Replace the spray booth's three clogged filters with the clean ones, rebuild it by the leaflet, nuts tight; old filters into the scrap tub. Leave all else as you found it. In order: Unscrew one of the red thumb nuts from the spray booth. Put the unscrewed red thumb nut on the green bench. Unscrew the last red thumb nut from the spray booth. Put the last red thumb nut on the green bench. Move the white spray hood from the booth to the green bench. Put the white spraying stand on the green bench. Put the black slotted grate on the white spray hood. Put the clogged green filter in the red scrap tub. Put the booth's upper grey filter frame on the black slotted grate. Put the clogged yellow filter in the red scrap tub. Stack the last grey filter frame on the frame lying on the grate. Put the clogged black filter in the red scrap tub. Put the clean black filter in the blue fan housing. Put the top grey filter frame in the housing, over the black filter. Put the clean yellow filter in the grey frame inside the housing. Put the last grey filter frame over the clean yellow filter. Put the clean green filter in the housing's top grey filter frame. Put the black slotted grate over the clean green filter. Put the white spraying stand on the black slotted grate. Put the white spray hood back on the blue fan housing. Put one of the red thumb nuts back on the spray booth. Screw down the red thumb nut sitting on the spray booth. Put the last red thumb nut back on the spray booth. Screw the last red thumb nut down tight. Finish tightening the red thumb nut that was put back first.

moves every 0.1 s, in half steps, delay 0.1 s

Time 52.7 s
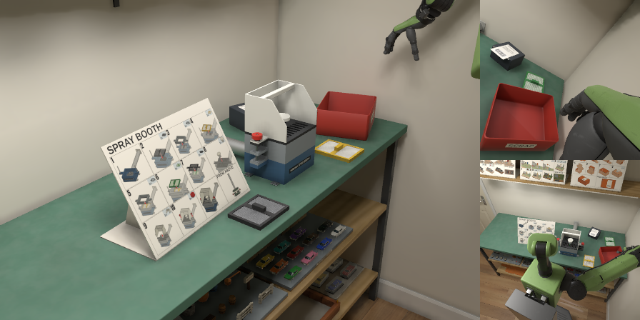C525 R640625720500600500432500574096t515488623i521606624m504606625r487607622e689523665

hold
B497500501
B488500504
B476500508
B464500512
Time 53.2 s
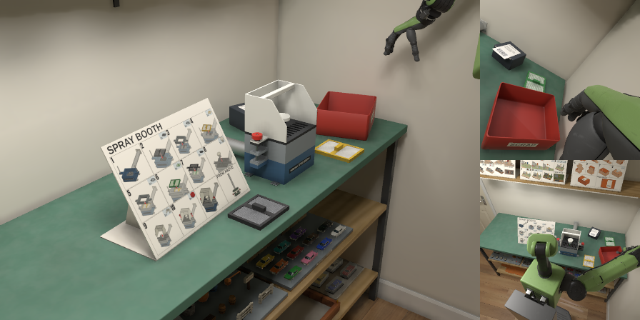C525 R640625718500600499432501573096t515488623i521606624m504606625r487607622e689523664

B454499515
B446499518
B440499520
B436499521
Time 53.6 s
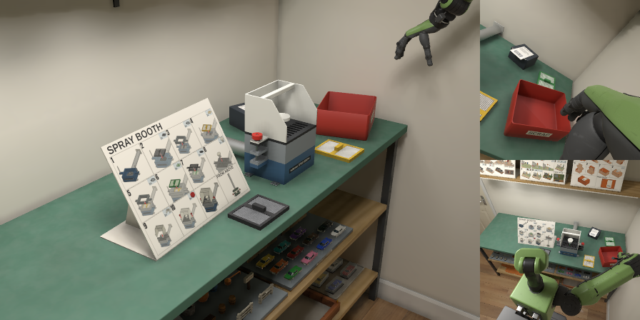C525 R648625699500600500428500569096t515488623i521606624m504606625r487607622e700523647

R500500500 B434499522
R500498498 B435499521
B438499521
B443499519
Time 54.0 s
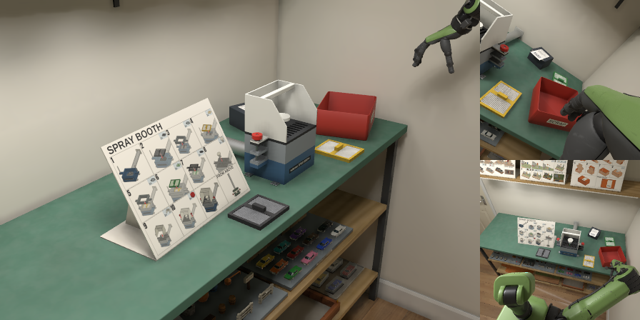C525 R657625679500600500424500565096t515488623i521606624m504606625r487607622e710523633

R500502504 B450499517
B459499513
B469499509
B481500505
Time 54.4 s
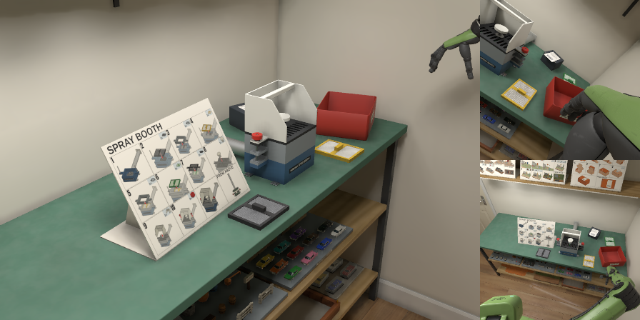C525 R665624663500600500421500561096t515488623i521606624m504606625r487607622e722523617

B493500503
R494504504 B505500509
B516500521
R490504501 B525500537
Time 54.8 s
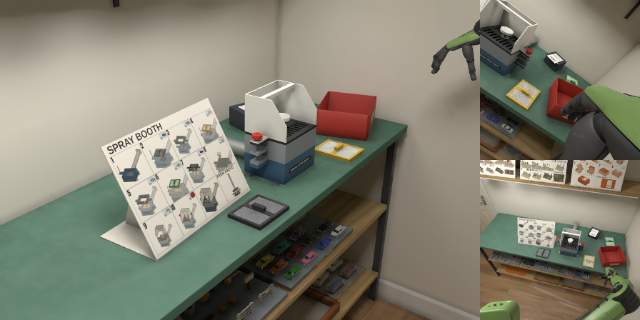C525 R660624662499600500419500559096t515488623i521606624m504606625r487607622e718523618

B533501551
R490502499 B539502562
B545503569
B548503572
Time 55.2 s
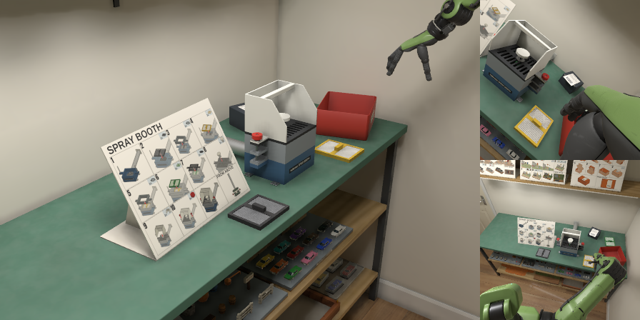C525 R624625659500600500411500546096t515488623i521606624m504606625r487607622e694523623

R496500498 B549503573
B548503572
B545503567
B539502559
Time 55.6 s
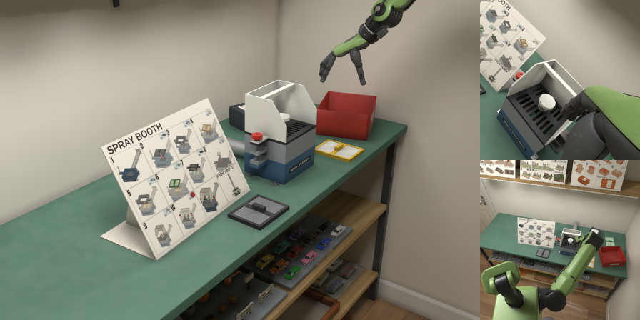C525 R572625645500600500403500526096t515488623i521606624m504606625r487607622e648523624

B532502548
R508496500 B524501536
B515501521
B507500505
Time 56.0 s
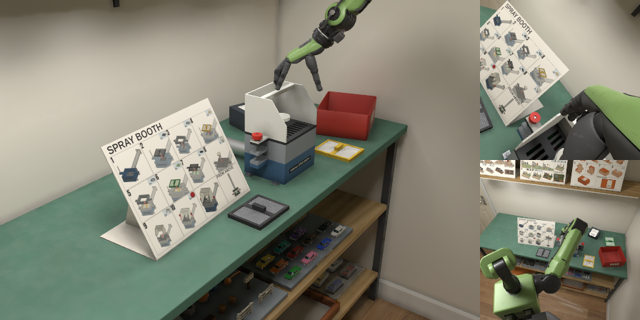C525 R543625630501600500401501513096t515488623i521606624m504606625r487607622e617523620

R510496503 B508500488
B517500470
R502500504 B527499454
B535498441
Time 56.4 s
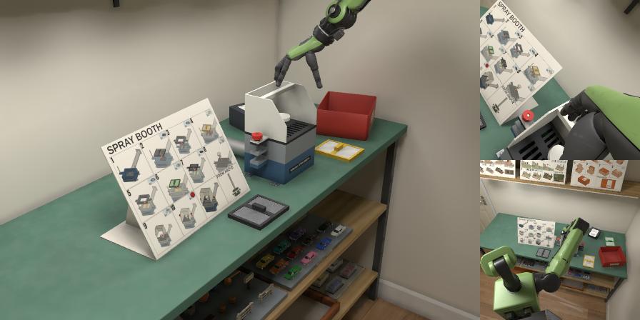C525 R545624637499600500402500518096t515488623i521606624m504606625r487607622e616523622

R492506506 B540498435
R500502504 B541498435
B538498438
B532499447
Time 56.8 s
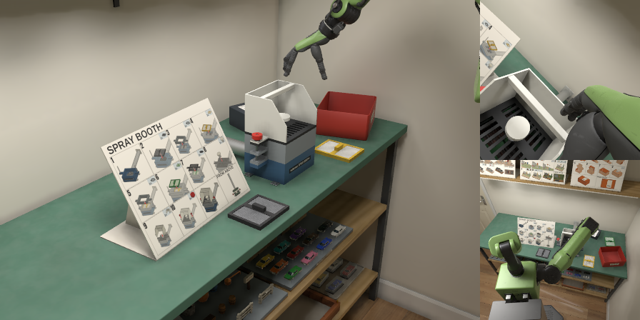C525 R554625665500600500407500536096t515488623i521606624m504606625r487607622e621523635

B523499463
R498498496 B512500480
hold
R500496494
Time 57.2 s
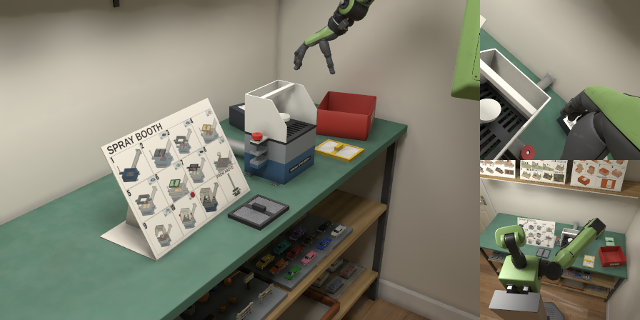C525 R561625677500600499411500545096t515488623i521606624m504606625r487607622e626523642

hold
hold
hold
hold
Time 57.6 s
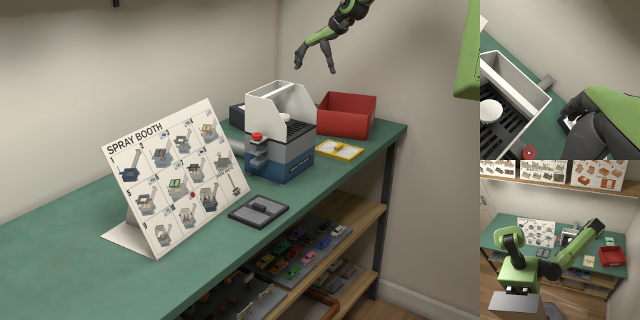C525 R561625676500600500411500545096t515488623i521606624m504606625r487607622e626523642

hold
hold
R500500498
R500510500e500510500
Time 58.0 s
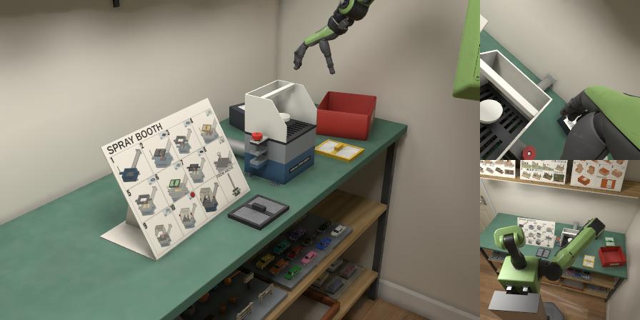C525 R560625676500600500411500545096t515488623i521606624m504606625r487607622e625523642

R500526500e502526500
R500542500e498540500
R498552502e492548500
R498556500e490550499
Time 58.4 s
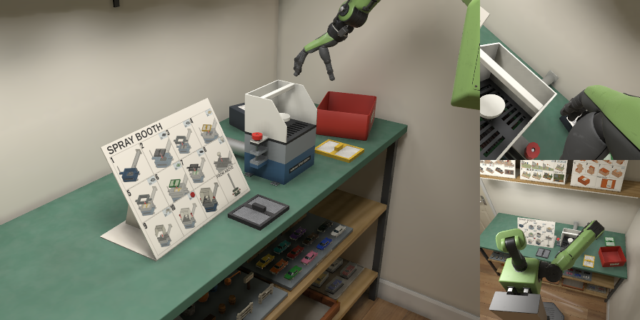C525 R561631676500600500411500545096t515488623i521606624m504606625r487607622e625528642

R498550500e496548500
R500546500e500544500
R500540500e504542500
R500528500e508534500
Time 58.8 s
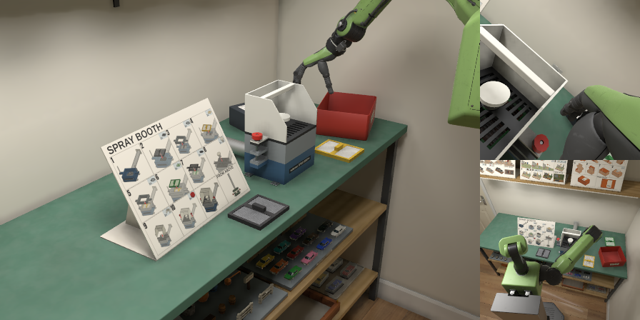C525 R561642676501600500411501545096t515488623i521606624m504606625r487607622e625538642

hold
hold
hold
hold
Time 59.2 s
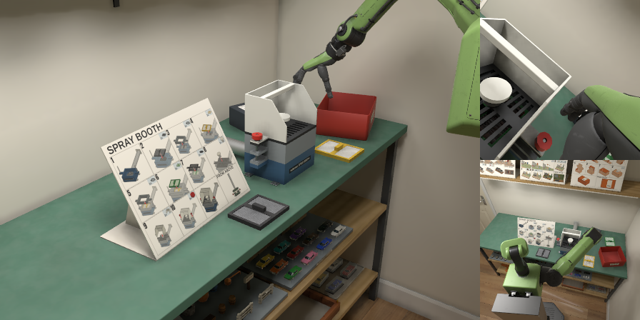C525 R560644676500600500411500545096t515488623i521606624m504606625r487607622e625543642

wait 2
Ri499500500m500491500r500498500
Ri497500500m500470494r500475500
Ri495500500m501448474r501445484
Ri495500500m502450454r502442458
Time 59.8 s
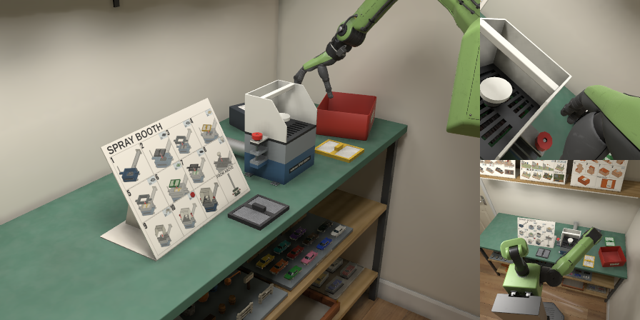C525 R560644676500600500411500545096t515488623i520606624m504593624r487599622e625543642

Rm502472458r502464447
Rr501490466
Rr501499486
Rm500499498r501500495
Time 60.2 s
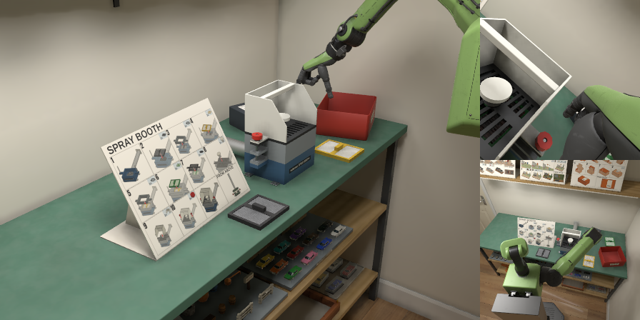C525 R560644676500600500411500545072t515488623i515605624m506544576r489541571e625543642

hold
R502498500t500503501i500492502
R522488507504498506500t500511502i500483502
R545478515507494514500t500511501i500484501
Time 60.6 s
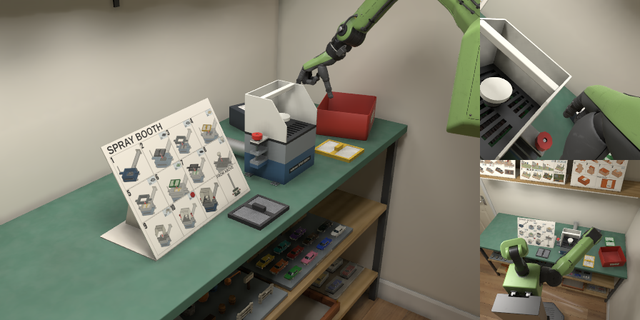C525 R561644676500600500411500545070t515488623i515603624m506543574r490541566e626543642

R559470513509492523500t500512500i500489500
R560468509512490529500t500510500i500490500
R546472503514490531500t500511500i500488500
R528476498516492531500t500512500i500490500
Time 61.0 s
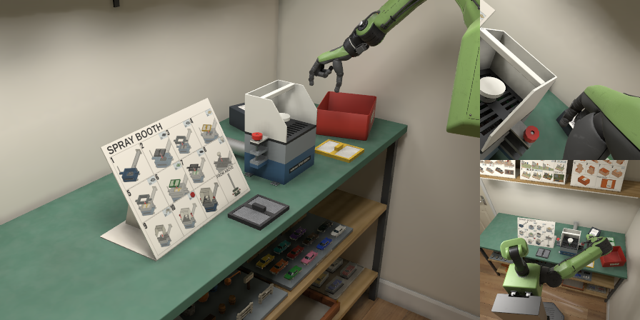C525 R571639680484598506410483539046t515503625i515585626m506543574r490541566e651547648

R512478493518496531500t500510500
R502480492520500531500t500504500i500499500
R496480492520502531500t500509499i501487498m500500499r500500499
R488480491520504531500t500500499i500499500m500501500r500499500
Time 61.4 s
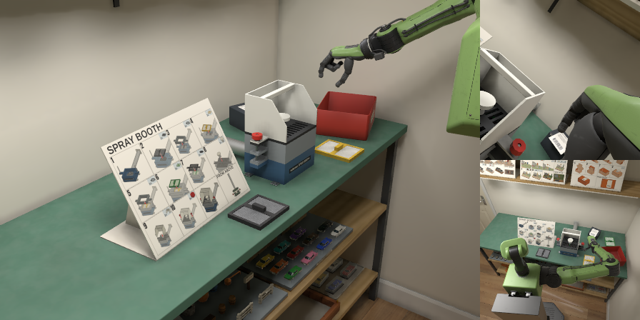C525 R573633679461590518416457532029t515515625i515575626m506543574r490541566e676566648

R478480491522508529500t500507499i500494499
R467480488522512527500t500500501i500506500m500500501
R457478486521514525500i500504500
R447476481517516523500t500499500
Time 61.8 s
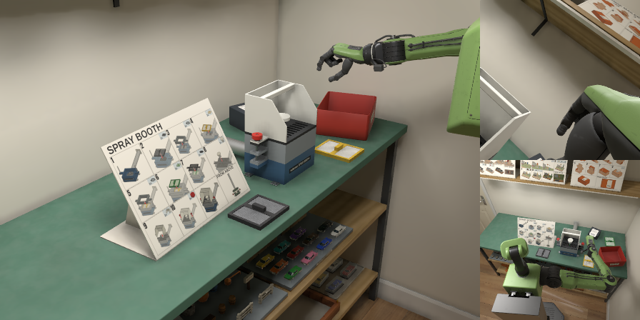C525 R567627677443574536431433528023t515520624i516572625m506544574r490540566e683605640

R437476476515518519500
R427478472511516513500
R418478463508514508500
R410474455504510502500
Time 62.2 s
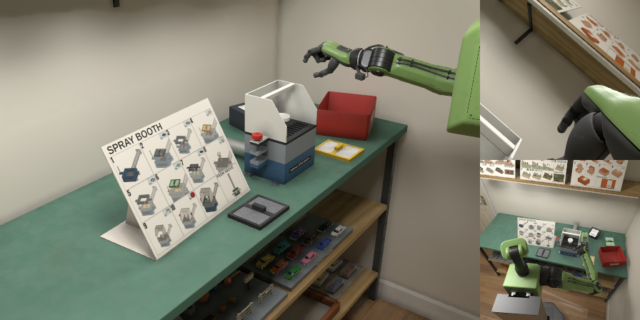C525 R556623673440564548442424529024t515520624i515574625m506543575r490540566e669630630

R407474447502506496500
R407478441501500490500
R412482435499496484500
R416486431497490480500
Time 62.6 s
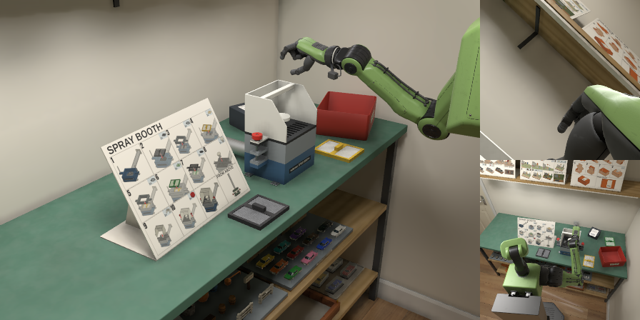C525 R537617662444564552442424530024t515520624i515574625m506543575r490540566e638645614

R418494427499486476500
R422500425499482474500
R434510428500480470500
R446518435502480468500
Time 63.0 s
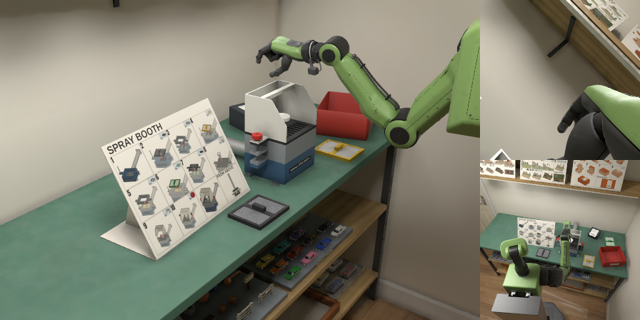C525 R519616647451574547427436524024t515520624i515574625m506543575r490540566e612644600

R457526445502480470500
R465534454500480470500
R474542460500482468500
R482548467500482468500
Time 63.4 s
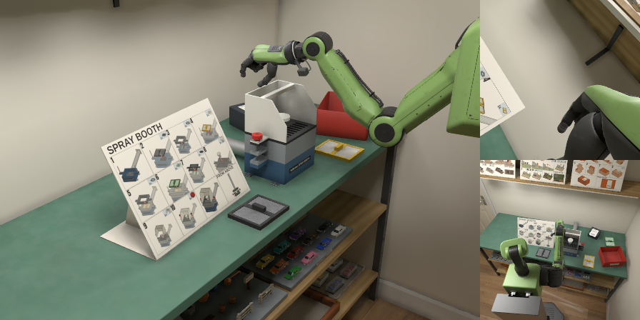C525 R510622635463583541412455512024t515520624i515574625m506543575r490540566e600640592

R491554473500484466500
R499558478500484466500
R505562484498486466500
R511564489498486468500
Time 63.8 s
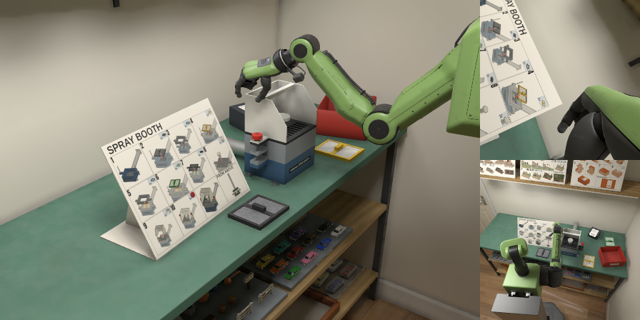C525 R509634629480590538402478500024t515520624i515574625m506543575r490540566e595637589

R515560491498488470500
R516556493498488472500
R516546495497490476500
R514536497497492482500
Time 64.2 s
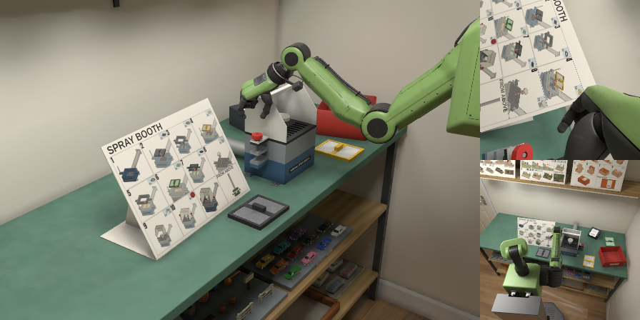C525 R512647627498593536400501490024t515520624i515574625m506543575r490540566e594636589

R508520498499496490500
hold
hold
hold
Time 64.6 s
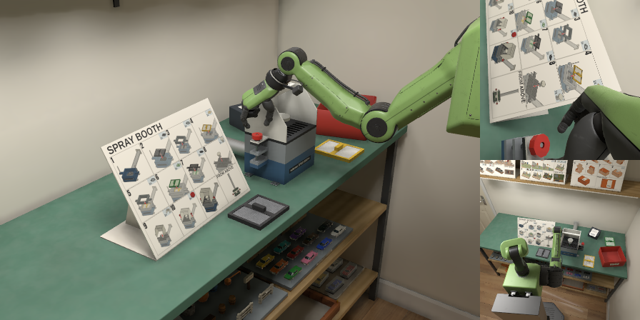C525 R514652627505593535401510487024t515520624i515574625m506543575r490540566e594636589

R500520498
R500540498
R500544498
R500532500
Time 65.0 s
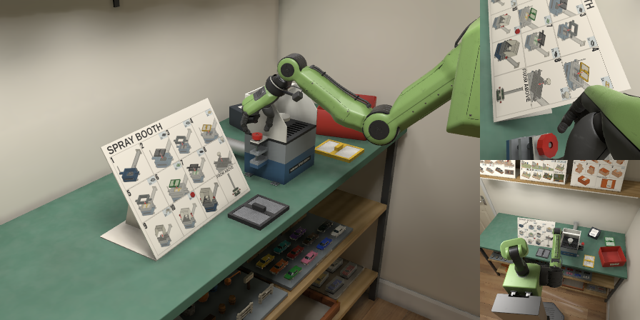C525 R515657626505593535401510487024t515520624i515574625m506543575r490540566e596637588

R502520500
hold
hold
hold
R481504513500502500500
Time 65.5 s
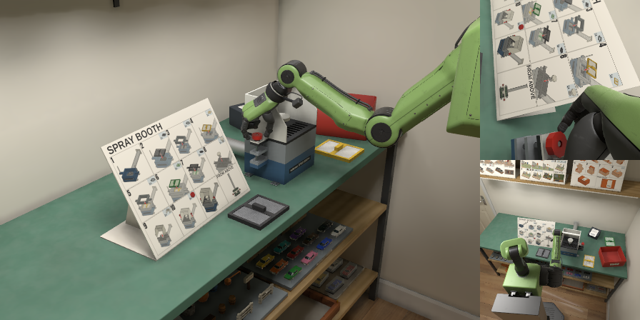C525 R515661626505593535401510487024t515520624i515574625m506543575r490540566e597639588

R464506526500504500500
R459504520500502500500
R460502502500496500500
R463498484500492500500
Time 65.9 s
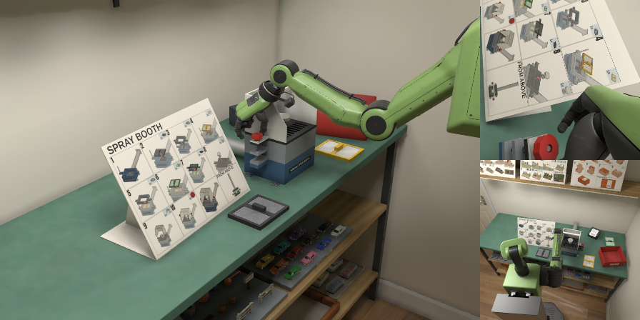C525 R509662630506593535401510489028t515516624i515574625m506543575r490540566e593634591

R470498470500490500500t502506500
R484500461500490502500t505507500
R502500458500490500500t509506500
R520502463500492500500t510502501
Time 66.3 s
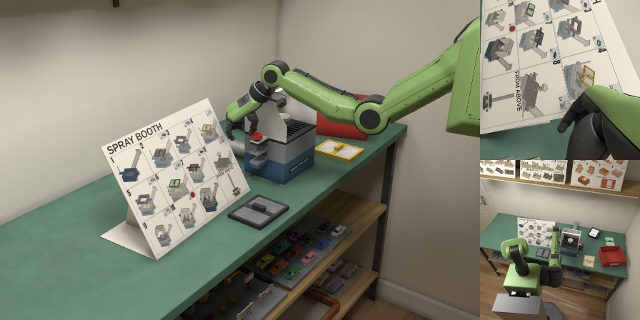C525 R503661626503593536402510482024t509520624i515574625m506543575r490540566e589631589

R531504476t508498501
R534500496500502500500t502497501
R533500510500506500500t499495501
R525500525500510500500t497495500
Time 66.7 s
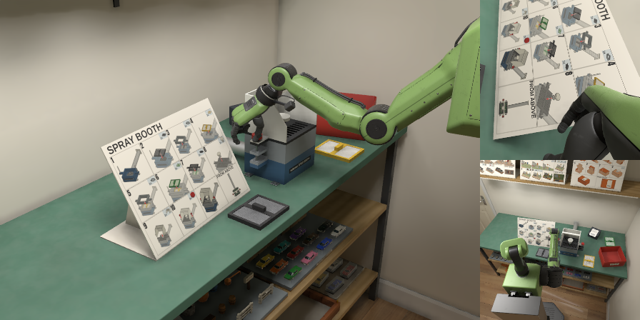C525 R508661621502593536403510479020t520524624i515574625m506543575r490540566e593636585

R514500535500512498500t495494500
R498500540500510500500t493494500
R484500539500508500500t490497500
R470500526t490502500
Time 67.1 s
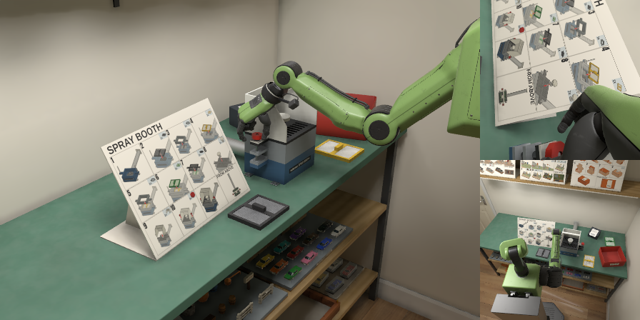C525 R512661626504594535401510486028t521516624i515574625m506543575r490540566e595637588

R461498508500498500500t493505500
R465498488500494500500t498505500
R474498472500490502500t501506500
R488500463500488502500t504507500
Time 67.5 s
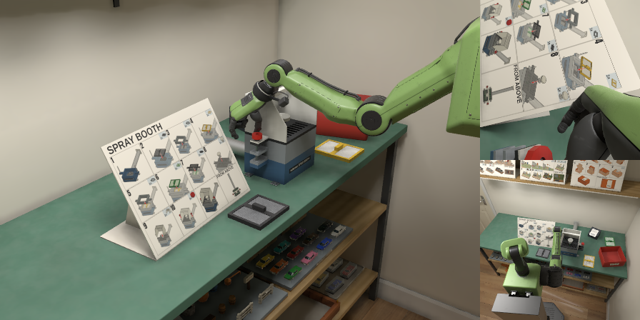C525 R505661629505594535402511486029t508515624i515574625m506543575r490540566e590631591

R500500460500490500500t508505500
R518502465500492500500t510503500
R531502476t510498500
R537504492498502500500t508495501
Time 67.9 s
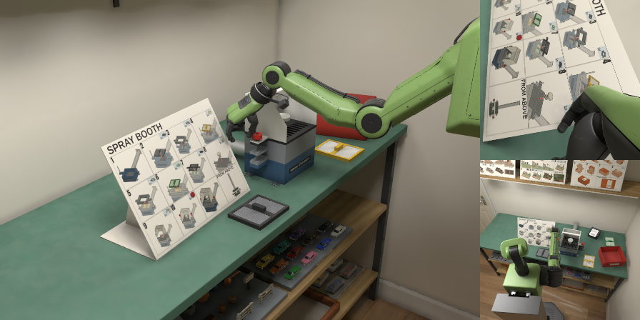C525 R504661622501593536403510478019t510525623i515574625m506543575r490540566e590633586

R535504510498506500500t505493501
R528502528500510498500t502491502
R516500535500512500500t498493501
R498500538500510500500t494493501
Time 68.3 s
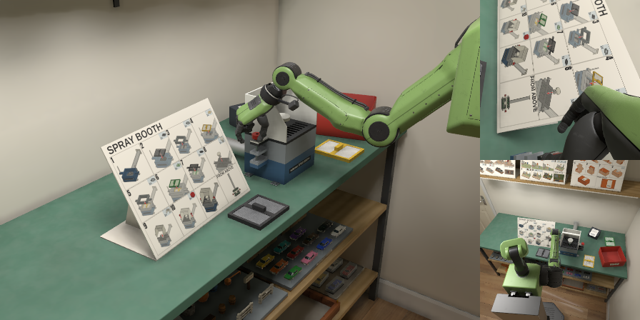C525 R511661623503594535402510482021t522523624i515574625m506543575r490540566e595637586

R484502537500508500500t492496500
R470500526t491501500
R463498508500498500500t492505499
R465498488500492500500t495507499
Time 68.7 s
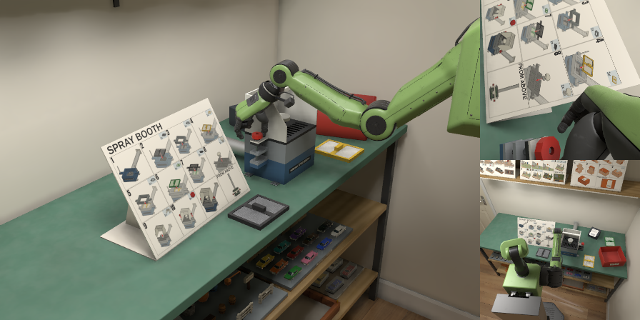C525 R509662630505594535401510488033t517511625i515574625m506543575r490540566e593634590

R472496472500490502500t499509499
R486498463500490502500t504510500
R500500458500490500500t508509500
R516502463500492500500t510505501
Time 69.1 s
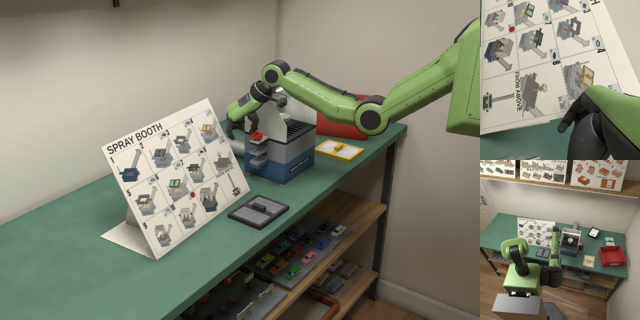C525 R503661626503593536402510482025t506519623i515574625m506543575r490540566e590631589

R531504476t510499501
R534500496500502500500t506498501
R535500512500506498500t503495501
R534496528500512500500t500494501
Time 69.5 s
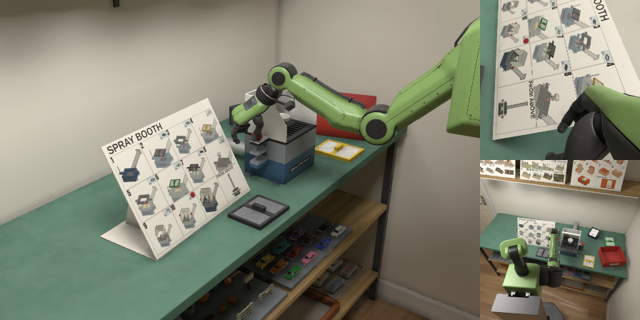C525 R508661620501593536403510479018t518526624i515574625m506543575r490540566e593636585

R534494536500514500500t497493501
R522494527500510500500t494492501
Rt494496500
Rt497499500
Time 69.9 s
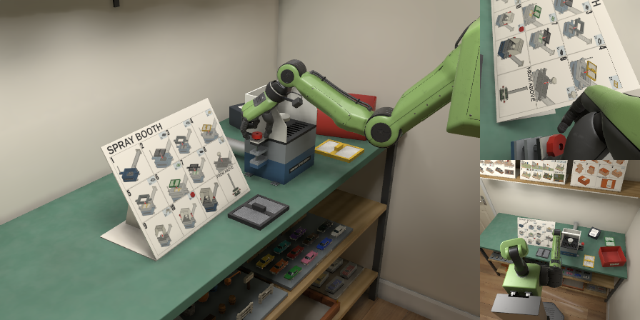C525 R515660626504594535401509487026t517518625i515574625m506543575r490540566e597639588

Rt499501499
hold
Rt500501500
R491502510
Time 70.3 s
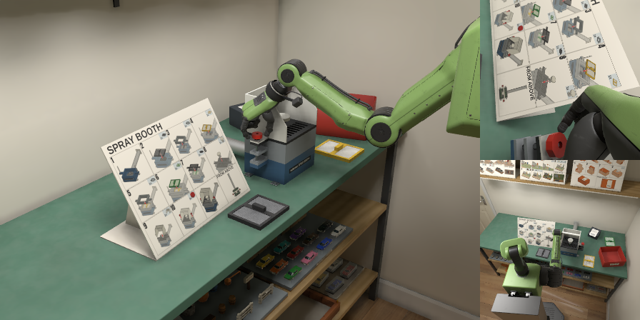C525 R515660626505593535401510487025t515519624i515574625m506543575r490540566e597639588

R475506523500504500500
R463506524
R459504510500498500500
R462500494500494500500
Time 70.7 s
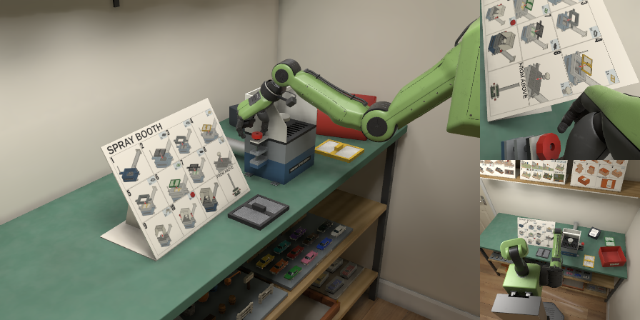C525 R510661630506594535401510489027t515517625i515574625m506543575r490540566e594635590

R465498478500492500500t501506499
R476498465500490500500
R490500457500488500500t507508500
R510502459500492500500t509505500
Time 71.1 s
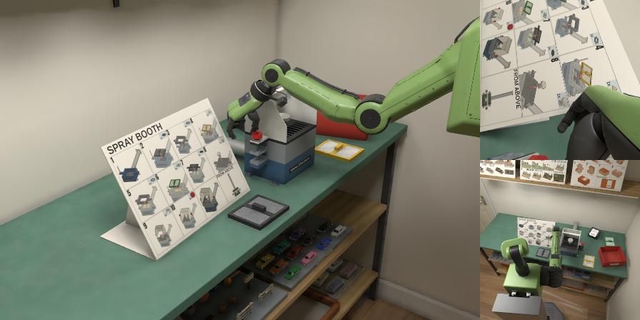C525 R503661627504593535402510483026t508518624i515574625m506543575r490540566e589631590

R528502470500494500500t509500501
R535500486500498502500t504498500
R534502502500504500500t501495501
R529502518500508500500t499492501
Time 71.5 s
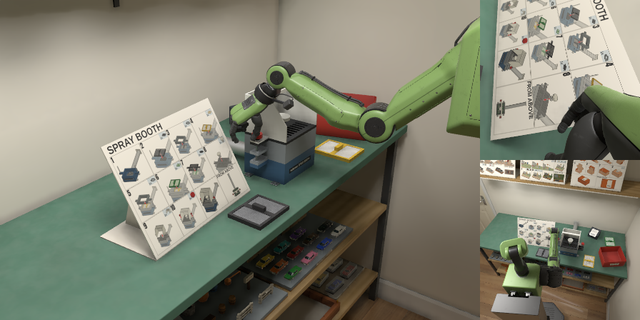C525 R507661620501593536403510478017t518527623i515574625m506543575r490540566e592635585

R522500531500512500500t497492501
R508500539500512500500t494492501
R492500542500510500500t491493501
R476500533t490498500
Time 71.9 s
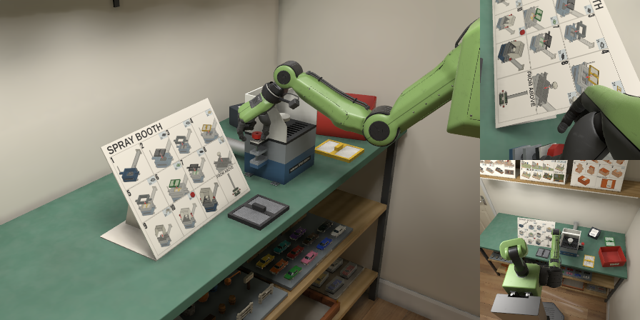C525 R512661625504594535402510485027t522517625i515574625m506543575r490540566e595637588

R465500516t492503499
R466500496500496500500t496504499
R469498480500492500500t499506500
R480496469500490500500t503508500
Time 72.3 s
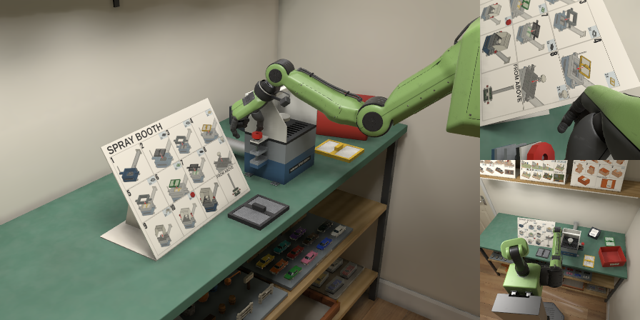C525 R506661630505594535401510487032t509512624i515574625m506543575r490540566e591632591

R492498461500488500500t507508500
R508500460500490500500t509506500
R524504465500494500500t511502501
R535504484t510498501
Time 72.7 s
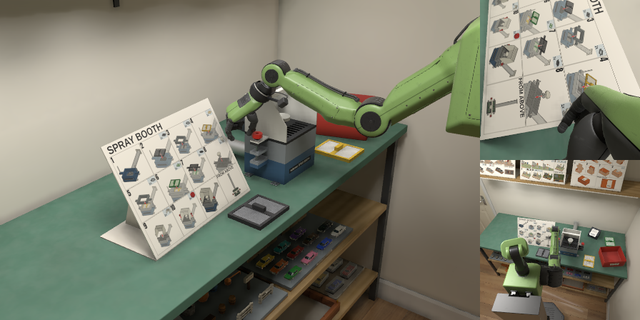C525 R504660622502593536403510478019t510525623i515574625m506543575r490540566e591634586

R538502504500504500500t506495501
R531500520500510500500t501495501
R522502531500512498500t497493501
R508502539500512498500t494492501
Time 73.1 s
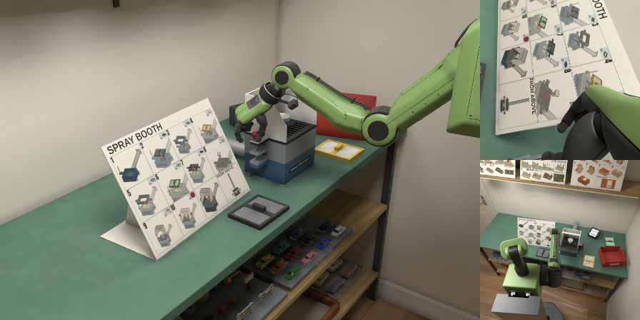C525 R510660622502593535402509481019t522525624i515574625m506543575r490540566e594637586

R492502540500510500500t491493500
R476502533t490498500
R465500518t491502499
R464498498500496500500t494505500
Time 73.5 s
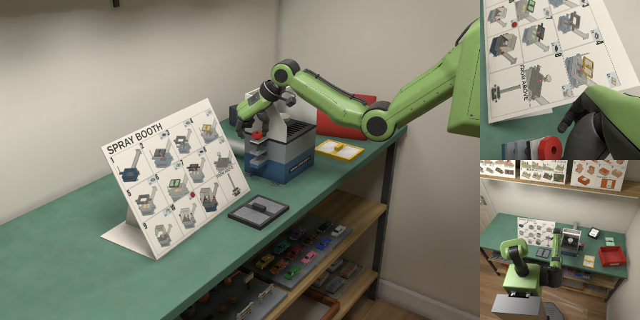C525 R510661629505594535401510488032t517512625i515574625m506543575r490540566e593635590

R467498480500492500500t497507500
R478498469500490502500t501509500
R492498461500488502500t506509500
R508500460500490500500t509507500
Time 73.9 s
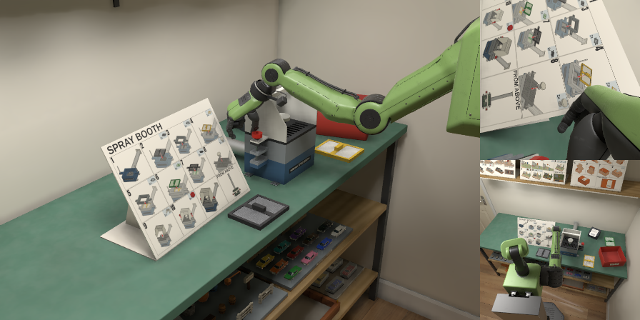C525 R503660627503593535402510483028t506516624i515574625m506543575r490540566e589631590

R526502467t510503500
R537504484t509498501
R536502502500504500500t505496501
R531502520500508500500t502493501
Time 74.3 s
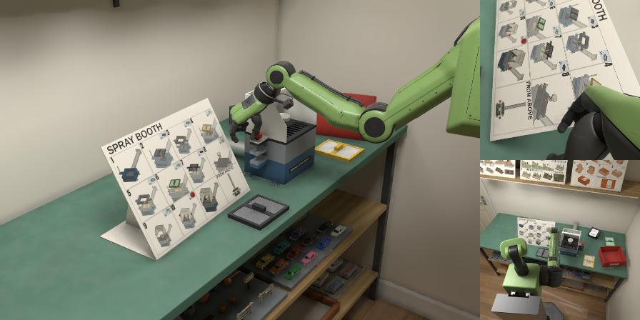C525 R507660620501593535403510479017t516527623i515574625m506543575r490540566e592635585

R522504531500510498500t499490501
R508502539500510500500t496493501
R490502539500510500500t493496500
R474500531t494501500
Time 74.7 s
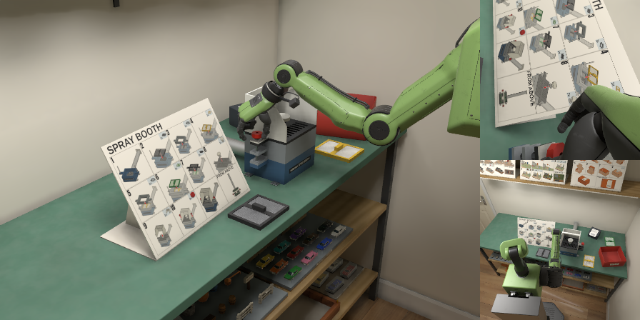C525 R512660626504593535402510485028t520516625i515574625m506543575r490540566e595637588

R467498514
R466498496500496500500t499504500
R471500480500492500500t501505500
R482500467500490500500t503505500
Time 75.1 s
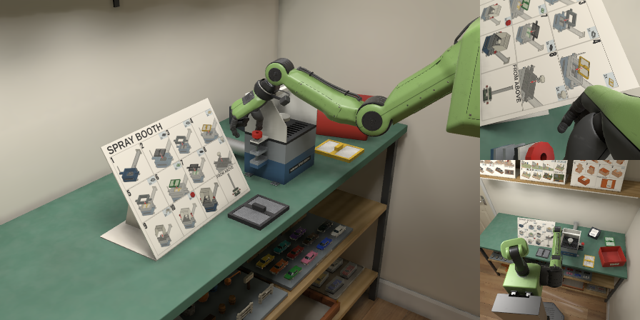C525 R506660630505593535401510487029t511515624i515574625m506543575r490540566e591631591

R496500460500490500500t506504500
R512502463500492500500t507500500
R526502471500494500500t506498500
R533502488t503496500
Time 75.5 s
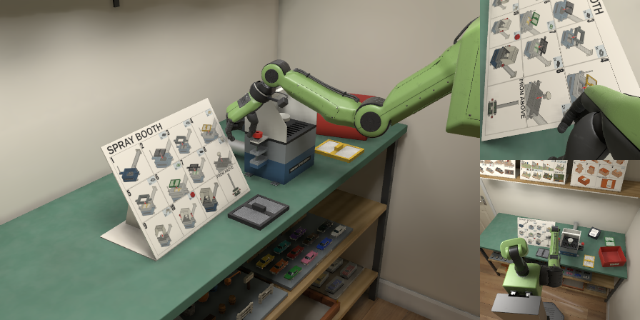C525 R504660622502594535403510479021t514523624i515574625m506543575r490540566e590632587

R534502502500504500500t501495501
R535500520500510500500t498495501
R534496534500514500500t497496501
R526494532500512500500t495497500
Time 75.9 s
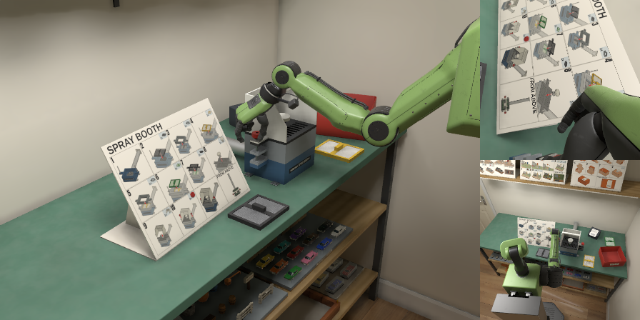C525 R511660622503594535402510482024t520520624i515574625m506543575r490540566e595637586

R513496517t497500500
hold
Rt500502500
R500500500500500500500
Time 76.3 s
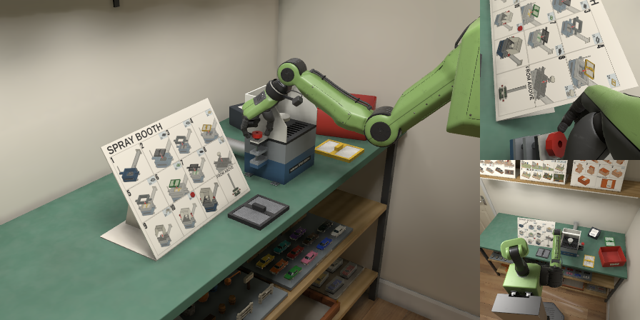C525 R515659626505594535401510487026t515518625i515574625m506543575r490540566e597638588

hold
hold
Rt500506500i500496500
hold
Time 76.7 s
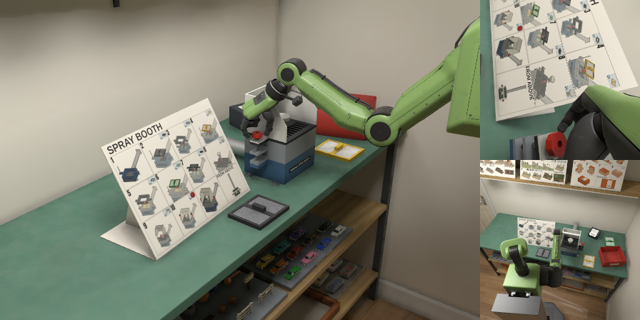C525 R515659627505593535401510487025t515519625i515574625m506543575r490540566e597638588

Rt500505500i500496500
Rt500505500i500496500
Rt500505500
Rt500505500i500496500
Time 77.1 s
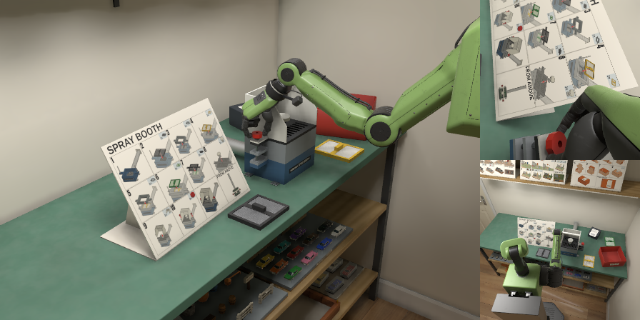C525 R515659626505593535401510487015t515526625i516569625m506543575r490540566e597638588

Rt500503499i500498500
Rt500507498i500494499m500500498r500501499
Rt501511497i501490498m500500497r500500497
Ri501489497m500500497
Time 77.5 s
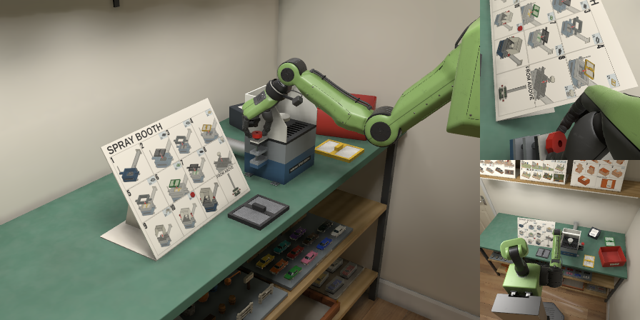C525 R515659626505593535401510487013t515528625i515568625m506543573r490540565e597638588

R500496500t500512497i501488497m500500497r500500497
R500488500m500500497r500500497
R500480500m500500497r500500497
R500478498m500500497r500500497
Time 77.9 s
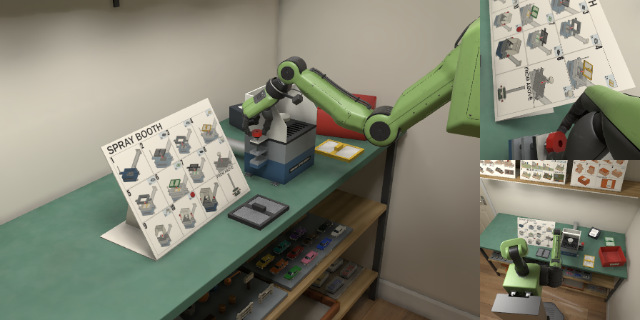C525 R515658626505593535401510487013t515528624i515567625m506544569r490540561e596638588

R500478498
R500474500t501512497m500500497r500501497
R500478500
Rm500500497
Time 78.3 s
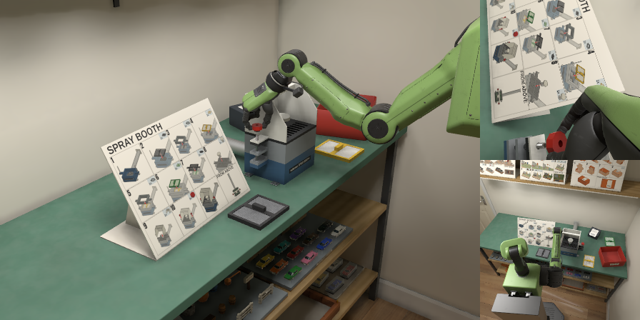C525 R515653626504593535401510487013t515528624i515568625m507544566r490541558e595637589

R500498500m500501498r499501499
hold
hold
R513496477500494500500m500501499r500502499
R531492452500488500500
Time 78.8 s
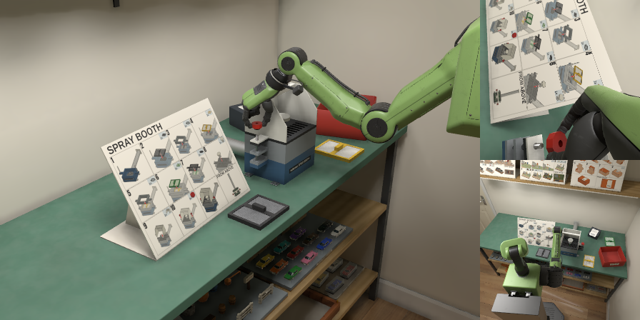C525 R515652626505594535401510487013t515528624i515568625m507544563r489542556e594636589

R548500435500482500500
R560518431500482500500
R563544447
R560568467
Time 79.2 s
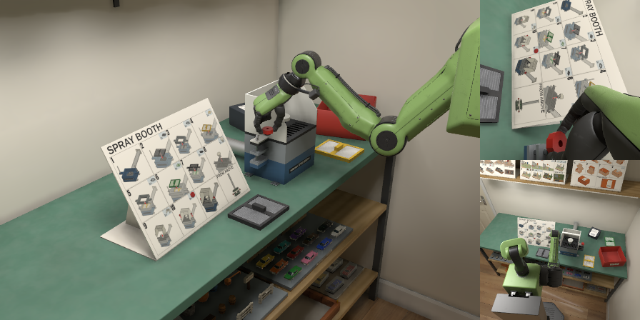C525 R524653614500593536403509476013t515528624i515568625m507545563r490544555e601644580

R553584489500504498500
R546590503500508498500
R542592508500512498500
R542592508500514500500
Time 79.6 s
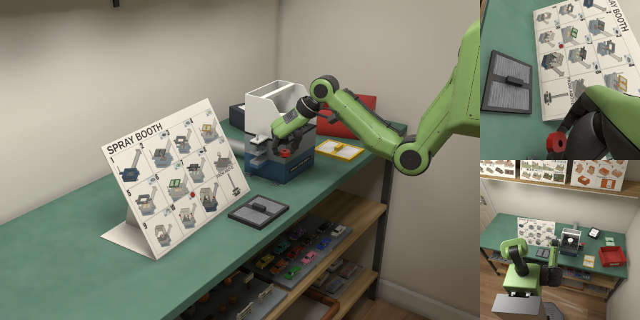C525 R537672611502593536403510479013t515528624i515568625m507545563r490544555e619654572

R540586508500512500500
R536580508500510500500
R526566507500508500500t499512497i502488497
R516550505
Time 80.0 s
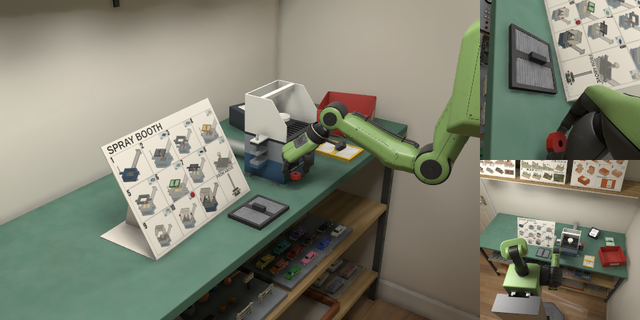C525 R544688612505594535401510486013t515528624i515568625m507545563r490544555e628658571

R506534500500502500500
R500522500
R500512500
hold
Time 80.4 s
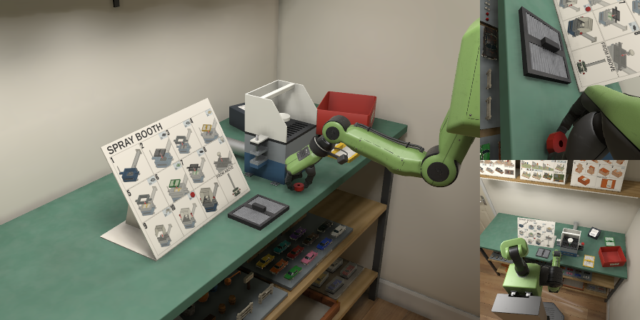C525 R546696613506594535401510489013t514528624i515568625m507545563r490544555e631658571

hold
Rt501506499i501494499
Rt500499500i500499500
Rt500499500i500502500
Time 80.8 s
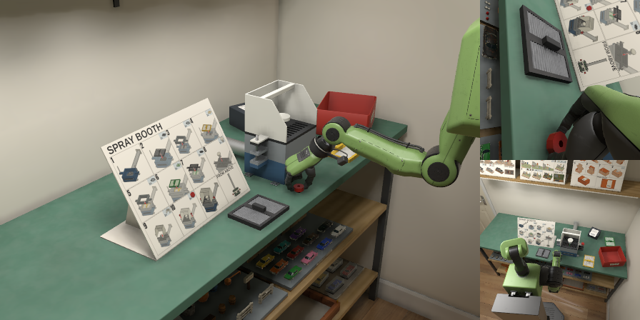C525 R546697613506593535401510489014t514528624i515568625m507545563r490544555e631658571

Rt500498500i500503500
Rt500497500i500504500
Rt500491500i500508500m500499503r500499502
Rt501492500i500510500m500499506r500497506
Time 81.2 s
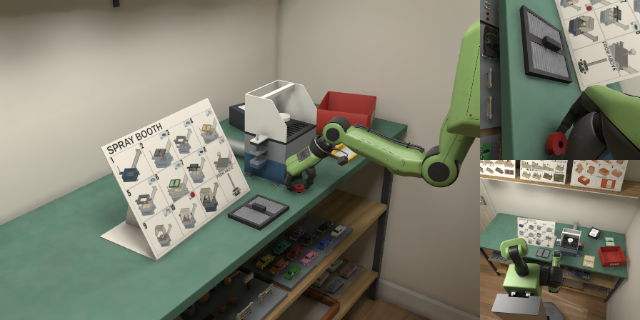C525 R546697613506593535401510489021t514523625i515571625m507545563r490543556e632658571

Ri500510500r500497506
Rm500500506r500498506
Ri501505500m500500505r500499505
R500490500m500499505
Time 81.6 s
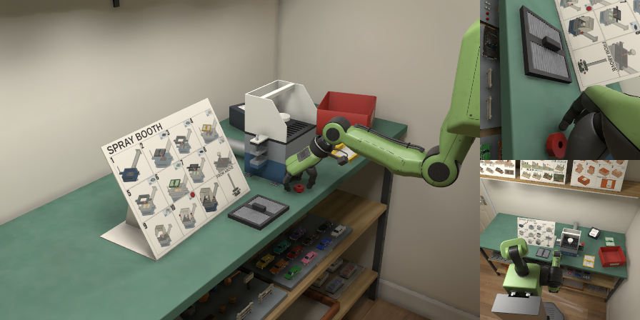C525 R546697613506593535401510489030t514517625i515579625m507544571r490540564e632658571

R500468500
R506452504498506500500i500497500
R520454507492516502500i499495500
R529462512490524501500
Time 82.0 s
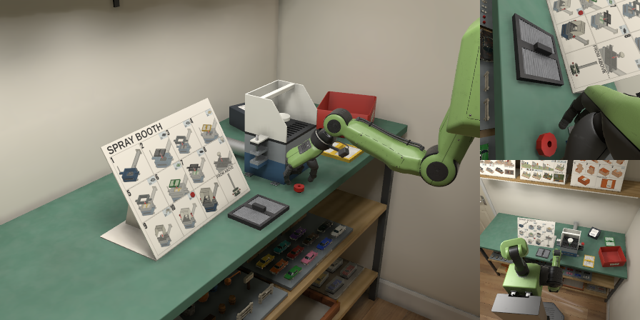C525 R547690613506594533401510492030t514517625i515580625m507543574r490540565e631658571

R535470514488528501500i500497500r500500501
R535474514486532501500
R533476512486532503500
R533476512488532503500
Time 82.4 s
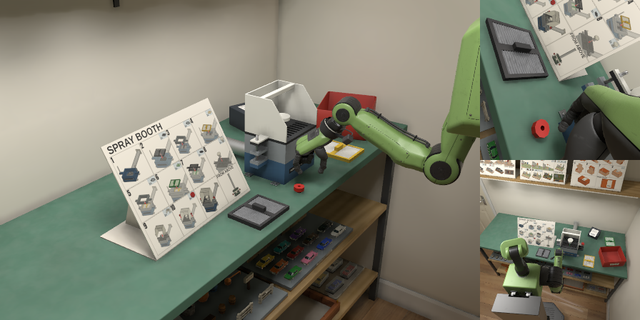C525 R555683615511597522401508513028t514517625i515576625m507543574r490540566e634659575

R533478512490532503500
R533478512490532503500
R533478512490532505500
R531478512490532505500
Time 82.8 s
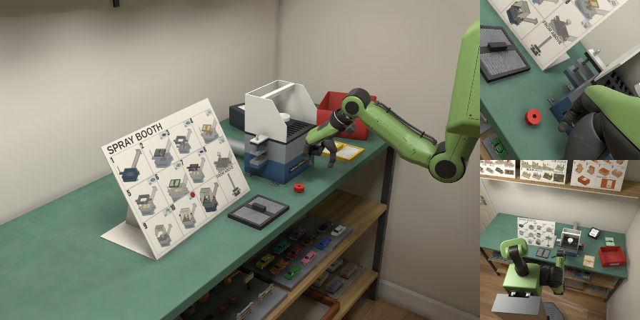C525 R562678617512599511407507535028t514517625i515576625m507543574r490540566e639659579

R531478512492532506500
R531478512492532506500
R531480510492532508500
R529482510492532508500
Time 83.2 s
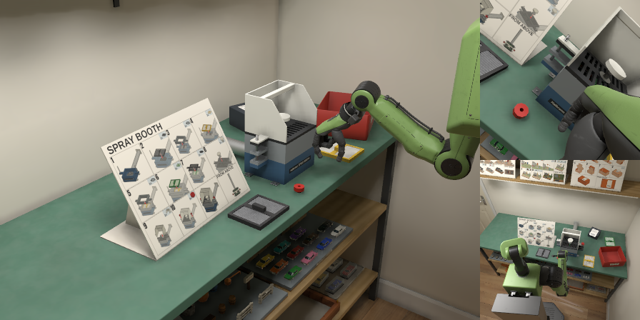C525 R568674619509600502418506556028t514517625i515576625m507543574r490540566e644659583

R529482510494530508500
R522486507496522504500
R510492503498510502500
R502498502
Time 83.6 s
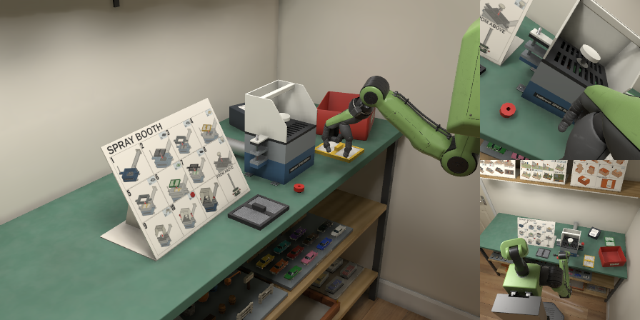C525 R573670621504600496429505570028t514517625i515576625m507543574r490540566e650658587

hold
R500500500
B500500495
B500500481
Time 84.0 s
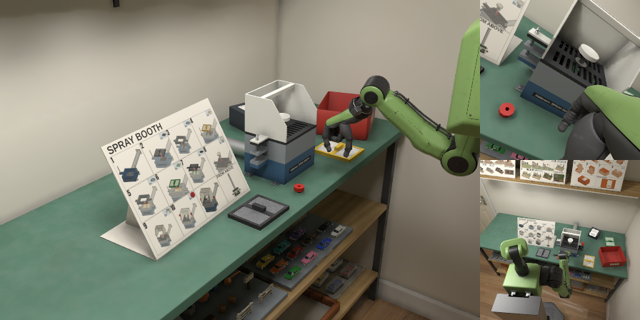C525 R574670621504600496429505571028t514517625i515576625m507543574r490540566e650658587

B500500463
R502500500 B500500450
B500500449
R502500500 B500500458
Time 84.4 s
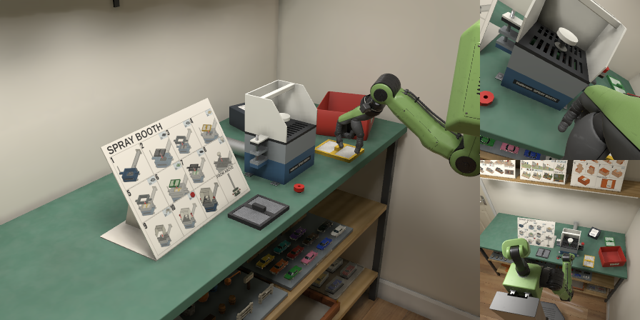C525 R585670629503600496438505578028t514517625i515576625m507543574r490540566e656658587

B500500477
hold
R496500500
hold
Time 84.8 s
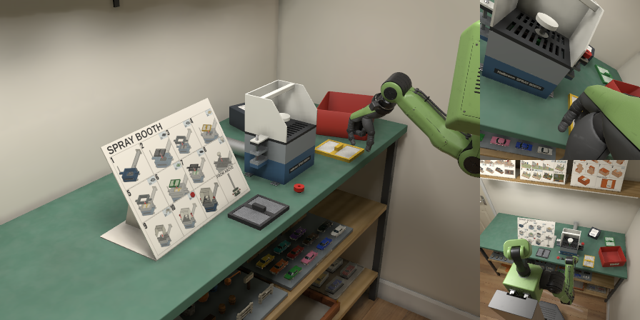C525 R592670632503600496443505582028t514517625i515576625m507543574r490540566e662658586

hold
hold
R487492523498512504500
R471484550498524508500t501505499i500495500m500500499r500500499
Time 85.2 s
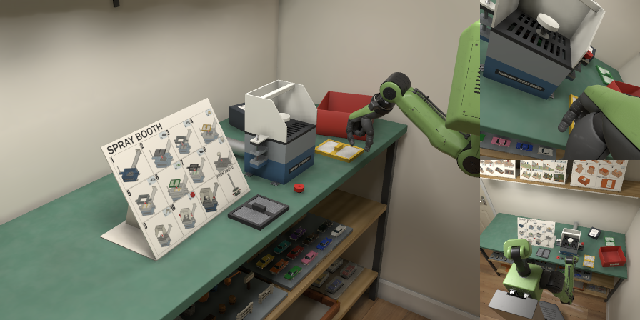C525 R591670632503600495443505582028t514517625i515576625m507543574r490540566e661658586

R462480572497530512500t501502500i500498500m500501500r500501500
R457476584497534514500t500504500i500497500r500500499
R455472590497534514500t500499500i500501500m500500501r501500500
R455470592497532514500
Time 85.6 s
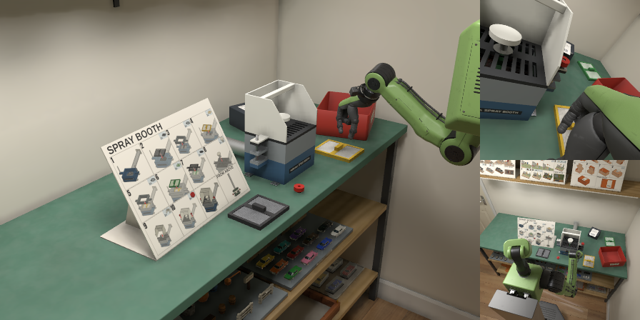C525 R582666648492599493463504593023t515520624i515573625m507544574r490540566e653655596

R453472593499530516500t500499500
R453472595501526516500
R455472596501522516500r499500500
R455470596501520516500
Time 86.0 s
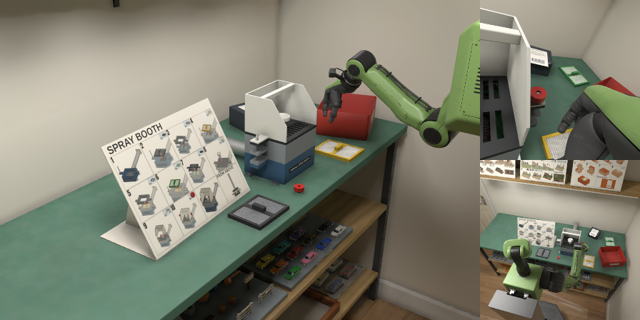C525 R571660668480598494483503599024t515519624i515574625m507543575r491540566e641647609

R455470594503518516500
R455476590503514516500
R466494572503510512500
R477514551503506510500
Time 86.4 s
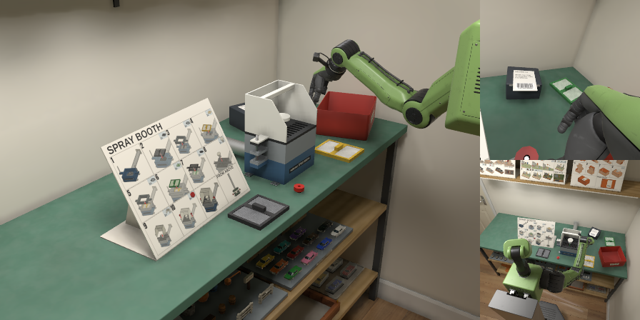C525 R560654687469595497495501600024t515519624i515574625m507543575r490540566e631637618

R490530528
R498534508
R502524498
R502510498
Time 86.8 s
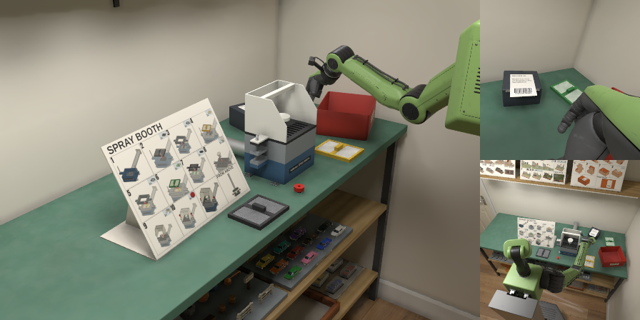C525 R558660693466594499497500600024t515519624i515574625m507543575r490540566e628634620

hold
hold
R476500497500494500500
R454498493500488500500
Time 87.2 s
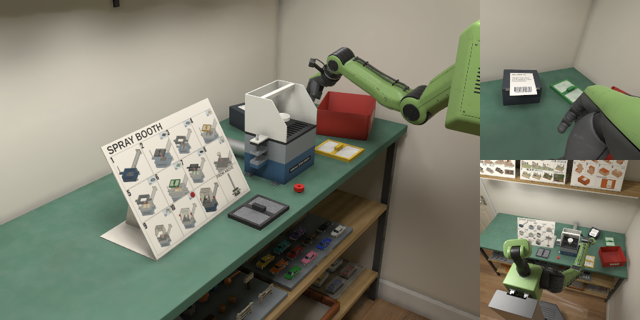C525 R558661693466594499496500600024t515519624i515574625m507543575r490540566e629635620

R453498483500486500500
R465500474500488500500
R482502465500490500500t502495501
R496502460t501492501
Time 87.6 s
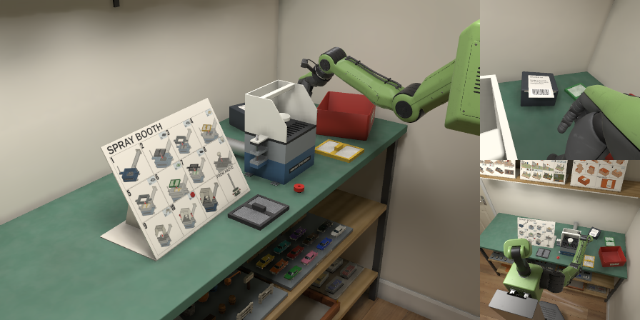C525 R549660689466594496487500599018t515526623i515574625m507543575r490540566e623633619

R514504463t499489501
R530504472498502498500t496488501
R539504488498506498500t494490501
R542504504500510500500t493494500
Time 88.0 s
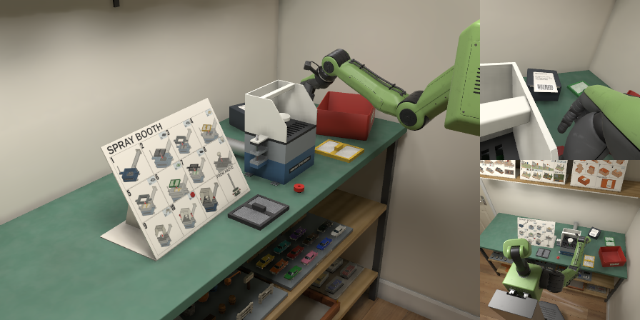C525 R551660682466594495487500599028t519516625i515574625m507543575r490540566e626637615

R535502518500510500500t493500500
R522500529500510500500t495504499
R504500532t500506500
R488500531t502507500
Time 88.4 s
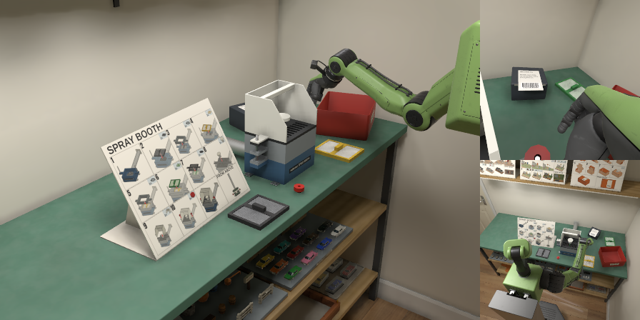C525 R558660687465594498494500600031t512513624i515574625m507543575r490540566e630638617

R473498522500496500500t503507500
R463500512500492500500t506507500
R462500496500490500500t508505500
R467500480500490500500t509500500
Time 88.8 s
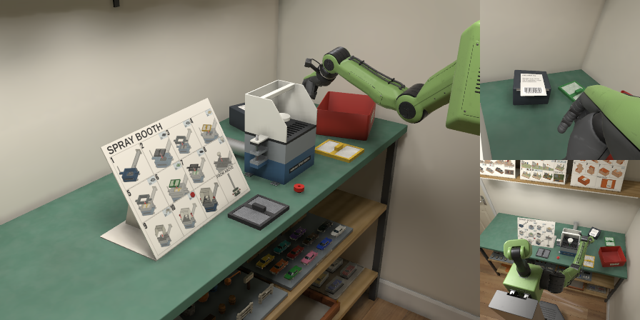C525 R552660691466594497490500600020t509524623i515574625m507543575r490540566e625633619

R480500467500492500500t508495501
R496500462t506492501
R516502465t502490502
R530504474500502500500t498490501
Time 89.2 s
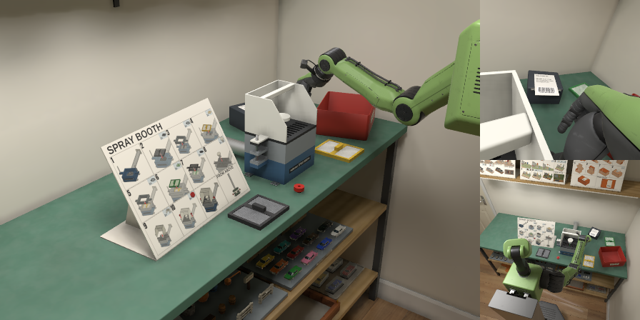C525 R549660685466594495485500599020t520524624i515574625m507543575r490540566e623634617

R537502492500506500500t497493501
R538502506500510500500t495495500
R533500518500510500500t495499500
R522500529500510500500t494503500
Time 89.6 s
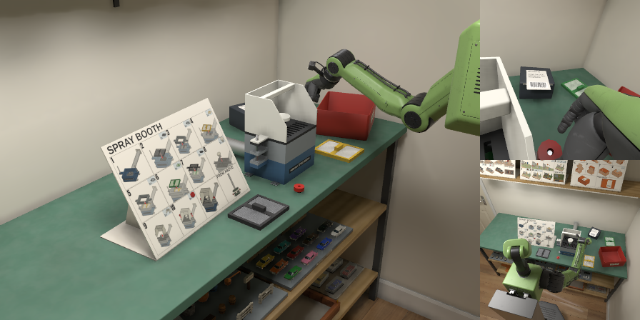C525 R556660683466594497491500600033t521511625i515574625m507543575r490540566e629639615

R506500536t494507500
R488500535t494511499
R472500526500496500500t498513499
R461500514500492500500t503513499
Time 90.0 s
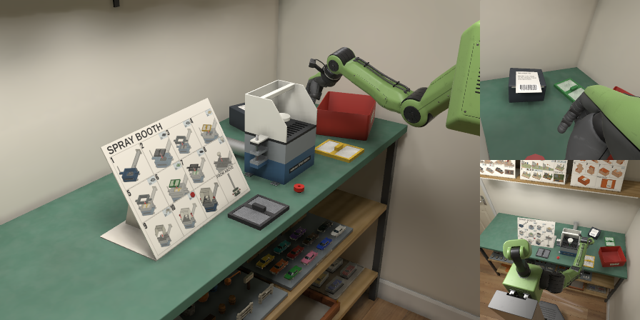C525 R556660690466594498494500600031t509513624i515574625m507543575r490540566e629636618

R460498498500490500500t506509500
R465496482500490502500
R480498469500492502500t506497502
R496500464t506492502
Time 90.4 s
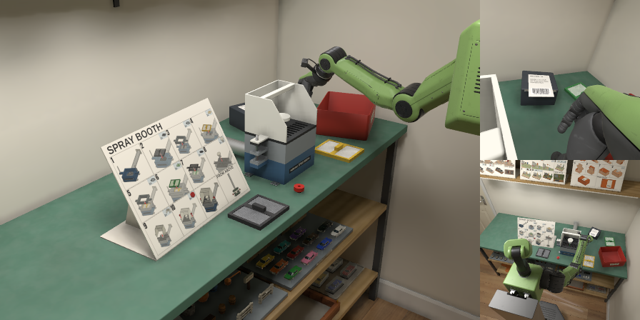C525 R549660689466594495487500599013t512531622i515574625m507543575r490540566e623633619

R514502465t505488502
R528504472500502500500t501485502
R537504486500506500500t496485502
R542504504500510498500t495488501
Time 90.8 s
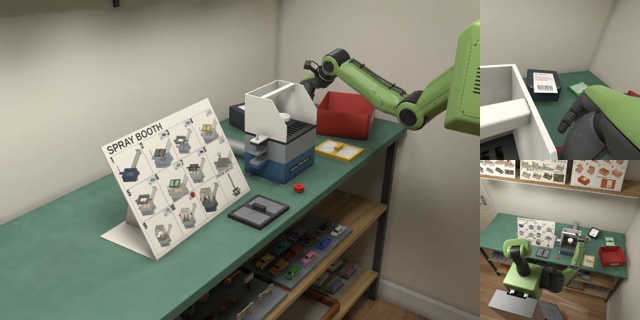C525 R551660682466594496487500599022t524522624i515574625m507543575r490540566e626637615

R535502520500510498500t494494500
R524500531500510500500t493500500
R512500543500508500500t493505500
R503500548500508500500t494510499
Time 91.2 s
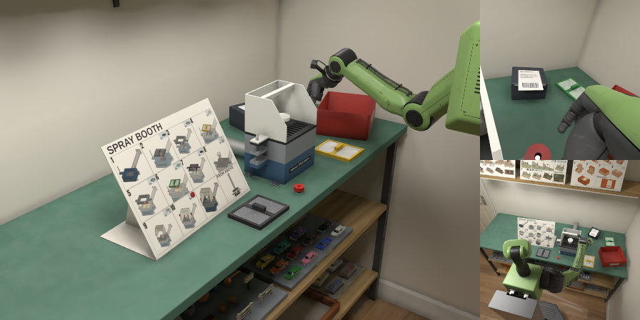C525 R558660687466594498494500600037t516507625i515574625m507543575r490540566e630638617

R500500536t497513499
R499500514t500509499
Rt502503500
hold
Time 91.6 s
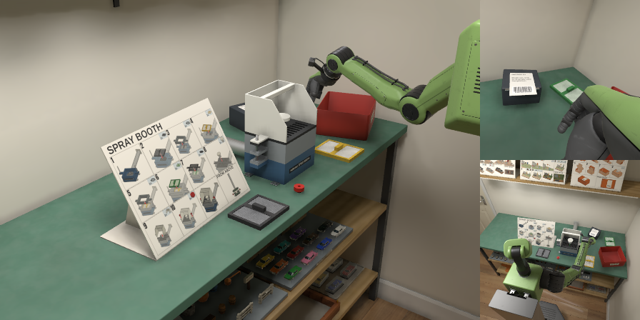C525 R558660693466594499497500600024t512519624i515574625m507543575r490540566e629635620

Rt502500500
Rt501500500
hold
hold
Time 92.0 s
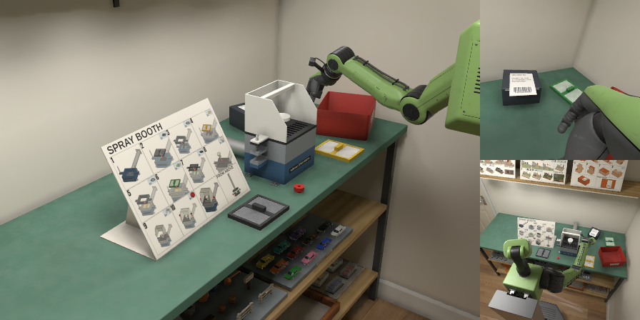C525 R558660693466594499497500600024t514519624i515574625m507543575r490540566e629635620

R500500500
hold
hold
R476500499500494500500
R454500493500488500500
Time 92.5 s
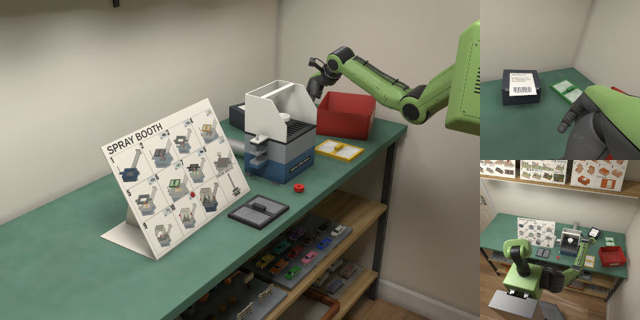C525 R558660693466594499496500600024t515519624i515574625m507543575r490540566e629635620

R453498483500486500500
R466500472500488500500
R480500463500490500500t503495501
R496502460500494500500t502491501
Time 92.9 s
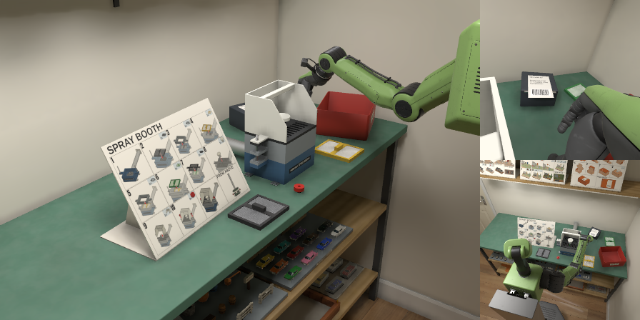C525 R548659688466594495486500599016t516528623i515574625m507543575r490540566e623633618

R516504463t500488502
R532506472500504500500t496487502
R541506488500508500500t494489501
R542504506500510500500t493494500
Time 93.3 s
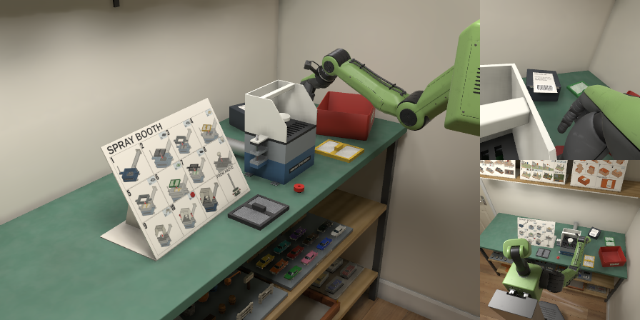C525 R552660682466594496487500599028t520516625i515574625m507543575r490540566e626637615

R533502522500510498500t493499499
R520500531500510498500t494504499
R500500532t497505500
R484500529500500500500t500506500
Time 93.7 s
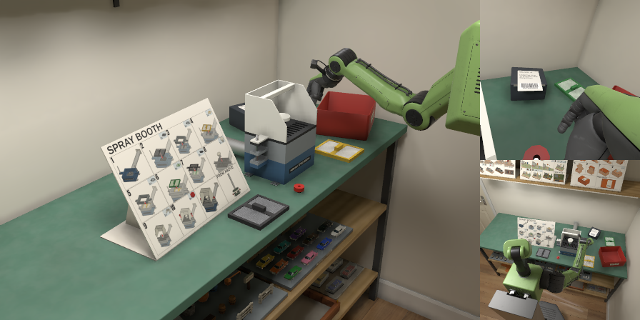C525 R558660687466594498494500600031t512513624i515574625m507543575r490540566e630638617

R471498520500496500500t502507500
R463498510500492500500t506508500
R462500494500490502500t508506500
R467500476500492502500t508502501
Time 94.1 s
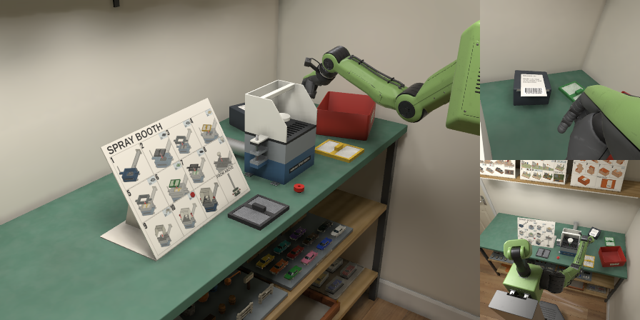C525 R552660691466594496490500599021t507523623i515574625m507543575r490540566e625633619

R484500465500494500500t508496501
R502502460500496500500t507491502
R520504465t504488502
R533504476500504500500t500487502
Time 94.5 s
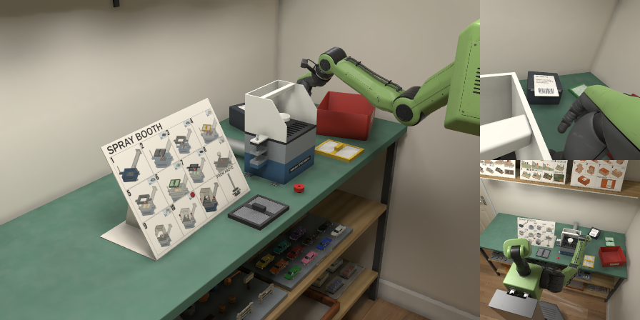C525 R549659684466594495486500599018t522525624i515574625m507543575r490540566e624636616

R542504494500508498500t496488501
R542504508500510498500t495492500
R531504522500510498500t492498500
R518502533500508500500t494504500
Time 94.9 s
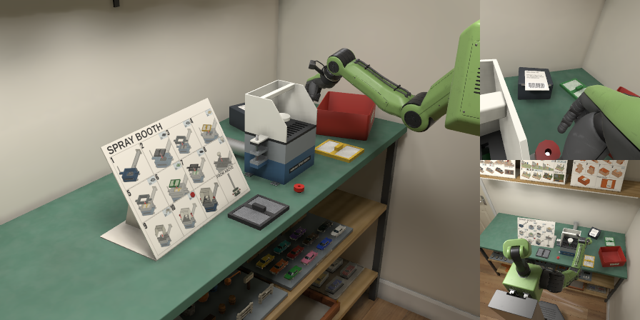C525 R556659684466594497491500600035t521509625i515574625m507543575r490540566e629638616

R500500536t494509500
R484500533500500500500t496513499
R469502522500496500500t500515499
R459502508500492500500t505514499
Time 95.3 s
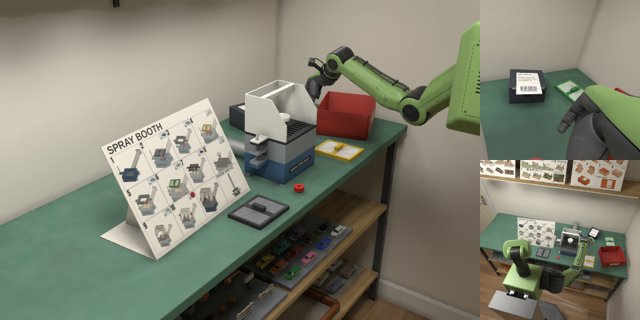C525 R556659690466594498493500600031t507513624i515574625m507543575r490540566e628635619

R463500490500490500500t507509500
R476500473500492500500t506502501
R492500463502494500500t505496501
R506502462500496500500t503493501
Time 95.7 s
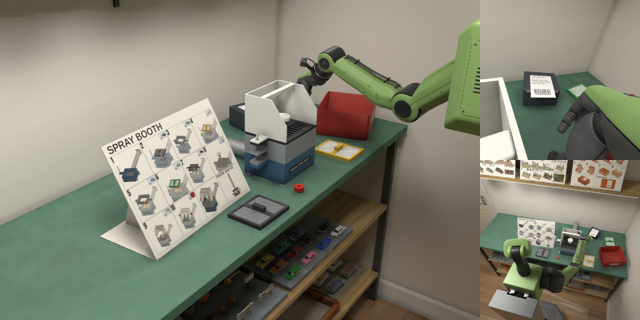C525 R548659688466594495487500599015t516529623i515574625m507543575r490540566e622632618

R524504471500500500500t499490501
R533504482500504500500t497491501
R542502496500508500500t494493501
R539502512500510500500t494499500
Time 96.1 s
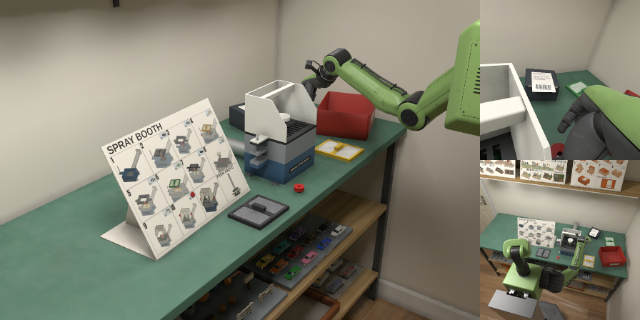C525 R553659682466594496488500599028t520516625i515574625m507543575r490540566e626637615

R528502528500510500500t494504500
R512502535500508500500t496506499
R492502532t499506500
R478500527500498500500t501505500
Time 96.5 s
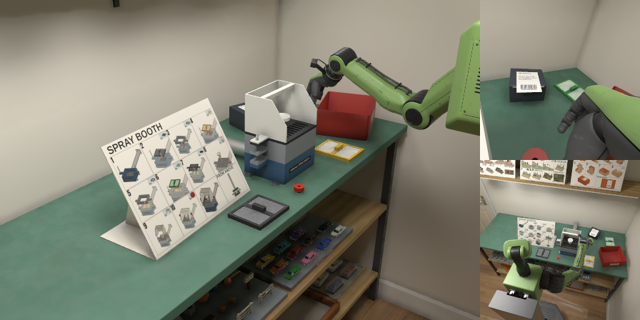C525 R558659688466594498494500600027t512517624i515574625m507543575r490540566e630637617

R469500514500494500500
R464498500500492500500t504501500
R467500484500490500500t504498500
R476502473500490500500
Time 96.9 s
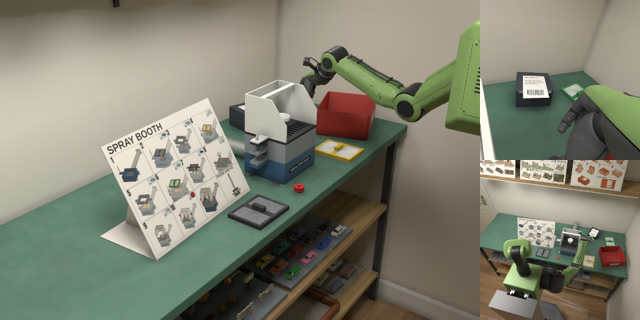C525 R551659691466594496489500599018t513526624i515574625m507543575r490540566e624633619

R494502464500494500500t502492501
R510502461t500491501
R528502460t498491501
R536502464t496494500
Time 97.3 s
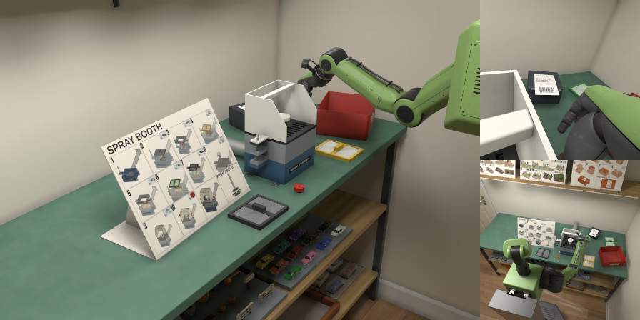C525 R549659683466594495486500599025t519519624i515574625m507543575r490540566e624635616

R525502477500502500500t497497500
Rt498502500
Rt499504500
R496500498
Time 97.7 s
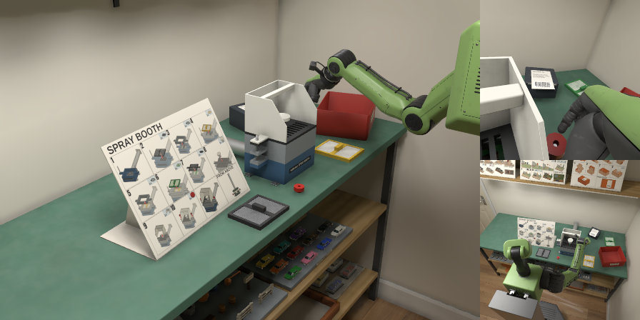C525 R554659680466594496487500599027t515516625i515574625m507543575r490540566e629640614

hold
hold
hold
R500498498
hold
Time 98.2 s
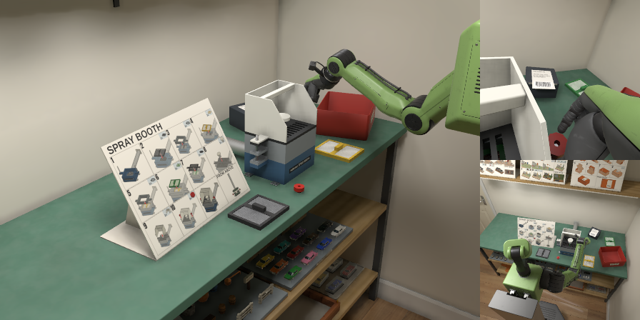C525 R554659679466594495487500599025t515519625i515574625m507543575r490540566e629640614

hold
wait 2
Rt500504500i500497500
Rt500505500i500496500
R500500500t500505500i500496500
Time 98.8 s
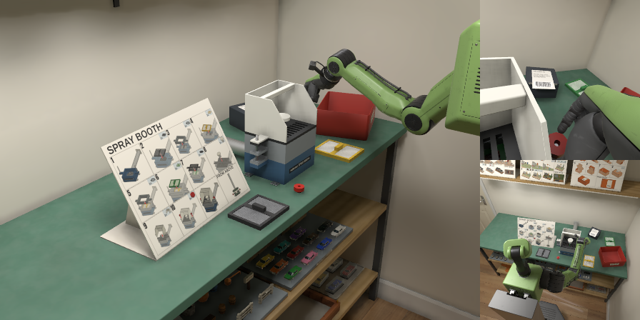C525 R554659679466594495487500599022t515521625i515573625m507543574r490540566e629640613

Rt500505500i500496500
Rt500505500i500496500
Rt500505500i500496500
Rt500500499i500496500
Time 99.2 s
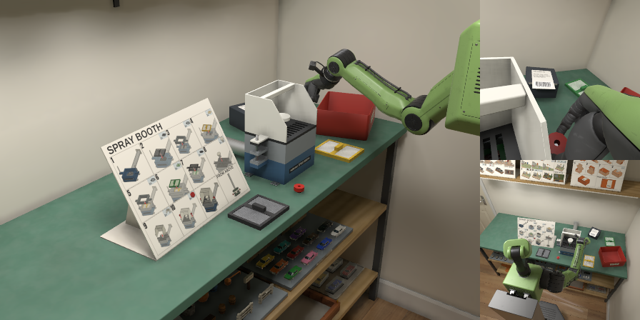C525 R554659679466594495487500599015t515526625i515568625m507543574r490540566e629640613

Rt500503499i500498500
Rt501508498i501494498m500500498r500500499
Rt501513497i501491497m500500497r500500497
R500498500i501490497m500500497
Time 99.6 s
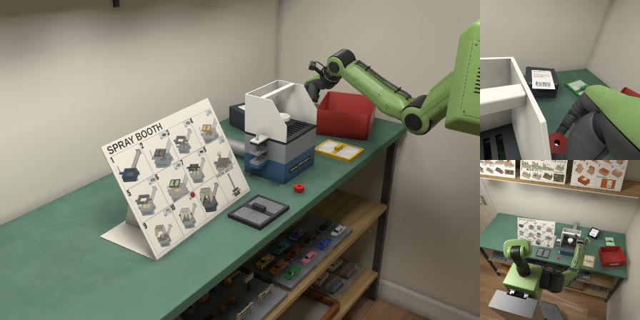C525 R554659679466594495487500599013t515527624i516567625m507543573r490540565e629640613

R500492500m500500497r500500497
R500484500m500500497r500500497
R500478500m500500497
R500476500m500500497r500501497
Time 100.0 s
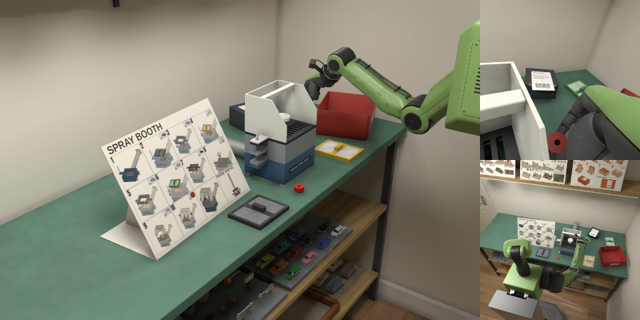C525 R554656679466594496487500599013t515528624i515567625m507544569r490540561e628639614

R500476500
R500476500m500500497r500501497
R500484500
R500494500500500500500m500500497r500501498
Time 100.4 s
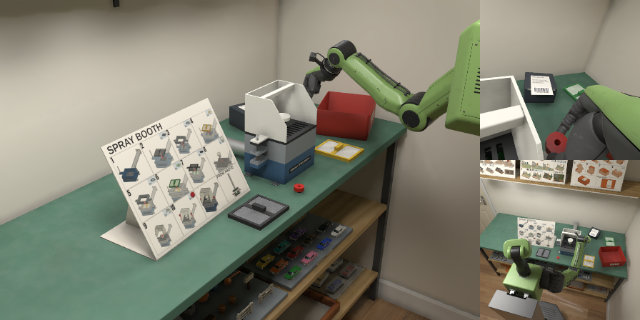C525 R554652679466594496487500599013t515528624i515567625m507544566r490541558e627638615

hold
hold
R519500477500502500500m500501499r500501499
R541500456500504500500
R560500437500504500500
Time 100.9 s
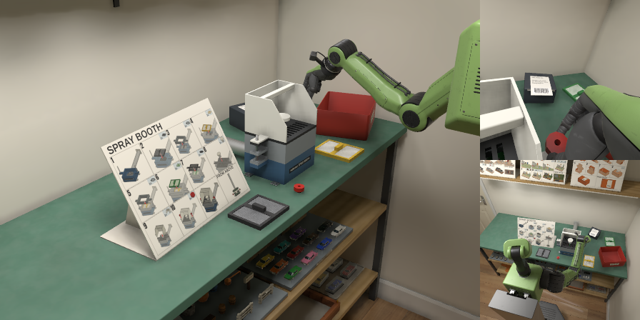C525 R557652676466594496488500599013t515528624i515567625m507544563r490543556e631641613

R568504428500504500500
R568522428
R562544433
R549568447
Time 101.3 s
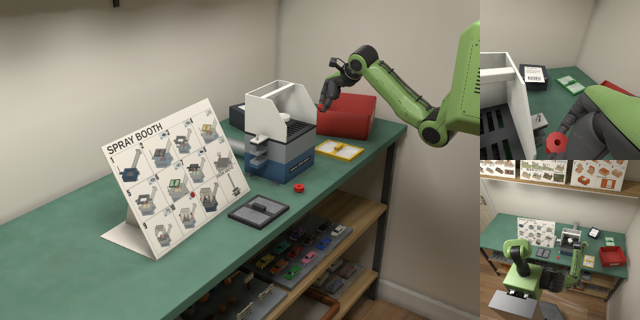C525 R571655662466594498490499600013t515528624i515567625m507545563r490543556e647650605

R534586462498496500500
R517598479498492500500
R504604492498492500500
R500602498500492500500
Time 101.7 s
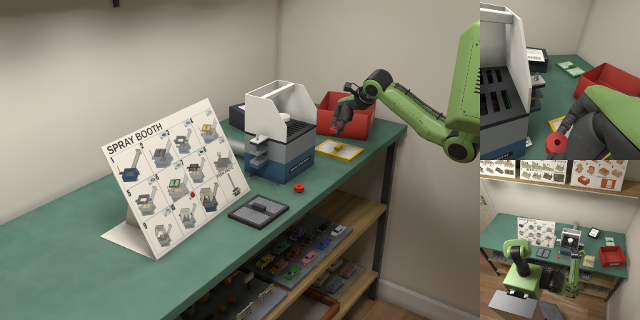C525 R578671656466594496488500599013t515528624i515567625m507545563r490543556e656655598

R500594500500492500500
R500576500500494500500
R500556500500496500500
R502538500500496500500
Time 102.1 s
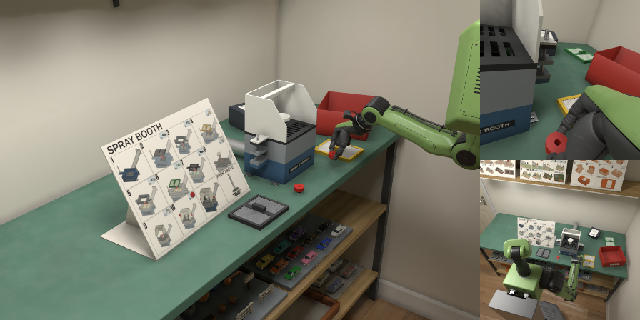C525 R577691655466594494482500598013t515528624i515567625m507545563r490543556e659656592

R502524500
R500510500
hold
hold
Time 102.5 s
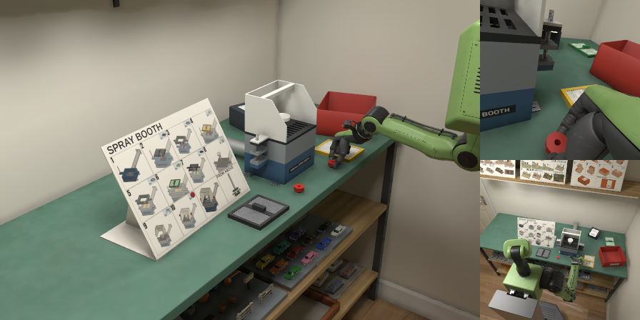C525 R578696655467594493481500598013t515528624i515567625m507545563r490543556e660657591

Rt501508498i501493498
Rt500503500i500497500
Rt500499500i500501500
R500500500t500498500i500502500
Rt500497500i500503500
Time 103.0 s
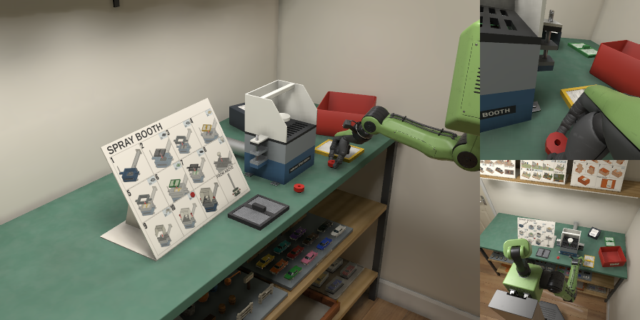C525 R578696655467594493481500598015t515527624i515568625m507545563r490543556e659657591

Rt500496500i500504500
Rt500493500i500506500m500499505r500498504
Rm500498507r500499505
Rt500495500i500503500m500499507r500499505
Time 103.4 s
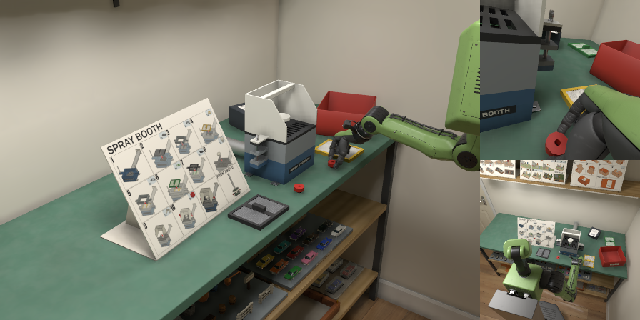C525 R578696655467594493481500598022t514522624i515573625m507544564r490542556e659657591

Rm499500506r500499506
R500496500i500501500
R500484500500502500500m500501503r500499504
R500468500t501500500
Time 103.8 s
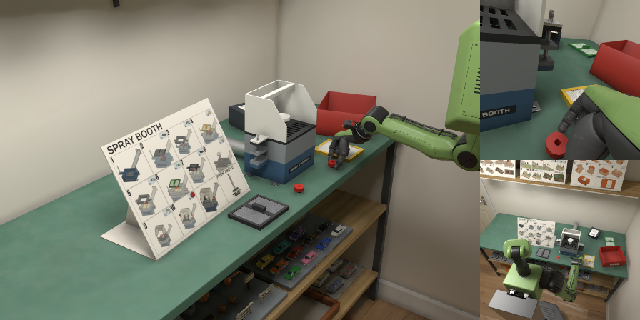C525 R578696655467594493481500598027t514517624i515576625m506543573r490540564e659657591

R500464500500502500500
R500470500500502500500
R500482500
hold
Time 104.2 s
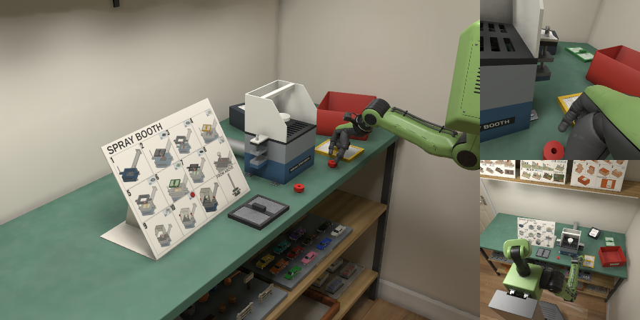C525 R578690655466594494482500598028t515517624i515576625m506544574r490540566e659656593

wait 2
Rt500499501i500502501m500500501
Rt500493502i502509502m499500512
Rt500483501i504517501m498514534
Rt500476499i507524499m499537546
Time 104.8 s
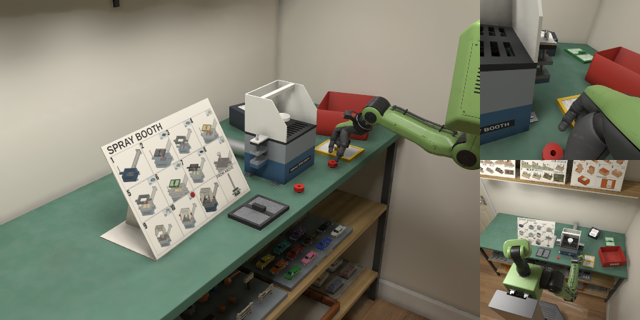C525 R578689655466594494483500598032t515515625i515580626m506543578r490540566e659656593

Rt500478497i506518498m501557536
Rt500487497i505511497m502541515
Rm501527502
hold
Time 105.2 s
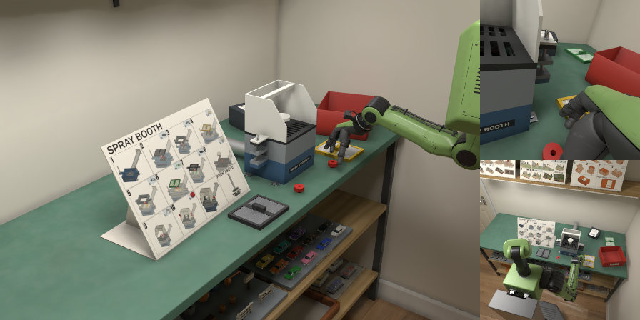C525 R578689655466594494482500598095t515489623i523603625m506595626r490540566e659656593

hold
R500472500500502500500t500509502i500498500m500496500
R500440500500504500500t500517502i500490500m500489500
R500414500500506500500t500515501m500489499
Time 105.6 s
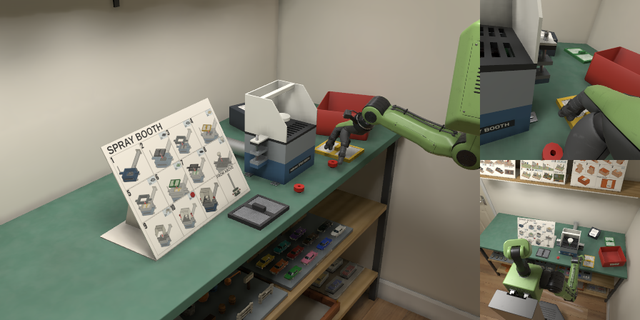C525 R578685656466594495484500599093t515493624i523599627m506602626r490540566e659656594

R498404498500508500500t500510500m500489500
R498396500500508500500t500509500i500493499m500488500
R498394500500508500500t500512500i500490500m500488500
R498396500500508500500t500511500i500489500m500488500
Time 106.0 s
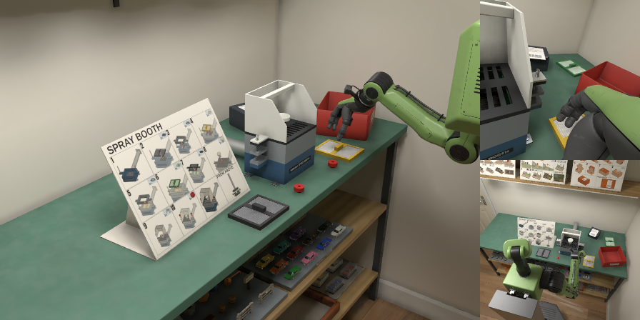C525 R578667656466594497489499599068t515507625i523590626m506589626r490540566e655654599

R498396500498508500500t500509500i500489500m500488500
R496396500498504498500t500498500i500499500m500499500
R488398499500500496500t500504499i500497499m500498499r500500499
R472406500500490494500t500502500i500496500m500496500r501500500
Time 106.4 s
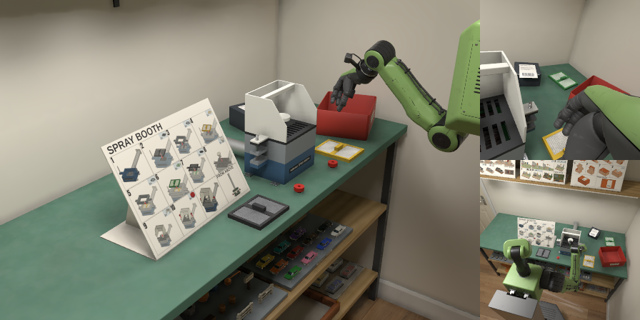C525 R577644656466594498494500600044t515517625i523577626m506576626r490540566e645649608

R456416502501480490500t500504500m500495500
R446438501501472488500t500503500i500496500r500500501
R440458501503468488500t500505499m500499499r499500500
R440474501505466488500t500500499i500499500m501500500
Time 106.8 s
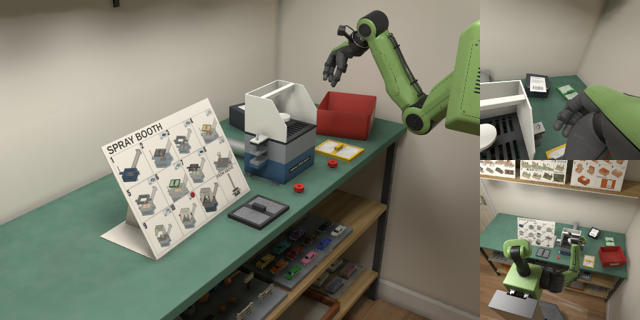C525 R569626656472596494481500598038t515520625i523573626m506572625r490540566e628639614

R440484501505466488500t500504500i500498500m500498500r500500499
R440494501505466488500t500499500i500499500m500500501r501500500
R438498498505466490500
R438498498507466490500t500498500m500501500r500500501
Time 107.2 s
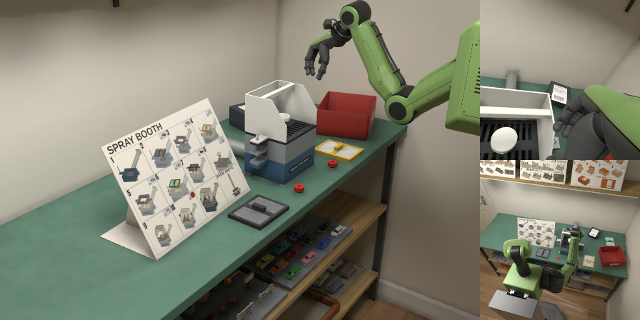C525 R557623656483598492457500590033t515524624i523571625m506571625r490540565e616632614

R438498500507468490500
R438500500509468490500
R438500498508466492500
R436502498510468493500
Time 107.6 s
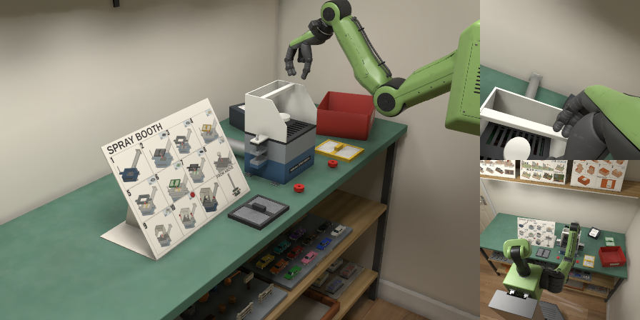C525 R544623656493600494436501576035t515522624i523571625m506572625r490540566e606626612

R440508497510470493500
R458520498506478494500
R476530499504488498500
R490522499502496500500
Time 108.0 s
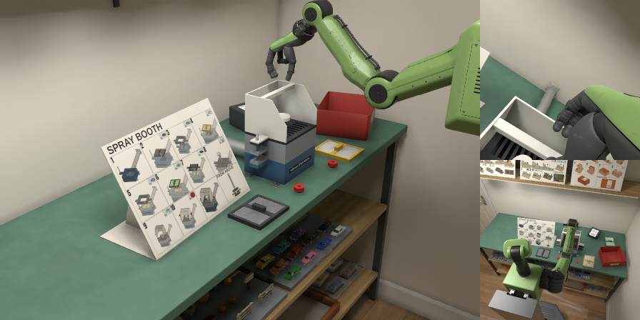C525 R532626655500600499420501560035t515522624i523571625m506572625r490540566e600621609

hold
hold
R500518498
R498536500
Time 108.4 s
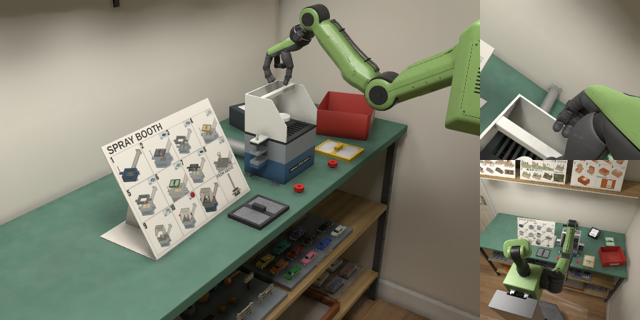C525 R531628655500600500419500559035t515522624i523571625m506572625r490540566e600621609

R498544500
R498538500
R500526500
hold
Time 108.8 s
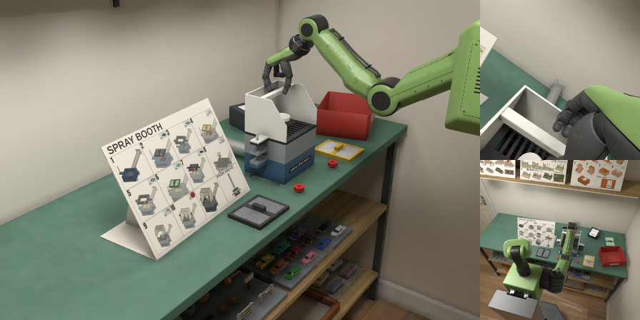C525 R531636655500600500420500559035t515522624i523571625m506572625r490540566e602625607

hold
Rt500504500i500496500m500496500
Ri500495500m500495500
Rt500504500i500495500m500495500
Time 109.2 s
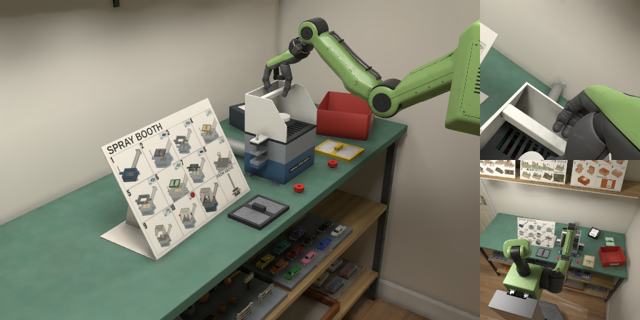C525 R531637655500600500420500559031t515524624i523569625m506570625r490540566e603625607

Rt500504500i500495500m500495500
Ri500495500m500495500
Rt500503500i500495500m500495500
Rt500503500i500495500m500495500
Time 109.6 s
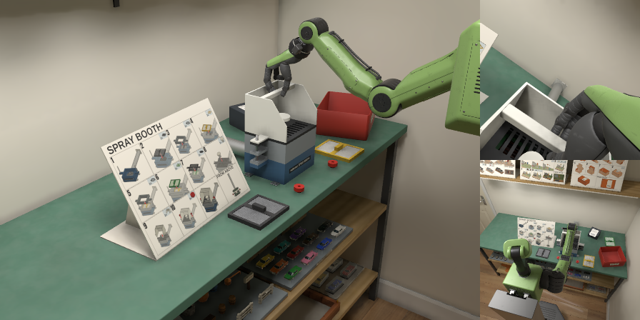C525 R531637656500600500420500559020t515528624i523563625m506564625r490540566e603625607

Rt500504500i500495500m500495500
Ri500495500m500495500
Rt500501500i500500499m500497500
Rt501518494i498491497m499491496r500500498
Rt504537483i497482492m499483490r500500497
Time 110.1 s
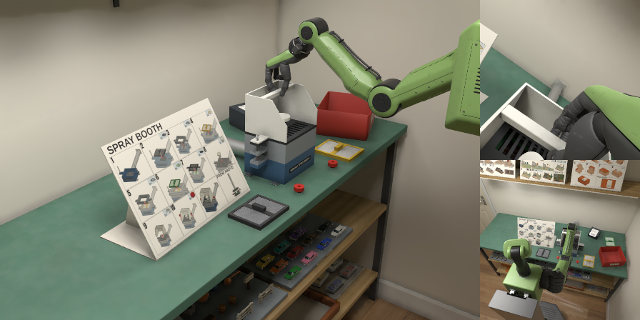C525 R530637656500600500420500559014t515530625i524559626m506559626r490540566e603625607

R500498498t507548470i495475487m498476484r500500497
R500492498t507546471m498477485r500500497
R502486498502500502500t507547471i494474487m497476485r500500497
R502482498r500500497
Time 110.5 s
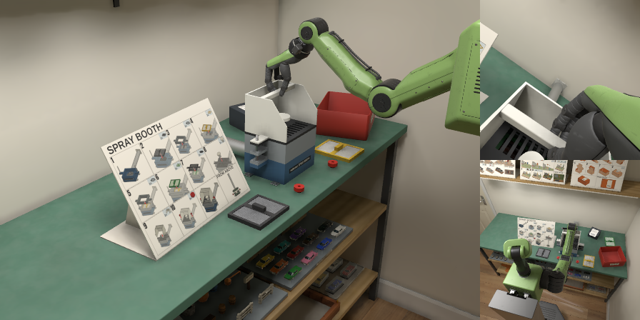C525 R531637656500600500420500559009t516533624i525557625m507558625r490540563e603625607

R502482498i494474487r500500497
hold
R500492500r500501497
hold
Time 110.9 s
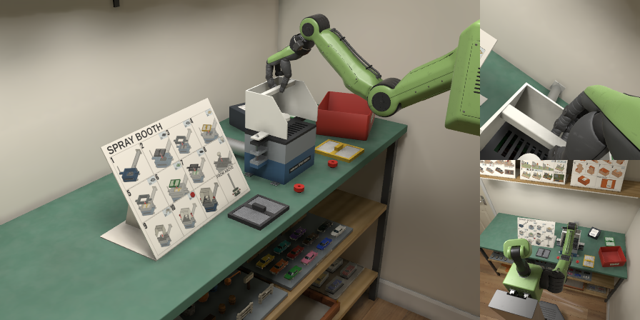C525 R531634655499600500420499559009t515533624i523557625m505558625r490540559e602625607

R502496500502500500500
Rr500501499
hold
hold
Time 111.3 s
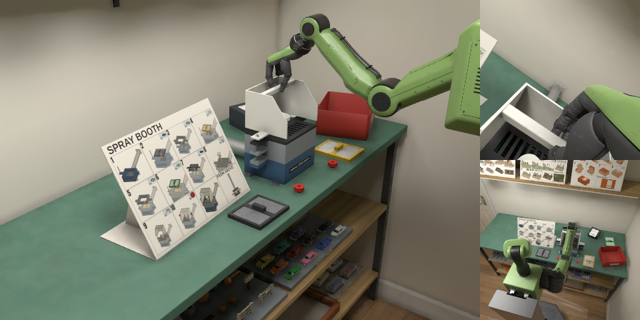C525 R531634655499600501419498559009t515533624i523557625m505558625r490541557e602625607

Rr500501499
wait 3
R502482502t506542477i496477489m499478488
R502466502t505537482i496480491m499481490
R500456500t504533484i497481492m499483491
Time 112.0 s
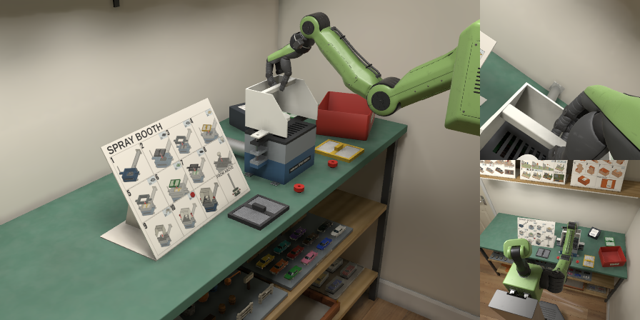C525 R531630656499600501419498559010t515533624i520558625m507558625r490543556e601623608

R500458498502500502500t504530486i500482492m498484491
R500462498t502529488i502482493m499486493
R500468498t501527489i498483493
R500480500t501527489i497485494m499486493
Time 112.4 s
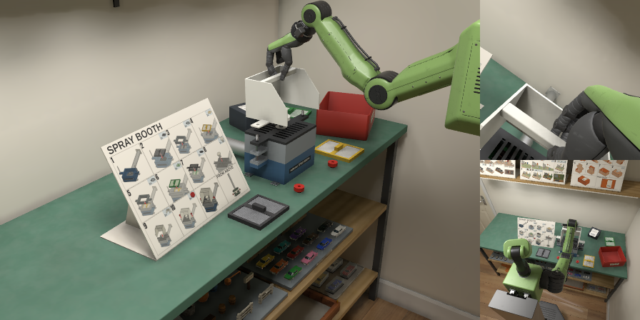C525 R531623656498600502419497559010t516532624i524557625m506558626r490543556e600620609

Rt502527489
Rt502526490i498486495m499487493
Ri498487495
hold
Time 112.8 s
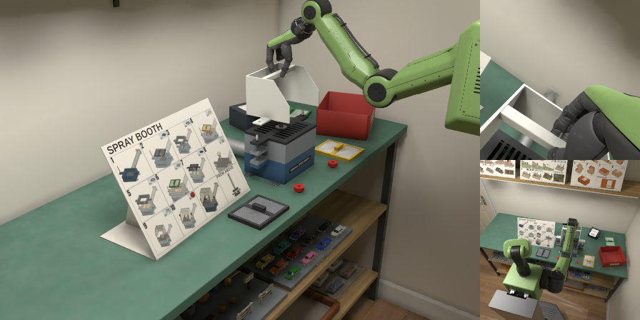C525 R531622656498600502419497559010t515532624i524557626m506558626r490543556e599619610

Rt502525490
R500496498
hold
hold
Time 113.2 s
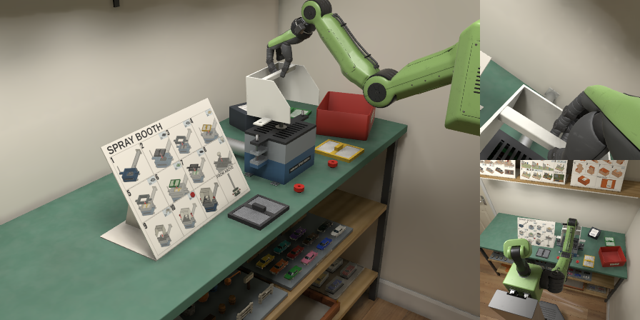C525 R531622656498600502419497559010t515532624i524557626m505558626r490543556e599619610

R500498498
hold
hold
R500468498
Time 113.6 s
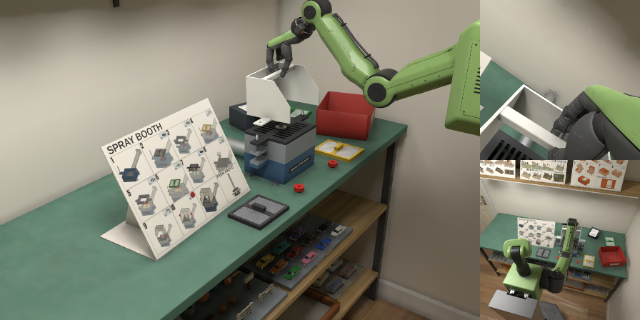C525 R531622656498600502419497559010t515532624i524557626m505558626r490543556e599619610

R500438498
R500416498
R500414498
R500424500
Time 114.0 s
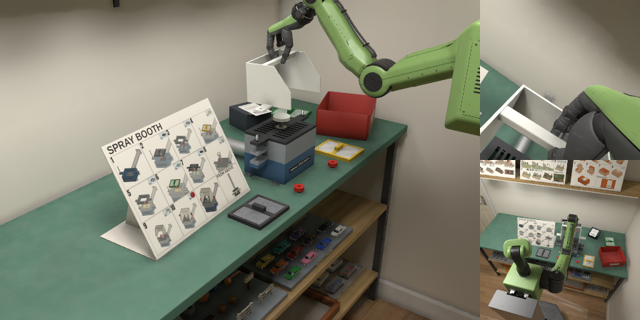C525 R531609655498600502419497559010t515532624i524557626m505558626r490543556e597613612

R500446500
R502470500
hold
hold
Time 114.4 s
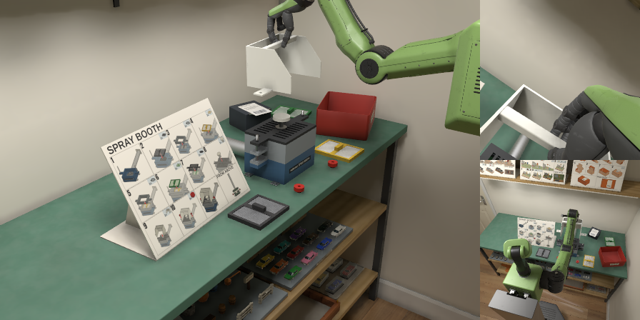C525 R531599655498600502419497559010t515532624i524557626m505558626r490543556e594604614

hold
B500500502
B501500507
B502500516
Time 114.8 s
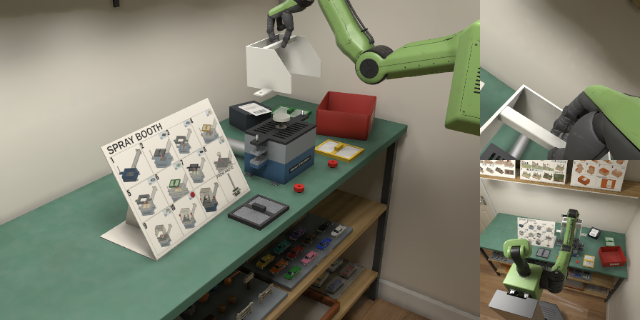C525 R530599655498600502419497559010t515532624i524557626m505558626r490543556e593604614

B503500526
R496498498 B504500535
R496498496 B505500542
B505500550
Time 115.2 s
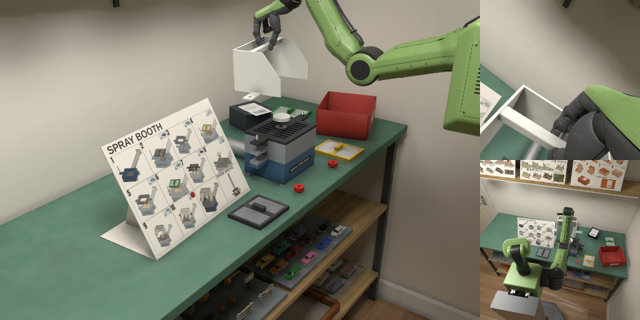C525 R518599646498600501415497552010t515532624i524557626m505558626r490543556e586604610

B506500556
R500498498 B507500563
R498498498500500500500 B508501568
B508501573
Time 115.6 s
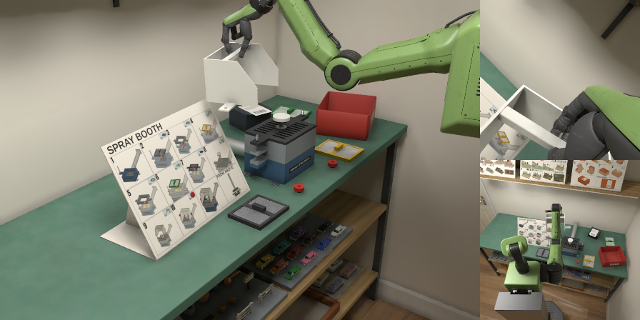C525 R493599619497600501406497533010t515532624i524557626m505558626r490543556e565604597

R498498496 B509501576
B509501579
B509501581
B509501582
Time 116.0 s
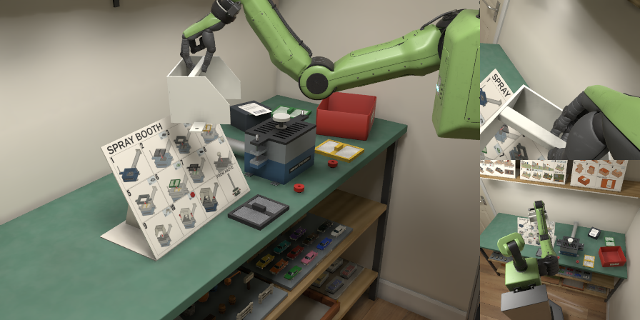C525 R473600587497600500401497513010t515532624i524557626m505558626r490543556e551604583

B509501583
B509501582
B509501580
B509501577
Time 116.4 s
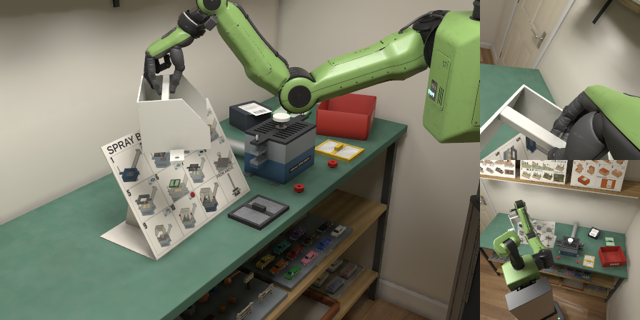C525 R459600544498600500401497489010t515532624i524557626m505558626r490543556e536604559

B508501574
B508501569
B507501564
B507501558
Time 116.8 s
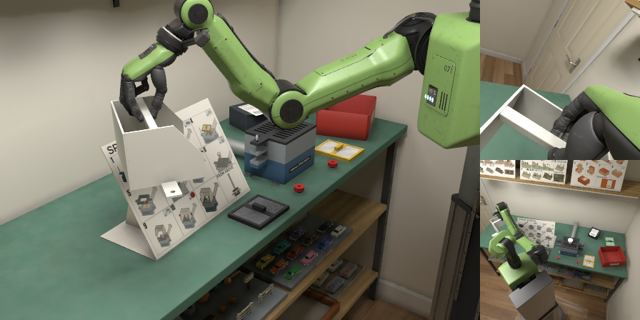C525 R456600500498600499406497465010t515532624i524557626m505558626r490543556e526604530

R502496502 B506501551
B505500544
B503500536
B503500528
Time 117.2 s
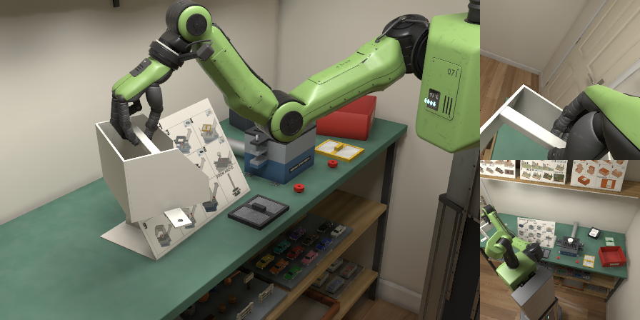C525 R459600476498600499412497453010t515532624i524557626m505558626r490543556e524604515

B502500520
R502498502 B501500511
R500498504
hold
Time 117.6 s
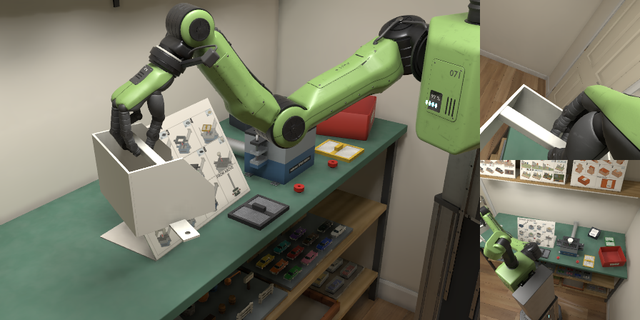C525 R460599469498600499414497449010t515532624i524557626m505558626r490543556e524604510

hold
hold
hold
R491524510500504500500
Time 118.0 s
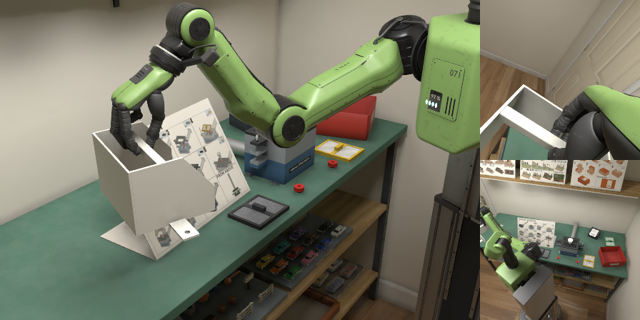C525 R460599469498600499414497450010t515532624i524557626m505558626r490543556e523604510

R481550519500508500500t502524491i497486494
R472574528498512502500
R466584532498514502500
R466590532500514502500
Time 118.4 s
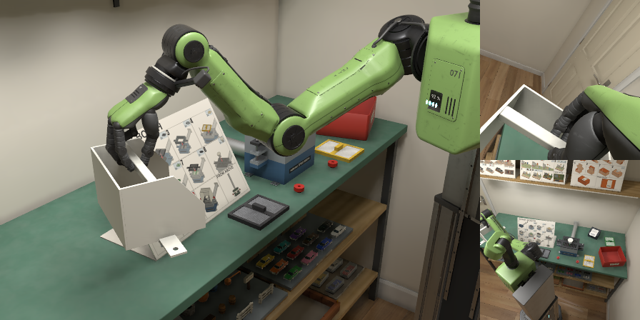C525 R456612474497600498410497456010t515532624i523557626m505557626r490543556e524610514

R466590532500514502500
R468590532500514502500
R466590534500514502500
R466590534498512502500
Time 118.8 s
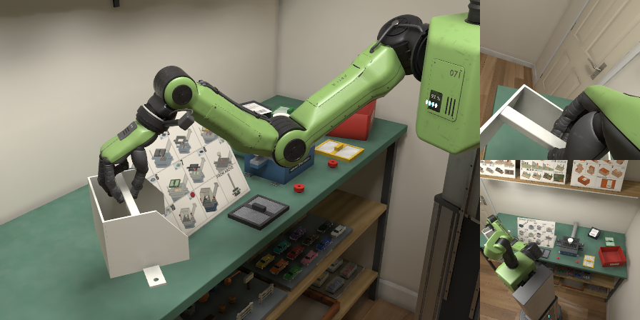C525 R448631480497600498406496465010t515532624i523557625m505557626r490543556e526620521

R466590534498512502500
R466590534500512502500
R466588534500510502500
R468584532500508502500
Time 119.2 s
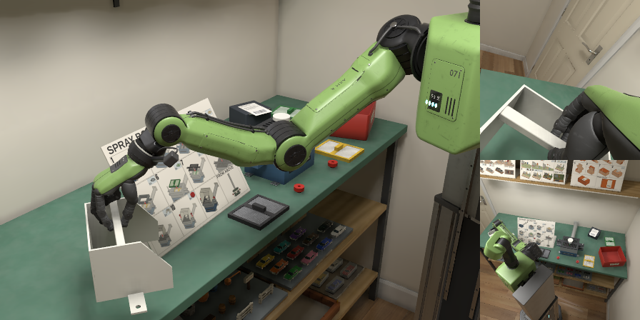C525 R440652487496600498404495473010t515532624i523557625m505557626r490543556e528625528

R472578528498508502500
R479562521
R487548513500502502500
R496530506
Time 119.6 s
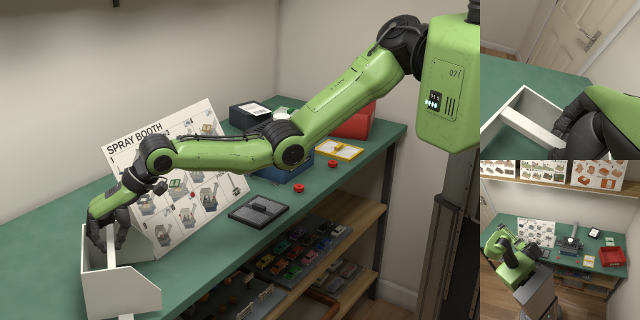C525 R434669493495600498403495478010t515532624i523557625m505557626r490543556e527626531

R500520502
R500508500
hold
hold
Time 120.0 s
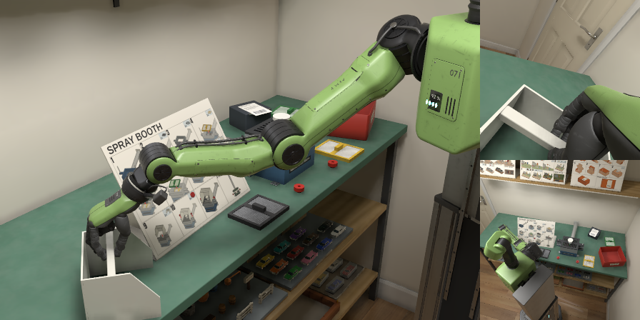C525 R434672493495600497403494478010t515532624i523557625m505557626r490543556e527626531

hold
hold
R500500498
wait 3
R502500498t500513497i499493498m500493497
Rt500501500i500499500m500499500
Rt500499500i500502500m500502500
Rt500498500i500503500m500503500
R500502500t500497499i500503499m500503499
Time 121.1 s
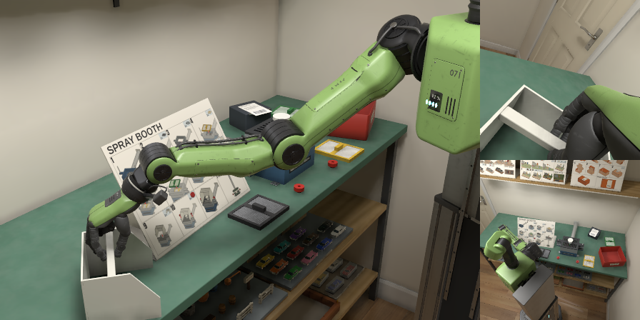C525 R434672493495600497403494478014t515530625i523558626m505559626r490543556e527626531

Rt500493500i500509500m500509500r500499502
Rt500491500i500512500m500511500r500499505
Rt500494500r500499505
Rm501504500r500499506
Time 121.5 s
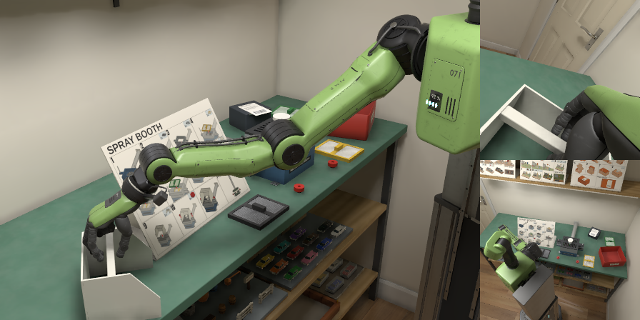C525 R434672492495600497403494478029t515524624i523567626m505568626r490542558e527626531

Rt501500500r500499505
Ri501500500r500499504
hold
R500488500r500500501
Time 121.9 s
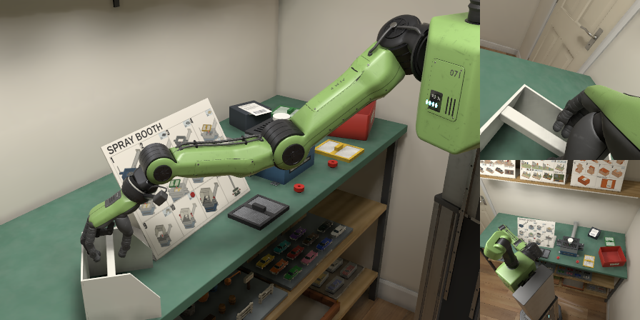C525 R434672492495600497403494478036t515521624i523572626m506572626r490540565e527626531

R502466500500502500500r500500501
R508450496500500500500
R521448489
R539450476500494498500
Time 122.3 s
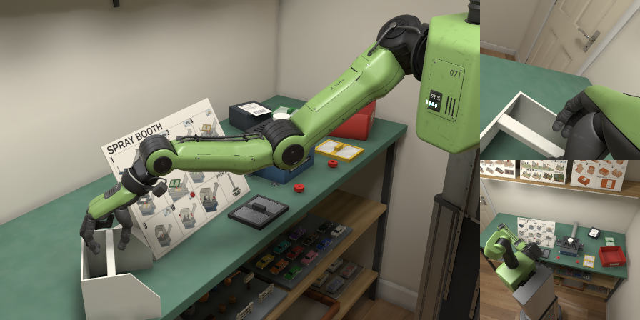C525 R435666492495600497403494478035t515522624i524572626m506572626r490540566e527626531

R556450465502488496500
R566450460504484496500
R570450458502482494500
R568452460502482494500
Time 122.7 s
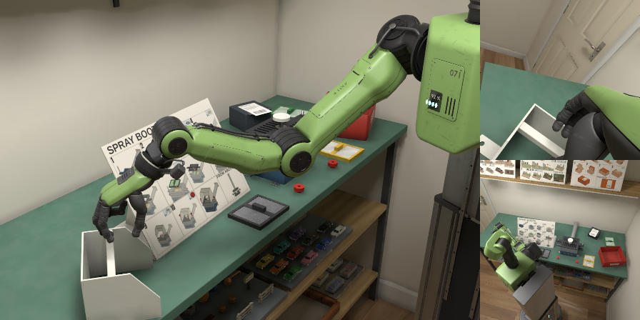C525 R448654485497600498405496469035t515522624i524572626m506572626r490540566e533631528

R562456461502482496500
R552464469502484496500
R539474476502488496500
R525482483500492498500
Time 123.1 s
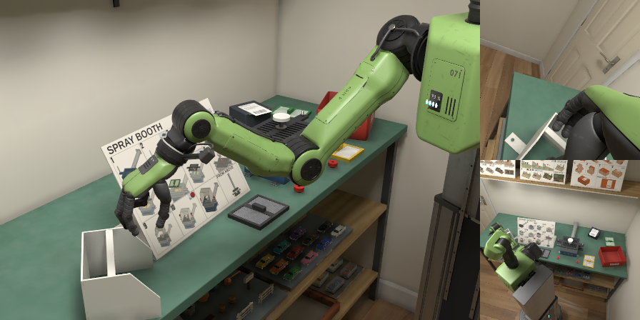C525 R460645479499600500409499458035t515522624i524572626m506572626r490540566e536633523

R511492491500496498500
hold
hold
hold
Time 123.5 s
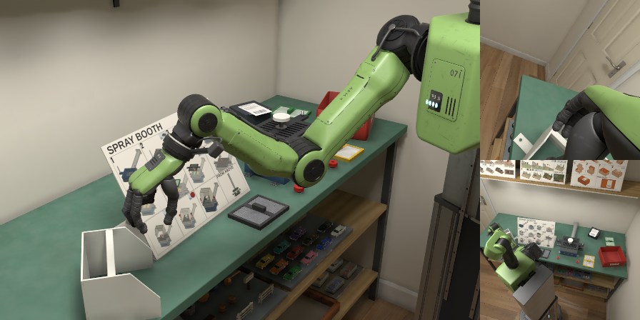C525 R462643477500600500410500456035t515522624i524572626m506572626r490540566e536632522

R502500500 B500500498
B499500492
B498500483
B497500474
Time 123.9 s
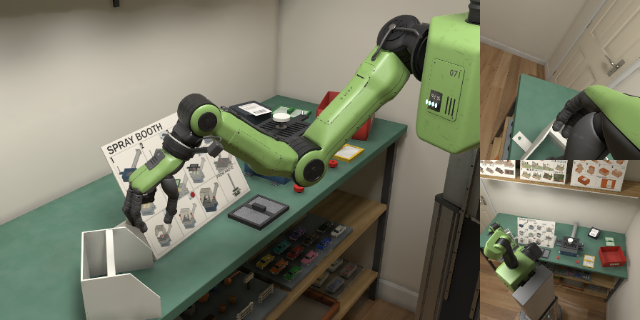C525 R462643479500600500410500457035t515522624i524572626m506572626r490540566e537632523

R500500504 B496500465
B495500457
B494500450
B493500443
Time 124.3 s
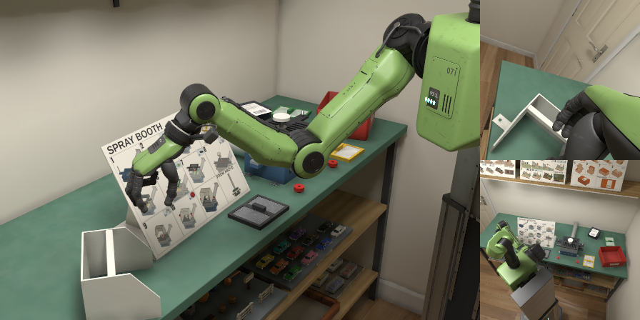C525 R460643500500600500405500467035t515522624i524572626m506572626r490540566e539633533

R502498502500500500500 B493500436
B492501430
R500500502 B491501426
B491501423
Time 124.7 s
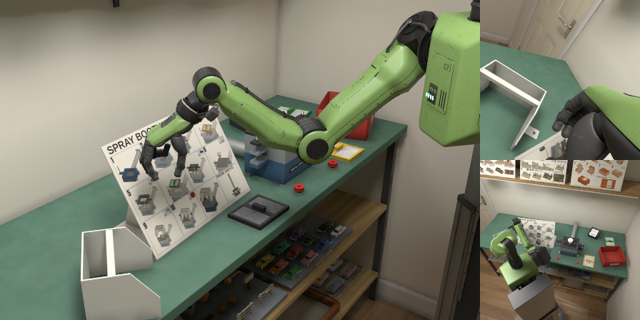C525 R462643535500600500401500487035t515522624i524572626m506572626r490540566e545633551

B491501421
R500498500 B490501419
B490501418
B491501418
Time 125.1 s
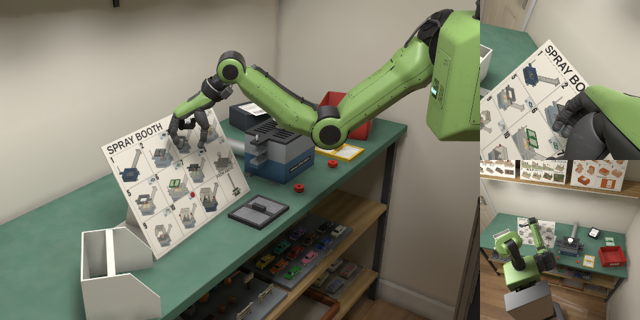C525 R473643576500600500401500511035t515522624i524572626m506572626r490540566e558632572

B491501418
B491501421
B491501424
B491501428
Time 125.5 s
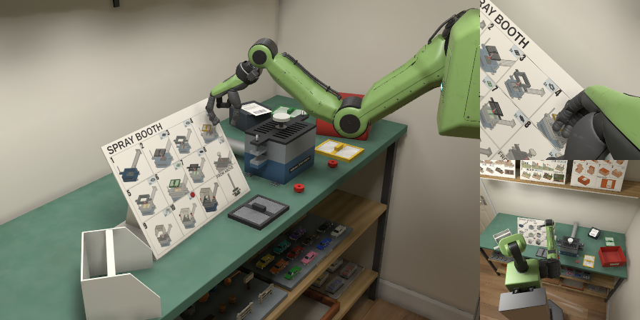C525 R494643614500600500406500534035t515522624i524572626m506572626r490540566e576632589

B492501433
B493501439
B494501445
B495501452
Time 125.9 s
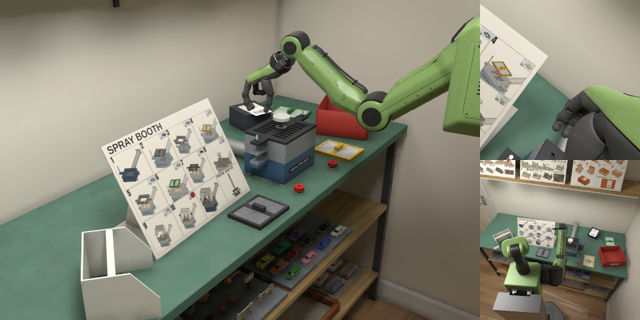C525 R521643642500600500416500554035t515522624i524572626m506572626r490540566e597632602

R498500498 B495500460
B496500468
B497500476
B499500485
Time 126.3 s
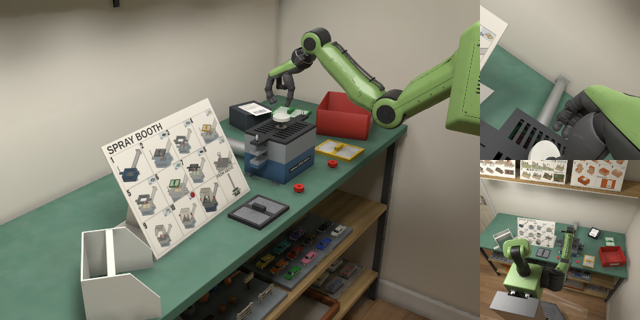C525 R534643652500600500421500561035t515522624i524572626m506572626r490540566e605632605

R498500500
hold
hold
hold
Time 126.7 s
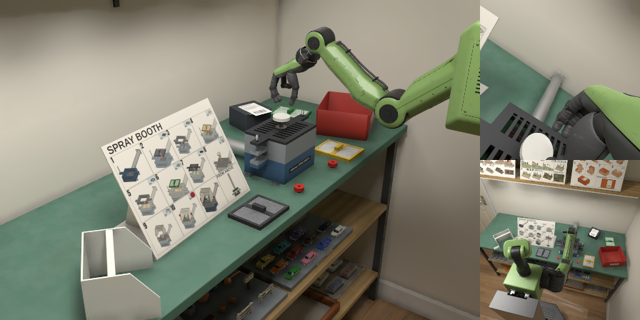C525 R536643654500600500422500563035t515522624i524572626m506572626r490540566e608632606

hold
R500500500
hold
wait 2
R496508498500498500500t500496500i500504500m500504500
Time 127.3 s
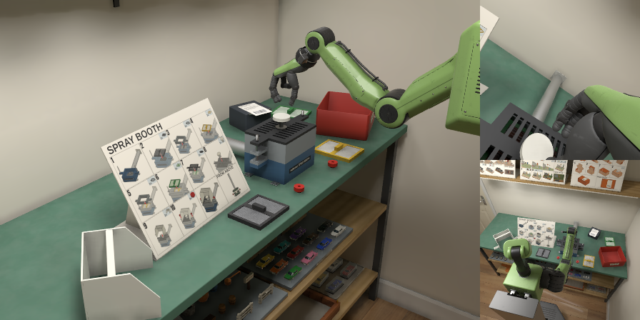C525 R536643654500600500422500563035t515522624i524572626m506572626r490540566e608632606

R492518496t500488500i500512500m500513500
R490522493500496500500t500484500i500516500m500516500
R490518495t500488500
Rm500505499
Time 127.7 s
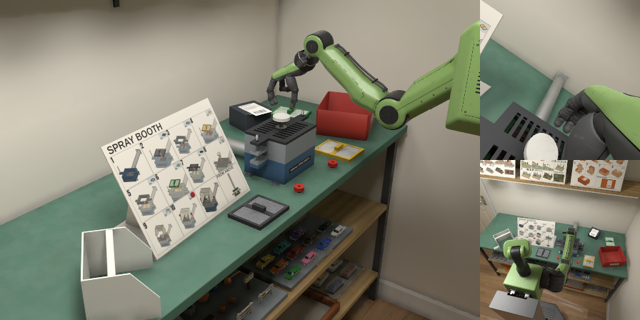C525 R535646654500600500421500561057t515511624i524583626m506583626r490540566e608633605

R500502498
hold
hold
R498518500
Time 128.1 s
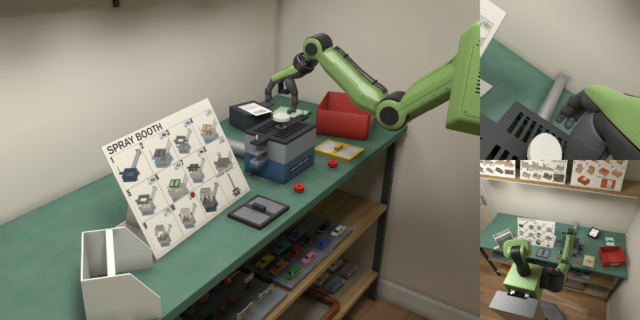C525 R534647653500600500421500561068t515505624i524588626m506588625r490540566e608634604

R498536500
R500542498
R500536500
R500522500
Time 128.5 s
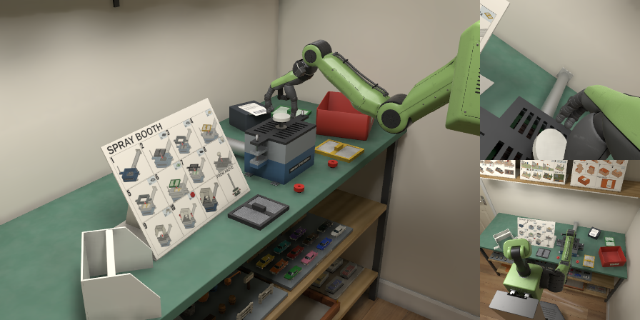C525 R534653653500600500421500561068t515505624i524589626m506588625r490540566e609636603

hold
hold
Rt500505500i500497500m500496500
Rt500506500i500496500m500495500
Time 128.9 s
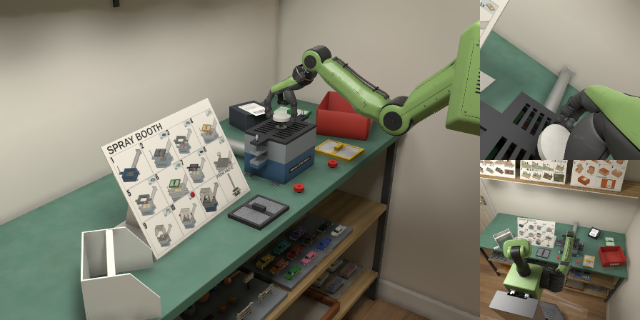C525 R534656653500600500421500561068t515505624i524588626m506588625r490540566e610636603

Rt500506500i500496500m500495500
Rt500505500i500496500m500495500
Rt500504500i500496500m500495500
Rt500504500i500495500m500495500
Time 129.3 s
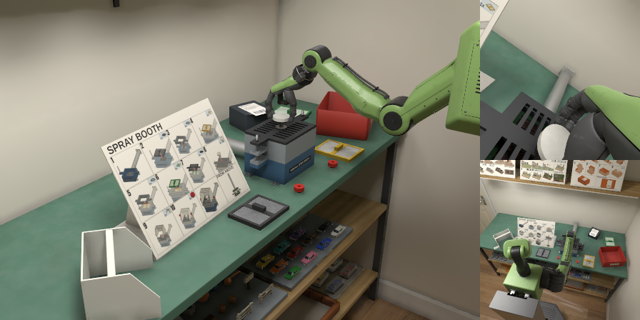C525 R534656653500600500421500561055t515512624i524583626m506581625r490540566e610636603

Rt500504500i500495500m500495500
Rt500499500i500495500m500500501
Ri500495500m500501500
Rt500503500i499499500m500498500
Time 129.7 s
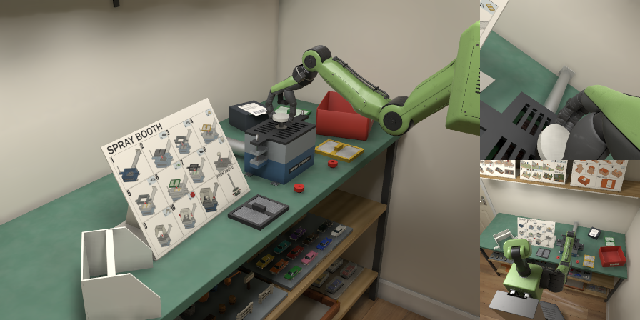C525 R534656653500600500421500561051t515513624i524578626m506579626r490540566e610636603

Rt500511499i499498499m500495499r500500498
Rt501516498i499495499m500493498r500500497
R500498500t501516498i500493499m500493498r500500497
R500488500i500492499m500492498r500500497
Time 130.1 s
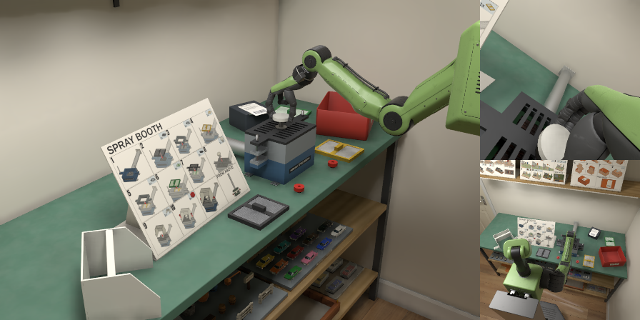C525 R534656653500600500421500561048t515515624i524578625m506578625r490540564e610636603

R500476500r500500497
R500468500r500500497
R500466498r500500497
R500476498
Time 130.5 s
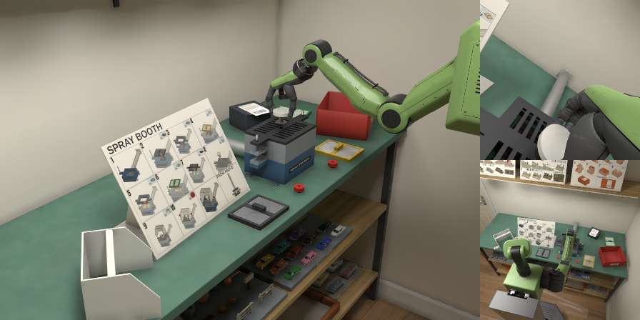C525 R534650653500600500421500561048t515515624i524577625m507577625r490540560e609635604

Ri499493499r500501497
hold
hold
R519500479502496500500r500501499
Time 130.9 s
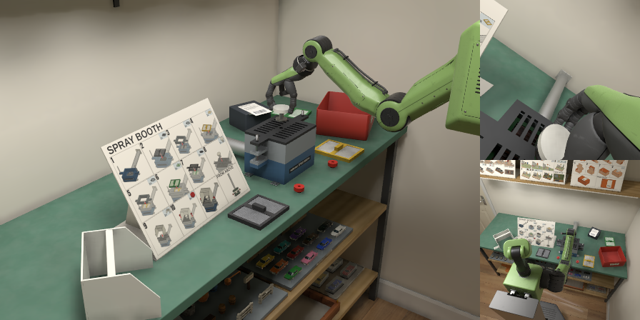C525 R534649653500600500421500561048t515515624i524577625m507577625r490541557e608634604

R543500456502494500500
R562500439504492500500
R572500430504490500500
R576506424504490500500
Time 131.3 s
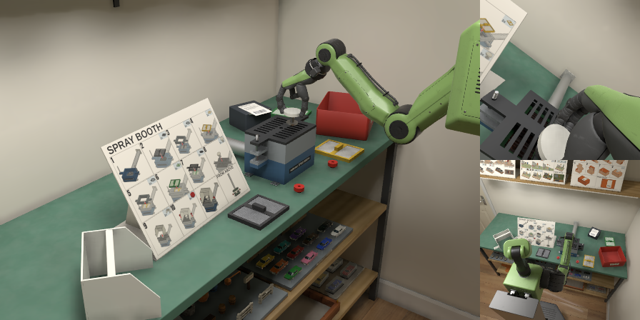C525 R544649644499600502418498557048t515515624i524577625m507577625r490542556e614641599

R572518426502490500500
R562544437502490498500
R549570451502492498500
R530592470
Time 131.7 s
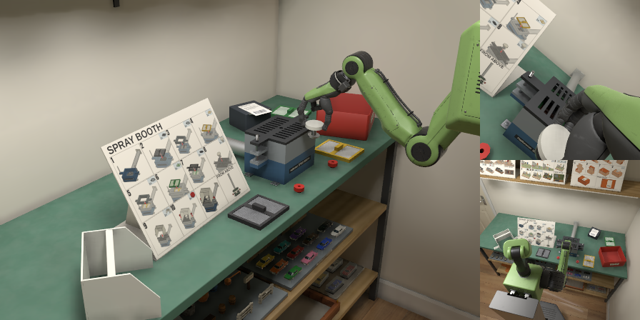C525 R558656630499600505414496551048t515515624i524577625m507577625r490542556e626652587

R515600487
R504600494
R500594498
R500576498
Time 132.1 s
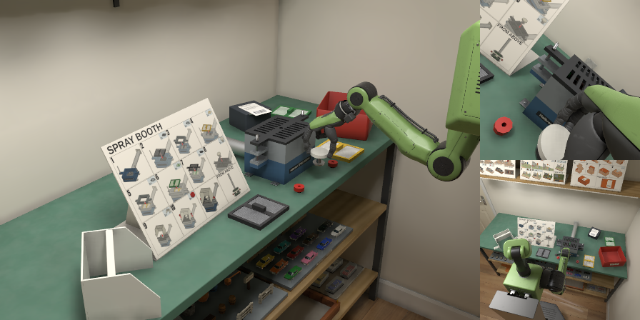C525 R561677627499600505414497550048t515515624i524577625m507577625r490542556e638658578

R502558500
R500538500
R500524500
R500510500
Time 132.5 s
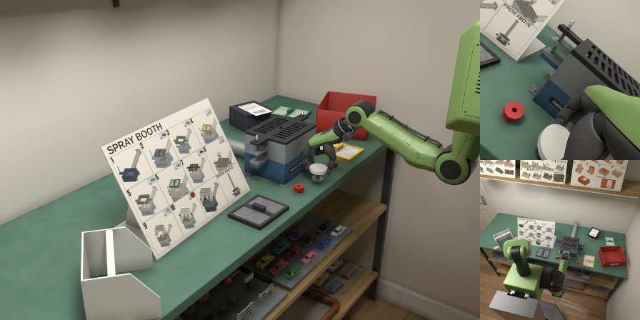C525 R561688627499600505414497550048t515515624i524577625m507577625r490542556e642659575

R500502500
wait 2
R500500500t501508499i499496499m500496499
Rt500499500i500499500m500499500
Rt500499500i500502500m500502500
Rt500498500i500503500m500503500
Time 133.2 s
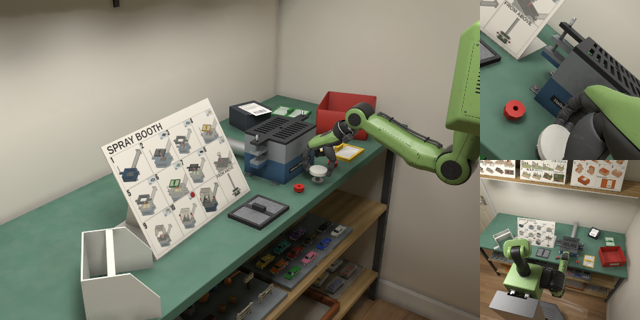C525 R561689627499600505414497550050t515513624i524578625m507578625r490542556e643659575

Rt500497500i500504500m500504500
Rt500493500i500508500m500508500r500499502
Rt500493500i500508500m500508500r500499505
Rr500498506
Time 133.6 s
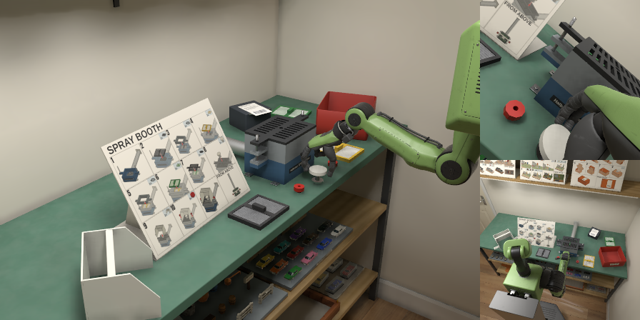C525 R561689627499600505414497550062t515508624i524585625m507585625r490542557e643659575

Rt500498500r500499506
Rr500500505
R500488500r500500503
R500466500r500500502
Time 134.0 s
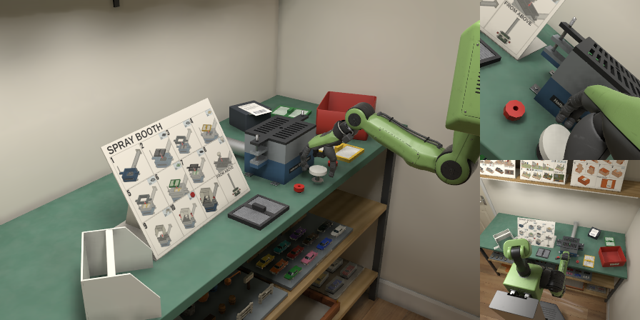C525 R561689627499600505414497550069t515505624i524588625m507588625r490540565e643659575

R506454502504502506500
R518460507509508515500
R527470512513510521500
R533476514517510525500
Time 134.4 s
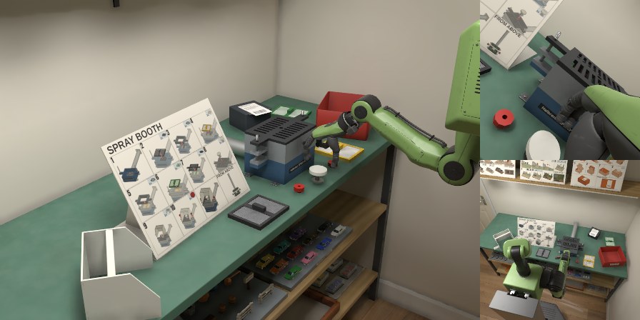C525 R563681628492599510416488553069t515505624i524588625m507588625r490540566e645659575

R535478514518510527500
R535480514518508529500
R533480514520504527500
R535482514520500527500
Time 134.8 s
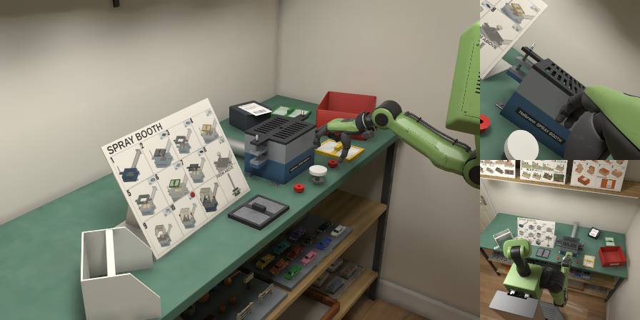C525 R570676632473594523424465555069t515505624i524588625m507588625r490540566e660660572

R535482516520498527500
R535482516518494527500
R531484516517492525500
R525486513513490521500
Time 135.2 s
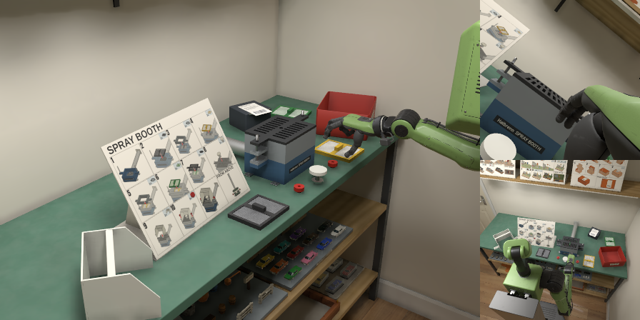C525 R577671635455582535432443546069t515505624i524588625m507588625r490540566e678658574

R516490509509492515500
hold
R500500500502498502500
R498500500
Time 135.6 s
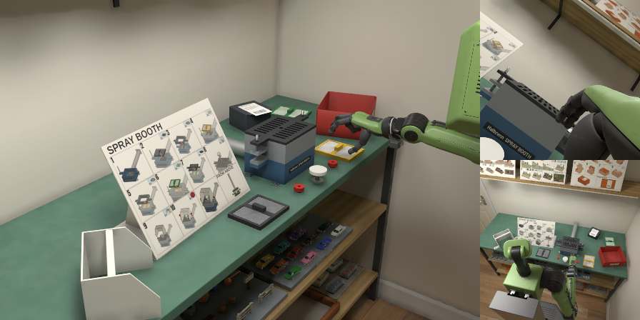C525 R580669637446576537436435540069t515505624i524588625m507588625r490540566e688654579

hold
hold
Ri500501500
Rt500496500i499506501m499503500r500499505
Rt500490500i498512500m499509500r499501525
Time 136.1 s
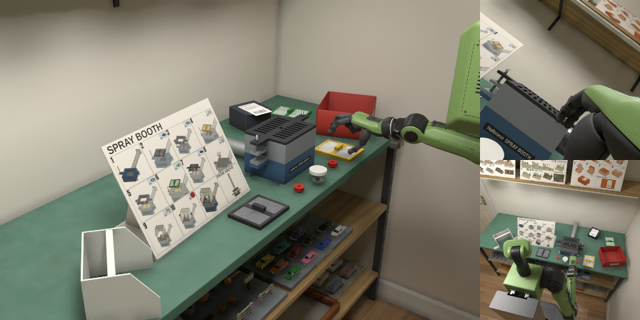C525 R580669637446575537436434540069t515505624i524588625m507588625r490540566e688654579

Rt500486499i497513499m498514500r498527550
Rt500488499i498510499m498514500r497555549
Rt500493499i499506499r498563526
Rr500536505
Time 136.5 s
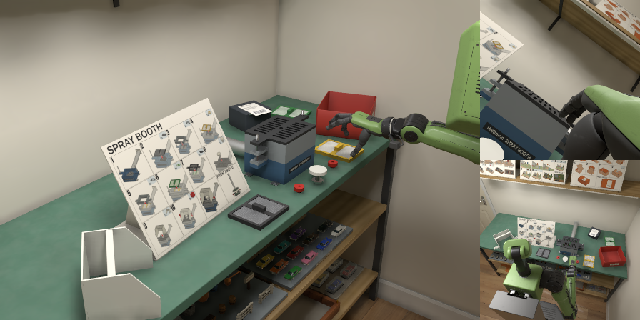C525 R579669637446575537436434540096t515489623i521605624m504604626r488578623e688654579

Rr500518498
hold
Rr500504499 B500500501
B500500504
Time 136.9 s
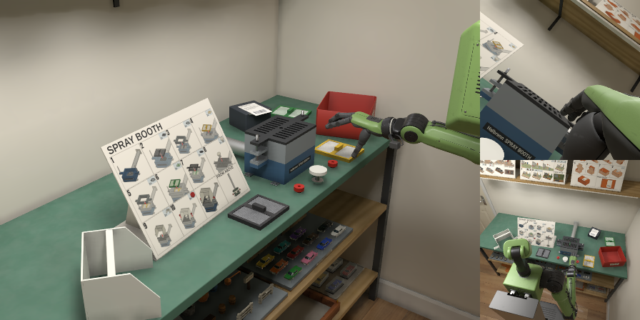C525 R579669637446575537436434540096t515488623i521606624m504606625r487606622e688654579

B500500506
hold
hold
hold
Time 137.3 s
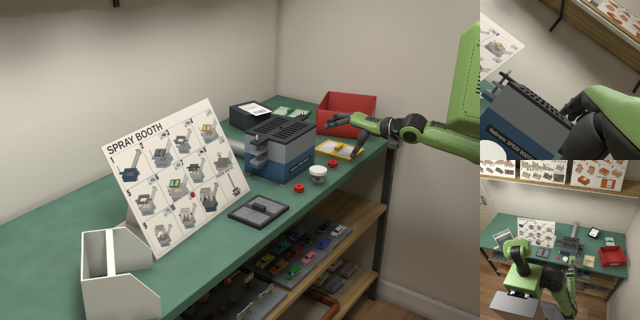C525 R578669636445575536435434539096t515488623i521606624m504606625r488607622e687654579

R500472502t500504501i500498501m500499500r500499500
R498446506502498504500t500514501i500490501m500490500r500490500
R491436522507494512500t500515501i500489501m500488500r500488500
R484442537511490521500t500512500i500488500m500488500r500489500
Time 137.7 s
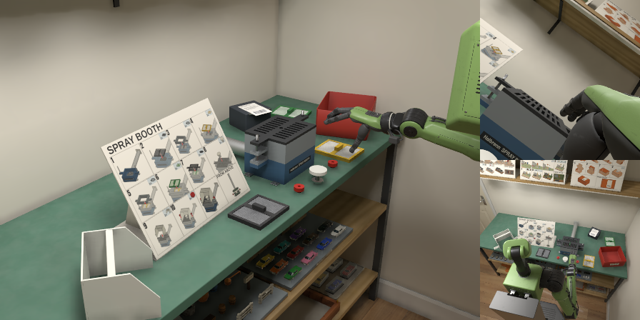C525 R578663637444575536436433538093t515494624i521602625m504603625r488603622e688653582

R477462547515488525500t500511500i500489500m500488500r500489500
R475484551515490527500t500513500i500488500m500488500r500489500
R473498553514490529500t500513500i500488500m500488500r500489500
R473502555516492531500t500511500i500488500m500488500r500488500
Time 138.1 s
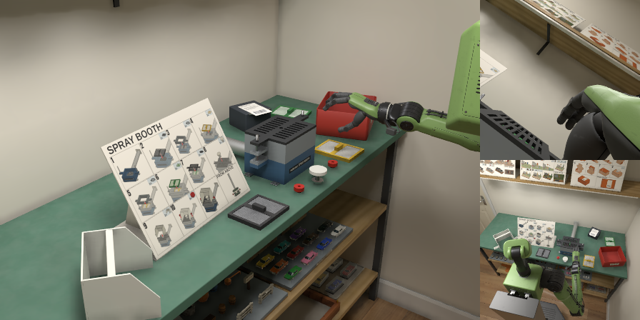C525 R573654646430560538446420527060t515511625i521585626m504586625r488587622e687650593

R473506555514494533500t500509500i500488500m500488500r500488500
R471508554514498533500t500509500i500488500m500488500r500488500
R471512554514500531500t500503500i500498500m500495500
R473520551513502527500t500504499i500497499m500498499r500493500
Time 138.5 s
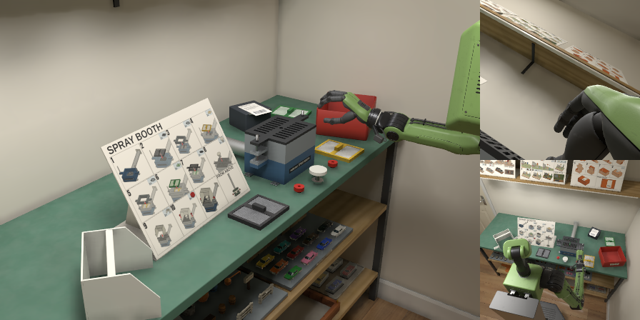C525 R567654658416537540466407516032t515524625i521570626m504571626r488572622e676653597

R480536539511504523500t500502500i500496500m500496500r500497500
R484550527507506516500t500502500i500498500m500499500r500497500
R489552513504506508500t501507498i500496499m500497499
R496544504502506502500t500501500i500499500m500499500
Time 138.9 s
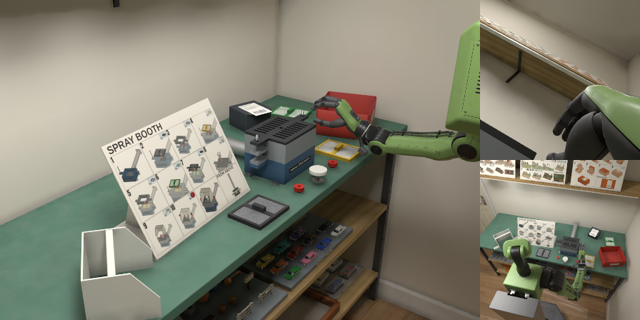C525 R563661667412519544483402509024t515527624i521566625m504567625r488566622e660654600

R500526500t500505499i500496500m500498500
Rt499499501i500500501
R500502500t500503500i500499500
Rt500498501i500501500
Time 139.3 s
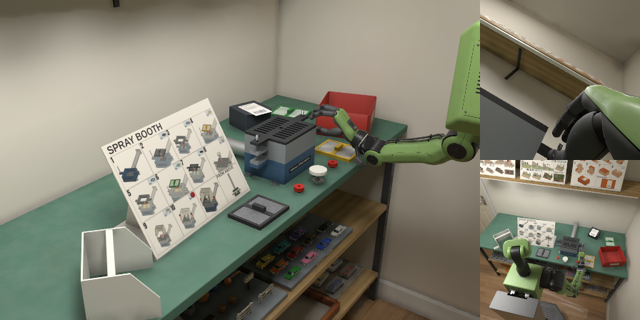C525 R562667668413517546485402508018t515531624i521564625m504565625r488565622e655654600

R498500502
R488500507500502500500
R475500515500506500500
R469500516500506500500
R471500516500506500500
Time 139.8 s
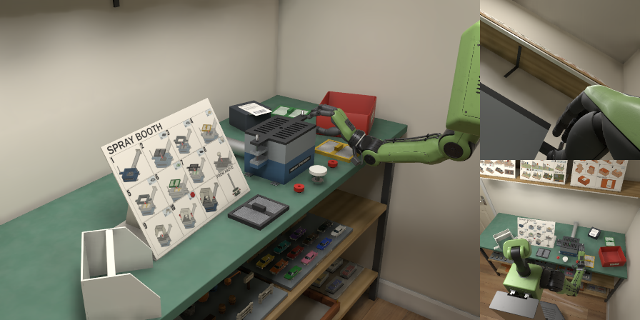C525 R559667670414517549485402509020t515530625i521564625m504565625r488565622e650653601

R475500515
R477498513500504500500
R486498507
hold
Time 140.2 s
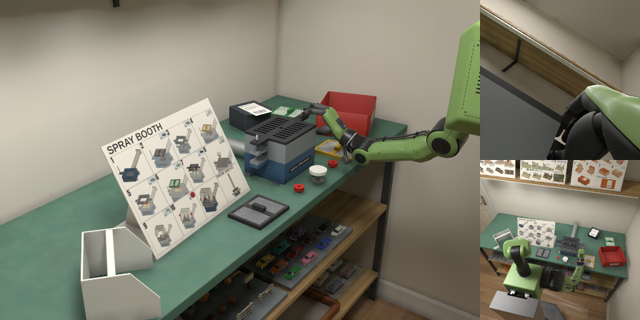C525 R554667673416517551485401509020t515530625i521564625m504565625r488564621e644652603

hold
Rt500505500i500496500m500497501r500497500
Ri500495500m500496501r500496500
R498500498t500506500i500495500m500496500r500495500
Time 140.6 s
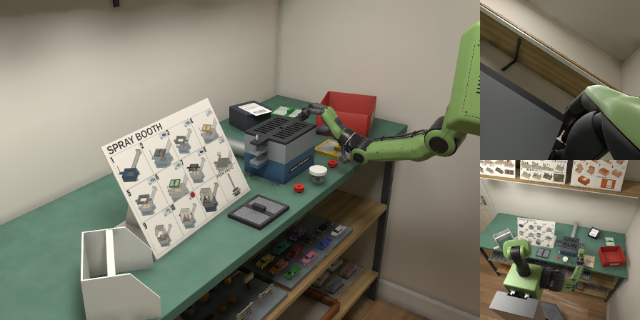C525 R553667673416517552485401509014t515533625i521561625m504562626r487562622e643651603

Rt500505500i500495500m500494500r501495500
R500500498t500505500i500495500m500494500r501494500
Ri500495500m500495500r501494500
Rt500503499i500498499m500499499r500492499
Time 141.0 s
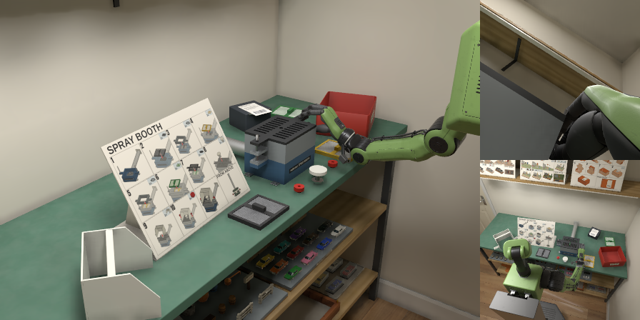C525 R553667673416517552486401509006t515536625i521557626m504557626r487559623e643651603

Rt502522491i499489495m500494497
Rt505540478i498478489m500489494r500496500
Rt508549466i498472484m501485491r502491496
Rr502490495
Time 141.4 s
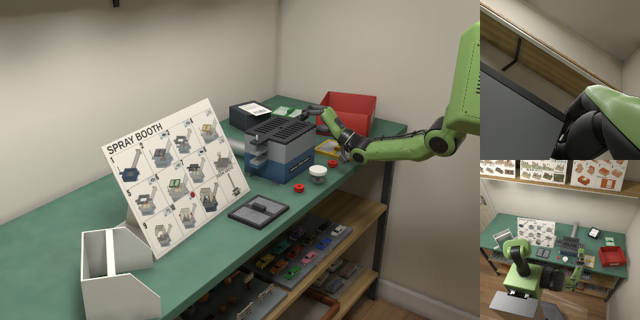C525 R553667673416517552485401509002t515538624i522555625m504556625r486556623e643651603

R500496500502498508500i497471484m500484492r502489495
R500490498505496514500t507547467m498485492r502490496
R500480498505494516500
R500472498503494516500
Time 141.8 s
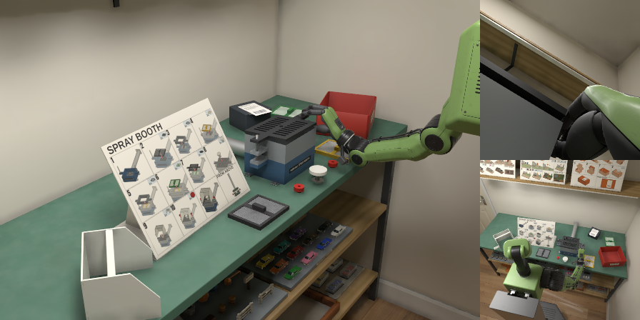C525 R553665673414510551492401506001t516539624i521555625m507556625r487555623e641650604

R498466498503494512500
R496462496502494506500
R498462498500494504500
R498466498i497473485m496485492r502488495
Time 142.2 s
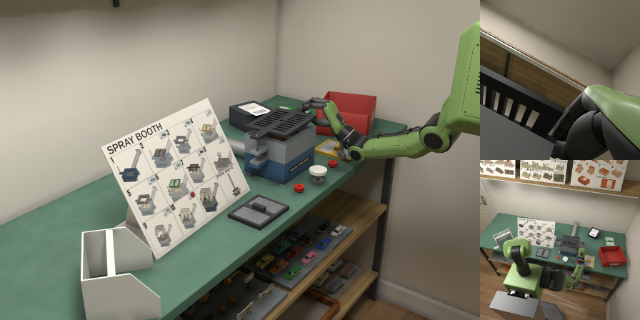C525 R553658673412504547498400504001t515539624i521554625m509555625r487557623e641650605

R498478498500496502500
hold
R498500500
hold
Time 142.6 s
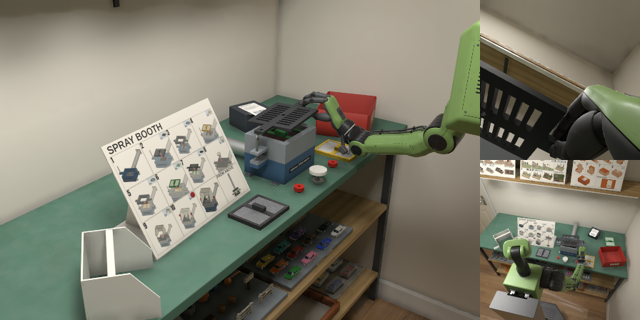C525 R553655672411503546499400504001t515539624i522555625m507556625r487557623e643650605

R496496500
R488474493498498500500t509547467r502487494
R483446489498498496500
R475420483498500494500
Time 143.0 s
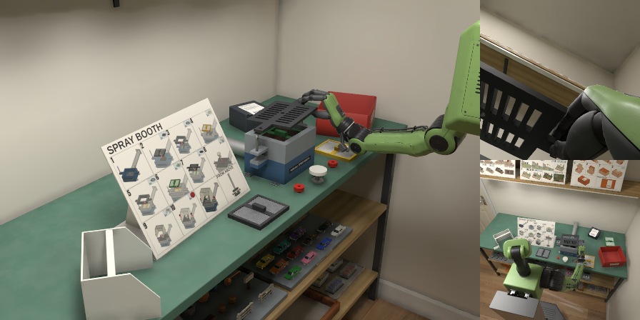C525 R552651672411504545498400504001t515539624i522555625m507556625r488557623e644651605

R473408478496500494500
R471406478496502494500
R473414480496504494500
R479430485
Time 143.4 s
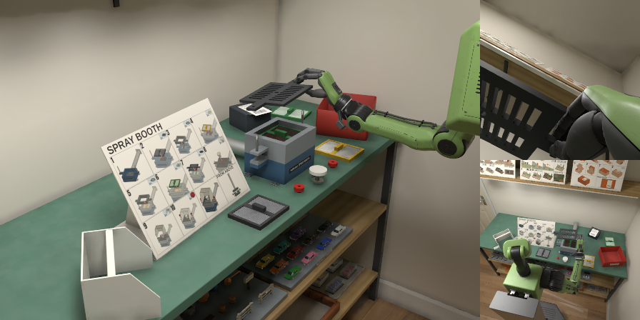C525 R547632667412510546492401506001t515539624i522555625m507556625r488557623e649652602

R485452487498502498500
R490474493t510547468i497472484m498484491r501488494
R494490498500500502500
hold
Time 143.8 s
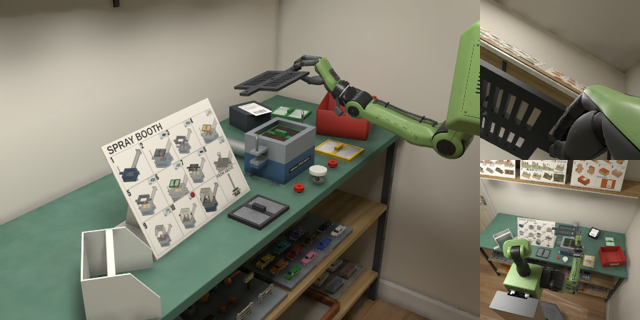C525 R545623666413512547490401507001t516539624i521555625m506556625r488556623e648653602

Rm500485493
hold
hold
Rm496483490r501490495
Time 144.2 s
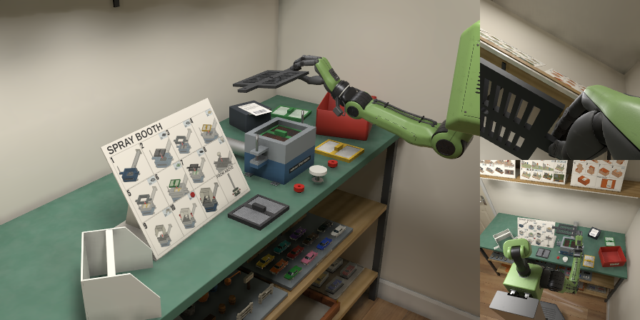C525 R544623666413512547490401507001t517539624i522555625m509555625r488555622e648653602

R496498498
hold
hold
hold
B501500503
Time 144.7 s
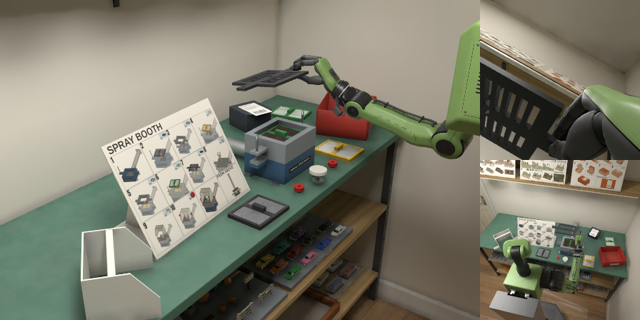C525 R544623665413512547491401507001t517539624i521555625m508555625r487555622e648653602

B503500509
R496500500 B506500520
B510500531
R492500500 B513500541
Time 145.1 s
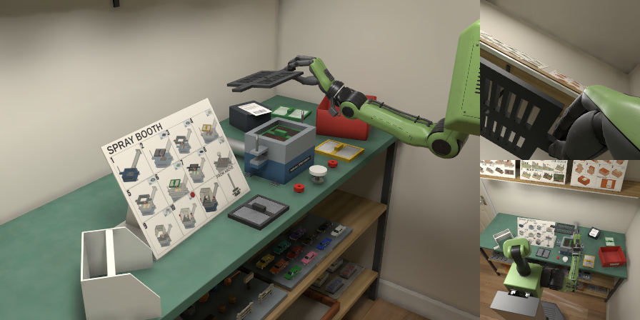C525 R538623662411511544490401506001t517539624i521555625m508555625r487555622e645653603

B516501549
R494500498498500502500 B518501557
B521501563
R494500498 B523501569
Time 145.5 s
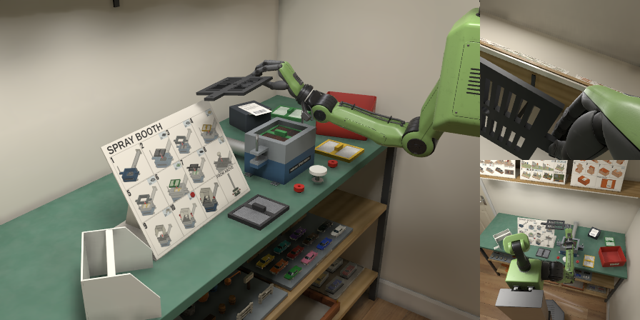C525 R511623647405511529490401505001t517539624i521555625m508555625r487555622e627653605

B525502575
B525502579
R496498496 B526502580
B526502580
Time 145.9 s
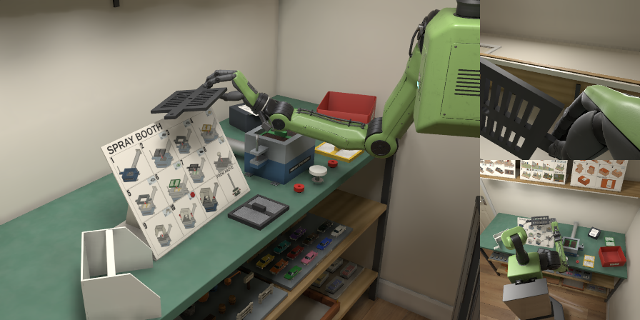C525 R476624618401511507489401503001t517539624i521555625m508555625r487555622e600653603

B526502579
B525502577
B524502574
B523502569
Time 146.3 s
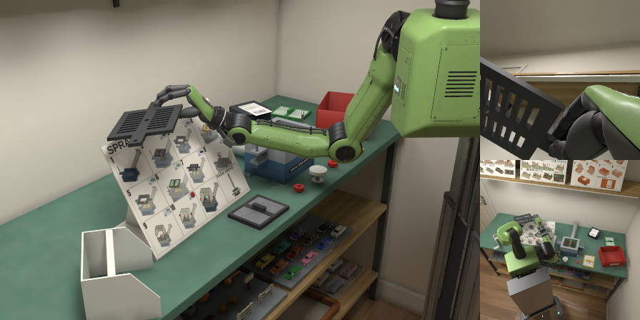C525 R449623580402511484488401500001t517539624i521555625m508555625r487555622e573653595

B521502562
B518501555
B516501547
R502498500 B513501539
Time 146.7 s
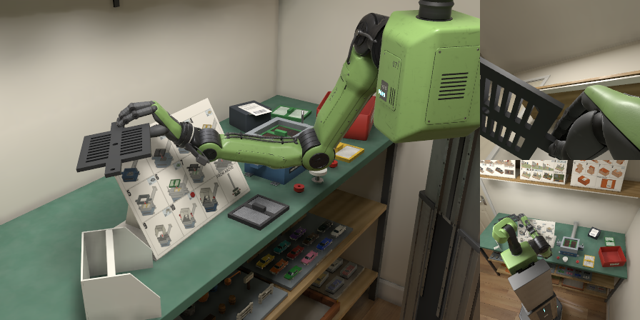C525 R434624547407512466488401498001t517539624i521555625m508555625r487555622e552653583

B509501529
B506501519
R502496502 B503501509
R502496502500500500500
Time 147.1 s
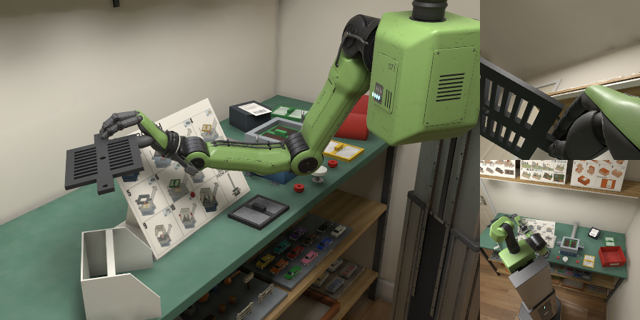C525 R429624532410511459489401497001t517539624i521555625m508555625r487555622e543653576

hold
Rr502490495
hold
hold
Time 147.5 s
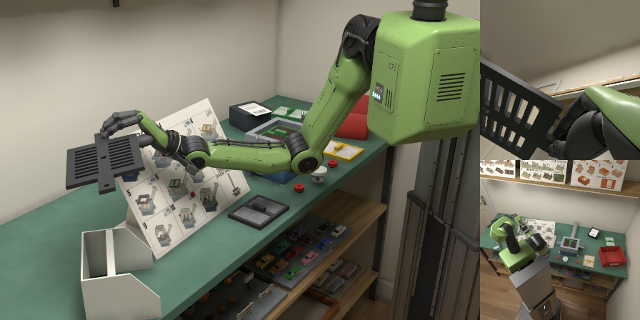C525 R430623533409512459489401497001t517539624i521555625m508555625r488555622e543653577

R501528490498502500500 B500500500
R501558482498502502500
R500582472496504502500
R498594466496506504500
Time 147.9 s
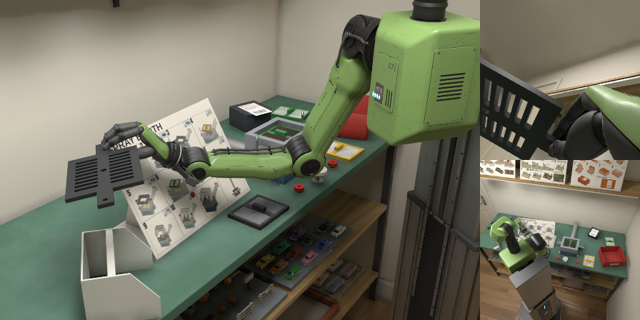C525 R430632531409511460490401497001t517539624i521555625m508555625r488554621e544654574

R498602464498506502500
R500600466498506502500
R500590470498506502500
R499582474
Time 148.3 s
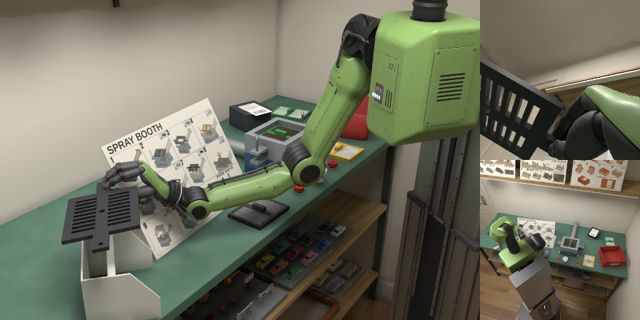C525 R430653524407508464492400499001t517539624i521555625m508555625r488554621e542654563

R499564480500504496500
R499548486503502490500
R500532494505502486500
R500524500505502486500
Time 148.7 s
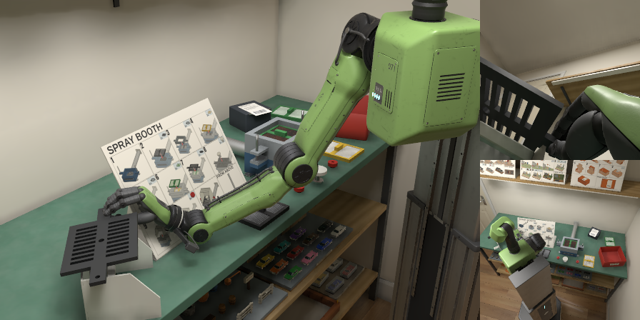C525 R430666520407512467488401498001t517539624i521555625m508555625r488554621e537651556

R500518500505502488500
R500516500505502488500
R500512498r501492496
hold
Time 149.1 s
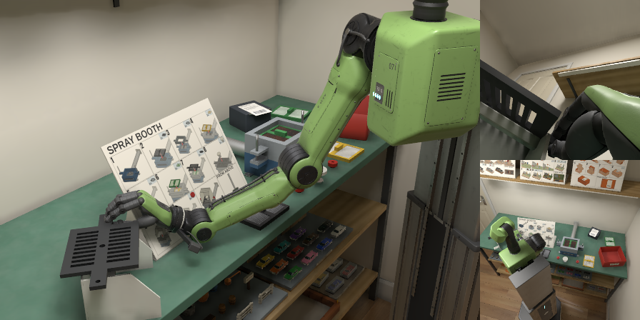C525 R430669520407521468480402494002t517538624i521555625m508555625r489553621e540652557

hold
Rr500495497
R498506500500500498500t505538479i498478489m497487493r500496498
Rt502514495i499492497m499496498r500499499
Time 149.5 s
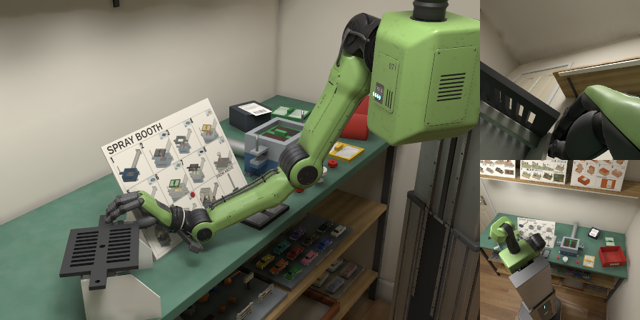C525 R430670520407520468481402494002t517538624i521555625m507555624r489553620e540652557

Rt500499500i500501500m501501500r501500500
Rt501498500i500502500m502502500r501502500
Rt501497500i500503500m501503500r500502500
Rt501497500i500504500m501504500r500503500
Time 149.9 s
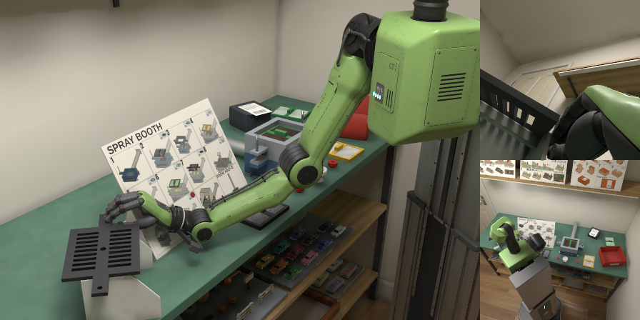C525 R430670520407521469480402494007t517535625i521558626m507557625r489556621e540652557

Rt499492500i500508500m500509501r499508500
Rt498494500i500508499m499510500r499509500
Rm498507500r498509500
Ri500501500m497500500r499503500
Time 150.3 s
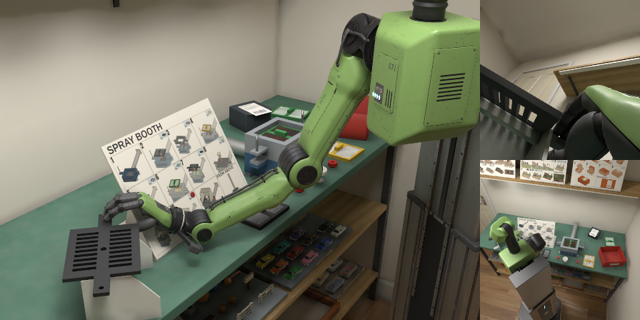C525 R430671520408521469480402493023t516529625i521566625m507567625r488565621e540652557

R504498500
R522498505r500498500
R543498512502498500500i500499500
R551492515502498496500
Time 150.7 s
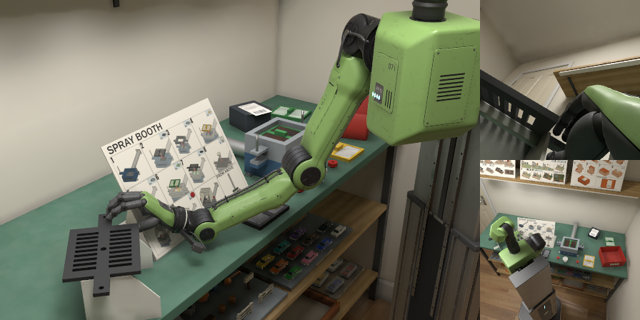C525 R433671521408522468479402493023t516528625i521566625m504566625r487566621e542653558

R543484512502498492500
R524470503505500486500
R504458496507500482500
R494452492507502478500
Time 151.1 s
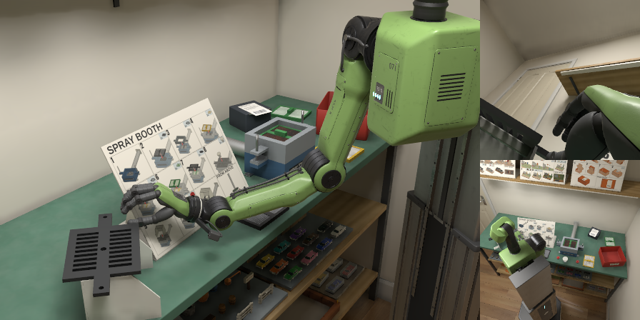C525 R440666523410530468472405490023t516528625i521565625m504566625r487566621e555658563

R495452490507502476500
R497450490507502476500
R494450492507502476500
R492450492507502476500
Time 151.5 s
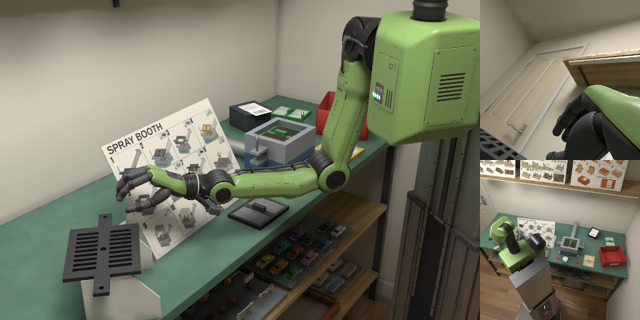C525 R439656521416547472456412485023t516528625i521565625m504566625r487566621e558659564

R493448490507502476500
R495448490507502474500
R495448490507502474500
R493448490507502474500
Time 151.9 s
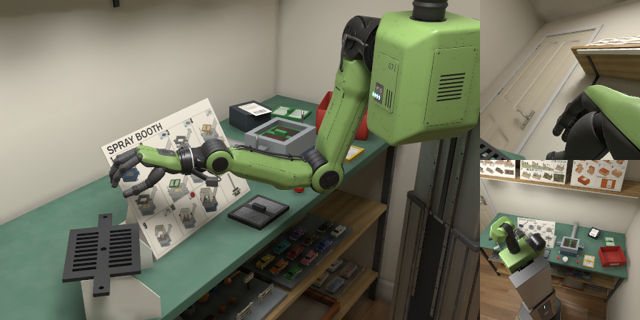C525 R438645519426563476440422481023t516528625i521565625m504566625r487566621e554658561

R493450490507502474500
R494456492507500476500
R496464494507500482500
R498478498505500490500
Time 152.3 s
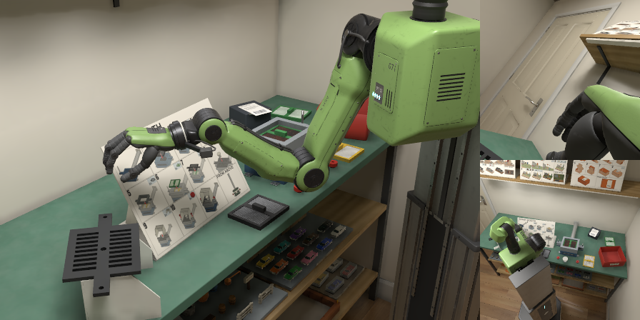C525 R437636517438576481427435478023t516528625i521565625m504566625r487566621e544654556

hold
hold
hold
hold
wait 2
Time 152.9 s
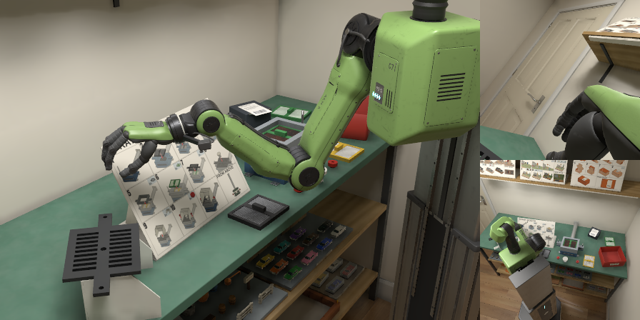C525 R437634517440578482426437477023t516528625i521565625m504566625r487566621e540652555

R500502502
hold
R500500500
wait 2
Rt499499500i500502501
Rt499491502i500512503m500506502r500495498
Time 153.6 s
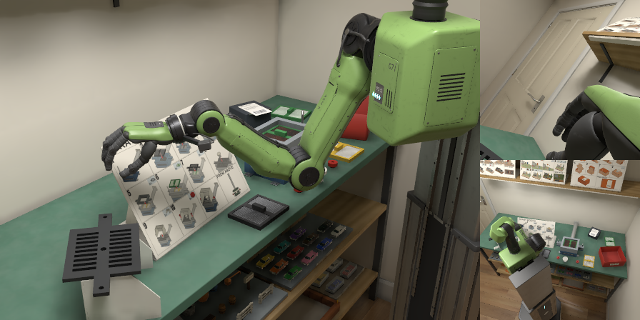C525 R437634517440578482426437477023t515528625i521566626m504566625r487566621e541652555

Rt499477502i501524502m500520503r501482486
Rt500467499i502533498m501532501r503473464
Rt501470496i502527496m502532498r503481453
Rm502521497
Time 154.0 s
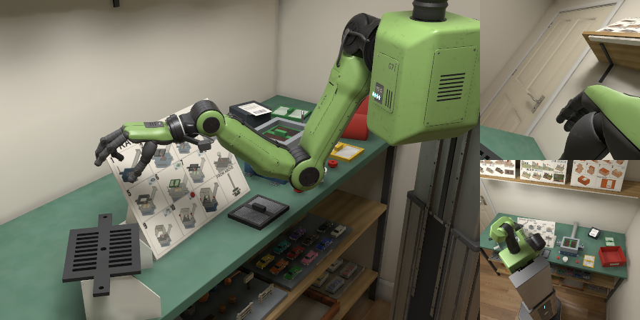C525 R437634517440578482426437477078t515501626i523596627m505592628r490541594e541652555

Rr500502483
Rr500502494
Rr500501497
B500500499
B498500494
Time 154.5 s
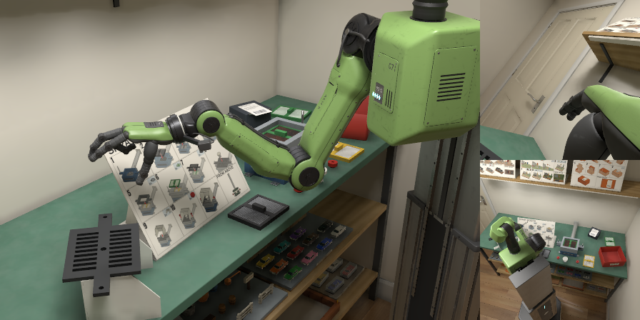C525 R437634517440578482426437477096t515488623i523605624m506606625r490540567e541652555

B495500485
B492500475
R504498504 B490500465
B487501456
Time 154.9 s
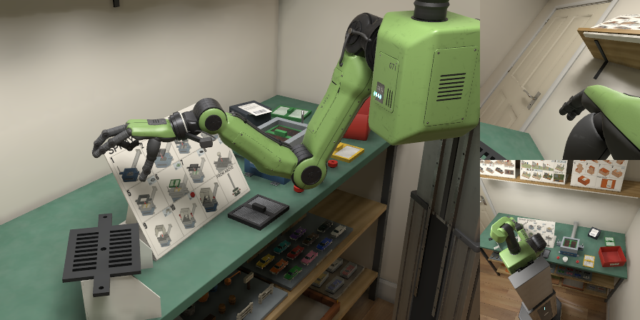C525 R439634527439578485424437481096t515488623i523605624m506606625r490540567e545652560

B484501448
B482501441
R502498502 B480501435
B478501429
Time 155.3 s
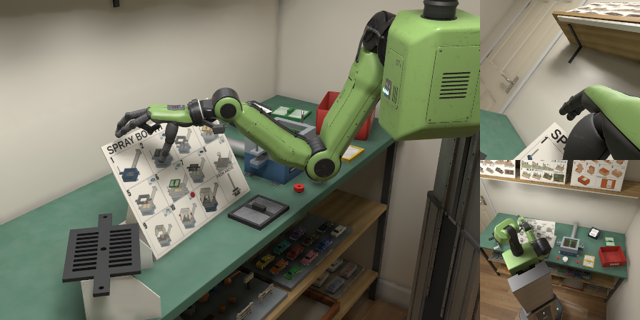C525 R448634557437578496422437494096t515488623i523605624m506606625r490540567e560652573

R502500502498500500500 B477502424
B476502421
R502498500500500500500 B475502420
B475502420
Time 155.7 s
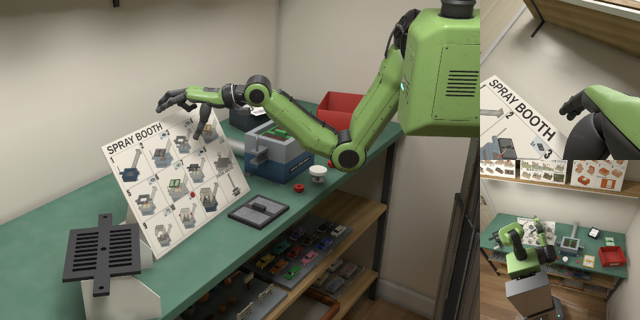C525 R469635595438578510423437513096t515488623i523605624m506606625r490540567e582653584

B476502420
B477502423
B477502426
B478502430
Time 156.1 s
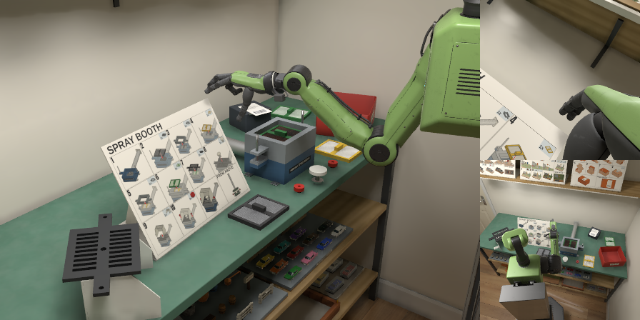C525 R495634624442578523427437528096t515488623i523605624m506606625r490540567e600652590

B480502436
B483501443
B485501450
R496502500 B487501457
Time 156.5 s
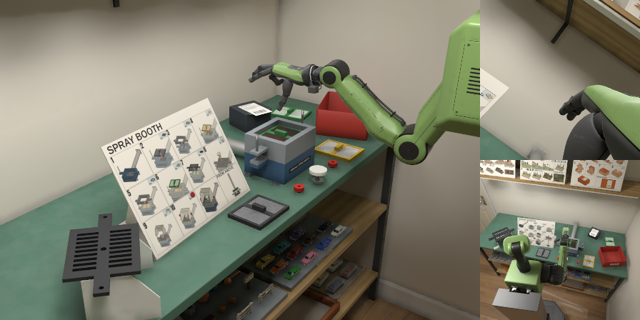C525 R525634645447578534434437542096t515488623i523605624m506606625r490540567e621652592

B490501466
R498500500 B493501477
B496501487
R494502500
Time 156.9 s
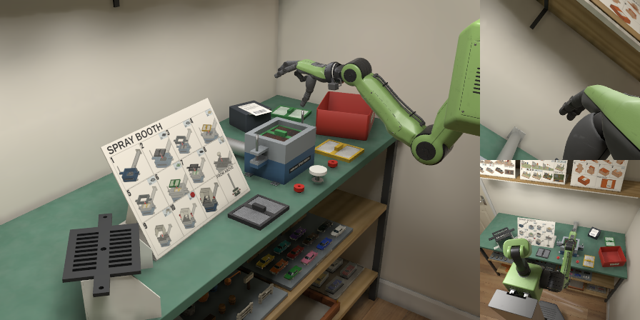C525 R542634654451578539439437549096t515488623i523605624m506606625r490540567e631652591

hold
hold
hold
hold
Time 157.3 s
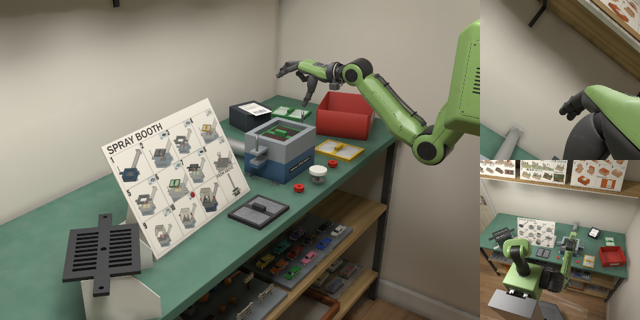C525 R542634655451578539439437549096t515488623i523605624m506606625r490540567e632652591

hold
R500500500
hold
hold
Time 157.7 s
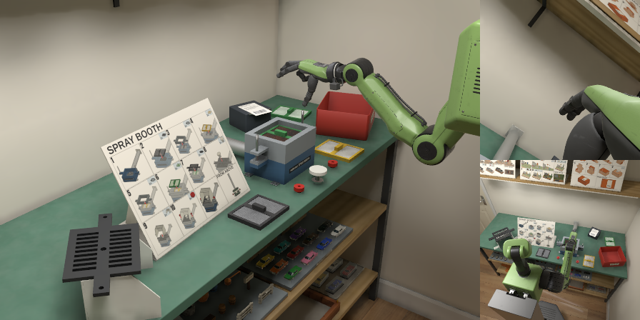C525 R542634655451578539439437549096t515488623i523605624m506606625r490540567e632652591

R494512500493500490500t500504501i500498501m500498500 B500500500
R486524499483500479500t500516502i500486501m500490500
R480532499479498475500t500518502i500485501m500488500
R480534499478498473500t500514501i500489500m500488500
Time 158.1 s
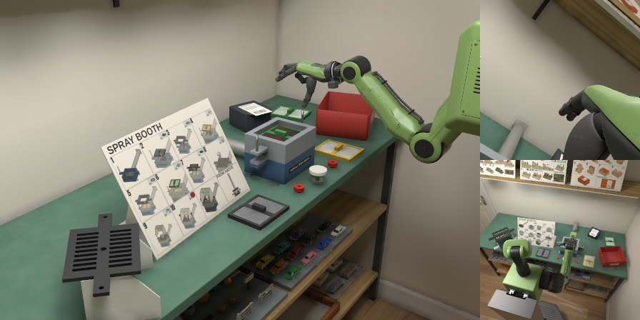C525 R541638655459585533434448553085t515498624i523596626m506600625r490540567e627650593

R480534501476498471500t500511500i500490500m500488500
R482534501478498471500t500505500i500490500m500488500
R482536499478498473500t500505500i500496500m500490500
R480536499478498473500i500497500m500495500
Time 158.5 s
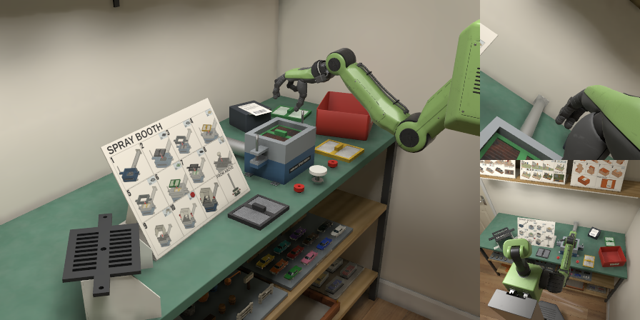C525 R538645654476595519425469558060t515510625i523584626m506586625r490540567e620645596

R480538501478496473500t500505500i500497500r500500499
R482540501481496475500t501521497i499488499m500491498r500500497
R488542499487498483500t500505499i500497499m500496499r500500499
R496538500492498492500t499495500i501503500m500501501r500500501
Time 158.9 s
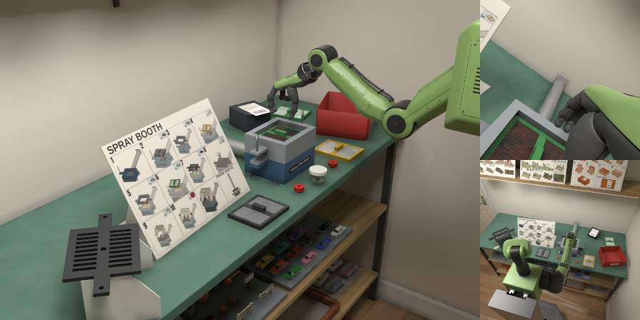C525 R534654653496600503420495559045t516519624i523578626m506579625r490540565e611637601

R500524500m500505501
R500508500500500500500
hold
R500498500500500500500
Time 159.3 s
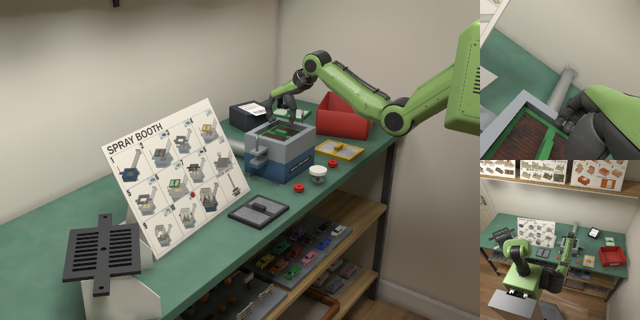C525 R534660653500600500419500559051t515514624i524580625m506580625r490540566e611636601

hold
R500502500
R500518500
R500534500
R498540500
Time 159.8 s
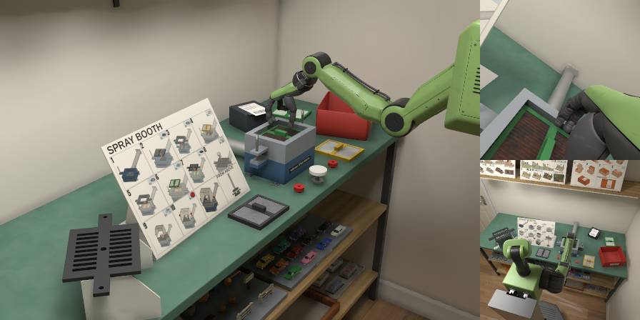C525 R534662653500600500419500559052t515514624i524580625m506581625r490540566e611637601

R498538500
R498524498
hold
hold
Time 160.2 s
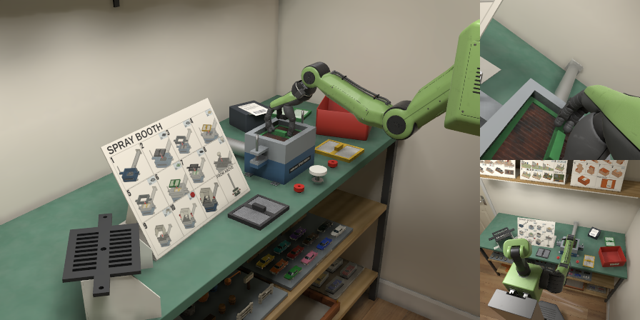C525 R534668653500600500419500559052t515514624i524580625m506581625r490540566e612638600

Rt500505500i500496500m500496500
Rt500506500i500495500m500495500
Rt500506500i500495500m500495500
Rt500504500i500495500m500495500
Rt500504500i500494500m500495500
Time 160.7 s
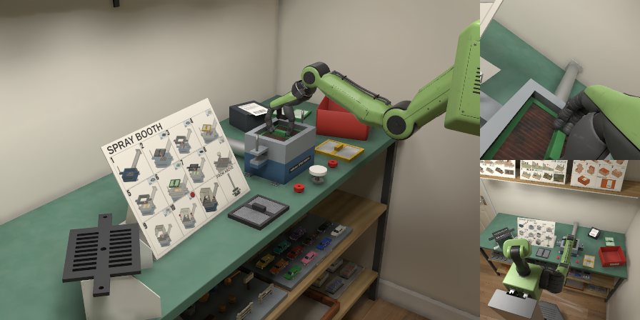C525 R534668653500600500419500559042t515519624i524576626m506576625r490540566e612638600

Rt500499500i500494500m500495500
Rt500501500i500499500m500500501
Rt501508498i499498499m500498499r500500499
Rt502516497i499496499m500496498r500500497
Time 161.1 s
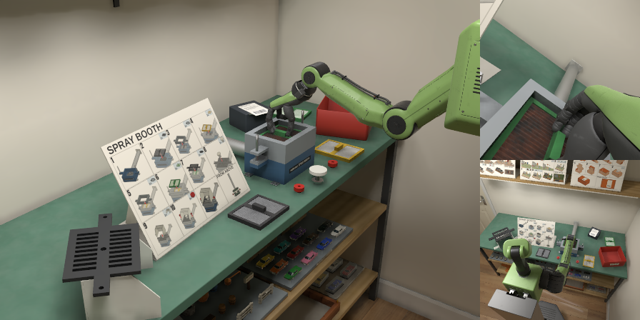C525 R534668653500600500419500559038t515518625i524571626m506572626r490540566e612638600

Rt502519496i499492498m500492497
R500496500t501517496r500500497
R500482500i499490498m500491497r500500497
R500464500i499491498r500500497
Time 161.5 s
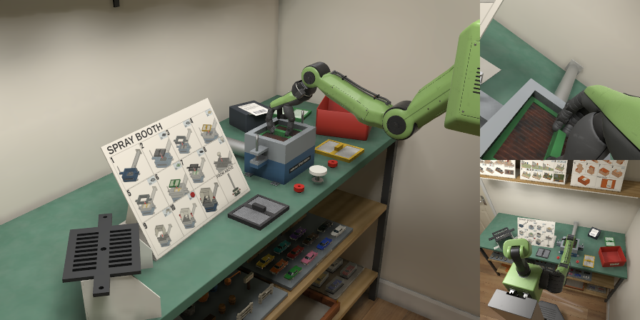C525 R534668653500600500419500559035t515522624i524571625m506572625r490540563e612638600

R500450500r500500497
R500444500m499491498r500500497
R502428502
R510416509500504500500r500501498
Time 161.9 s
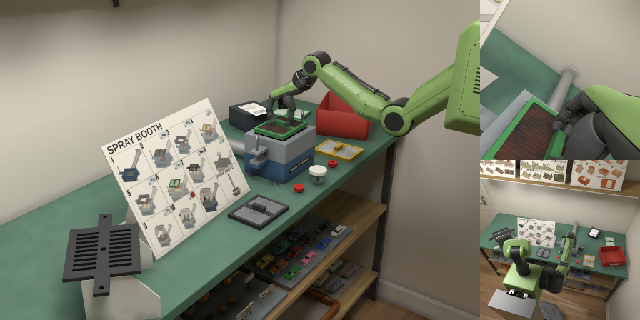C525 R534659653500600500419500559034t515522624i524571625m506572625r490540559e610636601

R534434530500516500500
R563464554500526500500t500510498i499499500m501492497r500501498
R578486569500534498500r499501499
R582496571498536500500m501492498
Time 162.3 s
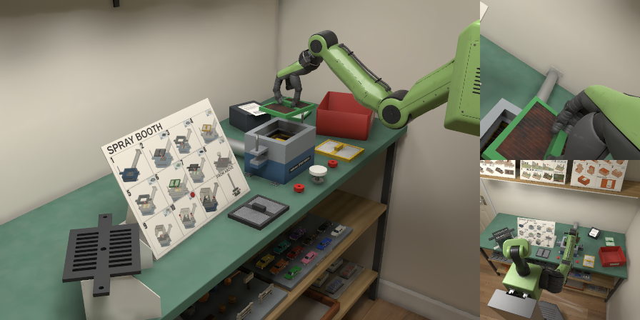C525 R541645659499600500426499567032t515523624i524567624m505573625r490541557e611633607

R582500571500538500500r500502499
R582500569500538500500
R582498571500536498500
R582498571500536498500
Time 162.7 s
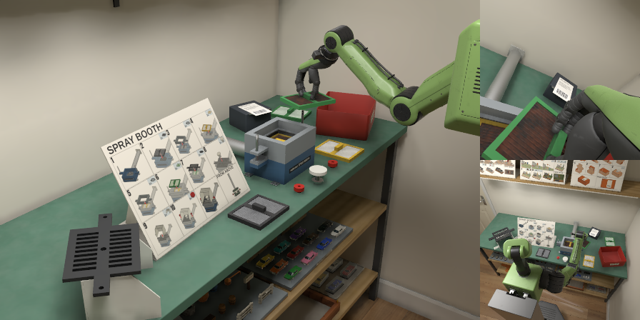C525 R558645675499600500447500585032t515523624i524568625m506573625r490543556e622634616

R582500571500538500500
R582500569500538500500
R584500569500536500500
R584498571502536500500
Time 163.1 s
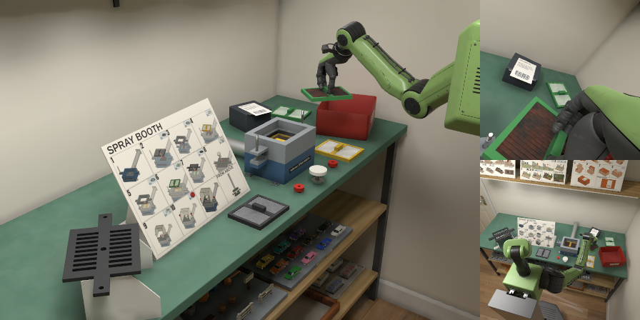C525 R575645690499600499473500596032t515523624i524568625m506573625r490544555e632631624

R584498571500536500500
R584498571500536500500
R584500571500534500500t499512498i499498500m500491497
R582508569502530498500t499510498
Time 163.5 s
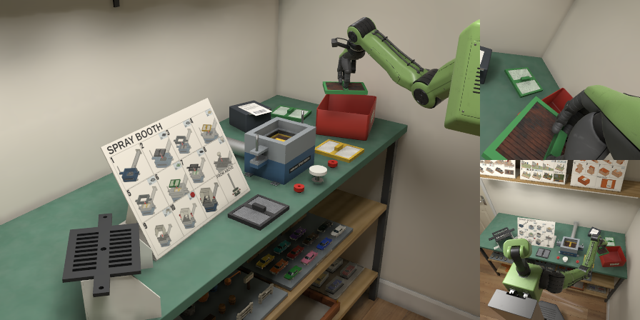C525 R592645705499600500500500600032t515523624i524568625m506573625r490544555e640626632

R571528558502522498500t499512498
R554550543502516500500t499513497i499497499m500490497
R531556522t499515497i499496499m500489497
R514548507
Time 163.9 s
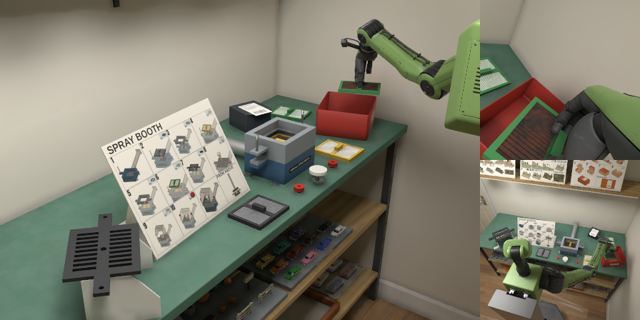C525 R607651718499600500518500598032t515523624i524568625m506573625r490544555e645621636

R504526500t500517496i499495499m500488496
Rm500487496
hold
hold
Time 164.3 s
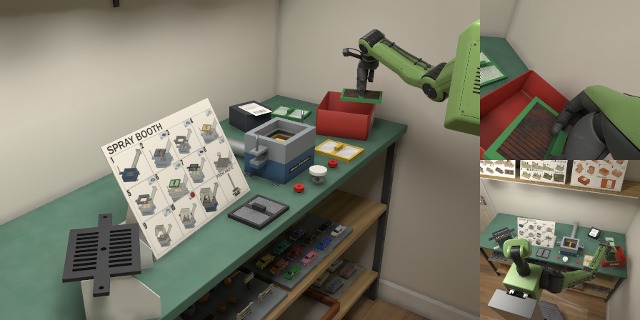C525 R609657720499600500519500598031t515524624i523567625m506573625r490544555e647623635

hold
hold
R500498498
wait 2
R500498500
hold
B501500500
B509500496
B524500490
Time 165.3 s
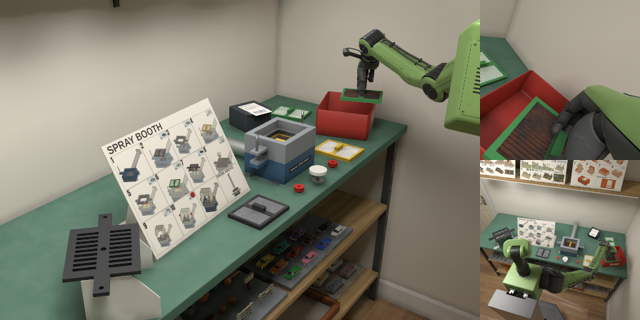C525 R609657719500600501519500598031t515524624i523566625m505573625r490544555e647623635

B539499484
R492506508498500498500 B549499479
R494506506 B552499479
B547499481
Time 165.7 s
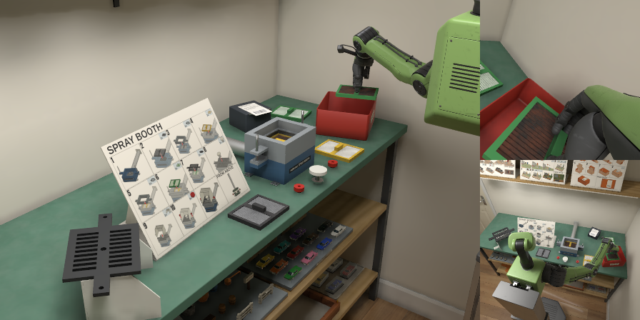C525 R605657730500600500522500597031t515524624i523566625m505573625r490544555e640623644

Rt499516496i500497499 B535499485
B519500492
hold
hold
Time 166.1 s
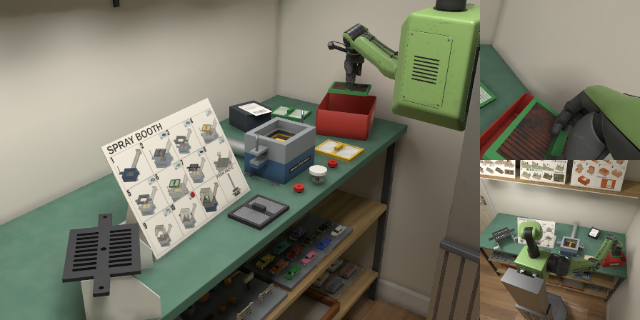C525 R602658742500600500527500596031t514524624i524566625m506573625r490544555e633623654

hold
hold
hold
hold
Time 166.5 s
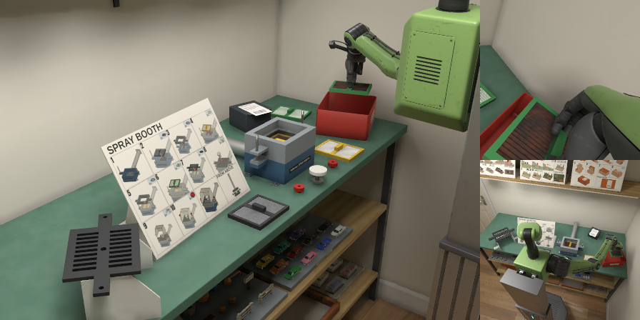C525 R602657741500600500527500596031t514524624i524566624m506573625r490544555e633623654

hold
R500500498
R498516498502498500500
R496532498502496500500
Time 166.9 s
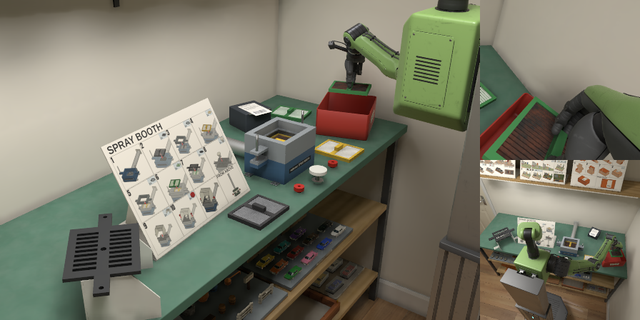C525 R602657741500600500527500596031t514524624i524566624m506573625r490544555e633623654

R496536496502496500500
R496530496502496500500
R498518496
hold
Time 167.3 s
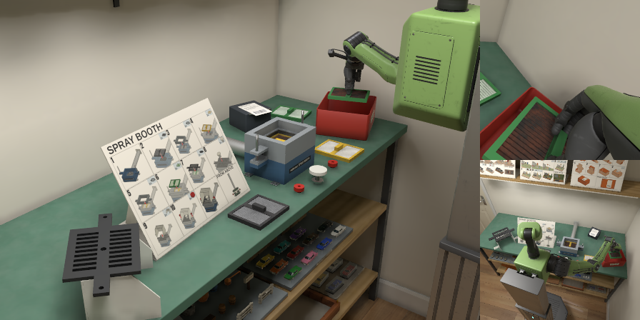C525 R601664740500600502523499597031t514524624i524566624m506573625r490544555e634626652

R498500500
hold
R500502500
R500518500500496498500
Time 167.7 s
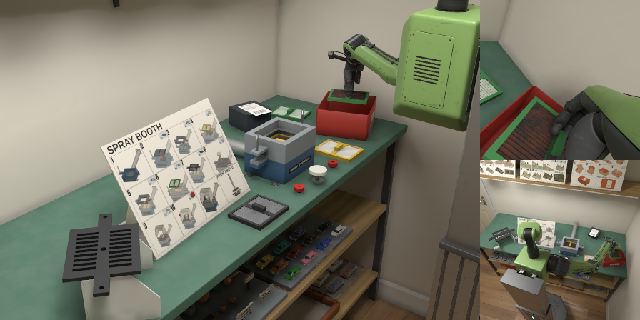C525 R601665740500600502523499597031t514524624i524566624m506573625r490544555e634626652

R500540500500492498500
R500558498500492498500
R500566500502492500500
R500570500502490500500
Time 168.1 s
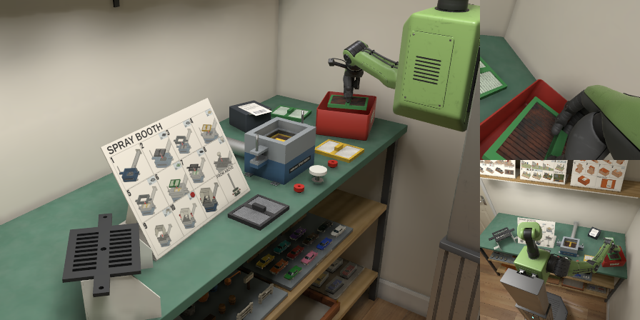C525 R601673740501600501519498598031t514524624i524566624m506573625r490544555e633628651

R500570498500490500500
R498562498500490500500
R498550500500492500500
R500536500500494500500
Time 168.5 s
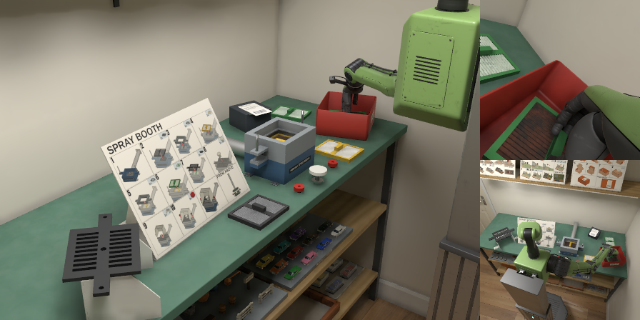C525 R601687740500600502512498599031t514524624i524566624m506573625r490544555e632630649

R500524500502496500500
R500512500
hold
R500500500500500500500
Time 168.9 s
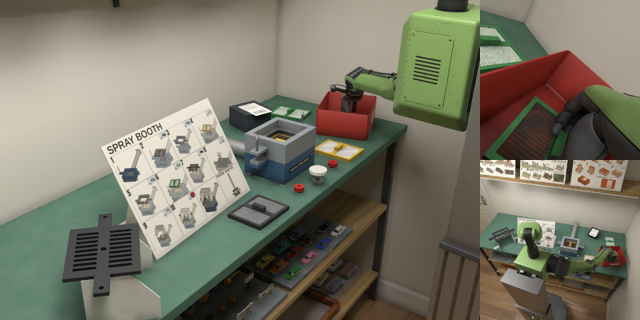C525 R601693740500600502508498600031t514524624i524566624m506573625r490544555e630629649

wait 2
Rt500513497i499499500m501490497
Rt500504499m500496499
Rt500499500i500501500m500501500
Rt500498500i500502500m500502500
Rt500497500i500504500m500503500
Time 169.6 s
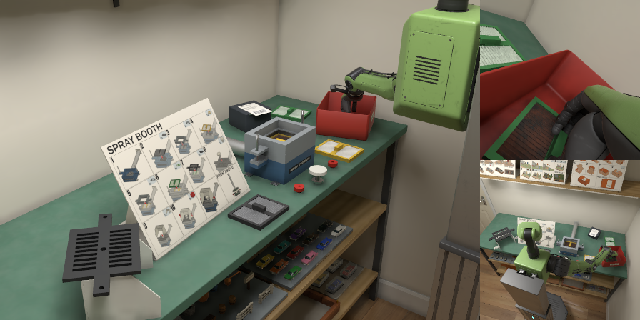C525 R601693740500600502508498600033t514523624i524566625m506574626r490544555e630629649

Rt500496500i500505500m500504500
Rt501491500i500512500m500507499r500498504
Rt501493500m500504499r500497506
Ri500507501r500498507
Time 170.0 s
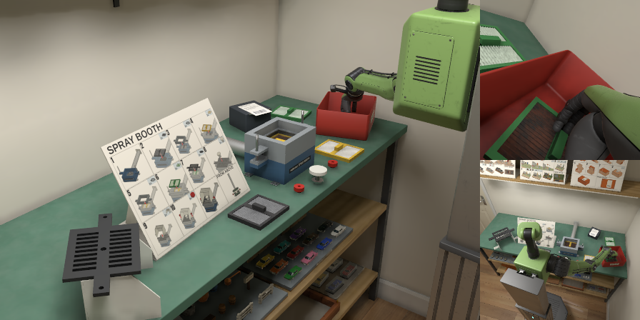C525 R601693740500600502508498600044t514518624i524573625m506579625r490543556e630629649

Rm501499500r500499506
R500494498
R500474500500504500500r500500503
R500450500500508500500
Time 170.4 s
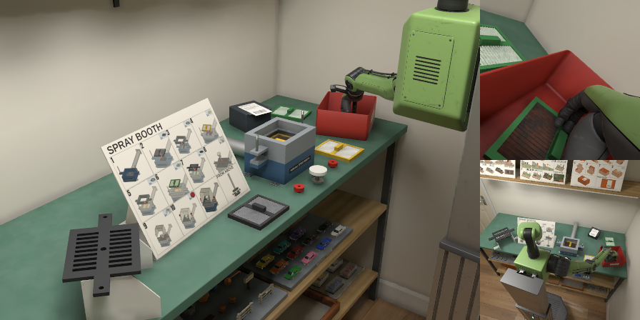C525 R601693740500600502508498600052t515513624i524580626m506580625r490540565e630630649

R500432500500512500500r500500501
R500424498500512500500
R498420500500510500500
R498426500498508500500
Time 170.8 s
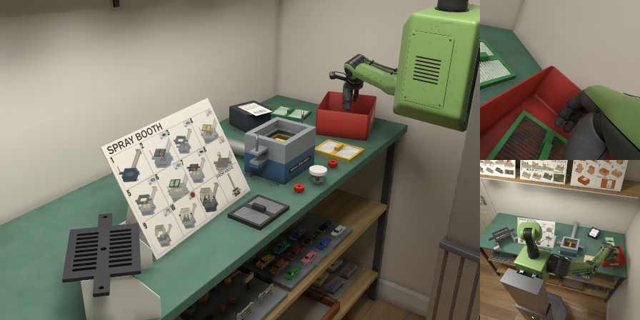C525 R601680740500600503516497599052t515513624i524580626m507580625r490541566e633629649

R498440500498508500500
R500456500
R500474500500502500500
hold
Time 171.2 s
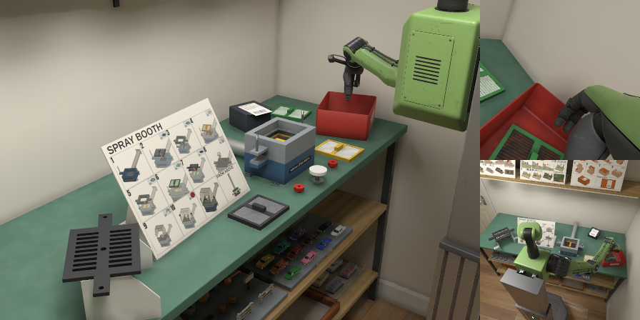C525 R601666740500600502521498598052t515513624i524580626m507580625r490540566e634627652

R500500500
hold
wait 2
B496500502
B484500506
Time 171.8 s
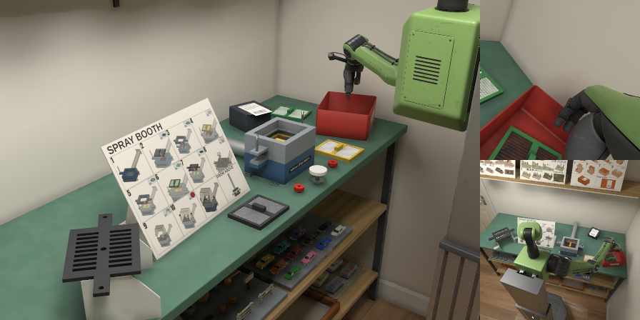C525 R601665740500600502522498598052t515513624i524580626m507580625r490540566e634627652

B468500513
B455499519
B449499523
B451499521
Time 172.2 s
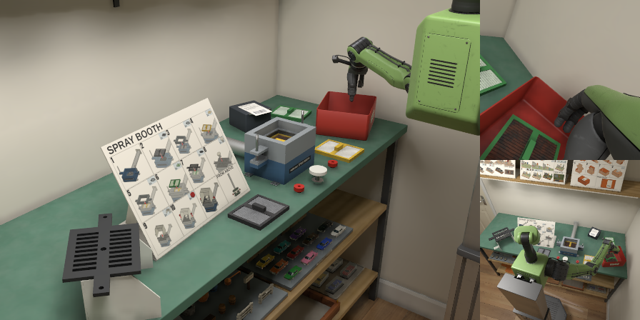C525 R604666732501600502519498598052t515513624i524580626m507580625r490540566e640627644

B459499517
B472499512
hold
hold
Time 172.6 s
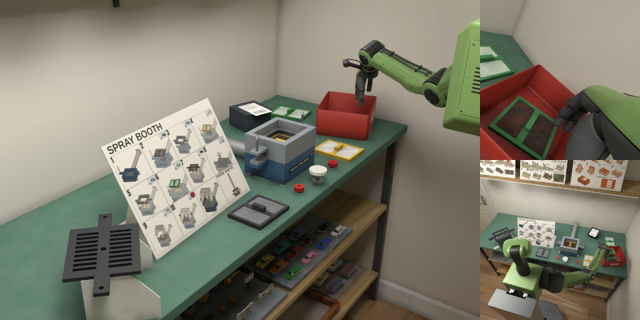C525 R608665718500600502513498599052t515513624i524580626m507580625r490540566e647627633

hold
hold
hold
hold
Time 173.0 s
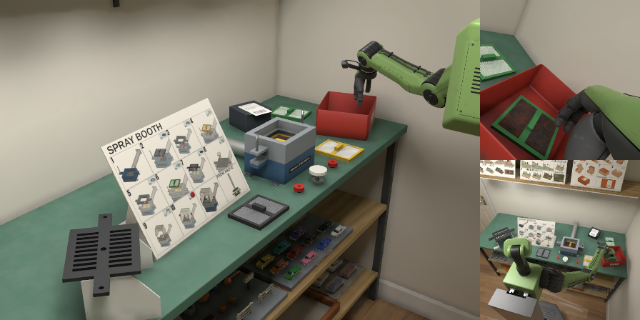C525 R607666719500600502513498599052t515513624i524580626m507580625r490540566e647627633

hold
hold
hold
hold
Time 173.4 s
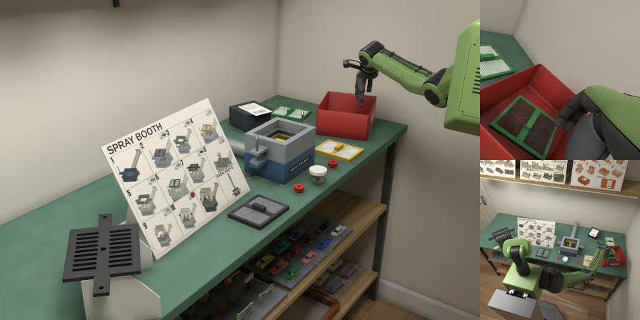C525 R608666719500600502514498599052t515513624i524580626m507580625r490540566e648627633

R483496477502492500500t500505500i500495499m500495500
R463492454504484500500
R446492433506476500500t500505500i500495500
R436490422506470500500t500504500i500496500m500496500
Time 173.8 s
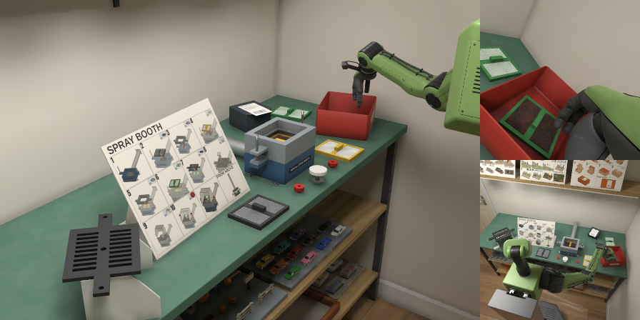C525 R603664712500600504506496600044t515517624i524576625m507576625r490540566e649632629

R433492418506468500500t500504500
R432490420506466500500t500504500i500499500r500500499
R432492420506464500500t500501500i500499500r500499500
R433492418506464500500t500504500i500498500m500498500r500500499
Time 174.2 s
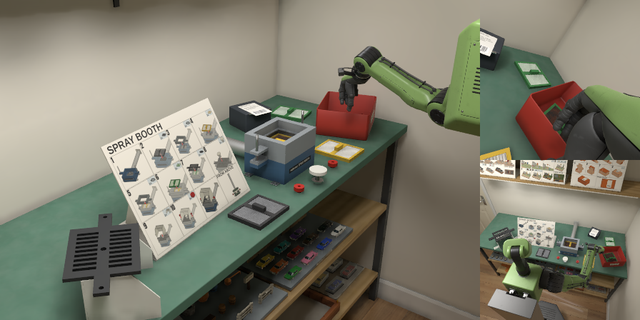C525 R589662695498600510481490598036t515522624i524573625m507573625r490540566e649640620

R433492418506464502500t500499500i500501500m500501500r500500501
R433492418506466502500t500499500i500501500m500500501
R431492418504466504500i500501500
R431492418504466504500
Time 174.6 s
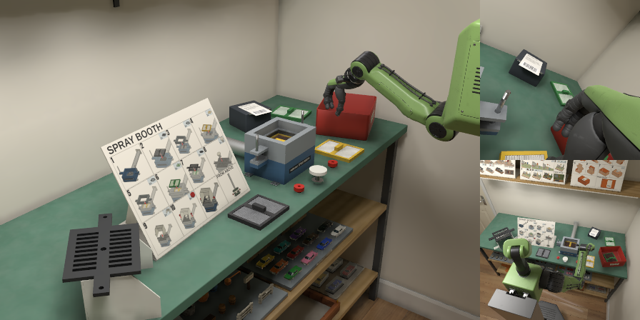C525 R577660680494599513459486590036t515522624i524573625m507573625r490540566e646645613

R431492418506466504500
R433492416506466504500
R433492416504466504500
R433492418504468504500
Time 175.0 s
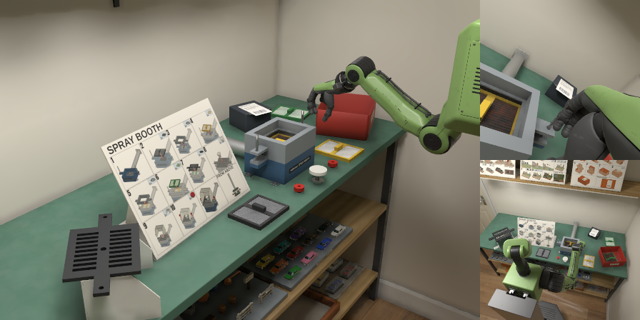C525 R563659663488598515438481576036t515521624i524573625m507572626r490540567e639650601

R436494422504470504500
R444500431504474504500
R463516452502484504500
R481528475500492502500
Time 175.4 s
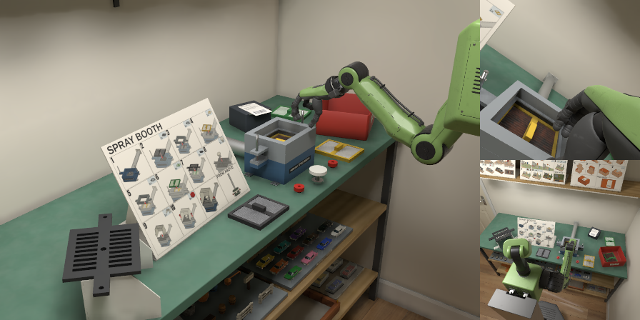C525 R550657646482597515424477560036t515521624i524573625m507572626r490540567e630652589

R493522490
R498508498
hold
hold
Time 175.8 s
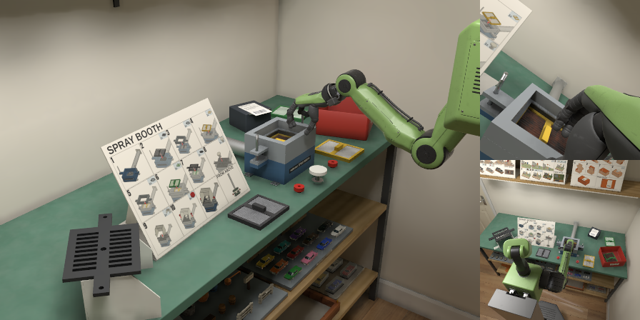C525 R548661643481597514422476557036t515521624i524573625m507572626r490540567e630653586

R498518500
R498534500
R500542500
R500538500
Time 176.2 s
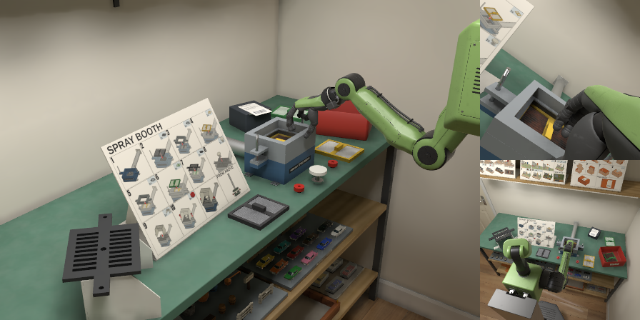C525 R547666643481597514422476558036t515521624i524573625m507572626r490540567e631654584

R498524500
hold
hold
Rt500504500i500497500m500495499
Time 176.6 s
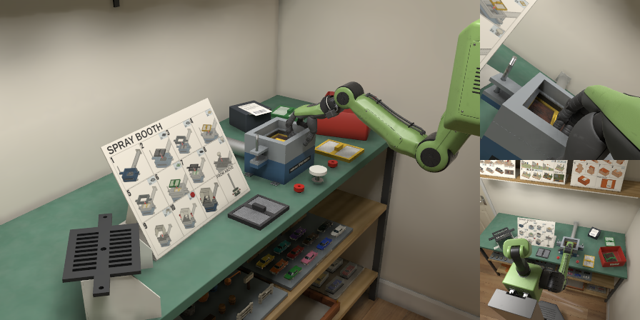C525 R547670643481597514422476558036t515521624i524573625m507572626r490540567e632654584

Rt500505500i500496500m500494499
Ri500496500m500494499
Rt500504500i500496500m500495500
Rt500503500i500496500m500496500
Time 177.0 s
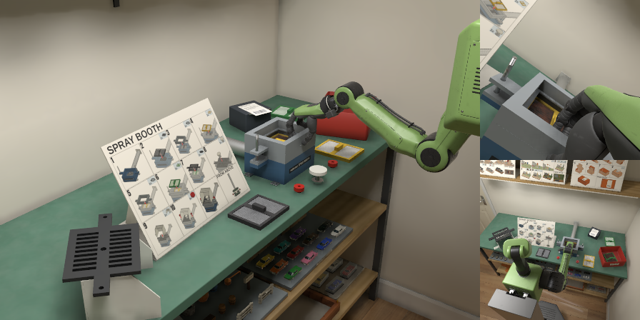C525 R547670643481597514422476558027t515526624i524569625m507566625r490540567e632654584

Rt500504500i500496500m500496500
Rt500504500i500496500m500496500
Rt500504500i500496500m500496500
Rt500499500i500496500m500501500
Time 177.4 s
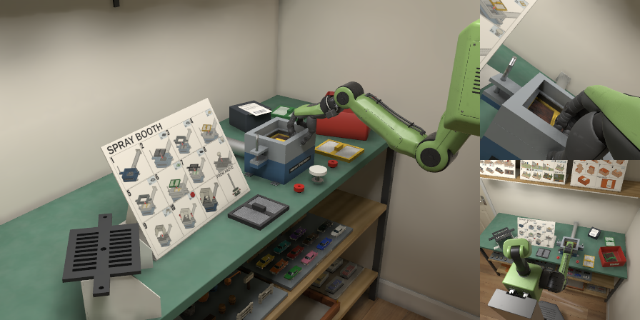C525 R547670643481597514422476558018t515529624i524563625m507562625r490540567e632654584

Ri500496500
Rt501509498i499497499m499495498r500500499
Rt503530489i498487495m499485494r500500497
Rt506545476i496479490m498477488
Rt507548471i496476488m498475486r500500497
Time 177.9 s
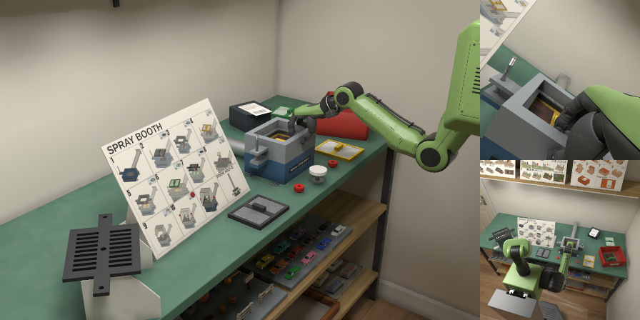C525 R547670643481597514422476558015t515531624i524561625m506561625r490540565e632654584

R500498500i496475488r500500497
R502492500502500502500r500500497
R502484498504500504500m497474485r500500497
R502476498504500504500r500500497
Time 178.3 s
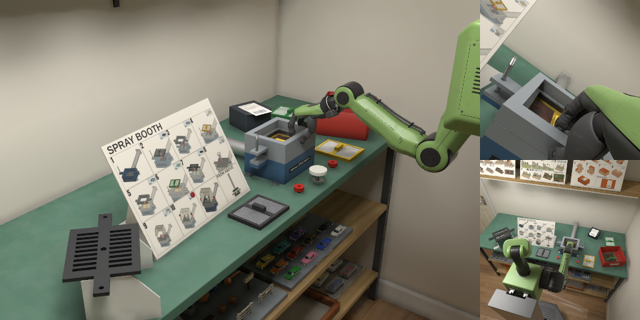C525 R547670643481597514422476557013t515533624i523561625m507561625r490540561e632655584

R502468498502500504500
R500460500r500501497
R500458500
R500460500
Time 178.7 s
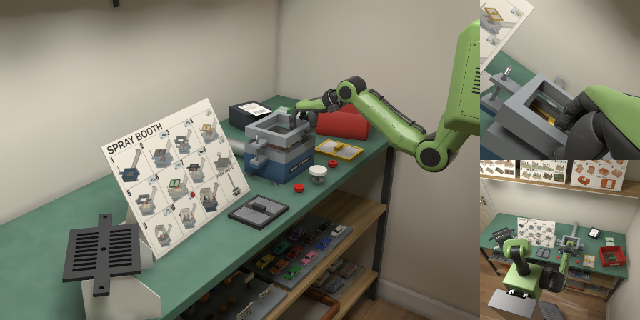C525 R547663643479596516422474557013t515533624i523561625m507561625r490541557e631654585

R500466500r500501499
R500480500
hold
hold
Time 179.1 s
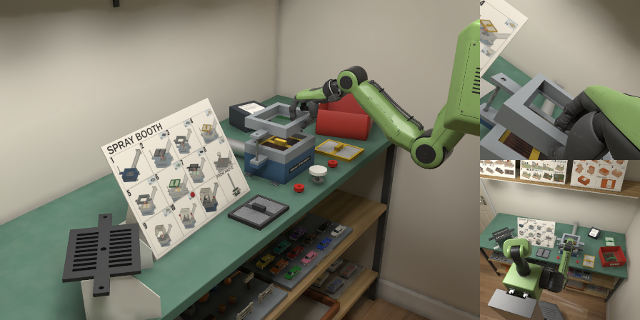C525 R547657643479596516422474557013t515533624i523561625m507561625r490542556e629653586

R500484500502500502500t506543475i496477490m498475486r500501500
R500470498504500504500t504537481i497481492m498479489
R500466498t503532486i496485494m498482491
R500474498502500502500t502529488i494487495m498483492
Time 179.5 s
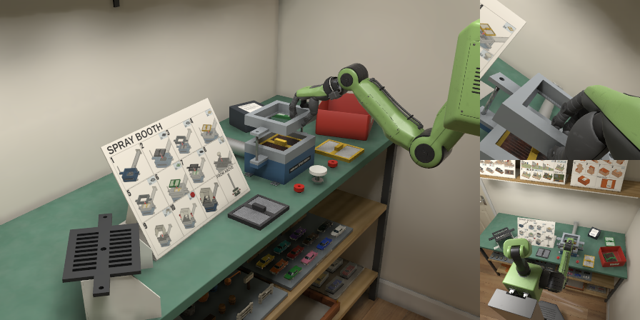C525 R547654643478596516423472557013t516533624i527560625m507561626r490543556e629653586

R500484498502500502500t503526490m499484492
Rt503524491i498487495
Rt502523491m501486493
Rt502522492i498488496
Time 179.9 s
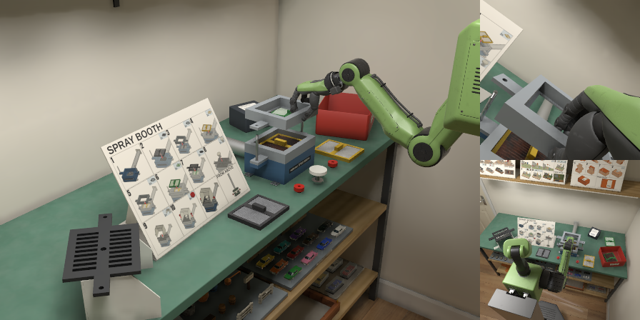C525 R547651643477596517423471557014t515532624i523561625m506561626r490543556e628652587

R502494500t501521492i498489496m499487493
R512478499500502500500t501521493
R526458499500504502500
R534444500502506502500
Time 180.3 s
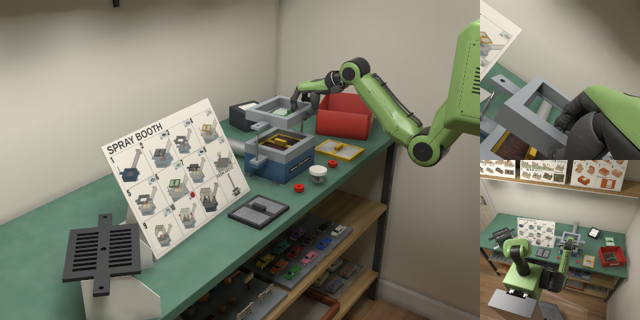C525 R549648643477596517423471558014t515532624i524561625m506561626r490543556e628652588

R536442498500506500500t502520493i498490497
R530452498500506500500m500488494
R522464499
R512480501i499490496
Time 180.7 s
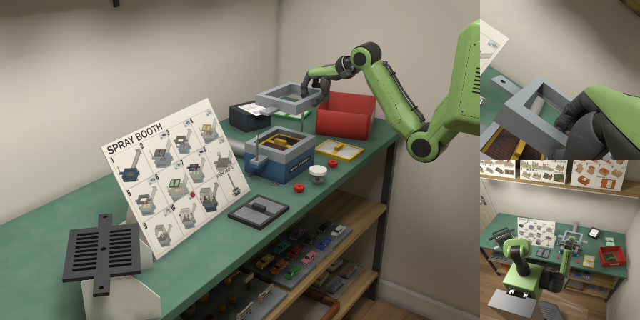C525 R556638643477596518426471561014t515532624i523561626m507561625r490543556e628650593

R504492500500502500500
hold
hold
hold
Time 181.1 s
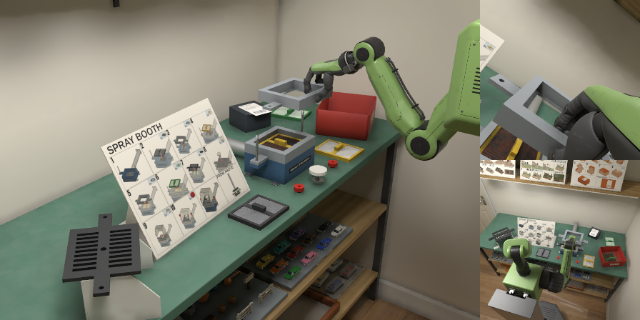C525 R557636643478596518427471562014t515532624i524561625m507561626r490543556e628650593

B500500504
B500500511
B500500520
B500500528
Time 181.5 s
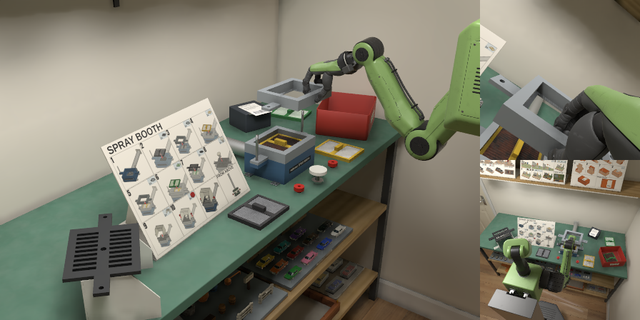C525 R556636642478596518426471561014t515532624i524561625m507561626r490543556e627650593

B500500536
B500500543
R500498498 B500500549
Rm498487494 B500500555
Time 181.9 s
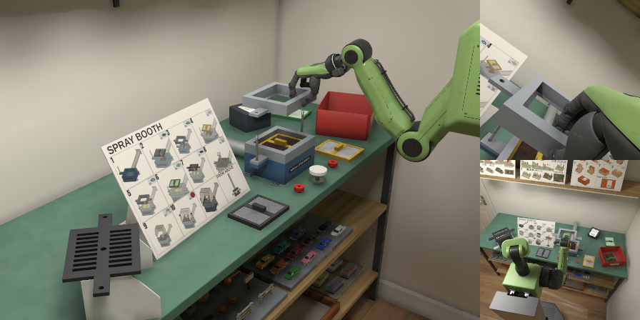C525 R544636632476596515420471553014t515532624i524561625m507561626r490543556e620650590

R498498496502498502500 B501500562
B501500567
B501500572
B500500576
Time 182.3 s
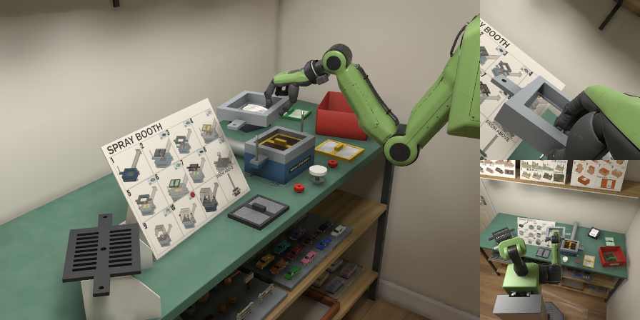C525 R525636611473596511412471537014t515532624i524561625m506561626r490543556e608650584

B500500579
B501500581
B501500583
R500498500500500500500 B501500584
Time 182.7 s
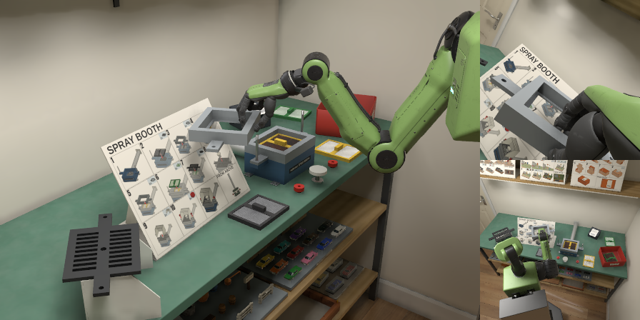C525 R508636580471596504406471515014t515532624i524561625m505561626r490543556e594650573

B501500584
B501500583
B501500582
B501499580
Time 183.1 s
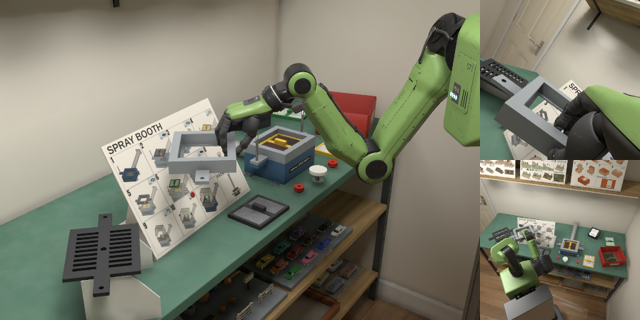C525 R497636544471596497405471491014t515532624i524561625m505561626r490543556e583650559

B501499577
B500499573
B500499568
Rt501519494m500486493 B501499562
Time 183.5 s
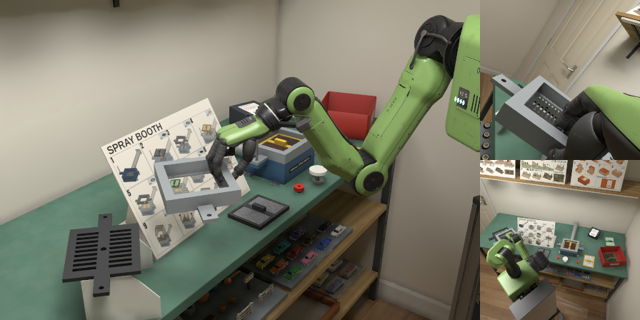C525 R496636509473596491409471469014t515532624i524561625m505561626r490543556e576650543

B501499556
B501499551
B501499544
R502498502 B501499537
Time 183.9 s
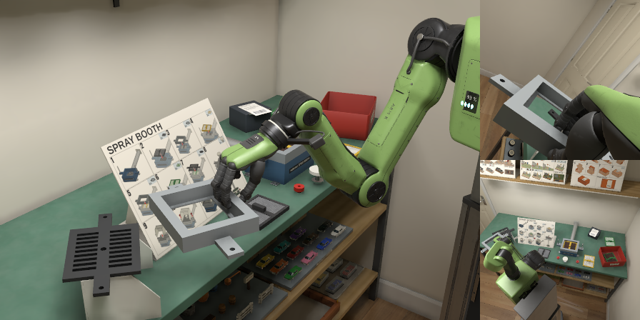C525 R500636483475596486416471454015t515531624i524561625m506561626r490543556e573650530

B500499530
B500499522
B501499513
R500498502
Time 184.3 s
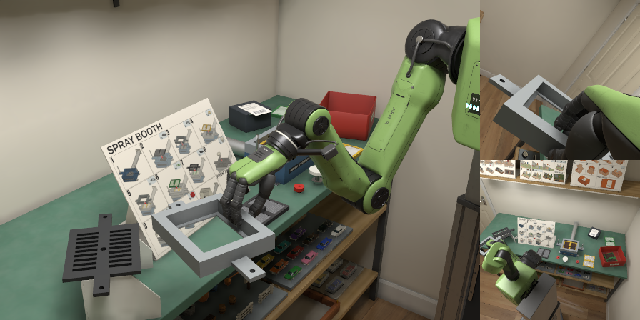C525 R505636469476596484421471446015t515531624i524561625m506561626r490543556e573650524

hold
R500498502
hold
hold
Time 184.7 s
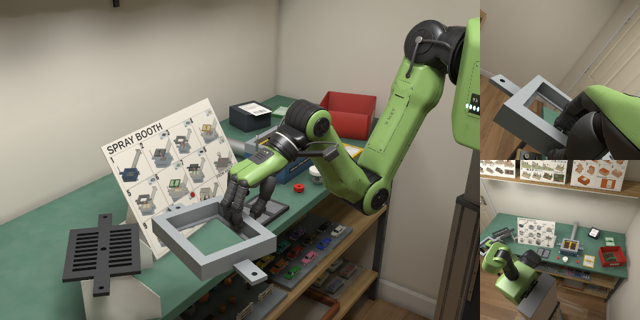C525 R505636468476596484421471446015t515531624i524561625m506561626r490543556e572650523

hold
R477508511500506502500 B500500500
R451518523500514502500
R428526536500520500500i499492497m499486492
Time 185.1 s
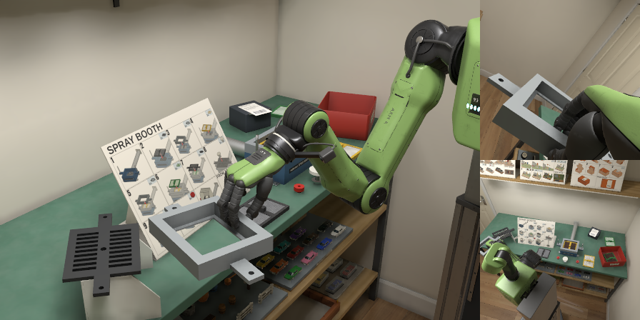C525 R502638470475596485420471448015t514531624i524561625m506561626r490543556e571650524

R416530541500522502500
R411534543500522502500
R413534543500520502500
R411532545500520502500
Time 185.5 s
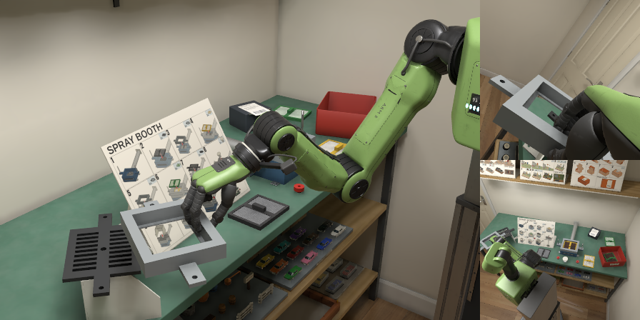C525 R484645478474596489412472461015t515531624i524561625m506560625r490543556e564648533

R411532545500518504500
R409532547500516504500
R411534547500516502500
R415530543500514502500
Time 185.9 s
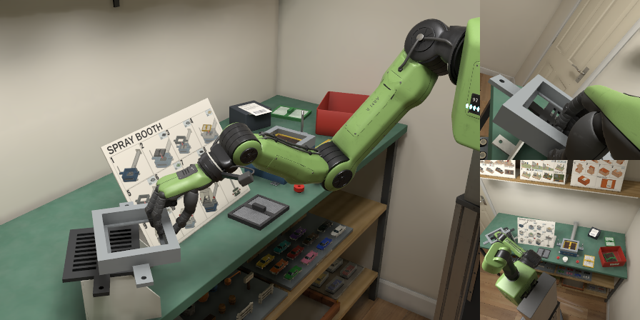C525 R464653487472596493408471473015t515531624i524561625m506560625r490543556e556643538

R422530540500512502500
R442528531500508504500
R465528522
R483522513
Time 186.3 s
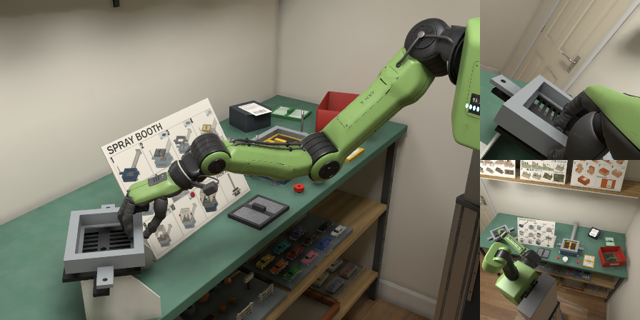C525 R450660494472596495406471480014t515531624i524561625m506560625r490543556e549637539

R496516506
R500508502
R502502500
hold
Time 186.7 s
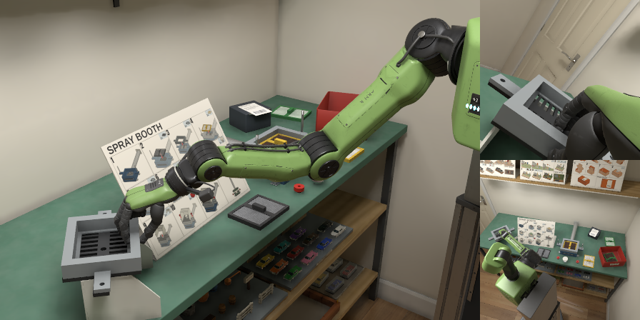C525 R448664495471596495407471480015t515531624i524561625m506560625r490543556e548637539

hold
R500500500500500500500t502515496i499494499m499489495
Rt500505499i500498500m500496499
Rt500499500i500501500m500501500
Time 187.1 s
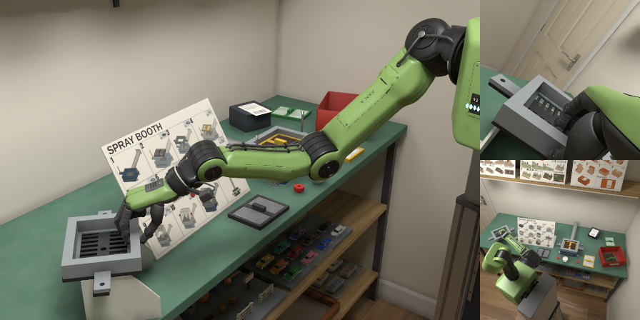C525 R448664495471596495407471480015t515531624i524561625m506561625r490543556e548637539

Rt500498500i500502500m500502500
Rt500497500i500503499m500503499
Rt500496499i500504499m500504499
Rt500492500i500508500m500509500r500498504
Rt500494500r500499505
Rr500499505
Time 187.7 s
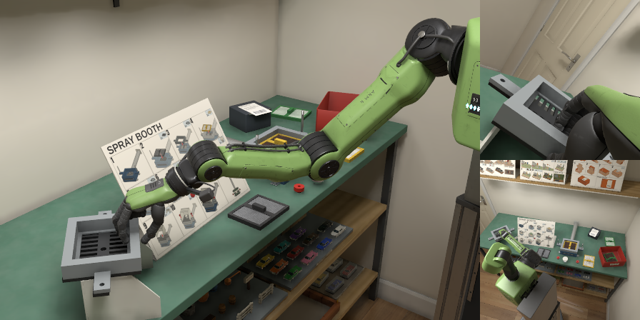C525 R448664495471596495407471480027t515525624i524567625m506567625r490542557e548637539

Ri499502500r500499505
R500496500r500499505
R500476500
R504456498500502500500
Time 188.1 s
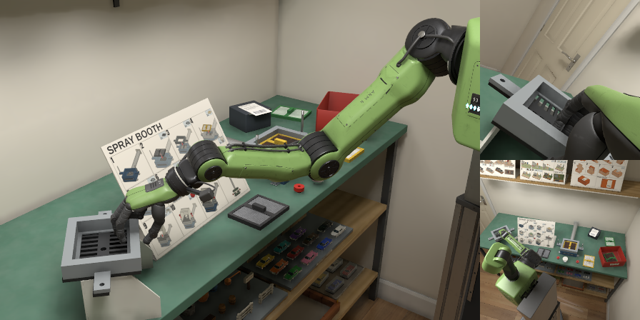C525 R448663495471596495407471480036t515522624i524572625m506572626r490541564e548637539

R525456489500500496500
R547468479502498494500
R572482468502494492500
R586490461503490490500
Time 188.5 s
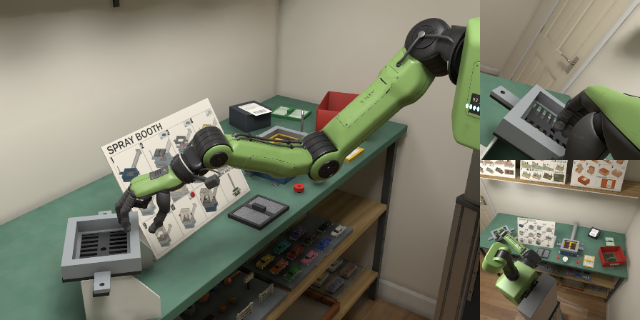C525 R453655493473596496406472479036t515521624i523572625m506572626r490541566e549637539

R593496457503488490500
R593496457503486490500
R586496459503486490500
R576496462503486490500
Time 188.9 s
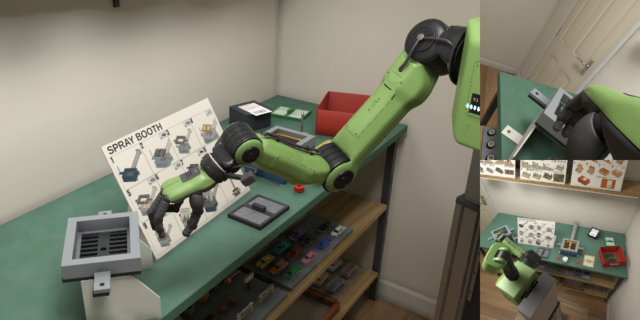C525 R473653485479598495407479471036t515521624i523572625m506572626r490541566e557644536

R562498469502488492500
R545500477502490494500
R525500485
R508500494500498498500
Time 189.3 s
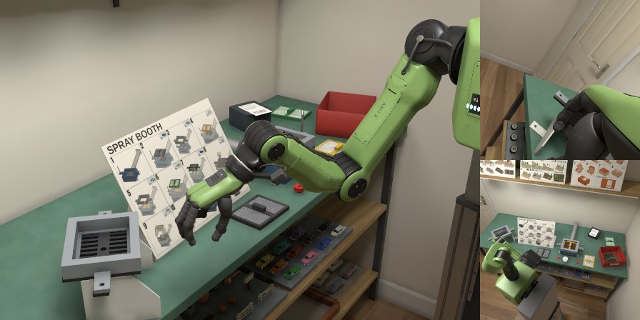C525 R487653479485599495409485462036t515521624i523572625m506572626r490541566e563647532

hold
hold
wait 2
B500500498
B500500493
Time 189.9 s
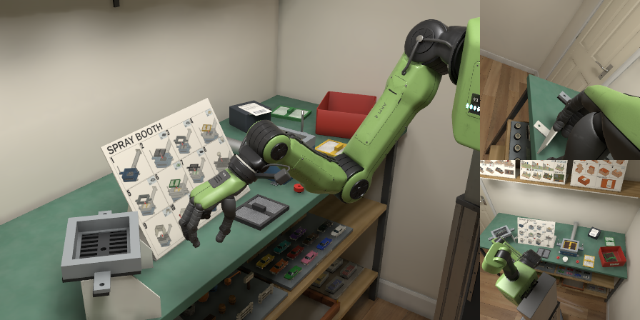C525 R487653478486599495409485461036t515521624i523572625m506572626r490541566e563647532

B500500485
B500500476
R500500502 B500500468
B500500460
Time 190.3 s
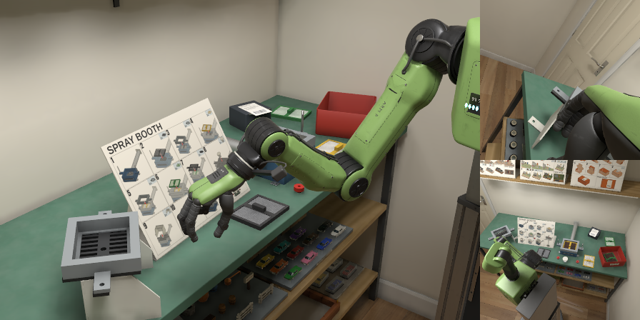C525 R486653485486599495408485465036t515521624i523572625m506572626r490541566e564647535

R500500502 B500500453
B500500447
R500500502500500500500 B500500441
B500500435
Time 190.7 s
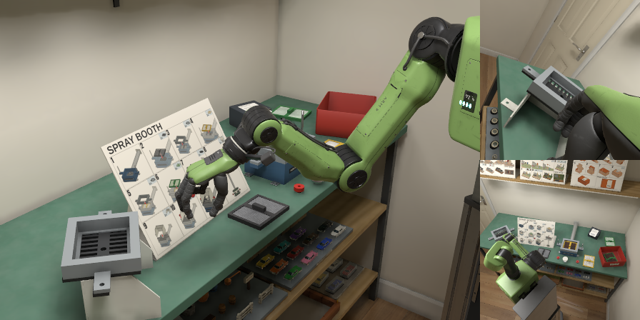C525 R482653507485599498404485478036t515521624i523572625m506572626r490541566e566647546

B500500430
B499500426
B499500423
B500500420
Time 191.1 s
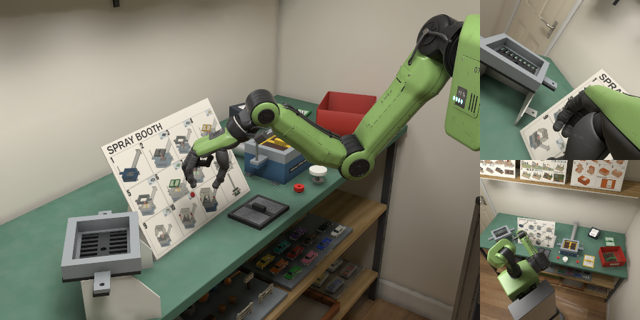C525 R483653541485599501401485498036t515521624i523572625m506572626r490541566e573647562

R502498502 B500500417
B500500416
B500500416
B500500417
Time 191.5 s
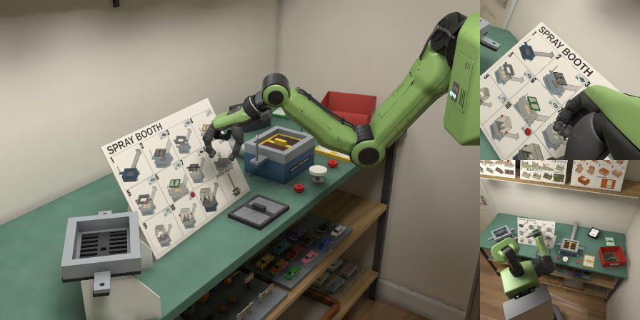C525 R493653581486599504404485523036t515521624i523572625m506572626r490541566e586647579

R500500500500500500500 B499500418
B499500419
B500500422
B500500426
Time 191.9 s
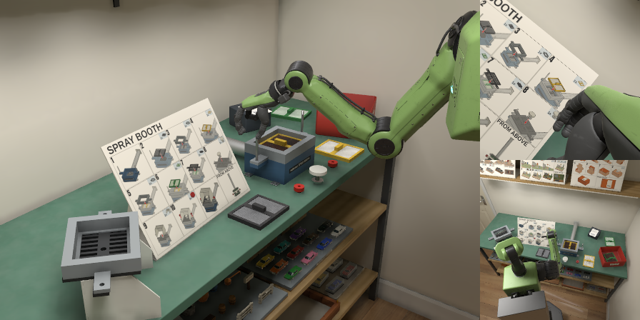C525 R512653617487599508412485546036t515521624i523572625m506572626r490541566e602647592

B500500431
B500500436
R500500498 B500500441
B499500447
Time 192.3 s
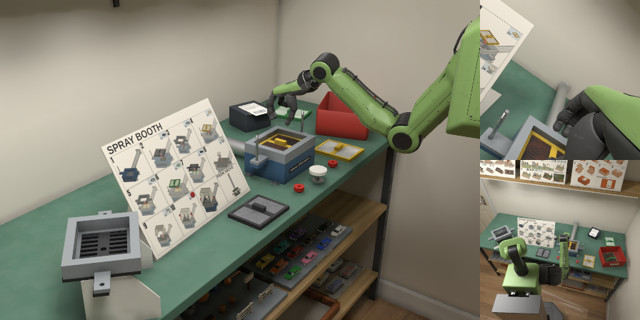C525 R535653643489599510424485563036t515521624i523572625m506572626r490541566e617647600

B499500454
B500500462
B500500469
R498500500 B500500477
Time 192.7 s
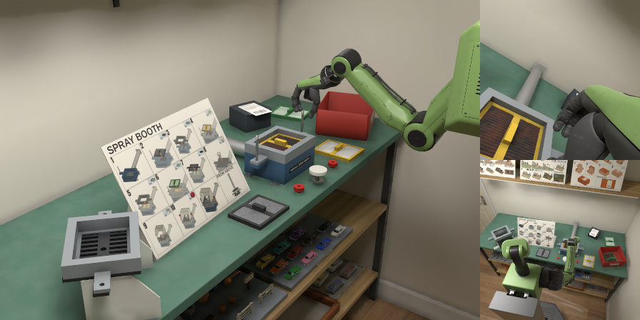C525 R554653657491599512433485573036t515521624i523572625m506572626r490541566e629647603

B500500485
R498498498 B500500494
hold
hold
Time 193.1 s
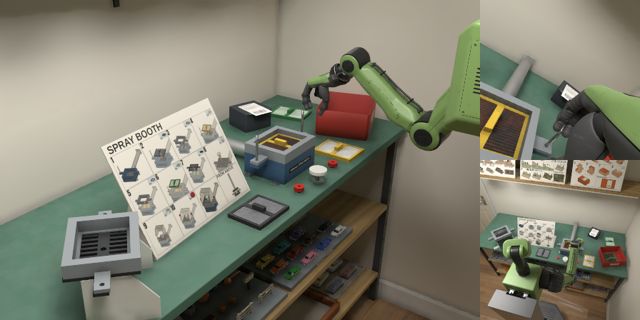C525 R560653661491599512437485576036t515521624i523572625m506572626r490541566e633647604

R498500500500500500500
hold
R500500500
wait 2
R474508493496494498500t500493500i500507500m500507500
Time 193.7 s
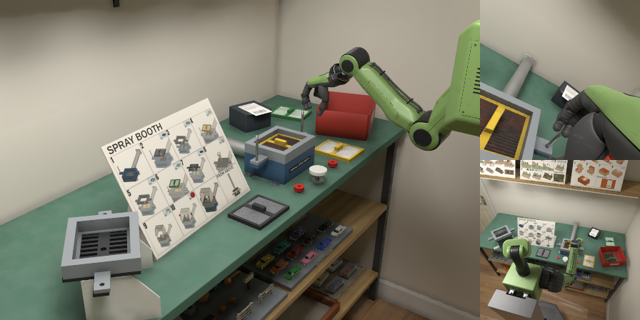C525 R560653661491599512437485576036t515521624i523572625m506572626r490541566e633647604

R447518485492486494500t500492500i500508500m500508500
R423526480490480491500
R411532475490476491500
R411534475490476491500
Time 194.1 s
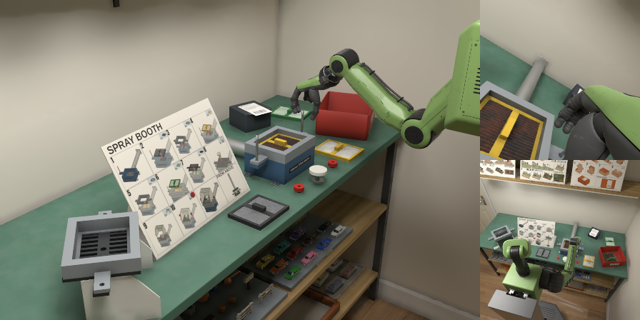C525 R550656658494600507430491571050t514515624i523579625m506580626r490541566e624645602

R423534478492480492500
R451536485494488496500
R476536493498494498500
R494524498
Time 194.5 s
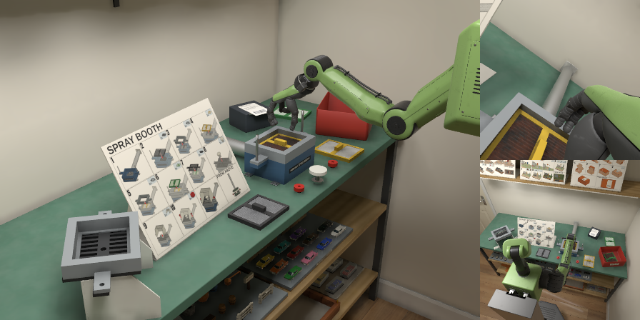C525 R535664653500600500420500560052t515514624i523580625m506580626r490541566e612639600

hold
hold
hold
R498518500
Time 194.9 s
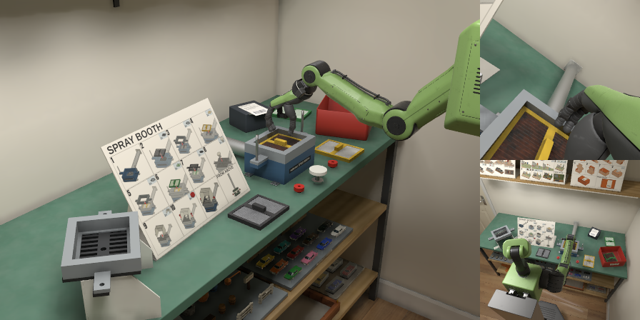C525 R534667653500600500420500559052t515514624i523580625m506580626r490541566e612639600

R498536500
R500542500
R500536500
R500522500
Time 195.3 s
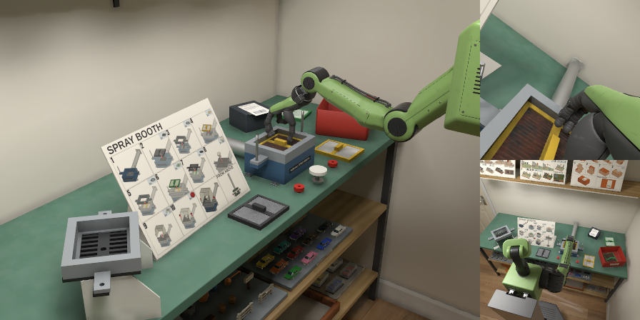C525 R534674653500600500420500559052t515514624i523580625m506580626r490541566e613640599

R500508500
hold
Rt500505500i500496500m500495500
Rt500506500i500495500
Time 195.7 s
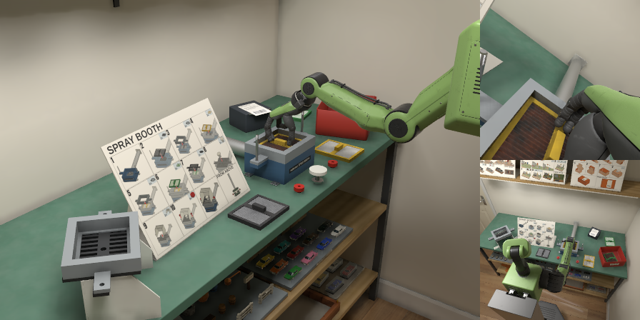C525 R534676653500600500420500559051t515514624i523580625m506580626r490541566e613640599

Rm500495500
Rt500504500i500495500m500494500
Rt500504500i500496500m500495500
Ri500496500m500494500
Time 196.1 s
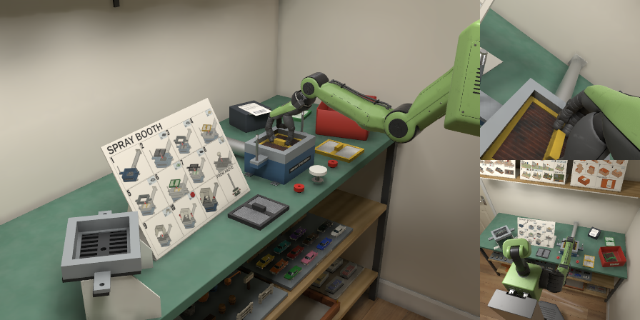C525 R534676653500600500420500559039t515520624i523573625m506573626r490541566e613640599

Rt500499500i500496500m500500499
Rt501504500i500499500m500497499
Rt501512498i500497499m500495498r500500498
Rt502519496i499494499m500492498r500500497
R500498498i499493498
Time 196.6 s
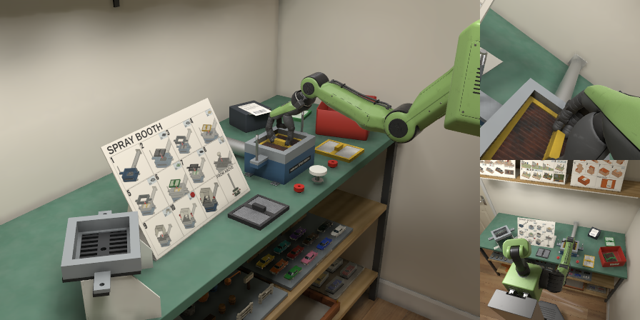C525 R534676653500600500420500559035t515521624i524572625m506571625r490541564e613640599

R498482498t501518496i499491498m499490497r500500497
R498466500t501517496r500500497
R500454500
R500450500r500500497
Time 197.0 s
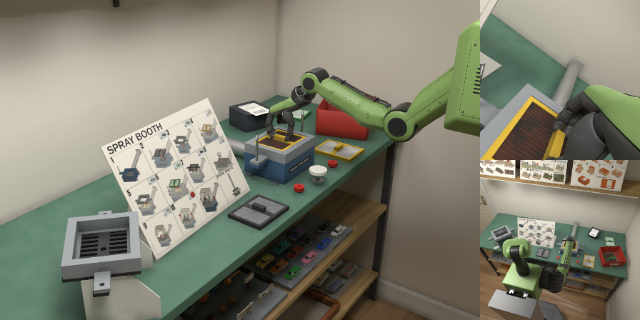C525 R534671653500600500420500559035t515522624i524571625m506571625r490541561e613640599

R500452500
R500456500
R500474500r500501498
hold
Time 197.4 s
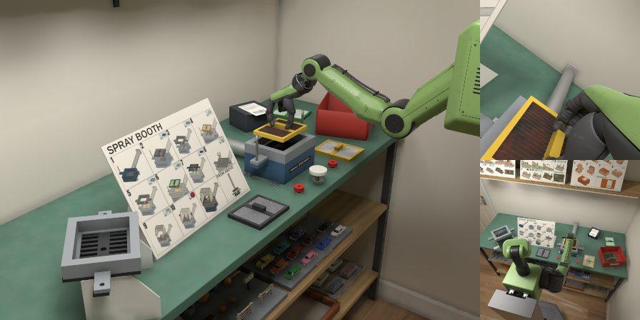C525 R534662653500600500420500559035t515522624i524571625m506571625r490541558e611638600

hold
Rt501517496r500501499
R500498498
B504500499
B517500497
B532500494
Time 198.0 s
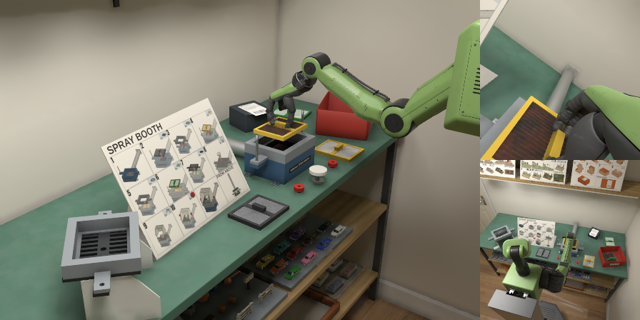C525 R534661653500600500420500560035t515522624i524571625m506571625r490543556e610637601

B543500492
B545500492
B538500493
R504496496500500500500 B524500495
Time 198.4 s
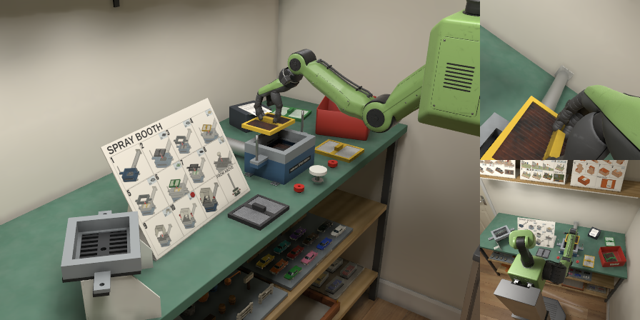C525 R523662666500600500421500561035t515522624i524571625m506571625r490543556e599637611

hold
hold
hold
hold
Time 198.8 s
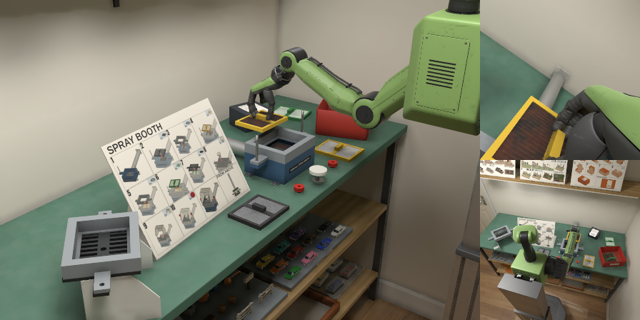C525 R520661670500600500421500562035t515522624i524571625m506571625r490543556e595637616

hold
hold
Rt500517496m501491497
hold
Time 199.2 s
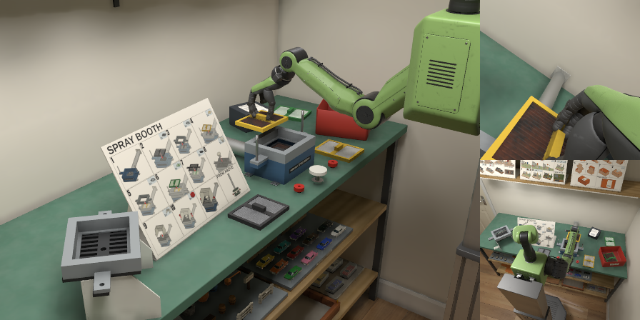C525 R519662670500600500421500562035t515522624i524571625m506571625r490543556e595637615

hold
hold
R504472504500502500500
R514444509500506500500
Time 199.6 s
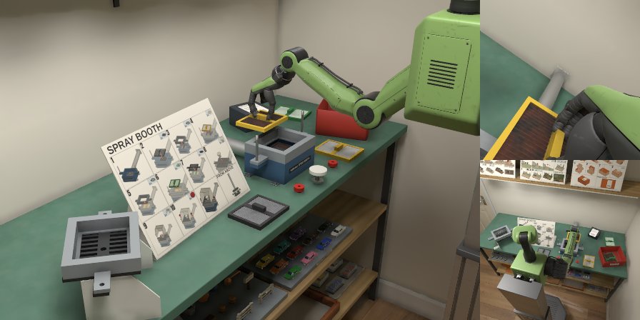C525 R520661670500600500421500562033t514522624i523569625m507571625r490543556e595637615

R536438528500514500500
R559452547500524500500
R573472562500530500500
R580490569500534500500
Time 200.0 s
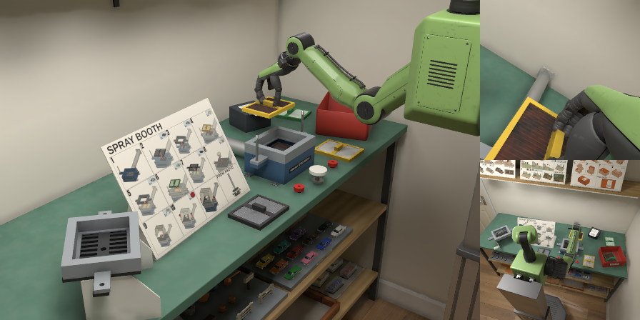C525 R527650676500600500428500570034t514522624i524570625m507571625r490543556e597635621

R582498571500536500500
R582500571500536498500
R584500571502536498500t503517496i499491498
R584500569502536500500
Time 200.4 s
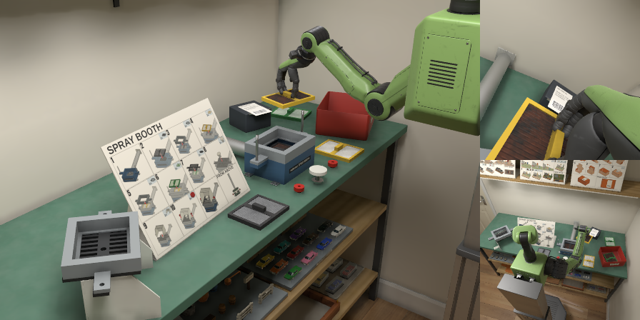C525 R546649693501600500452500588034t513522624i524571625m507571625r490543556e610635632

R584498569502536500500
R584498571500536498500
R584500571500536498500
R582500569502534500500
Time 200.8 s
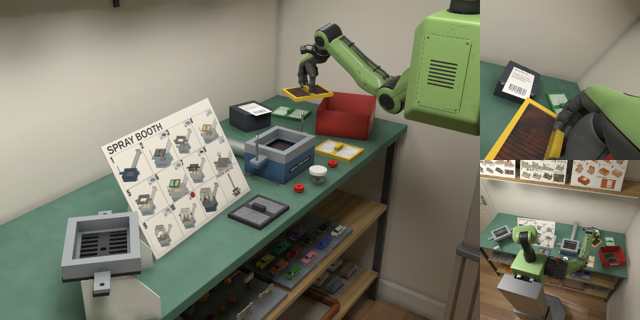C525 R561649706501600501474500597034t514522624i524571625m507571625r490543556e617632638

R582498569502534500500
R584498569500532498500
R584498569500530498500
R584500569502528498500
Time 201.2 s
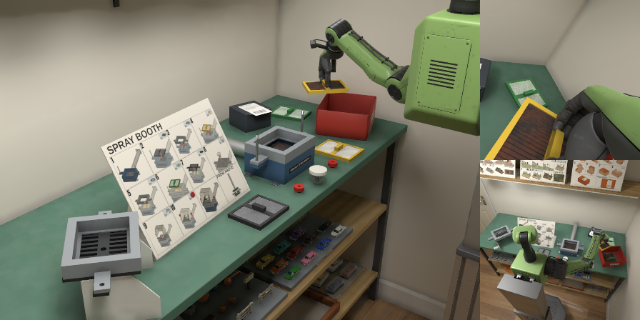C525 R579649722502600501499499600034t514522624i524571625m507571625r490543556e625627645

R582510567502524498500t504518496m499491498
R579524563502520500500
R561546548502514500500
R542564532t502517496i498489498m500495499
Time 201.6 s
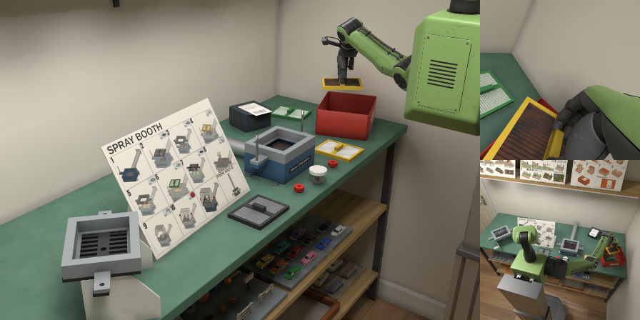C525 R596652736502600501518499598033t515522624i524571625m506568625r490543556e630620651

R521564515i498487497m500499500
R508548504502496500500
R500526498
hold
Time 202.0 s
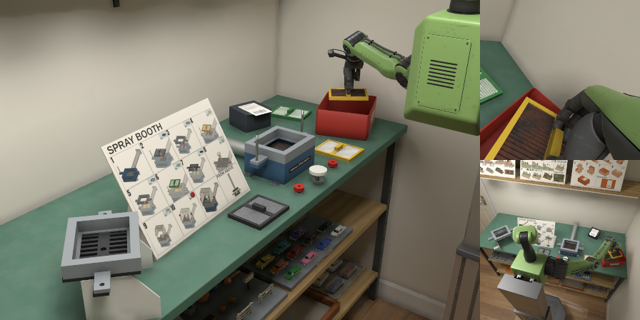C525 R601664741502600501519499598031t515523624i524573625m506566625r490543556e631620651

R500500498500500500500
hold
R500502500
R500512496504504504500
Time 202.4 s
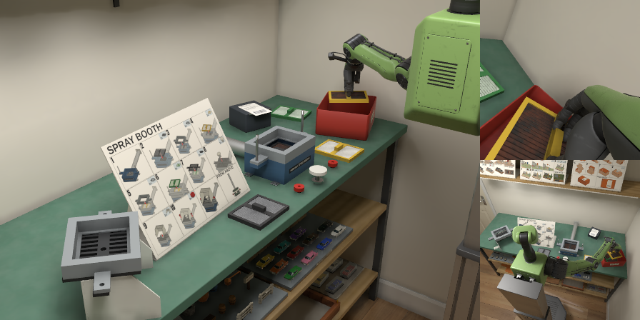C525 R602665741503600501519498598031t514523624i524573625m506566625r490543556e631621651

R502528494508506506500
R502544494506500504500
R502554498502496502500
R500558500500492500500
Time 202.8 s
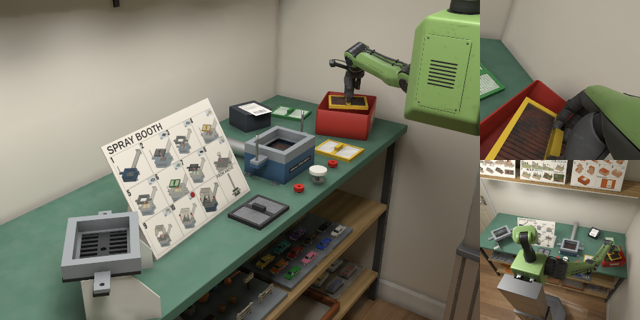C525 R602674740499600505520496598031t514523624i524573625m506566625r490543556e633624648

R498556500500492500500
R498546500500492500500
R500534500500494500500
R500526500500496500500
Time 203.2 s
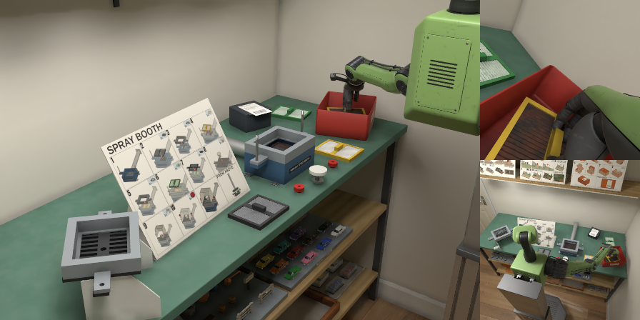C525 R602684740499600504515496599031t514523624i524573625m506566625r490543556e631625648

R500520498500496500500
R500510498t503515497i497486497m501499500
hold
hold
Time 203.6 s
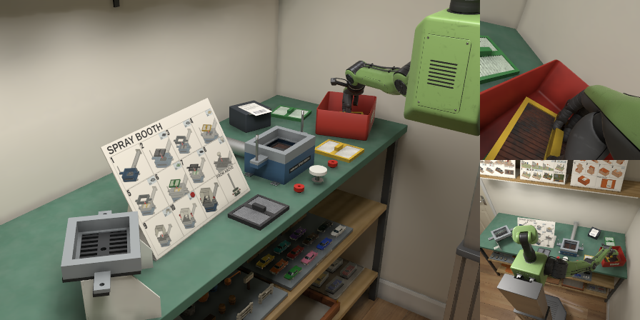C525 R602687740499600504513496599031t514524624i524573625m506566625r490543556e630624648

Rt502508499i499492499m500499500
Rt499500500i501500500m499500500
Rt500498500i500501500m500501500
Rt500497500i500502500m500503500
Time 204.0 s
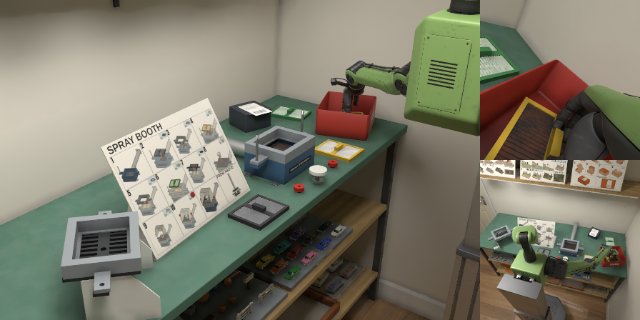C525 R602687740499600504513496599032t514523624i525574626m505566625r490543556e630624648

Rt500496500i500503500m500504500
Rt500491500i500507500m500512500r500499502
Rt500490500m500511500r500499505
Rt501490500i499503500m501509500r500498506
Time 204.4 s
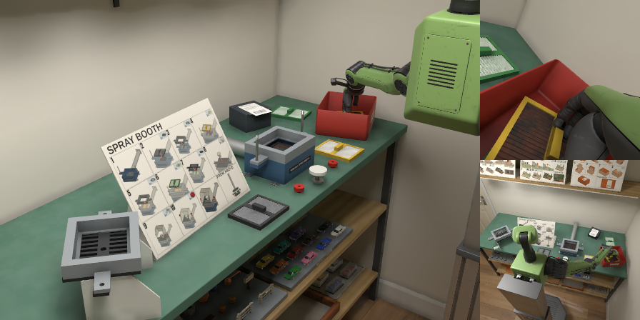C525 R602687740499600504513496599045t514517624i524579626m505575625r490542557e630624648

Rt501493500m501505500r500498506
Rt501495500m501503500r500499505
R500486500500502500500
R500458500500508500500t500499500
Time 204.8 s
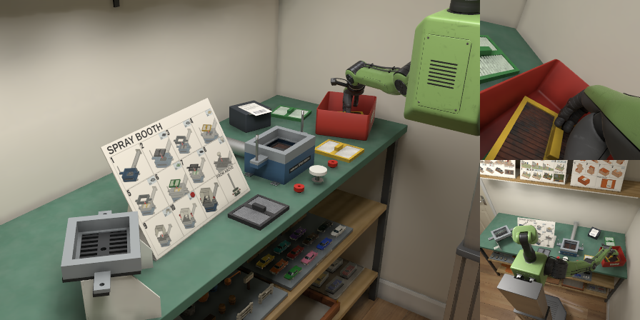C525 R602687740499600504513496599057t515509624i524581626m507581625r490540565e630624648

R500434502500510500500t500505500i500498500m500498500
R500422500500512500500t500513499i500495499m500495499r500500498
R500424500500510500500t500504500i500499499m500499500r500500501
R500438500500508500500i500502500r500500501
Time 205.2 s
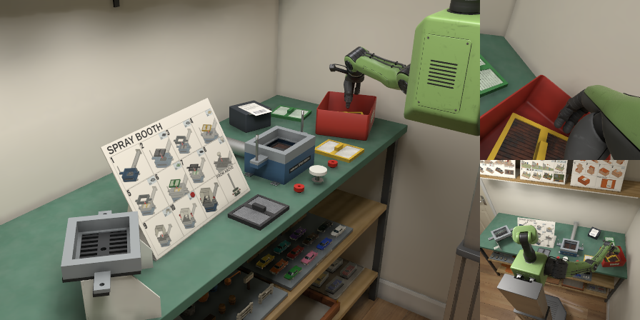C525 R602673740499600504521496598047t515516624i523577625m507578625r490540565e632624648

R498460500
R498484500500502500500
hold
R500500500
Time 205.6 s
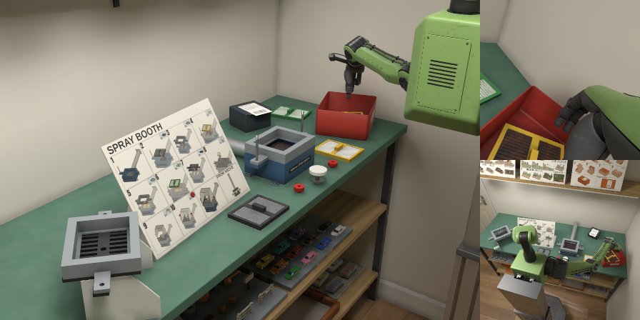C525 R602666740499600504523496597052t515514624i524580625m507580625r490540566e633623649

hold
B496500500
B483500499
B468500497
R508494492 B457500497
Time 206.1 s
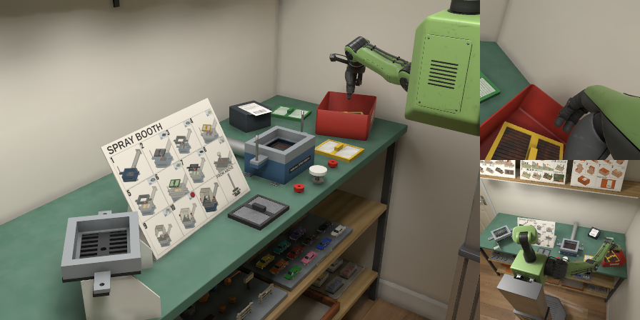C525 R604667739500600504524496597052t515514624i524580625m507580625r490540566e636623648

B454500497
B460500497
B474500498
hold
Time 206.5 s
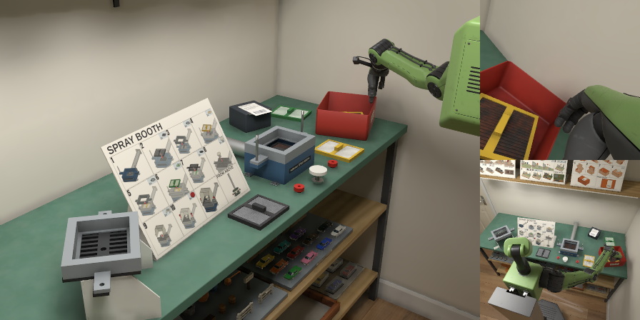C525 R624665726499600505525496597052t515514624i524580625m507580625r490540566e653623635

hold
hold
hold
hold
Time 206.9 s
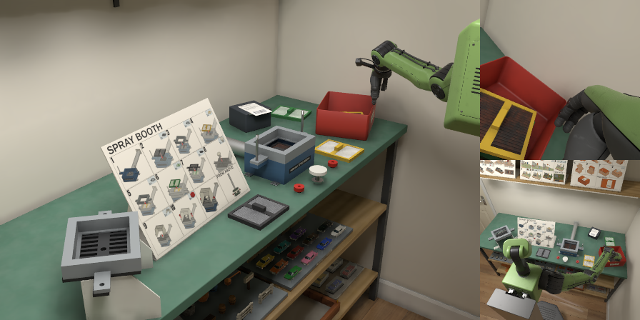C525 R622666726500600504525496597052t515514624i524580625m507580625r490540566e653623635

hold
hold
hold
hold
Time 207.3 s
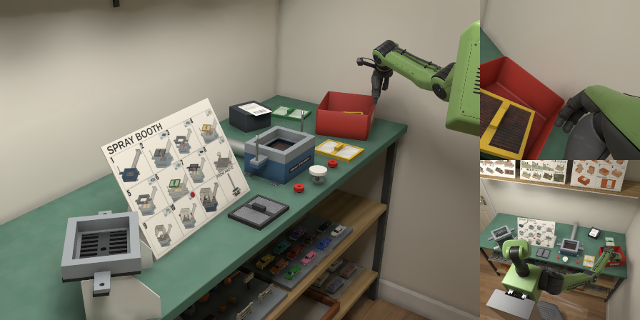C525 R623666726499600504525496597052t515514624i524580625m507580625r490540566e653623635

hold
R479498477502494500500t500505500i500495500m500495500
R457498453504488498500
R440500434504480498500t500505500i500495500m500495500
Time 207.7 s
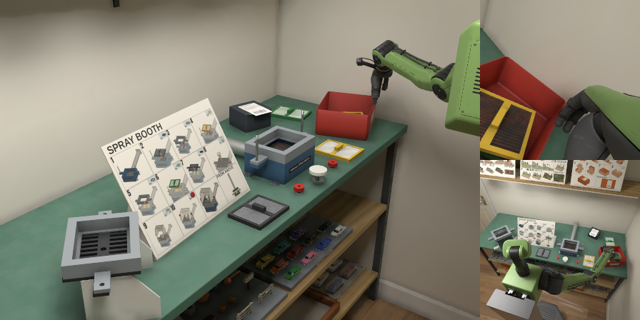C525 R620666723499600505522495597047t515516624i524578625m507578625r490540566e655627632

R430498426504474498500t500504500i500495500m500496500
R426498420504468498500t500501500i500499500m500499500
R422500419504466500500t500506499i500496499m500497499r500500499
R422500421504464500500t499500500i500499500m500499500r499500500
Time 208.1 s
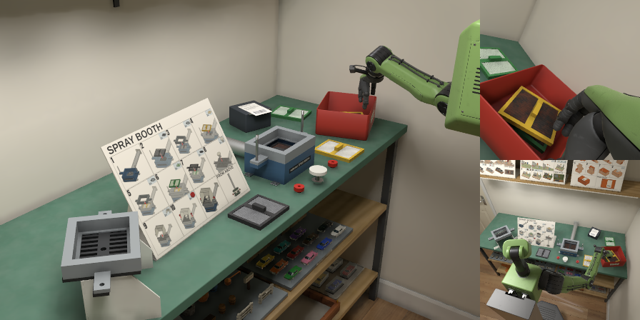C525 R608665709499600509505491600038t515520624i523573625m507573625r490540566e656634626

R422500421506462500500t500506499i500496499m500496499r500500499
R424500422506464500500t500498501i500501501m500501501r500500501
R424500420504464500500t500499501m500501501
R424500420504464502500
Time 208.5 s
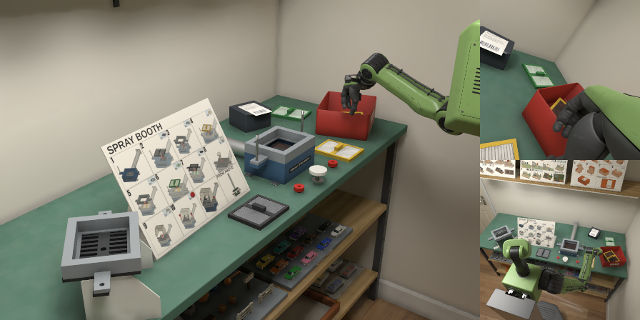C525 R592665692496599513478487597032t515524624i523571625m507571625r490540565e654642617

R424500420504464502500
R424500420504464502500
R424500420504464502500
R424500420504466504500
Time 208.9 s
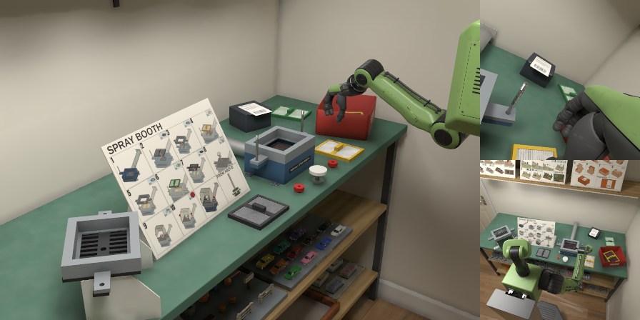C525 R577665675492599514453483587036t515521625i524573626m507573626r490540566e648648606

R425500418504466504500
R425500418504466504500
R426500420504468504500
R430500424504472504500
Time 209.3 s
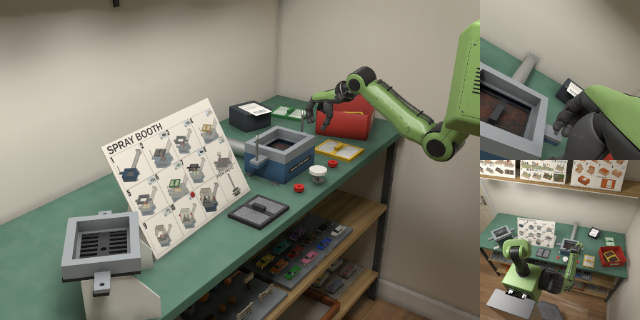C525 R561664658486598515433479572036t515521625i524573626m507573626r490540566e639652594

R438506432502476504500
R457520453502484502500
R477530475500492502500
R491522489
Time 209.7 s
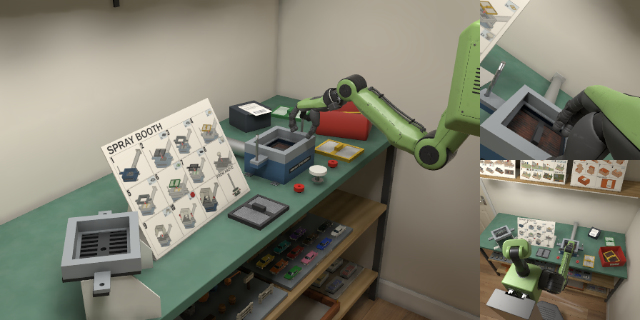C525 R549666644481597515422476558036t515521625i524573626m507573626r490540566e631653584

R498510496500498500500
hold
R500500498500500500500
R500502500
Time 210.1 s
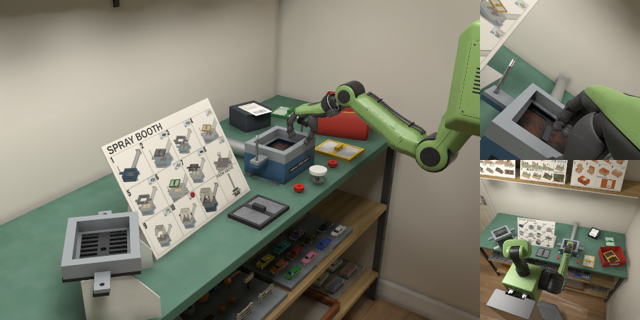C525 R548669643481597514421476557036t515521625i524573626m507573626r490540566e631654582

R500518500
R500534500
R500540500
R500536500
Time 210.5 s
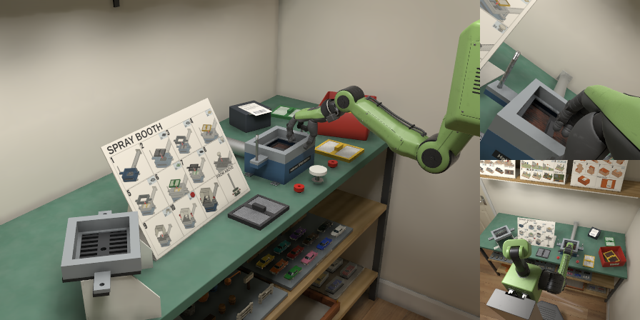C525 R548675643481597514422476557036t515521625i524573626m507573626r490540566e633654581

R500524500
hold
hold
Rt500505500i500494500m500495500
Rt500506500i500493500m500494500
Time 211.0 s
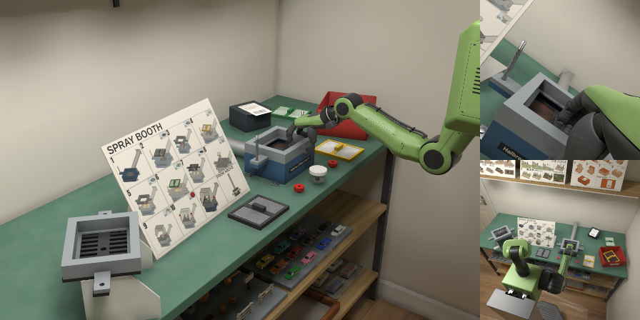C525 R547678643481597514422476557036t515521625i524573626m507573626r490540566e633655581

Rt500506500i500493500m500494500
Rt500505500i500493500m500494500
Rt500505500i500493500m500494500
Rt500505500i500492500m500494500
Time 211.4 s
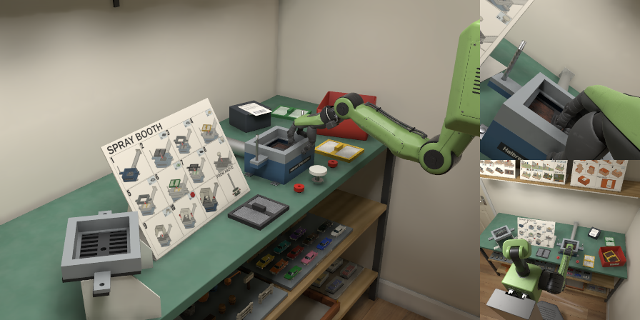C525 R548678643481597514422476557022t515528625i524564626m507565626r490540566e633655581

Rt500505500i500498499m500499500
Rt502519493i498488495m499491495r500500498
Rt504537481i496479490m498482490r500500497
Rt507548469i495471486m498475485r500500497
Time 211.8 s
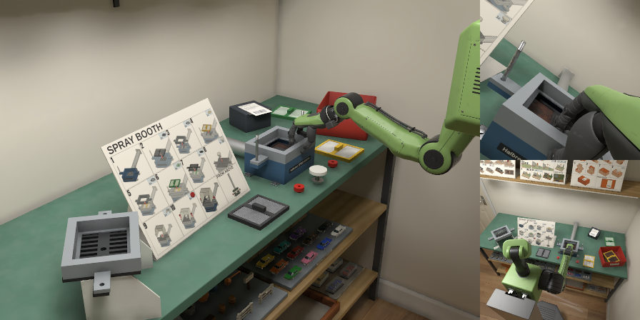C525 R548678643481597514422476557015t515532625i524562626m507562626r490540566e633655581

R500496500t507547470m499476486r500500497
R500490500502500502500t508546471r500500497
R500480500504500504500r500500497
R500470500i495471486m498475486r500500497
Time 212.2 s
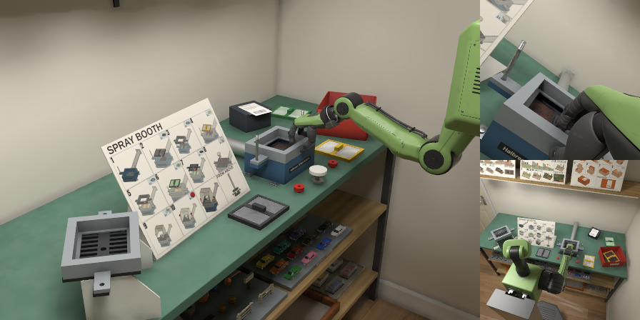C525 R548678643480597515422476557013t515534624i523561626m507562625r490540562e633655581

R500460500502500502500
R500452500502500502500t507545472r500501497
R500450500
R500450498
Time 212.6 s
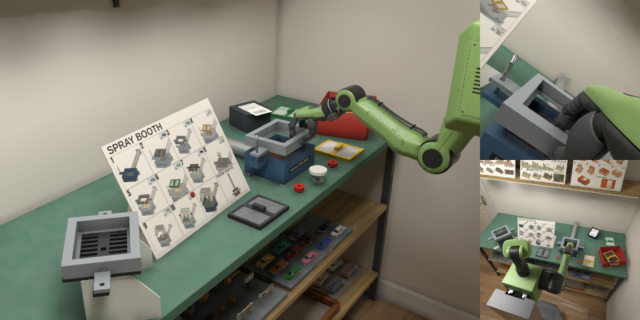C525 R548669643479596516422474557013t516534624i525561626m507562625r490541558e632654582

R500450498r500501499
R498454498
R500460498
R500474498i493470485r500501499
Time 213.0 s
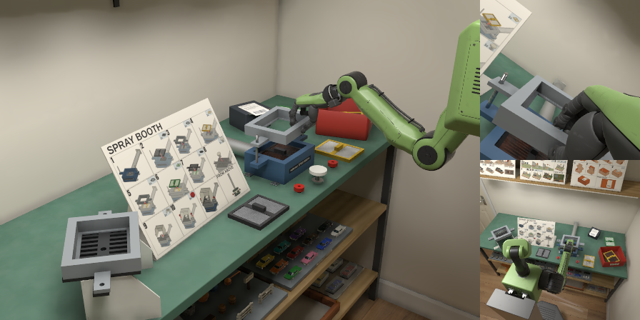C525 R548660643479596516422474557013t516534624i526561626m507562625r490542557e630653584

hold
hold
hold
R500484498502500502500t506543475i495472487m498476487
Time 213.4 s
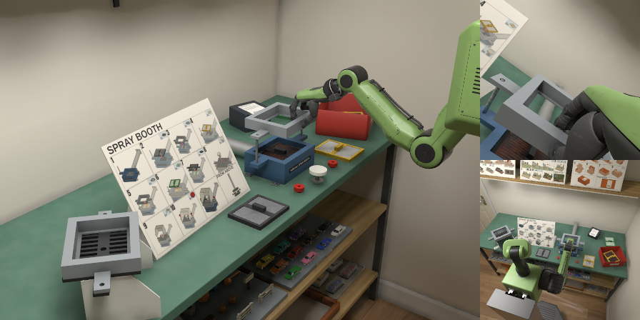C525 R548657643479596516422474557013t515534624i524561626m507562625r490543556e629652584

R500472500504500504500t505537481i496476490m498480490
R498468500t504531485i496479491m499483491
R500474498502500502500t504527488i497480492m501484492
R500482498t503525490i498481493m502485493
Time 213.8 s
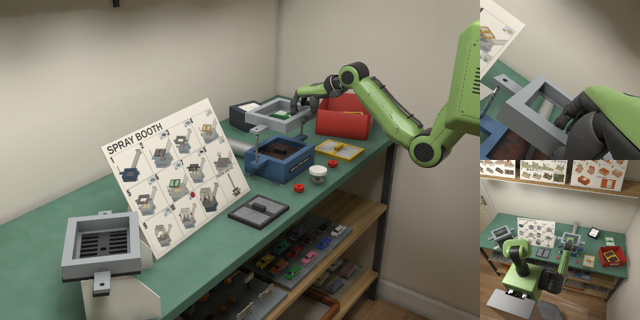C525 R548653643477596517422472556013t515534624i523562626m503561625r490543556e628652585

Rt502523491i498482493m499487494
Rt502523492i496484494
Rt503522492i496485494m500488494
R504496498
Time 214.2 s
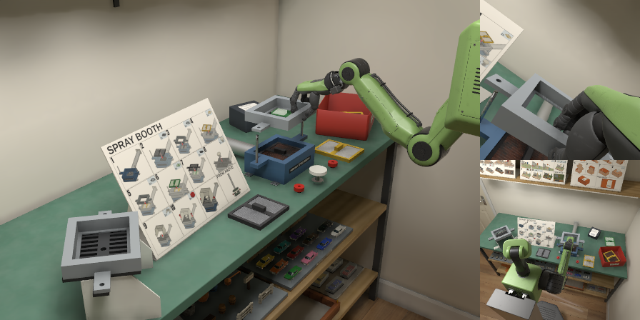C525 R548651643477596517422471556014t515532624i524561626m506562626r490543556e627651585

R518484501502504502500t503521493i498486495
R536470502502506502500m499489495
R548460503500508500500
R550456503500510500500t503521493
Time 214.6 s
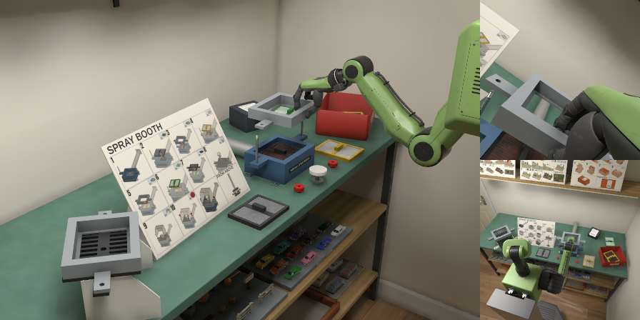C525 R553647644477596518424471558014t515532624i524560626m507562626r490543556e630652587

R542462502500510502500
R532472502500508502500
R518484501
hold
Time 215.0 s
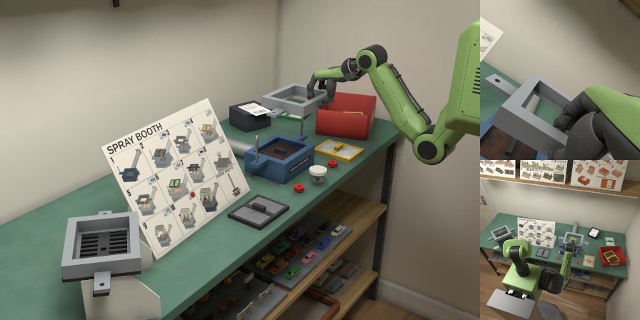C525 R560641644478596519428471563014t515532624i524560626m507562626r490543556e632652590

hold
hold
B500500502
B500500507
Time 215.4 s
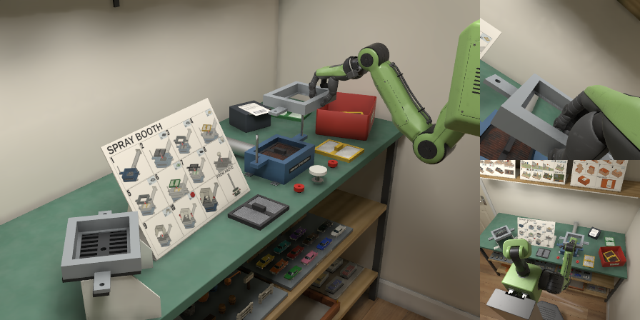C525 R561640644478596519428471563014t515532624i524560626m507562626r490543556e632652591

B500500515
B500500523
R498498498 B500500530
B500500537
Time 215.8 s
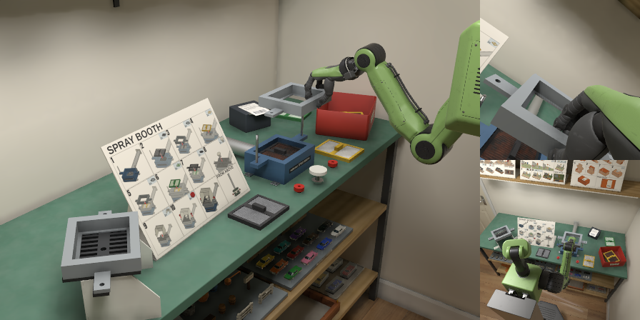C525 R556640641477596518426471561014t515532624i524560626m507562626r490543556e630652590

B500500544
Rt504520493 B500500551
B500500557
R498498498 B500500562
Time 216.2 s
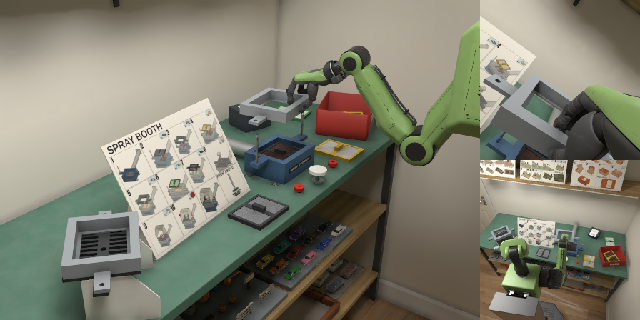C525 R539640626475596515418471549014t515532624i524560626m507562626r490543556e618652586

B500500567
B500500572
B500500576
B500500579
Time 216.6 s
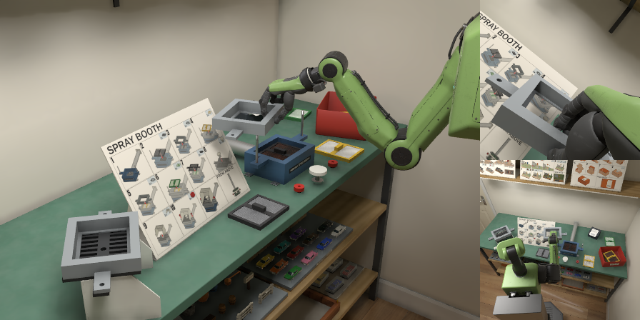C525 R522640605473596510410471533014t515532624i524560626m507561626r490543556e608652581

B500500581
B500500583
B500500584
B500500584
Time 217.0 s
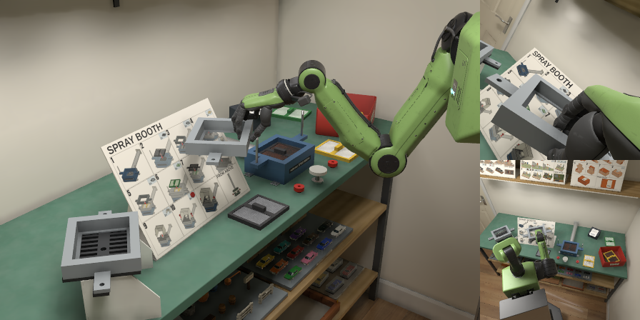C525 R505640573471596503405471511014t515532624i524560626m507561626r490543556e594652570

B500500585
B500500584
B500500582
B500500579
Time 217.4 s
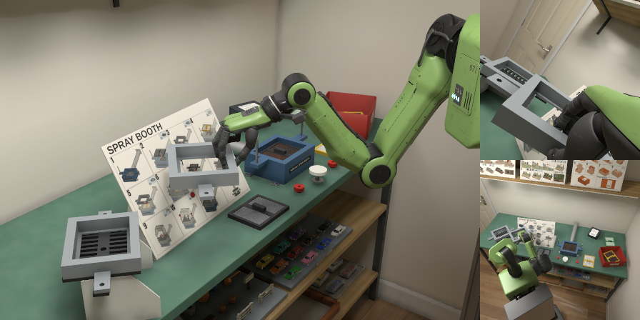C525 R496640535471596496405471486014t515532624i524560626m507561626r490543556e584652555

B500500575
B500500571
B501500568
B501500563
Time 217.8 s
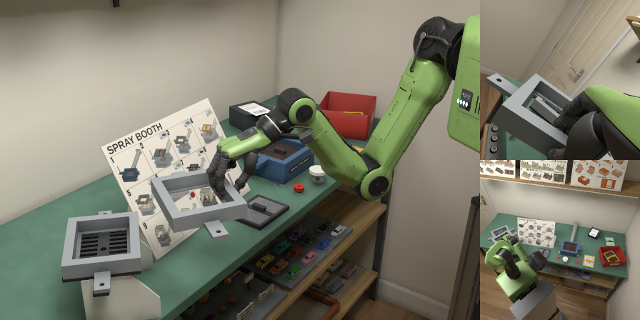C525 R497640501473596489411471465014t515532624i524560626m507561626r490543556e577652540

B500500557
B499500550
B500500544
B500500537
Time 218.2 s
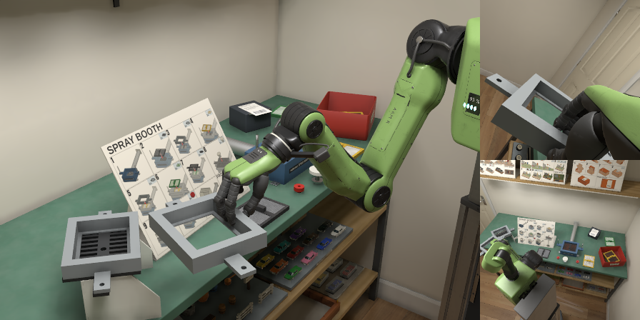C525 R502640475475596485418471450014t515532624i524560626m507562626r490543556e575652527

R500498502 B500500530
B500500522
B500500515
B500500507
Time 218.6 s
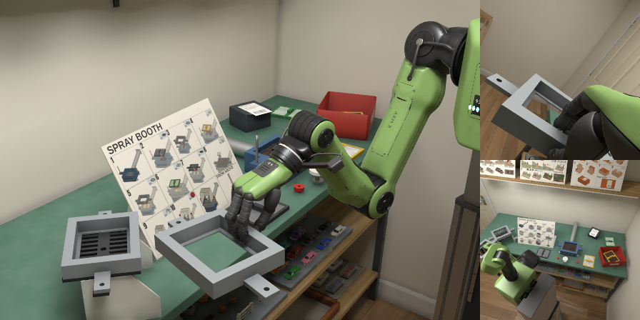C525 R507640462477596483423471443014t515532624i524560626m507561626r490543556e575652521

R500498502
R500498502
hold
hold
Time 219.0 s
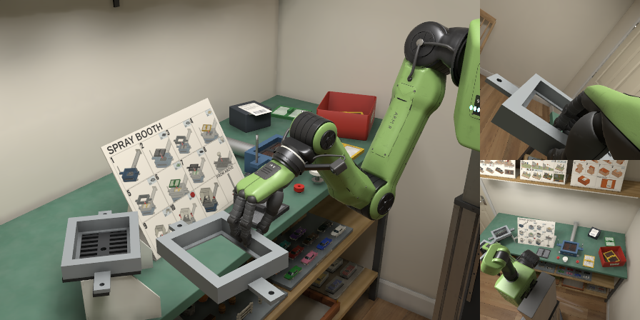C525 R508640460477596482424471442014t515532624i524560626m507561626r490543556e575652520

hold
R477502515500508502500
R448508531500516502500
R425512544500524500500t505520493m499488494
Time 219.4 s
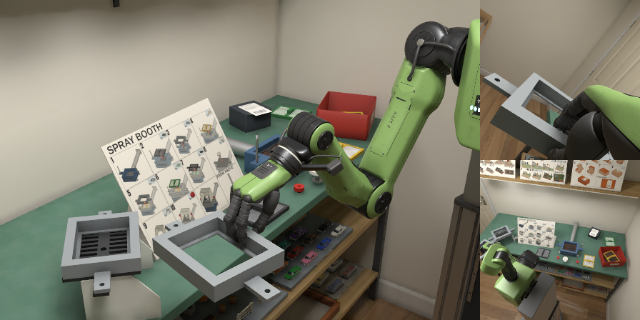C525 R505640462476596484422471445014t515532624i524560626m507562626r490543556e573651521

R413514553498526500500
R409516555498526502500
R409516555500526502500
R409514557500524502500
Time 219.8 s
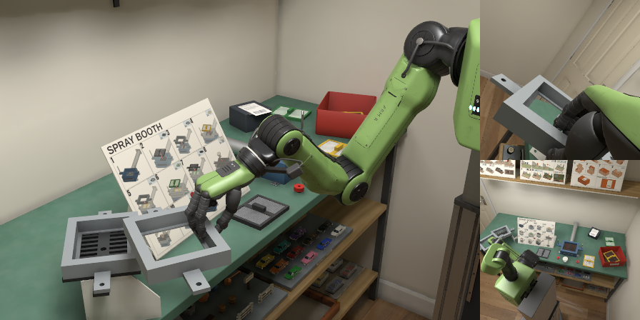C525 R483645474474596489412471463014t517531624i524561626m507561625r490543556e560647533

R409514557500524502500
R409514559500522502500
R409514559500520502500
R411514557500518502500
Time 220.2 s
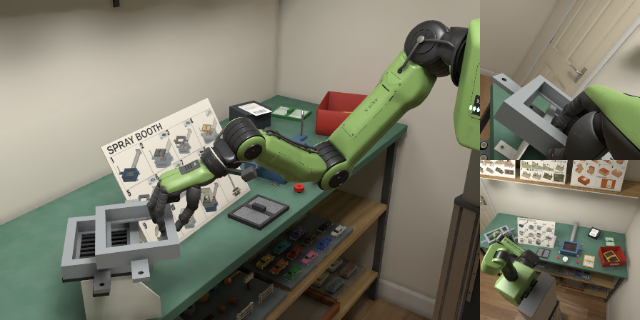C525 R466648485472596493407472476014t517531624i524561626m507561625r490543556e553642537

R419514552500516502500t502520493i497485494m499490495
R438516541500512502500
R458520530
R481522515
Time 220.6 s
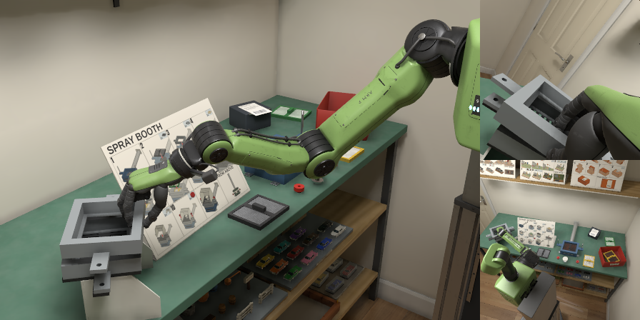C525 R450653494472596496405472486014t517531624i524560626m506561625r490543556e546636539

R496516506
R502508502
hold
R502500502500500502500
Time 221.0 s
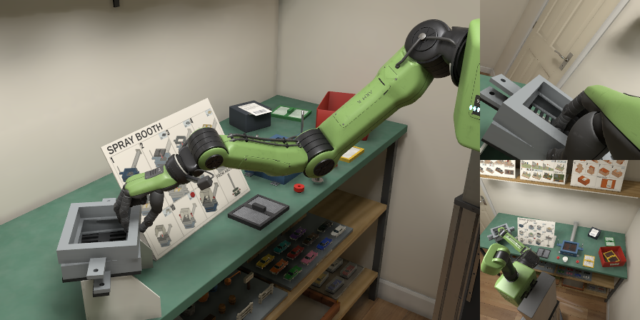C525 R449656495471596496405471486014t516531624i524560626m506561625r490543556e546636540

hold
R500500502500500500500t501515495i498489496m500493496
Rt500505499i499496499m500497499
Rt500499500i500501500m500501500
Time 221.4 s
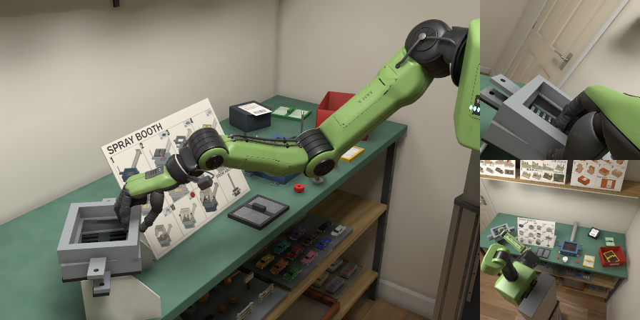C525 R449656495472596496405471486015t516531624i524560626m506561625r490543556e546636540

Rt500498500i500502500m500502500
Rt500497500i500503500m500503500
Rt500496500i500504500m500504500
Rt500491500i500510499m500509500r500498504
Rt499494500r500497506
Rr500497507
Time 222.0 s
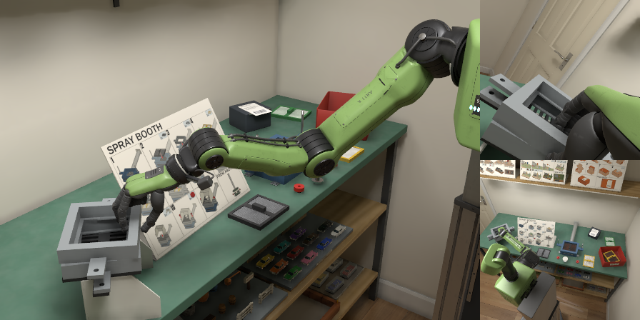C525 R449656495471596496405471486031t516523624i524569626m506569625r490541558e546636540

Ri499501500r500499506
R500496500
R502474500500502500500r500501502
R506454498r500501501
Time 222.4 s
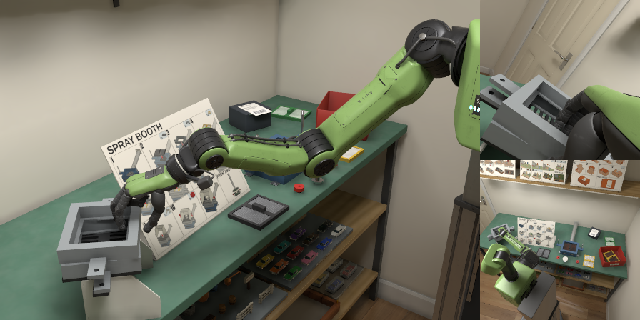C525 R449655495471596496405471486036t515521624i524572625m507572625r490540565e545635540

R529460486500500498500
R554478469500494494500
R577498456502490492500
R589508449503486490500
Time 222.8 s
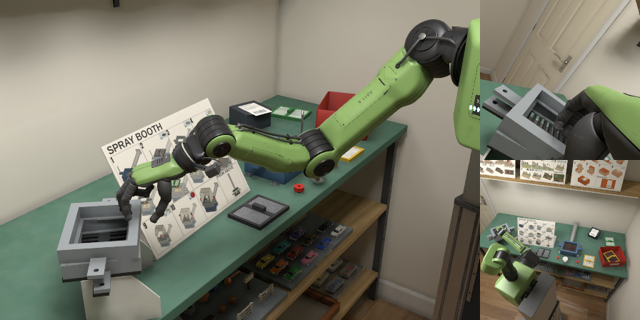C525 R455649492473596496405473485036t515521624i523572625m507572625r490541566e546636539

R593514445503482490500
R593514445503480490500
R587514447503480490500
R581512450503480490500
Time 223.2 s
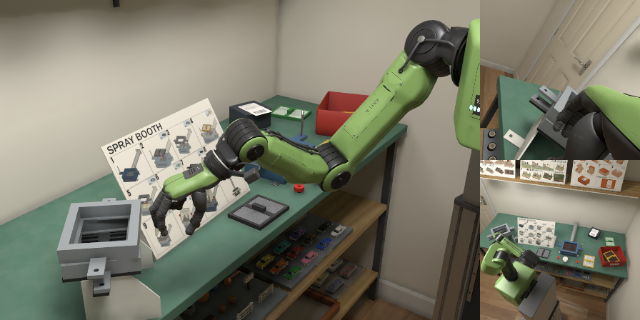C525 R474651482480598495406479473036t515521624i523572625m507572625r490541566e555643535

R564510460502484492500
R546506471502488494500
R525504483
R508502492500498498500
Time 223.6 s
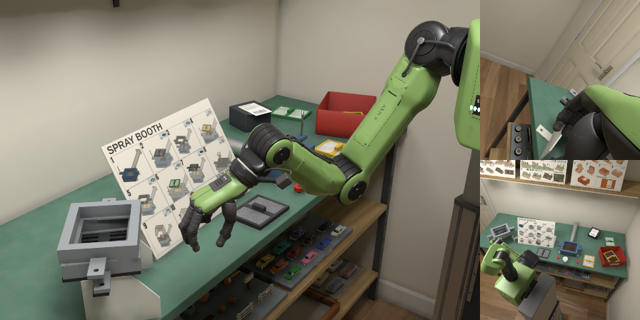C525 R489653474486599495409485462036t515521624i523572625m507572625r490541566e562648530

hold
hold
hold
hold
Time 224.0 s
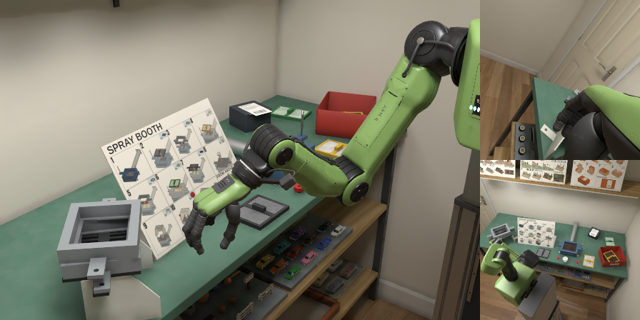C525 R490653473487599494409486461036t515521624i523572625m507572625r490541566e563648529

B500500499
B500500493
B500500485
B500500477
R500498502 B500500469
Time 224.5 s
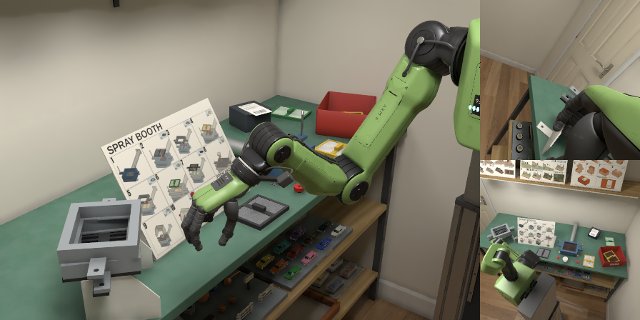C525 R488653477486599495408486463036t515521624i523572625m507572625r490541566e563648531

B500500462
R500500502 B500500455
B500500448
B500500442
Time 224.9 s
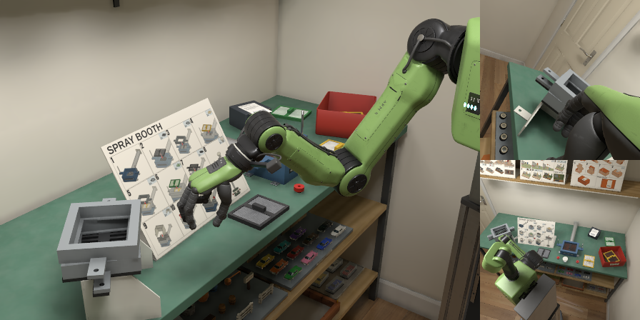C525 R484653500486599497404485477036t515521624i523572625m507572625r490541566e565648543

R500500502 B500500437
B500500432
B500500428
B500500424
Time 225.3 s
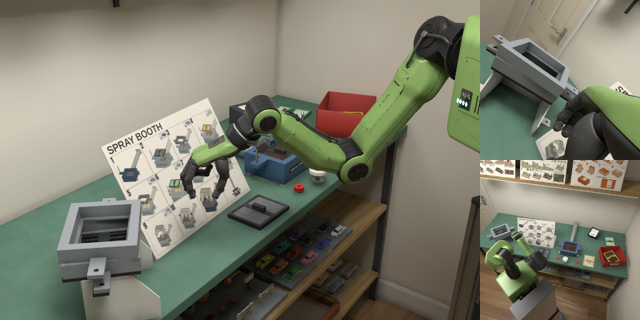C525 R483653529485599500401485494036t515521624i523572625m507572625r490541566e570648555

B500500420
R502498502 B500500418
B500500417
B500500416
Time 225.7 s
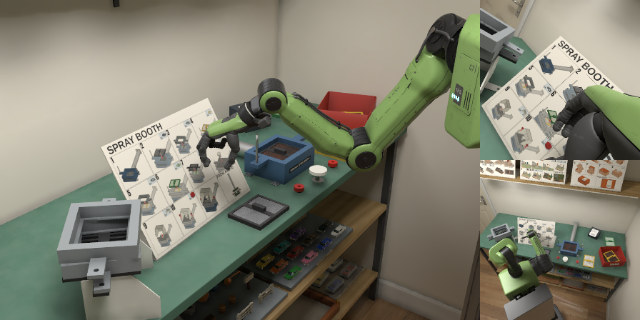C525 R491653573486599504403485521036t515521624i523572625m507572625r490541566e583648576

B500500415
B500500416
R500500500 B500500418
B500500420
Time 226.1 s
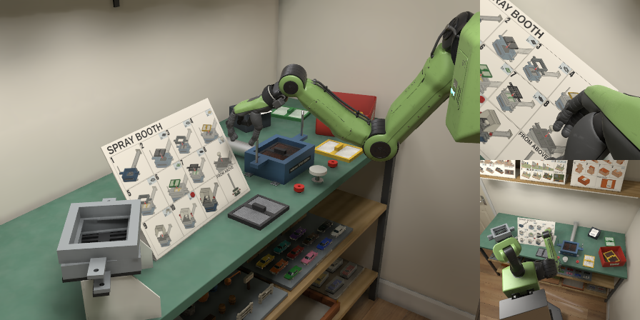C525 R507653606487599507410485541036t515521624i523572625m507572625r490541566e595648587

B500500422
B500500426
B500500431
B500500436
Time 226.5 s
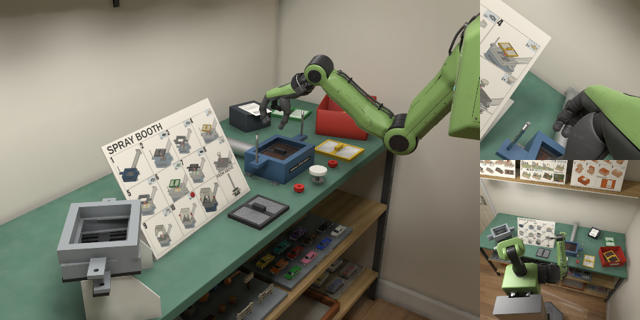C525 R530653635489599509422485561036t515521624i523572625m507572625r490541566e612648597

B500500442
R500500498 B500500447
B500500454
B500500461
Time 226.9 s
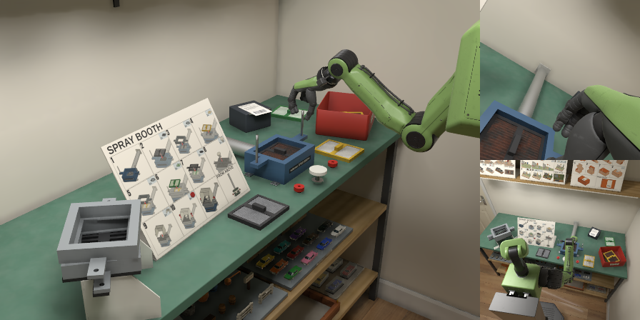C525 R551653653490599511433485573036t515521624i523572625m507572625r490541566e627648602

R498500500 B500500468
B500500475
B500500483
R498498500 B500500491
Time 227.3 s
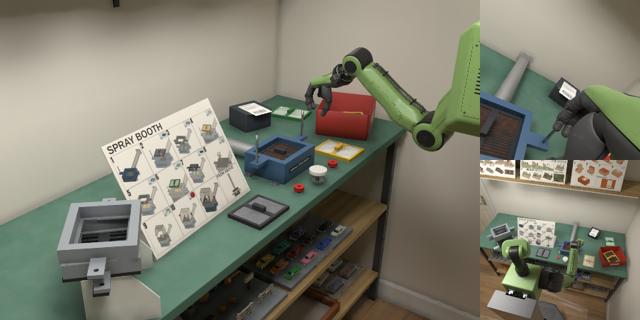C525 R563653661491599512440485579036t515521624i523572625m507572625r490541566e635648604

hold
hold
hold
R478512495498494498500t500492500i500508500m500508500
R455524487494486496500
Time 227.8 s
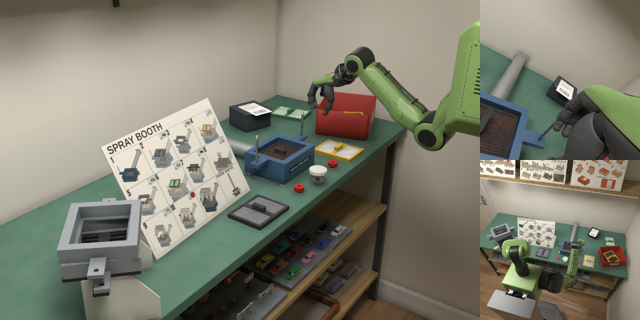C525 R565653662492599512441485579036t515521624i523572625m507572625r490541566e636648604

R433536482492482494500
R421542480492478494500
R415546477492478494500
R417546477492478494500
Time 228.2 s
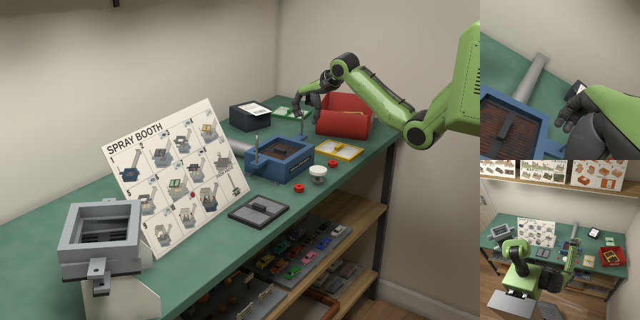C525 R549661658495600505429493570052t515514624i524580625m507580626r490541566e622644600

R427544480494480494500
R439544485496484494500
R461542490498490498500
R482536495500496500500
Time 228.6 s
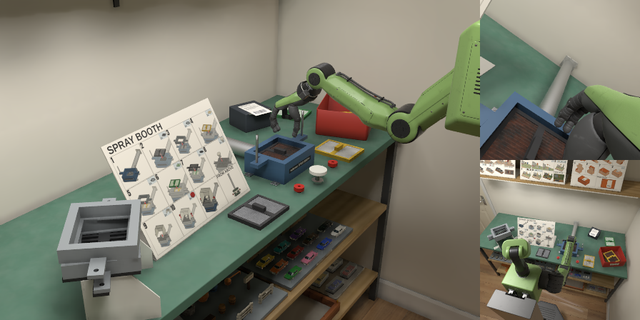C525 R535671654500600500420500560052t515513624i524580625m507580626r490541566e613639599

R496522498
R500508498500500500500
hold
hold
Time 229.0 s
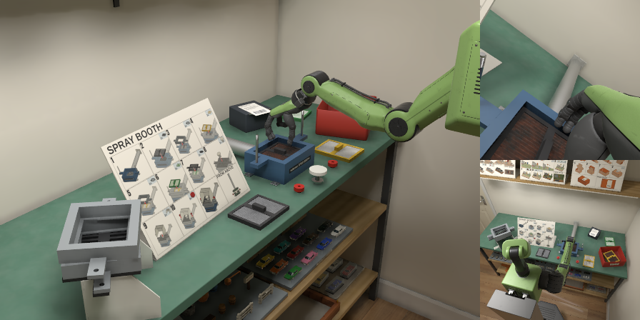C525 R534675653500600500420500559052t515513624i524580625m507580626r490541566e613639598

R498516498
R498534498
R500542500
R500538500
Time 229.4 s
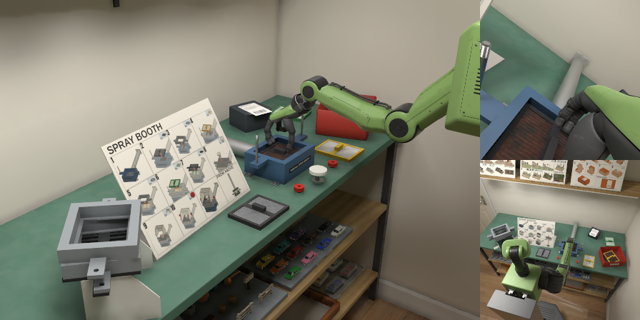C525 R534680653500600500419500559052t515513624i524580625m507580626r490541566e613640598

R500522500
R500508498
hold
R500500500500500500500t500505500i500496500m500496500
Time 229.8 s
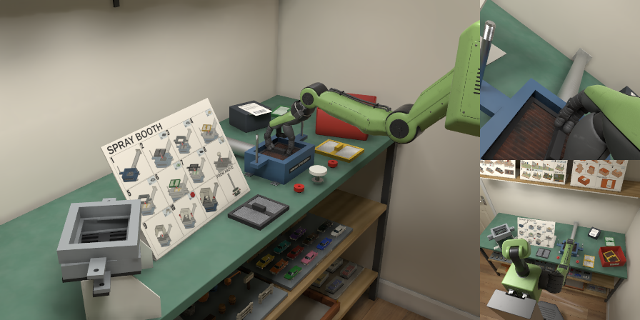C525 R534684653500600500420500559052t515513624i524580625m506580625r490541566e614640598

Rt500506500i500495500m500495500
Ri500495500m500495500
Rt500504500i500495500m500495500
Rt500504500i500495500m500495500
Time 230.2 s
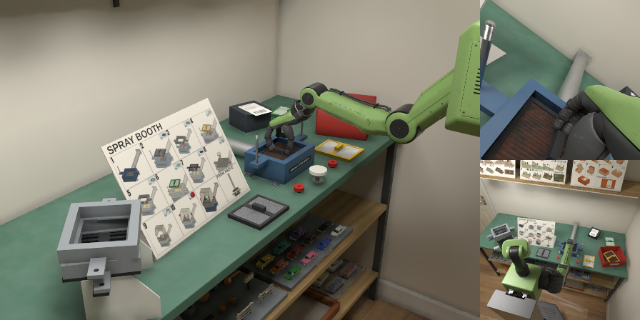C525 R534684653500600500420500559041t515519624i524575625m506575625r490541566e614640598

Ri500495500m500495500
Rt500499500i500498500m500499500
Rt500506499i500498499m500497499
Rt501513498i499495499m500495498r500500497
Rt501519496i499493498m500492497
R500496500t501517496r500500497
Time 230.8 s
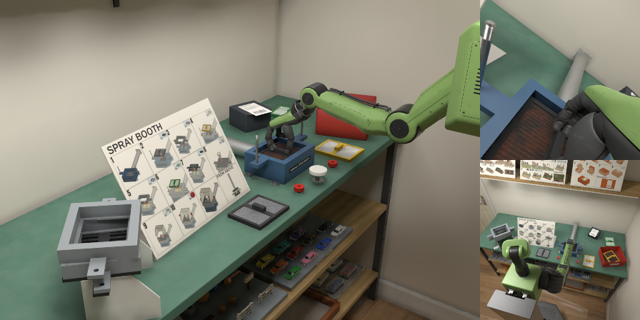C525 R534684653500600500420500559036t515521624i524571625m507572625r490541564e614640598

R500482500t501518496i499491498m499491497r500500497
R500466500t501514497i499492499m499492498
R500454500t501511498i499494499m500493498r500500497
R500448500t501512498r500501497
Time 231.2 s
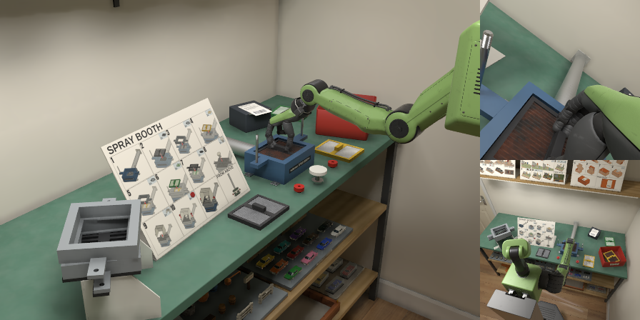C525 R534680653500600500420500559035t515522624i524571625m506572625r490541561e614640598

R500450500i499493499m500493498
R500458500t501515497m500492498r500501498
R500474500t501517496i499492498r500501498
Rt500512498i500494499m500494499
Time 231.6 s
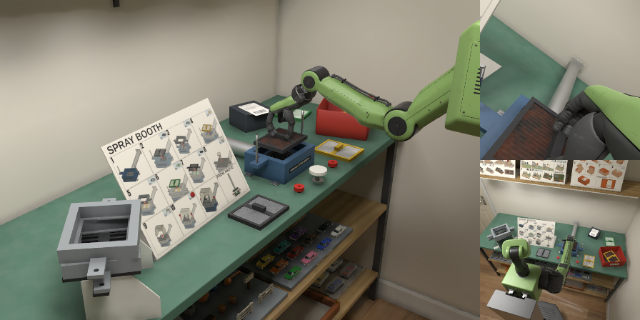C525 R534670653500600500420500559035t515521624i523571625m506571625r490542558e612639599

Rr500501499
hold
R498500498 B501500499
B510500496
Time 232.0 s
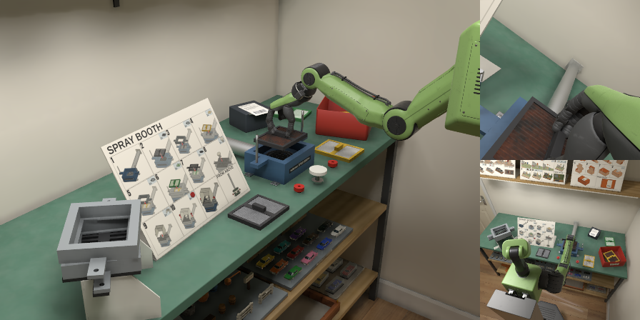C525 R534669653500600500420500559035t515521624i524570625m507571626r490543556e612638599

B525500492
B539500489
B545499487
B542499487
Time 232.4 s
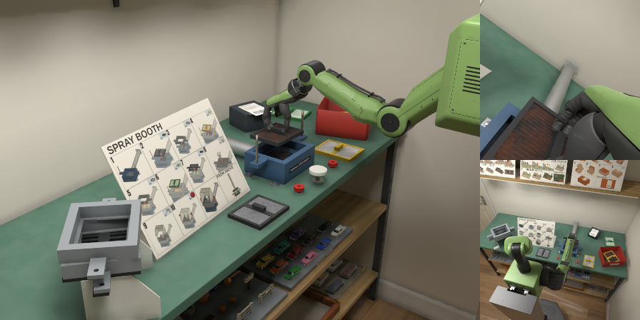C525 R529668660500600500421500561035t515521624i524570625m507571626r490543556e606638605

B531500492
B514500498
hold
hold
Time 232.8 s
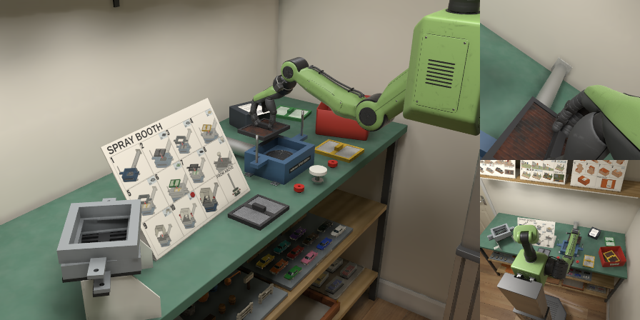C525 R521670673501600500422501563035t515521624i524570625m507572626r490543556e598638615

hold
hold
hold
hold
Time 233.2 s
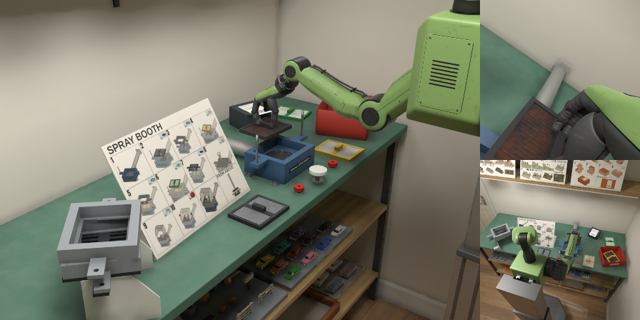C525 R522669672500600500422500563035t515521624i524570625m507572626r490543556e598638614

hold
hold
hold
R502470502
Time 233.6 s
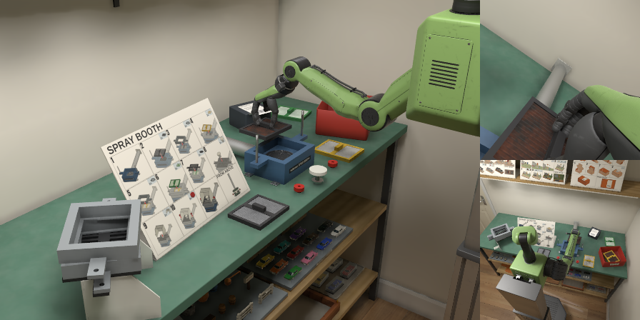C525 R522669671500600500422500563035t515521624i524570625m507571626r490543556e598638614

R506436504500502500500t501513498m499493498
R519414517500508500500t501513497
R536412530500516500500
R555428547500524500500m500492497
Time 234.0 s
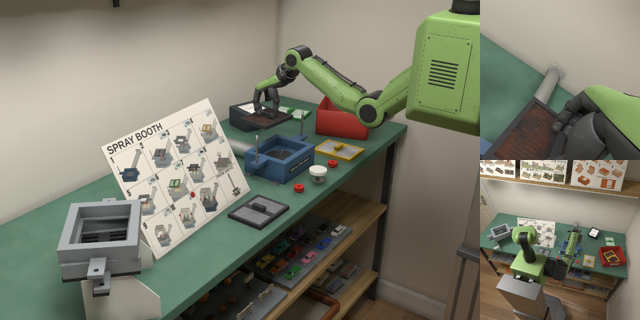C525 R524658673500600500424500565034t516522624i524570625m506572626r490543556e597636617

R571452562500530500500t500511498i499497499m501492497
R580474571500536500500
R584490573500538500500t499511498
R586500571500538498500
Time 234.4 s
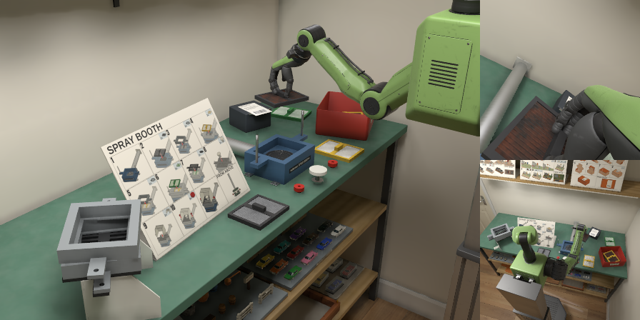C525 R538646686499600500440499580033t516522624i524568625m506572625r490543556e603633626

R586500573500538498500
R586498573500538500500
R586498573500538500500
R586500573500536500500
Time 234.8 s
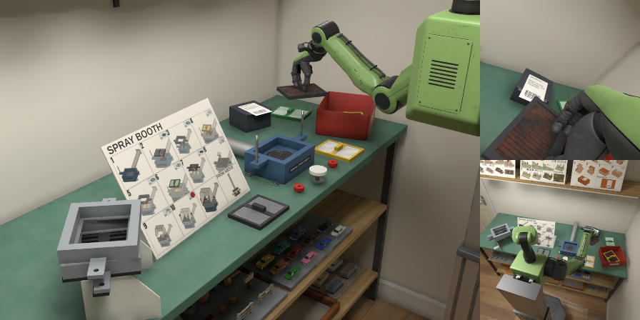C525 R556646701500600500465500594033t516522624i524568625m506572625r490543556e614632635

R586500573500536500500
R588498573502534500500
R588498573502534500500t499513497m500491497
R588500573500532500500t499511498m500492498
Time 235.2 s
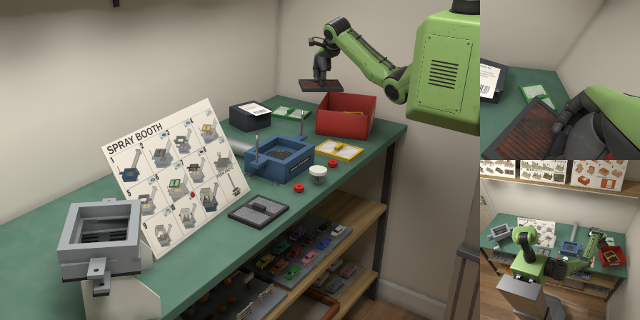C525 R574646717500600500491500600033t516522624i524568625m506572625r490543556e623627643

R586502571500528500500t499512497
R582516569500524498500t499514497i499497499m500491497
R577532562502520500500t499515496i499496499m500490496
R559556547502512500500t499516496i499495499m500489496
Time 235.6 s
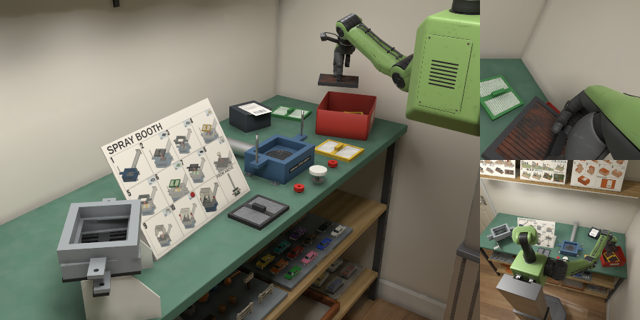C525 R591648733500600499513501599032t516523624i524568625m506572626r490543556e628619649

R540574530
R521570513
R508552504
R500528498500498500500
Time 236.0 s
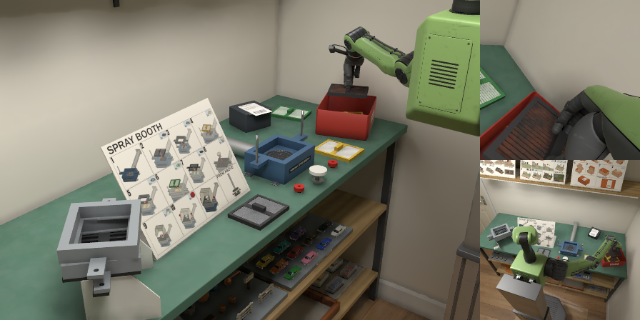C525 R601661741500600500518500598032t516523624i524567625m506572625r490543556e630618651

R500510498t499510498i499500500m501491498
hold
Ri499499500
R500500498
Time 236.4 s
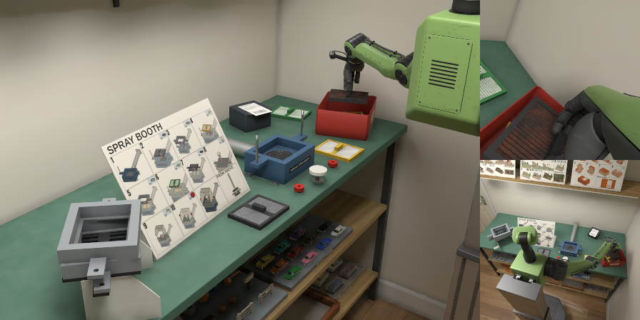C525 R601665741500600500518500598032t515523624i524568625m506573626r490543556e630618650

R500514498502498498500
R500530496502494498500
R500544496500494498500
R500550498500494500500
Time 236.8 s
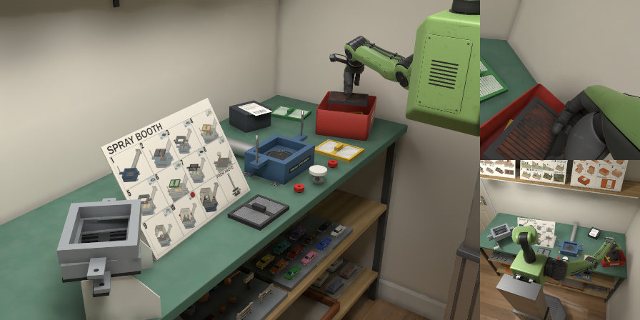C525 R601668741501600501516499599032t515523624i523567625m507573626r490543556e631620650

R498546500500494500500
R500536500500494500500
R500526500
R500518500500496500500
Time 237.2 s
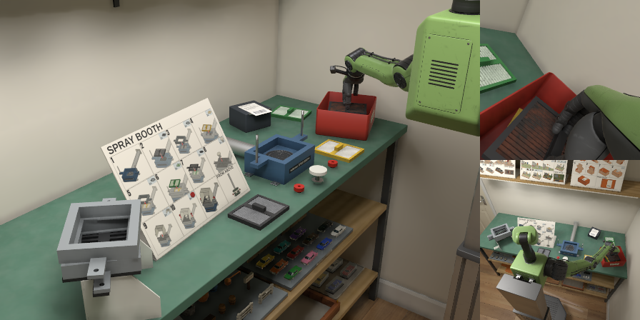C525 R601678741501600500511500599032t515523624i523567625m507573626r490543556e629620649

R500510500
hold
hold
Rt499505499i500499500m500495499
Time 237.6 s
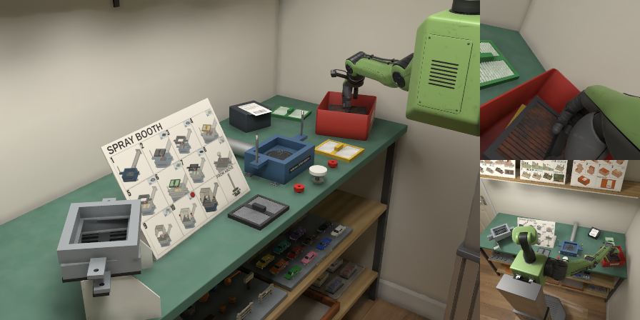C525 R601680741501600500510500600032t515523624i523567625m507572626r490543556e628620649

Rt500499500i500499500m500499500
Rt500498500i500502500m500502500
Rt500498500i500504500m500503500
Rt500497500i500505500m500504500
Rt500492500i500511500m500508500r500499502
Rt500490500i500512500m500509500r500499505
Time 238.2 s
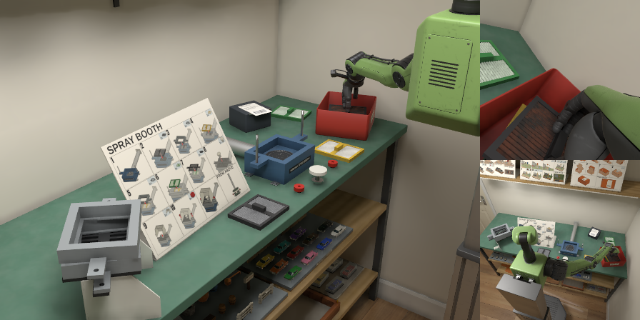C525 R601681741501600500510500600037t515521624i524570625m506575625r490543556e628620649

Rt500491500i500508500r500499505
Rt500493500i500502500m500505500r500499506
Rr500499505
R498486500500502500500t500498500m500502500r500499504
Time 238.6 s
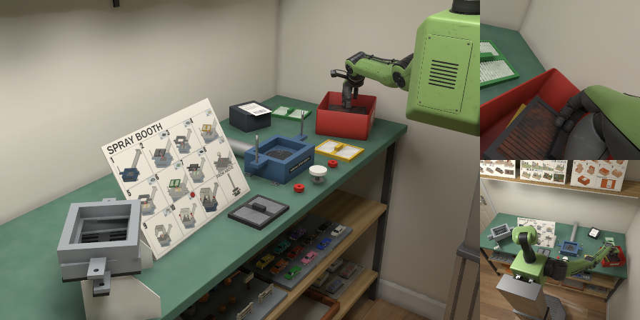C525 R601681741501600500510500600057t515510624i524581625m506583625r490541562e628620649

R498460500500506500500t500505500i500499500m500499500
R502446492500510500500t500513499i500495500m500494499r500500499
R507452476500514500500t501519499i499492500m500491499r500500497
R511468455500518500500t500501500i500500501m500499500r500500501
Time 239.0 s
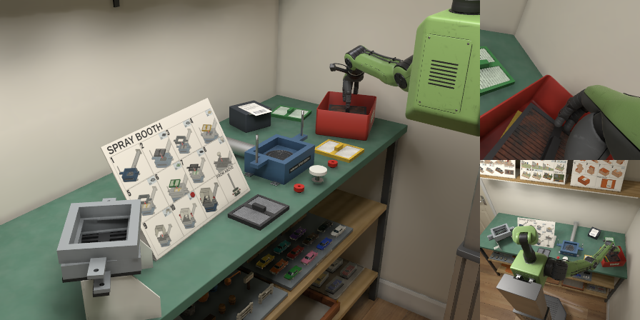C525 R601674740501600500514500599052t515514624i524579625m506582625r490541565e630621649

R516486433500520500500t500493501i500504500m500501501
R519498417500520500500
R521502405500522500500
R524500401498522500500
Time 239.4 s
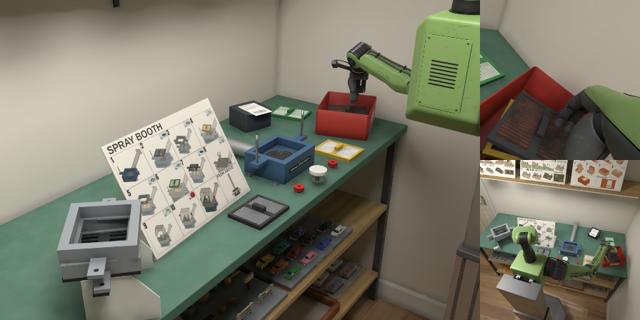C525 R605670727501600501528499596050t515515624i524579625m506580625r490540566e641631642

R524500399498520500500
R522502401498518500500
R519502409498514500500
R516502423498510500500
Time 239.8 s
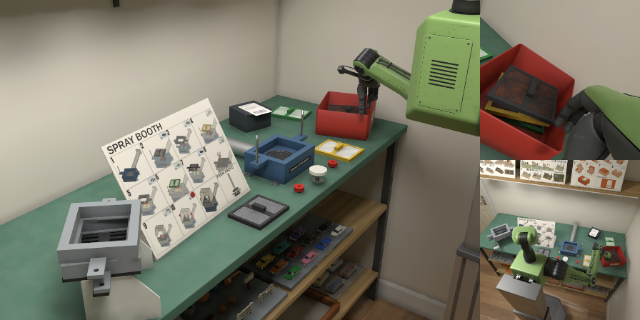C525 R610669706501600501542499591051t515514625i524580625m506580625r490541566e654639634

R513502441498508500500
R508502464
R501502486
hold
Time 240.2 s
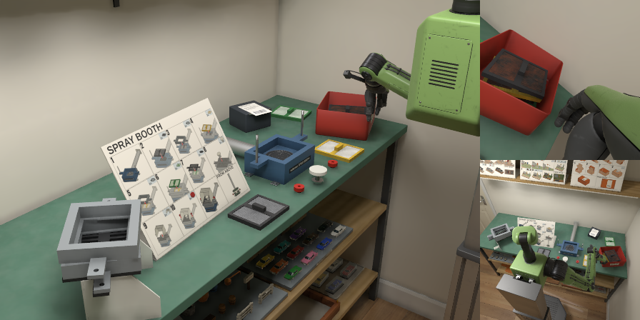C525 R614670693501600501547499588051t515514625i524580625m506580625r490541566e661641629

R498500500
hold
B499500502
B497500508
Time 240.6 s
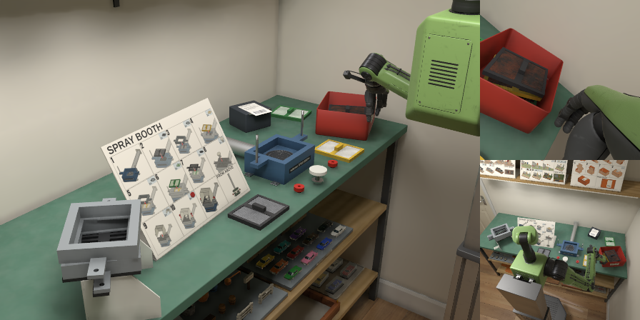C525 R614670692501600501547499588051t515514625i524580625m506580625r490541566e661641629

B495500518
B492500528
B489500537
R498500498 B486499545
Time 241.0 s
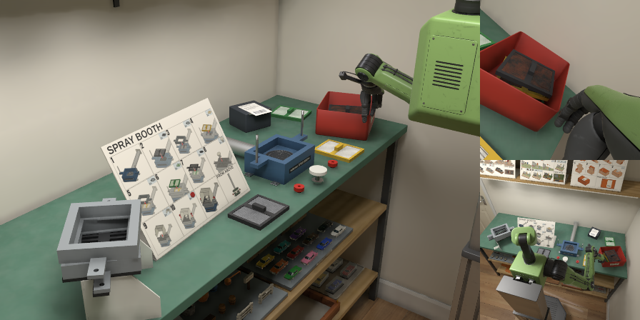C525 R608670690501600500543499590051t515514625i524580625m506580625r490541566e658641629

B484499553
B482499559
R500498500 B480499564
B478499570
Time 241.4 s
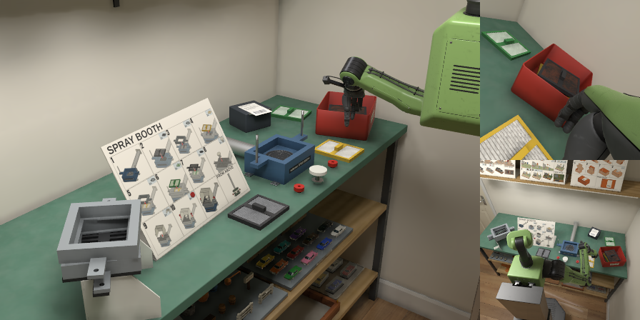C525 R589670681501600500528499596051t515514625i524580625m506580625r490541566e648641628

B477498576
B476498580
R498500498 B475498580
B475498581
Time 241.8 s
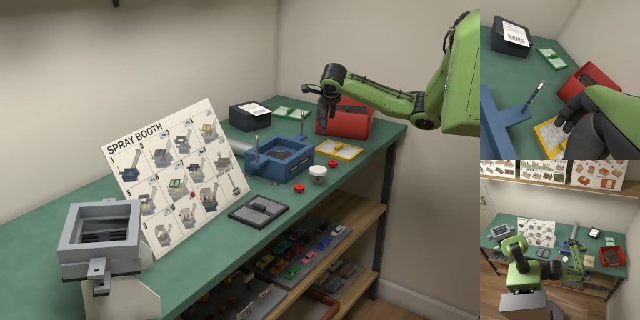C525 R566670663501600501506499600051t515514625i524580625m506580625r490541566e635641625

B475498582
B475498581
B476498579
B477498576
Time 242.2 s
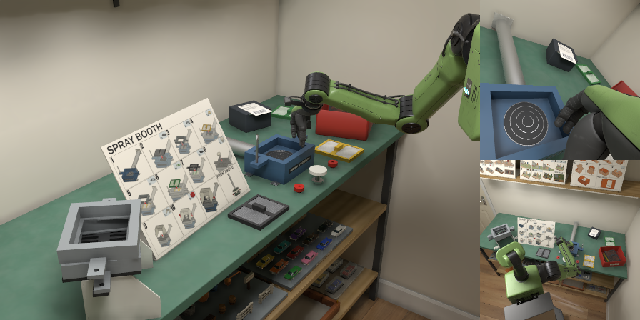C525 R545670638500600501482499598051t515514625i524580625m506580625r490541566e622641617

B478498571
B479498566
B481498560
R500500500 B483499553
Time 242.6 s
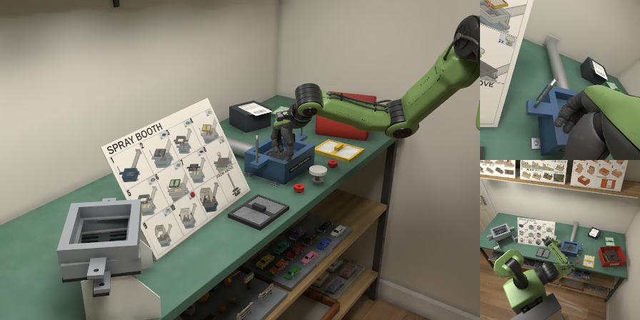C525 R533670612500600501461499592051t515514625i524580625m506580625r490541566e612641608

B486499546
B488499539
R500500500 B491499530
B494499520
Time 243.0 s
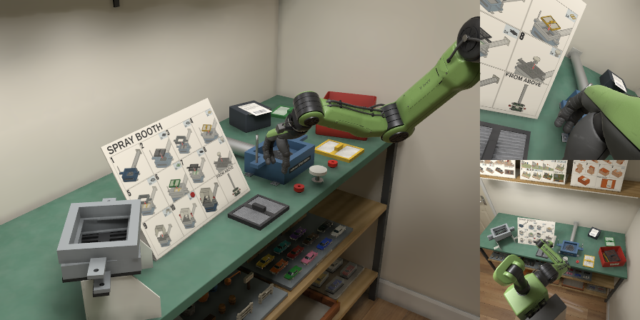C525 R528670593500600501448499585051t515514625i524580625m506580625r490541566e606641602

R500500502 B497499512
R500502502
hold
hold
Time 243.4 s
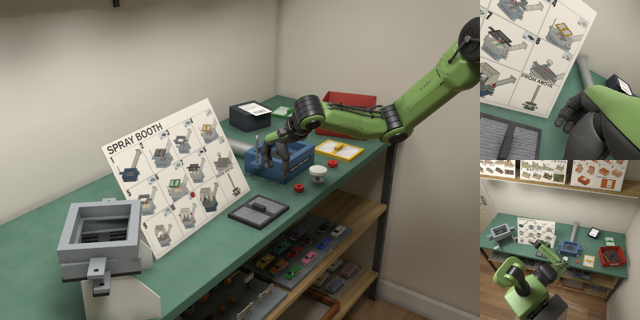C525 R527670589500600501444499583051t515514625i524580625m506580625r490541566e605641600

hold
R483516489498488502500 B500500500
R463534480496476504500
R451550473494472506500
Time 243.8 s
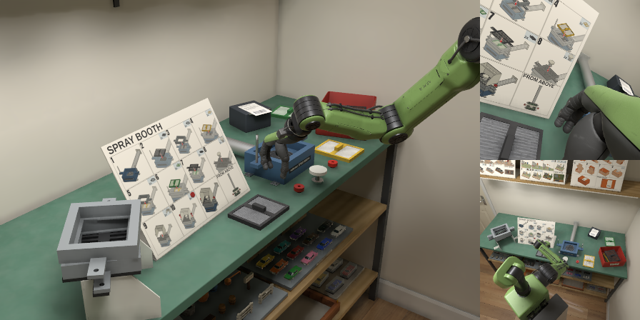C525 R526671588499600500442499581051t515514625i524580625m506580625r490541566e605642599

R451556473494474508500
R465552480496478506500
R483544489498484502500
R496526496
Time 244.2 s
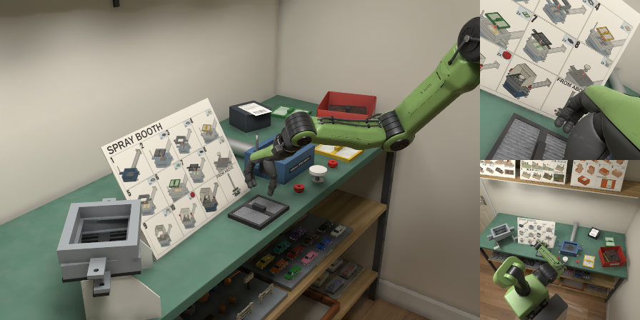C525 R516682583497600496428500569051t515514625i524580625m506580625r490541566e605644594

hold
R500500500500500502500
hold
hold
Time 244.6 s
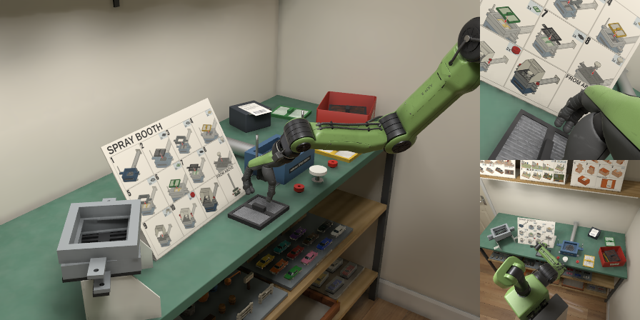C525 R516685582496600496425500566051t515514625i524580625m506580625r490541566e606645594

R500518500500496500500
R498534500500492500500
R498542500500490500500
R498538500500490500500
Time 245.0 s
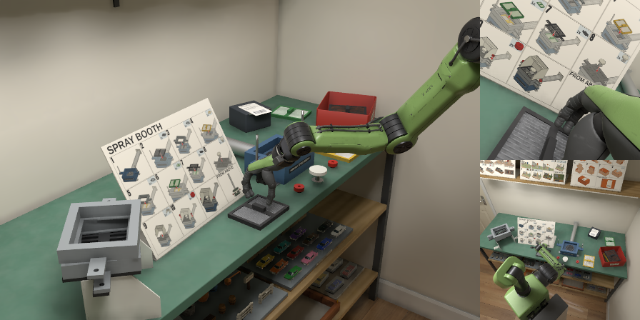C525 R516689582496600495423500564051t515514625i524580625m506580625r490541566e607646593

R500524500
hold
hold
Rt500505500i500496500m500496500
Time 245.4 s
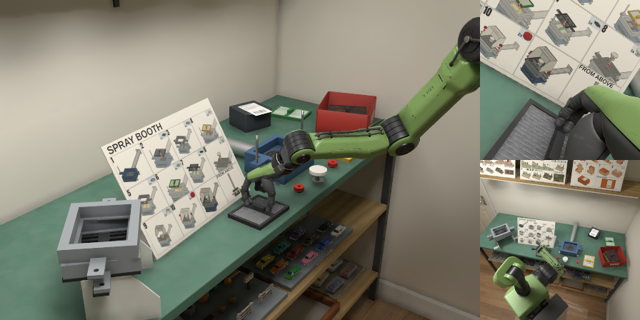C525 R515694582497600495421500561051t515514625i524580625m506580625r490541566e608646593

Rt500506500i500495500m500495500
Rt500506500i500495500m500495500
Rt500505500i500495500m500495500
Rt500499500i500496500m500495500
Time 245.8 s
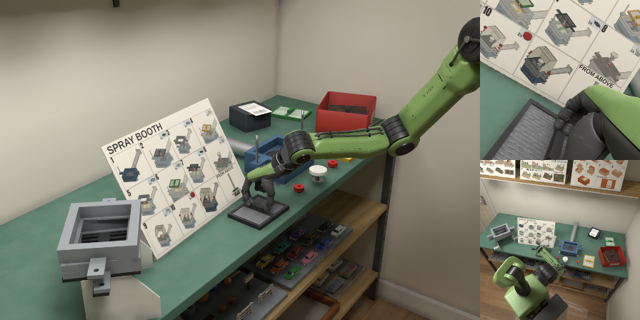C525 R515694582497600495421500561041t515519625i524575625m506575625r490541566e608647593

Ri500496500m500495500
Rt500503499i500499500m500499499
Rt500512498i500497499m500498499r500500498
Rt501519496i499495499m500496498r500500497
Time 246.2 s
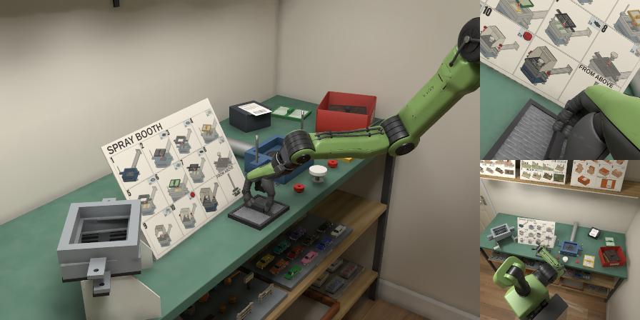C525 R515694582497600495421500561038t515519624i524572625m506572625r490541566e608646593

Rt501518496i499493498m500493498r500500497
R500496498i499491499m500491498r500500497
R500478498500504500500r500500497
R500460496500508500500r500500497
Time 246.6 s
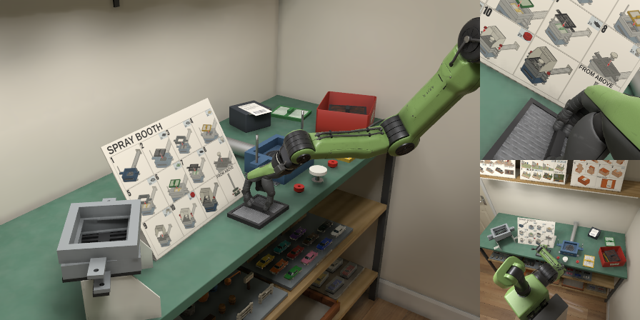C525 R515694582497600495421500561035t515522624i524572625m507572625r490541562e608647593

R505454478500500500500i499491498r500500497
R512458457500490500500
R520462433500478498500r500501497
R523466417500468498500
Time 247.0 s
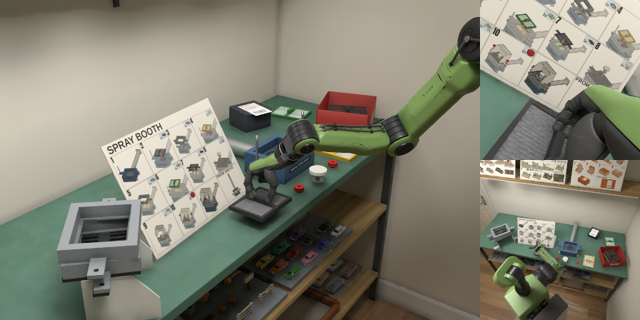C525 R517684576497600495419500559035t515522624i524571625m507572625r490541559e607646592

R523466411500464498500
R523468411500464496500i499492498r500501499
R523468411500464498500
R523470411500464498500
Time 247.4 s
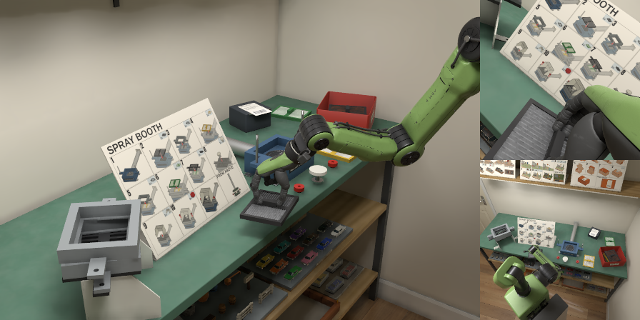C525 R523677558500600496407501536035t515522624i524571625m507572625r490542556e609650585

R523470415500464498500
R520472421500466498500
R516478435500474498500
R511482453500480498500
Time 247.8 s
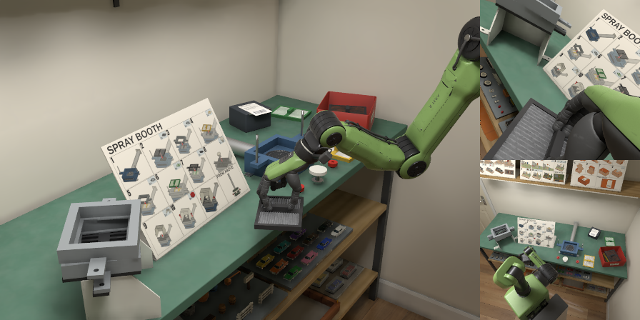C525 R527671541501600496401502511035t515522624i524571625m507572625r490542556e610653573

R507492474
R505498490500496500500
hold
hold
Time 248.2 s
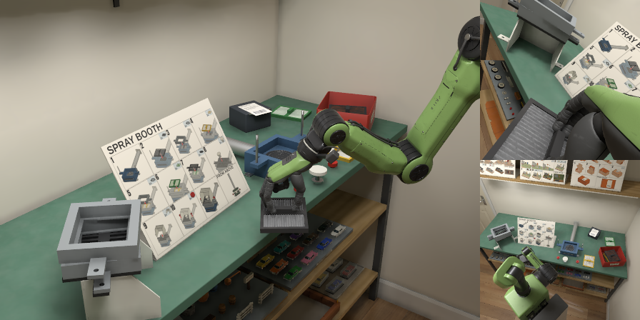C525 R529669536502600497400502504035t515522624i524571625m507572625r490542556e610654568

Rt502516497r500501499 B501500499
B505500491
B513500475
B522499458
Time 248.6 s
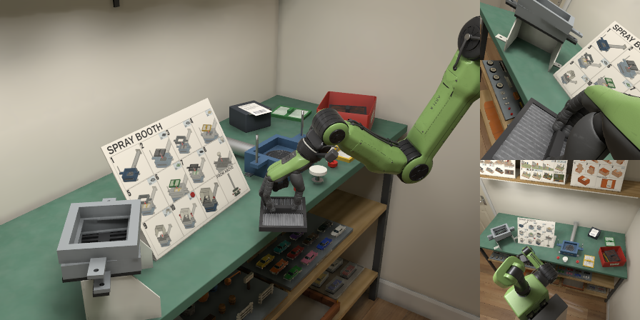C525 R528669538502600497400502506035t516522624i524571625m507572625r490543555e610654568

R496502502 B529499445
B534498438
B536498435
B534498437
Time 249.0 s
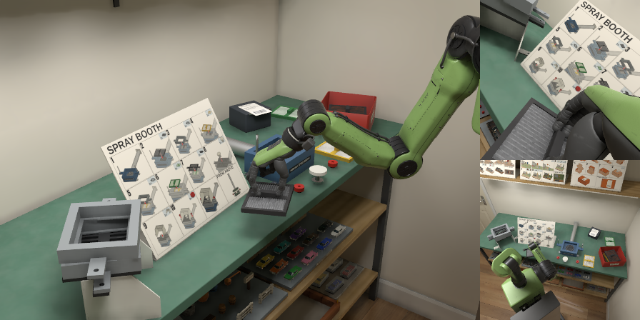C525 R519669560502600497403502523035t516522624i524571625m507571625r490543555e606654574

B529499445
B523499457
R502498500 B514500473
B505500488
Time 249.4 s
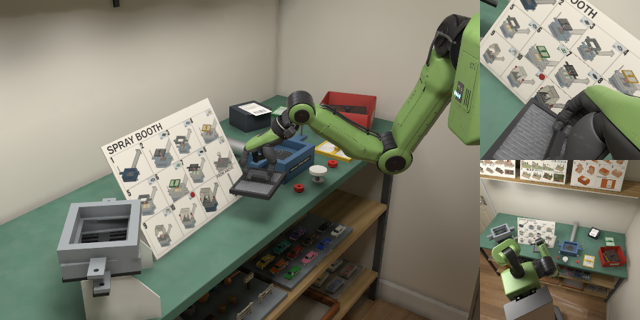C525 R514669580501600496407503538035t516522624i524571625m507571625r490543555e602654582

R502496496 B500500490
B500500480
R502500502 B500500466
B500500454
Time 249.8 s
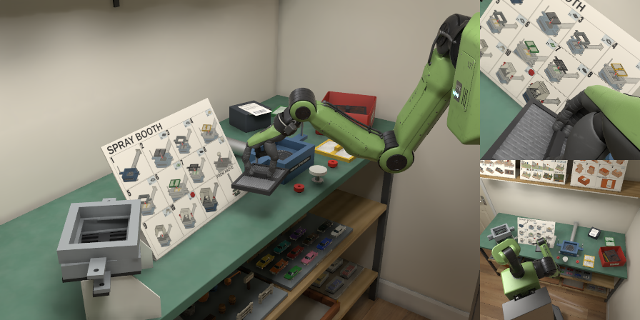C525 R517669584501600496409502541035t516522624i524571625m507571625r490543555e603654583

B500500444
B501500436
R502498500 B501500429
B501500425
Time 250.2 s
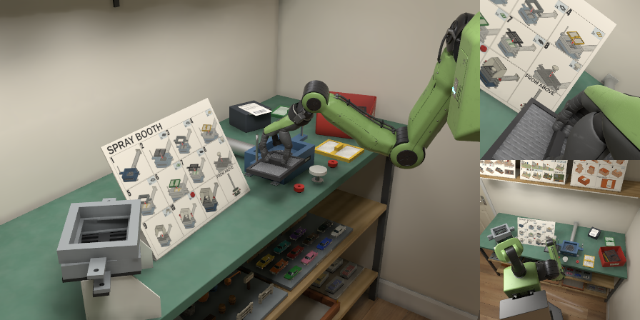C525 R530669607500600496418502557035t516522624i524571625m507571625r490543555e614654589

B500500423
B500500424
B501500426
B501500431
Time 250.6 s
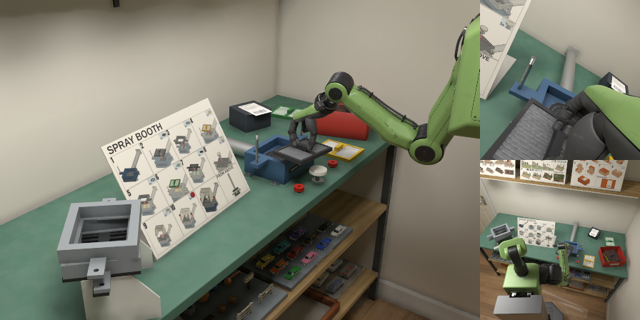C525 R552669631499600496433502574035t516522624i524571625m507571625r490543555e630654595

B501500437
B500500446
B500500457
R500498498 B500500469
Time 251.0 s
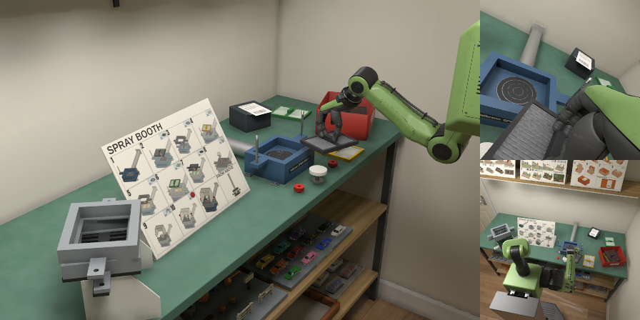C525 R575669648499600496448502585035t516522624i524571625m507571625r490543555e646654598

B500500481
hold
R498500500
hold
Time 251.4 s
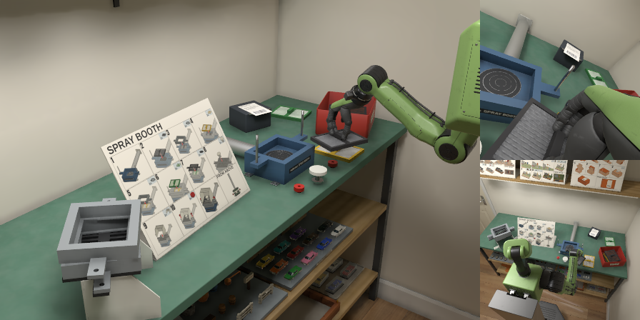C525 R579669650498600496451502587035t516522624i524571625m507571625r490543555e649654597

hold
hold
R470498502500490500500
R436498504500480498500
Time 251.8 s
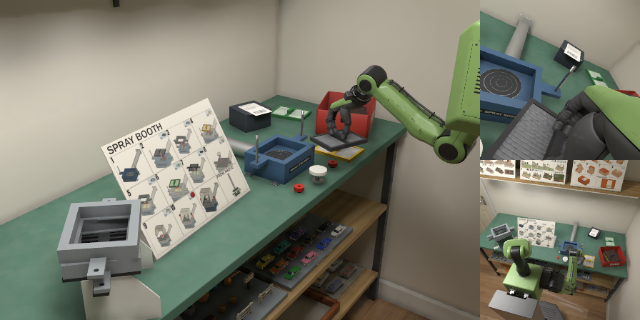C525 R578669650499600496450502587035t516522624i524571625m507571625r490543555e649654597

R407498507500472498500
R393498508502468498500
R389496508502468498500
R391496508502470498500
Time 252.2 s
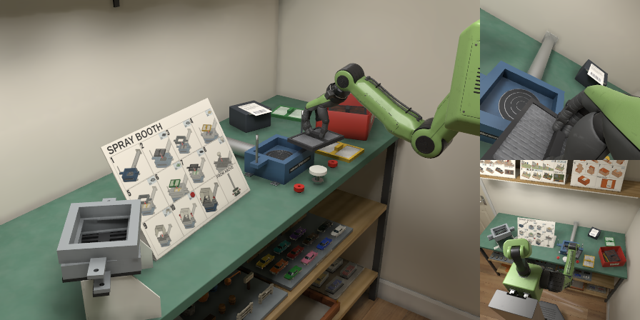C525 R558669651501600497433503574035t516522624i524571625m507571625r490543555e633650598

R395498508502474498500
R405504507502478498500
R436518504502486500500
R466530500500494500500
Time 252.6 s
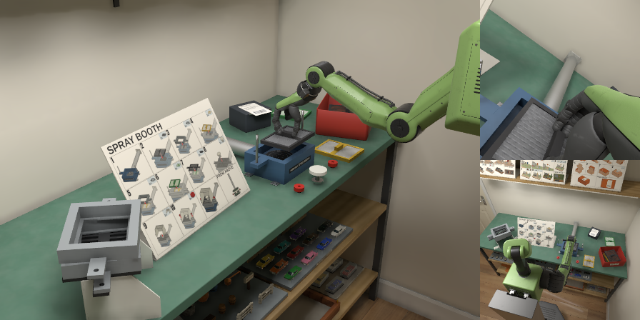C525 R537669653504600498421504561035t516522624i524571625m507571625r490543555e615640600

R490522499500498500500
R498506500t500517496
hold
hold
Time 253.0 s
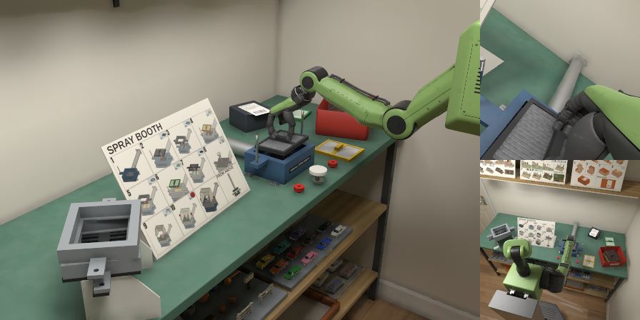C525 R535673653504600498419504559035t516522624i524571625m507572625r490543555e612639600

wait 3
R500500500
hold
R500500500
hold
hold
R500504500500498500500
R498510500500498498500
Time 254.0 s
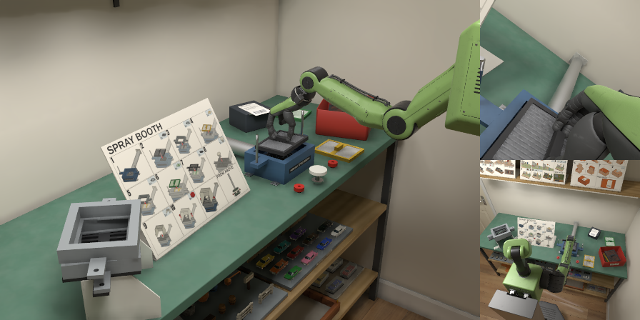C525 R535673653503600498420504559035t515522624i524571625m507572625r490543555e612639600

R498514500500498498500
R498512500
R496508500
R494504500500500502500
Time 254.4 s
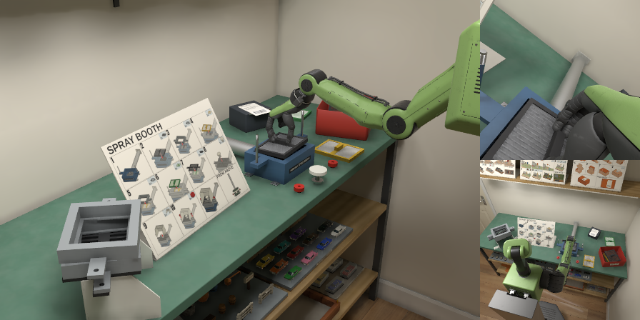C525 R534676653505600498419505558035t515522624i524571625m507572625r490543555e612639600

R490500499
R492502498
R494506500
R496512500
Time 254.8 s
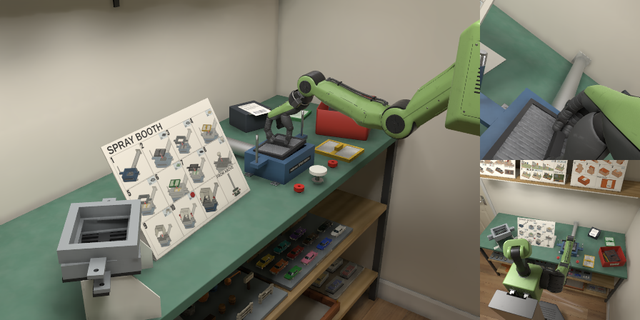C525 R533677653504600498419504558035t515521624i524571625m507571625r490543555e611638600

R500516500
R504520500
R504520500
R502518500t502512498i499495499m500495498
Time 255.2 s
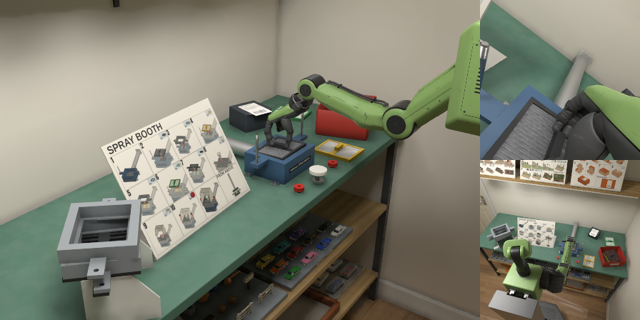C525 R533680653504600498419504558035t515521624i524570625m507571625r490543555e612639600

R502514500
R502510500
R502506502i499495499
hold
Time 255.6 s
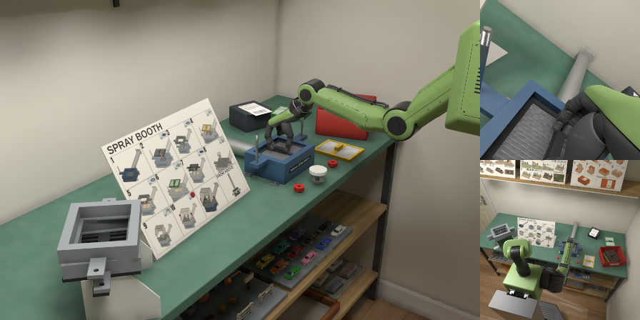C525 R533683653504600498419504558035t516521624i524571625m507571625r490543555e612639600

R500500500
hold
Rt500509499i499496499m500496499
Rt500503500i500499500m500499500
Rt500499500i500501500m500501500
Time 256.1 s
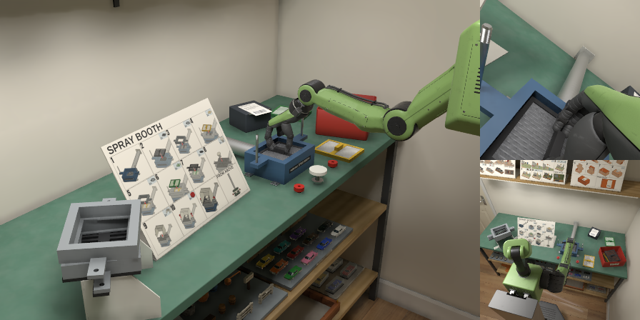C525 R534683653504600498419504558036t516521624i524571625m507571625r490543555e612639600

Rt500498500i500502500m500502500
R500500500t500497500i500503500m500503500
Rt500496500i500504500m500504500
Rt500495500i500507500m500507500r500498504
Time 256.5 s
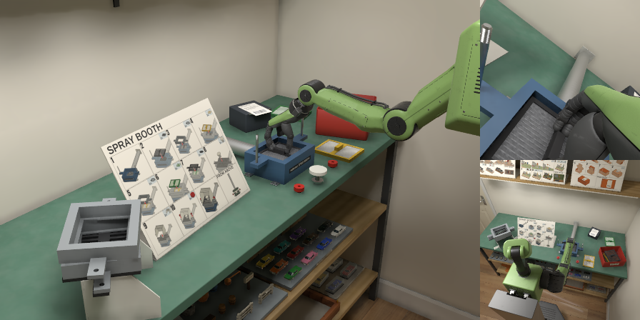C525 R534683653504600498419504558040t516518625i524573625m507574625r490543555e612639600

Rr500497506
Rr500498508
hold
R500496500t499500500r500500504
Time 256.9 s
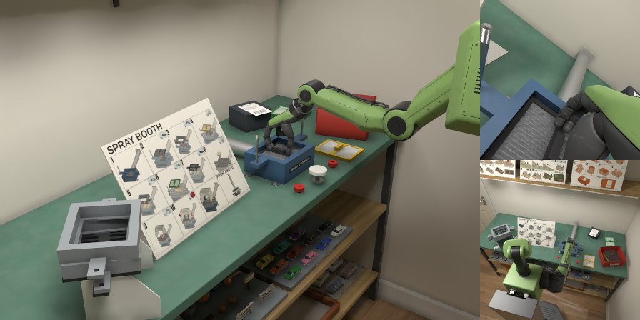C525 R534683653504600498419504558052t516514625i524580625m507580625r490541561e612639600

R500478500
R500458498
R500444500r500500501
R498438500
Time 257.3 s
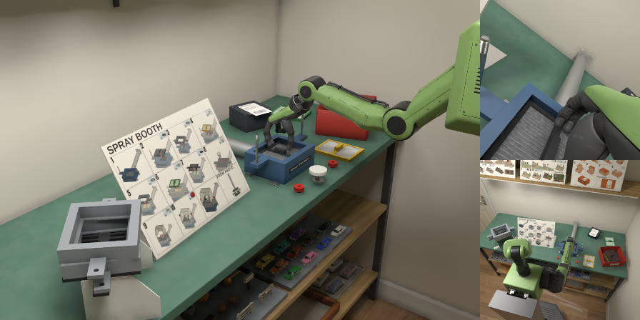C525 R534679653504600498419504558052t515513625i524580625m507580625r490541565e612639600

R498428500
R500422498
R500420500
R500424500
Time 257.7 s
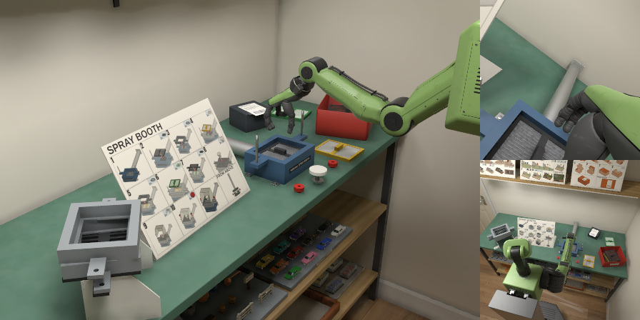C525 R533664653503600498419504558052t515513625i524580625m507580625r490541566e610636602

R500438500
R500458500
R500478500
hold
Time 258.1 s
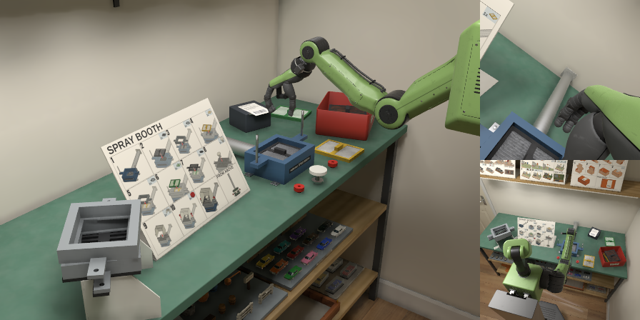C525 R533650653503600498419504558052t515513625i524580625m507580625r490541566e607632604

hold
hold
B500500501
B500500506
B500500515
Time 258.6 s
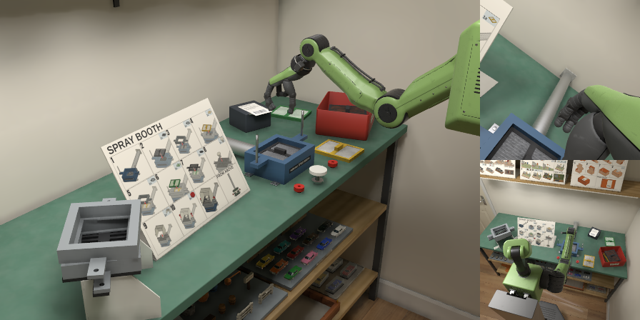C525 R533649653504600498419504558052t515513625i524580625m507580625r490541566e606632604

B500500524
R498500498 B500500531
B500500538
R498500498 B500500545
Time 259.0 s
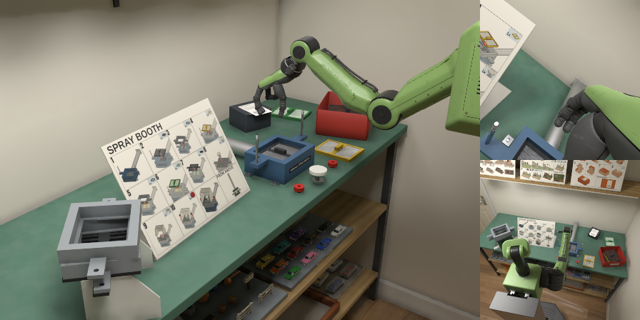C525 R524649644504600498415504552052t515513625i524580625m507580625r490541566e601632601

B500500552
B500500558
B500500564
R498498498 B500500568
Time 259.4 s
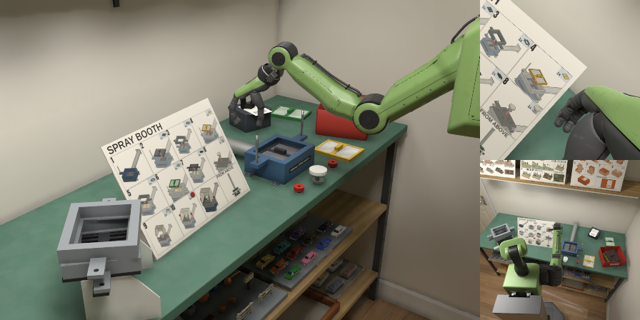C525 R505649622504600499407504537052t515513625i524580625m507580625r490541566e590632593

B500500573
B500500576
B500500579
B500500582
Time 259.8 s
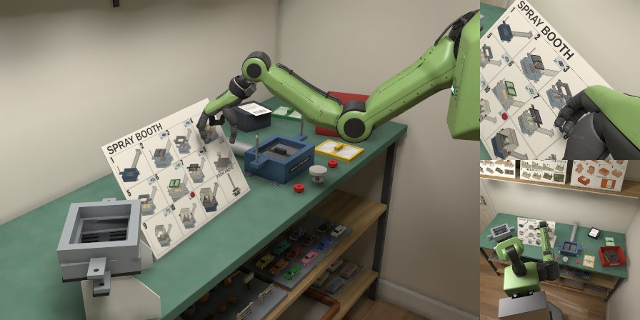C525 R487649588504600500401504516052t515513625i524580625m507580625r490541566e575631579

B500500584
R500500498 B500500584
B500500584
B500500584
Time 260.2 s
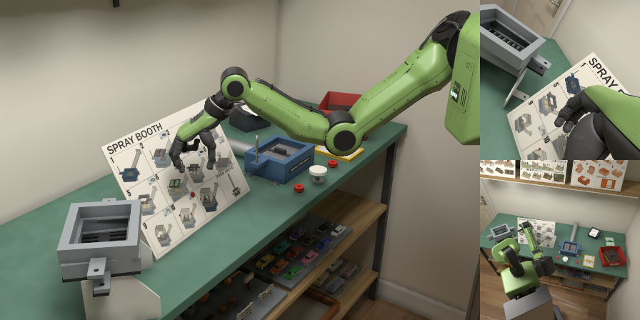C525 R475649546504600501401504491052t515513625i524580625m507580625r490541566e563631560

B500500583
B500500580
B500500577
B500500573
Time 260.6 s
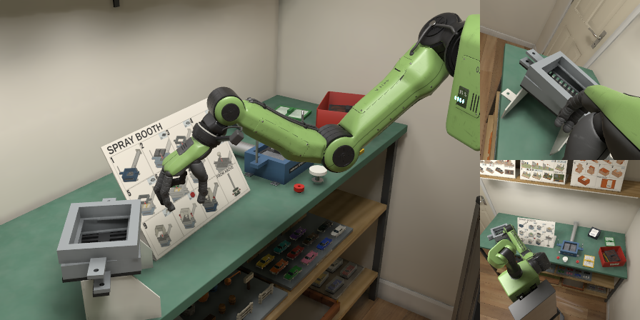C525 R474649504504600502406504467052t515513625i524580625m507580625r490541566e557631538

B500500569
B500500564
R500500502 B500500558
B500500552
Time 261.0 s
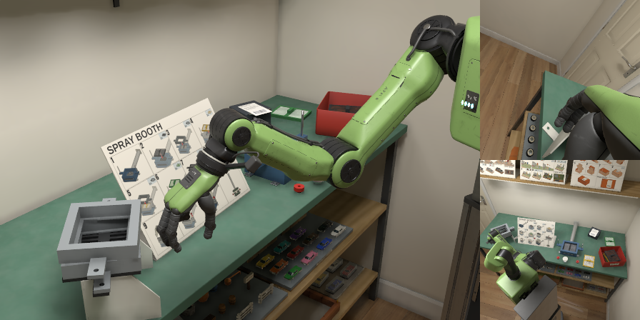C525 R481649469503600503414504448052t515513625i524580625m507580625r490541566e555631519

B500500546
B500500539
B500500531
B500500524
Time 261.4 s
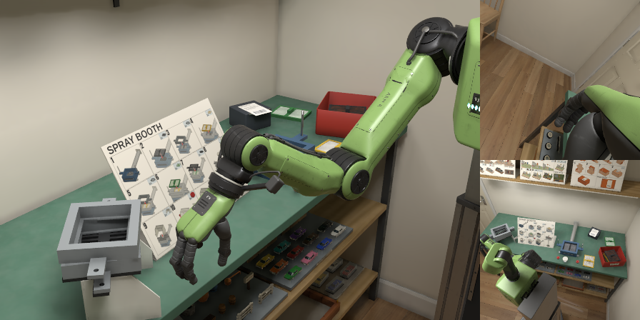C525 R490649448503600503422504438052t515513625i524580625m507580625r490541566e556631506

R500500502 B500500516
B500500508
R500500502
hold
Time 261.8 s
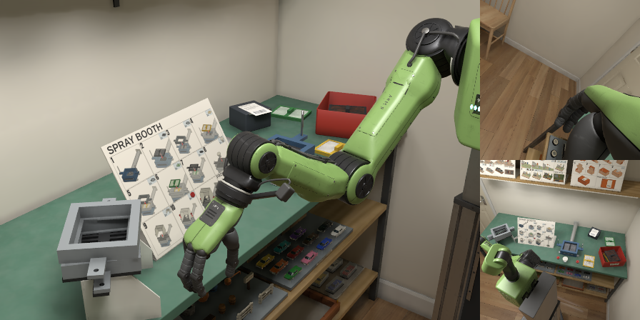C525 R493649442503600503424504435052t515513625i524580625m507580625r490541566e557631501

hold
hold
R485496519498508502500t500505500i500495500m500495500
R468494542496518506500
R452492561496524508500t500505500i500495500m500495500
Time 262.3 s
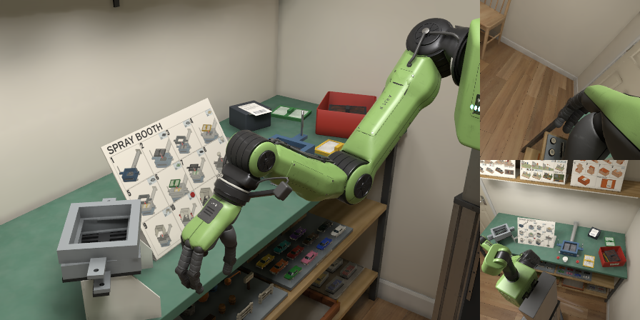C525 R490649445501600502422503438047t515516625i524577625m507578625r490541566e557632502

R446490571494528508500t500501500i500499500m500499500
R440488577493530510500t500505499i500498500m500497499r500500499
R440490577495528512500t500503500i500498500m500497500r500499500
R442490577495526512500t500505499m500497500
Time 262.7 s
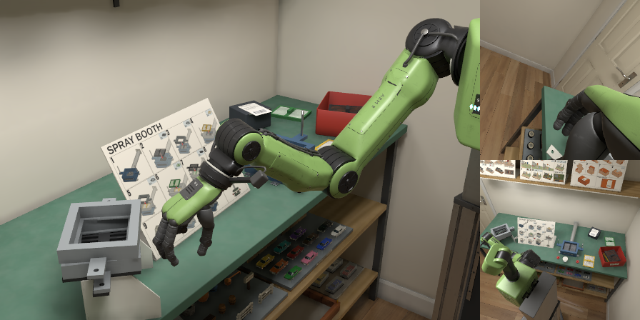C525 R476647461494600498410494458037t515521624i524574625m507573625r490540566e551634515

R442488577495526512500t500501500m500499500r500500501
R440490577497524510500t500499500
R440490577497522512500
R440490577497522512500
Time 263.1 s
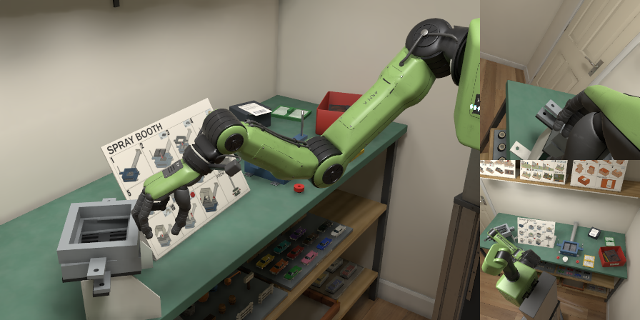C525 R465645475487599497405486473036t515522624i524573625m507572625r490540566e547633523

R444490577497520512500
R446492571499518510500
R454500562499514510500
R470514540
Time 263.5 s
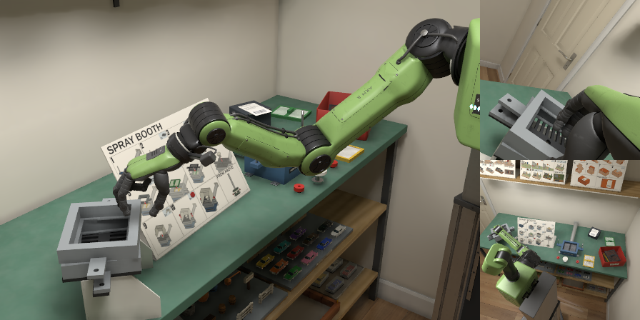C525 R452643491479598497403478487036t515521624i524573625m507572625r490540567e542631533

R487528521500504504500
R496520508
hold
hold
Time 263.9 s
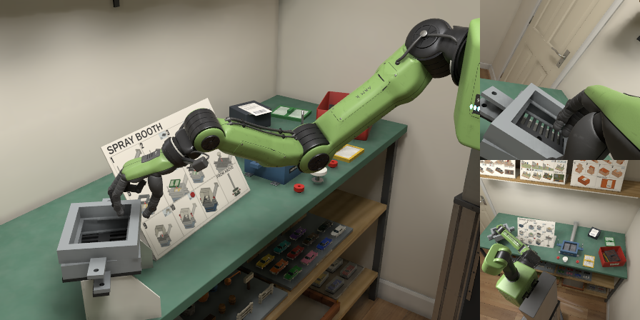C525 R449647495476597497404476490036t515521624i524573625m507572625r490540567e542631537

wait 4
R502500496
hold
R500500498500500500500
hold
R500502500
R500516500500498500500
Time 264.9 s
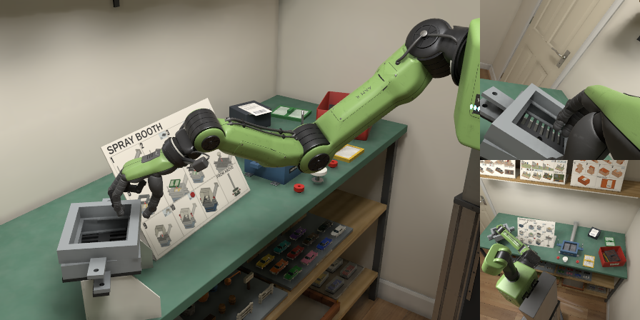C525 R449647494476597497404476489036t515521624i524573625m507572625r490540567e542631537

R500534500
R500540500500498500500
R500536498500498500500
R500522498500498500500
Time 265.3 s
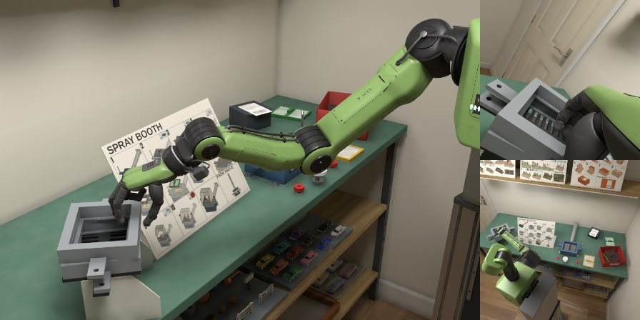C525 R449653494476597497404476488036t515521624i524573625m507572625r490540567e544633538

hold
R500500500
Rt500504500i500497500m500496500
Rt500505500i500496500
Ri500496500m500496500
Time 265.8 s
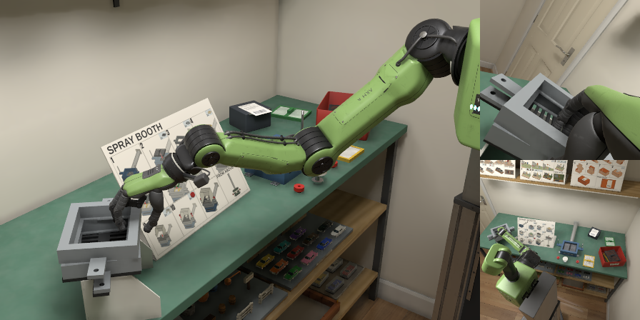C525 R449656494476597497404476487035t515522624i524572625m507571625r490540567e544634538

Rt500504500i500496500m500496500
Rt500504500i500496500m500496500
Rt500504500i500496500m500496500
Rt500504500i500496500m500496500
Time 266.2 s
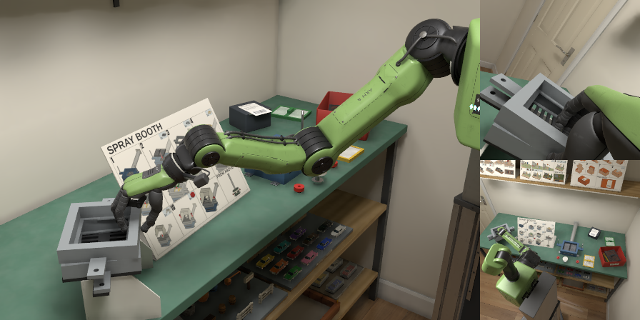C525 R449656494476597497404476488024t515528624i524567625m507566625r490540567e544634538

Rt500504500i500496500m500496500
Rt500499500i500496500m500496500
Ri500495500m499500500
Rt501508498i499497499m499497499r500500499
Rt501518495i499495498m499494497r500500497
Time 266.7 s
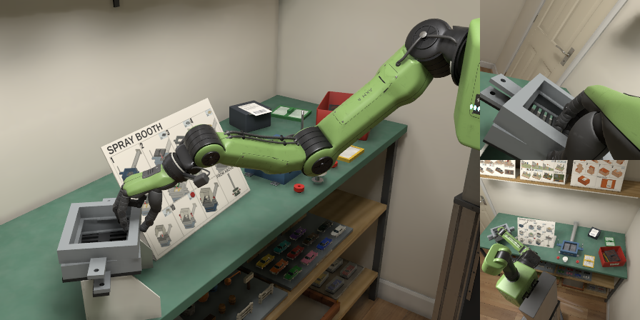C525 R449656494476597497404476488018t515528625i524561626m506562625r490540566e544634538

R502500500500500502500t502524492i499493497m500491496
R502492500500496508500i499491497m500491496r500500497
R504482500499494514500i498490497m500489496r500500497
R504470500497496514500t502520493r500500497
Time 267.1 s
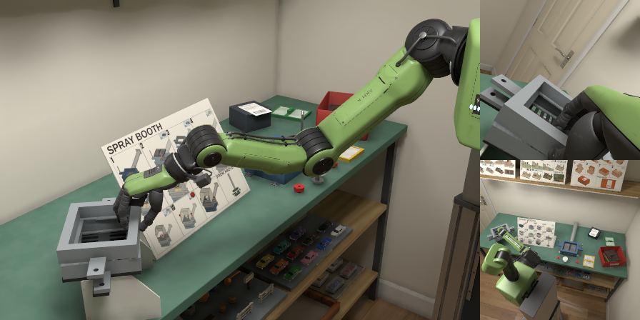C525 R449655494473596496405473486015t515533624i524562625m506562625r490540563e545634539

R508460498i498489496m499488494r500500497
R529454492500498504500
R551456483500494502500t502518494r500501497
R573460476500492502500
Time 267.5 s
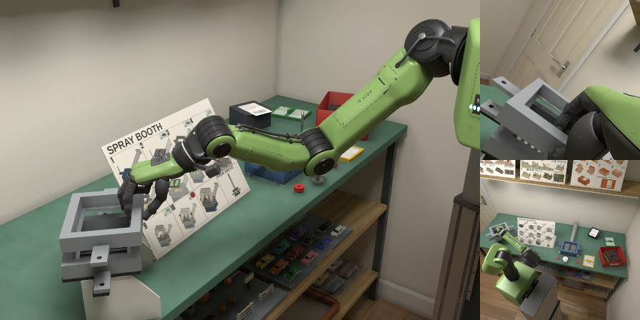C525 R453647493468595495407468484015t515533624i523563626m506562626r490540559e546636541

R586460473500490500500
R590458473500490500500t501519494r500501498
R590458473500488500500
R590460471500486500500
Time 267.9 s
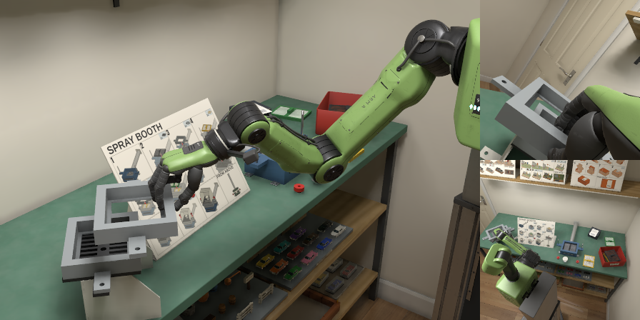C525 R471638488468594492408467478015t515533624i523562625m506562626r490542557e551640542

R588462471500484500500
R584462473500484500500
R576466474500486500500
R559474479500488498500
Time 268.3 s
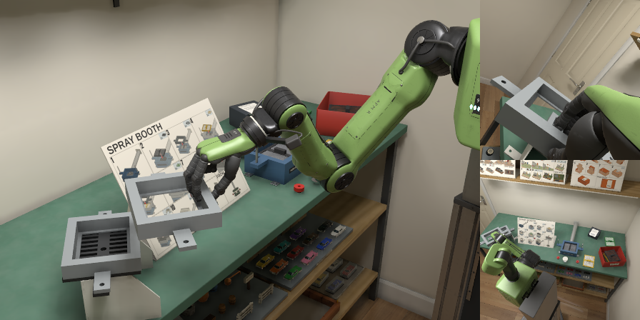C525 R489630482469594489411467468015t515533624i523562625m506562626r490542556e556644538

R543482484500490498500
R523488491500494500500
hold
R502498498
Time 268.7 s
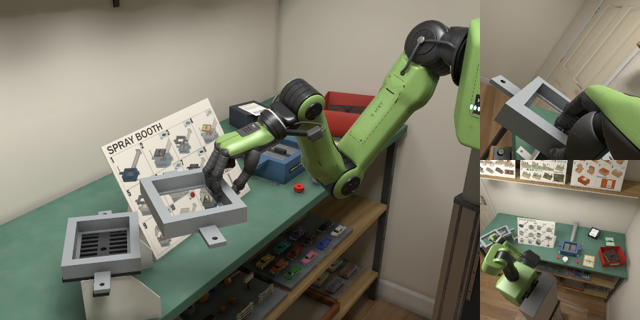C525 R496627480470595488413468463015t515533624i523562625m506562626r490542556e559646534

hold
hold
hold
B500500499
R500498502 B500500493
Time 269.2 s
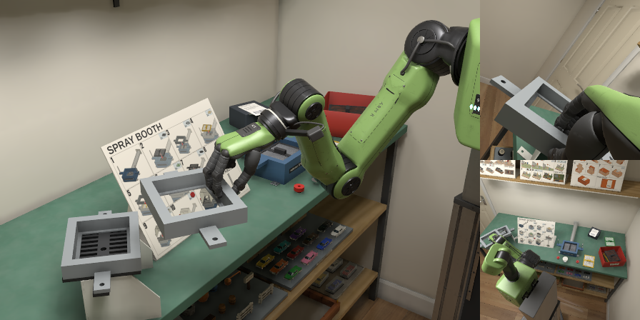C525 R497627480470595488413468463015t515533624i523562625m506562626r490542556e559646534

B500500485
B500500475
B500500467
B500500460
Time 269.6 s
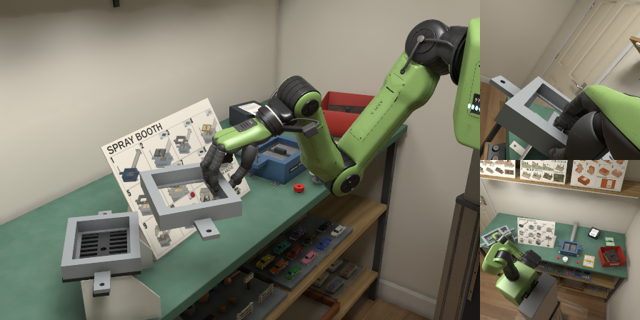C525 R494627490470595490411468469015t515533624i523562625m506562626r490542556e560646540

R500498502 B500500453
R500498502 B500500446
B500500440
R502498504 B500500435
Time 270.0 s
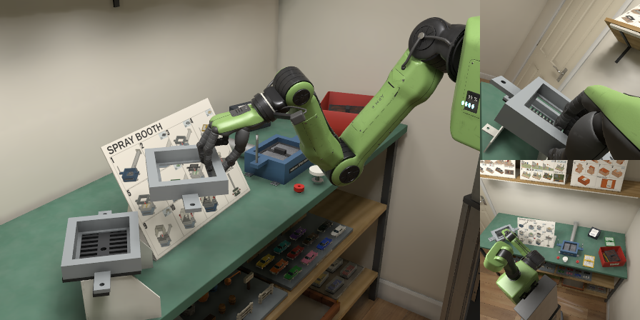C525 R491627511468595494407468481015t515533624i523562625m506562625r490542556e562646549

B500500430
R502496502500500502500 B500500425
B500500422
B500500419
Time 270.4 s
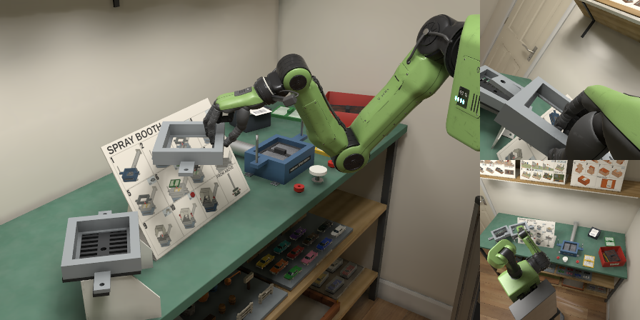C525 R492627545468595501405468501015t515533624i523562625m506562626r490542556e570646566

B500500417
R502498500 B500500416
B500500416
B500500417
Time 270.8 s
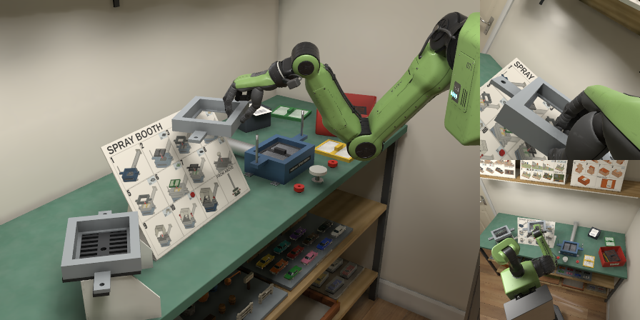C525 R503627582469595509409468525015t515533624i523562625m506562625r490542556e583646584

B500500418
B500500421
B500500424
B500500427
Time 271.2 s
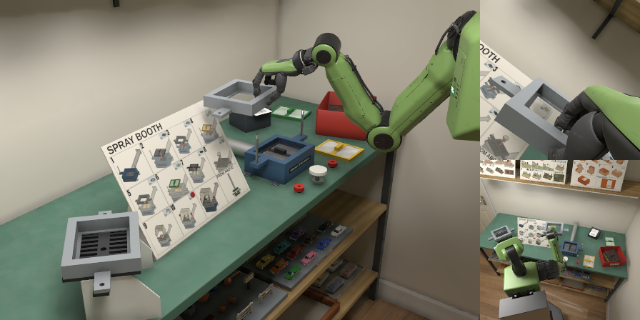C525 R524627619472595517419468548015t515533624i523562625m506562625r490542556e605646600

B500500432
B500500438
B500500444
B500500450
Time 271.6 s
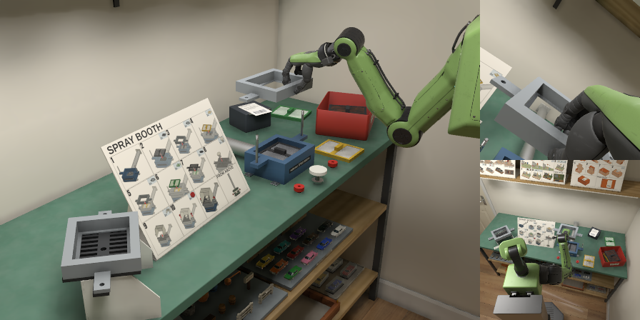C525 R543627638476595521428468561015t515533624i523562625m506562625r490542556e617646605

R500498498 B500500457
B500500465
B500500473
R498498500 B500500481
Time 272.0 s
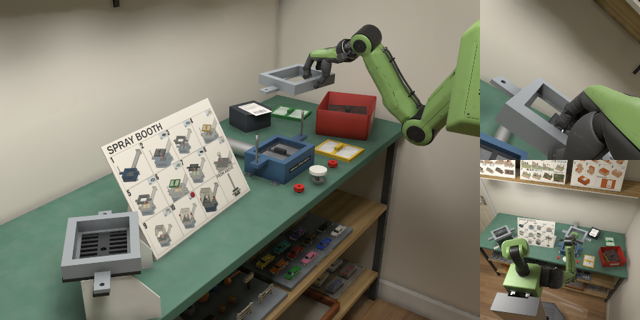C525 R558627650478595524436468570015t515533624i523562625m506562625r490542556e629646609

B500500489
R498496498
hold
Rt501518494m500488494r500501500
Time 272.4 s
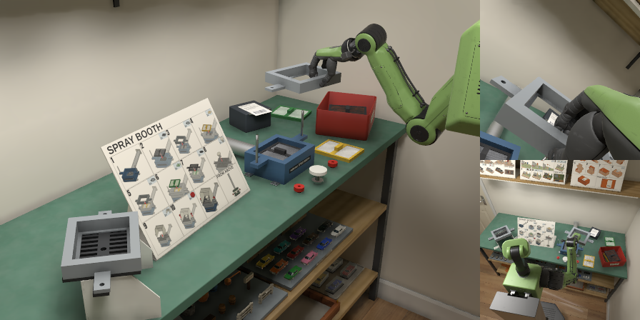C525 R561627652479595525438468571015t515533624i523562625m506562625r490542556e632646609

hold
hold
R487518489502492500500
R471542478502486500500
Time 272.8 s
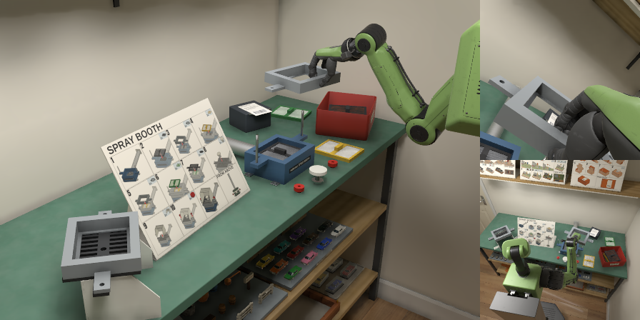C525 R561627652479595525437467571015t515532624i523562625m507562625r490543556e631646609

R460562470502480498500
R454570465504478498500
R458574468504478498500
R464568472504482498500
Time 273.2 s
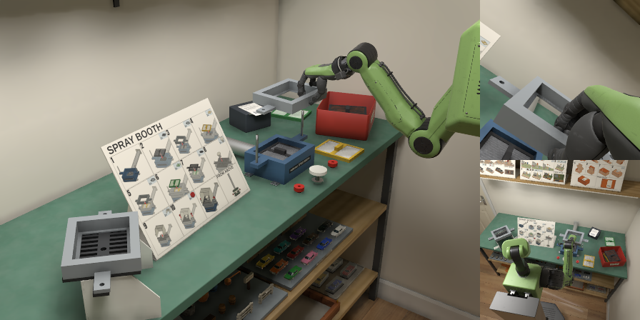C525 R552641645477595523427468560015t515532624i523562625m507562625r490543556e631651599

R477556481502490500500
R490542491500496502500
R498522498
hold
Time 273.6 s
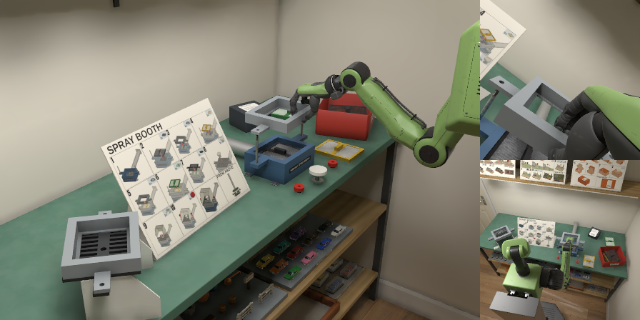C525 R548653642476595522423468555015t515532624i523562625m507562625r490543556e633654591

R500498498
hold
hold
hold
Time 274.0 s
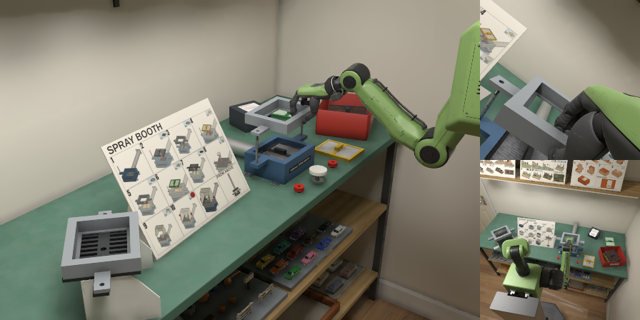C525 R547653642476595522423468555015t515532624i523562625m507562625r490543556e633654591

R502498500502500500500
hold
R502498500t502518494m498487493
hold
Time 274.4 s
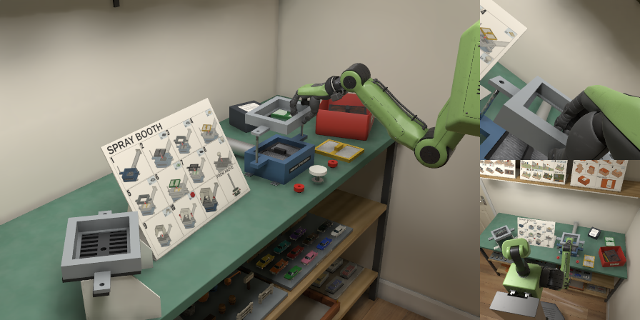C525 R548653642476595522423468555015t515532624i523562625m507562625r490543556e633654591

hold
R500502502500502500500
R498506504498502500500m500488494
R498508502
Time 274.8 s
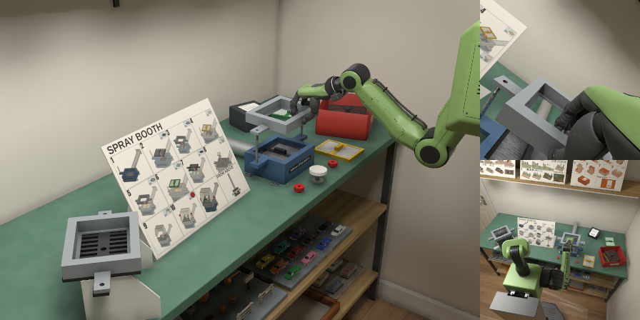C525 R548654643477595521423468555015t515532624i523562625m505561625r490543556e633654591

R498508500
R500508498
R502506498
R502506498
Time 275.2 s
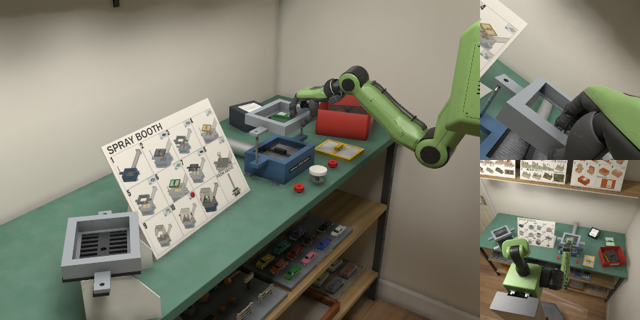C525 R547656643477595521423469556015t515532624i523562625m505561625r490543556e634654591

R500510500
R500508500
hold
hold
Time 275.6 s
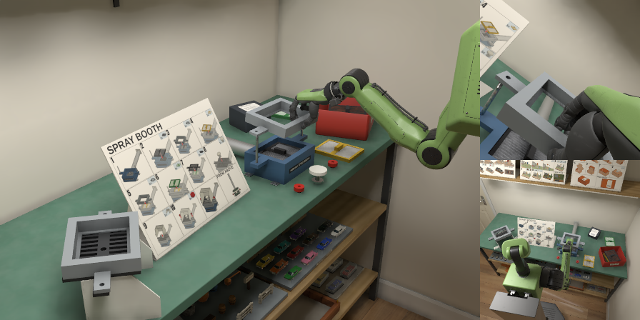C525 R547657643476595521423468556014t516532624i523561625m505561624r490543556e635655590

R502490500t500519494i499490497m501490496
R502482498
R500478500
R500478500m499488494
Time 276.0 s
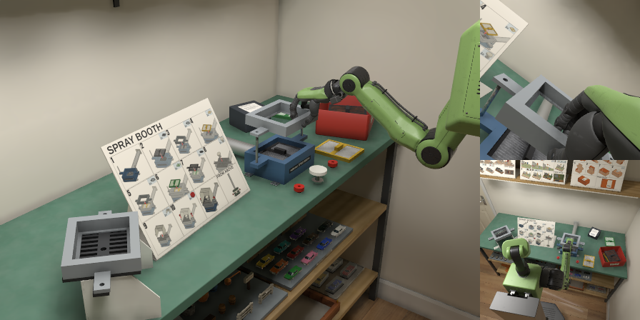C525 R548655642477595521423469556015t515532624i524562625m507562625r490543556e634655590

R500484500
hold
hold
hold
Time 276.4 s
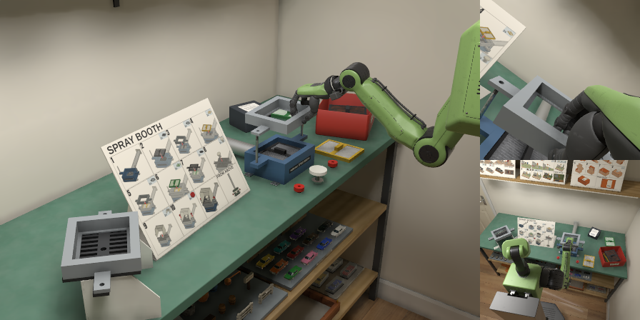C525 R547653643477595521423469556015t514532624i524561625m506562625r490543556e633654591

R498502502500500500500
R494506504
R496508504
R498508500
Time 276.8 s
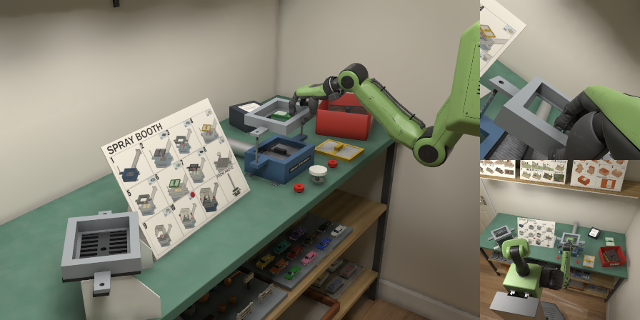C525 R547654643477595521423469556015t514532624i524561625m506562625r490543556e632654591

R502506498
R502504496
R502500496
R502500496
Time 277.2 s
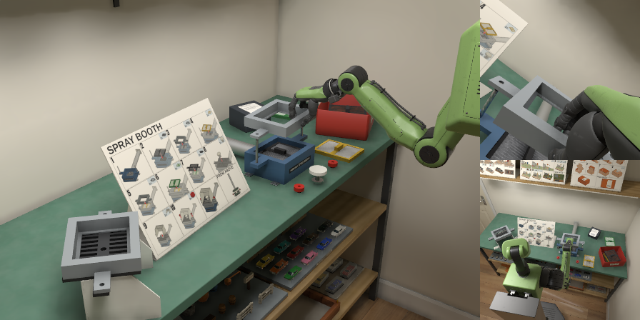C525 R547656643477595521423469556015t514532624i524561625m506562625r490543556e633654591

R502504496
R502510498t503519494
hold
hold
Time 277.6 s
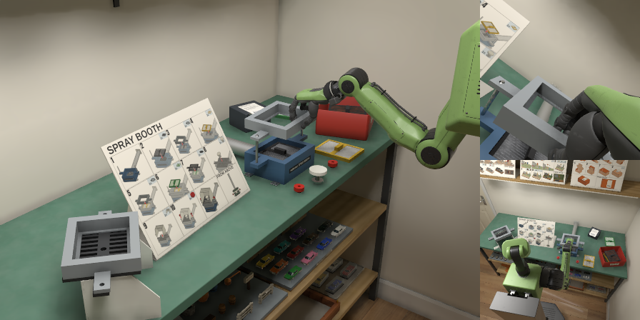C525 R547657643477595520423469556015t515532624i524561625m506561625r490543556e634655590

hold
R500500498
R500504496
R502504496500500500500
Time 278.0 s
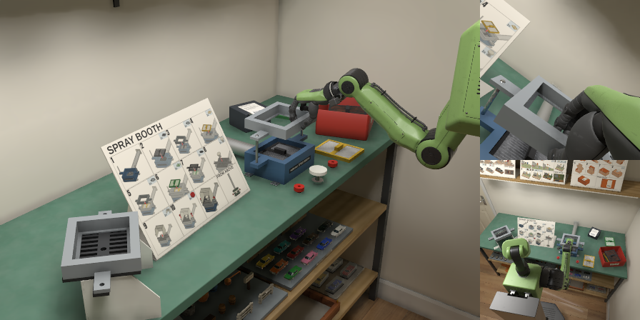C525 R547658642477595520423469556015t515532624i524561625m506561625r490543556e634655590

hold
hold
R500510500
R502522500500500502500
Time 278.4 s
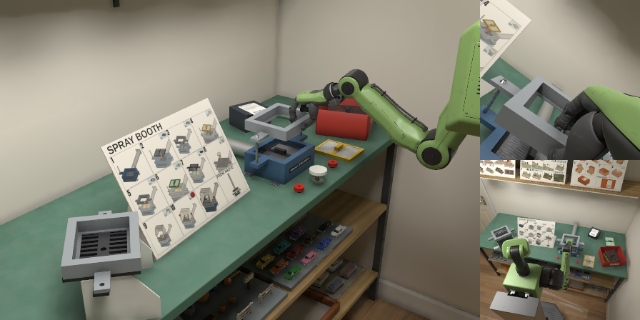C525 R547658642477595520423470556015t515532624i524562625m506561625r490543556e634655590

R502530502500502502500
R502530502498502502500
R502528502
R502524500500502504500
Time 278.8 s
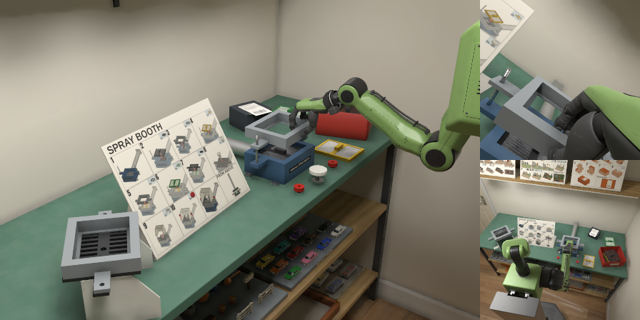C525 R547665643477595519423470557015t515532624i524561625m506561625r490543556e637656589

R504516500
hold
hold
hold
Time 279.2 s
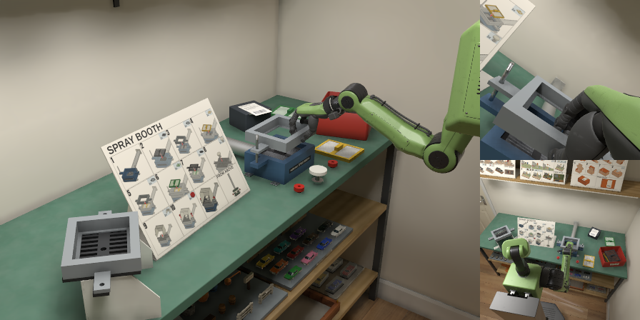C525 R548668643476595519424469557015t515532624i524561625m506562625r490543556e638656588

hold
R502512500500500500500
R502528500498502498500
R500536502496502498500
R500534502496502498500
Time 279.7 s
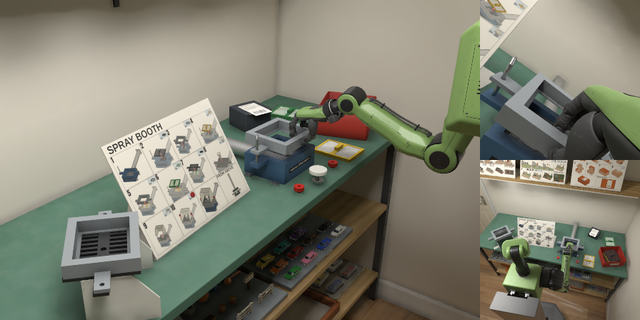C525 R548672643477596518424471558015t515532624i524561625m506561625r490543556e639657587

R500526500494502496500
R500518500494502494500
R500508500
R500500500498500498500
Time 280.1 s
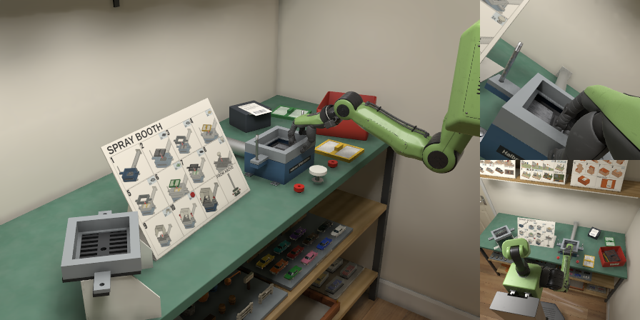C525 R547678643481597514424476560014t515532624i524561625m506561625r490543556e638656587

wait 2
R502500500500500500500t502515496i499493498m500491496
Rt501505499i500498499m500497499
Rt500499500i500501500m500501500
Rt500498500i500502500m500502500
Rt500497500i500503500m500503500
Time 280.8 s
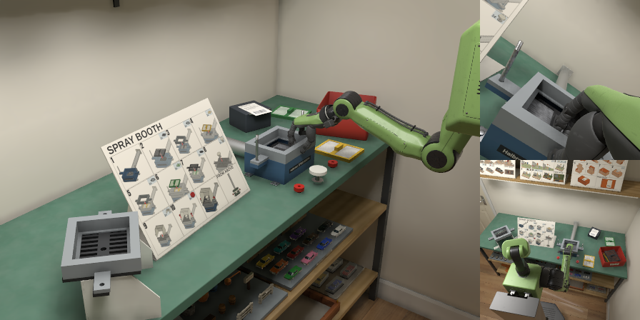C525 R547678643482597514424477560017t515530625i524562625m506562625r490543556e637656588

Rt500496500i500504500m500504500
Rt500492500i500508500m500508500r500498504
Ri500507500r500499505
Ri500505500r500499505
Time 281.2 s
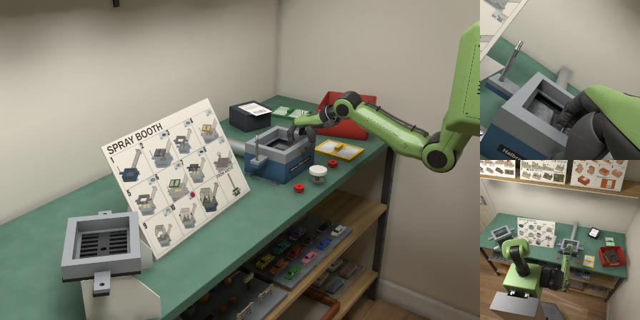C525 R548678643481597514424477560027t514525625i524567625m506568625r490542557e637656588

Rr500499505
Rr500499505
Rt501500500
R500496500
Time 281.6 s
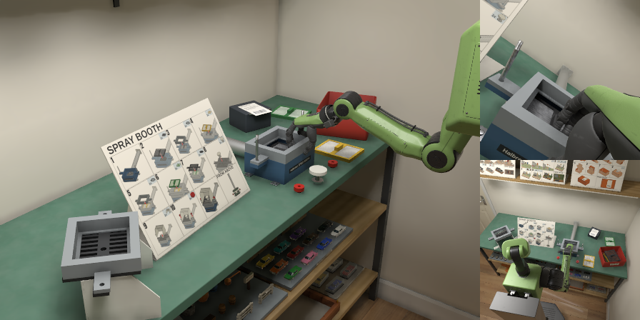C525 R548678643481597514424477560036t514521625i524572625m506572625r490541564e637656588

R500474500
R506454502500502500500
R529458514500510500500
R555472527498518500500
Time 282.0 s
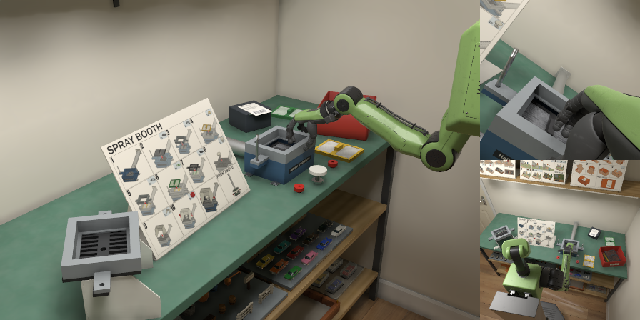C525 R548673643482597514424477561036t515521625i524572625m506572625r490541566e637656589

R578488538498524500500
R594496545498528500500
R597500548498532500500
R597500548496532500500
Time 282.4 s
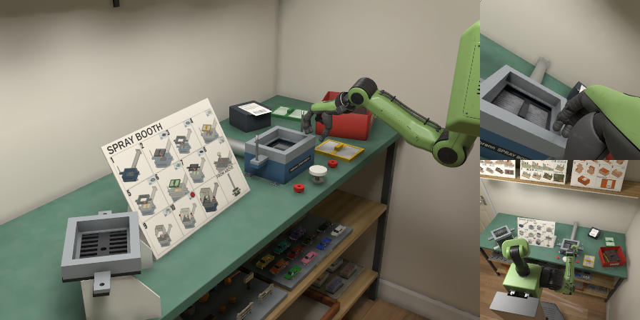C525 R563669651484597515435478573036t515521625i524572625m506572625r490541566e649655596

R597500548498534500500
R597498550498536500500
R591498547498536500500
R588498545498536500500
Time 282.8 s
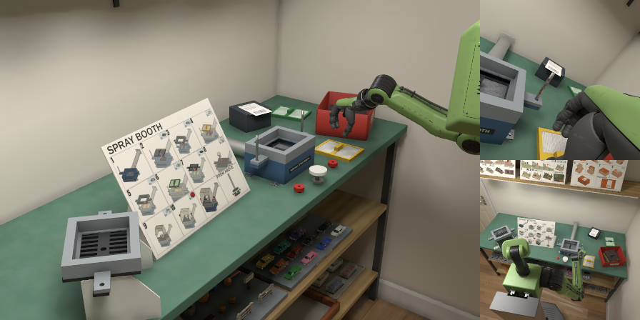C525 R584669661487598517456479587036t515521625i524572625m506572625r490541566e668650606

R582498541498536500500
R576498538498538500500
R568498534498538500500
R564500532498536500500
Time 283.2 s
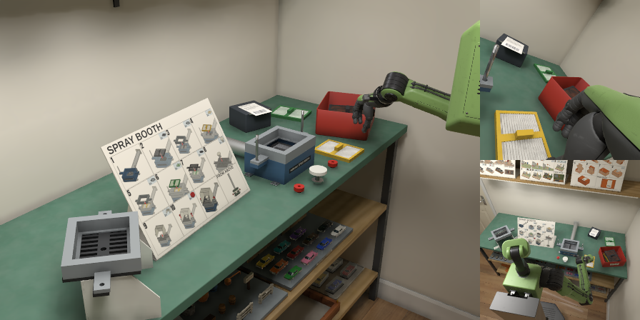C525 R602669670491598518481481596036t515521625i524572625m506572625r490541566e681641614

R558498529500536500500
R555498527500536500500
R551498525500536500500
R547500525498538500500
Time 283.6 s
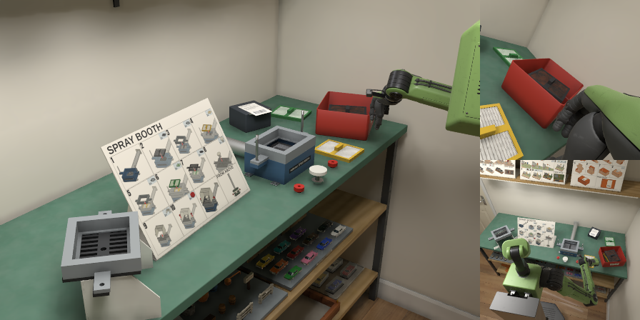C525 R616669677496598519511482598036t515521625i524572625m506572625r490541566e686635619

R543498522500538500500
R541498520500536500500
R537498518500534500500
R533498516500530500500
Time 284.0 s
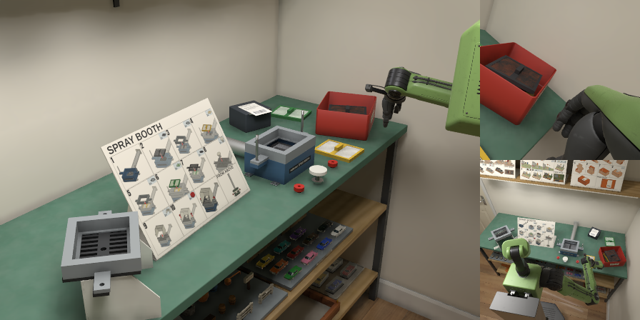C525 R624669682500598519534482592036t515521625i524572625m506572625r490541566e685634621

R520498509500518500500
R508498504
hold
R500500500500500500500
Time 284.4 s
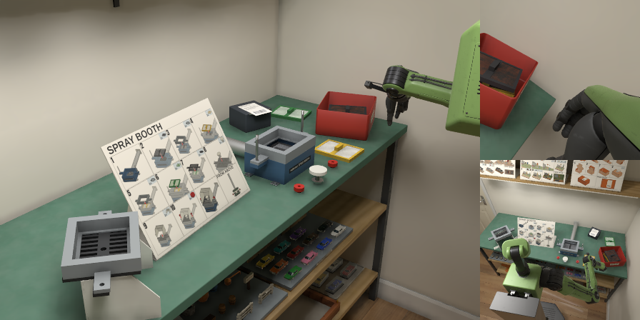C525 R629669684503598519548482586036t515521625i524572625m506572625r490541566e683633622

B501500501
B509500511
B522501528
B535501544
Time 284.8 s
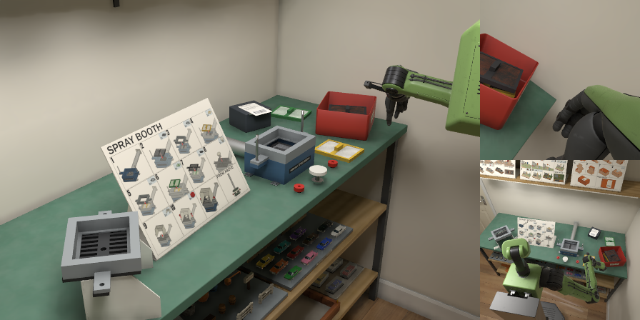C525 R624669684502598519546482587036t515521625i524572625m506572625r490541566e676633626

R488502503 B539502549
B535501544
B523501529
hold
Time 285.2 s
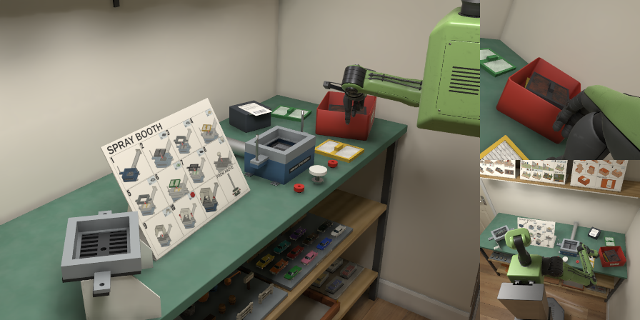C525 R590670688501598518535482592036t515521625i524572625m506572625r490541566e654633634

hold
R508498498
hold
hold
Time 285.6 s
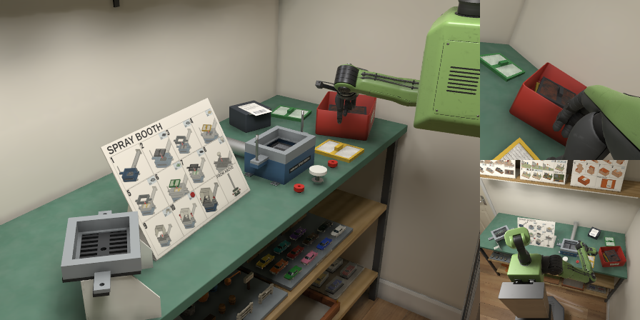C525 R587669687500598519533482593036t515521625i524572625m506572625r490541566e650633636

hold
hold
R504498498
hold
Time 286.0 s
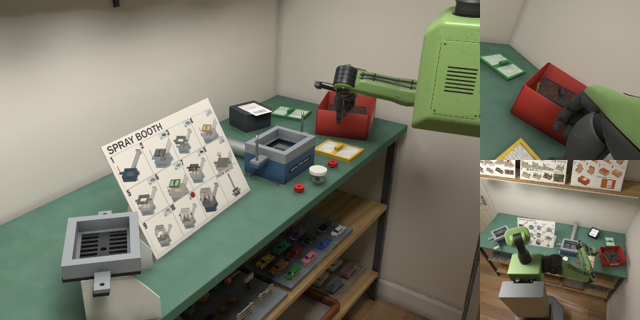C525 R586669687500598519533482593036t515521625i524572625m506572625r490541566e650633636

hold
R498518500494510502500t500494500i500506500m500507500
R500534500490522503500t500492500i500508500m500508500
R500540500488528505500m500507500
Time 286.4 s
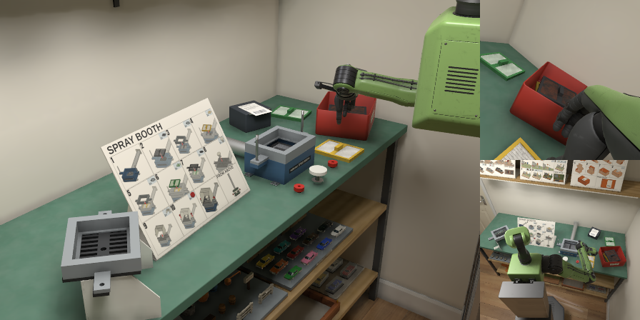C525 R586671687500598517536484592039t515520625i524574625m506574625r490541566e649634635

R500536502490528505500
R500532502492528506500
R500528500494530506500
R502524500494530506500
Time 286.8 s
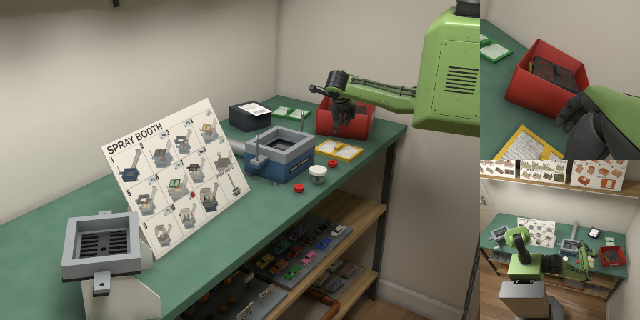C525 R586679687499600509555493583052t515514625i524580625m506580625r490541566e642638632

R500520502496528504500
R500516502496526504500
R500514500496526502500
R502510500498530502500
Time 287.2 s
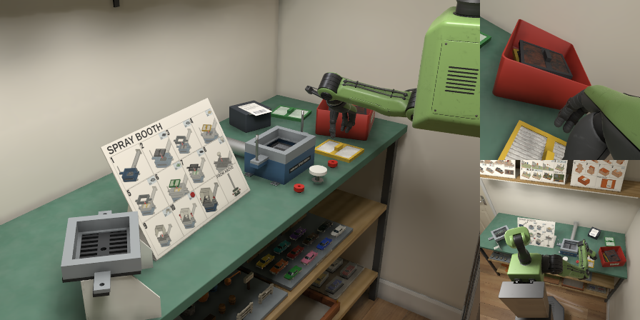C525 R586684687497600506571498570052t515513625i524580625m506580625r490541566e635640631

R500508500498532502500
R500506498500520502500
R500502500500508500500
hold
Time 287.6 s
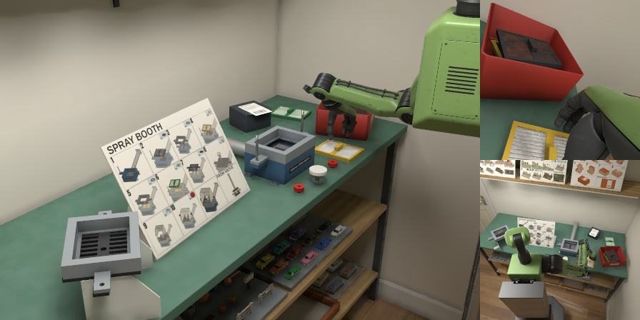C525 R586686687497600505584500555052t515513625i524580625m506580625r490541566e629640631

hold
R501510490500490500500
R501520482500478500500
R501524484500470500500
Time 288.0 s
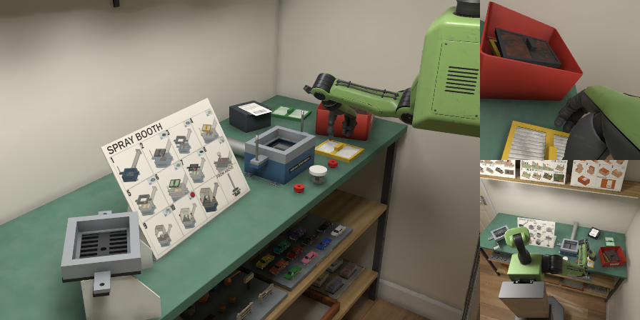C525 R586686687497600505583500556052t515513625i524580625m506580625r490541566e630640631

R500524492500466500500
R500528498500466500500
R498528500500468500500
R498516500500480500500
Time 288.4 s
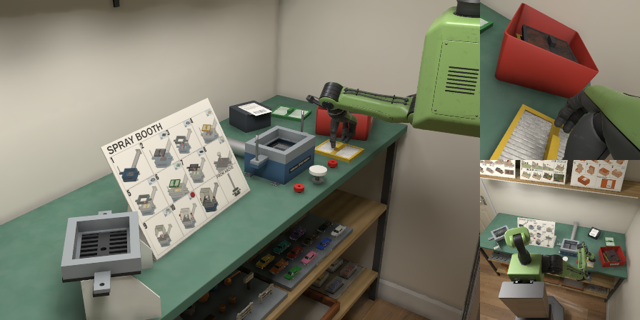C525 R587692685496600503567500574052t515513625i524580625m506580625r490541566e637642628

hold
R500500500
Rt500505500i500496500m500496500
Rt500506500i500495500m500495500
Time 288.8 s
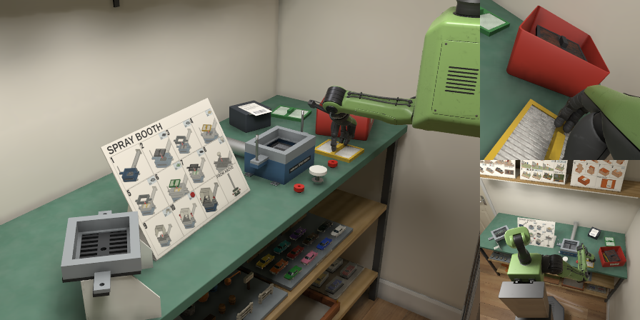C525 R586694685495600503560500580052t515514625i524580625m506580625r490541566e639643628

Ri500495500m500495500
Rt500505500i500495500m500495500
Rt500505500i500495500m500495500
Ri500495500m500495500
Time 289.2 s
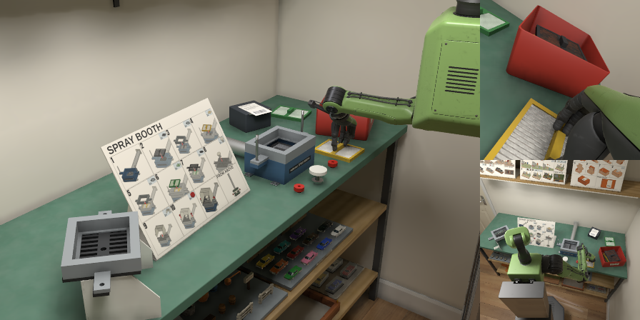C525 R586694685495600503560500580038t515520625i524573625m506573625r490541566e639643628

Rt500501500i500499500m500499500
Rt500508498i499497499m500497499
Rt501515497i499495499m500494498r500500497
Rt501519495i499492498m500492497
R500498500500502500500t501517496r500500497
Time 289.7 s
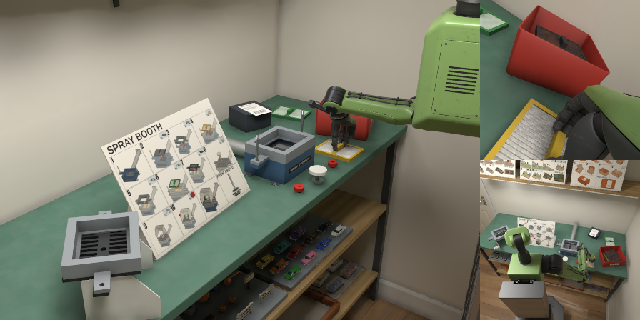C525 R586694685495600503561500580035t515522624i524572625m506572625r490541565e639643628

R500486500500514500500t501517496i499491498m499490497r500500497
R498474498500528500500
R498470498500534500500i499494499r500500497
R500470500502530500500
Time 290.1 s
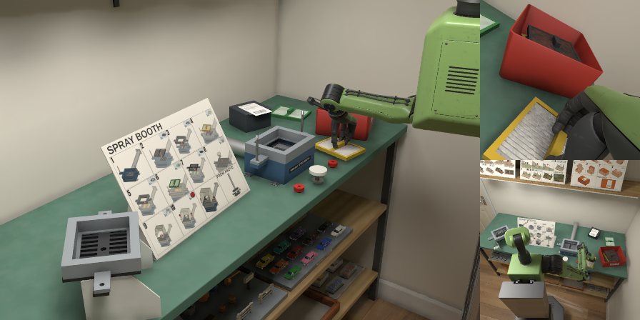C525 R586691685495600503568501573031t516524624i524567624m505573625r490541561e637642628

R500470500502508498500t500516496i499498500m501489497r500501497
R500470500502484496500
R502472498504470496500
R500474498504466496500t499515496i499496499m500488496r500501498
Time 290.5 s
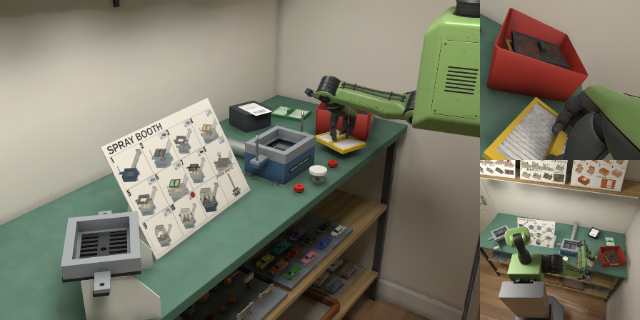C525 R586684685497600505571498570031t516524624i523567625m506573626r490542557e637641630

R500472498506466494500
R498466500506468494500
R498460498508468494500
R500454498510468495500
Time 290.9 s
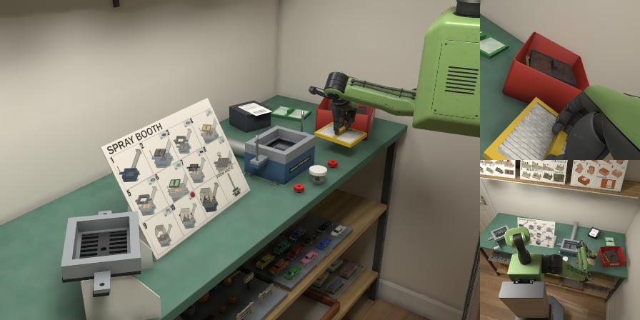C525 R586679685499600509554493584031t516524624i523567625m505573626r490543556e643639632

R500444498514468495500
R498436496516468495500
R494428494516470493500t498515496i500497499m501488496r500501500
R485422489516470495500
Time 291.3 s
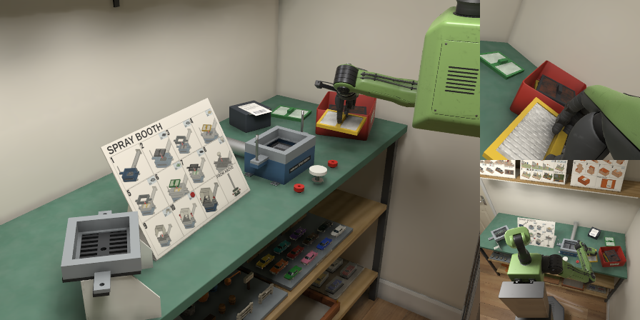C525 R586667685500598520532482593031t516524624i523567625m505573626r490543556e651633636

R467424478512468497500
R448430469506466498500
R428448460498466500500
R414470455488468499500
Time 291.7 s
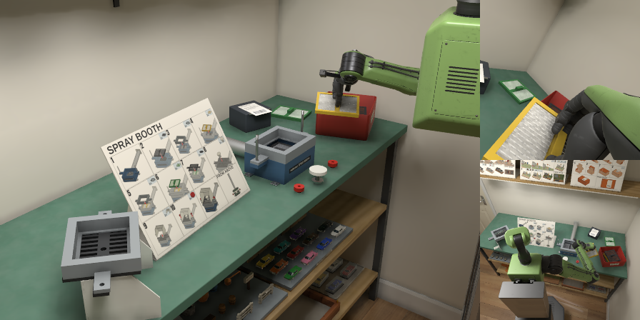C525 R580651681497596528509472596031t515524624i524567624m506573626r490543555e652628640

R409488453482470497500
R407496451480470497500
R405498451478470497500
R407500451478470495500
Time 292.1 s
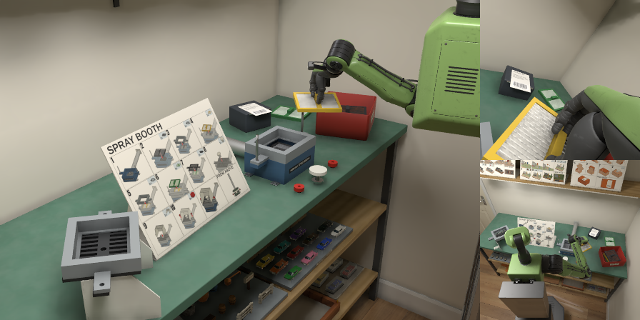C525 R561647670493598516486483598031t515524624i524567624m506573626r490543555e633639633

R413500453480472495500
R422500460484474495500
R438500468488478495500
R455500475490484495500
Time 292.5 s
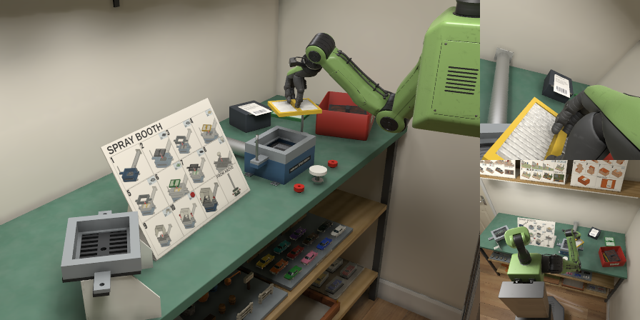C525 R542647660496600500465498594031t515524624i524567624m506573626r490543555e611643624

R477498487
hold
R500500498500500502500
R500500498
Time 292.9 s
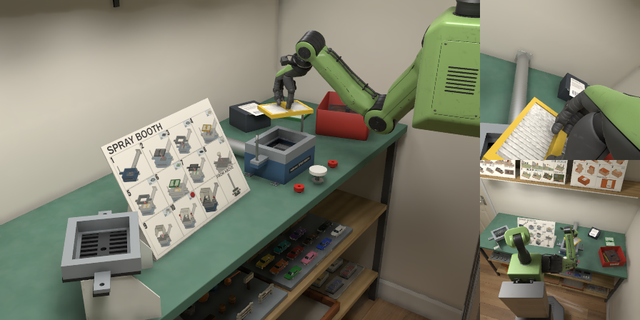C525 R536646656498600496458503591031t515524624i524567624m506573626r490543555e604642621

hold
hold
R498500500
hold
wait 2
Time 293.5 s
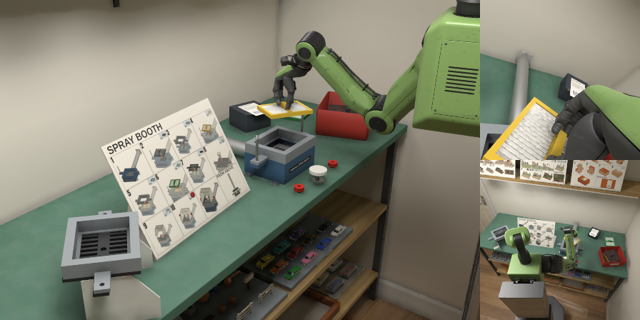C525 R536647656498600496458503591031t515524624i524567624m506573626r490543555e604643621

B498500495
B491500482
B482501464
B475501452
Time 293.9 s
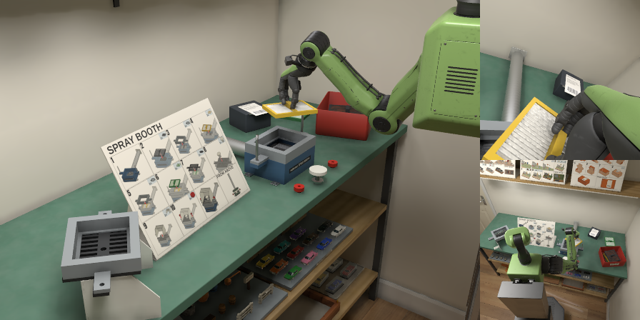C525 R543647660498600496463503593031t515524624i524567624m506573626r490543555e608643621

R510496499 B471501448
R504498496t500515497i499498500m500487495 B471501449
B474501453
R496500500 B482500466
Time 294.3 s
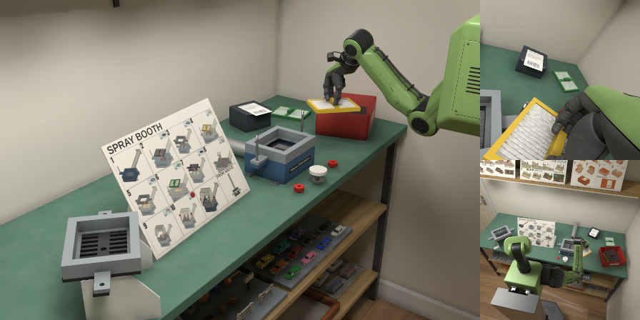C525 R579647666497600496479503598031t515524624i524567625m506573625r490543555e635643618

B491500484
R494502504
R492502504
hold
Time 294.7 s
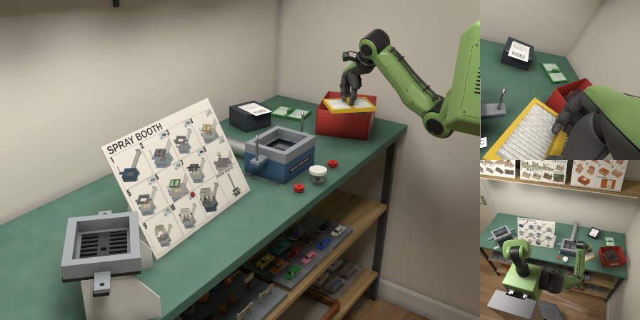C525 R587647667497600496483503598031t515524624i524567625m506573625r490543555e644643615

R502498498
hold
hold
hold
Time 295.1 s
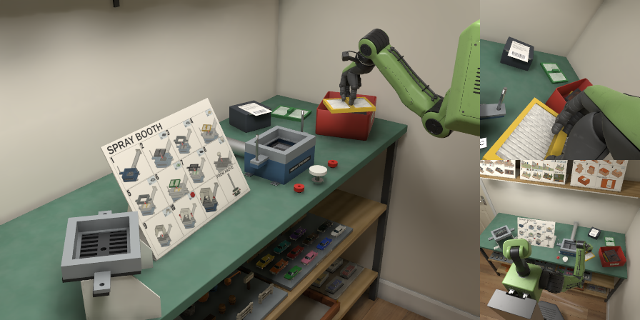C525 R588646667497600496483503599031t515524624i524567625m506573625r490543555e644643616

hold
hold
R476498493500486500500
R449498485500472498500
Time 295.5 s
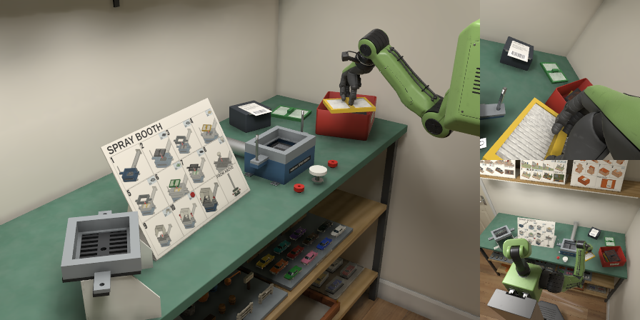C525 R587647667497600496482503598031t515524624i524567625m506573625r490543555e645643616

R433500482500466498500
R427500482502464498500
R425500480502462498500
R423498478502462498500
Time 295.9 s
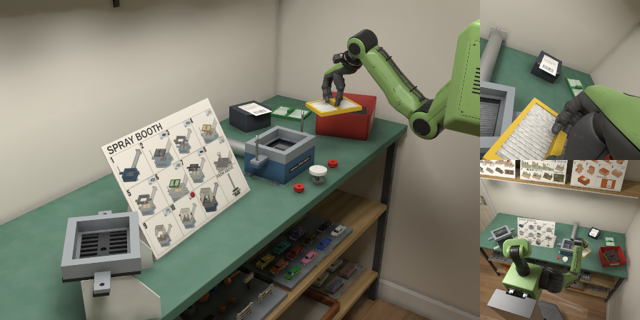C525 R573647663499600497457503590031t515524624i524567625m506573625r490543555e635643612

R419498475502462498500
R413500475502462498500
R409500475502462498500
R407502475502464498500
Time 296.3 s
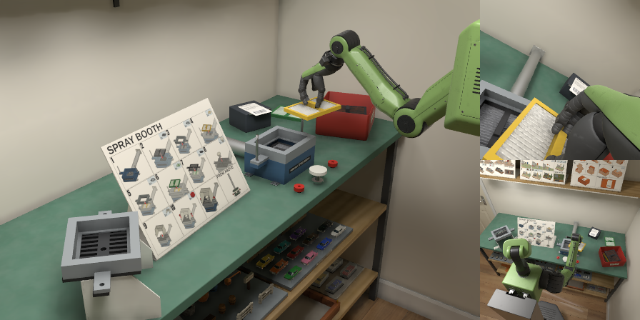C525 R555647658503600498434503575031t515524624i524567625m506573625r490543555e622640607

R407512473502464498500
R413530475502468498500
R443558483502480500500
R476578493
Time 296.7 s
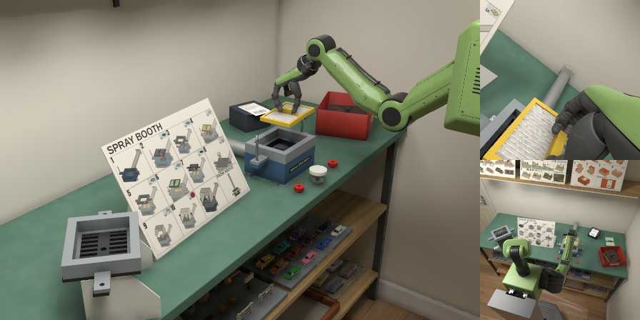C525 R537651653505600501417504556031t515524624i524567625m506573625r490543555e609634603

R498576498
R502554500
R502530498
hold
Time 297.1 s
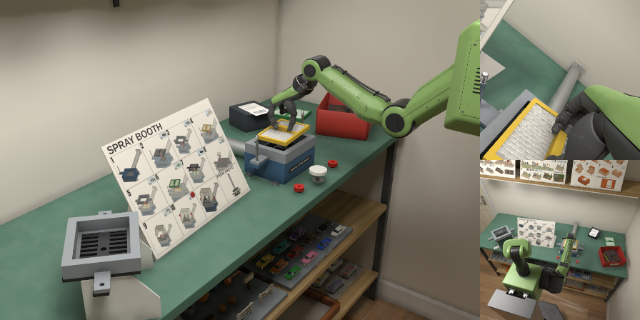C525 R535665653504600501417503555031t515524624i524567625m506573625r490543555e611637600

hold
hold
hold
hold
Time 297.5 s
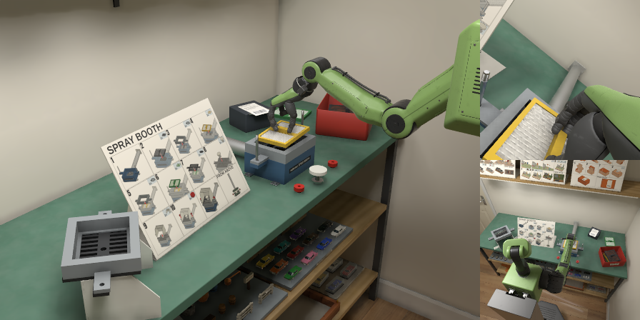C525 R535665652504600501417503555031t515524624i524567625m506573625r490543555e611638600

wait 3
R498502500498498498500
R496506500498498496500
R496510500
R496510500
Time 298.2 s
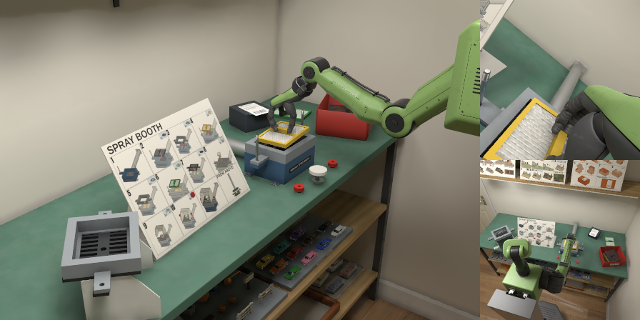C525 R535666652506600500416505555031t515524624i524567625m506573625r490543555e611637600

R494508500
R492504500500500500500
R490500499498500500500
R492502498
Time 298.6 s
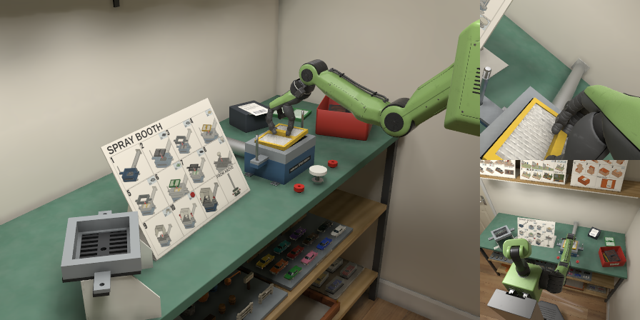C525 R534668652506600500416505554031t515524624i524567625m506573625r490543555e610636600

R496508498
R498516500
R502518500
R506518500
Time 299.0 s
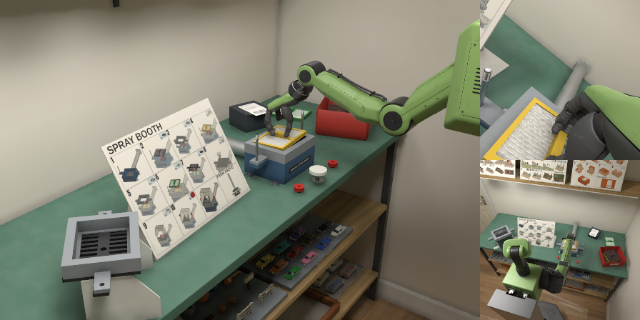C525 R533670652506600499416505554031t515523624i524566625m506573625r490543555e609636600

R506518500502500500500
R504518500
R502516500
R500512500
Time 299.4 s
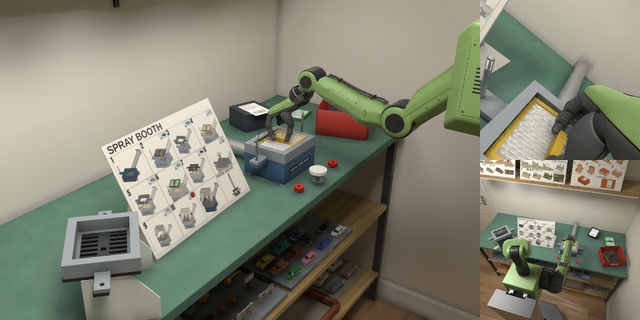C525 R534674652506600500416505554031t515524624i524566625m506573625r490543555e611637599

R500506500
hold
hold
Rt499512497m500490497
Rt500504499i500499500m500497499
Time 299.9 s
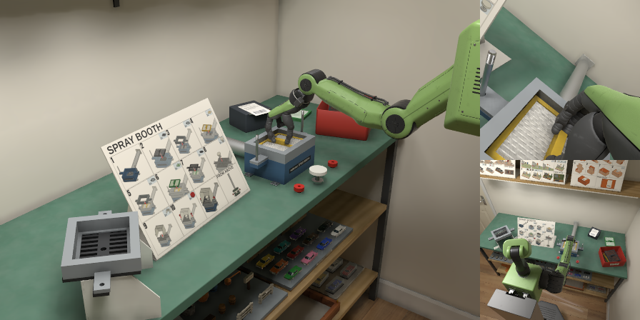C525 R534675652506600500416505554031t515524624i524566625m506573625r490543555e611638599

Rt500499500i500501500m500501500
Rt500498500i500502500m500502500
Rt500497500i500504500m500503500
Rt500496500i500505500m500504500
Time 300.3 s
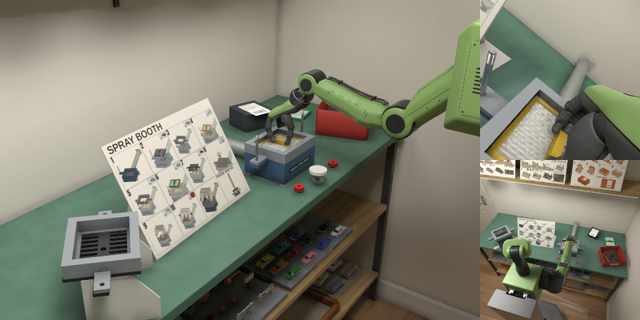C525 R534675652506600500416505554035t515522624i524568625m506575625r490543555e611638599

Rt500492500i500512500m500507500r500498504
Rm500504500r500497506
Rm500501500r500498507
Rr500499506
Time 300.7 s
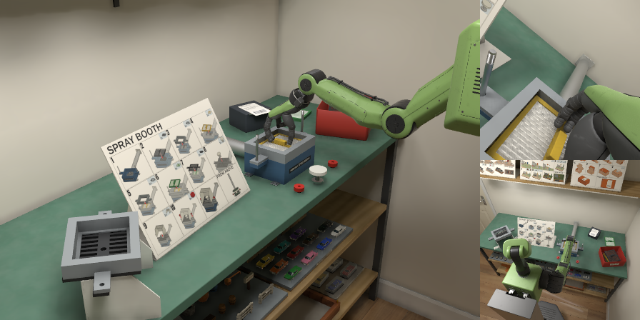C525 R534675652506600500416505554051t515514624i524579625m506581625r490541560e611638599

R500496500
R500476500r500500503
R500456500
R500440500i500500501
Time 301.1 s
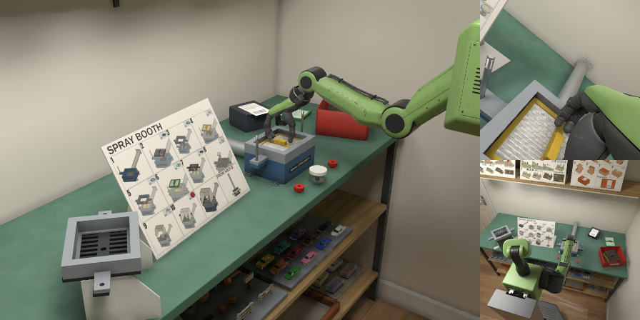C525 R534672652506600500416505554052t515513624i524580625m506580625r490540566e611637599

R500434498
R500428498
R500426500
R498436500
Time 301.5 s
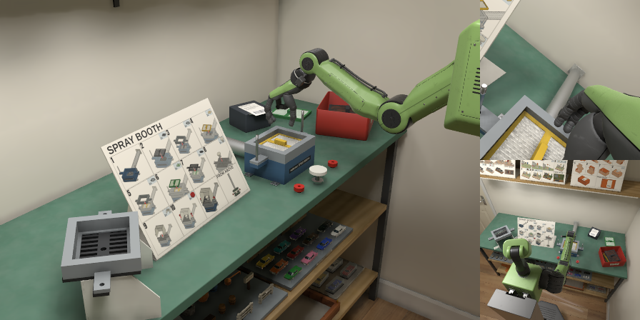C525 R534657652505600500416505554052t515513624i524580626m506580625r490541566e609635601

R500454500
R500474500
hold
hold
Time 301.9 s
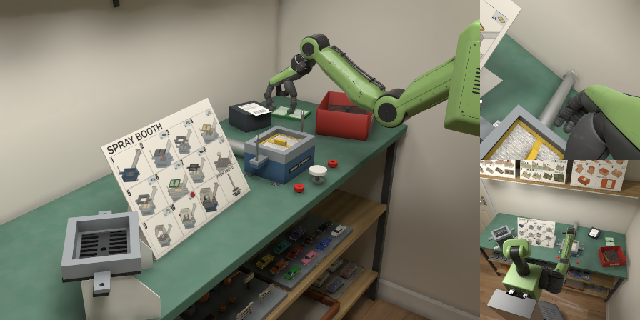C525 R534649652506600500416505554052t515513624i524580626m506580625r490541566e606631603

hold
B500500502
B500500507
B500500516
B500500525
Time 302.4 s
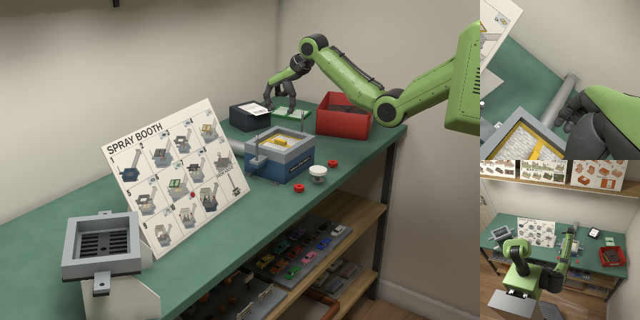C525 R532649651506600500415505553052t515513624i524580626m506580625r490541566e605631603

R496500498 B500500533
B500500540
R498500498500498500500 B500500547
B500500554
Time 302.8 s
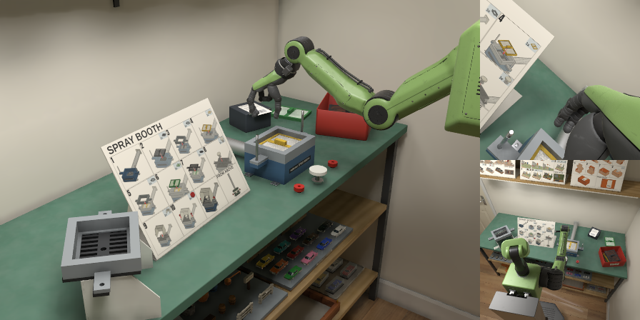C525 R519649638506600500410505544052t515513624i524580626m506580625r490541566e598631599

B500500560
R498500498 B500500565
B500500570
B500500574
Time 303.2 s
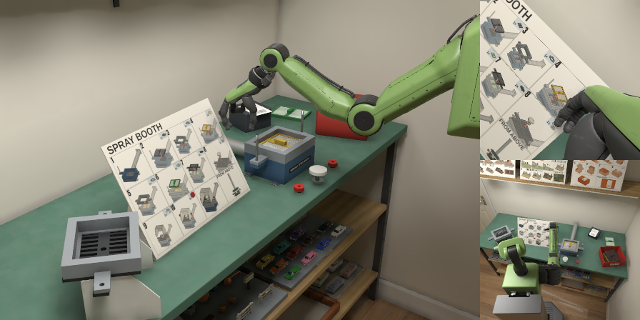C525 R499649612506600501404505526052t515513624i524580626m506580625r490541566e585631589

B500500578
B500500581
B500500583
B500500583
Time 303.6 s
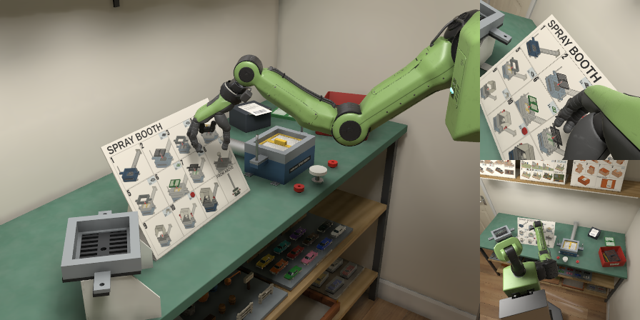C525 R482649575505600503400505503052t515513624i524580626m506580625r490541566e571631573

B500500584
B500500583
B500500582
B500500579
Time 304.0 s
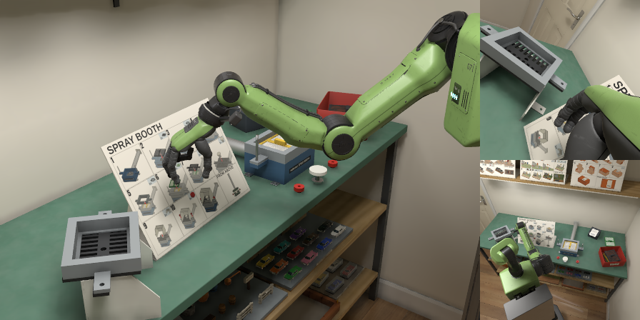C525 R474649533504600504403505478052t515513624i524580626m506580625r490541566e560631552

B500500576
B500500571
B500500567
B500500562
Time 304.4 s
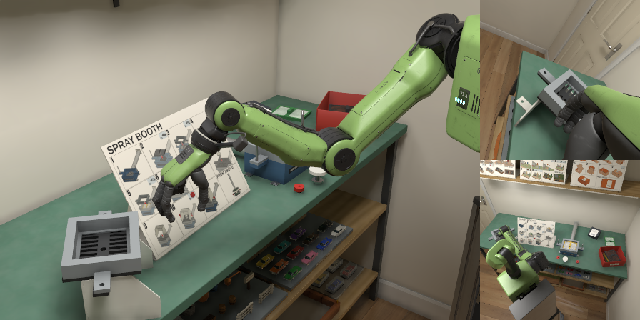C525 R475649494503600505410505457052t515513624i524580626m506580625r490541566e555631532

B500500556
B500500549
B500500542
R500500502 B500500534
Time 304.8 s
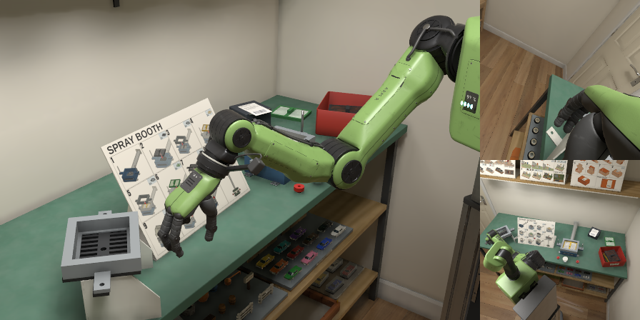C525 R482649467503600505418505443052t515513624i524580626m506580625r490541566e555631516

B500500526
B500500518
R500498502 B500500510
R500498502500502500500
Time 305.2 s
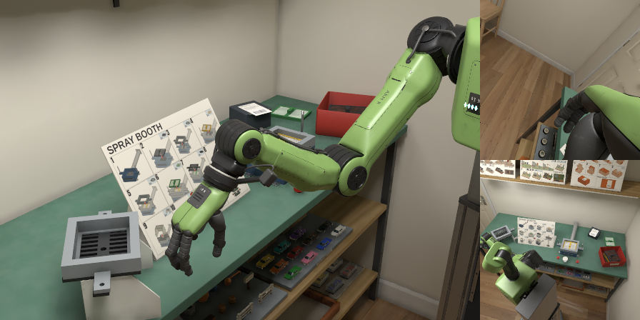C525 R486649455502600506422505437052t515513624i524580626m506580625r490541566e556631509

R500500502
R500500500500500500500
R502500500
hold
hold
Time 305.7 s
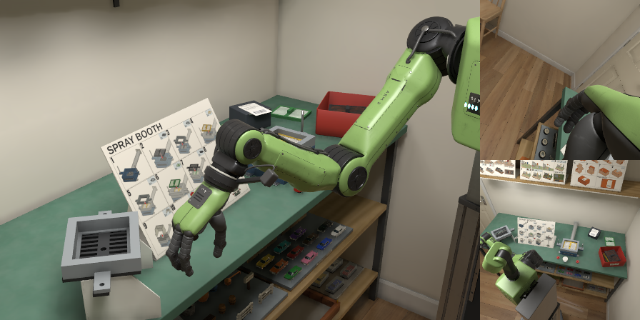C525 R486649455502600505422505437052t515513624i524580626m506580625r490541566e556631508

hold
R481500523498510504500t500505500i500494500m500495500
R459500546494522508500
R442500565491530512500t500505500i500494500m500495500
R432502576491532514500t500504500i500496499m500496500
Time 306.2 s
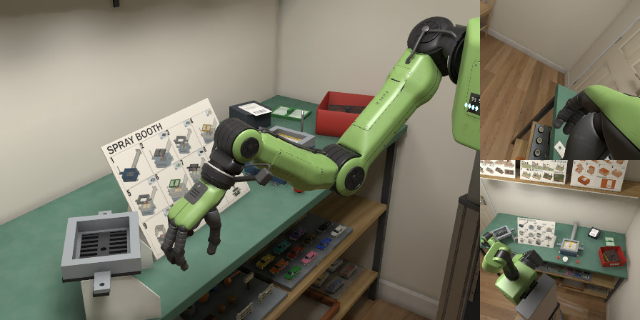C525 R482649460500600503418502443045t515516624i524576626m506577625r490541566e554632512

R427502580491532514500t500501500m501500500
R427502582491530516500t500505499i499496499m500498499r500500499
R427502582493526516500t500502500i500500501m500499500r500499500
R429504582495524516500t500505499i500499500m500497499r500500499
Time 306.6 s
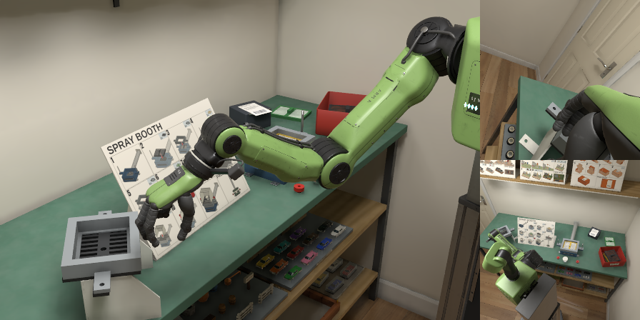C525 R465649478488599497407488467036t515521624i524571625m506573625r490541566e549633526

R431504578495520516500t500500501i500502500m500499500r500500501
R440508571495518514500i500501500m500500501
R459520548497510510500
R479530525500504506500t500499500
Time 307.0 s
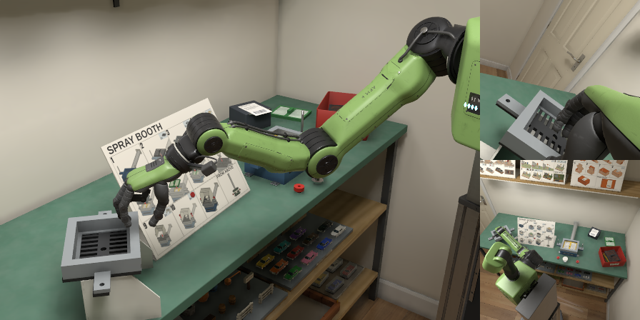C525 R450651493478597496404478481036t515522625i524572625m506572625r490540566e545632535

R493522510
R500508504
hold
hold
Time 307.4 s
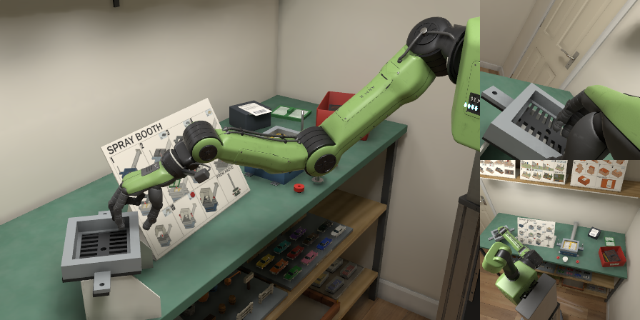C525 R448655495476597496405476482036t515521625i524572625m506573626r490540567e546633536

R500518500
R500534500500498500500
R500542500
R498536500
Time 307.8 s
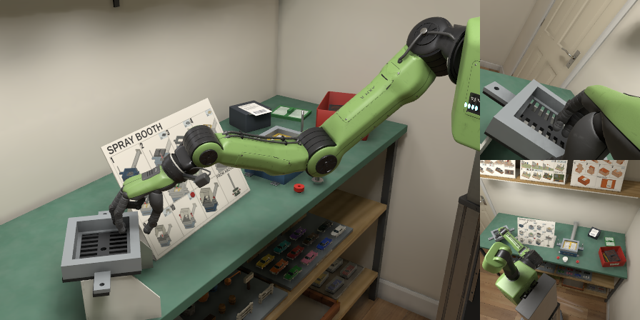C525 R448658495476597496405476481036t515521625i524572625m506573626r490540567e547633536

R500522500
hold
hold
Rt500505500i500496500m500495500
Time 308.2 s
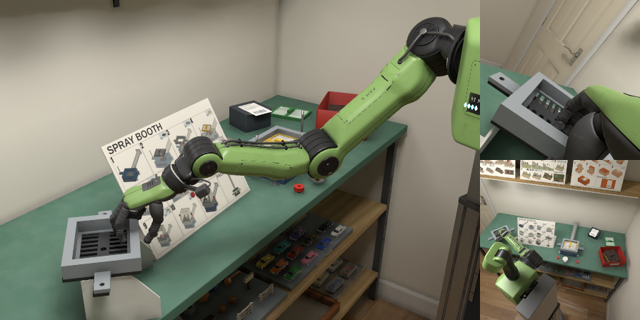C525 R448663495476597495405476481036t515521625i524572625m506573626r490540567e547634536

Rt500506500i500495500m500494500
Ri500495500m500494500
Rt500505500i500495500m500494500
Rt500505500i500495500m500494500
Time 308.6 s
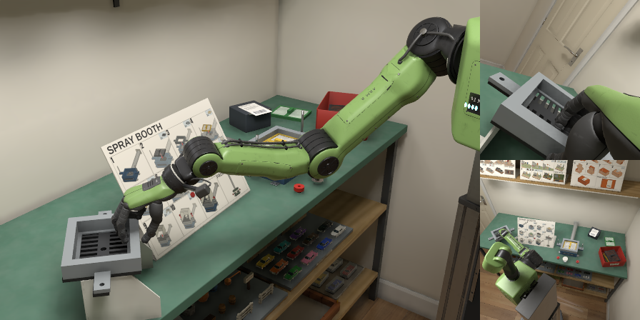C525 R448663495476597495405476481023t515528625i524566626m506565626r490540567e547634536

Rt500505500i500494500m500494500
Rt500505500i500494500m500499499
Rt500501500i500499500m500498499
Rt500509497i499496498m500494497r500500498
Rt501517494i498492497m500490496r500500497
R500500498500500502500t502522492i498489496m499488495r500500497
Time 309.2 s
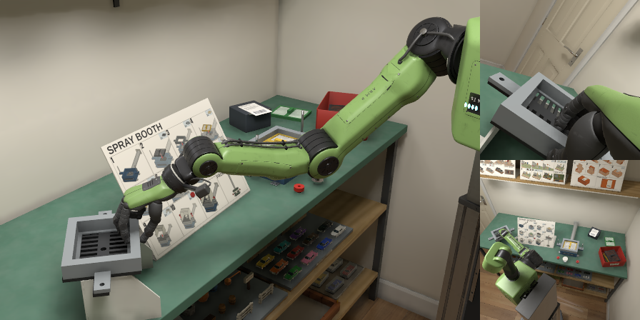C525 R448663495477597495405476481016t515531625i524562625m506562626r490540566e547634536

R502490498497496510500r500500497
R504480500497496516500r500500497
R506466500497496514500r500500497
R512454497m500488495r500500497
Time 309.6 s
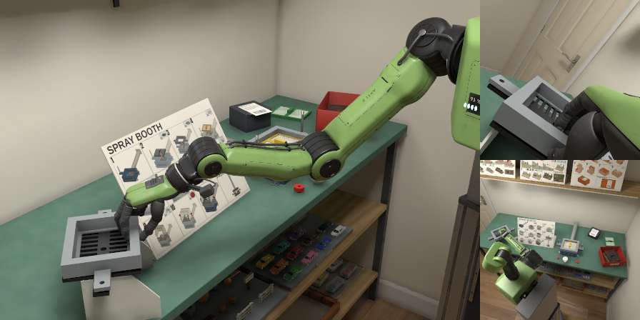C525 R449661495470595494407469479015t515533624i523562625m506562626r490540561e549636538

R539452484500496504500
R568456474500492502500r500501497
R588460467500490500500
R594458463500488500500
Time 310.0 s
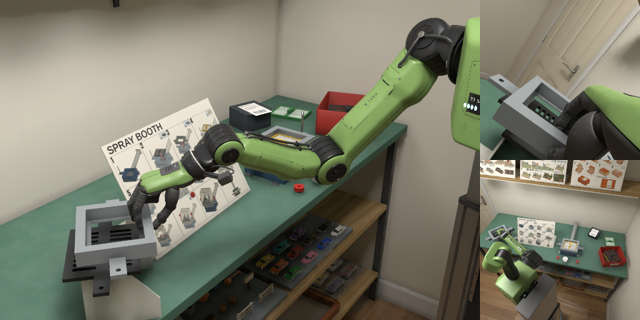C525 R459652492468595492409467475015t515533624i523562625m506562626r490541558e553640540

R596458461500486500500r500501498
R598458461500484500500
R598460461500482500500
R596460461500480500500
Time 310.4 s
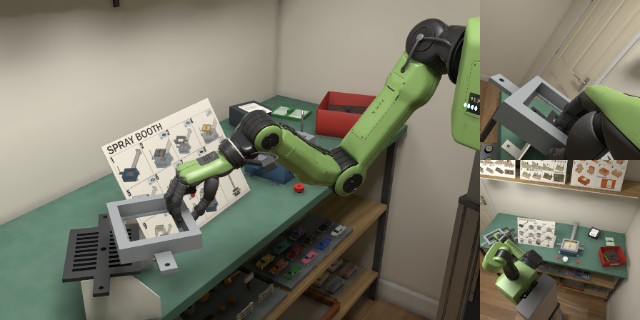C525 R479643484470595488412467466015t515533624i523562625m507562626r490542556e561646538

R592460461500480500500
R584464465500482500500
R568472472498484500500
R549480479500488500500
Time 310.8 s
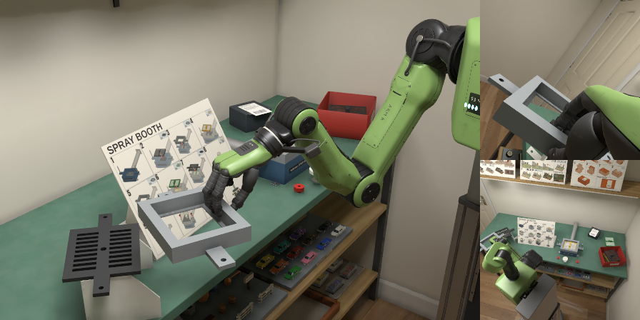C525 R498635477471594484418467454015t515533624i523562625m507562626r490542556e569650530

R527488487
R510494495500498500500
hold
hold
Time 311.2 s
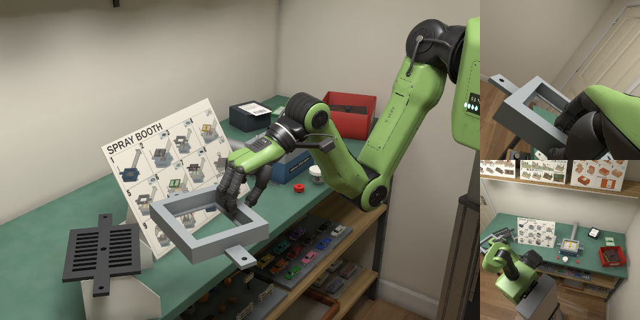C525 R503633475472595483420468450015t515533624i523562625m507562626r490542556e572650526

hold
hold
R500498498498500502500
hold
hold
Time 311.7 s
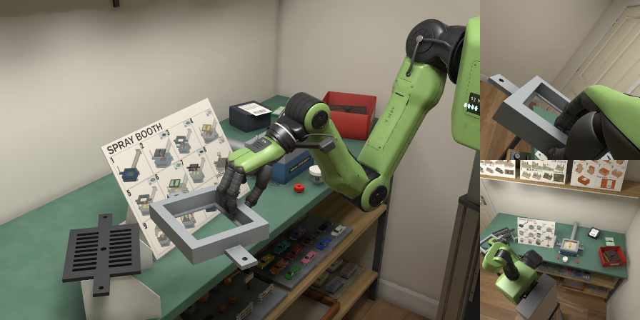C525 R503633475472595483420467450015t515533624i523562625m507562626r490542556e573650526

R502498500t501519493m499487494r500501500
hold
hold
B500500498
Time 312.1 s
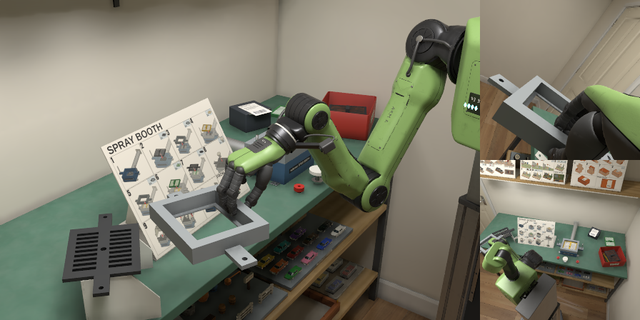C525 R503633475472594483420467450015t515533624i523562625m506562626r490543556e573650526

B500500493
B500500484
B500500474
B500500465
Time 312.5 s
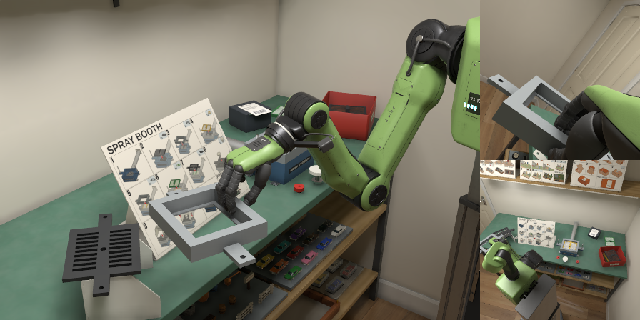C525 R502633478472594483419467452015t515533624i523562625m506562626r490543556e573650528

B500500458
R502498502 B500500451
R502498502 B500500444
B500500437
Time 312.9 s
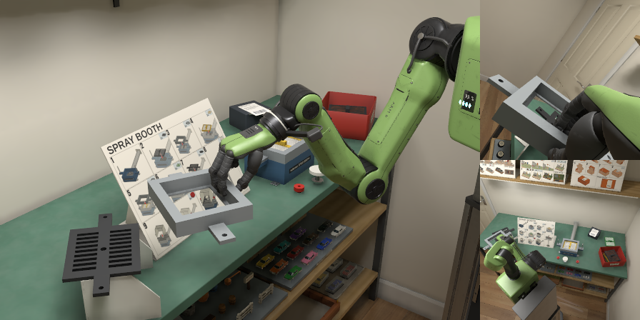C525 R498633496470594487413467462015t515533624i523562625m506562626r490543556e574650537

B500500432
R500498502 B500500428
B500500424
B500500420
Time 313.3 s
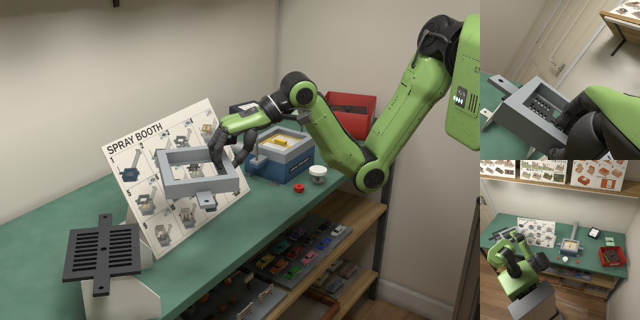C525 R496634531468594494407467483015t515533624i523562625m506562626r490543556e581650555

B500500418
B500500417
B500500417
B500500418
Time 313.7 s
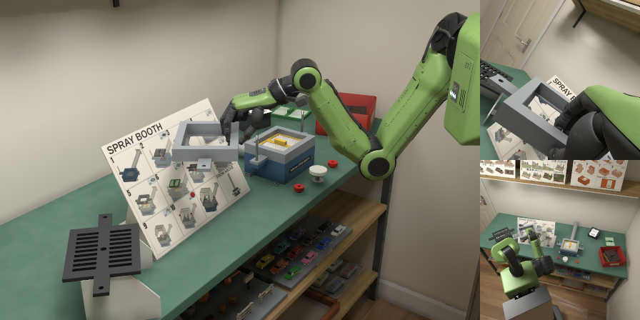C525 R501634563467594501406467503015t515533624i523562625m506562626r490543556e588650567

B500500419
R502498500 B500500422
B500500425
B500500429
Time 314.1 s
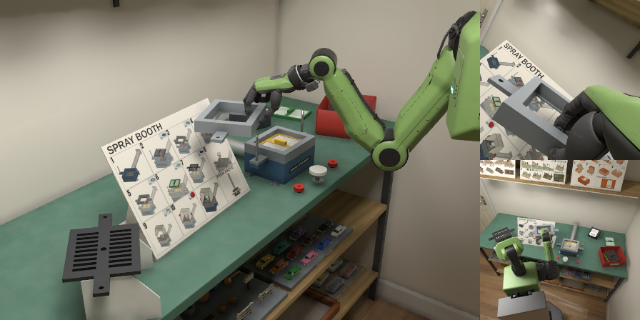C525 R516634596468594509409467526015t515533624i523562625m506562626r490543556e601650579

B500500435
B500500441
B500500448
R500496498 B500500455
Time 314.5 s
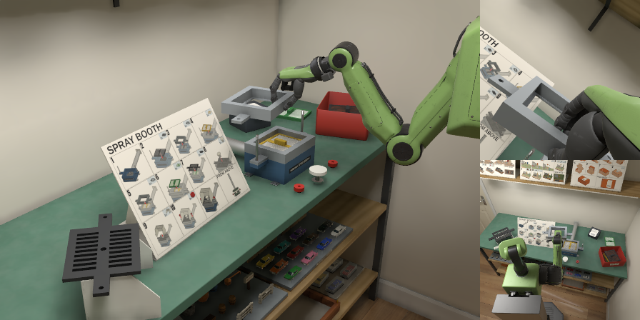C525 R533634621471594515416467544015t515533624i523562625m506562626r490543556e614650587

B500500462
B500500470
B500500479
R498498498 B500500488
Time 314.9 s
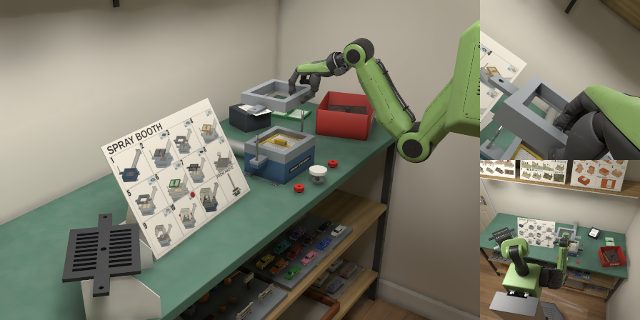C525 R547633634473594519422467554015t515533624i523562625m506562626r490543556e622650591

Rt502519494m499486493
hold
hold
hold
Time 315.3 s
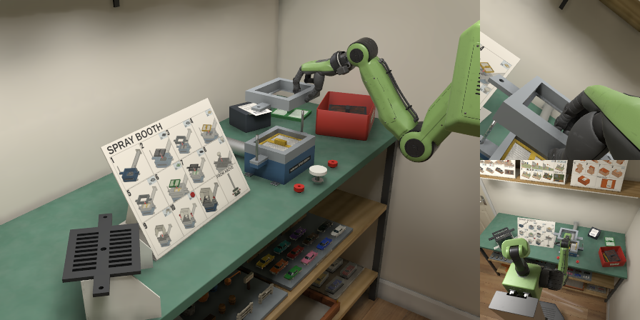C525 R548633635473594519423467555015t515532624i523562625m506562626r490543556e623650591

R501522512502502500500
R501548526504502498500
R500568534506502496500
R500570534506502496500
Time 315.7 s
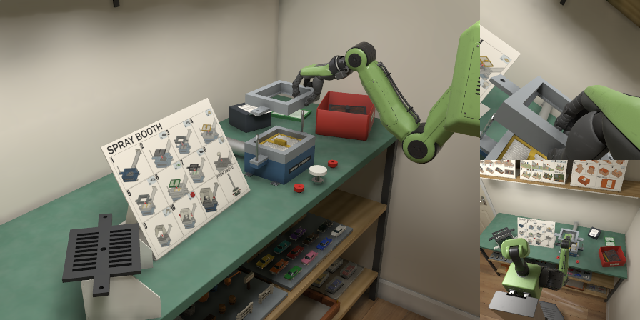C525 R548638638474594520423467555015t515532624i523562625m506561626r490543556e626652591

R501562522504500498500
R500546508
R500524502
R502506500
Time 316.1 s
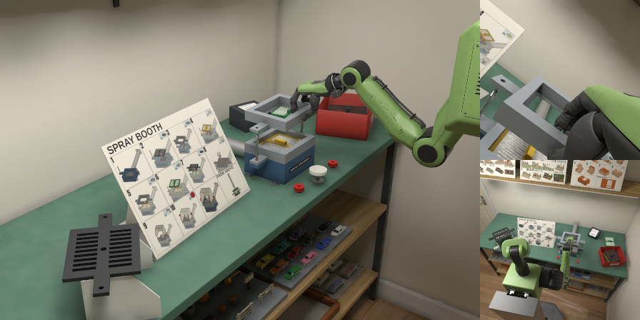C525 R548652643477595523423468554015t515532624i523562625m506561626r490543556e632654590

hold
R502498500
hold
hold
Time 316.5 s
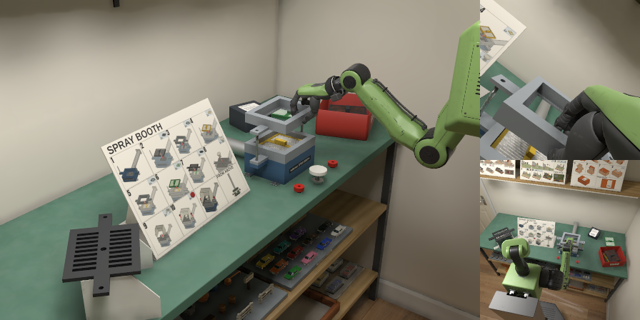C525 R548653643476594523423467555015t515532624i523562625m506561626r490543556e633654590

R502498500502500500500
hold
hold
R500496500
hold
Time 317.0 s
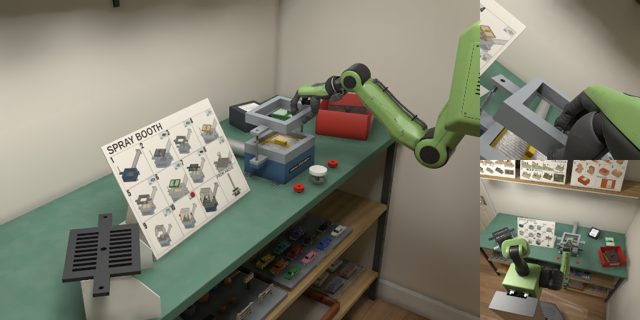C525 R548653643477594523423467554015t515532624i523562625m506561626r490543556e633654590

hold
R500502496498502502500
R500506492496502502500
R500510494
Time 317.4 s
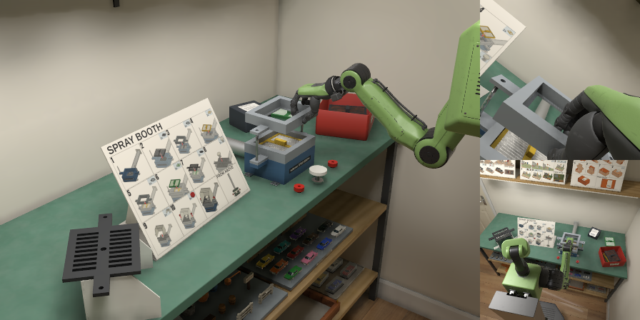C525 R548653643476595522423468555015t515532624i523562625m506561626r490543556e633654590

R500510498500500500500
R500506500
R498502502
R498500502
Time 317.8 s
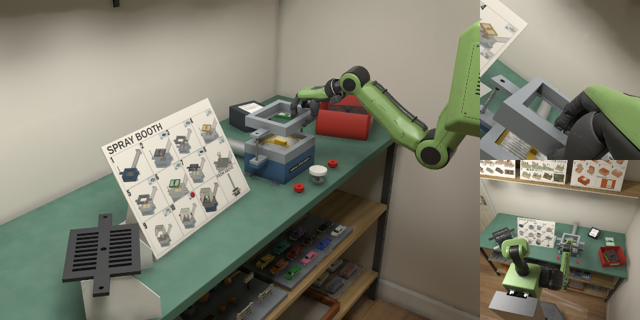C525 R548655643477595521423469556015t515532624i523562625m506561626r490543556e633655589

R498500502
R500504502
R500508502
R502508500
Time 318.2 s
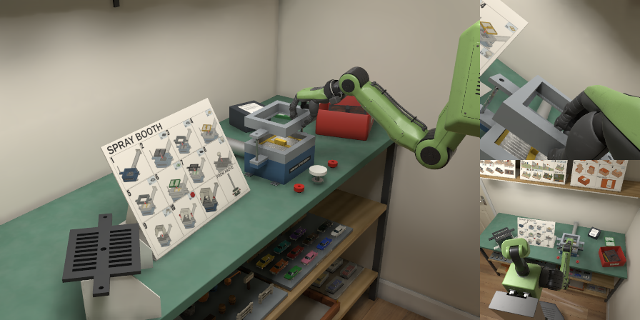C525 R547657643477595521423469556015t515532624i523562625m506561626r490543556e634655589

R502502500
hold
hold
hold
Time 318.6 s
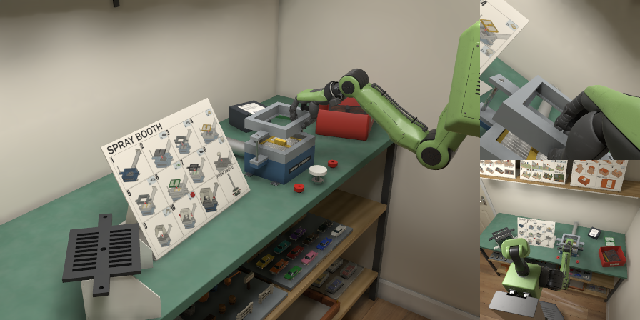C525 R548658643477595521423469556015t515532624i523562625m506561626r490543556e634655589

R502510500500502502500
R502522502
R502528502498502502500
R502526500
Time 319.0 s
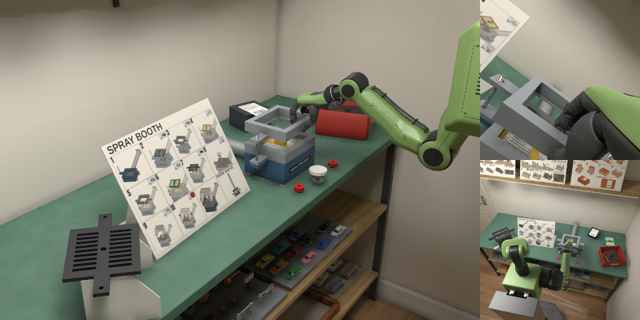C525 R548661643476595521424469557015t515532624i523561625m506561626r490543556e635655588

R502516500
R502504500
hold
hold
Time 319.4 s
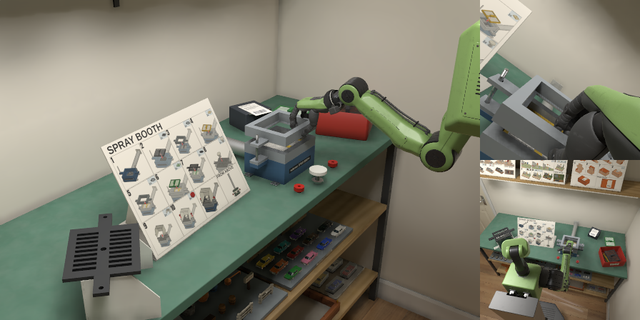C525 R548664643476595520424469557015t515532624i523561625m506561626r490543556e636656588

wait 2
R500508500500502500500
R500520500498502498500
R500524500496502498500
R500518502498502498500
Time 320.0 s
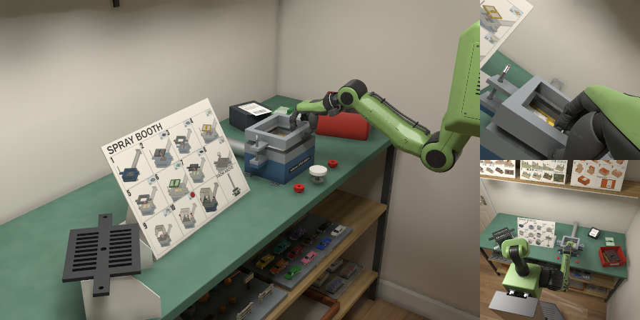C525 R548667643478596518424471558015t515532624i523561625m506561626r490543556e636656587

R500514502496500496500
R500510500496500494500
R500504500496500496500
R502500500498502498500
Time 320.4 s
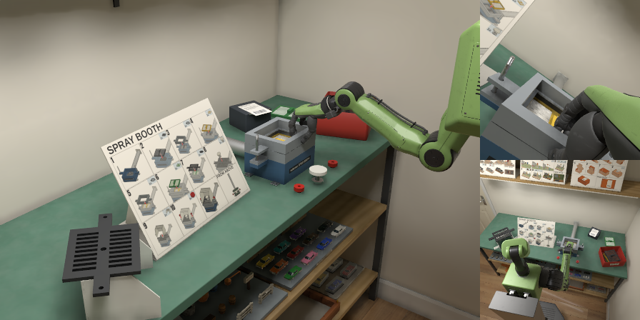C525 R548670643481597516423475559014t515532624i523561625m506561626r490543556e635655588

R502498500t501520493m500488494
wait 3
R500500500
hold
hold
R500500500500500500500t502515495i499493497m499491496
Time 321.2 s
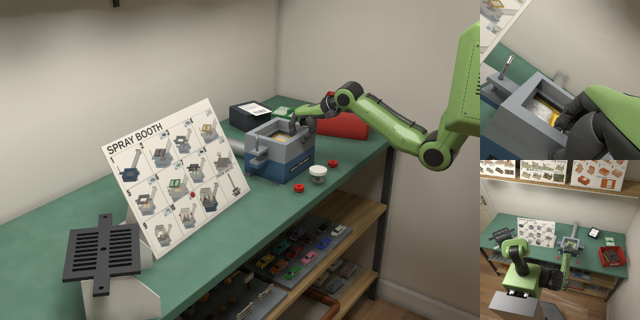C525 R548670643482597515423476559016t514530624i523561625m506561626r490543556e635655588

Rt500505499i500498499m500497499
Rt500499500i500501500m500501500
Rt500498500i500502500m500502500
Rt500497500i500503500m500503500
Rt500496500i500504500m500504500
Rt500492500i500508501m500509500r500498504
Ri500507501r500499505
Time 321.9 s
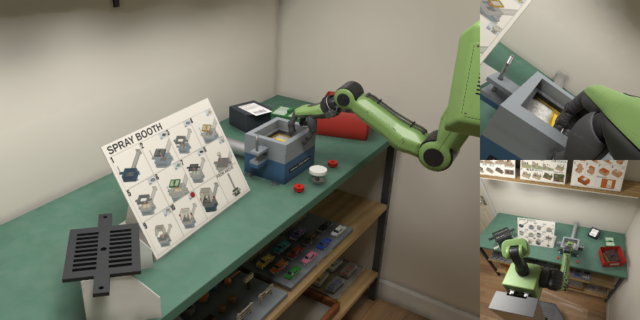C525 R548670643482597515423476559022t514527624i523564625m506565626r490543556e635655588

Rt501496500i500505500r500499505
Rr500499506
hold
Rr500499504
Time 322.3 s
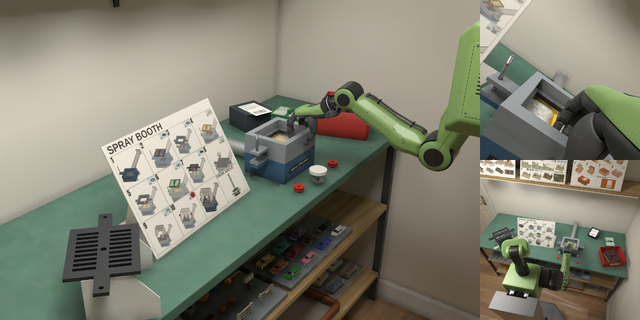C525 R548670644482597516423476559036t515521624i523571625m506572626r490541562e635655588

R500496500
R500476500
R502456504500502500500
R507452522496510500500
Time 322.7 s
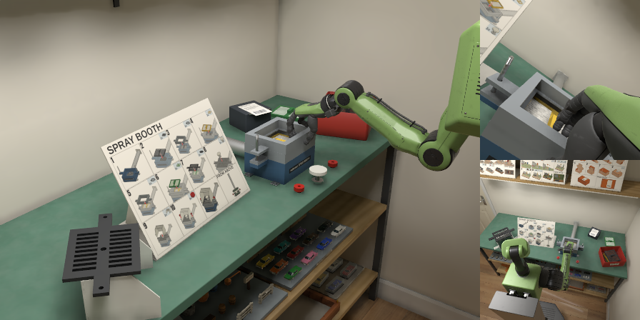C525 R548668644482597516423476559036t515521625i524572625m506572626r490540566e635655589

R512460543492520502500
R517472561488528505500
R518480569488532507500
R520482573488534507500
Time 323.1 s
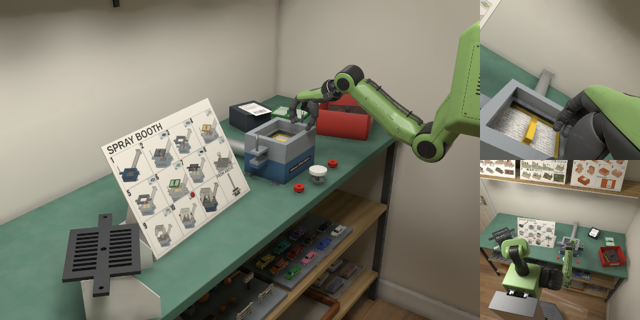C525 R550660651482598513432478570036t515521625i524572625m506572626r490540566e633652597

R522484571490534507500
R522484571490534507500
R522484571489534509500
R522482573491534510500
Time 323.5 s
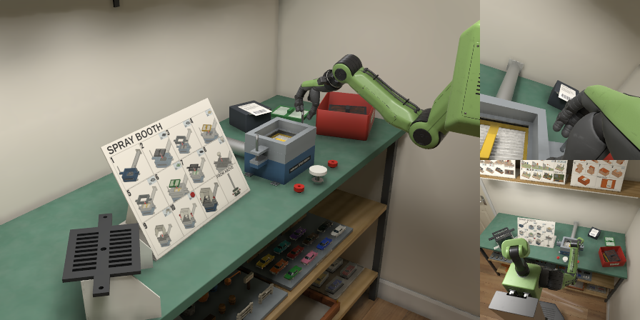C525 R554656667479597509453482587036t515521625i524572625m506572626r490540566e633646608

R524482573491532510500
R524482573491532512500
R524482573493534512500
R524482575493532514500
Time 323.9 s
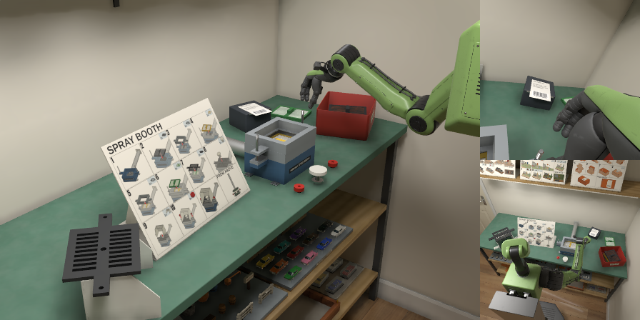C525 R558653682474596508478486597036t515521625i524572625m506572626r490540566e633640617

R526482578495532514500
R527482582495532514500
R527480584495532516500
R527478588497532518500
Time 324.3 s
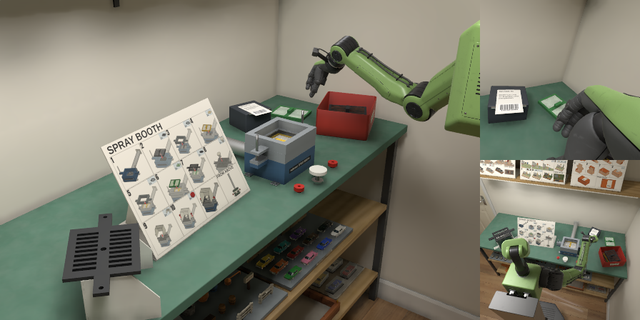C525 R562649699466594510503491600036t515521625i524572625m506572626r490540566e632632625

R531478592497530518500
R533478596499528518500
R533476596499526520500
R531478592501522518500
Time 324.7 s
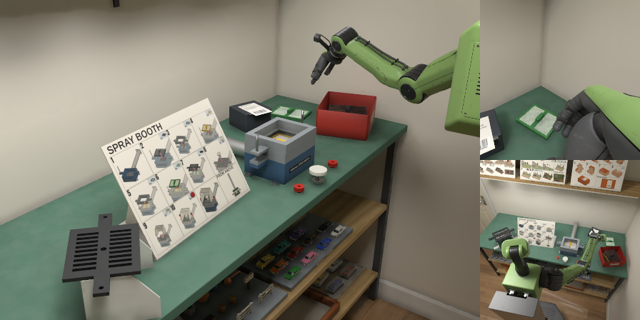C525 R567645719457589516526496596036t515521625i524572625m506572626r490540566e629622633

R529480582501516516500
R524484563503510512500
R518488543504506508500
R509494521502502504500
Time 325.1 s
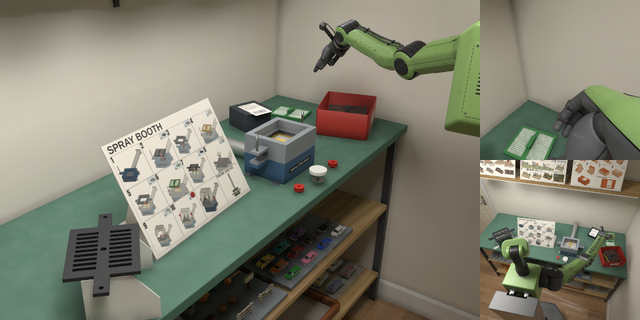C525 R572640737449583522538500592036t515521625i524572625m506572626r490540566e625607640

R504498506
hold
hold
hold
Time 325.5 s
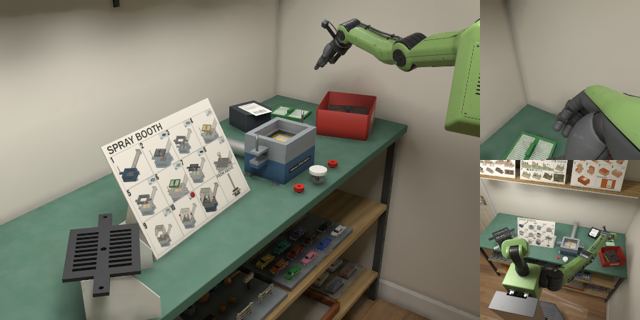C525 R573640740447582522539500592036t515521625i524572625m506572626r490540566e624603641

hold
Rt500499500i500502501m500499499
Rt500492501i499510502m499491495
Rt500481501i496522501m499476477
Rt500473499i495528498m499475462
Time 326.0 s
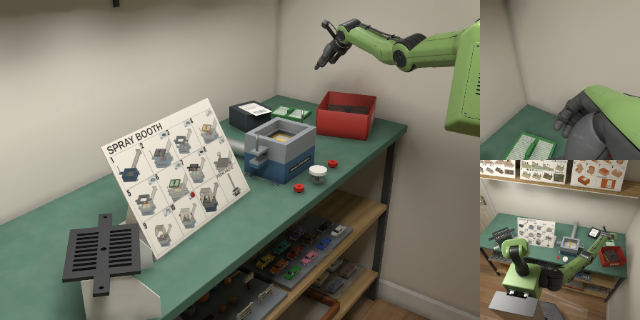C525 R573640740448582523539500592039t515519625i523576626m506569624r490540566e625603641

Rt500475498i494522497m498485463
Rm501495474
Ri496504499m501499489
Rm501499494
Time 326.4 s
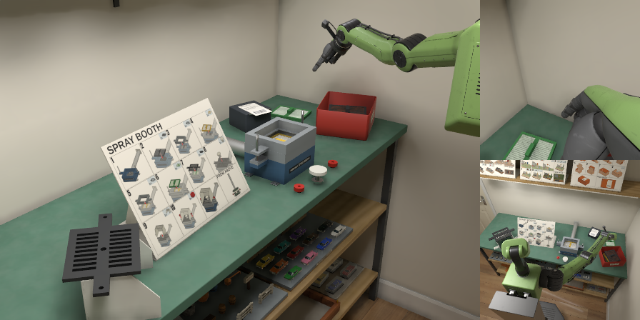C525 R573640740448582523539500592070t515489623i517605624m505544580r490540566e625603641

hold
R498498500 B503500499
B514500496
B528500492
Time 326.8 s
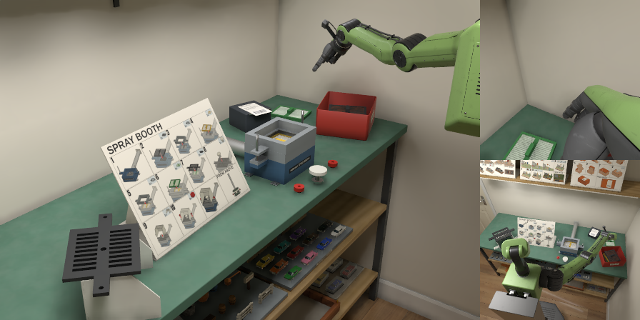C525 R573639740447582523539500592071t515488623i515604624m506543574r490540566e623603642

B542500489
B551499487
R494506504 B558499485
B560499485
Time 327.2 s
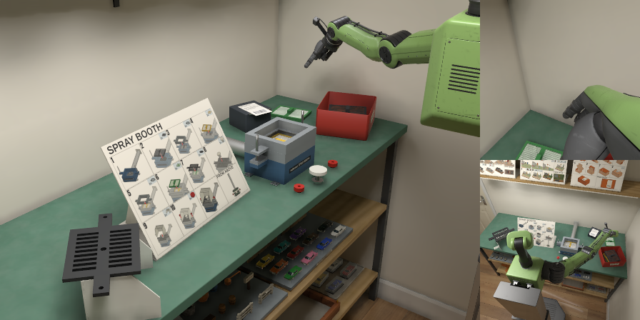C525 R566639751448582524542500591071t515488623i515604624m506543574r490540566e614603651

B558499486
B552499487
B542500490
B529500493
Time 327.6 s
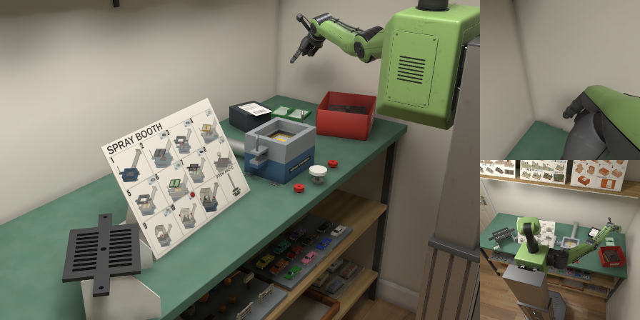C525 R556640769449582526546500589071t515488623i515604624m506543574r490540566e600603666

B515500496
hold
hold
hold
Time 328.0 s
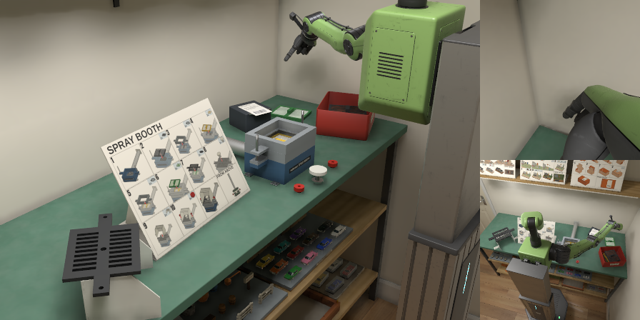C525 R552640775450582527547500588071t515488623i515604624m506543574r490540566e595603671

hold
hold
hold
hold
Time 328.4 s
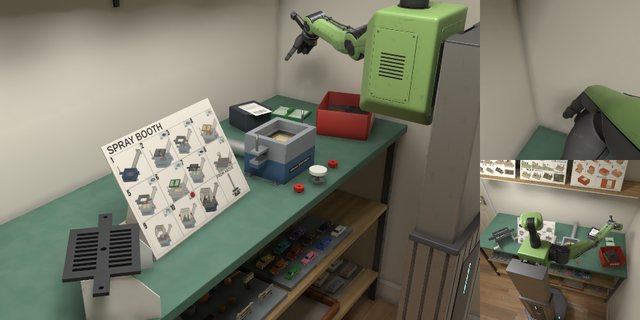C525 R552640774450582527547500588071t515488623i515604624m506543574r490540566e595603671

hold
hold
R498508500e500506500
R500518500e500518500
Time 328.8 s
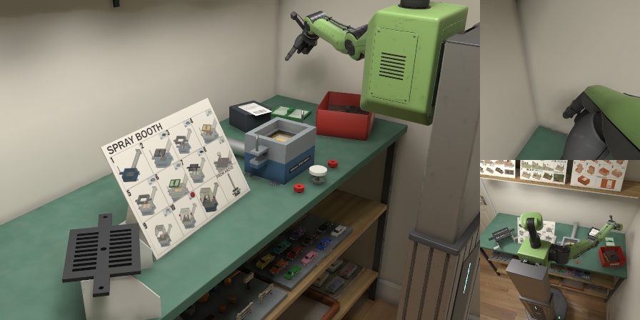C525 R552639774450582527547500588071t515488623i515604624m506543574r490540566e595603671

R500530500e500532500
R500538500e500540500
R500548500e500542500
R500552500e500540500
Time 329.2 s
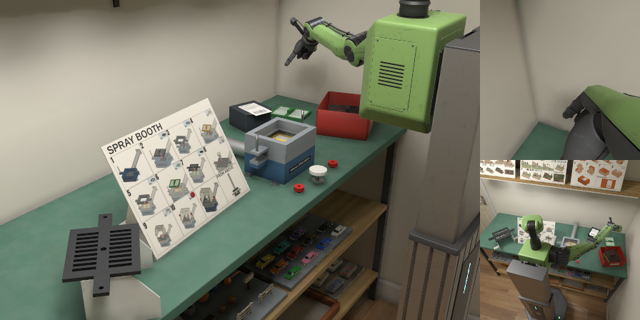C525 R552646774450582527547500588071t515488623i515604624m506543574r490540566e595609671

R498546500e498540500
R498542500e500542500
R500542500e500544500
R500544500e500544500
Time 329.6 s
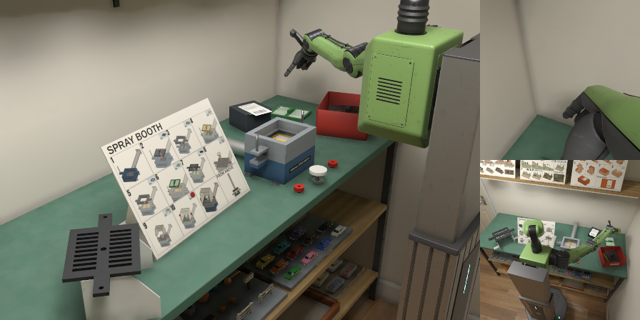C525 R552657774449582527547500588071t515488623i515604624m506543574r490540566e595620671

R500542500e500544500
R500542500e500544500
R500544500e500544500
R500546500e500544500
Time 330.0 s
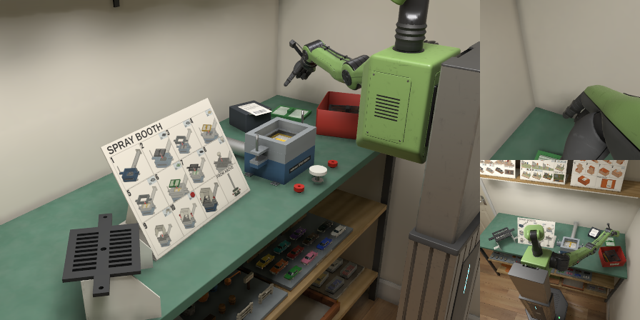C525 R552666774450582527547500588071t515488623i515604624m506543574r490540566e595628671

R500546500e500544500
R500544500e500544500
R498544500e500544500
R498542500e500546500
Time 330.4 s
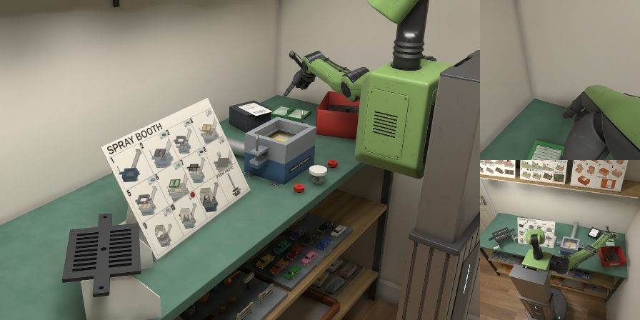C525 R552676774449582527547500588071t515488623i515604624m506543574r490540566e595637671

R500538498e500546500
R500528498e502540500
R500516500e500524500
hold
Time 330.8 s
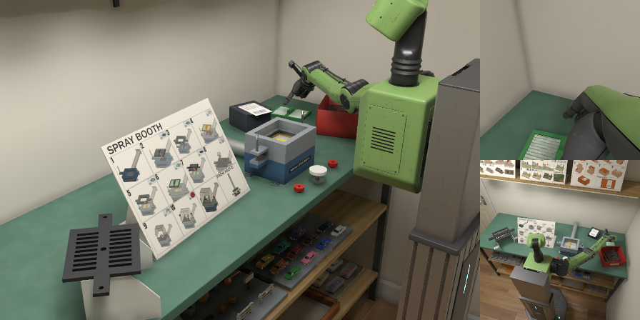C525 R552684774450582527547500588071t515488623i515604624m506543574r490540566e595648671

hold
hold
hold
hold
R498506498t500511501i500493501
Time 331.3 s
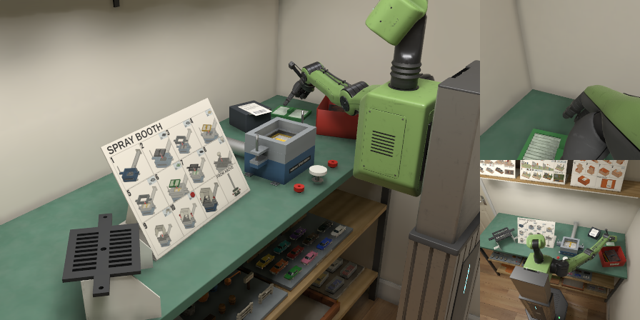C525 R552684774450582527547500588071t515488623i515604624m506543574r490540566e595648671

R498510496t500516501i500488501
R498508496t500514501i500489500
Rt500512500i500494499
Rt500506500i500492499
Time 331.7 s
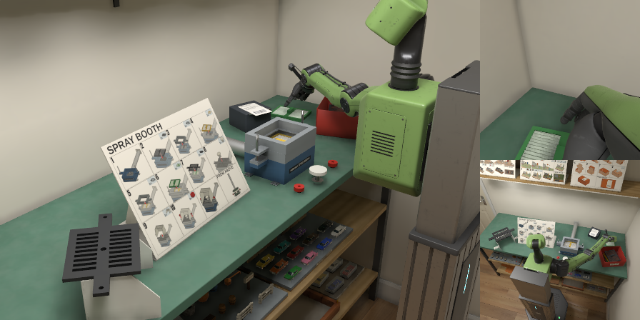C525 R552686774450582527547500588050t515502624i515591626m506543574r490540566e595649670

R500500500t500506500i500490500
Rt500505500i500496500
Ri500497500
Rt500501500i500497500
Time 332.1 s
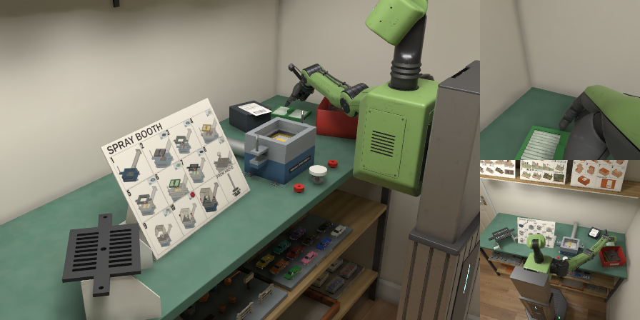C525 R552686774450582527547500588037t515510624i515582626m506543574r490540566e595649670

Rt500499500i500499500
R500512500t500503500i500496500
R500528500500498500500t499500500i499500500
R498538500500496500500t500501500i500501500
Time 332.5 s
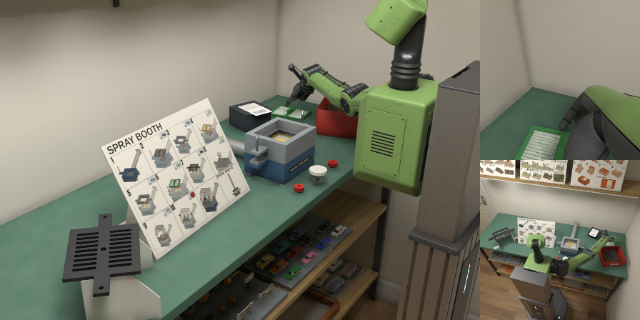C525 R552688774450582527547500588033t515513624i515579626m506543574r490540566e595649670

R498538502500496500500i500501500
R500528500
hold
hold
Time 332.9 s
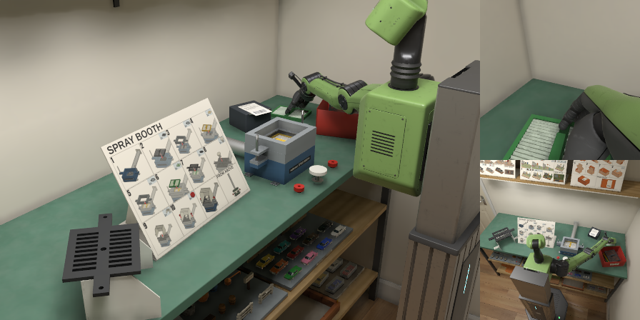C525 R552694774449582526545500589034t515513624i515580626m506543574r490540566e593647671

Rt500502500i500498500
Rt500505500i500495500
Ri500495500
Rt500505500i500495500
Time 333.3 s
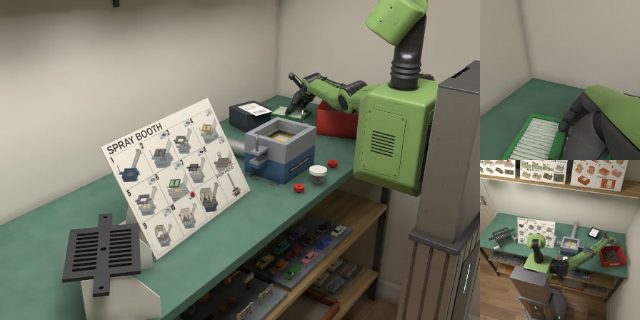C525 R552694774449582526545500589030t516516625i515577626m506543574r490540566e593647671

Rt499504500i500494500
Rt499504500i500494500
Rt499504500i500494500
Rt499501500i500498500
Rt500508498i501491498m500500499r500500499
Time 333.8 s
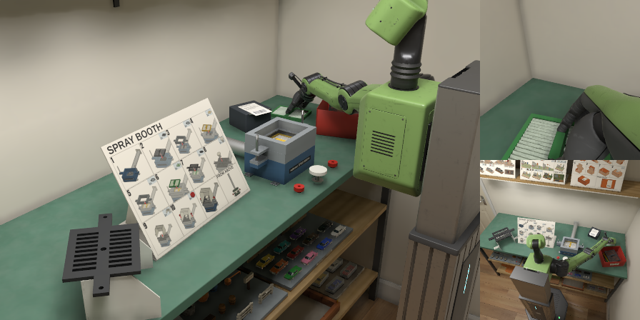C525 R552694774449582526545500589023t515519625i515571626m506543574r490540566e593647671

Rt501514497i502485496m500500497r500500497
Rt501517496i502483495m500500497
R498486500t500511498i501489497m500500497r500500497
R498464500500502500500t500507499i501493499m500500497r500500497
R500444500500504500500m500500497
R502434498500504500500t500508499m500500497r500500497
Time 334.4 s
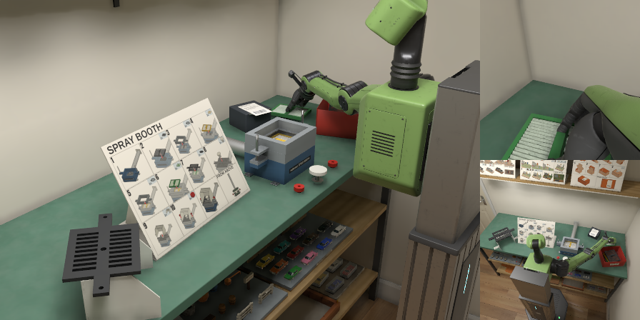C525 R552691774449582526546500589022t515520624i515570625m506543570r490540562e594648670

R500420498m500500497
R500404500m500500497r500501497
R500394500
R500392500500498500500t501508499m500501498
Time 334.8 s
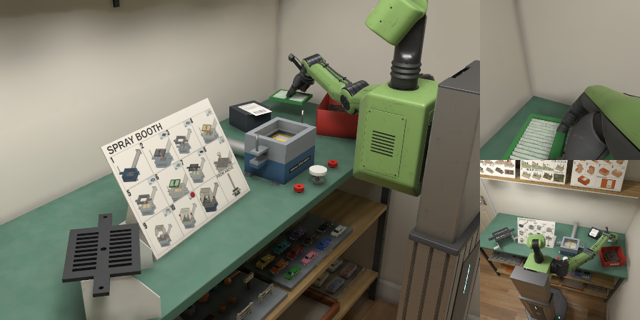C525 R552674774450582527548500588022t515520624i515571626m506544566r490541559e595646671

R498392500500496500500r500501499
R498392500500494500500
R500392500500490500500
R500392502500488500500
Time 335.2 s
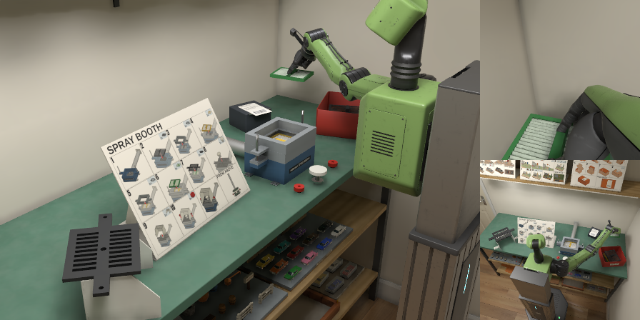C525 R552651774449582526545500589023t515520624i515571626m506544564r490542557e594635674

R498394498500484500500
R494394492500480500500
R485402475500482500500
R476410459502490500500
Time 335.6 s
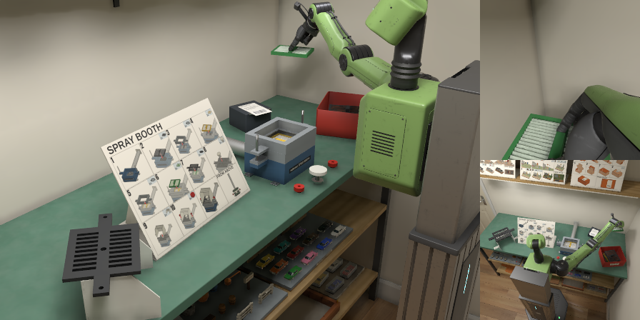C525 R552628773446582520534500594023t515520624i515571626m506545564r490542557e593615675

R463434442502496498500
R456456429502498498500t502509499i501491498m500500499r500501500
R448478419t502511498i501489497
R447492411502496500500t501512498i501487497r500501499
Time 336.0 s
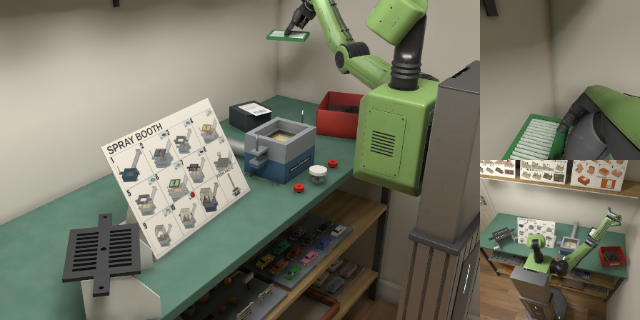C525 R545613761446582518529498596023t515520624i515571626m506545564r490542557e588617673

R443500409502492500500t501515497i501486496
R441500409500490500500t501516496i502485496
R441500409500486500500t501518496i503484496
R441502409500484498500
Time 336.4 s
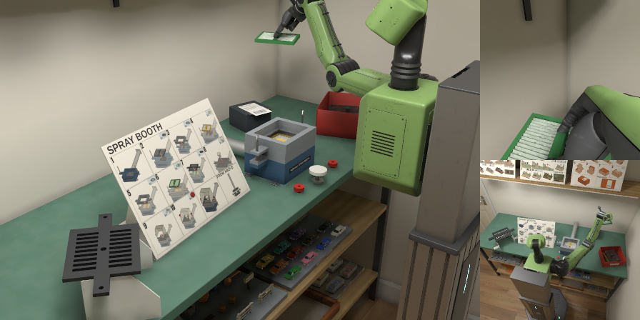C525 R534612742445582517525497597022t516520624i514570625m506544563r490543556e582630670

R441502409500482498500
R441500409500480500500
R441500407502478500500
R441500407502478500500
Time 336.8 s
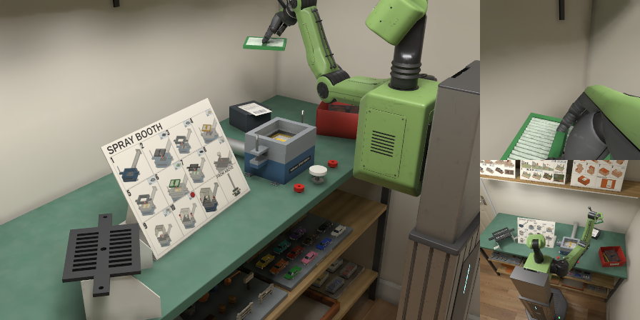C525 R521612720444582510510495599022t516520624i516570625m506544563r490543556e572638663

R441500409500476500500
R441500409500474500500
R445500413502476500500t501516497i501484496m500501499
R448500419502476500500t501511498i501489498
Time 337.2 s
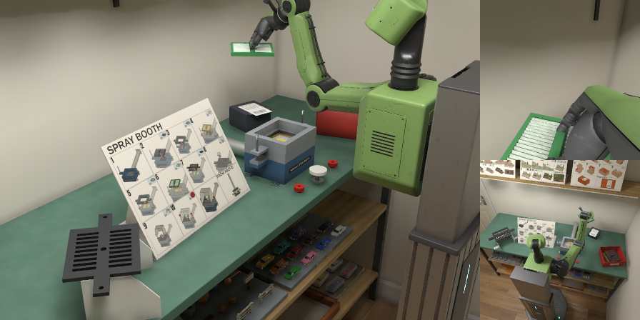C525 R511612702443582502495494600022t516520624i516570625m506544563r490543556e565641657

R458498434500480500500t500507499i500493499
R467498450500484500500m500500501
R480498469
Rr500500501
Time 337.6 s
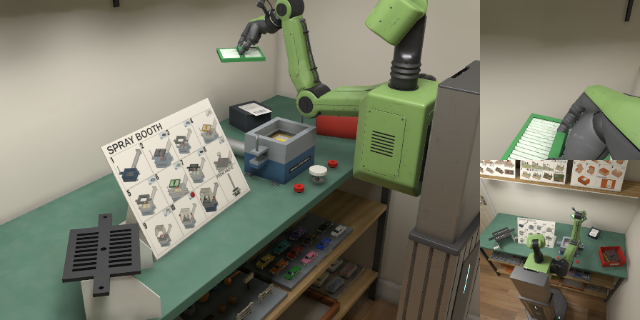C525 R502612688443582495480492598023t516520624i515571626m506545562r490543556e558642650

hold
R500500500500500500500
hold
hold
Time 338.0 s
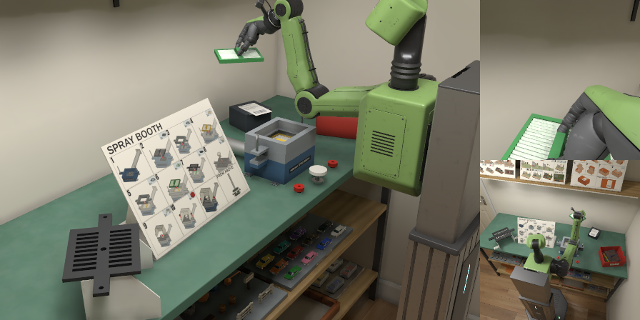C525 R501612686443582494479493597023t516520624i515571626m506545563r490543557e558643649

R498500498
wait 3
B500500503
B500500510
B500500520
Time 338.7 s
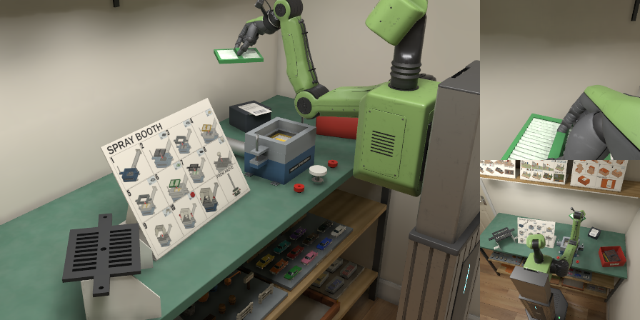C525 R500612686443582493479493597023t516520624i515571626m506545563r490543557e557643648

R496500498 B500500530
B500500539
B500500547
R500498498500500500500 B500500554
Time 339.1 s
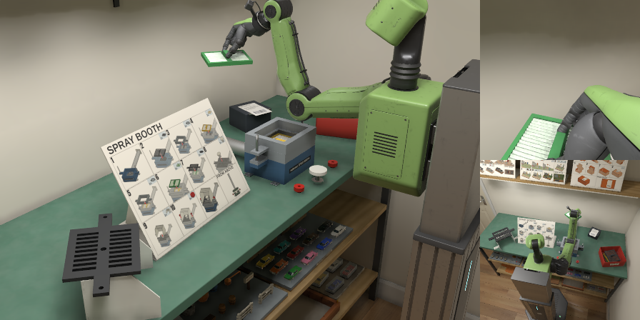C525 R489612676443582489470493595023t516520624i515571626m506545563r490543557e549643644

B500500561
R498498498 B500500567
B500500572
B500500576
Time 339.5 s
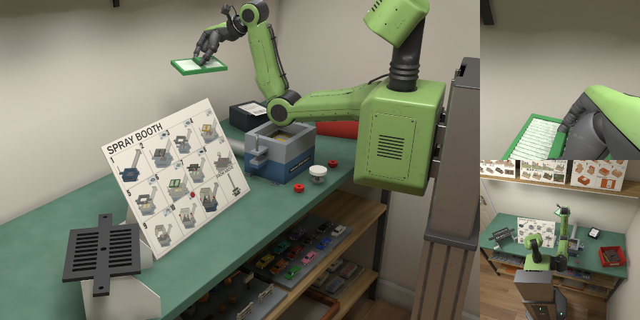C525 R466612650447582477451493587023t516520624i515571626m506545563r490543557e529642628

R500500498 B500500580
B500500582
B500500582
B500500582
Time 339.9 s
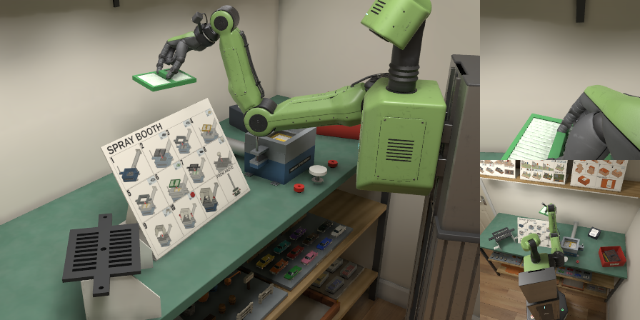C525 R448612618453582466434493575023t516520624i515571626m506545563r490543557e516643612

B500500581
B500500578
B500500574
B500500570
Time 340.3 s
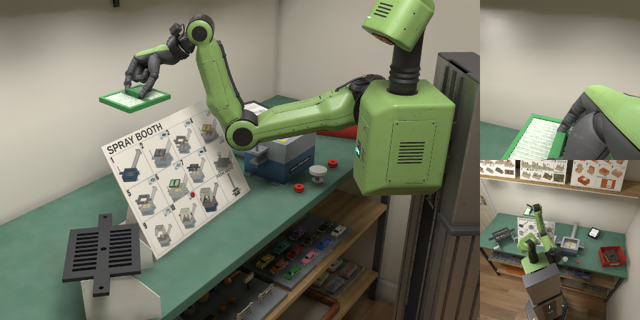C525 R436612578462582456418493557023t516520624i515571626m506545563r490543557e503643589

B500500564
Rt499507499i502492498 B500500558
B500500550
R500498502 B500500542
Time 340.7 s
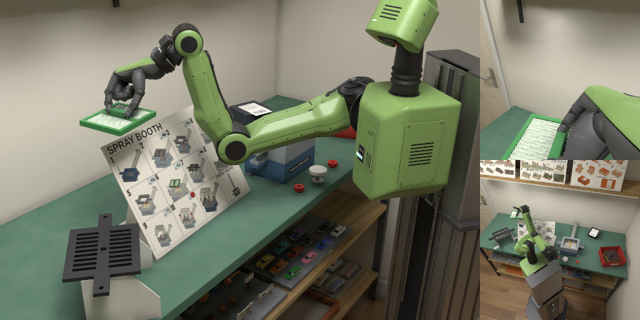C525 R434612544472582450409493540023t515520624i515570625m506545563r490543557e497643568

B500500534
B500500525
R502500502 B500500516
B499500507
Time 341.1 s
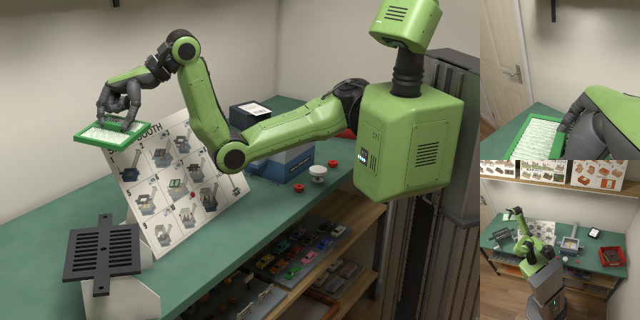C525 R435612526477582447405493530023t514520624i516570625m506545563r490543557e496642556

B493500507
Rt501508499i500493499 B483500516
B471499530
R508494498 B460499542
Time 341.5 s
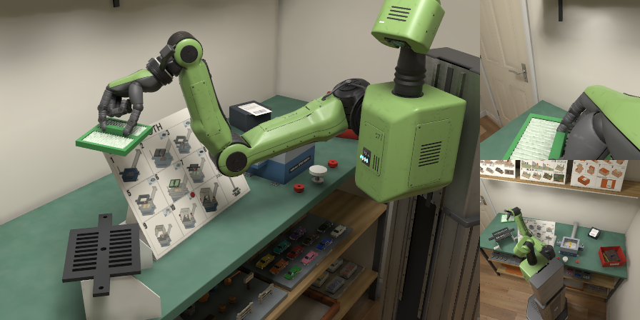C525 R438613522479582446404493527023t514520624i516570625m506545563r490543557e499643554

B451498551
B443497559
R502498502 B438496565
B435496567
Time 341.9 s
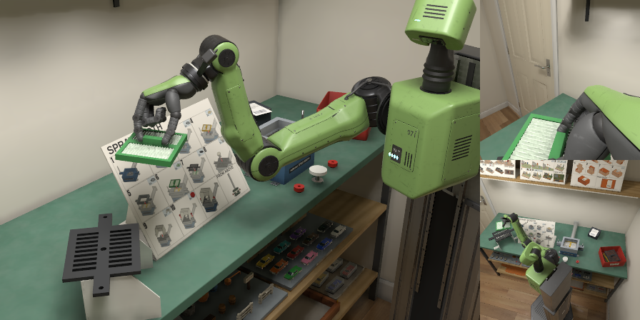C525 R467612504488582444401493510023t515520624i515571625m506545563r490543557e524642546

R502498500 B435496567
B437496564
B441497560
R498502500 B448497553
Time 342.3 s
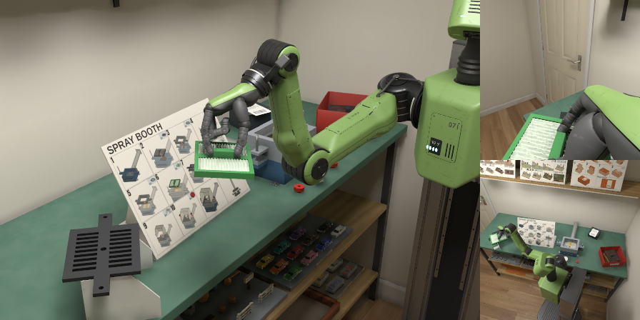C525 R499612491498582442401493492023t515520624i515571625m506545563r490543557e544642543

Rt502508499 B457498544
B467499533
R496502498 B479499521
R494502500 B491499510
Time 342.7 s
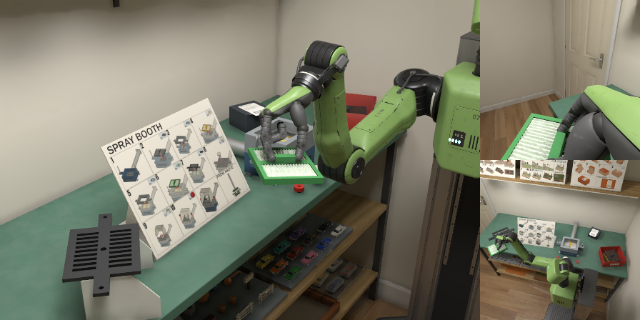C525 R526612486506582443403493479023t516520624i515571625m506545563r490543557e563643543

B497500497
B497500487
B495500478
R504496506 B492500469
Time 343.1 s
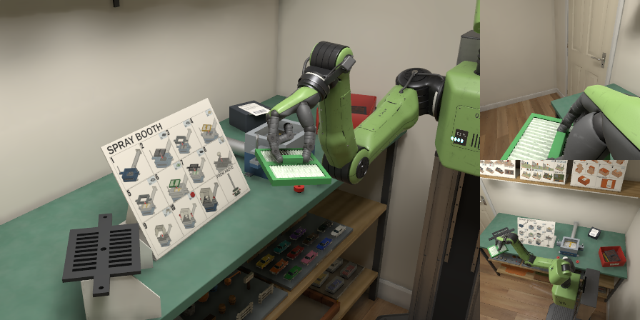C525 R527612488506582443402493479023t516520624i515571625m506545563r490543557e565643545

B489500460
R500500502500500500500 B486500452
R500500502 B484500445
R500498504 B483501438
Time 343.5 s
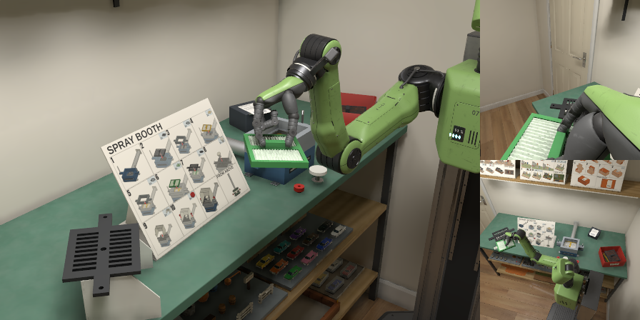C525 R519612508500582443401493490023t516520624i515571625m506545563r490543557e563643560

B481501431
B480501426
B478501422
B478501419
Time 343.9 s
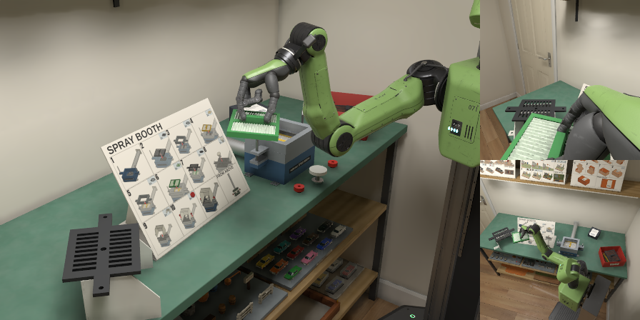C525 R510612544488582444401493510023t516520624i515571625m506545563r490543557e563643586

B477502416
B477502415
Rt499507499 B477502416
B477502418
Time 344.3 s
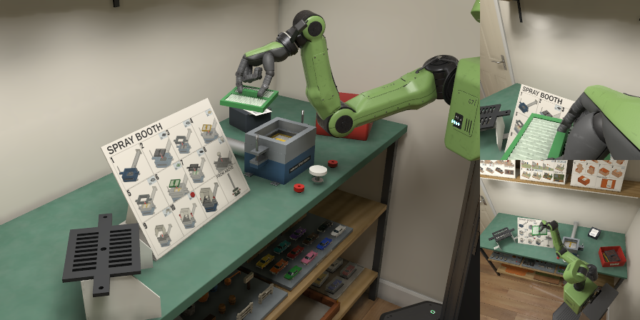C525 R510612590475582448406493534023t516520624i515571625m506545563r490543557e571643618

B478502420
B479502424
B480501429
B481501436
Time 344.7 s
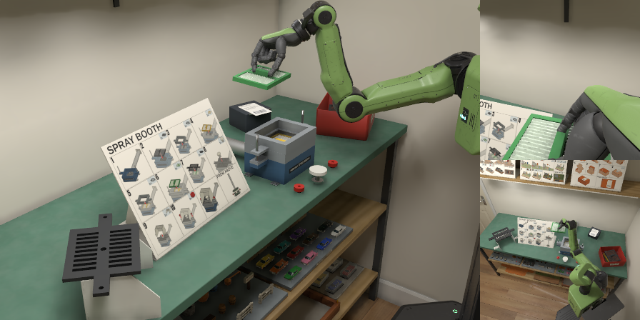C525 R520612633464582455417493555023t515520624i515571625m506545563r490543557e586643646

B483501441
B486501448
Rt501507499 B488501456
B490501465
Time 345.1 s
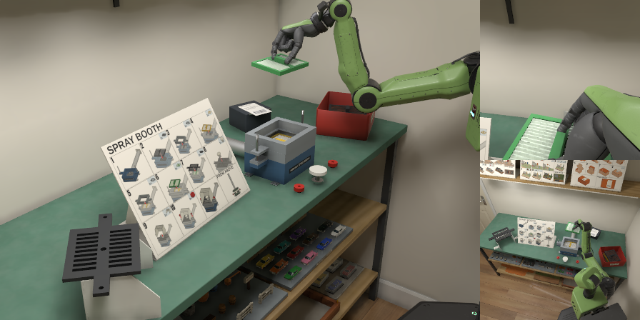C525 R534612663456582463428493569023t515520624i515571625m506545563r490543557e602643664

R498500498 B492500474
B495500484
R498500496 B498500493
hold
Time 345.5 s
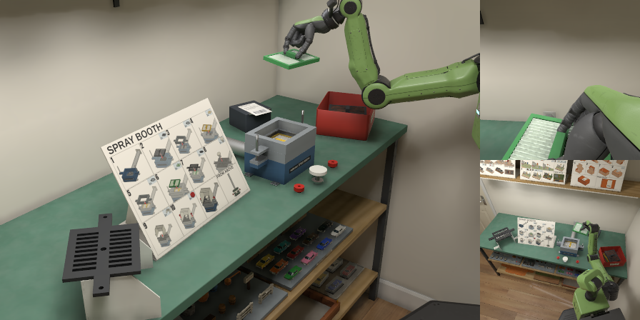C525 R543612676453582466434493575023t515520624i515571625m506545563r490543557e610643672

hold
hold
hold
hold
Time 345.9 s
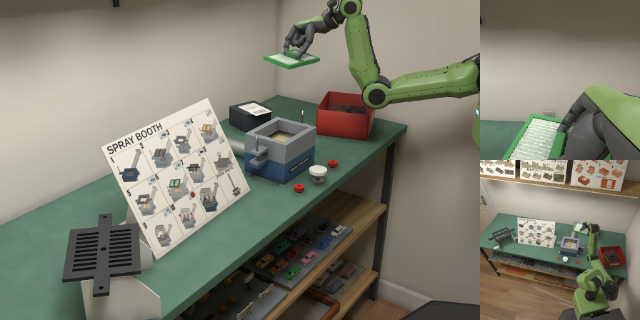C525 R543612677453582466434493575023t515520624i515571625m506545563r490543557e611643672

hold
R495522488500496498500
R491546473498494496500
R486568461498490494500
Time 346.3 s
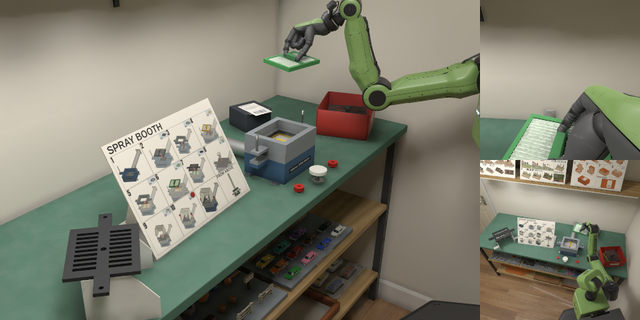C525 R542615675455582466433494574023t515520624i515571625m506545563r490543557e611644671

R482578457498488492500
R481584453498488492500
R481584453498488494500
R483586451498486492500
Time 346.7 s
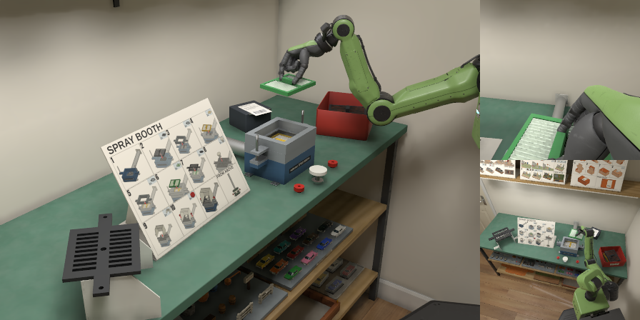C525 R539632665462584461426498568023t515520624i515571625m506545563r490543557e613654665

R483584453498486492500
R484580457498488494500
R488572465498490494500
R493558480
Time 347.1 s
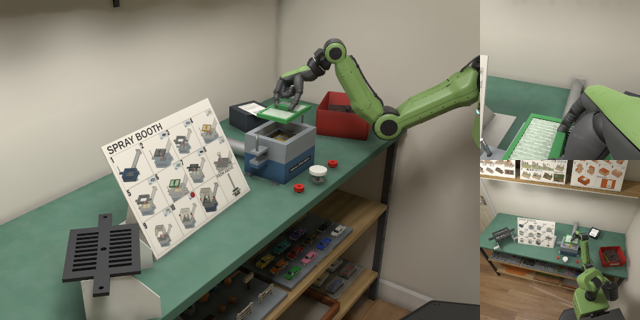C525 R536650656471585457420503560023t515520624i515571625m506545563r490543557e617663658

R497542490
R498524496500498500500
hold
hold
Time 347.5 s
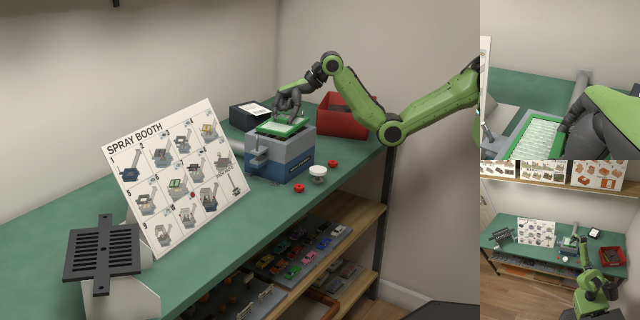C525 R535658654473586456419504558023t515520624i515571625m506545563r490543557e620668655

Rt502508499
hold
hold
R502498502
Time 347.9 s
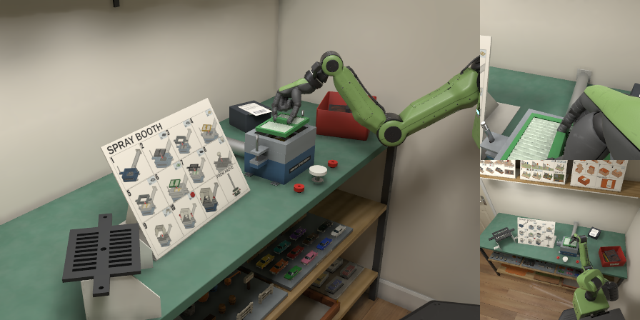C525 R535658654473586456419504558023t516520625i515571625m506545563r490543557e620668655

hold
hold
hold
R498504500
R498508500502498498500
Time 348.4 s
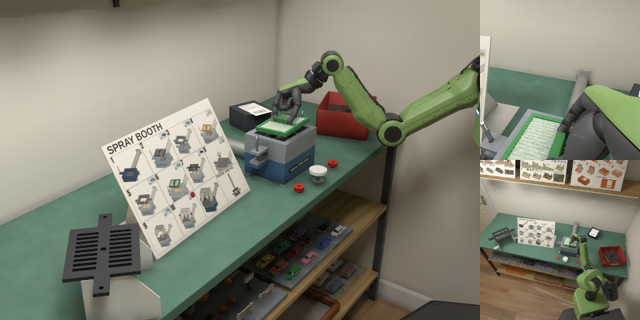C525 R535658654473586456419504559023t516520625i515571625m506545563r490543557e620668656

R500512500
R500512500500500500500t499507499
R496510500
R492504500
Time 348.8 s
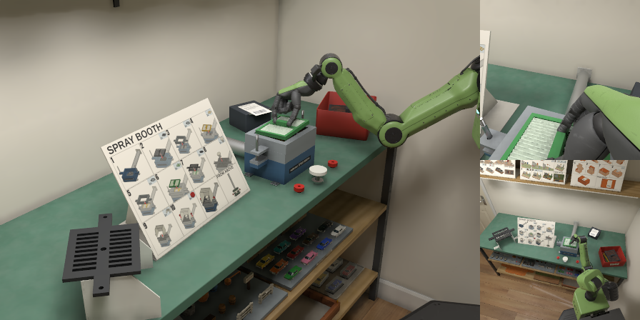C525 R535660654474586457419504558023t516520625i515571625m506545563r490543557e621669655

R490500499
R492500498
R494506498
R498512500
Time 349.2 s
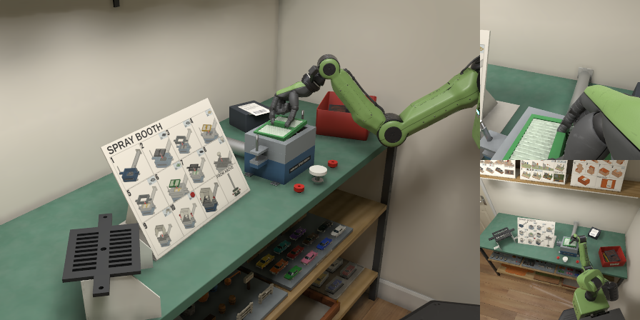C525 R533661654474586456419504558023t515520625i515570625m506545563r490543557e620668655

R504518500
R506518500
R504518500
R504518500
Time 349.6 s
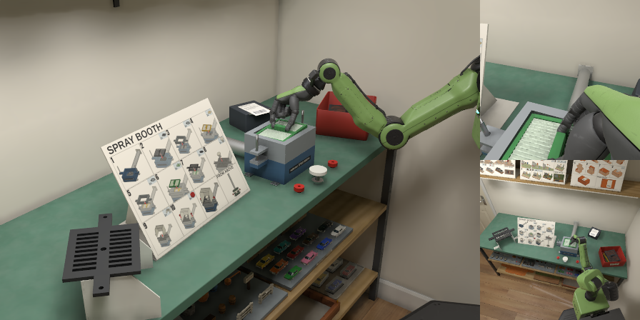C525 R534664654474586456419504558023t515519625i515570625m506545563r490543557e622671655

R502516500
R500510500
R500506500
hold
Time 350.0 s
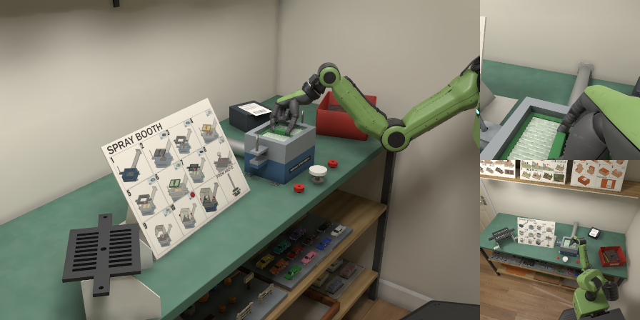C525 R534667654474586456419504558023t515519625i515570625m506545563r490543557e623673655

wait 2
Rt500504499i500496499
Rt499500500i500499500
Rt500498500i500502500
Rt500497500i500503500
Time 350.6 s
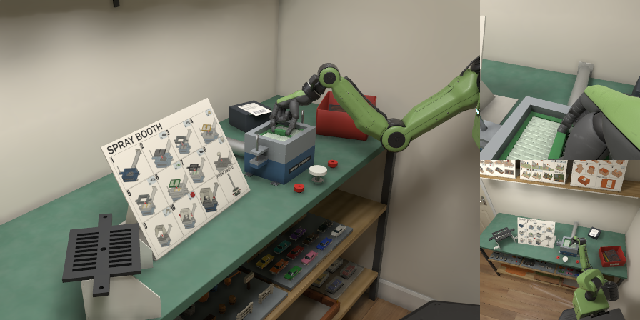C525 R534668654474586457419504558025t515518625i514571626m506545563r490543557e624673655

Rt500496500i500504500
Rt500494500i500508500m500499503r500499502
Rt500497500m500498506r500499505
Rm500498507r500499505
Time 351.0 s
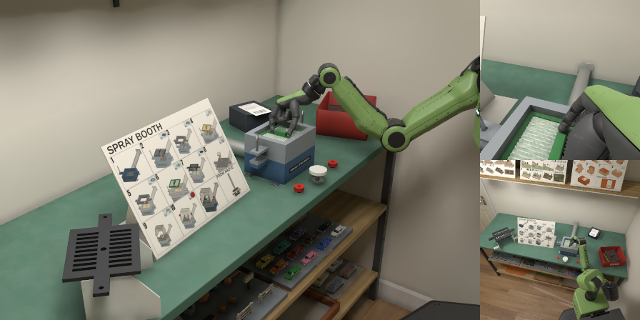C525 R534667654474586457419504558033t515513625i514578626m506545565r490543558e624673655

Rm500500506r500499505
Rm500500505r500498504
R500488500r500498503
R500464500r500499502
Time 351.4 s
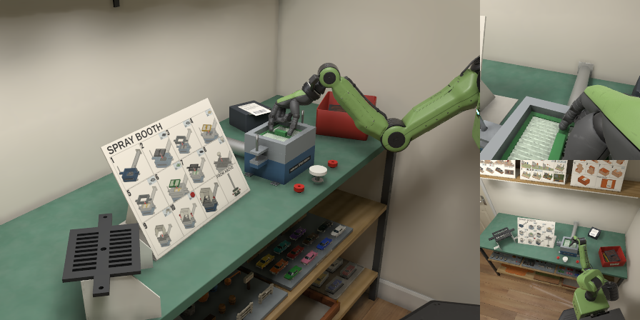C525 R534667654474586457419504558034t515513625i514580625m506543574r490540565e623672655

R500448498
R500448498
R500462500
hold
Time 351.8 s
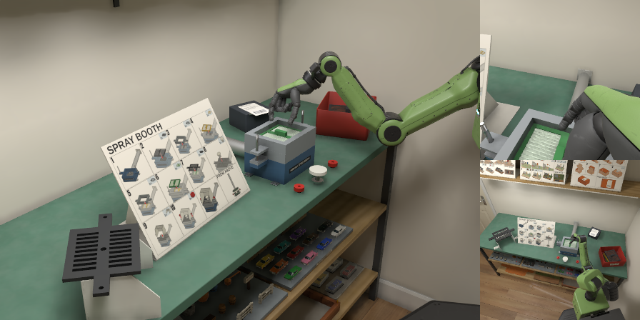C525 R534657654474586457419504558034t515513625i514580625m506543574r490540566e620668655

R500496500
hold
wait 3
Rt500498501i501504501m500500505r500500501
Rt500490501i503512501m499502521r500498514
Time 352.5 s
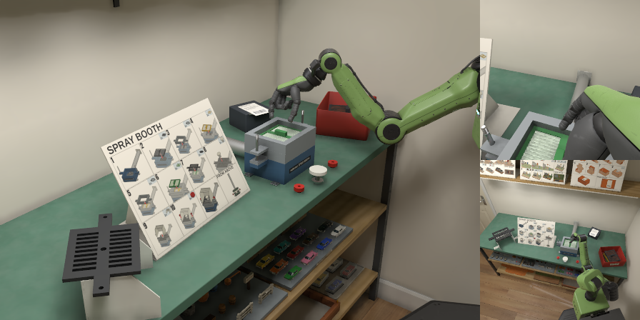C525 R534656654474586457419504558034t515513625i515580626m506543574r490540566e619666656

Rt500481500i505517500m498522542r498511540
Rt500479498i505519498m498555544r497547553
Rt500485497i504514498m499553527r497564538
Rm500539507r500547514
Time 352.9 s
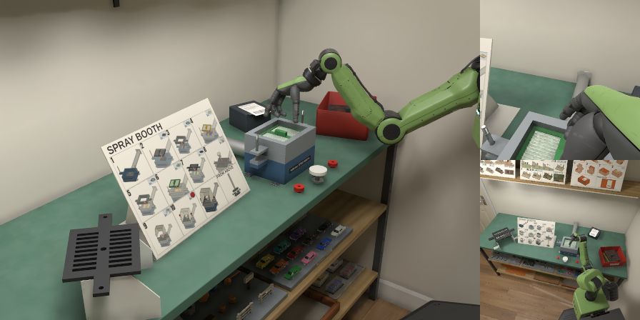C525 R534656654474586457419504558084t515492624i520602625m504580624r487567618e619666656

Rm500517499r501522499
Rr500510498
hold
R500498500m500501500r500504500
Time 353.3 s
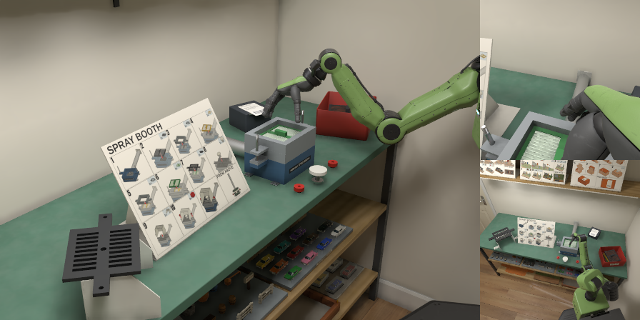C525 R534656654474586457419504558096t515488623i521604625m504606625r488604622e619666656

R500488500e500490500
R500476500e500476500
R500466500e502466500
R500458500e500458500
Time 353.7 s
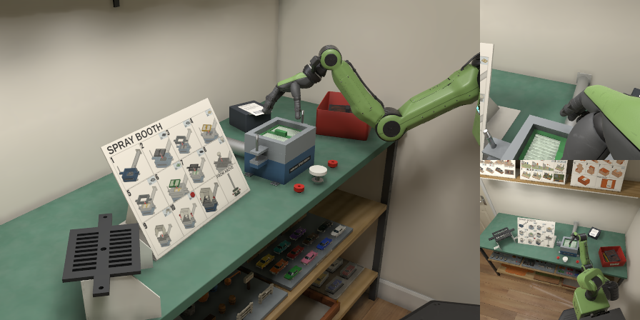C525 R534651654474586457419504558096t515488623i521604625m504607625r488607622e619662656

R500448500e496452500
R500448500e496454502
R500458500e500460500
R500462500e502462500
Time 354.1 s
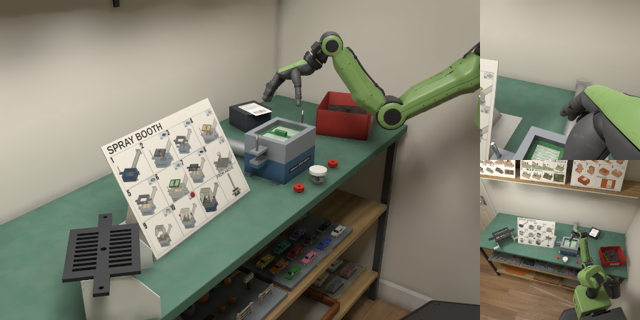C525 R534642654474586457419504558096t515488623i521604625m504607625r488607622e618654656

R500460500e502460500
R500458500e500458500
R500456500e500458500
R500460500e502460500
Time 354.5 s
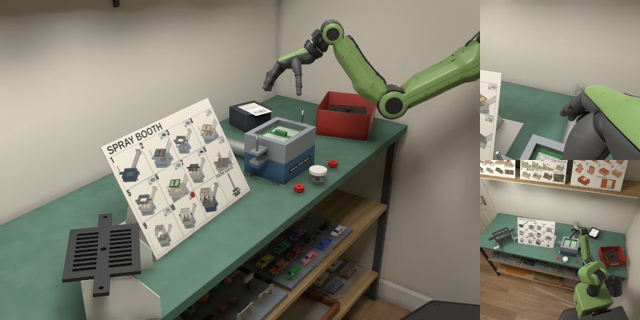C525 R534632654474586457419504558096t515488623i521604625m504607625r488607622e618643656

R500458500e500458500
R500458500e500460500
R500462500e500462500
R500462500e502462500
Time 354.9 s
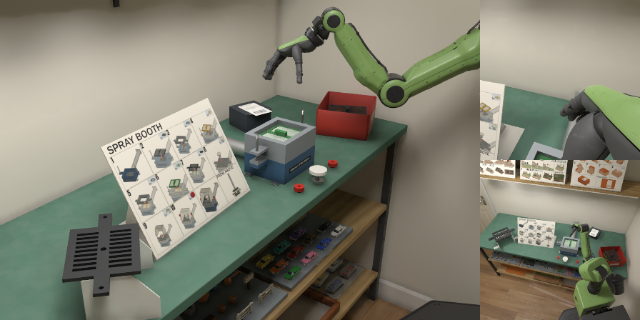C525 R534624654474586457419504558096t515488623i521604625m504607625r488607622e618636656

R500458500e500460500
R500460500e500462500
R502464498e502464500
R500466498e504464498
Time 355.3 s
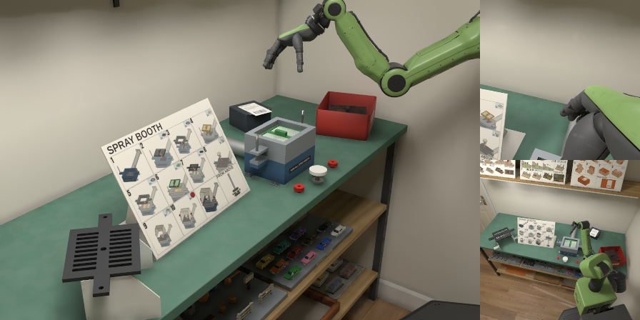C525 R534615654474586457419504558096t515488623i521604625m504607625r488607622e618626656

R500474500e506468498
R500486500
hold
hold
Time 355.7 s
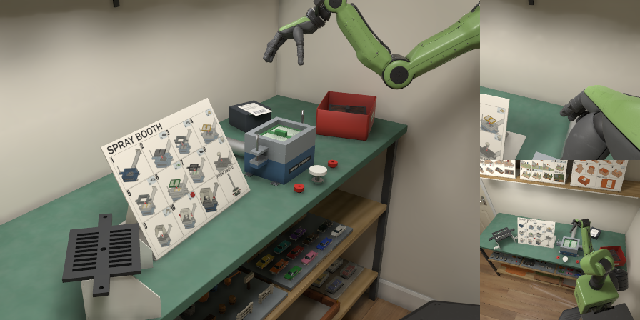C525 R534612654474586457419504558096t515488623i521604625m504607625r488607622e619621656

hold
hold
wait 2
R500500500 B500500504
B500500511
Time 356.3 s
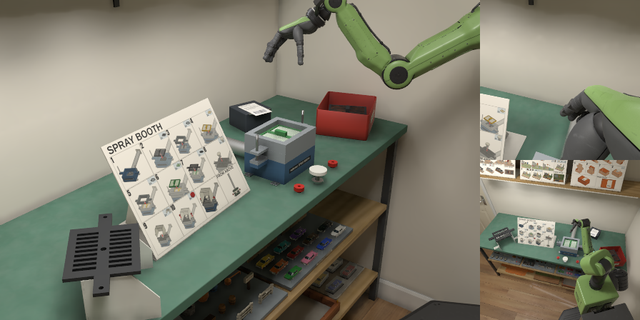C525 R534611654474586457419504558096t515488623i521604625m504607625r488607622e619621655

B501500520
B501500528
R498500496 B502500536
B502500543
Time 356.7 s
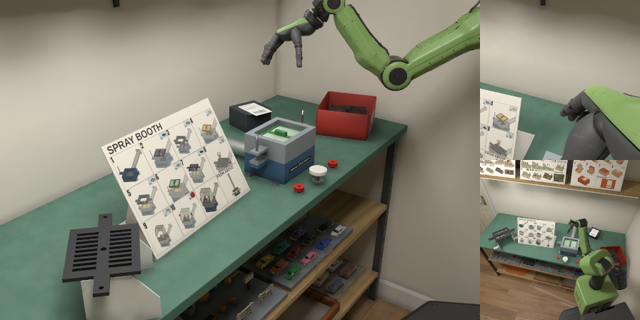C525 R532611645476586455416504554096t515488623i521604625m504607625r488607622e616621651

B502500550
B502500556
B502500562
R500500498 B503500567
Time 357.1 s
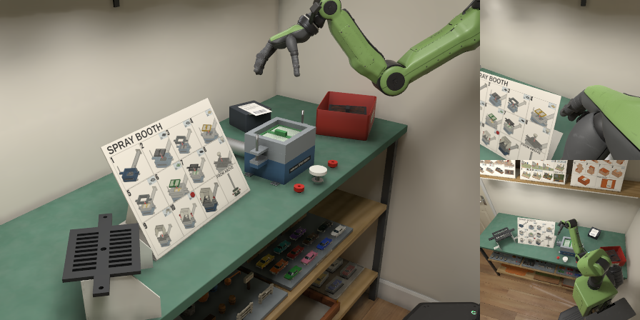C525 R527611620483586452409505541096t515488623i521604625m504607625r488607622e610621638

B503500572
B503500575
R500500498 B503500579
R502498498 B503500581
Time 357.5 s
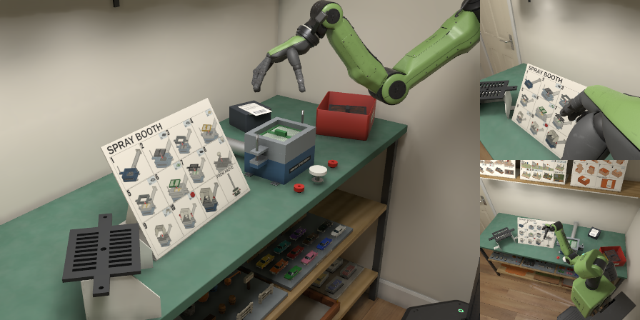C525 R528612583493586449402505521096t515488623i521604625m504607625r488607622e605621618

B503500583
B503500584
R500500498500500500500 B504500584
B504500583
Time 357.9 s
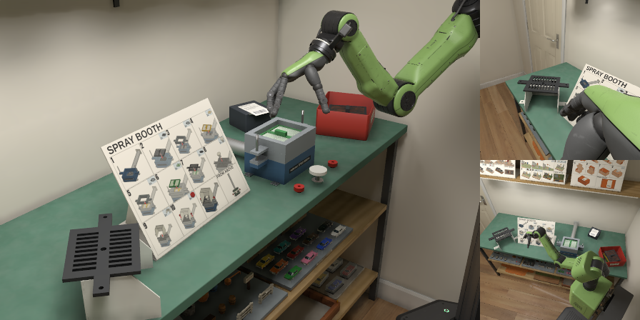C525 R538611541506586449400505496096t515488623i521604625m504607625r488607622e604621594

B503500582
B503500580
R502498502 B503500576
B503500572
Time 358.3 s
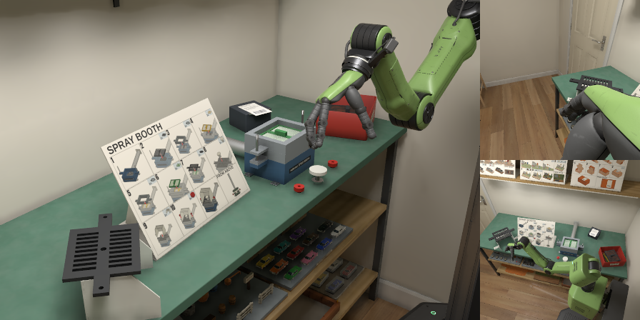C525 R558612503518586452404505472096t515488623i521604625m504607625r488607622e609621571

B503500568
B503500562
B502500556
R500498502 B502500550
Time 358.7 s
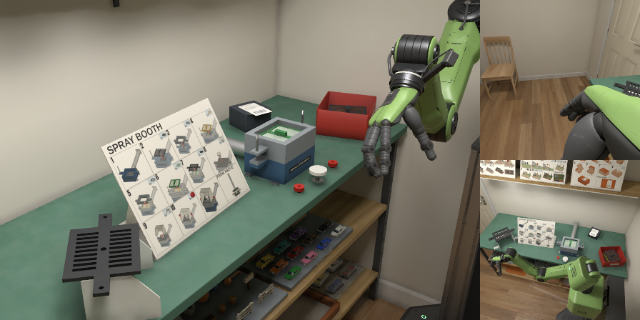C525 R582611476528586457412505453096t515488623i521604625m504607625r488607622e618621553

B502500543
B502500535
B501500527
R500500502 B501500520
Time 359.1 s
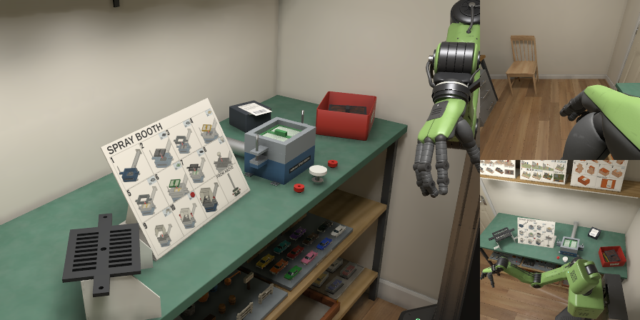C525 R600611461533586461419505442096t515488623i521604625m504607625r488607622e625621543

R500500502 B500500512
R498500502 B501500503
R498500502 B506500494
B514500485
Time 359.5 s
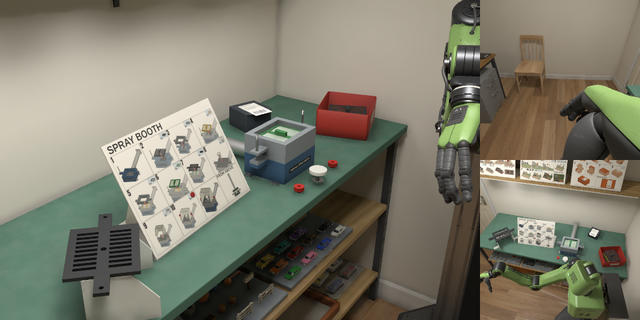C525 R605611457534586463421504438096t515488623i521604625m504607625r488607622e627621540

R498502496500500500500 B522500477
R496504496 B530499469
B539499462
R496502500 B546498455
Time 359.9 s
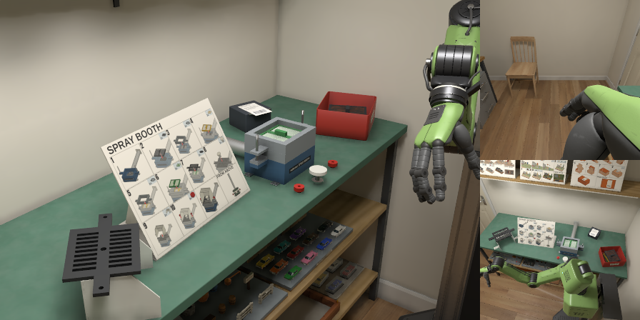C525 R592611456531586460417504444096t515488623i521604625m504607625r488607622e619621537

B552498448
B557497443
B562497438
B566496434
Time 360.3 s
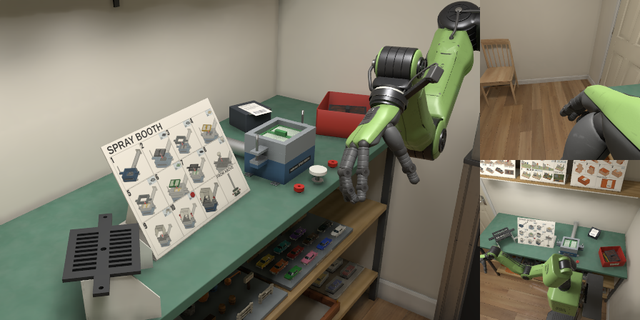C525 R559611455525586456410504457096t515488623i521604625m504607625r488607622e599622530

B569496431
B570495430
R498500502 B570495429
B570495431
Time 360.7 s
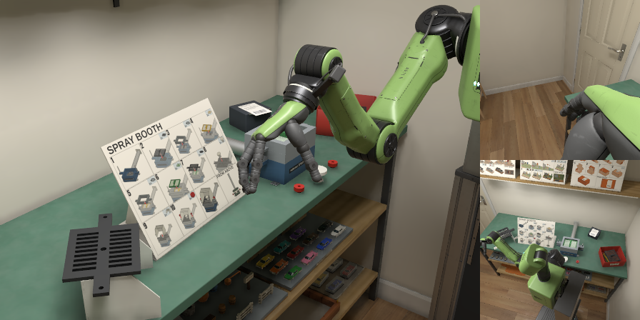C525 R516611461515586452403504476096t515488623i521604625m504607625r488607622e570622526

B569496433
B566496435
B562496437
B558496442
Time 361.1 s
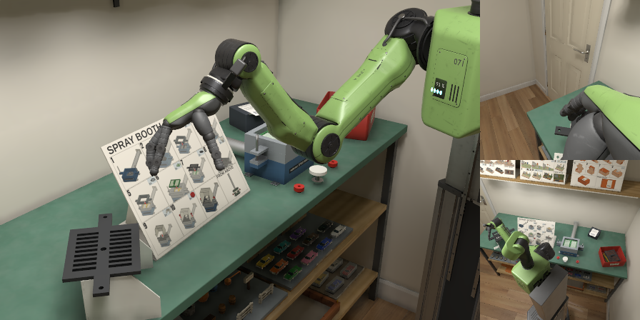C525 R470611478504586450400504499096t515488623i521604625m504607625r488607622e534621530

B552497449
R502498502 B545498457
B538498463
B531498470
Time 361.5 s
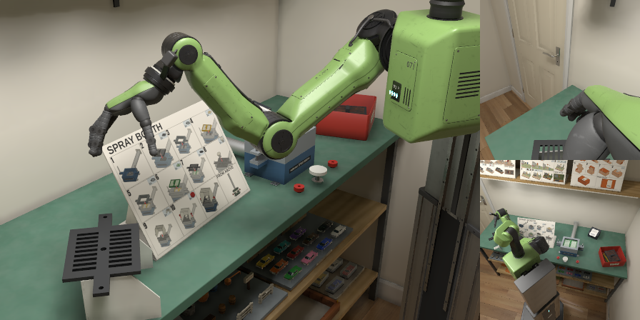C525 R445612493497586449401504513096t515488623i521604625m504607625r488607622e519621534

R504498500 B523499478
B514499488
R504498498
hold
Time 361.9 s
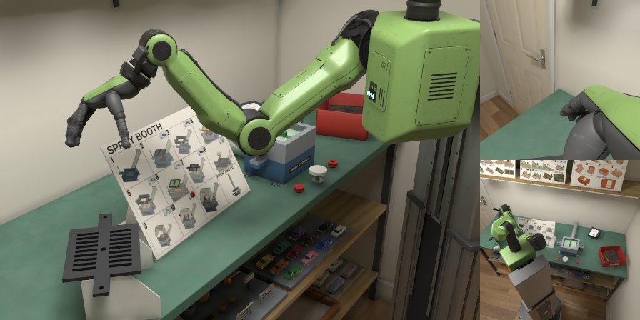C525 R432612501494586450402505520096t515488623i521604625m504607625r488607622e510621538

hold
hold
hold
hold
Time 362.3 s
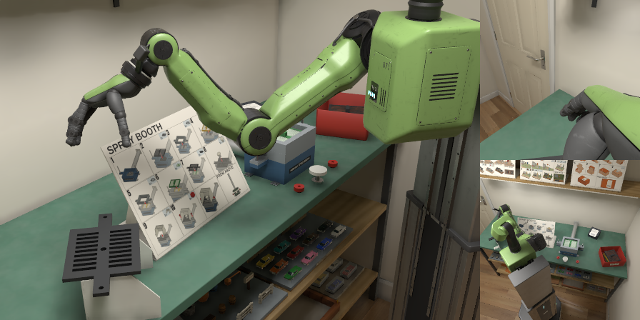C525 R433611501493586450402504520096t515488623i521604625m504607625r488607622e509621538

hold
hold
hold
hold
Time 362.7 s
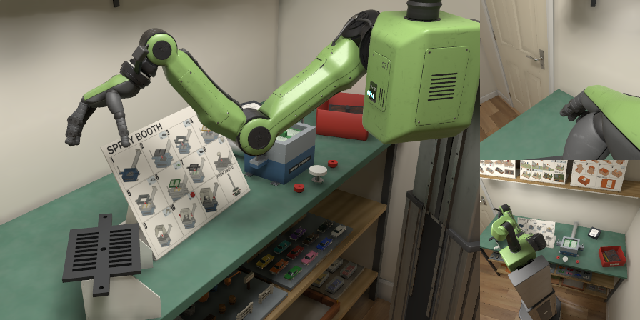C525 R433611502493586450402504520096t515488623i521604625m504607625r488607622e510621538

hold
R496516508506494508500t500514501i500492500m500491500r500492500
R493530516513488519500t500517501i500488500m500488500r500488500
R491542520515486525500t500515501i500488500m500488500r500489500
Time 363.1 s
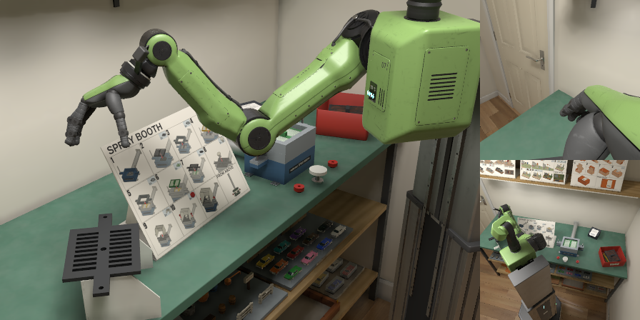C525 R432613502492587451402502519096t515491624i521602625m504604625r488604622e510623539

R491546522514486529500t500513500i500488500m500488500r500489500
R491550524514488531500t500514500i500487500m500488500r500489500
R489552523514490533500t500512500i500487500m500488500r500489500
R491552524512494535500t500511500i500488500m500488500r500489500
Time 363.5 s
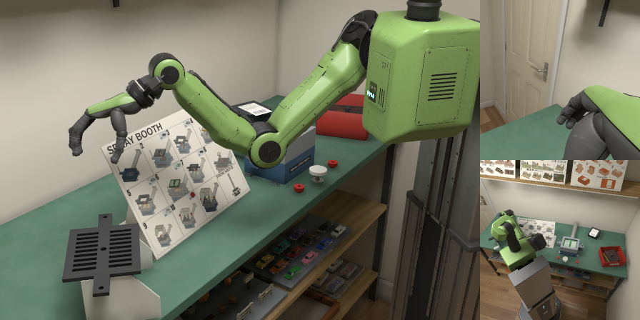C525 R429622507478589459402480508060t515511624i521584625m504587625r488588622e517633543

R493552522510496535500t500509500i500488500m500488500r500488500
R497552522508496535500t500508500i500488500m500488500r500488500
R501554520508498535500t500508500i500495500m500489500r500488500
R505554520508498537500t500502500i500496500m500495500r500494500
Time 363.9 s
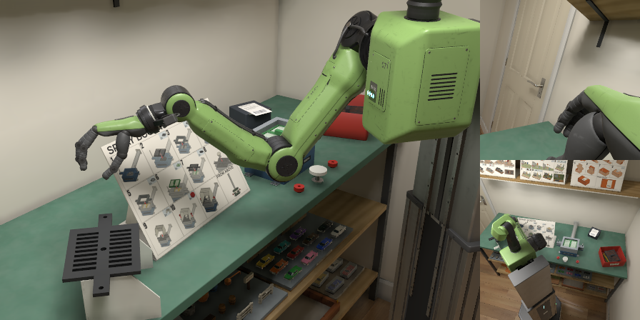C525 R427633512458583465411455501032t515524624i521569625m504572625r488574622e528644548

R509552519506498536500t500503500m500496500r500495500
R513552515504500536500i500497500m500499500
R515552513504500536500t501508498i500495499m500497499
R519552513504500534500t500502500i500499500m500499500
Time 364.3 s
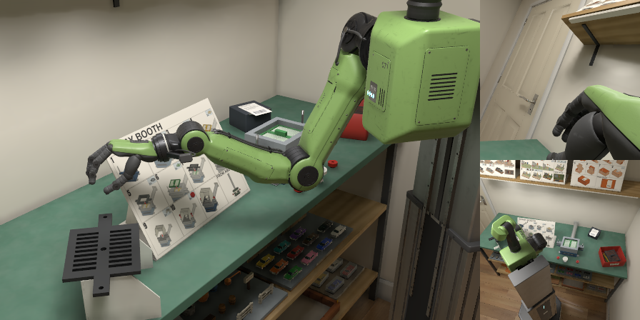C525 R428644516437571468426433498022t515528624i521565625m504565625r488566622e541653554

R523548511504500534500i500501500
R524548509504502532500t500497501
R524546507502502532500
R524546507502502532500
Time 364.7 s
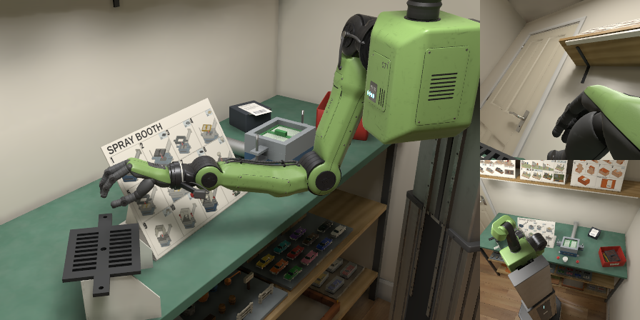C525 R432654519421554470445417496019t515530624i521564625m504564625r488565622e552657557

R524544507502502530500
R524544507502504530500
R522542507502504530500
R520538507503504526500
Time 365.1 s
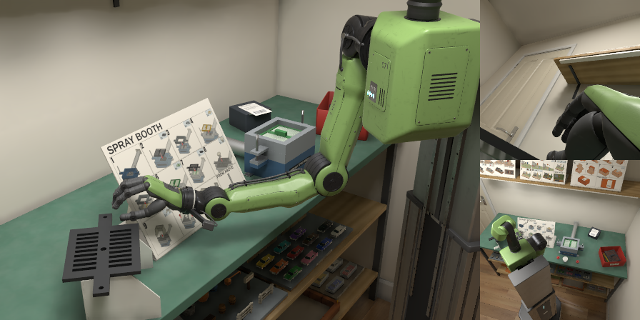C525 R437663521410535473465406495020t515529624i521564625m504564625r488565622e556658558

R516530507501502520500
R508516504501502512500
hold
hold
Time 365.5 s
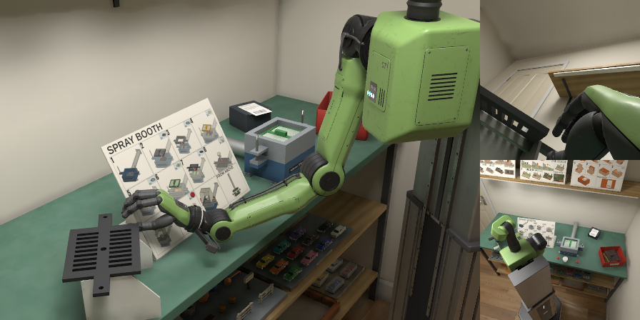C525 R440669522405521475480402495020t515529624i521564625m504564625r488565622e554657558

hold
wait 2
R500502498
hold
hold
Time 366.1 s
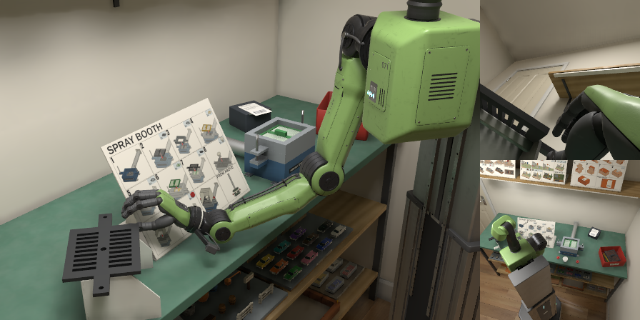C525 R440670522405521475480402494020t515529624i521564625m504564625r488565622e553657558

hold
R488498495
R474498491
R469500488
R471502490
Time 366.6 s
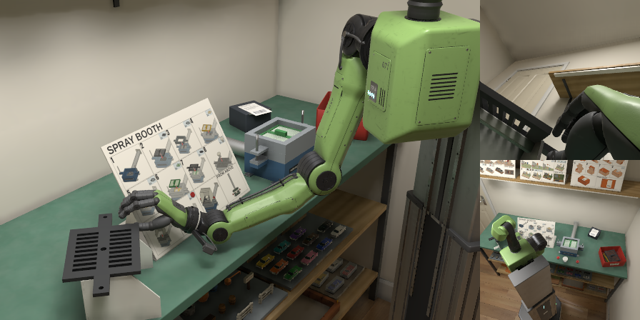C525 R437669521405521475480402494020t515529624i521564625m504564625r488565622e550656556

R472500492
R476498495
R486498497
hold
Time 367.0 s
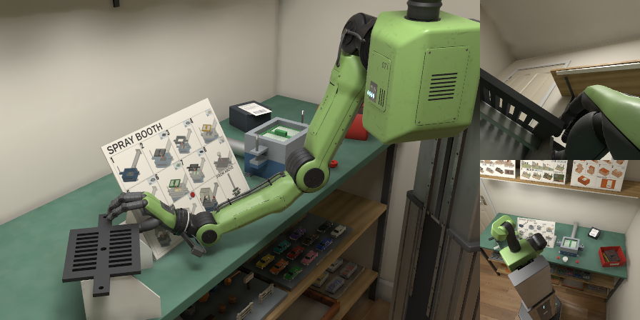C525 R431669519405521475480402494020t515529624i521564625m504564625r488565622e543653554

hold
Rt500505500i500497500m500496500r500495500
Rt500506500i500496500m500495500r500494500
Ri500496500m500495500r500494500
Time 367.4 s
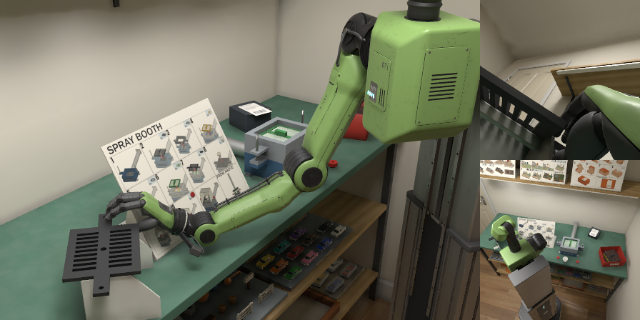C525 R431669519405521475480402494016t515531625i521562625m504562625r488562622e542653554

Rt500505500i500495500m500495500r500494499
Rt500505500i500495500m500495500r500494500
Rt500501500i500495500m500495500r500495500
Ri500495500m500499500r499500500
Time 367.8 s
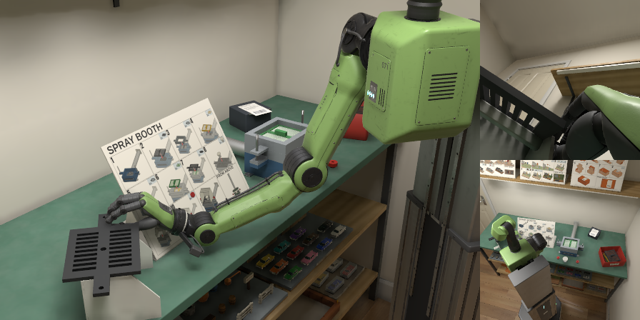C525 R431669519405521475480402494006t515536625i521557626m504557626r488555622e543653554

Rt501513496i499495498m500497498r500497499
Rt504533485i499485493m500492495r501495498
Rt507547471i498476486m501486492r501493497
R500498500498500502500t508549467i498473484m501485492r501491496
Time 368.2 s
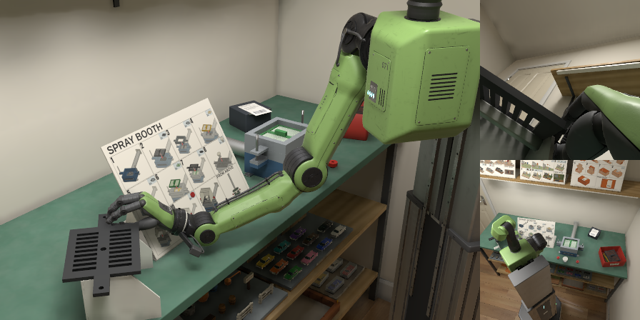C525 R431669519405521475480402494003t515537624i522555625m504555625r488555622e543653554

R500492500494498508500
R500486500491498516500
R500476500491498518500
R500466498491498514500
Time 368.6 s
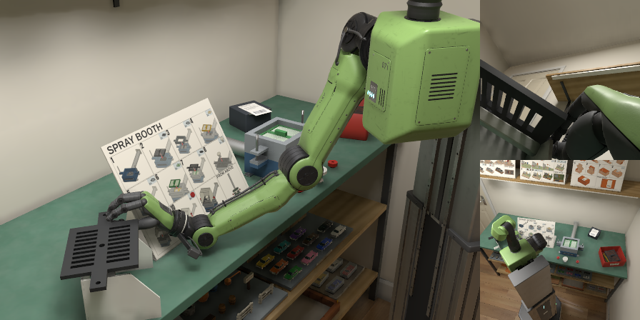C525 R431667519404512473488401498001t515538624i521555625m502555625r487554622e540652554

R502458498494498508500
R502452498
R502448498498500502500
R502438498498500502500
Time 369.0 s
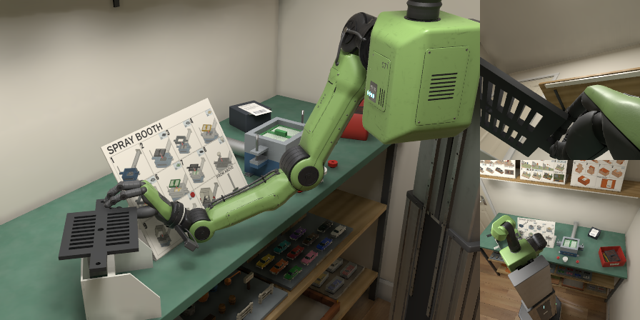C525 R431658519404507472492400501001t515539624i521555625m502555625r487554622e540652554

R502422498
R502410496
R504406496
R504412496
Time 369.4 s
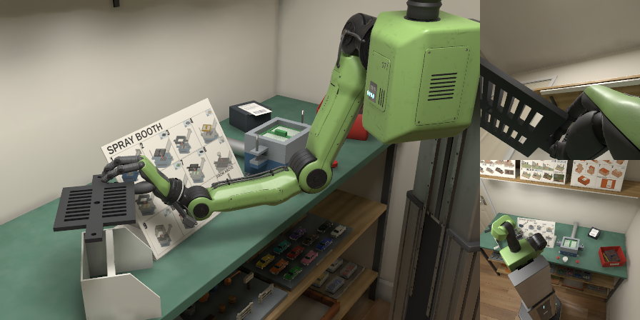C525 R430641520404507472493400501001t515539624i521555625m502555625r487554622e546655555

R502430496
R502448496
R502470498
hold
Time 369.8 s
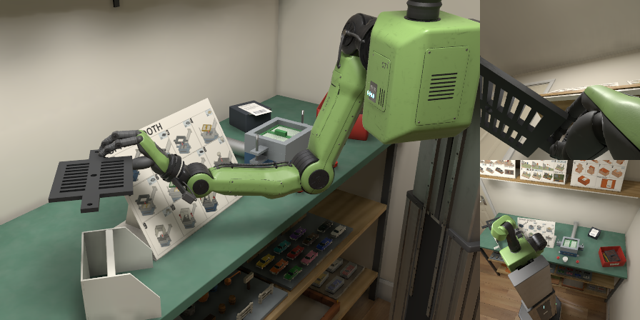C525 R431628519404507472493400501001t515539624i521555625m502555625r487554622e547655555

hold
hold
Rt507547468i498472484m503485491r502491496
hold
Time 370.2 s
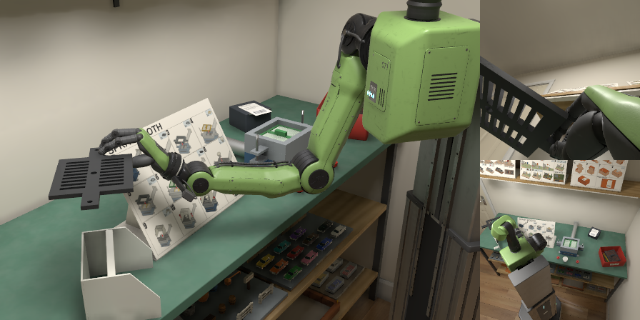C525 R431627520404506472493400501001t515539624i521555625m502555625r487554622e547655555

R502498492498500500500
hold
hold
hold
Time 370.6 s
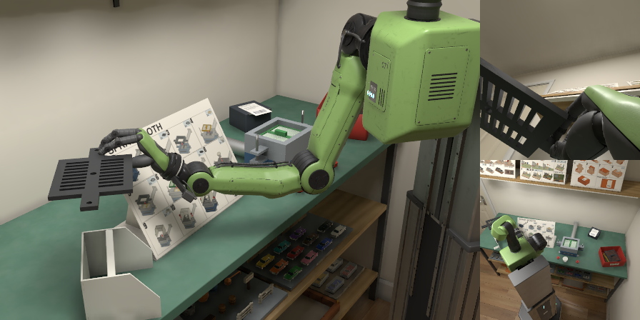C525 R431627519404506472493400502001t515539624i521555625m501555625r487554622e547655555

B500500500
B498500495
B495500485
B491500471
B486501459
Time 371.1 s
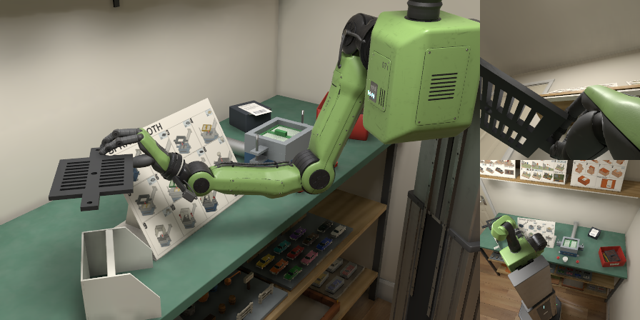C525 R431627521404506474493400502001t515539624i521555625m501555625r487554622e548655556

R506498502 B482501448
B479501437
R504498500t507547469m504484491 B476502428
B474503419
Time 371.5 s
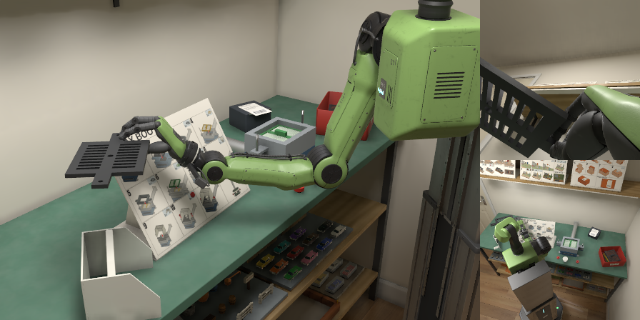C525 R441627548401506488493400503001t515539624i521555625m501555625r487554622e563655567

B472503414
B470503412
R502496496m502485492r501490495 B469504411
R502496496 B469504410
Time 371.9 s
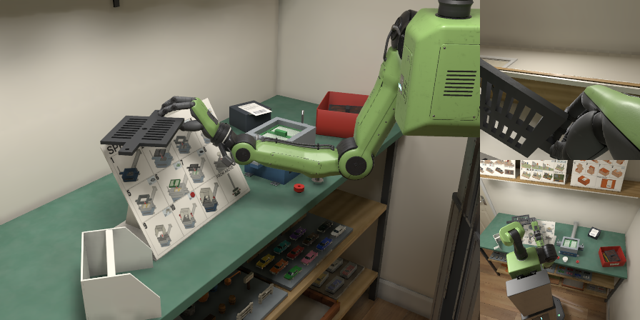C525 R458627583400506507494400504001t515538624i521555625m503555625r487555622e579655575

B470504414
B471504418
R498500494 B473504424
B475503432
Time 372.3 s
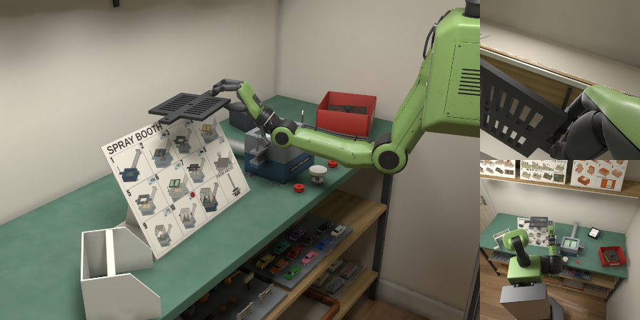C525 R489627620405506532495400505001t515538624i521555625m503555625r487554622e604655583

B478503442
R496500492 B481503451
R494500494 B484503461
B488502472
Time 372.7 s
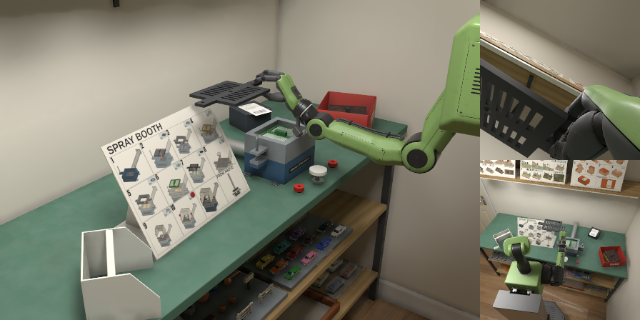C525 R517627641413506549496400506001t515538624i521555625m503555625r487554622e624655584

B493502483
R494500494 B497502493
hold
hold
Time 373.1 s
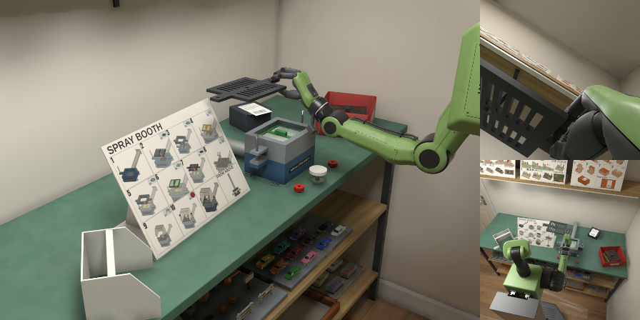C525 R527627646416506554497400506001t515538624i521555625m503555625r487554622e630655583

hold
hold
R515510515500498500500 B500500500
R530522532502496500500
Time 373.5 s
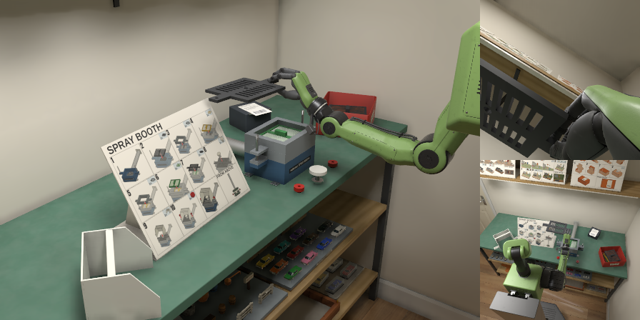C525 R526627646416506554497400506001t515538624i521555625m503555625r487554622e630655582

R544536545502496500500
R551544551504494498500
R555548555504494498500
R553548555504494498500
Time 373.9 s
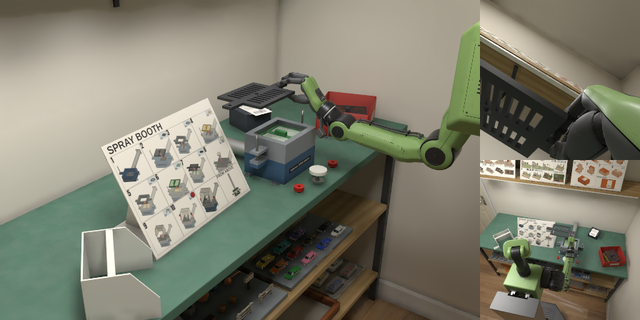C525 R535634655414506551495400504001t515539624i521555625m503555625r487554622e638655591

R551550555502496498500
R547550555502498498500
R541548550502500498500
R534546540502502498500
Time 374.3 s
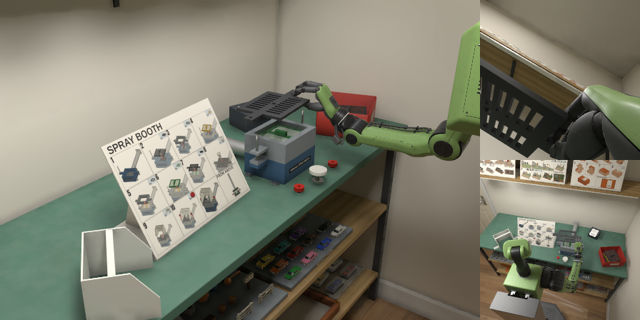C525 R547645667412506548493400500001t515538624i521555625m503555625r487555622e646653602

R521544523
R505536510500504500500
R496522504
hold
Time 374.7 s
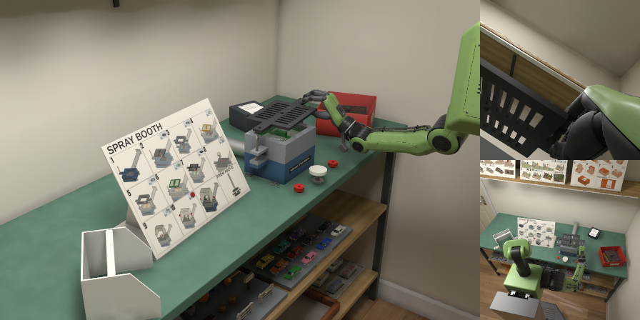C525 R553654673413506549492400499001t515538624i521555625m503555625r487555622e646651605

hold
hold
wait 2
R498500502
R498500504
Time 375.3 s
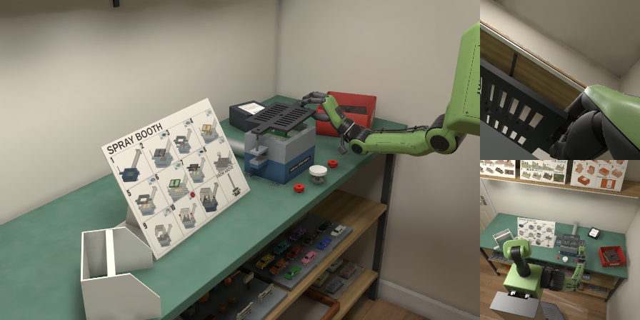C525 R553655673413507550492400499001t515539624i521555625m503555625r487554622e645651605

hold
hold
R498500500
hold
R498502500498500502500
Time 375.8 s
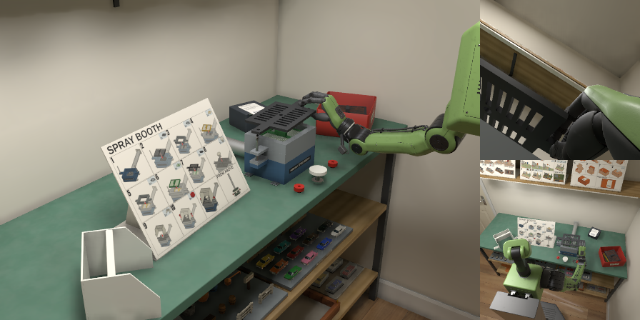C525 R553655674413507550492400499001t515539624i521555625m503555625r487554622e645651606

R498506500
R496510498
R496514498498500504500
R496514498
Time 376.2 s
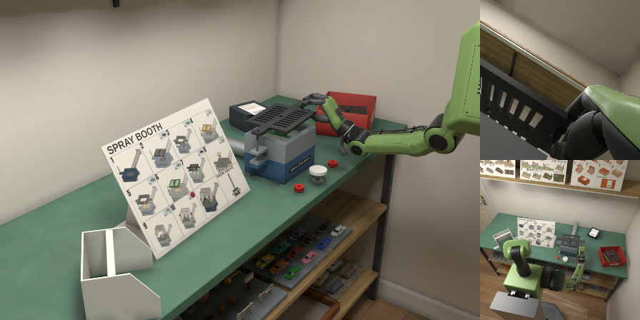C525 R553657673413506550492400499001t515539624i521555625m503555625r487554622e644650606

R496512500498502502500
R498510500t507546470r502489495
R502506496
R504504494498500500500
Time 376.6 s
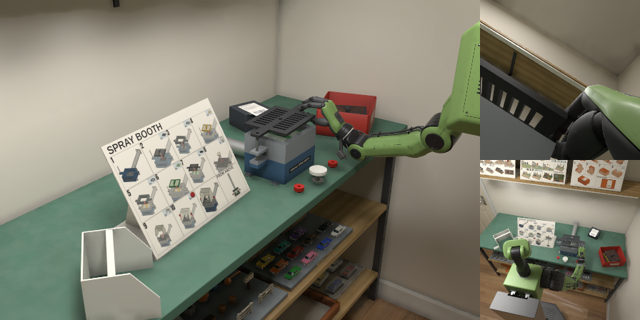C525 R553659673414506550493400500001t515538624i521555625m503555625r487554622e642650606

R506502494
R504504496
R502510498
R500510498
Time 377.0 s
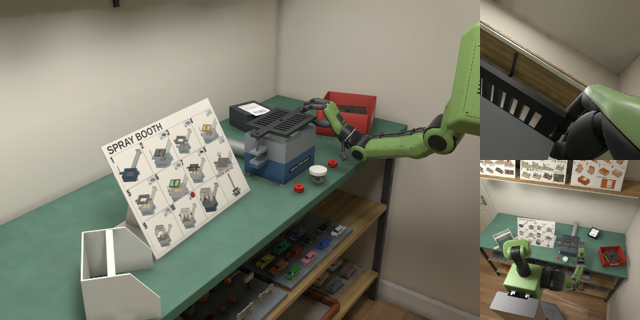C525 R554660672413506550493400500001t515538624i521555625m503555625r487554621e643651605

hold
hold
hold
hold
hold
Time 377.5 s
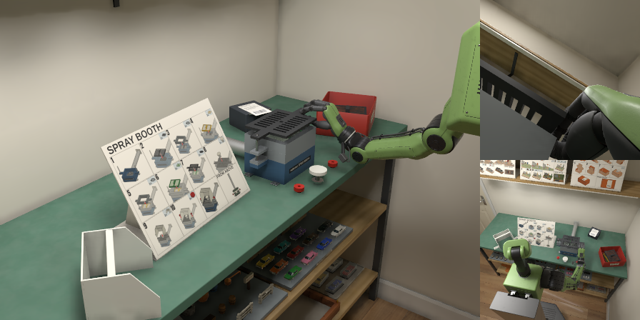C525 R554661672414506550493400500001t515538624i521555625m503555625r487554621e642651605

hold
R502500500500500502500
Ri498471483
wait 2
R498510498496500498500
R498522498494502494500
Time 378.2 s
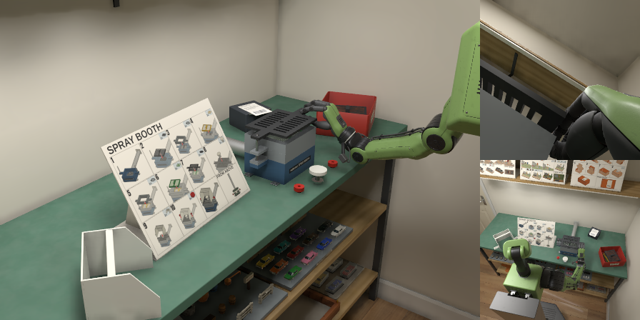C525 R554661672414506550493400500001t515538624i520555625m503555625r487554621e642650605

R498518500494502494500
R500506500
R500500500
hold
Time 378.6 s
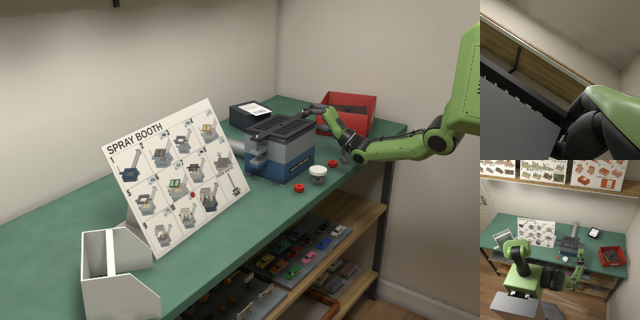C525 R554665672414511551489401503001t515538624i520555625m503554625r487553621e643651604

hold
R498502500498500498500
R498504500494502492500
R500506500493502490500
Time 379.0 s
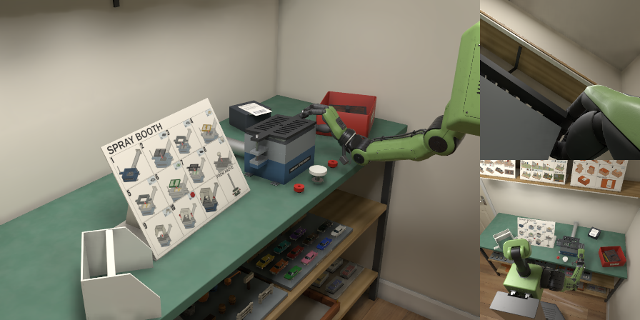C525 R554665672415513551487401504001t515539624i520555625m503554625r487553621e643651604

R500506498494502492500
hold
R500504500498500498500
hold
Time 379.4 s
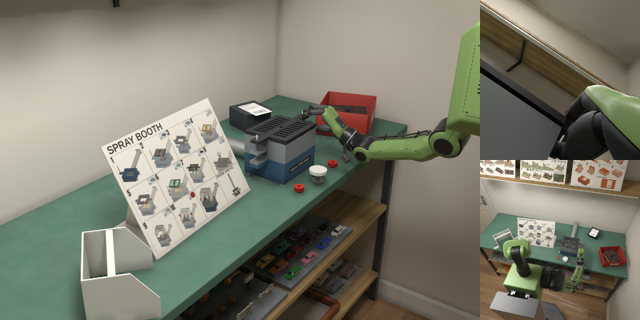C525 R554666672416518551482402506002t515538624i520555625m503554625r487553621e647652603

R498502500498500500500
Rt503537480i499478488m501489494r502493496
Rt500514495i500492497m501496498r501498499
Rt500499500i500501500m500501500r500501500
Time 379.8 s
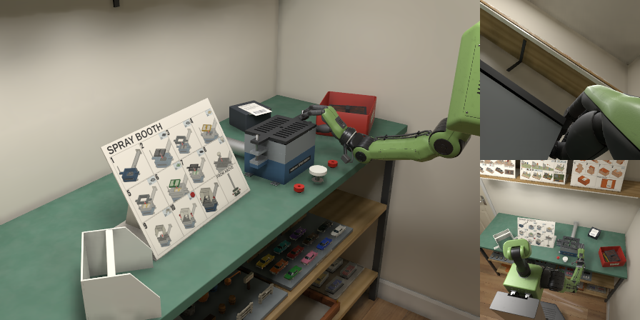C525 R554666672416519551482402507003t515537624i521555625m503554625r487553621e647652603

Rt500499500i499503500m500502500r499502500
Rt500498500i499504500m500503500r499503500
Rt500497499i500504500m500504500r500504500
R500500500t500492499i501508500m500509500r500511500
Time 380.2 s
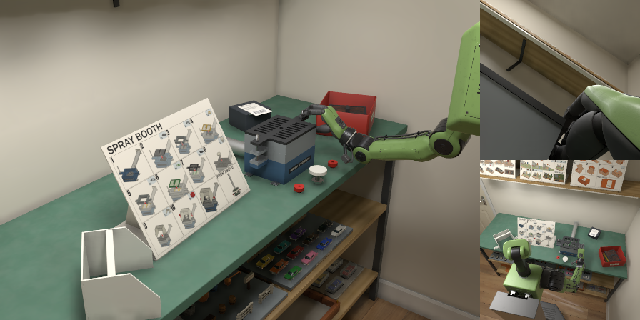C525 R554667672416519551482402507009t515534625i520558625m503557625r486556621e647652603

Rt500493500i501506500m501507500r501509500
Rt500496500
hold
R502500498r500501501
R521500487500496500500
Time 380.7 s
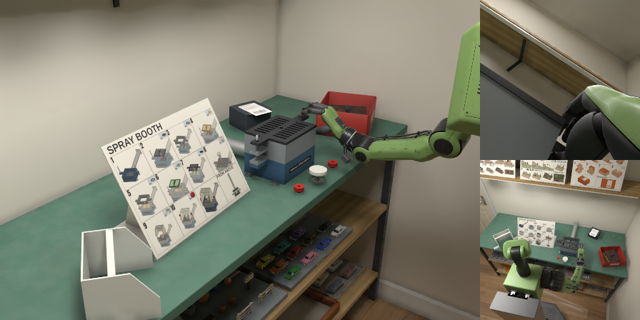C525 R554667672416519551482402507022t515528624i521565625m504565625r487565621e647652603

R539500476500492500500
R546498475500492500500
R539496476500492500500
R523500485
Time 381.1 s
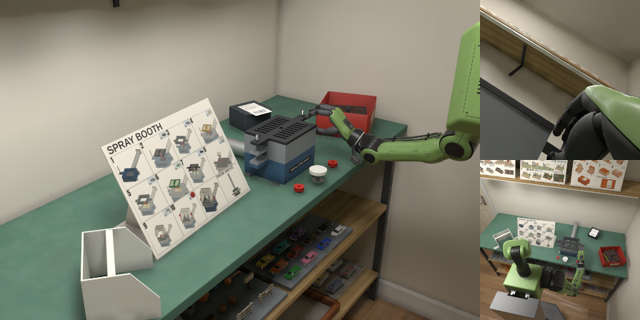C525 R560667668414519547481402506022t515528624i521565625m504565625r487566622e655654601

hold
R500500500
hold
hold
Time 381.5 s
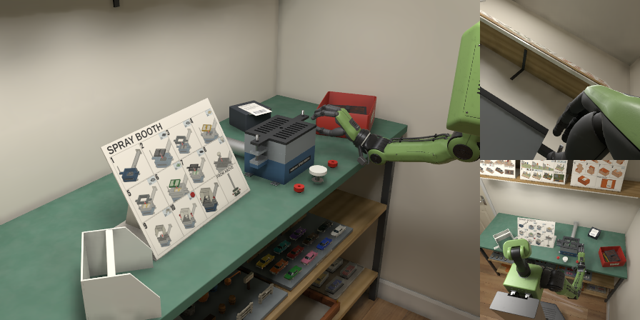C525 R563667666413520545481402506022t515528624i521565625m504565625r487566622e659654600

hold
R500500500500500500500
hold
R500498500
hold
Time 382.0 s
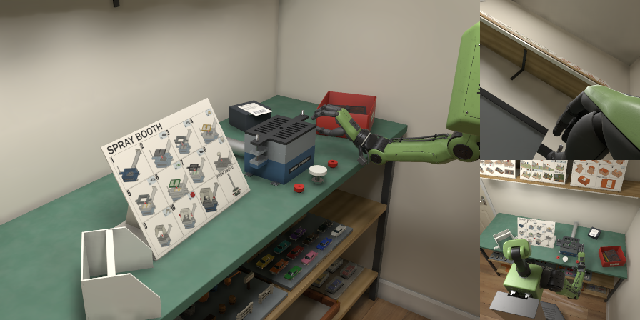C525 R563667666413520545481402506022t515528624i521565625m504565625r487566622e659654600

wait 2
Rt500499501i500502501m500501501
Rt500491502i501512503m500507502r500495497
Rt500477503i501523503m500520503r501481484
Rt500467499i502533499m502532501r502474465
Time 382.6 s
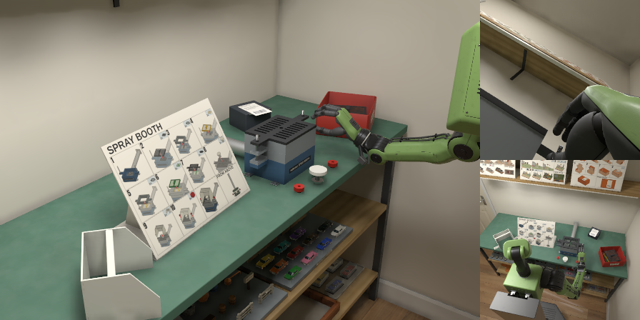C525 R563666666413520545481402506028t515525625i521569626m504567626r487565621e659654600

Rt500470496i502527496m502532498r503481456
Ri501516496m502521497r501495467
Rr500502482
Rr500501492
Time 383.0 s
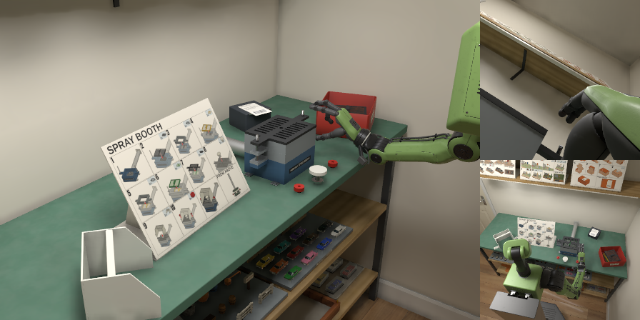C525 R563666666413520545481402506096t515490624i523604625m506603626r490539575e659654600

hold
R502500498t500508502i500494501m500496500
R507502488495500490500t500517502i500484501m500488500r500500499
R513502475489500477500t500516501m500488500
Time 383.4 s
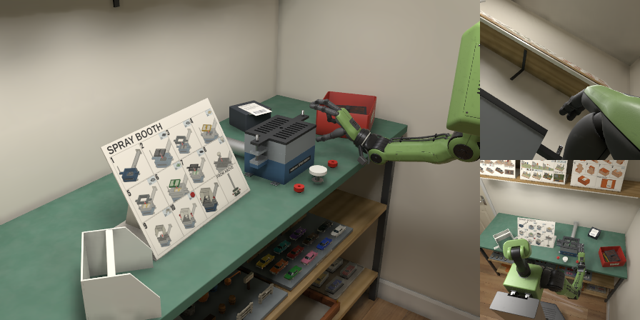C525 R564666666413520545481402506096t515489623i523604625m506605625r490540567e659654600

R520502465484502471500i500495500m500488500
R522502463482502469500i500497500m500495500
R520502463482504469500t500501500i500499500m500499500
R518502463482506469500i500497500m500498500
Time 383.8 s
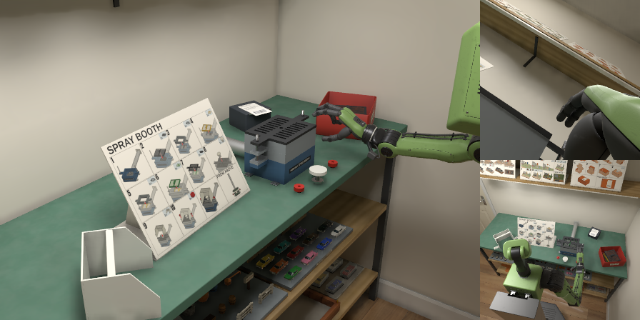C525 R567668660419541543462409516071t515505624i523591625m506590625r490540566e673654596

R514504463482508469500
R512504465482510469500
R508504466482512471500
R504504466482514471500
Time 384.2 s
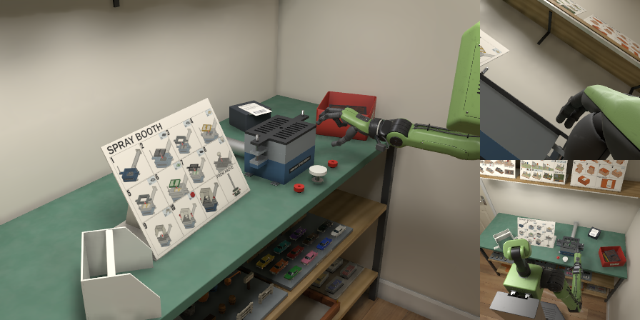C525 R571669652434564540444423531068t515506624i523588625m506589625r490540566e681654591

R498506466480514471500
R494506468480514471500
R490506467478512471500
R484506465478510473500
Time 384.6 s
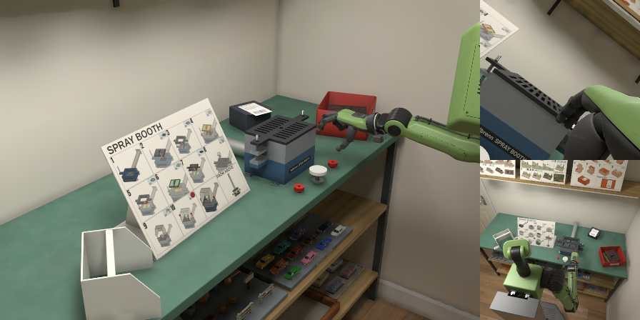C525 R572671645454582535433442547068t515506624i523588625m506589625r490540566e676656585

R478506465476506473500
R474506466476504471500
R472506466476500471500
R470508466476496471500
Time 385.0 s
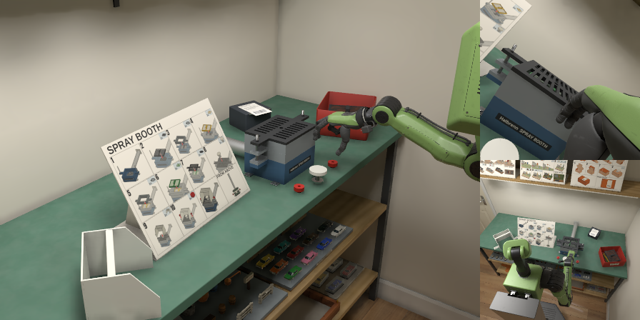C525 R569673637474594522427466559068t515506624i523588625m506589625r490540566e661660581

R470510468476492471500
R472514470478490473500
R479524479483492479500
R489532487491496487500
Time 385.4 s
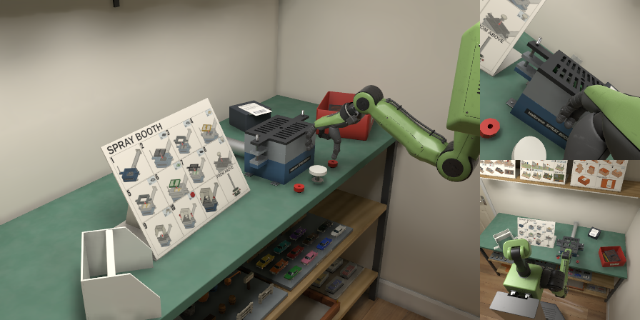C525 R563676630495600505419493559068t515506624i523588625m506589625r490540566e644659580

R496524494496498496500
hold
hold
hold
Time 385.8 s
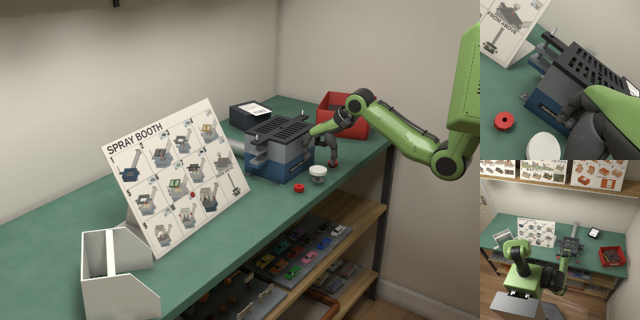C525 R562680628500600500418500557068t515506624i523588625m506589625r490540566e641658580

hold
hold
R500500500
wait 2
R498518502
R498536502
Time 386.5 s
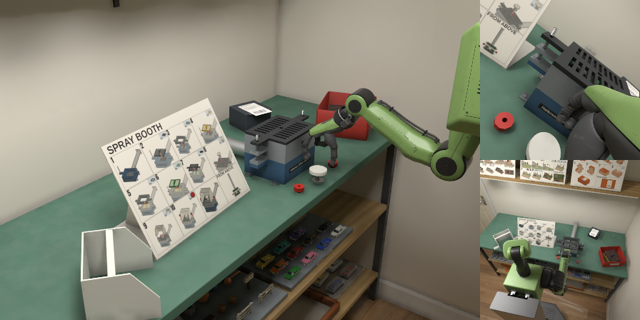C525 R562680628500600500418500557068t515506624i523588625m506589625r490540566e641658580

R500542500
R500536500
R500522500
hold
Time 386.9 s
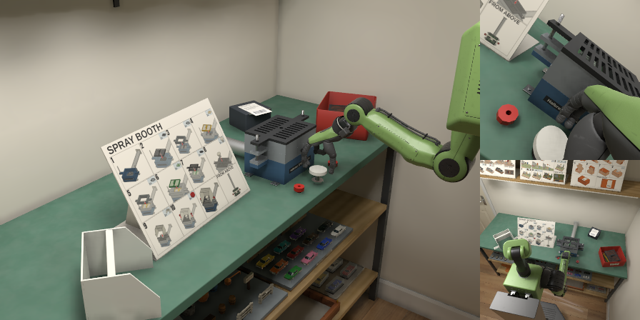C525 R562688628500600500418500557068t515506624i523588625m506589625r490540566e642659578

hold
R500500500t500504500i500496500m500496500
Rt500505500i500495500m500495500
Ri500495500m500495500
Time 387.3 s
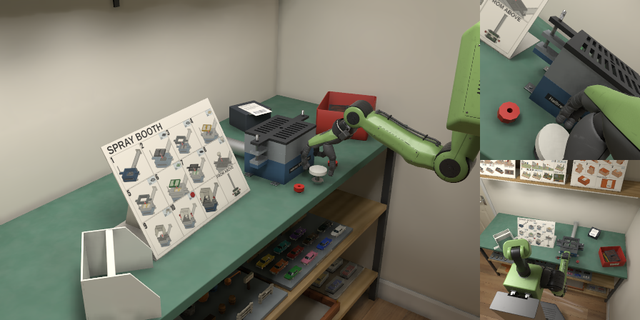C525 R562689628500600500418500557064t515508624i523586625m506586625r490540566e643659578

Rt500504500i500495500m500495500
Rt500504500i500495500m500495500
Rt500504500i500495500m500495500
Rt500504500i500495500m500495500
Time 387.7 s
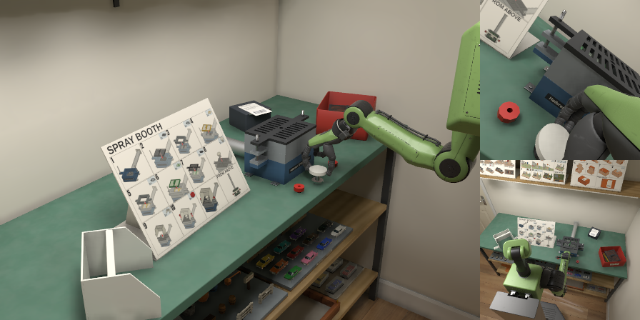C525 R562689628500600500418500557052t515513624i523580625m506580625r490540566e643659578

Rt500499500i501500500m500495500
Ri500501500m500495500
Rt500503500i500498500m500499500
Rt501510499i499495499m500498499r500500498
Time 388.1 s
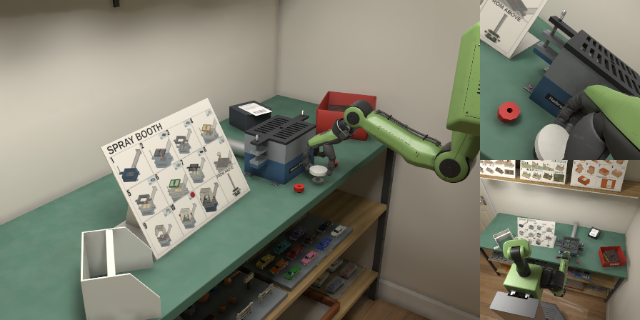C525 R562689628500600500418500557051t515511624i524579625m506575626r490540566e643659578

Rt501516498i499493499m500496498r500500497
R500498498t501516498i500493499m500494498r500500497
R500484498i500492499m500493498r500500497
R500468500i499491499r500500497
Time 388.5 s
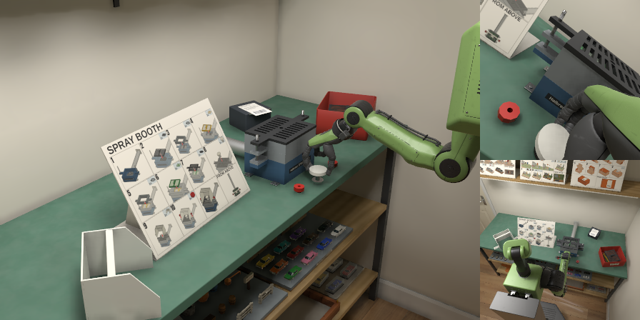C525 R562689628500600500418500557048t515514624i524578625m506576625r490540563e643659578

R498462500r500500497
R498468500t501515498m500493499r500500497
R500480500
Rr500501497
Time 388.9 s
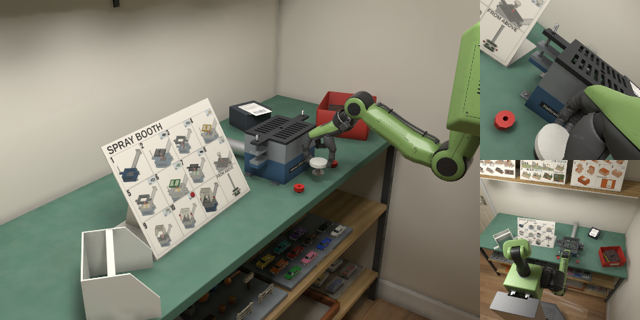C525 R562682628500600500418500557047t515514624i524577625m506575625r490540559e641658579

hold
hold
R498472500r500501499
R498440500
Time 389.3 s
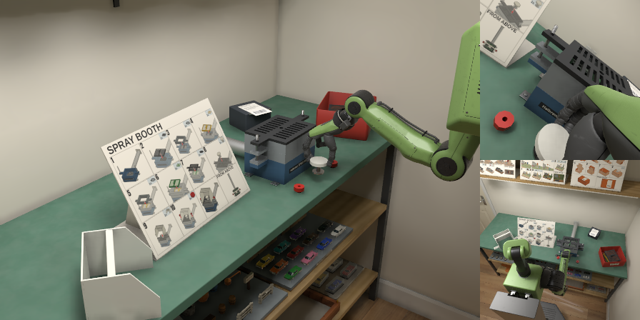C525 R562681628500600500418500557047t515514624i524577625m506575625r490541557e641658580

R498414500
R498402502
R487400511500502498500
R475406525498504500500
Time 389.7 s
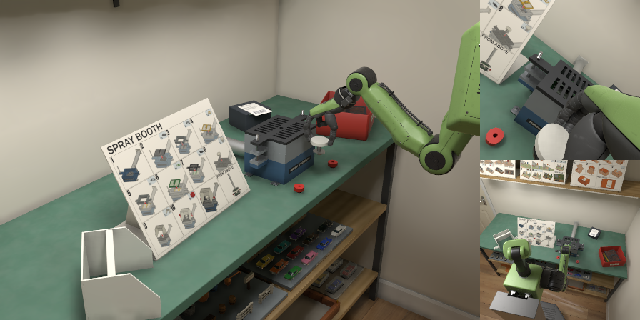C525 R561662628500600501418499557047t515514624i524577625m506575625r490542556e635656584

R455426544500506500500
R440448561500506500500
R432472572500508500500
R430488574500508500500
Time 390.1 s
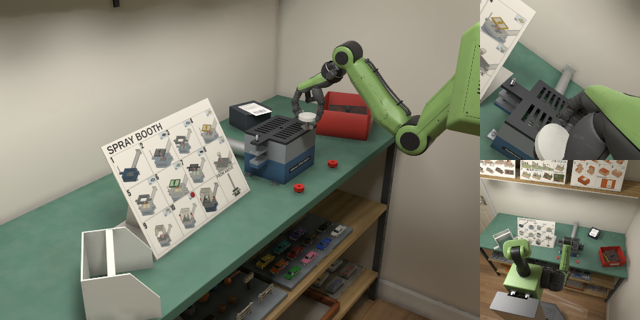C525 R551648639500600500420500561047t515514624i524577625m506575625r490542556e621647595

R434500570500506500500
R440506563500504502500
R462520542502504502500
R481532521
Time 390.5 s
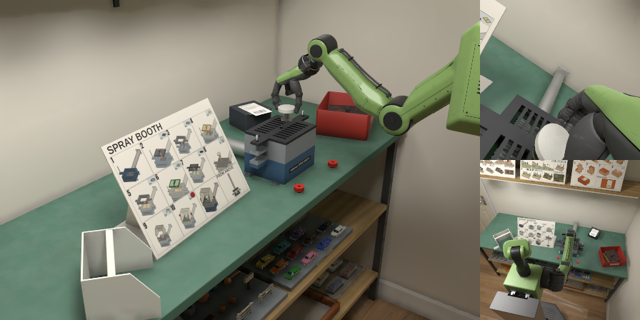C525 R537648653501600499423501564047t515514624i524577625m506575625r490542556e610637604

R494526508
hold
hold
hold
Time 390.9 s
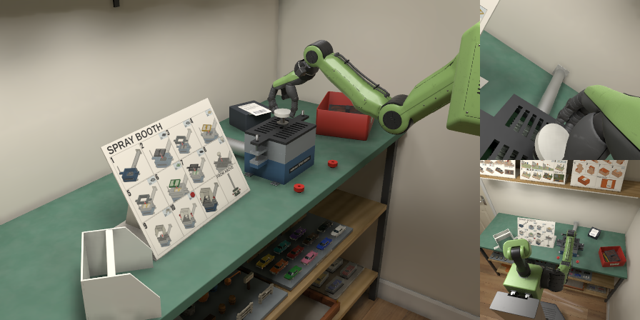C525 R535653654500600500423500564047t515514624i524577625m506575625r490542556e610636605

R498504498500498500500
R496508496500496500500
R496510496t500515498r500501499
R498510498500498500500
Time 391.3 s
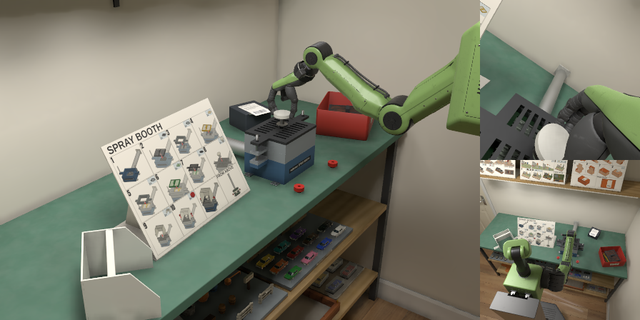C525 R535654654500600500422500563047t515514624i524577625m506575625r490542556e610637604

hold
R500506500
hold
hold
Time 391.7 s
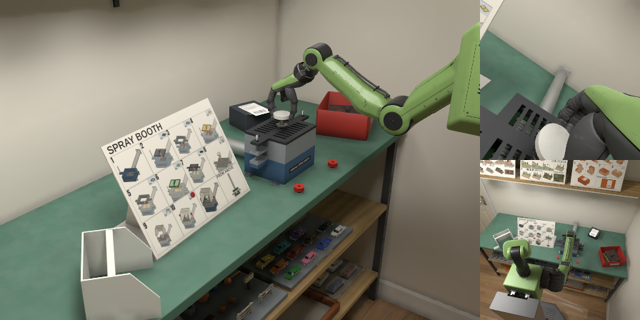C525 R535654654500600501422500563047t515514624i524577625m506575625r490543555e610637604

R500496500
R500488500
hold
R500494500
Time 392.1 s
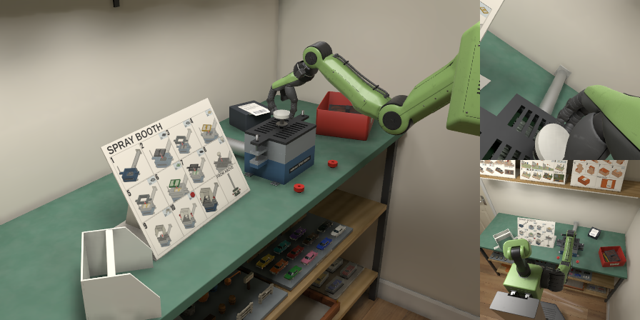C525 R535653654500600500422500563047t515514624i524577625m506575625r490543555e610636604

hold
hold
R500504500
R500508500500502502500
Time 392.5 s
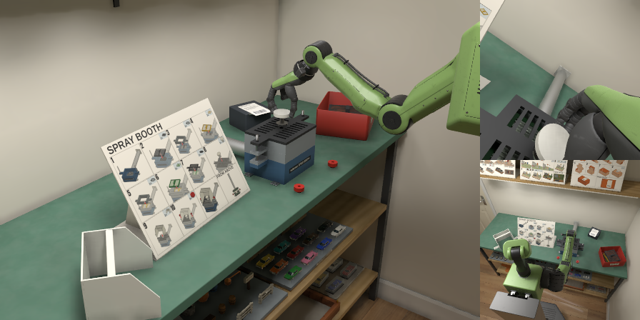C525 R535653654500600500422500563047t515514624i524577625m506575625r490543555e610636604

R500510498
R500508498
R500506500
hold
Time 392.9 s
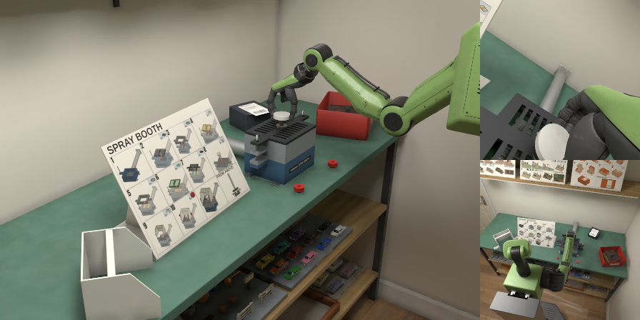C525 R535655654499600500423499563047t515514624i524577625m506575625r490543555e611637604

R500500500
hold
hold
R500502498
R500506500
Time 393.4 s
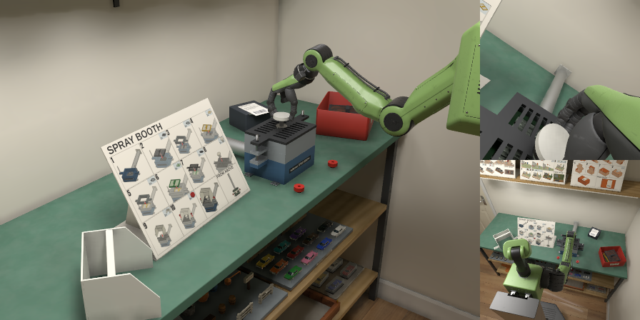C525 R535655654499600500423499563047t515514624i524577625m506575625r490543555e611637604

R500506500
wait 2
Rt501508499i500496499m500496499
Rt500499500i500499500m500499500
Rt500498500i500501500m500502500
Rt500498500i500503500m500503500
Rt500497500i500504500m500504500
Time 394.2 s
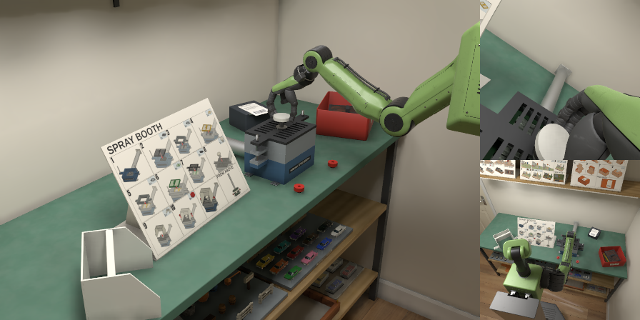C525 R535656654499600500423499563050t515512624i524578625m506576625r490543555e611637604

Rt500493500i500508500m500510500r500499503
Ri500508500m500510500r500498506
Rr500497507
Rr500499506
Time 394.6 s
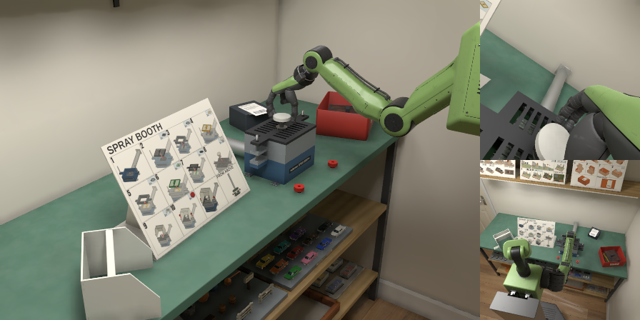C525 R535656654499600500423499563065t514506624i524586625m506586625r490542558e611638604

Rr500500504
R500486500r500500503
R500464500
R500444500
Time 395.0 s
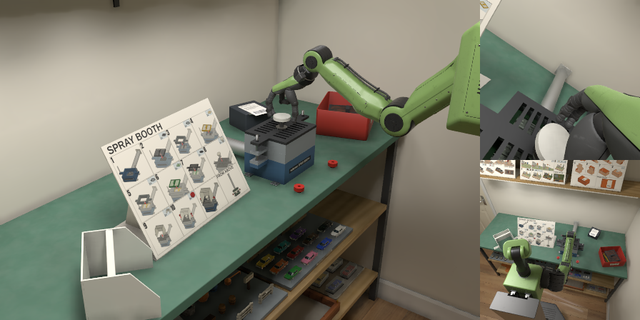C525 R535655654499600500423499563069t514505624i524588625m506588625r490540565e611637604

R498432500
R500434498
R500444498
R500464500
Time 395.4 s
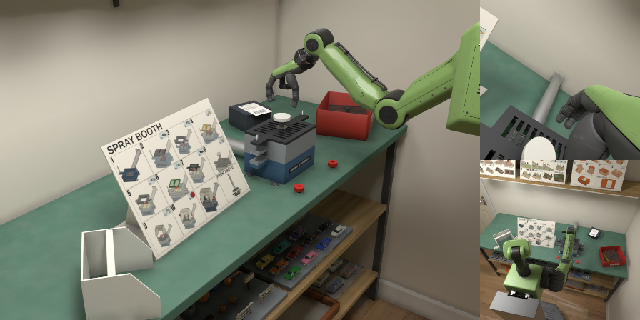C525 R535642654499600500423499564069t514505624i524588625m506588625r490540566e607633606

R500484500
hold
hold
hold
B501500505
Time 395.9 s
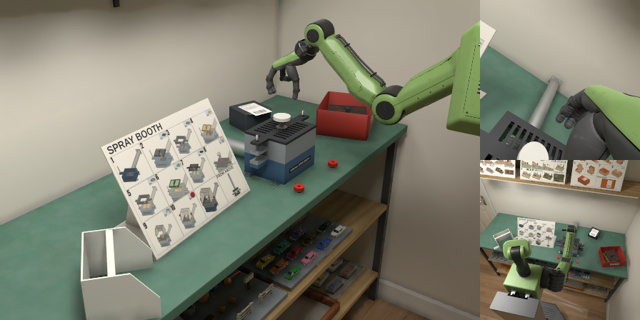C525 R535637654499600500423499564069t514505624i524588625m506588625r490540566e606630607

B502500513
B503500523
R496500500 B504500532
R496500498 B505500541
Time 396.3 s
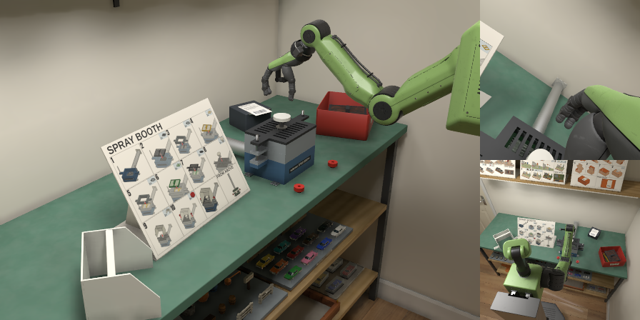C525 R530637650499600500421499561069t514505624i524588625m506588625r490540566e602630606

B506500549
B507500556
B508501563
R498500498 B508501569
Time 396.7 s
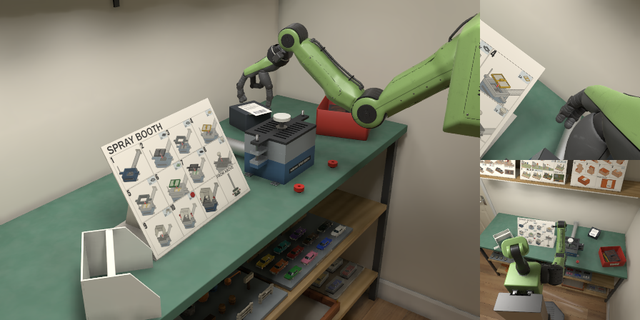C525 R510637633499600500413499549069t514505624i524588625m506588625r490540566e588630600

B509501573
R498500498500500500500 B510501576
B510501579
B510501581
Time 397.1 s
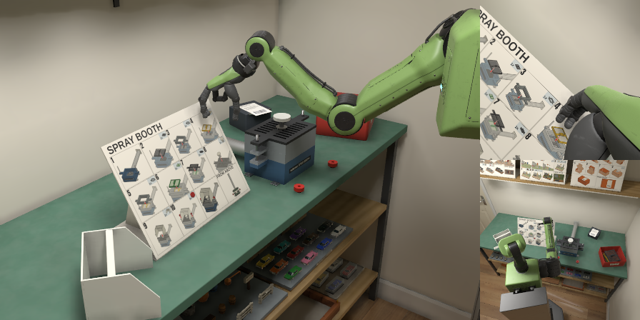C525 R486637602499600500404499529069t514505624i524588625m506588625r490540566e569630587

B510501583
B510501582
B510501580
B510501577
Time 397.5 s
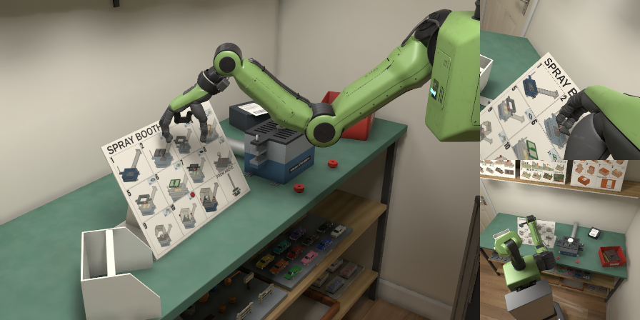C525 R465638557499600499400499501069t514505624i524588625m506588625r490540566e548630563

B509501574
B509501568
B508501562
R502498500 B507501556
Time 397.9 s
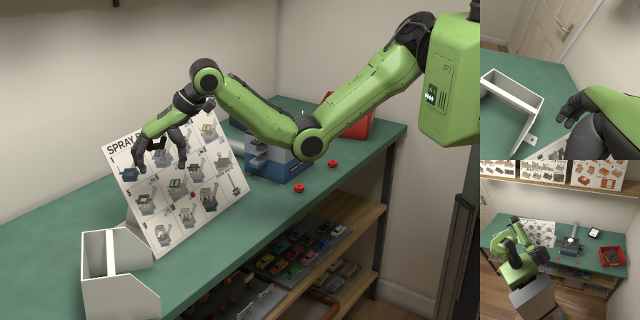C525 R459638523500600499402499482069t514505624i524588625m506588625r490540566e540630547

B506501550
B505501541
B504501532
R502500502 B503500524
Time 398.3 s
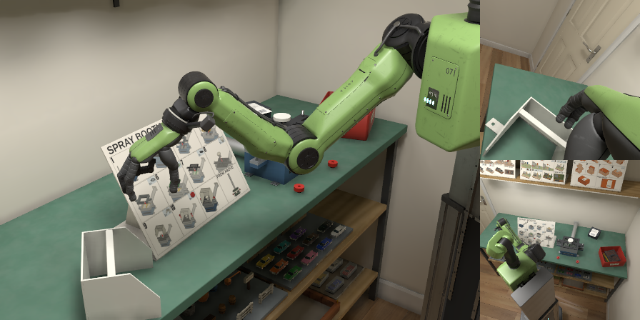C525 R459637496500600499405499467069t514505624i524588625m506588625r490540566e535630532

B502500515
R500500504
hold
hold
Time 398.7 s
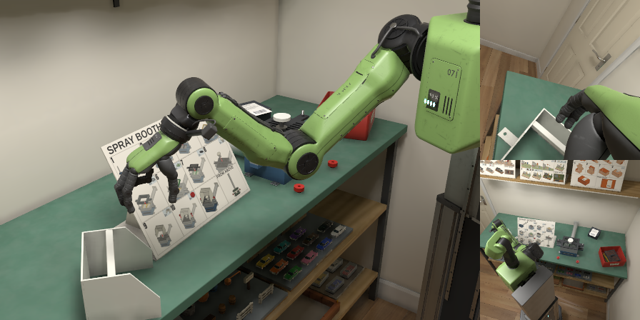C525 R459637487499600500407499463069t514505624i524588625m506588625r490540566e534630527

hold
hold
R482514503500504500500t501506500i500494500m500495500
R463530508500508500500t501513500i500487500m500488500
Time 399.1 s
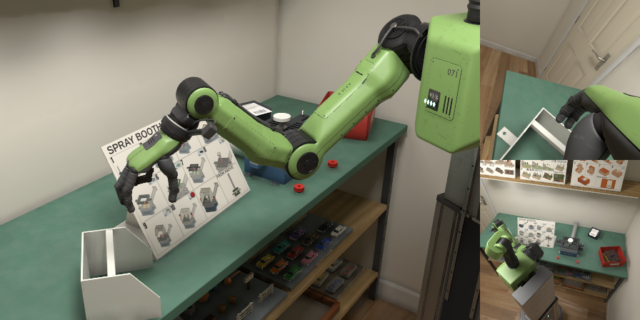C525 R459638488499600499407499463069t515505624i524588625m506588625r490540566e534630528

R447546513500510498500t500512500i500487500m500488500
R435554514500510500500t500511500i500490500m500489500
R431554514500510500500t500503500m500495500
R433554514500510500500t500502500m500497500
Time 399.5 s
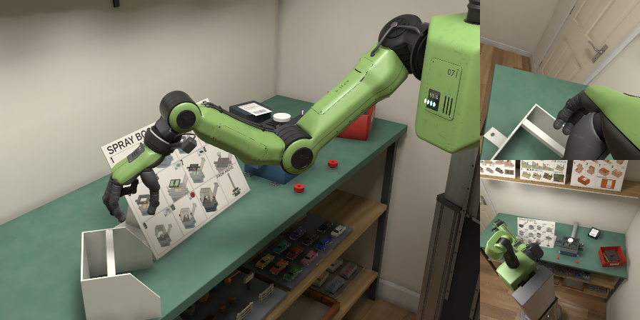C525 R449646490500600500405500469042t515518624i524574625m506575625r490540566e531627529

R441552515498508502500t500499500i499500500
R455550511498506502500t500504499i499498499m500497499
R472544506t500503500i500499500m500499500
R488536503t500504500i500498500m500498500
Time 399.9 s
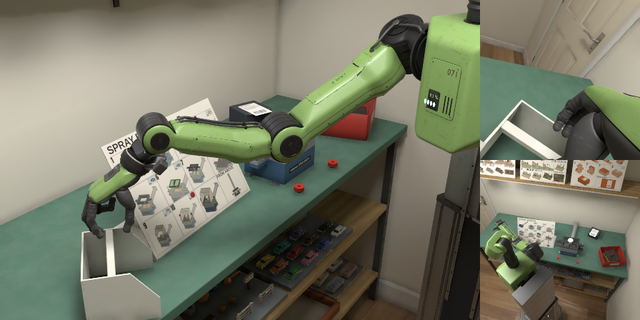C525 R437658492501600499403501475037t515520624i523572625m506572625r490540566e526620529

R496520502t500508499i500496500m500496499r500500498
Rt500499500i500501500m500501500r500500501
Rr500500501
Rt500496501
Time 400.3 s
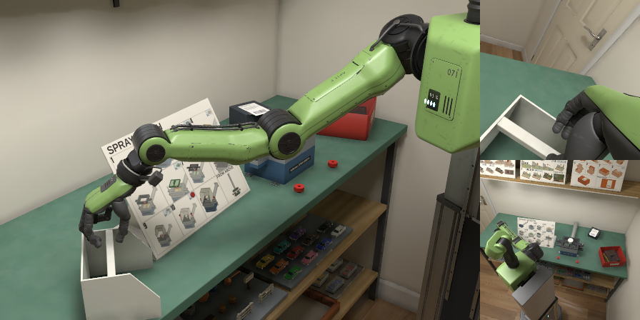C525 R435663492501600499403500475028t515526624i523569625m506569625r490540565e525619529

R500502500
R500516500
R500534500
R500540500
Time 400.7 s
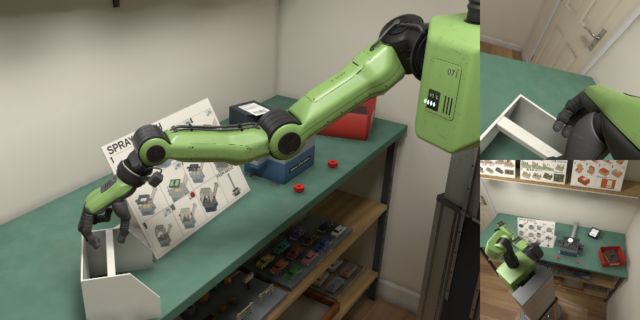C525 R435664493500600499403500475035t515522625i523572625m506572625r490540566e525619529

R498536500
R498522498
hold
hold
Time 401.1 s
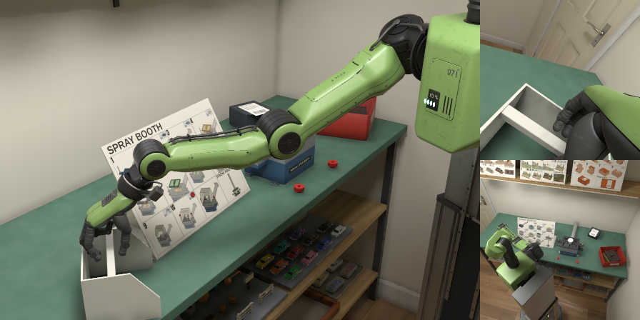C525 R434672492501600499403500475035t515522625i523572625m506572625r490540566e525619529

Rt500505500i500497500m500496500
Rt500506500i500496500m500495500
Rt500506500i500496500m500495500
Rt500505500i500496500m500495500
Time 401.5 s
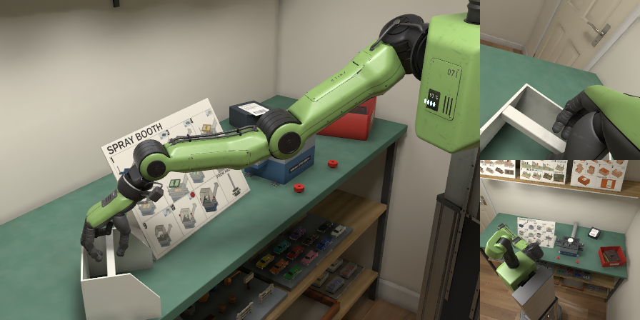C525 R434671492501600499403500475027t515526625i523569625m506568625r490540566e525619529

Rt500505500i500496500m500495500
Rt500504500i500496500m500495500
Rt500505500i500496500m500495500
Rt500500499i500496500m500495500
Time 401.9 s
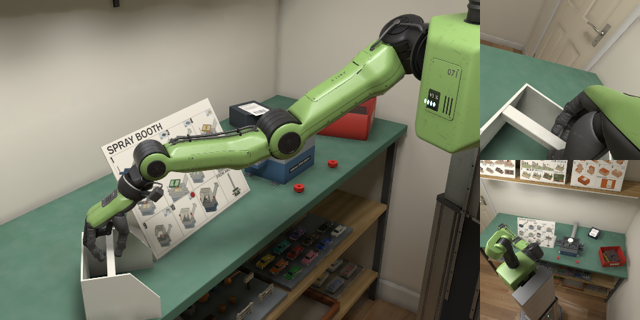C525 R435671492501600499403500475017t515531625i523564625m506562625r490540566e525619529

R500500500i500496500m500495500
Ri500496500m500500499
Ri500496500m500501499
Rt500499500i500495500
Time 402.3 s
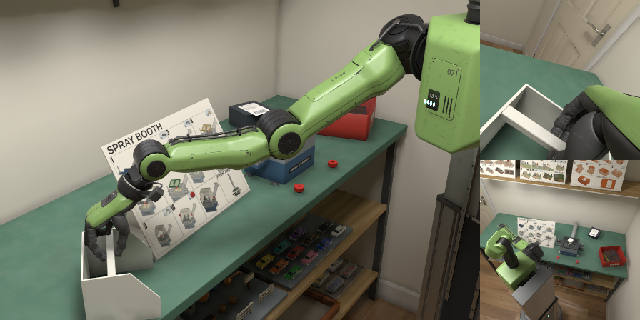C525 R434671492500600499403500475015t515530624i524559625m506560625r490540566e525619529

Rt500505499i500498499m500496499
Rt501515496i499494497m500492497r500500497
Rt502525491i498491495m499488495
Rt502525491i498490496r500500497
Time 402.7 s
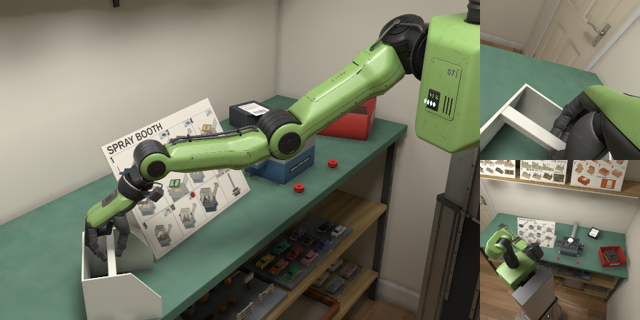C525 R435672493501600499403500475012t515531624i524558625m507558624r490540565e525619529

R500498500i498489496m499489495r500500497
R500490500500498506500
R502480500497498510500r500500497
R502466500r500501497
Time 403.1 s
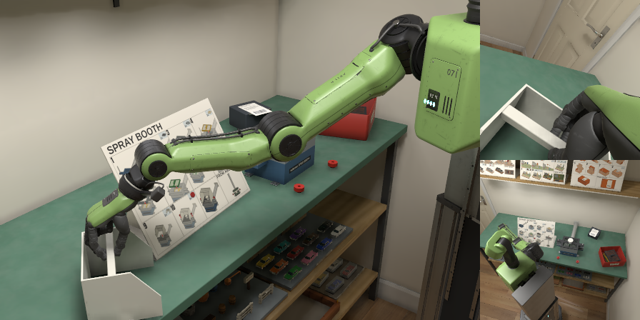C525 R434671493498600498403498474011t515533624i524558625m506558625r490540561e526620530

R506458498500500504500
R520448493500498502500m499488494r500501497
R541444486500496500500
R555436481500494500500
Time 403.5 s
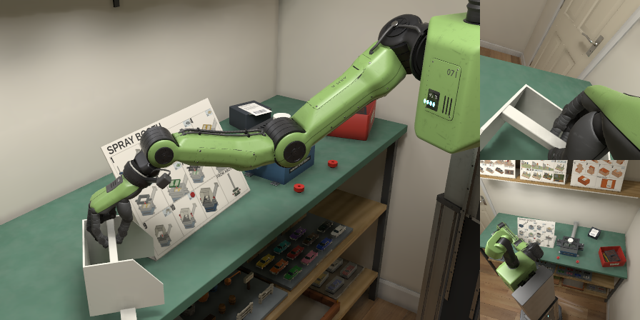C525 R437662492495600498404495473011t515533624i524558625m506558625r490541557e528625531

R565432478500490500500r500501499
R569428476500488500500
R569428476500488498500
R569428476500486498500
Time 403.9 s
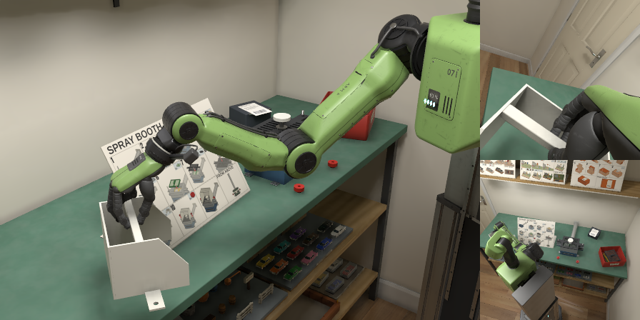C525 R451647488495600497406494467011t515533624i524558625m505558625r490542556e534631530

R569430476500486498500
R572430474500484498500
R570430474500482500500
R563432476500484500500
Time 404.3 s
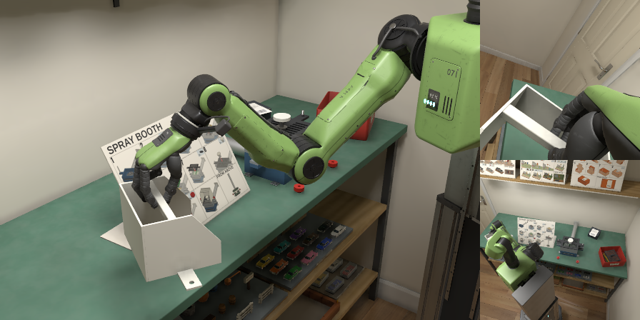C525 R466632483496600497410495457011t515533624i524558625m505558625r490543556e537632525

R557440479500484498500
R547452483500486498500
R533464488500490498500
R516480493
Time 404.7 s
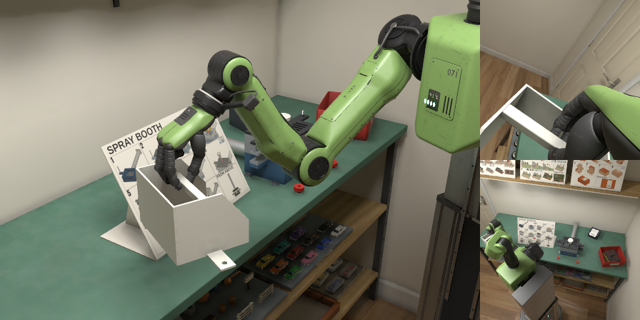C525 R477621480496600496415495448011t515533624i524558625m505558625r490543556e538630519

R506492496500498500500
hold
hold
hold
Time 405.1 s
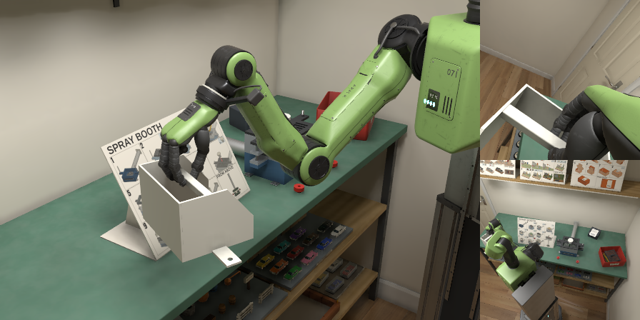C525 R478620479496600496416495446011t515533624i524558625m505558625r490543556e538629517

hold
R502498498
hold
hold
R502498498500500500500
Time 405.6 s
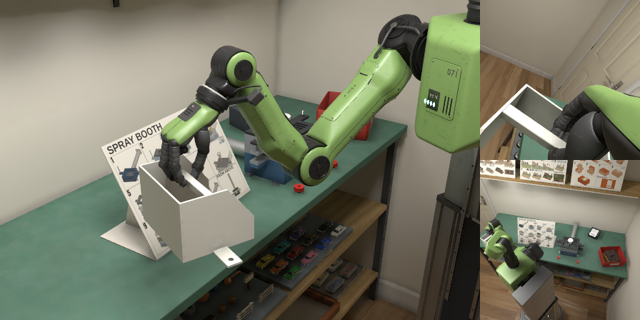C525 R478620479496600496416495446011t515533624i524558625m505558625r490543556e538629517

hold
hold
B500500498
B499500492
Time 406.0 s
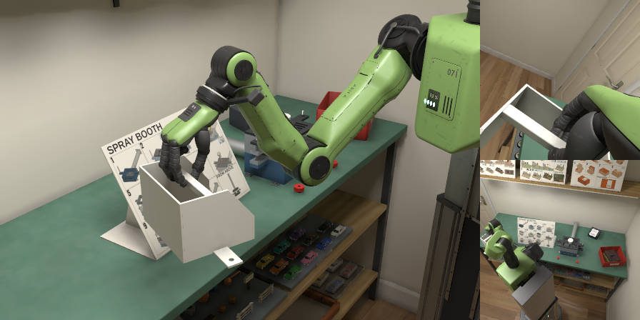C525 R478620479497600496416495446011t515533624i524558625m505558625r490543556e538629517

B498500483
B497500473
R502496504 B496500465
B495500457
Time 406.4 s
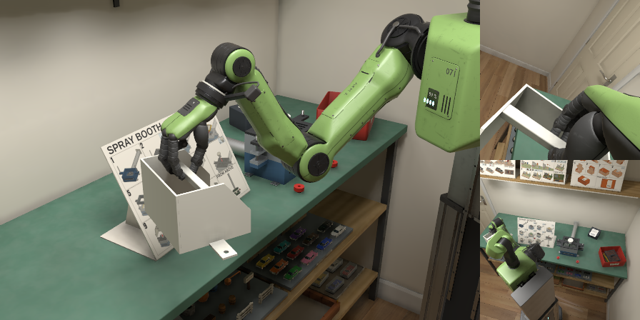C525 R477620488496600496413495451011t515533624i524558625m505558625r490543556e539629522

R500498502 B494500449
R502498502 B494500442
R502498502 B493500436
B492501430
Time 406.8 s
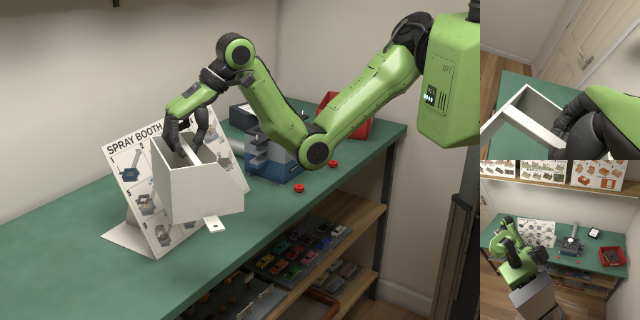C525 R476620514496600497406495466011t515533624i524558625m505558625r490543556e542629536

B492501426
B492501423
Rt503522491i497488495m500487493r500501500 B491501420
R502498500 B490501418
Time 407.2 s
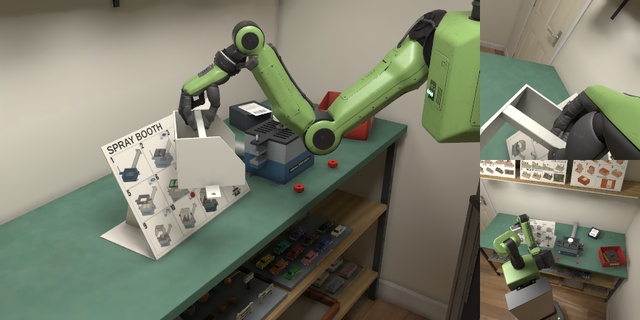C525 R481620550495600498401495488011t515533624i524558625m505558625r490543556e550629556

B491501417
B491501418
B491501419
R500498500 B491501421
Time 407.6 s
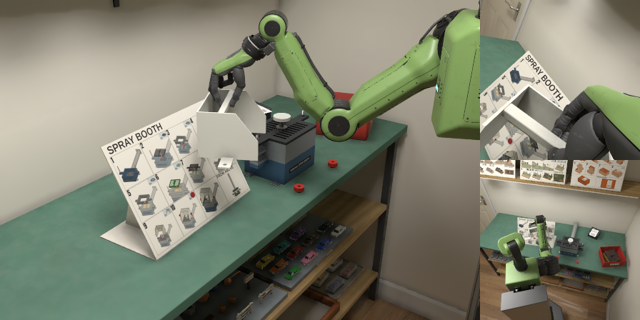C525 R496620587495600499401495513010t516533623i523558625m506558624r490543556e564629576

B492501424
B492501429
B493501435
Rt501522492m499488494 B493501440
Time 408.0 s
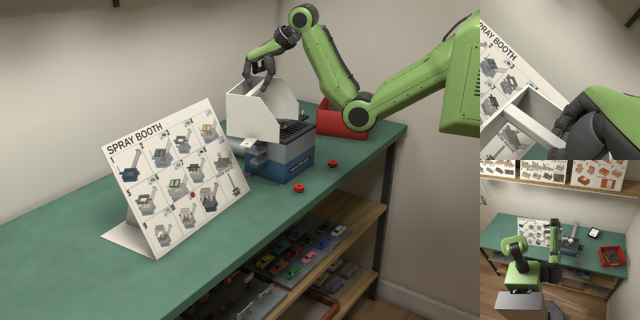C525 R517620617495600501406495534010t516533623i523558625m506558624r490543556e582629591

R498498498 B494501447
B495500454
B496500462
B497500470
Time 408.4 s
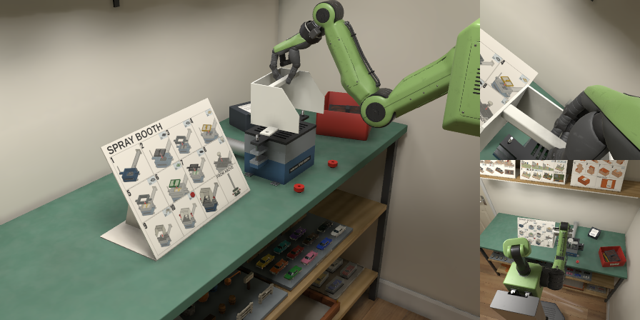C525 R535620634495600501413495548011t515533624i523558625m506558625r490543556e596629599

B498500479
R498498498 B499500488
hold
hold
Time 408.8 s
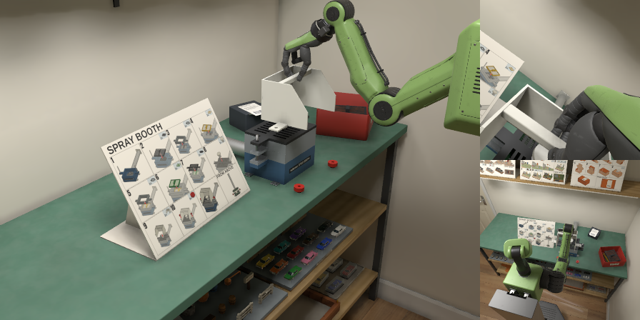C525 R542620639495600501415495553011t515533624i523558625m506558625r490543556e602629601

hold
hold
hold
R491502516500502500500
R478508535502504500500
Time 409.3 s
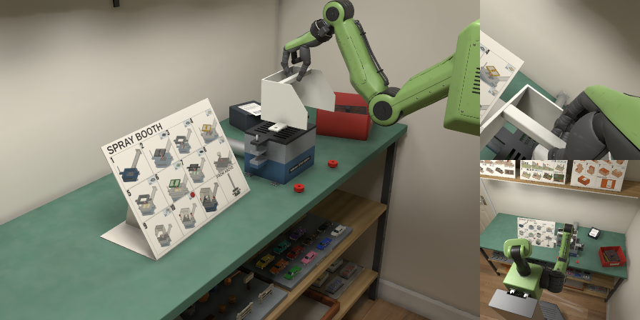C525 R541620639495600501415495553011t515533624i523558625m506558625r490543556e602629602

R467514552502506500500
R463518560502508500500
R465522556502508500500
R471526544
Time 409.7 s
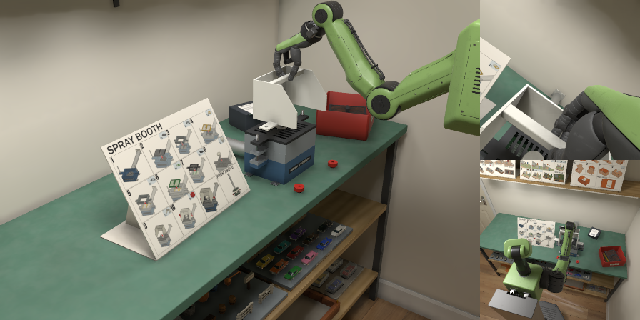C525 R535623649496600502418495556011t515533624i523558625m506558625r490543556e601625606

R484528527502504500500
R493528512
R500518504
hold
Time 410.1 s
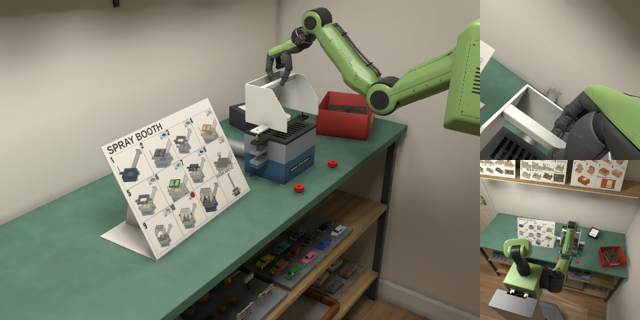C525 R531629655496600503419496559011t515533624i523558625m506558625r490543556e602624608

hold
hold
hold
hold
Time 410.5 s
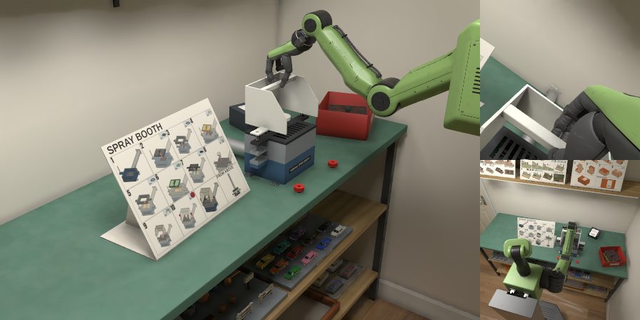C525 R531630656496600503419495559011t515533624i523558625m506558625r490543556e602625608

hold
hold
R500498496502498500500
R498502494502496500500
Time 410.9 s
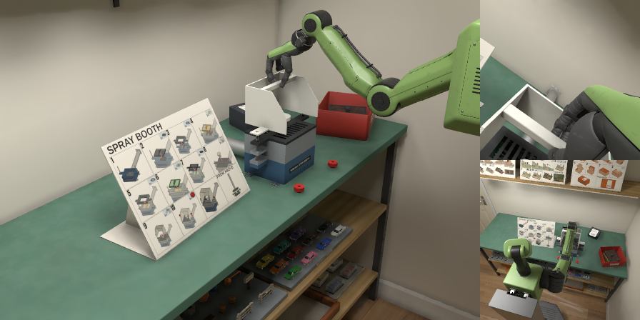C525 R531630656496600503419495559011t515533624i523558625m506558625r490543556e602625608

R498504496
R498506498
R500508500
R500510500
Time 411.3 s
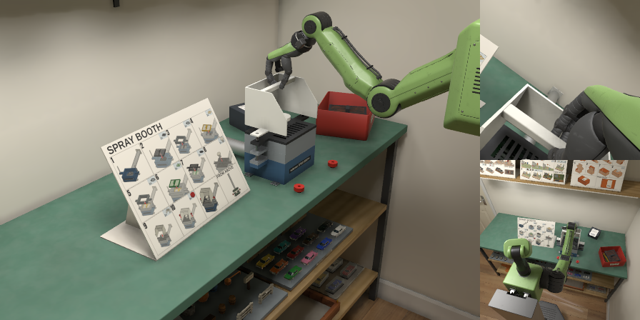C525 R530631655496600504418495557011t515533624i523558625m506558625r490543556e602626607

R502506500
Rt501522492i499489496m499487493
hold
hold
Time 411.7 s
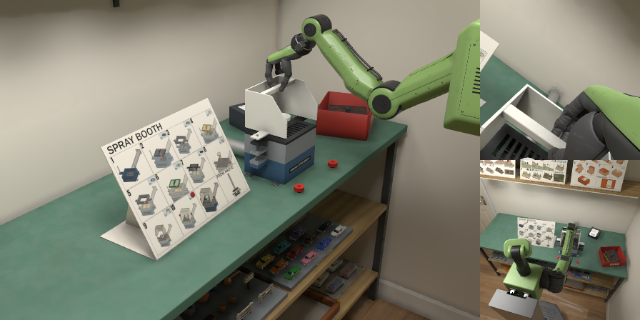C525 R530633655496600504418495557011t515532624i523558625m507558624r490543556e603626606

R500506500
R500514500
R502518500498502500500
R502514500
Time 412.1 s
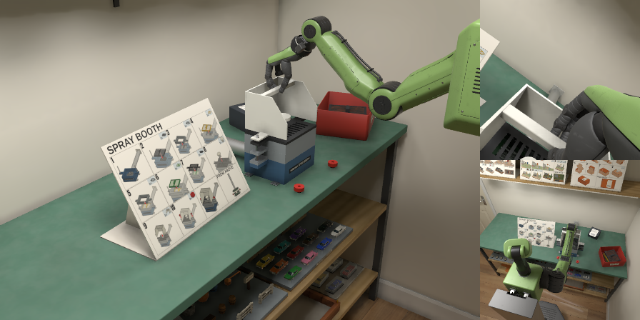C525 R530635655496600504418495557011t515532624i524558625m507558624r490543556e603627606

R500508498
hold
R500504498
hold
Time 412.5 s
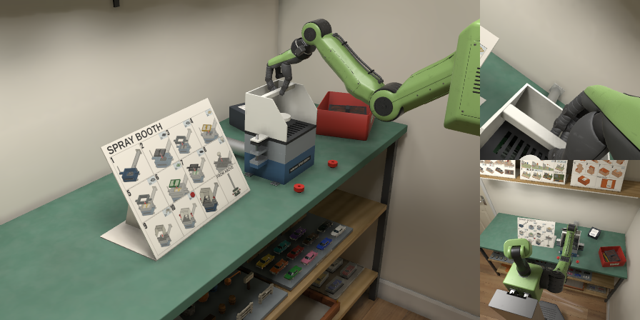C525 R531636655496600503419495558010t515533624i524558625m507558624r490543556e604628606

hold
R500500500500500500500
R502498502
R500500504
R500504504
R500504502500500500500
R502504502
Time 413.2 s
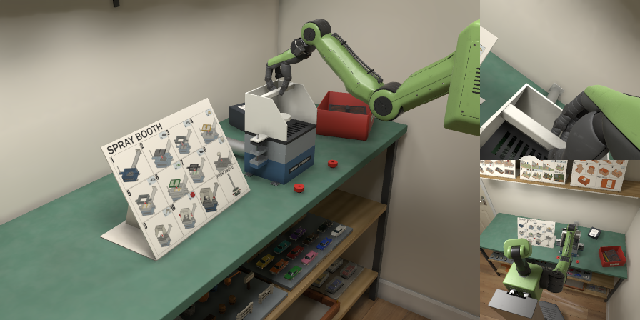C525 R530636656496600503419495558010t515533624i524558625m507558624r490543556e604628606

hold
hold
R498500502
R498498504
R496500504
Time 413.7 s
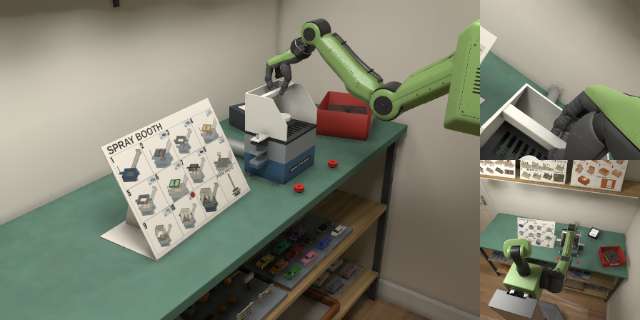C525 R530636656497600503419495558011t515532624i524558625m507558624r490543556e603627607

R496502504
R498502504
hold
Rt502522492
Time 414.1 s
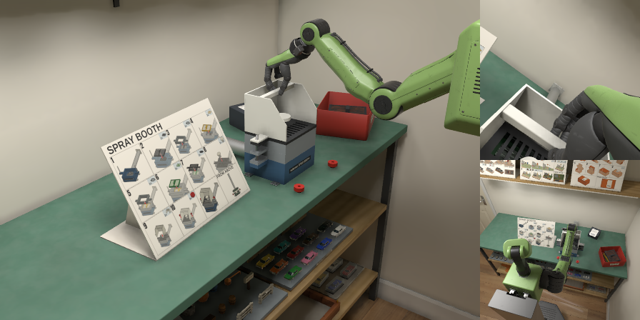C525 R530636656497600503419495558011t515532624i524558625m507558624r490543556e603627607

R500502504
R500504504t502517494i498492497m499490495
Rt500506498i499497499m500496498
Rt500499500i500501500m500501500
Rt500498500i500502500m500502500
Rt500498500i500504500m500504500
Rt499497500i500505500m500505500
Rt499491500i500511500m500511500r500498504
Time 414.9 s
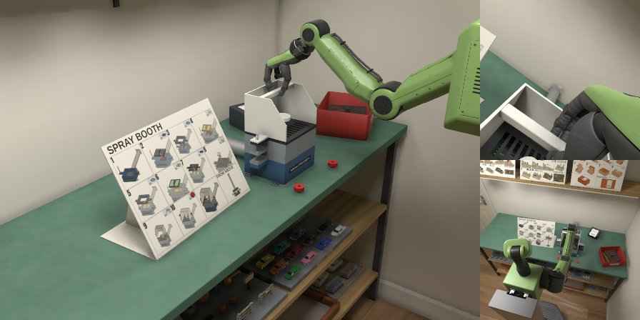C525 R530637657496600503419495559016t516529624i524560625m507560624r490543556e603627607

Rt499490500r500499505
Rt500494500m499507500r500499505
Rt500500501i500503501m499503501r500499505
R500496500r500499504
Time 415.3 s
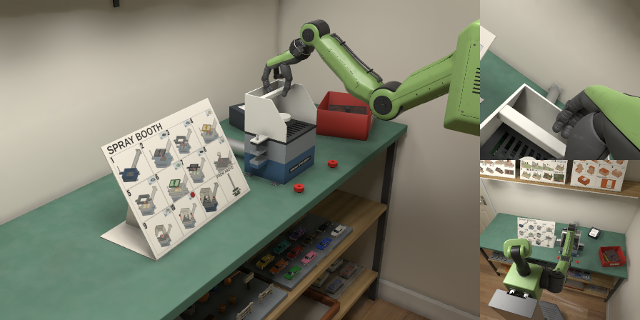C525 R530637657496600503419495559036t515519624i524570625m507571624r490542561e603627607

R500482500t500502500r500499504
R500468500
R500464498
R500472498
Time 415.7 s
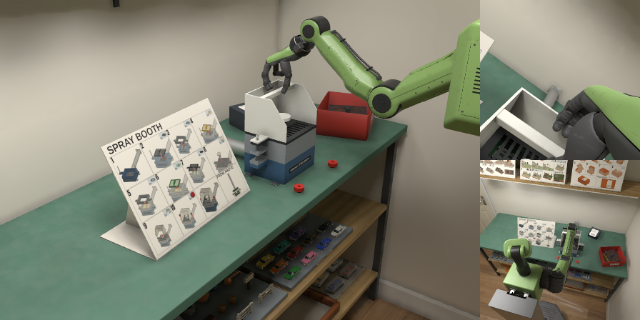C525 R530633657496600504419495559036t515521624i524572626m506572625r490541566e602625607

R500482500
hold
hold
hold
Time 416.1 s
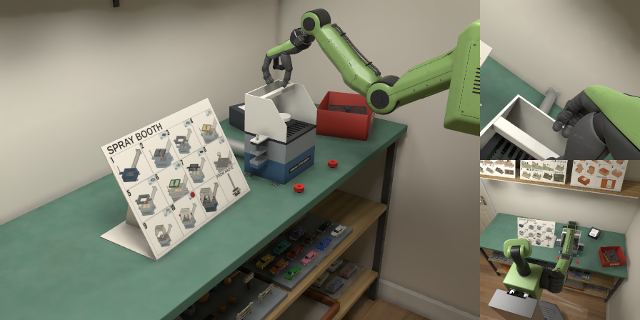C525 R530629657496600504419495558036t515521624i524572626m506572625r490541566e601623608

hold
hold
R500502500
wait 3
Rt500499500i500502500m500499500
Rt500492502i499510502m500490494
Rt500481502i496522501m499476477
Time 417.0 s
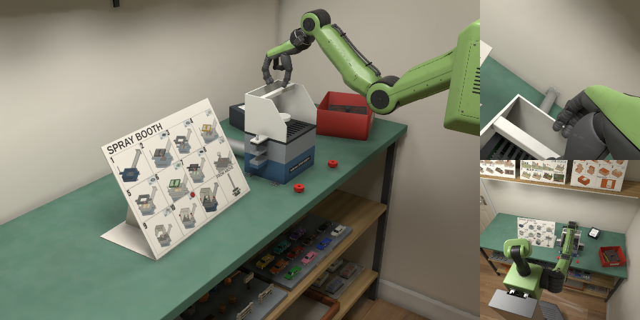C525 R530630657496600504419495559037t515521624i524573626m506571625r490541566e601624608

Rt500472499i493527498m500476462
Rt500476497i494522496m500486463
Rt500485497i495512497m501495477
Rm501497490
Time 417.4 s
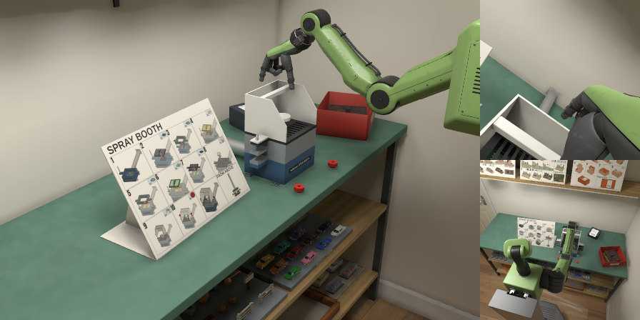C525 R530630657496600504419495559068t515492624i517604624m506545583r490541566e601624608

Rm501499494
Rm500500496
R506488500498504502500t500508501i500492501
R516466501496508502500t500511501i500488501
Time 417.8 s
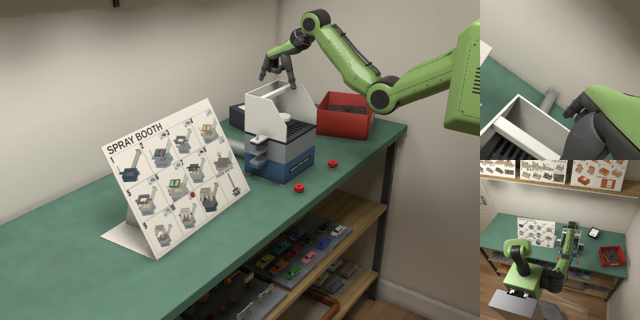C525 R530629657496600503419495559070t515488623i515604624m506543575r490541566e601624608

R534460502494516504500t500513501i500489501
R554476501492526508500t500512500i500493499
R566492500490532507500t500512500i500492499
R568500500488532507500t500512500i500491500
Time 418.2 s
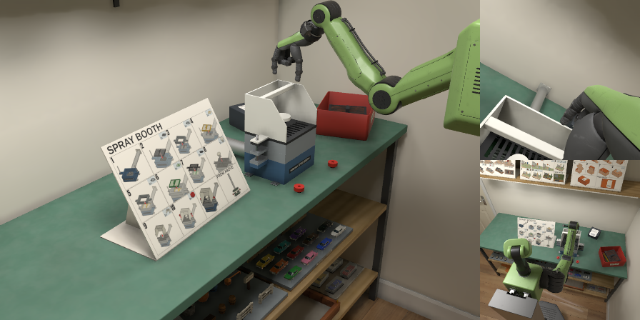C525 R539623657492600499429495570047t515505624i515589626m506543575r490541566e604624610

R564500500490532507500t500511500i500489500
R562500498491534510500t500503500i500497500m500500499
R564500498491534510500t501511499i501489499m500500497r500500498
R564502498491534510500t500498500i500499500m500501500r500499500
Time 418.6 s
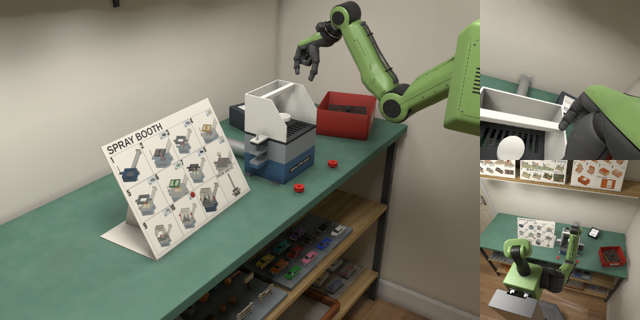C525 R552623656484599494449497586031t515515624i515579626m506543574r490541566e612631612

R562506500491534510500t501508499i501489499m500500499r500500499
R562512500493534510500t500498500i500502500m500500502r500500501
R560520497495532510500m500500501
R560532497495532510500
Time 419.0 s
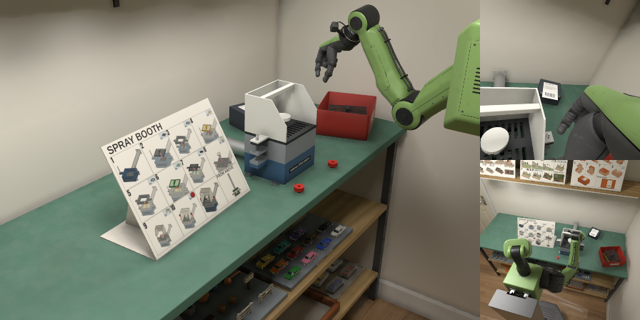C525 R565625656475597494473498596024t516520624i516573625m506543574r490540566e622636614

R556552497495530510500
R548574499497524510500
R534592500498516506500
R518602499498506504500
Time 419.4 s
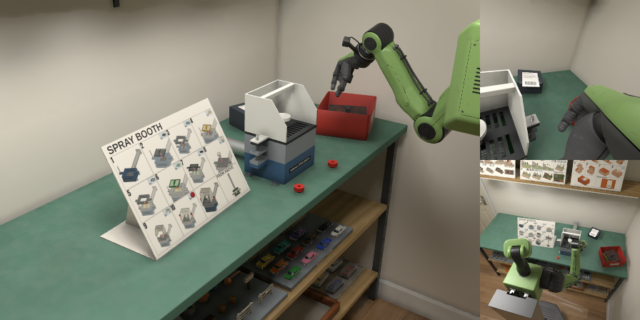C525 R576638656467594498492499600027t515518624i516576625m506544574r490540566e638645611

R506604498500498502500
R502604500500492500500
R500604500500492500500
R500606500500492500500
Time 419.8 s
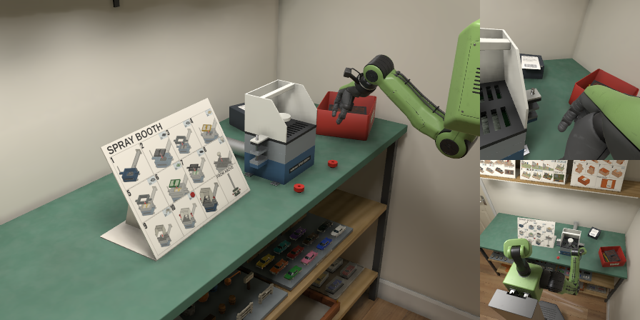C525 R578660656466594497491500600028t515518624i516576625m506544574r490540566e651652602

R500602500500492500500
R500594500502492500500
R500578500502494500500
R502558500500496500500
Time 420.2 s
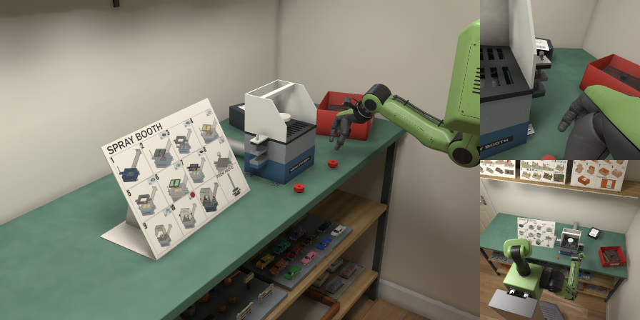C525 R578682656467594495485500599028t515518624i516576625m506544574r490540566e658656595

R500536500
R500516500500498500500
hold
hold
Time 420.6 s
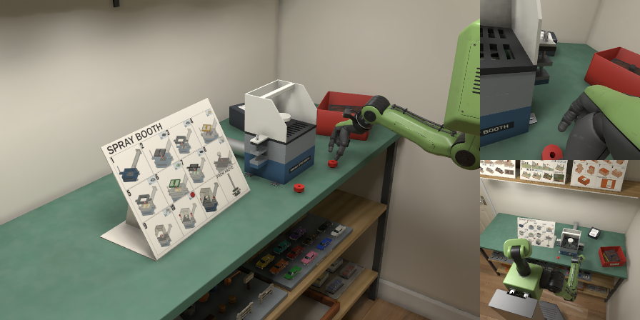C525 R578688656467594494483500599028t515518624i516576625m506544574r490540566e659656593

hold
hold
hold
R500498500
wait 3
R500518502
R500534502500498500500
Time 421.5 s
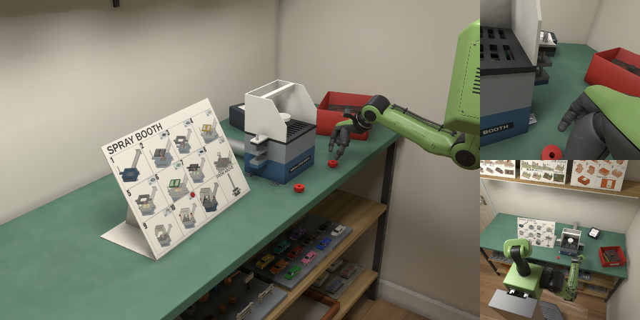C525 R578688656467594494483500599028t515518624i516576625m506544574r490540566e659656593

R500542500500496500500
R498536500
R498522500
hold
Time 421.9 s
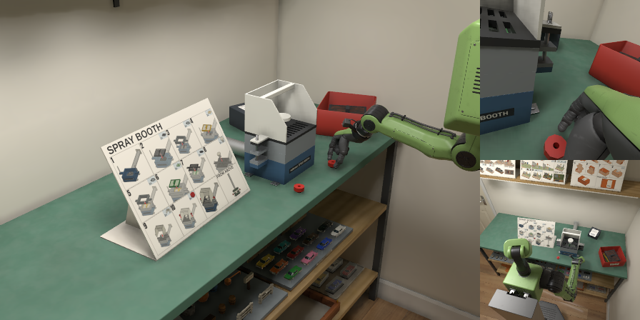C525 R577696656467594493481500598028t515518624i516576625m506544574r490540566e659657592

R500500500
Rt500504500i500496500
Rt500505500
Ri500496500
Rt499504500i499496500
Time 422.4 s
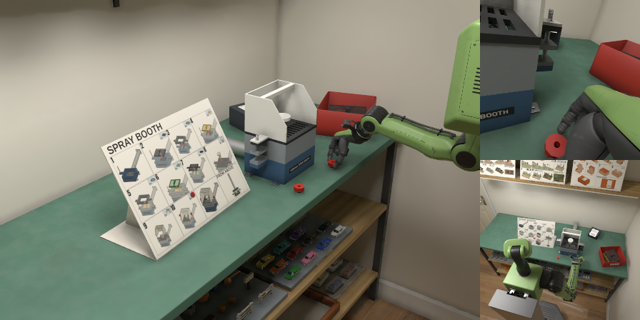C525 R577697656467594493481500598022t515522624i516573625m506544574r490540566e659657592

Ri499496500
Rt500503500i500495500
Rt500504500i500495500
Rt500504500i500495500
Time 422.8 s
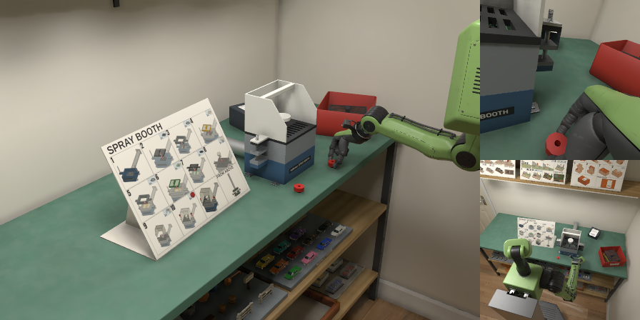C525 R577697656467594493481500598016t515525624i515568625m506544574r490540566e659657592

Rt500501500i500497500
Rt500503499i500496499
Rt501508498i501492498m500500497r500500497
Rt501511497i502489497
R500498500m500500497r500500497
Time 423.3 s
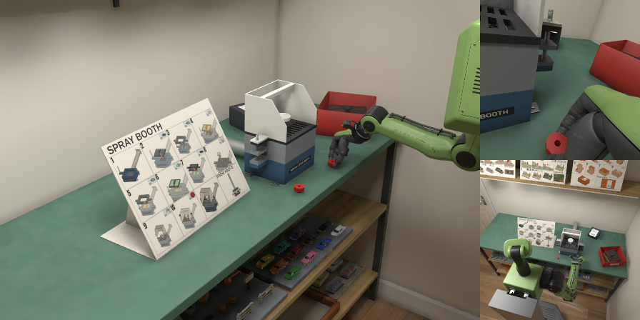C525 R577697656467594493481500598014t515526624i515566625m506544573r490540565e659657592

R500484498t501511498i501489497m500500497r500500497
R500470498m500500497
R500464500500502500500m500500497r500500497
R500468500m500500497r500501497
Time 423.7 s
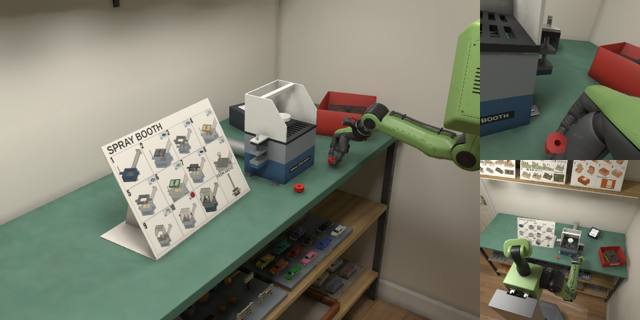C525 R578693656467594494481500598013t515527624i515566625m506544569r490540561e659657592

R500482500500502500500
Rm500500497r500501497
hold
R498500500m500500497r500501498
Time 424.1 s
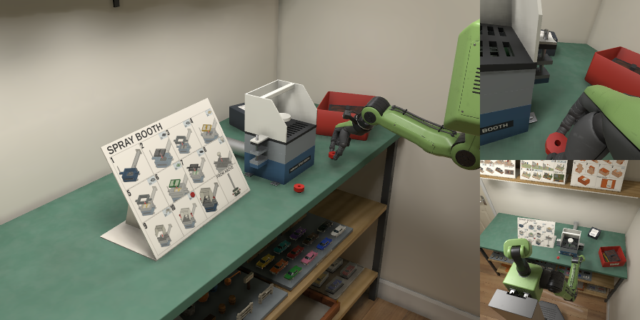C525 R578689656467594494483500598013t515527624i515566625m506544565r490542557e659656593

R498494500
R500468500500502500500
R500438500500504500500
R500412500500506500500
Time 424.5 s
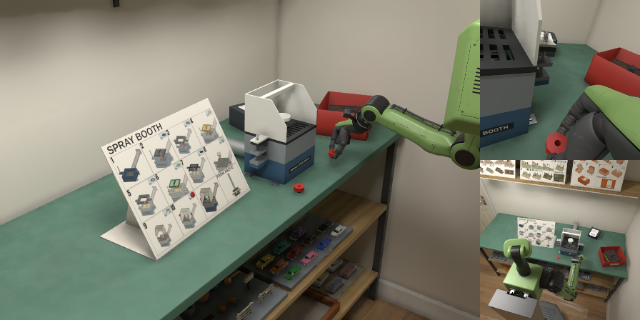C525 R577686656467594494483500599013t515527624i515566625m506544563r490542556e659656594

R498396500500508500500
R498390498500508500500
R494394502500508500500
R475410523500506500500
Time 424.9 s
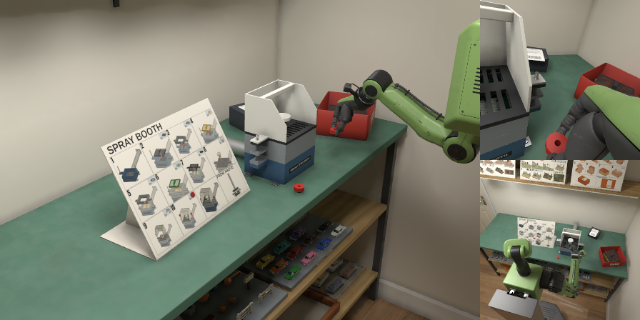C525 R577665656466594497489499599013t515527624i515566625m506544563r490542556e654654599

R453432547
R436464566498498498500
R428488574500496500500
R428500574500494500500
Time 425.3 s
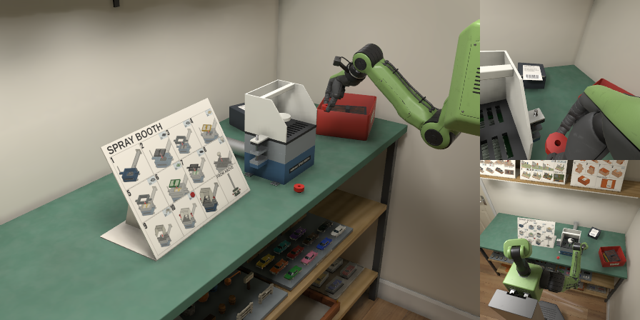C525 R569651665467594497491500600013t515527624i515566625m506544563r490542556e640647609

R436506566
R457520546502496502500
R479532525
R493526510
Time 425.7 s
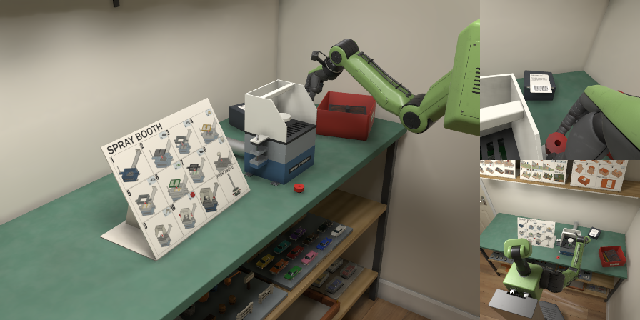C525 R555652678467594495487501599013t515527624i515566625m506544563r490542556e628639615

hold
R502502500500500500500
hold
hold
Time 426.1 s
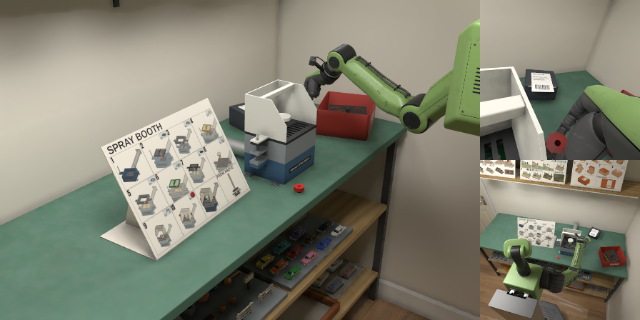C525 R554656679466594495487500599013t515527624i515566625m506544563r490542556e628639614

R500506498
R500510498
R498512498500498500500
R498512500
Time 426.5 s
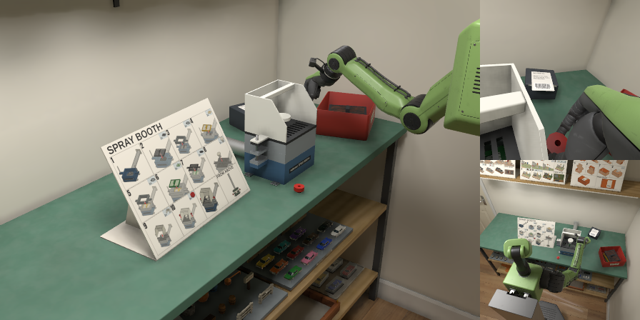C525 R554657679466594495486500599013t515527624i515566625m506544563r490542556e628639614

R500510500t500511497m500501500r500501500
hold
hold
hold
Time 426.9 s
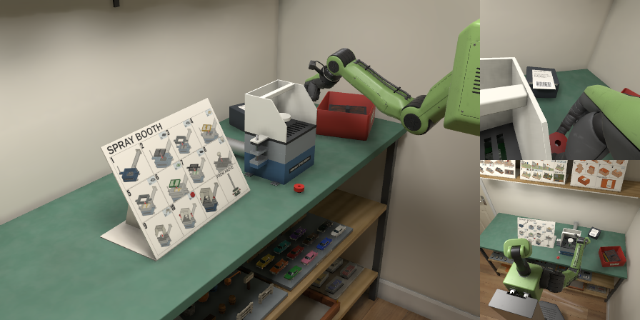C525 R554659679466594495486500599013t515527624i515566625m506545563r490543556e628640614

R500502500
R500506500t500508498i501491498
R500506500t500503499i500497499
Rt500499500i500501500
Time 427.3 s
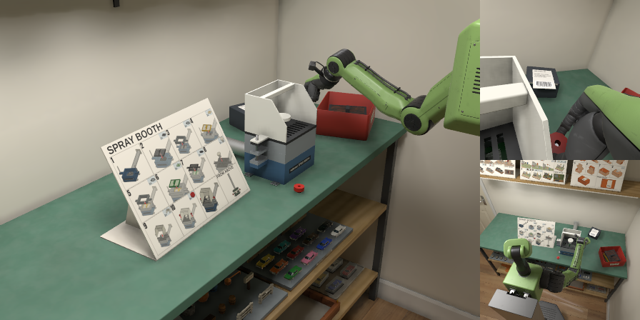C525 R554659679466594495486500599014t514527624i515566625m506545563r490543556e628640613

Rt500498500i500502500
Rt500497500i500503500
Rt500496500i500504500
Rt500495500i500506500m500499505r500498504
Rm500498507r500499505
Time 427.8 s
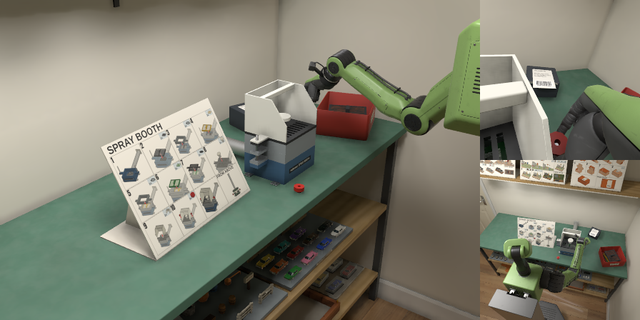C525 R554660679466594495486500599019t514523624i515570625m506545563r490543556e628640613

Rm500498507r500499505
Rt501499500m500500506r500499505
R498500502r500499505
R483498515500498500500m500501503r500499504
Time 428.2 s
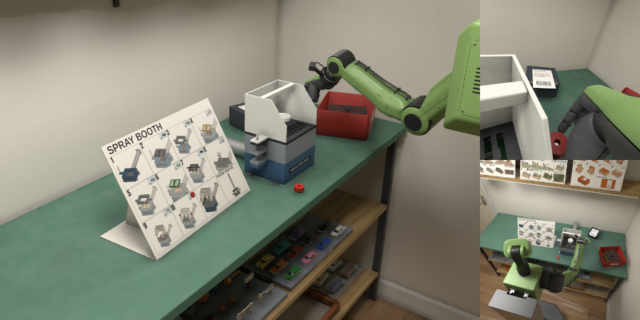C525 R554660679466594495486500599024t515520624i515574625m506543572r490541563e628640613

R466496528500496500500
R472498536500498500500
R488498539500504500500t501504500
R508500541500508500500t500507500
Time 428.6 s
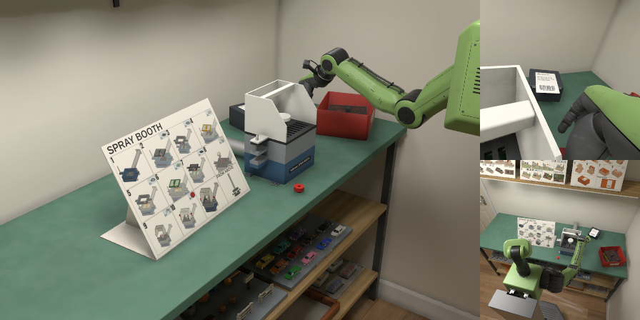C525 R549659684467594494484500599030t515514624i515575625m506544574r490540566e623635616

R522500537502508500500t497508500
R537502524502510500500t494508499
R544504506500510500500t492505499
R541504488500508500500t492501499
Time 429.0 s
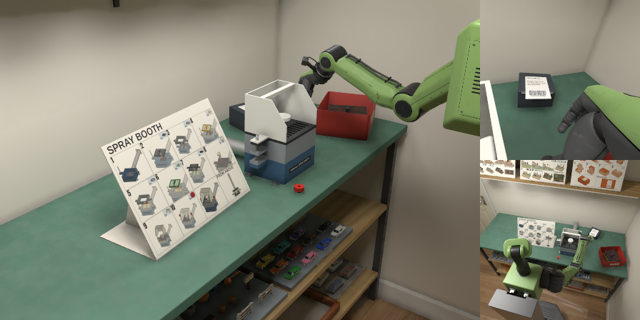C525 R553659691466594497492500600021t518524624i515575625m506544574r490540566e626634619

R527502476t497498500
R510500469500498498500t501496501
R494500468500494498500
R480502471500490500500t502497500
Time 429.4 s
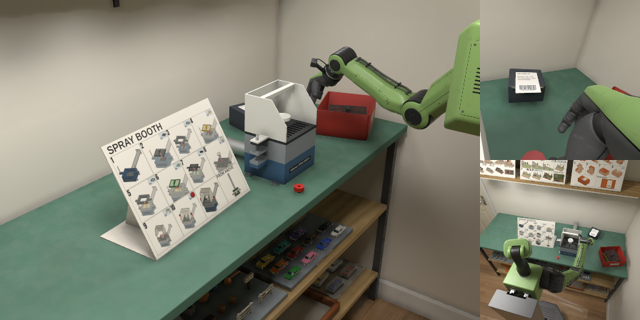C525 R558659687466594498494500600022t513522624i515575625m506544574r490540566e630638617

R467502478500490500500
R460502492500490500500t506495501
R458502508500492500500t509498501
R466500526500498500500t510503501
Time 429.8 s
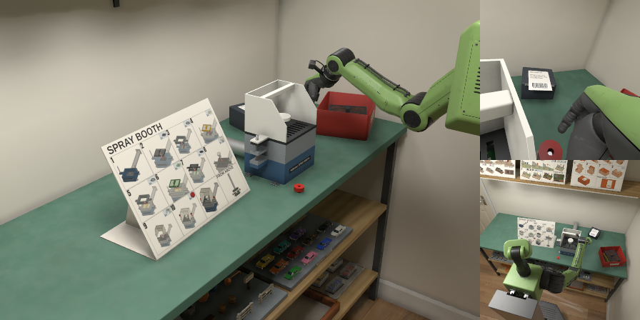C525 R553659683467594496486500599029t509515624i515575625m506544574r490540566e627638615

R486500537500502502500t507507500
R508500539500506502500t504509500
R524498533500510500500t500510499
R535498522500510500500t496509499
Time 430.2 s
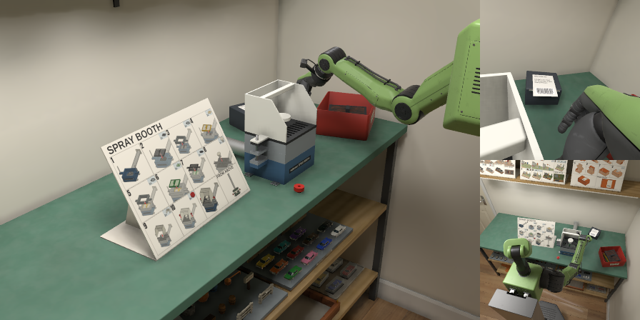C525 R549660688466594495487500599030t522514625i515575625m506544574r490540566e623633618

R540502506500510500500t493505499
R537504490t493501500
R527502476500502500500t493498500
R508500466500498500500t497496501
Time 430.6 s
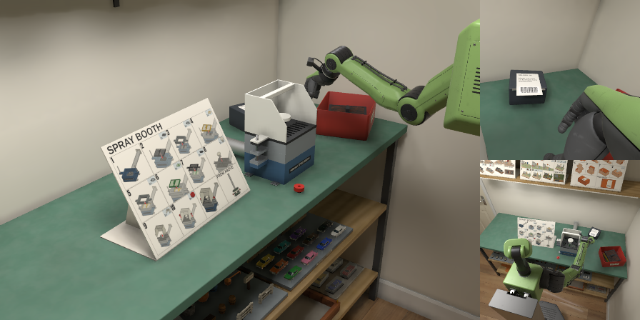C525 R556660690466594498494500600020t517524624i515575625m506544574r490540566e628636619

R492500465500494500500t499495501
R476500473500490500500t501496501
R465500482500488500500t503495501
R458500496500490500500t506495501
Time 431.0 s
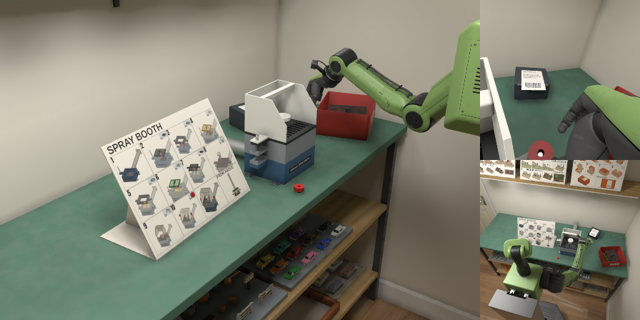C525 R557659684466594497490500599022t510523624i515575625m506544574r490540566e630639616

R459502512500494500500t509499500
R470502528t510504500
R488500539500504502500t507508499
R508498539500508502500t503509499
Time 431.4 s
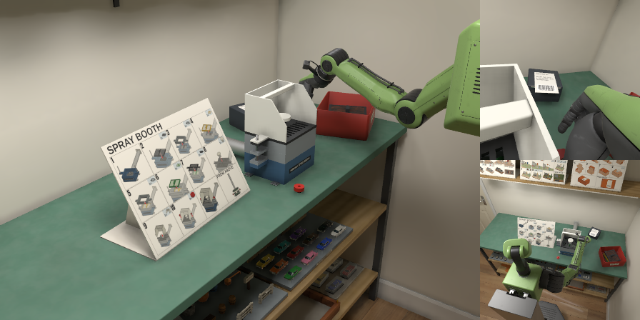C525 R549660684467594495485500599033t517511625i515575625m506544574r490540566e624635616

R524498533500510500500t499510499
R537498520500510500500t495508499
R542502504500508500500t492505500
R537504488500506500500t492501500
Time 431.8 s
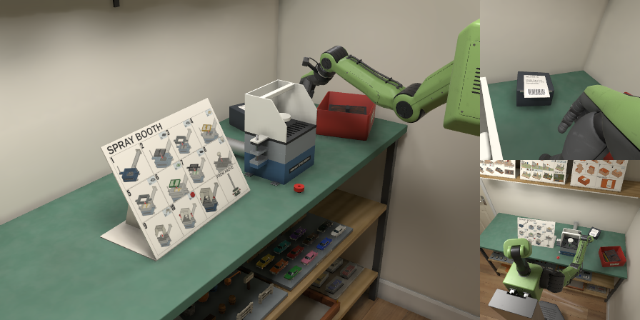C525 R554659691466594497492500600020t521524623i515575625m506544574r490540566e627635619

R524502473500502500500t493497501
R504498466500496500500t498496501
R488500467500492500500t500496501
R475500475500490500500t502496500
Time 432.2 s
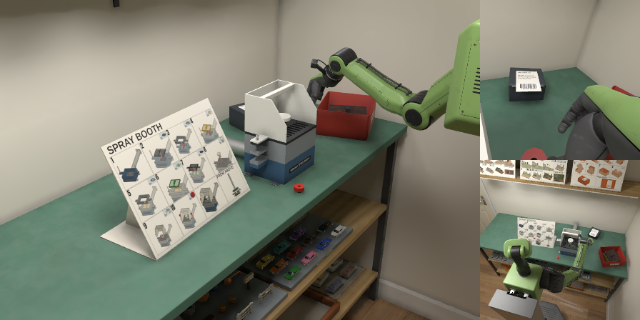C525 R558660686466594498493500600021t513523624i515575625m506544574r490540566e630638617

R465500482500488500500
R458500498500490500500t507495501
R459502516t509499501
R472500530t509504501
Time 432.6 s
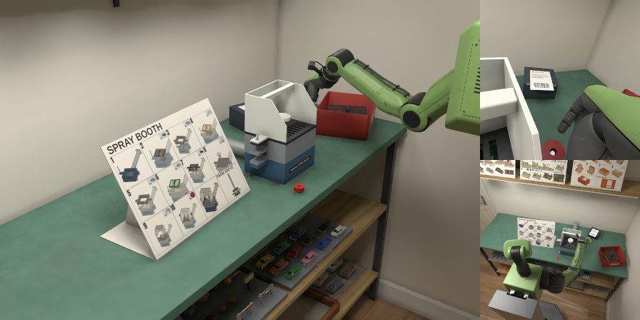C525 R553660682467594495486500599030t510514624i515575625m506544574r490540566e626638615

R492500540500504500500t506508500
R512500539500508500500t502510499
R528500530500510500500t499510499
R539500516502510500500t495508499
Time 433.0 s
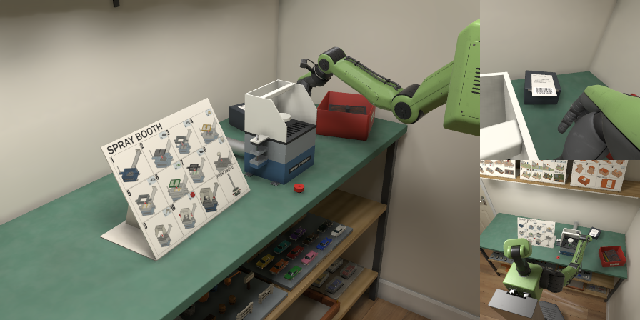C525 R549660689466594495487500599029t523515625i515575625m506544574r490540566e623633618

R542502502500510500500t492503500
R535504486t491500500
R520500473t494497500
R502500466500496500500t497495500
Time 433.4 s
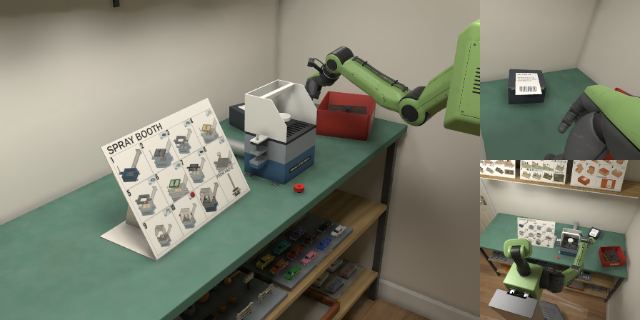C525 R557660690466594498494500600019t516525624i515575625m506544574r490540566e628636619

R486500465500492500500t500496500
R473500474500490500500t502495501
R463502484500488500500t505494502
R458502502500490500500t507496502
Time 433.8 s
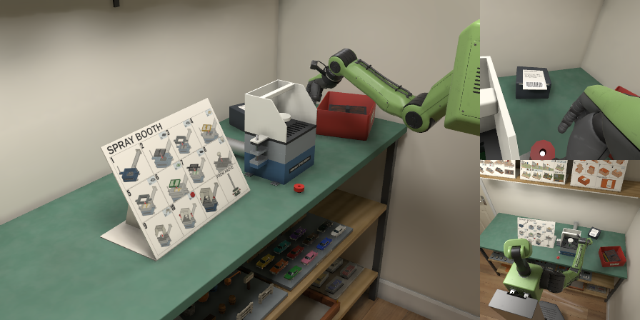C525 R556660684466594497489500599023t509522623i515575625m506544574r490540566e629639615

R461502518t510500501
R476500533t509505500
R494500540500504500500t505508499
R514498537500508502500t501509499
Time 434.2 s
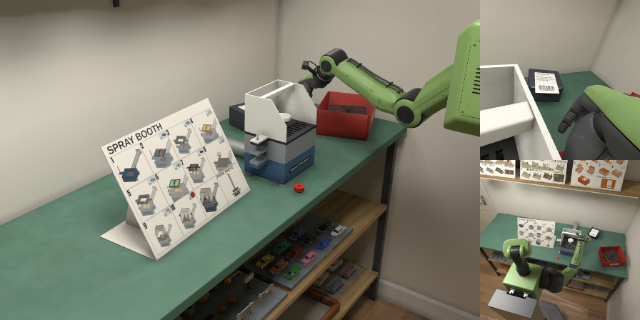C525 R549660685467594495485500599032t518512625i515575625m506544574r490540566e623635617

R532498530500512500500t498510499
R547500523500512500500t494507499
R551502515500514500500t492503500
R534500508t495499500
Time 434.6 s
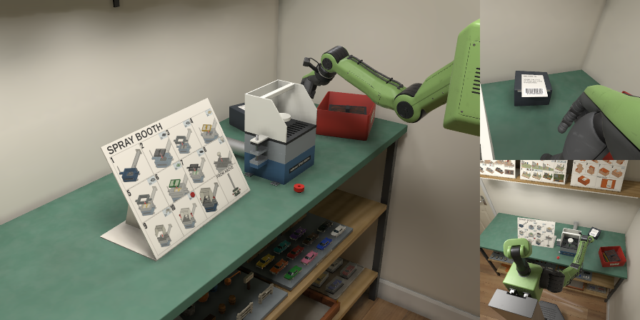C525 R554660692466594497492500600022t520523624i515575625m506544574r490540566e626634620

Rt497497500
Rt499497500
hold
R500500496t500499500
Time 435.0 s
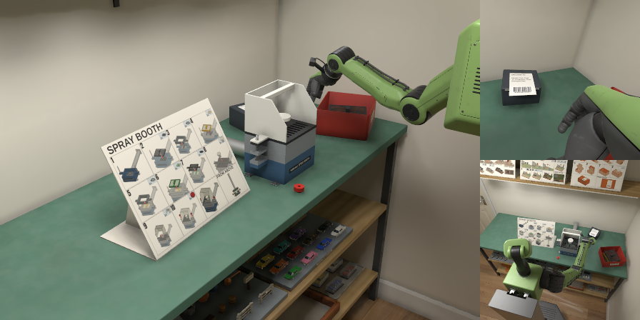C525 R558660693466594499496500600024t515521624i515575625m506544574r490540566e629635620

R503500478500498500500
R504500458500494500500
R493500456500492500500
R478500465500490500500
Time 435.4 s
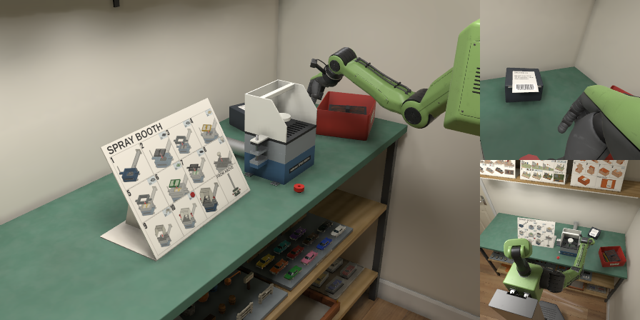C525 R559660687466594498494500600024t515520624i515575625m506544574r490540566e631639617

R467500478500488500500
R461502488500488500500
R460502504500492500500t507499501
R463502518t509503501
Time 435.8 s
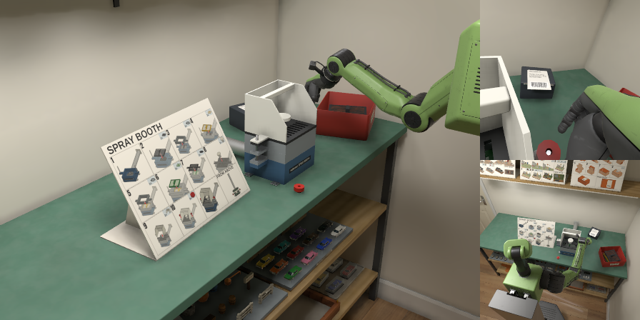C525 R553660682467594495486500599029t509515624i515575625m506544574r490540566e626637615

R478500533t508507501
R496500540500504500500t505510500
R516498537500508502500t501510500
R532500532500512500500t497509499
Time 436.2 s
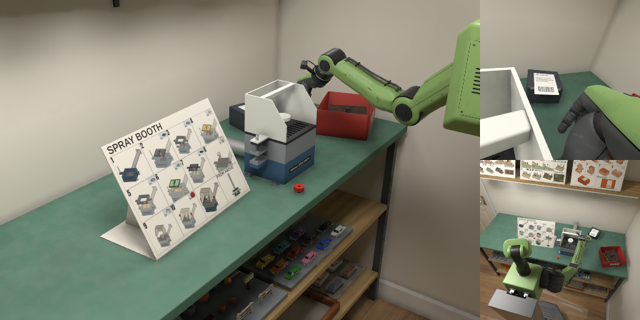C525 R548660687467594495486500599030t521514625i515575625m506544574r490540566e623634618

R547502523500512500500t494506499
R551504515500514500500t492502499
R534500508t496497500
R508498502t498496500
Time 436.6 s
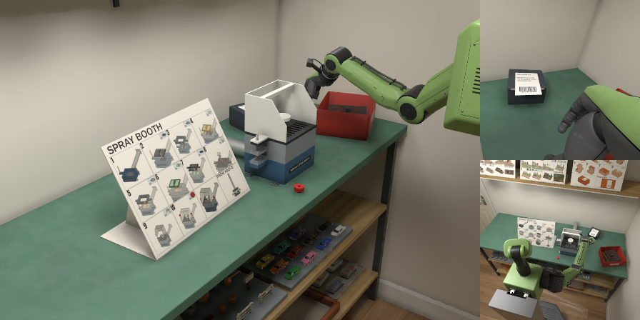C525 R557661692466594498495500600020t517524624i515575625m506544574r490540566e628635620

R498500500
Rt500498500
R502496500
R502476500500500500500
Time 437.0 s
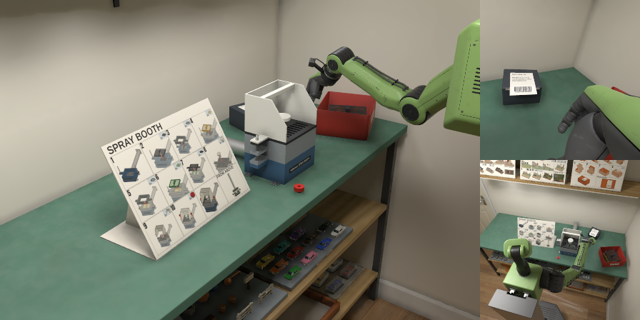C525 R558660693466594499496500600024t515520624i515575625m506544574r490540566e629635620

R502460494
R510470471500496496500
R521492443499492490500
R528510423499486488500
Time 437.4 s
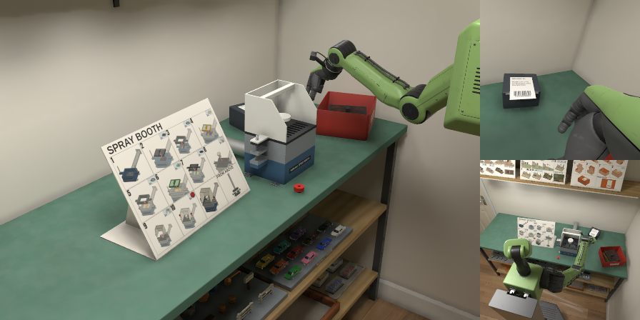C525 R560655689468595498495500600024t515520624i515575625m506544574r490540566e631637619

R531520416499482486500
R533526412499480486500
R531526410499478486500
R531526408499474484500
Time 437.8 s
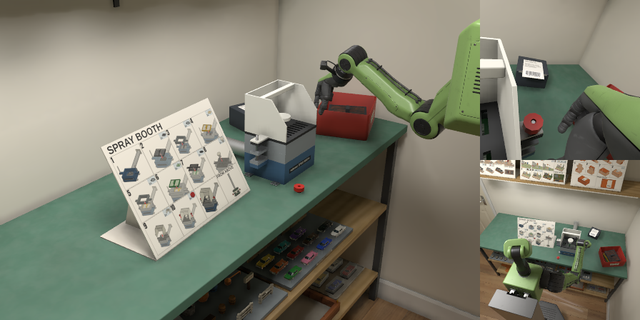C525 R567658673477597495484501599024t515520624i515575625m506544574r490540566e636644612

R531524410501470484500
R531524412501470486500
R529524415501468486500
R527522419503468486500
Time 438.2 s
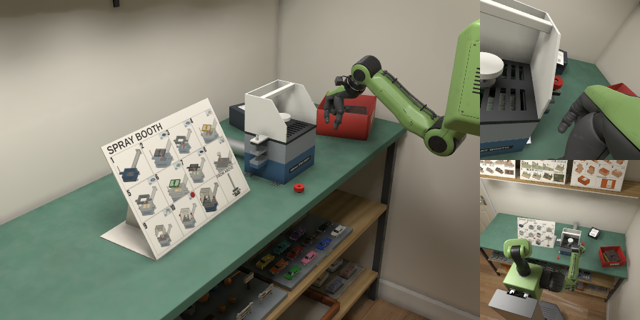C525 R575663654488599493464502593024t515520624i515575625m506544574r490540566e644652601

R524520423503468488500
R524520429503470490500
R522518435503470490500
R517514447502474492500
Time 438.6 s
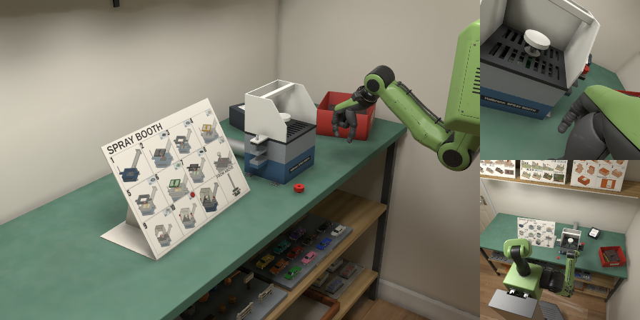C525 R581668638499600494444504583024t515520624i515575625m506544574r490540566e650657590

R512512459502480494500
R507506476500488496500
R500502492
hold
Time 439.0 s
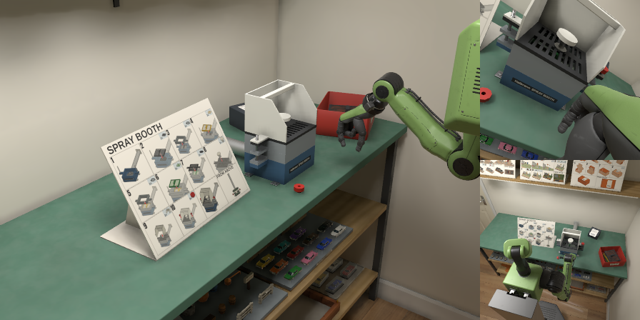C525 R585670630504600497432505573024t515520624i515575625m506544574r490540566e654659582

hold
B500500501
B500500511
B500500528
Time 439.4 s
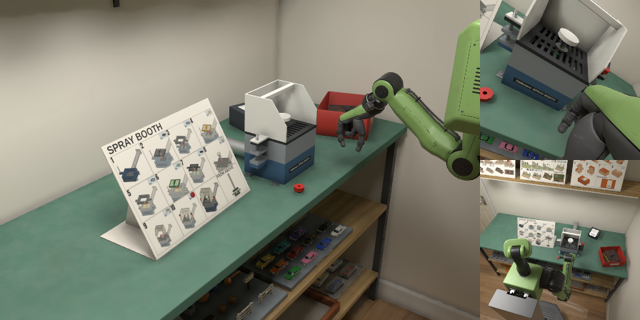C525 R585670629504600496432506573024t515520624i515575625m506544574r490540566e653659582

R498500500 B500500543
B500500548
B500500542
B500500526
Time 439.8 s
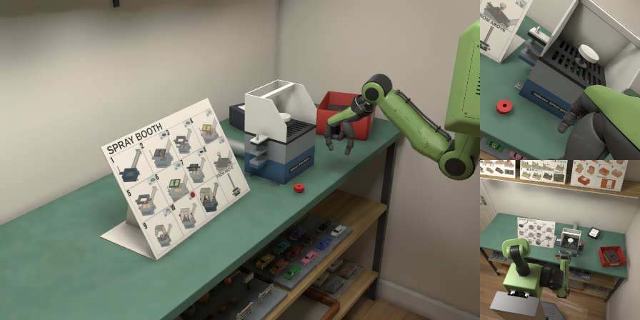C525 R573670622504600497425506565024t515520624i515575625m506544574r490540566e646659583

hold
hold
R502500500
hold
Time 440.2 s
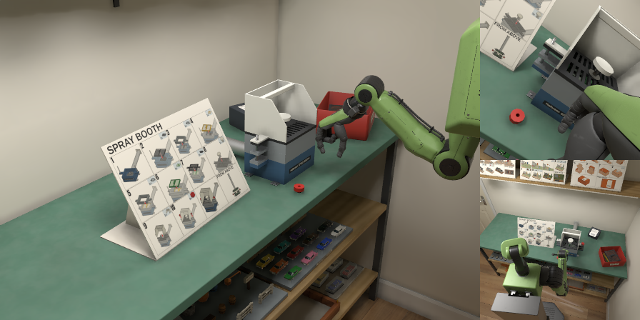C525 R569670619505600497422506562024t515520624i515575625m506544574r490540566e644659583

hold
R488506497504488496500t500497500i500502500
R478512495506474492500
R470514492508470492500t500498500
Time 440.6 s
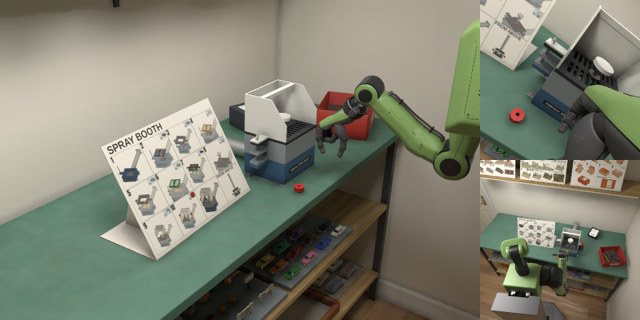C525 R568671619506600498420506559025t515519624i515575625m506544574r490540566e643659582

R469514490510468493500
R471516490510468493500
R471516490510468495500
R472516490510468495500
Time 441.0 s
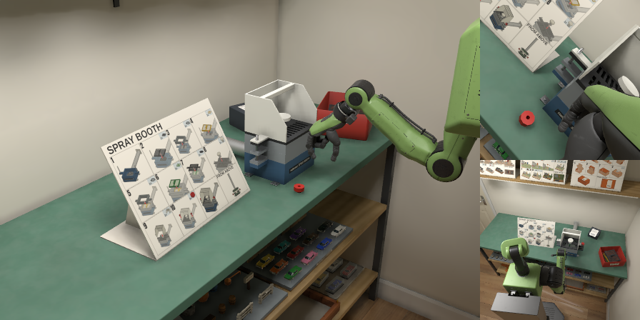C525 R562674617511599507408507539028t515517624i515576625m506544574r490540566e637659579

R471516490512470497500
R471516490512470497500
R471516490512468497500
R469516490512468497500
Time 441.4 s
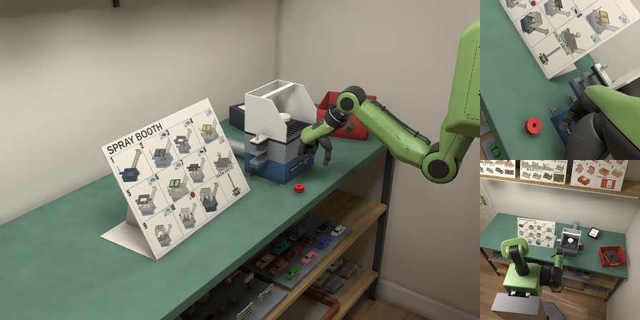C525 R556677616511598518402508518028t515517624i515576625m506544574r490540566e633658576

R469518490512470499500
R469524490514470499500
R471528490514472499500
R478532491510482501500
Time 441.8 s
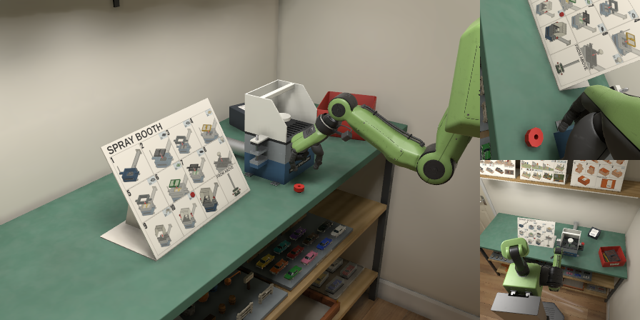C525 R549682614508595530401510495028t515517624i515576625m506544574r490540566e629658572

R488534495506492500500
R496524498
R500508498500500500500
R500500498
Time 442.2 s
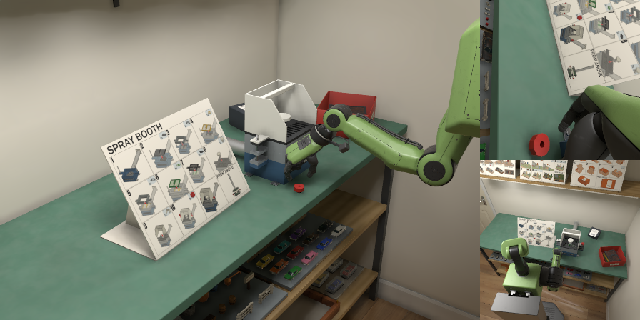C525 R546688614505593535401510487028t515517624i515576625m506544574r490540566e629658571

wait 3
R498500500
R498500498
hold
hold
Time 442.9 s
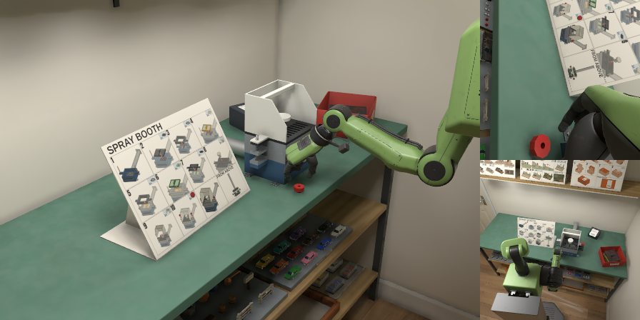C525 R546688613505594535401510487028t515517624i515576625m506544574r490540566e629658570

R500500500
hold
R500510500
R500526500
R500538498
R500540498
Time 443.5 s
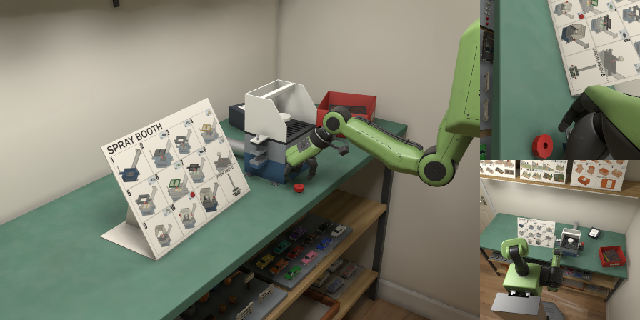C525 R546692613505594535401510487028t515517624i515576625m506544574r490540566e630658570

R500530498
R500514500
hold
R500502500t500504500i500496500
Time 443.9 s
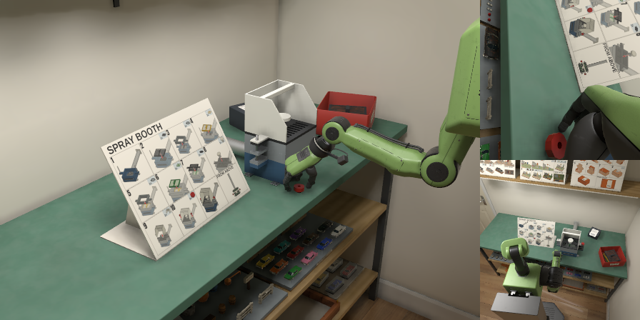C525 R546697613505593535401510487028t515517624i515576625m506544574r490540566e631658570

Rt500505500i500495500
Rt500505500
Rt500504500i500495500
Rt500503500i500495500
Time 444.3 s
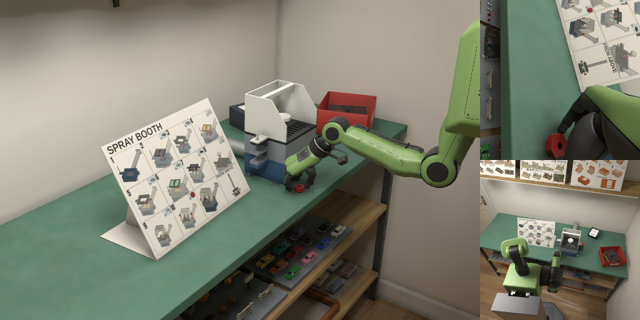C525 R546697613505593535401510487021t515522624i515573625m506544574r490540566e631658570

Rt500503500i500494500
Rt500504500i500494500
Ri501494500
Rt500499500i501498500
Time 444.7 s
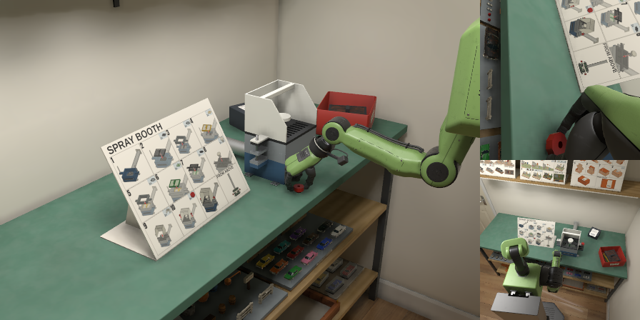C525 R546697613505593535401510487015t515525624i514568626m506544574r490540566e631658570

Rt500504499i501494498m500500499r500500499
Rt501509498i502490497m500500497r500500497
Rt501512497i501489497
R500498500t501510498i501492498m500500497r500500497
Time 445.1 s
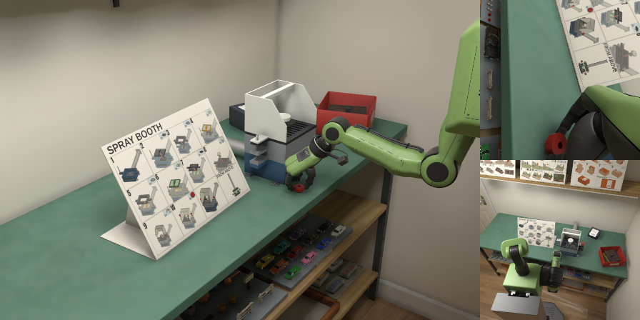C525 R546697613505593535401510487014t515526624i515566625m507544572r490541564e631658570

R500484500t500506499i500495499m500500497r500500497
R500470500t500504499i500496499m500500497
R498464500m500500497r500501497
R498468500i501495499
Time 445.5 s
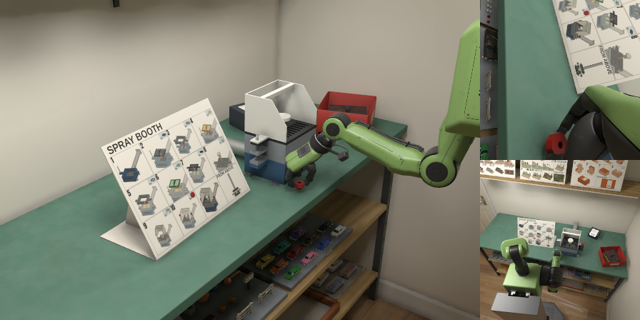C525 R546693613505594535401510487014t515526624i515567625m507544569r490541561e630658570

R498480500
R500494500500500500500
hold
hold
R484476499500496500500
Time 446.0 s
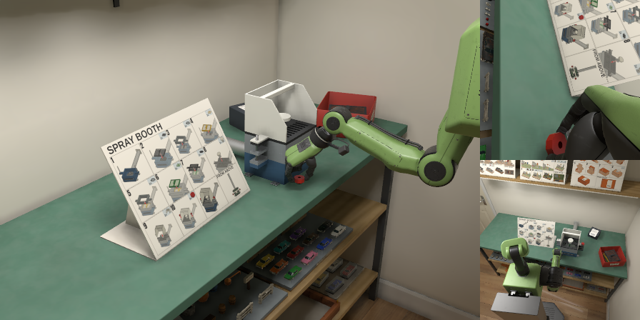C525 R546689613505594535401510487015t515526624i515566625m507544567r490542559e629658570

R468448498500492500500
R452426497500490500500t501505499
R446418497500488500500
R442412499500488500500
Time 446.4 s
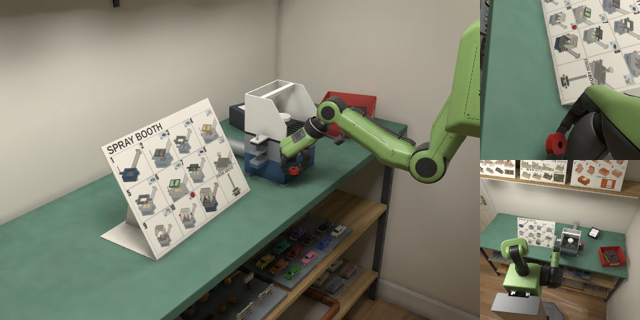C525 R540680613503594535402510482015t515526624i515566625m507544567r490542559e622655571

R442410497500488500500
R442410497500488500500
R442412499500490500500
R443424515500498500500
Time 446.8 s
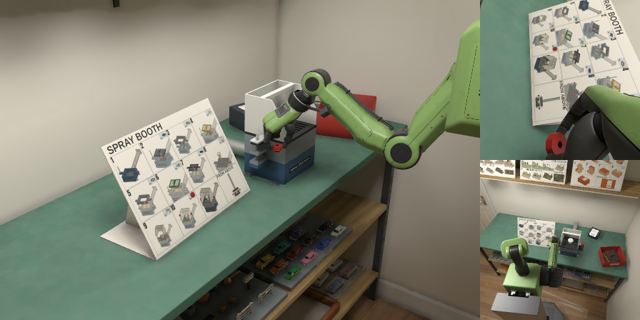C525 R527661612499594535404510473014t516526624i515566625m507544567r490542559e605647576

R446440535500506500500
R459478558500516500500
R474514569500522502500
R489536551500516502500t500506499i500494499
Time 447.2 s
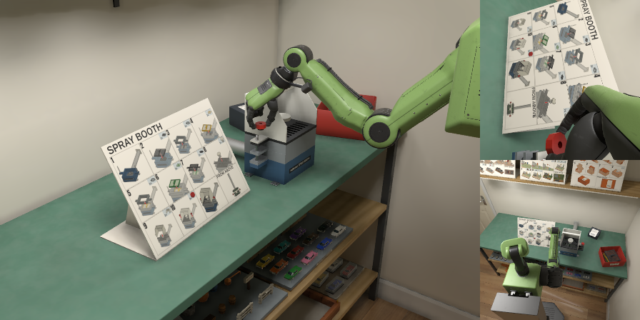C525 R516649619501594535403510477014t516526624i515567625m507544567r490542559e594637584

R497538526500508502500t500507499i501493499m500500499
R502526508t500506499i501494499m500501498r500501499
R500510500t500504500i501495499
R500502500t500504499m499500500
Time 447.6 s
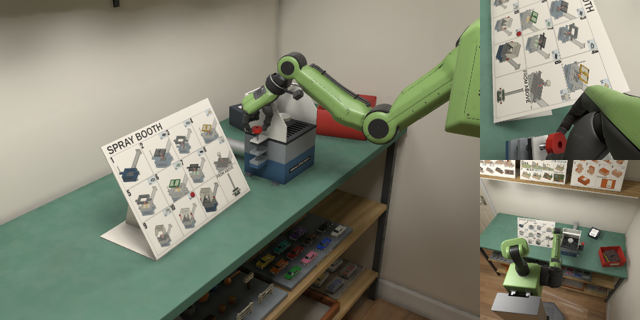C525 R514656626504594535402510485014t516526624i515567626m507544566r490542559e595637588

R500500500500500500500m500499501r500499501
R500500500
R500504500
R502510500
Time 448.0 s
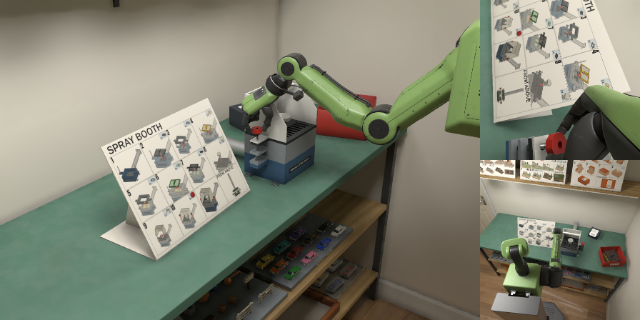C525 R514656626504594535402510485014t516526624i515567626m507544566r490542559e595637588

R502512500
R500512500
R500508500
hold
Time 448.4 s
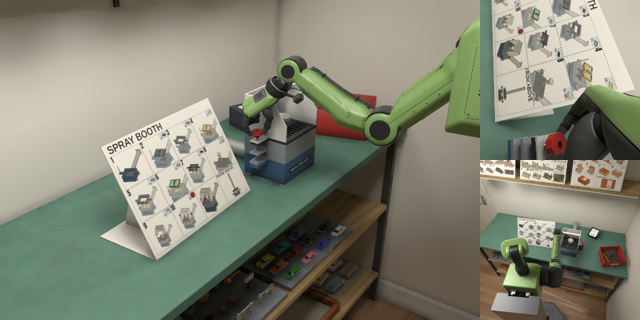C525 R515658626504594535402510485014t516526624i515566626m507544566r490541559e596637588

hold
R500504500
R500508500t500503499i500496499
Rt500501500i500499500
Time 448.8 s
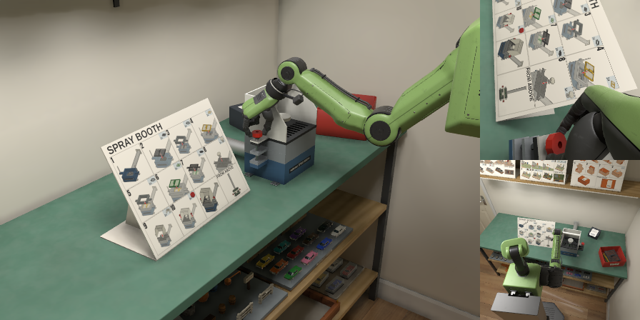C525 R515659626504594535402510485014t516526624i515567626m507544566r490541559e596638588

Rt500499500i500501500
Rt500498500i500502500
Rt500497500i500503500
Rt500496500i500504500
Rt500496500i500506500m500500504r500499503
Rm500500506r500499505
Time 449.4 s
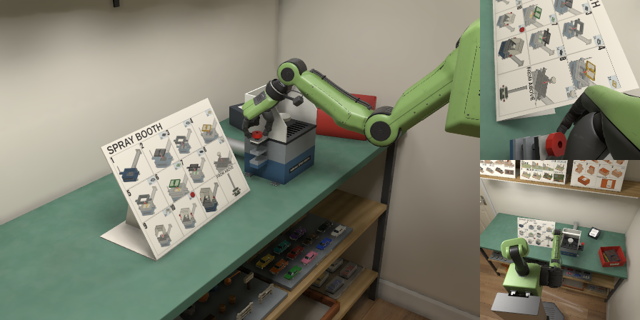C525 R515660626504594535402510485021t516522624i515571626m507544566r490541559e596638587

Rm500500506r500499505
Rr500500504
R498500498
R487504479500492500500m499500501
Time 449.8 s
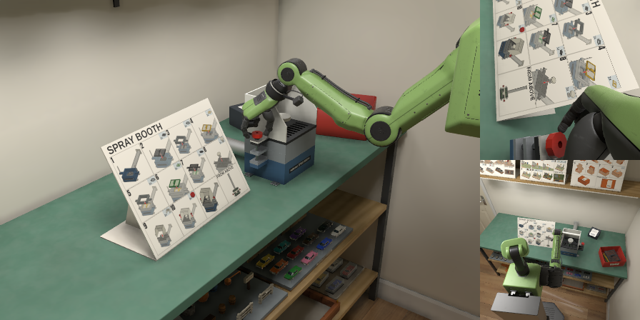C525 R515660626504594535402510485024t516520624i515575626m507543573r490540565e596638587

R474506462500486500500i500499500
R466504468500486500500m500500501
R463500482500492500500t499502500
R462500500
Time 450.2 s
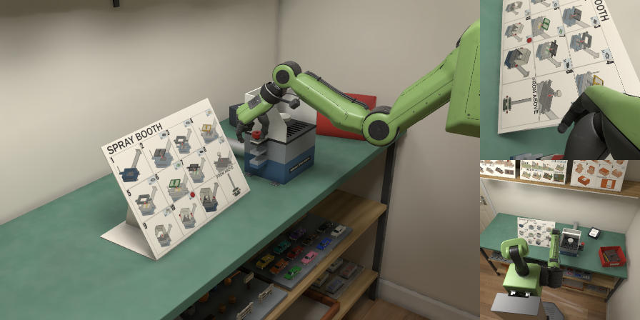C525 R509660620501594535403510477029t517515624i515574626m506543574r490540566e594636585

R463500516t497507500
R472500530502506502500t493508500
R488500539500510500500t490505500
R508502539500510500500
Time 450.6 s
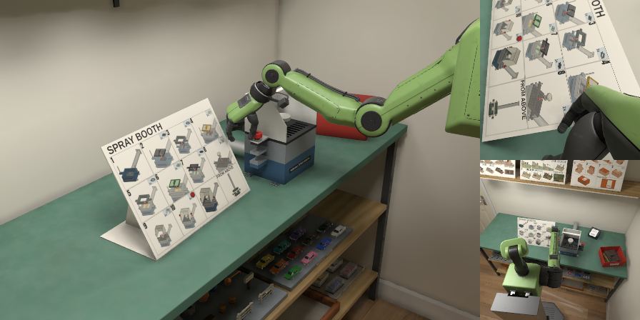C525 R503660624502594535403510479020t518524624i515574626m506543574r490540566e589631587

R522500531500510500500t494496500
R533502516500508500500t497494500
R536502502t500492500
R533504486500500500500t503491501
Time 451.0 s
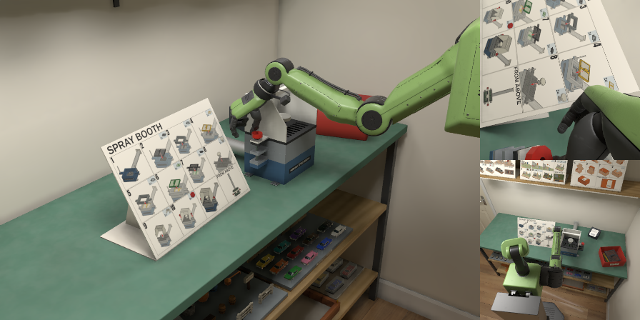C525 R507660629504594535402510485018t509526623i515574626m506543574r490540566e591632590

R526502471500494500500t506491501
R512502461500490500500t508494501
R496500460500488500500t510499501
R480500469500490500500t509504500
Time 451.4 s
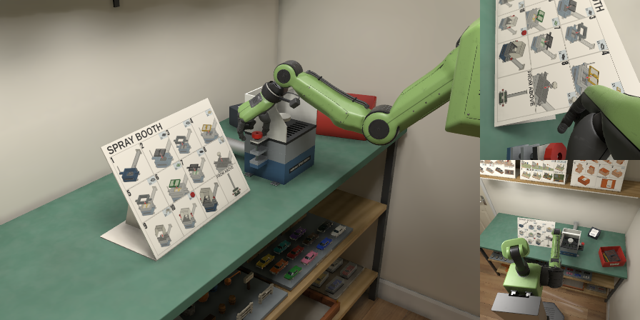C525 R511661623501593536403510479033t513511625i515574626m506543574r490540566e595637585

R469500480498492500500t506508500
R464500498t503510499
R467500514500502500500t500511499
R476500529500506500500t496510499
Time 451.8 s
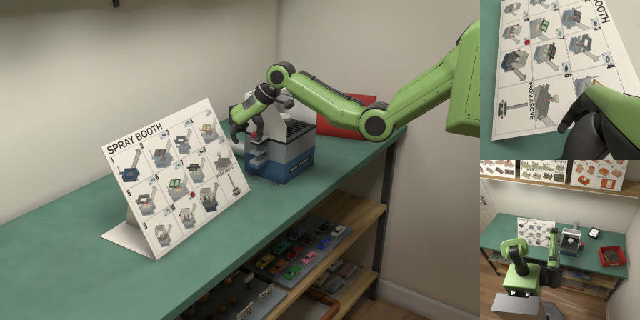C525 R505661621501594535403510476026t523518624i515574626m506543574r490540566e590632586

R490500539500510500500t493506500
R506500538500512500500t493501500
R520500533500510502500t493497501
R533502518500506500500t494493501
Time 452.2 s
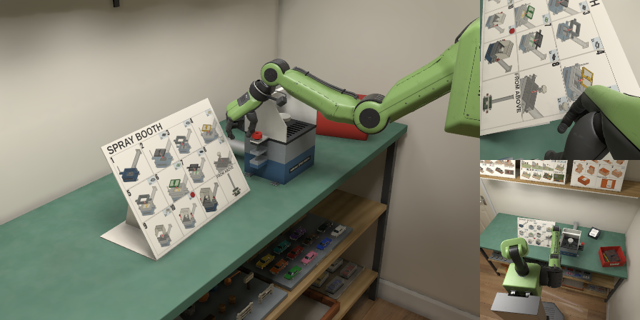C525 R504660627503594535402510483015t517529623i515574626m506543574r490540566e589630589

R540502502500504500500t496490501
R537504484500500500500t500487502
R528504472500494500500t504487502
R512504463500490498500t506491501
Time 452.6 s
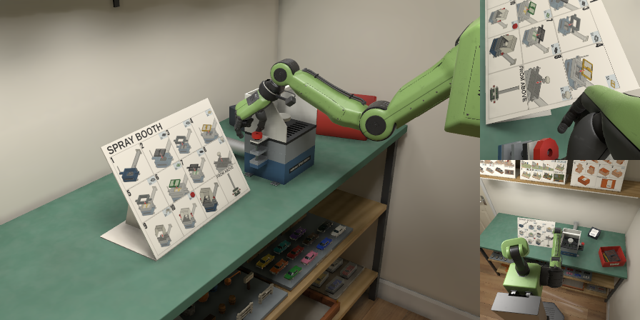C525 R510660628503593536402509484024t508520624i515574626m506543574r490540566e594635589

R494502460500488500500t508497501
R480500467500490500500t508502500
R469500478498492500500t506506500
R464500498t504510500
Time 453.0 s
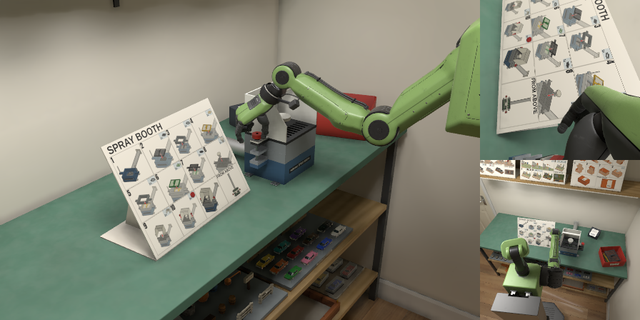C525 R509661621501593536403510477035t516509625i515574626m506543574r490540566e594636585

R465500514500502500500t500511499
R476500529500506500500t496512499
R488500539500510502500t493510499
R506500540500510502500t491504500
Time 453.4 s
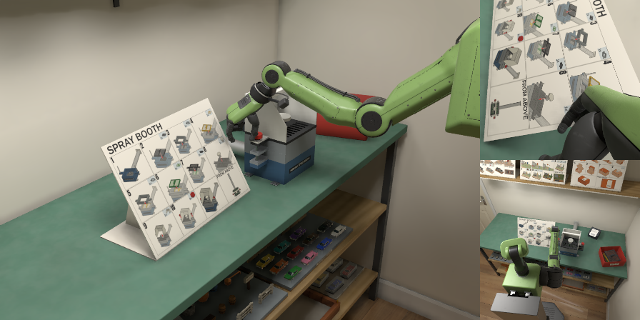C525 R503661623502594535403510479021t522522624i515574626m506543574r490540566e589631587

R520500533500510500500t491499500
R533502518500508500500t493494501
R538502504t496491501
R535504484500498500500t500489501
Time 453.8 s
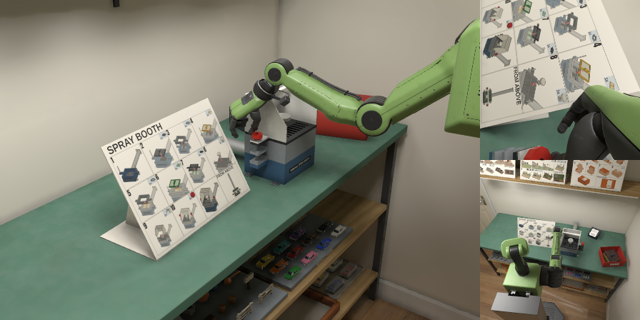C525 R507660629504594535401509485015t511529623i515574626m506543574r490540566e591632590

R528504472500494498500t503488502
R514502463500490498500t506490501
R496500458500488500500t509496501
R480500467500490500500t509502500
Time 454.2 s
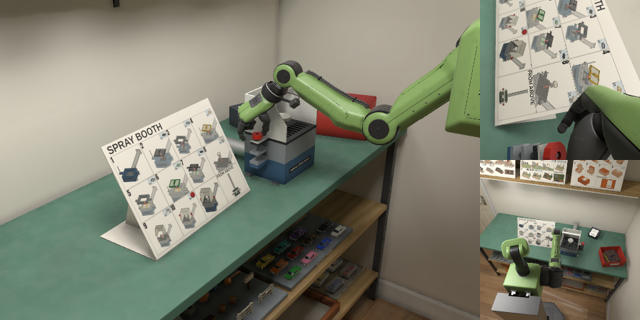C525 R511661624502593536403510480032t510512624i515574626m506543574r490540566e595637587

R469502478498494500500t507506500
R464502498t504509500
R465500514500502500500t501511500
R474500529500506500500t497512500
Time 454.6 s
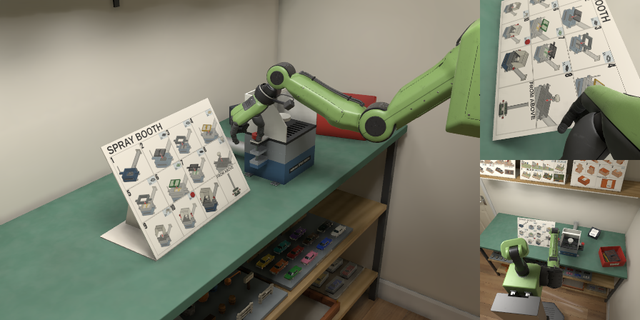C525 R506661620501594535403510476032t523512625i515574626m506543574r490540566e592634585

R488500539502510502500t493509500
R506500540502510502500t491504500
R520500533500510500500t491499500
R533502518t493494500
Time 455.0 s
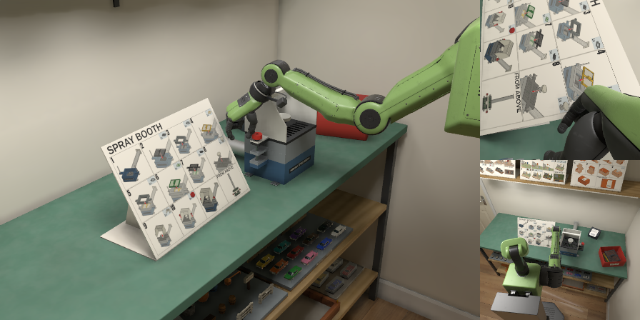C525 R504661628503594535402509483015t518529624i515574626m506543574r490540566e589630589

R538502502500504500500t496491500
R535502484500500500500t499489501
R528502472500494500500t503488501
R514502463500490498500t506491501
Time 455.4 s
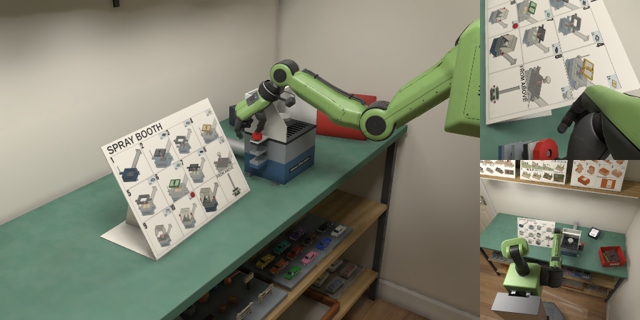C525 R510661628503593535402509484022t507522623i515574626m506543574r490540566e594635589

R496502460500488500500t509496501
R478500467500490500500t509502501
R467500478498492500500t507506501
R464500498500498500500t504510500
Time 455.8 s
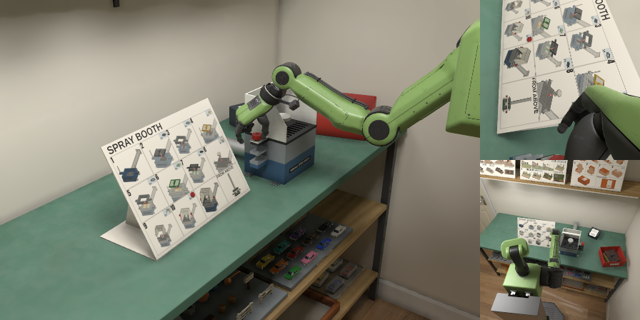C525 R509661621501593536403510477035t516509625i515574626m506543574r490540566e594636585

R467502514500502500500t501511500
R476500529500506500500t496512499
R488500541500510500500t493509499
R504500542502510502500t491504499
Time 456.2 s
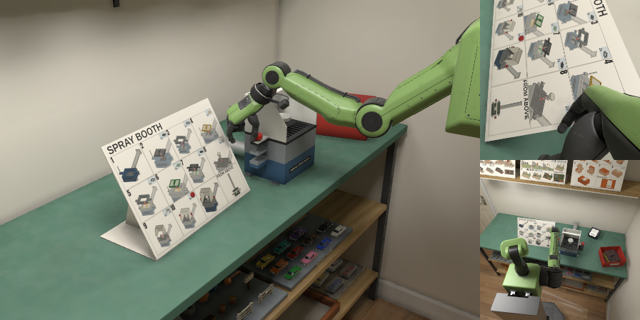C525 R503661623502594535403510479021t523523624i515574626m506543574r490540566e590631587

R520500533502510502500t490499500
R533502518500508500500t491494501
R540502502t495491502
R543500486t498490501
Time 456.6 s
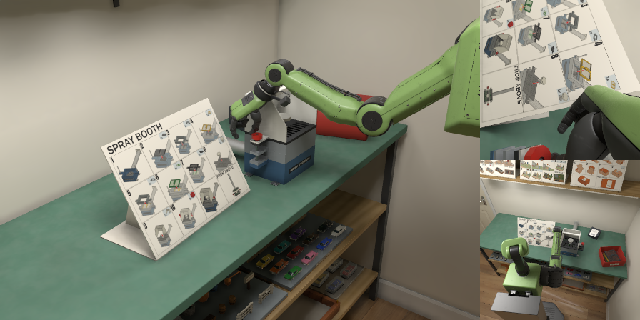C525 R507661630504594535402509486016t511528623i515574626m506543574r490540566e591632590

R545496477500498498500t503489502
R533496480t507489502
R511496491t506496501
R500500500500500500500t504501500
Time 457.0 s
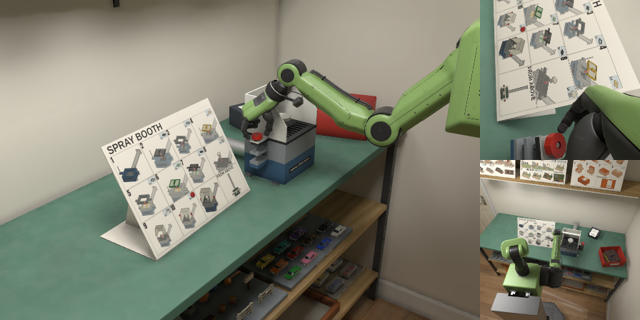C525 R515660626504593535402510485027t512517625i515574626m506543574r490540566e597638587

R498502502
R500496502t501503500
R500474500
R498450502498502500500t500501500
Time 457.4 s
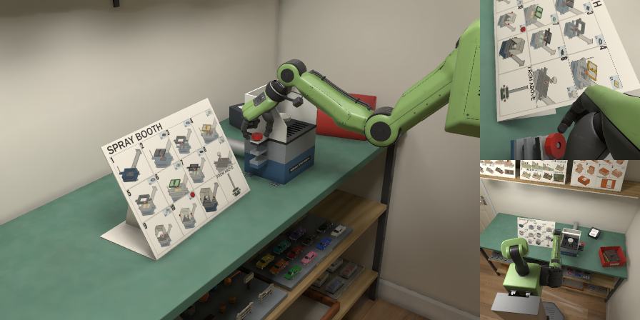C525 R514660626504594535402510484025t515519625i515574626m506543574r490540566e597638587

R485436515496508500500
R472430532492516500500
R459422546490524499500
R455420550488528501500
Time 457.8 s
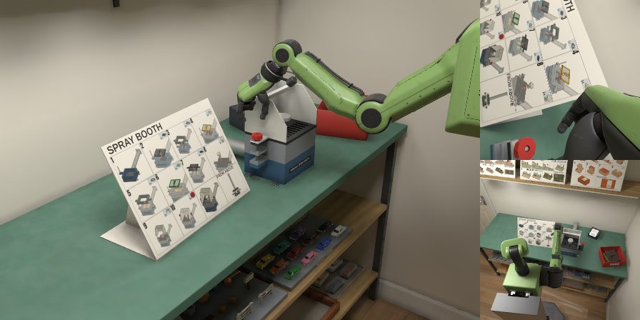C525 R510646630507595531401510492025t515519625i515574626m506543574r490540566e591631592

R459422550488530503500
R467428546488530503500
R480440543488532503500
R492456538486532505500
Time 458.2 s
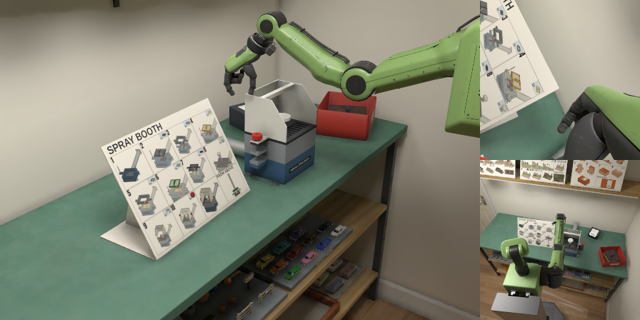C525 R502630640511597519401509514025t515519625i515574626m506543574r490540566e581611601

R502470534488532507500
R510476533488532507500
R516484529488532507500
R522488527487534509500
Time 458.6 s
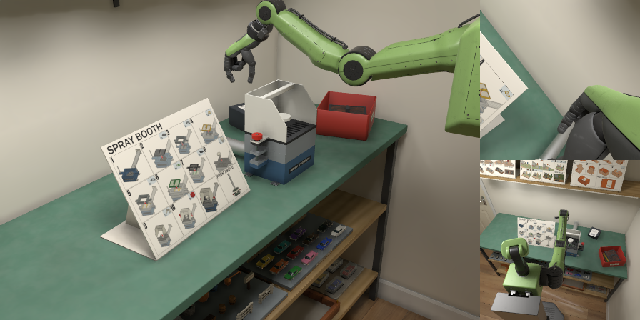C525 R503623647510599507407507536025t515519625i515574626m506543574r490540566e580603606

R527494524487534509500
R531496524489532509500
R533500522489532509500
R535504520489532509500
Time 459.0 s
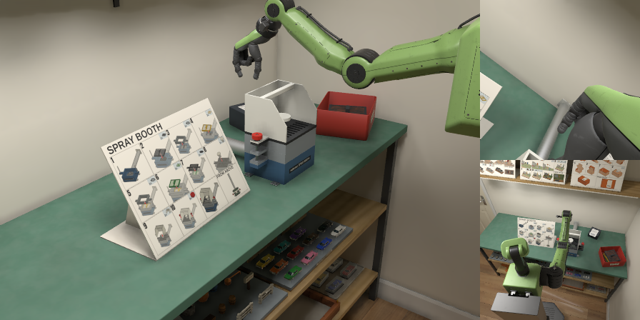C525 R509622652503600496419505558025t515519625i515574626m506543574r490540566e584606610

R537506520491532512500
R537504518491532512500
R539504518491534512500
R539506518493534514500
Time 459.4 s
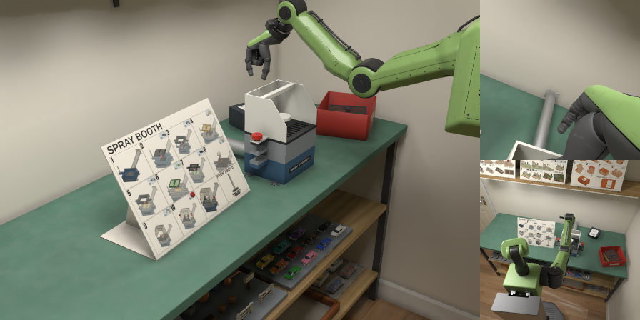C525 R516623656493599489435503576025t515519625i515574626m506543574r490540566e589613612

R539508518493532514500
R541506518493532514500
R541504520495532516500
R541506520495532516500
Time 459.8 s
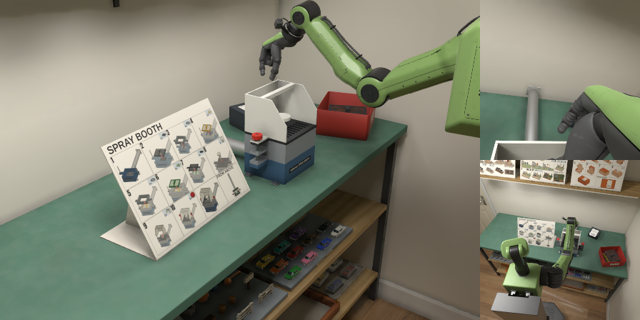C525 R524624660479597488455501589025t515519625i515574626m506543574r490540566e596620615

R539506518497528514500
R535506514497524512500
R522504509498514508500
R506502502500504502500
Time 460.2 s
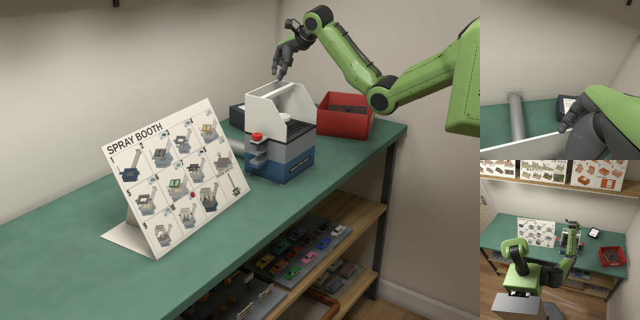C525 R531625664467594491474500597025t515519625i515574626m506543574r490540566e605627617

R500498500
hold
B500500499
B500500489
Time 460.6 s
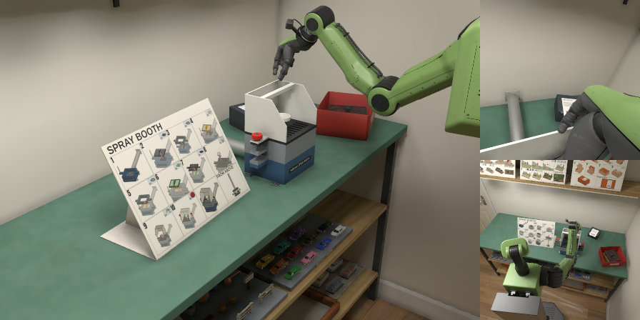C525 R531625664467594491474500597025t515519625i515574626m506543574r490540566e605627617

R500500500 B500500472
R502500502 B500500457
R504500502 B500500453
B500500462
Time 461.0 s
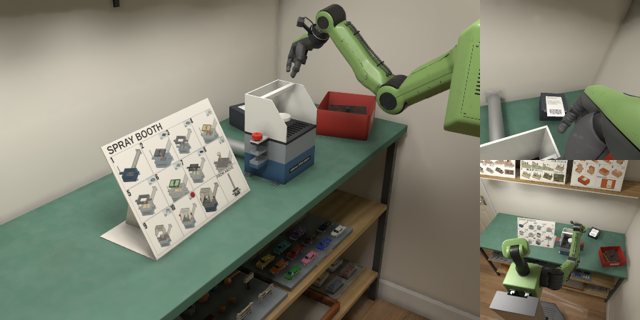C525 R548625676466594495485500599025t515519625i515574626m506543574r490540566e615627621

B500500480
hold
R494500498
hold
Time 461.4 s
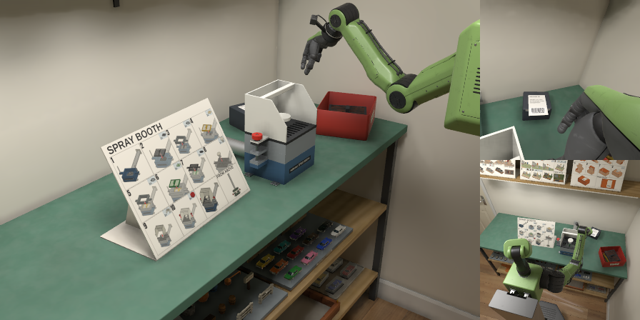C525 R553625679466594496488500599025t515519625i515574626m506543574r490540566e619627622

hold
hold
R505524510500504500500
R509550525500506500500
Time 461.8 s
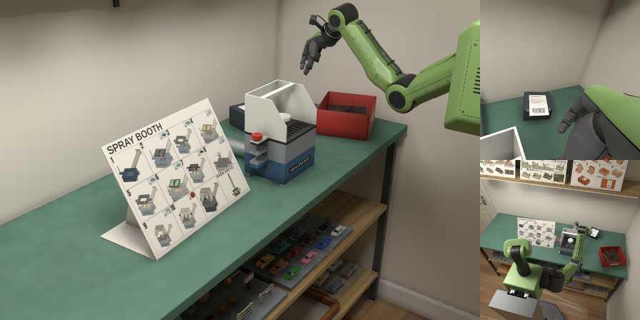C525 R553626679466594496488500599025t515519625i515574626m506543574r490540566e619627622

R514572535500508500500
R518582543500510500500
R520586543500510500500
R518580539500508502500
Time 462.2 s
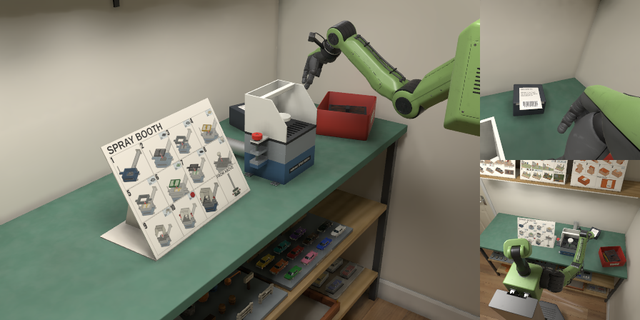C525 R556644688466594498496500600025t515519625i515574626m506543574r490540566e625632622

R513574527
R507564516500502500500
R506550506
R504536502
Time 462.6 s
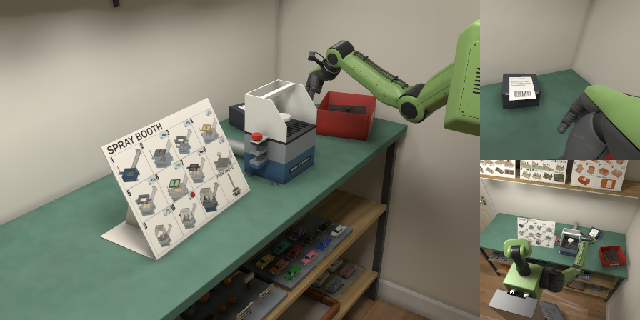C525 R558657692466594499498501600025t515519625i515574626m506543574r490540566e628634621

R502520500
hold
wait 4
R500498500502500500500
hold
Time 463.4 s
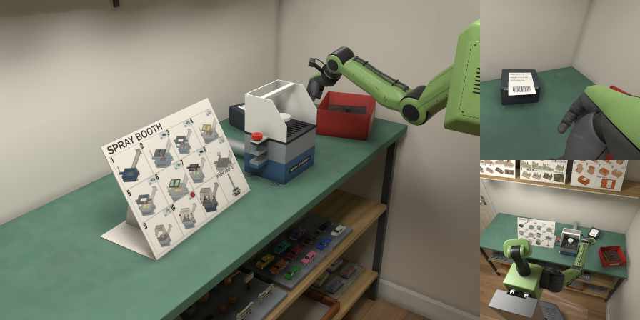C525 R558660693466594499498500600025t515519625i515574626m506543574r490540566e629635620

hold
R503500478500498500500
R502500458500494500500
R495502454500492500500
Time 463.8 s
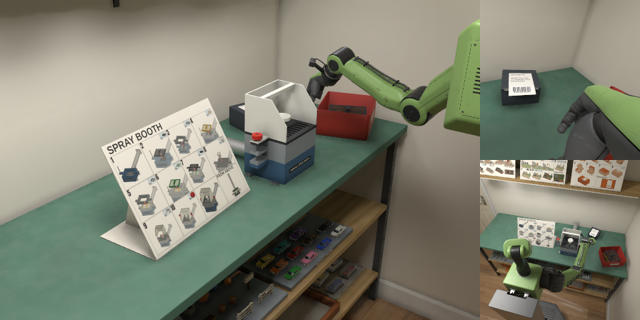C525 R559660690466594499497500600025t515519625i515574626m506543574r490540566e631638618

R482500463500490500500
R469500476500488500500t501499500
R461500486500490500500
R460500500500492500500t506498500
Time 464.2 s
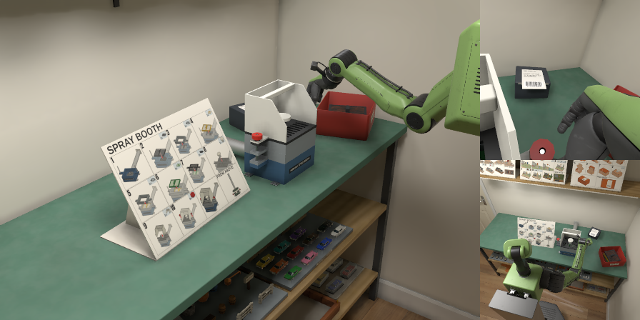C525 R556660683466594497490499600024t510520624i515574626m506543574r490540566e630639615

R463502516500496500500t508502500
R474500529t508505500
R490500537500502500500t506509500
R508498539500506500500t503511499
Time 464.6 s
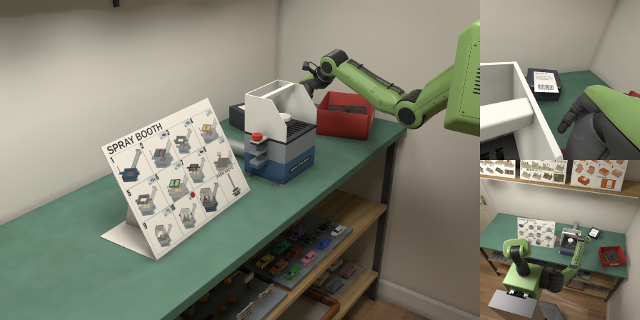C525 R549661684466594495486500599033t516511625i515574626m506543574r490540566e624636616

R524498535502510502500t500514499
R537498526502512500500t496516499
R543504510500510498500t493511499
R535502490500506500500t492504500
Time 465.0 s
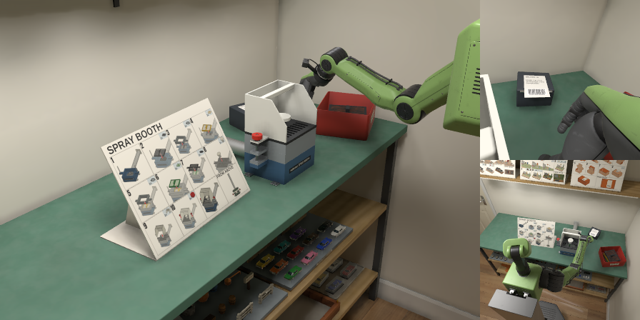C525 R552660691466594498492500600020t522523624i515574626m506543574r490540566e625634619

R523498477t495497500
R506498468500498500500t498494501
R494500466500494500500t500493501
R482502461500490500500
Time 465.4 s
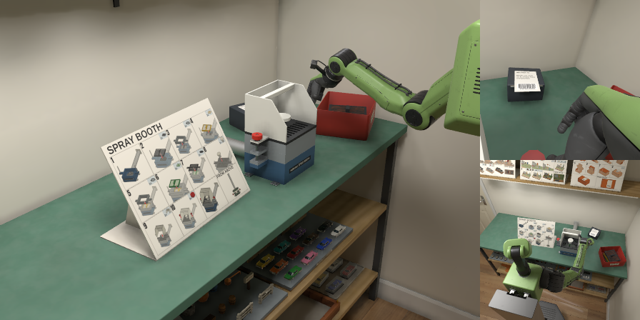C525 R558660687466594499494499600019t514525624i515574626m506543574r490540566e630638617

R472502456498488500500t503490501
R476498471500492500500t505493501
Rt503497500
R498500500t500501500
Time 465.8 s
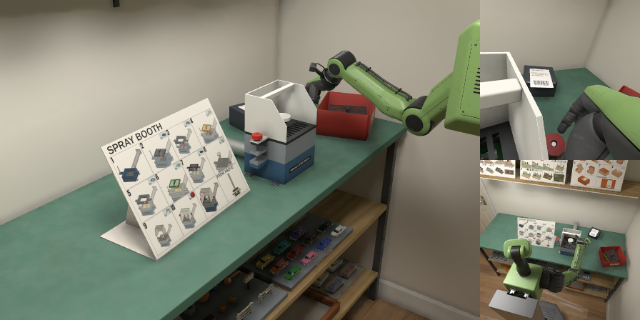C525 R554660680466594496487500599026t515518625i515574626m506543574r490540566e629641614

hold
R500500498
hold
R498500500500494494500t500504499i500496499
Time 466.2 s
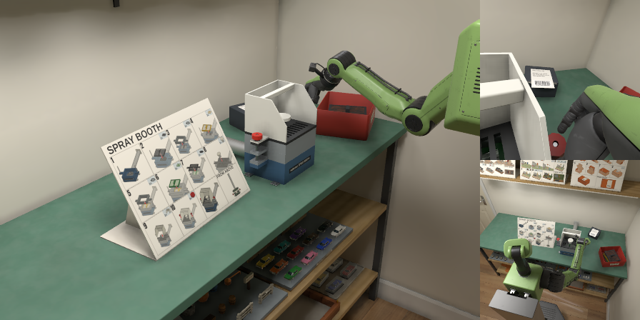C525 R554660680466594496487500599025t515519625i515574626m506543574r490540566e629641614

R498500502503486484500t501515497i502485497m500500498r500500498
R498500502503478480500t500504499i500496499m499500500r500499500
R496500500505474478500t501513497i502487497m500500498r500500499
R494500498505472478500t501520494i502481494m500500497r500500497
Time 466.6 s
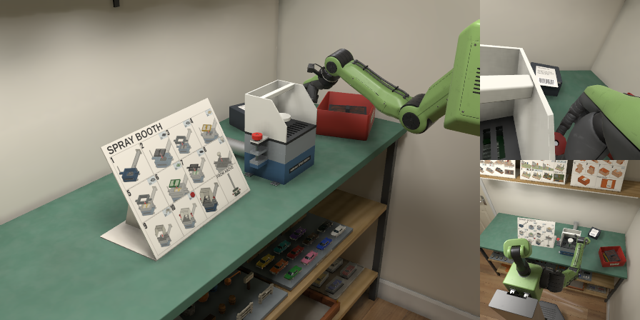C525 R554661680475597495478500598015t516525623i516567624m506543573r490540565e627639614

R494500498507472480500t501520495i502480494
R494500498507474482500t500513497i501486496m500500497r500500497
R494500498507474482500t499504500i501495500m500500497r500500497
R496502498507478486500t498502500i501497500m500500497
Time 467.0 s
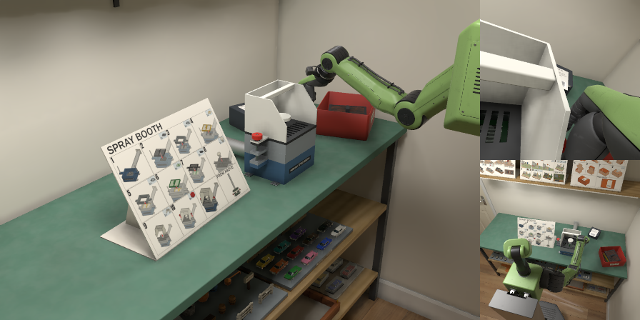C525 R554661680491599496459499591013t517527623i515566624m506543570r490540562e624636615

Rt497501500i501497500m500500497r500501497
R498502500500498498500t497500500i501499500m500501498
Rr500501500
Rt500505499i501494499m500500501
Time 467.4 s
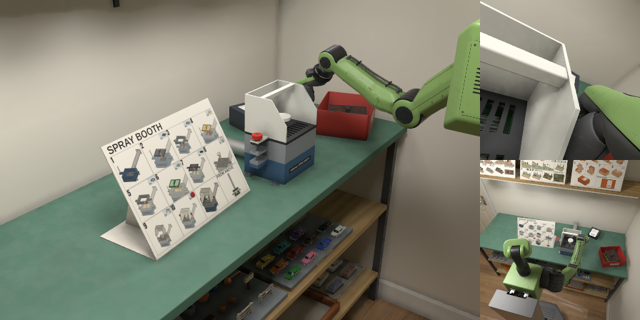C525 R554661679497600499450500587015t515526624i515567625m506544566r490541558e622636616

Rt500511497i501489497m500500501
R500500500498506504500t501513497i501487496m500500499r500501499
R502500500493518510500t501515496i502485495m500501497r500501498
R504500500489526511500r500501498
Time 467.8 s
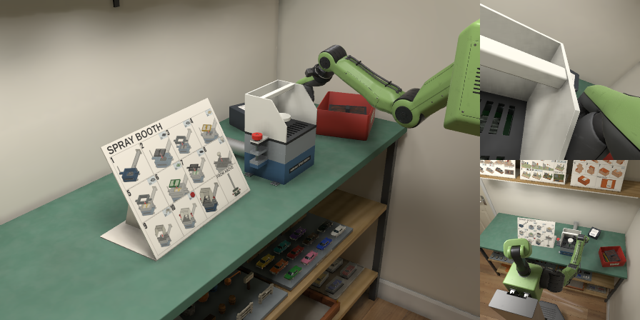C525 R553661679495600497453500588013t514527624i515565625m506544566r490542558e622636616

R504500500489528513500i502486496r500501498
R504500500489528515500t504515497m500500499
R504500500491528516500t505518495i502483494
R506500500491528516500t507522494i503479493
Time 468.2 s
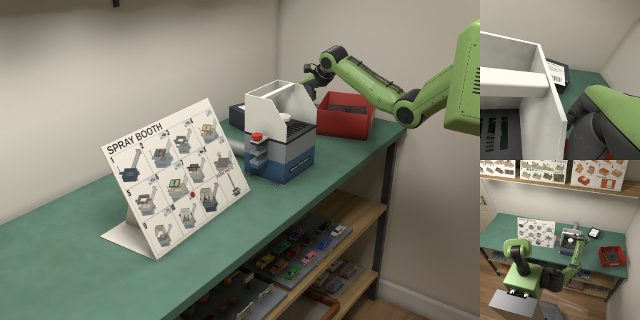C525 R553661679483598491472504596013t511527624i516565625m507545563r490543556e623636616

R506502500491528516500t509525492i503476491
R506502500493528518500t510528490i503473489
R506502500493528518500t512531488i503470487
R506502498495526520500t514532487i502469486
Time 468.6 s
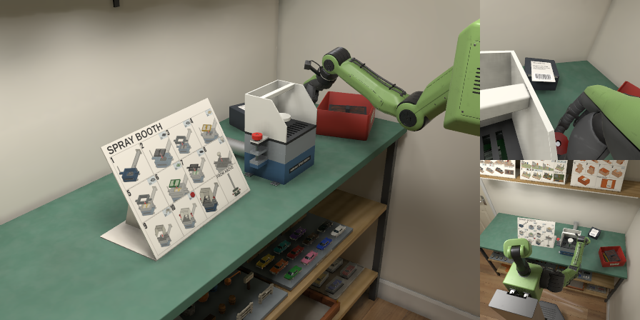C525 R554661679469595490491507599011t509529623i521564625m507545563r490543556e625638615

R504500500497526522500i500469485
R506502500497524520500t516531487i501469485
R508504500497522520500
R510504499497518516500t513516496i502483494
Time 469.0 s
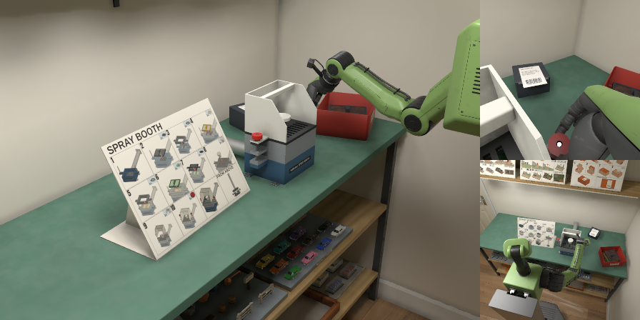C525 R553661679452587495508510599010t503530622i517565625m507545563r490543556e630641613

R512504501t503500500i502500500
Rt502498501i502501500
R498502502t499497500i501502500
Rt499497500i500502500
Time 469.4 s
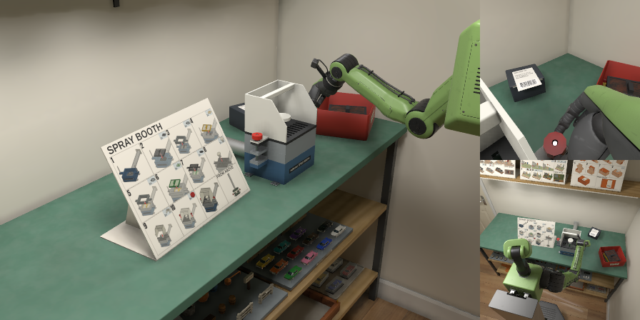C525 R555661679449586496512512599013t506528623i518567625m507545563r490543556e631642613

Rt500498500
R502498500i500501500
Ri500499500
Rt503498501i499499500m500499503r500499502
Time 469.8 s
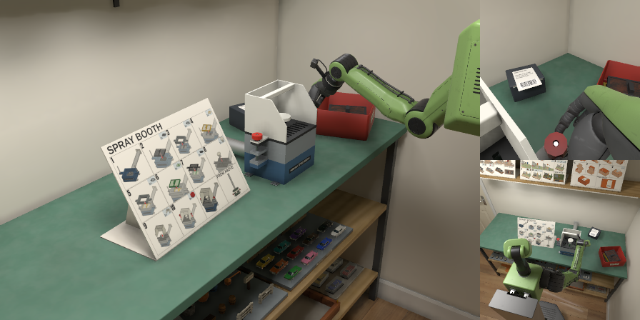C525 R554661680449586496512512599016t505526622i518569625m507545563r490543556e631642613

Rt506497501i498501500m500500506r500498506
Rt507498501i498502500m500500506r500497507
R498500500500496496500t505499501i498502500m500500506r500499505
R496498500501488486500m500499504r500500503
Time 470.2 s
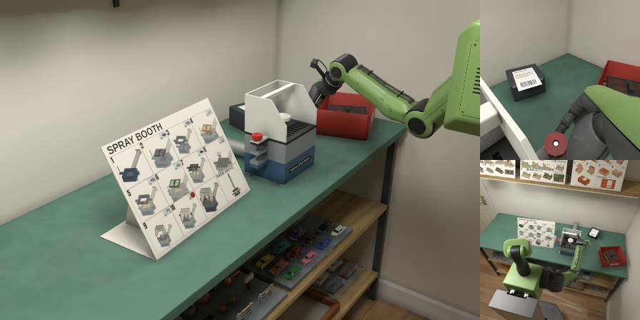C525 R554661679450586495511512599019t512523624i516570625m507544570r490540563e631642613

R496498500503480480500
R494498500503476478500t502500500m500500502
R496498500503476478500t501500500r500499501
R496496500505474480500t501500500r500499501
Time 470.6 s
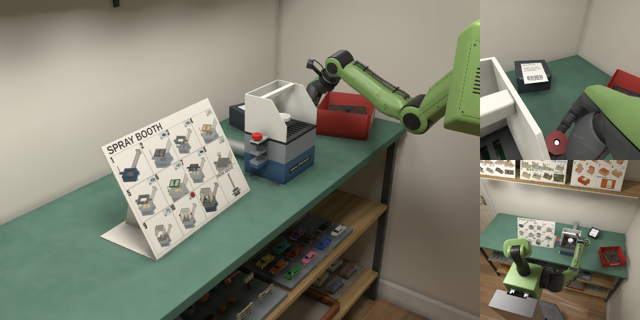C525 R554661679463592491498509600019t514523624i515570625m507543573r490541564e628640614

R496500500507474482500t501500500r500500501
R496498500507474482500m500500501r500500501
R496498500507474482500
R496498500509472484500
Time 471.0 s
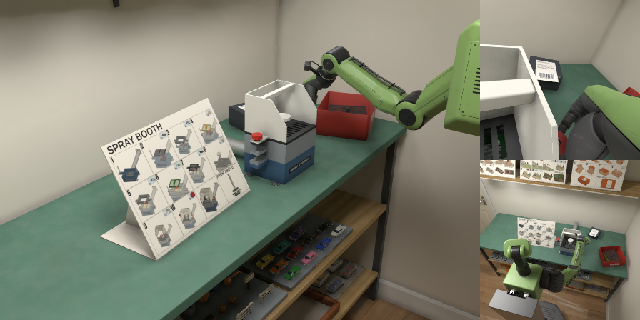C525 R554661679478597490480506598019t515523624i515570625m507544574r490540566e625637615

R496498500511472485500
R498500500511472485500
R498500500511474487500
R498500498511474487500
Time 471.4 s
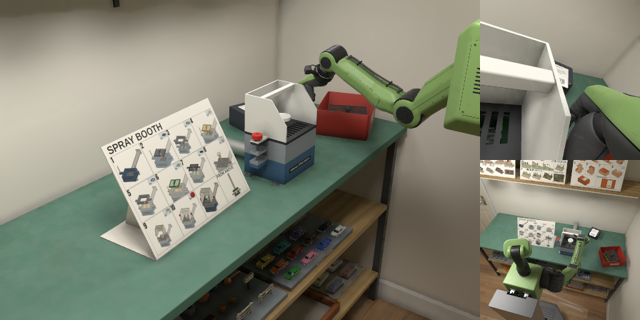C525 R554661680491599494460502592019t515523624i515570625m507544574r490540566e623636616

R498500498509480490500
hold
hold
hold
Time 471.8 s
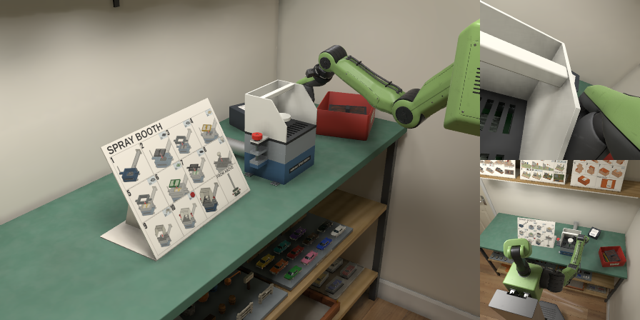C525 R554661680497600499450499587019t515523624i515570625m507544574r490540566e623636615

Rt500504500i499496500
hold
Rt500504500i500495500
Rt500499500i500495500
Rt500507498i501493498
Rt502520494i503480493m500500497r500500497
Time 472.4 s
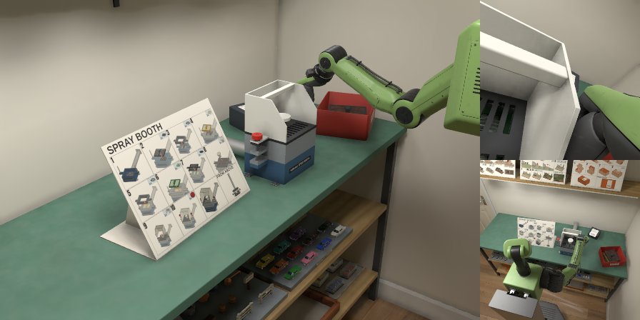C525 R554661680497600499450499587014t515526624i515566626m507544574r490540566e623636615

Rt504532488i506470487
Rt504534487i506468486m500500497r500500497
R500498500496506502500t504534486m500500497r500500497
R500498500492516508500i506468485m500500497
R502498500489526513500m500500497r500500497
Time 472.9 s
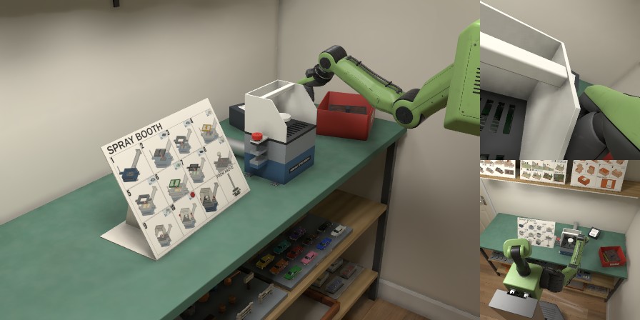C525 R554661679496600497453501588011t514528624i515565625m507544570r490540561e622636616

R504498500489528515500m500500497r500501497
R504500500489528515500
R504500500491528516500t508533486m500500497r500501498
R504500500491528516500
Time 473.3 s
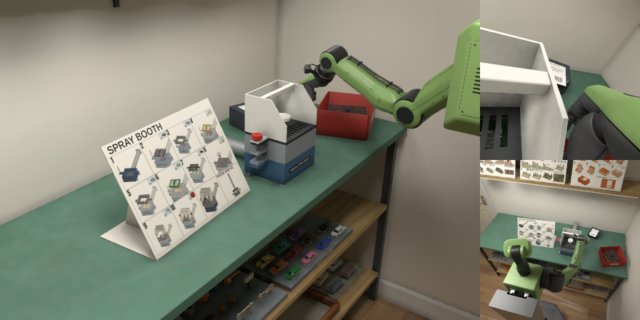C525 R554661679485598492470503595011t511529624i517565625m507544567r490541558e623636616

R506500500491528516500t511533486m500500497r500501498
R506500500493526518500
R506500500493526518500t515532486i504468485m500501498r500501499
R508500500493526520500
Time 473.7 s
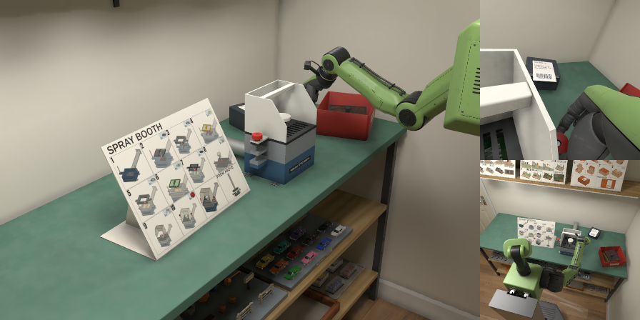C525 R553661679471595490488507599010t507529623i517565625m507544563r490542556e626638615

R510502501495526520500t518532487
R510502501497526522500
R510502501497524522500t521532487
R508502498497518516500t511517496i501483495
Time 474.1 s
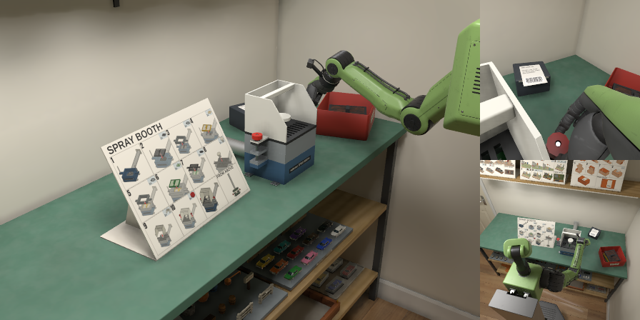C525 R554661680456589493505510599010t505530622i517565625m507545562r490543556e629641614

R496500500500508508500t496500500i501502501
Rt495499499i501503501
Rt497497499i501504500
Rt500496500i502504500
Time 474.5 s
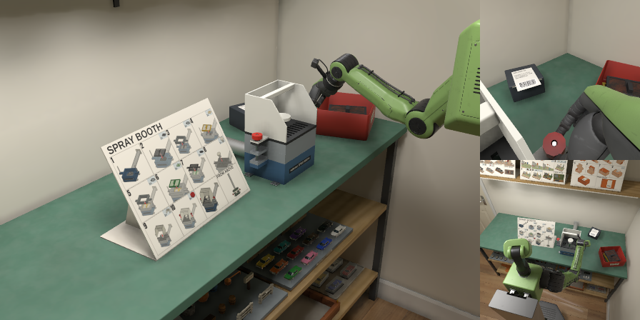C525 R555661679449586496512512599012t505529623i516566626m507545562r490543556e631642613

Rt500497500i501503500
Rt501497500i500501500m500500501r500500501
Rt505497501i498500500m500499506r500499505
Rt507498502r500499505
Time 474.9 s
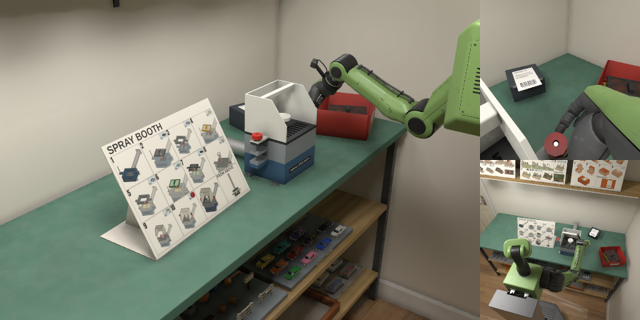C525 R554661680449586496512512599017t505525622i518570625m507545562r490543556e631642613

R502500500t507499502m500500506r500499505
Rt505500501m499500506r500499505
Rt503500500i499501500m499500505r500499504
Rr500499503
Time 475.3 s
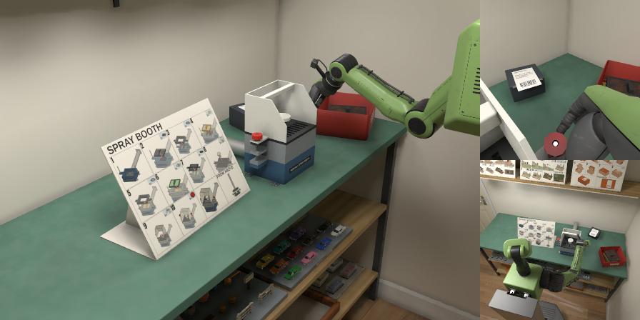C525 R555661680449586496512512599019t513523624i516570625m507544570r490541563e631642613

R498490500
R498474500m500500501
R498464500500502500500
R500466500t501500500
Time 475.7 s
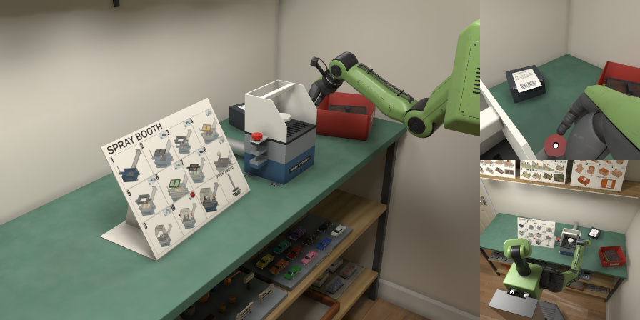C525 R554659680449586496512512599019t514523624i515571625m506544573r490540566e631642613

R504462498t501492500i500508500
R510448495500500496500t501483500i500517500
R531450486503496488500t500483500i500517500
R562468471507488478500
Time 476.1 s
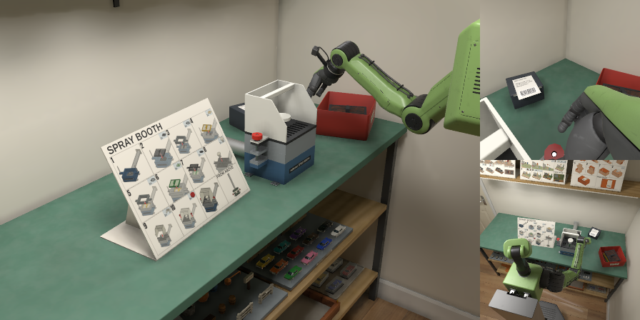C525 R556650679450586497514512598031t515515624i515579626m506544574r490540566e629639615

R584488461510484471500
R592496459512482469500
R588498459512482469500
R580500460512482471500
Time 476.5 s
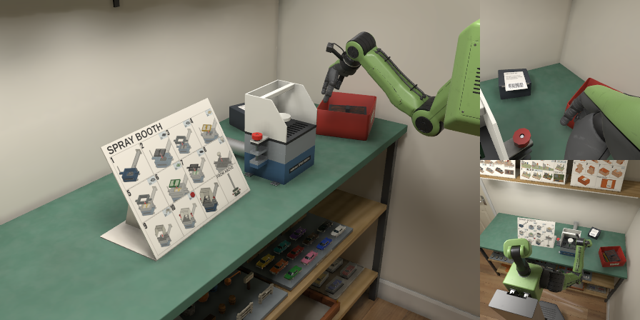C525 R575645671469595500503501600047t515504624i515590626m506544574r490540566e643643616

R566500468511484477500
R552500475509488482500
R533500484505492488500
R512500493502496494500
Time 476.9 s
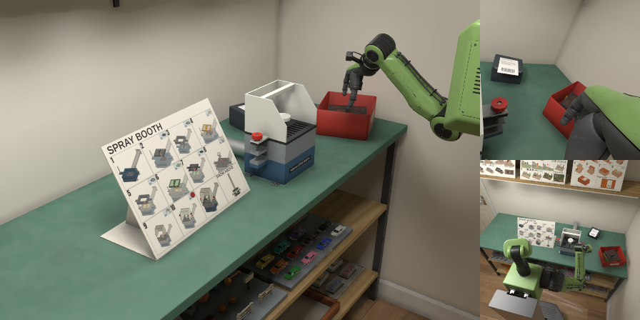C525 R588645666483598505493494600047t515504624i515590626m506544574r490540566e652645615

hold
hold
R500500500
hold
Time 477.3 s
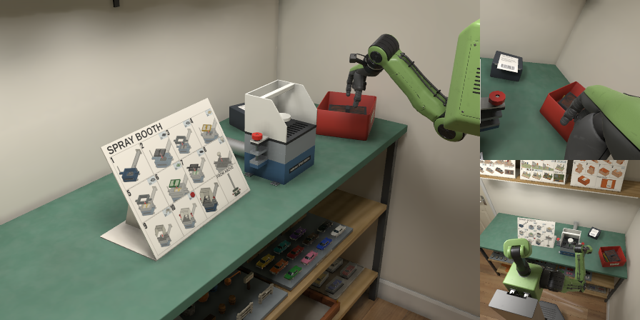C525 R590645665485599506491493599047t515504624i515590626m506544574r490540566e653645615

hold
hold
hold
hold
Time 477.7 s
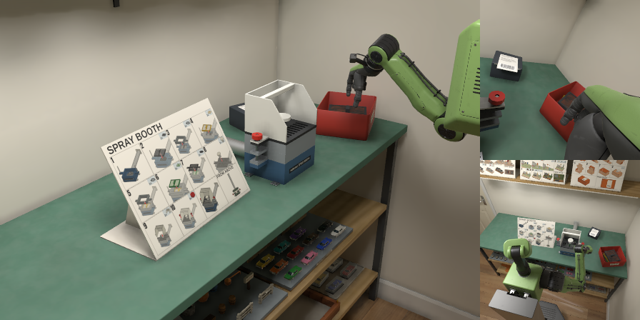C525 R590645665485599506491493599047t515504624i515590626m506544574r490540566e653645615

hold
hold
hold
hold
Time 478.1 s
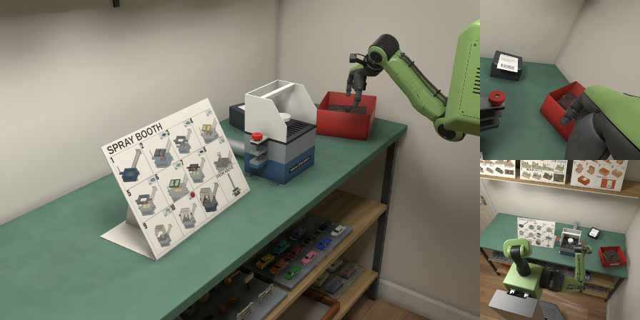C525 R590645665485599506491493599047t515504624i515590626m506544574r490540566e653645615

done
